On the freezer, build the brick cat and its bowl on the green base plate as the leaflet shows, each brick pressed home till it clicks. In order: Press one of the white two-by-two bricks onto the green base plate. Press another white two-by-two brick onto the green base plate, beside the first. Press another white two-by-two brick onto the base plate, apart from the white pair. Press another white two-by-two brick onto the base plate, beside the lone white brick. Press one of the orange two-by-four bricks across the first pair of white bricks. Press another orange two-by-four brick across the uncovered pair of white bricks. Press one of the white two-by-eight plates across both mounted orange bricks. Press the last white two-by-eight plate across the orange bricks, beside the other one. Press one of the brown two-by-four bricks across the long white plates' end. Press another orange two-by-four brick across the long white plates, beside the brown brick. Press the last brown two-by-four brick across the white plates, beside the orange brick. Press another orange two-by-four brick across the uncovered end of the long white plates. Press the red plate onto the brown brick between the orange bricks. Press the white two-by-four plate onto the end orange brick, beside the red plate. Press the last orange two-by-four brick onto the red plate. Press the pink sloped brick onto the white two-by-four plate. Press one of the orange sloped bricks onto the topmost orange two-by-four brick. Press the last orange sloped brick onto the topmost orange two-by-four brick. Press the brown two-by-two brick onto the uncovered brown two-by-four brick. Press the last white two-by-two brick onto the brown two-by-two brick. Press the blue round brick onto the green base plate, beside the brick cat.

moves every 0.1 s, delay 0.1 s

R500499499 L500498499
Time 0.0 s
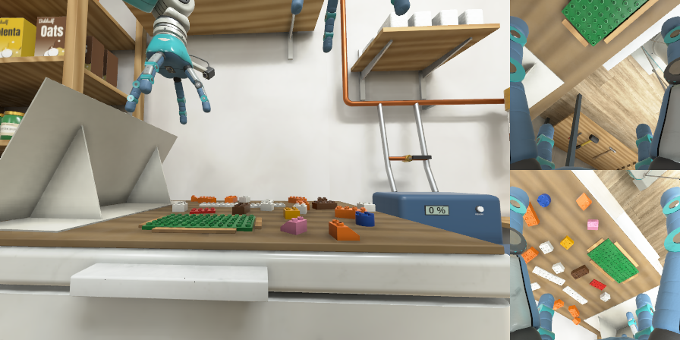C497 R532440309501600500400501499126t500427623i572500623m500572623r428500623e580410260 L457464334500600499600500501126t500573623i573500623m500427623r427500623e414425277 E499497

R500497499 L500497499
R500493498e506502509 L500493498e497500503
R500488498e509501515 L500488498e496497504
R501484499e508497515 L500483499e496492504
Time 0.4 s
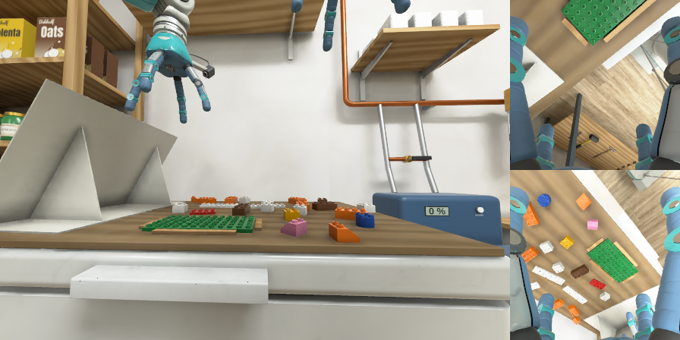C497 R531439308501600500400501499126t500427623i572500623m500572623r428500623e581412261 L457464333500600499600500501126t500573623i573500623m500427623r427500623e414426277 E499497

R500479498e505493513 L500480499e498489503
R500475498501500500500e502490512 L500475498501500500500e499486503
R500472499e499489511 L500472499e501485502
R500473499e498488509 L500473499e503484502
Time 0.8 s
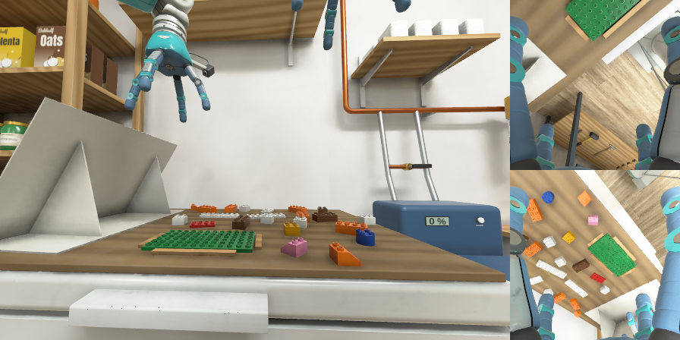C497 R532438308500600501400500499126t500427623i572500623m500572623r428500623e583418267 L457463333500600500600500501126t500573623i573500623m500427623r427500623e413430279 E499497

R500479499e499487506 L500479499e501485502
R500480499e499485504 L500480499e501484501
R500481499e499484502 L500481499e501484501
R500481499e499483501 L500480499e501484501
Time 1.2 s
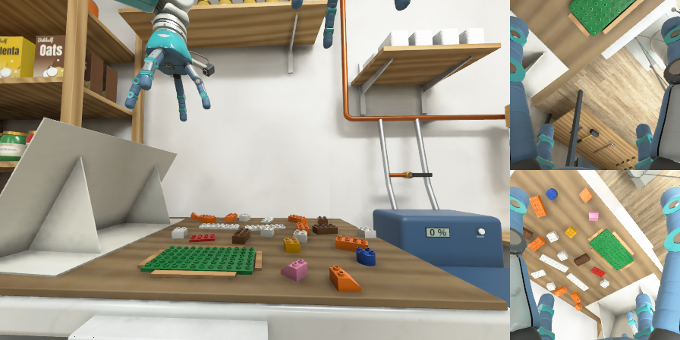C497 R532438309500600501400500499126t500427623i572500623m500572623r428500623e583421270 L457463334500600500600500501126t500573623i573500623m500427623r427500623e414432280 E499497

R500481498e499482500 L500480499e500485501
R500479499e498480498 L500479499e501484501
R500478499e498479498 L501479499e502484501
R500479499e499480499 L500480499e501484501
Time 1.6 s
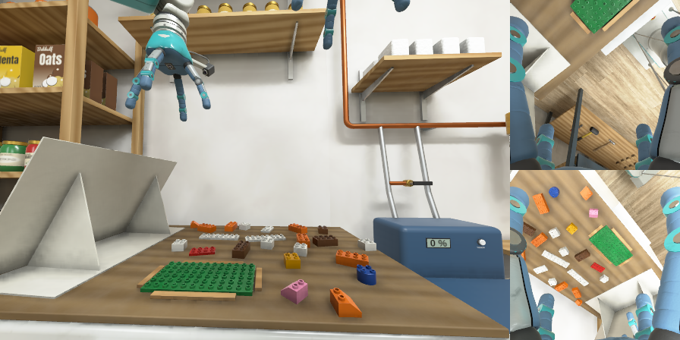C497 R532438309500600501400500499126t500427623i572500623m500572623r428500623e582421270 L457463334500600500600500501126t500573623i573500623m500427623r427500623e414433280 E499497

R500480499e499481500 L500480499e500483501
R500481499e499482500 L500480499e500483501
R500481499e499482500 L500480499e501484501
R500481499e499482500 L500481499e500485502
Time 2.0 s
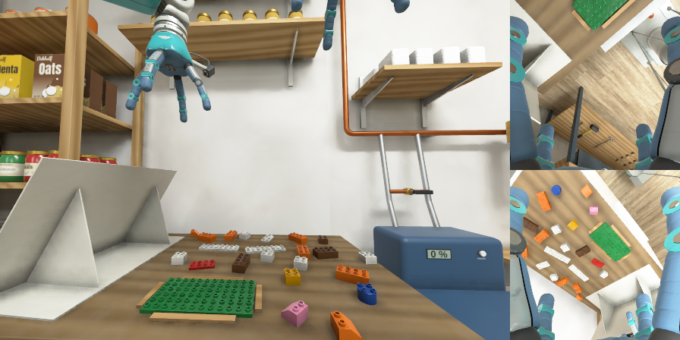C497 R532439309500600501400500499126t500427623i572500623m500572623r428500623e582421270 L457463334500600500600500501126t500573623i573500623m500427623r427500623e415434280 E499497

R500480499e499480499 L500480499e501484502
R500479499e498479499 L500479499e501483501
R500480499e499481500 L500480499e501483501
R500481499e500482501 L500482499e500484502
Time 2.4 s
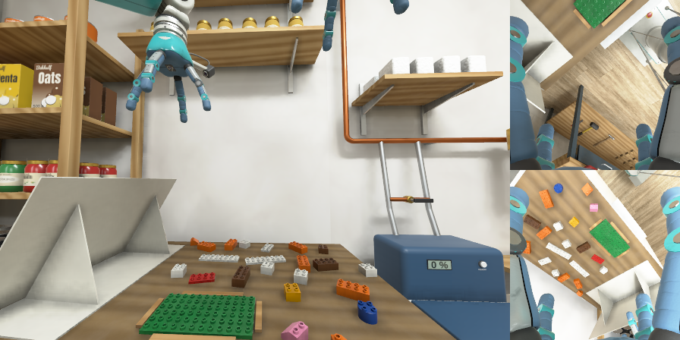C497 R532439309500600501400500499126t500427623i572500623m500572623r428500623e581421269 L457464334500600500600500501126t500573623i573500623m500427623r427500623e415436281 E499497

R500479499e499480500 L500479500e501484502
R500479499e499480500 L500479499499500500500e501484502
R500479499e499480500 L500479499e501483502
R500480499e500481501 L500480499e499484502
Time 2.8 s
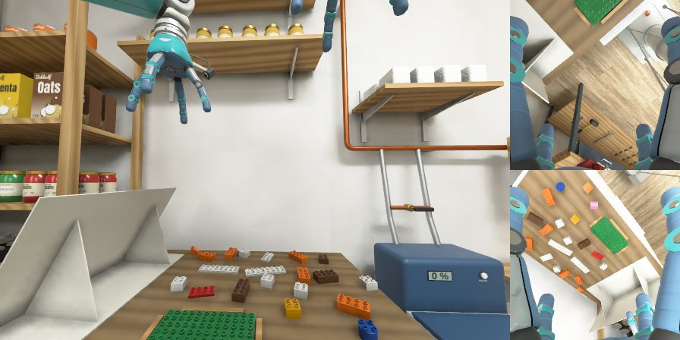C497 R532439309500600501400500499126t500427623i572500623m500572623r428500623e581421269 L457464334500600499600500501126t500573623i573500623m500427623r427500623e416437282 E499497

R500482499e501481501 L500482499e497485502
R500487499e503483501 L500487499e496488503
R500492499e502490500 L500491499e497494502
R500496499500500500500 Le499500502
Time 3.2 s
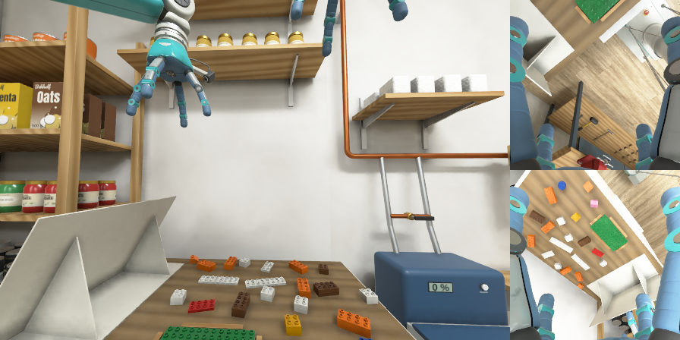C497 R531442309500600501400500499126t500427623i572500623m500572623r428500623e582422269 L457466334500600499600500501126t500573623i573500623m500427623r427500623e415440283 E499497

hold
hold
L500498499
hold
E501504
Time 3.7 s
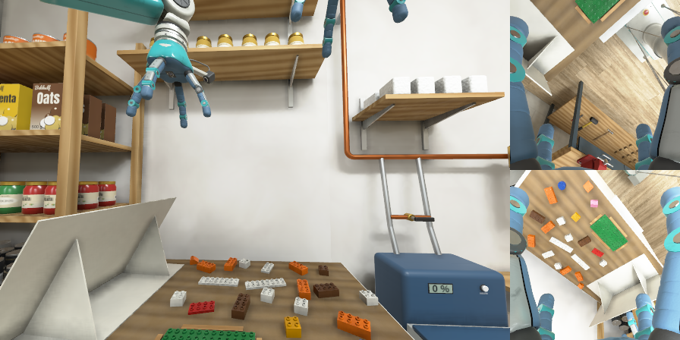C497 R531442309500600501400500499126t500427623i572500623m500572623r428500623e582422269 L457466334500600499600500501126t500573623i573500623m500427623r427500623e415440283 E499497

E505524
E512554
E518586
E522605
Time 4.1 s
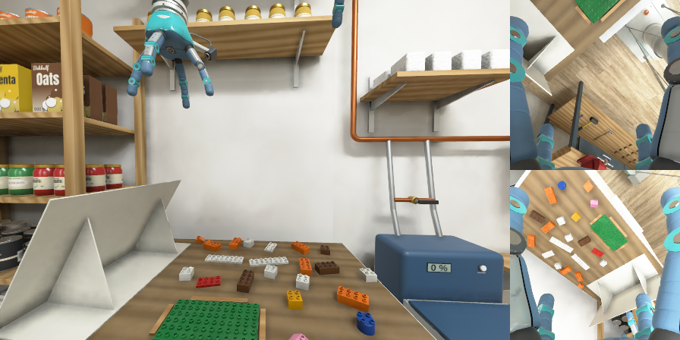C504 R534439308500600501400500502126t500427623i572500623m500572623r428500623e583419266 L460463335500600499600500498126t500573623i573500623m500427623r427500623e416437285 E501504

E523606
E519587
E512554
hold
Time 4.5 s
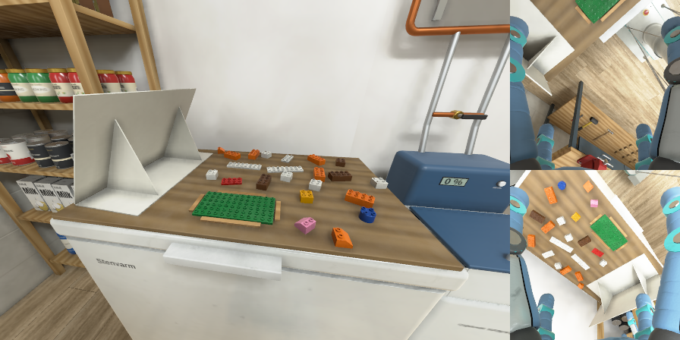C528 R541429305501600501401500511126t500427623i572500623m500572623r428500623e586409259 L470454338500600499599500489126t500573623i573500623m500427623r427500623e422428293 E506528

hold
hold
hold
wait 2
L489500499500492500500e490495495
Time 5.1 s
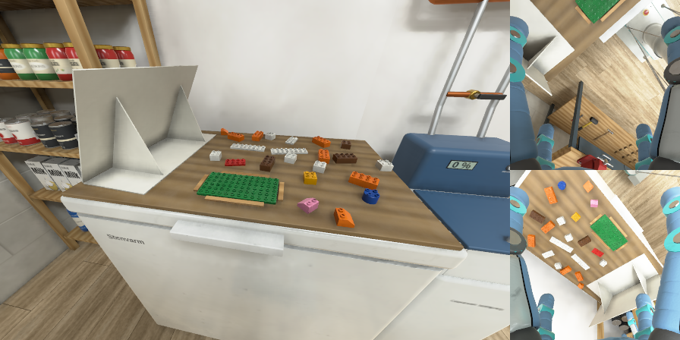C532 R542428304501600501401500512126t500427623i572500623m500572623r428500623e587408258 L472452339500600499599500488126t500573623i573500623m500427623r427500623e423426294 E507532

L477501498500483500500e480489490
L466503498499475501500e473490488
L459504498498469501500e469495489
L456505499498466501500
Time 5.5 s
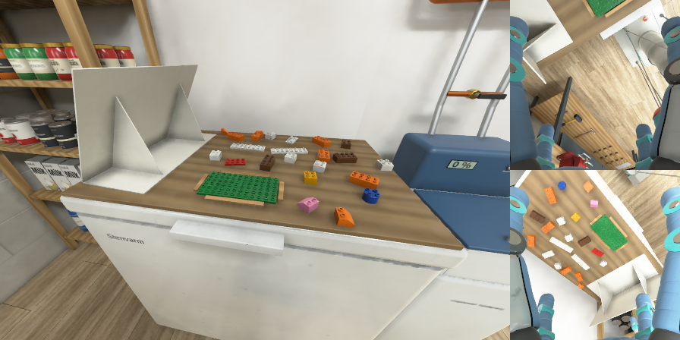C532 R542427304501600501401500512126t500427623i572500623m500572623r428500623e587408258 L463453339499600498599501510126t500573623i573500623m500427623r427500623e415423291 E507532

L455506499498465500500
L454506498498465500500
L454505498498466501500
L455505498498466501500
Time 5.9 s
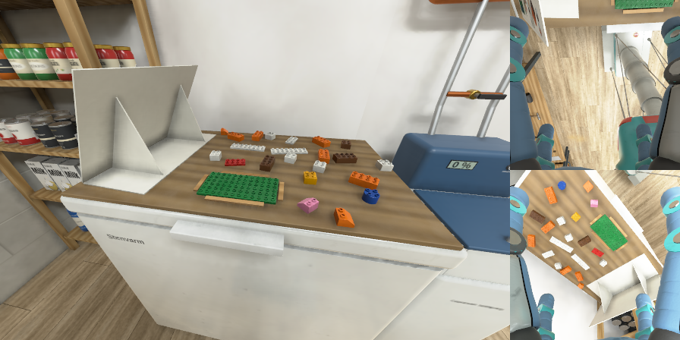C532 R542427304501600501401500512126t500427623i572500623m500572623r428500623e587408258 L441457339501600495577503563126t500573623i573500623m500427623r427500623e398424285 E507532

L455506498498465500500
L455505499498466499500
L454505499498466499500e478503485
L455505498499466499500
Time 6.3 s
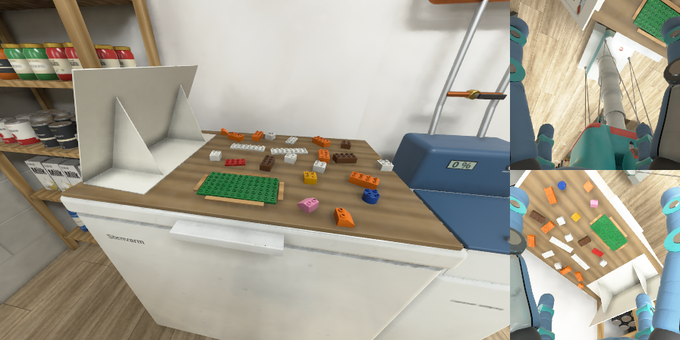C532 R542427304500600501401500512126t500427623i572500623m500572623r428500623e587408258 L424459338504600493542505591126t500573623i573500623m500427623r427500623e389426281 E507532

L456505498499466499500
L455505498498466499500
L454505498498465499500
L455506498499465499500
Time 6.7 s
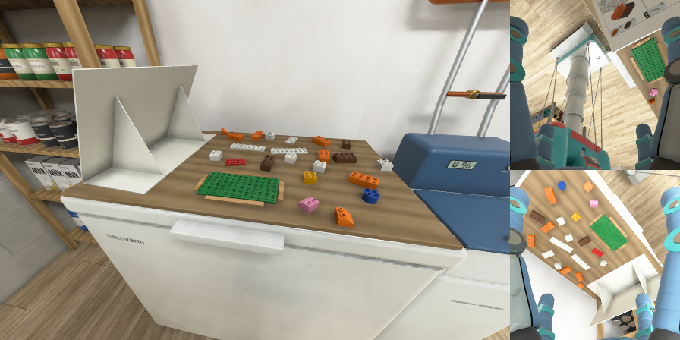C532 R542427304501600501401500512126t500427623i572500623m500572623r428500623e587408258 L402462338509599494485508599126t500573623i573500623m500427623r427500623e379429273 E507532

L456505498500466498500
L455505498500466498500
L455505498499466498500
L455506498500466498500
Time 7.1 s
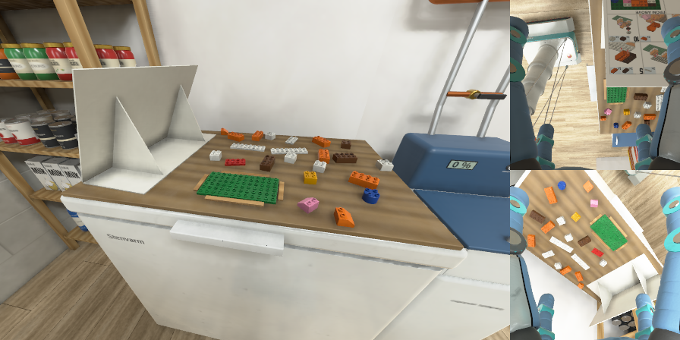C532 R542427304501600501401500512126t500427623i572500623m500572623r428500623e587408258 L383465338514599499438510578126t500573623i573500623m500427623r427500623e373432268 E507532

L455506498500466499500
L455505498500466499500e494503493
L457505498501467498500
L464504498501472498500
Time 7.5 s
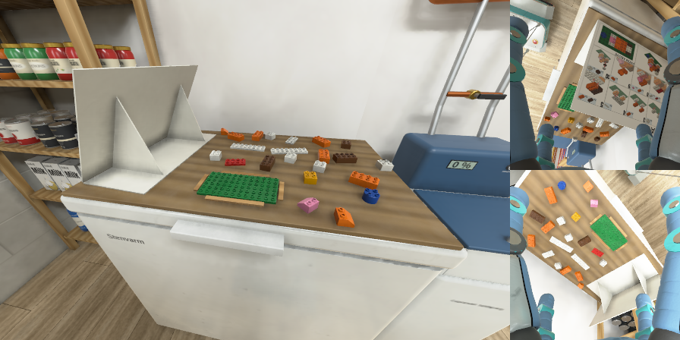C532 R542427304501600501401500512126t500427623i572500623m500572623r428500623e587408258 L363468338515599506408512537126t500573623i573500623m500427623r427500623e369435265 E507532

L473503498500479499500
L486501499500489500500
L496499500
hold
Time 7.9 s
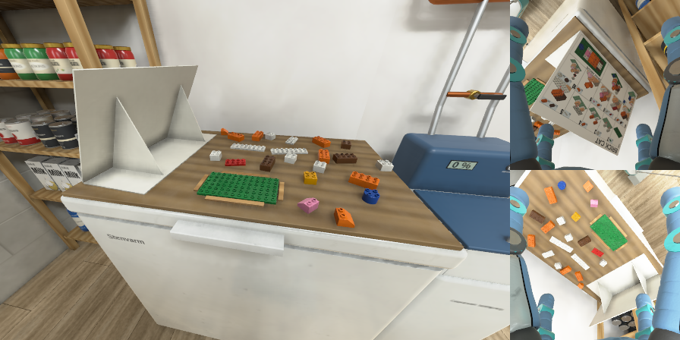C532 R542427304501600501401500512126t500427623i572500623m500572623r428500623e587408258 L354470337515598511402513513126t500573623i573500623m500427623r427500623e369436265 E507532

L500498499
R502500498 L501498498
R510507494e513499492 L510498496500502501500
R521517489e527500485 L519497493500504502500
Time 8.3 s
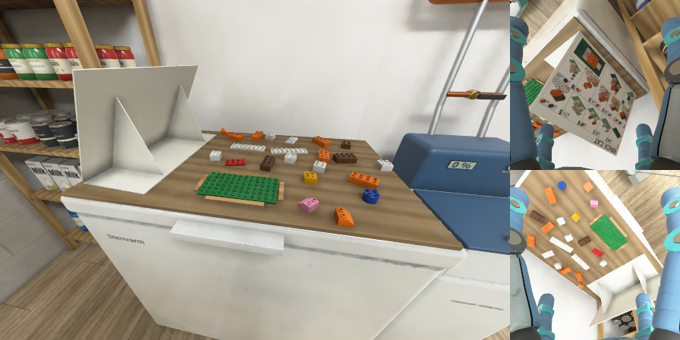C532 R543428304501600501401500512126t500427623i572500623m500572623r428500623e589408257 L354470337514598511402513513126t500573623i573500623m500427623r427500623e368436264 E507532

R533526483e542507482 L525496491499505503500
R541533479499500500500e550514480 L527496490499505503500
R545536479e551519477 L528498491499505502500
R544537479e548521474 L528498491499506502500
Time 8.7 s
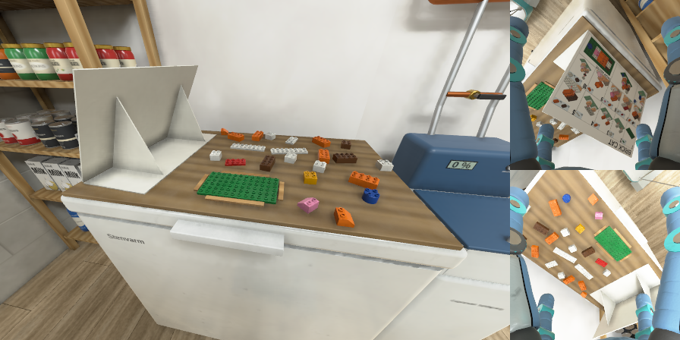C532 R555438298501600501401501512126t500427623i572500623m500572623r428500623e603411251 L363469334511599509402509519126t500573623i573500623m500427623r427500623e366435260 E507532

R543537478e544523471 L527497491499506502500
R544536478500500500500 L527496490499505502500
R544536478 L527497490498505502500
R544536478 L527497491498506502500
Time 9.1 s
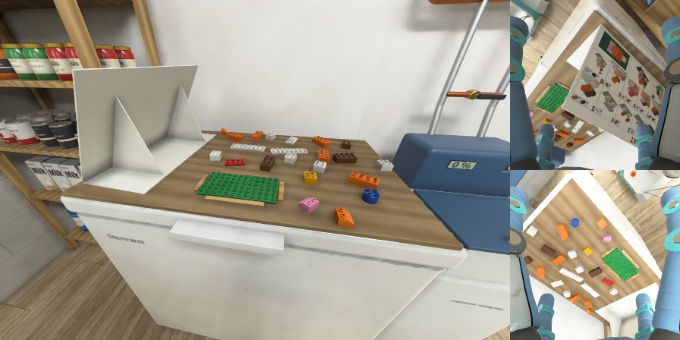C532 R577457288501600501401501512126t500427623i572500623m500572623r428500623e627424235 L377468330508599506404506528126t500573623i573500623m500427623r427500623e365434257 E507532

R544537478 L527498491499506502500
R543536479 L527498491499505502500
R544536478500500500500 L527497491499505502500
R544536479 L527497491499506502500
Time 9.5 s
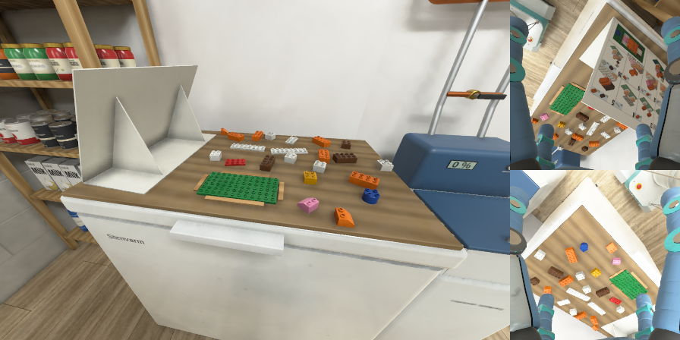C532 R594471280501600500401501512126t500427623i572500623m500572623r428500623e636433222 L387468327505600504406504535126t500573623i573500623m500427623r427500623e366433257 E507532

R544537479 L527497491498506503500e506492502
R543536479500500500500 L526497491498505503500
R543536479 L525497491499505502500
R542535480 L522498492499505501500
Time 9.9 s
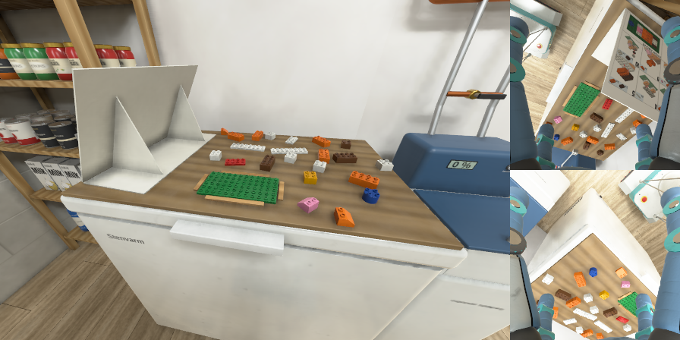C532 R613487271501600500401501512126t500427623i572500623m500572623r428500623e640444204 L399467323501600501409501542126t500573623i573500623m500427623r427500623e368430258 E507532

R535529483 L513499495
R526521487
R514510493 L500499500500500500500
R504502498
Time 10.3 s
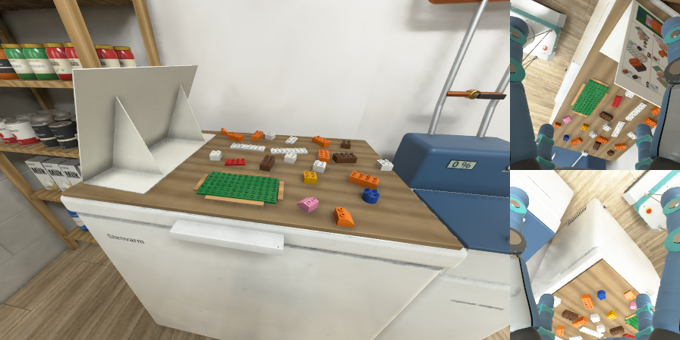C532 R629501263501600500401501512126t500427623i572500623m500572623r428500623e639449191 L405467321500600500411500546126t500573623i573500623m500427623r427500623e369429259 E507532

hold
hold
hold
hold
R499497499 L500498499
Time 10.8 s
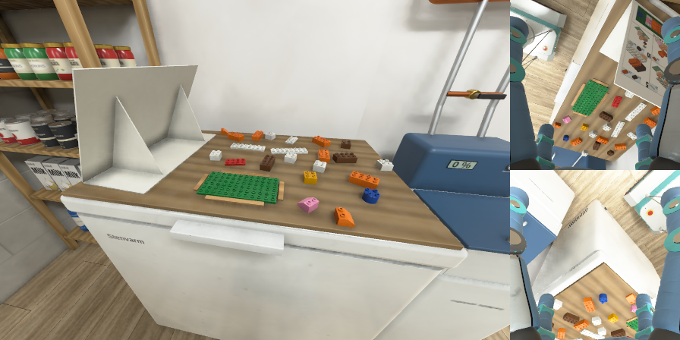C532 R629501263501600500401501512126t500427623i572500623m500572623r428500623e639449191 L405467321500600500411500546126t500573623i573500623m500427623r427500623e369429259 E507532

hold
hold
hold
B500500502
B500500507
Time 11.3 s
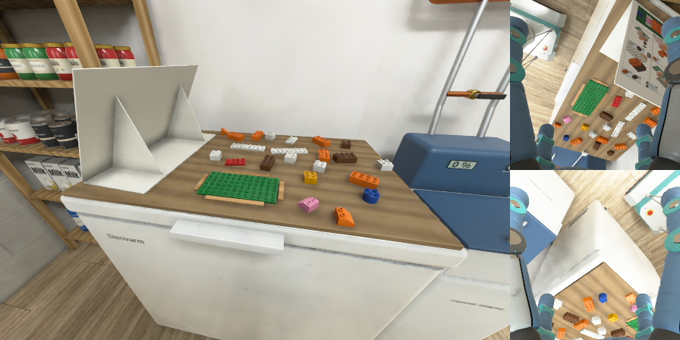C532 R629501263501600500401501512126t500427623i572500623m500572623r428500623e639449190 L405467321500600500411500546126t500573623i573500623m500427623r427500623e369429259 E507532

B501500515
R500499499 B501500524
L499498498 B501501533
R500499500 B501502539
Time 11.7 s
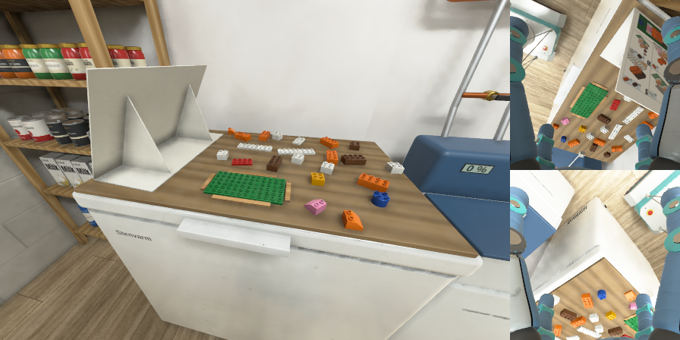C532 R629501263501600500401501512126t500427623i572500623m500572623r428500623e639449191 L405467321500600500411500546126t500573623i573500623m500427623r427500623e369429260 E507532

L499499500 B502503546
B502503552
R499499501 B502504559
L500499499 B502506564
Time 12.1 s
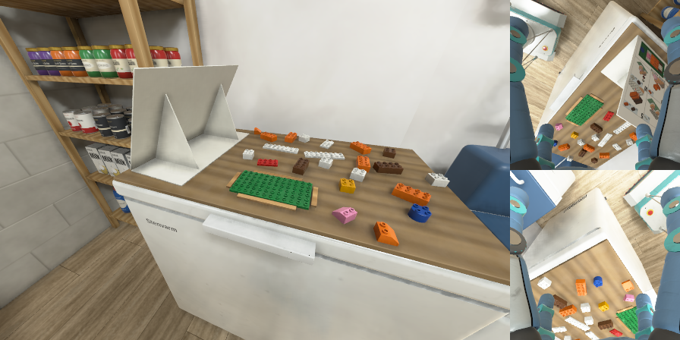C532 R629501263501600500401501512126t500427623i572500623m500572623r428500623e639449187 L404467321500600500411500546126t500573623i573500623m500427623r427500623e370429262 E507532

B502507567
B502508571
B503510575
L499498499 B504512577
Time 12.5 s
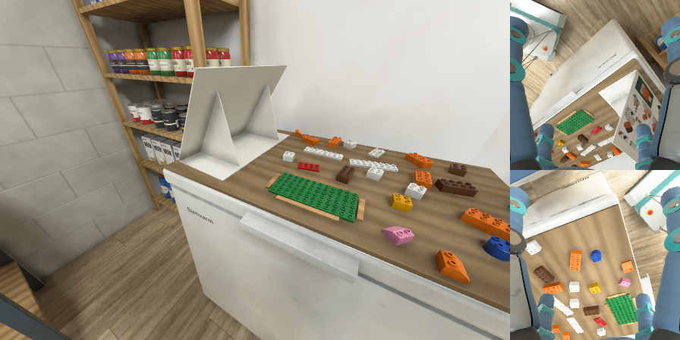C532 R629501263501600500401501512126t500427623i572500623m500572623r428500623e639449187 L404467321500600500411500546126t500573623i573500623m500427623r427500623e370429263 E507532

B505514578
B505515579
R500499500 B506517579
B506519575
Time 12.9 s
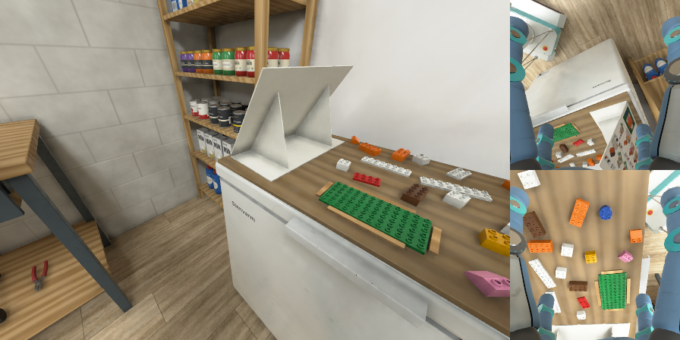C532 R629501263501600500401501512126t500427623i572500623m500572623r428500623e639449186 L404467320500600500411500546126t500573623i573500623m500427623r427500623e370429263 E507532

B506521573
L500500501 B505522569
B505524569
B504526566
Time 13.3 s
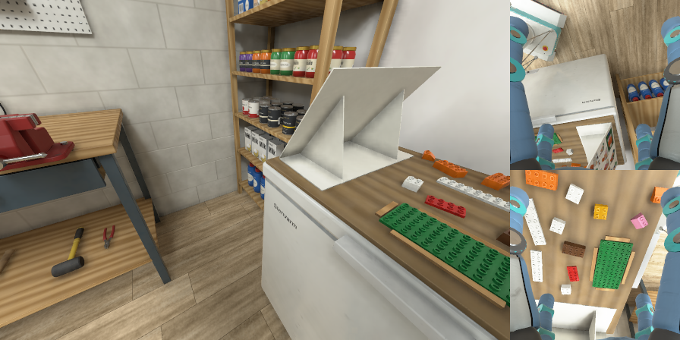C532 R629501263501600500401501512126t500427623i572500623m500572623r428500623e639448187 L404467321500600500411500546126t500573623i573500623m500427623r427500623e370429262 E507532

B504528560
B503529555
B503531548
R500499499 B502533541
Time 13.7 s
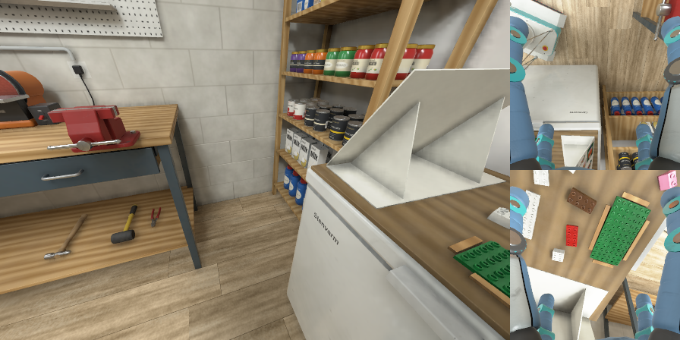C532 R629501263501600500401501512126t500427623i572500623m500572623r428500623e639448188 L404467321500600500411500546126t500573623i573500623m500427623r427500623e370429261 E507532

B501534536
L500499501 B500535530
B499537527
R500499499 B499538521
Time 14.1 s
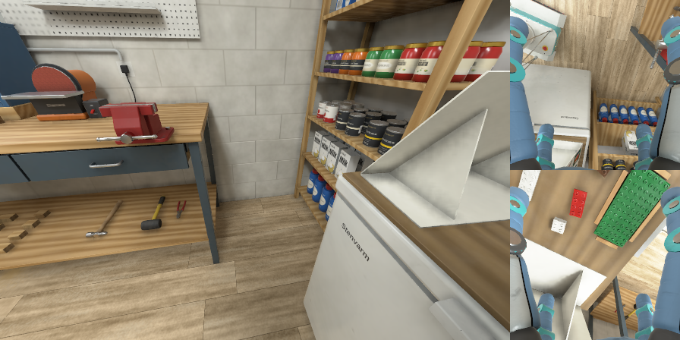C532 R629501263501600500401501512126t500427623i572500623m500572623r428500623e639448191 L404467321500600500411500546126t500573623i573500623m500427623r427500623e369429259 E507532

B498539516
B498540507
hold
L501498499
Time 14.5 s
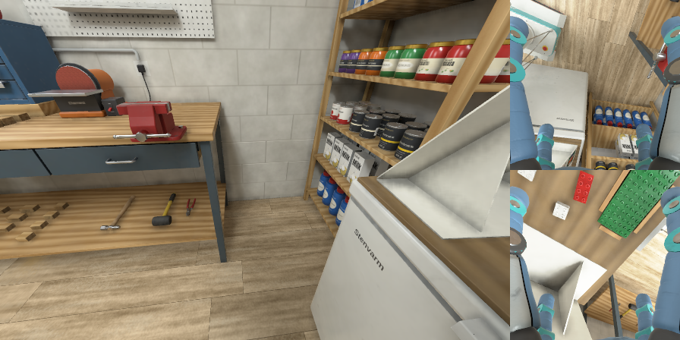C532 R629501263501600500401501512126t500427623i572500623m500572623r428500623e639448190 L404467321500600500411500546126t500573623i573500623m500427623r427500623e369429259 E507532

hold
hold
hold
hold
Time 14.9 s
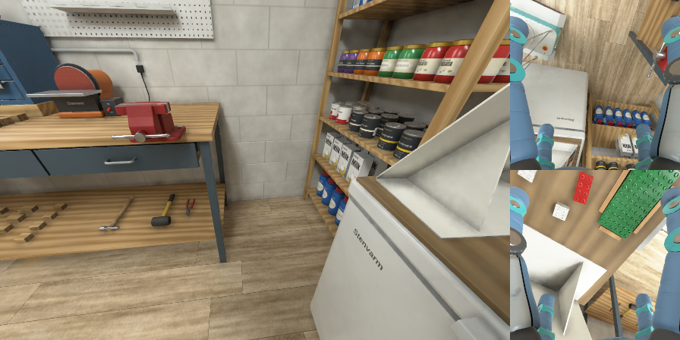C532 R629501263501600500401501512126t500427623i572500623m500572623r428500623e639449191 L404467321500600500411500546126t500573623i573500623m500427623r427500623e369429259 E507532

hold
B500500500 E494500
E475500
E444500
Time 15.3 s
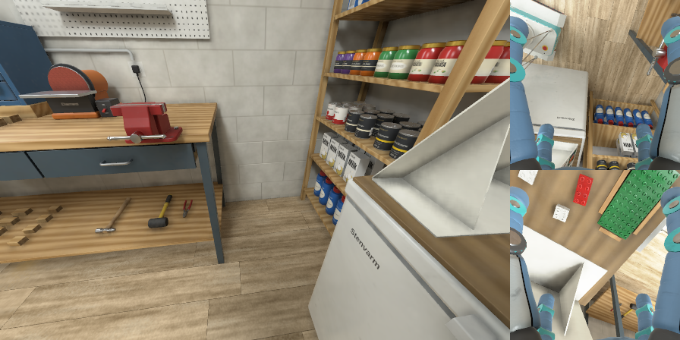C532 R628501266501600500400501509126t500427623i572500623m500572623r428500623e640449195 L402467318500600500410500544126t500573623i573500623m500427623r427500623e368429255 E505532

R498499503500499500500 L496499496500499500500 E411500
R497497500 L495497491 E381500
R499498498 L499498496 E362500
L501499503 E353500
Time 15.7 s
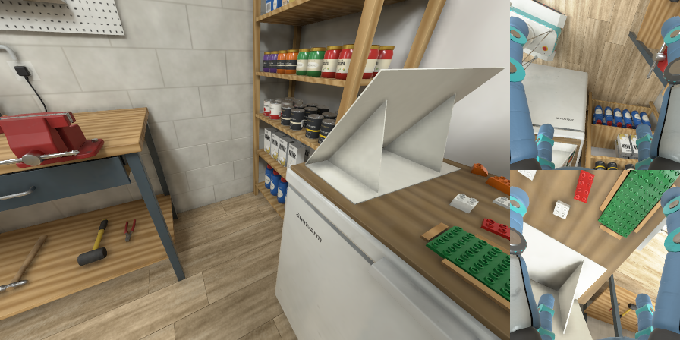C532 R597501319501600501407501464126t500427623i572500623m500572623r428500623e640448261 L372467266500600500400500499126t500573623i573500623m500427623r427500623e369429195 E480532

R501500499 L500499504500501500500 E357500
R501499498500501500500 L500499501 E374500
R502498498 E400500
R502498499 L502498500 E435500
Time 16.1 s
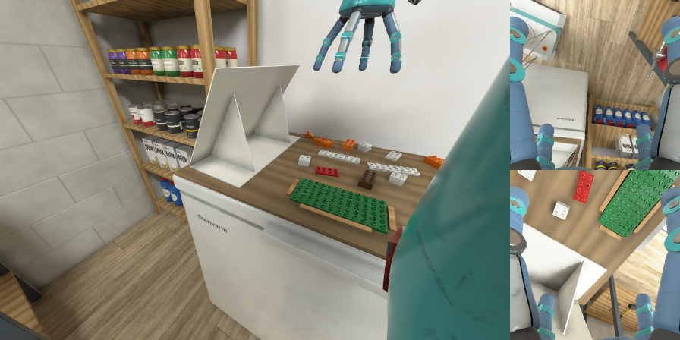C532 R534501358500600501440501420126t500427623i572500623m500572623r428500623e601448331 L371467192500600500415500447126t500573623i573500623m500427623r427500623e407429131 E447532

R501499500
L499499501
hold
hold
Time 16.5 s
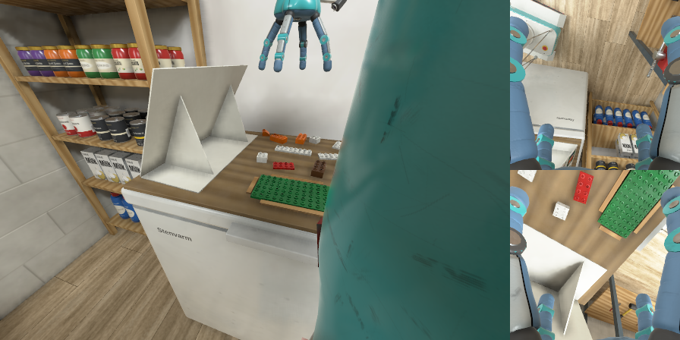C532 R518501361500600501449501414126t500427623i572500623m500572623r428500623e589448342 L376467178500600500422500437126t500573623i573500623m500427623r427500623e418429121 E440532

hold
R501499500
hold
Ri503500499r497500499
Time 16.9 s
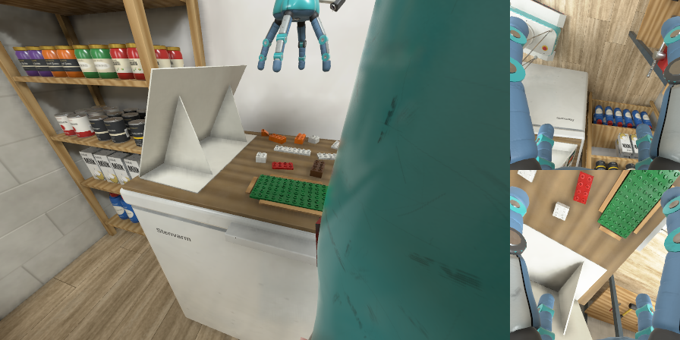C532 R518501361500600501450501414126t500427623i572500623m500572623r428500623e589448342 L376467178500600500422500437126t500573623i573500623m500427623r427500623e419429121 E440532

Ri510500495r490500495
Ri517500491r483500491
Ri513500492r487500492
Ri511500492r489500492
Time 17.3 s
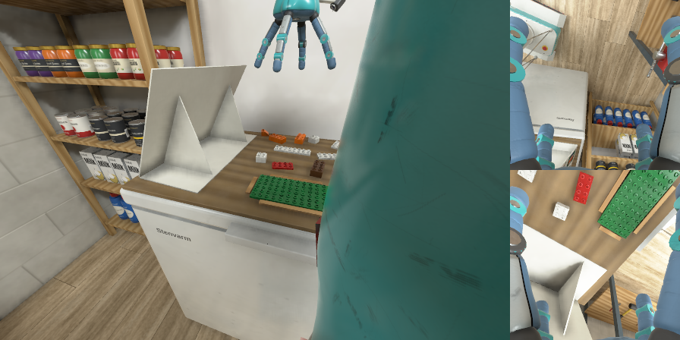C532 R518501361500600501450501414126t500427623i585500617m500572623r415500617e589448342 L376467178500600500422500437126t500573623i573500623m500427623r427500623e419429121 E440532

Ri508500494r492500494
Ri508500494r492500494
hold
Rt500502500m500499500
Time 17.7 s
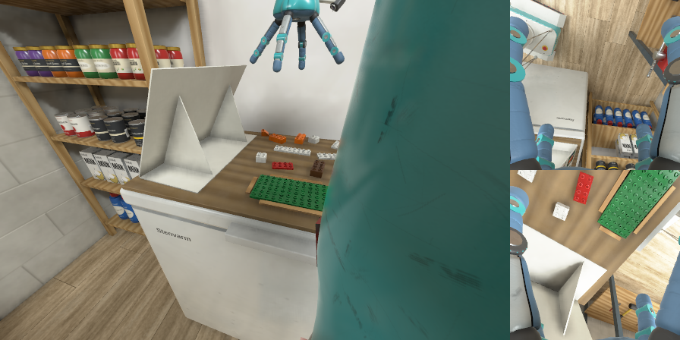C532 R518501361500600501450501414126t500427623i595500610m500572623r405500610e589448342 L376467178500600500422500437126t500573623i573500623m500427623r427500623e419429121 E440532

R505505506500501500500t500510500m500490500
R510513515500502500500t500512500m500488500
R517522525500503500500t500511500m500489500
R523530533500504500500t500508499m500490499
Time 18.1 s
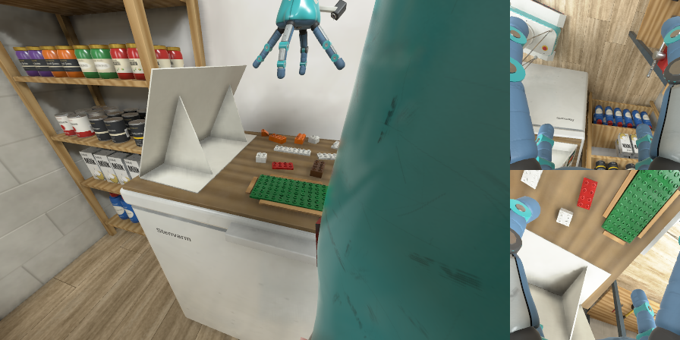C532 R521505365501600501448501415111t500438624i596500609m500562624r404500609e590449341 L376467178500600500422500437126t500573623i573500623m500427623r427500623e419429121 E440532

R525534537500505501500t500506500m500489500 L501499500
R526535539500505501500t500505500m500489500
R526535539500505500500t500505500m500488500
R526536539501506500500t500506500m500489500
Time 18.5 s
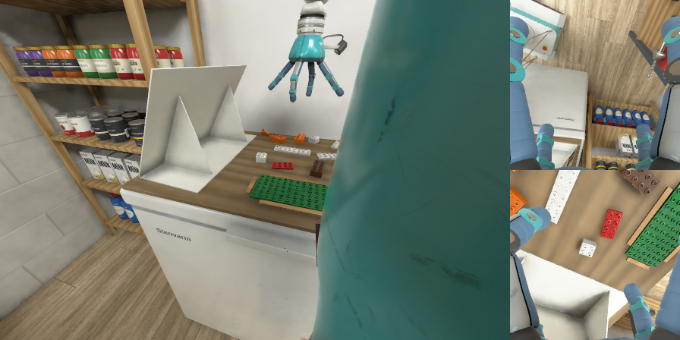C532 R534522383500600500442500419088t500447623i596500609m500548623r404500609e590449341 L376467178500600500422500437126t500573623i573500623m500427623r427500623e419429121 E440532

R526536539501506500500t500508500m500488500
R526535539500505500500t500508500m500488500
R526534539500505500500t500508500m500489500
R527534540501505500500t500508500m500494500
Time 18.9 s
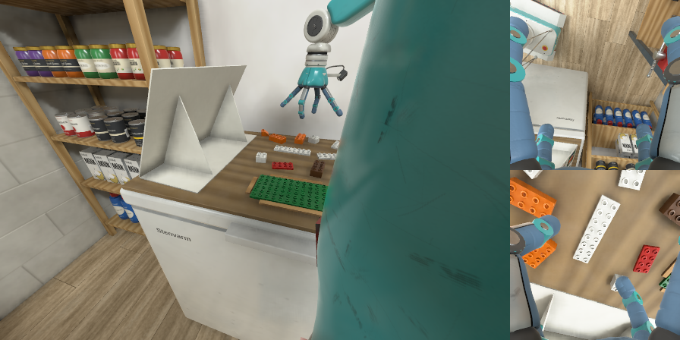C532 R544536398500600499436500423068t500455623i596500609m500536624r404500609e584449346 L376467178500600500422500437126t500573623i573500623m500427623r427500623e419429121 E440532

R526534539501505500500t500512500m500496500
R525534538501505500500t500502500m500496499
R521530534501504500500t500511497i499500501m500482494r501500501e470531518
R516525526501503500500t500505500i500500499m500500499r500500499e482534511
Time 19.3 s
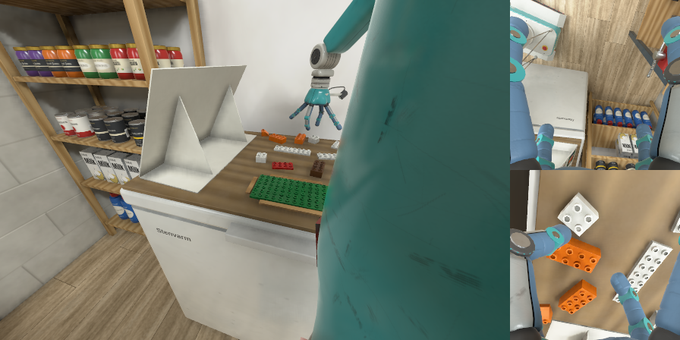C532 R556554416500600499430500428048t500465623i596500609m500526622r404500609e567459357 L376467178500600500422500437126t500573623i573500623m500427623r427500623e419429121 E440532

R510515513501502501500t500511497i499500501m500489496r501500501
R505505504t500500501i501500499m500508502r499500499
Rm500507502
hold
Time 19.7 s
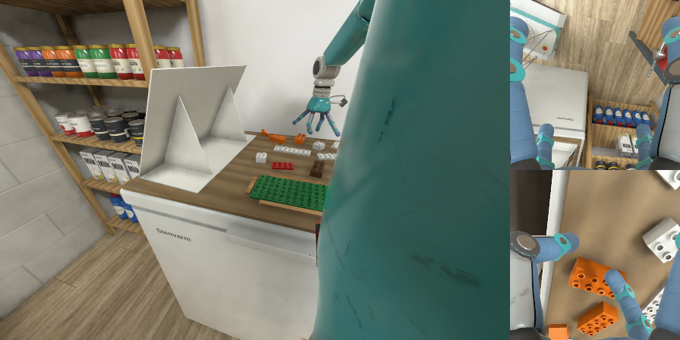C532 R558558419499600500429499429039t500472622i594500610m500524621r406500610e565465358 L376467178500600500422500437126t500573623i573500623m500427623r427500623e419429121 E440532

hold
R501498498500506499500
R501498494500514499500i502500498r498500498
R501498490499523500500
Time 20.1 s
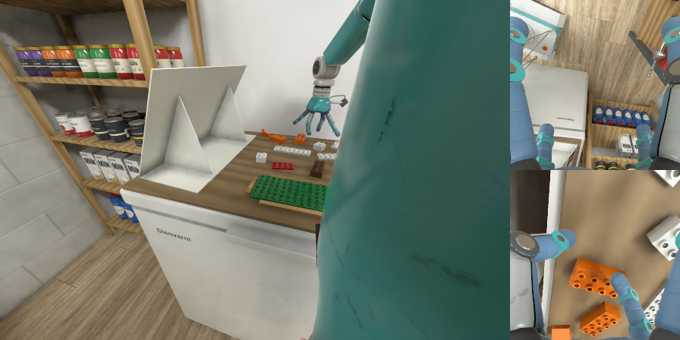C532 R558558418500600500423500437047t500470623i595500610m500530623r405500610e565464358 L376467178500600500422500437126t500573623i573500623m500427623r427500623e419429121 E440532

R502497488499530500500
R501497487499533499500
R501497487499534500500
R501498486498535500500
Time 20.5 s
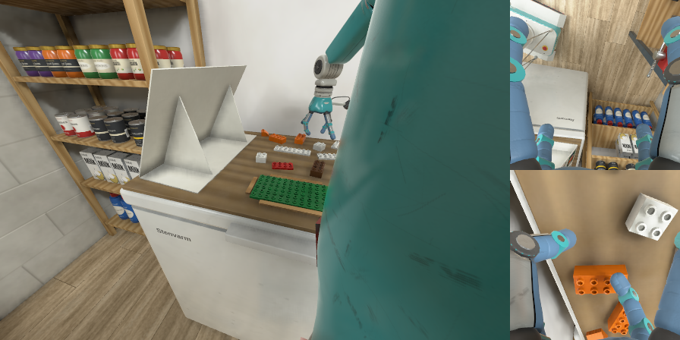C532 R558557413500600499402500479047t500470623i594500610m500530623r406500610e569460356 L376467178500600500422500437126t500573623i573500623m500427623r427500623e419429121 E440532

R502498486498535500500
R501498487498534500500
R501497487499534500500
R501498486499535500500
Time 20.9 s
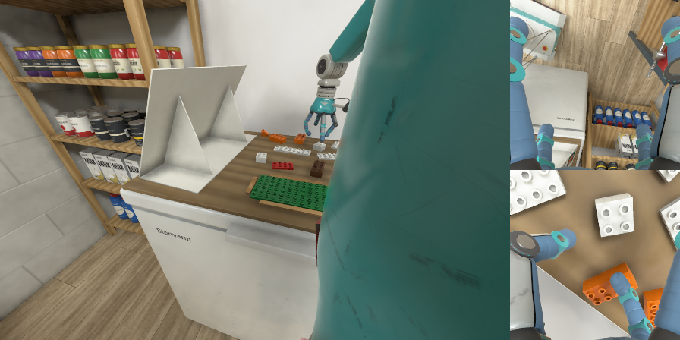C532 R559557408500600497403500524047t500470623i594500610m500530623r406500610e572457355 L376467178500600500422500437126t500573623i573500623m500427623r427500623e419429121 E440532

R501499486498534500500
R501500488499529501500
R501500489499522501500
R501500492499513500500
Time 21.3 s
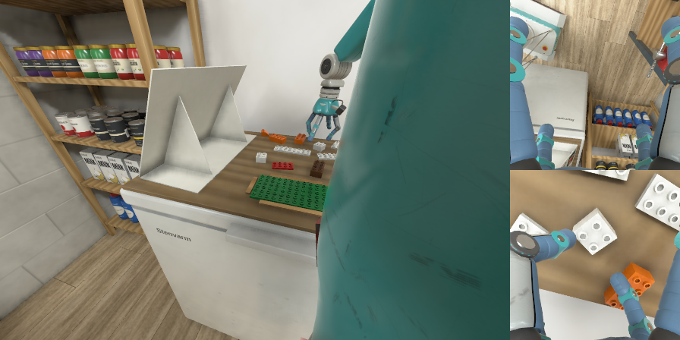C532 R559557403497600497423500564047t500470623i594500610m500530623r406500610e575455352 L376467178500600500422500437126t500573623i573500623m500427623r427500623e419429121 E440532

R500500497500505500500
hold
hold
R501499499
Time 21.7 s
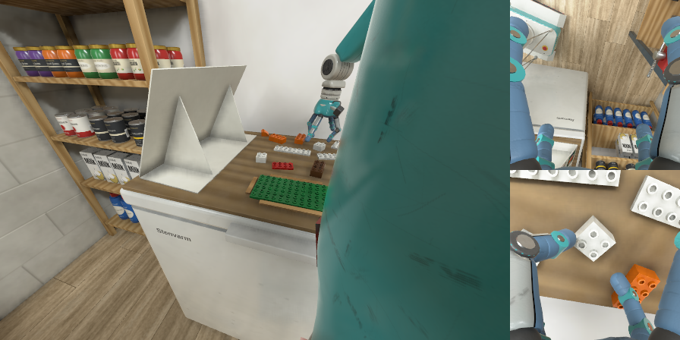C532 R559557401497600497429500570047t500470623i594500610m500530623r406500610e577454352 L376467178500600500422500437126t500573623i573500623m500427623r427500623e419429121 E440532

hold
R501501499
R501508497
R501513496
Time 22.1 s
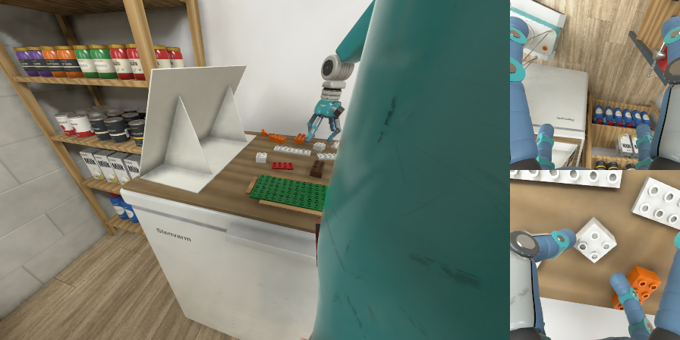C532 R559558401497600497429500570047t500470623i594500610m500530623r406500610e577454352 L376467178500600500422500437126t500573623i573500623m500427623r427500623e419429121 E440532

R501513497
R500509499
R500504500
hold
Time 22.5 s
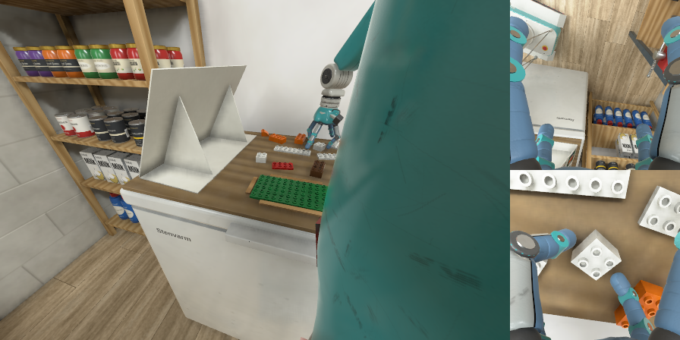C532 R559563400497600497429500570047t500470623i594500610m500530623r406500610e575456353 L376467178500600500422500437126t500573623i573500623m500427623r427500623e419429121 E440532

hold
Rt500501500m500499500
Rt500510500m500491500
Rt500512500m500489500
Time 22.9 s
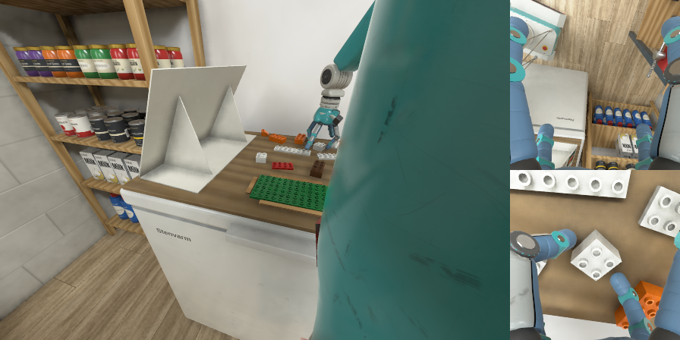C532 R559563400497600497429500570043t500472623i594500610m500528623r406500610e574457353 L376467178500600500422500437126t500573623i573500623m500427623r427500623e419429121 E440532

Rt500511500m500489500
Rt500506498i501500499m500492497r499500499
Rt500516491i499500500m500476487r501500500
Rt500527481i497500502m500462471r503500502
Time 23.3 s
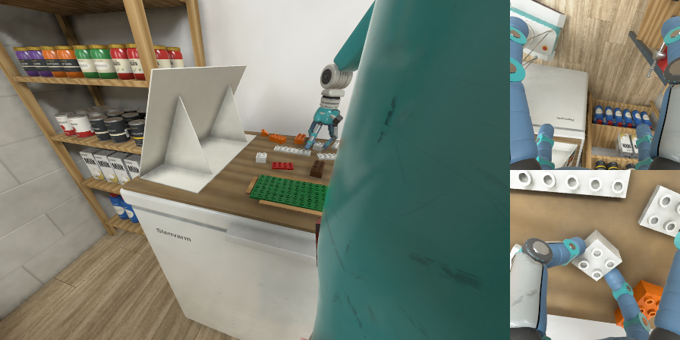C532 R559563400497600497429500570028t500480623i594500611m500521623r406500611e574457353 L376467178500600500422500437126t500573623i573500623m500427623r427500623e419429121 E440532

Rt500531477i496500503m500459465r504500503
Ri496500503m500459465r504500503
R500495499i497500502r503500502
R500490499t500529479
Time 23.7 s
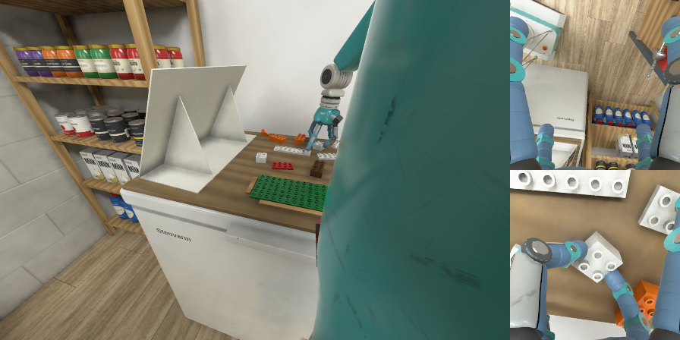C532 R559563400497600497429500570025t500483621i586500617m500520622r414500617e574457353 L376467178500600500422500437126t500573623i573500623m500427623r427500623e419429121 E440532

R496483495
R489478488
R477480476
R464486463499500500500
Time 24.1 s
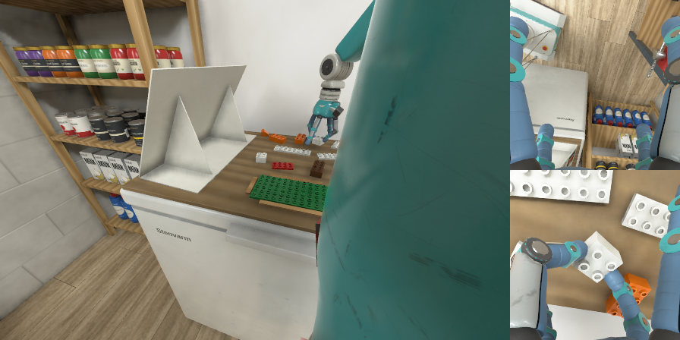C532 R556556397497600498429500570025t500483621i583500619m500520622r417500619e578453351 L376467178500600500422500437126t500573623i573500623m500427623r427500623e419429121 E440532

R456491456i502500499r498500499
R455494455
R456496456500501499500
R455496456
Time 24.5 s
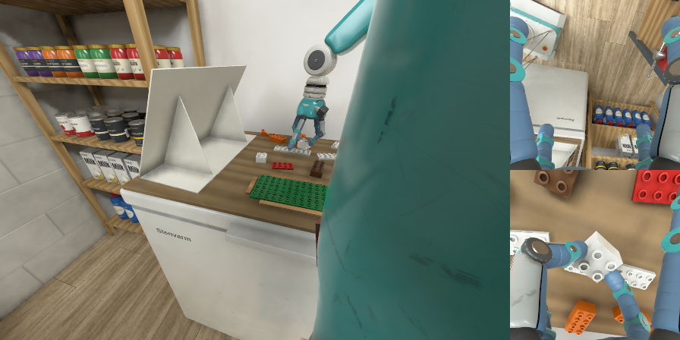C532 R537553378497600497429500570025t500483621i584500619m500520622r416500618e582450348 L376467178500600500422500437126t500573623i573500623m500427623r427500623e419429121 E440532

R462496462
R470497470
R482498482
hold
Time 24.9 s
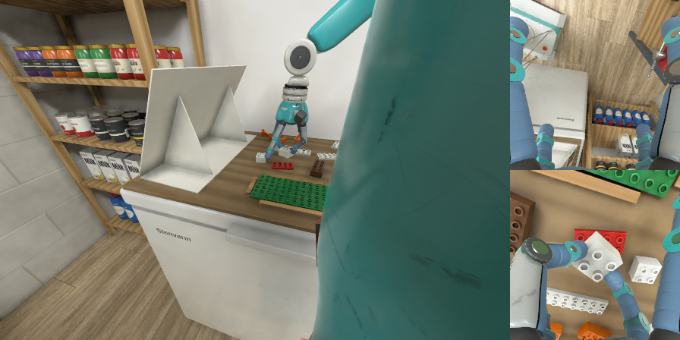C532 R521552364497600498429500570025t500483621i584500618m500520622r416500618e577451351 L376467178500600500422500437126t500573623i573500623m500427623r427500623e419429121 E440532

R500499499
hold
hold
hold
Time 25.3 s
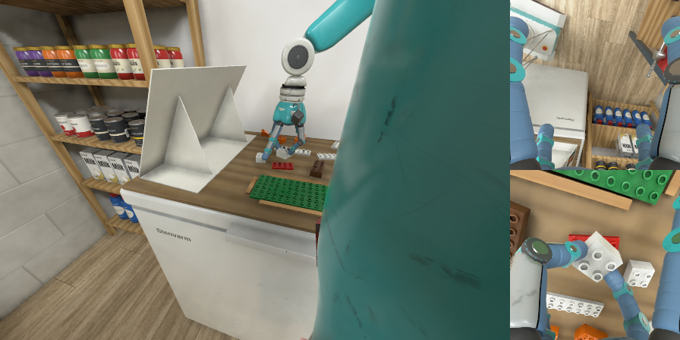C532 R520552363497600497429500570025t500483621i584500618m500520622r416500618e576451351 L376467178500600500422500437126t500573623i573500623m500427623r427500623e419429121 E440532

R501500500
hold
hold
R501499501 L501499500
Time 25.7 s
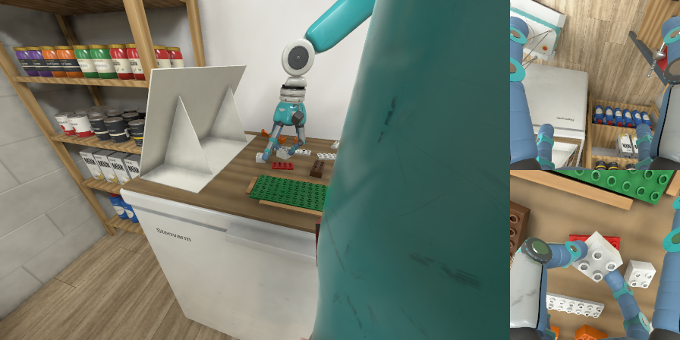C532 R521552363497600497429500571025t500483621i584500618m500520622r416500618e576451351 L376467178500600500422500437126t500573623i573500623m500427623r427500623e419429121 E440532

B500501495
B500501482
R502499500 L501498501 B500501465
B501500450
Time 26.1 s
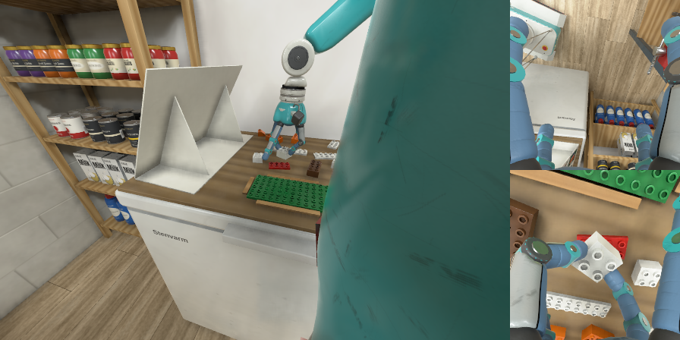C532 R521552363497600497429500570025t500483621i584500618m500520622r416500618e574451352 L376467178500600500422500437126t500573623i573500623m500427623r427500623e420429120 E440532

R501499500 L500499501 B501499441
R500499500 L498500502 B501498432
B501497428
B502495432
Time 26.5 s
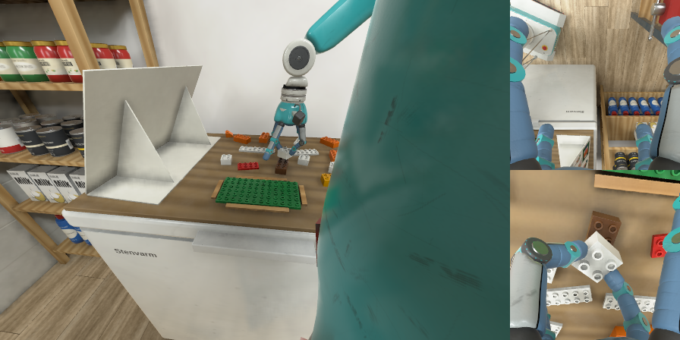C532 R521552363497600497429500571025t500483621i584500618m500520622r416500618e576451351 L376467178500600500422500437126t500573623i573500623m500427623r427500623e418429122 E440532

Rt500528480m500458464 B502493438
L500499501 B502492448
B501491462
R500499500 L501499498 B500489479
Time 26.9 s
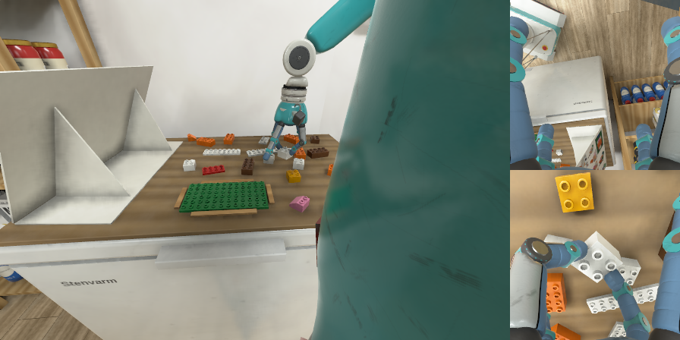C532 R521552363497600497429500571025t500482621i584500618m500520622r416500618e575451352 L376467179500600500422500437126t500573623i573500623m500427623r427500623e420429120 E440532

R499499500
R500498499 L502498497
hold
hold
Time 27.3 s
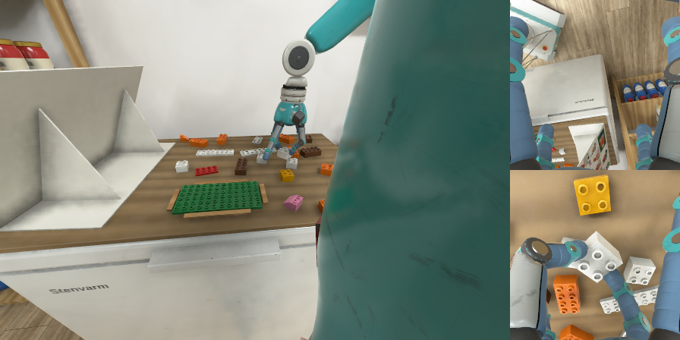C532 R521552363497600497429500571025t500482621i584500618m500520622r416500618e576451351 L376467178500600500422500437126t500573623i573500623m500427623r427500623e418429121 E440532

hold
hold
hold
R493499493500506500500 B500500500
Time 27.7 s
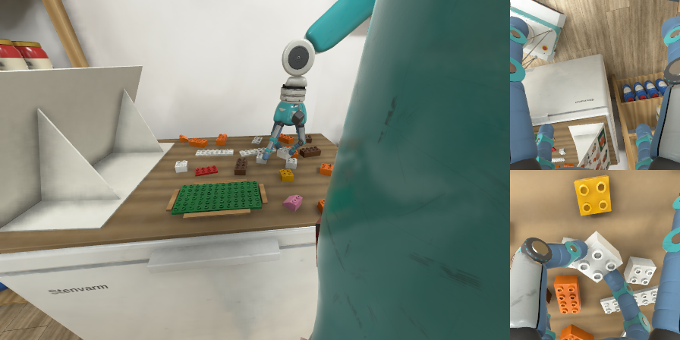C532 R521552363497600497429500571025t500482621i584500618m500520622r416500618e576451351 L376467178500600500422500437126t500573623i573500623m500427623r427500623e419429121 E440532

R484499485500512500500
R475500478500518500500
R469500472500524500500
R465501469500527499500
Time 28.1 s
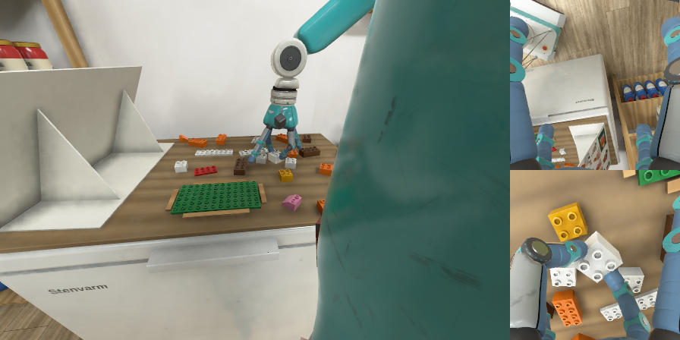C532 R512552356496600498445500584025t500482621i584500618m500520622r416500618e572453353 L376467178500600500422500437126t500573623i573500623m500427623r427500623e418429121 E440532

R465502469500528499500
R466505470500527500500
R471508474500523500500
R480511482500514500500
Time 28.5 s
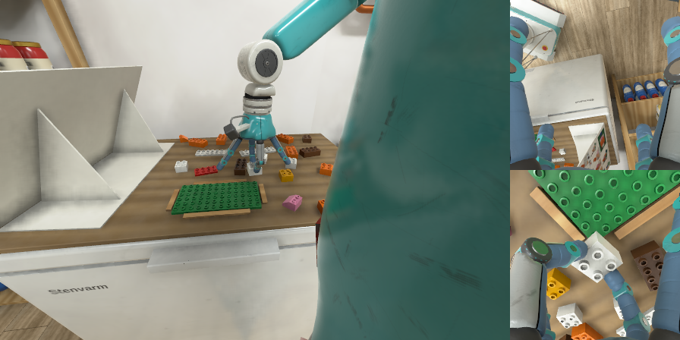C532 R497555343496600499482500598025t500482621i584500618m500520622r416500618e559458359 L376467178500600500422500437126t500573623i573500623m500427623r427500623e419429121 E440532

R490512491500506500500e482508504
R497508496
hold
hold
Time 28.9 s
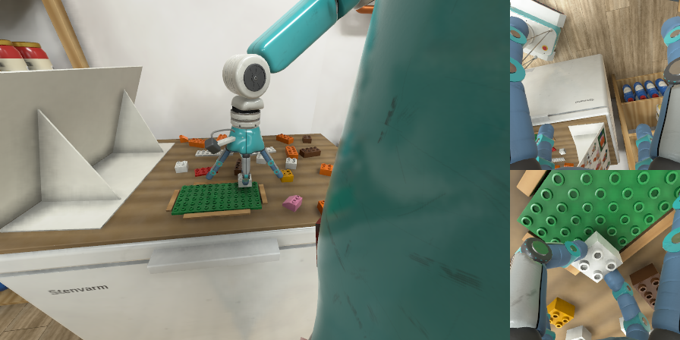C532 R493559339496600499491500600025t500482621i584500618m500520622r416500618e550463361 L376467178500600500422500437126t500573623i573500623m500427623r427500623e419429121 E440532

hold
R502501497502499501500
R503503494503498502500
R503503494502499502500
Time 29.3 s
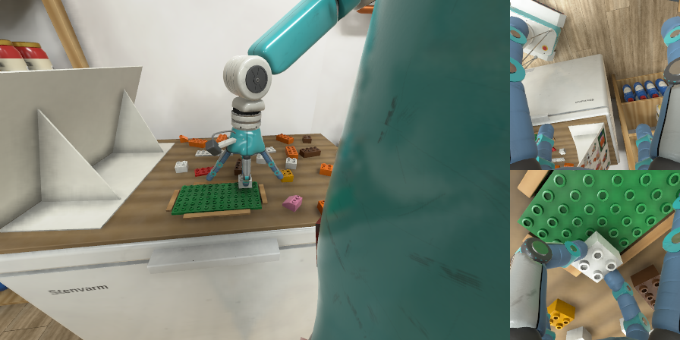C532 R493560338495600502489498599025t500482621i584500618m500520622r416500618e550464361 L376467178500600500422500437126t500573623i573500623m500427623r427500623e419429121 E440532

R502503496
R501503499
R500503500
R501504500
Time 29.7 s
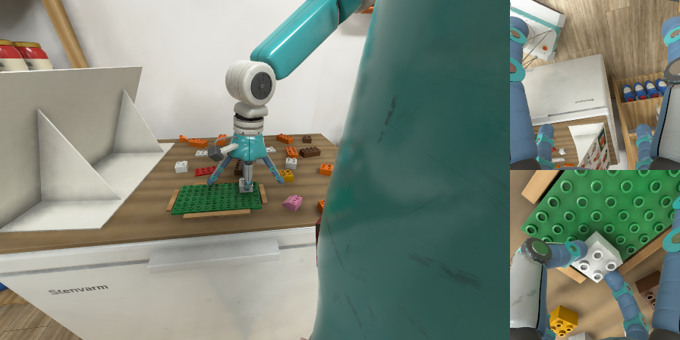C532 R494562337494600502489497599025t500482621i584500618m500520622r416500618e550465361 L376467178500600500422500437126t500573623i573500623m500427623r427500623e419429121 E440532

R502506500
R502509499
R503511499
Rt500528480m500458466
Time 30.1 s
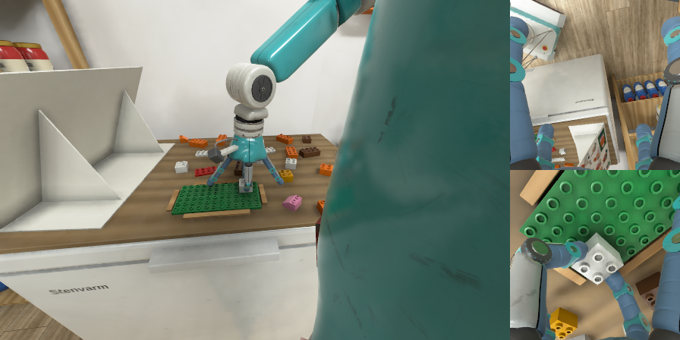C532 R494562337493600503489497599024t500483621i584500618m500521622r416500618e550465362 L376467178500600500422500437126t500573623i573500623m500427623r427500623e418429122 E440532

R503509500
R501505501
R501502501
R500502501
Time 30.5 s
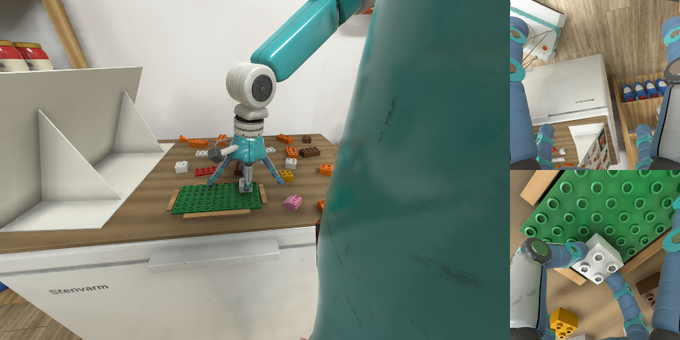C532 R494562337493600502489497599024t500483621i584500618m500521622r416500618e550465361 L376467178500600500422500437126t500573623i573500623m500427623r427500623e418429121 E440532

R500502500
hold
hold
R502506500
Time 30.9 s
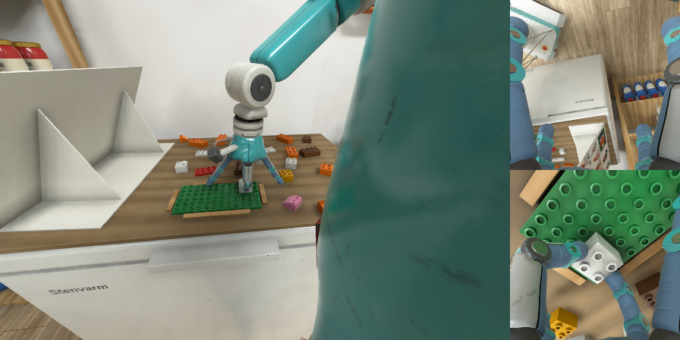C532 R493562337494600502489497599025t500483621i584500618m500521622r416500618e550465361 L376467178500600500422500437126t500573623i573500623m500427623r427500623e419429121 E440532

R503511500
R503510500
hold
hold
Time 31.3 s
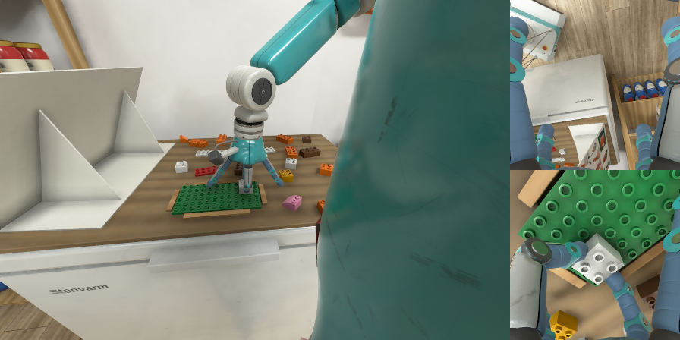C532 R493563337493600503489497599024t500483621i584500618m500521622r416500618e550466362 L376467178500600500422500437126t500573623i573500623m500427623r427500623e418429122 E440532

R502502500
R501498500
R501498500
R501498500
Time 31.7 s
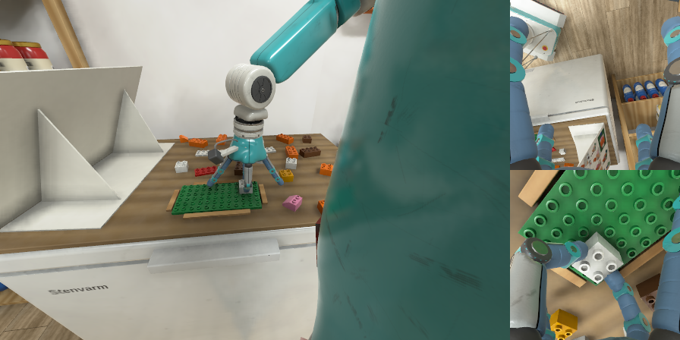C532 R494563337494600502489497599025t500483621i584500618m500521622r416500618e550466361 L376467178500600500422500437126t500573623i573500623m500427623r427500623e419429121 E440532

hold
hold
hold
hold
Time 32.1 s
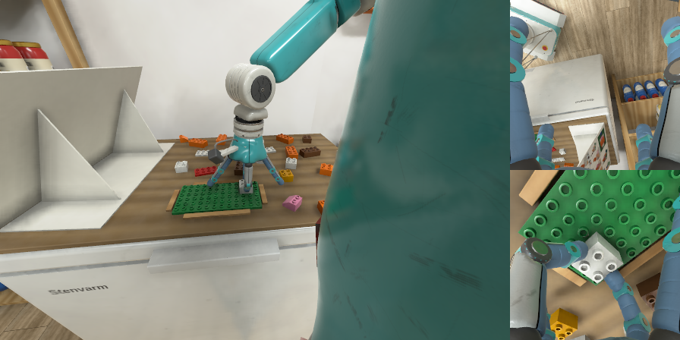C532 R494563337494600502489497599025t500483621i584500618m500521622r416500618e550466361 L376467178500600500422500437126t500573623i573500623m500427623r427500623e419429121 E440532

R500498500
R499498500
hold
hold
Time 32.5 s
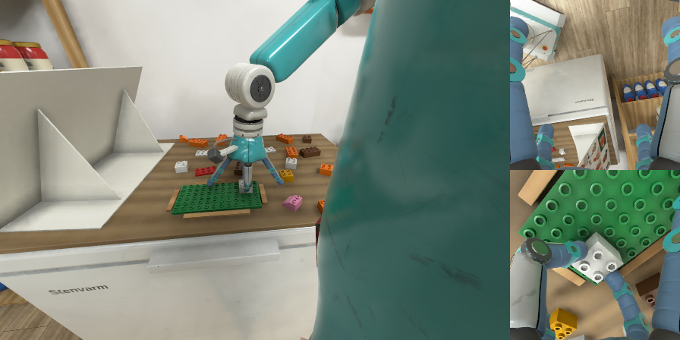C532 R493562337494600502489497599025t500483621i584500618m500521622r416500618e550465361 L376467178500600500422500437126t500573623i573500623m500427623r427500623e419429121 E440532

hold
Rt500516491m500475486
Rt500499500m500499500
Rt500499500m500501500
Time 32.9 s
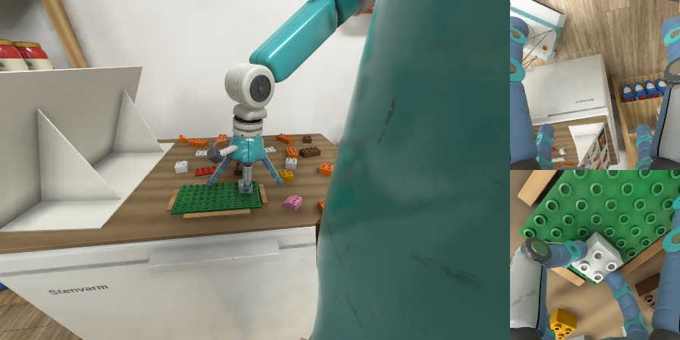C532 R493562337494600502489497599026t500482621i584500618m500521622r416500618e550465361 L376467178500600500422500437126t500573623i573500623m500427623r427500623e419429121 E440532

Rt500498500m500502500
Rt500498500m500503500
Rt500493500i503500498m500506500r497500498
Rt500492501i507500494m500507500r493500494
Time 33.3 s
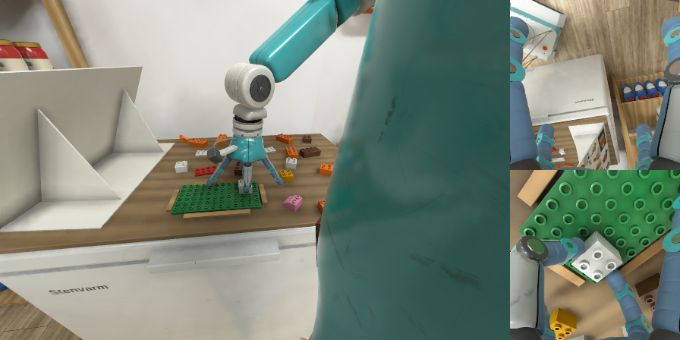C532 R493562337494600502489497599032t500479622i584500618m500524623r416500618e550465361 L376467178500600500422500437126t500573623i573500623m500427623r427500623e419429121 E440532

Rt500493501i507500494r493500494
Rt500496501i505500496r495500496
hold
R501497500i509500492r491500492
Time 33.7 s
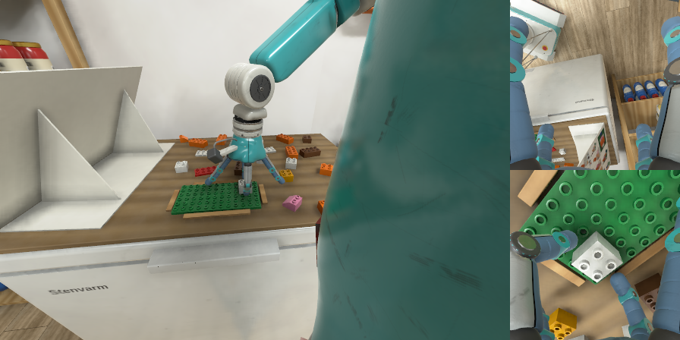C532 R493562337494600502489497599046t500471623i588500615m500530623r412500615e550465361 L376467178500600500422500437126t500573623i573500623m500427623r427500623e419429121 E440532

R501493499t500499500
R501488499
R500486500i506500495r494500495
R506486504
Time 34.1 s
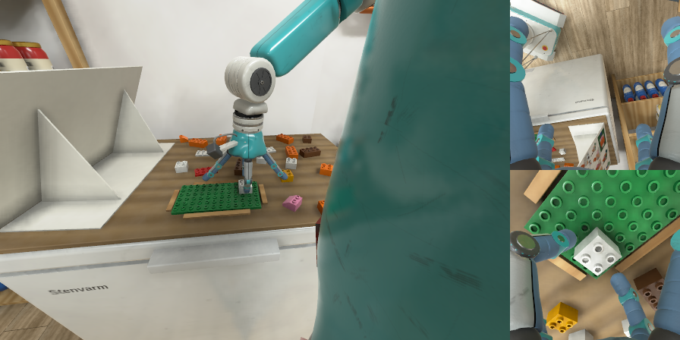C532 R494559337494600502489497599048t500470623i593500612m500531623r407500612e551464361 L376467178500600500422500437126t500573623i573500623m500427623r427500623e419429121 E440532

R517489510i503500497r497500497
R531493518500499499500
R543497525499498499500
R550498530
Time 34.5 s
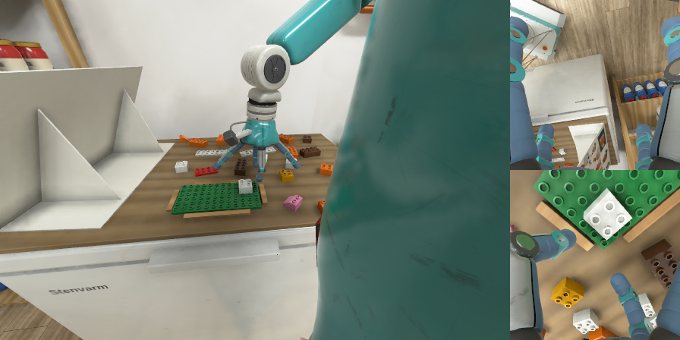C532 R503556343495600502488497599048t500470623i596500609m500531623r404500609e559459359 L376467178500600500422500437126t500573623i573500623m500427623r427500623e419429121 E440532

R552499532500498499500
R552500532500498499500
R551500532499498499500
R552500533500498499500
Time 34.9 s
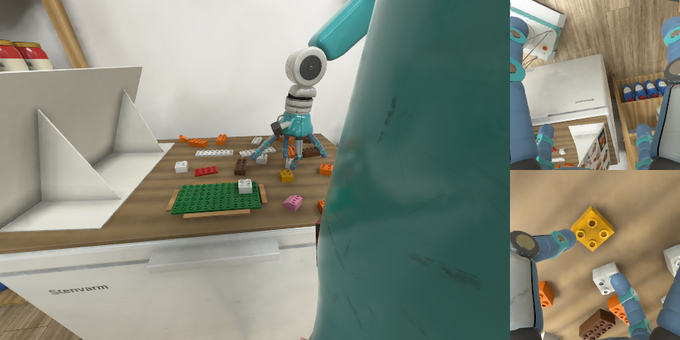C532 R525556357496600501485498599048t500470623i596500608m500531623r404500608e577452351 L376467178500600500422500437126t500573623i573500623m500427623r427500623e419429121 E440532

R552500532500498499500
R552500532500497499500e516494486
R552500533500497499500e513497489
R550500532
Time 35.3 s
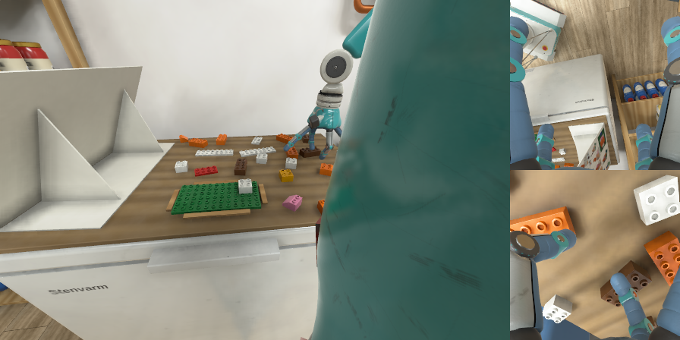C532 R548556371498600501482499598048t500470623i596500608m500531623r404500608e586447344 L376467178500600500422500437126t500573623i573500623m500427623r427500623e418429121 E440532

R551501532500498499500
R546502528500497499500
R536504523
R522504515500499499500
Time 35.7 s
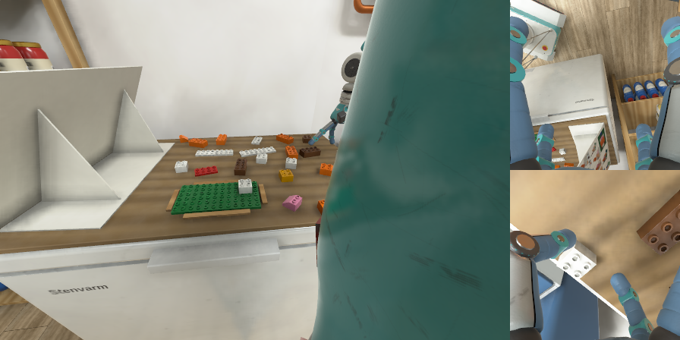C532 R570557385499600500479500598048t500470623i596500608m500531623r404500608e588447342 L376467178500600500422500437126t500573623i573500623m500427623r427500623e418429121 E440532

R509502506
hold
hold
hold
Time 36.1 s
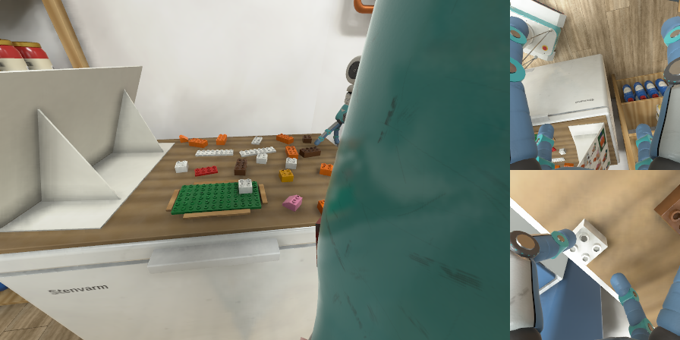C532 R573558386500600500479500598048t500470623i596500608m500531623r404500608e587448343 L376467178500600500422500437126t500573623i573500623m500427623r427500623e419429121 E440532

R504500496
R506501493
R505506494500499500500
R502511498500498500500
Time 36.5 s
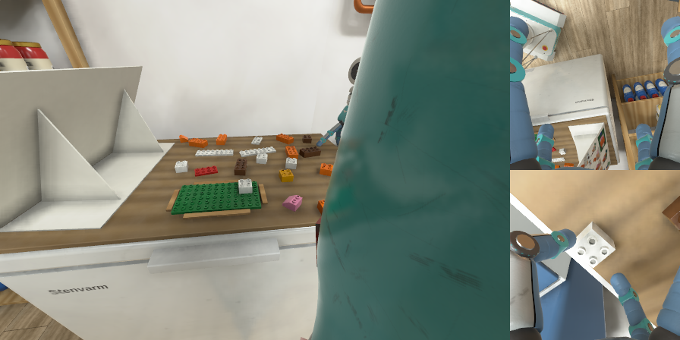C532 R574559384500600500478500598048t500470623i596500608m500531623r404500608e587448343 L376467178500600500422500437126t500573623i573500623m500427623r427500623e418429121 E440532

R501511500500498500500
R500507500
R500503500
hold
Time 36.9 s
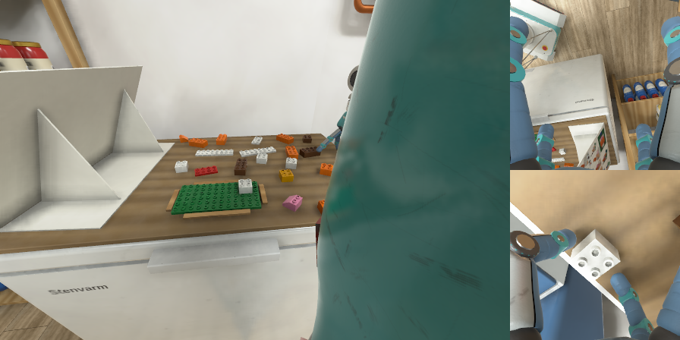C532 R574563384500600500476500597048t500470623i596500608m500531623r404500608e586449345 L376467178500600500422500437126t500573623i573500623m500427623r427500623e419429121 E440532

hold
hold
Rt500508500m500493500
Rt500512500m500489500
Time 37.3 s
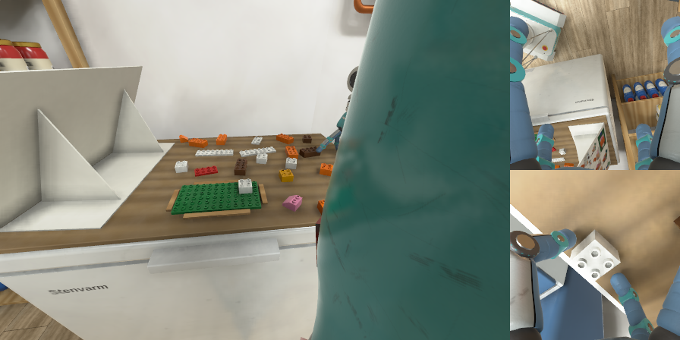C532 R574563384500600500477500597045t500471623i596500608m500530623r404500608e585449345 L376467178500600500422500437126t500573623i573500623m500427623r427500623e419429121 E440532

Rt500512500m500489500
Rt500505500m500491500
Rt500501500m500499500
Rt500513493i498500502m500482491r502500502
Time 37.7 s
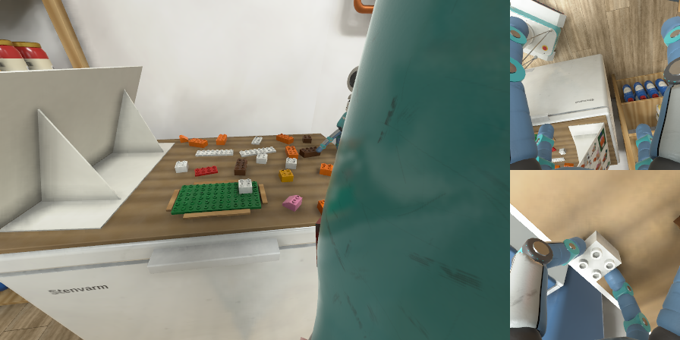C532 R574563385500600500477500597029t500480624i596500608m500522624r404500608e585449345 L376467178500600500422500437126t500573623i573500623m500427623r427500623e419429121 E440532

Rt500525484i496500504m500466477r504500504
Rt500532476i495500504m500459464r505500504
R501496499i495500504m500459465r505500504
R501491499t500530478i495500504r505500504
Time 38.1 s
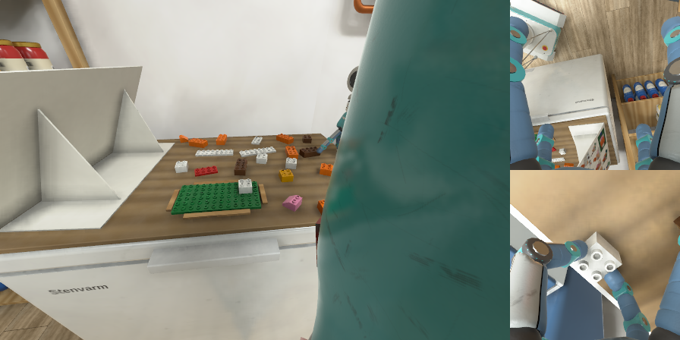C532 R574563384500600500477500597025t500483622i591500613m500521622r409500613e586449345 L376467178500600500422500437126t500573623i573500623m500427623r427500623e419429121 E440532

R497484497500499500500i495500504m500458465r505500504
R491479493500497500500i494500504r506500504
R480478485500492500500
R467480476500484500500i495500503r505500503
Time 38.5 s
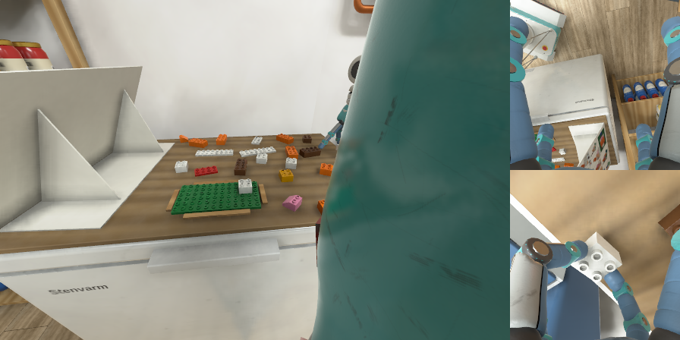C532 R572556382500600500473500596025t500483622i586500617m500521622r414500617e589446341 L376467178500600500422500437126t500573623i573500623m500427623r427500623e418429121 E440532

R457484469500478500500i495500503r506500503
R454488466500476500500i495500503
R453490465500475500500i496500502m500458464r505500503
R453491466500476500500r505500502
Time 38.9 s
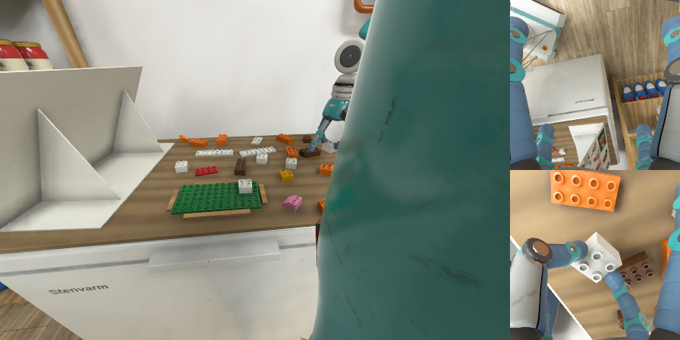C532 R553550369500600500444500583025t500483622i581500620m500521622r420500620e591443338 L376467178500600500422500437126t500573623i573500623m500427623r427500623e419429121 E440532

R453491466500476500500
R454491467499476500500i498500501
R454491467499476500500
R453491466500476500500
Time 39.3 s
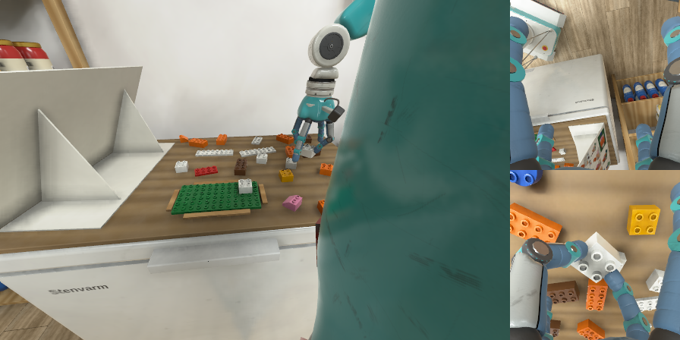C532 R532547355500600500418500558025t500483622i578500621m500521622r425500622e587445342 L376467178500600500422500437126t500573623i573500623m500427623r427500623e419429121 E440532

R453491466500476500500
R453491466500476501500
R454494467500476500500
R454500467500476500500e448518524
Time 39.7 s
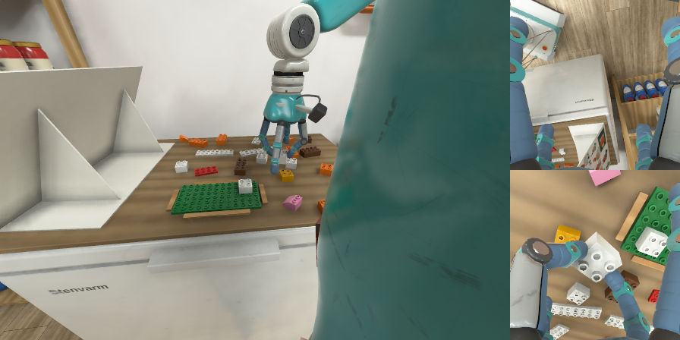C532 R511544340500600501403500525025t500483622i577500621m500521622r425500622e575451352 L376467178500600500422500437126t500573623i573500623m500427623r427500623e419429121 E440532

R460513471500477500500
R469529479500479500500
R482536486499484500500
R493531494
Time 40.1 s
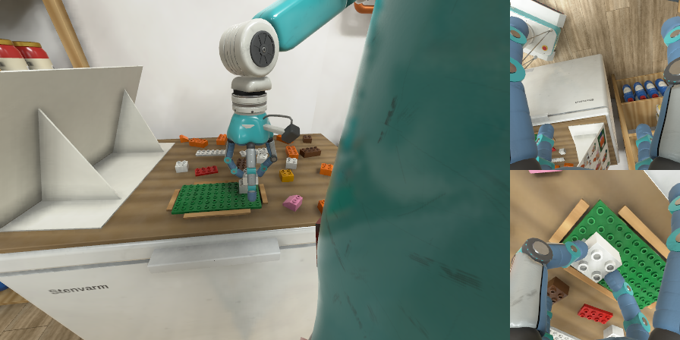C532 R495554328500600500400500490025t500483622i577500621m500521622r425500622e549464361 L376467178500600500422500437126t500573623i573500623m500427623r427500623e419429121 E440532

R499519499
R501507500
hold
hold
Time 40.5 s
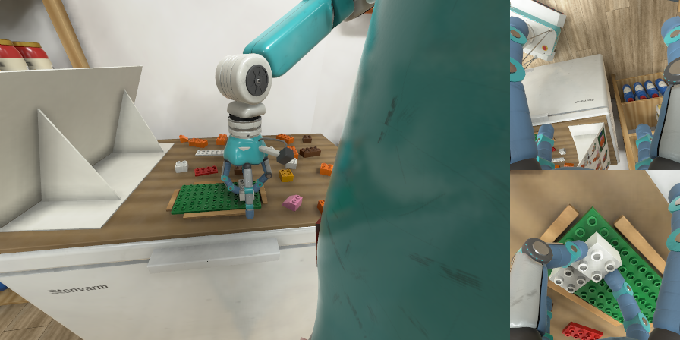C532 R494559328500600500401500489025t500483622i577500621m500521622r425500622e547468362 L376467178500600500422500437126t500573623i573500623m500427623r427500623e419429121 E440532

hold
hold
R500500502500500501500
R499502505500500502500
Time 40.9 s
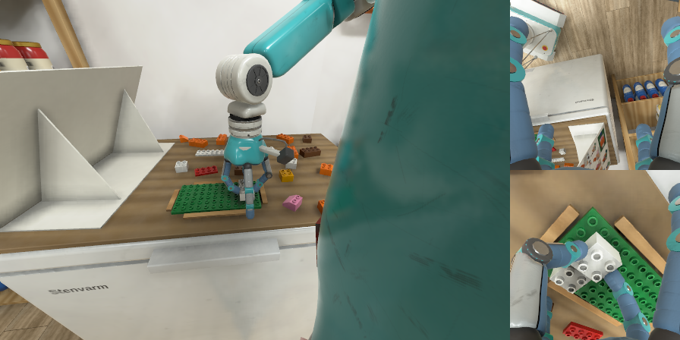C532 R495559328500600500401500489025t500483622i577500621m500521622r425500622e547467362 L376467178500600500422500437126t500573623i573500623m500427623r427500623e419429121 E440532

R499502504
R500502502
R500502500
R500502500t500529479i499500500m500458463
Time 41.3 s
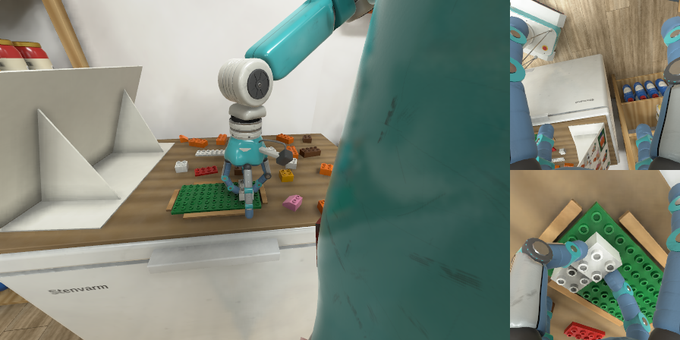C532 R494561330498600500401498489025t500483622i577500621m500521622r425500622e548468362 L376467178500600500422500437126t500573623i573500623m500427623r427500623e419429121 E440532

R500501500
hold
hold
R501502500
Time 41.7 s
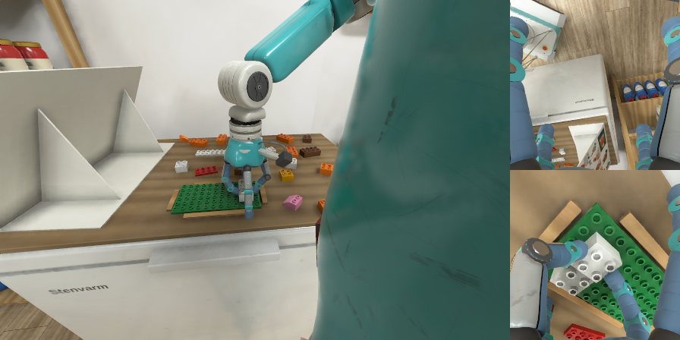C532 R494561330498600500401498489025t500483622i576500621m500521622r425500622e547468362 L376467178500600500422500437126t500573623i573500623m500427623r427500623e419429121 E440532

R502505500
R502508500
R503509499
R503507499
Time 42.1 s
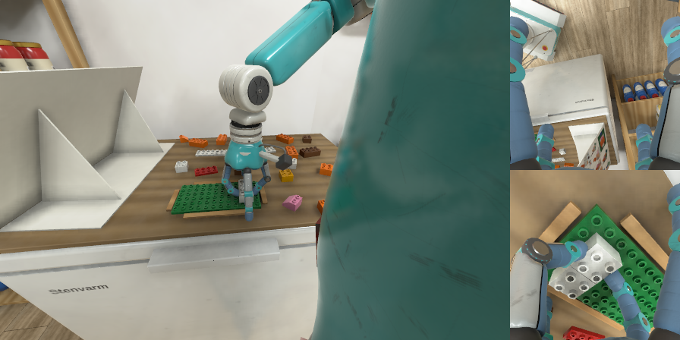C532 R494563330498600500401498489024t500483621i576500621m500521622r425500622e547469362 L376467178500600500422500437126t500573623i573500623m500427623r427500623e418429121 E440532

Rt500530478i499500501m500459466
hold
hold
R501502500
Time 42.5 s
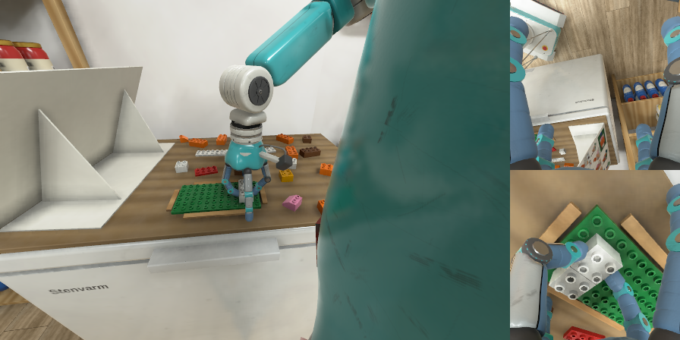C532 R494563330497600500401498489024t500483621i576500622m500521622r425500622e547469362 L376467178500600500422500437126t500573623i573500623m500427623r427500623e418429121 E440532

R500498500
R500498500499500500500
hold
hold
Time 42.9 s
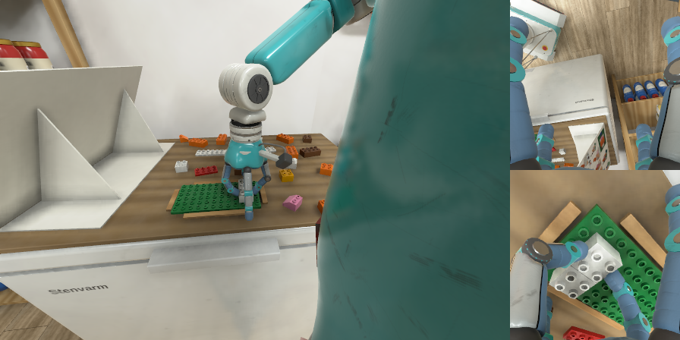C532 R494562330498600499401498489024t500483621i575500622m500521622r425500622e548469362 L376467178500600500422500437126t500573623i573500623m500427623r427500623e419429121 E440532

Rt500523485m500466477
Rt500509496m500486494
Rt500499500m500501500
Rt500498500m500502500
Rt500497500m500502500
Rt500497500m500503500
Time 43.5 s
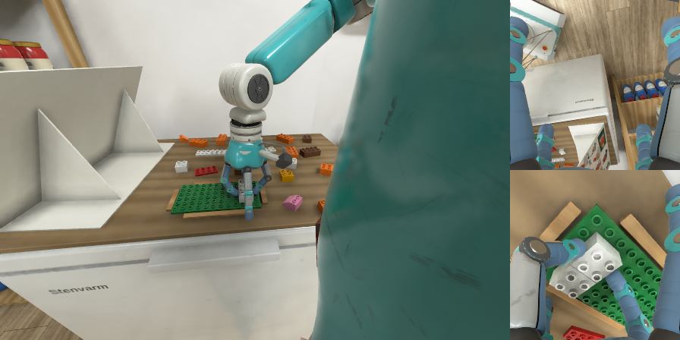C532 R494562330498600499401498489030t500480622i575500622m500524623r425500622e548469362 L376467178500600500422500437126t500573623i573500623m500427623r427500623e419429121 E440532

Rt500491500i510500494m500507500r491500495
Rt500492501i512500493r486500492
Rt500494501i512500493
Rt500497501i511500492r488500492
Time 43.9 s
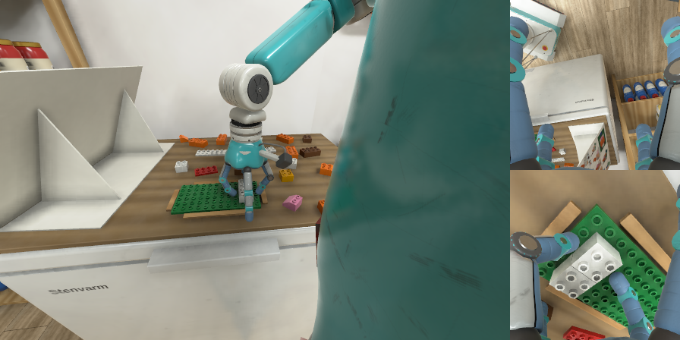C532 R494562330498600499401498489045t500471623i586500616m500530623r413500615e548469362 L376467178500600500422500437126t500573623i573500623m500427623r427500623e419429121 E440532

Ri510500493r491500494
R501495500
R501490500t500499500m500500501r497500497
R500487499i502500498
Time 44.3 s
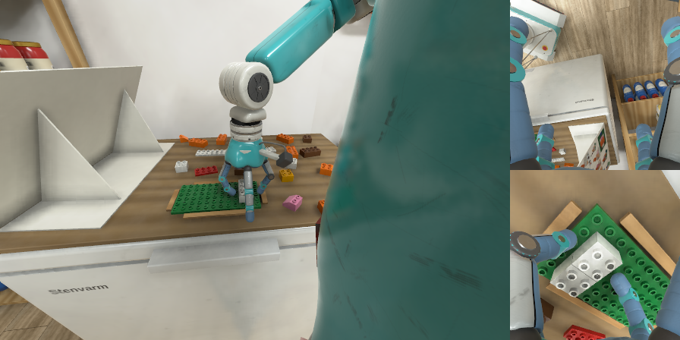C532 R494561330498600499401498489047t500470623i595500610m500531623r405500609e548469362 L376467178500600500422500437126t500573623i573500623m500427623r427500623e419429121 E440532

R498485500i501500499r499500499
R490486507r498500498
R481489514500499500500r498500498
R468491523500498499500r497500497
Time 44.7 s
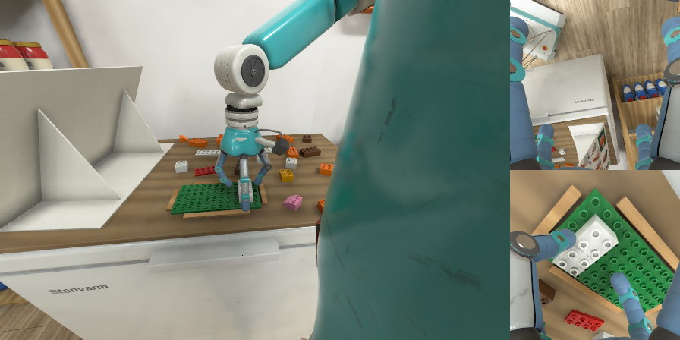C532 R490556333498600499401498489048t500469623i596500609m500531624r406500611e547465361 L376467178500600500422500437126t500573623i573500623m500427623r427500623e418429121 E440532

R458493530500497499500e473499501
R452494533500496500500
R452495534501496500500
R452495534501497500500
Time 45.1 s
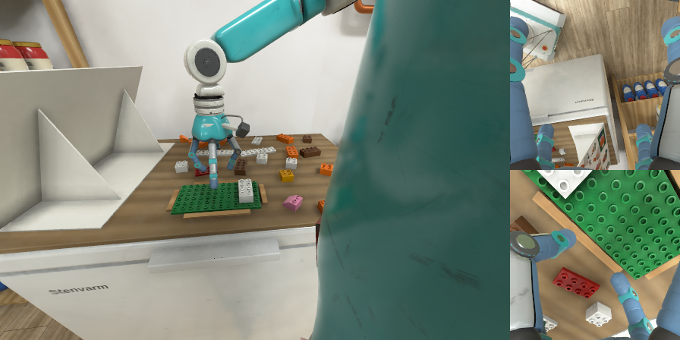C532 R473554345499600499401499484048t500469623i596500609m500531624r407500611e538466362 L376467178500600500422500437126t500573623i573500623m500427623r427500623e419429121 E440532

R453495534501497500500
R453497533501497500500
R455501532501497500500e460513489
R466508525e467514489
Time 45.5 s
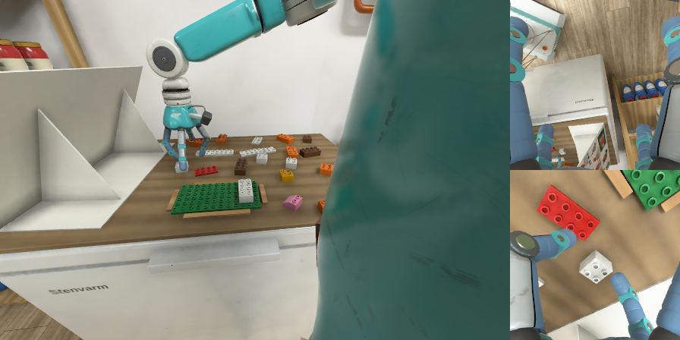C532 R453553359500600500402500480048t500469623i596500609m500531624r407500611e522471359 L376467178500600500422500437126t500573623i573500623m500427623r427500623e419429121 E440531

R479513516501499500500e476513490
R491510508
hold
hold
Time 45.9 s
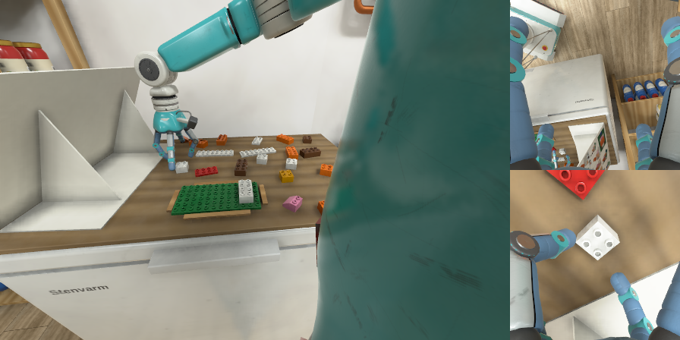C532 R445558365501600500402501478048t500469623i596500609m500531624r406500611e511476355 L376467178500600500422500437126t500573623i573500623m500427623r427500623e419429121 E440531

hold
hold
hold
R501506498500499501500
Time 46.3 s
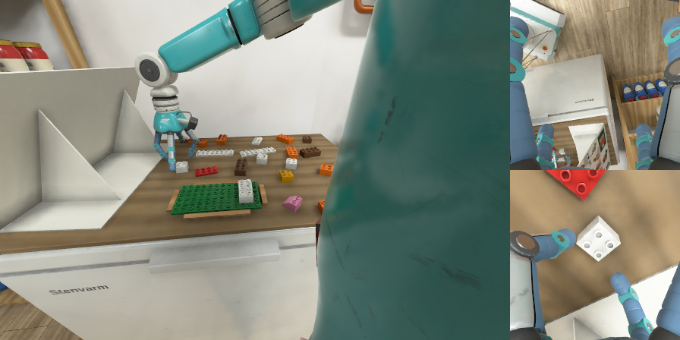C532 R445558365500600500402500478048t500469623i596500609m500531624r406500611e511476355 L376467178500600500422500437126t500573623i573500623m500427623r427500623e419429121 E440532

R501514496
R501515496
R502510498
R501504500
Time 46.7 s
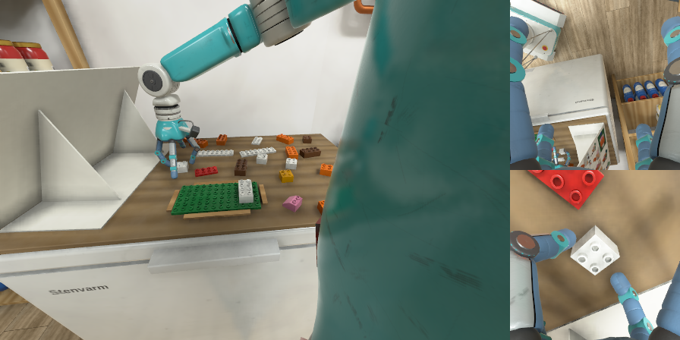C532 R445563364500600500403500477048t500469623i596500609m500531624r406500611e511479355 L376467178500600500422500437126t500573623i573500623m500427623r427500623e419429121 E440532

R501501500
hold
hold
Rt500504500m500495500r497500497
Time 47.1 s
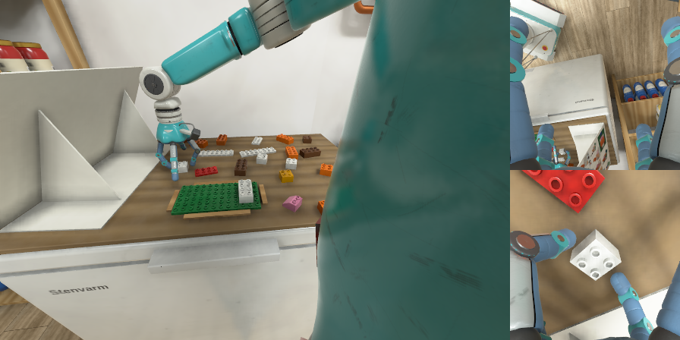C532 R445564364500600500403500477048t500469623i596500609m500531624r406500611e511480355 L376467178500600500422500437126t500573623i573500623m500427623r427500623e419429121 E440532

Rt500512500m500487500
Rt500512500m500487500
Rt500504499m500493498r497500498
Rt500514493i497500503m500478489r499500499
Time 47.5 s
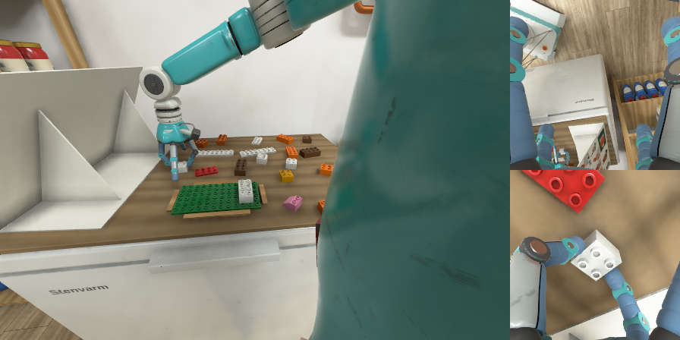C532 R445564364500600500403500477029t500479624i596500609m500521624r407500611e511480355 L376467178500600500422500437126t500573623i573500623m500427623r427500623e419429121 E440532

Rt500524485i495500504m500465476r502500501
R500497500t500532478i495500504m500459465r505500504
R500493499t500531478i495500504r505500504
R501488498t500531478i495500504m500459465r505500504
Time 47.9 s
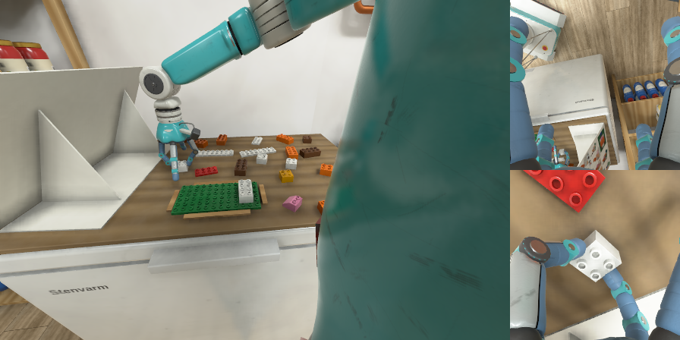C532 R445564364500600500403500477025t500481622i591500612m500519622r409500613e511480355 L376467178500600500422500437126t500573623i573500623m500427623r427500623e419429121 E440532

R505483495i495500504r506500504
R510480489i494500504m500459464r506500504
R520482478500502499500i495500503r506500504
R529487467500505499500r506500503e525482509
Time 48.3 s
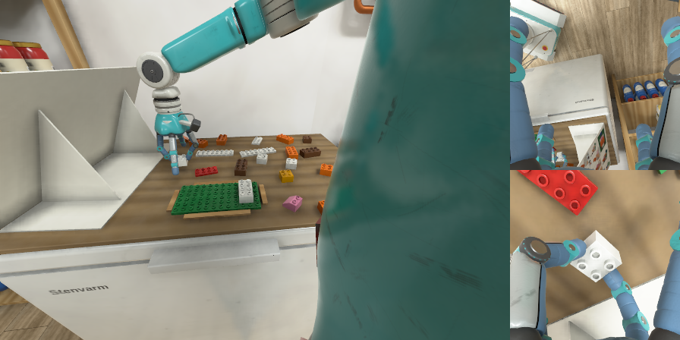C532 R448557360499600500403500478025t500481622i585500617m500519622r415500617e514476356 L376467178500600500422500437126t500573623i573500623m500427623r427500623e419429121 E440532

R534492461500506500500i496500502e525485508
R535497460499505500500i496500502r504500502e522490507
R533502462499505499500i495500502r504500502
R530506465500505499500
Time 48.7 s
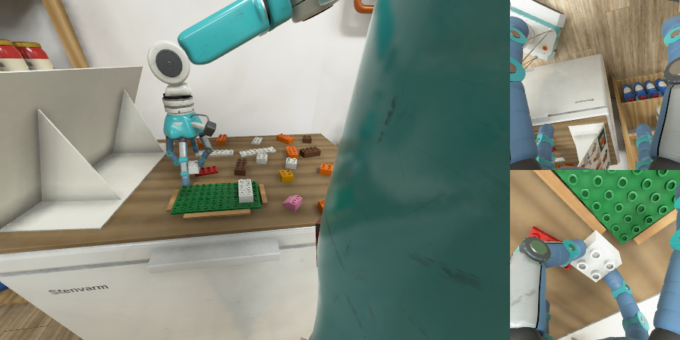C532 R461554344500600500401500485025t500481622i581500620m500519622r421500620e524469360 L376467178500600500422500437126t500573623i573500623m500427623r427500623e418429121 E440532

R521510476i496500502r503500501
R512513487
R505508494499500500500
R501502498
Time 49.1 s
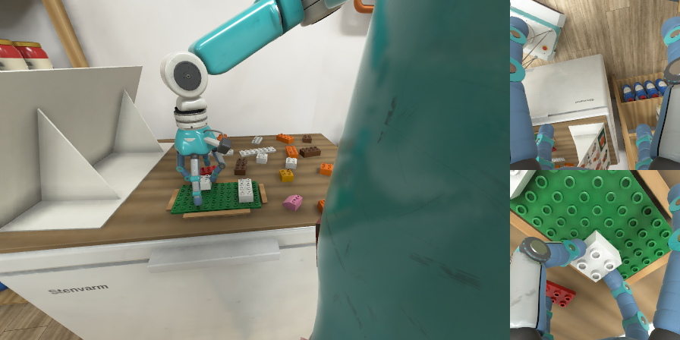C532 R469559335500600500401500489025t500481622i576500622m500519622r425500622e528470360 L376467178500600500422500437126t500573623i573500623m500427623r427500623e419429121 E440532

hold
hold
R500502500
R500505501
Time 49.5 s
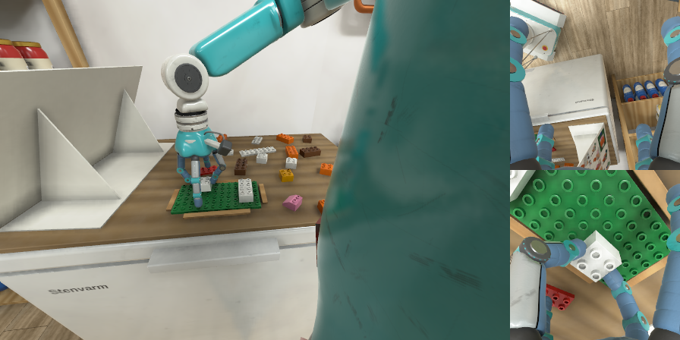C532 R469560335500600500401500489025t500481622i576500622m500519622r425500622e528471360 L376467178500600500422500437126t500573623i573500623m500427623r427500623e419429121 E440532

R500505501
R500504500
hold
R501500499500501500500
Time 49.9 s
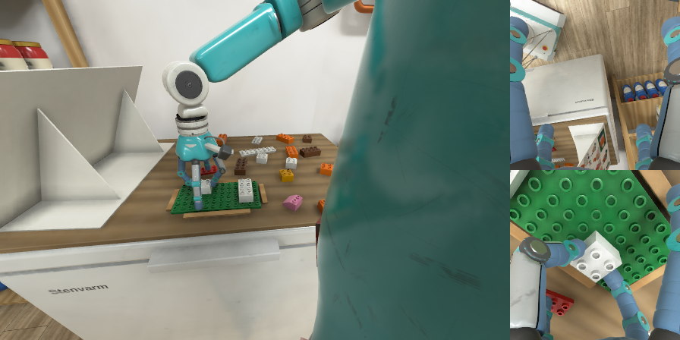C532 R469562336500600500401500489025t500481622i576500622m500519622r425500622e527472360 L376467178500600500422500437126t500573623i573500623m500427623r427500623e419429121 E440532

hold
hold
R502503500
R502506500
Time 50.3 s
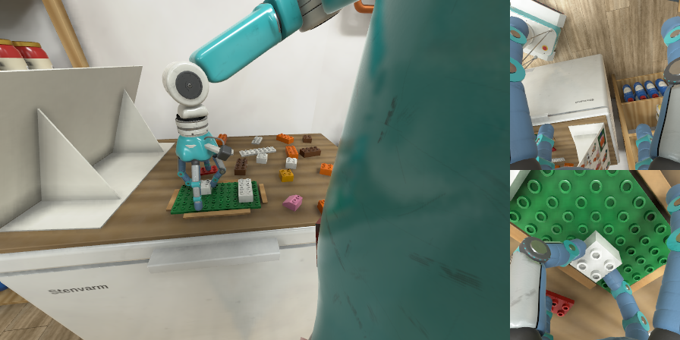C532 R469562335500600500401500490025t500481622i576500622m500519622r425500622e527472360 L376467178500600500422500437126t500573623i573500623m500427623r427500623e419429121 E440532

R503509499
R504510499
R504508499499500500500
hold
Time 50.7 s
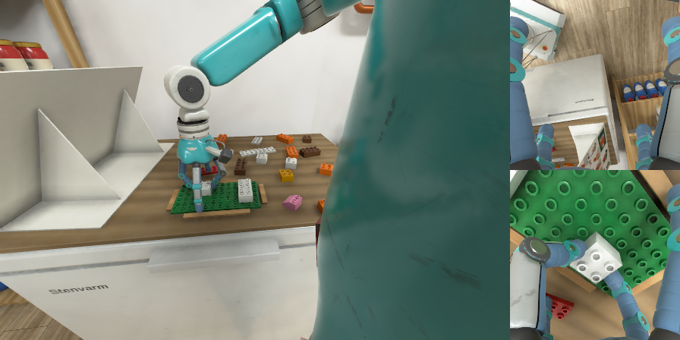C532 R469563336499600500401499490024t500482621i576500622m500519622r425500622e527473361 L376467178500600500422500437126t500573623i573500623m500427623r427500623e418429122 E440532

hold
R502503500
R500498500
R500498500
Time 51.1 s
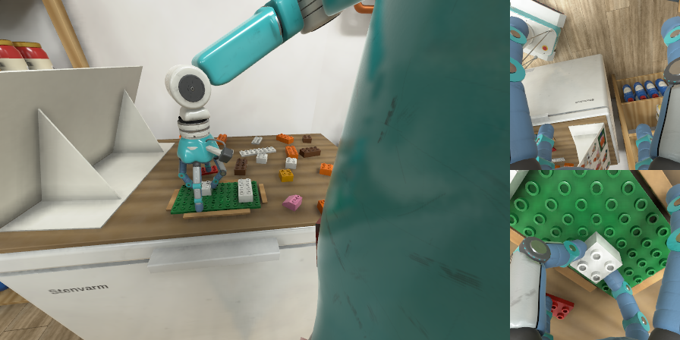C532 R469563336499600499401499490024t500481621i576500622m500519622r425500622e528473361 L376467178500600500422500437126t500573623i573500623m500427623r427500623e419429121 E440532

hold
hold
hold
Rt500524485m500466475
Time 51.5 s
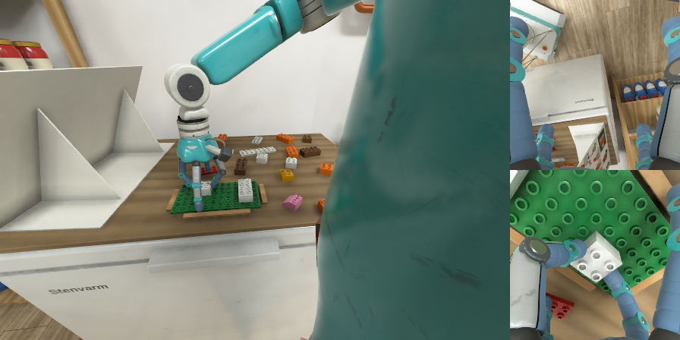C532 R469563335500600499401499490025t500481621i576500622m500519622r425500622e528473360 L376467178500600500422500437126t500573623i573500623m500427623r427500623e419429121 E440532

Rt500509496m500486494
Rt500499500m500501500
Rt500498500m500502500
Rt500497500m500502500
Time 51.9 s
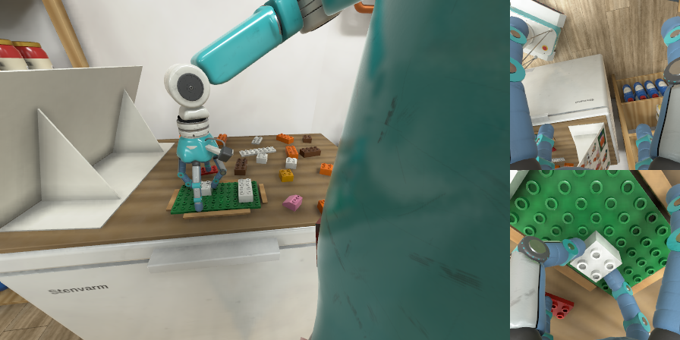C532 R469562335500600499401499490028t500479622i576500622m500521623r425500622e528473360 L376467178500600500422500437126t500573623i573500623m500427623r427500623e419429121 E440532

Rt500497500m500503500
Rt500491500i510500495m500509500r490500495
Rt500493501i512500493m500508500r488500494
Ri511500493r486500492
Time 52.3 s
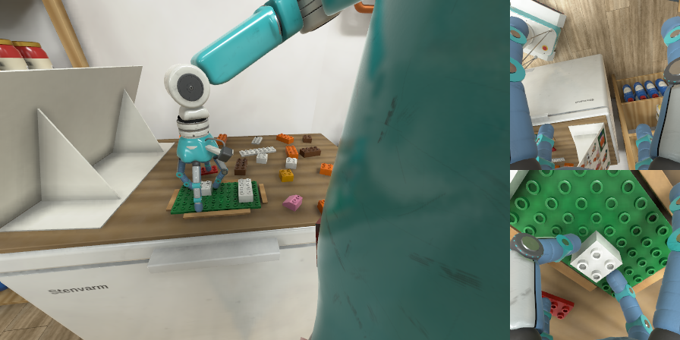C532 R469563336500600499401500490041t500473622i581500620m500527623r420500620e528473360 L376467178500600500422500437126t500573623i573500623m500427623r427500623e419429121 E440532

Ri510500493r489500492
Ri509500493r492500494
R501495499i507500494r494500495
R501490499t500499500
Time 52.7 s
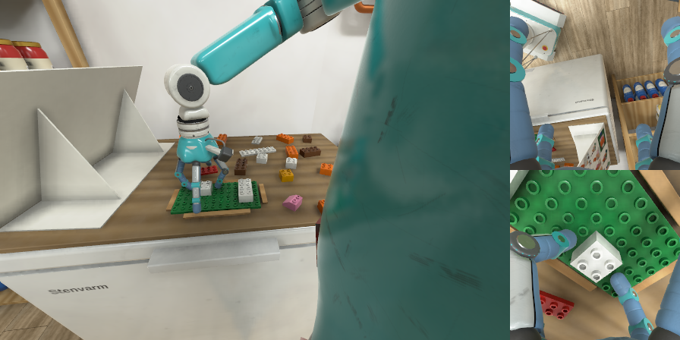C532 R469562335500600499401500490047t500470623i593500611m500530623r405500610e528472360 L376467178500600500422500437126t500573623i573500623m500427623r427500623e419429121 E440532

R500486500i503500498
R501485501r499500499
R505482505
R511481511500501500500
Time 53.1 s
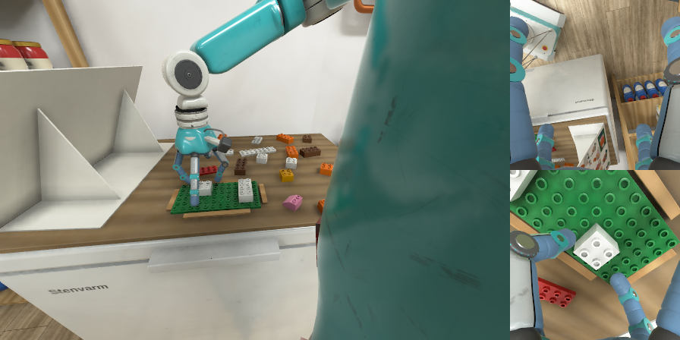C532 R470556336500600499401499490048t500469623i597500608m500530623r405500610e530469361 L376467178500600500422500437126t500573623i573500623m500427623r427500623e419429121 E440532

R521486523500504500500e525484502
R530493534500507500500
R534498539500509500500
R536502541500509500500
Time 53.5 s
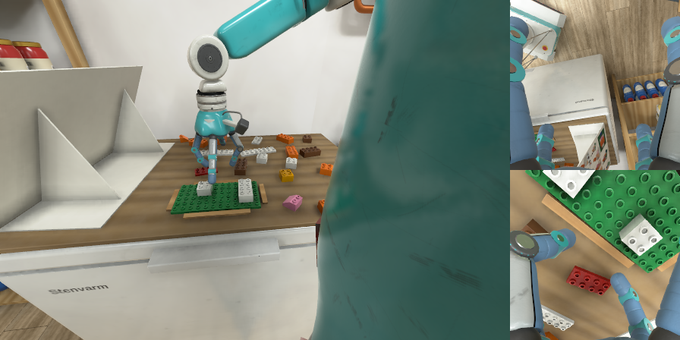C532 R481553350500600499400500499048t500469623i596500608m500531623r405500610e544463361 L376467178500600500422500437126t500573623i573500623m500427623r427500623e419429121 E440532

R535504541500509500500
R535504541501509500500
R535504540501509500500
R533505539500508500500
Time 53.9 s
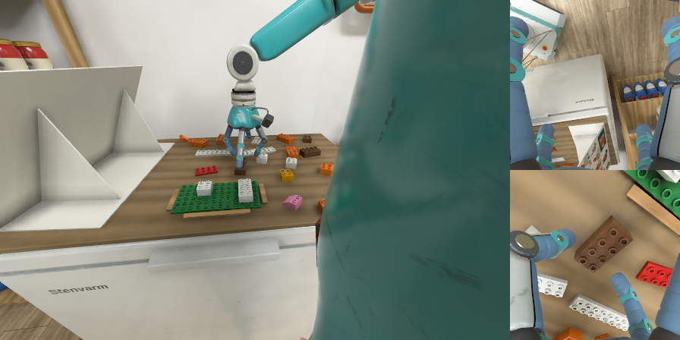C532 R496555367500600500401500512048t500469623i596500608m500531623r405500610e557461360 L376467178500600500422500437126t500573623i573500623m500427623r427500623e419429121 E440532

R527506532500506500500
R519506522500504500500
R510503511
R503500503
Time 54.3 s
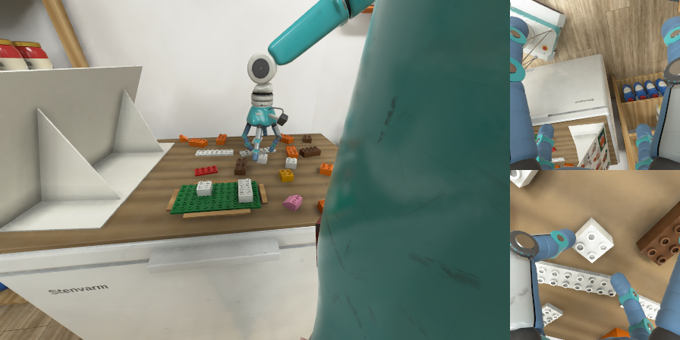C532 R505557378500600500402500518048t500469623i596500608m500531623r405500610e561461359 L376467178500600500422500437126t500573623i573500623m500427623r427500623e419429121 E440532

hold
hold
R501507498
R501514497500499500500
R501514498
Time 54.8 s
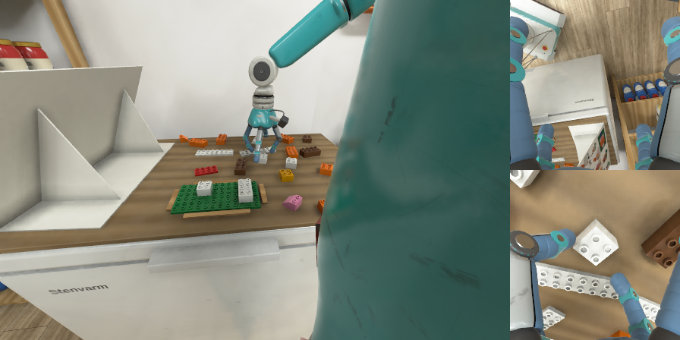C532 R505560377500600500402500518048t500469623i596500608m500531623r405500610e561462359 L376467178500600500422500437126t500573623i573500623m500427623r427500623e419429121 E440532

R501509499e493503502
R501505499
R500500500
hold
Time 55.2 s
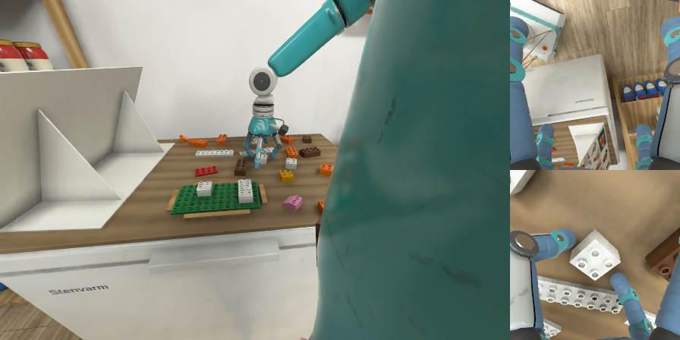C532 R505564377500600500402500517048t500469623i596500608m500531623r405500610e558464360 L376467178500600500422500437126t500573623i573500623m500427623r427500623e419429121 E440532

hold
Rt500504500m500497500
Rt500512500m500489500
Rm500489500
Rm500489500
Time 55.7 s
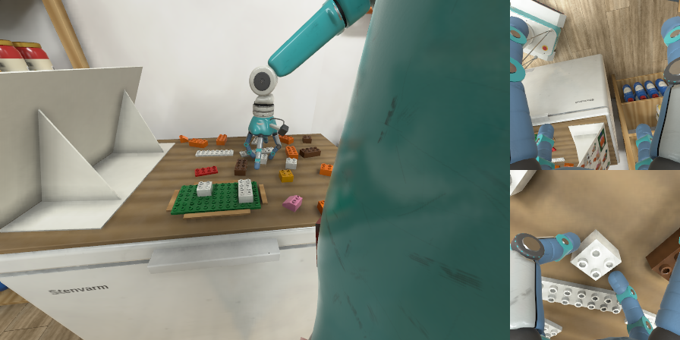C532 R505564377500600500402500517035t500476623i596500608m500525623r405500610e559464360 L376467178500600500422500437126t500573623i573500623m500427623r427500623e419429121 E440532

Rt500508496i499500501m500488495r500500499
Rt500520489i497500503m500472483r502500501
Rt500530479i495500505m500461467r504500503
Rt500531477i493500505m500460465r504500504
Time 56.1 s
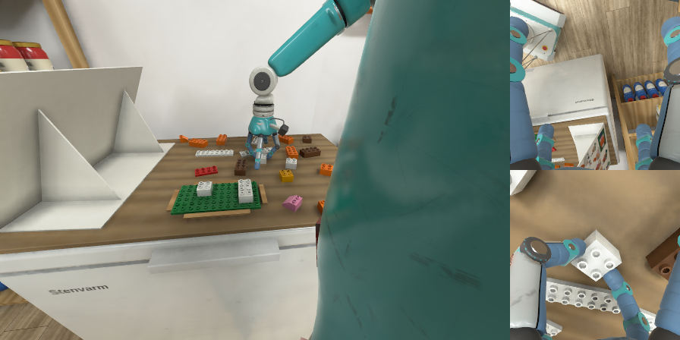C532 R505564377500600500402500517026t500481622i595500610m500520622r408500613e559464360 L376467178500600500422500437126t500573623i573500623m500427623r427500623e419429121 E440532

Rt500531477i493500505m500460466r504500503
R500494499i495500504
R499488498t500530478r503500502
R495483492501499500500r503500502
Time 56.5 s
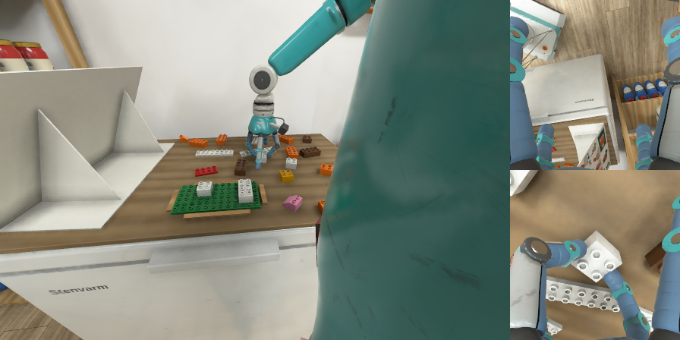C532 R505562377500600500402500518025t500482622i585500618m500519622r413500616e559463360 L376467178500600500422500437126t500573623i573500623m500427623r427500623e419429121 E440532

R489481482500497500500
R481478470500496500500i499500500r503500502
R474477461500495500500
R471476457500494500500
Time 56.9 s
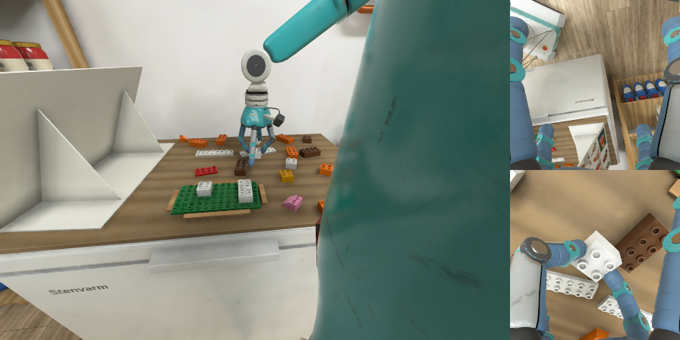C532 R499554368500600500401500513025t500482622i584500618m500519622r416500618e559460359 L376467178500600500422500437126t500573623i573500623m500427623r427500623e419429121 E440532

R471476455500494499500
R471476456500494499500
R470476455500494500500e472497503
R471477456500494500500e468497502
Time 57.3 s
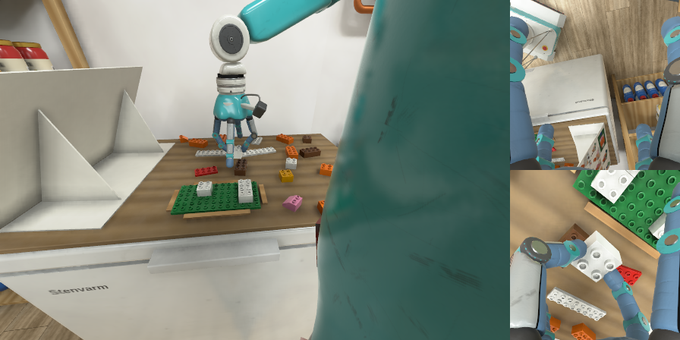C532 R485544349500600501400500504025t500482622i580500620m500519622r417500619e552460360 L376467178500600500422500437126t500573623i573500623m500427623r427500623e419429121 E440532

R471482456500494500500e464498501
R472499458499493500500
R476518464499494500500
R485536478500495500500
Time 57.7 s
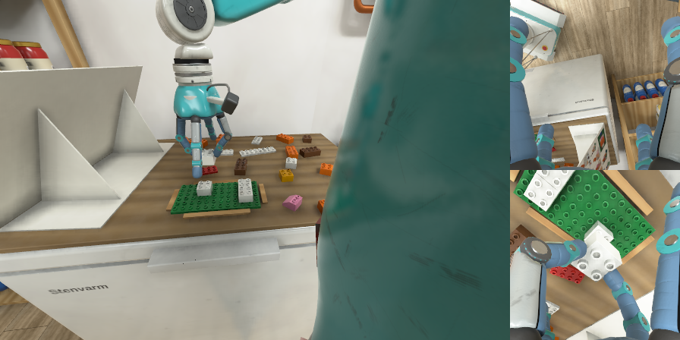C532 R473541330500600500400500495025t500482622i580500620m500519622r417500619e536459361 L376467178500600500422500437126t500573623i573500623m500427623r427500623e419429121 E440532

R494545491500495500500
R499539498
R501526500
R501512500
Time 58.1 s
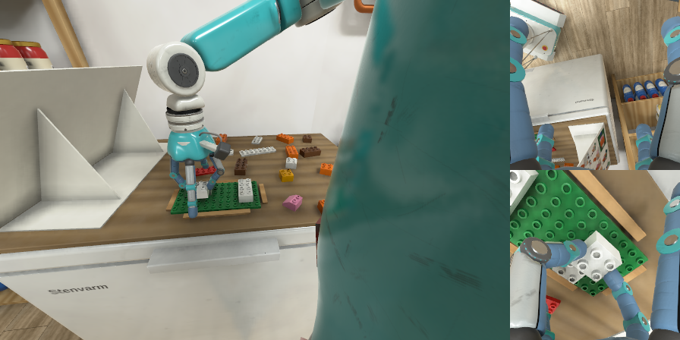C532 R470559326500600500401500489025t500482622i580500620m500519622r417500619e525472360 L376467178500600500422500437126t500573623i573500623m500427623r427500623e419429121 E440532

R501503500
hold
hold
hold
R499500502
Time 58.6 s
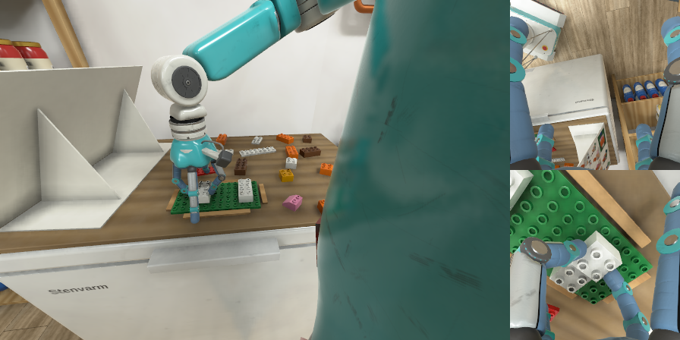C532 R470560326500600500401500490025t500482622i580500620m500519622r417500619e525472360 L376467178500600500422500437126t500573623i573500623m500427623r427500623e419429121 E440532

R499501504
R499501503
R500501502
R500502500
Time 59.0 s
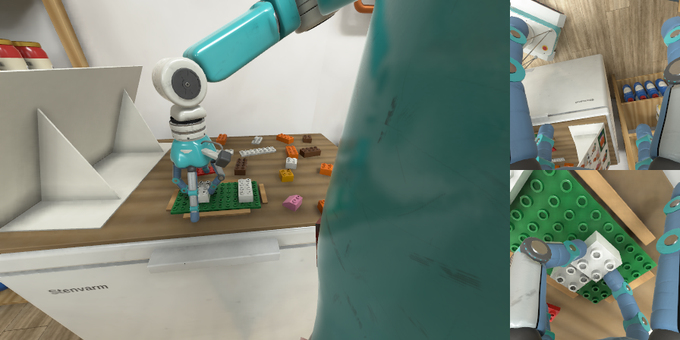C532 R469561327500600500401500490025t500482622i580500620m500519622r417500619e525473360 L376467178500600500422500437126t500573623i573500623m500427623r427500623e419429121 E440532

R501502500
R501501500
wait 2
R501498499
R502496499
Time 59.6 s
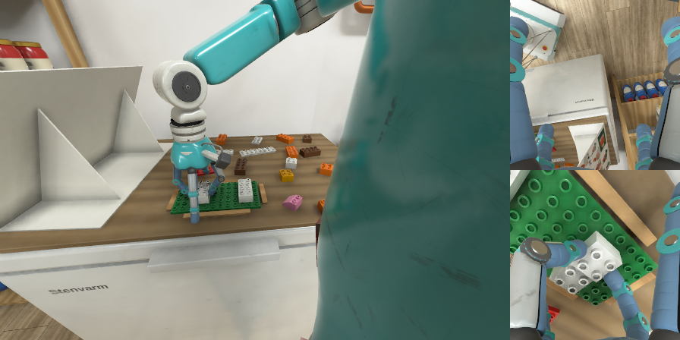C532 R469561328500600500401500490025t500482622i580500620m500520622r417500619e525473360 L376467178500600500422500437126t500573623i573500623m500427623r427500623e419429121 E440532

R501497500
hold
R500501500
R501502500
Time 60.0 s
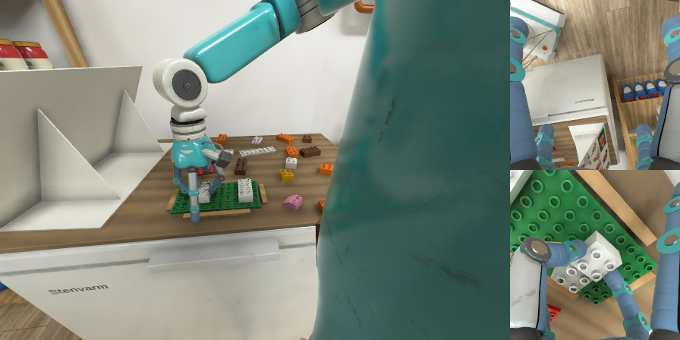C532 R470561327500600500401500490025t500482622i580500620m500520622r417500619e525473360 L376467178500600500422500437126t500573623i573500623m500427623r427500623e419429121 E440532

R501501500
hold
hold
R501503500
R502506499
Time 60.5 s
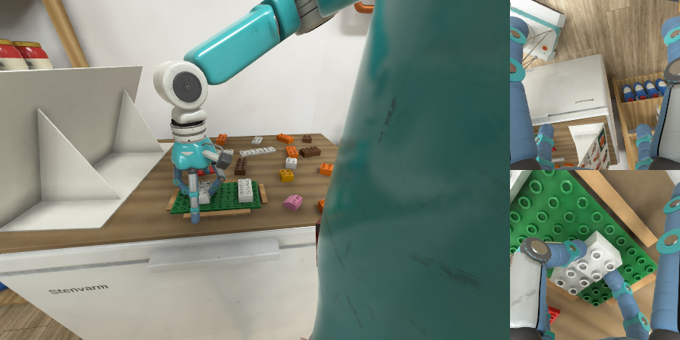C532 R470562328500600500401500490025t500482622i580500620m500520622r417500619e525473360 L376467178500600500422500437126t500573623i573500623m500427623r427500623e419429121 E440532

R503509499e499503500
R503511499e498502500
Re497504499
R503508499499500499500
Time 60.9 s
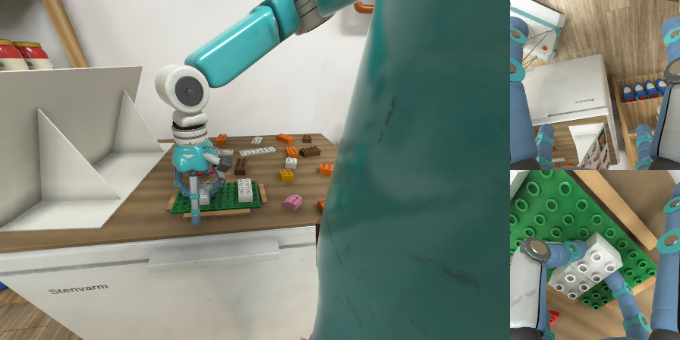C532 R470563328499600500401499490024t500482621i580500620m500520621r417500619e525473360 L376467178500600500422500437126t500573623i573500623m500427623r427500623e418429122 E440532

hold
hold
R502502500
R501498500
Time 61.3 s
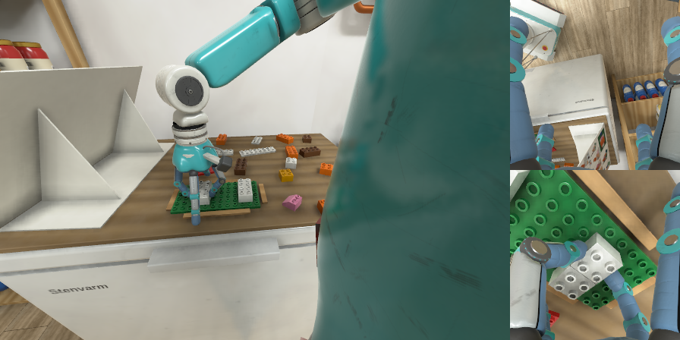C532 R470562328499600500401499490024t500482621i580500620m500520622r417500619e525473360 L376467178500600500422500437126t500573623i573500623m500427623r427500623e418429121 E440532

R500498500
hold
hold
hold
Rt500524485m500466477
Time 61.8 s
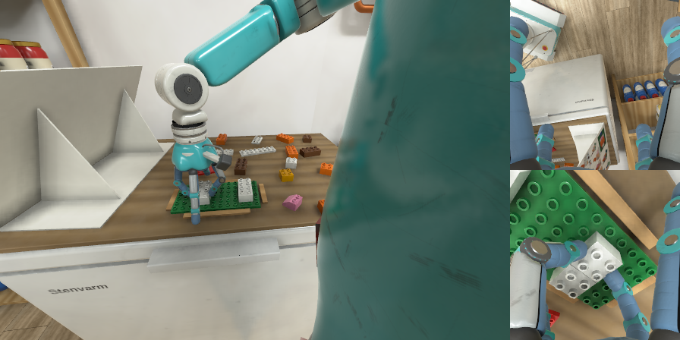C532 R470562328500600499401500489026t500481622i580500621m500520622r417500619e525473360 L376467178500600500422500437126t500573623i573500623m500427623r427500623e419429121 E440532

Rt500509496i501500499m500487494
Rt500499500i501500500m500501500
Rt500498500i501500500m500502500
Rt500498500m500502500
hold
R501498499t500499500i504500498m500501500r498500498
R501493499
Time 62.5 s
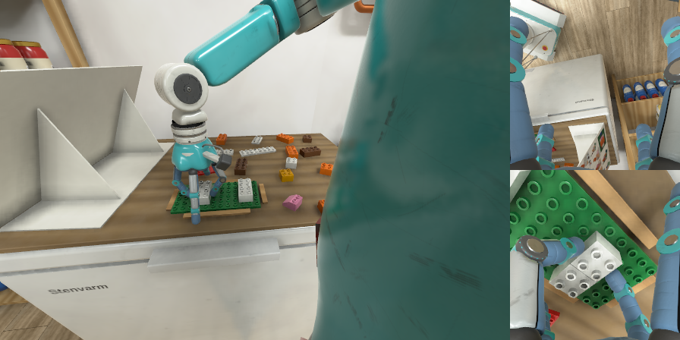C532 R470562327500600499401500489032t500478622i580500621m500523622r417500619e525473360 L376467178500600500422500437126t500573623i573500623m500427623r427500623e419429121 E440532

R500487500
R500484500t500499500i503500498r497500498
R501485500t500498500i508500495m500501500r493500495
R501490500t500497501i510500493m500502501r491500494
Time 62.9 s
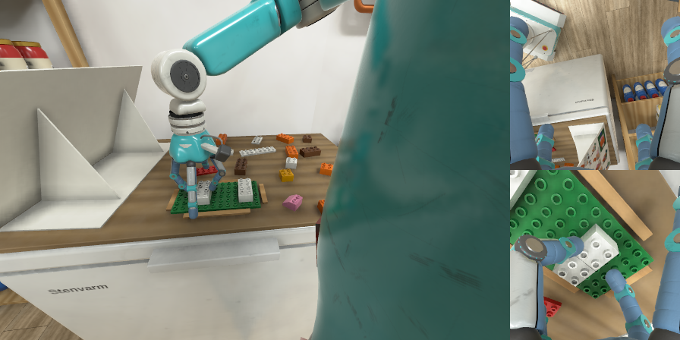C532 R470557328500600499401500490033t500477622i585500617m500524622r414500616e526470360 L376467178500600500422500437126t500573623i573500623m500427623r427500623e419429121 E440532

Ri509500493r492500494
Rt500498501i506500495r494500495
Ri505500496m500501500
Rt500499500m500501500r497500497
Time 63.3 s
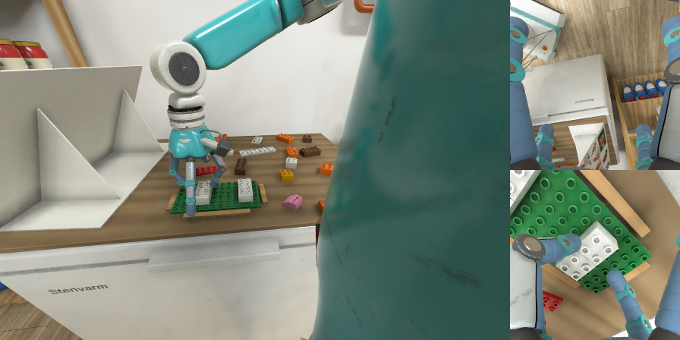C532 R470556328500600499401500490037t500475623i594500611m500525623r407500612e526470360 L376467178500600500422500437126t500573623i573500623m500427623r427500623e419429121 E440532

Rt500493502m500507502
Rt500478504m500522504
Rt500467503m500537502
Rt500464498i501500499m500539498
Rm500528496
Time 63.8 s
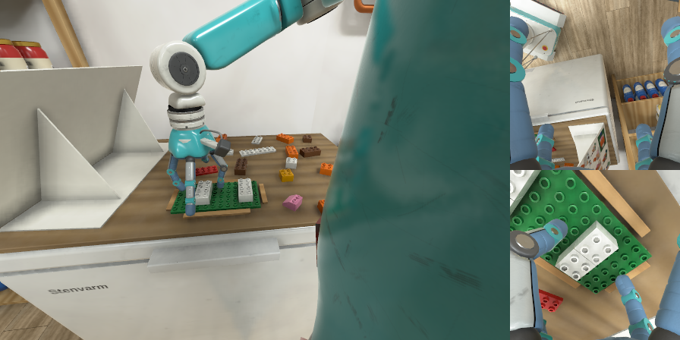C532 R470556328500600499401500490091t500448627i595500609m500552627r408500612e526470360 L376467178500600500422500437126t500573623i573500623m500427623r427500623e419429121 E440532

Rt500485496
Rm500505498
hold
Rt500499500
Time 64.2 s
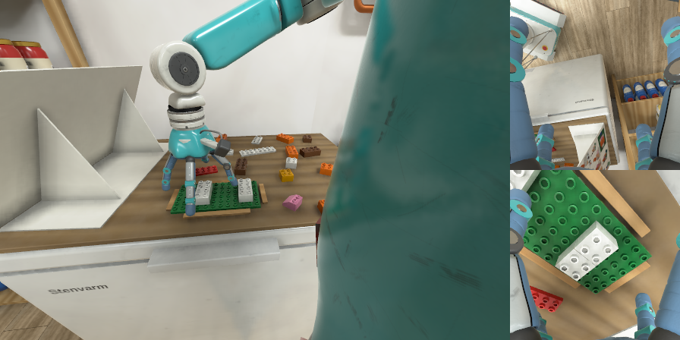C532 R470556328500600499401500490126t500428623i595500610m500572624r408500612e526470360 L376467178500600500422500437126t500573623i573500623m500427623r427500623e419429121 E440532

R502499501500499500500t500505501m500496500
R509499508500494500500t500513500m500488500
R519498517499488500500t500512500
R529498528498481500500t500509499m500490499
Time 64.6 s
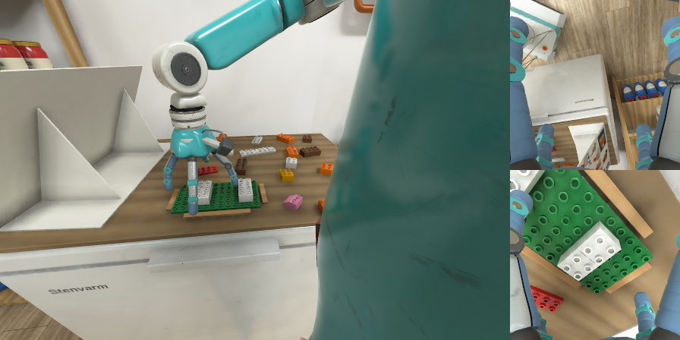C532 R472556330500600499401500483115t500436624i595500610m500564624r408500612e531468361 L376467178500600500422500437126t500573623i573500623m500427623r427500623e419429121 E440532

R537498536498475500500t500506500m500490500
R540498539498472499500t500505500m500489500
R540498539498471499500t500505500m500488500e537483497
R540498539498471499500t500506500m500489499e534484495
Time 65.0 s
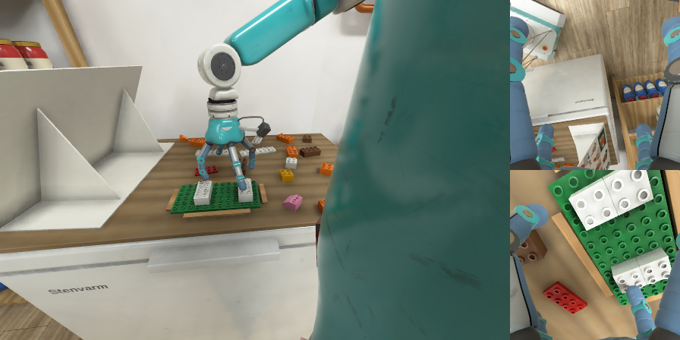C532 R485556343502600497411500453097t500444623i595500610m500554623r408500612e545464361 L376467178500600500422500437126t500573623i573500623m500427623r427500623e418429121 E440532

R539497539498471499500t500507500m500488496
R540498540499471499500t500508500m500488492
R540498540499471499500t500508500m500487489
R540498540499471498500t500508498m500489492
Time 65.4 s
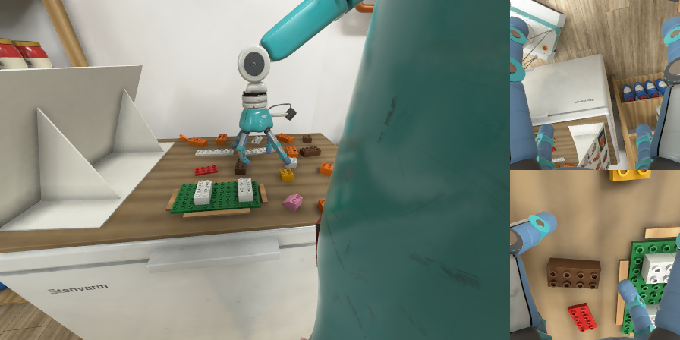C532 R505555363505600496443500418070t500453623i595500610m500536618r408500612e562458358 L376466178500600500422500437126t500573623i573500623m500427623r427500623e418429121 E440532

R540498539499471498500t500508494m500489495
R540499539500471498500t500510491m500490498
R537499538500472498500t500512490m500488499
R531501531500477499500t500511493m500495500
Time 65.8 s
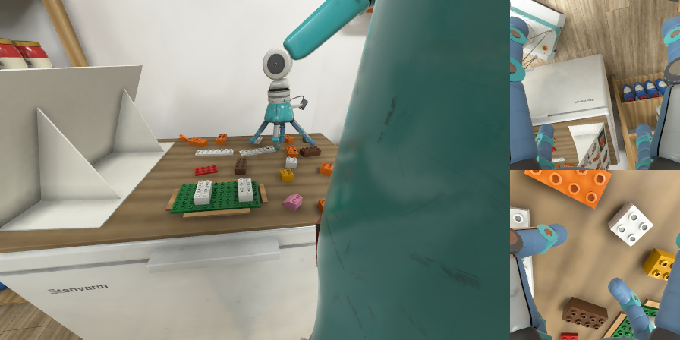C532 R523555380510599498482500402045t500465616i595500610m500523611r408500612e569456356 L376466178500600500422500437126t500573623i573500623m500427623r427500623e419429121 E440532

R522503522500484499500t500508497m500495500
R512502512501492499500t500506499
Rt500505500
Rt500504500
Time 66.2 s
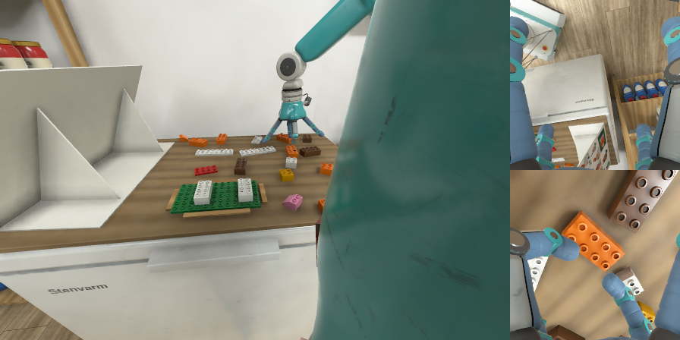C532 R530556388512599500501500400030t500475611i595500610m500518611r408500612e570456355 L376466178500600500422500437126t500573623i573500623m500427623r427500623e419429121 E440532

Rt500506500
Rt500505500
R500500499t500501499m500497499
R500507499500499500500t500504497i499500500m500491495r498500498
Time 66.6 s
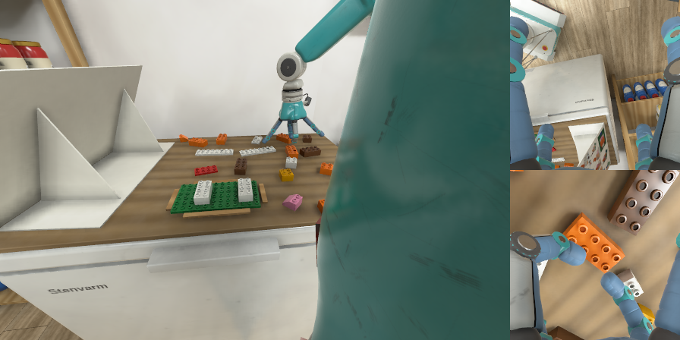C532 R531556388512599501501501400022t500482611i595500610m500517611r408500612e570456355 L376466178500600500422500437126t500573623i573500623m500427623r427500623e419429121 E440532

R501514498t500502499i501500499m500497499r496500497
R501516498t500506497i499500500m500494496r498500499
R501514499t500500502i502500498m500505503r497500497
R501509500i503500497r497500497
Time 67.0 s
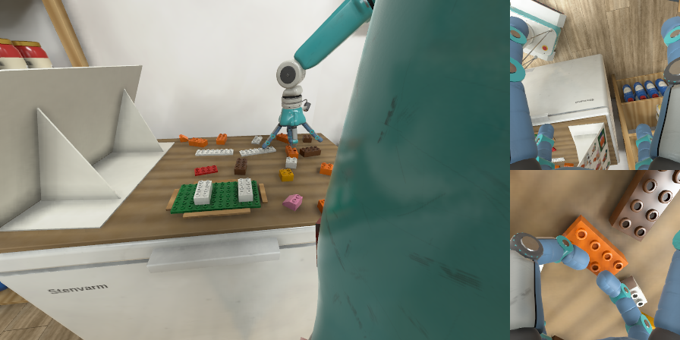C532 R531561388512599501502500400013t500485609i593500611m500511608r407500611e568459356 L376466178500600500422500437126t500573623i573500623m500427623r427500623e419429121 E440532

R500504500i502500498
R500502500500499500500
Rt500498502m500503502
Rt500497502m500504502
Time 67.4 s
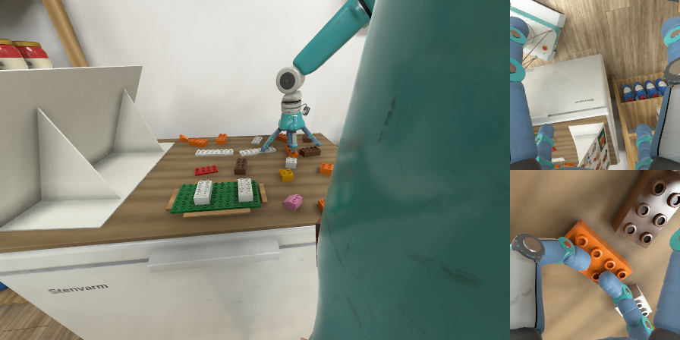C532 R531563388512599501503501400015t500485610i591500613m500514610r404500609e567460357 L376466178500600500422500437126t500573623i573500623m500427623r427500623e418429122 E440532

hold
Rt500502502i506500495m500499502
Rt500503502m500497502
hold
Rt500503501m500497501
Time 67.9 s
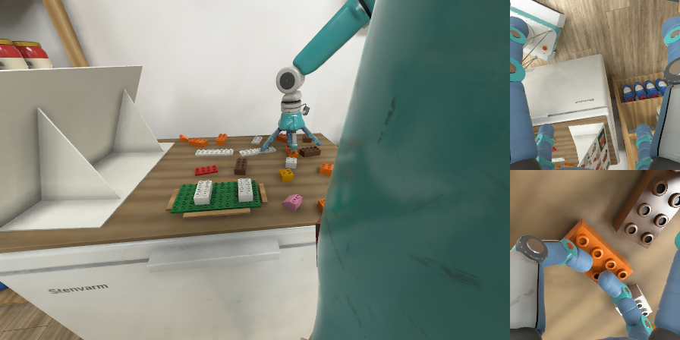C532 R530563388512599501503501400010t500489610i595500610m500512610r404500608e567460357 L376466178500600500422500437126t500573623i573500623m500427623r427500623e419429122 E440532

Rt500503501m500496501
Rt500503501
Rt500503501m500497501
Rt500503501m500497501
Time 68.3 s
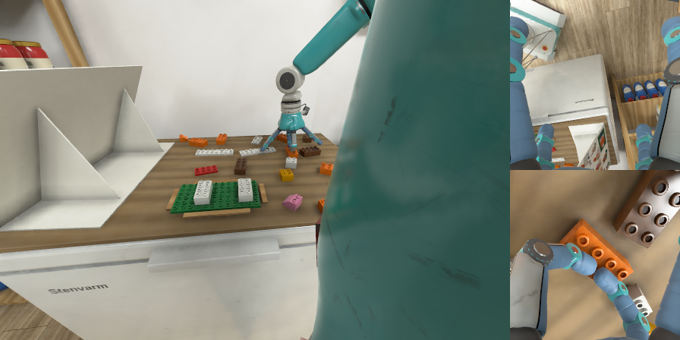C532 R530563388512599501503501400002t500493610i596500609m500508610r404500608e567460357 L376466178500600500422500437126t500573623i573500623m500427623r427500623e419429121 E440532

Rt500503502m500497502
Rt500503502m500497502
Rt500499501m500500501
Rt500502498i499500501m500496497r501500501
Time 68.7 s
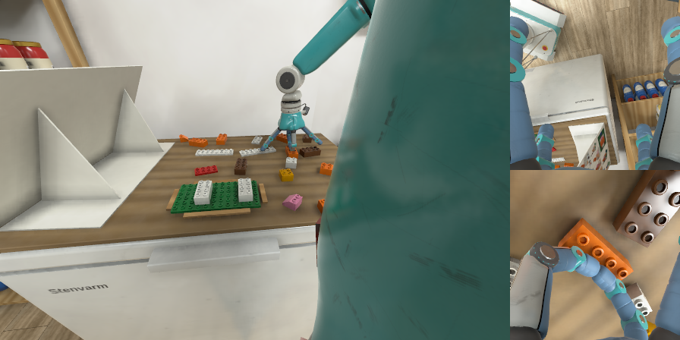C532 R530563388512599501503501400000t500496611i596500609m500506611r404500608e567460357 L376466178500600500422500437126t500573623i573500623m500427623r427500623e419429122 E440532

Rt500505496i497500503m500492494r504500504
Rt500507496i494500505m500490493r505500504
R502500499i493500505r505500504
R502496499i494500504r505500504
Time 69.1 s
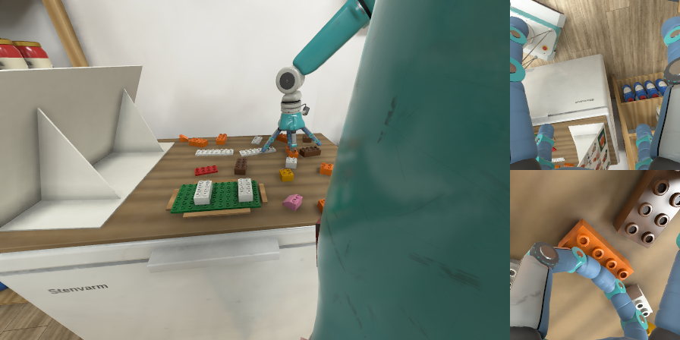C532 R530563388512599501503501400000t500497610i591500613m500505609r409500612e567460357 L376466178500600500422500437126t500573623i573500623m500427623r427500623e419429121 E440532

R501490499i495500504r505500504
R498480497i494500504r506500504
R495473491m500490493r506500504
R487472479i496500503r506500504
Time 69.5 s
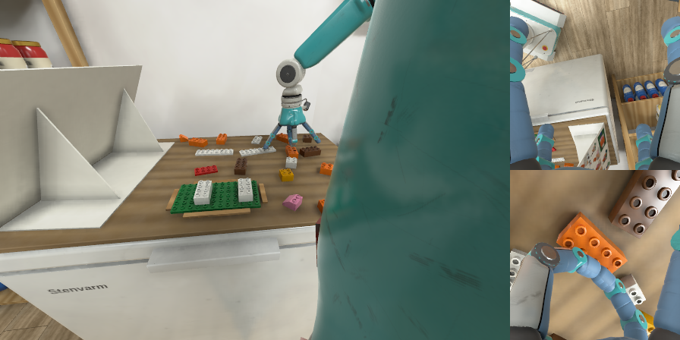C532 R530558387512599501503500400000t500497610i585500617m500505610r414500616e569458356 L376466178500600500422500437126t500573623i573500623m500427623r427500623e419429121 E440532

R477476466499499500500i495500502r506500503
R470486457500498500500i497500502r504500502
R469495454500498500500i499500501r503500501e487500505
R468500453500498500500t500502498i495500502m500496497r506500503
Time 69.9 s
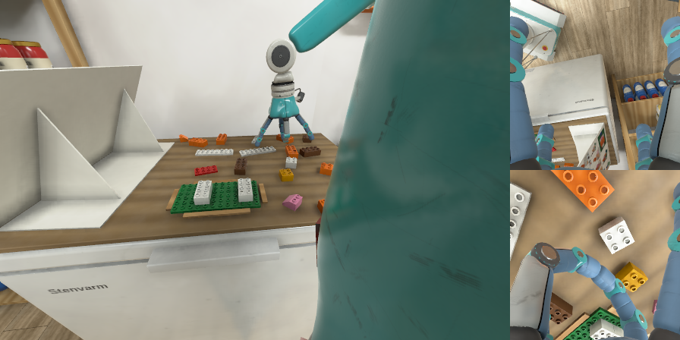C532 R519550372512599501505501400000t500497610i581500620m500505610r420500620e571454355 L376466178500600500422500437126t500573623i573500623m500427623r427500623e419429121 E440532

R467501453500498500500t500500499i501500499m500498499r503500501
R467502452500498500500i505500497r498500499
R469501453500498499500i505500497m500498499r494500497
R470502456500498499500t500501499i503500498r493500496
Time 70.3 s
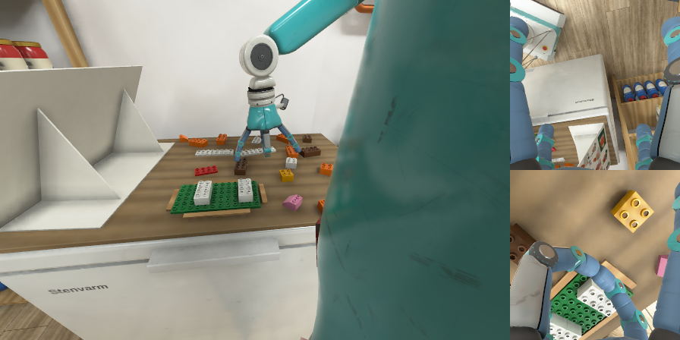C532 R505551351512599502508501400000t500495611i583500619m500505611r422500621e561458358 L376467178500600500422500437126t500573623i573500623m500427623r427500623e419429121 E440532

R472502459500498500500i503500498r494500497e463511507
R478503468i502500498
R486503479i502500499r497500498
R494502490i501500499
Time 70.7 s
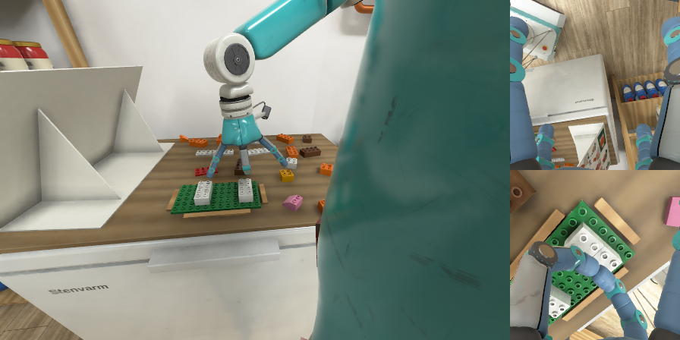C532 R494553336512599502510501401000t500495611i585500617m500505611r415500617e546463361 L376467178500600500422500437126t500573623i573500623m500427623r427500623e419429121 E440532

R498500497
Rm500498498
hold
R501499500500499500500i504500497r495500497
Rt500502499i506500495r494500495
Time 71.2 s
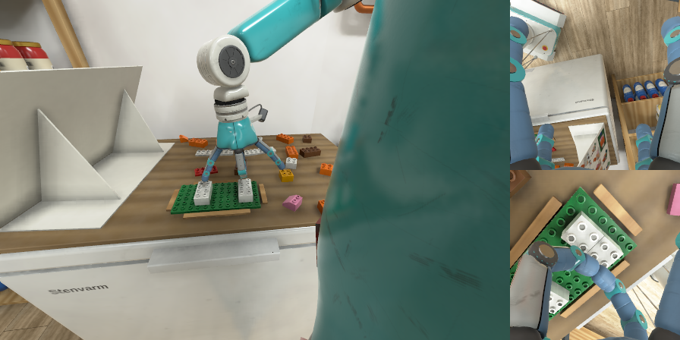C532 R493554334512599502510501401000t500495611i586500616m500505610r414500616e543464362 L376467178500600500422500437126t500573623i573500623m500427623r427500623e419429121 E440532

Ri506500495
Ri506500495r498500498
Rt500502499i506500495m500497499
Rr497500498
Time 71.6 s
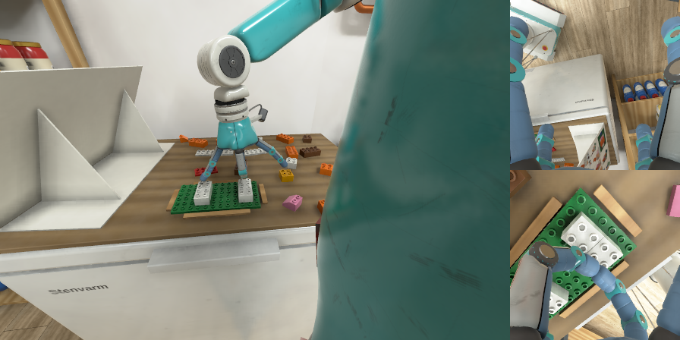C532 R493554334512599502511501401000t500495611i592500611m500506610r410500614e543464362 L376467178500600500422500437126t500573623i573500623m500427623r427500623e419429121 E440532

Ri503500497
Ri502500498
Rm500497498r498500498
Ri502500499r498500498
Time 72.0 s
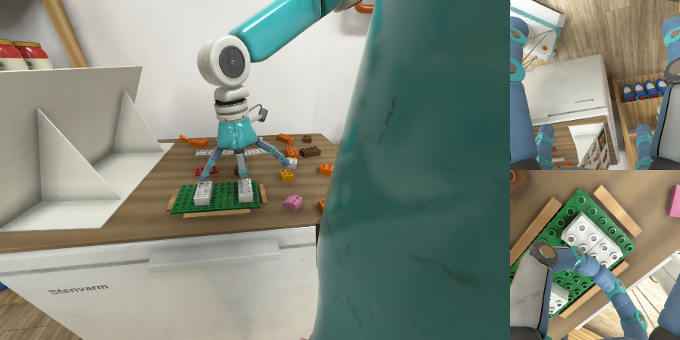C532 R493554334512599502511501401000t500495611i595500609m500505611r408500612e543464362 L376467178500600500422500437126t500573623i573500623m500427623r427500623e419429121 E440532

Rr498500498
Ri502500498r498500498
Rr497500497
R500499499r497500497
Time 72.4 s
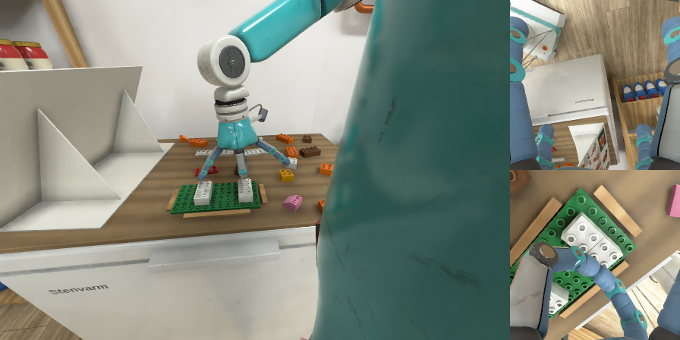C532 R493554334512599502511501401000t500495611i597500607m500505611r406500610e543464362 L376467178500600500422500437126t500573623i573500623m500427623r427500623e419429121 E440532

R499499497502500499500r496500496
R497500496503500497500
R497500496
R499500498
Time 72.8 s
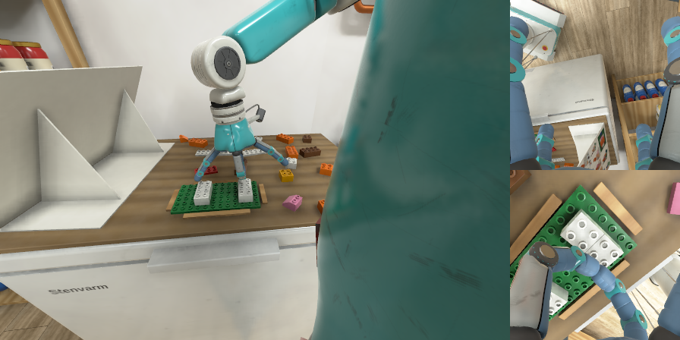C532 R492554333514599505511503401000t500495611i596500608m500505611r403500607e540465362 L376467178500600500422500437126t500573623i573500623m500427623r427500623e419429121 E440532

R501501499
R501503499
R501505499
R502507500
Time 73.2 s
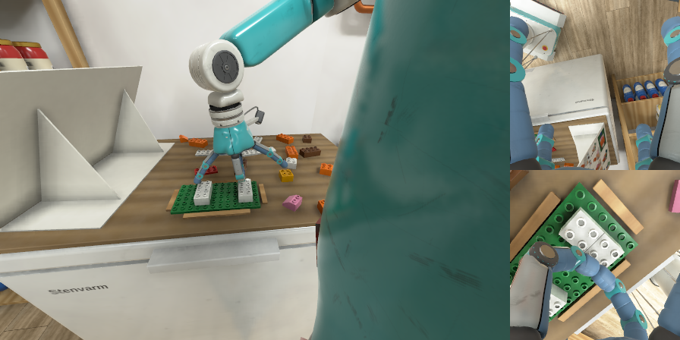C532 R492555333515599505511503401000t500495611i596500608m500505611r403500607e539466362 L376467178500600500422500437126t500573623i573500623m500427623r427500623e419429121 E440532

R502508500
R502508499
hold
hold
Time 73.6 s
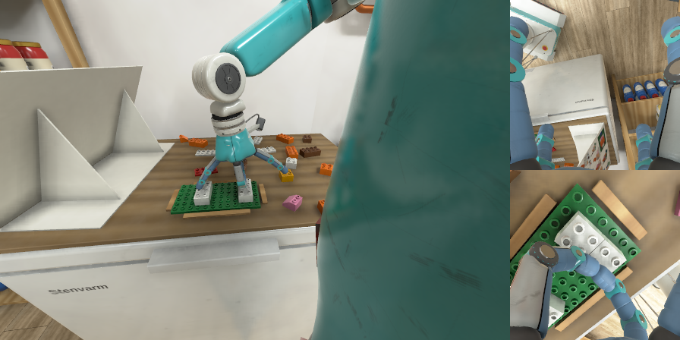C532 R492559332515599505511503401000t500495611i596500608m500505611r403500607e538468362 L376467178500600500422500437126t500573623i573500623m500427623r427500623e419429121 E440532

R499492500
R498487501
R499490500
hold
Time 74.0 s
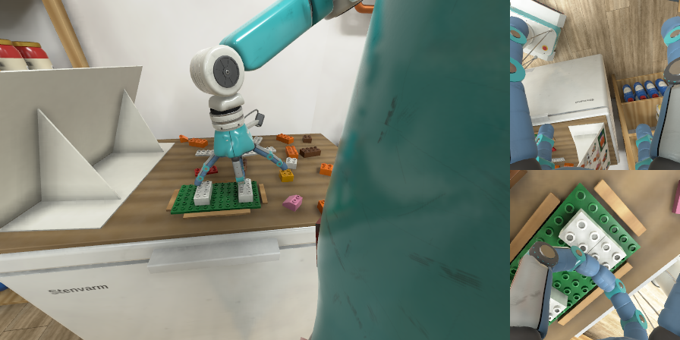C532 R492556333514599505511503401000t500495611i596500608m500505611r403500607e539467362 L376467178500600500422500437126t500573623i573500623m500427623r427500623e419429121 E440532

hold
hold
R501502501
R501506501
R501505501
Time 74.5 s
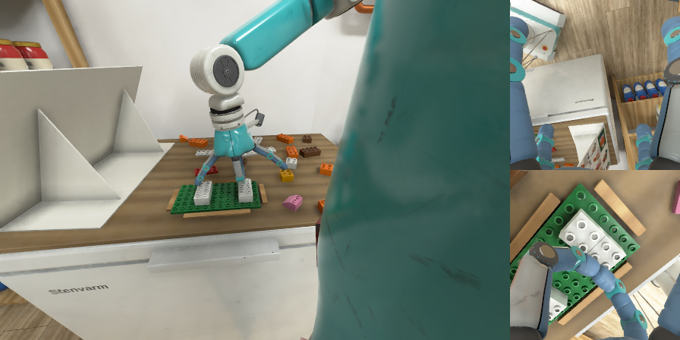C532 R492557333515599505511503401000t500495611i596500608m500505611r403500607e539467362 L376467178500600500422500437126t500573623i573500623m500427623r427500623e419429121 E440532

hold
hold
hold
R501500500
R501502500
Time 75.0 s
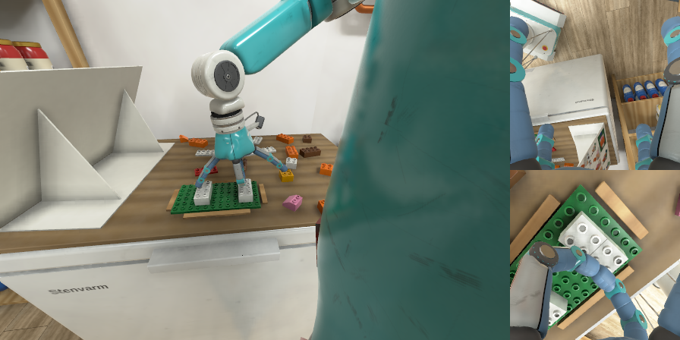C532 R492558333515599505511503401000t500495611i596500608m500505611r403500607e539468362 L376467178500600500422500437126t500573623i573500623m500427623r427500623e419429121 E440532

hold
hold
hold
R501501499
R501502499
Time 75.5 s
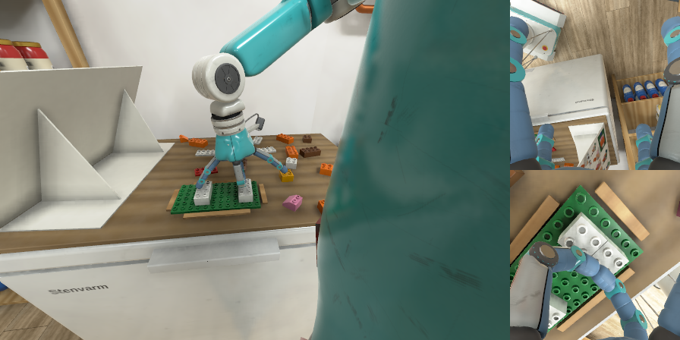C532 R492559333515599505511503401000t500495611i596500608m500505611r403500607e539468362 L376467178500600500422500437126t500573623i573500623m500427623r427500623e419429121 E440532

hold
R501500500r498500499
hold
Rr498500498
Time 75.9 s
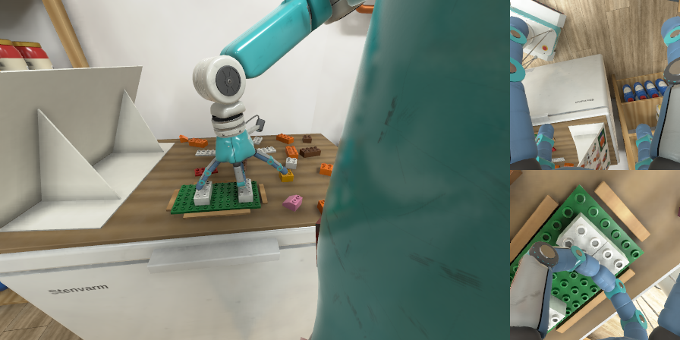C532 R492560333514599505511503401000t500495611i596500608m500505611r401500606e538469362 L376467178500600500422500437126t500573623i573500623m500427623r427500623e419429121 E440532

Rr500500499
hold
Rr502500502
hold
Rr499500499
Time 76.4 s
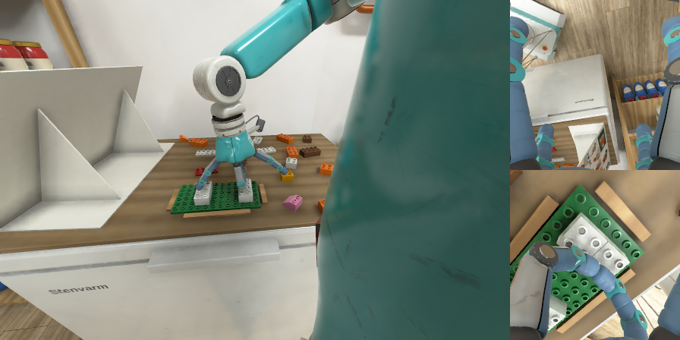C532 R492560333514599505511503401000t500495611i596500608m500505611r402500606e539469362 L376467178500600500422500437126t500573623i573500623m500427623r427500623e419429121 E440532

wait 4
R501500499r499500499
hold
hold
Rr499500499
hold
hold
R499499500
hold
R499498500
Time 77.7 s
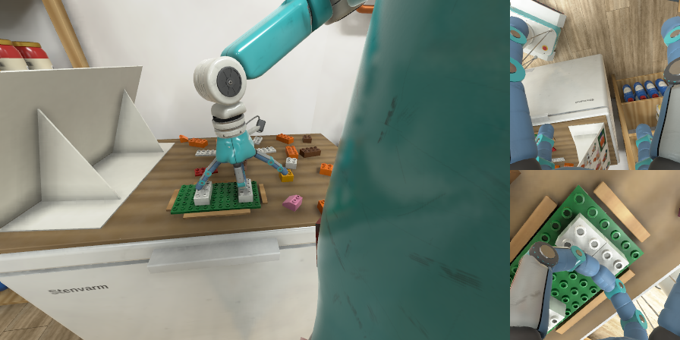C532 R492560333514599505511503401000t500495611i596500608m500505611r401500606e538469362 L376467178500600500422500437126t500573623i573500623m500427623r427500623e419429121 E440532

hold
hold
Rr499500500
hold
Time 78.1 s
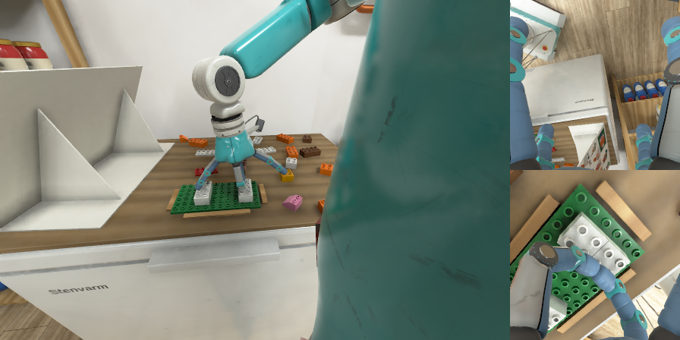C532 R492560333514599505511503401000t500495611i596500608m500505611r401500606e538469362 L376467178500600500422500437126t500573623i573500623m500427623r427500623e419429121 E440532

Rr501500501
Rr501500501
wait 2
Rt500491500i500500501m500508500r502500502
Rt500488500m500512500
Ri499500501r503500503
Rr503500503
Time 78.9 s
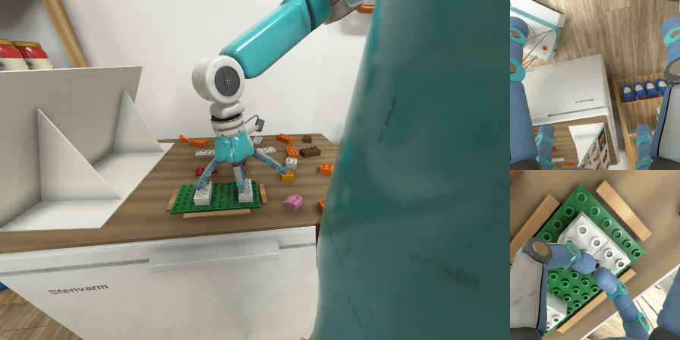C532 R492560333514599505511503401013t500486611i597500608m500513610r402500606e538469362 L376467178500600500422500437126t500573623i573500623m500427623r427500623e419429121 E440532

Rr504500504
Ri503500497r504500504
R502495500i503500497
R505487502r502500502
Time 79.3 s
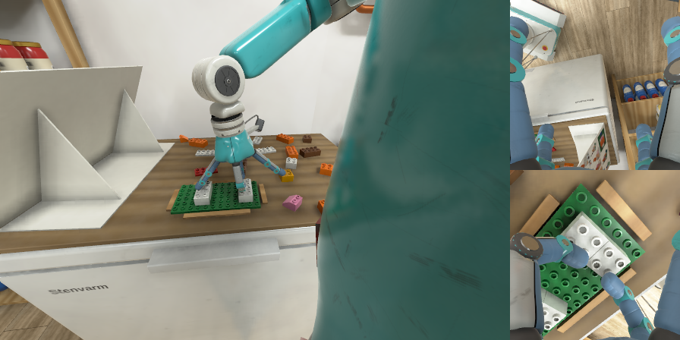C532 R492559333514599505511503401021t500483611i594500611m500517611r403500608e539468362 L376467178500600500422500437126t500573623i573500623m500427623r427500623e419429121 E440532

R506486503i503500497r502500502
R504491501r500500499
Rr499500499
Rr498500498
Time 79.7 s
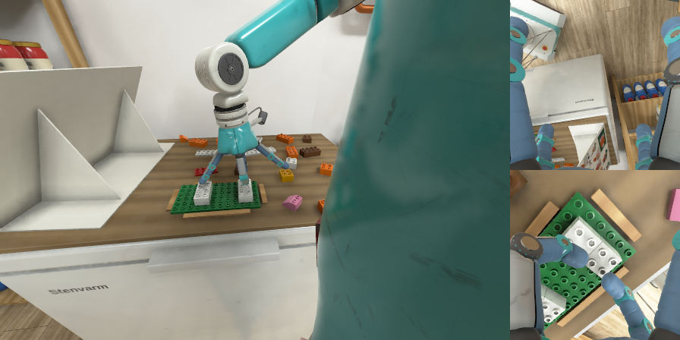C532 R493555334514599505511503401021t500483611i593500611m500517611r406500610e541466362 L376467178500600500422500437126t500573623i573500623m500427623r427500623e418429121 E440532

Rr497500497
R500497500i502500498m500499500
R501493500
R503491506500502500500r497500497
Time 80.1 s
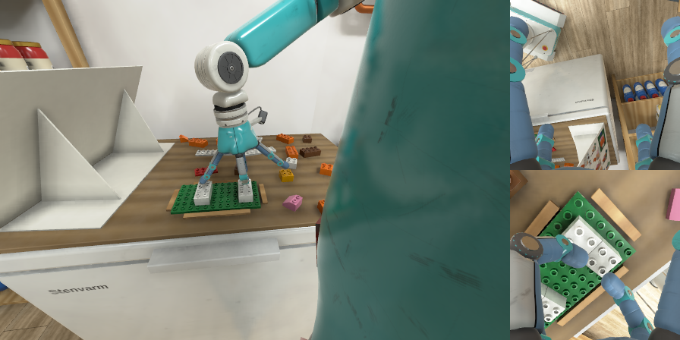C532 R493555334515599505511503401021t500483611i593500612m500517611r406500610e541465362 L376467178500600500422500437126t500573623i573500623m500427623r427500623e419429121 E440532

R508492518500505501500i502500498
R514495533500509502500i502500498
R520498546499514503500i502500498
R523501553499517503500i502500498
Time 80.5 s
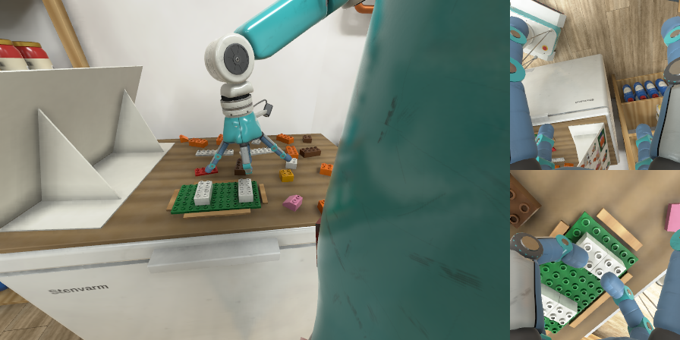C532 R497552344513599503501503400020t500483611i591500613m500516611r406500611e552461361 L376467178500600500422500437126t500573623i573500623m500427623r427500623e419429121 E440532

R524502557500518503500
R524503556500518503500
R524503557500518503500i504500497e513495496
R524503557501518503500
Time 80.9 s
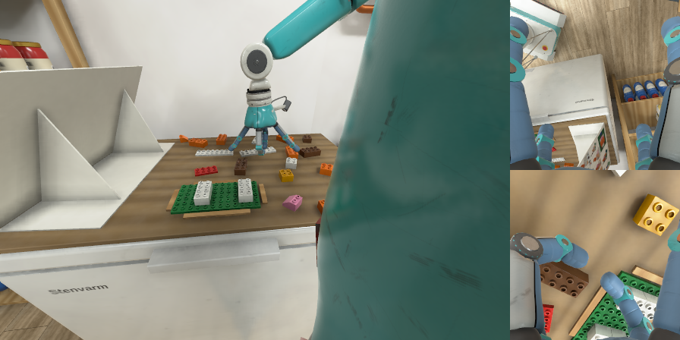C532 R506554366510600500478502403020t500483611i590500614m500516611r406500611e561459359 L376467178500600500422500437126t500573623i573500623m500427623r427500623e419429121 E440532

R523502557501518503500
R524503556501518503500i503500497
R523503556502517503500i503500497
R523503557502517503500i503500497
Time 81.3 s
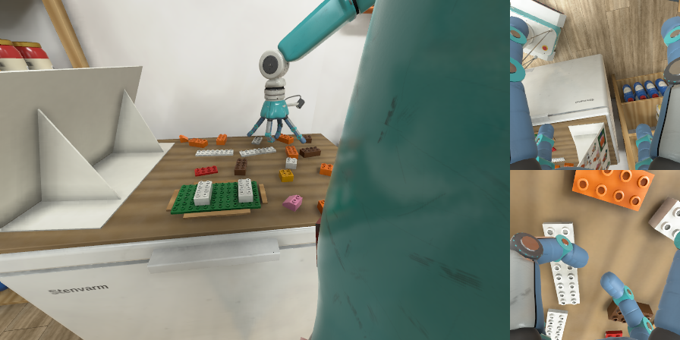C532 R517556390505600498452501412020t500483611i593500611m500516611r406500611e563460358 L376467178500600500422500437126t500573623i573500623m500427623r427500623e419429121 E440532

R523503557502518503500
R521504551502516503500
R517505540502512502500e481521505
R511504525501507501500
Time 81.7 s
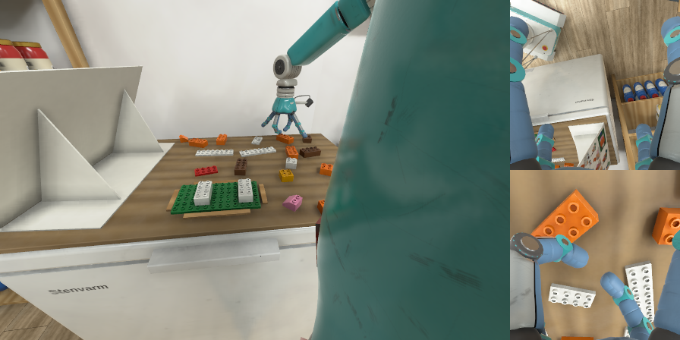C532 R527558416500600499430500429020t500483611i593500611m500516611r406500610e556470360 L376467178500600500422500437126t500573623i573500623m500427623r427500623e419429121 E440532

R505500511
hold
hold
R501499500
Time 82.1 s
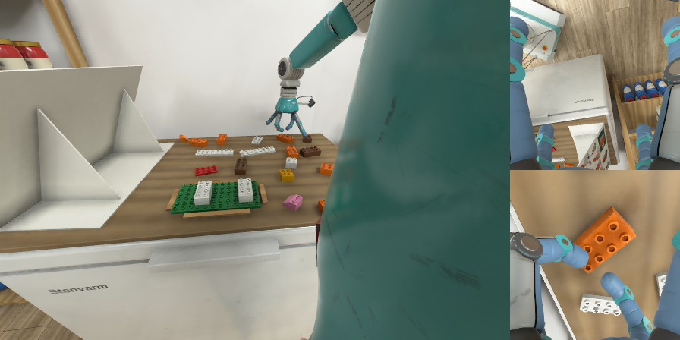C532 R529559420500600500427500432020t500483611i593500611m500516611r406500610e555472361 L376467178500600500422500437126t500573623i573500623m500427623r427500623e419429121 E440532

hold
hold
R501508498
R502515496
R502514497501499500500
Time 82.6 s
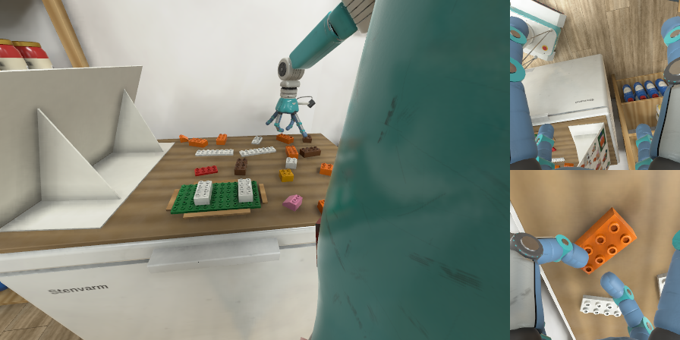C532 R530560420500600500427500432020t500483611i593500611m500516611r406500610e554473361 L376467178500600500422500437126t500573623i573500623m500427623r427500623e419429121 E440532

R501507499
R501502500500500500500
hold
hold
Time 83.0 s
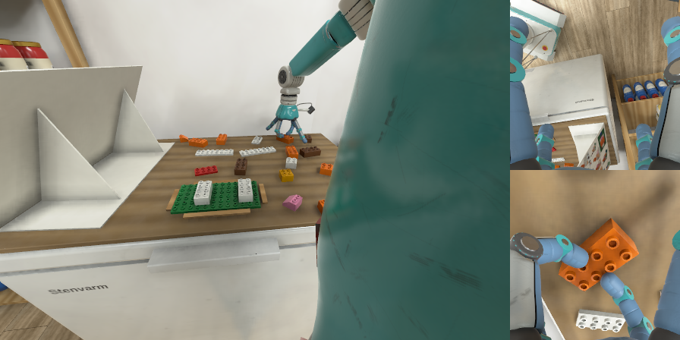C532 R530565420500600500428500431020t500483611i593500611m500516611r406500610e554475361 L376467178500600500422500437126t500573623i573500623m500427623r427500623e419429121 E440532

R500500500
R500501500
hold
Rt500500501
Rm500500501
hold
R500501499t500503501r498500498
Rt500504500
Rt500500499m500499500
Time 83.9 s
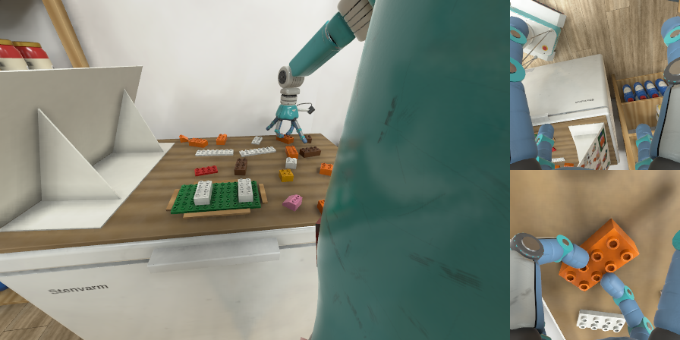C532 R530565420500600500427500431020t500484611i593500611m500517611r406500611e554475361 L376467178500600500422500437126t500573623i573500623m500427623r427500623e419429121 E440532

R500502499t500502498i502500498m500494497r498500499
Rt500504496i499500501m500490494r501500501
Rt500507496i496500503m500489493r504500503
Ri495500504r505500504
Ri495500504m500489494r505500504
Ri495500503r505500504
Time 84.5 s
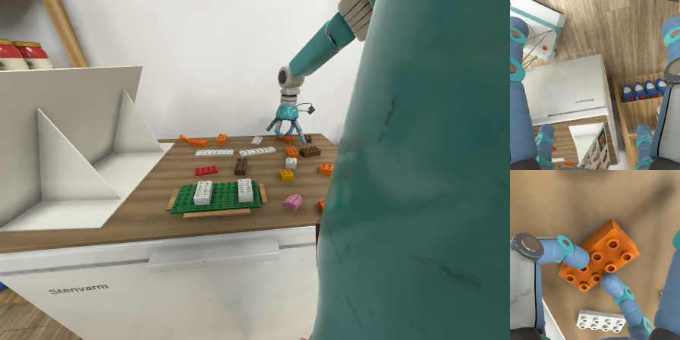C532 R530565420500600500427500431019t500484610i589500615m500517611r410500614e554475361 L376467178500600500422500437126t500573623i573500623m500427623r427500623e419429121 E440532

Ri497500502r506500504
Ri498500501r504500502
Ri496500502r502500501
R500496499r503500502
R500490498i495500503r505500503
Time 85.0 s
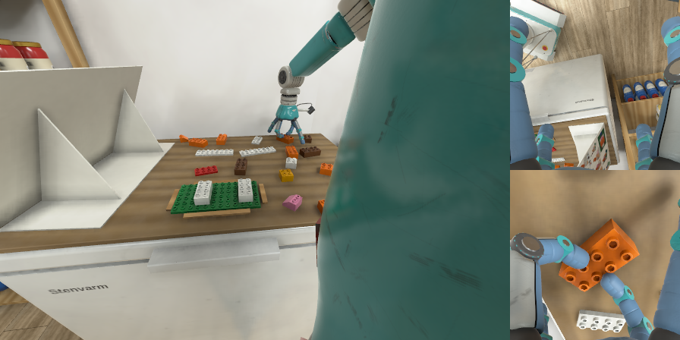C532 R530565420500600500427500431018t500485610i583500618m500516610r416500618e554475361 L376467178500600500422500437126t500573623i573500623m500427623r427500623e419429121 E440532

R497482491500501500500t500505498i495500502m500492496
R492478479500503500500t500503499i497500501m500495498r501500500
R486481462500507500500m500496498
R480488448499512500500i502500499r500500499
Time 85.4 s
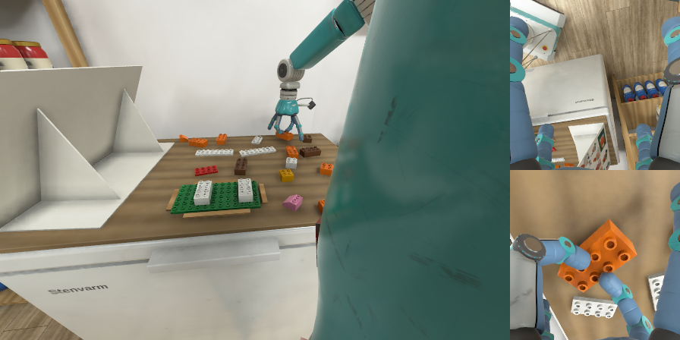C532 R527558414500600501425500433016t500485611i578500621m500514611r420500620e561465359 L376467178500600500422500437126t500573623i573500623m500427623r427500623e419429121 E440532

R476494441499514500500m500495497
R475497440499513500500i502500499e508483495
R475498440499513500500
R474498440499514499500r499500500
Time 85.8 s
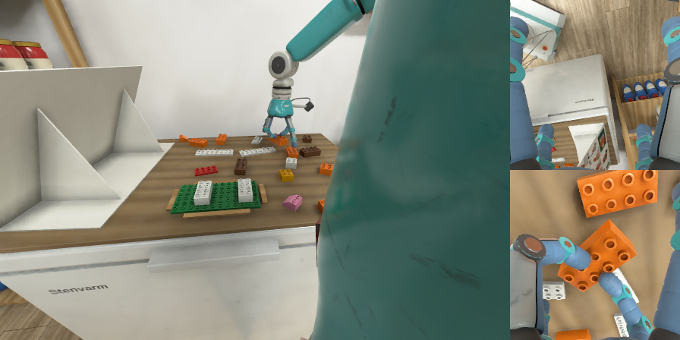C532 R518556392500600501415500447016t500485611i579500620m500514611r420500619e565458357 L376467178500600500422500437126t500573623i573500623m500427623r427500623e418429121 E440532

R475498440499514499500
R475497440500514500500
R476497440500514500500
R476498441499514500500
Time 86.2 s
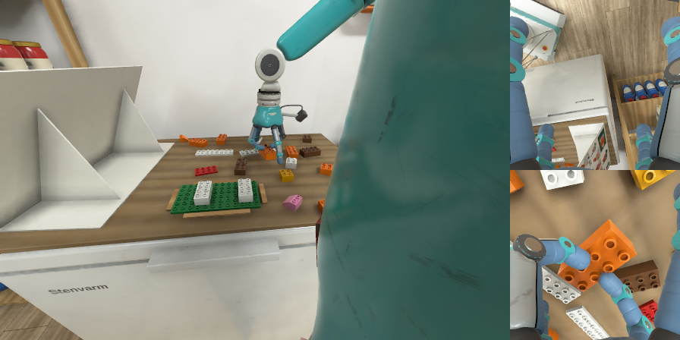C532 R507555366500600501406500465016t500485611i580500619m500514611r419500619e564457357 L376467178500600500422500437126t500573623i573500623m500427623r427500623e419429121 E440532

R475498442499513500500
R477499446500512499500e469510508
R482500458500510500500e470509505
R488502471500507500500
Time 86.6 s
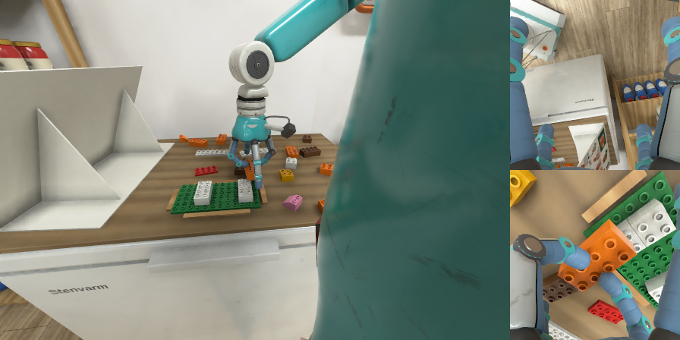C532 R495555339500600501401500484016t500485611i580500619m500514611r419500619e551462361 L376467178500600500422500437126t500573623i573500623m500427623r427500623e419429121 E440531

R495501485
R499499495
hold
hold
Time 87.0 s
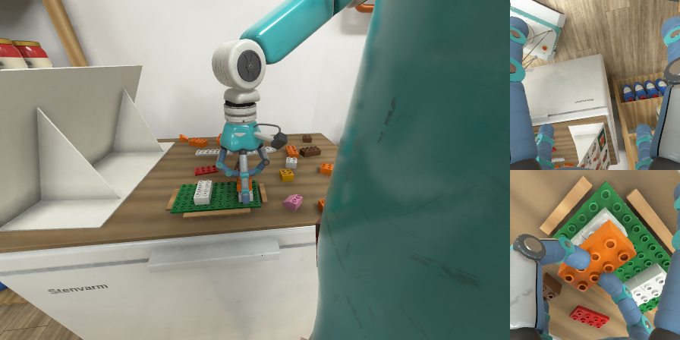C532 R492555334500600501401500489016t500485611i580500619m500514611r419500619e548463361 L376466178500600500422500437126t500573623i573500623m500427623r427500623e419429121 E440532

R501501500500501499500
R502502500
R502502500501500499500
R501501500
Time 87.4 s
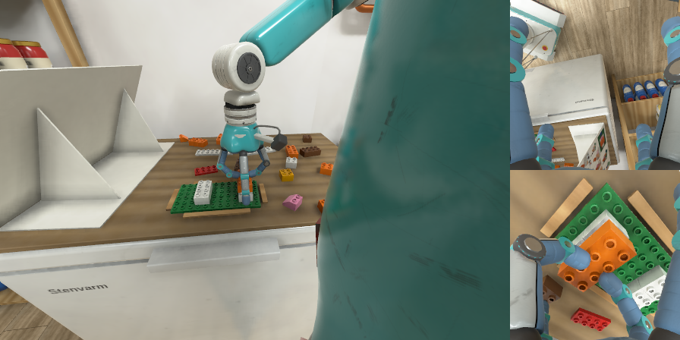C532 R493556334501600501401501489016t500485611i580500619m500514611r419500619e547463361 L376466178500600500422500437126t500573623i573500623m500427623r427500623e419429121 E440532

R501502500
R501503500
R501505500
R502508500
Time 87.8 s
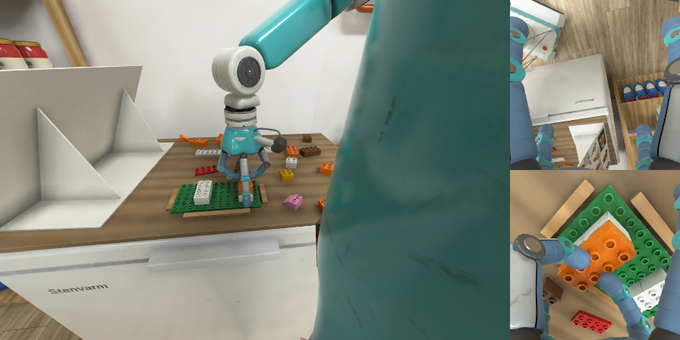C532 R493557334501600501401502489016t500485611i580500619m500514610r419500619e547464361 L376466178500600500422500437126t500573623i573500623m500427623r427500623e419429121 E440532

R503511499i501500500
R503513499i502500499m500495499r499500499
R503511499i503500499r498500499
R503509499i503500498r497500498
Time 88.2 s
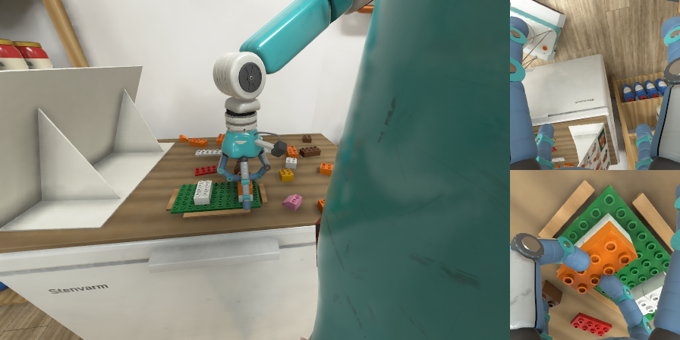C532 R493559334501600502401501489016t500485609i583500618m500515608r418500619e546465362 L376467178500600500422500437126t500573623i573500623m500427623r427500623e418429122 E440532

R502504500i503500498r496500498
R501498500
R500498500i502500499
hold
Rt500504498
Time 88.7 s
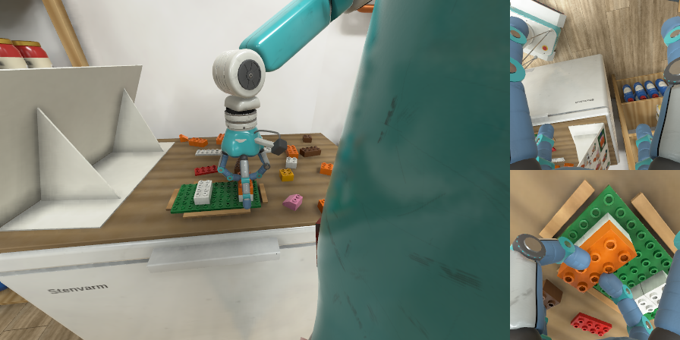C532 R493558334501600501401502489016t500485611i586500617m500514610r415500617e546465362 L376466178500600500422500437126t500573623i573500623m500427623r427500623e419429121 E440532

hold
Rt500503498m500496498
Rt500501499m500499499
R501499500t500499500m500501500
R501494500
R503490501500499500500
R513488505500494500500
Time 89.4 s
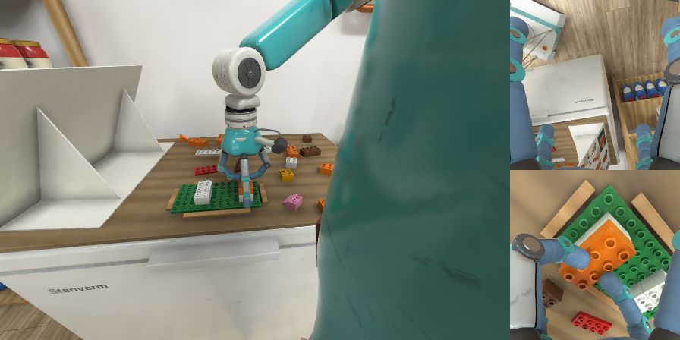C532 R493556334502600501401502489017t500484611i586500617m500515610r415500617e548464361 L376466178500600500422500437126t500573623i573500623m500427623r427500623e419429121 E440532

R526490509501488500500t500499500i504500497r496500497
R542494516502480501500i507500495m500501500r493500495
R553497520502474502500i508500494m500501501r492500494
R558499522502470502500i506500495r493500495
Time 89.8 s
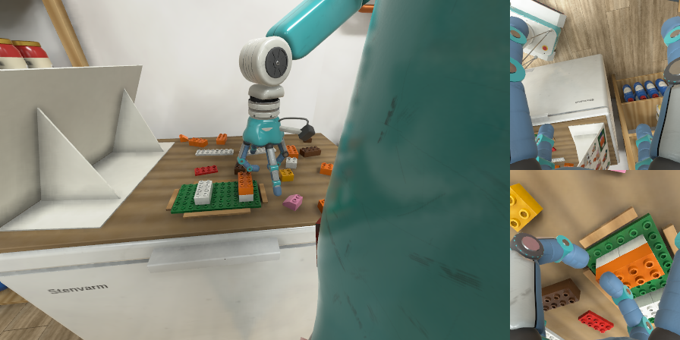C532 R507554339500600504406501467019t500484611i591500613m500515610r410500614e559459359 L376466178500600500422500437126t500573623i573500623m500427623r427500623e419429121 E440532

R558499522503470503500i504500497r495500496
R558499523502469503500
R558499523502469503500i503500498
R556501523502470503500
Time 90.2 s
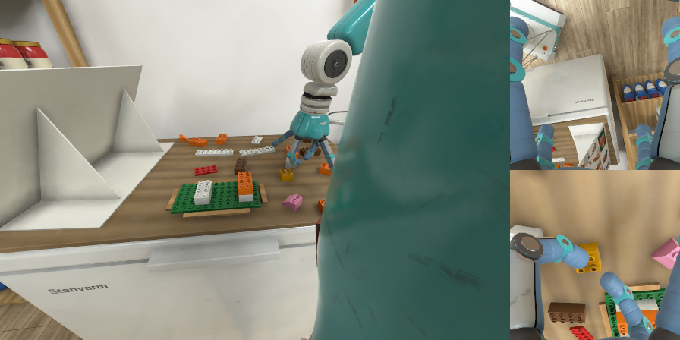C532 R535554351493600506434500425019t500484611i596500609m500516611r404500609e587446343 L376466178500600500422500437126t500573623i573500623m500427623r427500623e418429121 E440532

R553504522502472503500
R542510518502479502500
R529516513501487501500
R515513507500493500500
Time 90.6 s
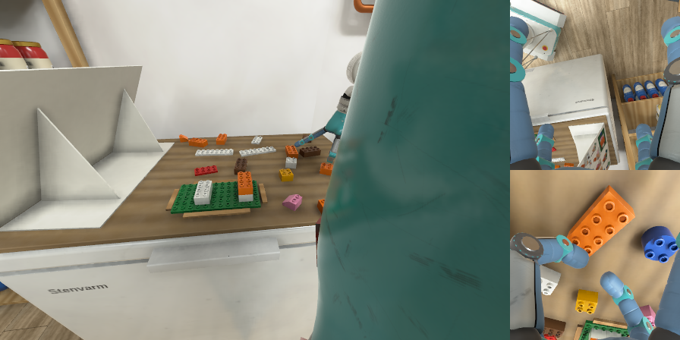C532 R552557358489599505458500409019t500484611i595500610m500516611r404500609e591441337 L376466178500600500422500437126t500573623i573500623m500427623r427500623e418429121 E440532

hold
R501499500i502500498
hold
hold
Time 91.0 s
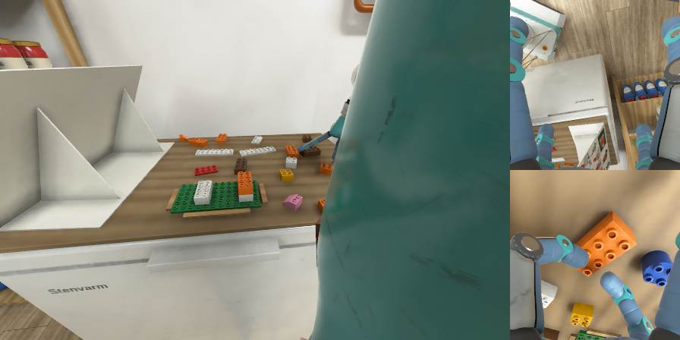C532 R555559359489599504462500408019t500484611i595500610m500516611r404500609e590442339 L376466178500600500422500437126t500573623i573500623m500427623r427500623e418429121 E440532

R500505499500499500500
R500512498
R500513498500499500500
R500508500
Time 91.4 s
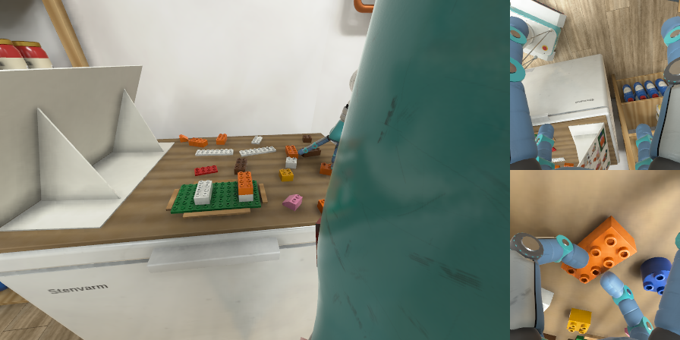C532 R555563358489599504463500407019t500484611i595500610m500516611r404500609e589444340 L376466178500600500422500437126t500573623i573500623m500427623r427500623e419429121 E440532

hold
Rm500501501
Rt500500501
Rt500499502
Rt500501502m500499502
Rt500499501m500496501
Rm500498501
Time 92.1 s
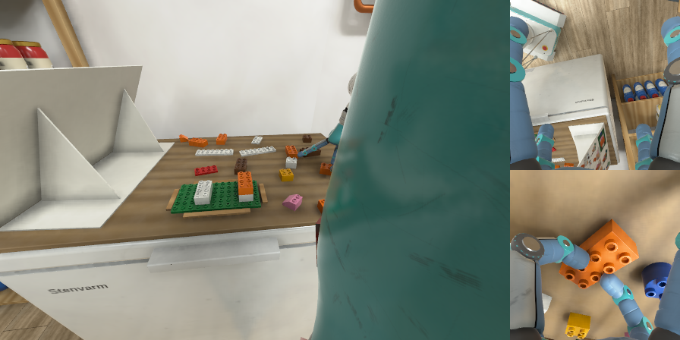C532 R554564358489599504463500407018t500484611i595500610m500515611r404500609e588445342 L376466178500600500422500437126t500573623i573500623m500427623r427500623e419429121 E440532

Rt500502499i501500499m500497498
Rt500505497i499500501m500494496r503500502
Rt500507496i496500504m500491494r506500505
Rt500505498i494500505m500493496
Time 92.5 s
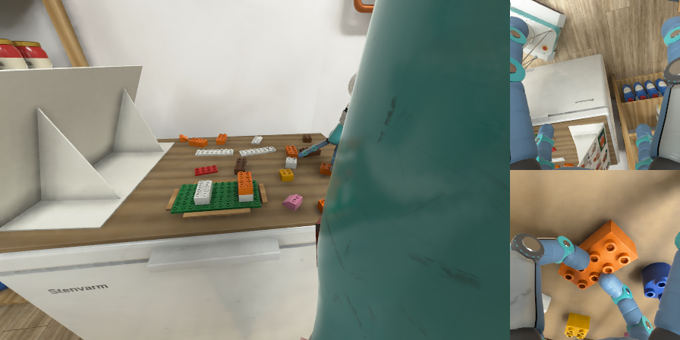C532 R555564358489599504463500407016t500485610i594500611m500514610r406500610e588445342 L376466178500600500422500437126t500573623i573500623m500427623r427500623e418429121 E440532

Rt500502499m500496498r505500504
Ri498500501r505500504
Rr503500502
hold
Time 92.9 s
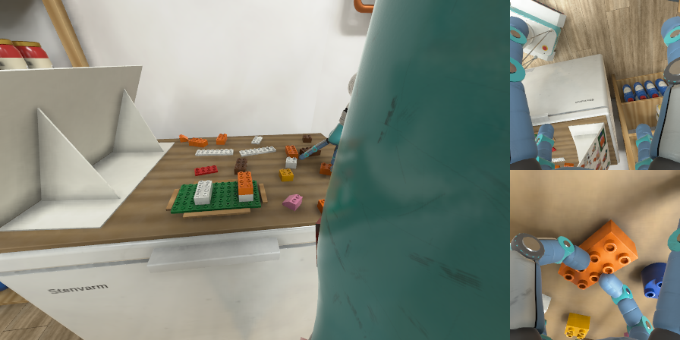C532 R555564358489599504463500407016t500485610i587500616m500514610r412500615e588445342 L376466178500600500422500437126t500573623i573500623m500427623r427500623e419429121 E440532

hold
R500496500
R500491500t500503499i505500496r501500501
R498481499
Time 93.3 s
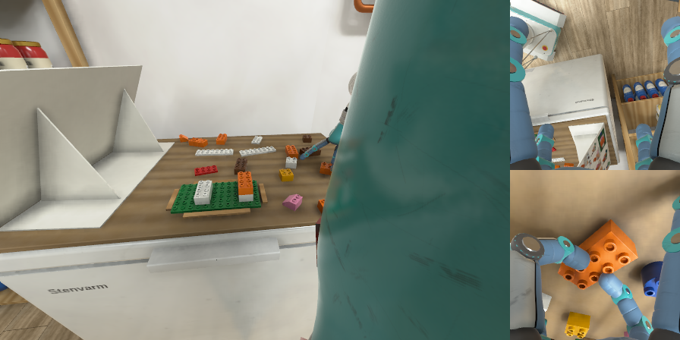C532 R555563358489599504463500407016t500485610i586500617m500514610r413500615e588445341 L376466178500600500422500437126t500573623i573500623m500427623r427500623e419429121 E440532

R493473497500501500500
R480471493500507500500r499500499
R464474488500515500500
R452482484500519500500
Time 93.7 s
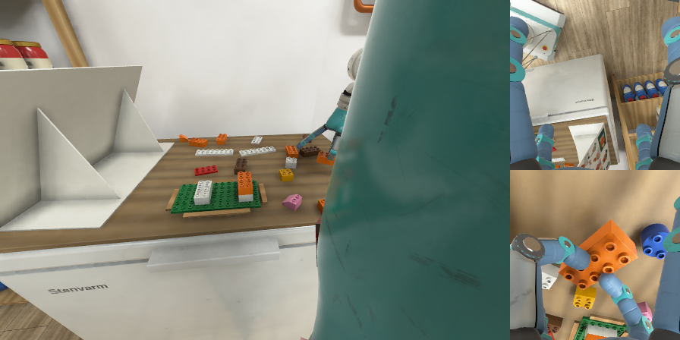C532 R548553356489599505456500410016t500485610i586500616m500514610r413500616e591440336 L376466178500600500422500437126t500573623i573500623m500427623r427500623e418429121 E440532

R447491483499520500500m500495498r501500500
R445497483499521500500
R445499482500521500500
R445499482500521500500
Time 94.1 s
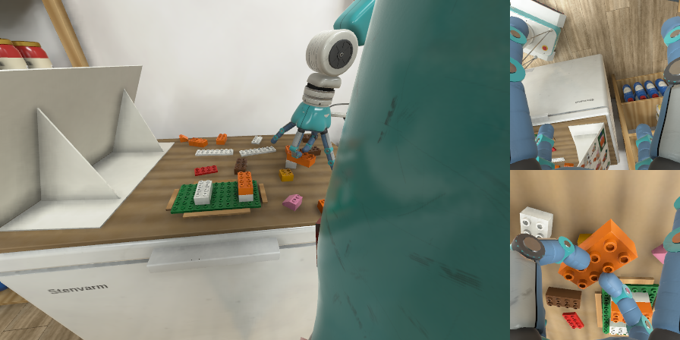C532 R522550348491599509429500430016t500485610i586500616m500514611r414500616e581448347 L376466178500600500422500437126t500573623i573500623m500427623r427500623e418429121 E440532

R446498483500521500500
R445498483500521500500e446525527
R445498483500521500500e441521522
R445498483500521500500
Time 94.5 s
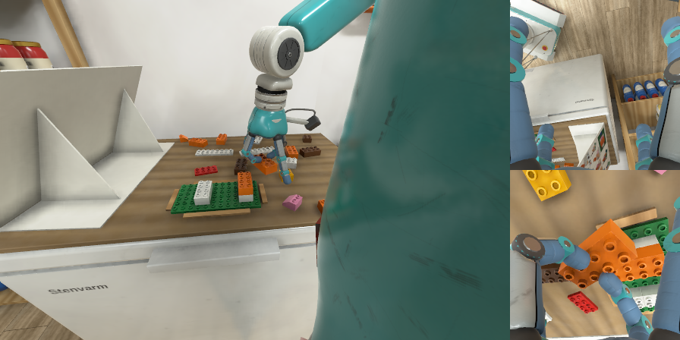C532 R501550342494599510413500451016t500485610i586500616m500514611r414500616e566457357 L376467178500600500422500437126t500573623i573500623m500427623r427500623e419429121 E440532

R446499482500521500500
R448502483500520500500
R451505484500519500500
R462510488501513500500
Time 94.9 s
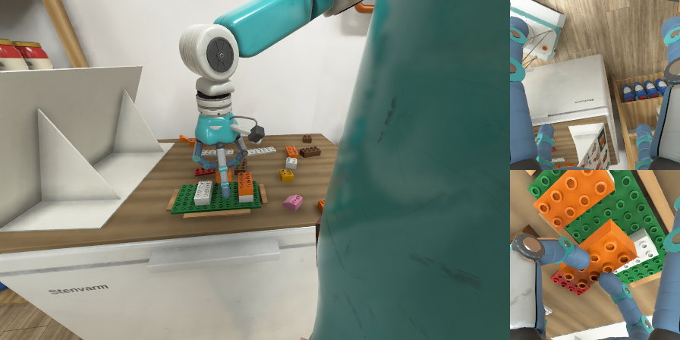C532 R478551334498599512402500480016t500485610i586500616m500514611r414500616e539466362 L376467178500600500422500437126t500573623i573500623m500427623r427500623e419429121 E440532

R479513493501506500500
R492510497
hold
R501500499
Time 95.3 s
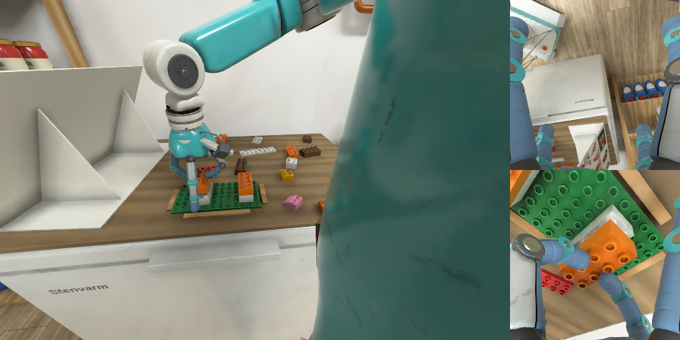C532 R469555332499599512401500489016t500485610i586500616m500514611r414500616e526473360 L376467178500600500422500437126t500573623i573500623m500427623r427500623e419429121 E440532

hold
hold
R501500500499500501500
R501502499499500502500
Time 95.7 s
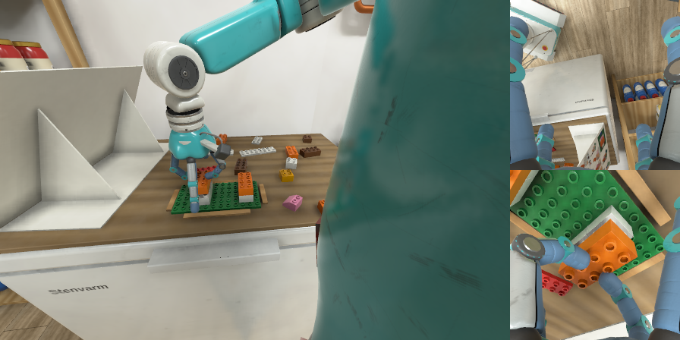C532 R469556331498599512401500489016t500485610i586500616m500514611r414500616e527473360 L376467178500600500422500437126t500573623i573500623m500427623r427500623e419429121 E440532

R501503499
R501504500500500501500
R501506500
R502508499
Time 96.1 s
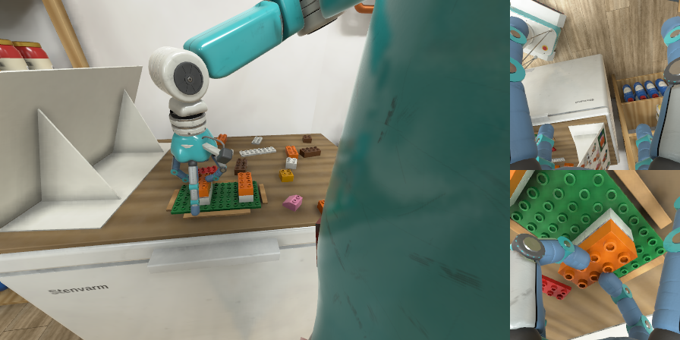C532 R469558331496599512401498489016t500485610i586500616m500514610r414500616e527474360 L376467178500600500422500437126t500573623i573500623m500427623r427500623e419429121 E440532

R503511499
R504515499
R504514499
hold
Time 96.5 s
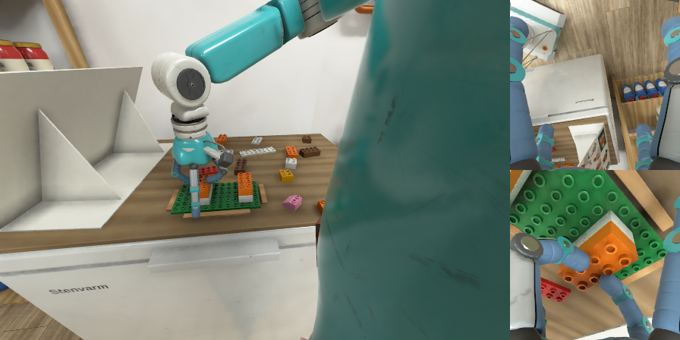C532 R469559332495599512401497489017t500485608i586500616m500515609r414500616e527475361 L376467178500600500422500437126t500573623i573500623m500427623r427500623e418429122 E440532

R502506499
R501499499
R500497499
hold
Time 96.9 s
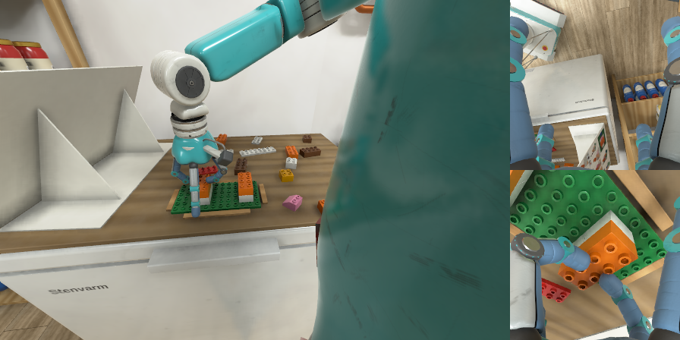C532 R469558331497599511401498489016t500485610i586500616m500514610r414500616e527475360 L376467178500600500422500437126t500573623i573500623m500427623r427500623e419429121 E440532

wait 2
Ri504500497
Rt500501499i502500499m500498499
Rt500499500i500500501m500501500
R501495500
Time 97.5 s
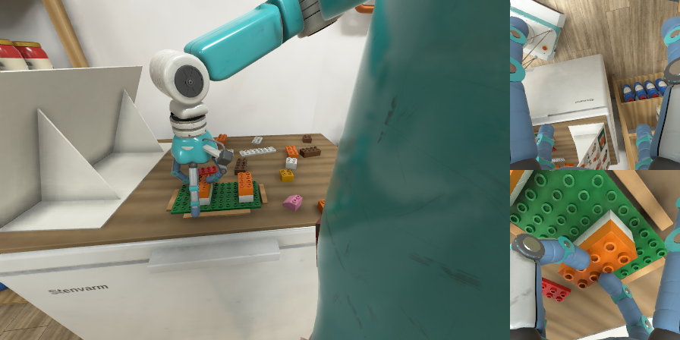C532 R469558331497599511401498489016t500485610i587500616m500514611r414500616e527475360 L376467178500600500422500437126t500573623i573500623m500427623r427500623e419429121 E440532

R501490500
R500485507500502500500
R499482515499504500500i505500496m500501500r496500497
R497487531498510500500i508500494r494500496
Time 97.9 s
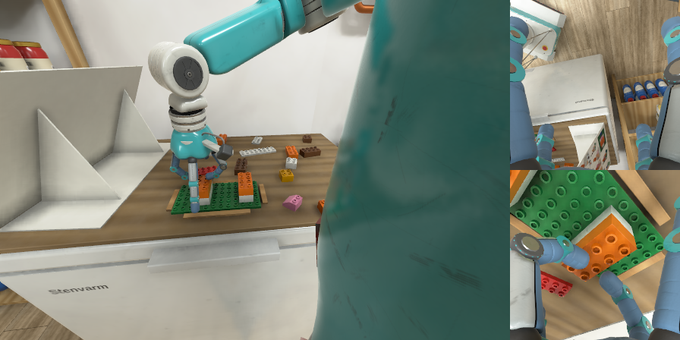C532 R469554333497599511400498491018t500484610i585500617m500515611r414500616e529471361 L376467178500600500422500437126t500573623i573500623m500427623r427500623e419429121 E440532

R496495547498518500500t500500501i506500495r494500496e511492502
R495502555497523500500i504500497r495500496
R495506557496524500500i505500496m500501500r495500496
R496509557496524500500i505500496
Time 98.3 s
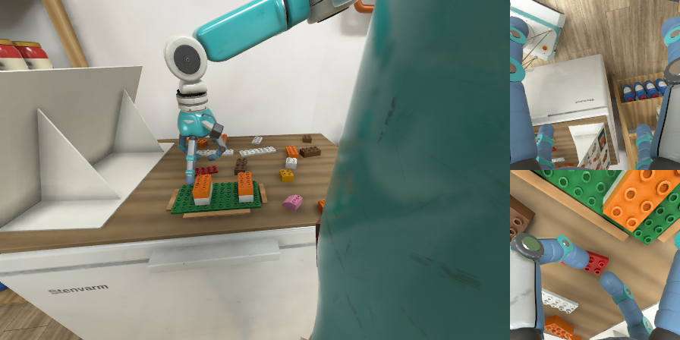C532 R467553354500600507402499518019t500484611i592500613m500516611r407500611e533470361 L376467178500600500422500437126t500573623i573500623m500427623r427500623e419429121 E440532

R495508556497524501500
R495508556498524501500i502500498
R496508555498524501500
R496509546498519502500i501500499
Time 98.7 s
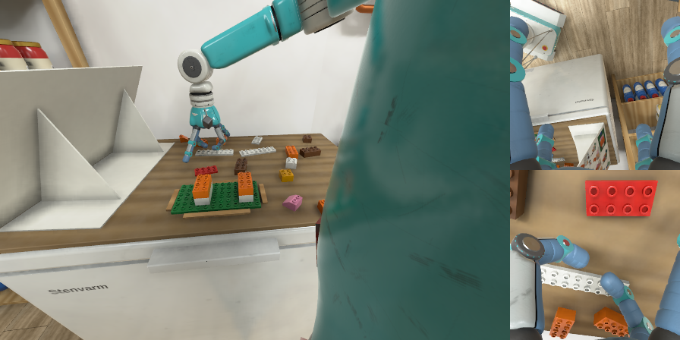C532 R465557378501600502415500552019t500484611i595500610m500517611r404500609e529476360 L376467178500600500422500437126t500573623i573500623m500427623r427500623e419429121 E440532

R497509535499514502500i502500498
R499505520500508501500i503500497
hold
hold
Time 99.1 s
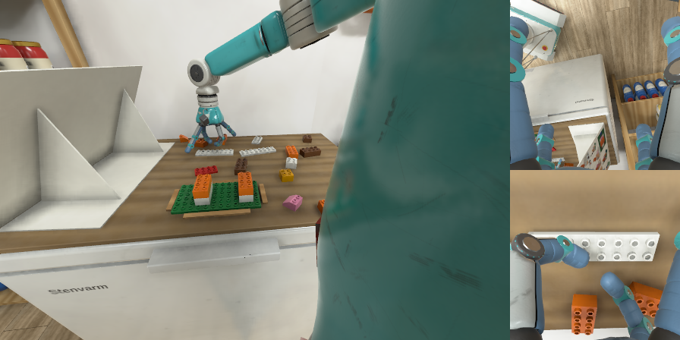C532 R464561391500600499426500567019t500484611i594500610m500517611r404500609e524480359 L376467178500600500422500437126t500573623i573500623m500427623r427500623e419429121 E440532

Ri502500498
R501499500t500497500m500502500
R501505500t500492500m500507500
R502513499500499500500t500493500
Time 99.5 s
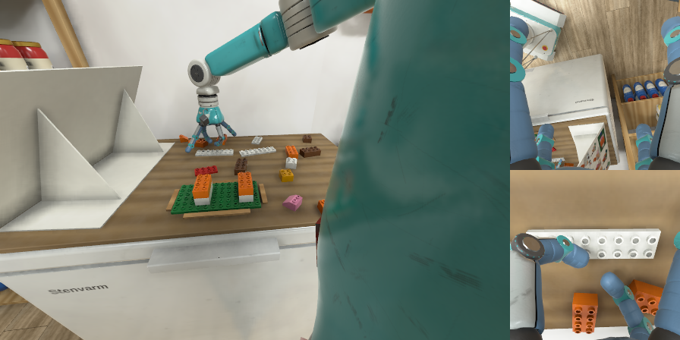C532 R464561391500600500425500567020t500483611i594500610m500517611r404500609e524480359 L376467178500600500422500437126t500573623i573500623m500427623r427500623e419429121 E440532

R502516498e495507498
R501513499
R500508500
R501506499
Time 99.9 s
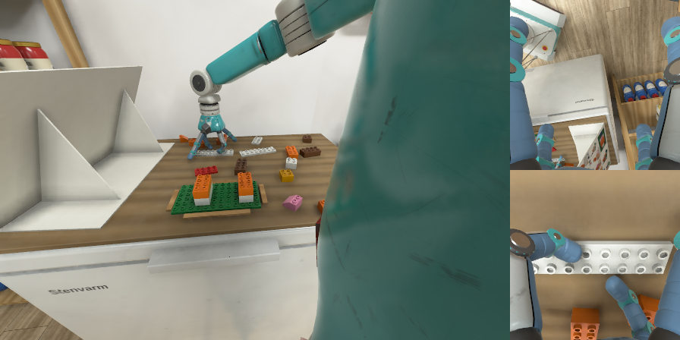C532 R465568390500600500425500566034t500476611i594500611m500523611r404500609e523484358 L376467178500600500422500437126t500573623i573500623m500427623r427500623e419429121 E440532

R500502500
hold
hold
Rt500502501m500499501
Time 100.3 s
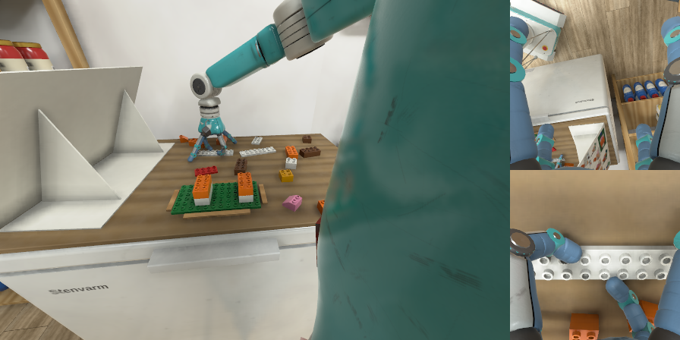C532 R465569390500600500425500566033t500477610i594500611m500523610r404500609e522484358 L376467178500600500422500437126t500573623i573500623m500427623r427500623e419429121 E440532

Rt500505501m500496501
hold
R501501500t500499500m500496500
Rt500499500m500499500
Rt500503498i501500499m500495497r502500502
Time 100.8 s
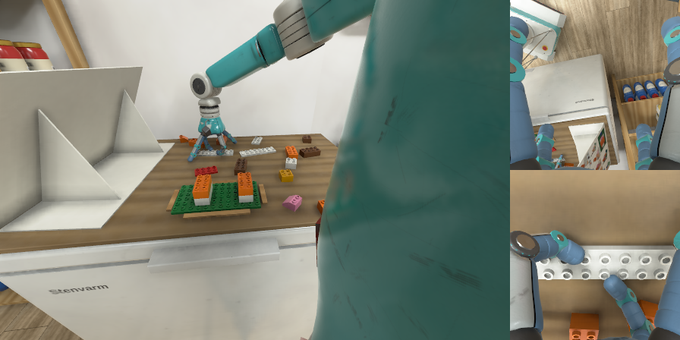C532 R465568390500600500425500566028t500478611i594500611m500520611r404500609e522484358 L376467178500600500422500437126t500573623i573500623m500427623r427500623e418429121 E440532

Ri499500501m500496498r504500504
Ri498500501r505500504
Ri498500501
hold
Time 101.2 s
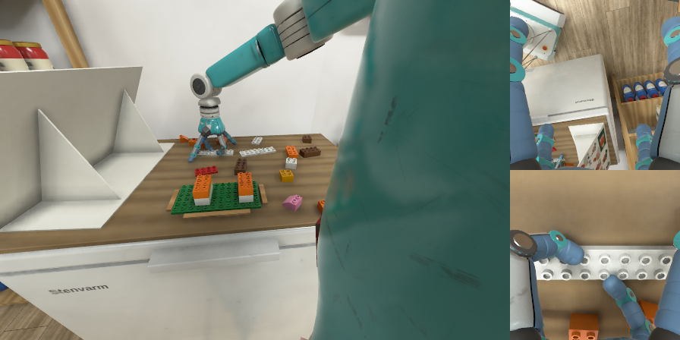C532 R465569390500600500425500566028t500479610i592500612m500520610r407500612e522484358 L376467178500600500422500437126t500573623i573500623m500427623r427500623e419429121 E440532

Ri496500503r504500503
R501500500
R501496500
R501491500
R502481497
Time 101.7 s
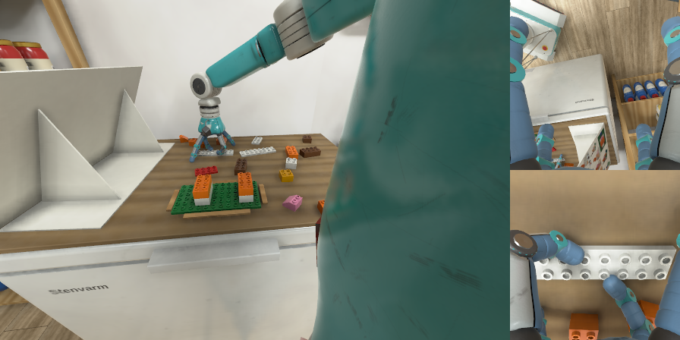C532 R465568390500600500425500566027t500479610i588500615m500520610r413500615e523483358 L376467178500600500422500437126t500573623i573500623m500427623r427500623e419429121 E440532

R503472492t500504498i498500501m500494497r502500501
R508469478i497500502m500493496
R513471461500499500500t500505498i496500503m500492496r503500502
R517479450t500506497i495500503m500491495r504500503
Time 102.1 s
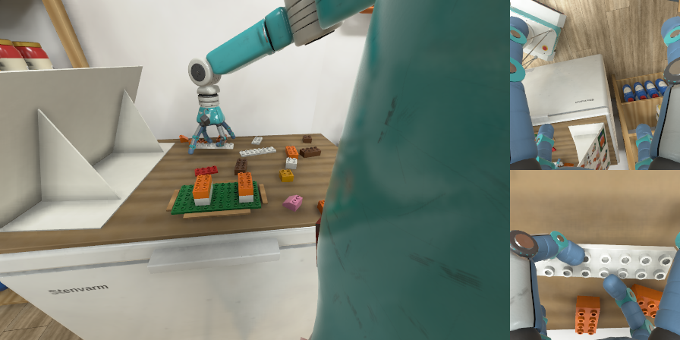C532 R467557384500600500425500566027t500479611i586500617m500520611r415500617e532474361 L376467178500600500422500437126t500573623i573500623m500427623r427500623e419429121 E440532

R518488444499499499500m500490495r505500503
R518494441499499499500t500507496m500489494e517486501 Le500501500
R518496441i496500502
R517496443499498500500i496500502r503500501
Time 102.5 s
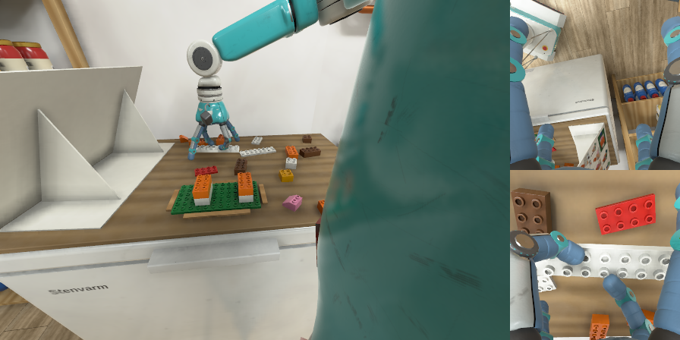C532 R473552363500600500424500565027t500479611i581500619m500520611r419500620e539469362 L376467178500600500422500437126t500573623i573500623m500427623r427500623e419429121 E440532

R518497445
R514499456i497500501r503500501
R510501469r503500501
R505501483
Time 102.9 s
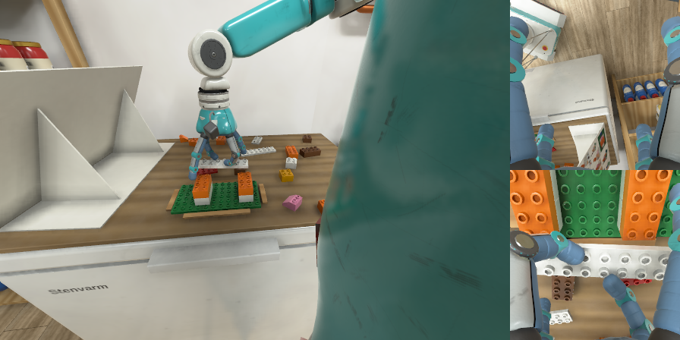C532 R479551341499600500423500563027t500479611i577500621m500520611r422500621e543467362 L376467178500600500422500437126t500573623i573500623m500427623r427500623e418429121 E440532

hold
hold
hold
Ri507500496r493500496
hold
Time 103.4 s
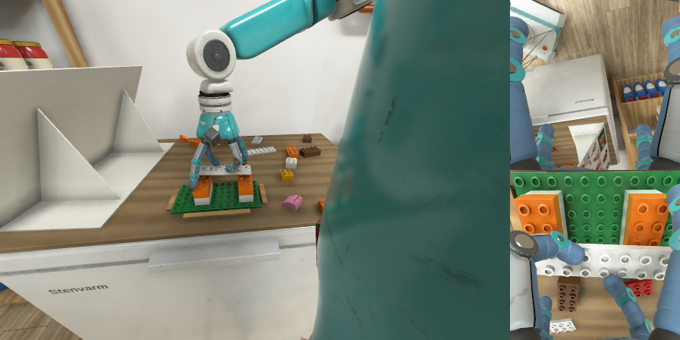C532 R480552337500600499423500563027t500479611i576500621m500520611r424500621e542468362 L376467178500600500422500437126t500573623i573500623m500427623r427500623e419429121 E440532

Ri507500496r493500496
Ri507500496r493500496
Ri507500496r493500496
Ri507500496r493500496
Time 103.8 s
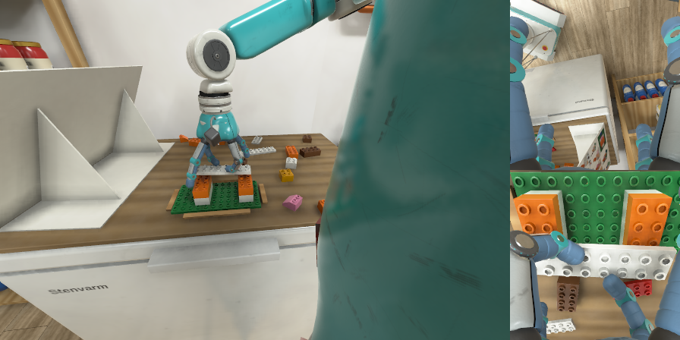C532 R480552337500600499423500563027t500479611i584500617m500520611r417500617e542468362 L376467178500600500422500437126t500573623i573500623m500427623r427500623e419429121 E440532

Ri506500495r494500495
Ri506500495r494500495
hold
hold
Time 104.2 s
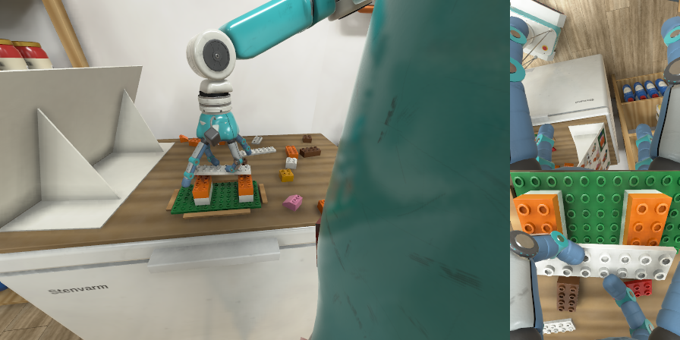C532 R480552337500600499423500563027t500479611i591500612m500520611r409500612e542468362 L376467178500600500422500437126t500573623i573500623m500427623r427500623e419429121 E440532

R501502500502498498500
R501504500503497496500
R501505500
R501505500
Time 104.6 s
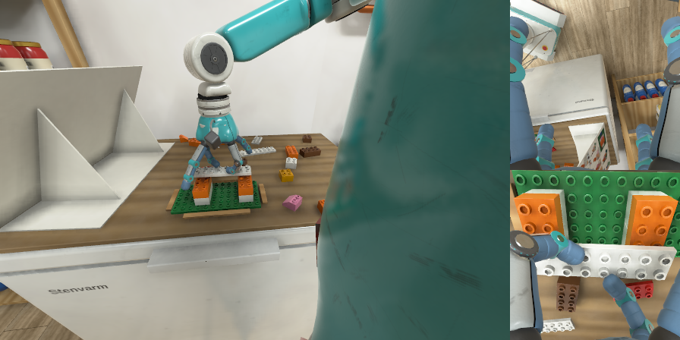C532 R481553337503600502421501561027t500479611i594500610m500520611r406500610e540469362 L376467178500600500422500437126t500573623i573500623m500427623r427500623e419429121 E440532

R501504499
R501503499
R502505500
R502508500
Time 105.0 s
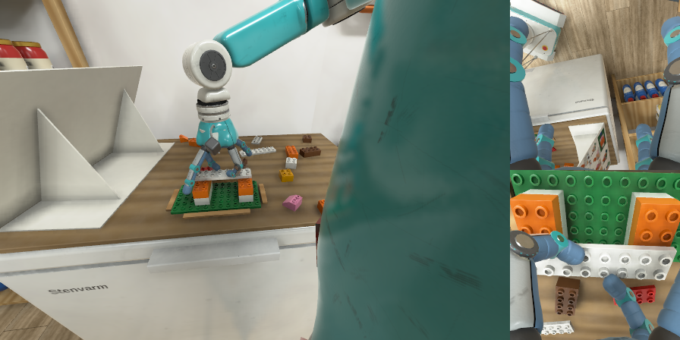C532 R481555337503600502421501561027t500479611i594500610m500520610r406500610e540470362 L376467178500600500422500437126t500573623i573500623m500427623r427500623e419429121 E440532

R503512499i504500497r497500498
R504514499t500506498m500492497
R504512499i503500497m500491497r497500498
R504509500r498500498
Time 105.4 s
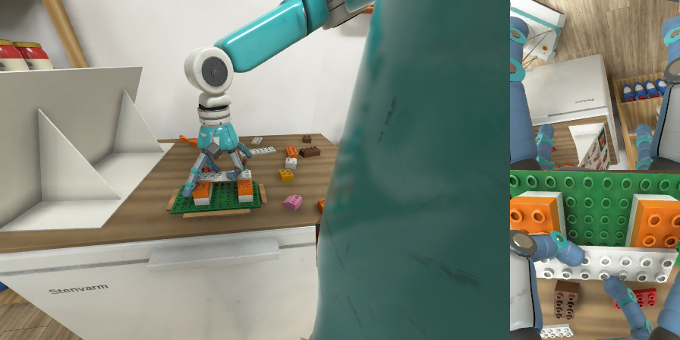C532 R481557337502600502421500561028t500479609i597500607m500520608r404500608e539471362 L376467178500600500422500437126t500573623i573500623m500427623r427500623e418429122 E440532

R502503500
R500497501
R500497501t500504499m500493498
R501498500
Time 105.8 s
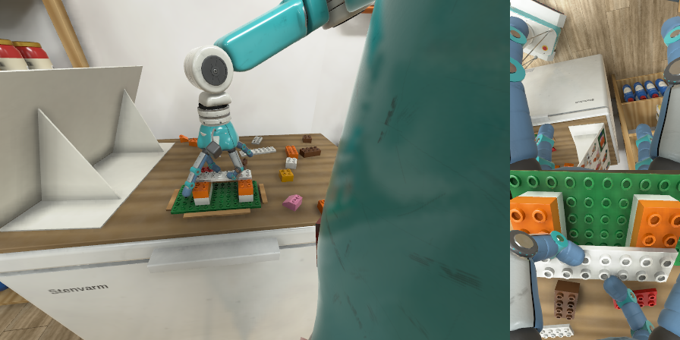C532 R481556337503600502421501561027t500479610i596500608m500520610r403500607e539471362 L376467178500600500422500437126t500573623i573500623m500427623r427500623e419429121 E440532

R501498500
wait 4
R500498500
hold
hold
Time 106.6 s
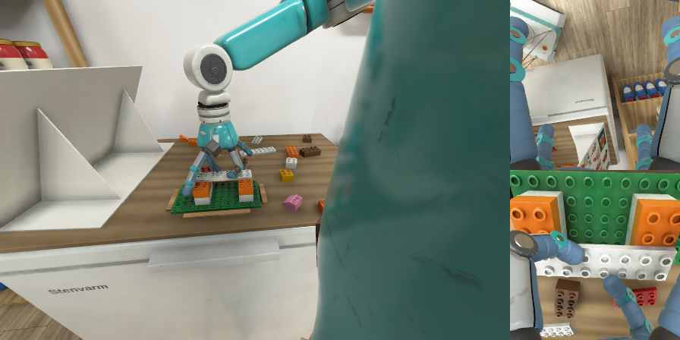C532 R481556337503600502421501561027t500479611i596500608m500520610r403500607e540471362 L376467178500600500422500437126t500573623i573500623m500427623r427500623e419429121 E440532

hold
Rt500502499i501500499m500497499r499500499
Rt500500499i501500500m500499500r501500500
Rt500498500i501500500m500502500r500500499
Rt500497500i499500501m500503500r499500499
Rr497500498
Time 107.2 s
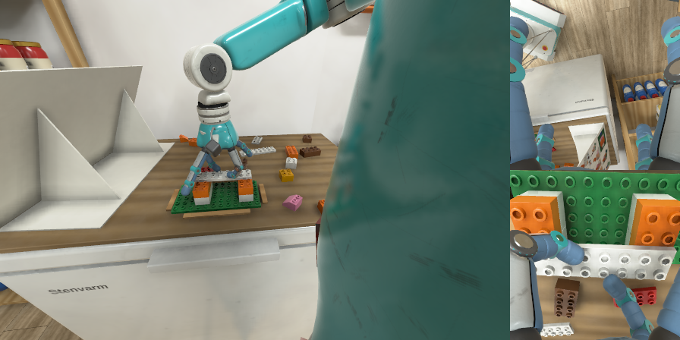C532 R481556337503600502421501561030t500478611i597500607m500521610r406500610e539471362 L376467178500600500422500437126t500573623i573500623m500427623r427500623e419429121 E440532

Rr499500500
R501496499r500500501
R501491499r500500501
R502486504500499500500m500501500
R505482512500496500500
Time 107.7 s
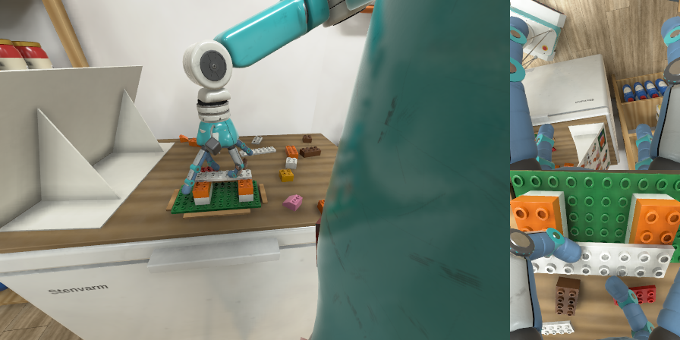C532 R481554337503600502421501561033t500476611i596500608m500522610r404500608e540470362 L376467178500600500422500437126t500573623i573500623m500427623r427500623e419429121 E440532

R510484526500489500500
R516491541500480500500e524485498
R520499551500473501500e527488497
R521504556500470501500e524493497
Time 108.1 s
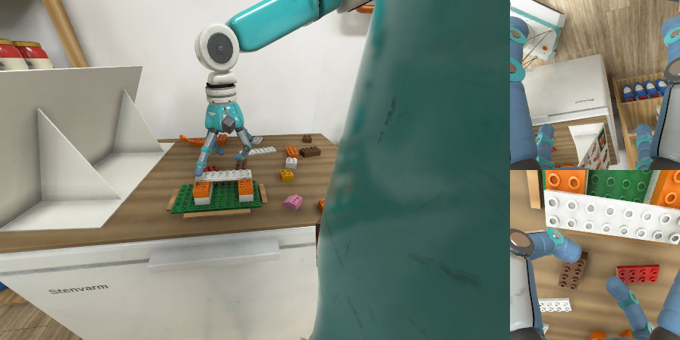C532 R486549351503600503410501543034t500476611i596500608m500523611r404500609e551463361 L376467178500600500422500437126t500573623i573500623m500427623r427500623e419429121 E440532

R521507556500469501500e518496497
R521506556500469501500
R520507554501470501500
R520510554501470501500
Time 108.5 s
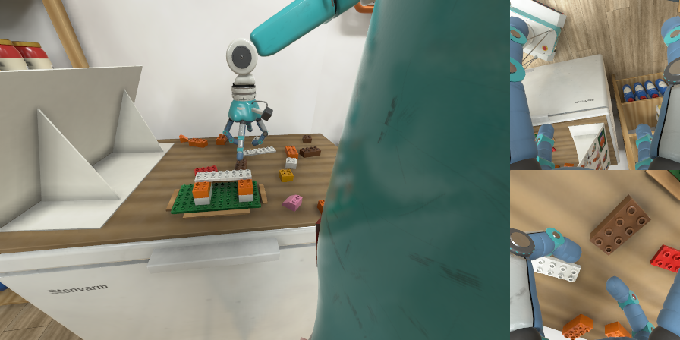C532 R495552375500600503400500499034t500476611i596500608m500523611r404500609e557462360 L376467178500600500422500437126t500573623i573500623m500427623r427500623e419429121 E440532

R517514546501475501500
R512518532501483500500
R506516516501492500500
R503507506
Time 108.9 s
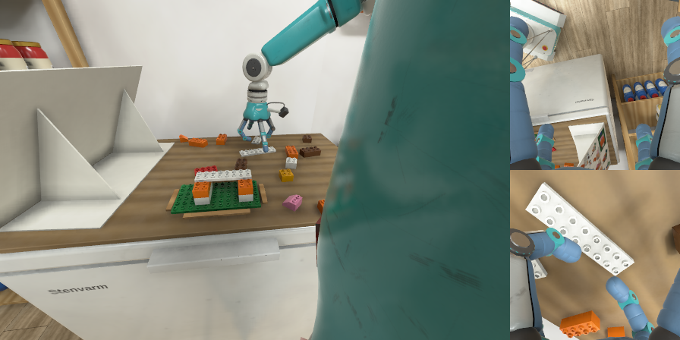C532 R501558392499600504405500470034t500476611i596500608m500523611r404500609e556466360 L376467178500600500422500437126t500573623i573500623m500427623r427500623e418429121 E440532

hold
hold
R501507499t500505500m500496500
R501515499
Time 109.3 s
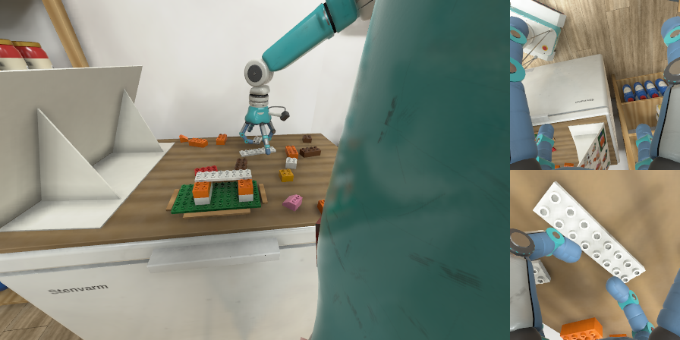C532 R502560393499600504405500468034t500476611i596500608m500523611r404500609e556467361 L376467178500600500422500437126t500573623i573500623m500427623r427500623e419429121 E440532

R501516499t500505500m500496500
R501512500t500503500m500496500
R500508500t500499500m500499500
R500505500t500502499i498500502m500495498r501500500
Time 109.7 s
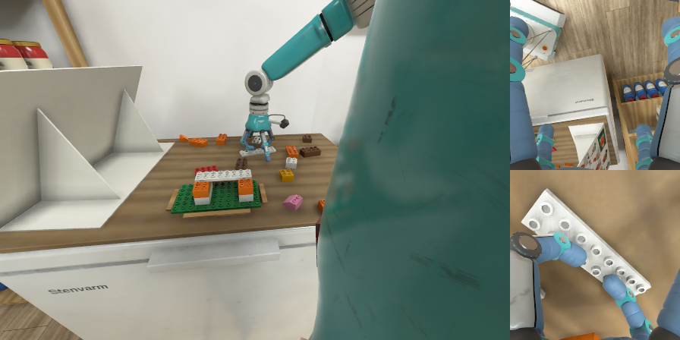C532 R502567393499600504405500468024t500482611i596500608m500519611r404500609e554471361 L376467178500600500422500437126t500573623i573500623m500427623r427500623e419429121 E440532

Rt500499500i500500501m500500501r499500499
Rt500502499i498500502m500496499r501500500
Rt500504498i495500504m500493496r502500501
Rt500505498i493500506m500492495r504500504
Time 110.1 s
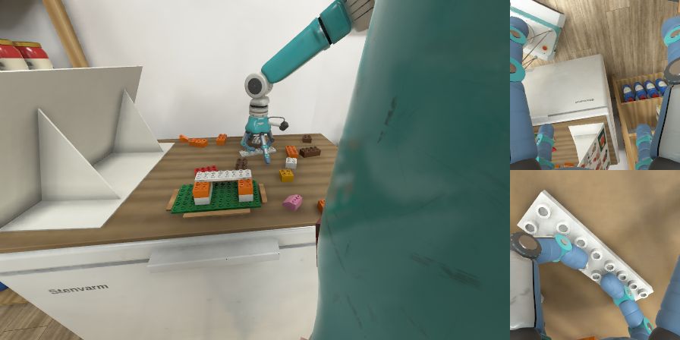C532 R502568393499600504405500468020t500483609i595500610m500516609r407500612e554472361 L376467178500600500422500437126t500573623i573500623m500427623r427500623e418429121 E440532

Ri494500504m500491495r504500503
Rt500505498i496500503r504500503
Rt500505498m500492496r504500503
Ri494500504m500494497r504500503
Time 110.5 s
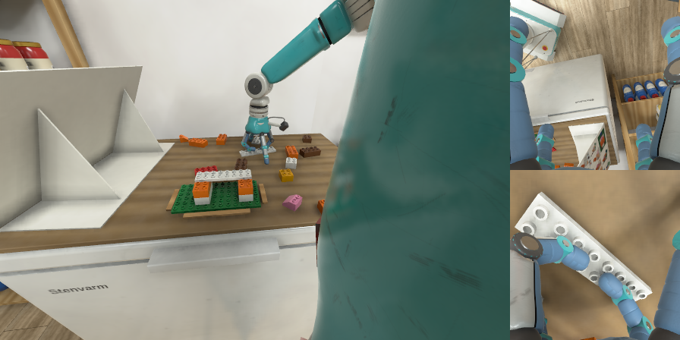C532 R502568393499600504405500468017t500484609i589500615m500514608r412500615e554472361 L376467178500600500422500437126t500573623i573500623m500427623r427500623e418429121 E440532

Rt500505498i496500503m500493496r502500501
Rm500492496
Rt500505498
hold
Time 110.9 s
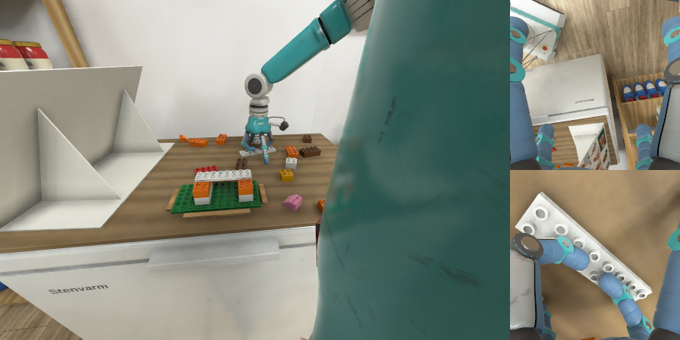C532 R502568393499600504405500468016t500485609i588500616m500514609r416500618e554472361 L376467178500600500422500437126t500573623i573500623m500427623r427500623e418429121 E440532

R501499500
R501495500
R500487498
R499476494t500506496m500491495
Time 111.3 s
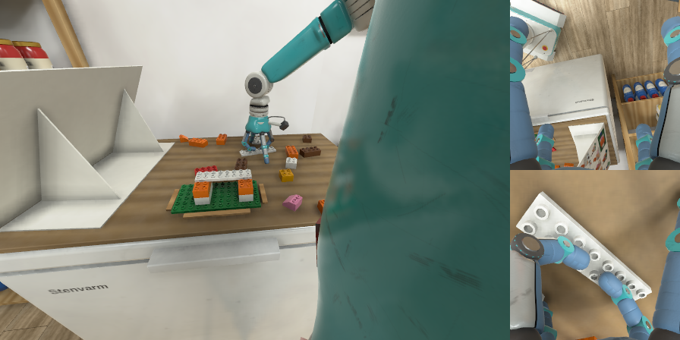C532 R502567393499600504405500468016t500485610i586500617m500514609r418500619e554471361 L376467178500600500422500437126t500573623i573500623m500427623r427500623e419429121 E440532

R497468486500501500500
R492466469500503500500e508477497
R487469454499505500500
R484477444499506500500
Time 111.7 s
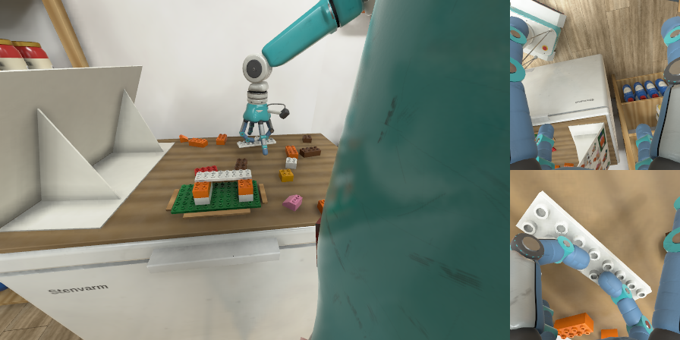C532 R500556386499600504405500470016t500485610i585500618m500514610r419500620e558464360 L376467178500600500422500437126t500573623i573500623m500427623r427500623e418429121 E440532

R483486440500506499500
R483489440500506499500
R483489440500505500500
R483489439500505500500
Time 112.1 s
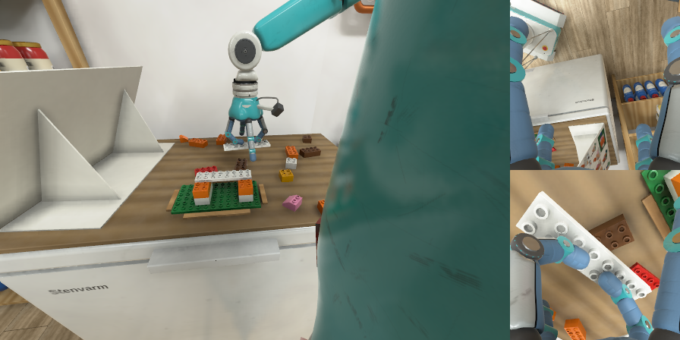C532 R492548361499600504402500478016t500485610i585500618m500514610r419500620e557461360 L376467178500600500422500437126t500573623i573500623m500427623r427500623e418429121 E440532

R483492440500506500500
R483502443499506499500e465512505
R486512453499505499500e463515503
R491519470500503500500
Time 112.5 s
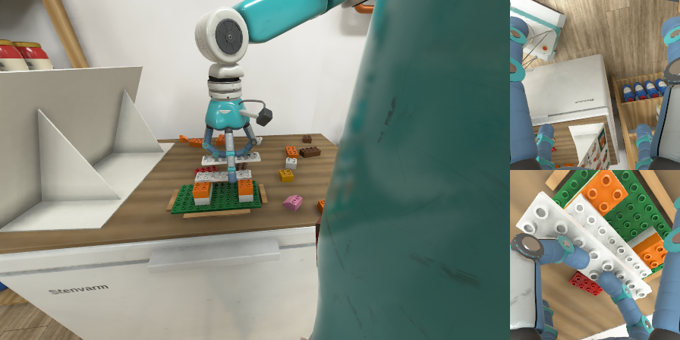C532 R484547333500600504401500487016t500485610i585500618m500514610r419500620e541466362 L376467178500600500422500437126t500573623i573500623m500427623r427500623e419429121 E440532

R497520487
R500512496
hold
hold
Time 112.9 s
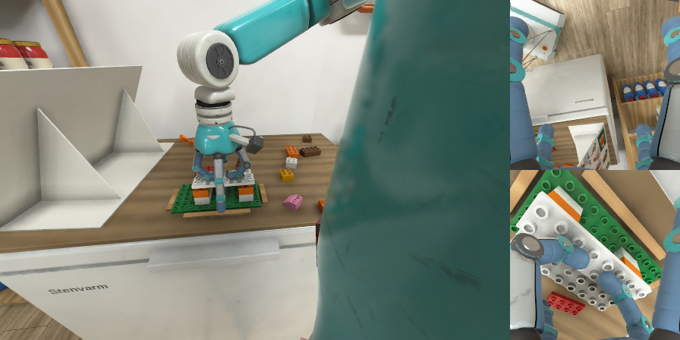C532 R482553327500600504401500489016t500485610i585500618m500514610r419500620e538470362 L376466178500600500422500437126t500573623i573500623m500427623r427500623e419429121 E440532

R499500502
R499502503
R499502503
R500501502
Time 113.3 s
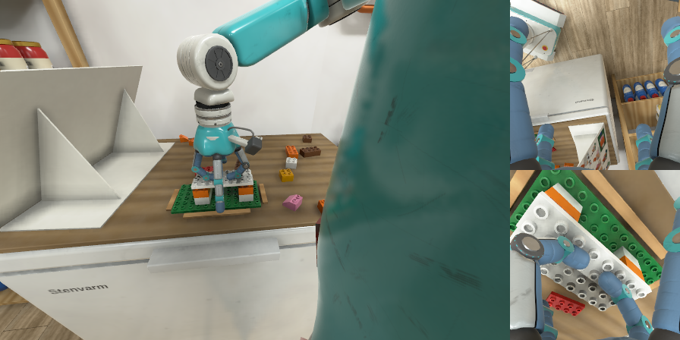C532 R481554328500600504401500489016t500485610i585500618m500514610r419500620e537470362 L376467178500600500422500437126t500573623i573500623m500427623r427500623e419429121 E440532

R500500501
hold
R500500500
R501501500
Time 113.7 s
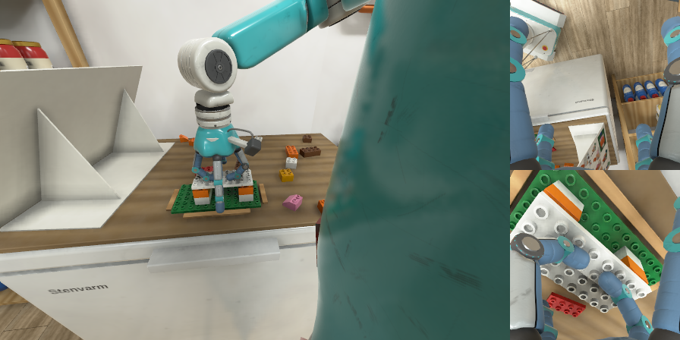C532 R481555329500600504401500489016t500485610i585500618m500514610r419500620e537471362 L376467178500600500422500437126t500573623i573500623m500427623r427500623e419429121 E440532

R501504500
R502507500
R503511500499500500500
R504513499
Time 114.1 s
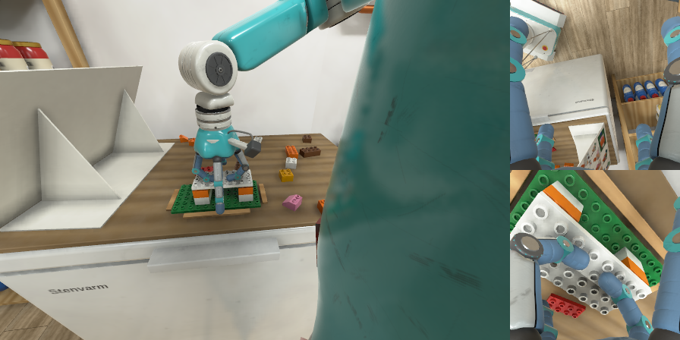C532 R481556329499600504401499489016t500484609i585500618m500514608r419500620e538472362 L376467178500600500422500437126t500573623i573500623m500427623r427500623e418429122 E440532

R503511499
R503508499
R502503500
R500497500
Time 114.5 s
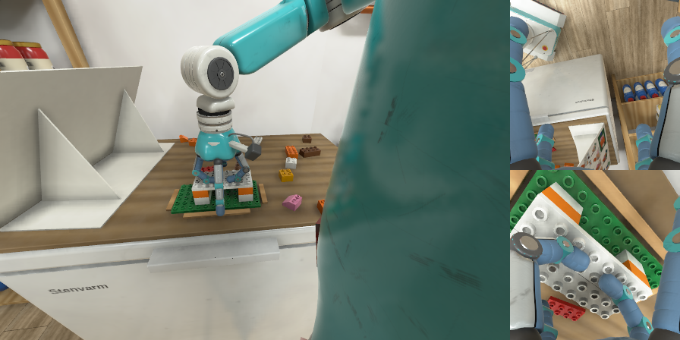C532 R481557329499600504401499489016t500485608i585500618m500514608r419500620e538472362 L376467178500600500422500437126t500573623i573500623m500427623r427500623e418429121 E440532

R500496500
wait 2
Rt500507497
Rt500505498i503500498m500494497r494500496
Rt500501499i504500497m500499499r488500491
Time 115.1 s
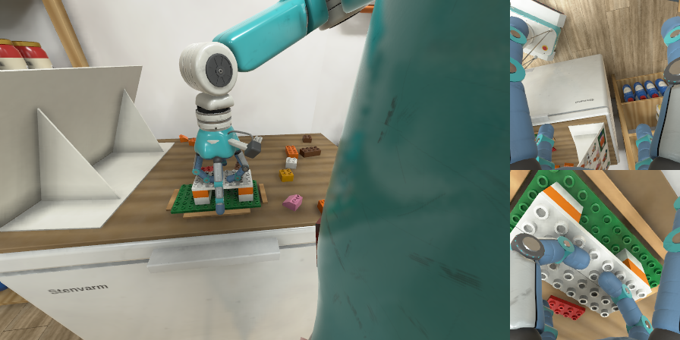C532 R481556329499600503401500489016t500485610i585500618m500514610r419500620e538471362 L376466178500600500422500437126t500573623i573500623m500427623r427500623e419429121 E440532

R500494500t500499500i509500493m500502501r489500493
R501490501500499500500t500498500m500503501r486500489
R502489506500494500500i507500494m500503501r491500493
R504492513500487500500i506500495
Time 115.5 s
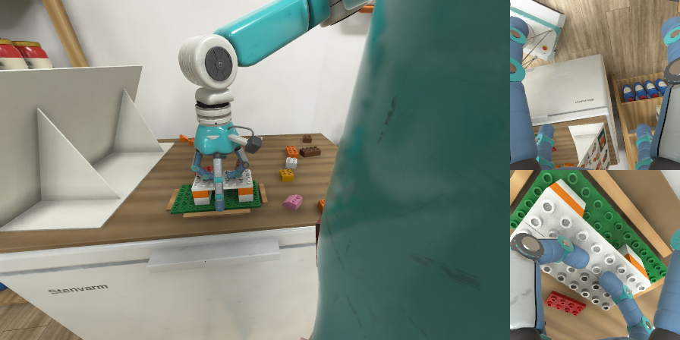C532 R481553329499600503401500487019t500484611i592500613m500516611r407500611e538470362 L376467178500600500422500437126t500573623i573500623m500427623r427500623e419429121 E440532

R505495520500478501500i503500497
R506498524500471500500i503500497m500499500
R507499525500468500500i502500498m500499500
R507499526500467500500
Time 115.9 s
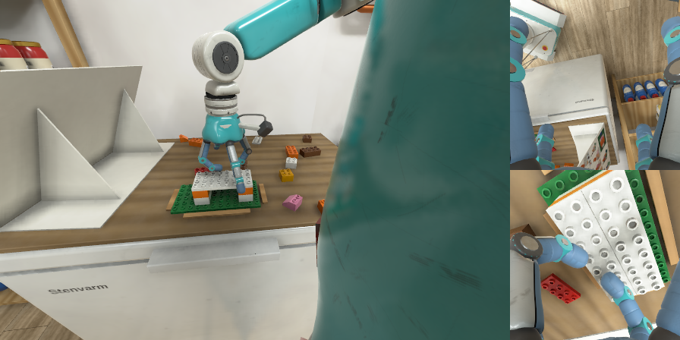C532 R484552340498600503414500449020t500483611i595500609m500516611r404500609e546466362 L376467178500600500422500437126t500573623i573500623m500427623r427500623e419429121 E440532

R507500526500467500500
R506501526500466501500
R506501526500466501500e508493498
R506502526500467500500
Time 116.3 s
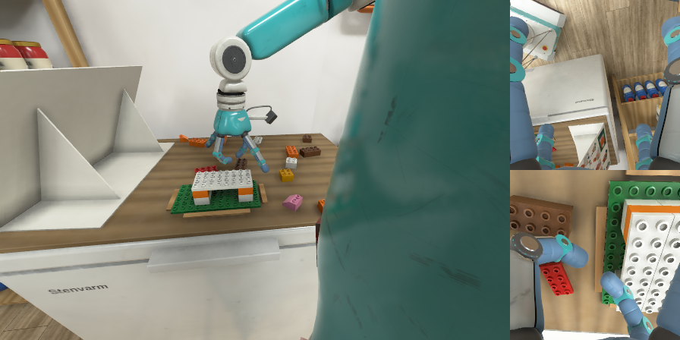C532 R486553350496600502444500417020t500483611i596500609m500516611r404500609e550464361 L376466178500600500422500437126t500573623i573500623m500427623r427500623e419429121 E440531

R506503525500467500500
R507507524500468500500
R505512521501477501500
R503514515501487501500
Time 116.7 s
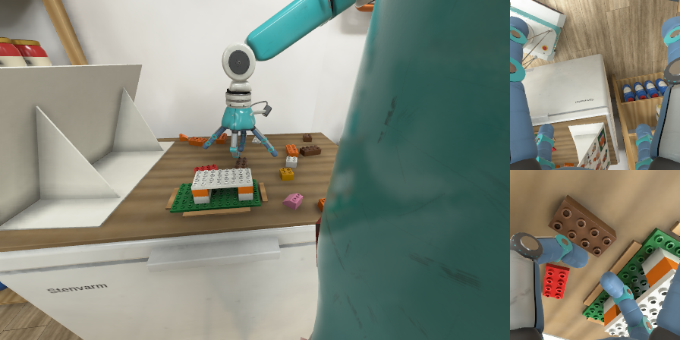C532 R489556362496600500490500401020t500483611i596500609m500516611r404500609e552463361 L376466178500600500422500437126t500573623i573500623m500427623r427500623e418429121 E440532

R502509508500494500500
R502503503
hold
hold
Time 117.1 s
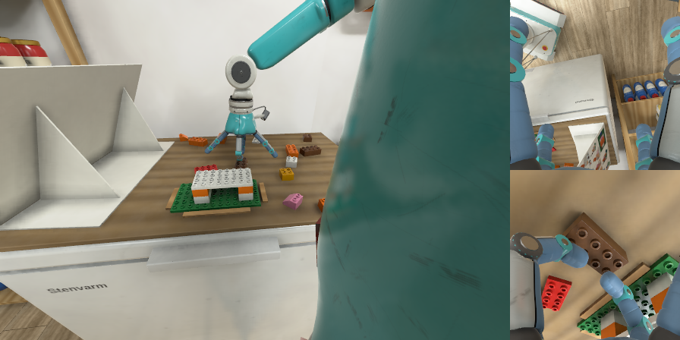C532 R489558364496600500495500400020t500483611i596500609m500516611r404500609e552464361 L376466178500600500422500437126t500573623i573500623m500427623r427500623e419429121 E440532

R499507499
R498515499
R498514499
R500507500
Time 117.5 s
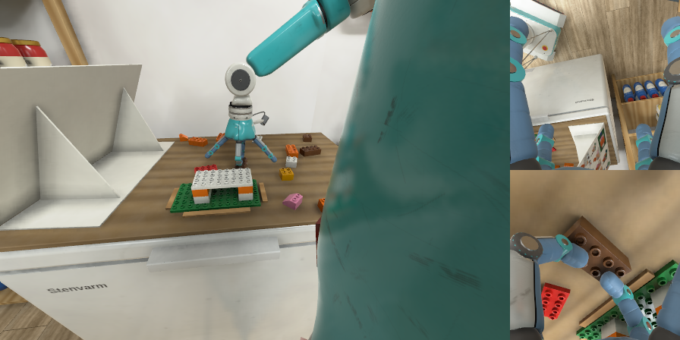C532 R489563364496600500495500400020t500483611i596500609m500516611r404500609e551466361 L376466178500600500422500437126t500573623i573500623m500427623r427500623e419429121 E440532

Rt500500501m500501500
hold
R500501500500499500500
Rt500499502m500501501
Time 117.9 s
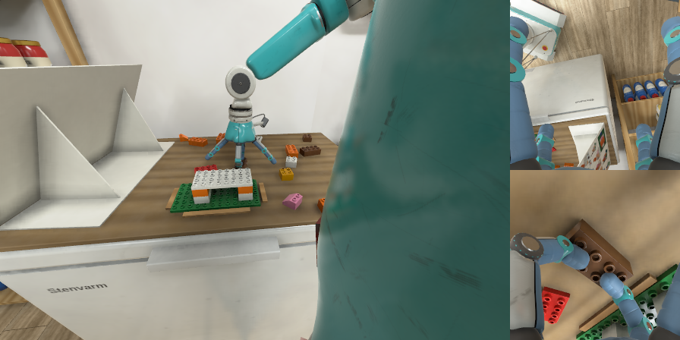C532 R489563364496600500495500400019t500484610i596500609m500516610r404500609e550467361 L376466178500600500422500437126t500573623i573500623m500427623r427500623e418429122 E440532

R500501499
Rt500503502m500497501
Rt500504501m500496501
Rt500502501m500500501
Rt500501498i499500501m500496497r501500501
Rt500504496i495500504m500492494r503500503
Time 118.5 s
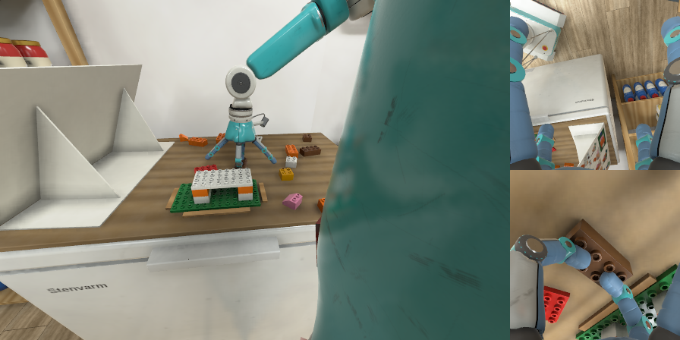C532 R489563364496600501496500400016t500486612i596500609m500516612r404500609e550467361 L376466178500600500422500437126t500573623i573500623m500427623r427500623e418429122 E440532

Rt500506495m500489492r505500504
Ri495500504m500490494r506500505
Ri495500504m500490494r505500504
Ri495500504r505500504
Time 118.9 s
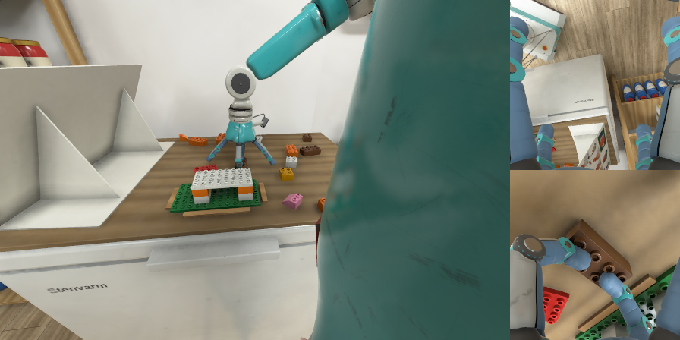C532 R489563364496600500495500400016t500486610i591500613m500515610r409500613e550467361 L376466178500600500422500437126t500573623i573500623m500427623r427500623e418429122 E440532

Ri494500504r505500504
Ri494500504r505500503
R499500499i494500504r503500502
R499496499i494500503r502500501
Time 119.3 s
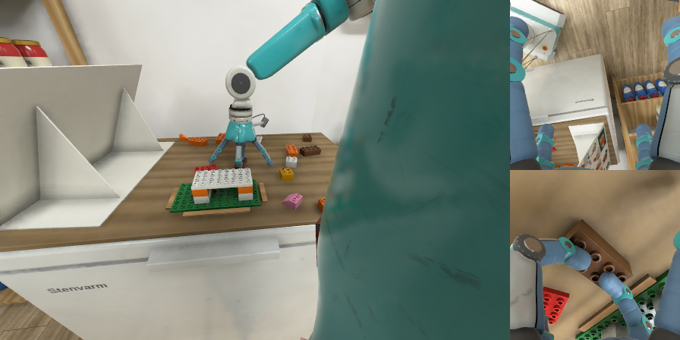C532 R489564364496600500495500400016t500486610i585500617m500515610r414500617e550467361 L376466178500600500422500437126t500573623i573500623m500427623r427500623e418429122 E440532

R500489499r503500502
R501477496t500506497i497500502m500491495
R502468489500499500500t500504498i496500502m500494497r503500502
R504464474500495500500t500503499i498500501m500495498r500500499
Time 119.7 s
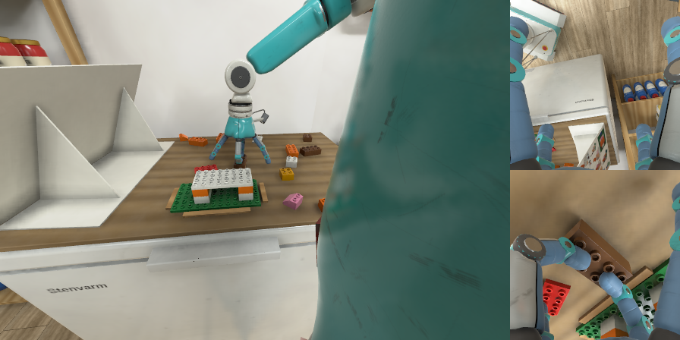C532 R489559363496600500496500400016t500486611i579500620m500515611r417500619e552465361 L376466178500600500422500437126t500573623i573500623m500427623r427500623e419429121 E440532

R507465458500492500500t500503498i501500499m500495497r498500498
R508475447500491500500r498500499
R509487445500492500500t500504497i502500499m500494496r502500501
R507500458500494500500t500503498i499500500m500495497
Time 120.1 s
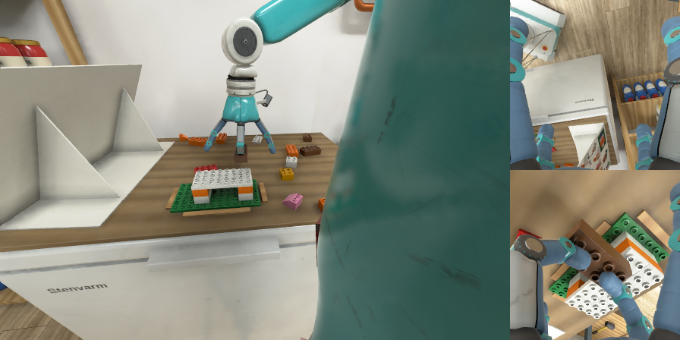C532 R491546347496600500505501400016t500486611i579500620m500515611r417500618e557459360 L376466178500600500422500437126t500573623i573500623m500427623r427500623e419429122 E440532

R504509475i501500500r501500500
R502508488499499499500r501500500
R501502496i501500499
Ri501500499
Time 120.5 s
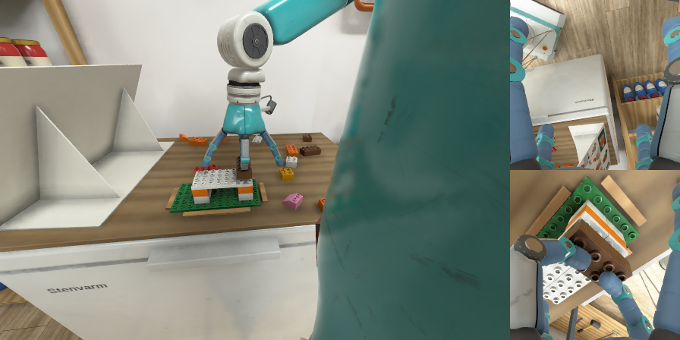C532 R493547334496600500511500401016t500486611i580500620m500515611r419500619e554461360 L376466178500600500422500437126t500573623i573500623m500427623r427500623e419429121 E440532

Rr499500500
hold
R501501501
R501503501
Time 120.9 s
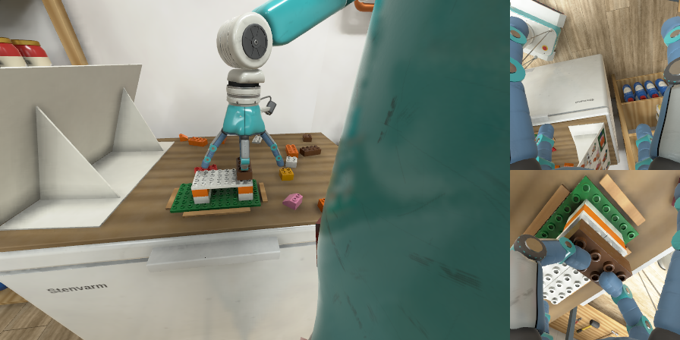C532 R493548334496600499511500401016t500486611i581500619m500515611r419500619e554461360 L376466178500600500422500437126t500573623i573500623m500427623r427500623e419429121 E440532

R501504500
R501504500
R501505500
R502507499
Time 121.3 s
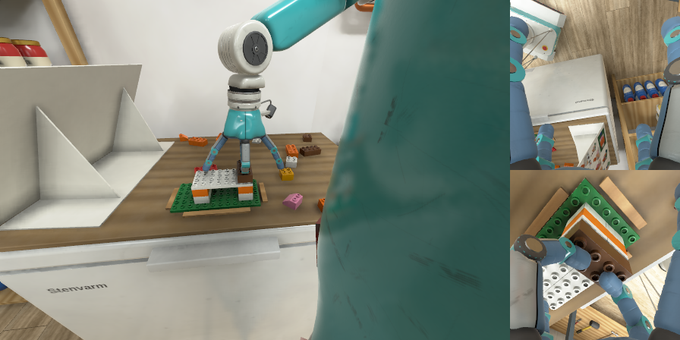C532 R493550334496600499511500401016t500486611i581500619m500515611r419500619e554462360 L376466178500600500422500437126t500573623i573500623m500427623r427500623e419429121 E440532

R502510499500500499500t500504498i499500501m500493497e493504501
R503513499t500505498i497500501m500493497r501500500
Rt500506498i496500502m500492496r502500501
Rt500504499i499500500m500494498r501500500
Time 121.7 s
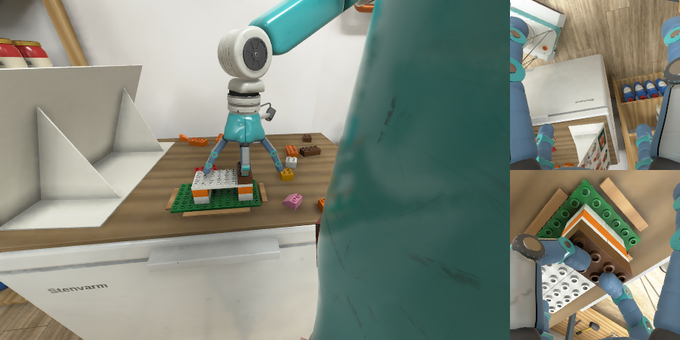C532 R493551334496600500511501401016t500485610i578500620m500514610r420500620e553462361 L376466178500600500422500437126t500573623i573500623m500427623r427500623e418429122 E440532

R502504500i503500498r498500499
R501499500i506500497r496500498
R500498500r496500497
Rt500505497m500493496r498500499
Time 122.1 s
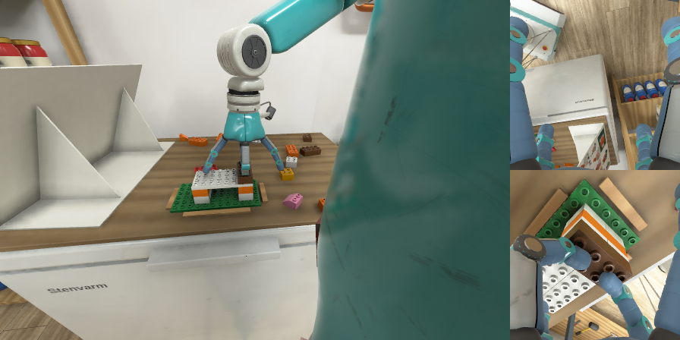C532 R493550334497600500511500401016t500486611i583500618m500515611r417500618e553462360 L376466178500600500422500437126t500573623i573500623m500427623r427500623e419429121 E440532

Ri500500501m500492495
Rt500506496i498500501m500491494r502500501
Rt500505497i498500501m500493496
Rt500504498i502500498m500494497r501500500
Ri502500498r497500499
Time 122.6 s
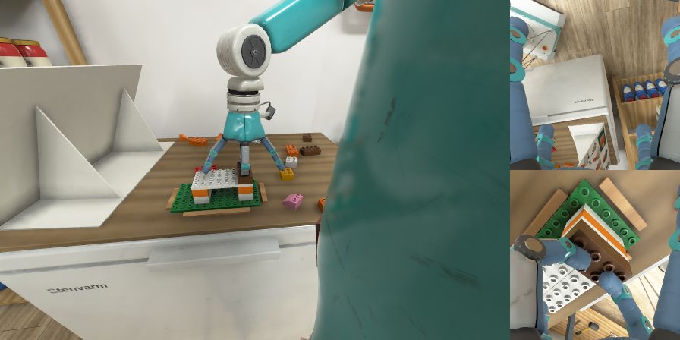C532 R493550334497600500511500401015t500486611i582500619m500515611r419500619e553462361 L376466178500600500422500437126t500573623i573500623m500427623r427500623e419429121 E440532

R500499500
Ri502500499r497500498
Rr497500498
Ri500500501r498500498
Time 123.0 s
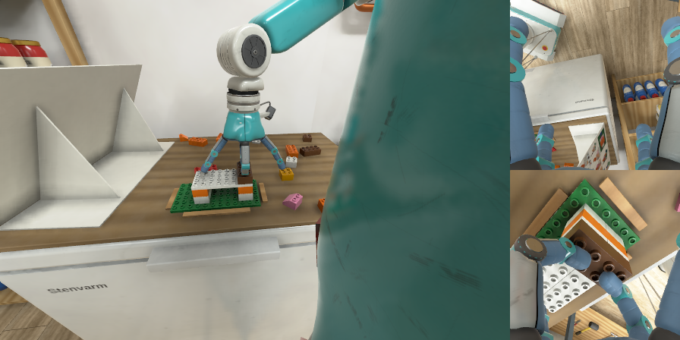C532 R493550334497600500511500401015t500486611i585500616m500515611r415500617e553462361 L376466178500600500422500437126t500573623i573500623m500427623r427500623e418429121 E440532

Ri497500502r501500500
Rt500503498i498500501m500495497r501500500
Rt500501499i504500497m500497498r496500497
Rt500498500i510500493m500501500r490500493
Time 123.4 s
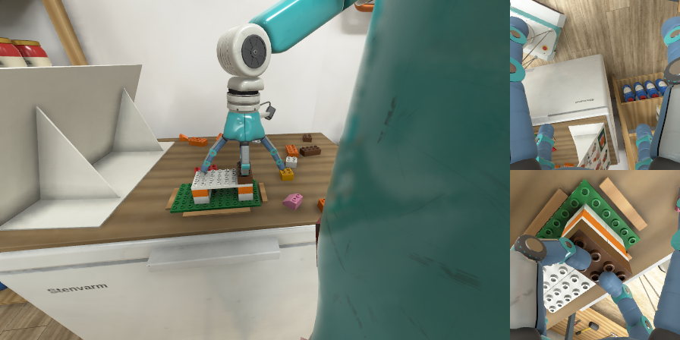C532 R493550334497600500511500401015t500486611i583500618m500515611r415500617e553462361 L376466178500600500422500437126t500573623i573500623m500427623r427500623e418429121 E440532

Ri511500492m500502500r490500492
Rt500497500i508500493
Rm500502500
R500497500
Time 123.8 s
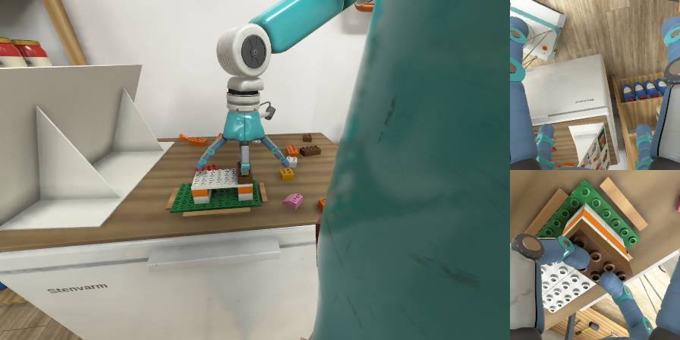C532 R493550334497600500511500401018t500484611i594500610m500516611r405500609e553462361 L376466178500600500422500437126t500573623i573500623m500427623r427500623e419429121 E440532

R500492500r499500500
R505490505i501500500r500500501
R512491515500501499500i500500501r500500501
R521496529500501497500t500501500i500500501
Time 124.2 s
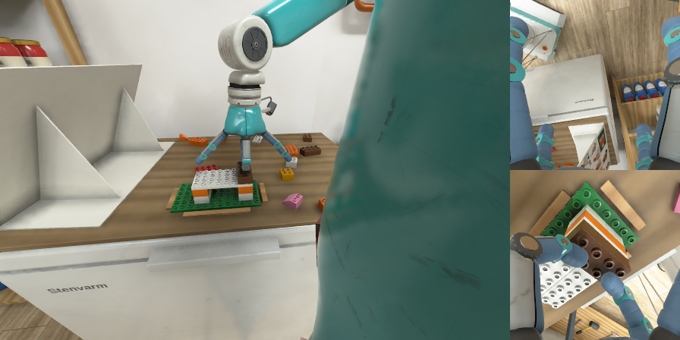C532 R495547337498600500511500401021t500483611i597500608m500517611r403500608e557459360 L376466178500600500422500437126t500573623i573500623m500427623r427500623e419429122 E440532

R529501541500502496500
R534504547501503495500r499500499
R535504549501503494500i501500499
R535505549500503494500
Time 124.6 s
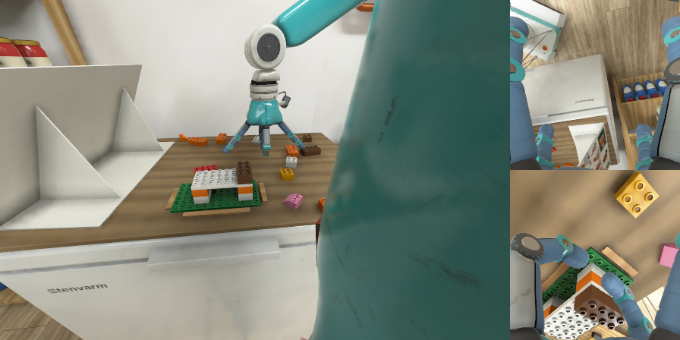C532 R508549357505600501507500400020t500484611i595500610m500517611r405500610e567456356 L376466178500600500422500437126t500573623i573500623m500427623r427500623e418429121 E440532

R535505549500503494500
R535507550501503494500
R535509549501503495500
R529514541500502496500
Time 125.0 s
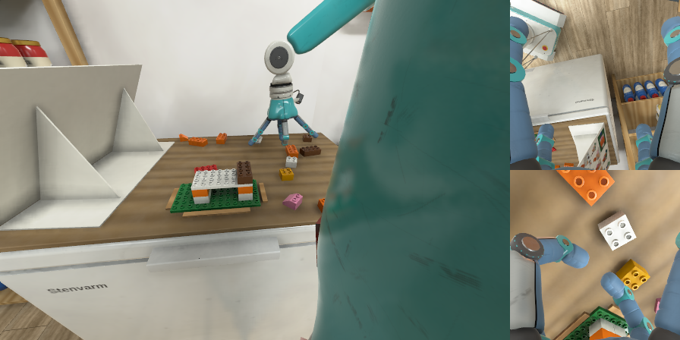C532 R524552378514599500502500400020t500484611i595500610m500517611r405500610e570456355 L376466178500600500422500437126t500573623i573500623m500427623r427500623e419429121 E440532

R520518528500501497500
R511516516
R504508506501500499500
hold
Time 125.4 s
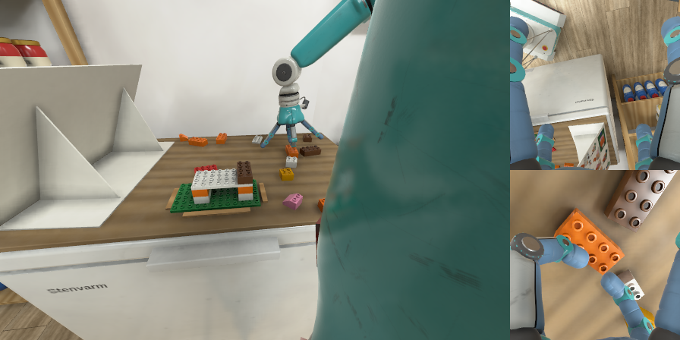C532 R530559387517599500502499400020t500484611i595500610m500517611r405500610e569459356 L376466178500600500422500437126t500573623i573500623m500427623r427500623e419429121 E440532

R500498499
hold
hold
R502507502e494501502
R503514504500499501500
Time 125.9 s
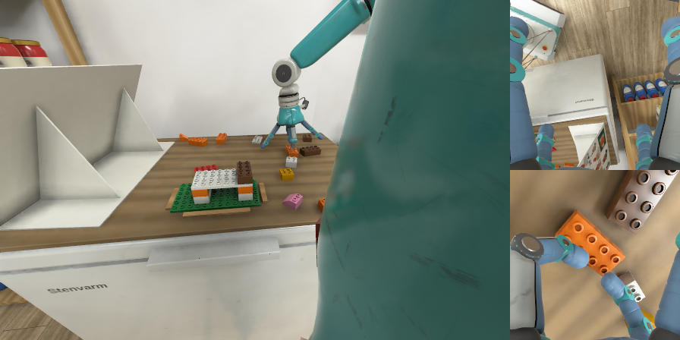C532 R530559387517599500502500400020t500484611i595500610m500517611r405500610e567459357 L376466178500600500422500437126t500573623i573500623m500427623r427500623e419429121 E440532

R502512504
R502507501
R501504499m500499500
Rt500498502m500499500
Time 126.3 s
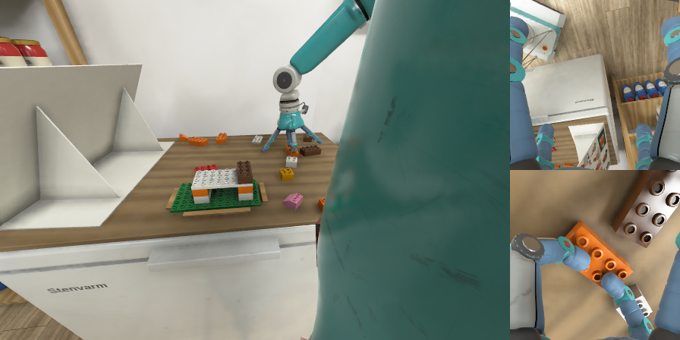C532 R531563388516599501502500400019t500485609i595500610m500517611r405500610e566460357 L376466178500600500422500437126t500573623i573500623m500427623r427500623e419429122 E440532

Rt500501500i500500499m500495497r500500499
Rt500503499i498500502m500491495r502500502
Rt500504498i495500504m500489494r505500504
Ri494500504m500491495r506500504
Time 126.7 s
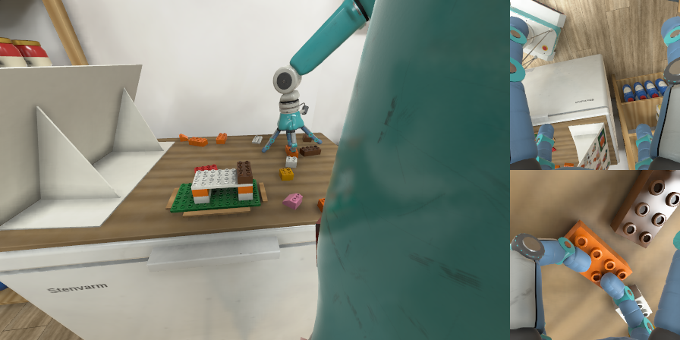C532 R531563388516599500502500400016t500487608i593500611m500516610r407500611e566461358 L376466178500600500422500437126t500573623i573500623m500427623r427500623e419429122 E440532

Rt500502501i495500504m500492496r506500504
Ri494500504m500492496r506500504
Ri494500504r506500504
Rt500501501i496500502m500491496r506500503
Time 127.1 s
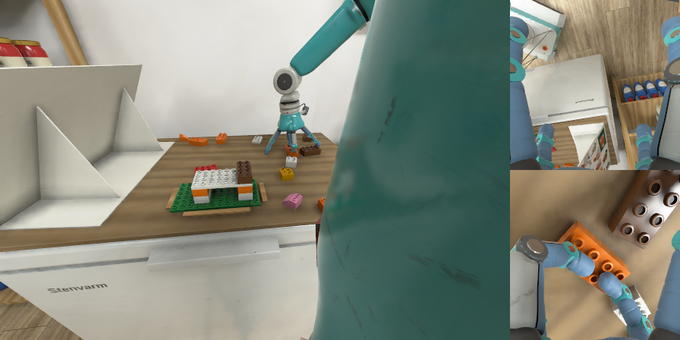C532 R531563388517599500502500400010t500490606i587500616m500514609r414500616e566461358 L376466178500600500422500437126t500573623i573500623m500427623r427500623e418429122 E440532

Rt500501501i497500502r505500503
R499500502i498500501
R500494501t500498502i502500499m500496497r499500500
R500489500500500499500t500495503i509500494m500504502r495500497
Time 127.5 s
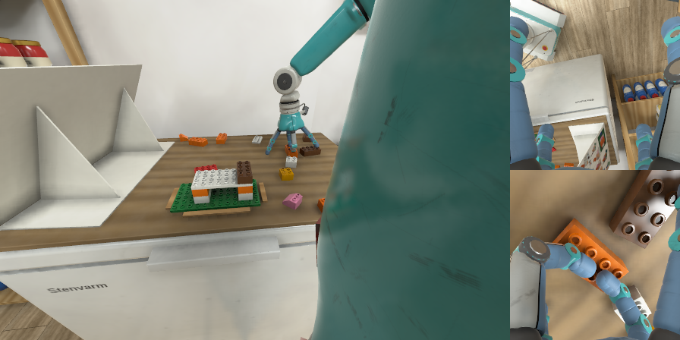C532 R531563388516599500503500400003t500491607i582500619m500507607r418500619e566460357 L376466178500600500422500437126t500573623i573500623m500427623r427500623e419429122 E440532

R500490499t500493504i513500491m500509505r487500490
Ri510500492m500509505
R501498500i507500494r491500493
Ri503500497
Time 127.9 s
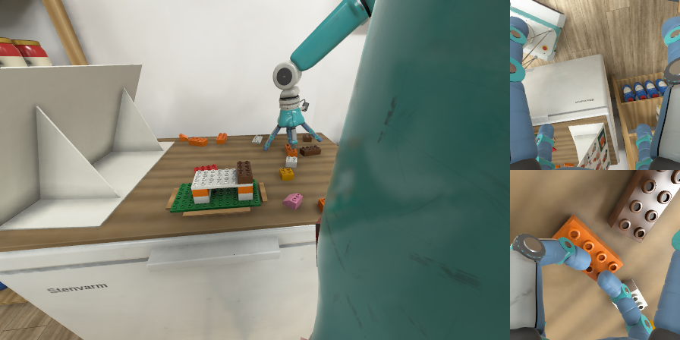C532 R531560388517599500503500400017t500484611i592500612m500515611r407500611e567459357 L376466178500600500422500437126t500573623i573500623m500427623r427500623e419429122 E440532

Ri503500497m500501500
Ri503500497
R500499501i502500498
R499500503
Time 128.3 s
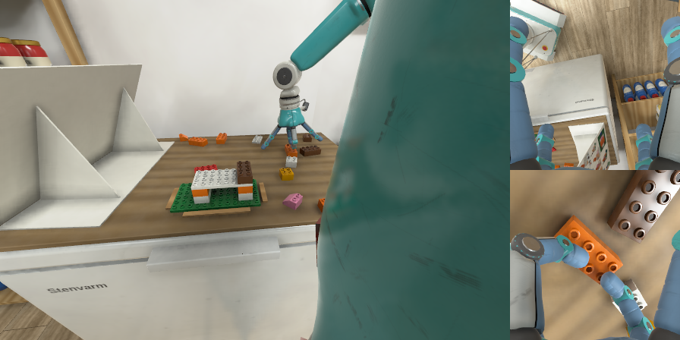C532 R531560388517599500503500400019t500484611i593500611m500516611r404500609e567459357 L376466178500600500422500437126t500573623i573500623m500427623r427500623e419429122 E440532

R499502503500500502500
R500506502500500504500i502500498
R501507501500501505500i502500498
R501505500i502500498
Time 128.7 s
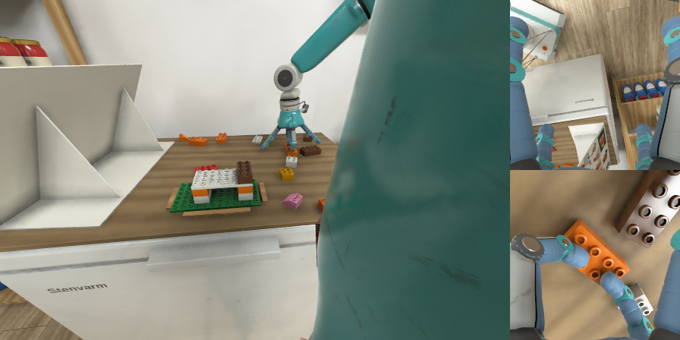C532 R530563389512599500502500400019t500484611i591500613m500516611r404500609e567460357 L376466178500600500422500437126t500573623i573500623m500427623r427500623e419429121 E440532

R500503499i502500498
hold
Rt500498501
Ri504500497
Rm500501501
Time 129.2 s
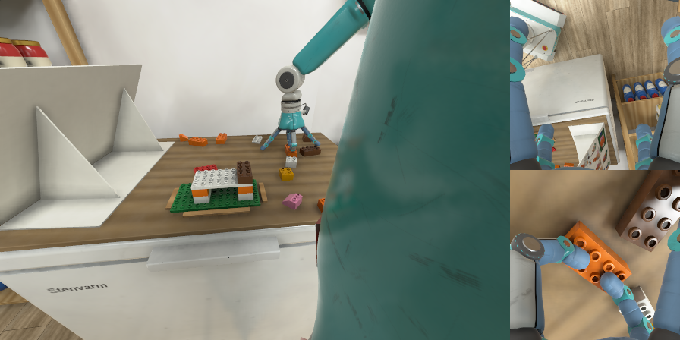C532 R530563389512599500502500400018t500485610i590500614m500516610r404500609e567460357 L376466178500600500422500437126t500573623i573500623m500427623r427500623e418429122 E440532

Rt500504501i506500495m500496501
hold
Rt500499501m500498501
Rt500502498i501500499m500495497
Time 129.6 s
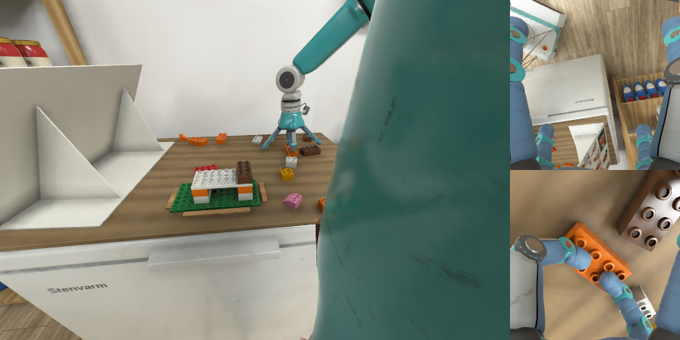C532 R530563389512599500502500400016t500486611i595500609m500515612r404500609e567460357 L376466178500600500422500437126t500573623i573500623m500427623r427500623e418429122 E440532

Rt500504497i498500501m500494496r502500502
Rt500504498i497500503r504500503
Ri495500504r504500503
Ri495500504r503500502
Rr505500504
Ri497500502
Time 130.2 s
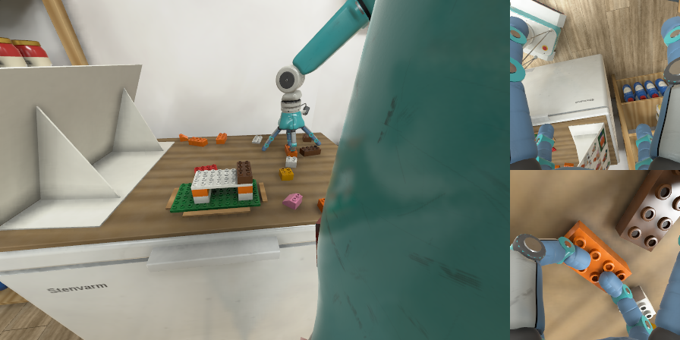C532 R530563389512599500502500400016t500485611i590500613m500514611r409500612e567460357 L376466178500600500422500437126t500573623i573500623m500427623r427500623e418429122 E440532

Ri497500502r504500503
R500499500
R500493499
R498485496
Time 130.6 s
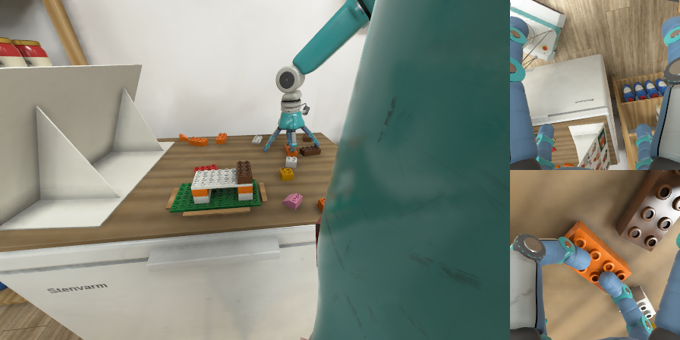C532 R530563389512599500502500400016t500486611i587500615m500515611r413500616e568460357 L376466178500600500422500437126t500573623i573500623m500427623r427500623e419429121 E440532

R494476491500499500500i498500501r501500501
R485472481i496500502r503500501
R475471470500498500500i496500503
R468473461i497500502r502500501
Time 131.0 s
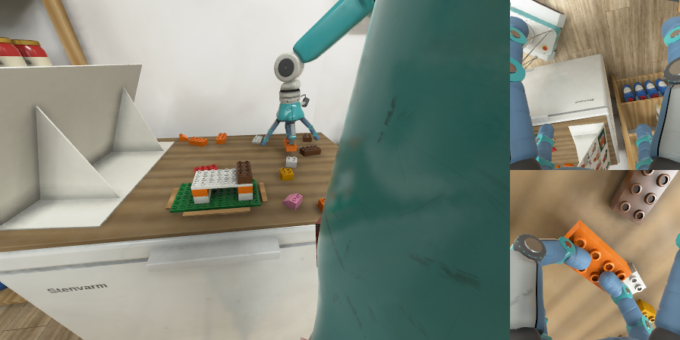C532 R525553383512599500503500400016t500486611i585500617m500515611r415500617e570455355 L376466178500600500422500437126t500573623i573500623m500427623r427500623e418429122 E440532

R466476456500498499500i497500502r502500502
R465477455500498499500
R464478456500497500500
R464478456r501500500
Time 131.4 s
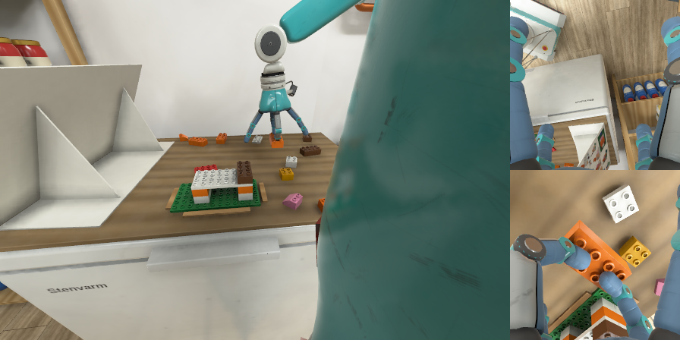C532 R512544367512599501506501400016t500486611i582500619m500515611r417500618e568454356 L376466178500600500422500437126t500573623i573500623m500427623r427500623e419429122 E440532

R464478455499498500500r499500499e472500508
R464480455499498499500e466500509
R464482455500498500500r501500500e459503507
R467497459500498500500e459508507
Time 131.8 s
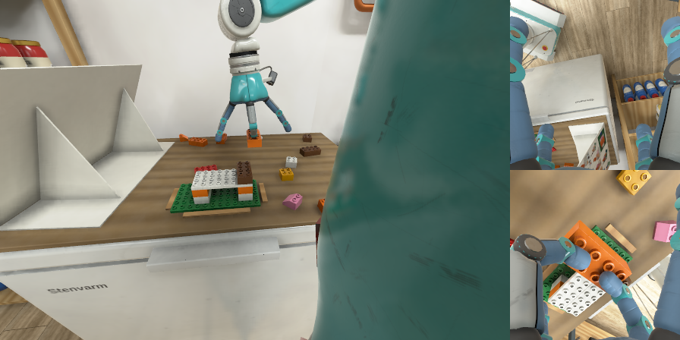C532 R494535345512599501509500400016t500486611i582500619m500515611r417500618e552455360 L376466178500600500422500437126t500573623i573500623m500427623r427500623e419429121 E440531

R473519467500498500500
R482532479500498500500
R493531490
R499520497
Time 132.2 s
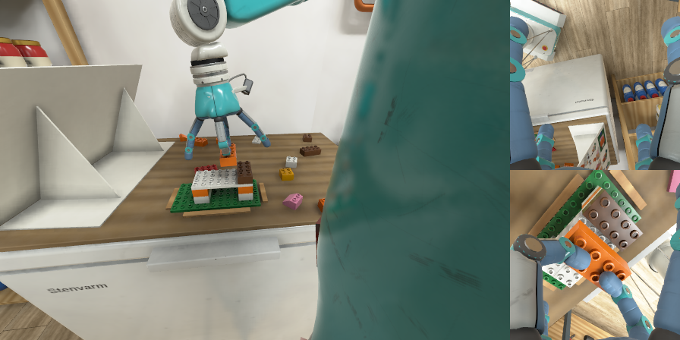C532 R484541333512599502512501401016t500486611i582500619m500515611r419500619e539461361 L376466178500600500422500437126t500573623i573500623m500427623r427500623e419429121 E440532

hold
R501500500
hold
hold
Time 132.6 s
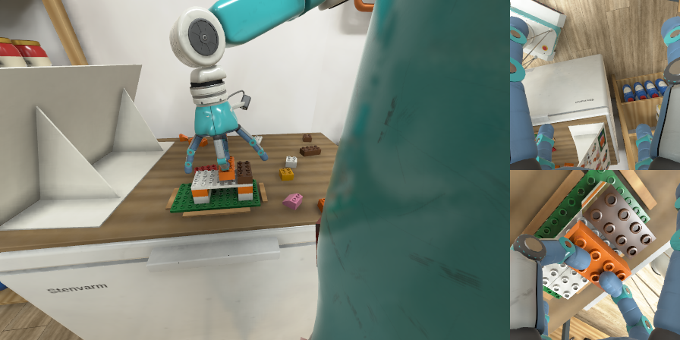C532 R484547333512599502512500401016t500486611i582500619m500515611r419500619e537464361 L376466178500600500422500437126t500573623i573500623m500427623r427500623e419429121 E440532

Ri505500497r493500496
Ri507500496
Ri507500496r493500496
Ri504500497r494500495
Ri502500498r494500496
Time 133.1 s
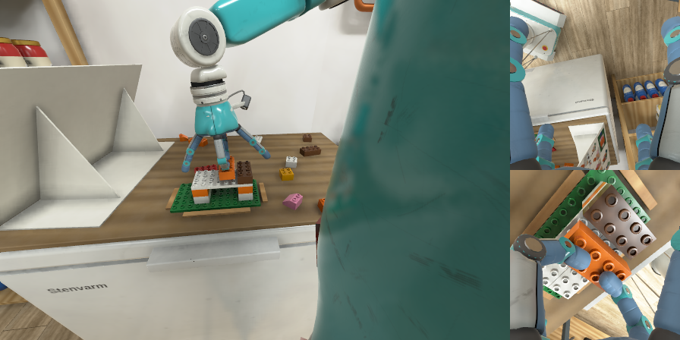C532 R484547333512599502512500401016t500486611i589500615m500515611r412500615e537464361 L376466178500600500422500437126t500573623i573500623m500427623r427500623e419429121 E440532

Ri502500498r495500496
Ri503500498r495500496
hold
hold
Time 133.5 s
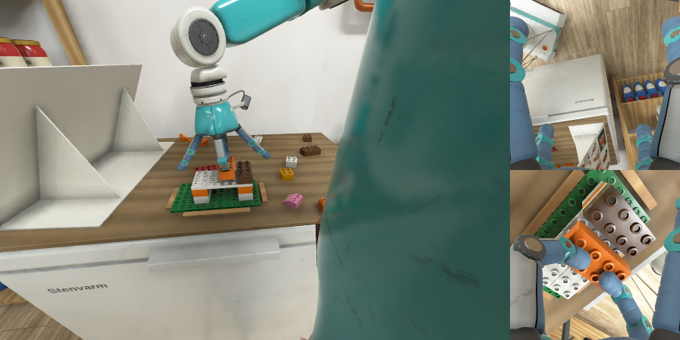C532 R484547333512599502512500401016t500486611i587500616m500515611r407500611e537464361 L376466178500600500422500437126t500573623i573500623m500427623r427500623e419429121 E440532

R502501500500500501500
R504503501500501502500
R505504501500501502500
R503504500
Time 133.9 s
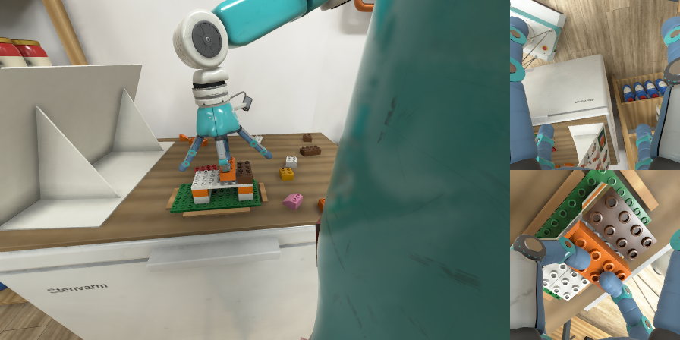C532 R484547333510599502512501401016t500486611i590500614m500515611r407500611e539464361 L376466178500600500422500437126t500573623i573500623m500427623r427500623e419429121 E440532

R501504500
R500504500
R501505500
R502507499
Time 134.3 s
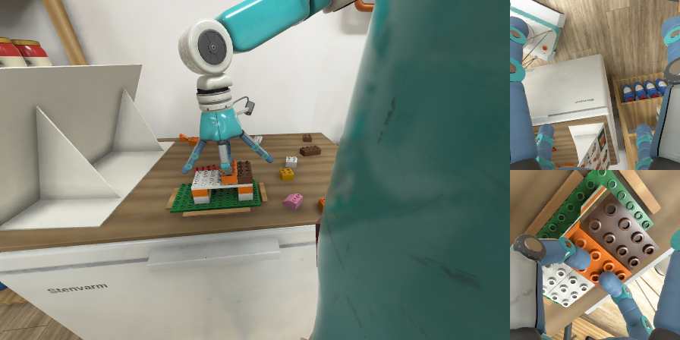C532 R485550333509600502511501401016t500486611i590500614m500515611r407500611e539465362 L376466178500600500422500437126t500573623i573500623m500427623r427500623e419429121 E440532

R503511499i502500498
R504513499t500502499
R504512500
R504510500
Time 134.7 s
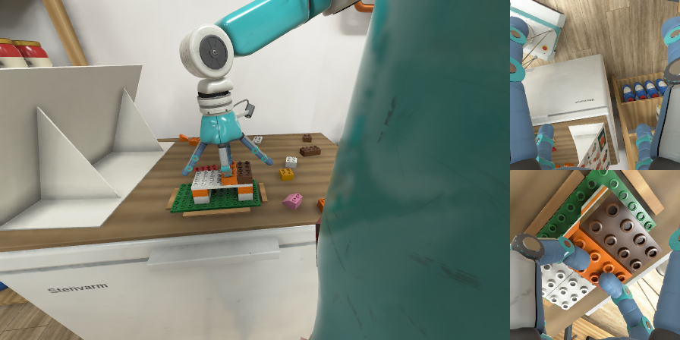C532 R485551333508600502511501401016t500485610i590500614m500514609r407500611e539466362 L376466178500600500422500437126t500573623i573500623m500427623r427500623e418429122 E440532

R502505500i503500498
R501499501m500497499
R501498501
hold
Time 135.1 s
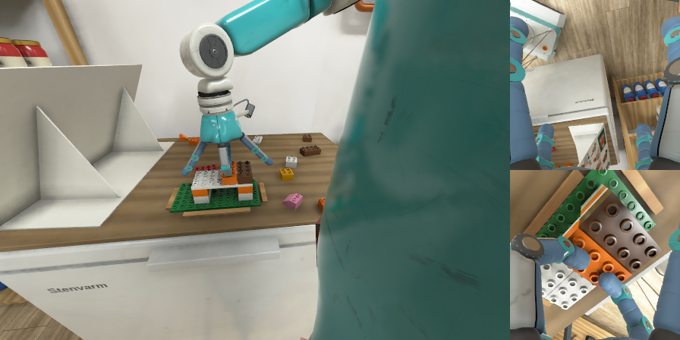C532 R485550333509600501511500401016t500485610i590500614m500514610r407500611e539466362 L376466178500600500422500437126t500573623i573500623m500427623r427500623e419429121 E440532

Ri502500498
Ri502500498
Rm500498499
hold
R502501499i503500498
R503505499
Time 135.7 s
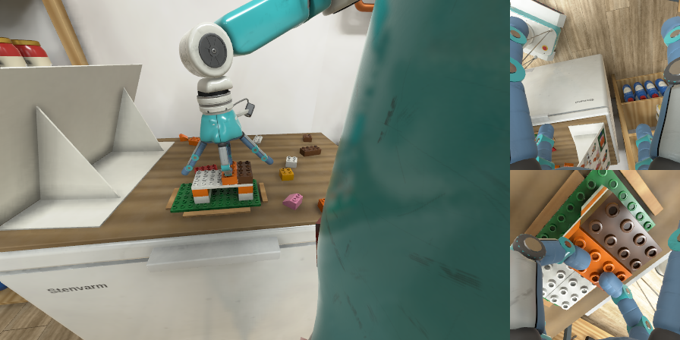C532 R485550333509600502511501401016t500486611i590500614m500515610r407500611e539466362 L376466178500600500422500437126t500573623i573500623m500427623r427500623e419429121 E440532

R504509499
R505512499i502500498
R506514499t500502500i502500498
Ri502500498
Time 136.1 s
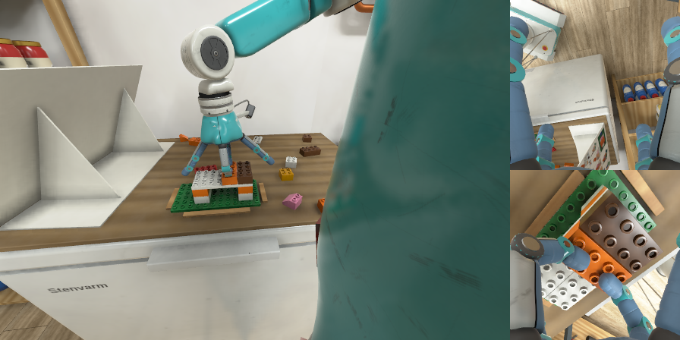C532 R485551334508600502512501401016t500485609i593500612m500514609r407500611e539466362 L376466178500600500422500437126t500573623i573500623m500427623r427500623e418429122 E440532

Rt500502500i502500498
Ri503500497
Ri503500497m500499500
R504509500
R501502500
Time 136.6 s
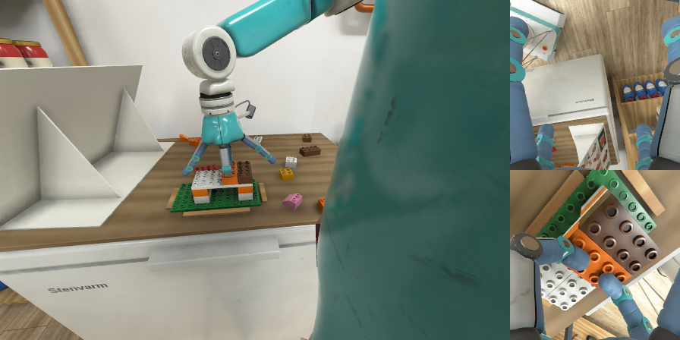C532 R485551334507600502512501401016t500485609i596500608m500514608r406500611e540466362 L376466178500600500422500437126t500573623i573500623m500427623r427500623e418429122 E440532

R500499500
Ri501500499
R500499499
hold
hold
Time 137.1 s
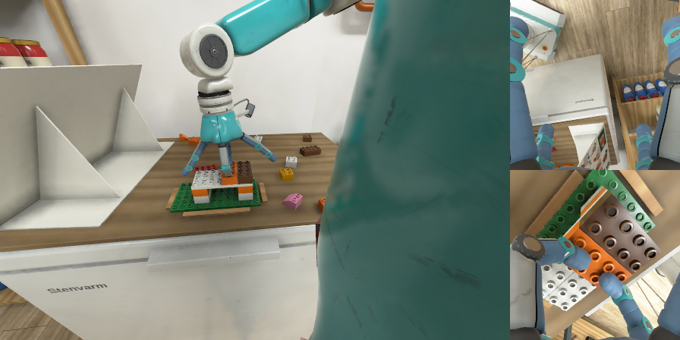C532 R485551333509600502511501401016t500485610i598500607m500515610r406500611e539466362 L376466178500600500422500437126t500573623i573500623m500427623r427500623e419429122 E440532

Rt500501500m500499500r499500499
Rt500500499m500501500r499500500
R500497500t500499500
R500493500
R504487502500501500500r500500501
R510482507500503500500i500500501r499500499
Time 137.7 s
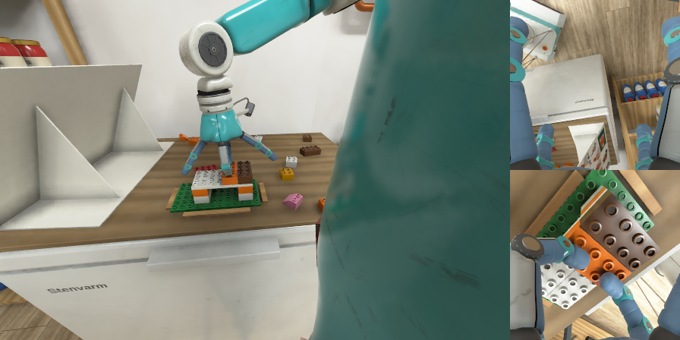C532 R485550333509600502511501401018t500485610i598500607m500515610r407500611e539466362 L376466178500600500422500437126t500573623i573500623m500427623r427500623e419429121 E440532

R520485517500509501500i499500501m500500501r499500499
R532493528499519502500t500499501r498500498
R540502535499525502500i499500501m500501501
R543507538500528502500
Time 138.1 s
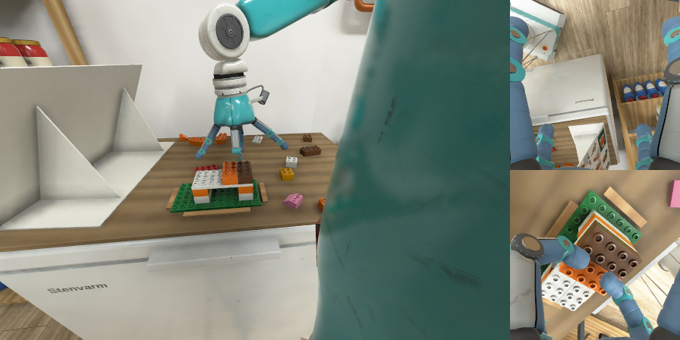C532 R493544341508600500497500400018t500484610i597500608m500516610r407500612e552460361 L376466178500600500422500437126t500573623i573500623m500427623r427500623e419429121 E440532

R542509537501528502500
R542509537501528501500i499500501r497500497
R542509538501528501500
R542509539501528502500r498500498
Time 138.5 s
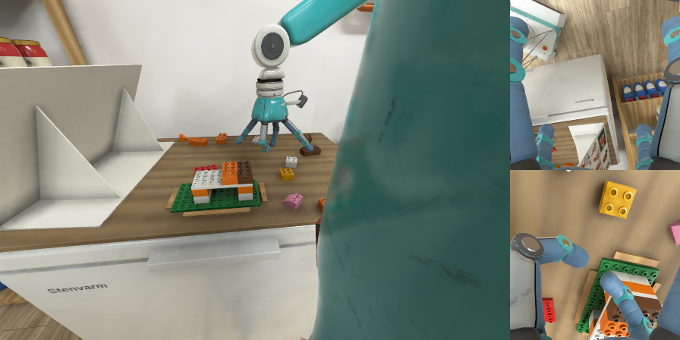C532 R511548357505600498456500410019t500484611i597500608m500516611r406500611e570455355 L376466178500600500422500437126t500573623i573500623m500427623r427500623e419429122 E440532

R543509538501528502500
R542509537502528501500r498500498
R541509537502527501500
R541510537502527501500r498500498
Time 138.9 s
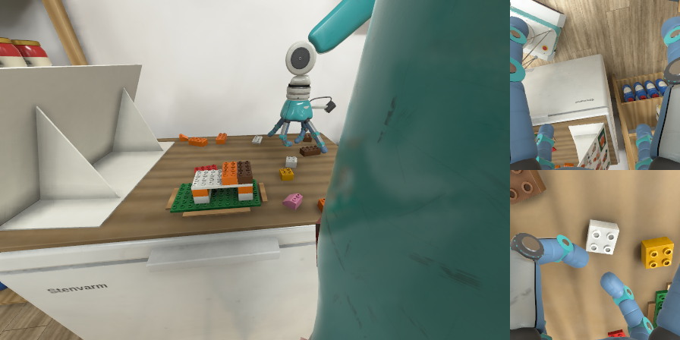C532 R532553375502600498420500440019t500484611i596500608m500516611r407500612e579451350 L376466178500600500422500437126t500573623i573500623m500427623r427500623e418429122 E440532

R536510533501524501500r498500498
R528509525501518501500r496500496
R517507515501511500500
R508503506
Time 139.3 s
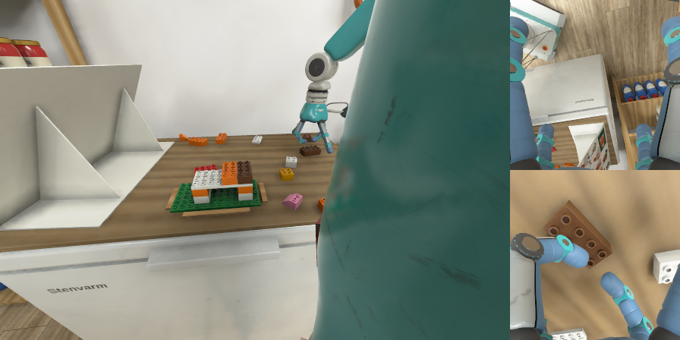C532 R545557387500600499406499466019t500484611i596500608m500516611r408500613e579452350 L376466178500600500422500437126t500573623i573500623m500427623r427500623e418429121 E440532

hold
hold
hold
R500507499
R500515499
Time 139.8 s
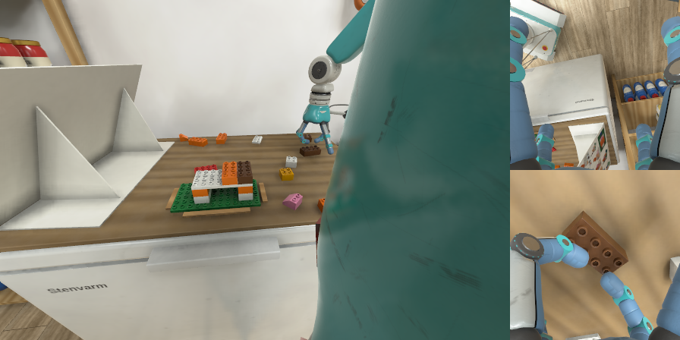C532 R547559389500600500405500470019t500484611i596500608m500516611r408500612e579453350 L376466178500600500422500437126t500573623i573500623m500427623r427500623e418429121 E440532

R501514499
R501508500
hold
hold
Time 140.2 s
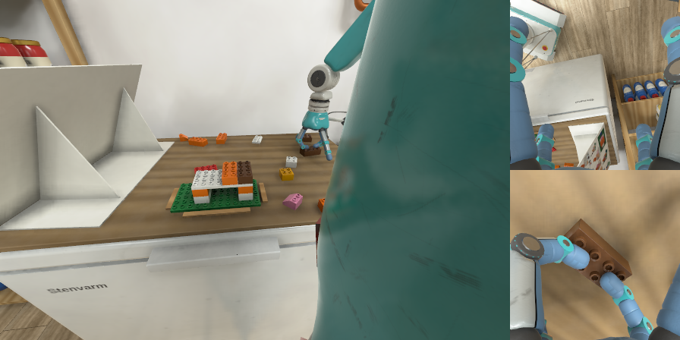C532 R547563389500600500405500470019t500484610i596500608m500516610r408500612e578455352 L376466178500600500422500437126t500573623i573500623m500427623r427500623e419429122 E440532

Rm500501501
hold
Rt500503501m500497501
Rt500504501m500496501
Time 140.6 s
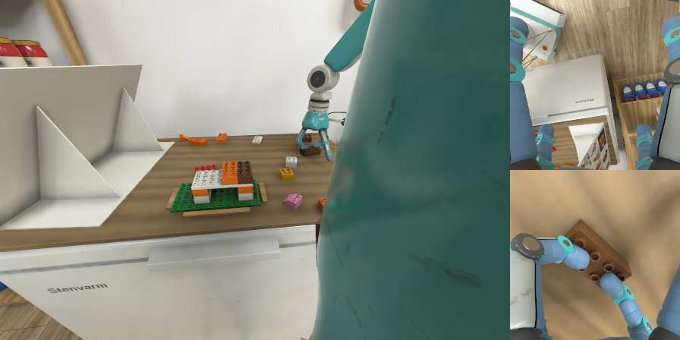C532 R547563389500600500405500470017t500485610i596500608m500516610r408500612e577455352 L376466178500600500422500437126t500573623i573500623m500427623r427500623e418429122 E440532

Rt500499501
Rt500501499m500497498
Rt500505497i497500503m500493495r498500498
Rt500508496i495500504m500490493r501500501
Rt500508496i495500504m500489493r503500503
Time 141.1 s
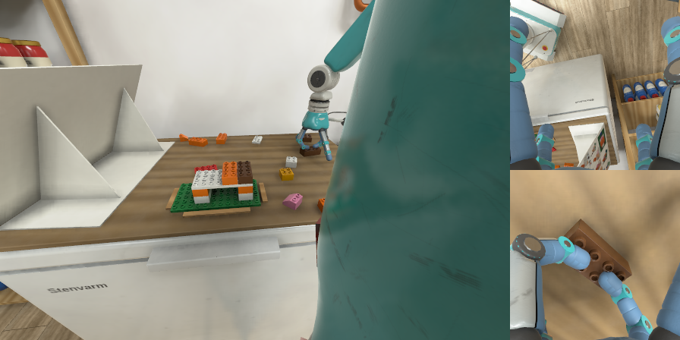C532 R547563389500600500405500470016t500485611i595500610m500514611r408500612e577455352 L376466178500600500422500437126t500573623i573500623m500427623r427500623e418429122 E440532

Rt500507496i495500504m500490494r504500503
Rt500504498i495500504m500494497
Ri495500504r501500500
hold
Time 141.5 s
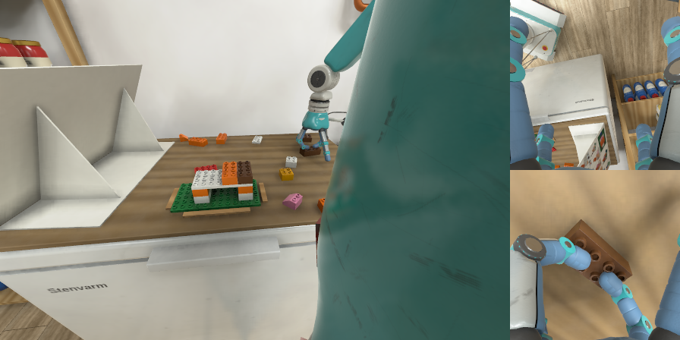C532 R547563389500600500405500470016t500486611i590500614m500515611r412500615e577455352 L376466178500600500422500437126t500573623i573500623m500427623r427500623e418429122 E440532

R500501500i499500500
R500496500i502500499r501500501
R499490499i501500499
R494481495500498500500i499500500
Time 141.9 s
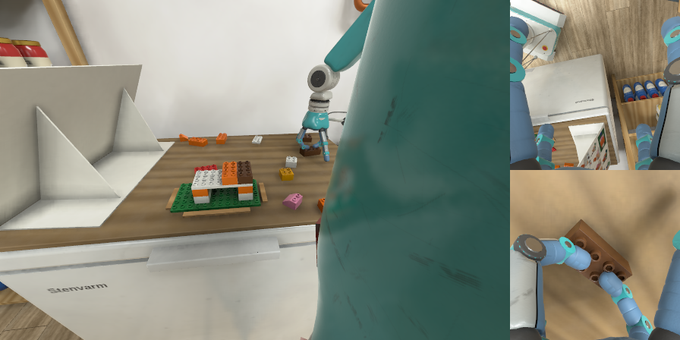C532 R547563389500600500405500470016t500486611i587500616m500515611r412500615e578455351 L376466178500600500422500437126t500573623i573500623m500427623r427500623e419429122 E440532

R488476489500494500500i499500501r502500501
R475475479500486500500i497500502
R464477470500479500500i496500502r502500501
R457480465500475500500i499500501r503500502
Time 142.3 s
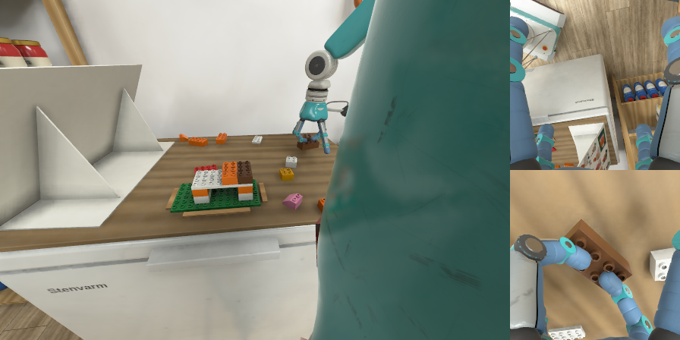C532 R539553382500600500410500456016t500486611i586500617m500515611r415500617e580449348 L376466178500600500422500437126t500573623i573500623m500427623r427500623e418429122 E440532

R455483463500474500500i498500501r504500502
R455485463500474500500
R455485463500473500500i499500500
R455485464499473500500i499500500
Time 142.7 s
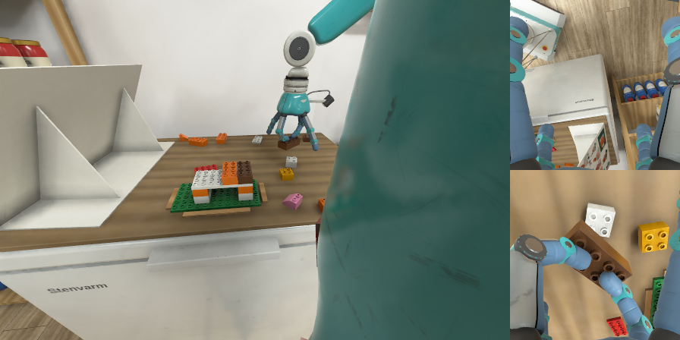C532 R522547369500600501430500429015t500486611i583500618m500515611r419500619e578450350 L376466178500600500422500437126t500573623i573500623m500427623r427500623e419429122 E440532

R456485464499474500500i498500501
R455485464500474500500
R455485463500474500500e463512515
R455486463500474500500e458512514
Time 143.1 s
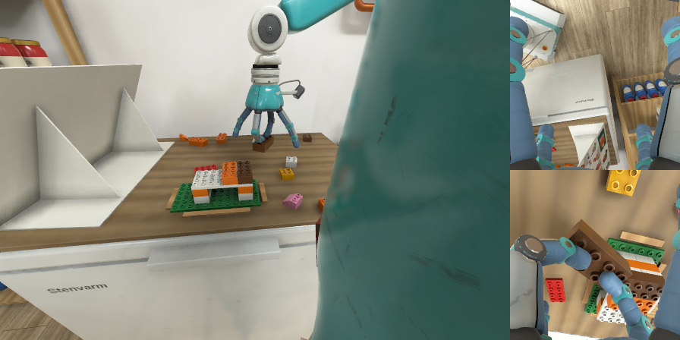C532 R502541353500600500463500407015t500486611i581500619m500515611r419500619e567456356 L376466178500600500422500437126t500573623i573500623m500427623r427500623e418429121 E440532

R456488465500475501500e455512511
R458498466500475500500e451516509
R462508470500478500500e451518505
R476516480499487500500
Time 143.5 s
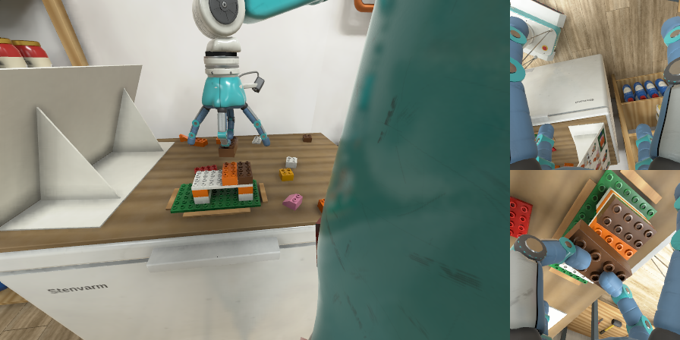C532 R480538336500600500505500400015t500486611i581500619m500515611r419500619e542464361 L376466178500600500422500437126t500573623i573500623m500427623r427500623e419429121 E440531

R490518491
R498512497500500501500
hold
hold
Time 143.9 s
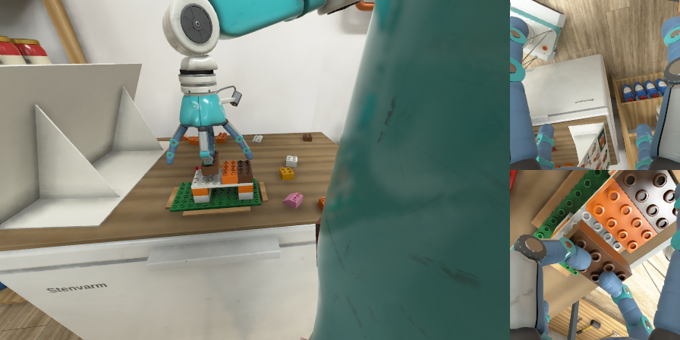C532 R475543332500600500512500401015t500486611i581500619m500515611r419500619e538467362 L376465178500600500422500437126t500573623i573500623m500427623r427500623e419429121 E440532

R501499500
hold
hold
hold
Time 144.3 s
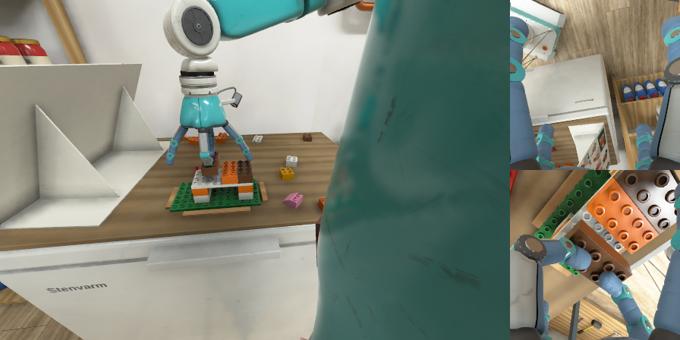C532 R476544332500600500512500401015t500486611i581500619m500515611r419500619e538467362 L376465178500600500422500437126t500573623i573500623m500427623r427500623e419429122 E440532

R501499500
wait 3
Ri506500496r493500496
Ri507500496
Ri507500496r493500496
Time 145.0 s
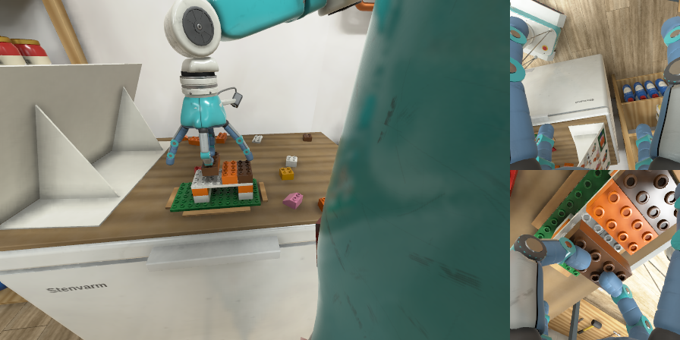C532 R476544332500600500512500401015t500486611i582500619m500515611r418500618e538467362 L376465178500600500422500437126t500573623i573500623m500427623r427500623e419429122 E440532

Ri506500496r494500495
Ri505500497r495500496
Rr495500496
Ri503500497r494500495
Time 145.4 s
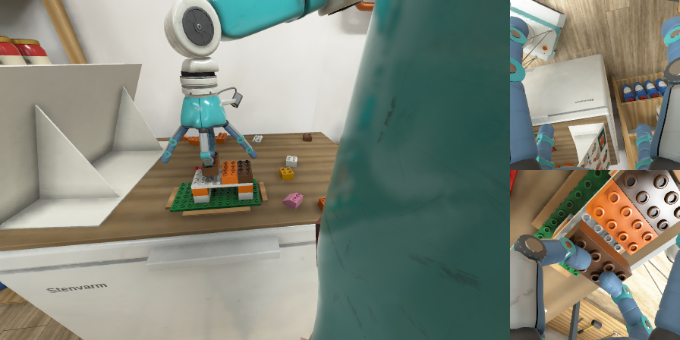C532 R476544332500600500512500401015t500486611i591500613m500515611r409500613e538467362 L376465178500600500422500437126t500573623i573500623m500427623r427500623e419429122 E440532

hold
hold
R503503500500500499500
R505508501500501499500
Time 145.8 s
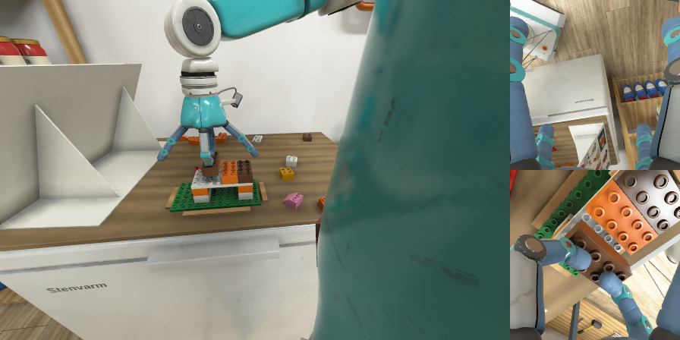C532 R476544332500600500512500401015t500486611i593500611m500515611r404500608e538467362 L376465178500600500422500437126t500573623i573500623m500427623r427500623e419429122 E440532

R504510501
R502509501
R501506500
R501504500
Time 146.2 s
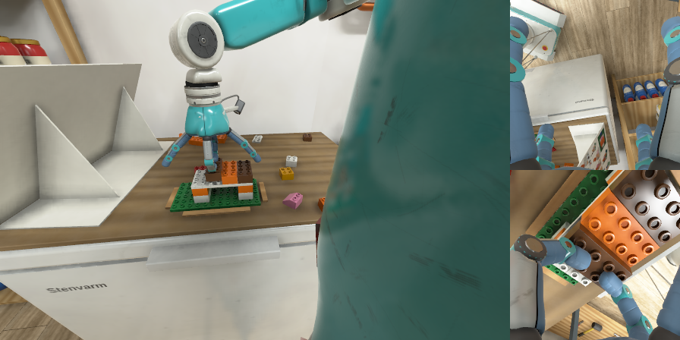C532 R477548333501600500511500401015t500486611i593500611m500515611r404500608e538469362 L376465178500600500422500437126t500573623i573500623m500427623r427500623e419429122 E440532

R502505499
R503509499i505500496r498500498
R504512499m500495498
R504515499t500502499i504500496m500495498
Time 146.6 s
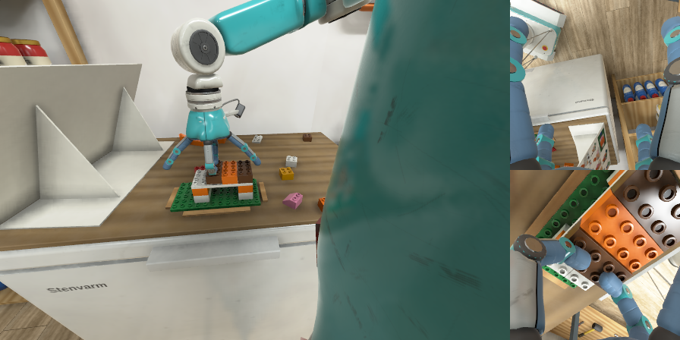C532 R477549333500600500511500401016t500486611i594500610m500515611r404500608e538470362 L376465178500600500422500437126t500573623i573500623m500427623r427500623e418429122 E440532

R504514499
R504512499
R503505500t500503500
R501499500
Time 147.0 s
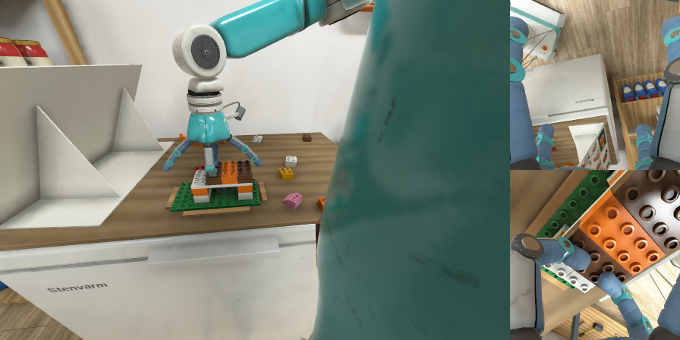C532 R477550333499600500511500401016t500485610i596500608m500514610r403500607e538470362 L376465178500600500422500437126t500573623i573500623m500427623r427500623e418429122 E440532

R501497500
R501498500
hold
hold
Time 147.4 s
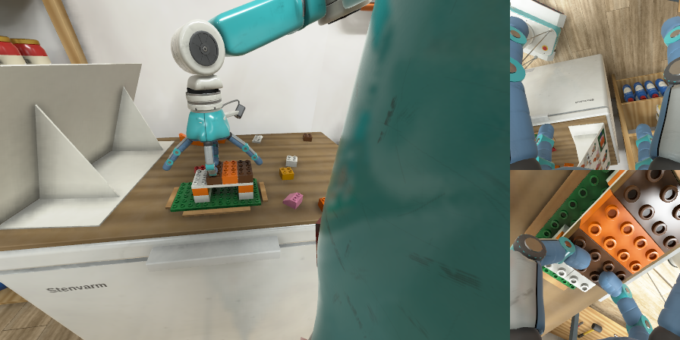C532 R477550332500600500511500401015t500486611i596500608m500514611r403500607e538470362 L376465178500600500422500437126t500573623i573500623m500427623r427500623e419429122 E440532

Rt500502499i501500499m500497499
Rt500501500m500499500r499500500
Rt500499500i501500500m500501500r501500500
Rt500498500i501500500m500502500r501500501
Ri499500501
Ri498500501
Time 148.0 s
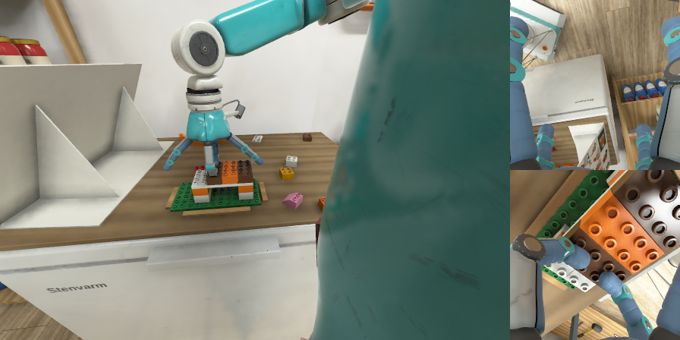C532 R477550333500600500511500401018t500484611i597500608m500515611r403500607e538470362 L376465178500600500422500437126t500573623i573500623m500427623r427500623e419429122 E440532

R500498500
R500494500t500499500m500501500
R502490501
R508488507i501500500
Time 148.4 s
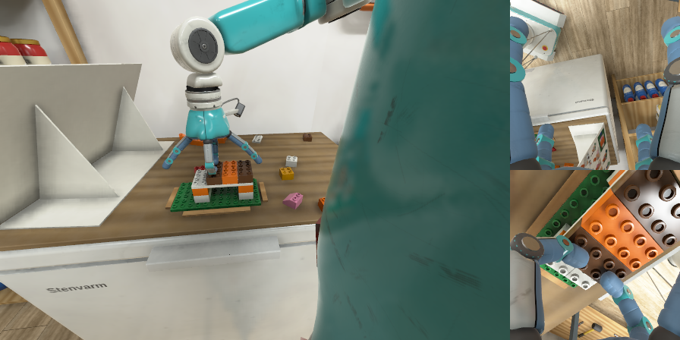C532 R477548333500600500511500401020t500483611i595500608m500516611r403500608e539469362 L376465178500600500422500437126t500573623i573500623m500427623r427500623e419429122 E440532

R516488516
R526490528
R534492536r501500501
R537493540
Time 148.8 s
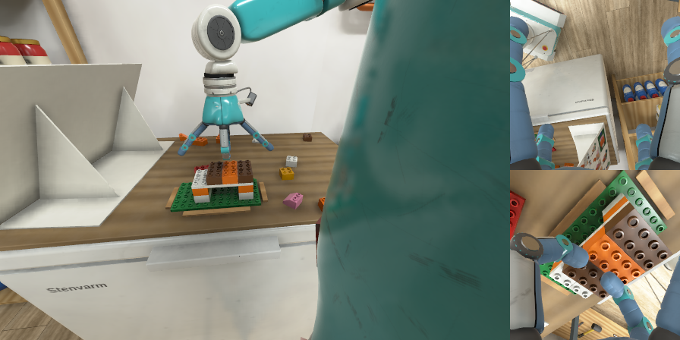C532 R485544342501600500511500401020t500483611i597500608m500516611r403500608e547465361 L376465178500600500422500437126t500573623i573500623m500427623r427500623e419429122 E440532

R537494541499500501500
R537494542
R537494541
R537494540
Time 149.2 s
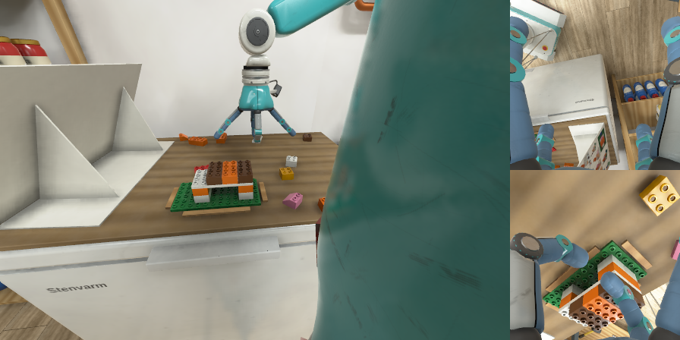C532 R501542360500600499511499401020t500483611i596500608m500516611r404500608e565457357 L376465178500600500422500437126t500573623i573500623m500427623r427500623e418429122 E440532

R535494539
R529495532
R521496524
R511498513
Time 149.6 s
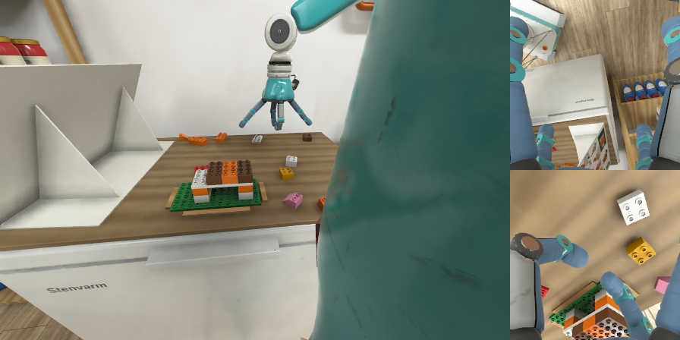C532 R515540375500600499511499401020t500483611i596500608m500516611r404500608e574452352 L376465178500600500422500437126t500573623i573500623m500427623r427500623e418429122 E440532

R504499504
hold
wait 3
R499499499
hold
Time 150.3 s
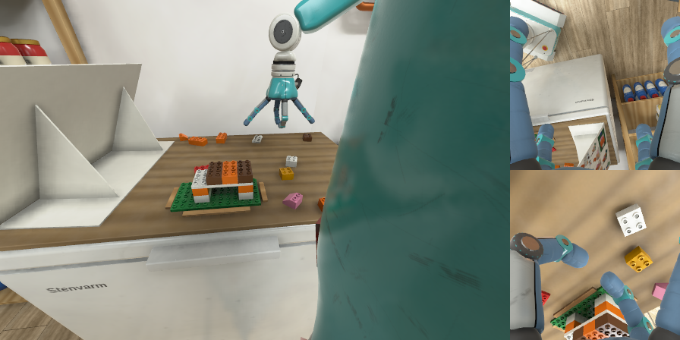C532 R517540377501600499511499401020t500483611i596500608m500516611r404500608e575451352 L376465178500600500422500437126t500573623i573500623m500427623r427500623e419429122 E440532

hold
hold
B500500504
B500500514
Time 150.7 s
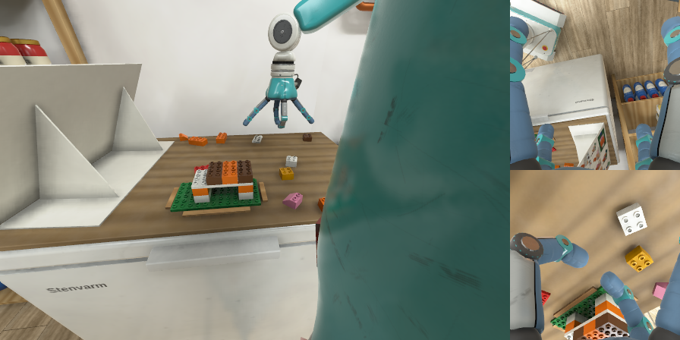C532 R517540377501600499511499401020t500483611i596500608m500516611r404500608e575451352 L376465178500600500422500437126t500573623i573500623m500427623r427500623e419429122 E440532

B499500531
R500498499 L502499498 B498501547
L501499497 B498502558
R498499500 B498503566
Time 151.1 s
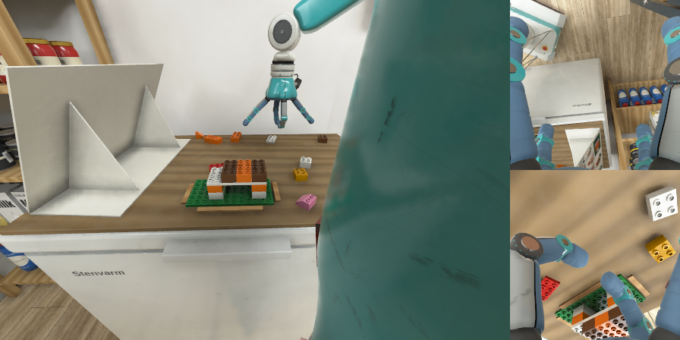C532 R516540377500600499511499401020t500483611i596500608m500516611r404500608e577452351 L376465178500600500422500437126t500573623i573500623m500427623r427500623e416429123 E440532

B498504573
B498506573
L501498499 B498508570
B498510561
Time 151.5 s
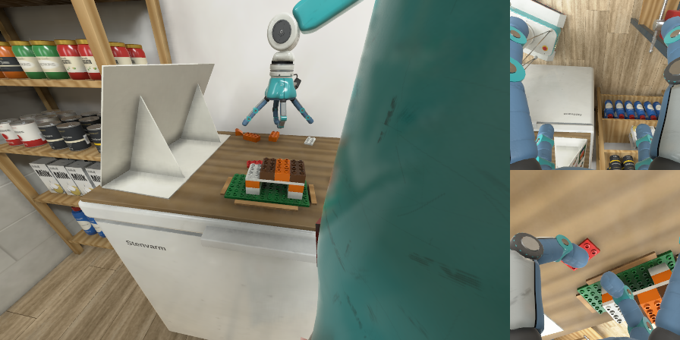C532 R516540377501600499511499401020t500483611i596500608m500516611r404500608e578452350 L376465177500600500422500437126t500573623i573500623m500427623r427500623e416429124 E440532

B498511549
R501499500 L500499501 B497512534
L500499502 B497514517
hold
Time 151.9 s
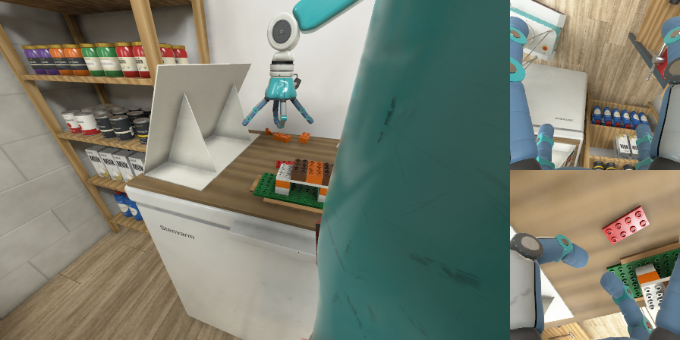C532 R516540377501600499511499401020t500483611i596500608m500516611r404500608e575452352 L376465178500600500422500437126t500573623i573500623m500427623r427500623e419429121 E440532

R502499499 L501499501
L502498500
hold
hold
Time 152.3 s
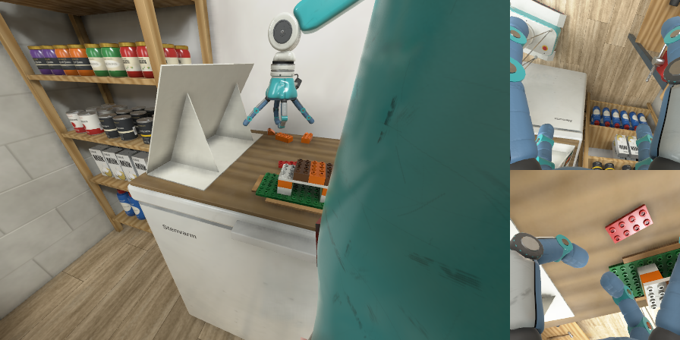C532 R517540377501600499511499401020t500483611i596500608m500516611r404500608e575451352 L376465178500600500422500437126t500573623i573500623m500427623r427500623e418429122 E440532

R502500502500501500500 B500500500
R510503510500504499500
R518508522500509498500
R529512533500514498500
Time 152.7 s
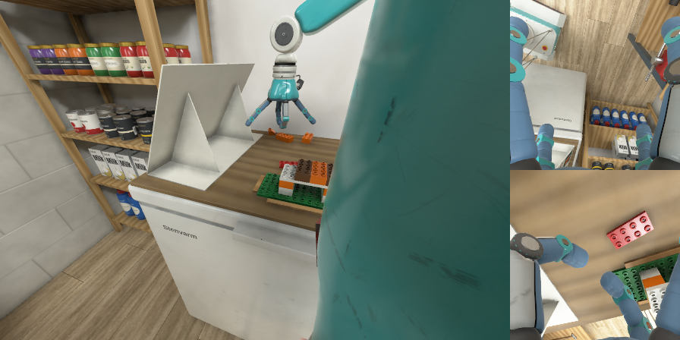C532 R521542382502600499505499400020t500483611i596500608m500516611r404500608e576452352 L376465178500600500422500437126t500573623i573500623m500427623r427500623e419429121 E440532

R537515540500517497500
R538517545500518496500
R537518547500518496500
R538517547500519496500
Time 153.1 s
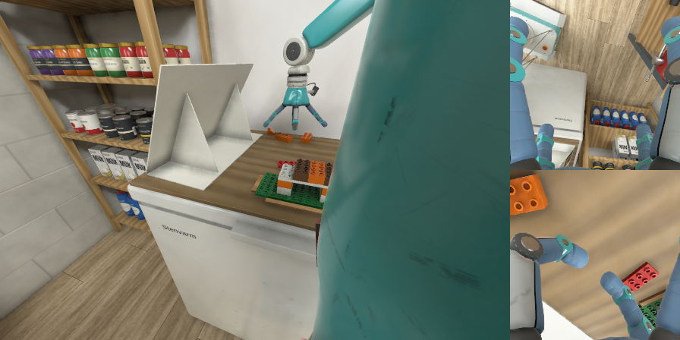C532 R535549398506600498482499402020t500483611i596500608m500516611r404500608e574455353 L376465178500600500422500437126t500573623i573500623m500427623r427500623e418429122 E440532

R538517545500518497500
R531516536500514497500
R523514527501510498500
R512507515501506499500 L500499499
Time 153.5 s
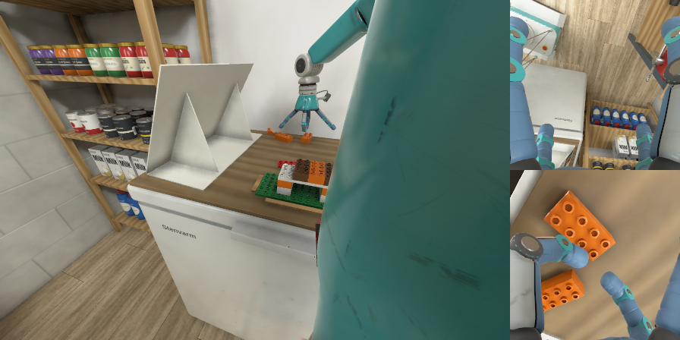C532 R549557415510599495459499409020t500483611i596500608m500516611r404500608e567466358 L376465178500600500422500437126t500573623i573500623m500427623r427500623e418429121 E440532

hold
hold
hold
hold
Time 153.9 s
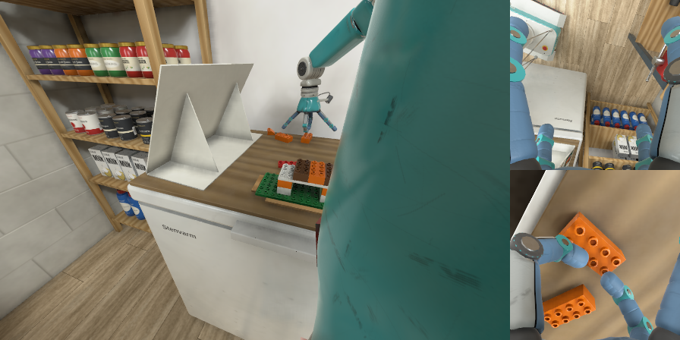C532 R551558417510599495456500410020t500483611i596500608m500516611r404500608e565470359 L376465178500600500422500437126t500573623i573500623m500427623r427500623e419429122 E440532

hold
hold
R501498500
R502499500 L501499500
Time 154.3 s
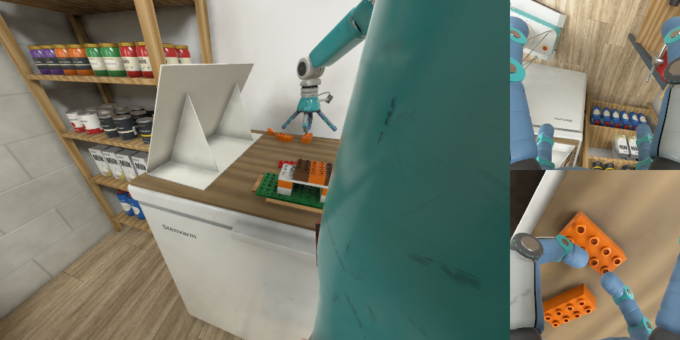C532 R551558417510599495456500410020t500483611i596500608m500516611r404500608e565470359 L376465178500600500422500437126t500573623i573500623m500427623r427500623e419429122 E440532

hold
R501499500
hold
R500503500
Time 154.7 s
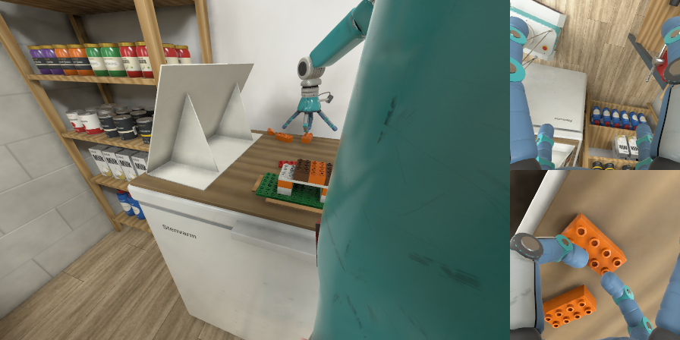C532 R552558417510599495456500410020t500483611i596500608m500516611r404500608e565470358 L376465178500600500422500437126t500573623i573500623m500427623r427500623e419429121 E440532

R501512500
R502515500
R502510500
R500504500
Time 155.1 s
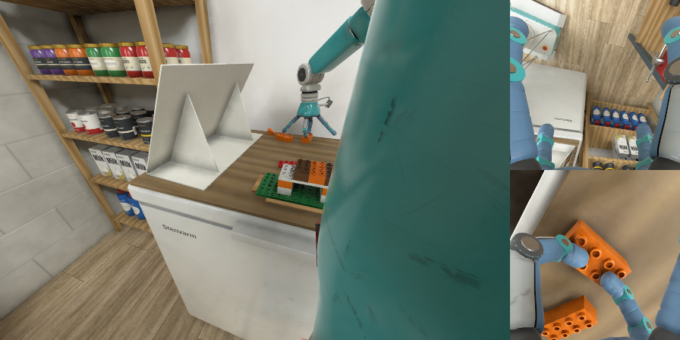C532 R552563417511599495456500410019t500484611i596500608m500516611r404500608e564473359 L376465178500600500422500437126t500573623i573500623m500427623r427500623e419429121 E440532

hold
hold
hold
Rt500504501m500495500
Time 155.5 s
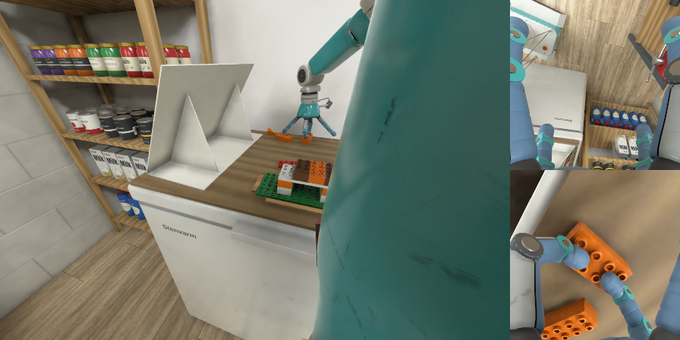C532 R552563418511599495456500410019t500484610i596500608m500516611r404500608e564474359 L376465178500600500422500437126t500573623i573500623m500427623r427500623e419429122 E440532

hold
Rt500504501m500501500
Rt500500499m500497498
Rt500502497i498500502m500494496r503500502
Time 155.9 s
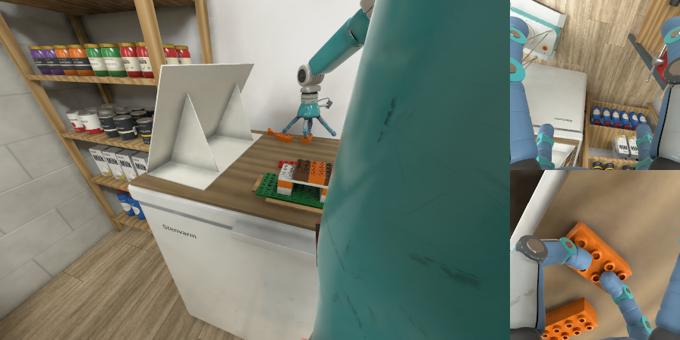C532 R552563418511599495456500410016t500487611i596500608m500516612r404500608e564474359 L376465178500600500422500437126t500573623i573500623m500427623r427500623e419429122 E440532

Ri496500503r504500503
Ri496500503
Ri497500503m500494497r502500502
Ri495500504r502500502
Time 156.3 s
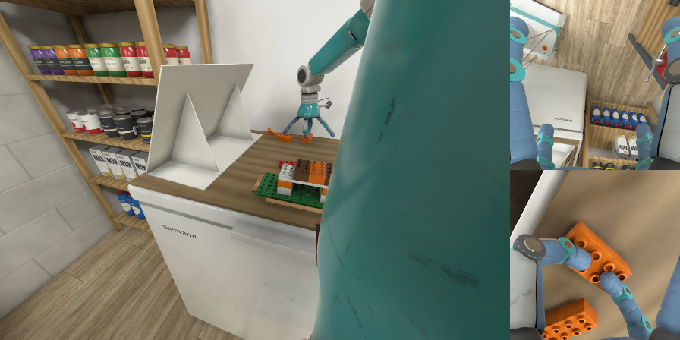C532 R552563417510599495456500410016t500486610i592500612m500515611r408500611e564474359 L376465178500600500422500437126t500573623i573500623m500427623r427500623e418429122 E440532

hold
Ri497500502r504500503
R500498500
R500493500i499500501r504500503
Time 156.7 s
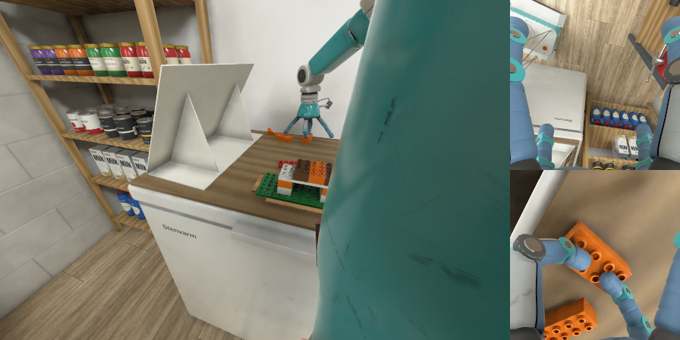C532 R552563417510599495456500410016t500486610i588500615m500515611r411500614e564474359 L376465178500600500422500437126t500573623i573500623m500427623r427500623e419429122 E440532

R500485499e501487500 Le500500500
R498476496t500504498i497500502m500493496r505500503
R491473488t500503498i499500500m500495497r506500504
R481473476
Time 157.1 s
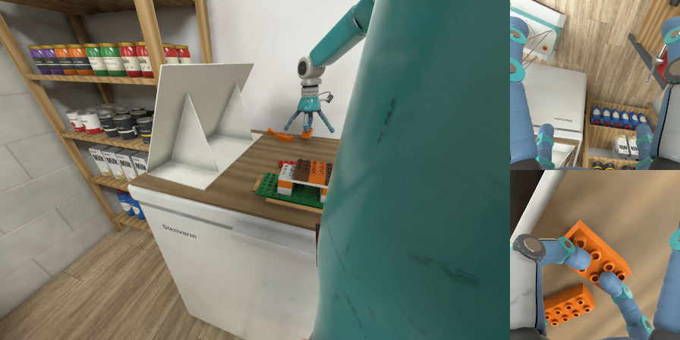C532 R550555415510599495456500410016t500486611i586500617m500515611r416500617e566466358 L376465178500600500422500437126t500573623i573500623m500427623r427500623e419429122 E440532

R472479466499500500500i498500501
R467489460i495500503r502500501
R466497458 L500499500
R465500457
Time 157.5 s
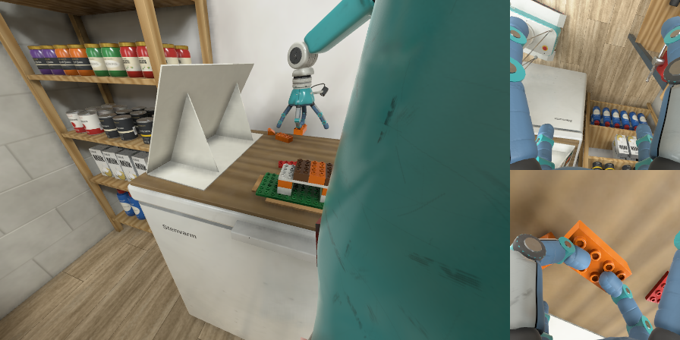C532 R538549402510599495456500410016t500486611i584500618m500515611r419500619e571459355 L376465178500600500422500437126t500573623i573500623m500427623r427500623e419429122 E440532

R466500458500500499500
R466500459
R469500463499500500500
R476500472
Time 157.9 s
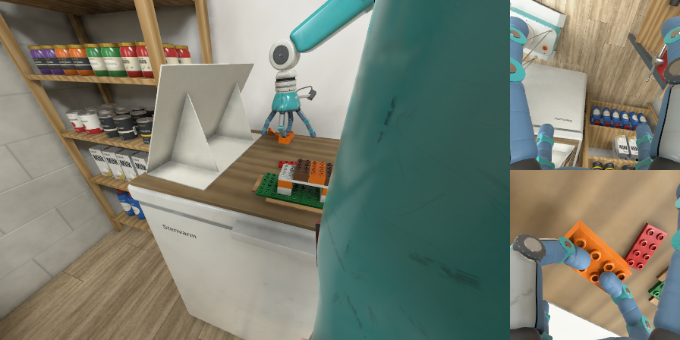C532 R522550382511599495456501410016t500486611i582500619m500515611r419500619e570457355 L376465178500600500422500437126t500573623i573500623m500427623r427500623e419429122 E440532

R485500482
R494499492
hold
hold
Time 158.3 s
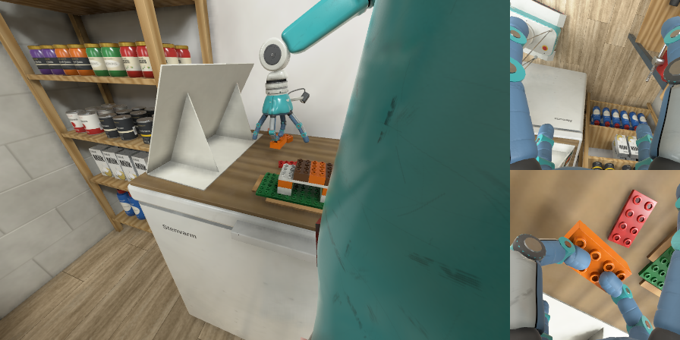C532 R517550377511599495456500410016t500486611i582500619m500515611r419500619e569458356 L376465178500600500422500437126t500573623i573500623m500427623r427500623e419429122 E440532

R501499500
hold
hold
R501499499
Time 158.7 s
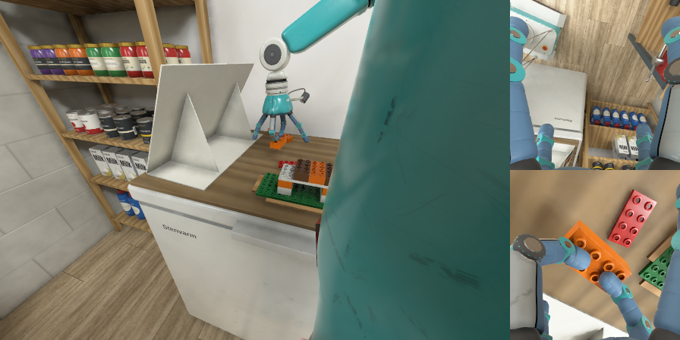C532 R517550377511599495456500410016t500486611i582500619m500515611r419500619e569458356 L376465178500600500422500437126t500573623i573500623m500427623r427500623e418429122 E440532

hold
R501499500
hold
hold
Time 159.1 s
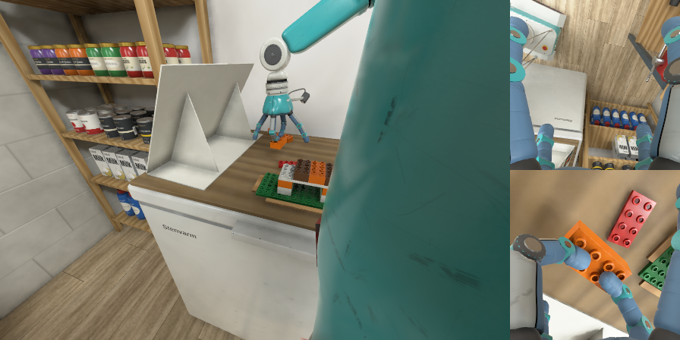C532 R518550377511599495456500410016t500486611i582500619m500515611r419500619e569458356 L376465178500600500422500437126t500573623i573500623m500427623r427500623e419429122 E440532

B500500499
B496500489
B489500472
R504499499 L503498499 B482500455
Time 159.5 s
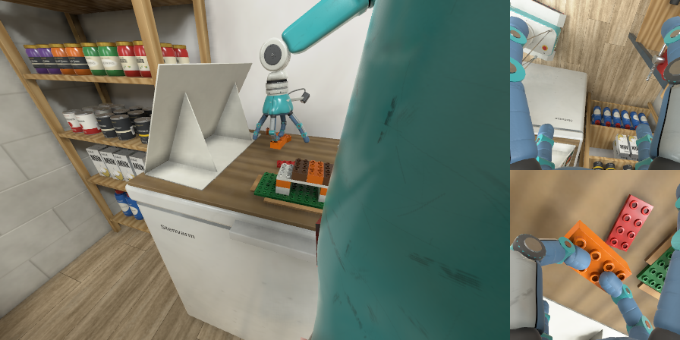C532 R518550377511599494456500410016t500486611i582500619m500515611r419500619e570458356 L376465178500600500422500437126t500573623i573500623m500427623r427500623e419428121 E440532

R505498498 L504497499 B479499446
B479497442
B482496446
B488496458
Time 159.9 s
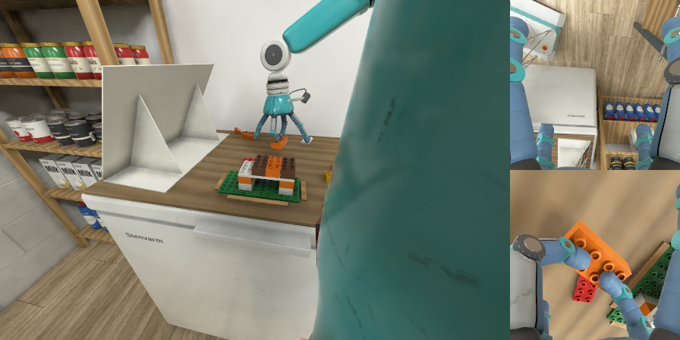C532 R518550377510599495456500410016t500486611i582500619m500515611r419500619e566458357 L376465178500600500422500437126t500573623i573500623m500427623r427500623e419428121 E440532

B495495475
hold
R497500501 L499500500
hold
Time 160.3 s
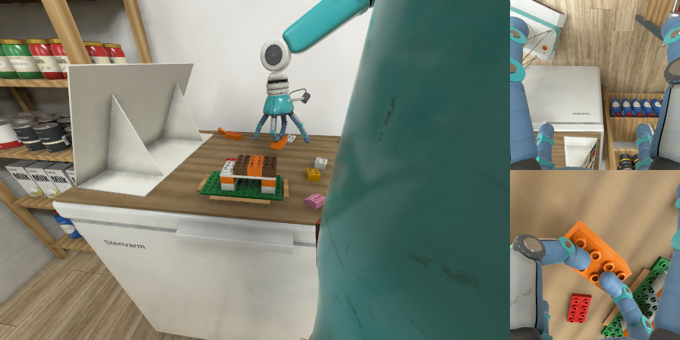C532 R518550377511599494456500410016t500486611i582500619m500515611r419500619e570458356 L376465178500600500422500437126t500573623i573500623m500427623r427500623e419428121 E440532

hold
hold
hold
hold
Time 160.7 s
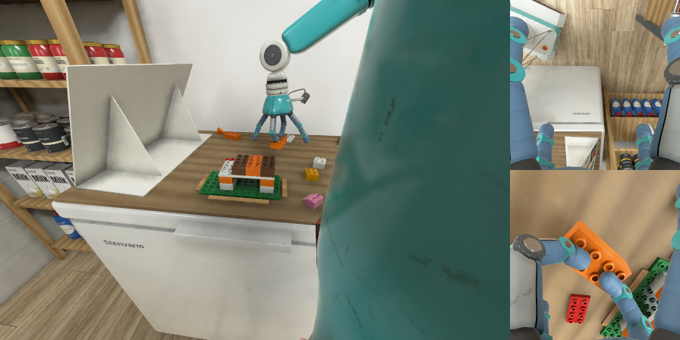C532 R518550377511599495456500410016t500486611i582500619m500515611r419500619e569458356 L376465178500600500422500437126t500573623i573500623m500427623r427500623e419429122 E440532

hold
hold
R492493491500498500500 B500500500
R481487481500495500500
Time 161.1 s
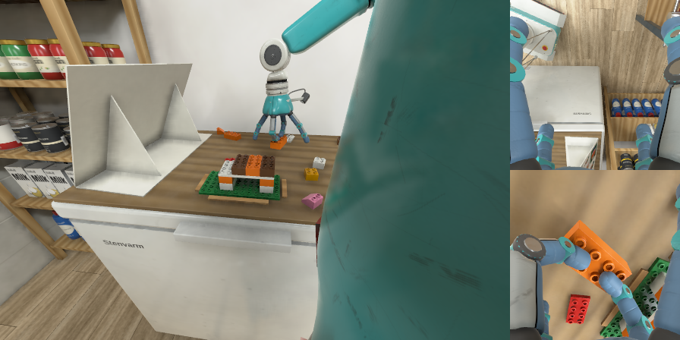C532 R517550377511599495456500410016t500486611i582500619m500515611r419500619e569458356 L376465178500600500422500437126t500573623i573500623m500427623r427500623e418429122 E440532

R472480471500492500500
R465476465500490500500
R461474463500490500500
R461474461500490500500
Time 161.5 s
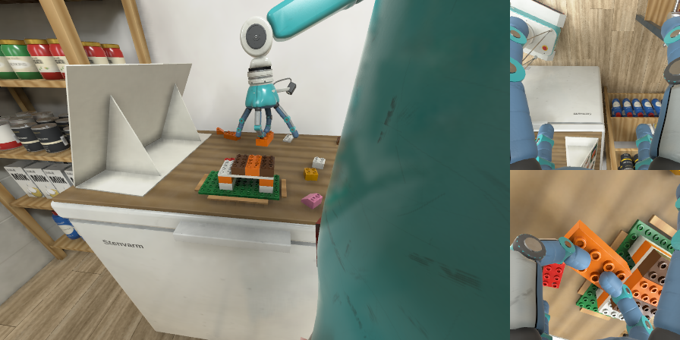C532 R504542364511599496468500405016t500486611i582500619m500515611r419500619e565458357 L376465178500600500422500437126t500573623i573500623m500427623r427500623e419429122 E440532

R461476460500489499500
R461483462500489499500e463507508
R466504468500490500500e461511506
R475525475500492500500e465519504
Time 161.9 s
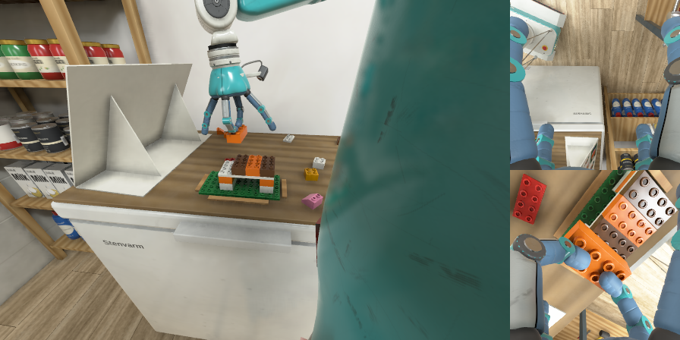C532 R485535347512599499485501401016t500486611i582500619m500515611r419500619e548462361 L376465178500600500422500437126t500573623i573500623m500427623r427500623e419429122 E440531

R486531486499495500500
R496525495
R501514499500500501500
hold
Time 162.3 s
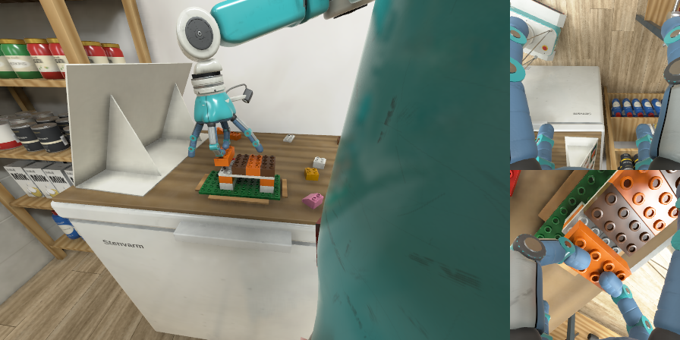C532 R481546343512599498489500401016t500486611i582500619m500515611r419500619e541468362 L376465178500600500422500437126t500573623i573500623m500427623r427500623e418428122 E440532

hold
hold
hold
hold
R500498500
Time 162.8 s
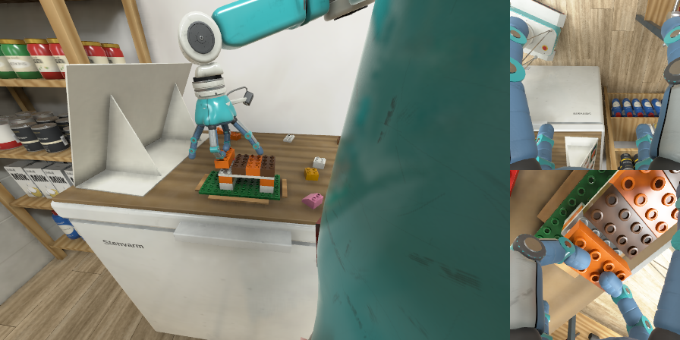C532 R481546343512599499489500401016t500486611i582500619m500515611r419500619e542468362 L376465178500600500422500437126t500573623i573500623m500427623r427500623e418428122 E440532

hold
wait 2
Ri506500496r494500496
Ri507500496r493500496
Ri507500496r493500496
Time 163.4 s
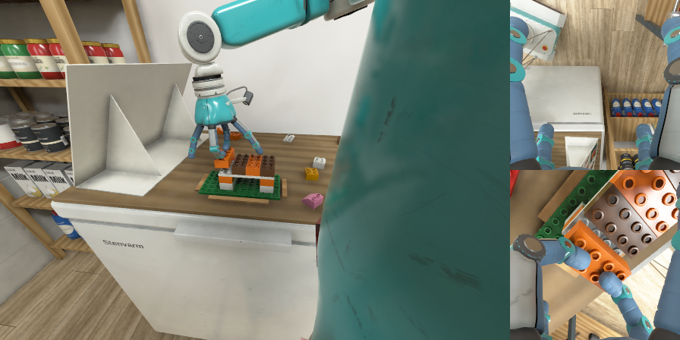C532 R481546343512599499489500401016t500486611i584500617m500515611r417500618e541468362 L376465178500600500422500437126t500573623i573500623m500427623r427500623e419429122 E440532

Ri506500496r494500495
Ri502500498r496500497
Ri502500498r496500497
Rr494500495
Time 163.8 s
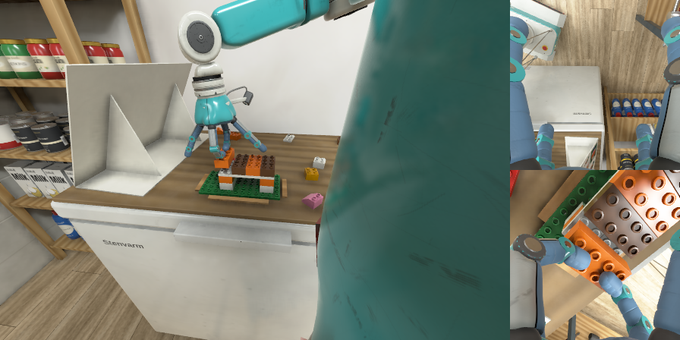C532 R481546343512599499489500401016t500486611i589500614m500515611r409500613e541468362 L376465178500600500422500437126t500573623i573500623m500427623r427500623e419428122 E440532

hold
hold
R503501500500500502500
R505503500500501503500
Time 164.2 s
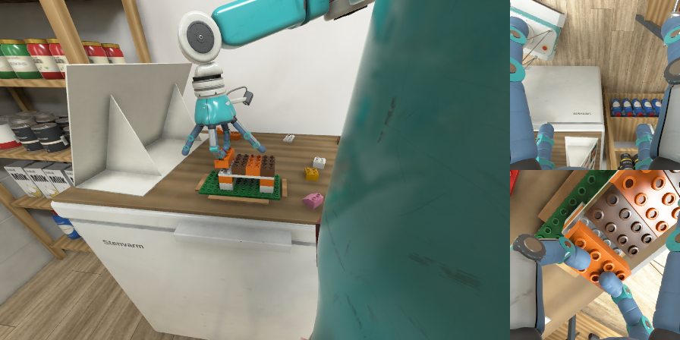C532 R481546343512599499489500401016t500486611i588500615m500515611r405500609e541468362 L376465178500600500422500437126t500573623i573500623m500427623r427500623e419428122 E440532

R505504500
R503504500
R501504500
R501504499
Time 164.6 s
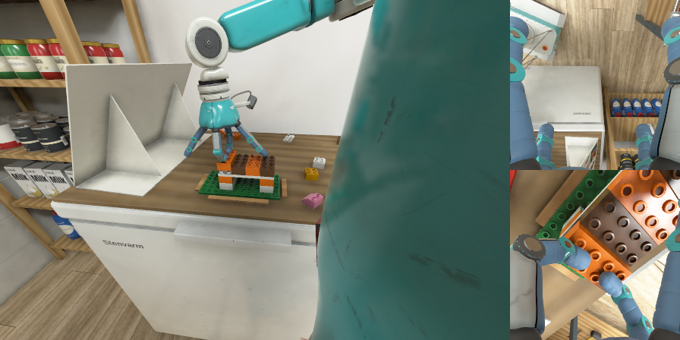C532 R483548343509600498488499401016t500486611i588500615m500515611r404500609e544469362 L376465178500600500422500437126t500573623i573500623m500427623r427500623e418429122 E440532

R502506499
R502508499
R503512499500500500500t500502499i503500498m500497498r497500498
R504515499
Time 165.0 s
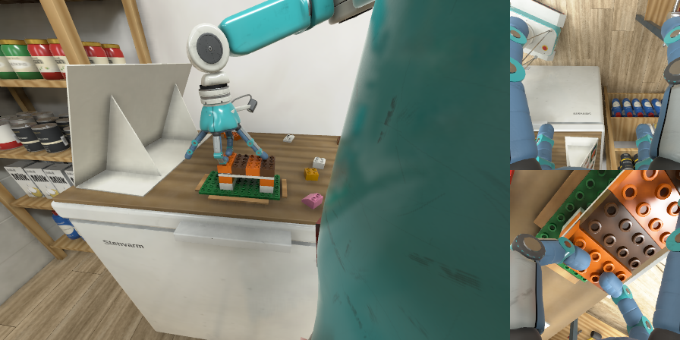C532 R483549343508600499488500401016t500485610i588500615m500515610r404500609e543470362 L376465178500600500422500437126t500573623i573500623m500427623r427500623e418429122 E440532

R505513499m500497499
R504512499i502500498r498500498
R502505499i502500498r498500498
R501498500m500498500
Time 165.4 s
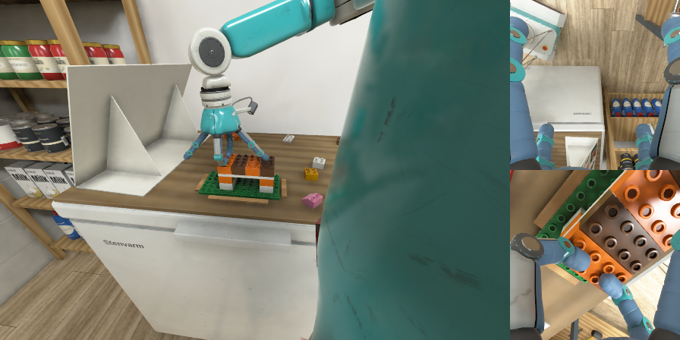C531 R482550343507600499489500401016t500485609i591500613m500515609r401500606e544470362 L376465178500600500422500437126t500573623i573500623m500427623r427500623e418429122 E440532

R501497500
Ri503500498r498500498
hold
hold
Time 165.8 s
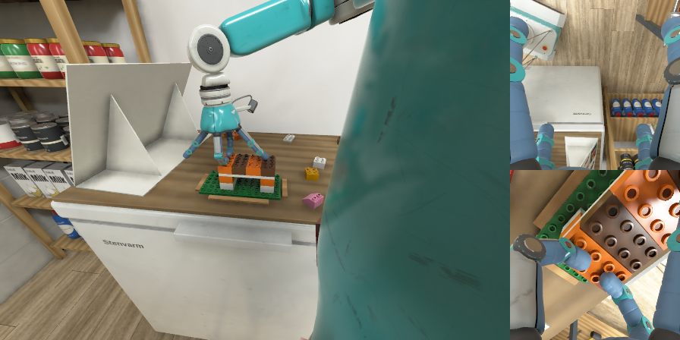C532 R483550343509600499488500401016t500486610i589500614m500515611r399500604e544470362 L376465178500600500422500437126t500573623i573500623m500427623r427500623e419428122 E440532

R501503499
R502508499i502500498
R503512498i502500498
R503516498
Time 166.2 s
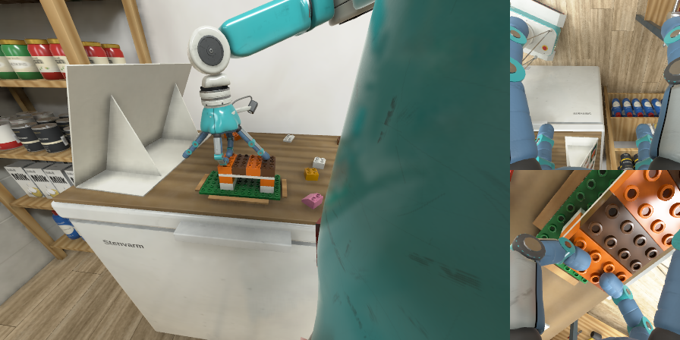C532 R483550343508600499488500401016t500486610i592500613m500515610r398500603e544470362 L376465178500600500422500437126t500573623i573500623m500427623r427500623e418429122 E440532

hold
R503516499i503500498
hold
Rt500501500m500499500
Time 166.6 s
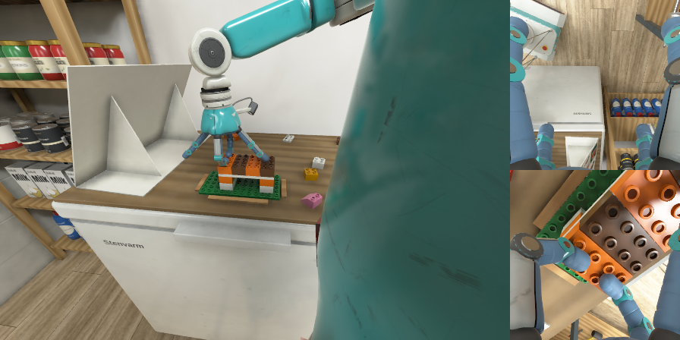C531 R483551343507600500488500401016t500485608i591500613m500515608r398500603e544470362 L376465178500600501422500437126t500573623i573500623m500427623r427500623e418429122 E440532

Ri502500498
R504517499i502500498
R505518500i502500498
hold
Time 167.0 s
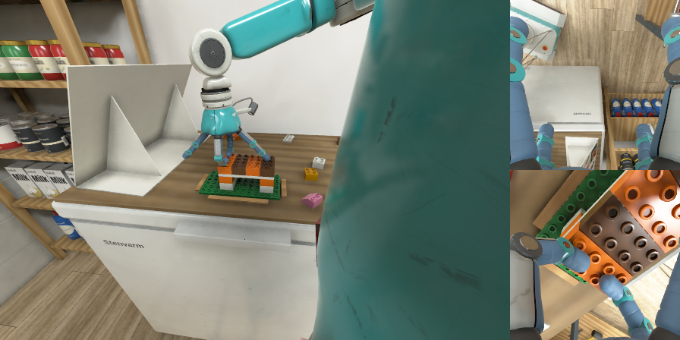C531 R483551343507600500489501401016t500485607i593500611m500515607r398500603e544470362 L376465178500600500422500437126t500573623i573500623m500427623r427500623e418429122 E440532

R505517500
hold
hold
R502508500
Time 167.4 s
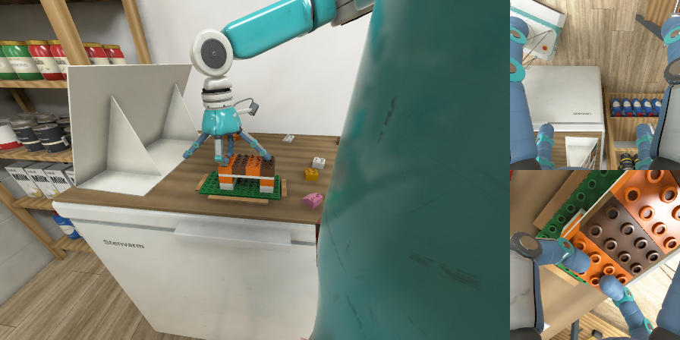C531 R483551343506600500489500401017t500485607i595500610m500515607r398500603e544470362 L376465178500600501422500437126t500573623i573500623m500427623r427500623e418429122 E440532

R500500500
R499499500
Ri503500497
hold
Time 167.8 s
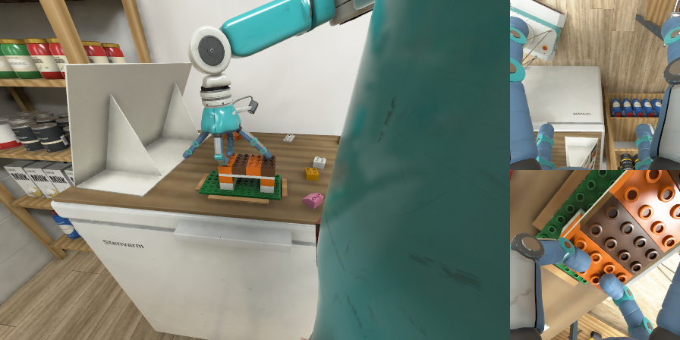C532 R483550343508600499488500401016t500486608i595500610m500515609r398500603e544470362 L376465178500600500422500437126t500573623i573500623m500427623r427500623e418428122 E440532

Ri503500497
Rt500498502i500500501m500502502r505500505
Rt500498503m500501503
R499500500t500497503m500502503
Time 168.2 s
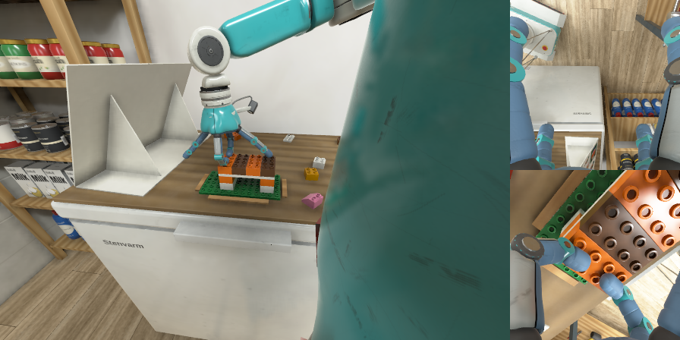C532 R483550343509600499488500401016t500486609i598500607m500515609r399500604e544470362 L376465178500600500422500437126t500573623i573500623m500427623r427500623e418428122 E440532

R499496500t500497503m500502503r502500502
R500491501t500497503
R501485509500499501500
R502482519500497501500t500500499m500500499
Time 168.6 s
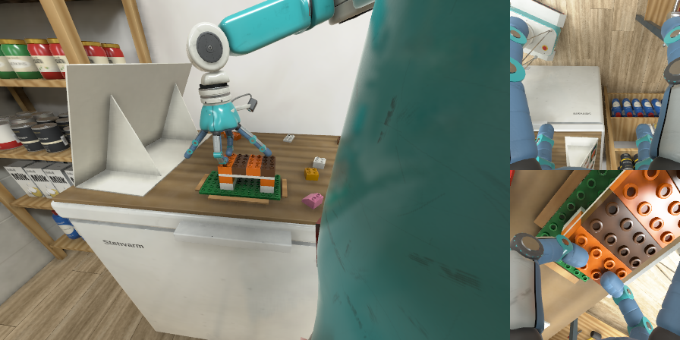C532 R483548343509600499488500401021t500483612i596500608m500517612r403500608e544469362 L376465178500600500422500437126t500573623i573500623m500427623r427500623e419428122 E440532

R502489536500493503500t500501499
R502501550500490505500t500501499
R503516553500488505500
R503526548501488505500e503507500
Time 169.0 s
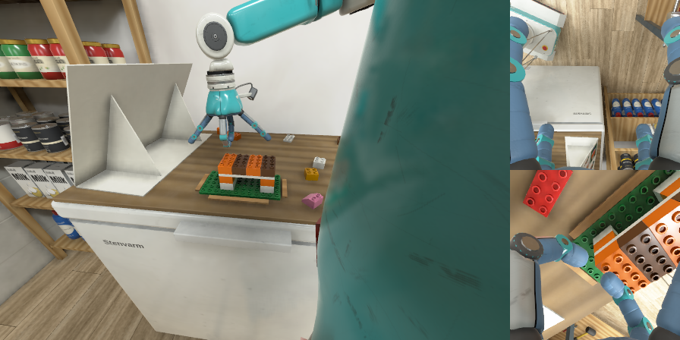C532 R483546361504600499500499400020t500483611i596500608m500517611r403500608e550467361 L376465178500600500422500437126t500573623i573500623m500427623r427500623e418428122 E440532

R502530531501492504500
R501528516
R501518505500499500500
hold
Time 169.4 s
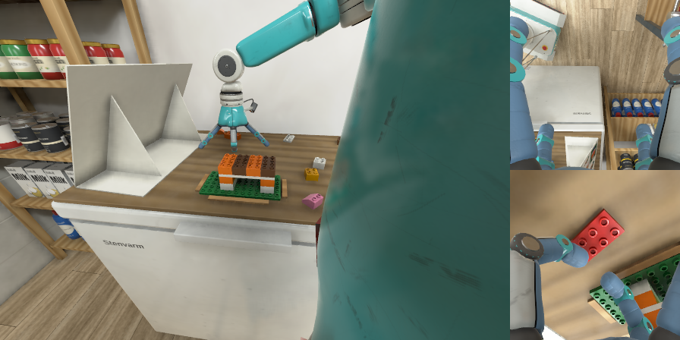C532 R484557372500600500510500400020t500483611i596500608m500517611r403500608e549471362 L376465178500600500422500437126t500573623i573500623m500427623r427500623e418429122 E440532

hold
hold
R499506498
R498514498
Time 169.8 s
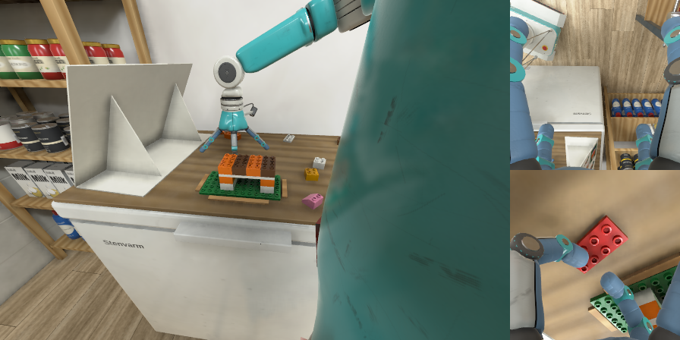C532 R484559372500600500510500400020t500483611i596500608m500517611r403500608e548472362 L376465178500600500422500437126t500573623i573500623m500427623r427500623e418429122 E440532

R499516498500499500500
R500512500
R501508499
R501504499
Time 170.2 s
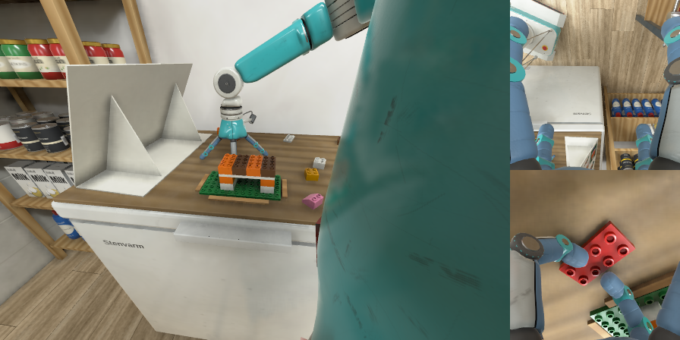C532 R484566372500600500511500401020t500483611i596500608m500517611r403500608e546476362 L376465178500600500422500437126t500573623i573500623m500427623r427500623e419429122 E440532

R501501500
hold
hold
Rt500504500m500495500
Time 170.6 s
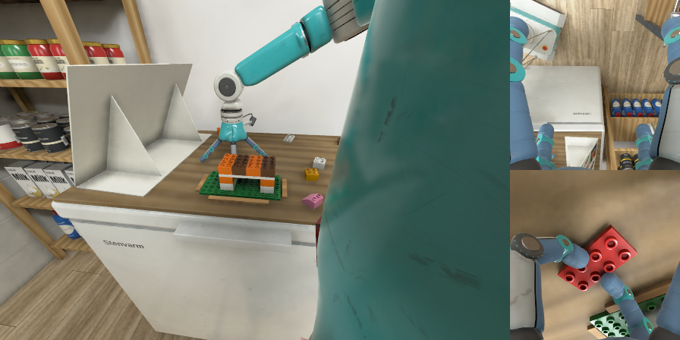C532 R484566372500600500511500401020t500484611i596500608m500517611r403500608e546477362 L376465178500600500422500437126t500573623i573500623m500427623r427500623e418429122 E440532

hold
Rt500499500m500495500
Rt500501498i499500501m500496497r501500501
Rt500505496i496500504m500493494r503500503
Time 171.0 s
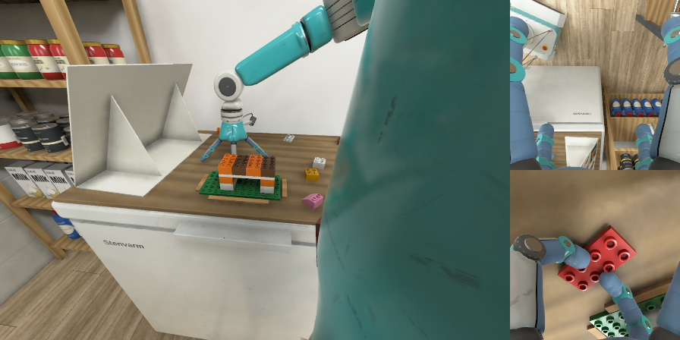C532 R484566372500600500511500401017t500484611i596500608m500514612r403500608e546477362 L376465178500600500422500437126t500573623i573500623m500427623r427500623e418429122 E440532

Rt500508495i495500504m500491493r505500504
Rt500504498i495500504m500494496r506500505
Rt500503499i495500504m500495498
Ri495500504r504500503
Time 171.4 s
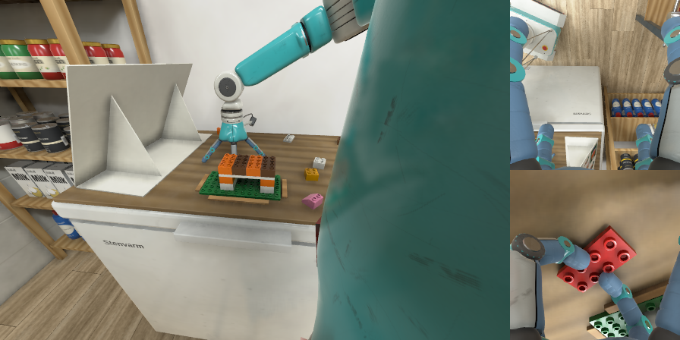C532 R484567372500600500511500401016t500485610i592500612m500514611r408500612e546477362 L376465178500600500422500437126t500573623i573500623m500427623r427500623e418429122 E440532

Rm500495497
Ri498500501
R500497500i501500499r502500501
R500492500i501500499
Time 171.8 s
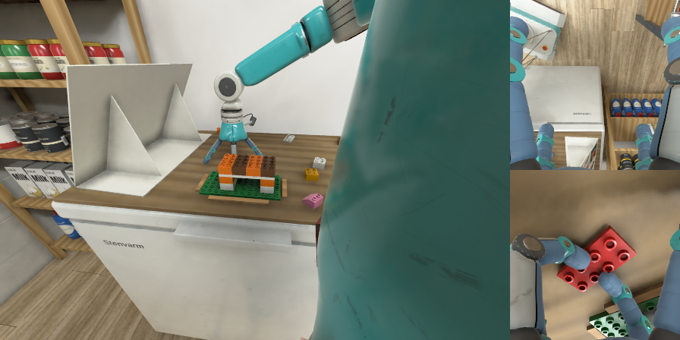C532 R484566372500600500511500401016t500485611i587500616m500514611r412500615e546477362 L376465178500600500422500437126t500573623i573500623m500427623r427500623e418429122 E440532

R500483499500501500500t500504498i499500500r502500501
R501474498500502500500i497500502r503500502
R501471497500509500500t500503498i496500503r504500502
R501473496500522500500i496500503r504500502
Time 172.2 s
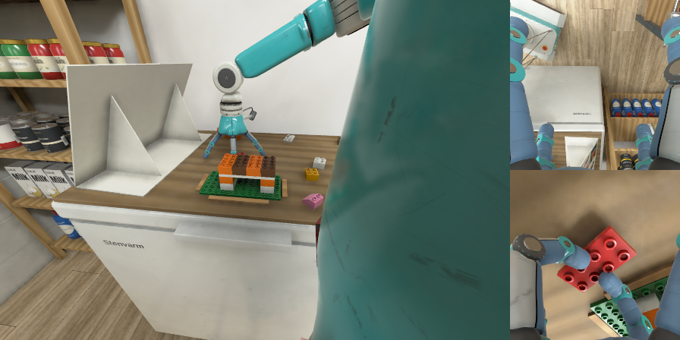C532 R484559372500600500508500400016t500485611i586500616m500514611r415500617e549472362 L376465178500600500422500437126t500573623i573500623m500427623r427500623e418429122 E440532

R502476493500531500500i497500502r503500502
R503477490500533500500t500504498i499500500m500494497r502500501
R504479487500533500500
R505482484500533500500i499500500
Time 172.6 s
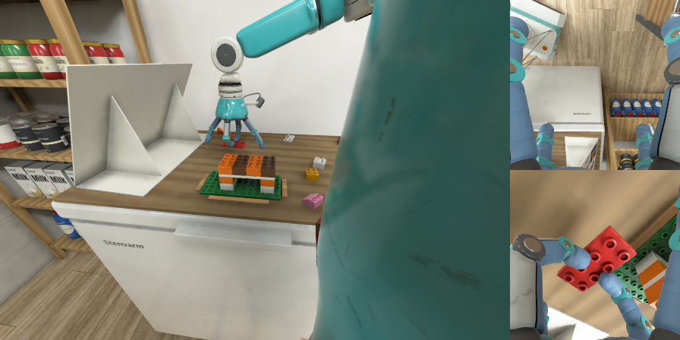C532 R484549368500600500464500407016t500485611i583500618m500514611r419500619e552467361 L376465178500600500422500437126t500573623i573500623m500427623r427500623e419429122 E440532

R505485481500533500500i499500500r498500499e506488498
R505488479500534499500i501500499r497500499
R506491478499534499500i503500499r497500498
R507493478499533500500i503500498r497500499
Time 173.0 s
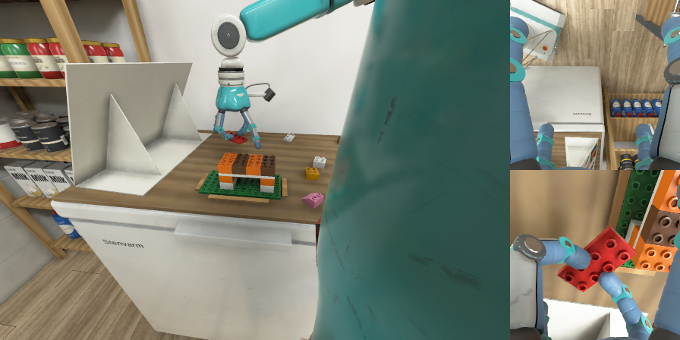C532 R486542360500600500424500436016t500485611i582500618m500514611r417500618e555462360 L376465178500600500422500437126t500573623i573500623m500427623r427500623e419428122 E440532

R507496477500533500500i502500499r498500499
R506497476500534500500
R506498477500533499500r496500497
R506500478500532499500
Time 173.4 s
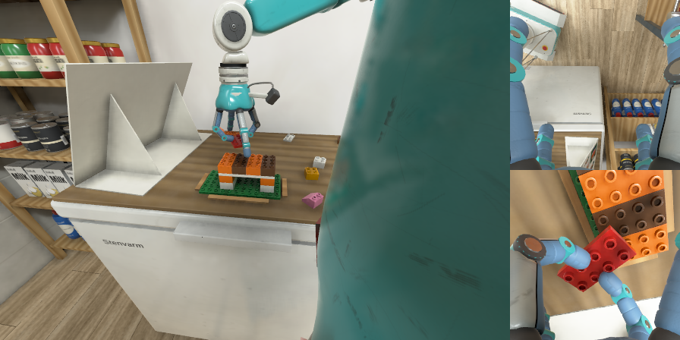C532 R489541350500600500402500479016t500485611i585500617m500514611r416500618e556462360 L376465178500600500422500437126t500573623i573500623m500427623r427500623e418428122 E440532

R506505480500526500500
R504510484500515500500
R503510489499506500500
R501505495i499500501r499500499
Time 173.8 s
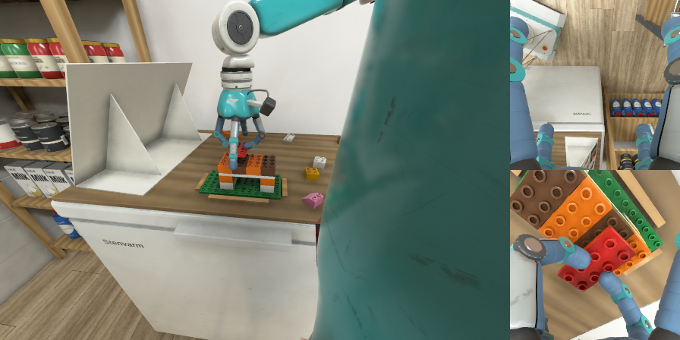C532 R491543343500600500400500510016t500485611i586500616m500514611r411500615e556463360 L376465178500600500422500437126t500573623i573500623m500427623r427500623e418428122 E440532

Ri497500502r501500500
hold
hold
R501501501i498500501r498500499
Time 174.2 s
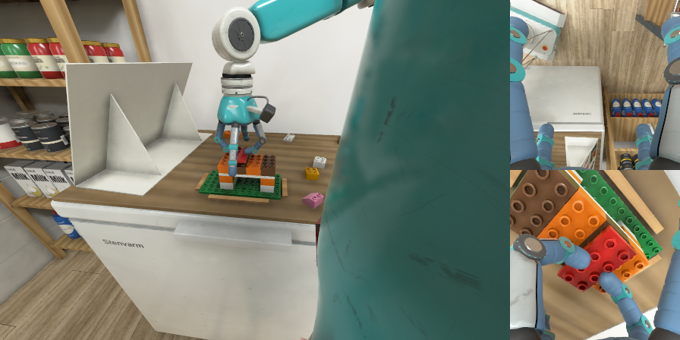C532 R491545342500600500401500511016t500485611i584500618m500514611r414500617e556464360 L376465178500600500422500437126t500573623i573500623m500427623r427500623e418428122 E440532

R501504501501501501500
R501504500
R500503500
R500501500
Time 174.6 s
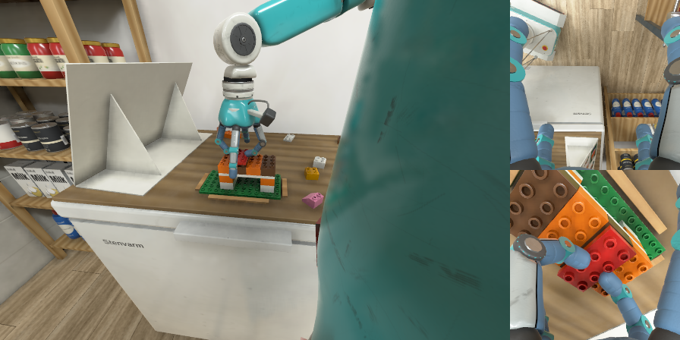C532 R491547342499600500401499512016t500485611i582500619m500514611r413500616e556465360 L376465178500600500422500437126t500573623i573500623m500427623r427500623e418428122 E440532

hold
Ri499500501
hold
R501500500
R501504500i500500499
R502509499i501500499
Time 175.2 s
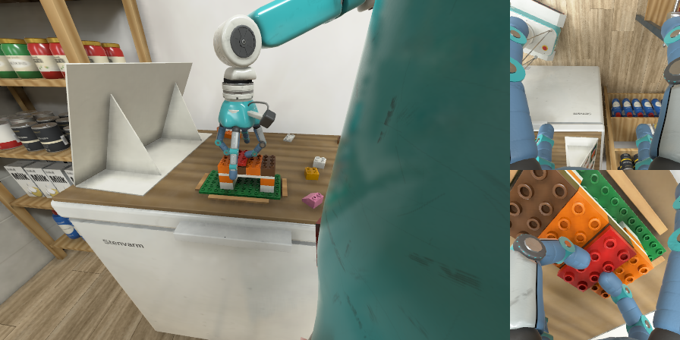C532 R491547342499600500401499512016t500485611i581500620m500514611r412500616e556465360 L376465178500600500422500437126t500573623i573500623m500427623r427500623e418428122 E440532

R503513499i500500499
R504516499i501500500
R504514499i501500499r499500499
Ri502500499
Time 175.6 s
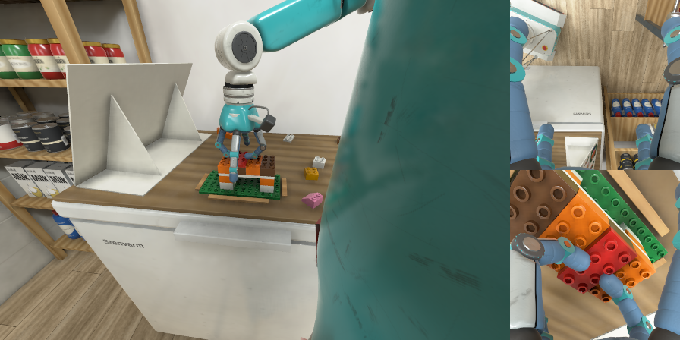C532 R491549342498600501401498511016t500485609i581500619m500515609r412500616e555466361 L376465178500600500422500437126t500573623i573500623m500427623r427500623e418428122 E440532

Rt500504500i502500499
Ri501500499m500491498r502500501
R503511499t500505500i499500501r503500502
R501505499t500506499i498500501m500490497r504500503
R500500500i497500502m500489496r505500503
R500499500t500504500m500492498r503500502
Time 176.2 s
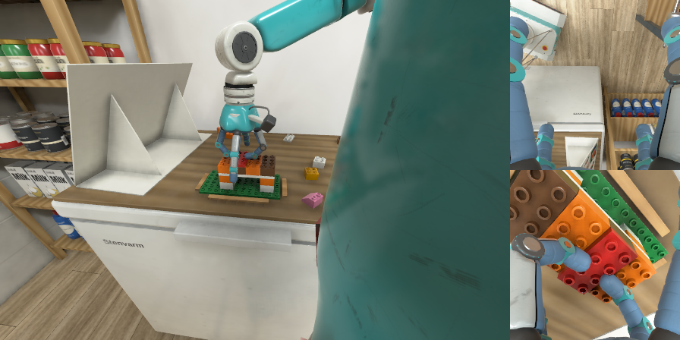C532 R491548342498600501401498512016t500486609i583500618m500515609r414500617e556466361 L376465178500600500422500437126t500573623i573500623m500427623r427500623e418428122 E440532

R500500500i501500500m500493498r500500499
Rt500504498i503500498m500494497r499500499
Ri504500498r498500499
R500499500i503500498r498500499
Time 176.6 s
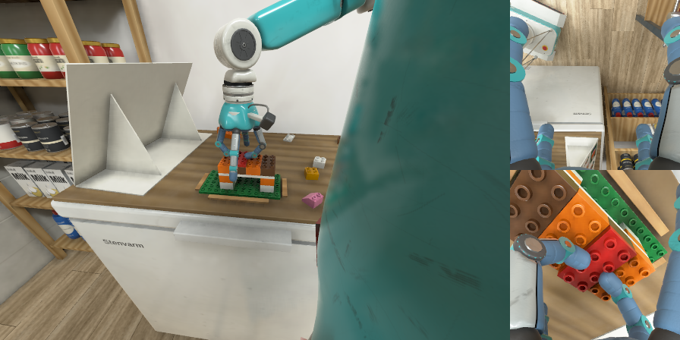C532 R491548342499600500401499512016t500486611i583500618m500514611r416500618e555465361 L376464178500600500422500437126t500573623i573500623m500427623r427500623e418428122 E440532

hold
Ri502500498r499500499
hold
Ri501500499m500495497
Rt500501499i500500501m500498499
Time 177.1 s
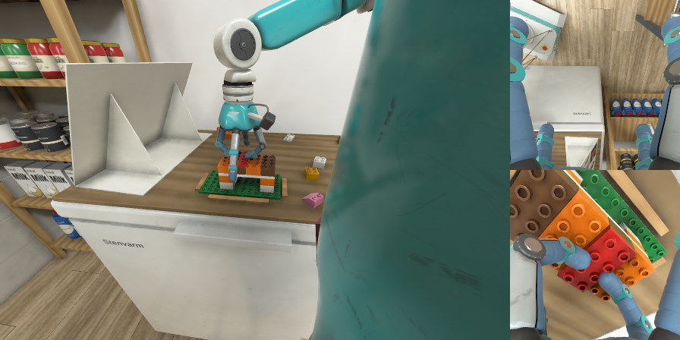C532 R491548342499600500401499512015t500486611i586500616m500514611r415500617e555465361 L376464178500600500422500437126t500573623i573500623m500427623r427500623e418428122 E440532

Rt500499500i499500501m500501500r501500501
Rt500498500m500502500
Ri500500499
R501496500i501500499
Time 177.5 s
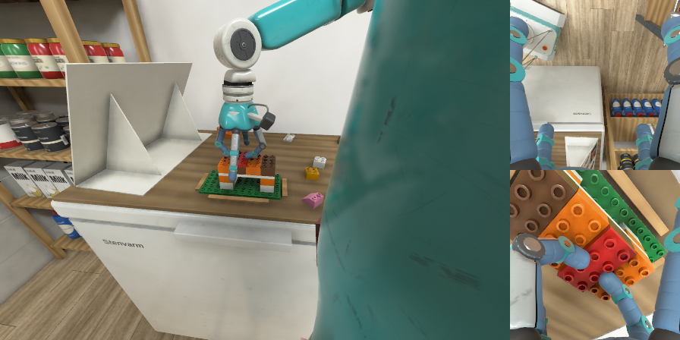C532 R491548342499600500401499512018t500484611i583500618m500515611r415500617e555465361 L376465178500600500422500437126t500573623i573500623m500427623r427500623e418428122 E440532

R501492500
R504486506500498500500i505500497r496500497
R509483515500496500500i512500491r492500494
R518489530499489500500i511500492r491500493
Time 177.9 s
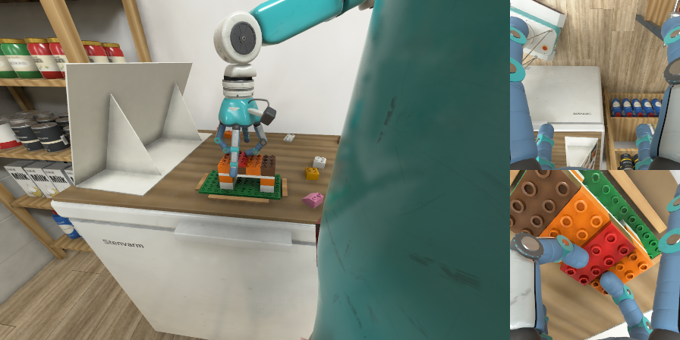C532 R492544344499600500400499510019t500484611i584500618m500516611r413500616e559462359 L376465178500600500422500437126t500573623i573500623m500427623r427500623e419428122 E440532

R525498544499481500500i507500494r493500494
R529505551499476500500r495500496
R529509552499474500500i505500496
R529511553500474500500
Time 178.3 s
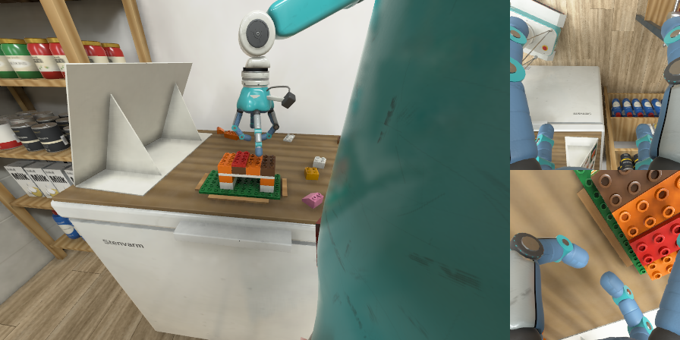C532 R502544363500600499402500482019t500484611i592500612m500516611r405500609e568458356 L376465178500600500422500437126t500573623i573500623m500427623r427500623e418428122 E440532

R529511553500475500500
R529511553500474500500
R529511552500474500500
R528511552500474500500
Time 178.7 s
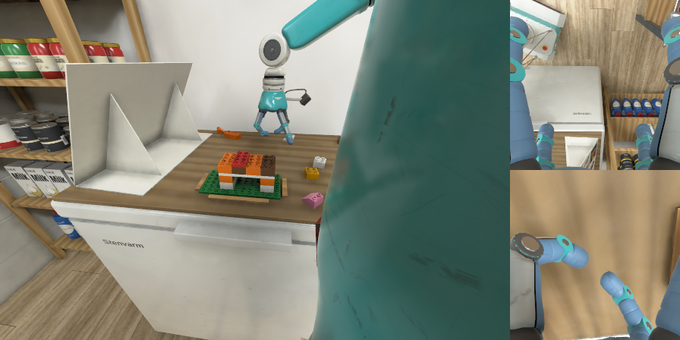C532 R515549386501600498415500447019t500484611i596500609m500516611r404500609e569460356 L376465178500600500422500437126t500573623i573500623m500427623r427500623e418428122 E440532

R529510553500474500500
R528511552501475500500e487517506
R528511552501475500500
R523510544501479500500
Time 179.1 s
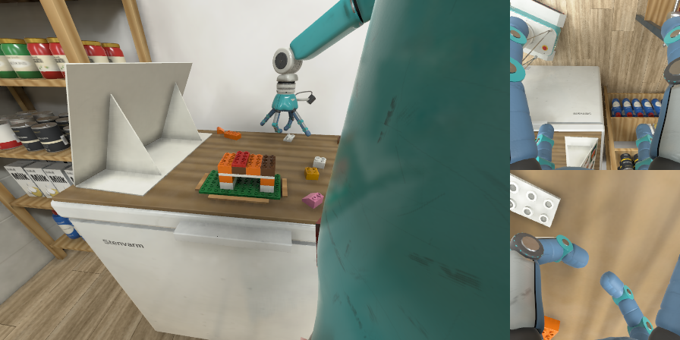C532 R526554405502600498437500423019t500484611i596500609m500516611r404500609e566465358 L376465178500600500422500437126t500573623i573500623m500427623r427500623e418428122 E440532

R519510533501484499500
R511507519501491499500
hold
R501499501
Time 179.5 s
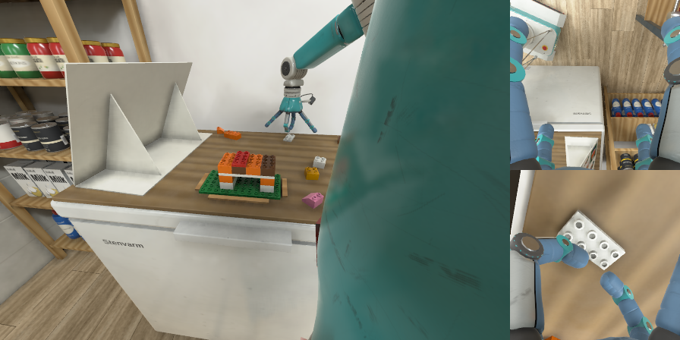C532 R534559420504600498457500410019t500484611i596500609m500516611r404500609e559475360 L376464178500600500422500437126t500573623i573500623m500427623r427500623e418428122 E440532

hold
hold
R501504500500499500500
R502511500500497500500
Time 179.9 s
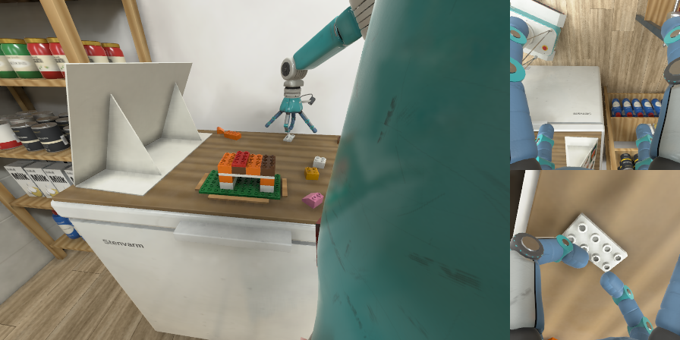C532 R534559420504600498457500410019t500484611i596500609m500516611r404500609e559475360 L376464178500600500422500437126t500573623i573500623m500427623r427500623e418428122 E440532

R502514499
R501513499
R500508500
R500505500
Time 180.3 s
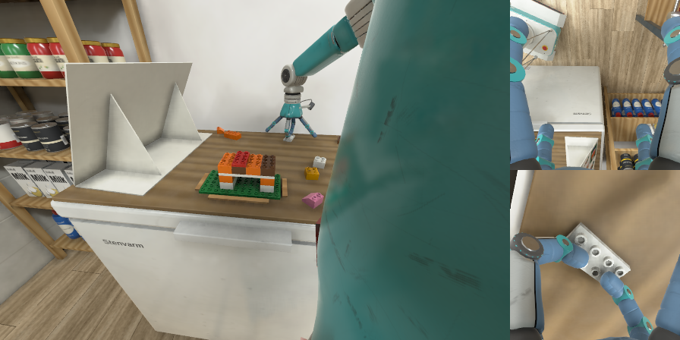C532 R535564420504600498459500409019t500484611i596500609m500516611r404500609e557479360 L376464178500600500422500437126t500573623i573500623m500427623r427500623e418428122 E440532

hold
hold
Rt500499501
hold
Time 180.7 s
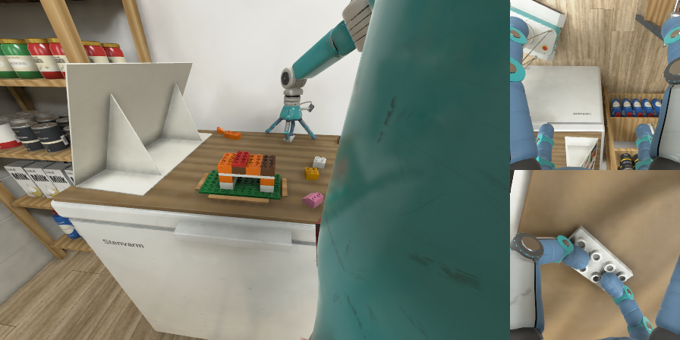C532 R535566420504600499459500409019t500484610i596500609m500516611r404500609e557480360 L376465178500600500422500437126t500573623i573500623m500427623r427500623e418428122 E440532

Rt500501501m500498500
Rt500504501m500495500
Rm500500501
Rm500501500
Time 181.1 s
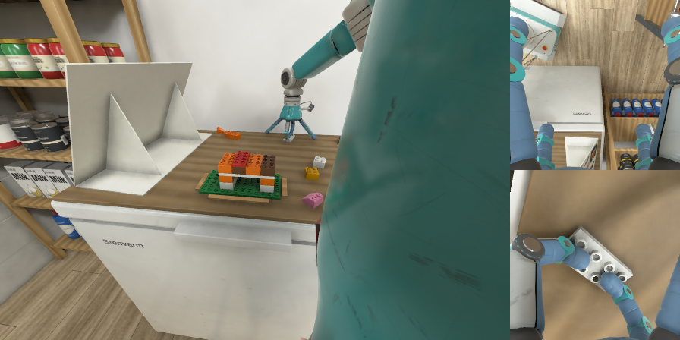C532 R535566420504600499459500409016t500486611i596500609m500515611r404500609e557480360 L376465178500600500422500437126t500573623i573500623m500427623r427500623e418428122 E440532

Rt500502498m500495497r501500501
Rt500504496i497500502m500490494r504500503
Rt500506495i495500505m500487492r505500504
Ri495500504r505500504
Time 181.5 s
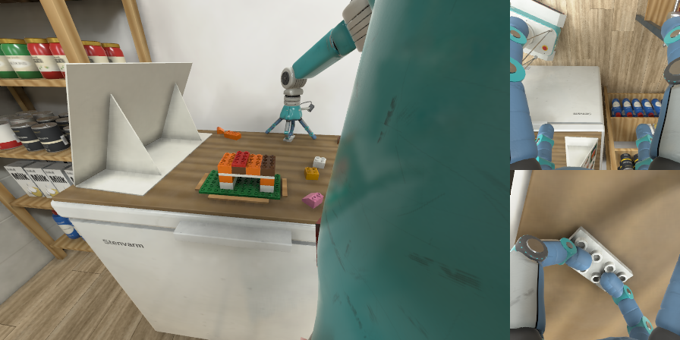C532 R535566420504600498459500409016t500487611i595500609m500516611r405500610e557480360 L376465178500600500422500437126t500573623i573500623m500427623r427500623e418428122 E440532

Rt500505497i495500504m500490495r505500504
Rt500503498i495500504m500493496r505500504
Ri495500504r505500504
Ri497500502r503500502
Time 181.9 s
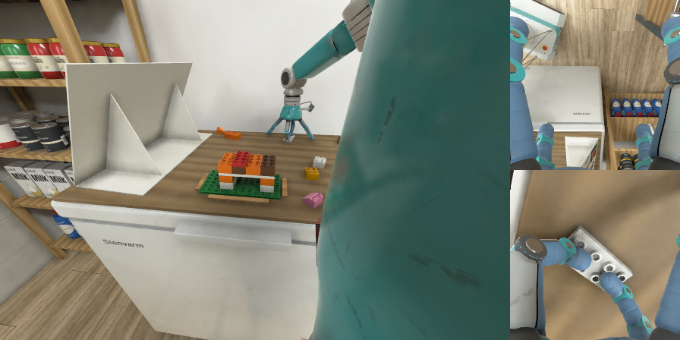C532 R535566420504600498459500409016t500486611i589500614m500515611r411500615e557480360 L376465178500600500422500437126t500573623i573500623m500427623r427500623e418428122 E440532

R500496500i500500499r500500499
R500491499i502500498r498500498
R498483495i499500500r501500500
R493477488500499500500t500504497i497500502m500492495r503500502
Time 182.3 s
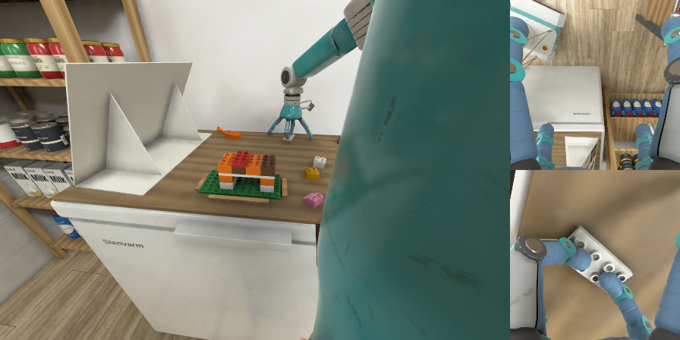C532 R535563420504600498459500409016t500486611i588500615m500515611r413500615e559477360 L376464178500600500422500437126t500573623i573500623m500427623r427500623e419428122 E440532

R485475475500497500500t500503498i495500503m500494497r505500503
R476478462500495500500i496500503r504500503
R471482454500495500500i496500502r504500502e513473495
R468485451499495500500e507479496
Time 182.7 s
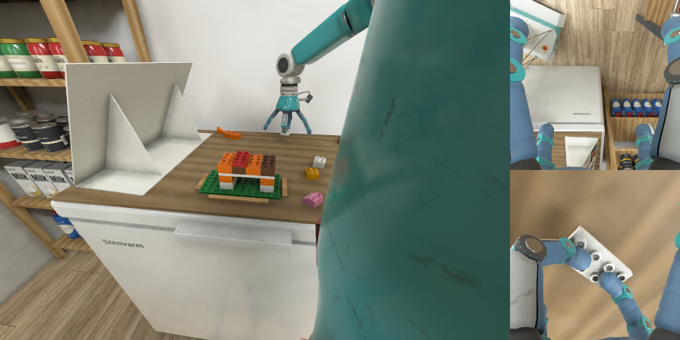C532 R528555410504600499463501407016t500486611i583500618m500515611r417500618e564468359 L376464178500600500422500437126t500573623i573500623m500427623r427500623e418428122 E440532

R468487451499494500500
R468488451499494500500
R468488451500494500500
R468488451500494500500
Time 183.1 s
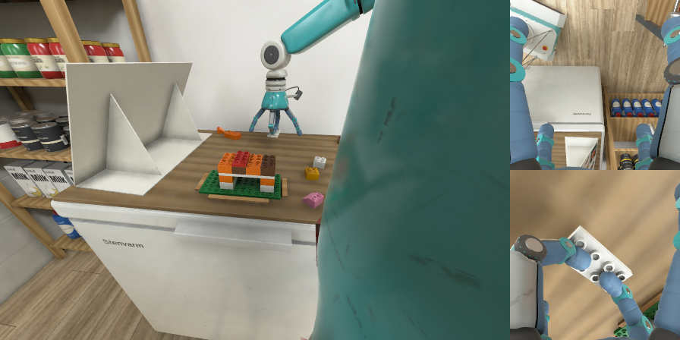C532 R512549387504600499472501404016t500486611i581500619m500515612r419500619e567460357 L376464178500600500422500437126t500573623i573500623m500427623r427500623e418428122 E440532

R467487452499494500500
R468488452499495500500
R468487452500495500500
R468488452500494500500e476504506
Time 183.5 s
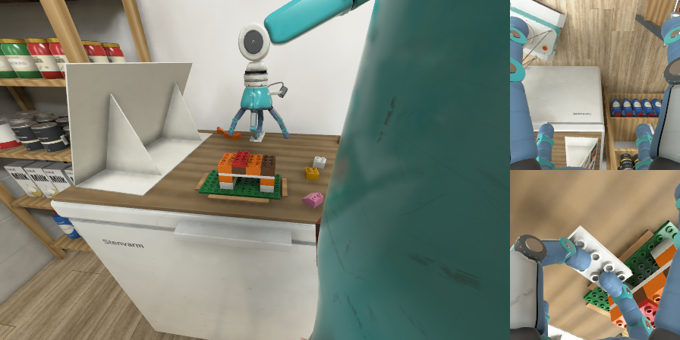C532 R498544366504600500480501402016t500486611i581500619m500515612r419500619e561462359 L376464178500600500422500437126t500573623i573500623m500427623r427500623e418428122 E440532

R469490453499494500500
R470494455499495500500
R478502466500496500500
R486509479500498500500
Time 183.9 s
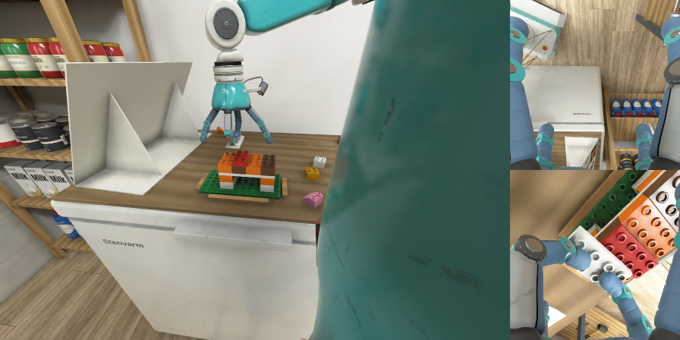C532 R486540349504600500487500401016t500486611i581500619m500515612r419500619e552464361 L376464178500600500422500437126t500573623i573500623m500427623r427500623e419428122 E440532

R494509490
hold
hold
hold
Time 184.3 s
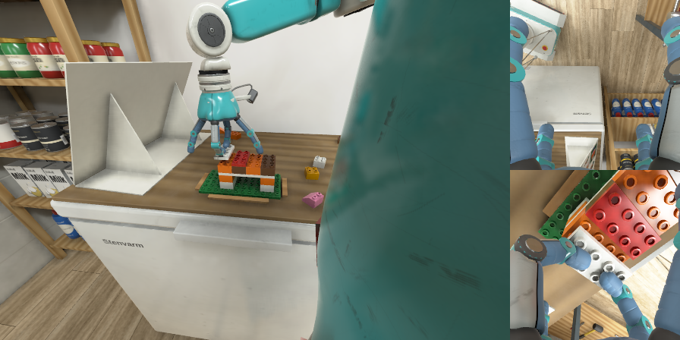C532 R482544343504600500489500401016t500486611i581500619m500515612r419500619e546467362 L376464178500600500422500437126t500573623i573500623m500427623r427500623e419428122 E440532

hold
Ri504500498r496500498
Ri507500496r493500496
hold
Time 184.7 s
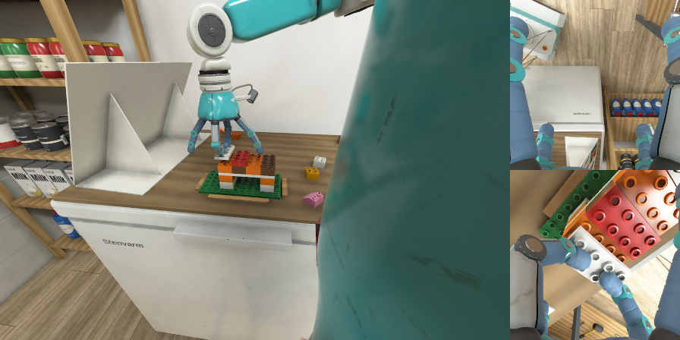C532 R482544343504600500489500401016t500486611i581500619m500515612r419500619e546467362 L376464178500600500422500437126t500573623i573500623m500427623r427500623e418428122 E440532

Ri507500496r493500496
Ri506500495r494500495
Ri505500496r495500496
hold
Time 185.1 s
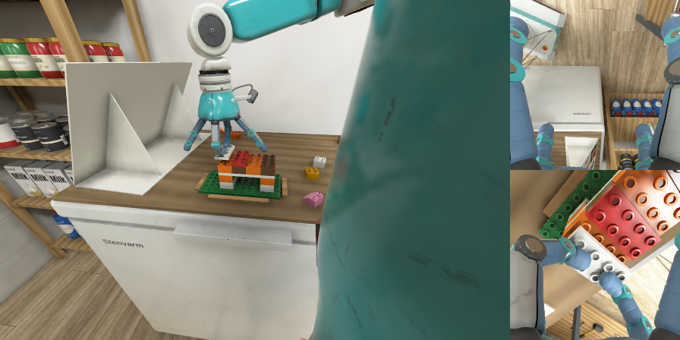C532 R482544343504600500489500401016t500486611i591500613m500515612r409500613e546467362 L376464178500600500422500437126t500573623i573500623m500427623r427500623e418428122 E440532

hold
hold
R502503500500500501500
R503507500
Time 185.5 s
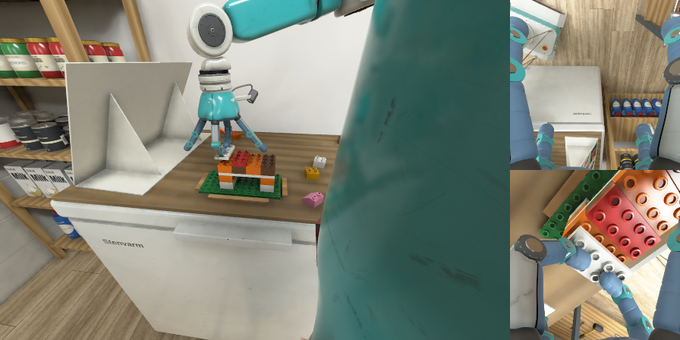C532 R482544343503600500489500401016t500486611i589500614m500515612r411500614e547467362 L376464178500600500422500437126t500573623i573500623m500427623r427500623e418428122 E440532

R504506500500500501500
R503503500
hold
R501499499
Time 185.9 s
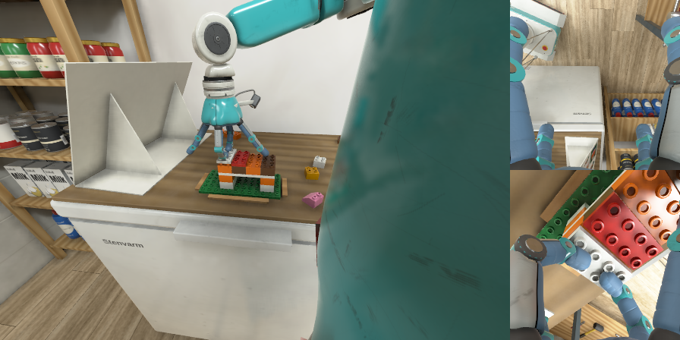C532 R483546343502600500489500401016t500486611i589500614m500515612r411500614e548468362 L376464178500600500422500437126t500573623i573500623m500427623r427500623e418428122 E440532

R501500499
hold
hold
R501500500
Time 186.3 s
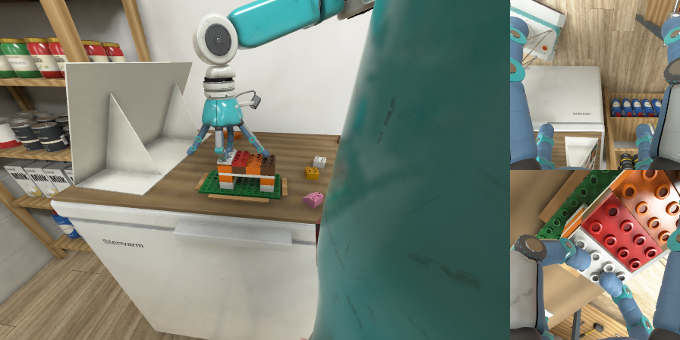C532 R483547343502600500489500401016t500486611i589500614m500515611r411500614e548468362 L376464178500600500422500437126t500573623i573500623m500427623r427500623e418428122 E440532

hold
Ri503500498r497500498
hold
R501503500
R502506499i502500498m500495498r498500498
R503509499i502500498r498500498
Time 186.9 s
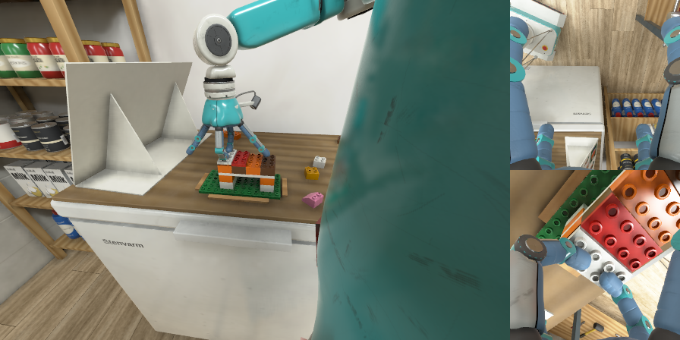C532 R483547343502600500489500401016t500486611i591500613m500515611r409500613e548468362 L376464178500600500422500437126t500573623i573500623m500427623r427500623e418428122 E440532

R503512499t500502499m500496498
R504514499
R504514499
R504515499i503500498m500498500r497500498
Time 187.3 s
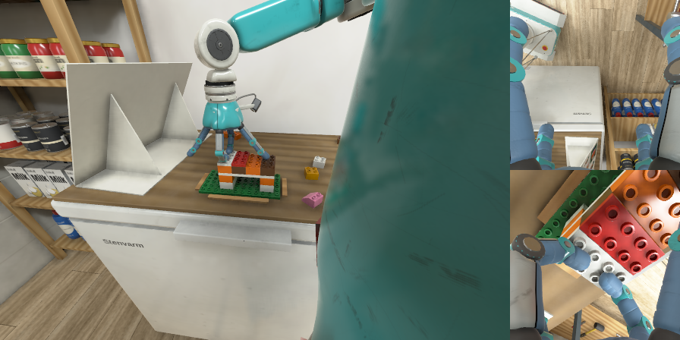C532 R483548343501600500488500401016t500485610i590500614m500514610r410500614e548469362 L376464178500600500422500437126t500573623i573500623m500427623r427500623e418428122 E440532

Rm500498500
R504514499499500498500t500502500
Ri502500498r498500498
R504513499i502500498r498500498
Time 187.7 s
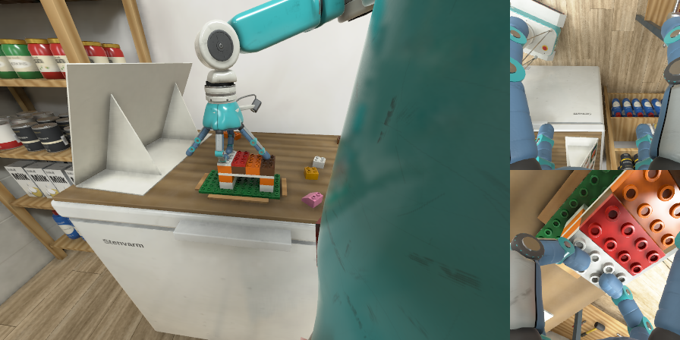C531 R483548343501600500488500401016t500485609i592500612m500515609r408500612e548469362 L376464178500600500422500437126t500573623i573500623m500427623r427500623e418428122 E440532

R503506500i502500498r498500498
R501500501
R501499501
R501499500i503500497r497500497
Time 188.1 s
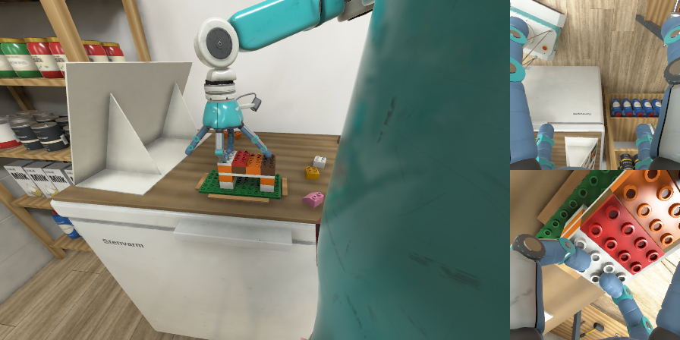C532 R483548343502600499488499401016t500486610i594500610m500515610r406500610e548469362 L376464178500600500422500437126t500573623i573500623m500427623r427500623e419428122 E440532

hold
Ri503500497r497500497
Rm500499499
Rt500501500i500500501m500499500r501500501
R501499500t500499500i498500502m500501500
R501495500
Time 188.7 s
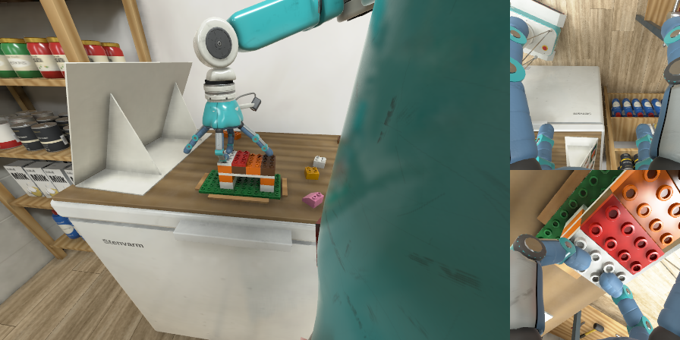C532 R483548343502600499488500401016t500486610i598500607m500515611r403500607e548469362 L376464178500600500422500437126t500573623i573500623m500427623r427500623e419428122 E440532

R502490502
R505486511t500499500
R510486523t500499500
R516487539
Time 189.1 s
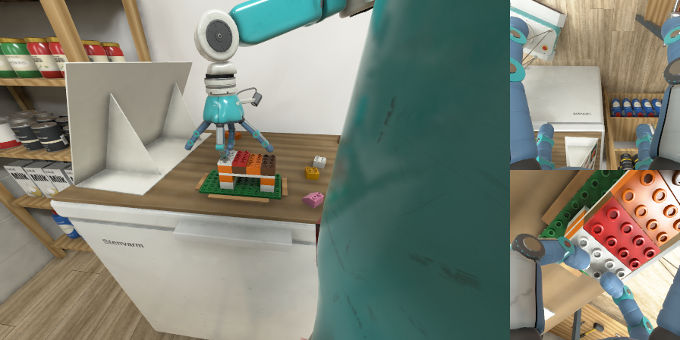C532 R484545345502600499488500401018t500485610i596500609m500516611r404500608e549467361 L376464178500600500422500437126t500573623i573500623m500427623r427500623e419428122 E440532

R520488548i501500500
R518490544500500501500
R514493534t500499501
R508496518
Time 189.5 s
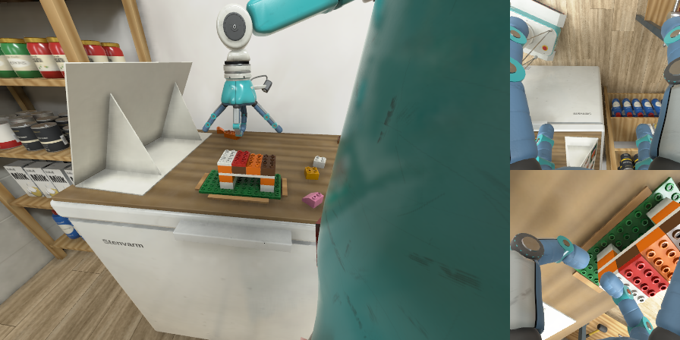C532 R491540363502600499488500401018t500484610i597500608m500516611r404500608e559462359 L376464178500600500422500437126t500573623i573500623m500427623r427500623e418428122 E440532

Ri501500499m500501500
hold
hold
hold
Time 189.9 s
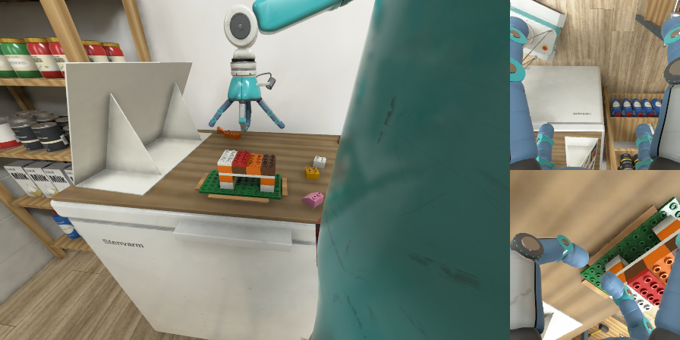C532 R493539368502600500488500401020t500483611i595500610m500517611r404500608e560461359 L376464178500600500422500437126t500573623i573500623m500427623r427500623e418428122 E440532

B500500501
B504500511
B511500528
R498499500 L499500499 B518501545
B521501556
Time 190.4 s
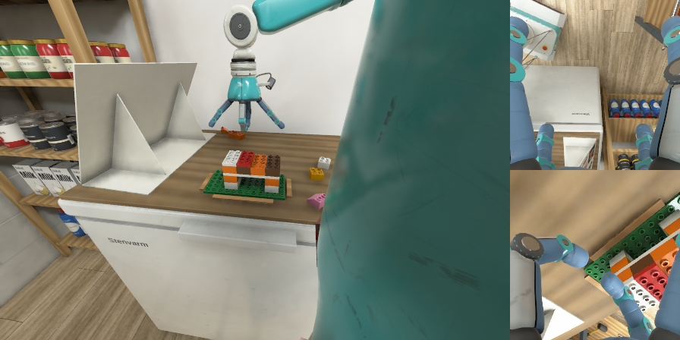C532 R493539368502600500488500401020t500483611i595500610m500517611r404500609e556461361 L376464178500600500422500437126t500573623i573500623m500427623r427500623e419428121 E440532

R498499500 B521502557
B518503545
B512505523
R501499500
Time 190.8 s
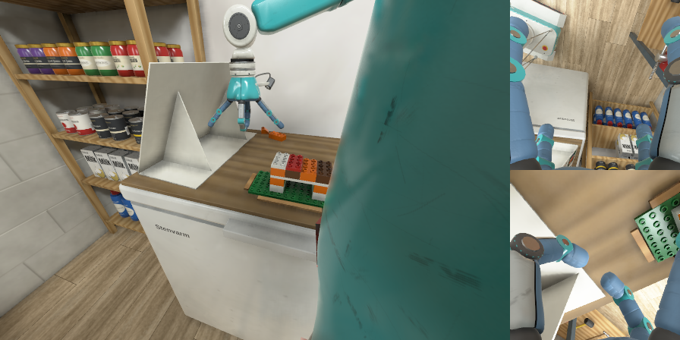C532 R493539368502600500488500401020t500483611i595500610m500517611r404500609e559461359 L376464178500600500422500437126t500573623i573500623m500427623r427500623e419428122 E440532

R504498499 L503498500
L504497499
hold
hold
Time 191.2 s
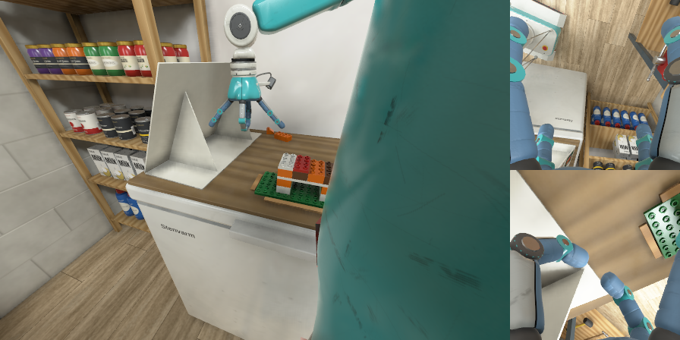C532 R493539368502600500488500401020t500483611i595500610m500517611r404500609e560461359 L376464178500600500422500437126t500573623i573500623m500427623r427500623e418428122 E440532

hold
R501499500
hold
hold
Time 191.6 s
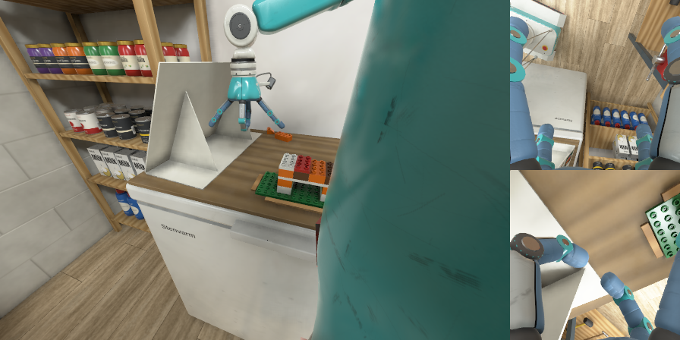C532 R493539368502600500488500401020t500483611i595500610m500517611r404500609e560461359 L376464178500600500422500437126t500573623i573500623m500427623r427500623e418428122 E440532

hold
R508501502500507500500 B500500500
R516504504500516500500
R524508507500524500500
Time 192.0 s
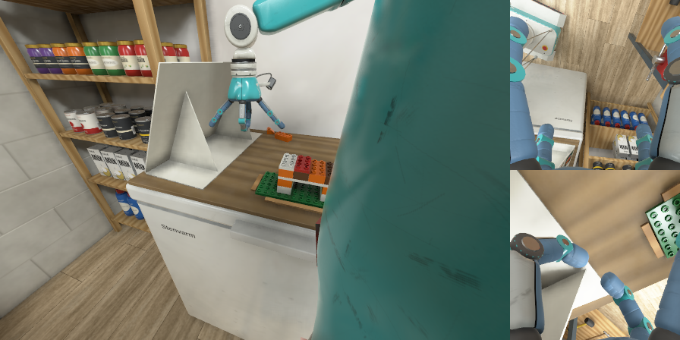C532 R494539368502600500485500401020t500483611i595500610m500517611r404500609e561461359 L376464178500600500422500437126t500573623i573500623m500427623r427500623e418428122 E440532

R529509509500530500500
R530510511500532500500
R529510515500533500500
R526510519501533500500
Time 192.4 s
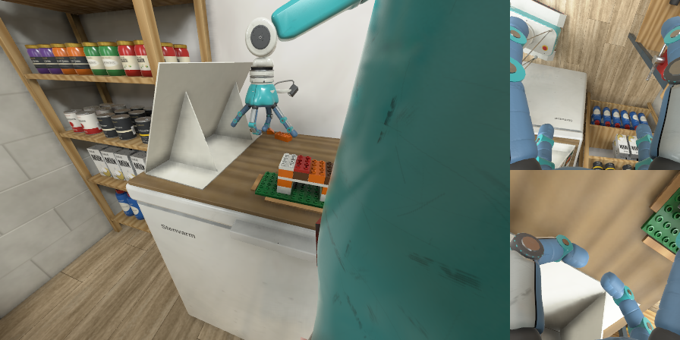C532 R506544372502600499446500416020t500483611i595500610m500517611r404500609e568458356 L376464178500600500422500437126t500573623i573500623m500427623r427500623e418428122 E440532

R524509522501532500500
R521508525500532501500
R519507528500533501500
R515507530500533500500
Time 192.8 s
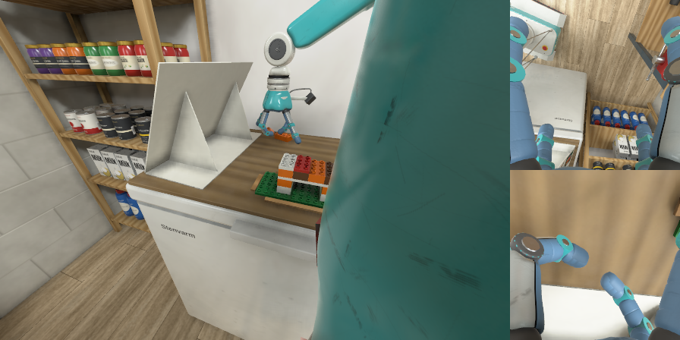C532 R516548381500600499413500451020t500483611i595500610m500517611r404500609e572457355 L376464178500600500422500437126t500573623i573500623m500427623r427500623e418428122 E440532

R511506531500532499500
R509505533501532500500
R509505533501532500500
R510505533500533500500
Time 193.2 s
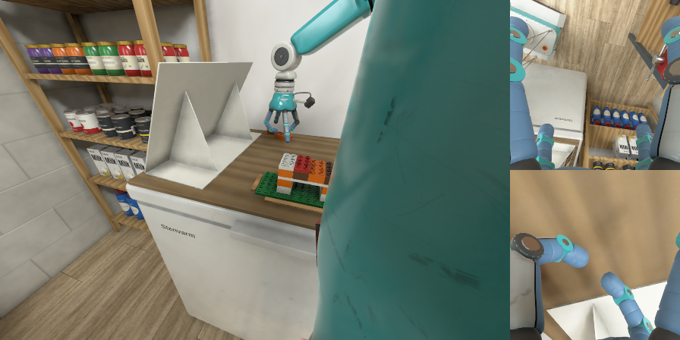C532 R522551395500600499400500498020t500483611i595500610m500517611r404500609e570460356 L376464178500600500422500437126t500573623i573500623m500427623r427500623e419428122 E440532

R509505533500533500500
R508506533501532500500e484513506
R508506531501530500500
R507506526500524500500
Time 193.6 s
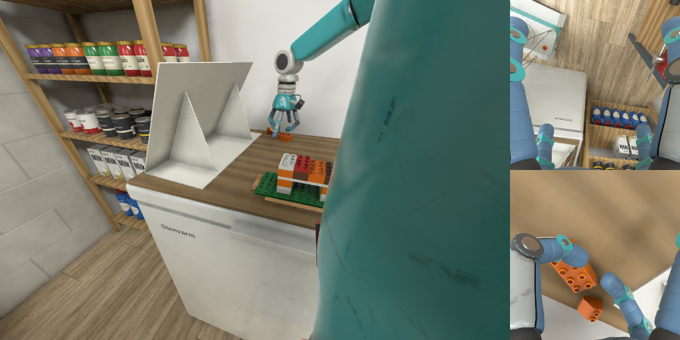C532 R526555409500600499411500546020t500483611i595500610m500517611r404500609e565466358 L376464178500600500422500437126t500573623i573500623m500427623r427500623e418428122 E440532

R506507519500518499500
R503504511501509499500
hold
R501498500500500500500
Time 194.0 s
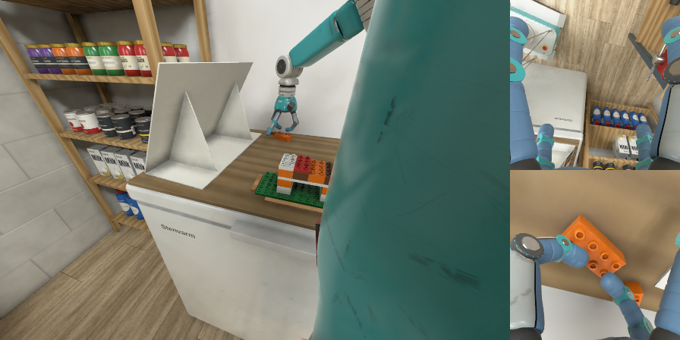C532 R528558418500600500427500568020t500483611i595500610m500517611r404500609e559472360 L376464178500600500422500437126t500573623i573500623m500427623r427500623e418428122 E440532

hold
hold
R501507500
R501515501
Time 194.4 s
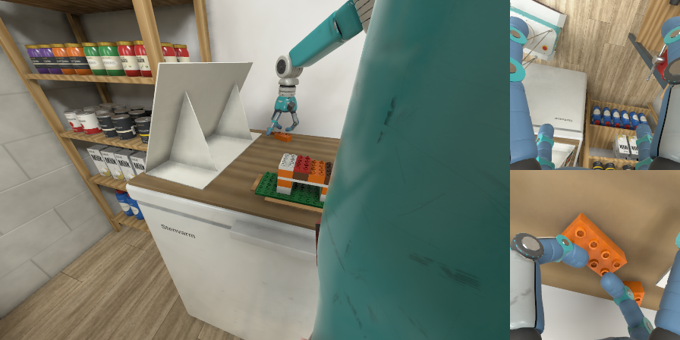C532 R528558418500600500427500568020t500483611i595500610m500517611r404500609e558473360 L376464178500600500422500437126t500573623i573500623m500427623r427500623e418428122 E440532

R501514501
R500507500
R501502499
hold
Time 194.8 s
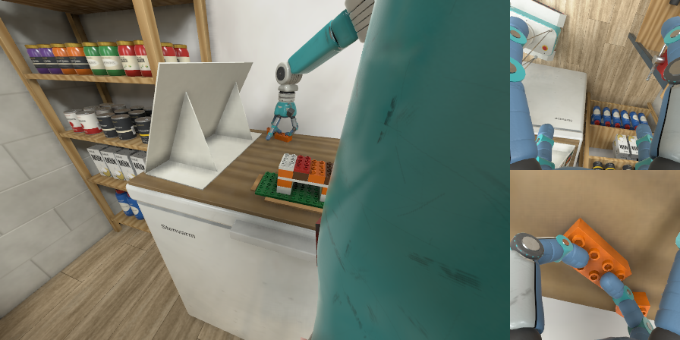C532 R528562418500600500427500568019t500484611i595500610m500516610r404500609e557476361 L376465178500600500422500437126t500573623i573500623m500427623r427500623e419428122 E440532

Rm500501501
Rm500501502
Rt500503501m500497502
Rt500504500m500496501
R501502500t500505500m500496500
Rt500505500m500495500
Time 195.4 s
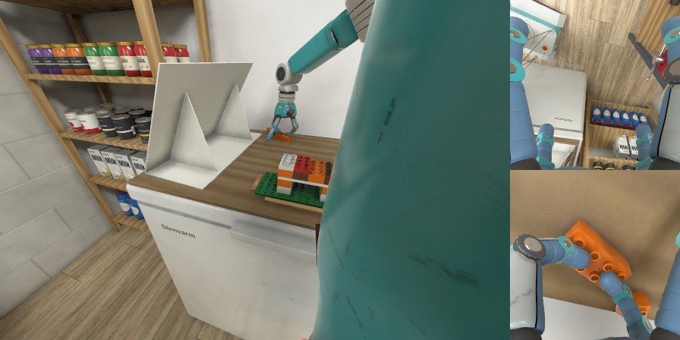C532 R528562418500600500427500568016t500486612i595500610m500515612r404500609e557476361 L376465178500600500422500437126t500573623i573500623m500427623r427500623e418428122 E440532

Rt500500499m500494500
Rt500501499m500498499
Rt500504497i501500499m500495496r501500501
Rt500506497i499500501m500495496r503500502
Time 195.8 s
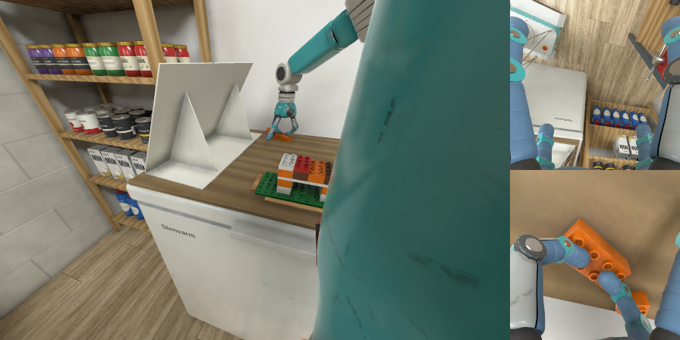C532 R528562419500600500427500568015t500485612i595500610m500513612r404500609e557476361 L376465178500600500422500437126t500573623i573500623m500427623r427500623e418428122 E440532

Ri498500502r504500503
Ri497500502r503500503
Ri497500502r502500502
Rr503500503
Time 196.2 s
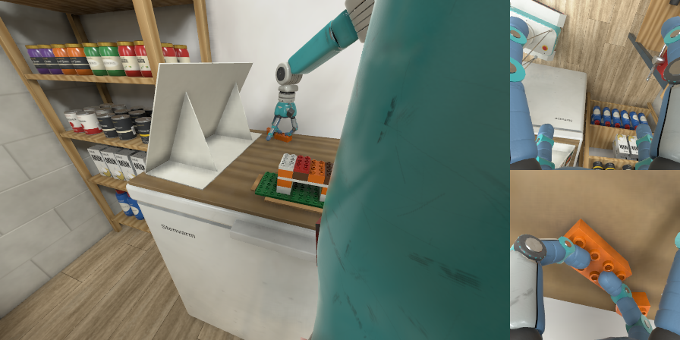C532 R528562418500600500427500568015t500485612i593500612m500514612r407500611e557476361 L376465178500600500422500437126t500573623i573500623m500427623r427500623e418428122 E440532

Ri496500503r505500504
R501501500
R501497500
R500491499
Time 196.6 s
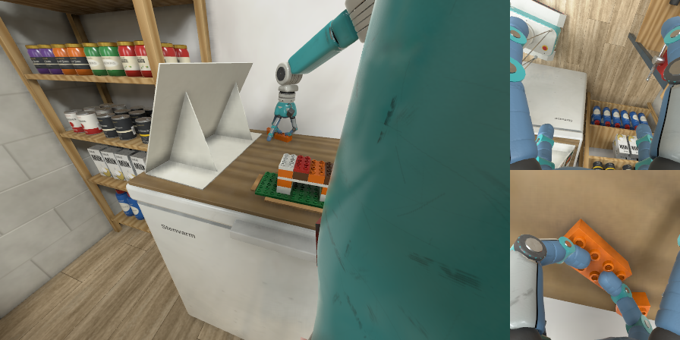C532 R528562418500600500427500568015t500486612i588500615m500514612r412500615e557476360 L376464178500600500422500437126t500573623i573500623m500427623r427500623e418428122 E440532

R498483495
R494478487
R487478474
R481482463
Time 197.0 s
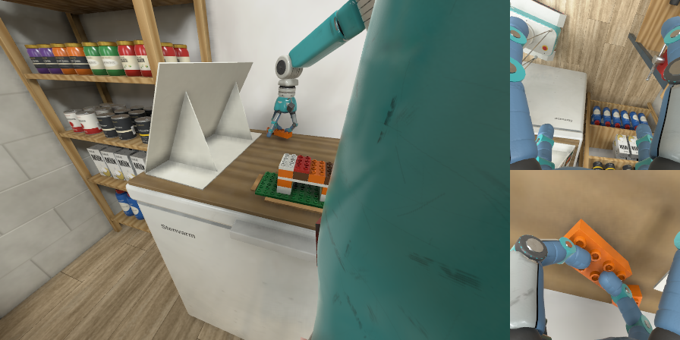C532 R526555415500600500427500568015t500486612i587500616m500514612r412500615e562468359 L376464178500600500422500437126t500573623i573500623m500427623r427500623e418428122 E440532

R478486457
R478489457
R481492463
R487495474
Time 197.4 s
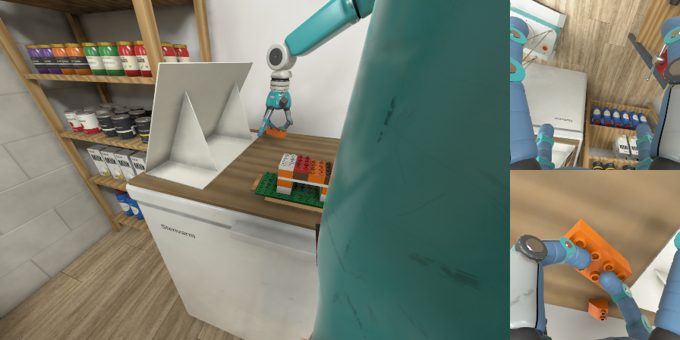C532 R518551399500600500427500568015t500486612i587500616m500514612r412500615e566462357 L376464178500600500422500437126t500573623i573500623m500427623r427500623e418428122 E440532

R493497486
hold
hold
hold
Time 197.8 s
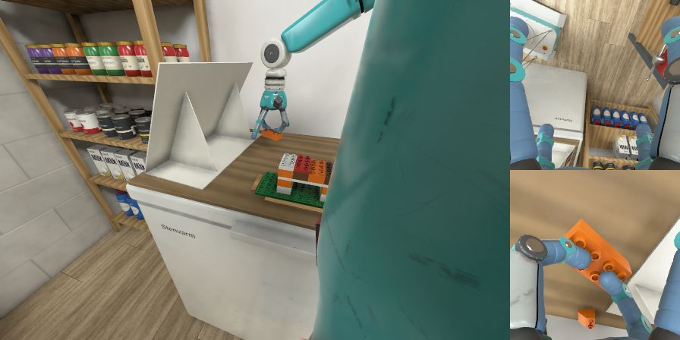C532 R514549392500600500427500568015t500486612i587500616m500514612r412500615e567461357 L376464178500600500422500437126t500573623i573500623m500427623r427500623e418428122 E440532

R500497499 L501497500
R500492499e500495500 L501491500e495501499
R500484500i499500501m500493495e502489500 L501483499e492498499
R500477500e503485500 L500478498e493492499
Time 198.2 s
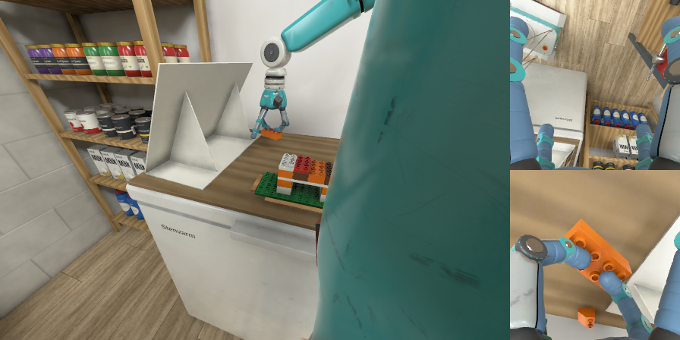C532 R513549392500600500427500568015t500486612i587500616m500514612r412500615e568460357 L376464178500600500422500437126t500573623i573500623m500427623r427500623e417430122 E440532

R501472500e504483499 L500473499e493489501
R501473500i501500499e504482499 L501473500e494487502
R501477500e502484500 L501477500e495487501
R500479499e502484500 L501478500e496486501
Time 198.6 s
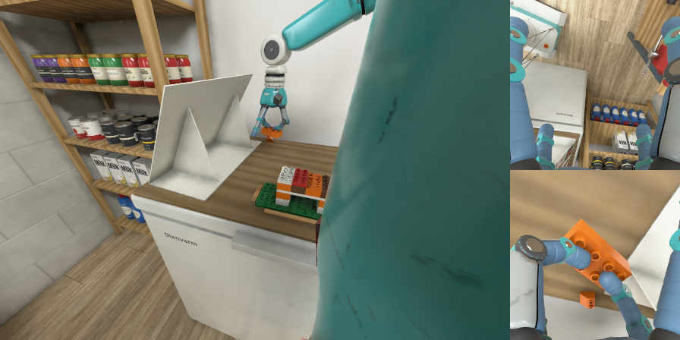C532 R514547392500600500427500568015t500486612i587500616m500514612r412500615e569462357 L376462178500600500422500437126t500573623i573500623m500427623r427500623e415434122 E440532

R500480499i499500500e501484500 L500479500e496486500
R500479499e501484500 L500479499e496486500
R500477500e502484500 L501478499e496487501
R501480500e502487500 L501480500e495489501
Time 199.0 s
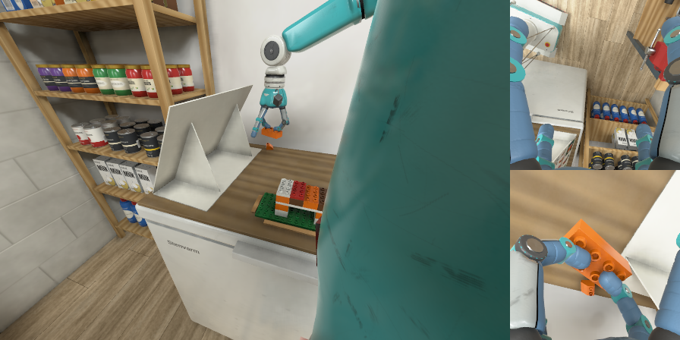C532 R514548392500600500427500568015t500486612i586500616m500514612r412500615e570464356 L376463178500600500422500437126t500573623i573500623m500427623r427500623e413437122 E440532

R501487500e501490500 L501487500e495491499
R500494500e501497500 L501494500e496498499
R500498499
hold
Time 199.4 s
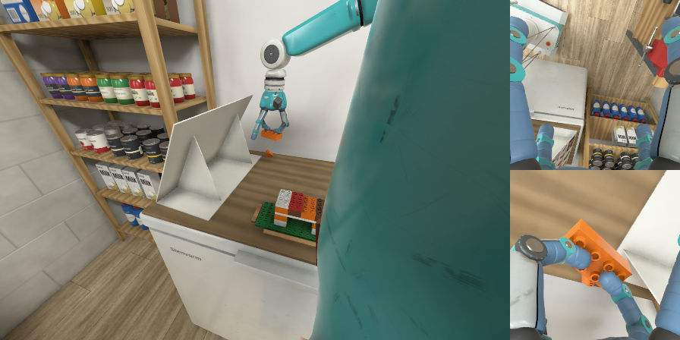C532 R513550392500600500427500569015t500486612i586500616m500514612r412500615e570468357 L376465178500600500422500437126t500573623i573500623m500427623r427500623e411441122 E440531

hold
hold
B499500501
B494500508
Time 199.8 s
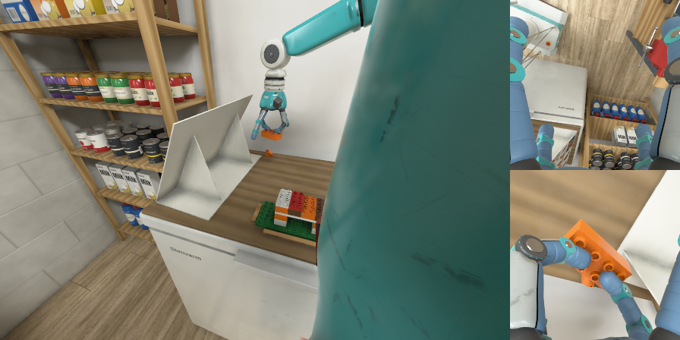C532 R514550392500600500427500569015t500486612i586500616m500514612r412500615e571468356 L376465178500600500422500437126t500573623i573500623m500427623r427500623e411442122 E440532

B484500521
R502498499500499500500 L503497497 B473499536
R503497497 L506496495 B462500549
L505497496 B454500560
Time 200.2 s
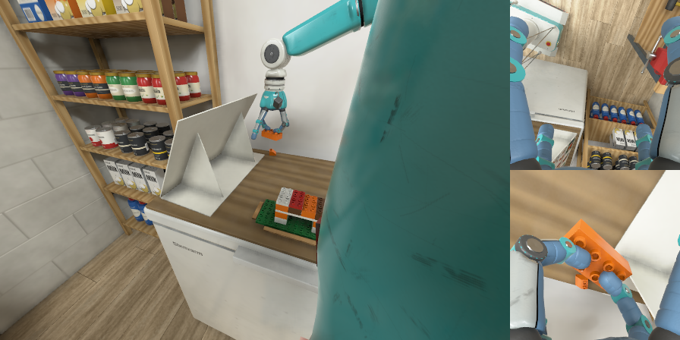C532 R514550392500600500427500568015t500486612i586500616m500514612r412500615e572468356 L376465178500600500422500437126t500573623i573500623m500427623r427500623e412441122 E440532

R501498499 B448500574
L500499499 B444500586
R499499500 B442500591
L501499499500499500500 B441500597
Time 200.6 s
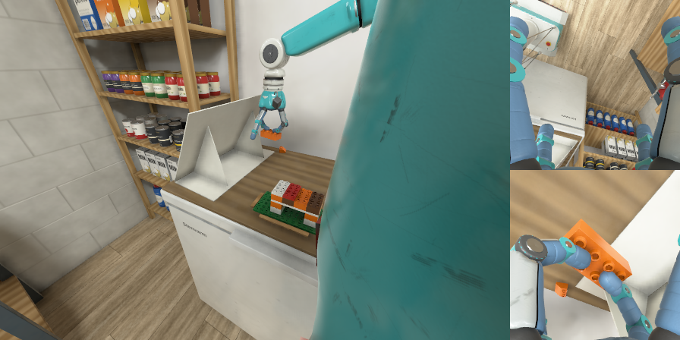C532 R513549392500600500427500568015t500486612i586500616m500514612r412500615e570468357 L376465178500600500422500437126t500573623i573500623m500427623r427500623e411442122 E440532

B444501596
B449503591
B455502586
L498499502 B463502576
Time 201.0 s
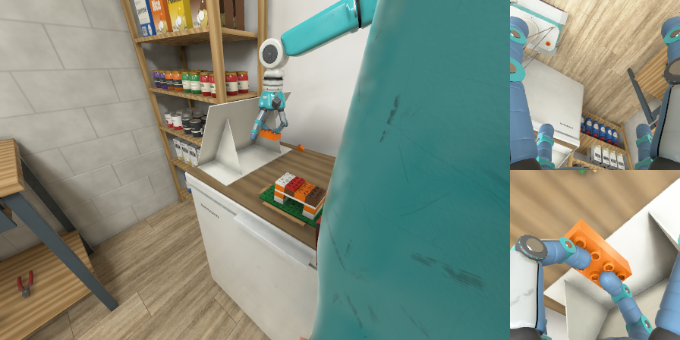C532 R513550392500600500427500568015t500486612i586500616m500514612r412500615e569468357 L376465177500600500423500436126t500573623i573500623m500427623r427500623e415442119 E440532

R501499501 B473504562
B484504546
R499500501 L497500502 B494504530
L497500502500501500500 B499504508
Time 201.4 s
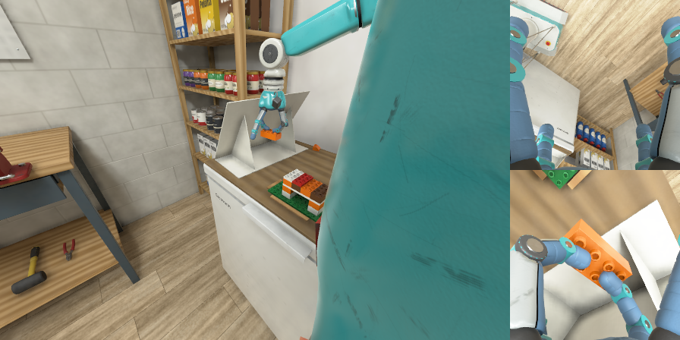C532 R513549392500600500427500568015t500486612i586500616m500514612r412500615e569468357 L376464177500600500423500436126t500573623i573500623m500427623r427500623e411442122 E440532

R502500502 L499499504 B500504487
R504499501 B500504470
R505498499 L503498499 B500503456
L501499499 B500502446
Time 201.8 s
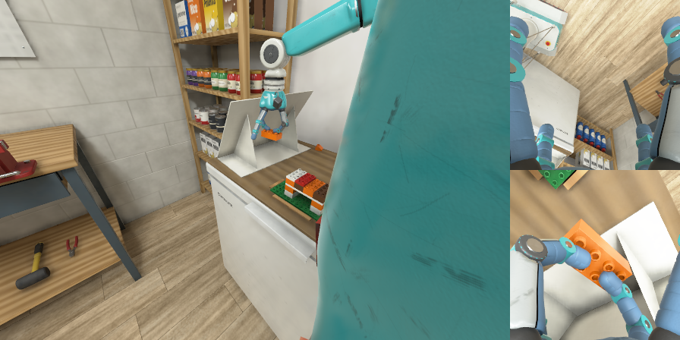C532 R514550392500600500427500568015t500486612i586500616m500514612r412500615e571468356 L376465178500600500422500437126t500573623i573500623m500427623r427500623e411442122 E440532

R500499500500501500500 B499501436
L499499503 B499500429
R502499500 B500499427
R501498499 L500498499500500500500 B500496424
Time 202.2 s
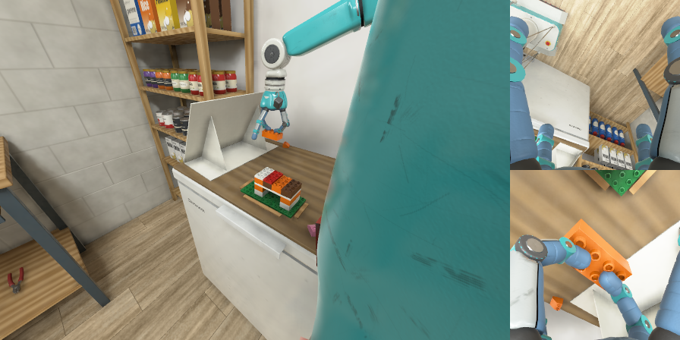C532 R514550392500600500427500569015t500486612i586500616m500514612r412500615e571468356 L376465179500600500422500437126t500573623i573500623m500427623r427500623e411442122 E440532

L499499500 B499495421
B499493419
L501499500 B500491421
B500489425
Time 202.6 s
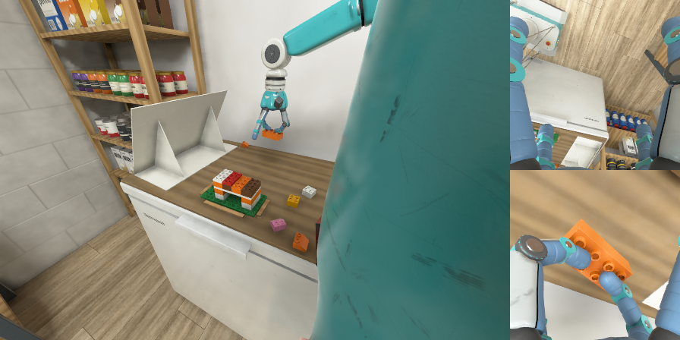C532 R514550392500600500427500569015t500486612i586500616m500514612r412500615e571468356 L376464179500600500422500437126t500573623i573500623m500427623r427500623e410442123 E440532

B499487434
B498486440
B499484445
R500498500 B500482453
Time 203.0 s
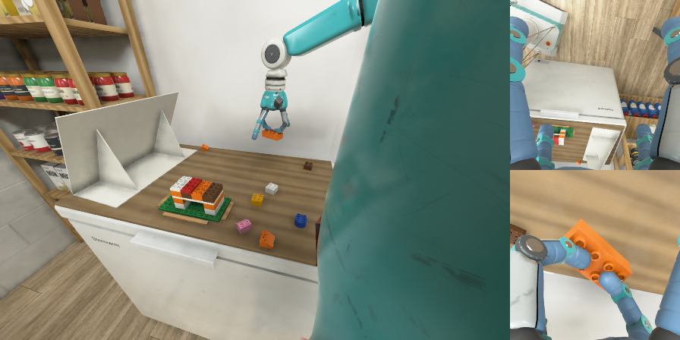C532 R514550392500600500427500569015t500486612i586500616m500514612r412500615e571468356 L376465179500600500422500437126t500573623i573500623m500427623r427500623e410442123 E440532

L500499500 B501480463
B502480474
R500498499 L501499498 B503479484
hold
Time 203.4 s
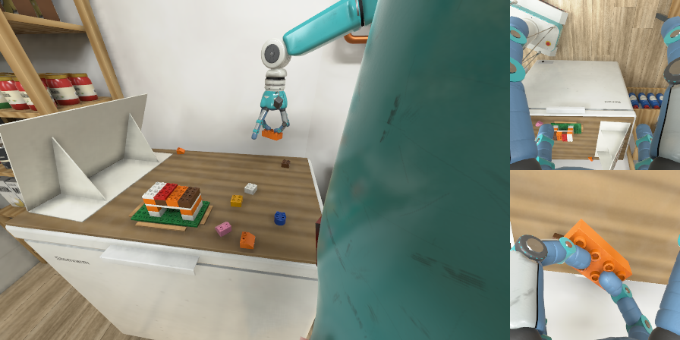C532 R514550392500600500427500569015t500486612i586500616m500514612r412500615e571468356 L376465179500600500422500437126t500573623i573500623m500427623r427500623e411442123 E440532

R499499500
hold
hold
L501499499
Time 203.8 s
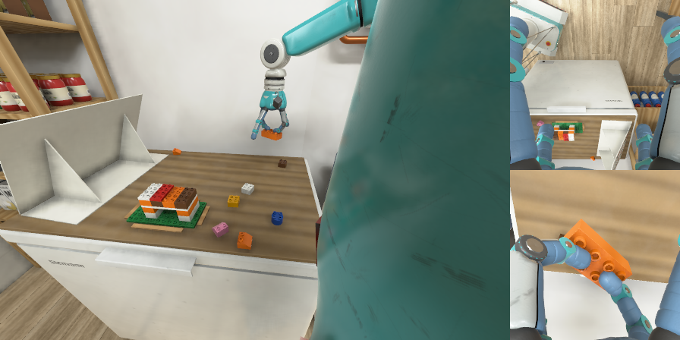C532 R514550392500600500427500569015t500486612i586500616m500514612r412500615e570468357 L376464178500600500422500437126t500573623i573500623m500427623r427500623e411442123 E440532

hold
hold
R489501492500504500500 B500500500
R476504484500509500500
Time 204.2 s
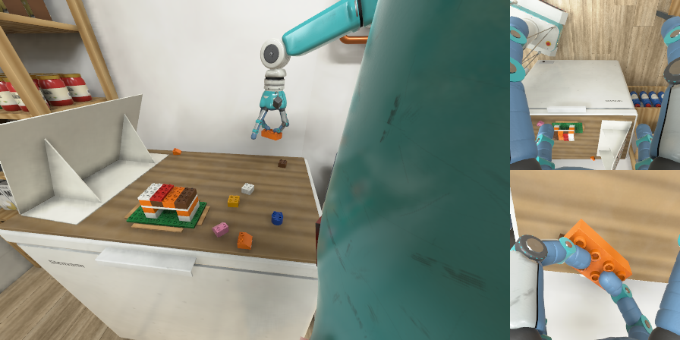C532 R513550392500600500428500569015t500486612i586500616m500514612r412500615e570469356 L376465178500600500422500437126t500573623i573500623m500427623r427500623e411442122 E440532

R464506475500513500500
R453508470500516500500 L501499498
R446510468500517499500
R447509467500517500500 L500499499
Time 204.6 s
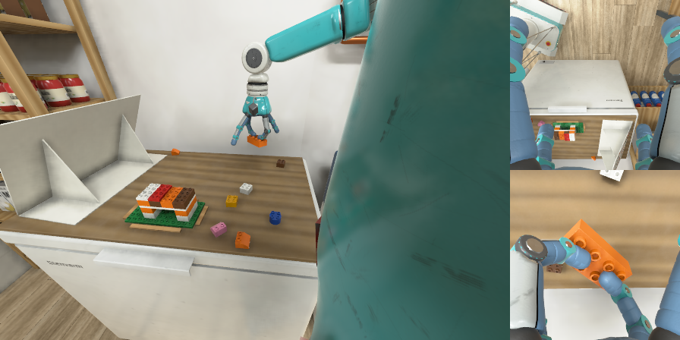C532 R495553381500600500443500582015t500486612i586500616m500514612r412500615e559479360 L376465178500600500422500437126t500573623i573500623m500427623r427500623e411442122 E440532

R449509466500518500500
R451509466500519500500
R451509467500519500500
R450509468500518500500 L500499500
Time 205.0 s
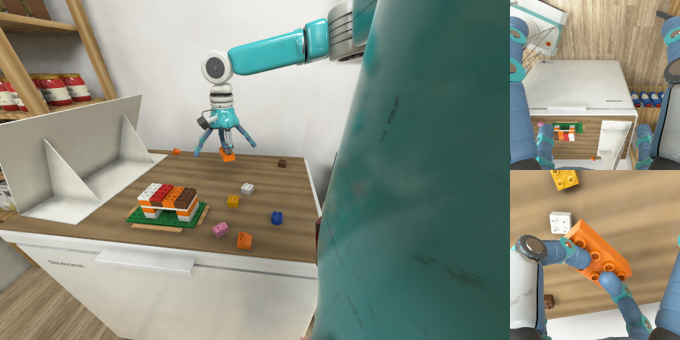C532 R475557368500600500464500593015t500486612i586500616m500514612r412500615e545487360 L376465178500600500422500437126t500573623i573500623m500427623r427500623e411442122 E440532

R449509468501518500500e452517490 L500499501
R451509468501518501500 L500499501
R452508468500518501500
R454508470500517500500
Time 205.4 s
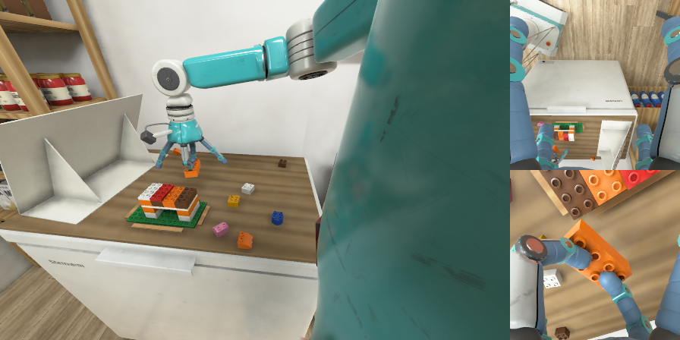C532 R454562355500600500491500600015t500486612i586500616m500514612r412500615e525495356 L376465178500600500422500437126t500573623i573500623m500427623r427500623e411442122 E440532

R465508477500512500500
R477507484500508501500
R490504493
R497500498t500504498m500492494
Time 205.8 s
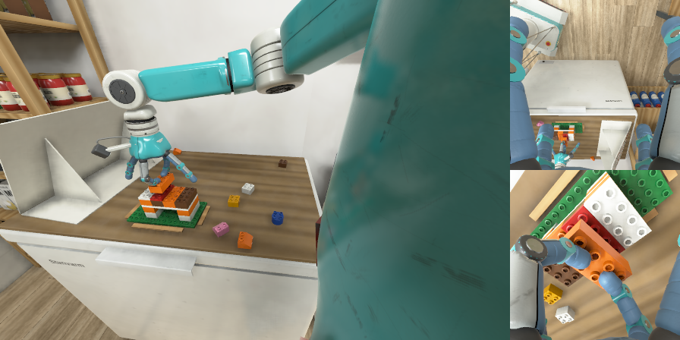C532 R438566344500600500510500599015t500486612i586500616m500514612r412500615e510500348 L376465178500600500422500437126t500573623i573500623m500427623r427500623e411442123 E440532

hold
hold
R502500499501500500500
R503502499501501500500
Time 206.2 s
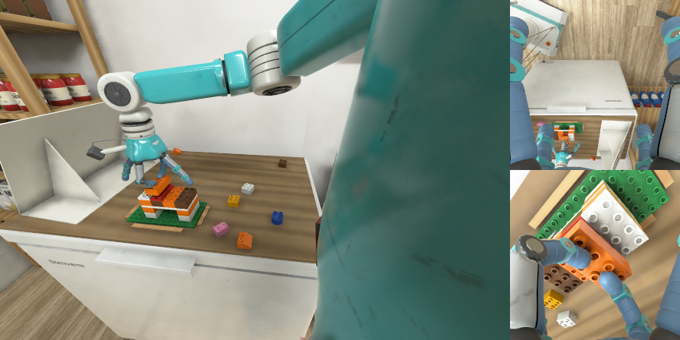C532 R437566344499600500511500599015t500486612i586500616m500514612r412500615e508501347 L376464178500600500422500437126t500573623i573500623m500427623r427500623e411442122 E440532

R503502499
R502502500
R502502500
R501503500
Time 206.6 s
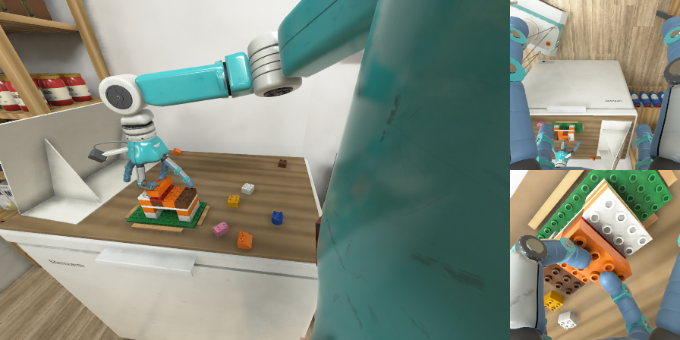C532 R437568344499600501512499599015t500486612i586500616m500514612r412500615e509502347 L376464178500600500422500437126t500573623i573500623m500427623r427500623e411442122 E440532

hold
hold
hold
R502503499i498500501m500493495r501500501
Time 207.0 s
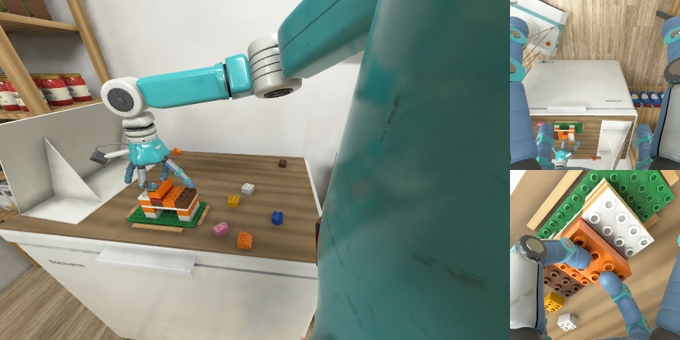C532 R437569344500600501512499599015t500486612i586500616m500514612r412500615e509502347 L376464178500600500422500437126t500573623i573500623m500427623r427500623e411442122 E440532

R503507499i497500502m500492495r502500501
R504511499
R504515499r500500499
R505518499t500505498m500493497r501500501
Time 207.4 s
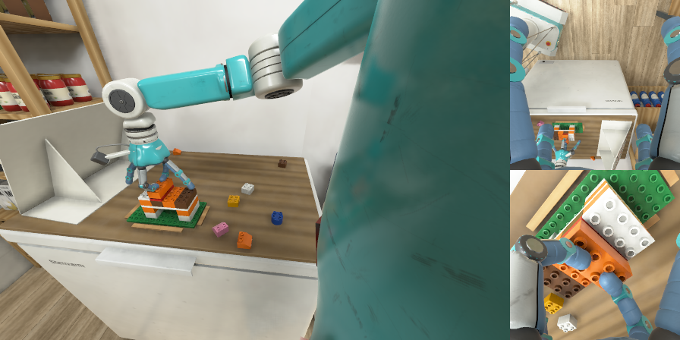C532 R437570344498600501512499599015t500486611i584500617m500515611r414500617e509503347 L376465178500600500422500437126t500573623i573500623m500427623r427500623e411442123 E440532

R506519498i501500500
Rt500504498i502500499r501500501
R506519499r499500499
Ri501500499r497500498
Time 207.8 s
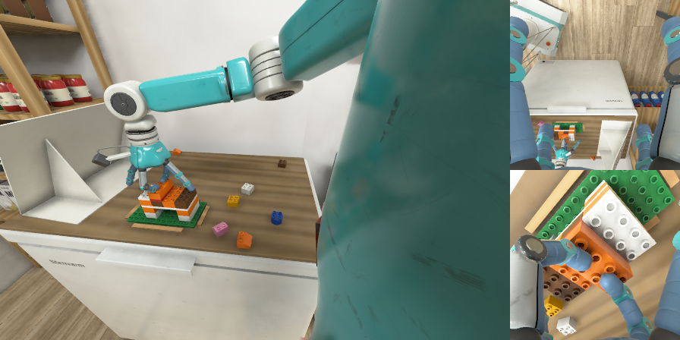C531 R437570344498600501512499599015t500487610i585500617m500516610r415500617e509503347 L376465178500600501422500437126t500573623i573500623m500427623r427500623e410442123 E440532

Ri501500499r498500499
R506517499
R504508500r498500498
R501500500
R501498500
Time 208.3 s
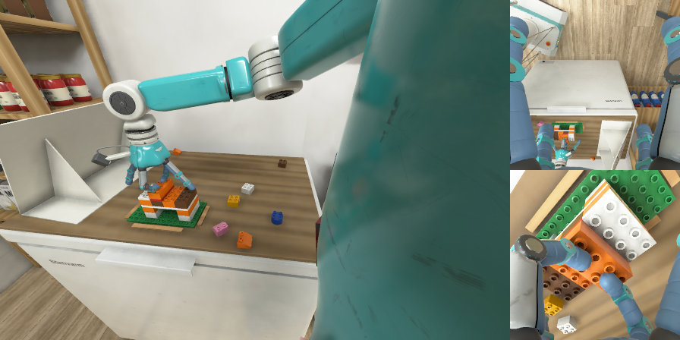C532 R438570344500600501512499599015t500486611i586500616m500515611r413500616e509503347 L376465178500600500422500437126t500573623i573500623m500427623r427500623e411442122 E440532

hold
Rt500505497m500493496r496500497
hold
Rt500504498m500495497r497500498
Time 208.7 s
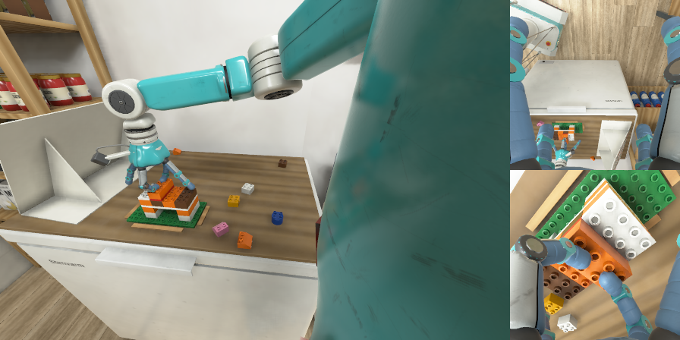C532 R438570344500600501512499599015t500486612i586500616m500515612r413500616e509503347 L376464178500600500422500437126t500573623i573500623m500427623r427500623e411442123 E440532

Rt500501499m500498499r499500500
Rt500499500m500501500r502500501
Rt500497500m500502500r502500501
Rm500503500r503500502
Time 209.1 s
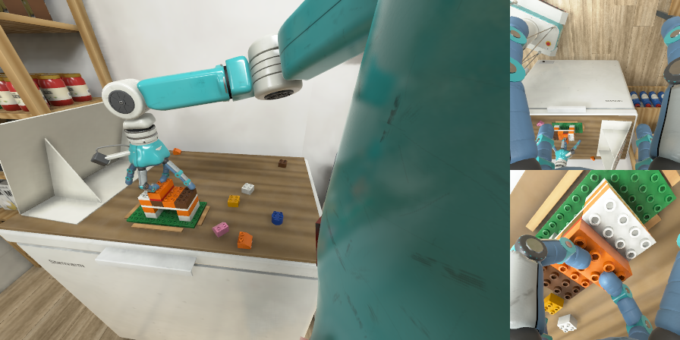C532 R438570344500600501512499599016t500486611i586500616m500515612r413500616e509503347 L376464178500600500422500437126t500573623i573500623m500427623r427500623e411442122 E440532

hold
R501498500
R501493500t500498501
R501487500e500491504
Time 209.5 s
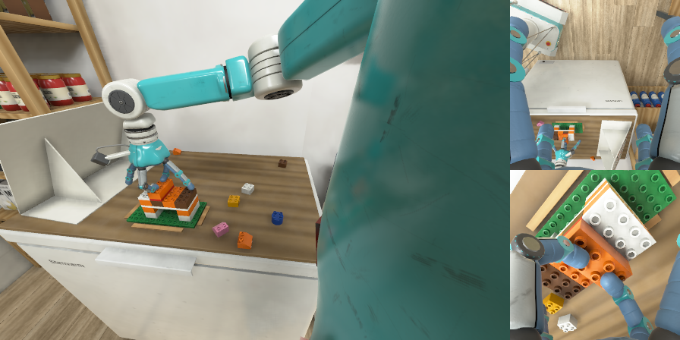C532 R438569344500600501512499599020t500484611i586500616m500517611r415500618e509503347 L376464178500600500422500437126t500573623i573500623m500427623r427500623e411442122 E440532

R500483499i503500498r496500497
R500484499i507500495m500499500r492500494
R500490499t500501499i507500495r491500493
Ri506500495r492500494
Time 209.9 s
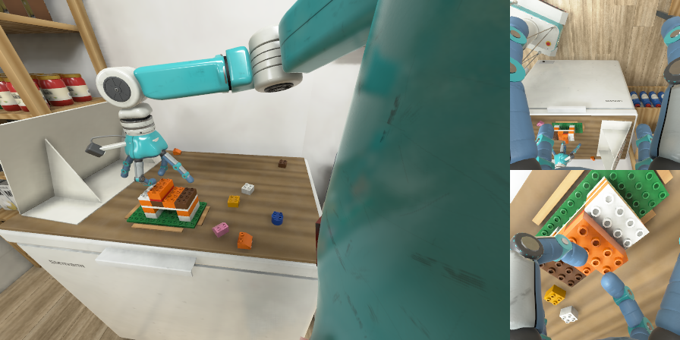C532 R437564344499600501512499599021t500483612i590500613m500517611r411500614e509499348 L376465178500600500422500437126t500573623i573500623m500427623r427500623e411442122 E440532

R501498500i505500496
Rr497500497
hold
Rr499500499
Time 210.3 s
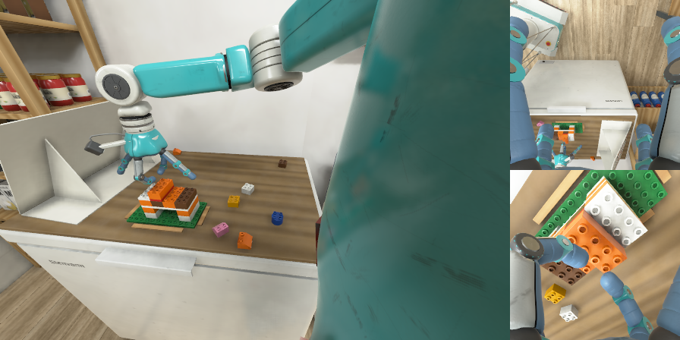C532 R437563344499600501512499599020t500484611i596500609m500516611r405500610e509499349 L376465178500600500422500437126t500573623i573500623m500427623r427500623e411442122 E440532

R501499500t500498502m500502502r497500497
Rt500486510m500514510r497500497
Rt500467515m500535515r497500497
Rt500453510m500548510
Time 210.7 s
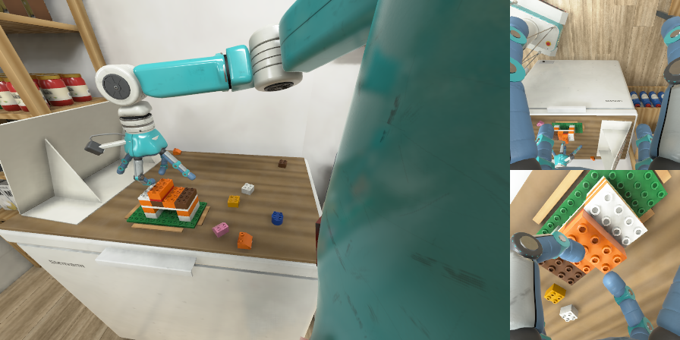C532 R437563344499600501512499599048t500469622i596500608m500530622r406500611e509499349 L376465178500600500422500437126t500573623i573500623m500427623r427500623e411442122 E440532

Rt500461502m500542501
Rt500475497
hold
hold
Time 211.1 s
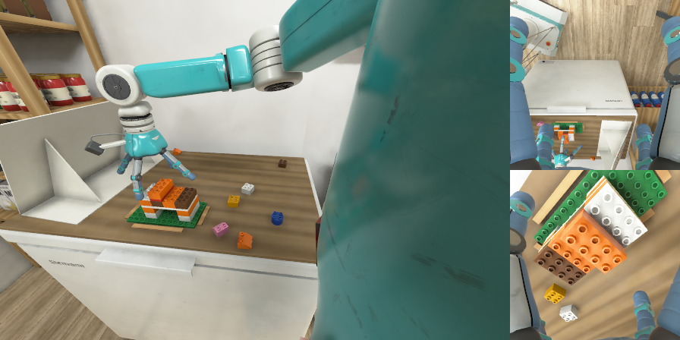C532 R437563344499600501512499599126t500430624i596500608m500570624r406500611e509499349 L376465178500600500422500437126t500573623i573500623m500427623r427500623e411442122 E440532

hold
R509493496500502500500t500509500m500492500r498500498
R519488492500506500500t500513500m500488500
R533491487500514500500m500488500
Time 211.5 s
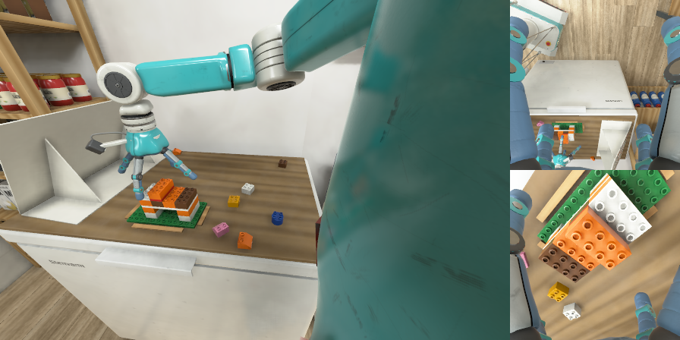C532 R440562343500600501514499599121t500433624i596500608m500567624r406500611e511499349 L376465178500600500422500437126t500573623i573500623m500427623r427500623e411442122 E440532

R545497482500521499500t500508499m500489499
R551501480500524499500t500506500m500489500r497500497
R550504480500525500500t500506500m500488500
R548511480499526500500t500506500m500488500
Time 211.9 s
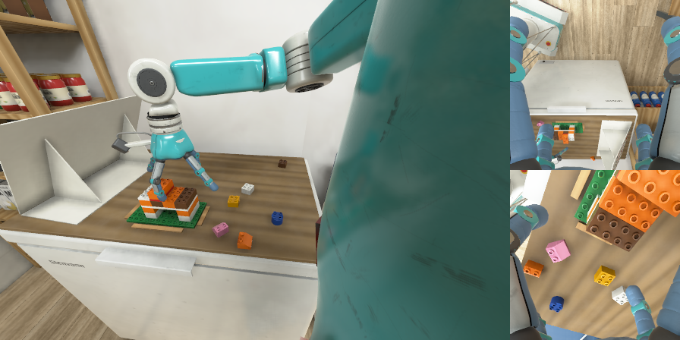C532 R461561334500600501548499588093t500445623i596500608m500551623r407500611e530501355 L376465178500600500422500437126t500573623i573500623m500427623r427500623e411442122 E440532

R546519481499526500500t500507500m500488500
R536530485500525499500t500507500m500488500
R525539489500523499500t500508500m500488500e519519492
R513538494500514500500t500508500m500493500e510517492
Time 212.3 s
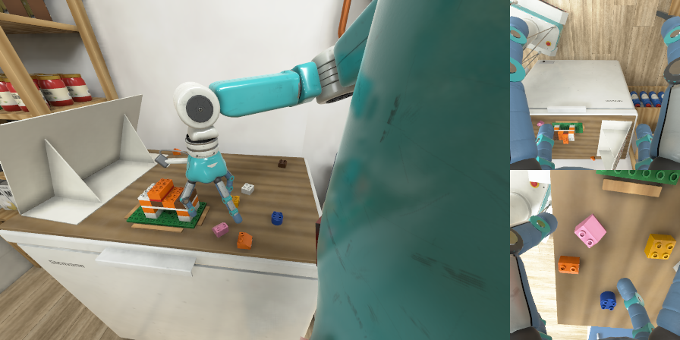C532 R476574328500600500576500565070t500454623i596500608m500537623r407500611e543508353 L376465178500600500422500437126t500573623i573500623m500427623r427500623e411442122 E440532

R504528499t500508500m500495500
R501515499t500512500m500496500
R500504499t500501500
Rt500505499i498500502m500490498r498500498
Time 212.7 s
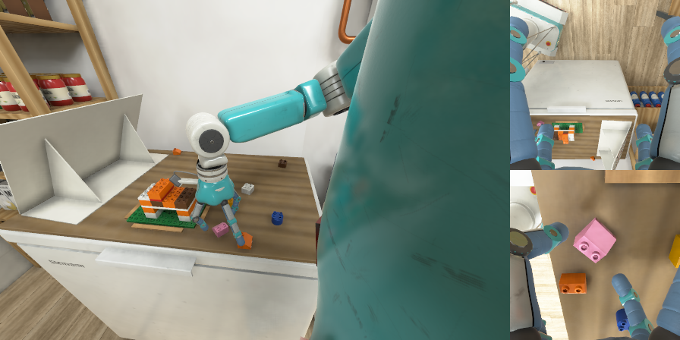C532 R478582327500600500579500562055t500464623i596500608m500532623r407500611e544511351 L376465178500600500422500437126t500573623i573500623m500427623r427500623e411442122 E440532

Rt500503500i501500500m500499500r497500497
Rt500507499i499500501m500495499r497500497
R501501500t500504500i500500499m500503501r496500496
R500508500
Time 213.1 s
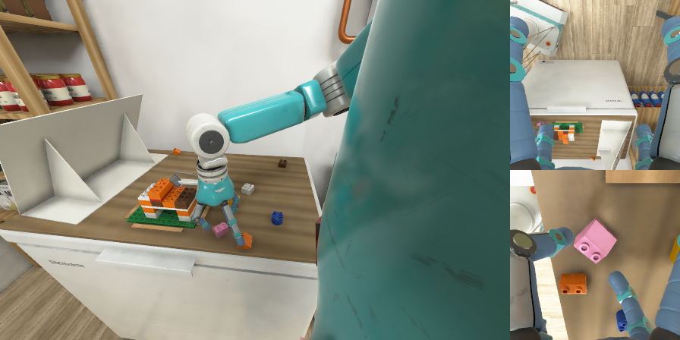C532 R478582327500600501579500562045t500469623i594500610m500527623r408500612e544511351 L376465178500600500422500437126t500573623i573500623m500427623r427500623e411442122 E440532

R499514499499500500500i503500497
R499513498i502500498m500502500
R500509499i502500498
R501504500
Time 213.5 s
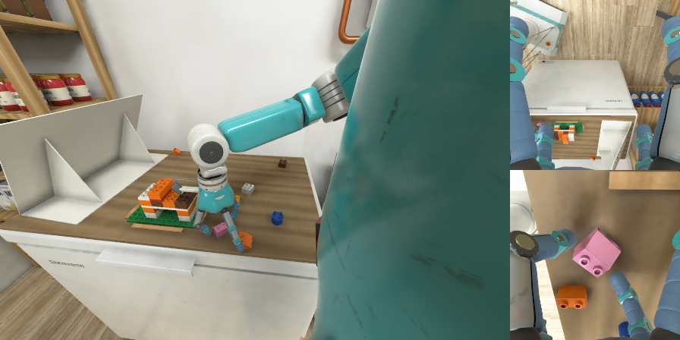C532 R477588327500600500579500562047t500469623i593500611m500530623r408500612e543514350 L376465178500600500422500437126t500573623i573500623m500427623r427500623e411442122 E440532

Ri502500498
Ri502500498
Ri502500498
Rt500505500i505500496m500494500
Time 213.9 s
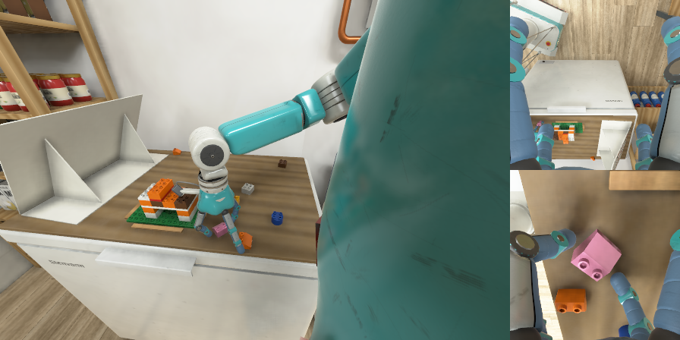C532 R477589327500600500579500562048t500469623i592500613m500530623r408500612e543514349 L376465178500600500422500437126t500573623i573500623m500427623r427500623e411442122 E440532

Rt500512500m500488500
Rt500512500m500488500
Rt500502499m500496499
Rt500511495i499500500m500483492r498500498
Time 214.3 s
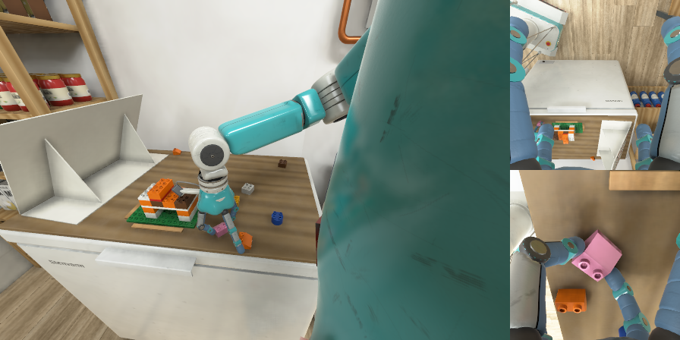C532 R477588327500600500579500562030t500479623i596500609m500522624r408500612e543514349 L376465178500600500422500437126t500573623i573500623m500427623r427500623e411442122 E440532

Rt500523486i497500502m500467478r500500499
Rt500532477i495500504m500459464r502500502
Rt500531478i495500504m500460466r503500503
R500497500i496500503m500460466r503500502
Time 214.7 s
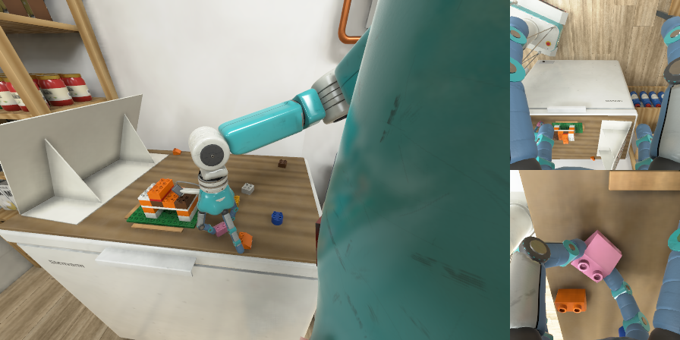C532 R477588327500600500579500562025t500481622i589500615m500519622r410500614e543514349 L376465178500600500422500437126t500573623i573500623m500427623r427500623e411442122 E440532

R500493500t500529479r503500502
R501485499i498500501r502500501
R501474499500499500500
R500463500500496500500
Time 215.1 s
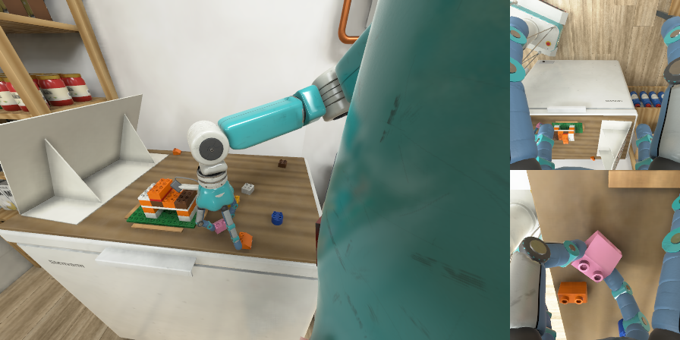C532 R477584327500600500579500562025t500481621i584500618m500519622r417500619e544513350 L376465178500600500422500437126t500573623i573500623m500427623r427500623e411442122 E440532

R497450501500490500500e495474513
R490442504500485500500e488469514
R476444509500483500500e477471511
R463453513500483499500e467480505
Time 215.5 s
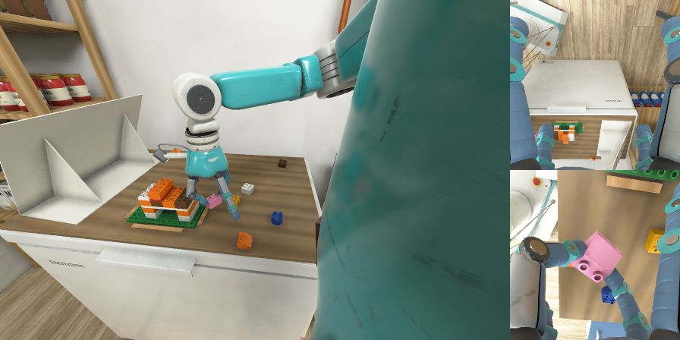C532 R472560329499600500565500576025t500481621i581500620m500519622r419500620e539500356 L376465178500600500422500437126t500573623i573500623m500427623r427500623e411442122 E440532

R453464516500483499500e459485500
R446472519500483500500
R444477520500483501500
R443482520500482501500
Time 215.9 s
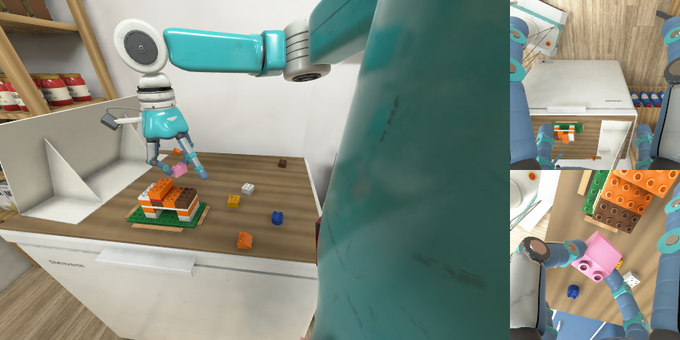C532 R453548336500600500546500589025t500481621i581500620m500519622r419500620e525495356 L376465178500600500422500437126t500573623i573500623m500427623r427500623e411442122 E440532

R445496520500482501500
R452515517501483501500
R469537511501484501500
R486549506501486501500
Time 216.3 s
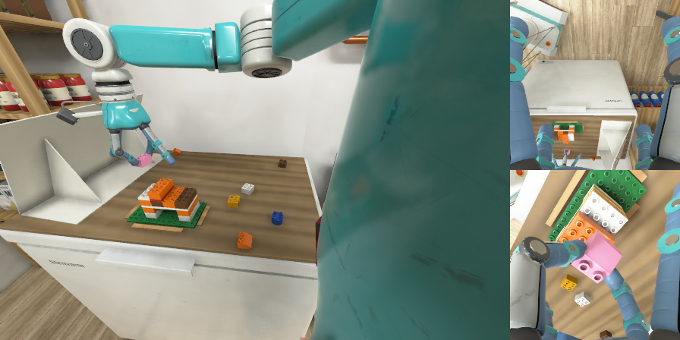C532 R431551344500600500522500598025t500481621i581500620m500519622r419500620e505493348 L376465178500600500422500437126t500573623i573500623m500427623r427500623e411442122 E440532

R498543503501492500500
R501528501
R501513499
R501503499500500501500
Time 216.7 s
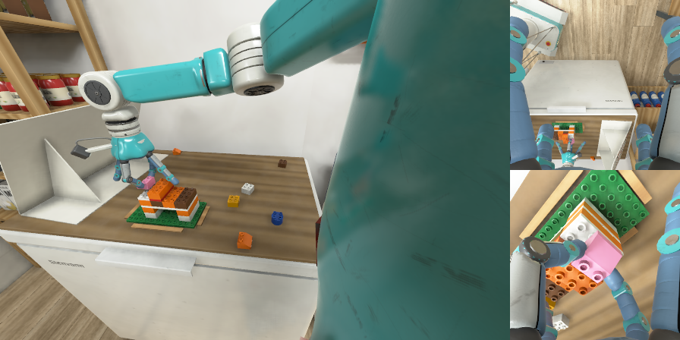C532 R429567345501600500512500599025t500481621i581500620m500519622r419500620e500501342 L376465178500600500422500437126t500573623i573500623m500427623r427500623e411442122 E440532

hold
hold
R503502500
R505505500
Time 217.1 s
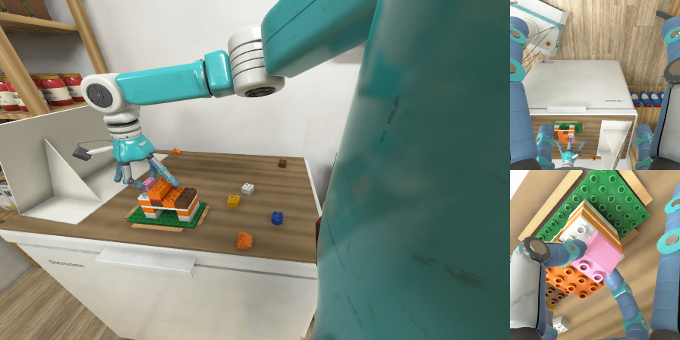C532 R429567345500600500512500599025t500481621i581500620m500519622r419500620e500501342 L376465178500600500422500437126t500573623i573500623m500427623r427500623e411442122 E440532

R505504500
R504501500
hold
R502499499
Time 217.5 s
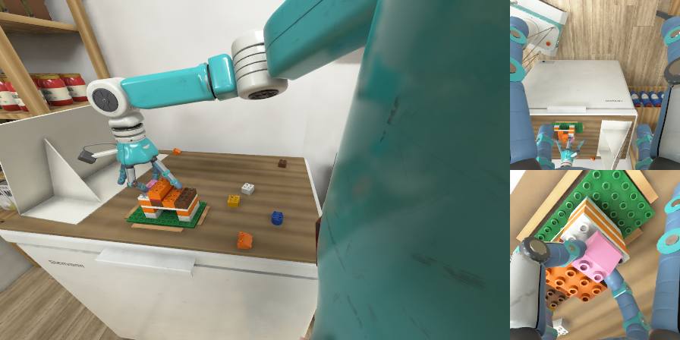C532 R430569345500600500512500599025t500481621i581500620m500519622r419500620e502502343 L376465178500600500422500437126t500573623i573500623m500427623r427500623e411442122 E440532

R501500499
R501501500
hold
hold
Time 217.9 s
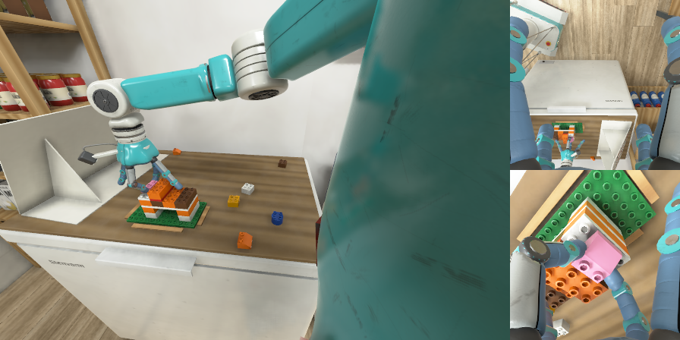C532 R430570345500600500512500599025t500481621i581500620m500519622r419500620e502502343 L376465178500600500422500437126t500573623i573500623m500427623r427500623e411442123 E440532

hold
R502504500
R503508500e501501500
R504511499
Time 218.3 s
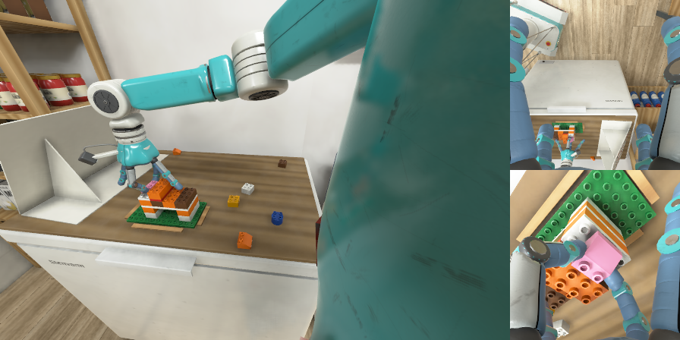C532 R430570345499600500512500599025t500482621i581500620m500520622r419500620e502502343 L376465178500600500422500437126t500573623i573500623m500427623r427500623e411442123 E440532

R505512499
hold
R505511500
hold
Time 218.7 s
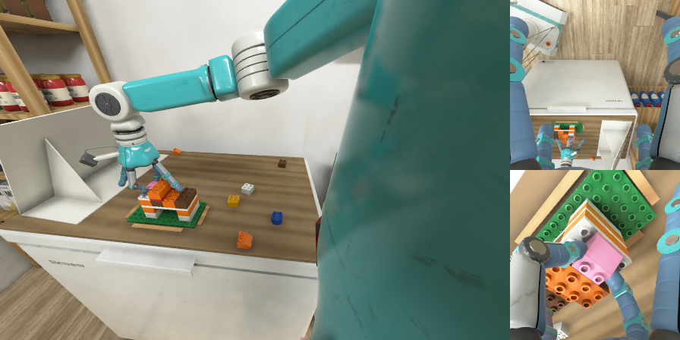C532 R430571345499600501512500599024t500482621i581500620m500520621r419500620e502502343 L376465178500600500422500437126t500573623i573500623m500427623r427500623e411442123 E440532

hold
R503504500
R502498501
R502497501
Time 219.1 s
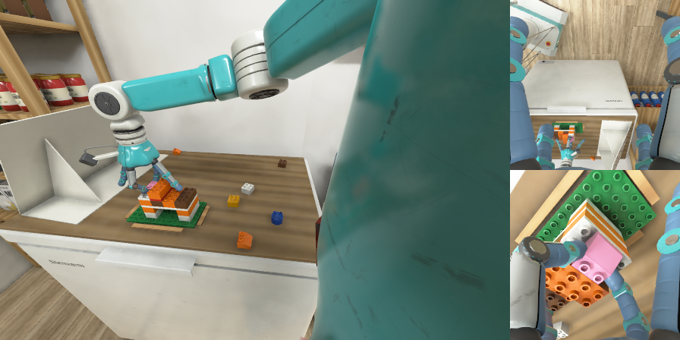C532 R430570345499600500512500599024t500482621i581500620m500519622r419500620e502502343 L376465178500600500422500437126t500573623i573500623m500427623r427500623e411442123 E440532

hold
hold
hold
hold
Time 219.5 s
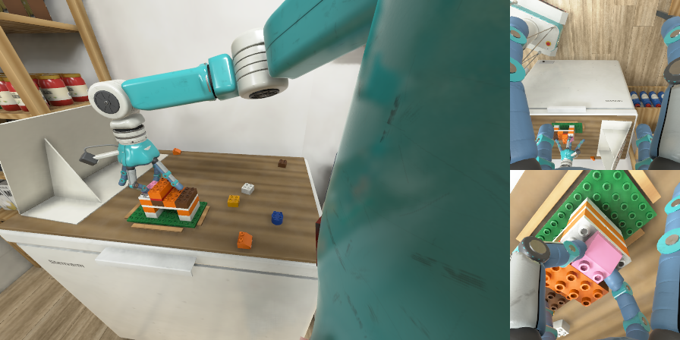C532 R431570345500600500512500599025t500482621i581500620m500519622r419500620e502502343 L376464178500600500422500437126t500573623i573500623m500427623r427500623e411442123 E440532

Rt500523486i503500498m500466477r497500498
Rt500508496i501500499m500487494r499500499
Rt500499500i501500500m500501500r499500500
Rt500498500m500502500
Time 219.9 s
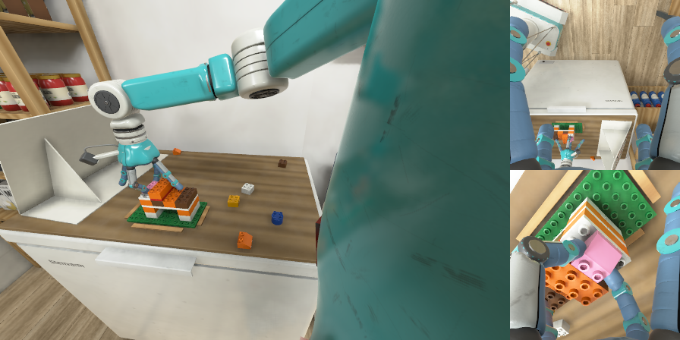C532 R431570345500600500512500599027t500479622i580500621m500520622r420500621e502502343 L376464178500600500422500437126t500573623i573500623m500427623r427500623e411442122 E440532

Rt500498500m500503500
Rt500497500m500504500
Rt500493500i508500495m500508500r493500495
Rt500492501i508500494m500507501r489500492
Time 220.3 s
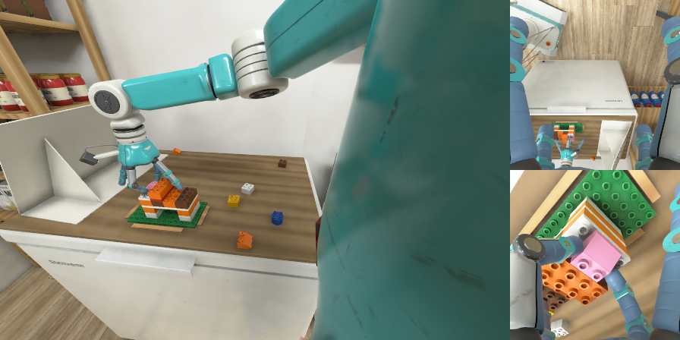C532 R431570345500600500512500599034t500476622i582500620m500524622r418500619e502501343 L376464178500600500422500437126t500573623i573500623m500427623r427500623e411442122 E440532

Rt500495501i507500495r489500492
Ri507500494m500503501r491500493
R500498499i508500494
R500495499r497500497
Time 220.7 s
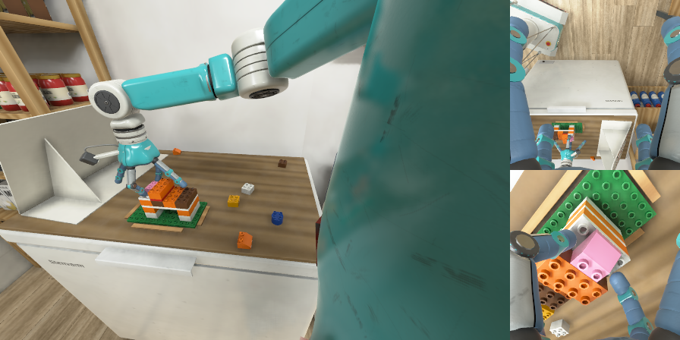C532 R431570345500600500512500599046t500470623i591500613m500530623r406500611e502501343 L376464178500600500422500437126t500573623i573500623m500427623r427500623e411442122 E440532

R501490499i504500497
R501487500
R502485499r497500497
R507483496500497500500r497500497
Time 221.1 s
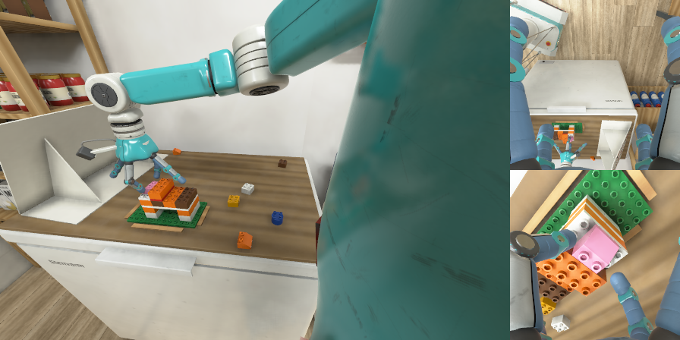C532 R431566345500600500512500599047t500470623i596500609m500530623r407500611e502500344 L376464178500600500422500437126t500573623i573500623m500427623r427500623e411442122 E440532

R514483494500492500500
R520489492500482500500
R523496491500472500500
R524501490500467499500
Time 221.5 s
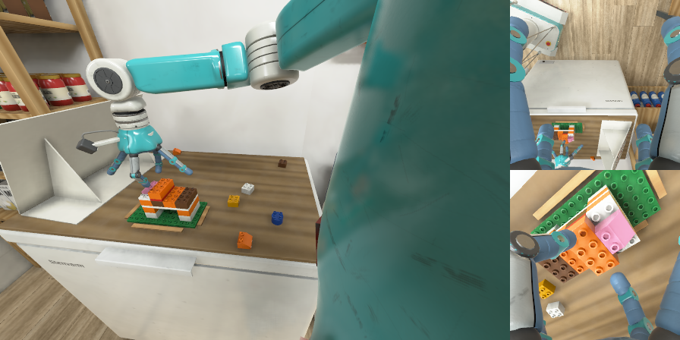C532 R438561342499600500486500599047t500470623i596500609m500530623r407500611e510498349 L376464178500600500422500437126t500573623i573500623m500427623r427500623e411442122 E440532

R523503490500467499500e516496509
R522504491500467500500e517495509
R523505491500466500500
R523505490499466500500
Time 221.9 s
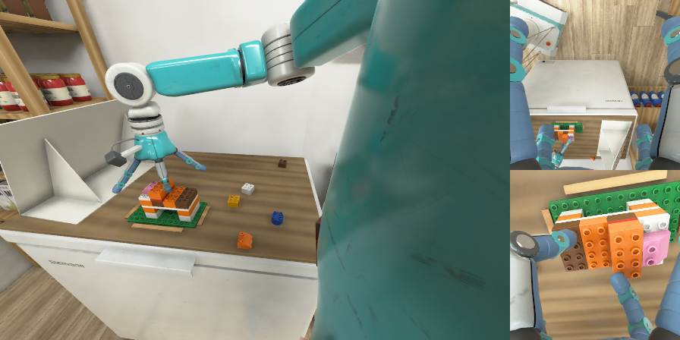C532 R446563338500600501445499584047t500470623i596500609m500530623r407500611e516497352 L376465178500600500422500437126t500573623i573500623m500427623r427500623e411442122 E440532

R523505490499467500500
R523505491500467500500
R523506491500466500500
R522505491500466500500
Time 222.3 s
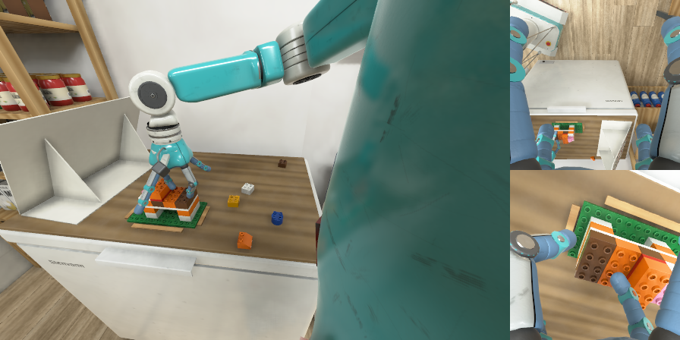C532 R457566334499600500409499541047t500470623i596500609m500530623r407500611e525496355 L376465178500600500422500437126t500573623i573500623m500427623r427500623e411442122 E440532

R523505490500466500500
R523505490500467500500
R522505490500466500500e511493504
R522505491500466500500
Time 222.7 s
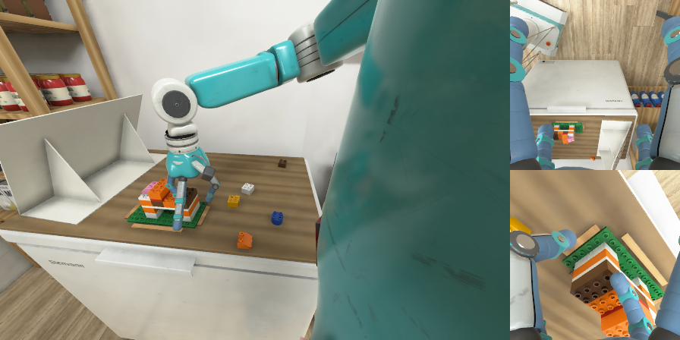C532 R466569329499600500400499491047t500470623i596500609m500530623r407500611e531494357 L376465178500600500422500437126t500573623i573500623m500427623r427500623e411442122 E440532

R523505491500467499500
R523505491500467499500
R522505491500466500500
R523506490499466500500
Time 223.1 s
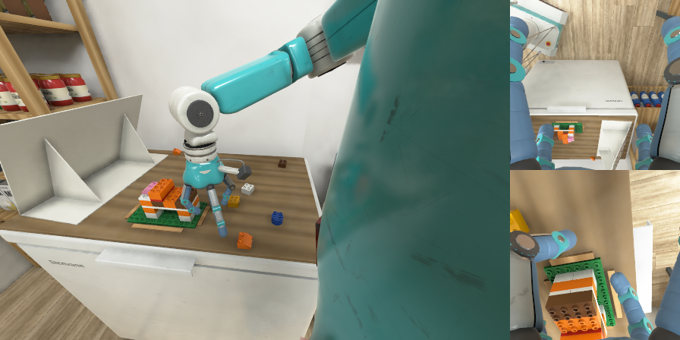C532 R475571326500600500414500450047t500470623i596500609m500530623r407500611e534493358 L376465178500600500422500437126t500573623i573500623m500427623r427500623e411442122 E440532

R523506491500466500500
R522506491500467500500
R521507491500467500500
R520509492500467500500
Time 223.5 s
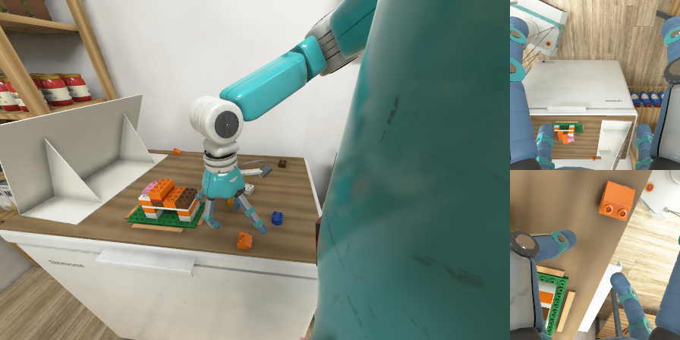C532 R484574322500600500449500414047t500470623i596500609m500530623r407500611e539491359 L376465178500600500422500437126t500573623i573500623m500427623r427500623e411442122 E440532

R520511492500468500500
R517514493500477500500
R513516494500487500500
R507511497
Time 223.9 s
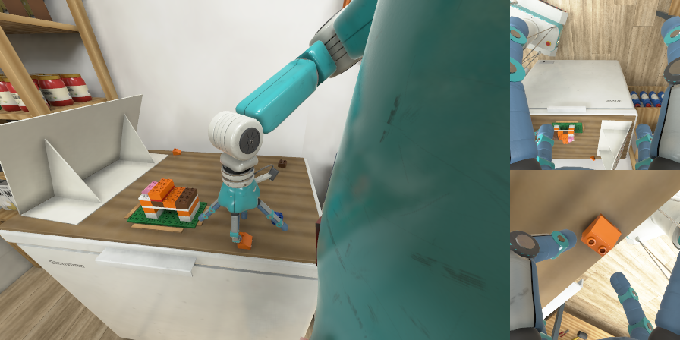C532 R492580319500600500487500401047t500470623i596500609m500530623r407500611e542492359 L376465178500600500422500437126t500573623i573500623m500427623r427500623e411442122 E440532

R503504499500499500500
hold
hold
R498506499500499500500
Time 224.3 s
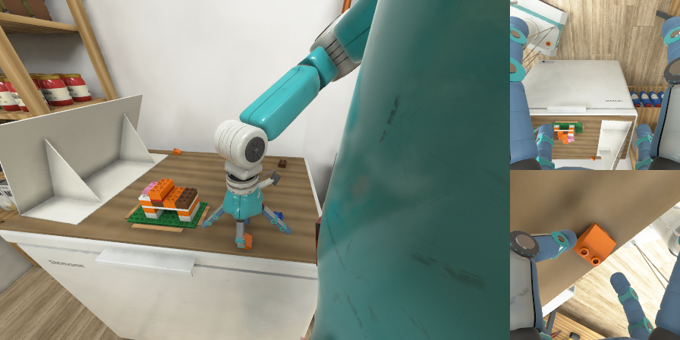C532 R493582318500600500489500401047t500470623i596500609m500530623r407500611e543493359 L376465178500600500422500437126t500573623i573500623m500427623r427500623e411442122 E440532

R496514499e491507498
R497515499e492509497
R499510500
hold
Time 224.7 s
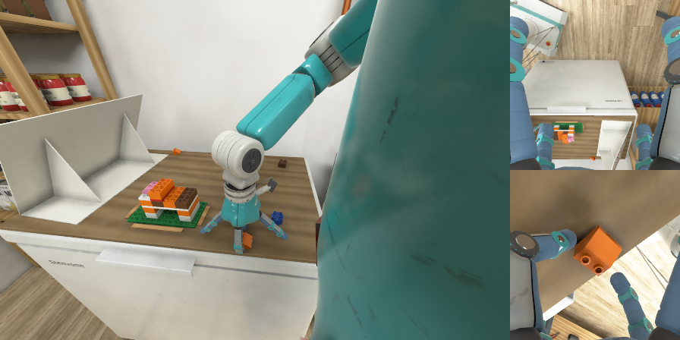C532 R492588318500600500490500400047t500470623i596500609m500530623r407500611e540497358 L376465178500600500422500437126t500573623i573500623m500427623r427500623e411442122 E440532

R501500499
hold
R500499500
Rt500503501m500495500
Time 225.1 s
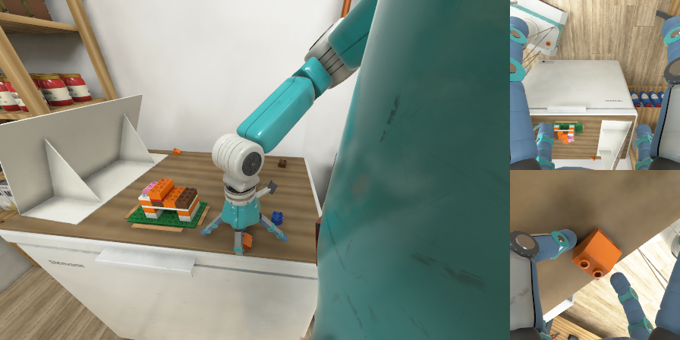C532 R492588318500600500490500400047t500470623i596500609m500530623r407500611e540497358 L376465178500600500422500437126t500573623i573500623m500427623r427500623e411442122 E440532

Rt500511501m500488500
Rt500512500m500487500
Rt500505498m500493498r497500497
Rt500515492i498500501m500478488r499500499
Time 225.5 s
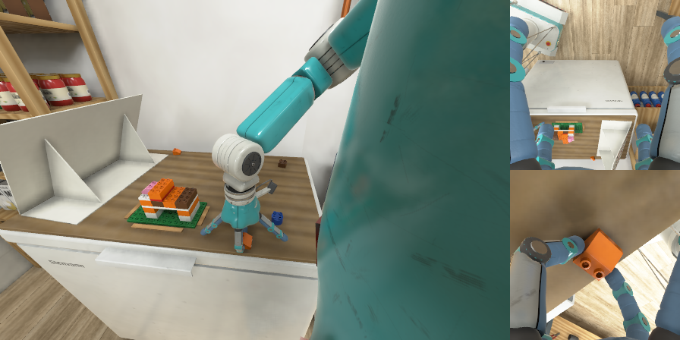C532 R492588318500600500490500400029t500479624i596500609m500521624r407500611e540497358 L376465178500600500422500437126t500573623i573500623m500427623r427500623e411442122 E440532

Rt500525485i496500504m500465476r501500501
Rt500532478i495500504m500459466r503500503
R501494499i495500504m500459465r504500503
R500487500t500531478i495500504r505500503
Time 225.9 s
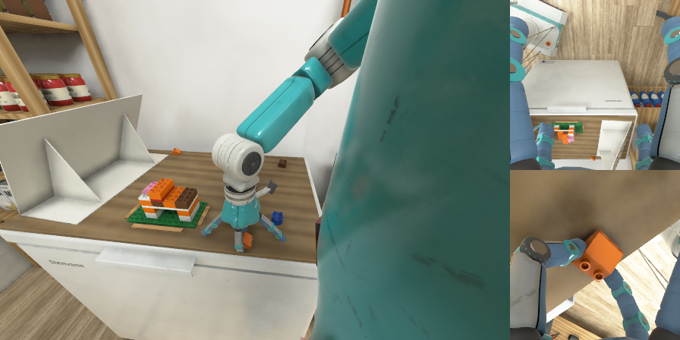C532 R492588318500600500490500400025t500481622i591500613m500519622r411500614e540496358 L376465178500600500422500437126t500573623i573500623m500427623r427500623e411442122 E440532

R497477501500502500500i495500504r504500503
R493470503500505499500i494500504r505500503
R485468509500516499500r505500503
R475469514500528500500
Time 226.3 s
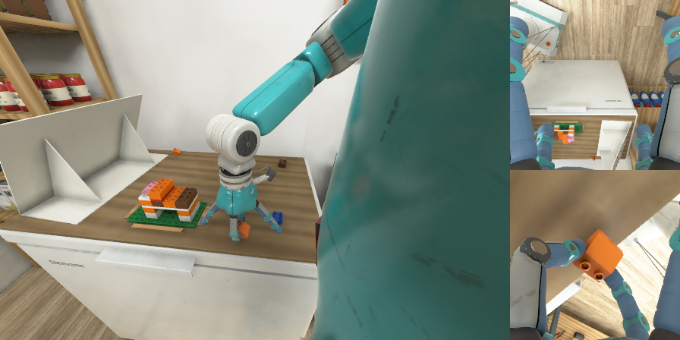C532 R489578319500600500484500401025t500481622i585500617m500519622r416500618e540492359 L376465178500600500422500437126t500573623i573500623m500427623r427500623e411442122 E440532

R467474518500533500500i496500502r503500502
R463480520500534500500i496500502r503500502
R461484522500534500500i496500502
R461486522500534500500i496500502r501500500
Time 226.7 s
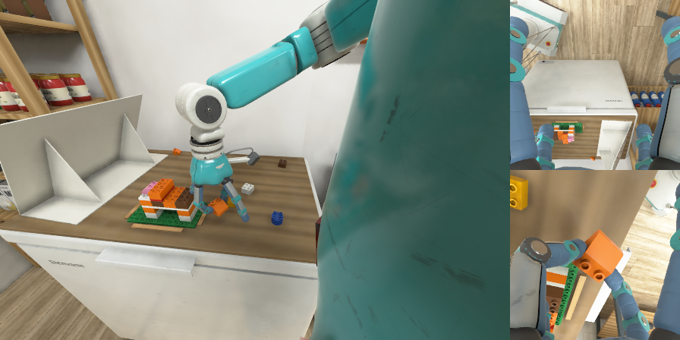C532 R475568328500600500439500421025t500481622i581500619m500519622r419500620e536488360 L376465178500600500422500437126t500573623i573500623m500427623r427500623e411442122 E440532

R461486522501534500500
R461486522501534501500i496500502
R461486522500533501500r502500501
R461487522500533500500
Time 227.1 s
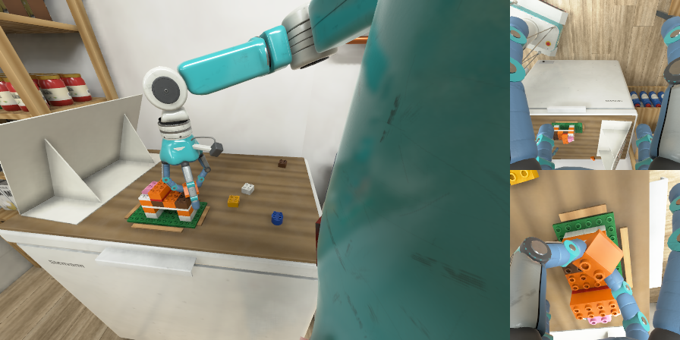C532 R458563338500600500408500461025t500481622i577500621m500519622r420500620e526489358 L376465178500600500422500437126t500573623i573500623m500427623r427500623e411442122 E440532

R461489521501533500500e469499490
R463493520501530500500e470498489
R472501516501521501500
R483508510500510501500
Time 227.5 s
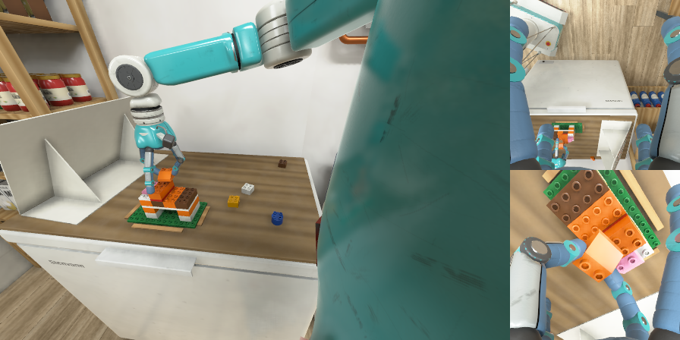C532 R441560347501600500400501506025t500481622i576500622m500519622r422500621e513489354 L376465178500600500422500437126t500573623i573500623m500427623r427500623e411441122 E440532

R492506505
hold
hold
hold
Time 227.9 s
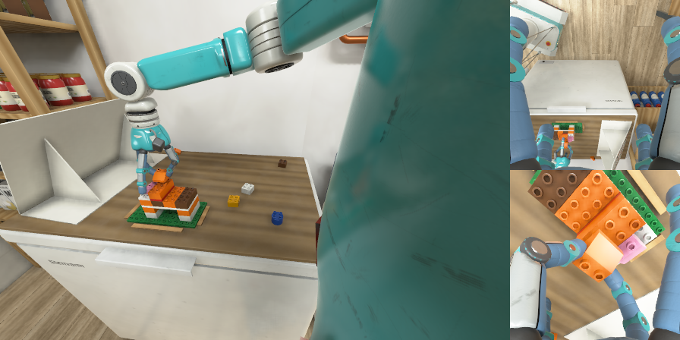C532 R438562349500600500401500511025t500481622i576500622m500519622r423500621e509491351 L376464178500600500422500437126t500573623i573500623m500427623r427500623e411442122 E440532

R501502501
R501504501
R501504500
R501503500
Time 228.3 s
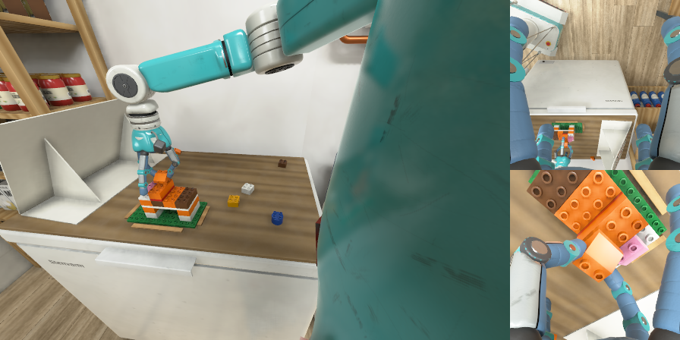C532 R438564349500600500401500511025t500481622i576500622m500519622r423500621e509491351 L376464178500600500422500437126t500573623i573500623m500427623r427500623e411442122 E440532

hold
R501500500
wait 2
R501498499
R501496499
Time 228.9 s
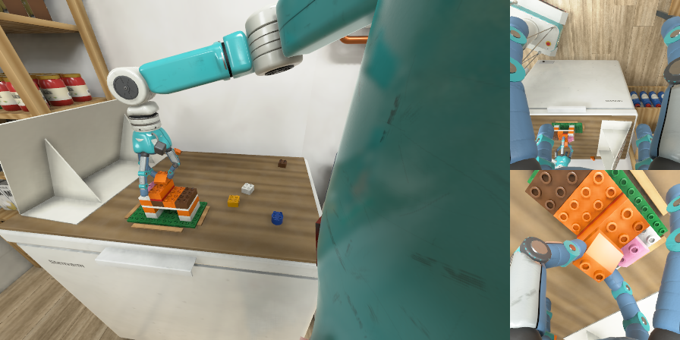C532 R438564349500600500401500511025t500481622i576500622m500519622r423500621e508492351 L376465178500600500422500437126t500573623i573500623m500427623r427500623e411442123 E440532

R501497500
hold
R501501499
R501502499
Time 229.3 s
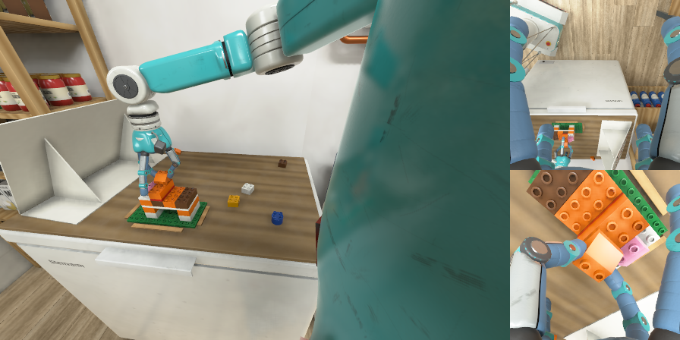C532 R438564349500600500401500511025t500481622i576500622m500519622r423500621e509492351 L376464178500600500422500437126t500573623i573500623m500427623r427500623e411442122 E440532

hold
hold
R501503499
R502507499
R503510499
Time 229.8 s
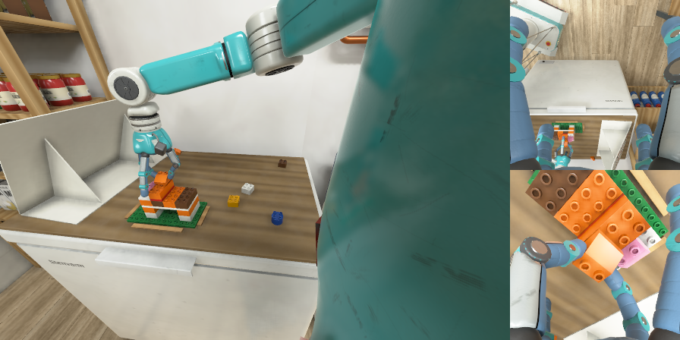C532 R438565349500600500401500511025t500481622i576500622m500519622r423500621e509492351 L376464178500600500422500437126t500573623i573500623m500427623r427500623e411442123 E440532

R504512498
R504510499
hold
R503510499
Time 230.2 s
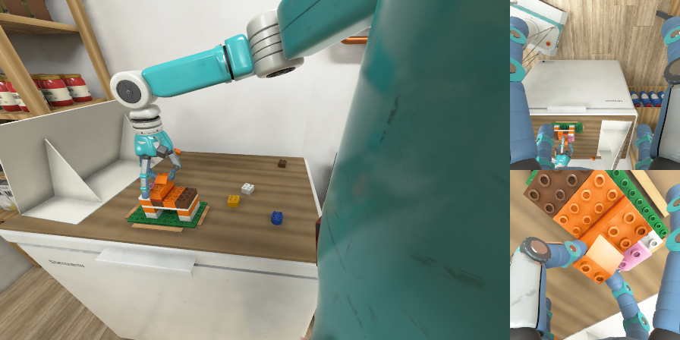C532 R438566349499600500401499511024t500482621i576500622m500520622r423500621e509493351 L376465178500600500422500437126t500573623i573500623m500427623r427500623e411442123 E440532

R503510499500500498500
hold
hold
R502503499
R500498500
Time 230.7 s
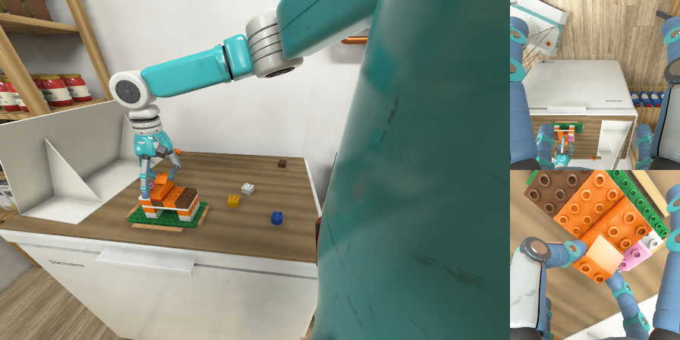C532 R438566349499600501401499511024t500482621i576500622m500520622r423500621e508493351 L376465178500600500422500437126t500573623i573500623m500427623r427500623e411442123 E440532

R500497500
hold
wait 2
Rt500524485m500466476r501500500
Rt500509496m500486494
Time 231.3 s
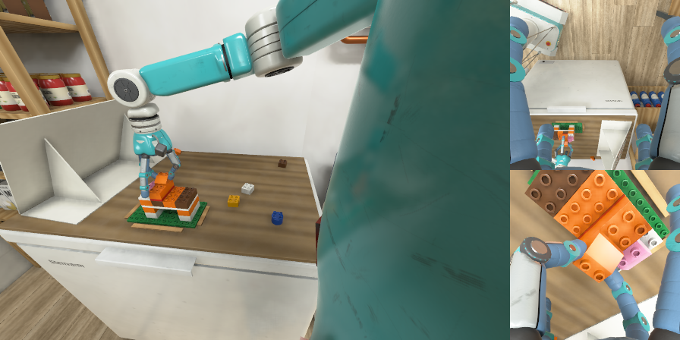C532 R438565349500600500401500511025t500481622i576500622m500519622r423500621e508493350 L376464178500600500422500437126t500573623i573500623m500427623r427500623e411442122 E440532

Rt500499500m500501500r499500500
Rt500498500m500502500r499500500
Rt500498500m500503500
Rt500498500
hold
Ri504500498m500502500r497500498
Rt500498500i512500493m500502500r490500494
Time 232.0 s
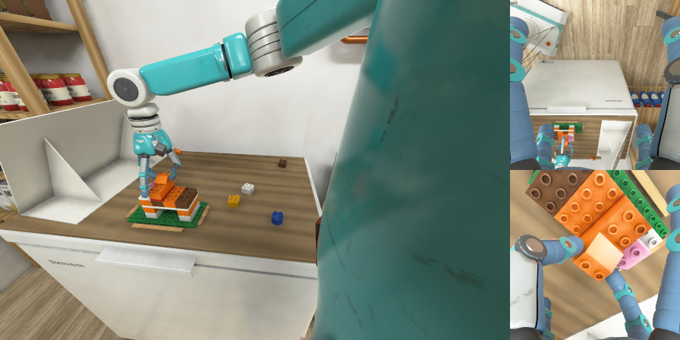C532 R438565349500600500401500511033t500477622i576500622m500523623r422500621e508492350 L376464178500600500422500437126t500573623i573500623m500427623r427500623e411442122 E440532

R501495499i513500493r489500493
R501490499t500498501i512500492r489500493
R500486500i510500493m500501501r490500493
R502484500i506500495r493500494
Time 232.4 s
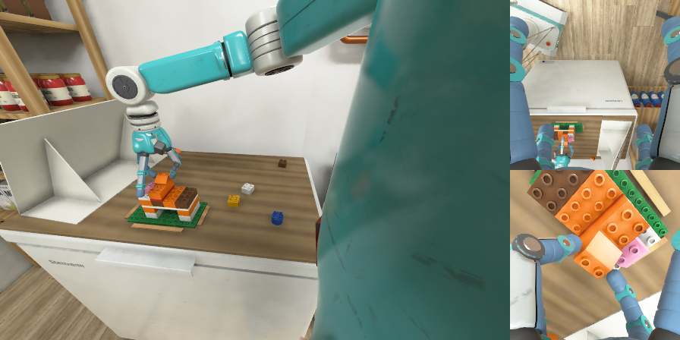C532 R438563349500600500401500511037t500475623i590500614m500525623r410500614e509491351 L376464178500600500422500437126t500573623i573500623m500427623r427500623e411442122 E440532

R510481502i507500494m500501500r496500496
R521478506i503500497r497500497
R539482511i502500498
R554490515r497500497
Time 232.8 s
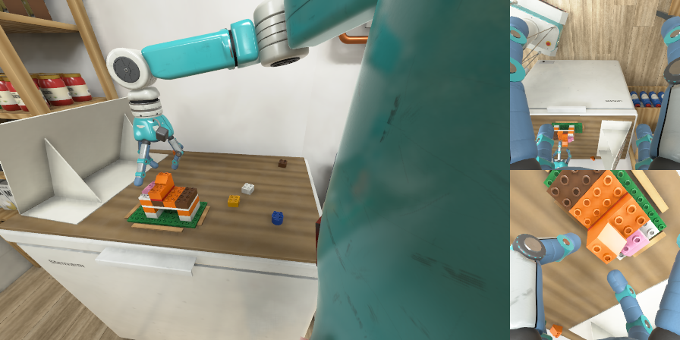C532 R444555351500600500401500511038t500474623i595500610m500526623r407500612e518486356 L376465178500600500422500437126t500573623i573500623m500427623r427500623e411442122 E440532

R561496518r497500497
R562498518e557482511
R562499518
R561499518
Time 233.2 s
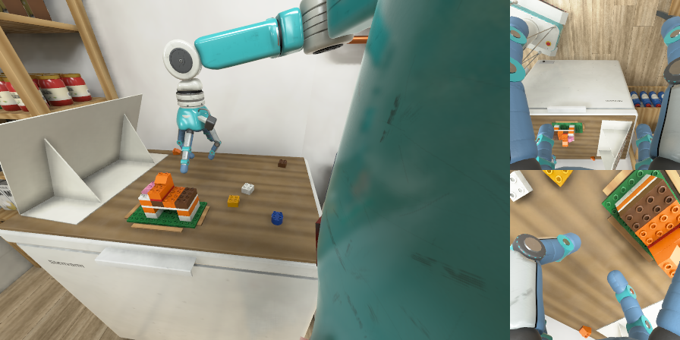C532 R470554359500600501401500511038t500474623i596500609m500526623r408500612e543479361 L376465178500600500422500437126t500573623i573500623m500427623r427500623e411442122 E440532

R561499517
R561499518
R561498518
R560498518
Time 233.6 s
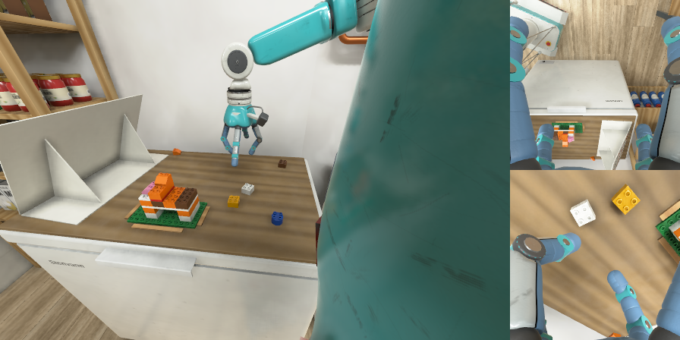C532 R493554366500600501401500511038t500474623i596500609m500526623r408500612e560471360 L376465178500600500422500437126t500573623i573500623m500427623r427500623e411442122 E440532

R561499518
R561499518
R560499518
R558499518500501500500
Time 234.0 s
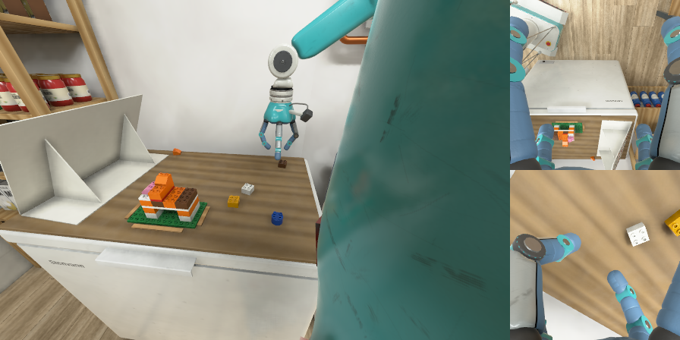C532 R519554373500600500401500510038t500474623i596500609m500526623r408500612e575458353 L376465178500600500422500437126t500573623i573500623m500427623r427500623e411442122 E440532

R549499515
R537499511
R521499506
hold
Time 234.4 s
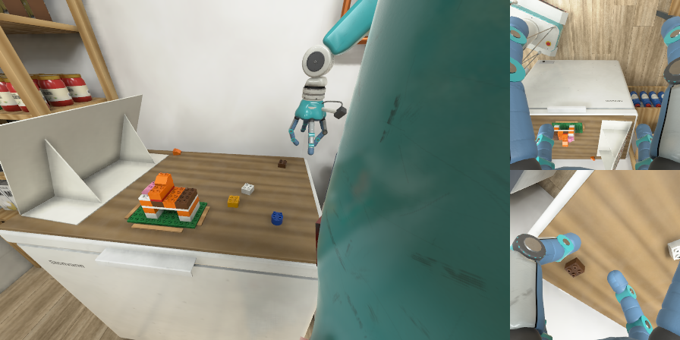C532 R541554380501600500401500511038t500474623i596500609m500526623r408500612e581448348 L376465178500600500422500437126t500573623i573500623m500427623r427500623e411442122 E440532

hold
R500499500
hold
B506500505
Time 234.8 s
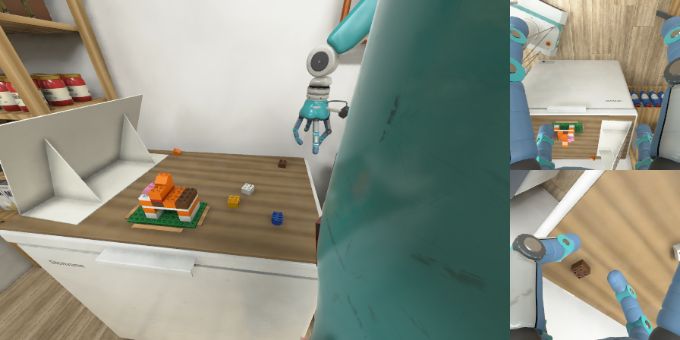C532 R542553380501600500401501511038t500474623i596500609m500526623r408500612e581448347 L376465178500600500422500437126t500573623i573500623m500427623r427500623e411442122 E440532

B517500514
B529501525
R494500502 B539501534
L495501501 B548500541
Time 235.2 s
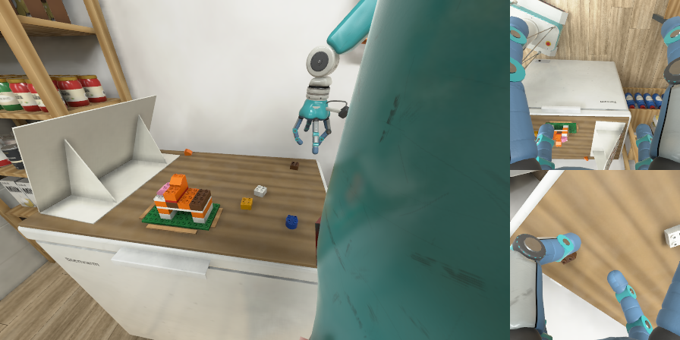C532 R542553380500600500401500511038t500474623i596500609m500526623r408500612e584448346 L376465178500600500422500437126t500573623i573500623m500427623r427500623e411442123 E440532

R499499501 B556501549
B561503555
R497499500500499500500 B564504557
B565504556
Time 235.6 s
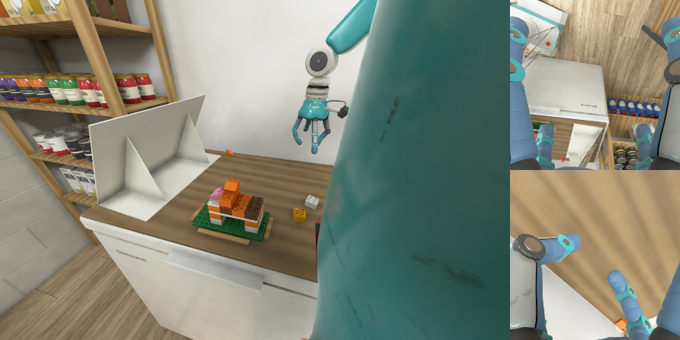C532 R542553381501600500401501510038t500474623i596500609m500526623r408500612e581448347 L376465178500600500422500437126t500573623i573500623m500427623r427500623e411442122 E440532

B564505552
R501499500 B559506543
B554507532
R501498498 B545508520
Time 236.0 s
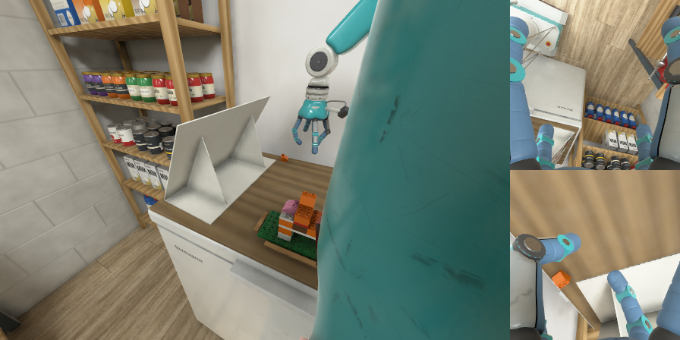C532 R542554380501600500401501510038t500474623i596500609m500526623r408500612e586448344 L376465178500600500422500437126t500573623i573500623m500427623r427500623e411442122 E440532

B534508508
R505498499500501501500 L504497499 B523509496
R505498498 B511510486
L505497498
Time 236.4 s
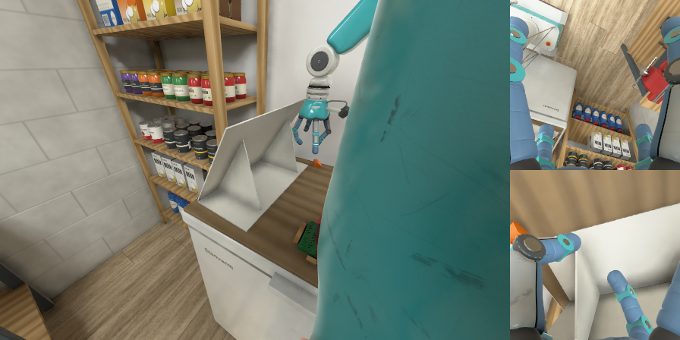C532 R542553380500600500401500511038t500475623i596500609m500526623r408500612e582448347 L376465178500600500422500437126t500573623i573500623m500427623r427500623e413442121 E440532

L504498498
hold
hold
R503499508499508500500t500497500m500502500 B500500500
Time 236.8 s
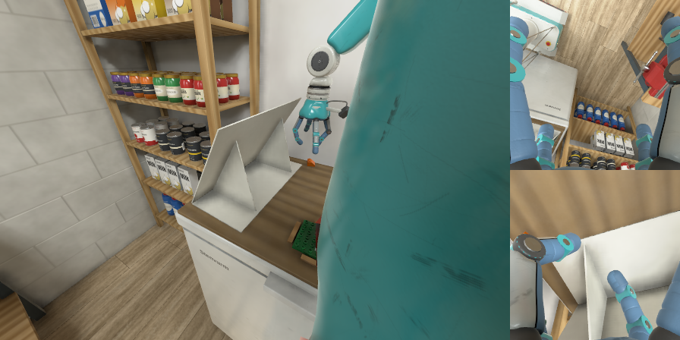C532 R542553380500600500401500511038t500475623i596500609m500526623r408500612e581448347 L376465178500600500422500437126t500573623i573500623m500427623r427500623e411442122 E440532

R508499516499517500500t500495500m500505500
R513500524498525501500m500504500
R515500529498530501500
R516500532498532501500
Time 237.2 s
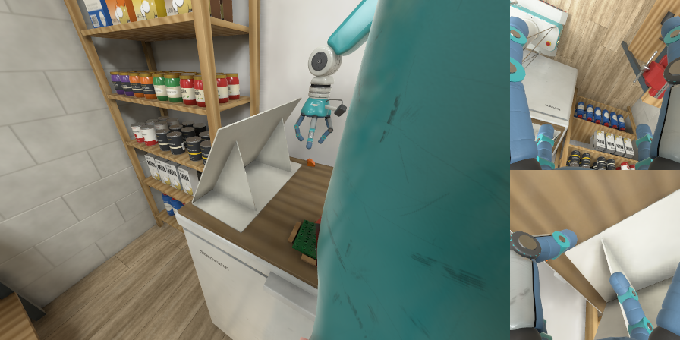C532 R546554388499600498408500538047t500470623i596500609m500530623r408500612e581449348 L376465178500600500422500437126t500573623i573500623m500427623r427500623e411442122 E440532

R516500533498533501500
R516502532498533502500
R515506531499534502500
R514512529499534502500
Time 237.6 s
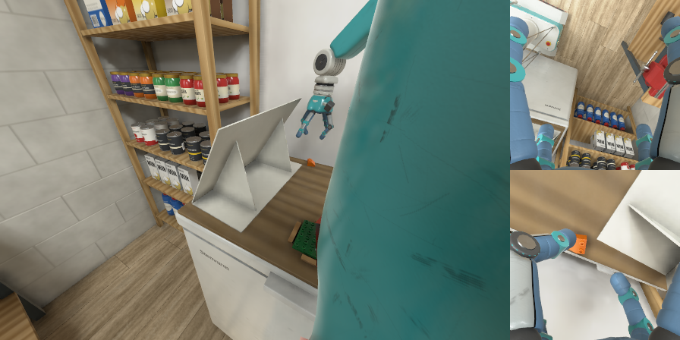C532 R554555404495600496443500582047t500470623i596500609m500530623r408500612e578458352 L376465178500600500422500437126t500573623i573500623m500427623r427500623e411442122 E440532

R513518526499533502500
R510525520499533502500
R507531514499533502500
R504533508500533502500
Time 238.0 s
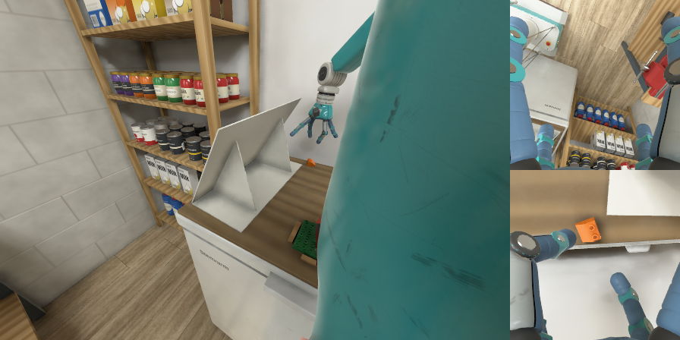C532 R558564412491600498483501599047t500470623i596500609m500530623r408500612e576467354 L376465178500600500422500437126t500573623i573500623m500427623r427500623e411442122 E440532

R502533503501531502500
R501532501501521501500
R500529500500509501500
R500518500
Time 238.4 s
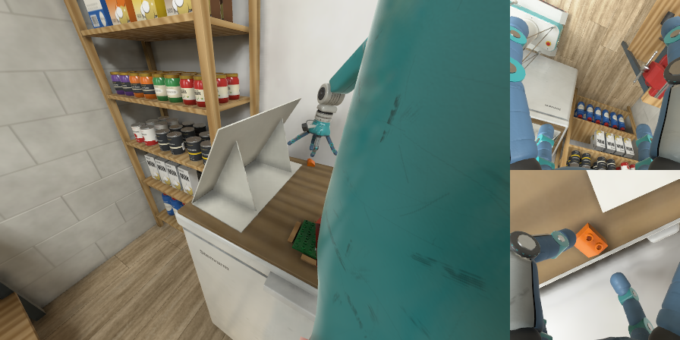C532 R558579413489599502521500598047t500470623i596500609m500530623r408500612e573480356 L376465178500600500422500437126t500573623i573500623m500427623r427500623e411442122 E440532

hold
R501499500501500500500
hold
hold
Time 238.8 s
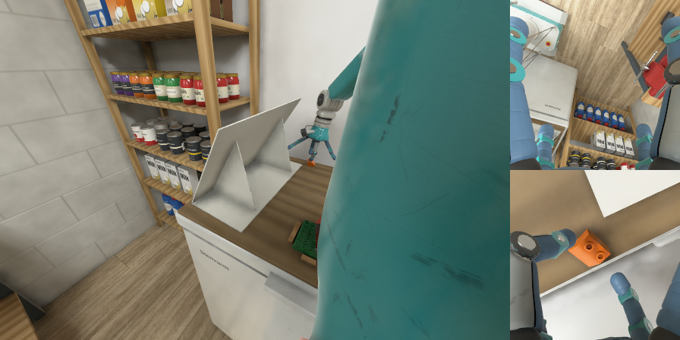C532 R558582413488599503522500598047t500470623i596500609m500530623r408500612e572484355 L376465178500600500422500437126t500573623i573500623m500427623r427500623e411442122 E440532

R500498500
hold
R501503500
R503511500
R503516500
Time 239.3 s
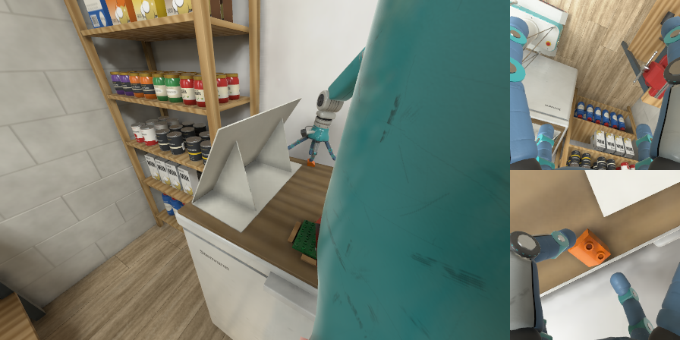C532 R559584414488599503522500598047t500470623i596500609m500530623r408500612e572485355 L376465178500600500422500437126t500573623i573500623m500427623r427500623e411442122 E440532

R502514499
R501508499
hold
R500500500
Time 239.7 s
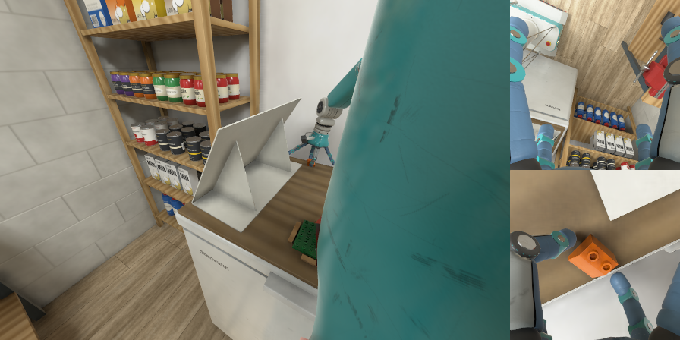C532 R559589413488599502522500598047t500470623i596500609m500530623r408500612e570491355 L376465178500600500422500437126t500573623i573500623m500427623r427500623e411442122 E440532

hold
hold
Rt500509500m500492500
Rt500513500m500488500
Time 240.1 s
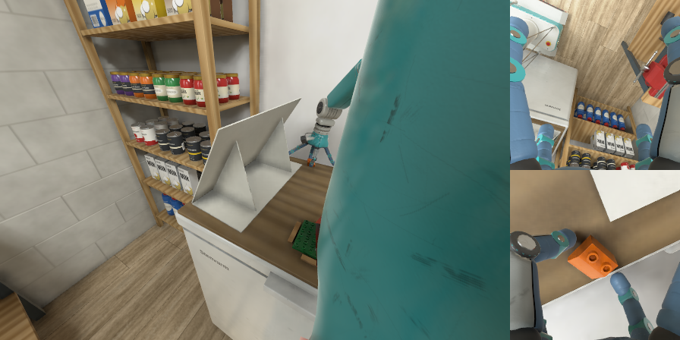C532 R559589413488599503522500598044t500472623i596500609m500529623r408500612e570491355 L376465178500600500422500437126t500573623i573500623m500427623r427500623e411442122 E440532

Rt500512500m500488500
Rt500505498m500493498
Rt500515491i497500503m500478488r498500498
Rt500526482i495500504m500464474r501500500
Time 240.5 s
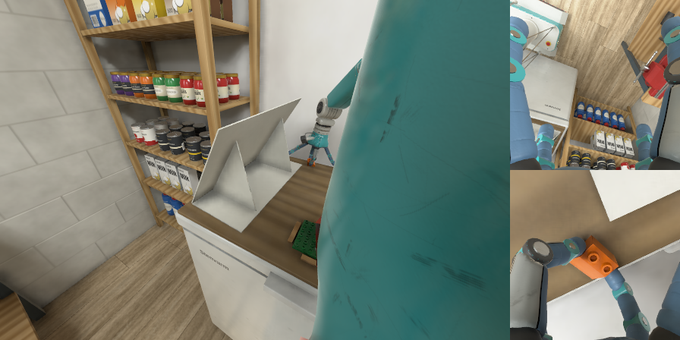C532 R559589413488599503522500598028t500480623i596500609m500521623r408500612e570491355 L376465178500600500422500437126t500573623i573500623m500427623r427500623e411442122 E440532

R501496499t500531477i495500504m500460466r503500502
R501491499i495500504m500459465r503500503e500489503
R503484495i495500504r502500502e506479503
R505479488t500529479i494500504r501500501
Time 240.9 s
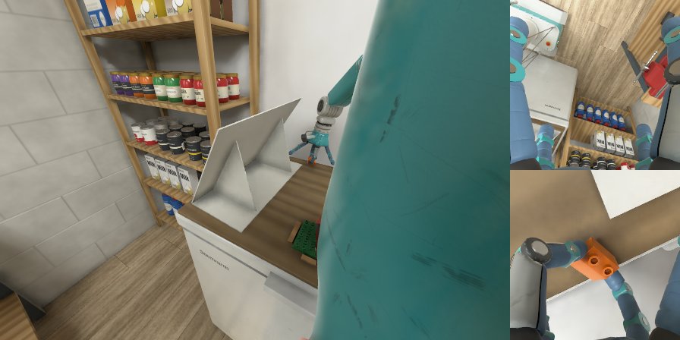C532 R559587413488599503521500598025t500482621i590500614m500520622r413500616e570489355 L376465178500600500422500437126t500573623i573500623m500427623r427500623e411442122 E440532

R512479474i494500504r502500501
R520484457i495500503
R524489446499500499500i494500503m500459464
R524494442i495500503r503500502
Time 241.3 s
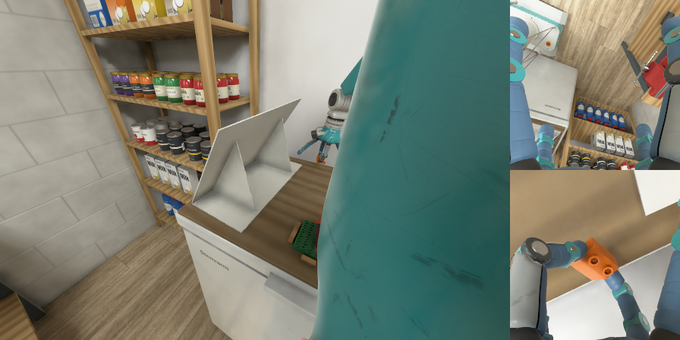C532 R566579400488599503521499598025t500482621i584500618m500520622r415500618e579472353 L376465178500600500422500437126t500573623i573500623m500427623r427500623e411442122 E440532

R509496446i495500503r504500502
R484495456
R461495472
R448496491r503500502
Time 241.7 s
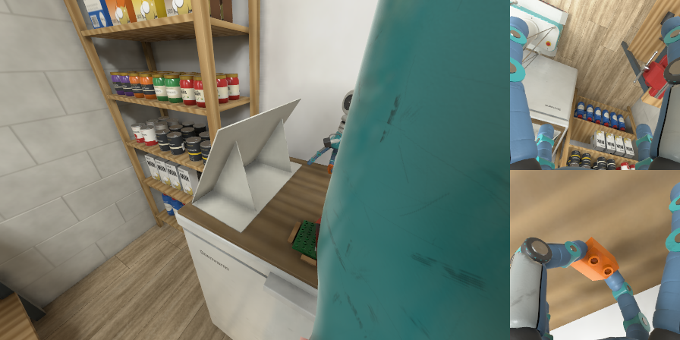C532 R564577379489599502521500598025t500482621i578500621m500520622r419500620e583459350 L376465178500600500422500437126t500573623i573500623m500427623r427500623e411442122 E440532

R449497503
R457497506
R471497504t500529480r501500500
R487498501r499500499
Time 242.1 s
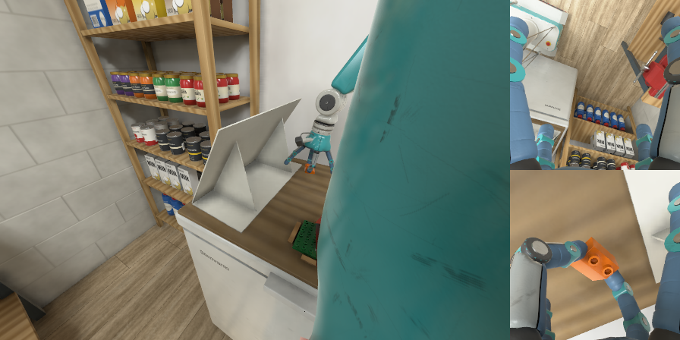C532 R544576380488599502521500598025t500482621i578500621m500520622r422500621e580461352 L376465178500600500422500437126t500573623i573500623m500427623r427500623e411442122 E440532

R497499500
R500499500r501500500
hold
Rr503500501 B498500498
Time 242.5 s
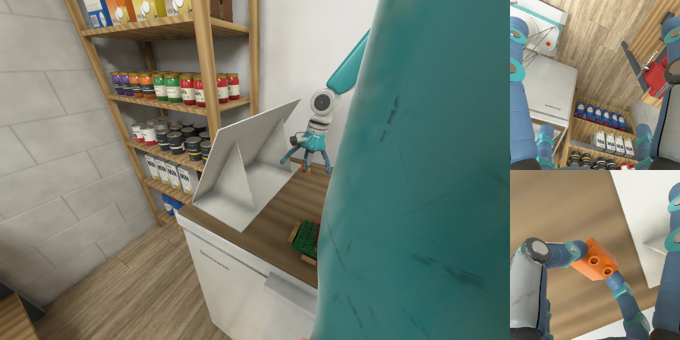C532 R542576380488599502521500598025t500482621i578500621m500520622r422500621e579462352 L376465178500600500422500437126t500573623i573500623m500427623r427500623e411442122 E440532

B489500489
L502498499 B476501475
R506498498 B464501462
L507496497 B454500453
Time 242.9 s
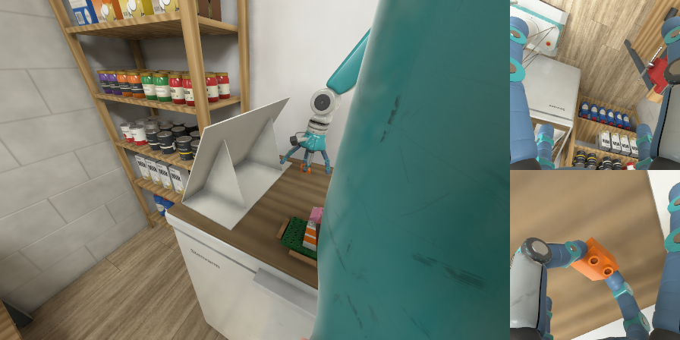C532 R543576380489599502521500598025t500482621i578500621m500520622r424500622e580462352 L376465178500600500422500437126t500573623i573500623m500427623r427500623e412442122 E440532

R503498498 B445499442
B439500431
L500499500 B438500424
R502499499 L500499501 B439499421
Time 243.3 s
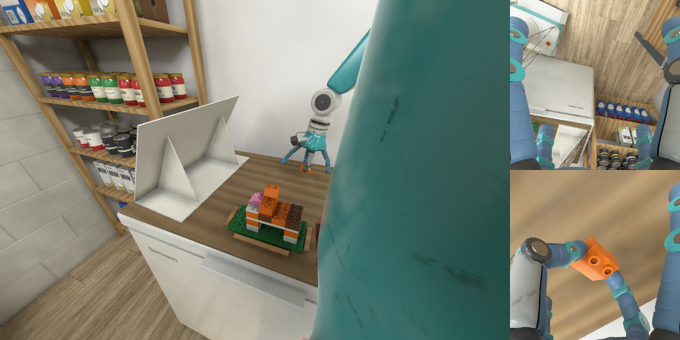C532 R543576380488599502521500598025t500482621i578500621m500520622r424500622e573462355 L376465179500600500422500437126t500573623i573500623m500427623r427500623e410442122 E440532

B443499423
B451498426
B461498434
L498500501 B473499447
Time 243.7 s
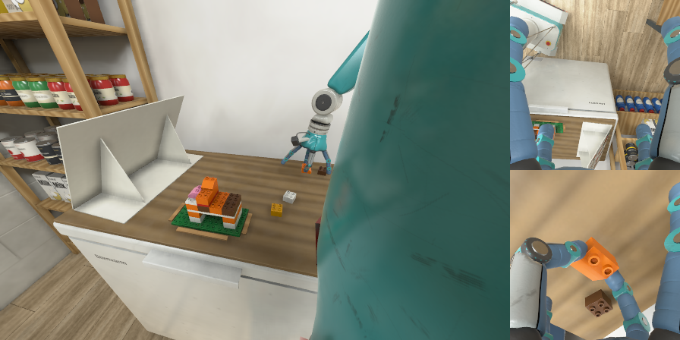C532 R543576380488599502521500598025t500482621i578500621m500520622r424500622e575462354 L376465179500600500422500437126t500573623i573500623m500427623r427500623e410442122 E440532

R497499501 L498500499 B486499461
hold
hold
R497499500 L499500498
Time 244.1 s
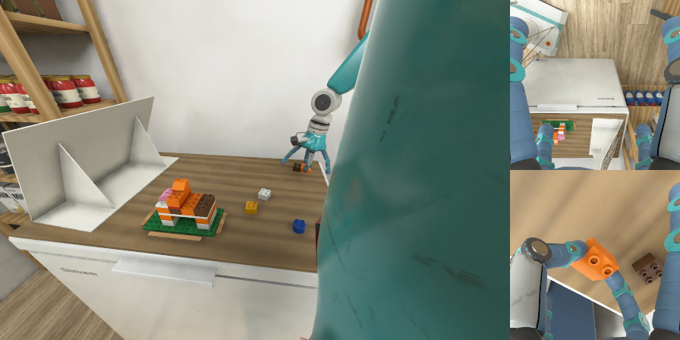C532 R543577380488599502521500598025t500482621i578500621m500520622r424500622e579462352 L376465179500600500422500437126t500573623i573500623m500427623r427500623e411442122 E440532

Rt500528481m500458463
L504497497
hold
hold
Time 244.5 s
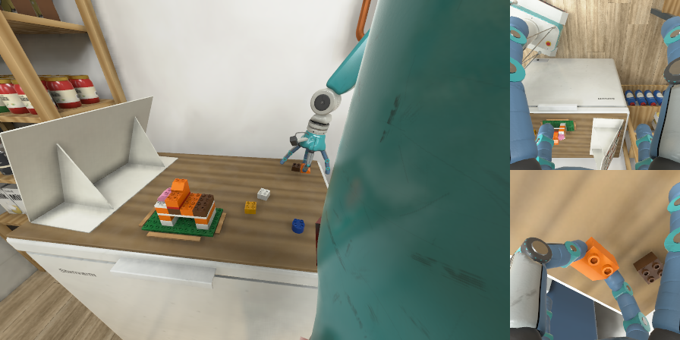C532 R542576380488599502521500598025t500482622i578500621m500520622r424500622e578462353 L376465178500600500422500437126t500573623i573500623m500427623r427500623e411442122 E440532

hold
hold
R490496493500494500500
R477492487500487500500
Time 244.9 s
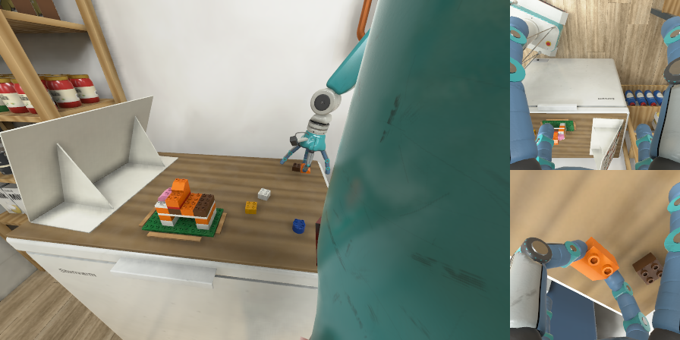C532 R542576380488599502520500598025t500482622i578500621m500520622r424500622e579462352 L376465178500600500422500437126t500573623i573500623m500427623r427500623e411442122 E440532

R464489481500481500500
R457487476500477500500
R451485473500474500500
R451485473500473500500
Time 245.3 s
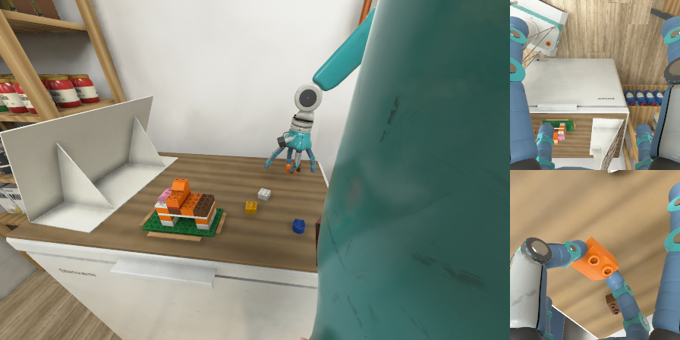C532 R526572371488599499490500600025t500482622i578500621m500520622r424500622e577463354 L376465178500600500422500437126t500573623i573500623m500427623r427500623e411442122 E440532

R450485473500473500500
R450485473500473500500
R451485473500473500500
R451485473500473500500
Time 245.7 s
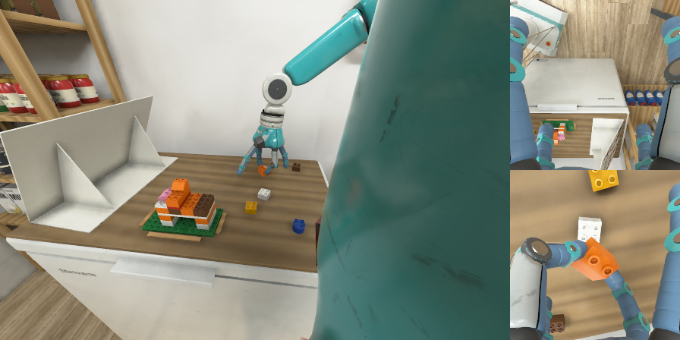C532 R501565358490599494447500585025t500482622i578500621m500520622r424500622e567471358 L376465178500600500422500437126t500573623i573500623m500427623r427500623e411442122 E440532

R451485473500473500500e463516509
R451485473500474501500
R450485473499473501500
R451485474499474500500
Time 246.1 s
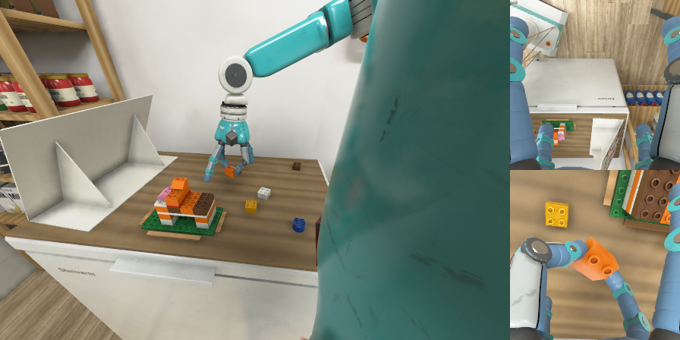C532 R482559348492599491421500561025t500482622i578500621m500520622r424500622e554475361 L376464178500600500422500437126t500573623i573500623m500427623r427500623e411441123 E440532

R451486473500474500500
R452488473501474500500
R454498475500475500500
R459509478500479501500
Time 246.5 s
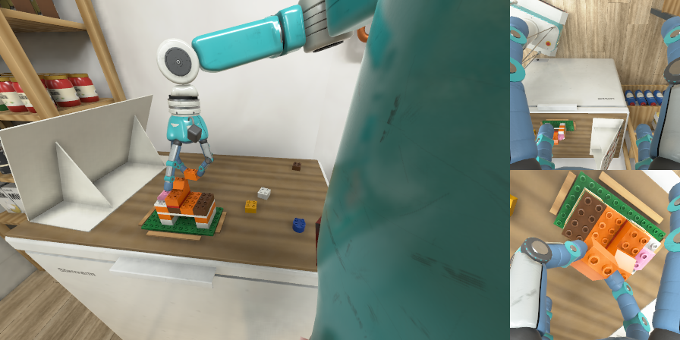C532 R460554336497599489404500526025t500482622i578500621m500520622r424500622e533482360 L376464178500600500422500437126t500573623i573500623m500427623r427500623e411441123 E440532

R474517486500488501500
R489518493
R499512498500499500500
hold
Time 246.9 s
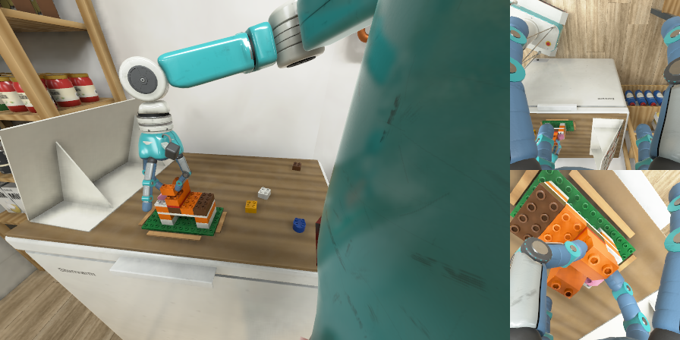C532 R451562331499599488401500511025t500482622i578500621m500520622r424500622e519489356 L376464178500600500422500437126t500573623i573500623m500427623r427500623e411441122 E440532

Rm500458462
hold
R500499500
R500502501499501502500
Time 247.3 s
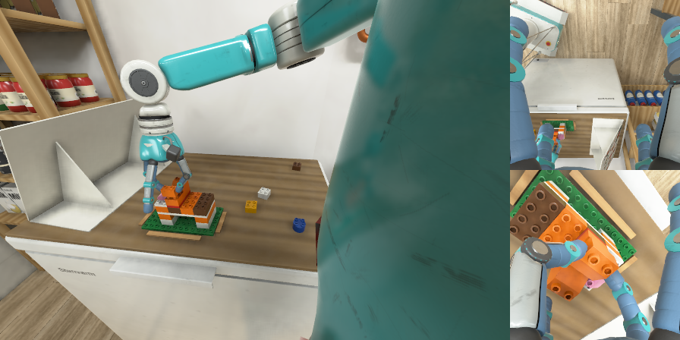C532 R451562331499599488401500511025t500482622i578500621m500520622r424500622e519489356 L376464178500600500422500437126t500573623i573500623m500427623r427500623e411441123 E440532

R500504502498501503500
R501503502499501502500
R501501502
hold
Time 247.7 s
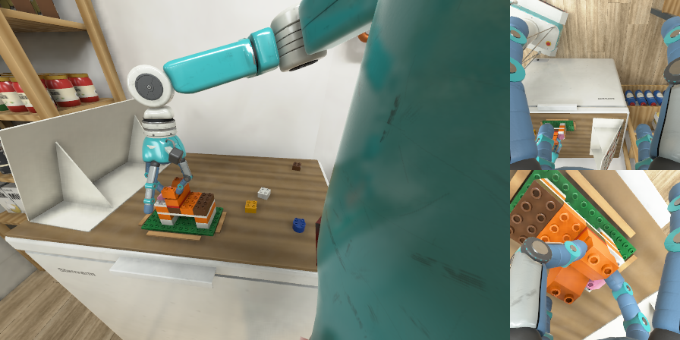C532 R450563332496599486401497512025t500482622i578500621m500520622r424500622e521490356 L376464178500600500422500437126t500573623i573500623m500427623r427500623e411441122 E440532

R501499501
R501500500
R501501500
hold
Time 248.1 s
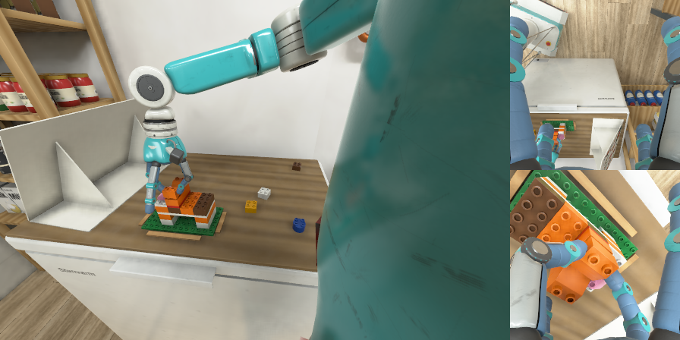C532 R451564333496599487401497512025t500482622i578500621m500520622r424500622e521490356 L376464178500600500422500437126t500573623i573500623m500427623r427500623e411441123 E440532

hold
R500498499
R500497499
hold
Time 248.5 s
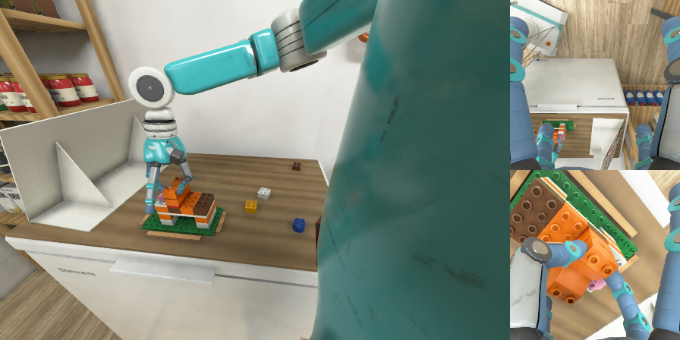C532 R451564333496599487401498512025t500482622i578500621m500520622r424500622e521490356 L376464178500600500422500437126t500573623i573500623m500427623r427500623e411441123 E440532

R500498500
hold
R501500500
hold
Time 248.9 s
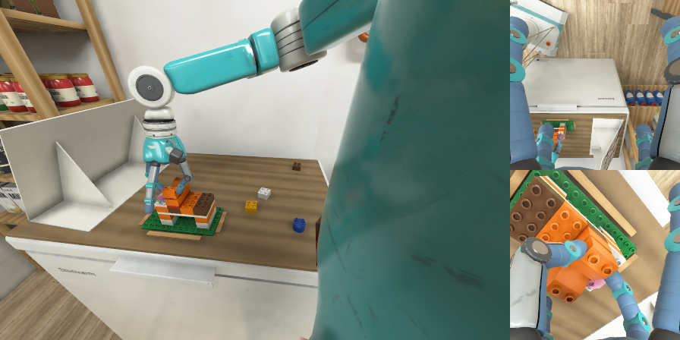C532 R450564333496599487401497512025t500482622i578500621m500520622r424500622e521490356 L376464178500600500422500437126t500573623i573500623m500427623r427500623e411441123 E440532

hold
R501499499
R501497499
R501495498
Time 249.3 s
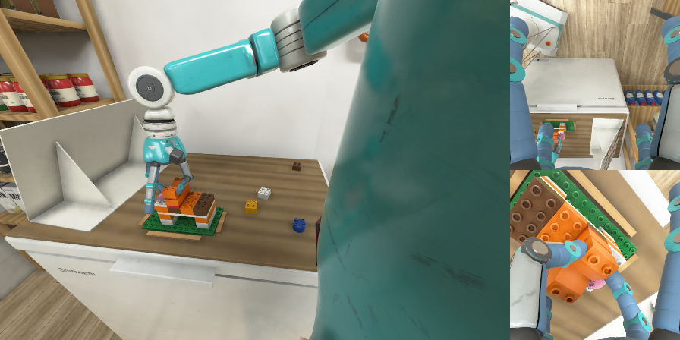C532 R450564332496599487401498512025t500482622i578500621m500520622r424500622e521490356 L376464178500600500422500437126t500573623i573500623m500427623r427500623e411441123 E440532

R500493497e499494500
hold
R501497499
hold
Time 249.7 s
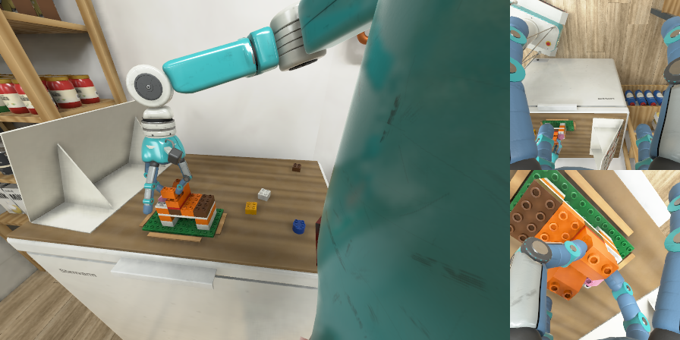C532 R450563332496599487401497512025t500482622i578500621m500520622r424500622e520490356 L376465178500600500422500437126t500573623i573500623m500427623r427500623e411442122 E440531

hold
R500501500
R500503501500500499500
R500503501
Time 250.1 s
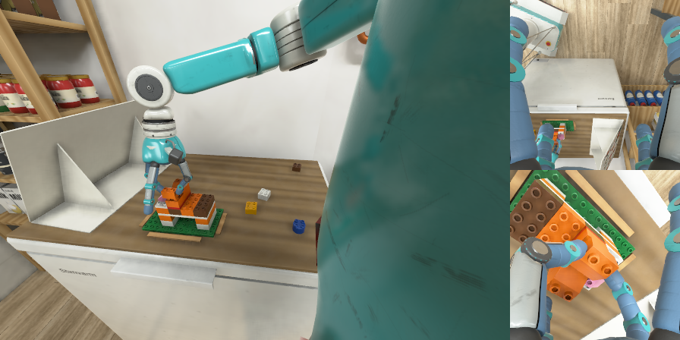C532 R450564332496599487401498512025t500482622i578500621m500520622r424500622e520490356 L376465178500600500422500437126t500573623i573500623m500427623r427500623e411442122 E440532

R500501501
R501500501
hold
R501499501
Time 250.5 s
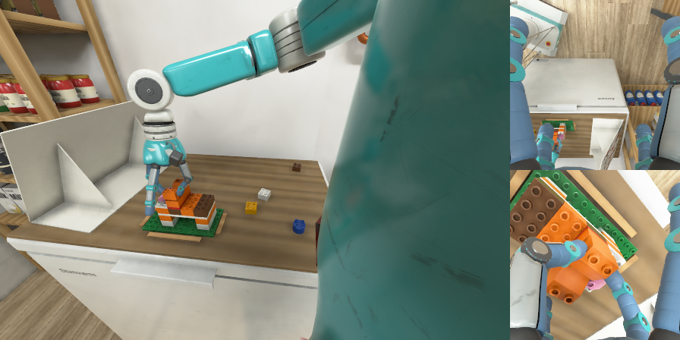C532 R450565333497599486401498512025t500482622i578500621m500520622r424500622e520491356 L376465178500600500422500437126t500573623i573500623m500427623r427500623e411442122 E440532

R500500500
hold
hold
hold
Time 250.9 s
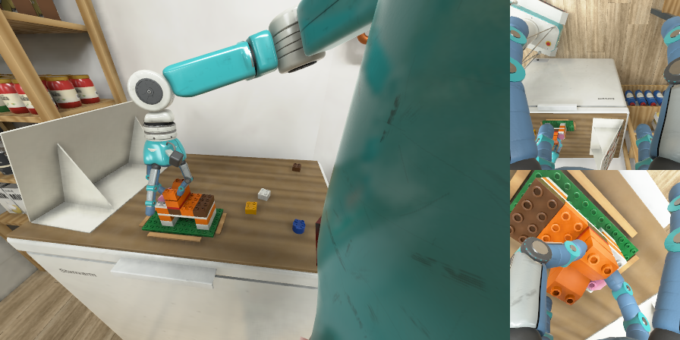C532 R450565333497599486401498512025t500482622i578500621m500520622r424500622e520491356 L376465178500600500422500437126t500573623i573500623m500427623r427500623e411442122 E440532

R500498500
R500497499
hold
R500498500
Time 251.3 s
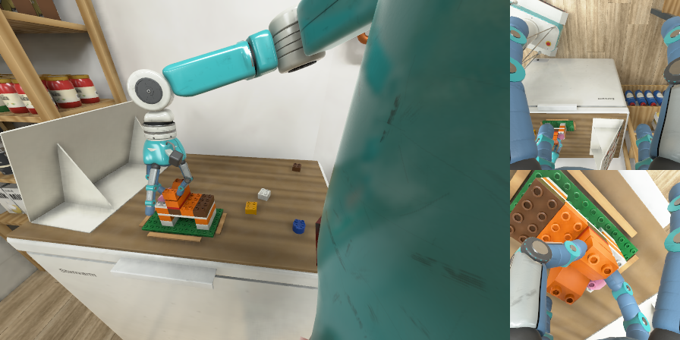C532 R450565332497599486401498512025t500482622i578500621m500520622r424500622e520491356 L376465178500600500422500437126t500573623i573500623m500427623r427500623e411442122 E440532

R501500501
R501501500
hold
hold
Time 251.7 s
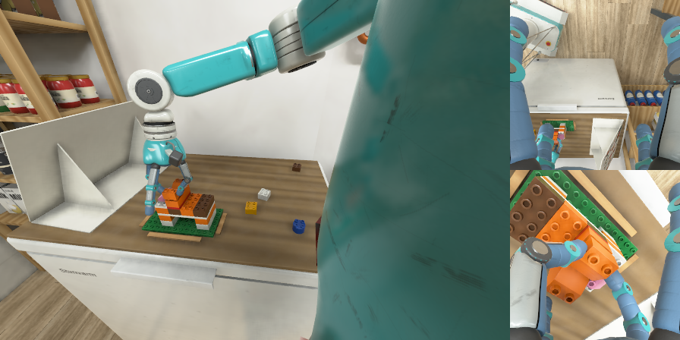C532 R450565333497599487401498512025t500482622i578500621m500520622r424500622e520491356 L376465178500600500422500437126t500573623i573500623m500427623r427500623e411442122 E440532

R501499500
R501497499
R501495498
R501493497
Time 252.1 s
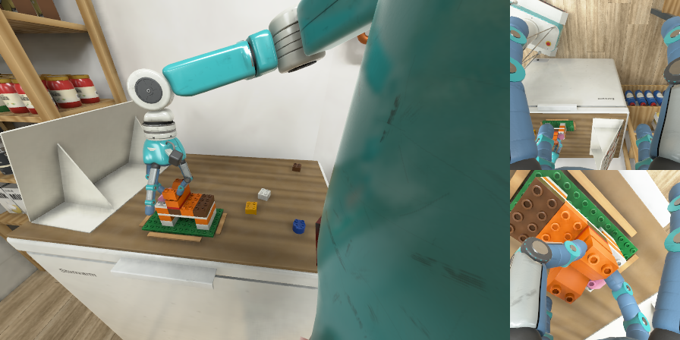C532 R450565333497599486401499512025t500482622i578500621m500520622r424500622e520491356 L376465178500600500422500437126t500573623i573500623m500427623r427500623e411442122 E440532

hold
R501497498
Rt500528482m500459461
hold
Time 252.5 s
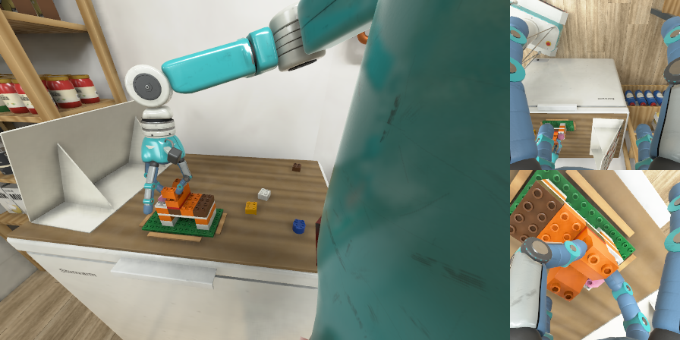C532 R450563332497599486401498512025t500482622i578500621m500520622r424500622e520490356 L376465178500600500422500437126t500573623i573500623m500427623r427500623e411442122 E440532

R500499500
R500501500t500530480m500460464
R500504500
R501504501t500531478m500462466
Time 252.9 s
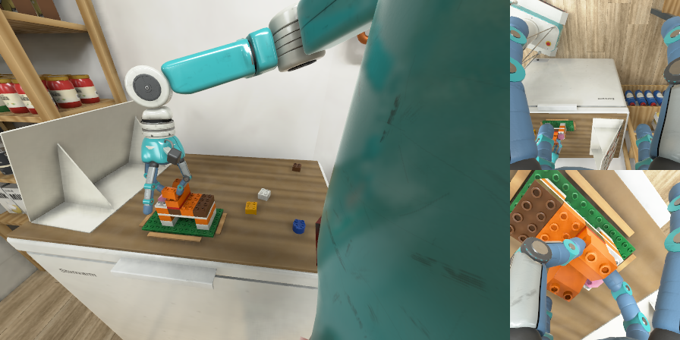C532 R450564332497599486401498512024t500480623i578500621m500518620r424500622e520490356 L376465178500600500422500437126t500573623i573500623m500427623r427500623e411442122 E440532

R501501502
hold
hold
R500500501
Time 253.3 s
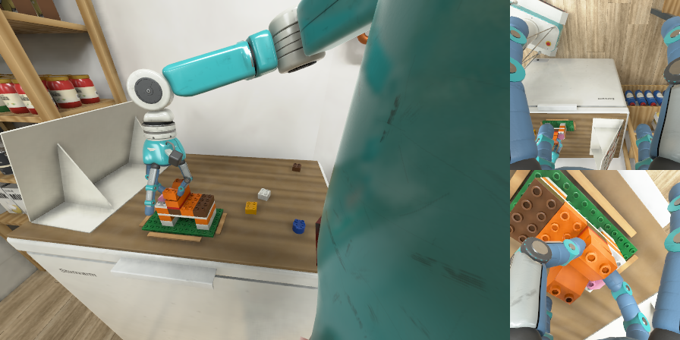C532 R450565333497599486401498512024t500480623i578500621m500518620r424500622e520491356 L376465178500600500422500437126t500573623i573500623m500427623r427500623e411442122 E440532

R500501500
R500501500
hold
hold
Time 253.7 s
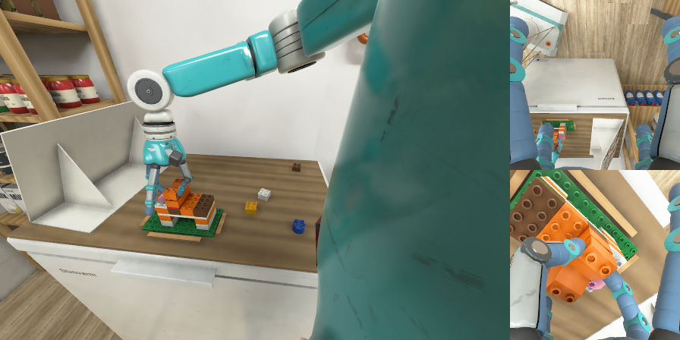C532 R450565333497599486401499512024t500480623i578500621m500518620r424500622e519491356 L376465178500600500422500437126t500573623i573500623m500427623r427500623e411442122 E440532

R500499499
R500498499t500531479m500462467
hold
R500499500
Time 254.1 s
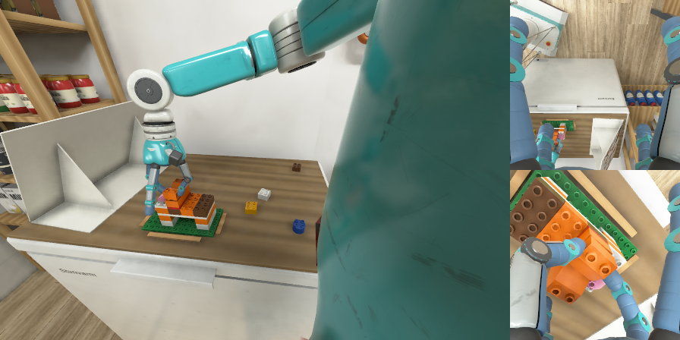C532 R450565333497599486401499512024t500480623i578500621m500518620r424500622e520491356 L376465178500600500422500437126t500573623i573500623m500427623r427500623e411442122 E440532

R500500500
R500501500
hold
hold
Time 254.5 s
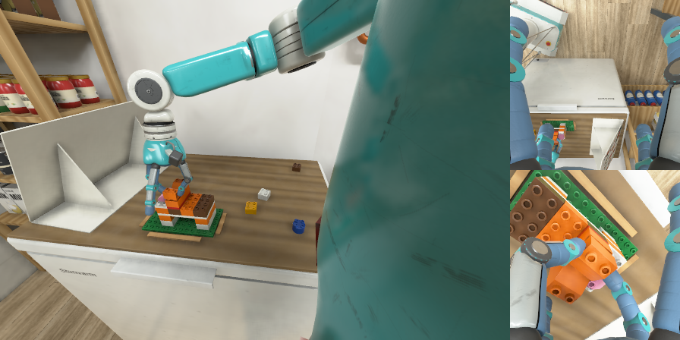C532 R450565333497599486401499512024t500480623i578500621m500518620r424500622e520491356 L376465178500600500422500437126t500573623i573500623m500427623r427500623e411442122 E440532

R500500500
R500498499t500531478m500462468
R500495498
R500494497
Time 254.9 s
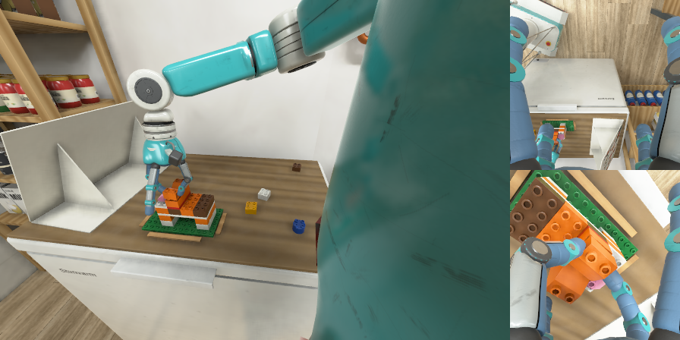C532 R450565333497599486401499512024t500480623i578500621m500518620r424500622e520491356 L376465178500600500422500437126t500573623i573500623m500427623r427500623e411442122 E440532

R501495498
Rt500532477m500462469
R501498499
hold
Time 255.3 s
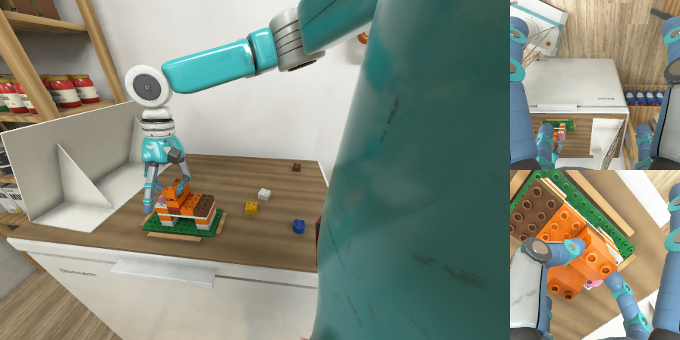C532 R450563332497599486401498512025t500481623i578500621m500518620r424500622e520490356 L376465178500600500422500437126t500573623i573500623m500427623r427500623e411442122 E440532

hold
hold
hold
hold
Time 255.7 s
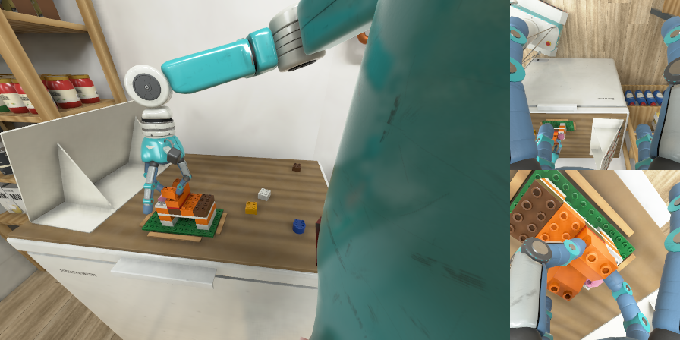C532 R450563332497599487401498512025t500481623i578500621m500518620r424500622e520490356 L376465178500600500422500437126t500573623i573500623m500427623r427500623e411442122 E440532

R501499499
hold
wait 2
R500499500499499495500
R499500501499498490500
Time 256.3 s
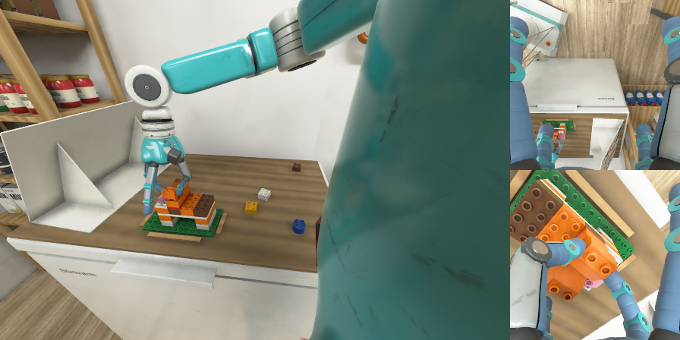C532 R450563332497599486401498512025t500481623i578500621m500518620r424500622e520490356 L376465178500600500422500437126t500573623i573500623m500427623r427500623e411442122 E440532

R499501501
R500501501500500498500
R502501500
R501500500
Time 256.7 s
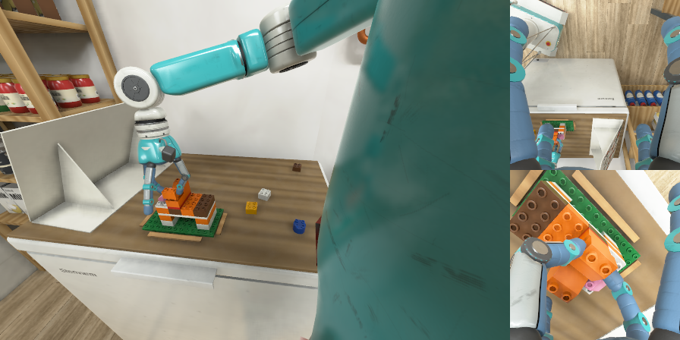C532 R450564332506599485401508511025t500481623i578500621m500518620r424500622e515491354 L376465178500600500422500437126t500573623i573500623m500427623r427500623e411442122 E440532

hold
R500499500t500532476m500462470
hold
hold
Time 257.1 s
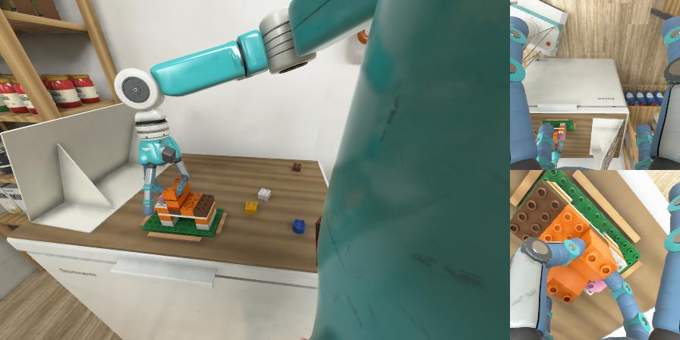C532 R450565332506599485401508510025t500481623i578500621m500519621r424500622e515491354 L376465178500600500422500437126t500573623i573500623m500427623r427500623e411442122 E440532

R502499499500500501500
R501500499500500502500
R501500500m500460468
hold
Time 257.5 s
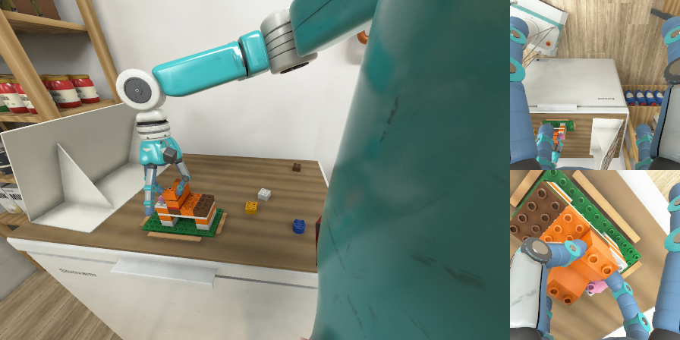C532 R450565332505599485401506511025t500482622i578500621m500520621r424500622e516491354 L376465178500600500422500437126t500573623i573500623m500427623r427500623e411442122 E440532

R500500500
R500501500
hold
hold
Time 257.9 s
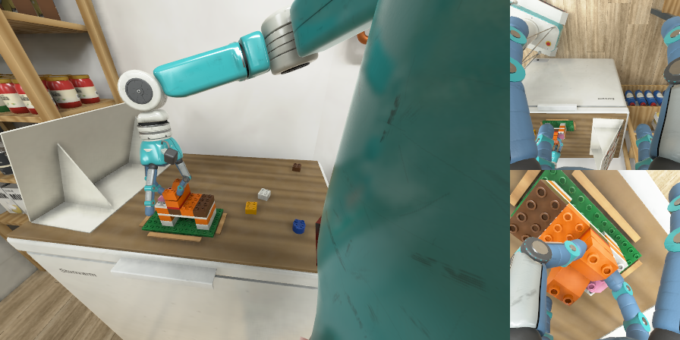C532 R450565333504599485401506511025t500482622i578500621m500519621r424500622e516491354 L376465178500600500422500437126t500573623i573500623m500427623r427500623e411442122 E440532

hold
R502502500499500503500
R503505500499500505500
R503508500
R504512499
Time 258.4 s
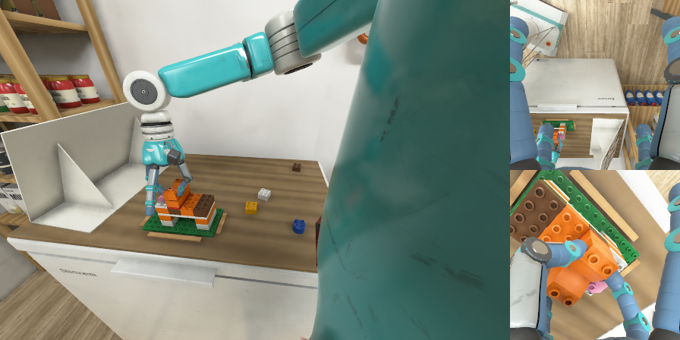C532 R450566333500599485401501510024t500482622i578500621m500520621r424500622e518492355 L376465178500600500422500437126t500573623i573500623m500427623r427500623e411442122 E440532

hold
R503509499t500530479m500460467
hold
hold
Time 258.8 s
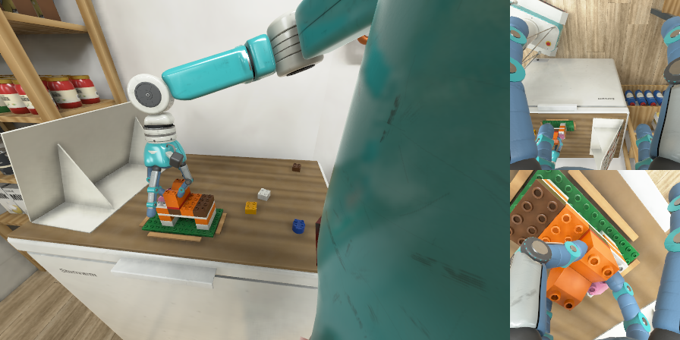C532 R450567333499599485401501511024t500482621i578500621m500520621r424500622e519492355 L376465178500600500422500437126t500573623i573500623m500427623r427500623e411442122 E440532

R502503499
R501498500
R500498500
hold
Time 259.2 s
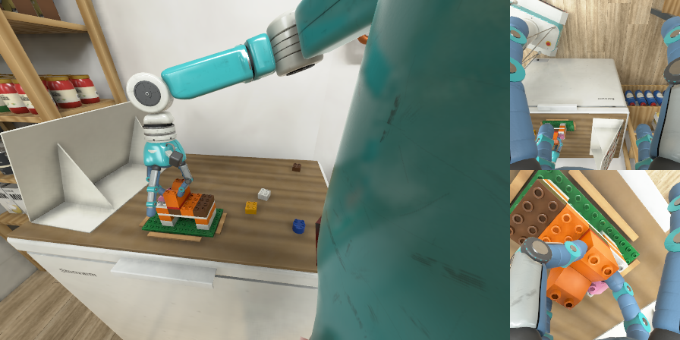C532 R450566333500599484401501511025t500482622i578500621m500520621r424500622e519492355 L376465178500600500422500437126t500573623i573500623m500427623r427500623e411442122 E440532

R501498499
hold
Rt500524485m500467478
Rt500509496m500487495
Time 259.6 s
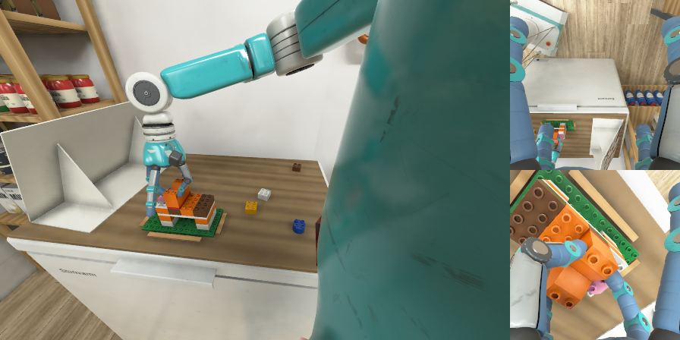C532 R450566332500599484401502510025t500482622i578500621m500520621r424500622e519492355 L376465178500600500422500437126t500573623i573500623m500427623r427500623e411442122 E440532

Rt500499500m500501500
Rt500498500m500502500
Rt500497500m500502500
Rt500497500m500503500
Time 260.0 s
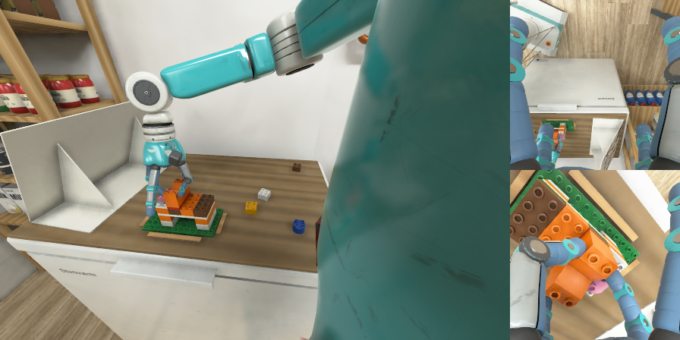C532 R450566333500599484401502510030t500479622i578500621m500522622r424500622e519492355 L376465178500600500422500437126t500573623i573500623m500427623r427500623e411442122 E440532

Rt500492500i509500495m500508500r490500495
Ri511500494m500507501r488500494
Rt500494501i509500494r489500493
Ri510500493r490500493
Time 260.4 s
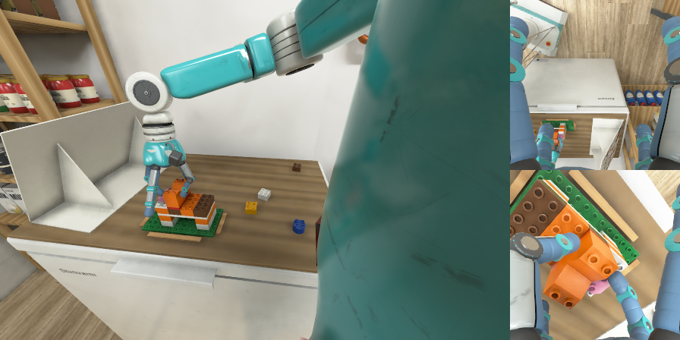C532 R450566332500599484401502510042t500472622i585500618m500528622r417500618e519492355 L376465178500600500422500437126t500573623i573500623m500427623r427500623e411442122 E440532

R500498500i509500493r491500493
R501495500r493500494
R501490500i506500495r496500496
R501487500
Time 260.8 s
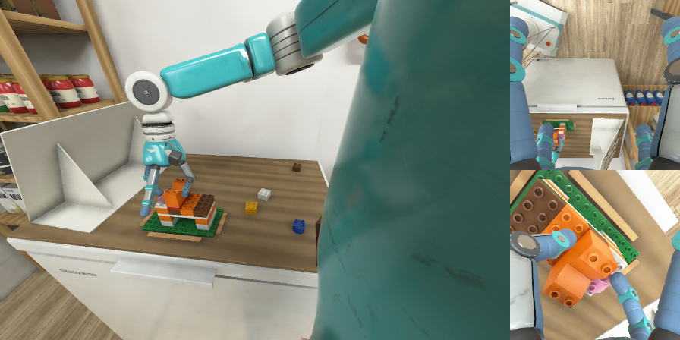C532 R450565333500599484401502510047t500470623i593500611m500530623r406500611e519492355 L376465178500600500422500437126t500573623i573500623m500427623r427500623e411442122 E440532

R502485501r498500499
R509483506r499500500
R518483513
R532491524501502500500e532484511
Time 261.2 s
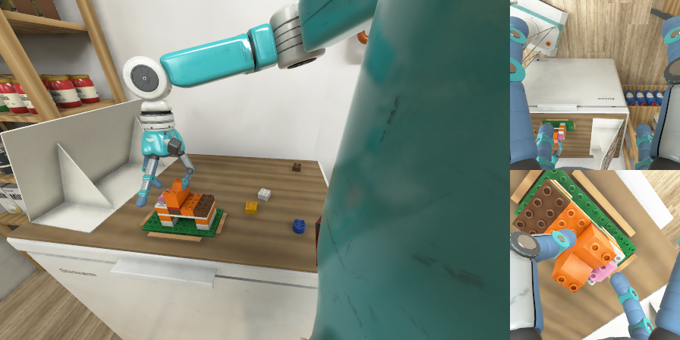C532 R453559335500599485401502511047t500470623i596500609m500530623r403500608e523487358 L376465178500600500422500437126t500573623i573500623m500427623r427500623e411442122 E440532

R543502533502503500500
R548509537502504500500
R549512537502504500500
R548513537502503500500
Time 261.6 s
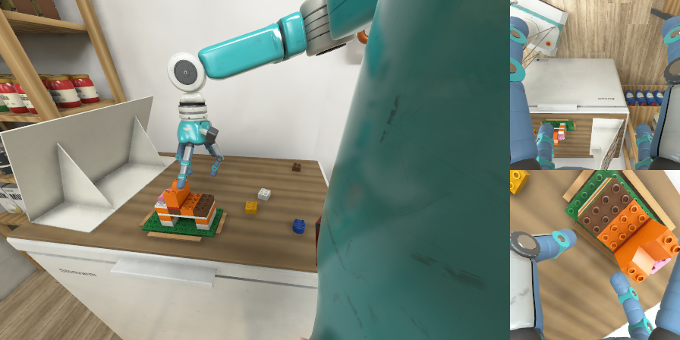C532 R471560349499599487401501515047t500470623i596500609m500530623r404500609e542482361 L376465178500600500422500437126t500573623i573500623m500427623r427500623e411442122 E440532

R548513537503503500500
R548513537503504500500
R548513537502504500500
R548513538502504500500
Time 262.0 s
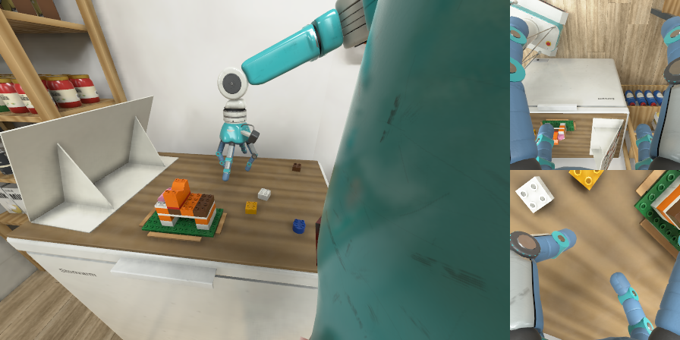C532 R492566365499600491402501520047t500470623i596500609m500530623r404500609e557478360 L376465178500600500422500437126t500573623i573500623m500427623r427500623e411442122 E440532

R547512537503503500500
R547512537503503499500
R547512537502504499500e513495497
R547513538502504500500
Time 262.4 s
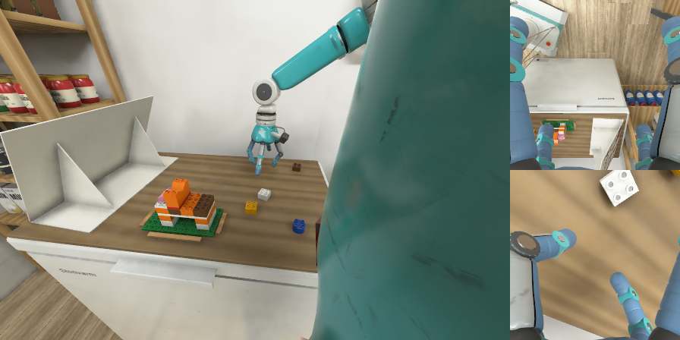C532 R510571379499600494403501524047t500470623i596500609m500530623r404500609e564476359 L376465178500600500422500437126t500573623i573500623m500427623r427500623e411442122 E440532

R547513538503503500500
R548513538503503500500
R545513535503503500500
R537513529502503499500
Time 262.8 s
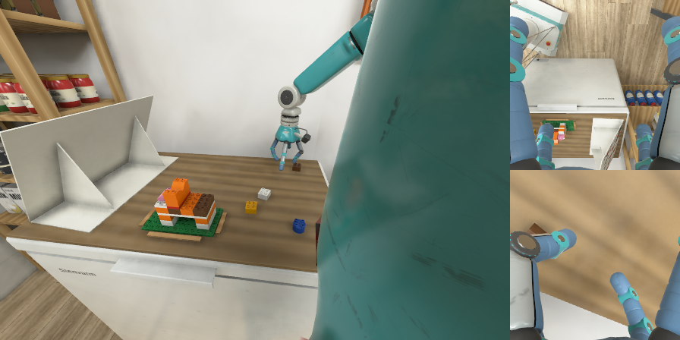C532 R533578398499600498405500530047t500470623i596500609m500530623r404500609e569478357 L376465178500600500422500437126t500573623i573500623m500427623r427500623e411442122 E440532

R526511521502502499500
R514507511501501500500
hold
hold
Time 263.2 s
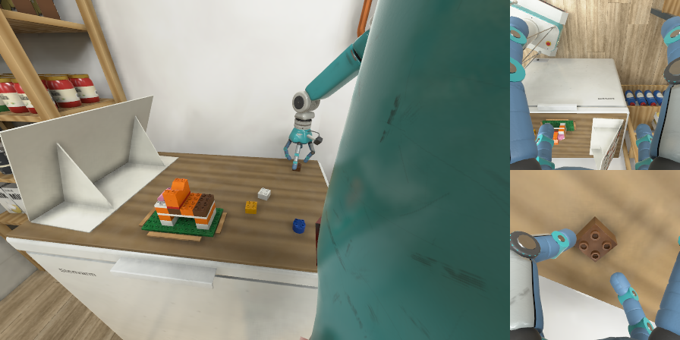C532 R543582405500600500405500532047t500470623i596500609m500530623r404500609e569482357 L376465178500600500422500437126t500573623i573500623m500427623r427500623e411442122 E440532

hold
R500507498
R500515496500499500500
R501515496
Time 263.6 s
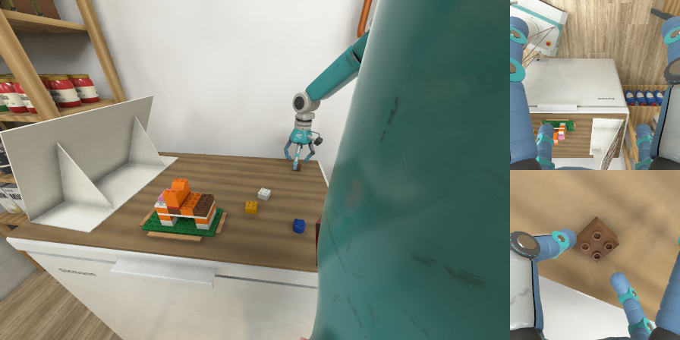C532 R543584405500600500405500532047t500470623i596500609m500530623r404500609e569483357 L376465178500600500422500437126t500573623i573500623m500427623r427500623e411442122 E440532

R500510498
R500505500501500500500
hold
hold
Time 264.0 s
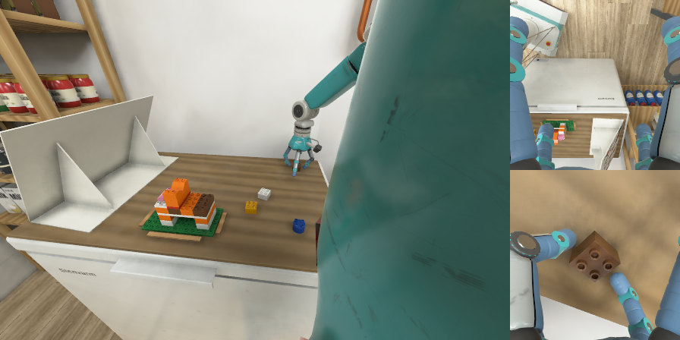C532 R543589404500600500405500532047t500470623i596500609m500530623r404500609e568487356 L376465178500600500422500437126t500573623i573500623m500427623r427500623e411442122 E440532

hold
Rt500509500m500492500
Rt500513500m500488500
Rt500512500m500488500
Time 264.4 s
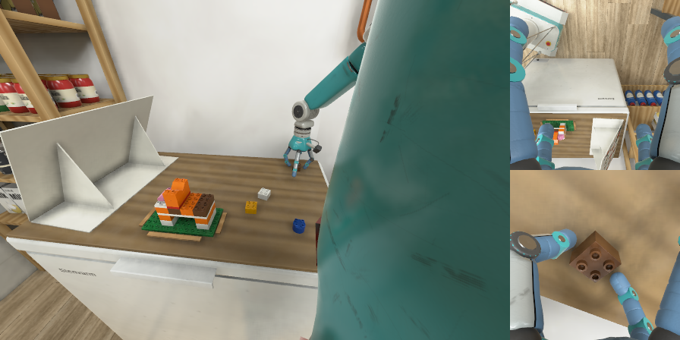C532 R543589404500600500405500532044t500472624i596500609m500529623r404500609e568487356 L376465178500600500422500437126t500573623i573500623m500427623r427500623e411442122 E440532

Rt500509496i499500500m500487495
Rt500519488i497500502m500472483r503500502
Rt500529479i495500504m500461468r505500504
R501496499t500530478i495500504m500461467r505500504
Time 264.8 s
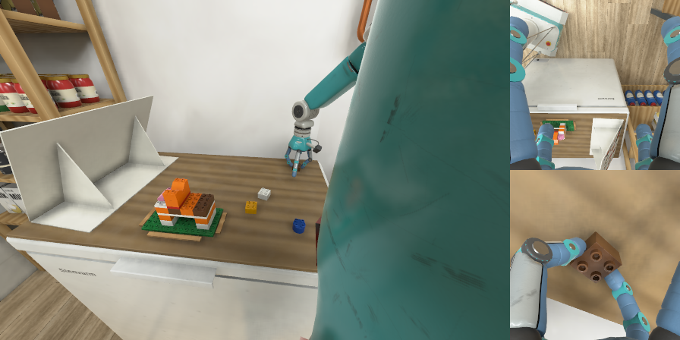C532 R543589404500600500405500532026t500481623i594500610m500520623r405500610e568487356 L376465178500600500422500437126t500573623i573500623m500427623r427500623e411442122 E440532

R501491499t500530478i495500504m500460466r505500504
R497484496i495500504r505500504
R491478491i494500504m500459465r506500504
R480476481500499500500i494500504r506500504
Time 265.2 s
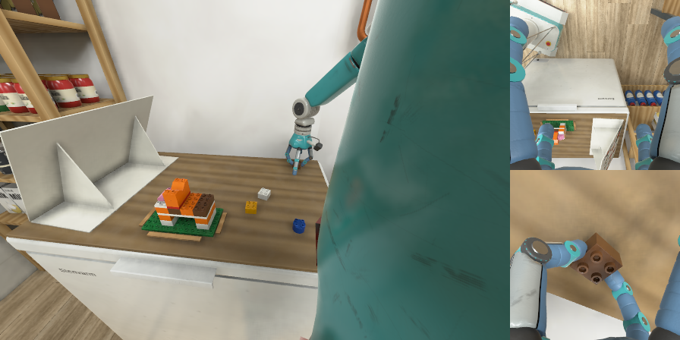C532 R541584403500600500405500531025t500482622i588500615m500520622r412500615e570481356 L376465178500600500422500437126t500573623i573500623m500427623r427500623e411442122 E440532

R467478469499497500500i494500504r506500504e499475502
R459483460499496500500i494500503r506500503
R456486458500496499500
R455489457500496499500i496500502r503500502
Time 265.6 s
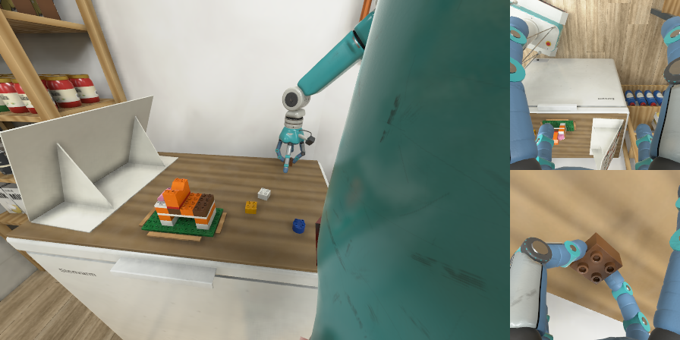C532 R529577392500600500404500528025t500482622i582500619m500520622r418500619e570474357 L376465178500600500422500437126t500573623i573500623m500427623r427500623e411442122 E440532

R454489457500496500500i496500502r504500502
R455489458499497500500
R455489458499497500500i497500501r501500500
R455489458500496500500r501500500
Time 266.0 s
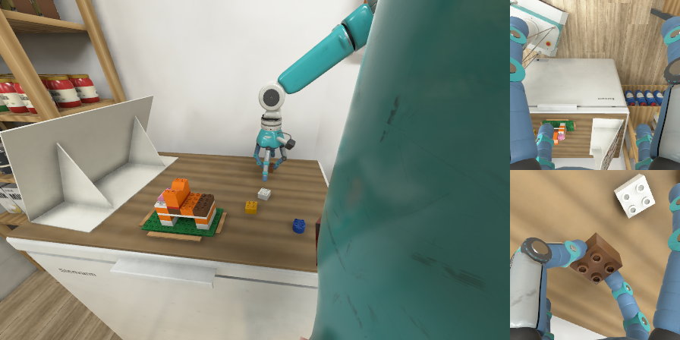C532 R509572374500600500403500522025t500482622i577500621m500520622r423500621e564474359 L376465178500600500422500437126t500573623i573500623m500427623r427500623e411442122 E440532

R455489457500496500500
R455489458499496500500
R455489458499496500500e461515502
R455490458500496500500e458515500
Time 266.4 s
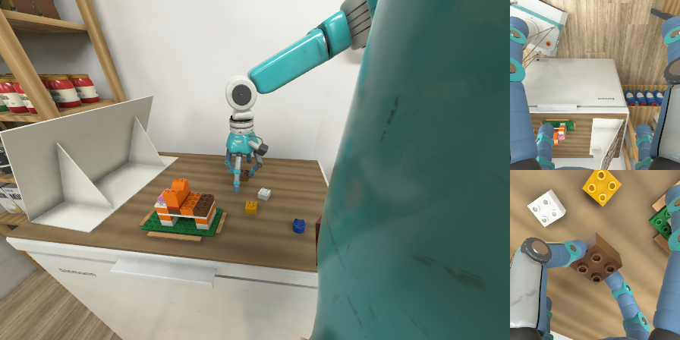C532 R489568356500600500401500517025t500482622i575500622m500520622r424500621e553481361 L376465178500600500422500437126t500573623i573500623m500427623r427500623e411442122 E440532

R456494460501496500500e455517497
R463501466500497500500
R476508478
R489509488
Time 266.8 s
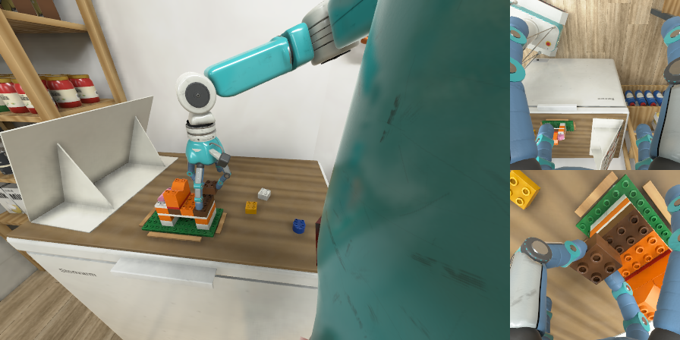C532 R469567338500600500401500512025t500482622i575500622m500520622r424500621e533489359 L376465178500600500422500437126t500573623i573500623m500427623r427500623e411442122 E440532

R497505496
hold
hold
hold
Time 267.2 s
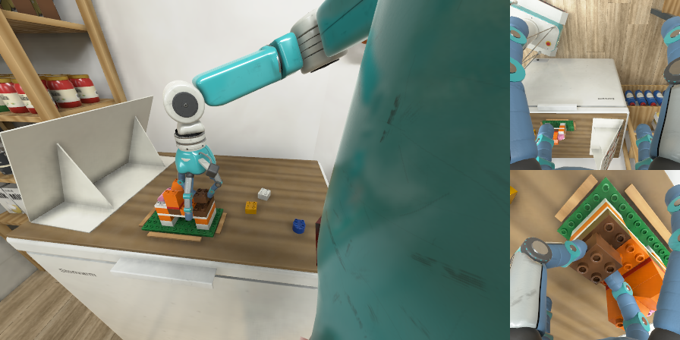C532 R467569336500600500401500512025t500482622i575500622m500520622r424500621e531491358 L376465178500600500422500437126t500573623i573500623m500427623r427500623e411442122 E440532

hold
R501501499500500501500
R501503499499499502500
R501503499
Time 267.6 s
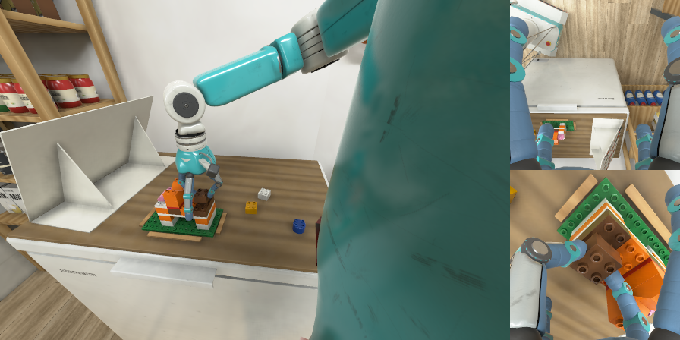C532 R467570336499600500401500511025t500482622i575500622m500520622r424500621e532491358 L376465178500600500422500437126t500573623i573500623m500427623r427500623e411442122 E440532

R501503500
hold
hold
hold
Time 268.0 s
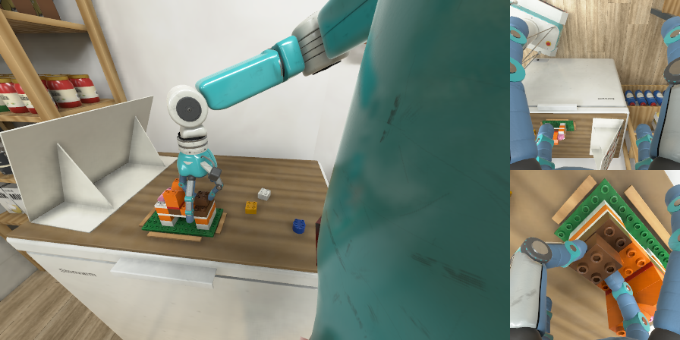C532 R467571336499600499401499511025t500482622i575500622m500520622r424500621e532492358 L376465178500600500422500437126t500573623i573500623m500427623r427500623e411442122 E440532

R501503500
R502506499
R503509499
R504511499
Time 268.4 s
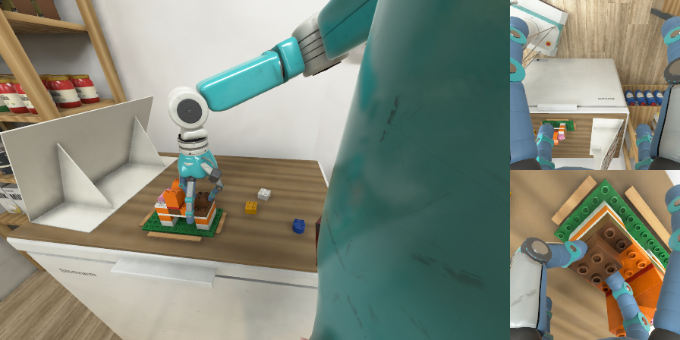C532 R467572336498600499401498511024t500482621i575500622m500520622r424500621e532492358 L376465178500600500422500437126t500573623i573500623m500427623r427500623e411442122 E440532

Rt500528480r501500500
Rt500529479m500459466
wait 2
R502503500
R500498500
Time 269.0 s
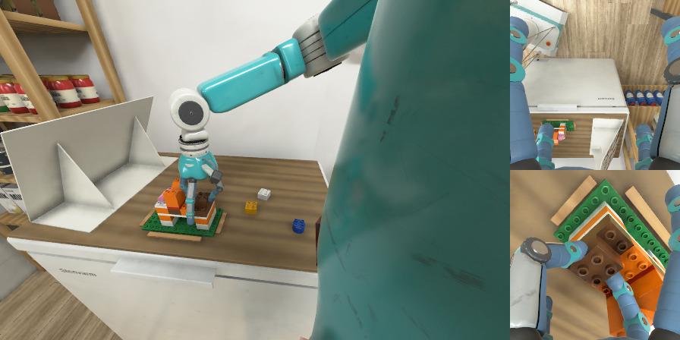C532 R467572336498600499401498511024t500483621i575500622m500520622r425500622e532492358 L376465178500600500422500437126t500573623i573500623m500427623r427500623e411442122 E440532

R500498500
R500498500
hold
hold
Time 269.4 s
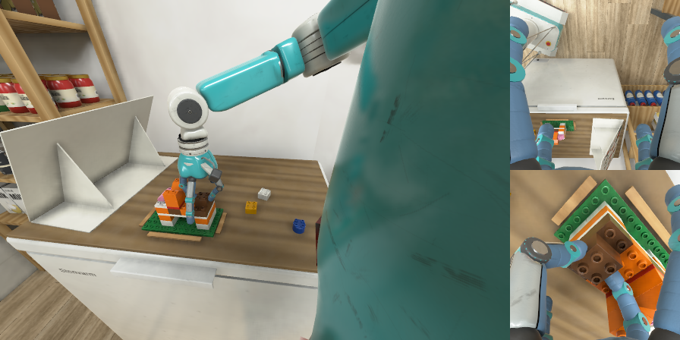C532 R467572336499600499401499511025t500482621i575500622m500520622r425500622e532492358 L376465178500600500422500437126t500573623i573500623m500427623r427500623e411442122 E440532

hold
hold
R500498500
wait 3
Rt500516491m500475486
Rt500501500m500499500
Rt500499500m500501500
Rt500498500m500502500
Rt500498499m500502500
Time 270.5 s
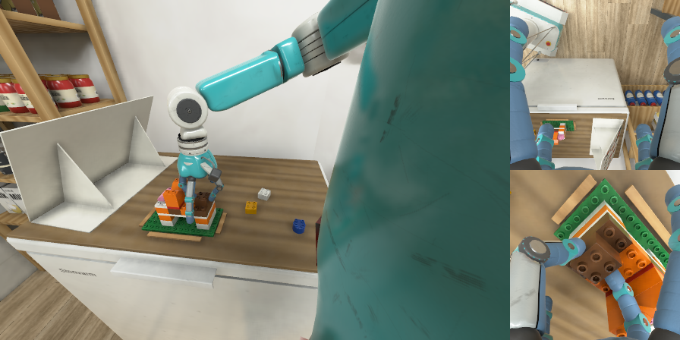C532 R467572336499600499401499511029t500479622i575500622m500522623r425500622e532492358 L376465178500600500422500437126t500573623i573500623m500427623r427500623e411442122 E440532

Ri501500499r499500499
Ri503500499r497500499
Ri504500498m500501500r496500498
R500497500t500498501i510500495m500502500r489500494
R500493500t500497501i512500493r487500492
R501488500t500497501i511500493
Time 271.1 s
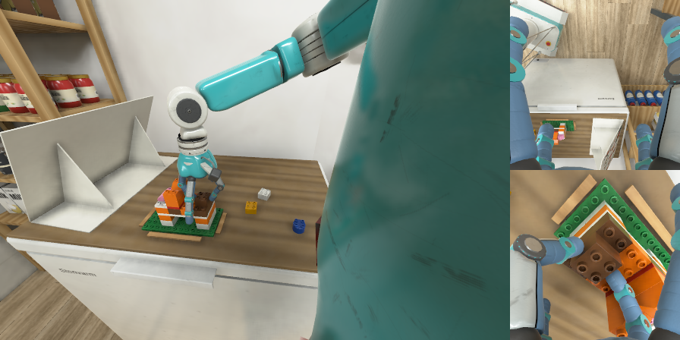C532 R467572336499600499401499511033t500477622i580500620m500524623r420500619e532492358 L376465178500600500422500437126t500573623i573500623m500427623r427500623e411442122 E440532

R501486499t500498501i509500493r490500493
R506485502500501500500i507500495m500501501r493500495
R514484508499502500500r494500496
R526492517498505500500i503500497m500501500r498500498
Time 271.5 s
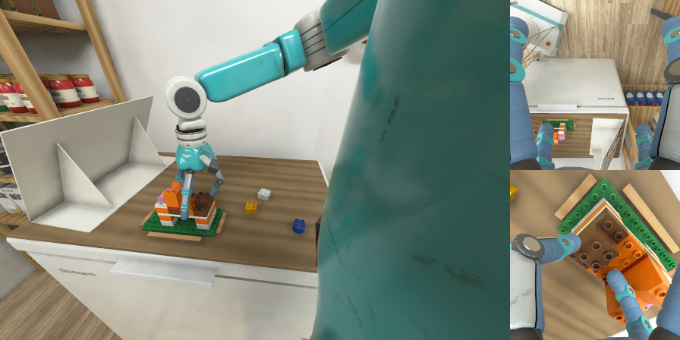C532 R467567336499600499401499511038t500474623i592500612m500525623r407500611e533489359 L376465178500600500422500437126t500573623i573500623m500427623r427500623e411442122 E440532

R539506524496508501500i502500498r499500499
R547517530495511501500
R548521531494512501500
R548523531494513501500
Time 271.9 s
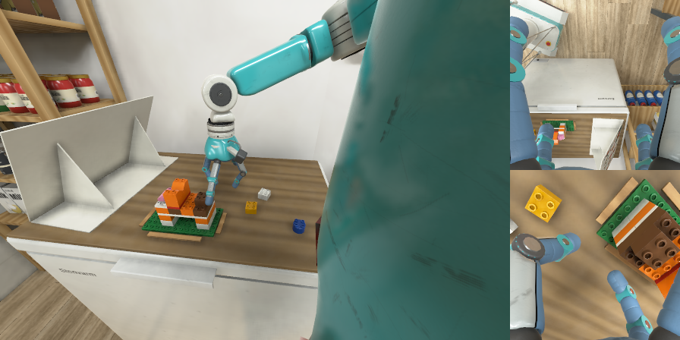C532 R482568346497600494402499522039t500474623i595500609m500526623r405500609e549484360 L376465178500600500422500437126t500573623i573500623m500427623r427500623e411442122 E440532

R547524531494513501500e531490496
R542522528495511502500
R532519522497508502500
R521513513498505501500
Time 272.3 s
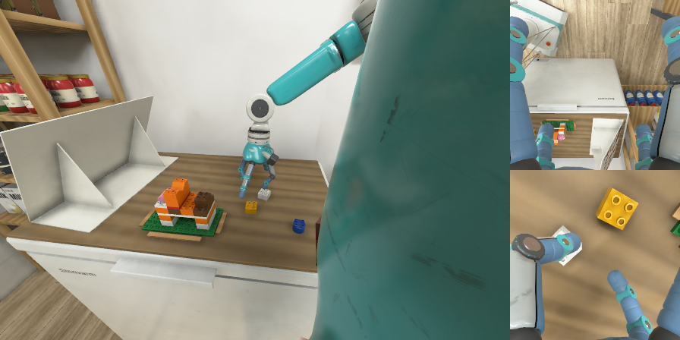C532 R504580360493599486409500541039t500474623i596500608m500526623r404500609e564481358 L376465178500600500422500437126t500573623i573500623m500427623r427500623e411442122 E440532

R509505505
hold
hold
hold
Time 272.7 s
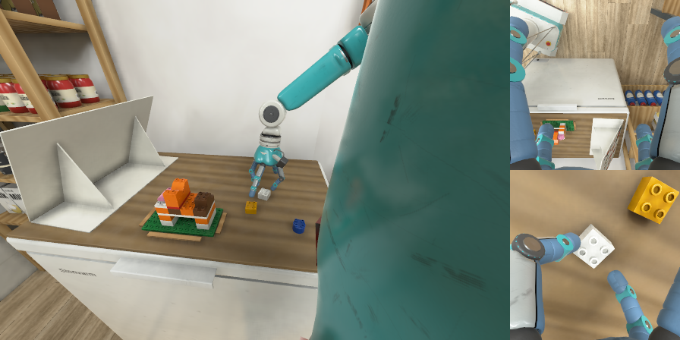C532 R507582362492599485410500543039t500474623i596500608m500526623r404500609e565481358 L376465178500600500422500437126t500573623i573500623m500427623r427500623e411442122 E440532

hold
R500499499
hold
R500499499
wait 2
R500507499500499500500t500495500m500504500
R500515500
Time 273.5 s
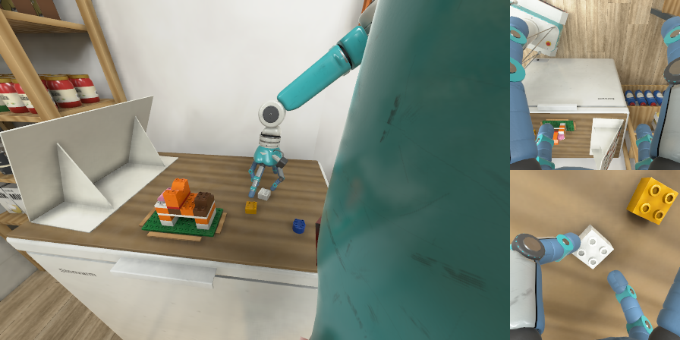C532 R507583362492599485410500543039t500474623i596500608m500526623r404500609e565481358 L376465178500600500422500437126t500573623i573500623m500427623r427500623e411442122 E440532

R500515500
R500510500
R501505500
hold
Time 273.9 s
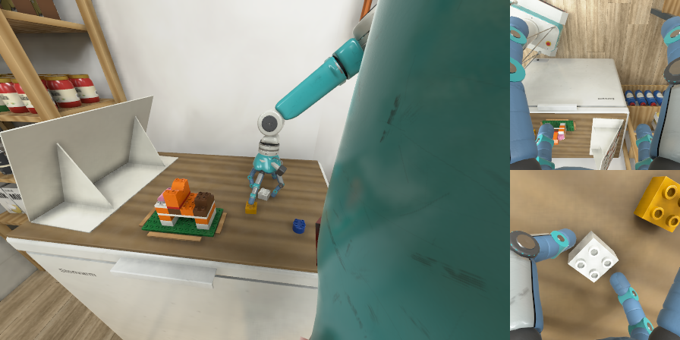C532 R507589362493599484409500542047t500469623i596500608m500530623r404500609e563486358 L376465178500600500422500437126t500573623i573500623m500427623r427500623e411442122 E440532

hold
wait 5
Rt500508500m500492500
Rt500512500m500489500
Rt500512500m500488500
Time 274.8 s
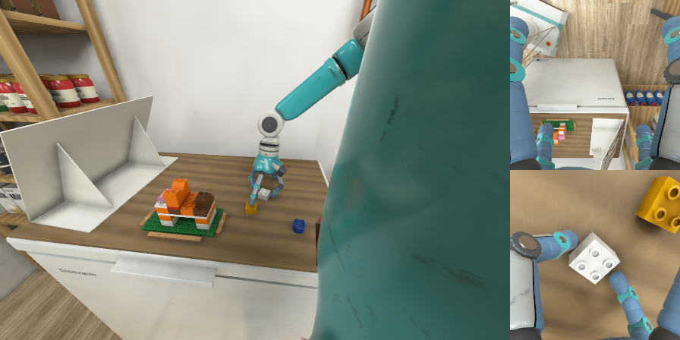C532 R507589362493599485409500542036t500476623i596500608m500525623r404500609e563486358 L376465178500600500422500437126t500573623i573500623m500427623r427500623e411442122 E440532

Rt500505498i500500501m500493498
Rt500515492i498500502m500478488r502500502
R501499500t500526482i495500504m500464473r504500503
Rt500531477i495500504m500459465r505500504
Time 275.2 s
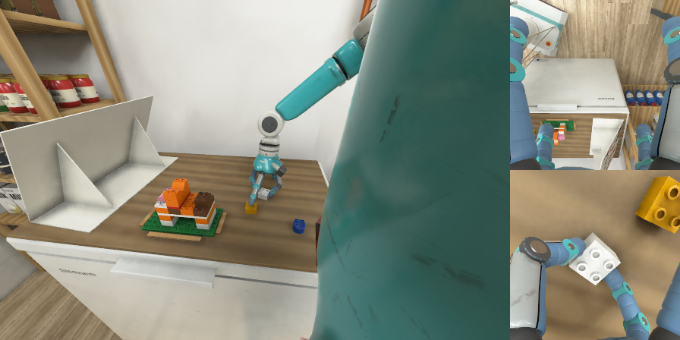C532 R507589362493599485409500542026t500481622i594500610m500520622r406500610e563486358 L376465178500600500422500437126t500573623i573500623m500427623r427500623e411442122 E440532

Rt500530478i495500504m500460466r505500504
R500496500i495500504r505500504
R500491500i495500504r506500504
R498484498500499500500t500529480i494500504r506500504
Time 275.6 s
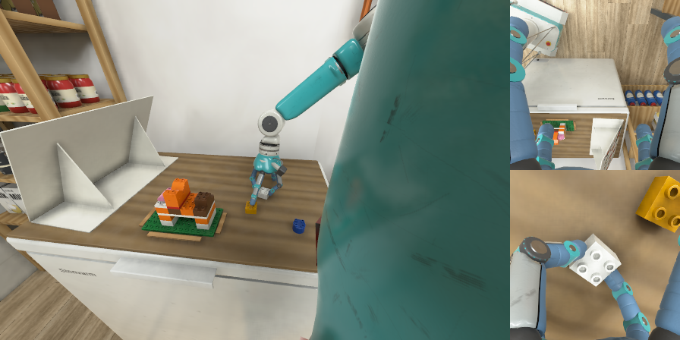C532 R507587362493599485409500542025t500482621i588500615m500520622r412500615e563485358 L376465178500600500422500437126t500573623i573500623m500427623r427500623e411442122 E440532

R494478495i494500504r506500504
R485473489500497500500i494500503r506500503
R473470481500493500500i494500503r506500503
R464471476500490500500i495500503r506500503
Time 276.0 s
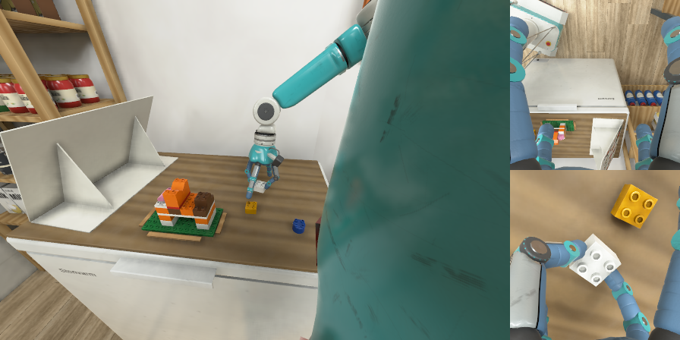C532 R500577358493599484407500537025t500482621i581500619m500520622r419500619e562481359 L376465178500600500422500437126t500573623i573500623m500427623r427500623e411442122 E440532

R459474472500489499500i494500503
R458476471500489500500r504500502
R458476472500489500500e466506503
R458478472500489500500e462505502
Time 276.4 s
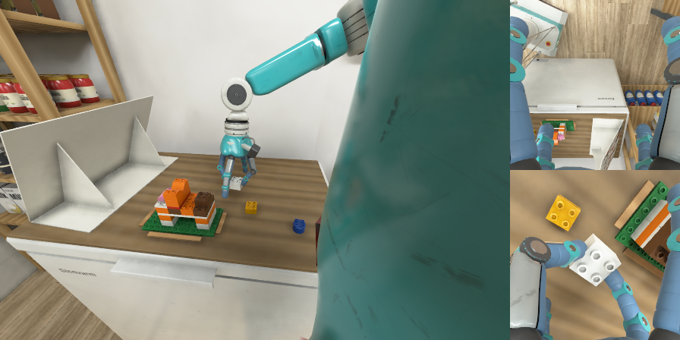C532 R485568347496599484403500524025t500482621i576500622m500520622r423500621e554483360 L376465178500600500422500437126t500573623i573500623m500427623r427500623e411442122 E440532

R460483473500490500500
R467491477500493500500
R478501484500496500500
R489506492
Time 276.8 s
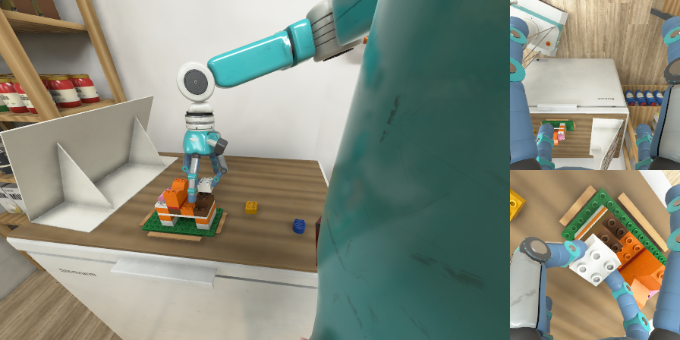C532 R469562337498599483401500511025t500482621i575500622m500520622r424500622e538486360 L376465178500600500422500437126t500573623i573500623m500427623r427500623e411442122 E440532

R497504497
hold
R501499500
hold
R501500500
R501502501500501501500
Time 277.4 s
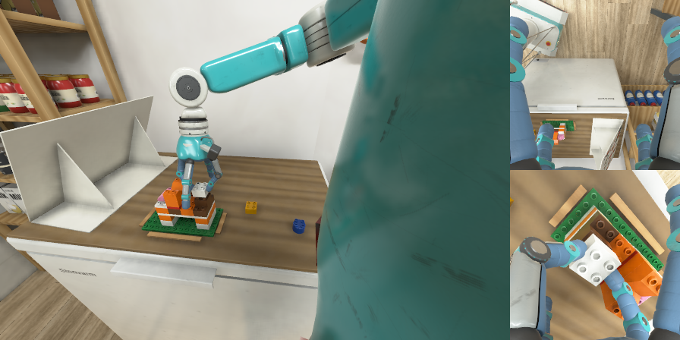C532 R467564335498599483401500511025t500482621i575500622m500520622r424500622e535488359 L376465178500600500422500437126t500573623i573500623m500427623r427500623e411442122 E440532

R500504501
R500504500
R501503499
hold
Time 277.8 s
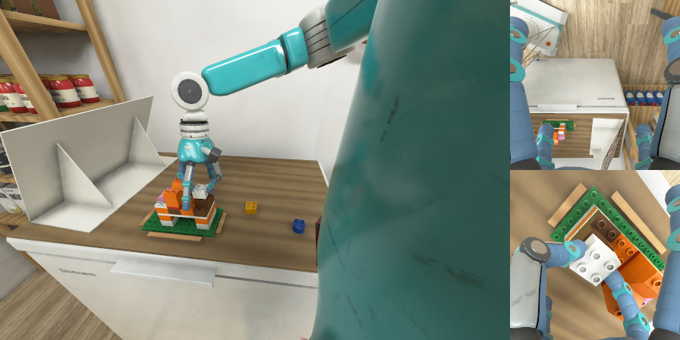C532 R466566336497599483401499512025t500482621i575500622m500520622r424500622e535489359 L376465178500600500422500437126t500573623i573500623m500427623r427500623e411442122 E440532

hold
R501498500
R501497499
hold
hold
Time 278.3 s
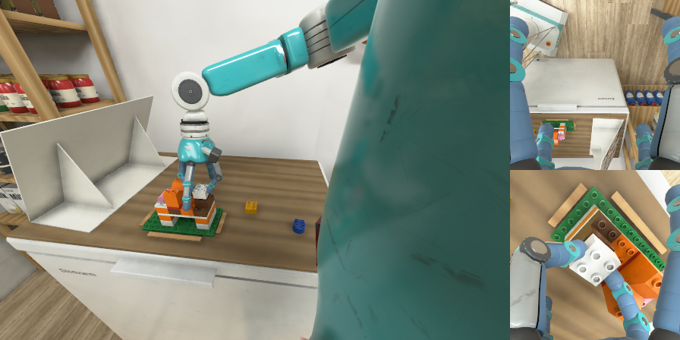C532 R467566336498599483401499512025t500482621i575500622m500520622r424500622e535489359 L376465178500600500422500437126t500573623i573500623m500427623r427500623e411442122 E440532

R501500500
R501502500
hold
hold
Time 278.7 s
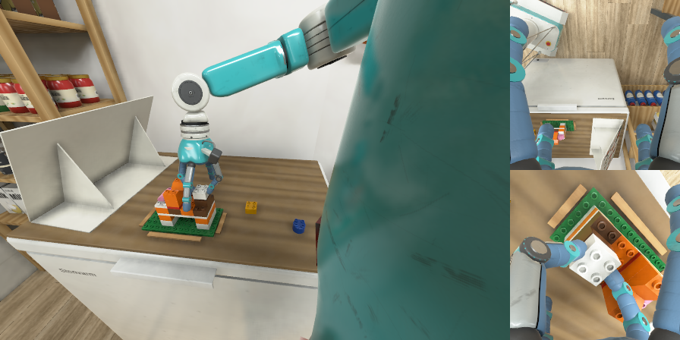C532 R467566336497599483401499512025t500482621i575500622m500520622r424500622e535489359 L376465178500600500422500437126t500573623i573500623m500427623r427500623e411442122 E440532

R501503500
R502506500
R503509499
R503511499
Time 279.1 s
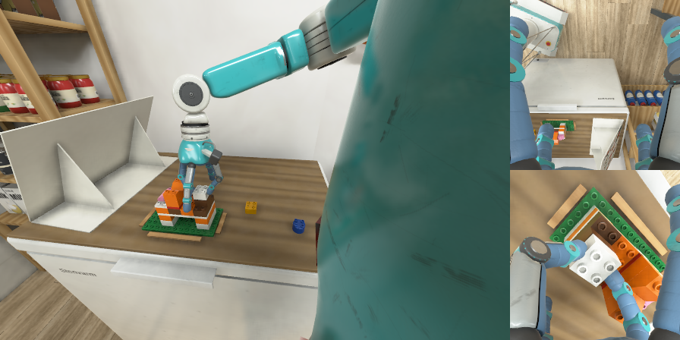C532 R467567336497599483401499512025t500482621i575500622m500520622r424500622e535489359 L376465178500600500422500437126t500573623i573500623m500427623r427500623e411442122 E440532

R503509499
hold
hold
R502503500
R500498500
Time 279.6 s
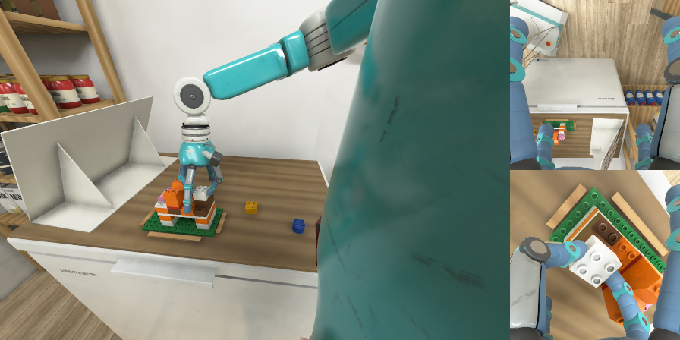C532 R467567336497599484401499511025t500482621i575500622m500520621r424500622e535490359 L376465178500600500422500437126t500573623i573500623m500427623r427500623e411442122 E440532

R500498500
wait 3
Rt500523485m500467477
Rt500509496m500487494
Rt500499500m500501500
Rt500498500m500502500
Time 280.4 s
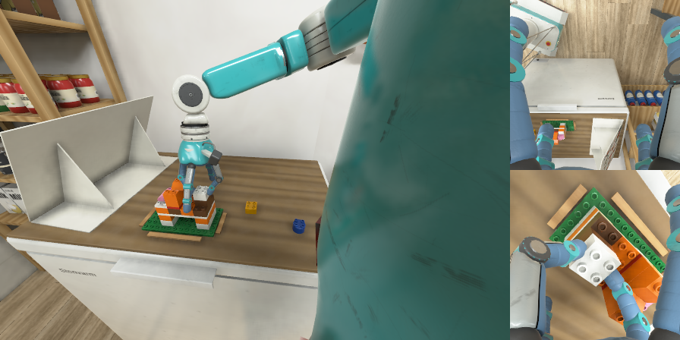C532 R467567336497599483401499512026t500481622i575500622m500520622r424500622e535490359 L376465178500600500422500437126t500573623i573500623m500427623r427500623e411442122 E440532

Rt500498500m500502500
hold
R501497500
R501490500
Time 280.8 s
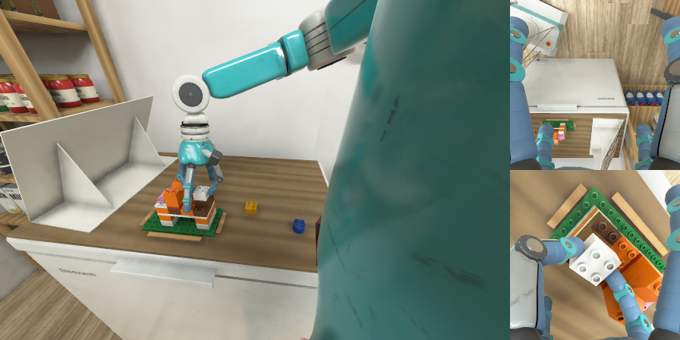C532 R467567336497599483401499512031t500478622i575500622m500523622r424500622e535490359 L376465178500600500422500437126t500573623i573500623m500427623r427500623e411442122 E440532

R500483500
R500480499i503500499r497500499
R501481499t500498501i511500494m500502501r490500495
R501488499t500497501i515500491r488500493
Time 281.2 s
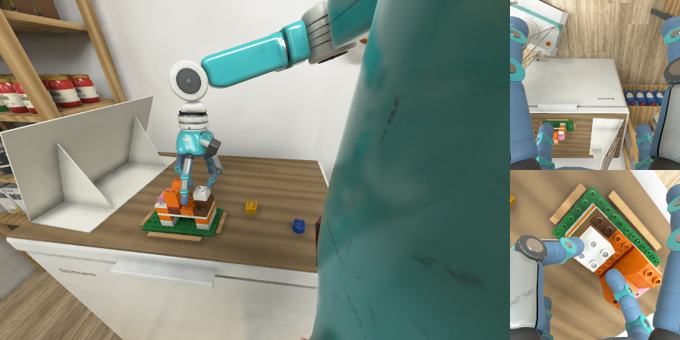C532 R467561336497599483401499512031t500478622i577500621m500523622r423500621e536487360 L376465178500600500422500437126t500573623i573500623m500427623r427500623e411442122 E440532

R501495500t500497501i514500491m500502501r489500493
Ri511500492m500502500r489500493
Rt500498500r492500494
Rt500493500i505500495m500507500r507500504
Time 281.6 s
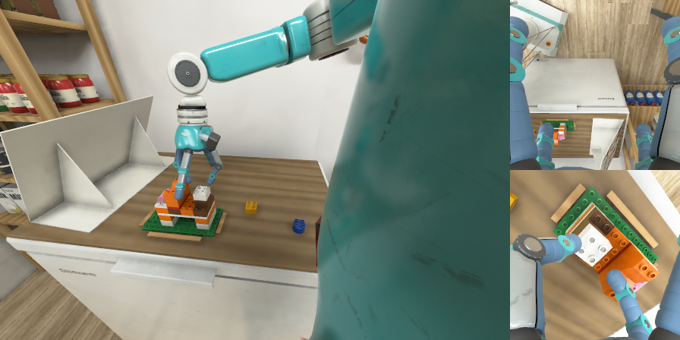C532 R467559336497599483401499512037t500475623i593500612m500525623r409500613e536485360 L376465178500600500422500437126t500573623i573500623m500427623r427500623e411442122 E440532

Ri505500495r515500510
Rr519500511
Rm500502500r520500509
Rr521500508
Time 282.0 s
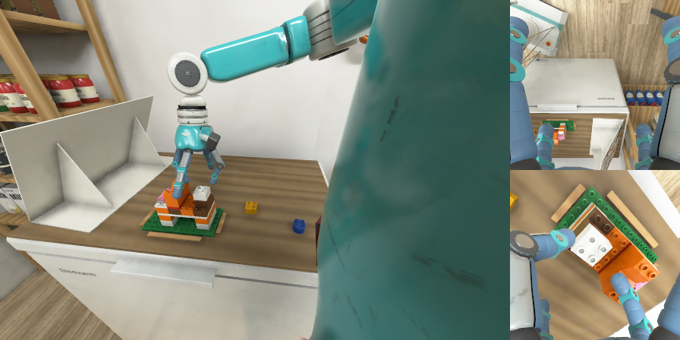C532 R467559336497599483401499512050t500469623i598500607m500531623r426500623e536485360 L376465178500600500422500437126t500573623i573500623m500427623r427500623e411442122 E440532

Rr521500506
Rr521500504
Rr522500502
Rr522500501
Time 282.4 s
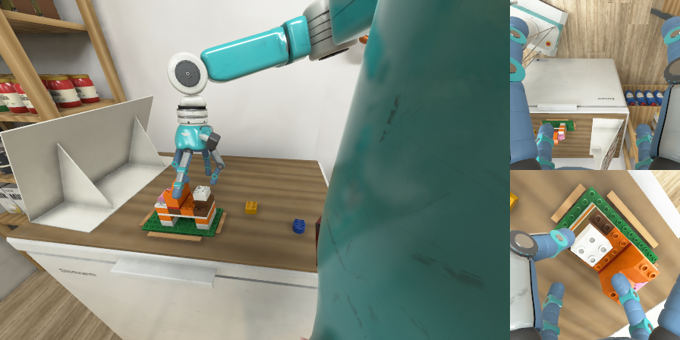C532 R467559336497599483401499512050t500468623i598500607m500531623r448500629e536485360 L376465178500600500422500437126t500573623i573500623m500427623r427500623e411442122 E440532

Rr521500499
Rr521500497
Rr521500495
Rr520500494
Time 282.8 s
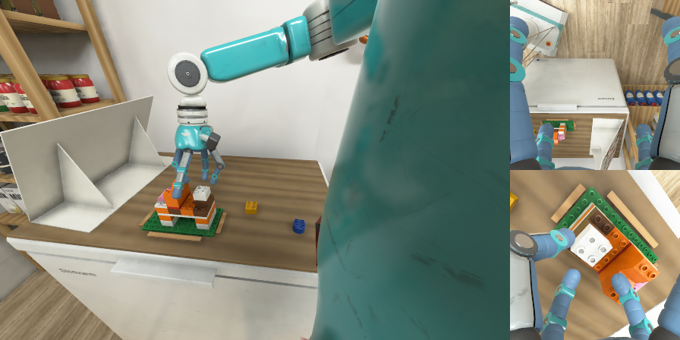C532 R467559336497599483401499512050t500468623i598500607m500531623r477500627e536485360 L376465178500600500422500437126t500573623i573500623m500427623r427500623e411442122 E440532

R502498499r519500492
R513497498501504500500r518500491
R526497497503509499500r517500489
R542505495505519498500r516500488
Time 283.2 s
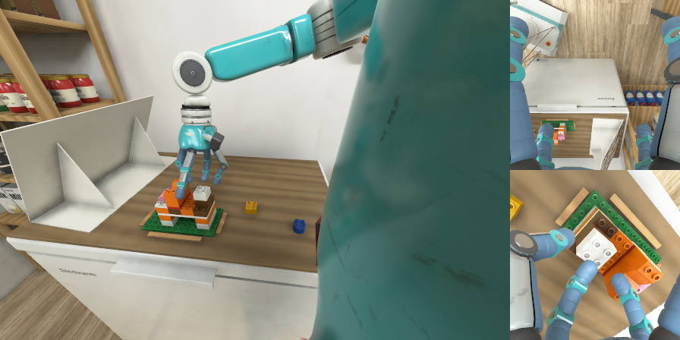C532 R470558335497599485401500516050t500468623i598500607m500531623r496500618e538485360 L376465178500600500422500437126t500573623i573500623m500427623r427500623e411442122 E440532

R553515493507527498500r515500487
R558522493509531496500r513500486
R556523493509532495500r509500488
R556523493508533494500r506500490
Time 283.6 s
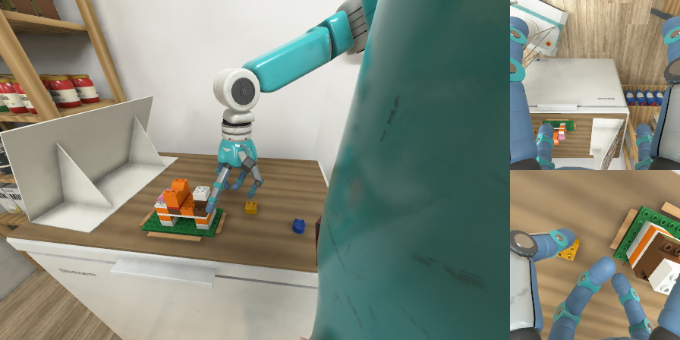C532 R495567333499600499418500558050t500468623i598500607m500531623r515500601e556482360 L376465178500600500422500437126t500573623i573500623m500427623r427500623e411442122 E440532

R556523494507532493500r503500492
R556524494506532492500r502500493e521503495
R554524494505531492500r501500493
R544521495504525493500r501500493
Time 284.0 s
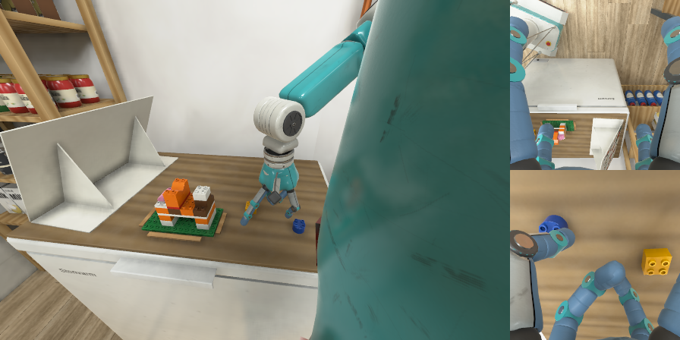C532 R516576330509599505448500586050t500468623i598500607m500531623r518500593e564483358 L376465178500600500422500437126t500573623i573500623m500427623r427500623e411442122 E440532

R531517496502518495500r500500493
R517510498501510497500r500500494
Rr499500494
Rr499500494
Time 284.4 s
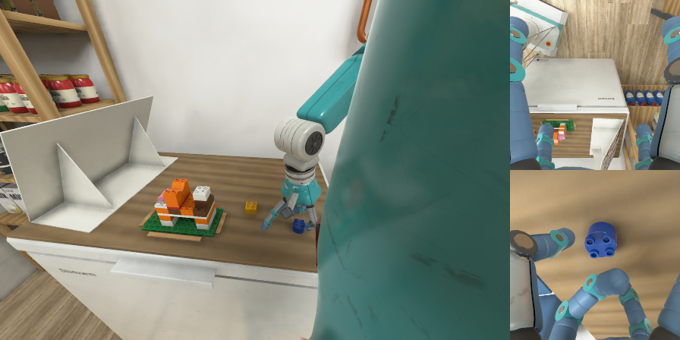C532 R528582329516598505469500595050t500468623i598500607m500531623r518500584e569486356 L376465178500600500422500437126t500573623i573500623m500427623r427500623e411442122 E440532

hold
hold
hold
R499507500
R498515500500501501500
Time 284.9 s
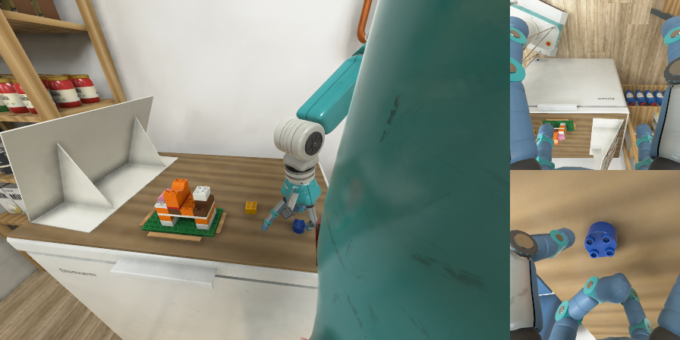C532 R528582329517598505469500595050t500468623i598500607m500531623r517500579e569486356 L376465178500600500422500437126t500573623i573500623m500427623r427500623e411442122 E440532

R499515500
R500510500
R500505500
R501501500
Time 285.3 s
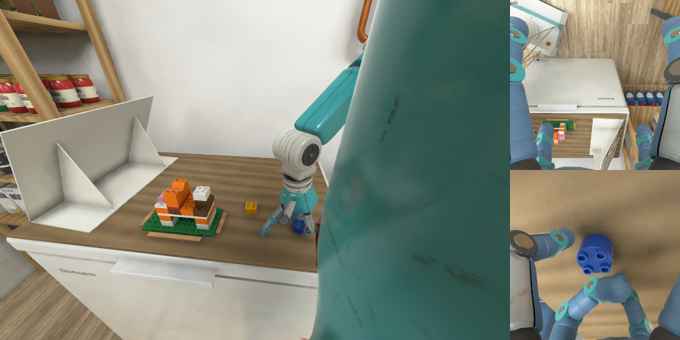C532 R527588329516599505470500595050t500468623i598500607m500531623r517500579e568490355 L376465178500600500422500437126t500573623i573500623m500427623r427500623e411442122 E440532

hold
hold
Rt500509500m500491500
Rt500510500m500490501
Rm500490501
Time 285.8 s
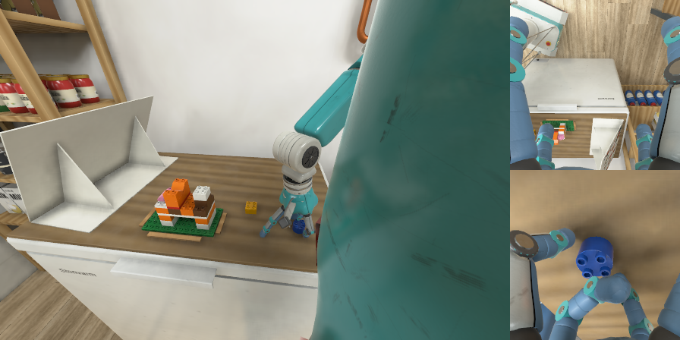C532 R527589329516599505470500595046t500470623i598500607m500530623r517500579e568491355 L376465178500600500422500437126t500573623i573500623m500427623r427500623e411442122 E440532

R500499500m500491500
hold
Rm500494498
Rt500502500m500491497
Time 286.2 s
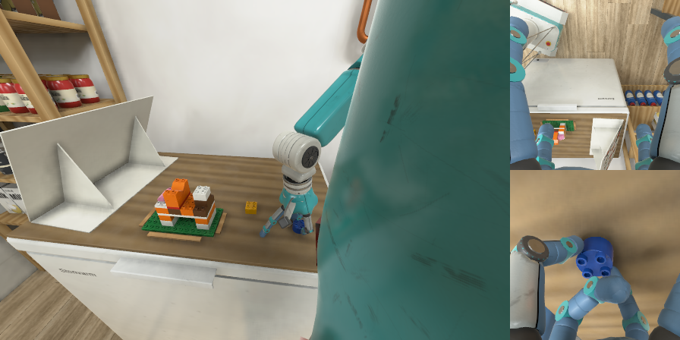C532 R527589329516599505470500595029t500478623i598500607m500520624r517500579e568491355 L376465178500600500422500437126t500573623i573500623m500427623r427500623e411442122 E440532

Rt500503500m500489496
Rt500504500m500487496
Rt500506499m500487495
Rt500507497m500486494
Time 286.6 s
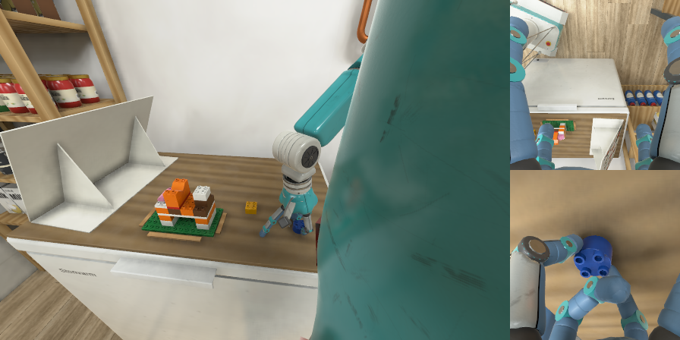C532 R527589329516599505470500595028t500477624i598500606m500518624r517500579e568491355 L376465178500600500422500437126t500573623i573500623m500427623r427500623e411442122 E440532

Rt500509496m500486493
R501499499
R501494499
R500487500t500502499m500500499
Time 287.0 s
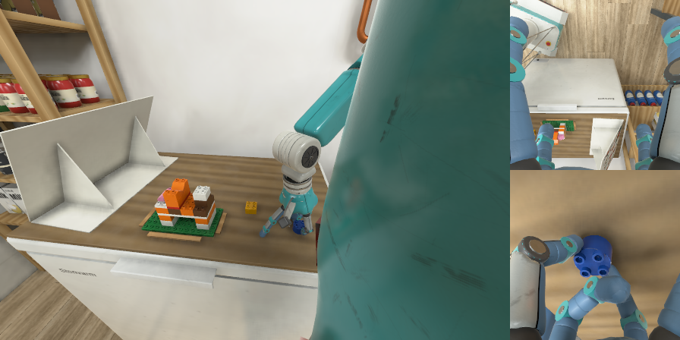C532 R527589329516599505470500595027t500477624i598500606m500517624r517500579e568490356 L376465178500600500422500437126t500573623i573500623m500427623r427500623e411442122 E440532

R497478501t500503498
R492471500t500505497m500498498
R478466502t500506497m500495497
R463464504500499499500t500506498m500492497
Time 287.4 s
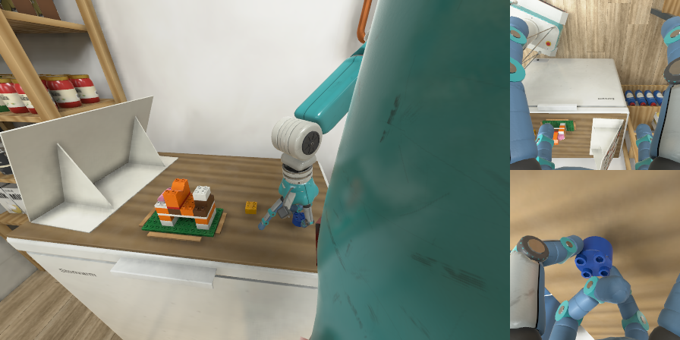C532 R525579329516599505470500595028t500478623i598500606m500520624r517500579e567484357 L376465178500600500422500437126t500573623i573500623m500427623r427500623e411442122 E440532

R452469505500498499500t500506499m500490496
R446476505500498500500
R444480505e458510505
R444482505500498500500e455508503
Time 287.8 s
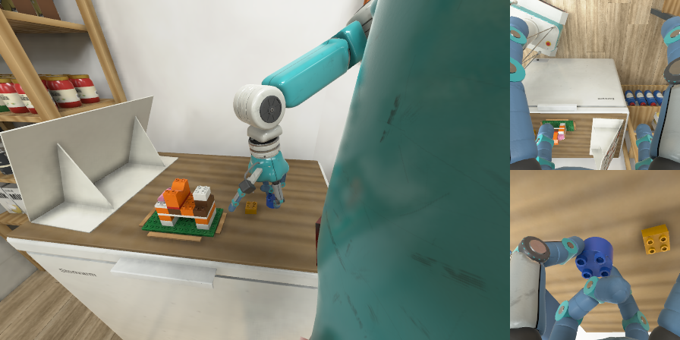C532 R506568331516599505468500595027t500479623i598500606m500519623r517500579e557486359 L376465178500600500422500437126t500573623i573500623m500427623r427500623e411442122 E440532

R444482505
R443482505500498501500
R443481506
R444481506
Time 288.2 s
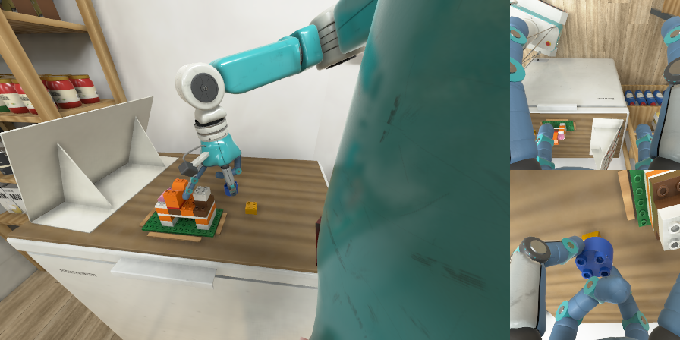C532 R482561334516599505466500594027t500479623i598500606m500519623r517500579e537489359 L376465178500600500422500437126t500573623i573500623m500427623r427500623e411442122 E440532

R444481505500498500500
R443482505
R443482505501498501500
R444486505
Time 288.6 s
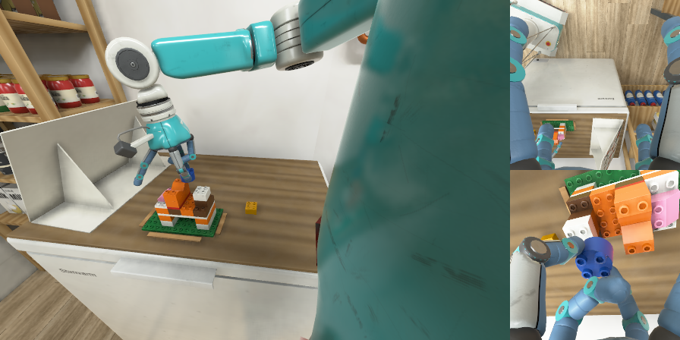C532 R457553336516599505464501593027t500479623i598500606m500519623r517500579e517490355 L376465178500600500422500437126t500573623i573500623m500427623r427500623e411442122 E440532

R447501505501499501500
R453519505500499501500
R470539504500498501500e471515474
R487553502e482522478
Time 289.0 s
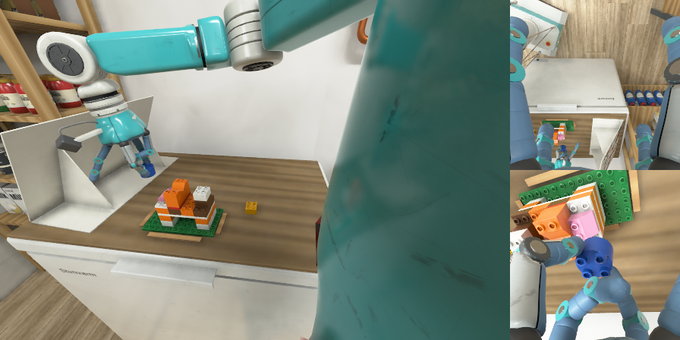C532 R432556339516599506461501592027t500479623i598500606m500519623r517500579e494492341 L376465178500600500422500437126t500573623i573500623m500427623r427500623e411442122 E440532

R498557502501499501500
R500552501501499501500
R501542500
R501528500
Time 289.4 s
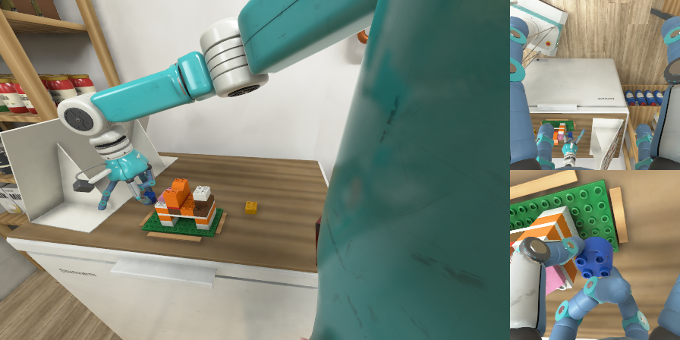C532 R430580339516599507460500591027t500479623i598500606m500519623r517500579e490503332 L376465178500600500422500437126t500573623i573500623m500427623r427500623e411442122 E440532

R500513500
R501503500
hold
hold
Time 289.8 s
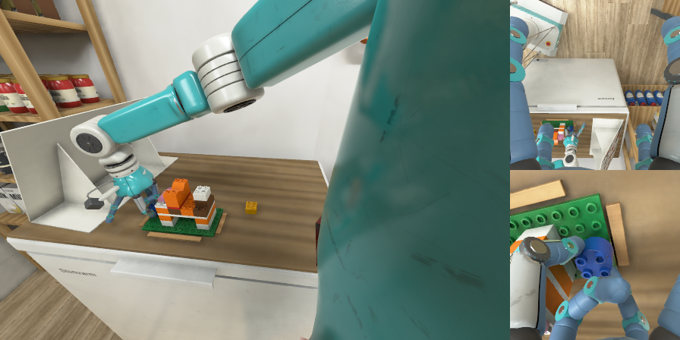C532 R431585339515599507459500591027t500479623i598500606m500519623r517500579e489505330 L376465178500600500422500437126t500573623i573500623m500427623r427500623e411442122 E440532

R502500500499500499500
R502502501498501498500
R502502501498501499500
R501501500
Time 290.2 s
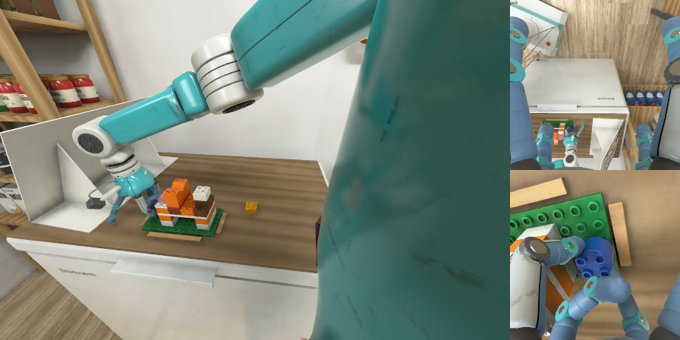C532 R431586339517598505460502592027t500479623i598500606m500519623r517500579e489505329 L376465178500600500422500437126t500573623i573500623m500427623r427500623e411442122 E440532

R501502500
R501502500
hold
hold
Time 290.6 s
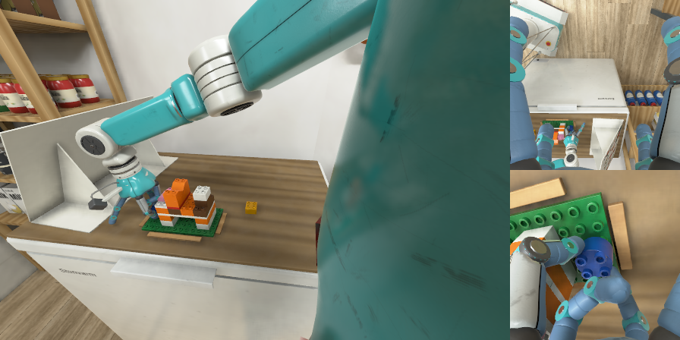C532 R431587340517598504460503592027t500479623i598500606m500519623r517500579e488506328 L376465178500600500422500437126t500573623i573500623m500427623r427500623e411442122 E440532

hold
Rt500491500m500511500
Rt500487499m500509499
Rt500484498m500509498
Rt500497500m500505500
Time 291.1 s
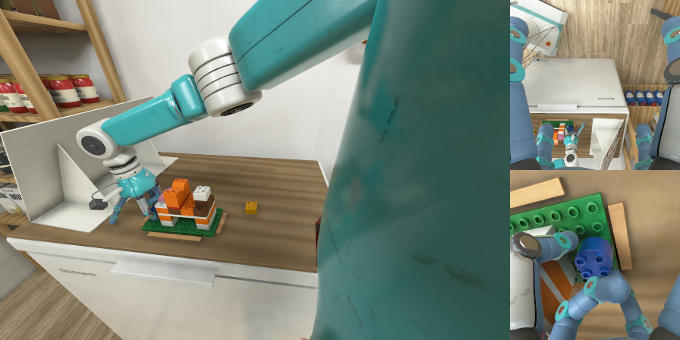C532 R431587340517598505460503592047t500467623i598500606m500527622r517500579e488506328 L376465178500600500422500437126t500573623i573500623m500427623r427500623e411442122 E440532

Rt500505501m500501501
Rt500508501m500499501
Rt500506500
Rm500498500
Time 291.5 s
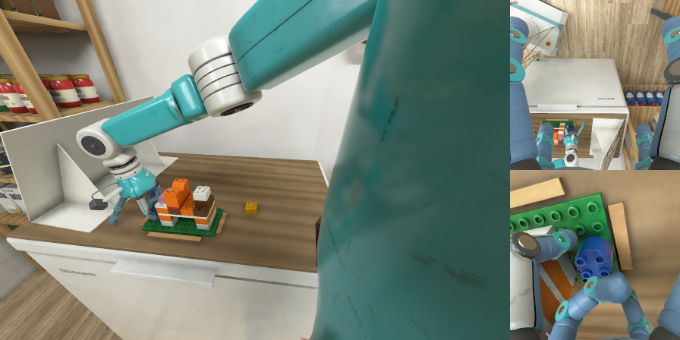C532 R431587340517598505460503592043t500471623i598500606m500528623r517500579e488506328 L376465178500600500422500437126t500573623i573500623m500427623r427500623e411442122 E440532

hold
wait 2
R501489499
R501481499
R501483499
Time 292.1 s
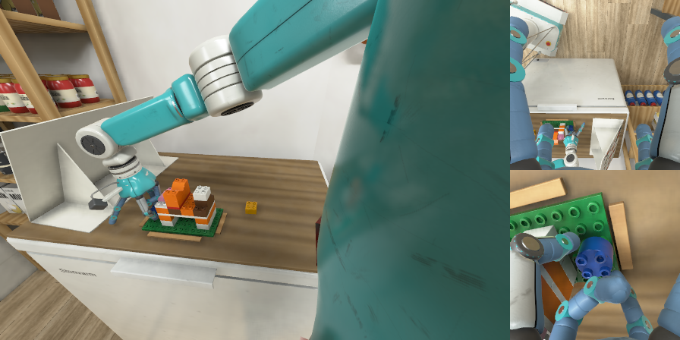C532 R431586339517598505460503592040t500473623i598500606m500526623r517500579e489505329 L376465178500600500422500437126t500573623i573500623m500427623r427500623e411442122 E440532

R501492498
hold
hold
hold
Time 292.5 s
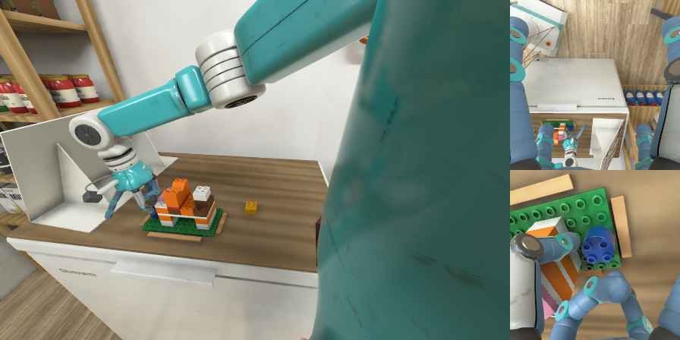C532 R431582339517598505460503592040t500473623i598500606m500526623r517500579e490503332 L376465178500600500422500437126t500573623i573500623m500427623r427500623e411442122 E440532

hold
Rt500514501m500491501
Rt500513502
Rt500515500m500491501
Rt500510499m500491501
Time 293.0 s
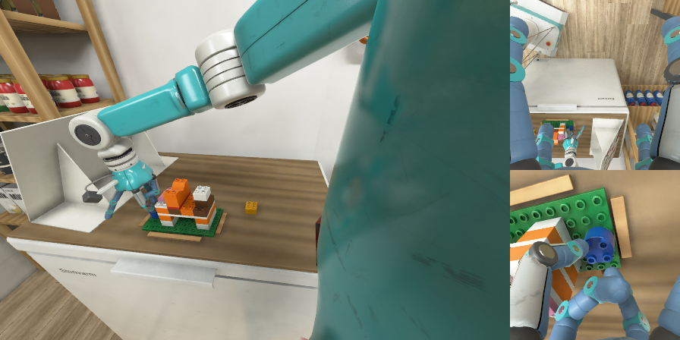C532 R431582339517598505460503592019t500486625i598500606m500519624r517500579e490503332 L376465178500600500422500437126t500573623i573500623m500427623r427500623e411442122 E440532

Rm500491500
Rt500503499m500490498
hold
hold
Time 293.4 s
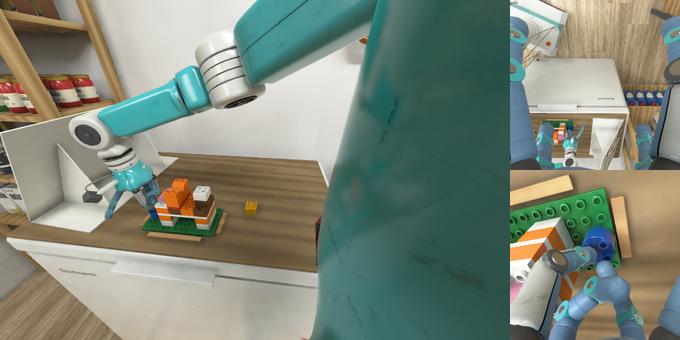C532 R431582339517598505460503592003t500493623i598500606m500509624r517500579e490503332 L376465178500600500422500437126t500573623i573500623m500427623r427500623e411442122 E440532

Rt500501499
Rt500503498m500499500
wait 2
R501502500
R501507500t500501499
R502510499
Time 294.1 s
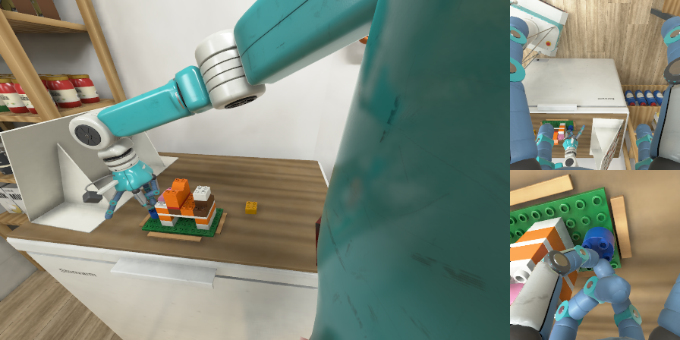C532 R431582339517598505460503592000t500495622i598500606m500507623r517500579e490504331 L376465178500600500422500437126t500573623i573500623m500427623r427500623e411442122 E440532

R503511499
R505513499
R505515499m500503502
R505515500t500501500m500505504
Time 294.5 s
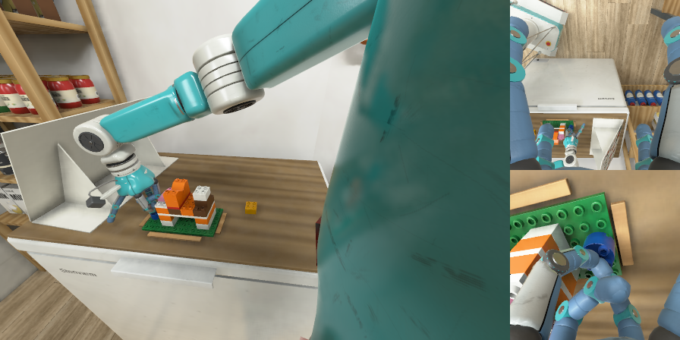C532 R431585339516599505460502592000t500496620i598500606m500504621r517500579e489505330 L376465178500600500422500437126t500573623i573500623m500427623r427500623e411442123 E440532

R504514501t500502499
Rt500505495
Rm500505504
R504512500t500505496m500507505
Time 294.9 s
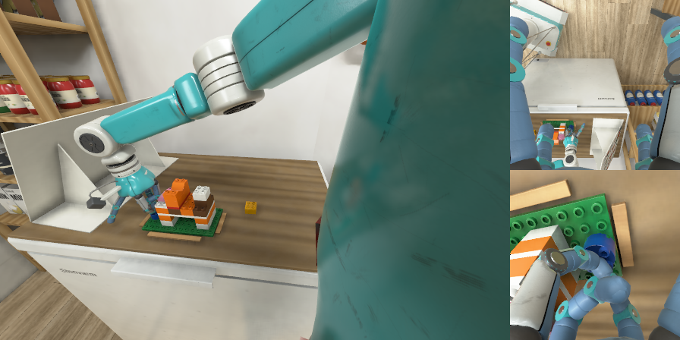C531 R431586339516599505460502592000t500495619i598500606m500503621r517500579e489505330 L376465178500600500422500437126t500573623i573500623m500427623r427500623e411442123 E440532

R502504500t500503500m500509505
R500496501t500502502m500511506
R500495502t500501502m500513506
Rt500500502
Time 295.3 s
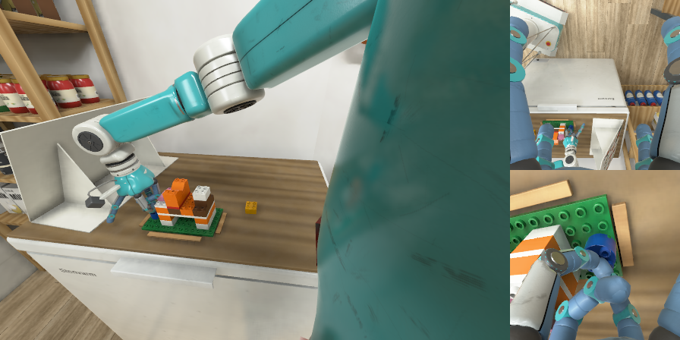C532 R431585339517598504460503592000t500496620i598500606m500506623r517500579e490505330 L376465178500600500422500437126t500573623i573500623m500427623r427500623e411442122 E440532

Rm500511504
hold
R501498502m500508502
R501490502t500500499m500507502
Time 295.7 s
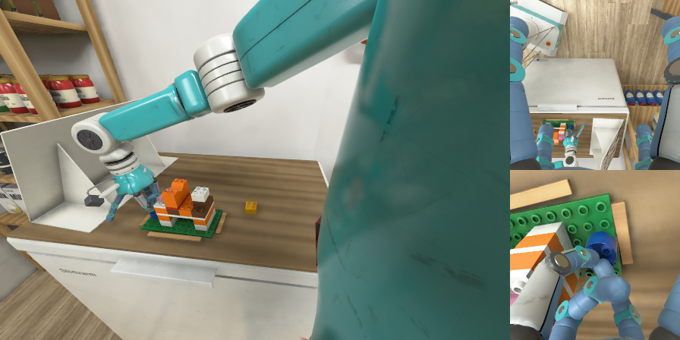C532 R431584339517598504460503592000t500496622i598500606m500508624r517500579e490505331 L376465178500600500422500437126t500573623i573500623m500427623r427500623e411442122 E440532

R501480501m500505501e502489511
R501470499t500500499m500498499e504484515
R502464499500500499500t500501499m500494498e505483515
R501466500e505484512
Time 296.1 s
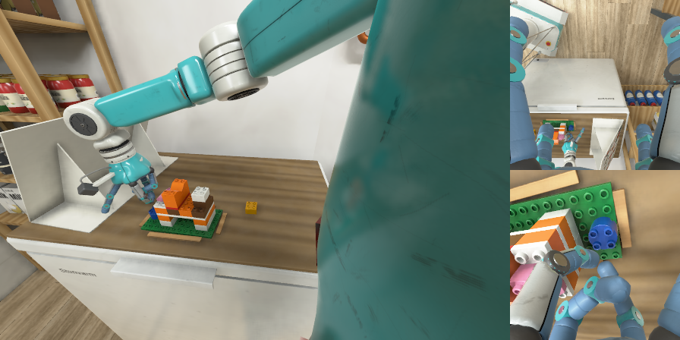C532 R431575339517598505460502592003t500496621i598500606m500512625r517500579e491501335 L376465178500600500422500437126t500573623i573500623m500427623r427500623e411442122 E440532

R501474500m500496499
R501486499
R501495499
Rt500500501
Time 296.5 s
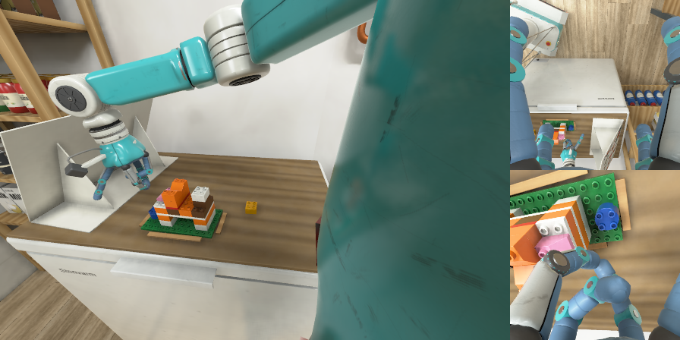C532 R431566339517598505460503592000t500496620i598500606m500508624r517500579e493495338 L376465178500600500422500437126t500573623i573500623m500427623r427500623e411442122 E440532

hold
R502497499t500496502i498500502m500501499r490500522
R509489496t500488502m500509499r441500548
R518479492t500480502m500518500r393500529
R527468487t500476501m500525500r399500506
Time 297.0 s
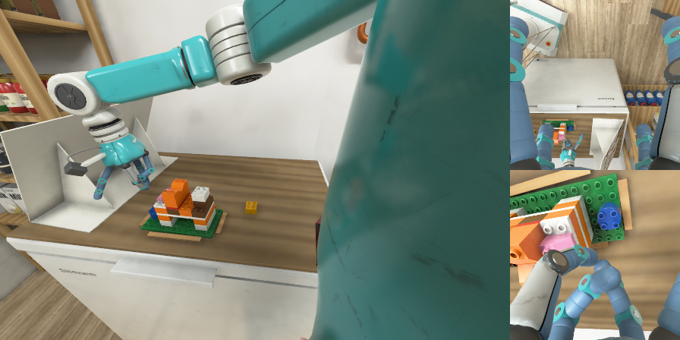C532 R434563338517598505460503592010t500489623i597500608m500512623r492500617e497494342 L376465178500600500422500437126t500573623i573500623m500427623r427500623e411442122 E440532

R532461484t500472500m500527500r435500484
R529463485t500481499
R522472488r491500493
R512485493r496500496
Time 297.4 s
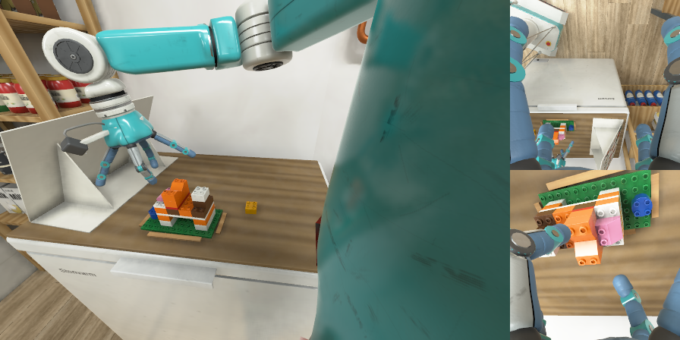C532 R445549332517599505460502592066t500460623i596500608m500539623r407500612e506488351 L376465178500600500422500437126t500573623i573500623m500427623r427500623e411442122 E440532

R505494498
hold
hold
hold
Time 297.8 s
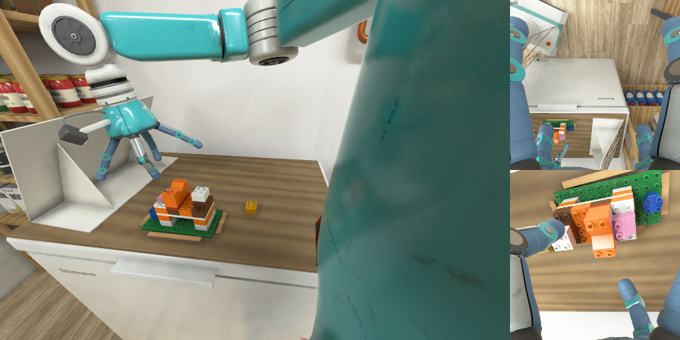C532 R447546331517598505461503592070t500458623i596500608m500542623r405500609e507488351 L376465178500600500422500437126t500573623i573500623m500427623r427500623e411442122 E440532

hold
hold
hold
hold
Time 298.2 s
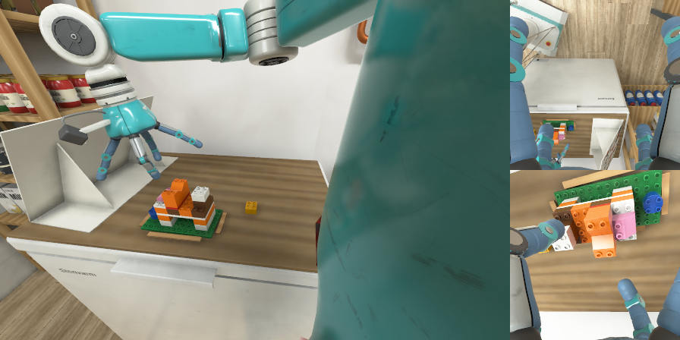C532 R447546331517598504461503592070t500458623i596500608m500542623r404500608e507488351 L376465178500600500422500437126t500573623i573500623m500427623r427500623e411442122 E440532

hold
hold
hold
hold
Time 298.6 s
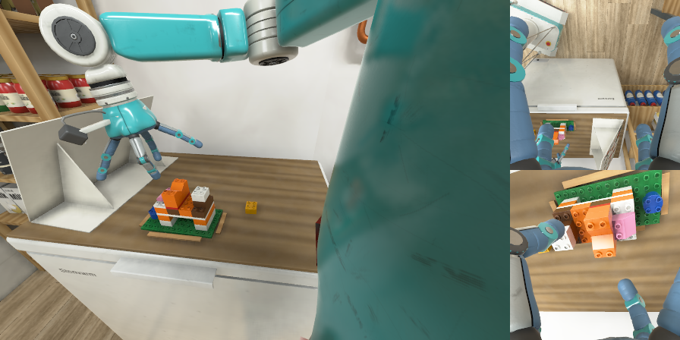C532 R447546331517598504461503592070t500458623i596500608m500542623r404500608e507488351 L376465178500600500422500437126t500573623i573500623m500427623r427500623e411442122 E440532

done
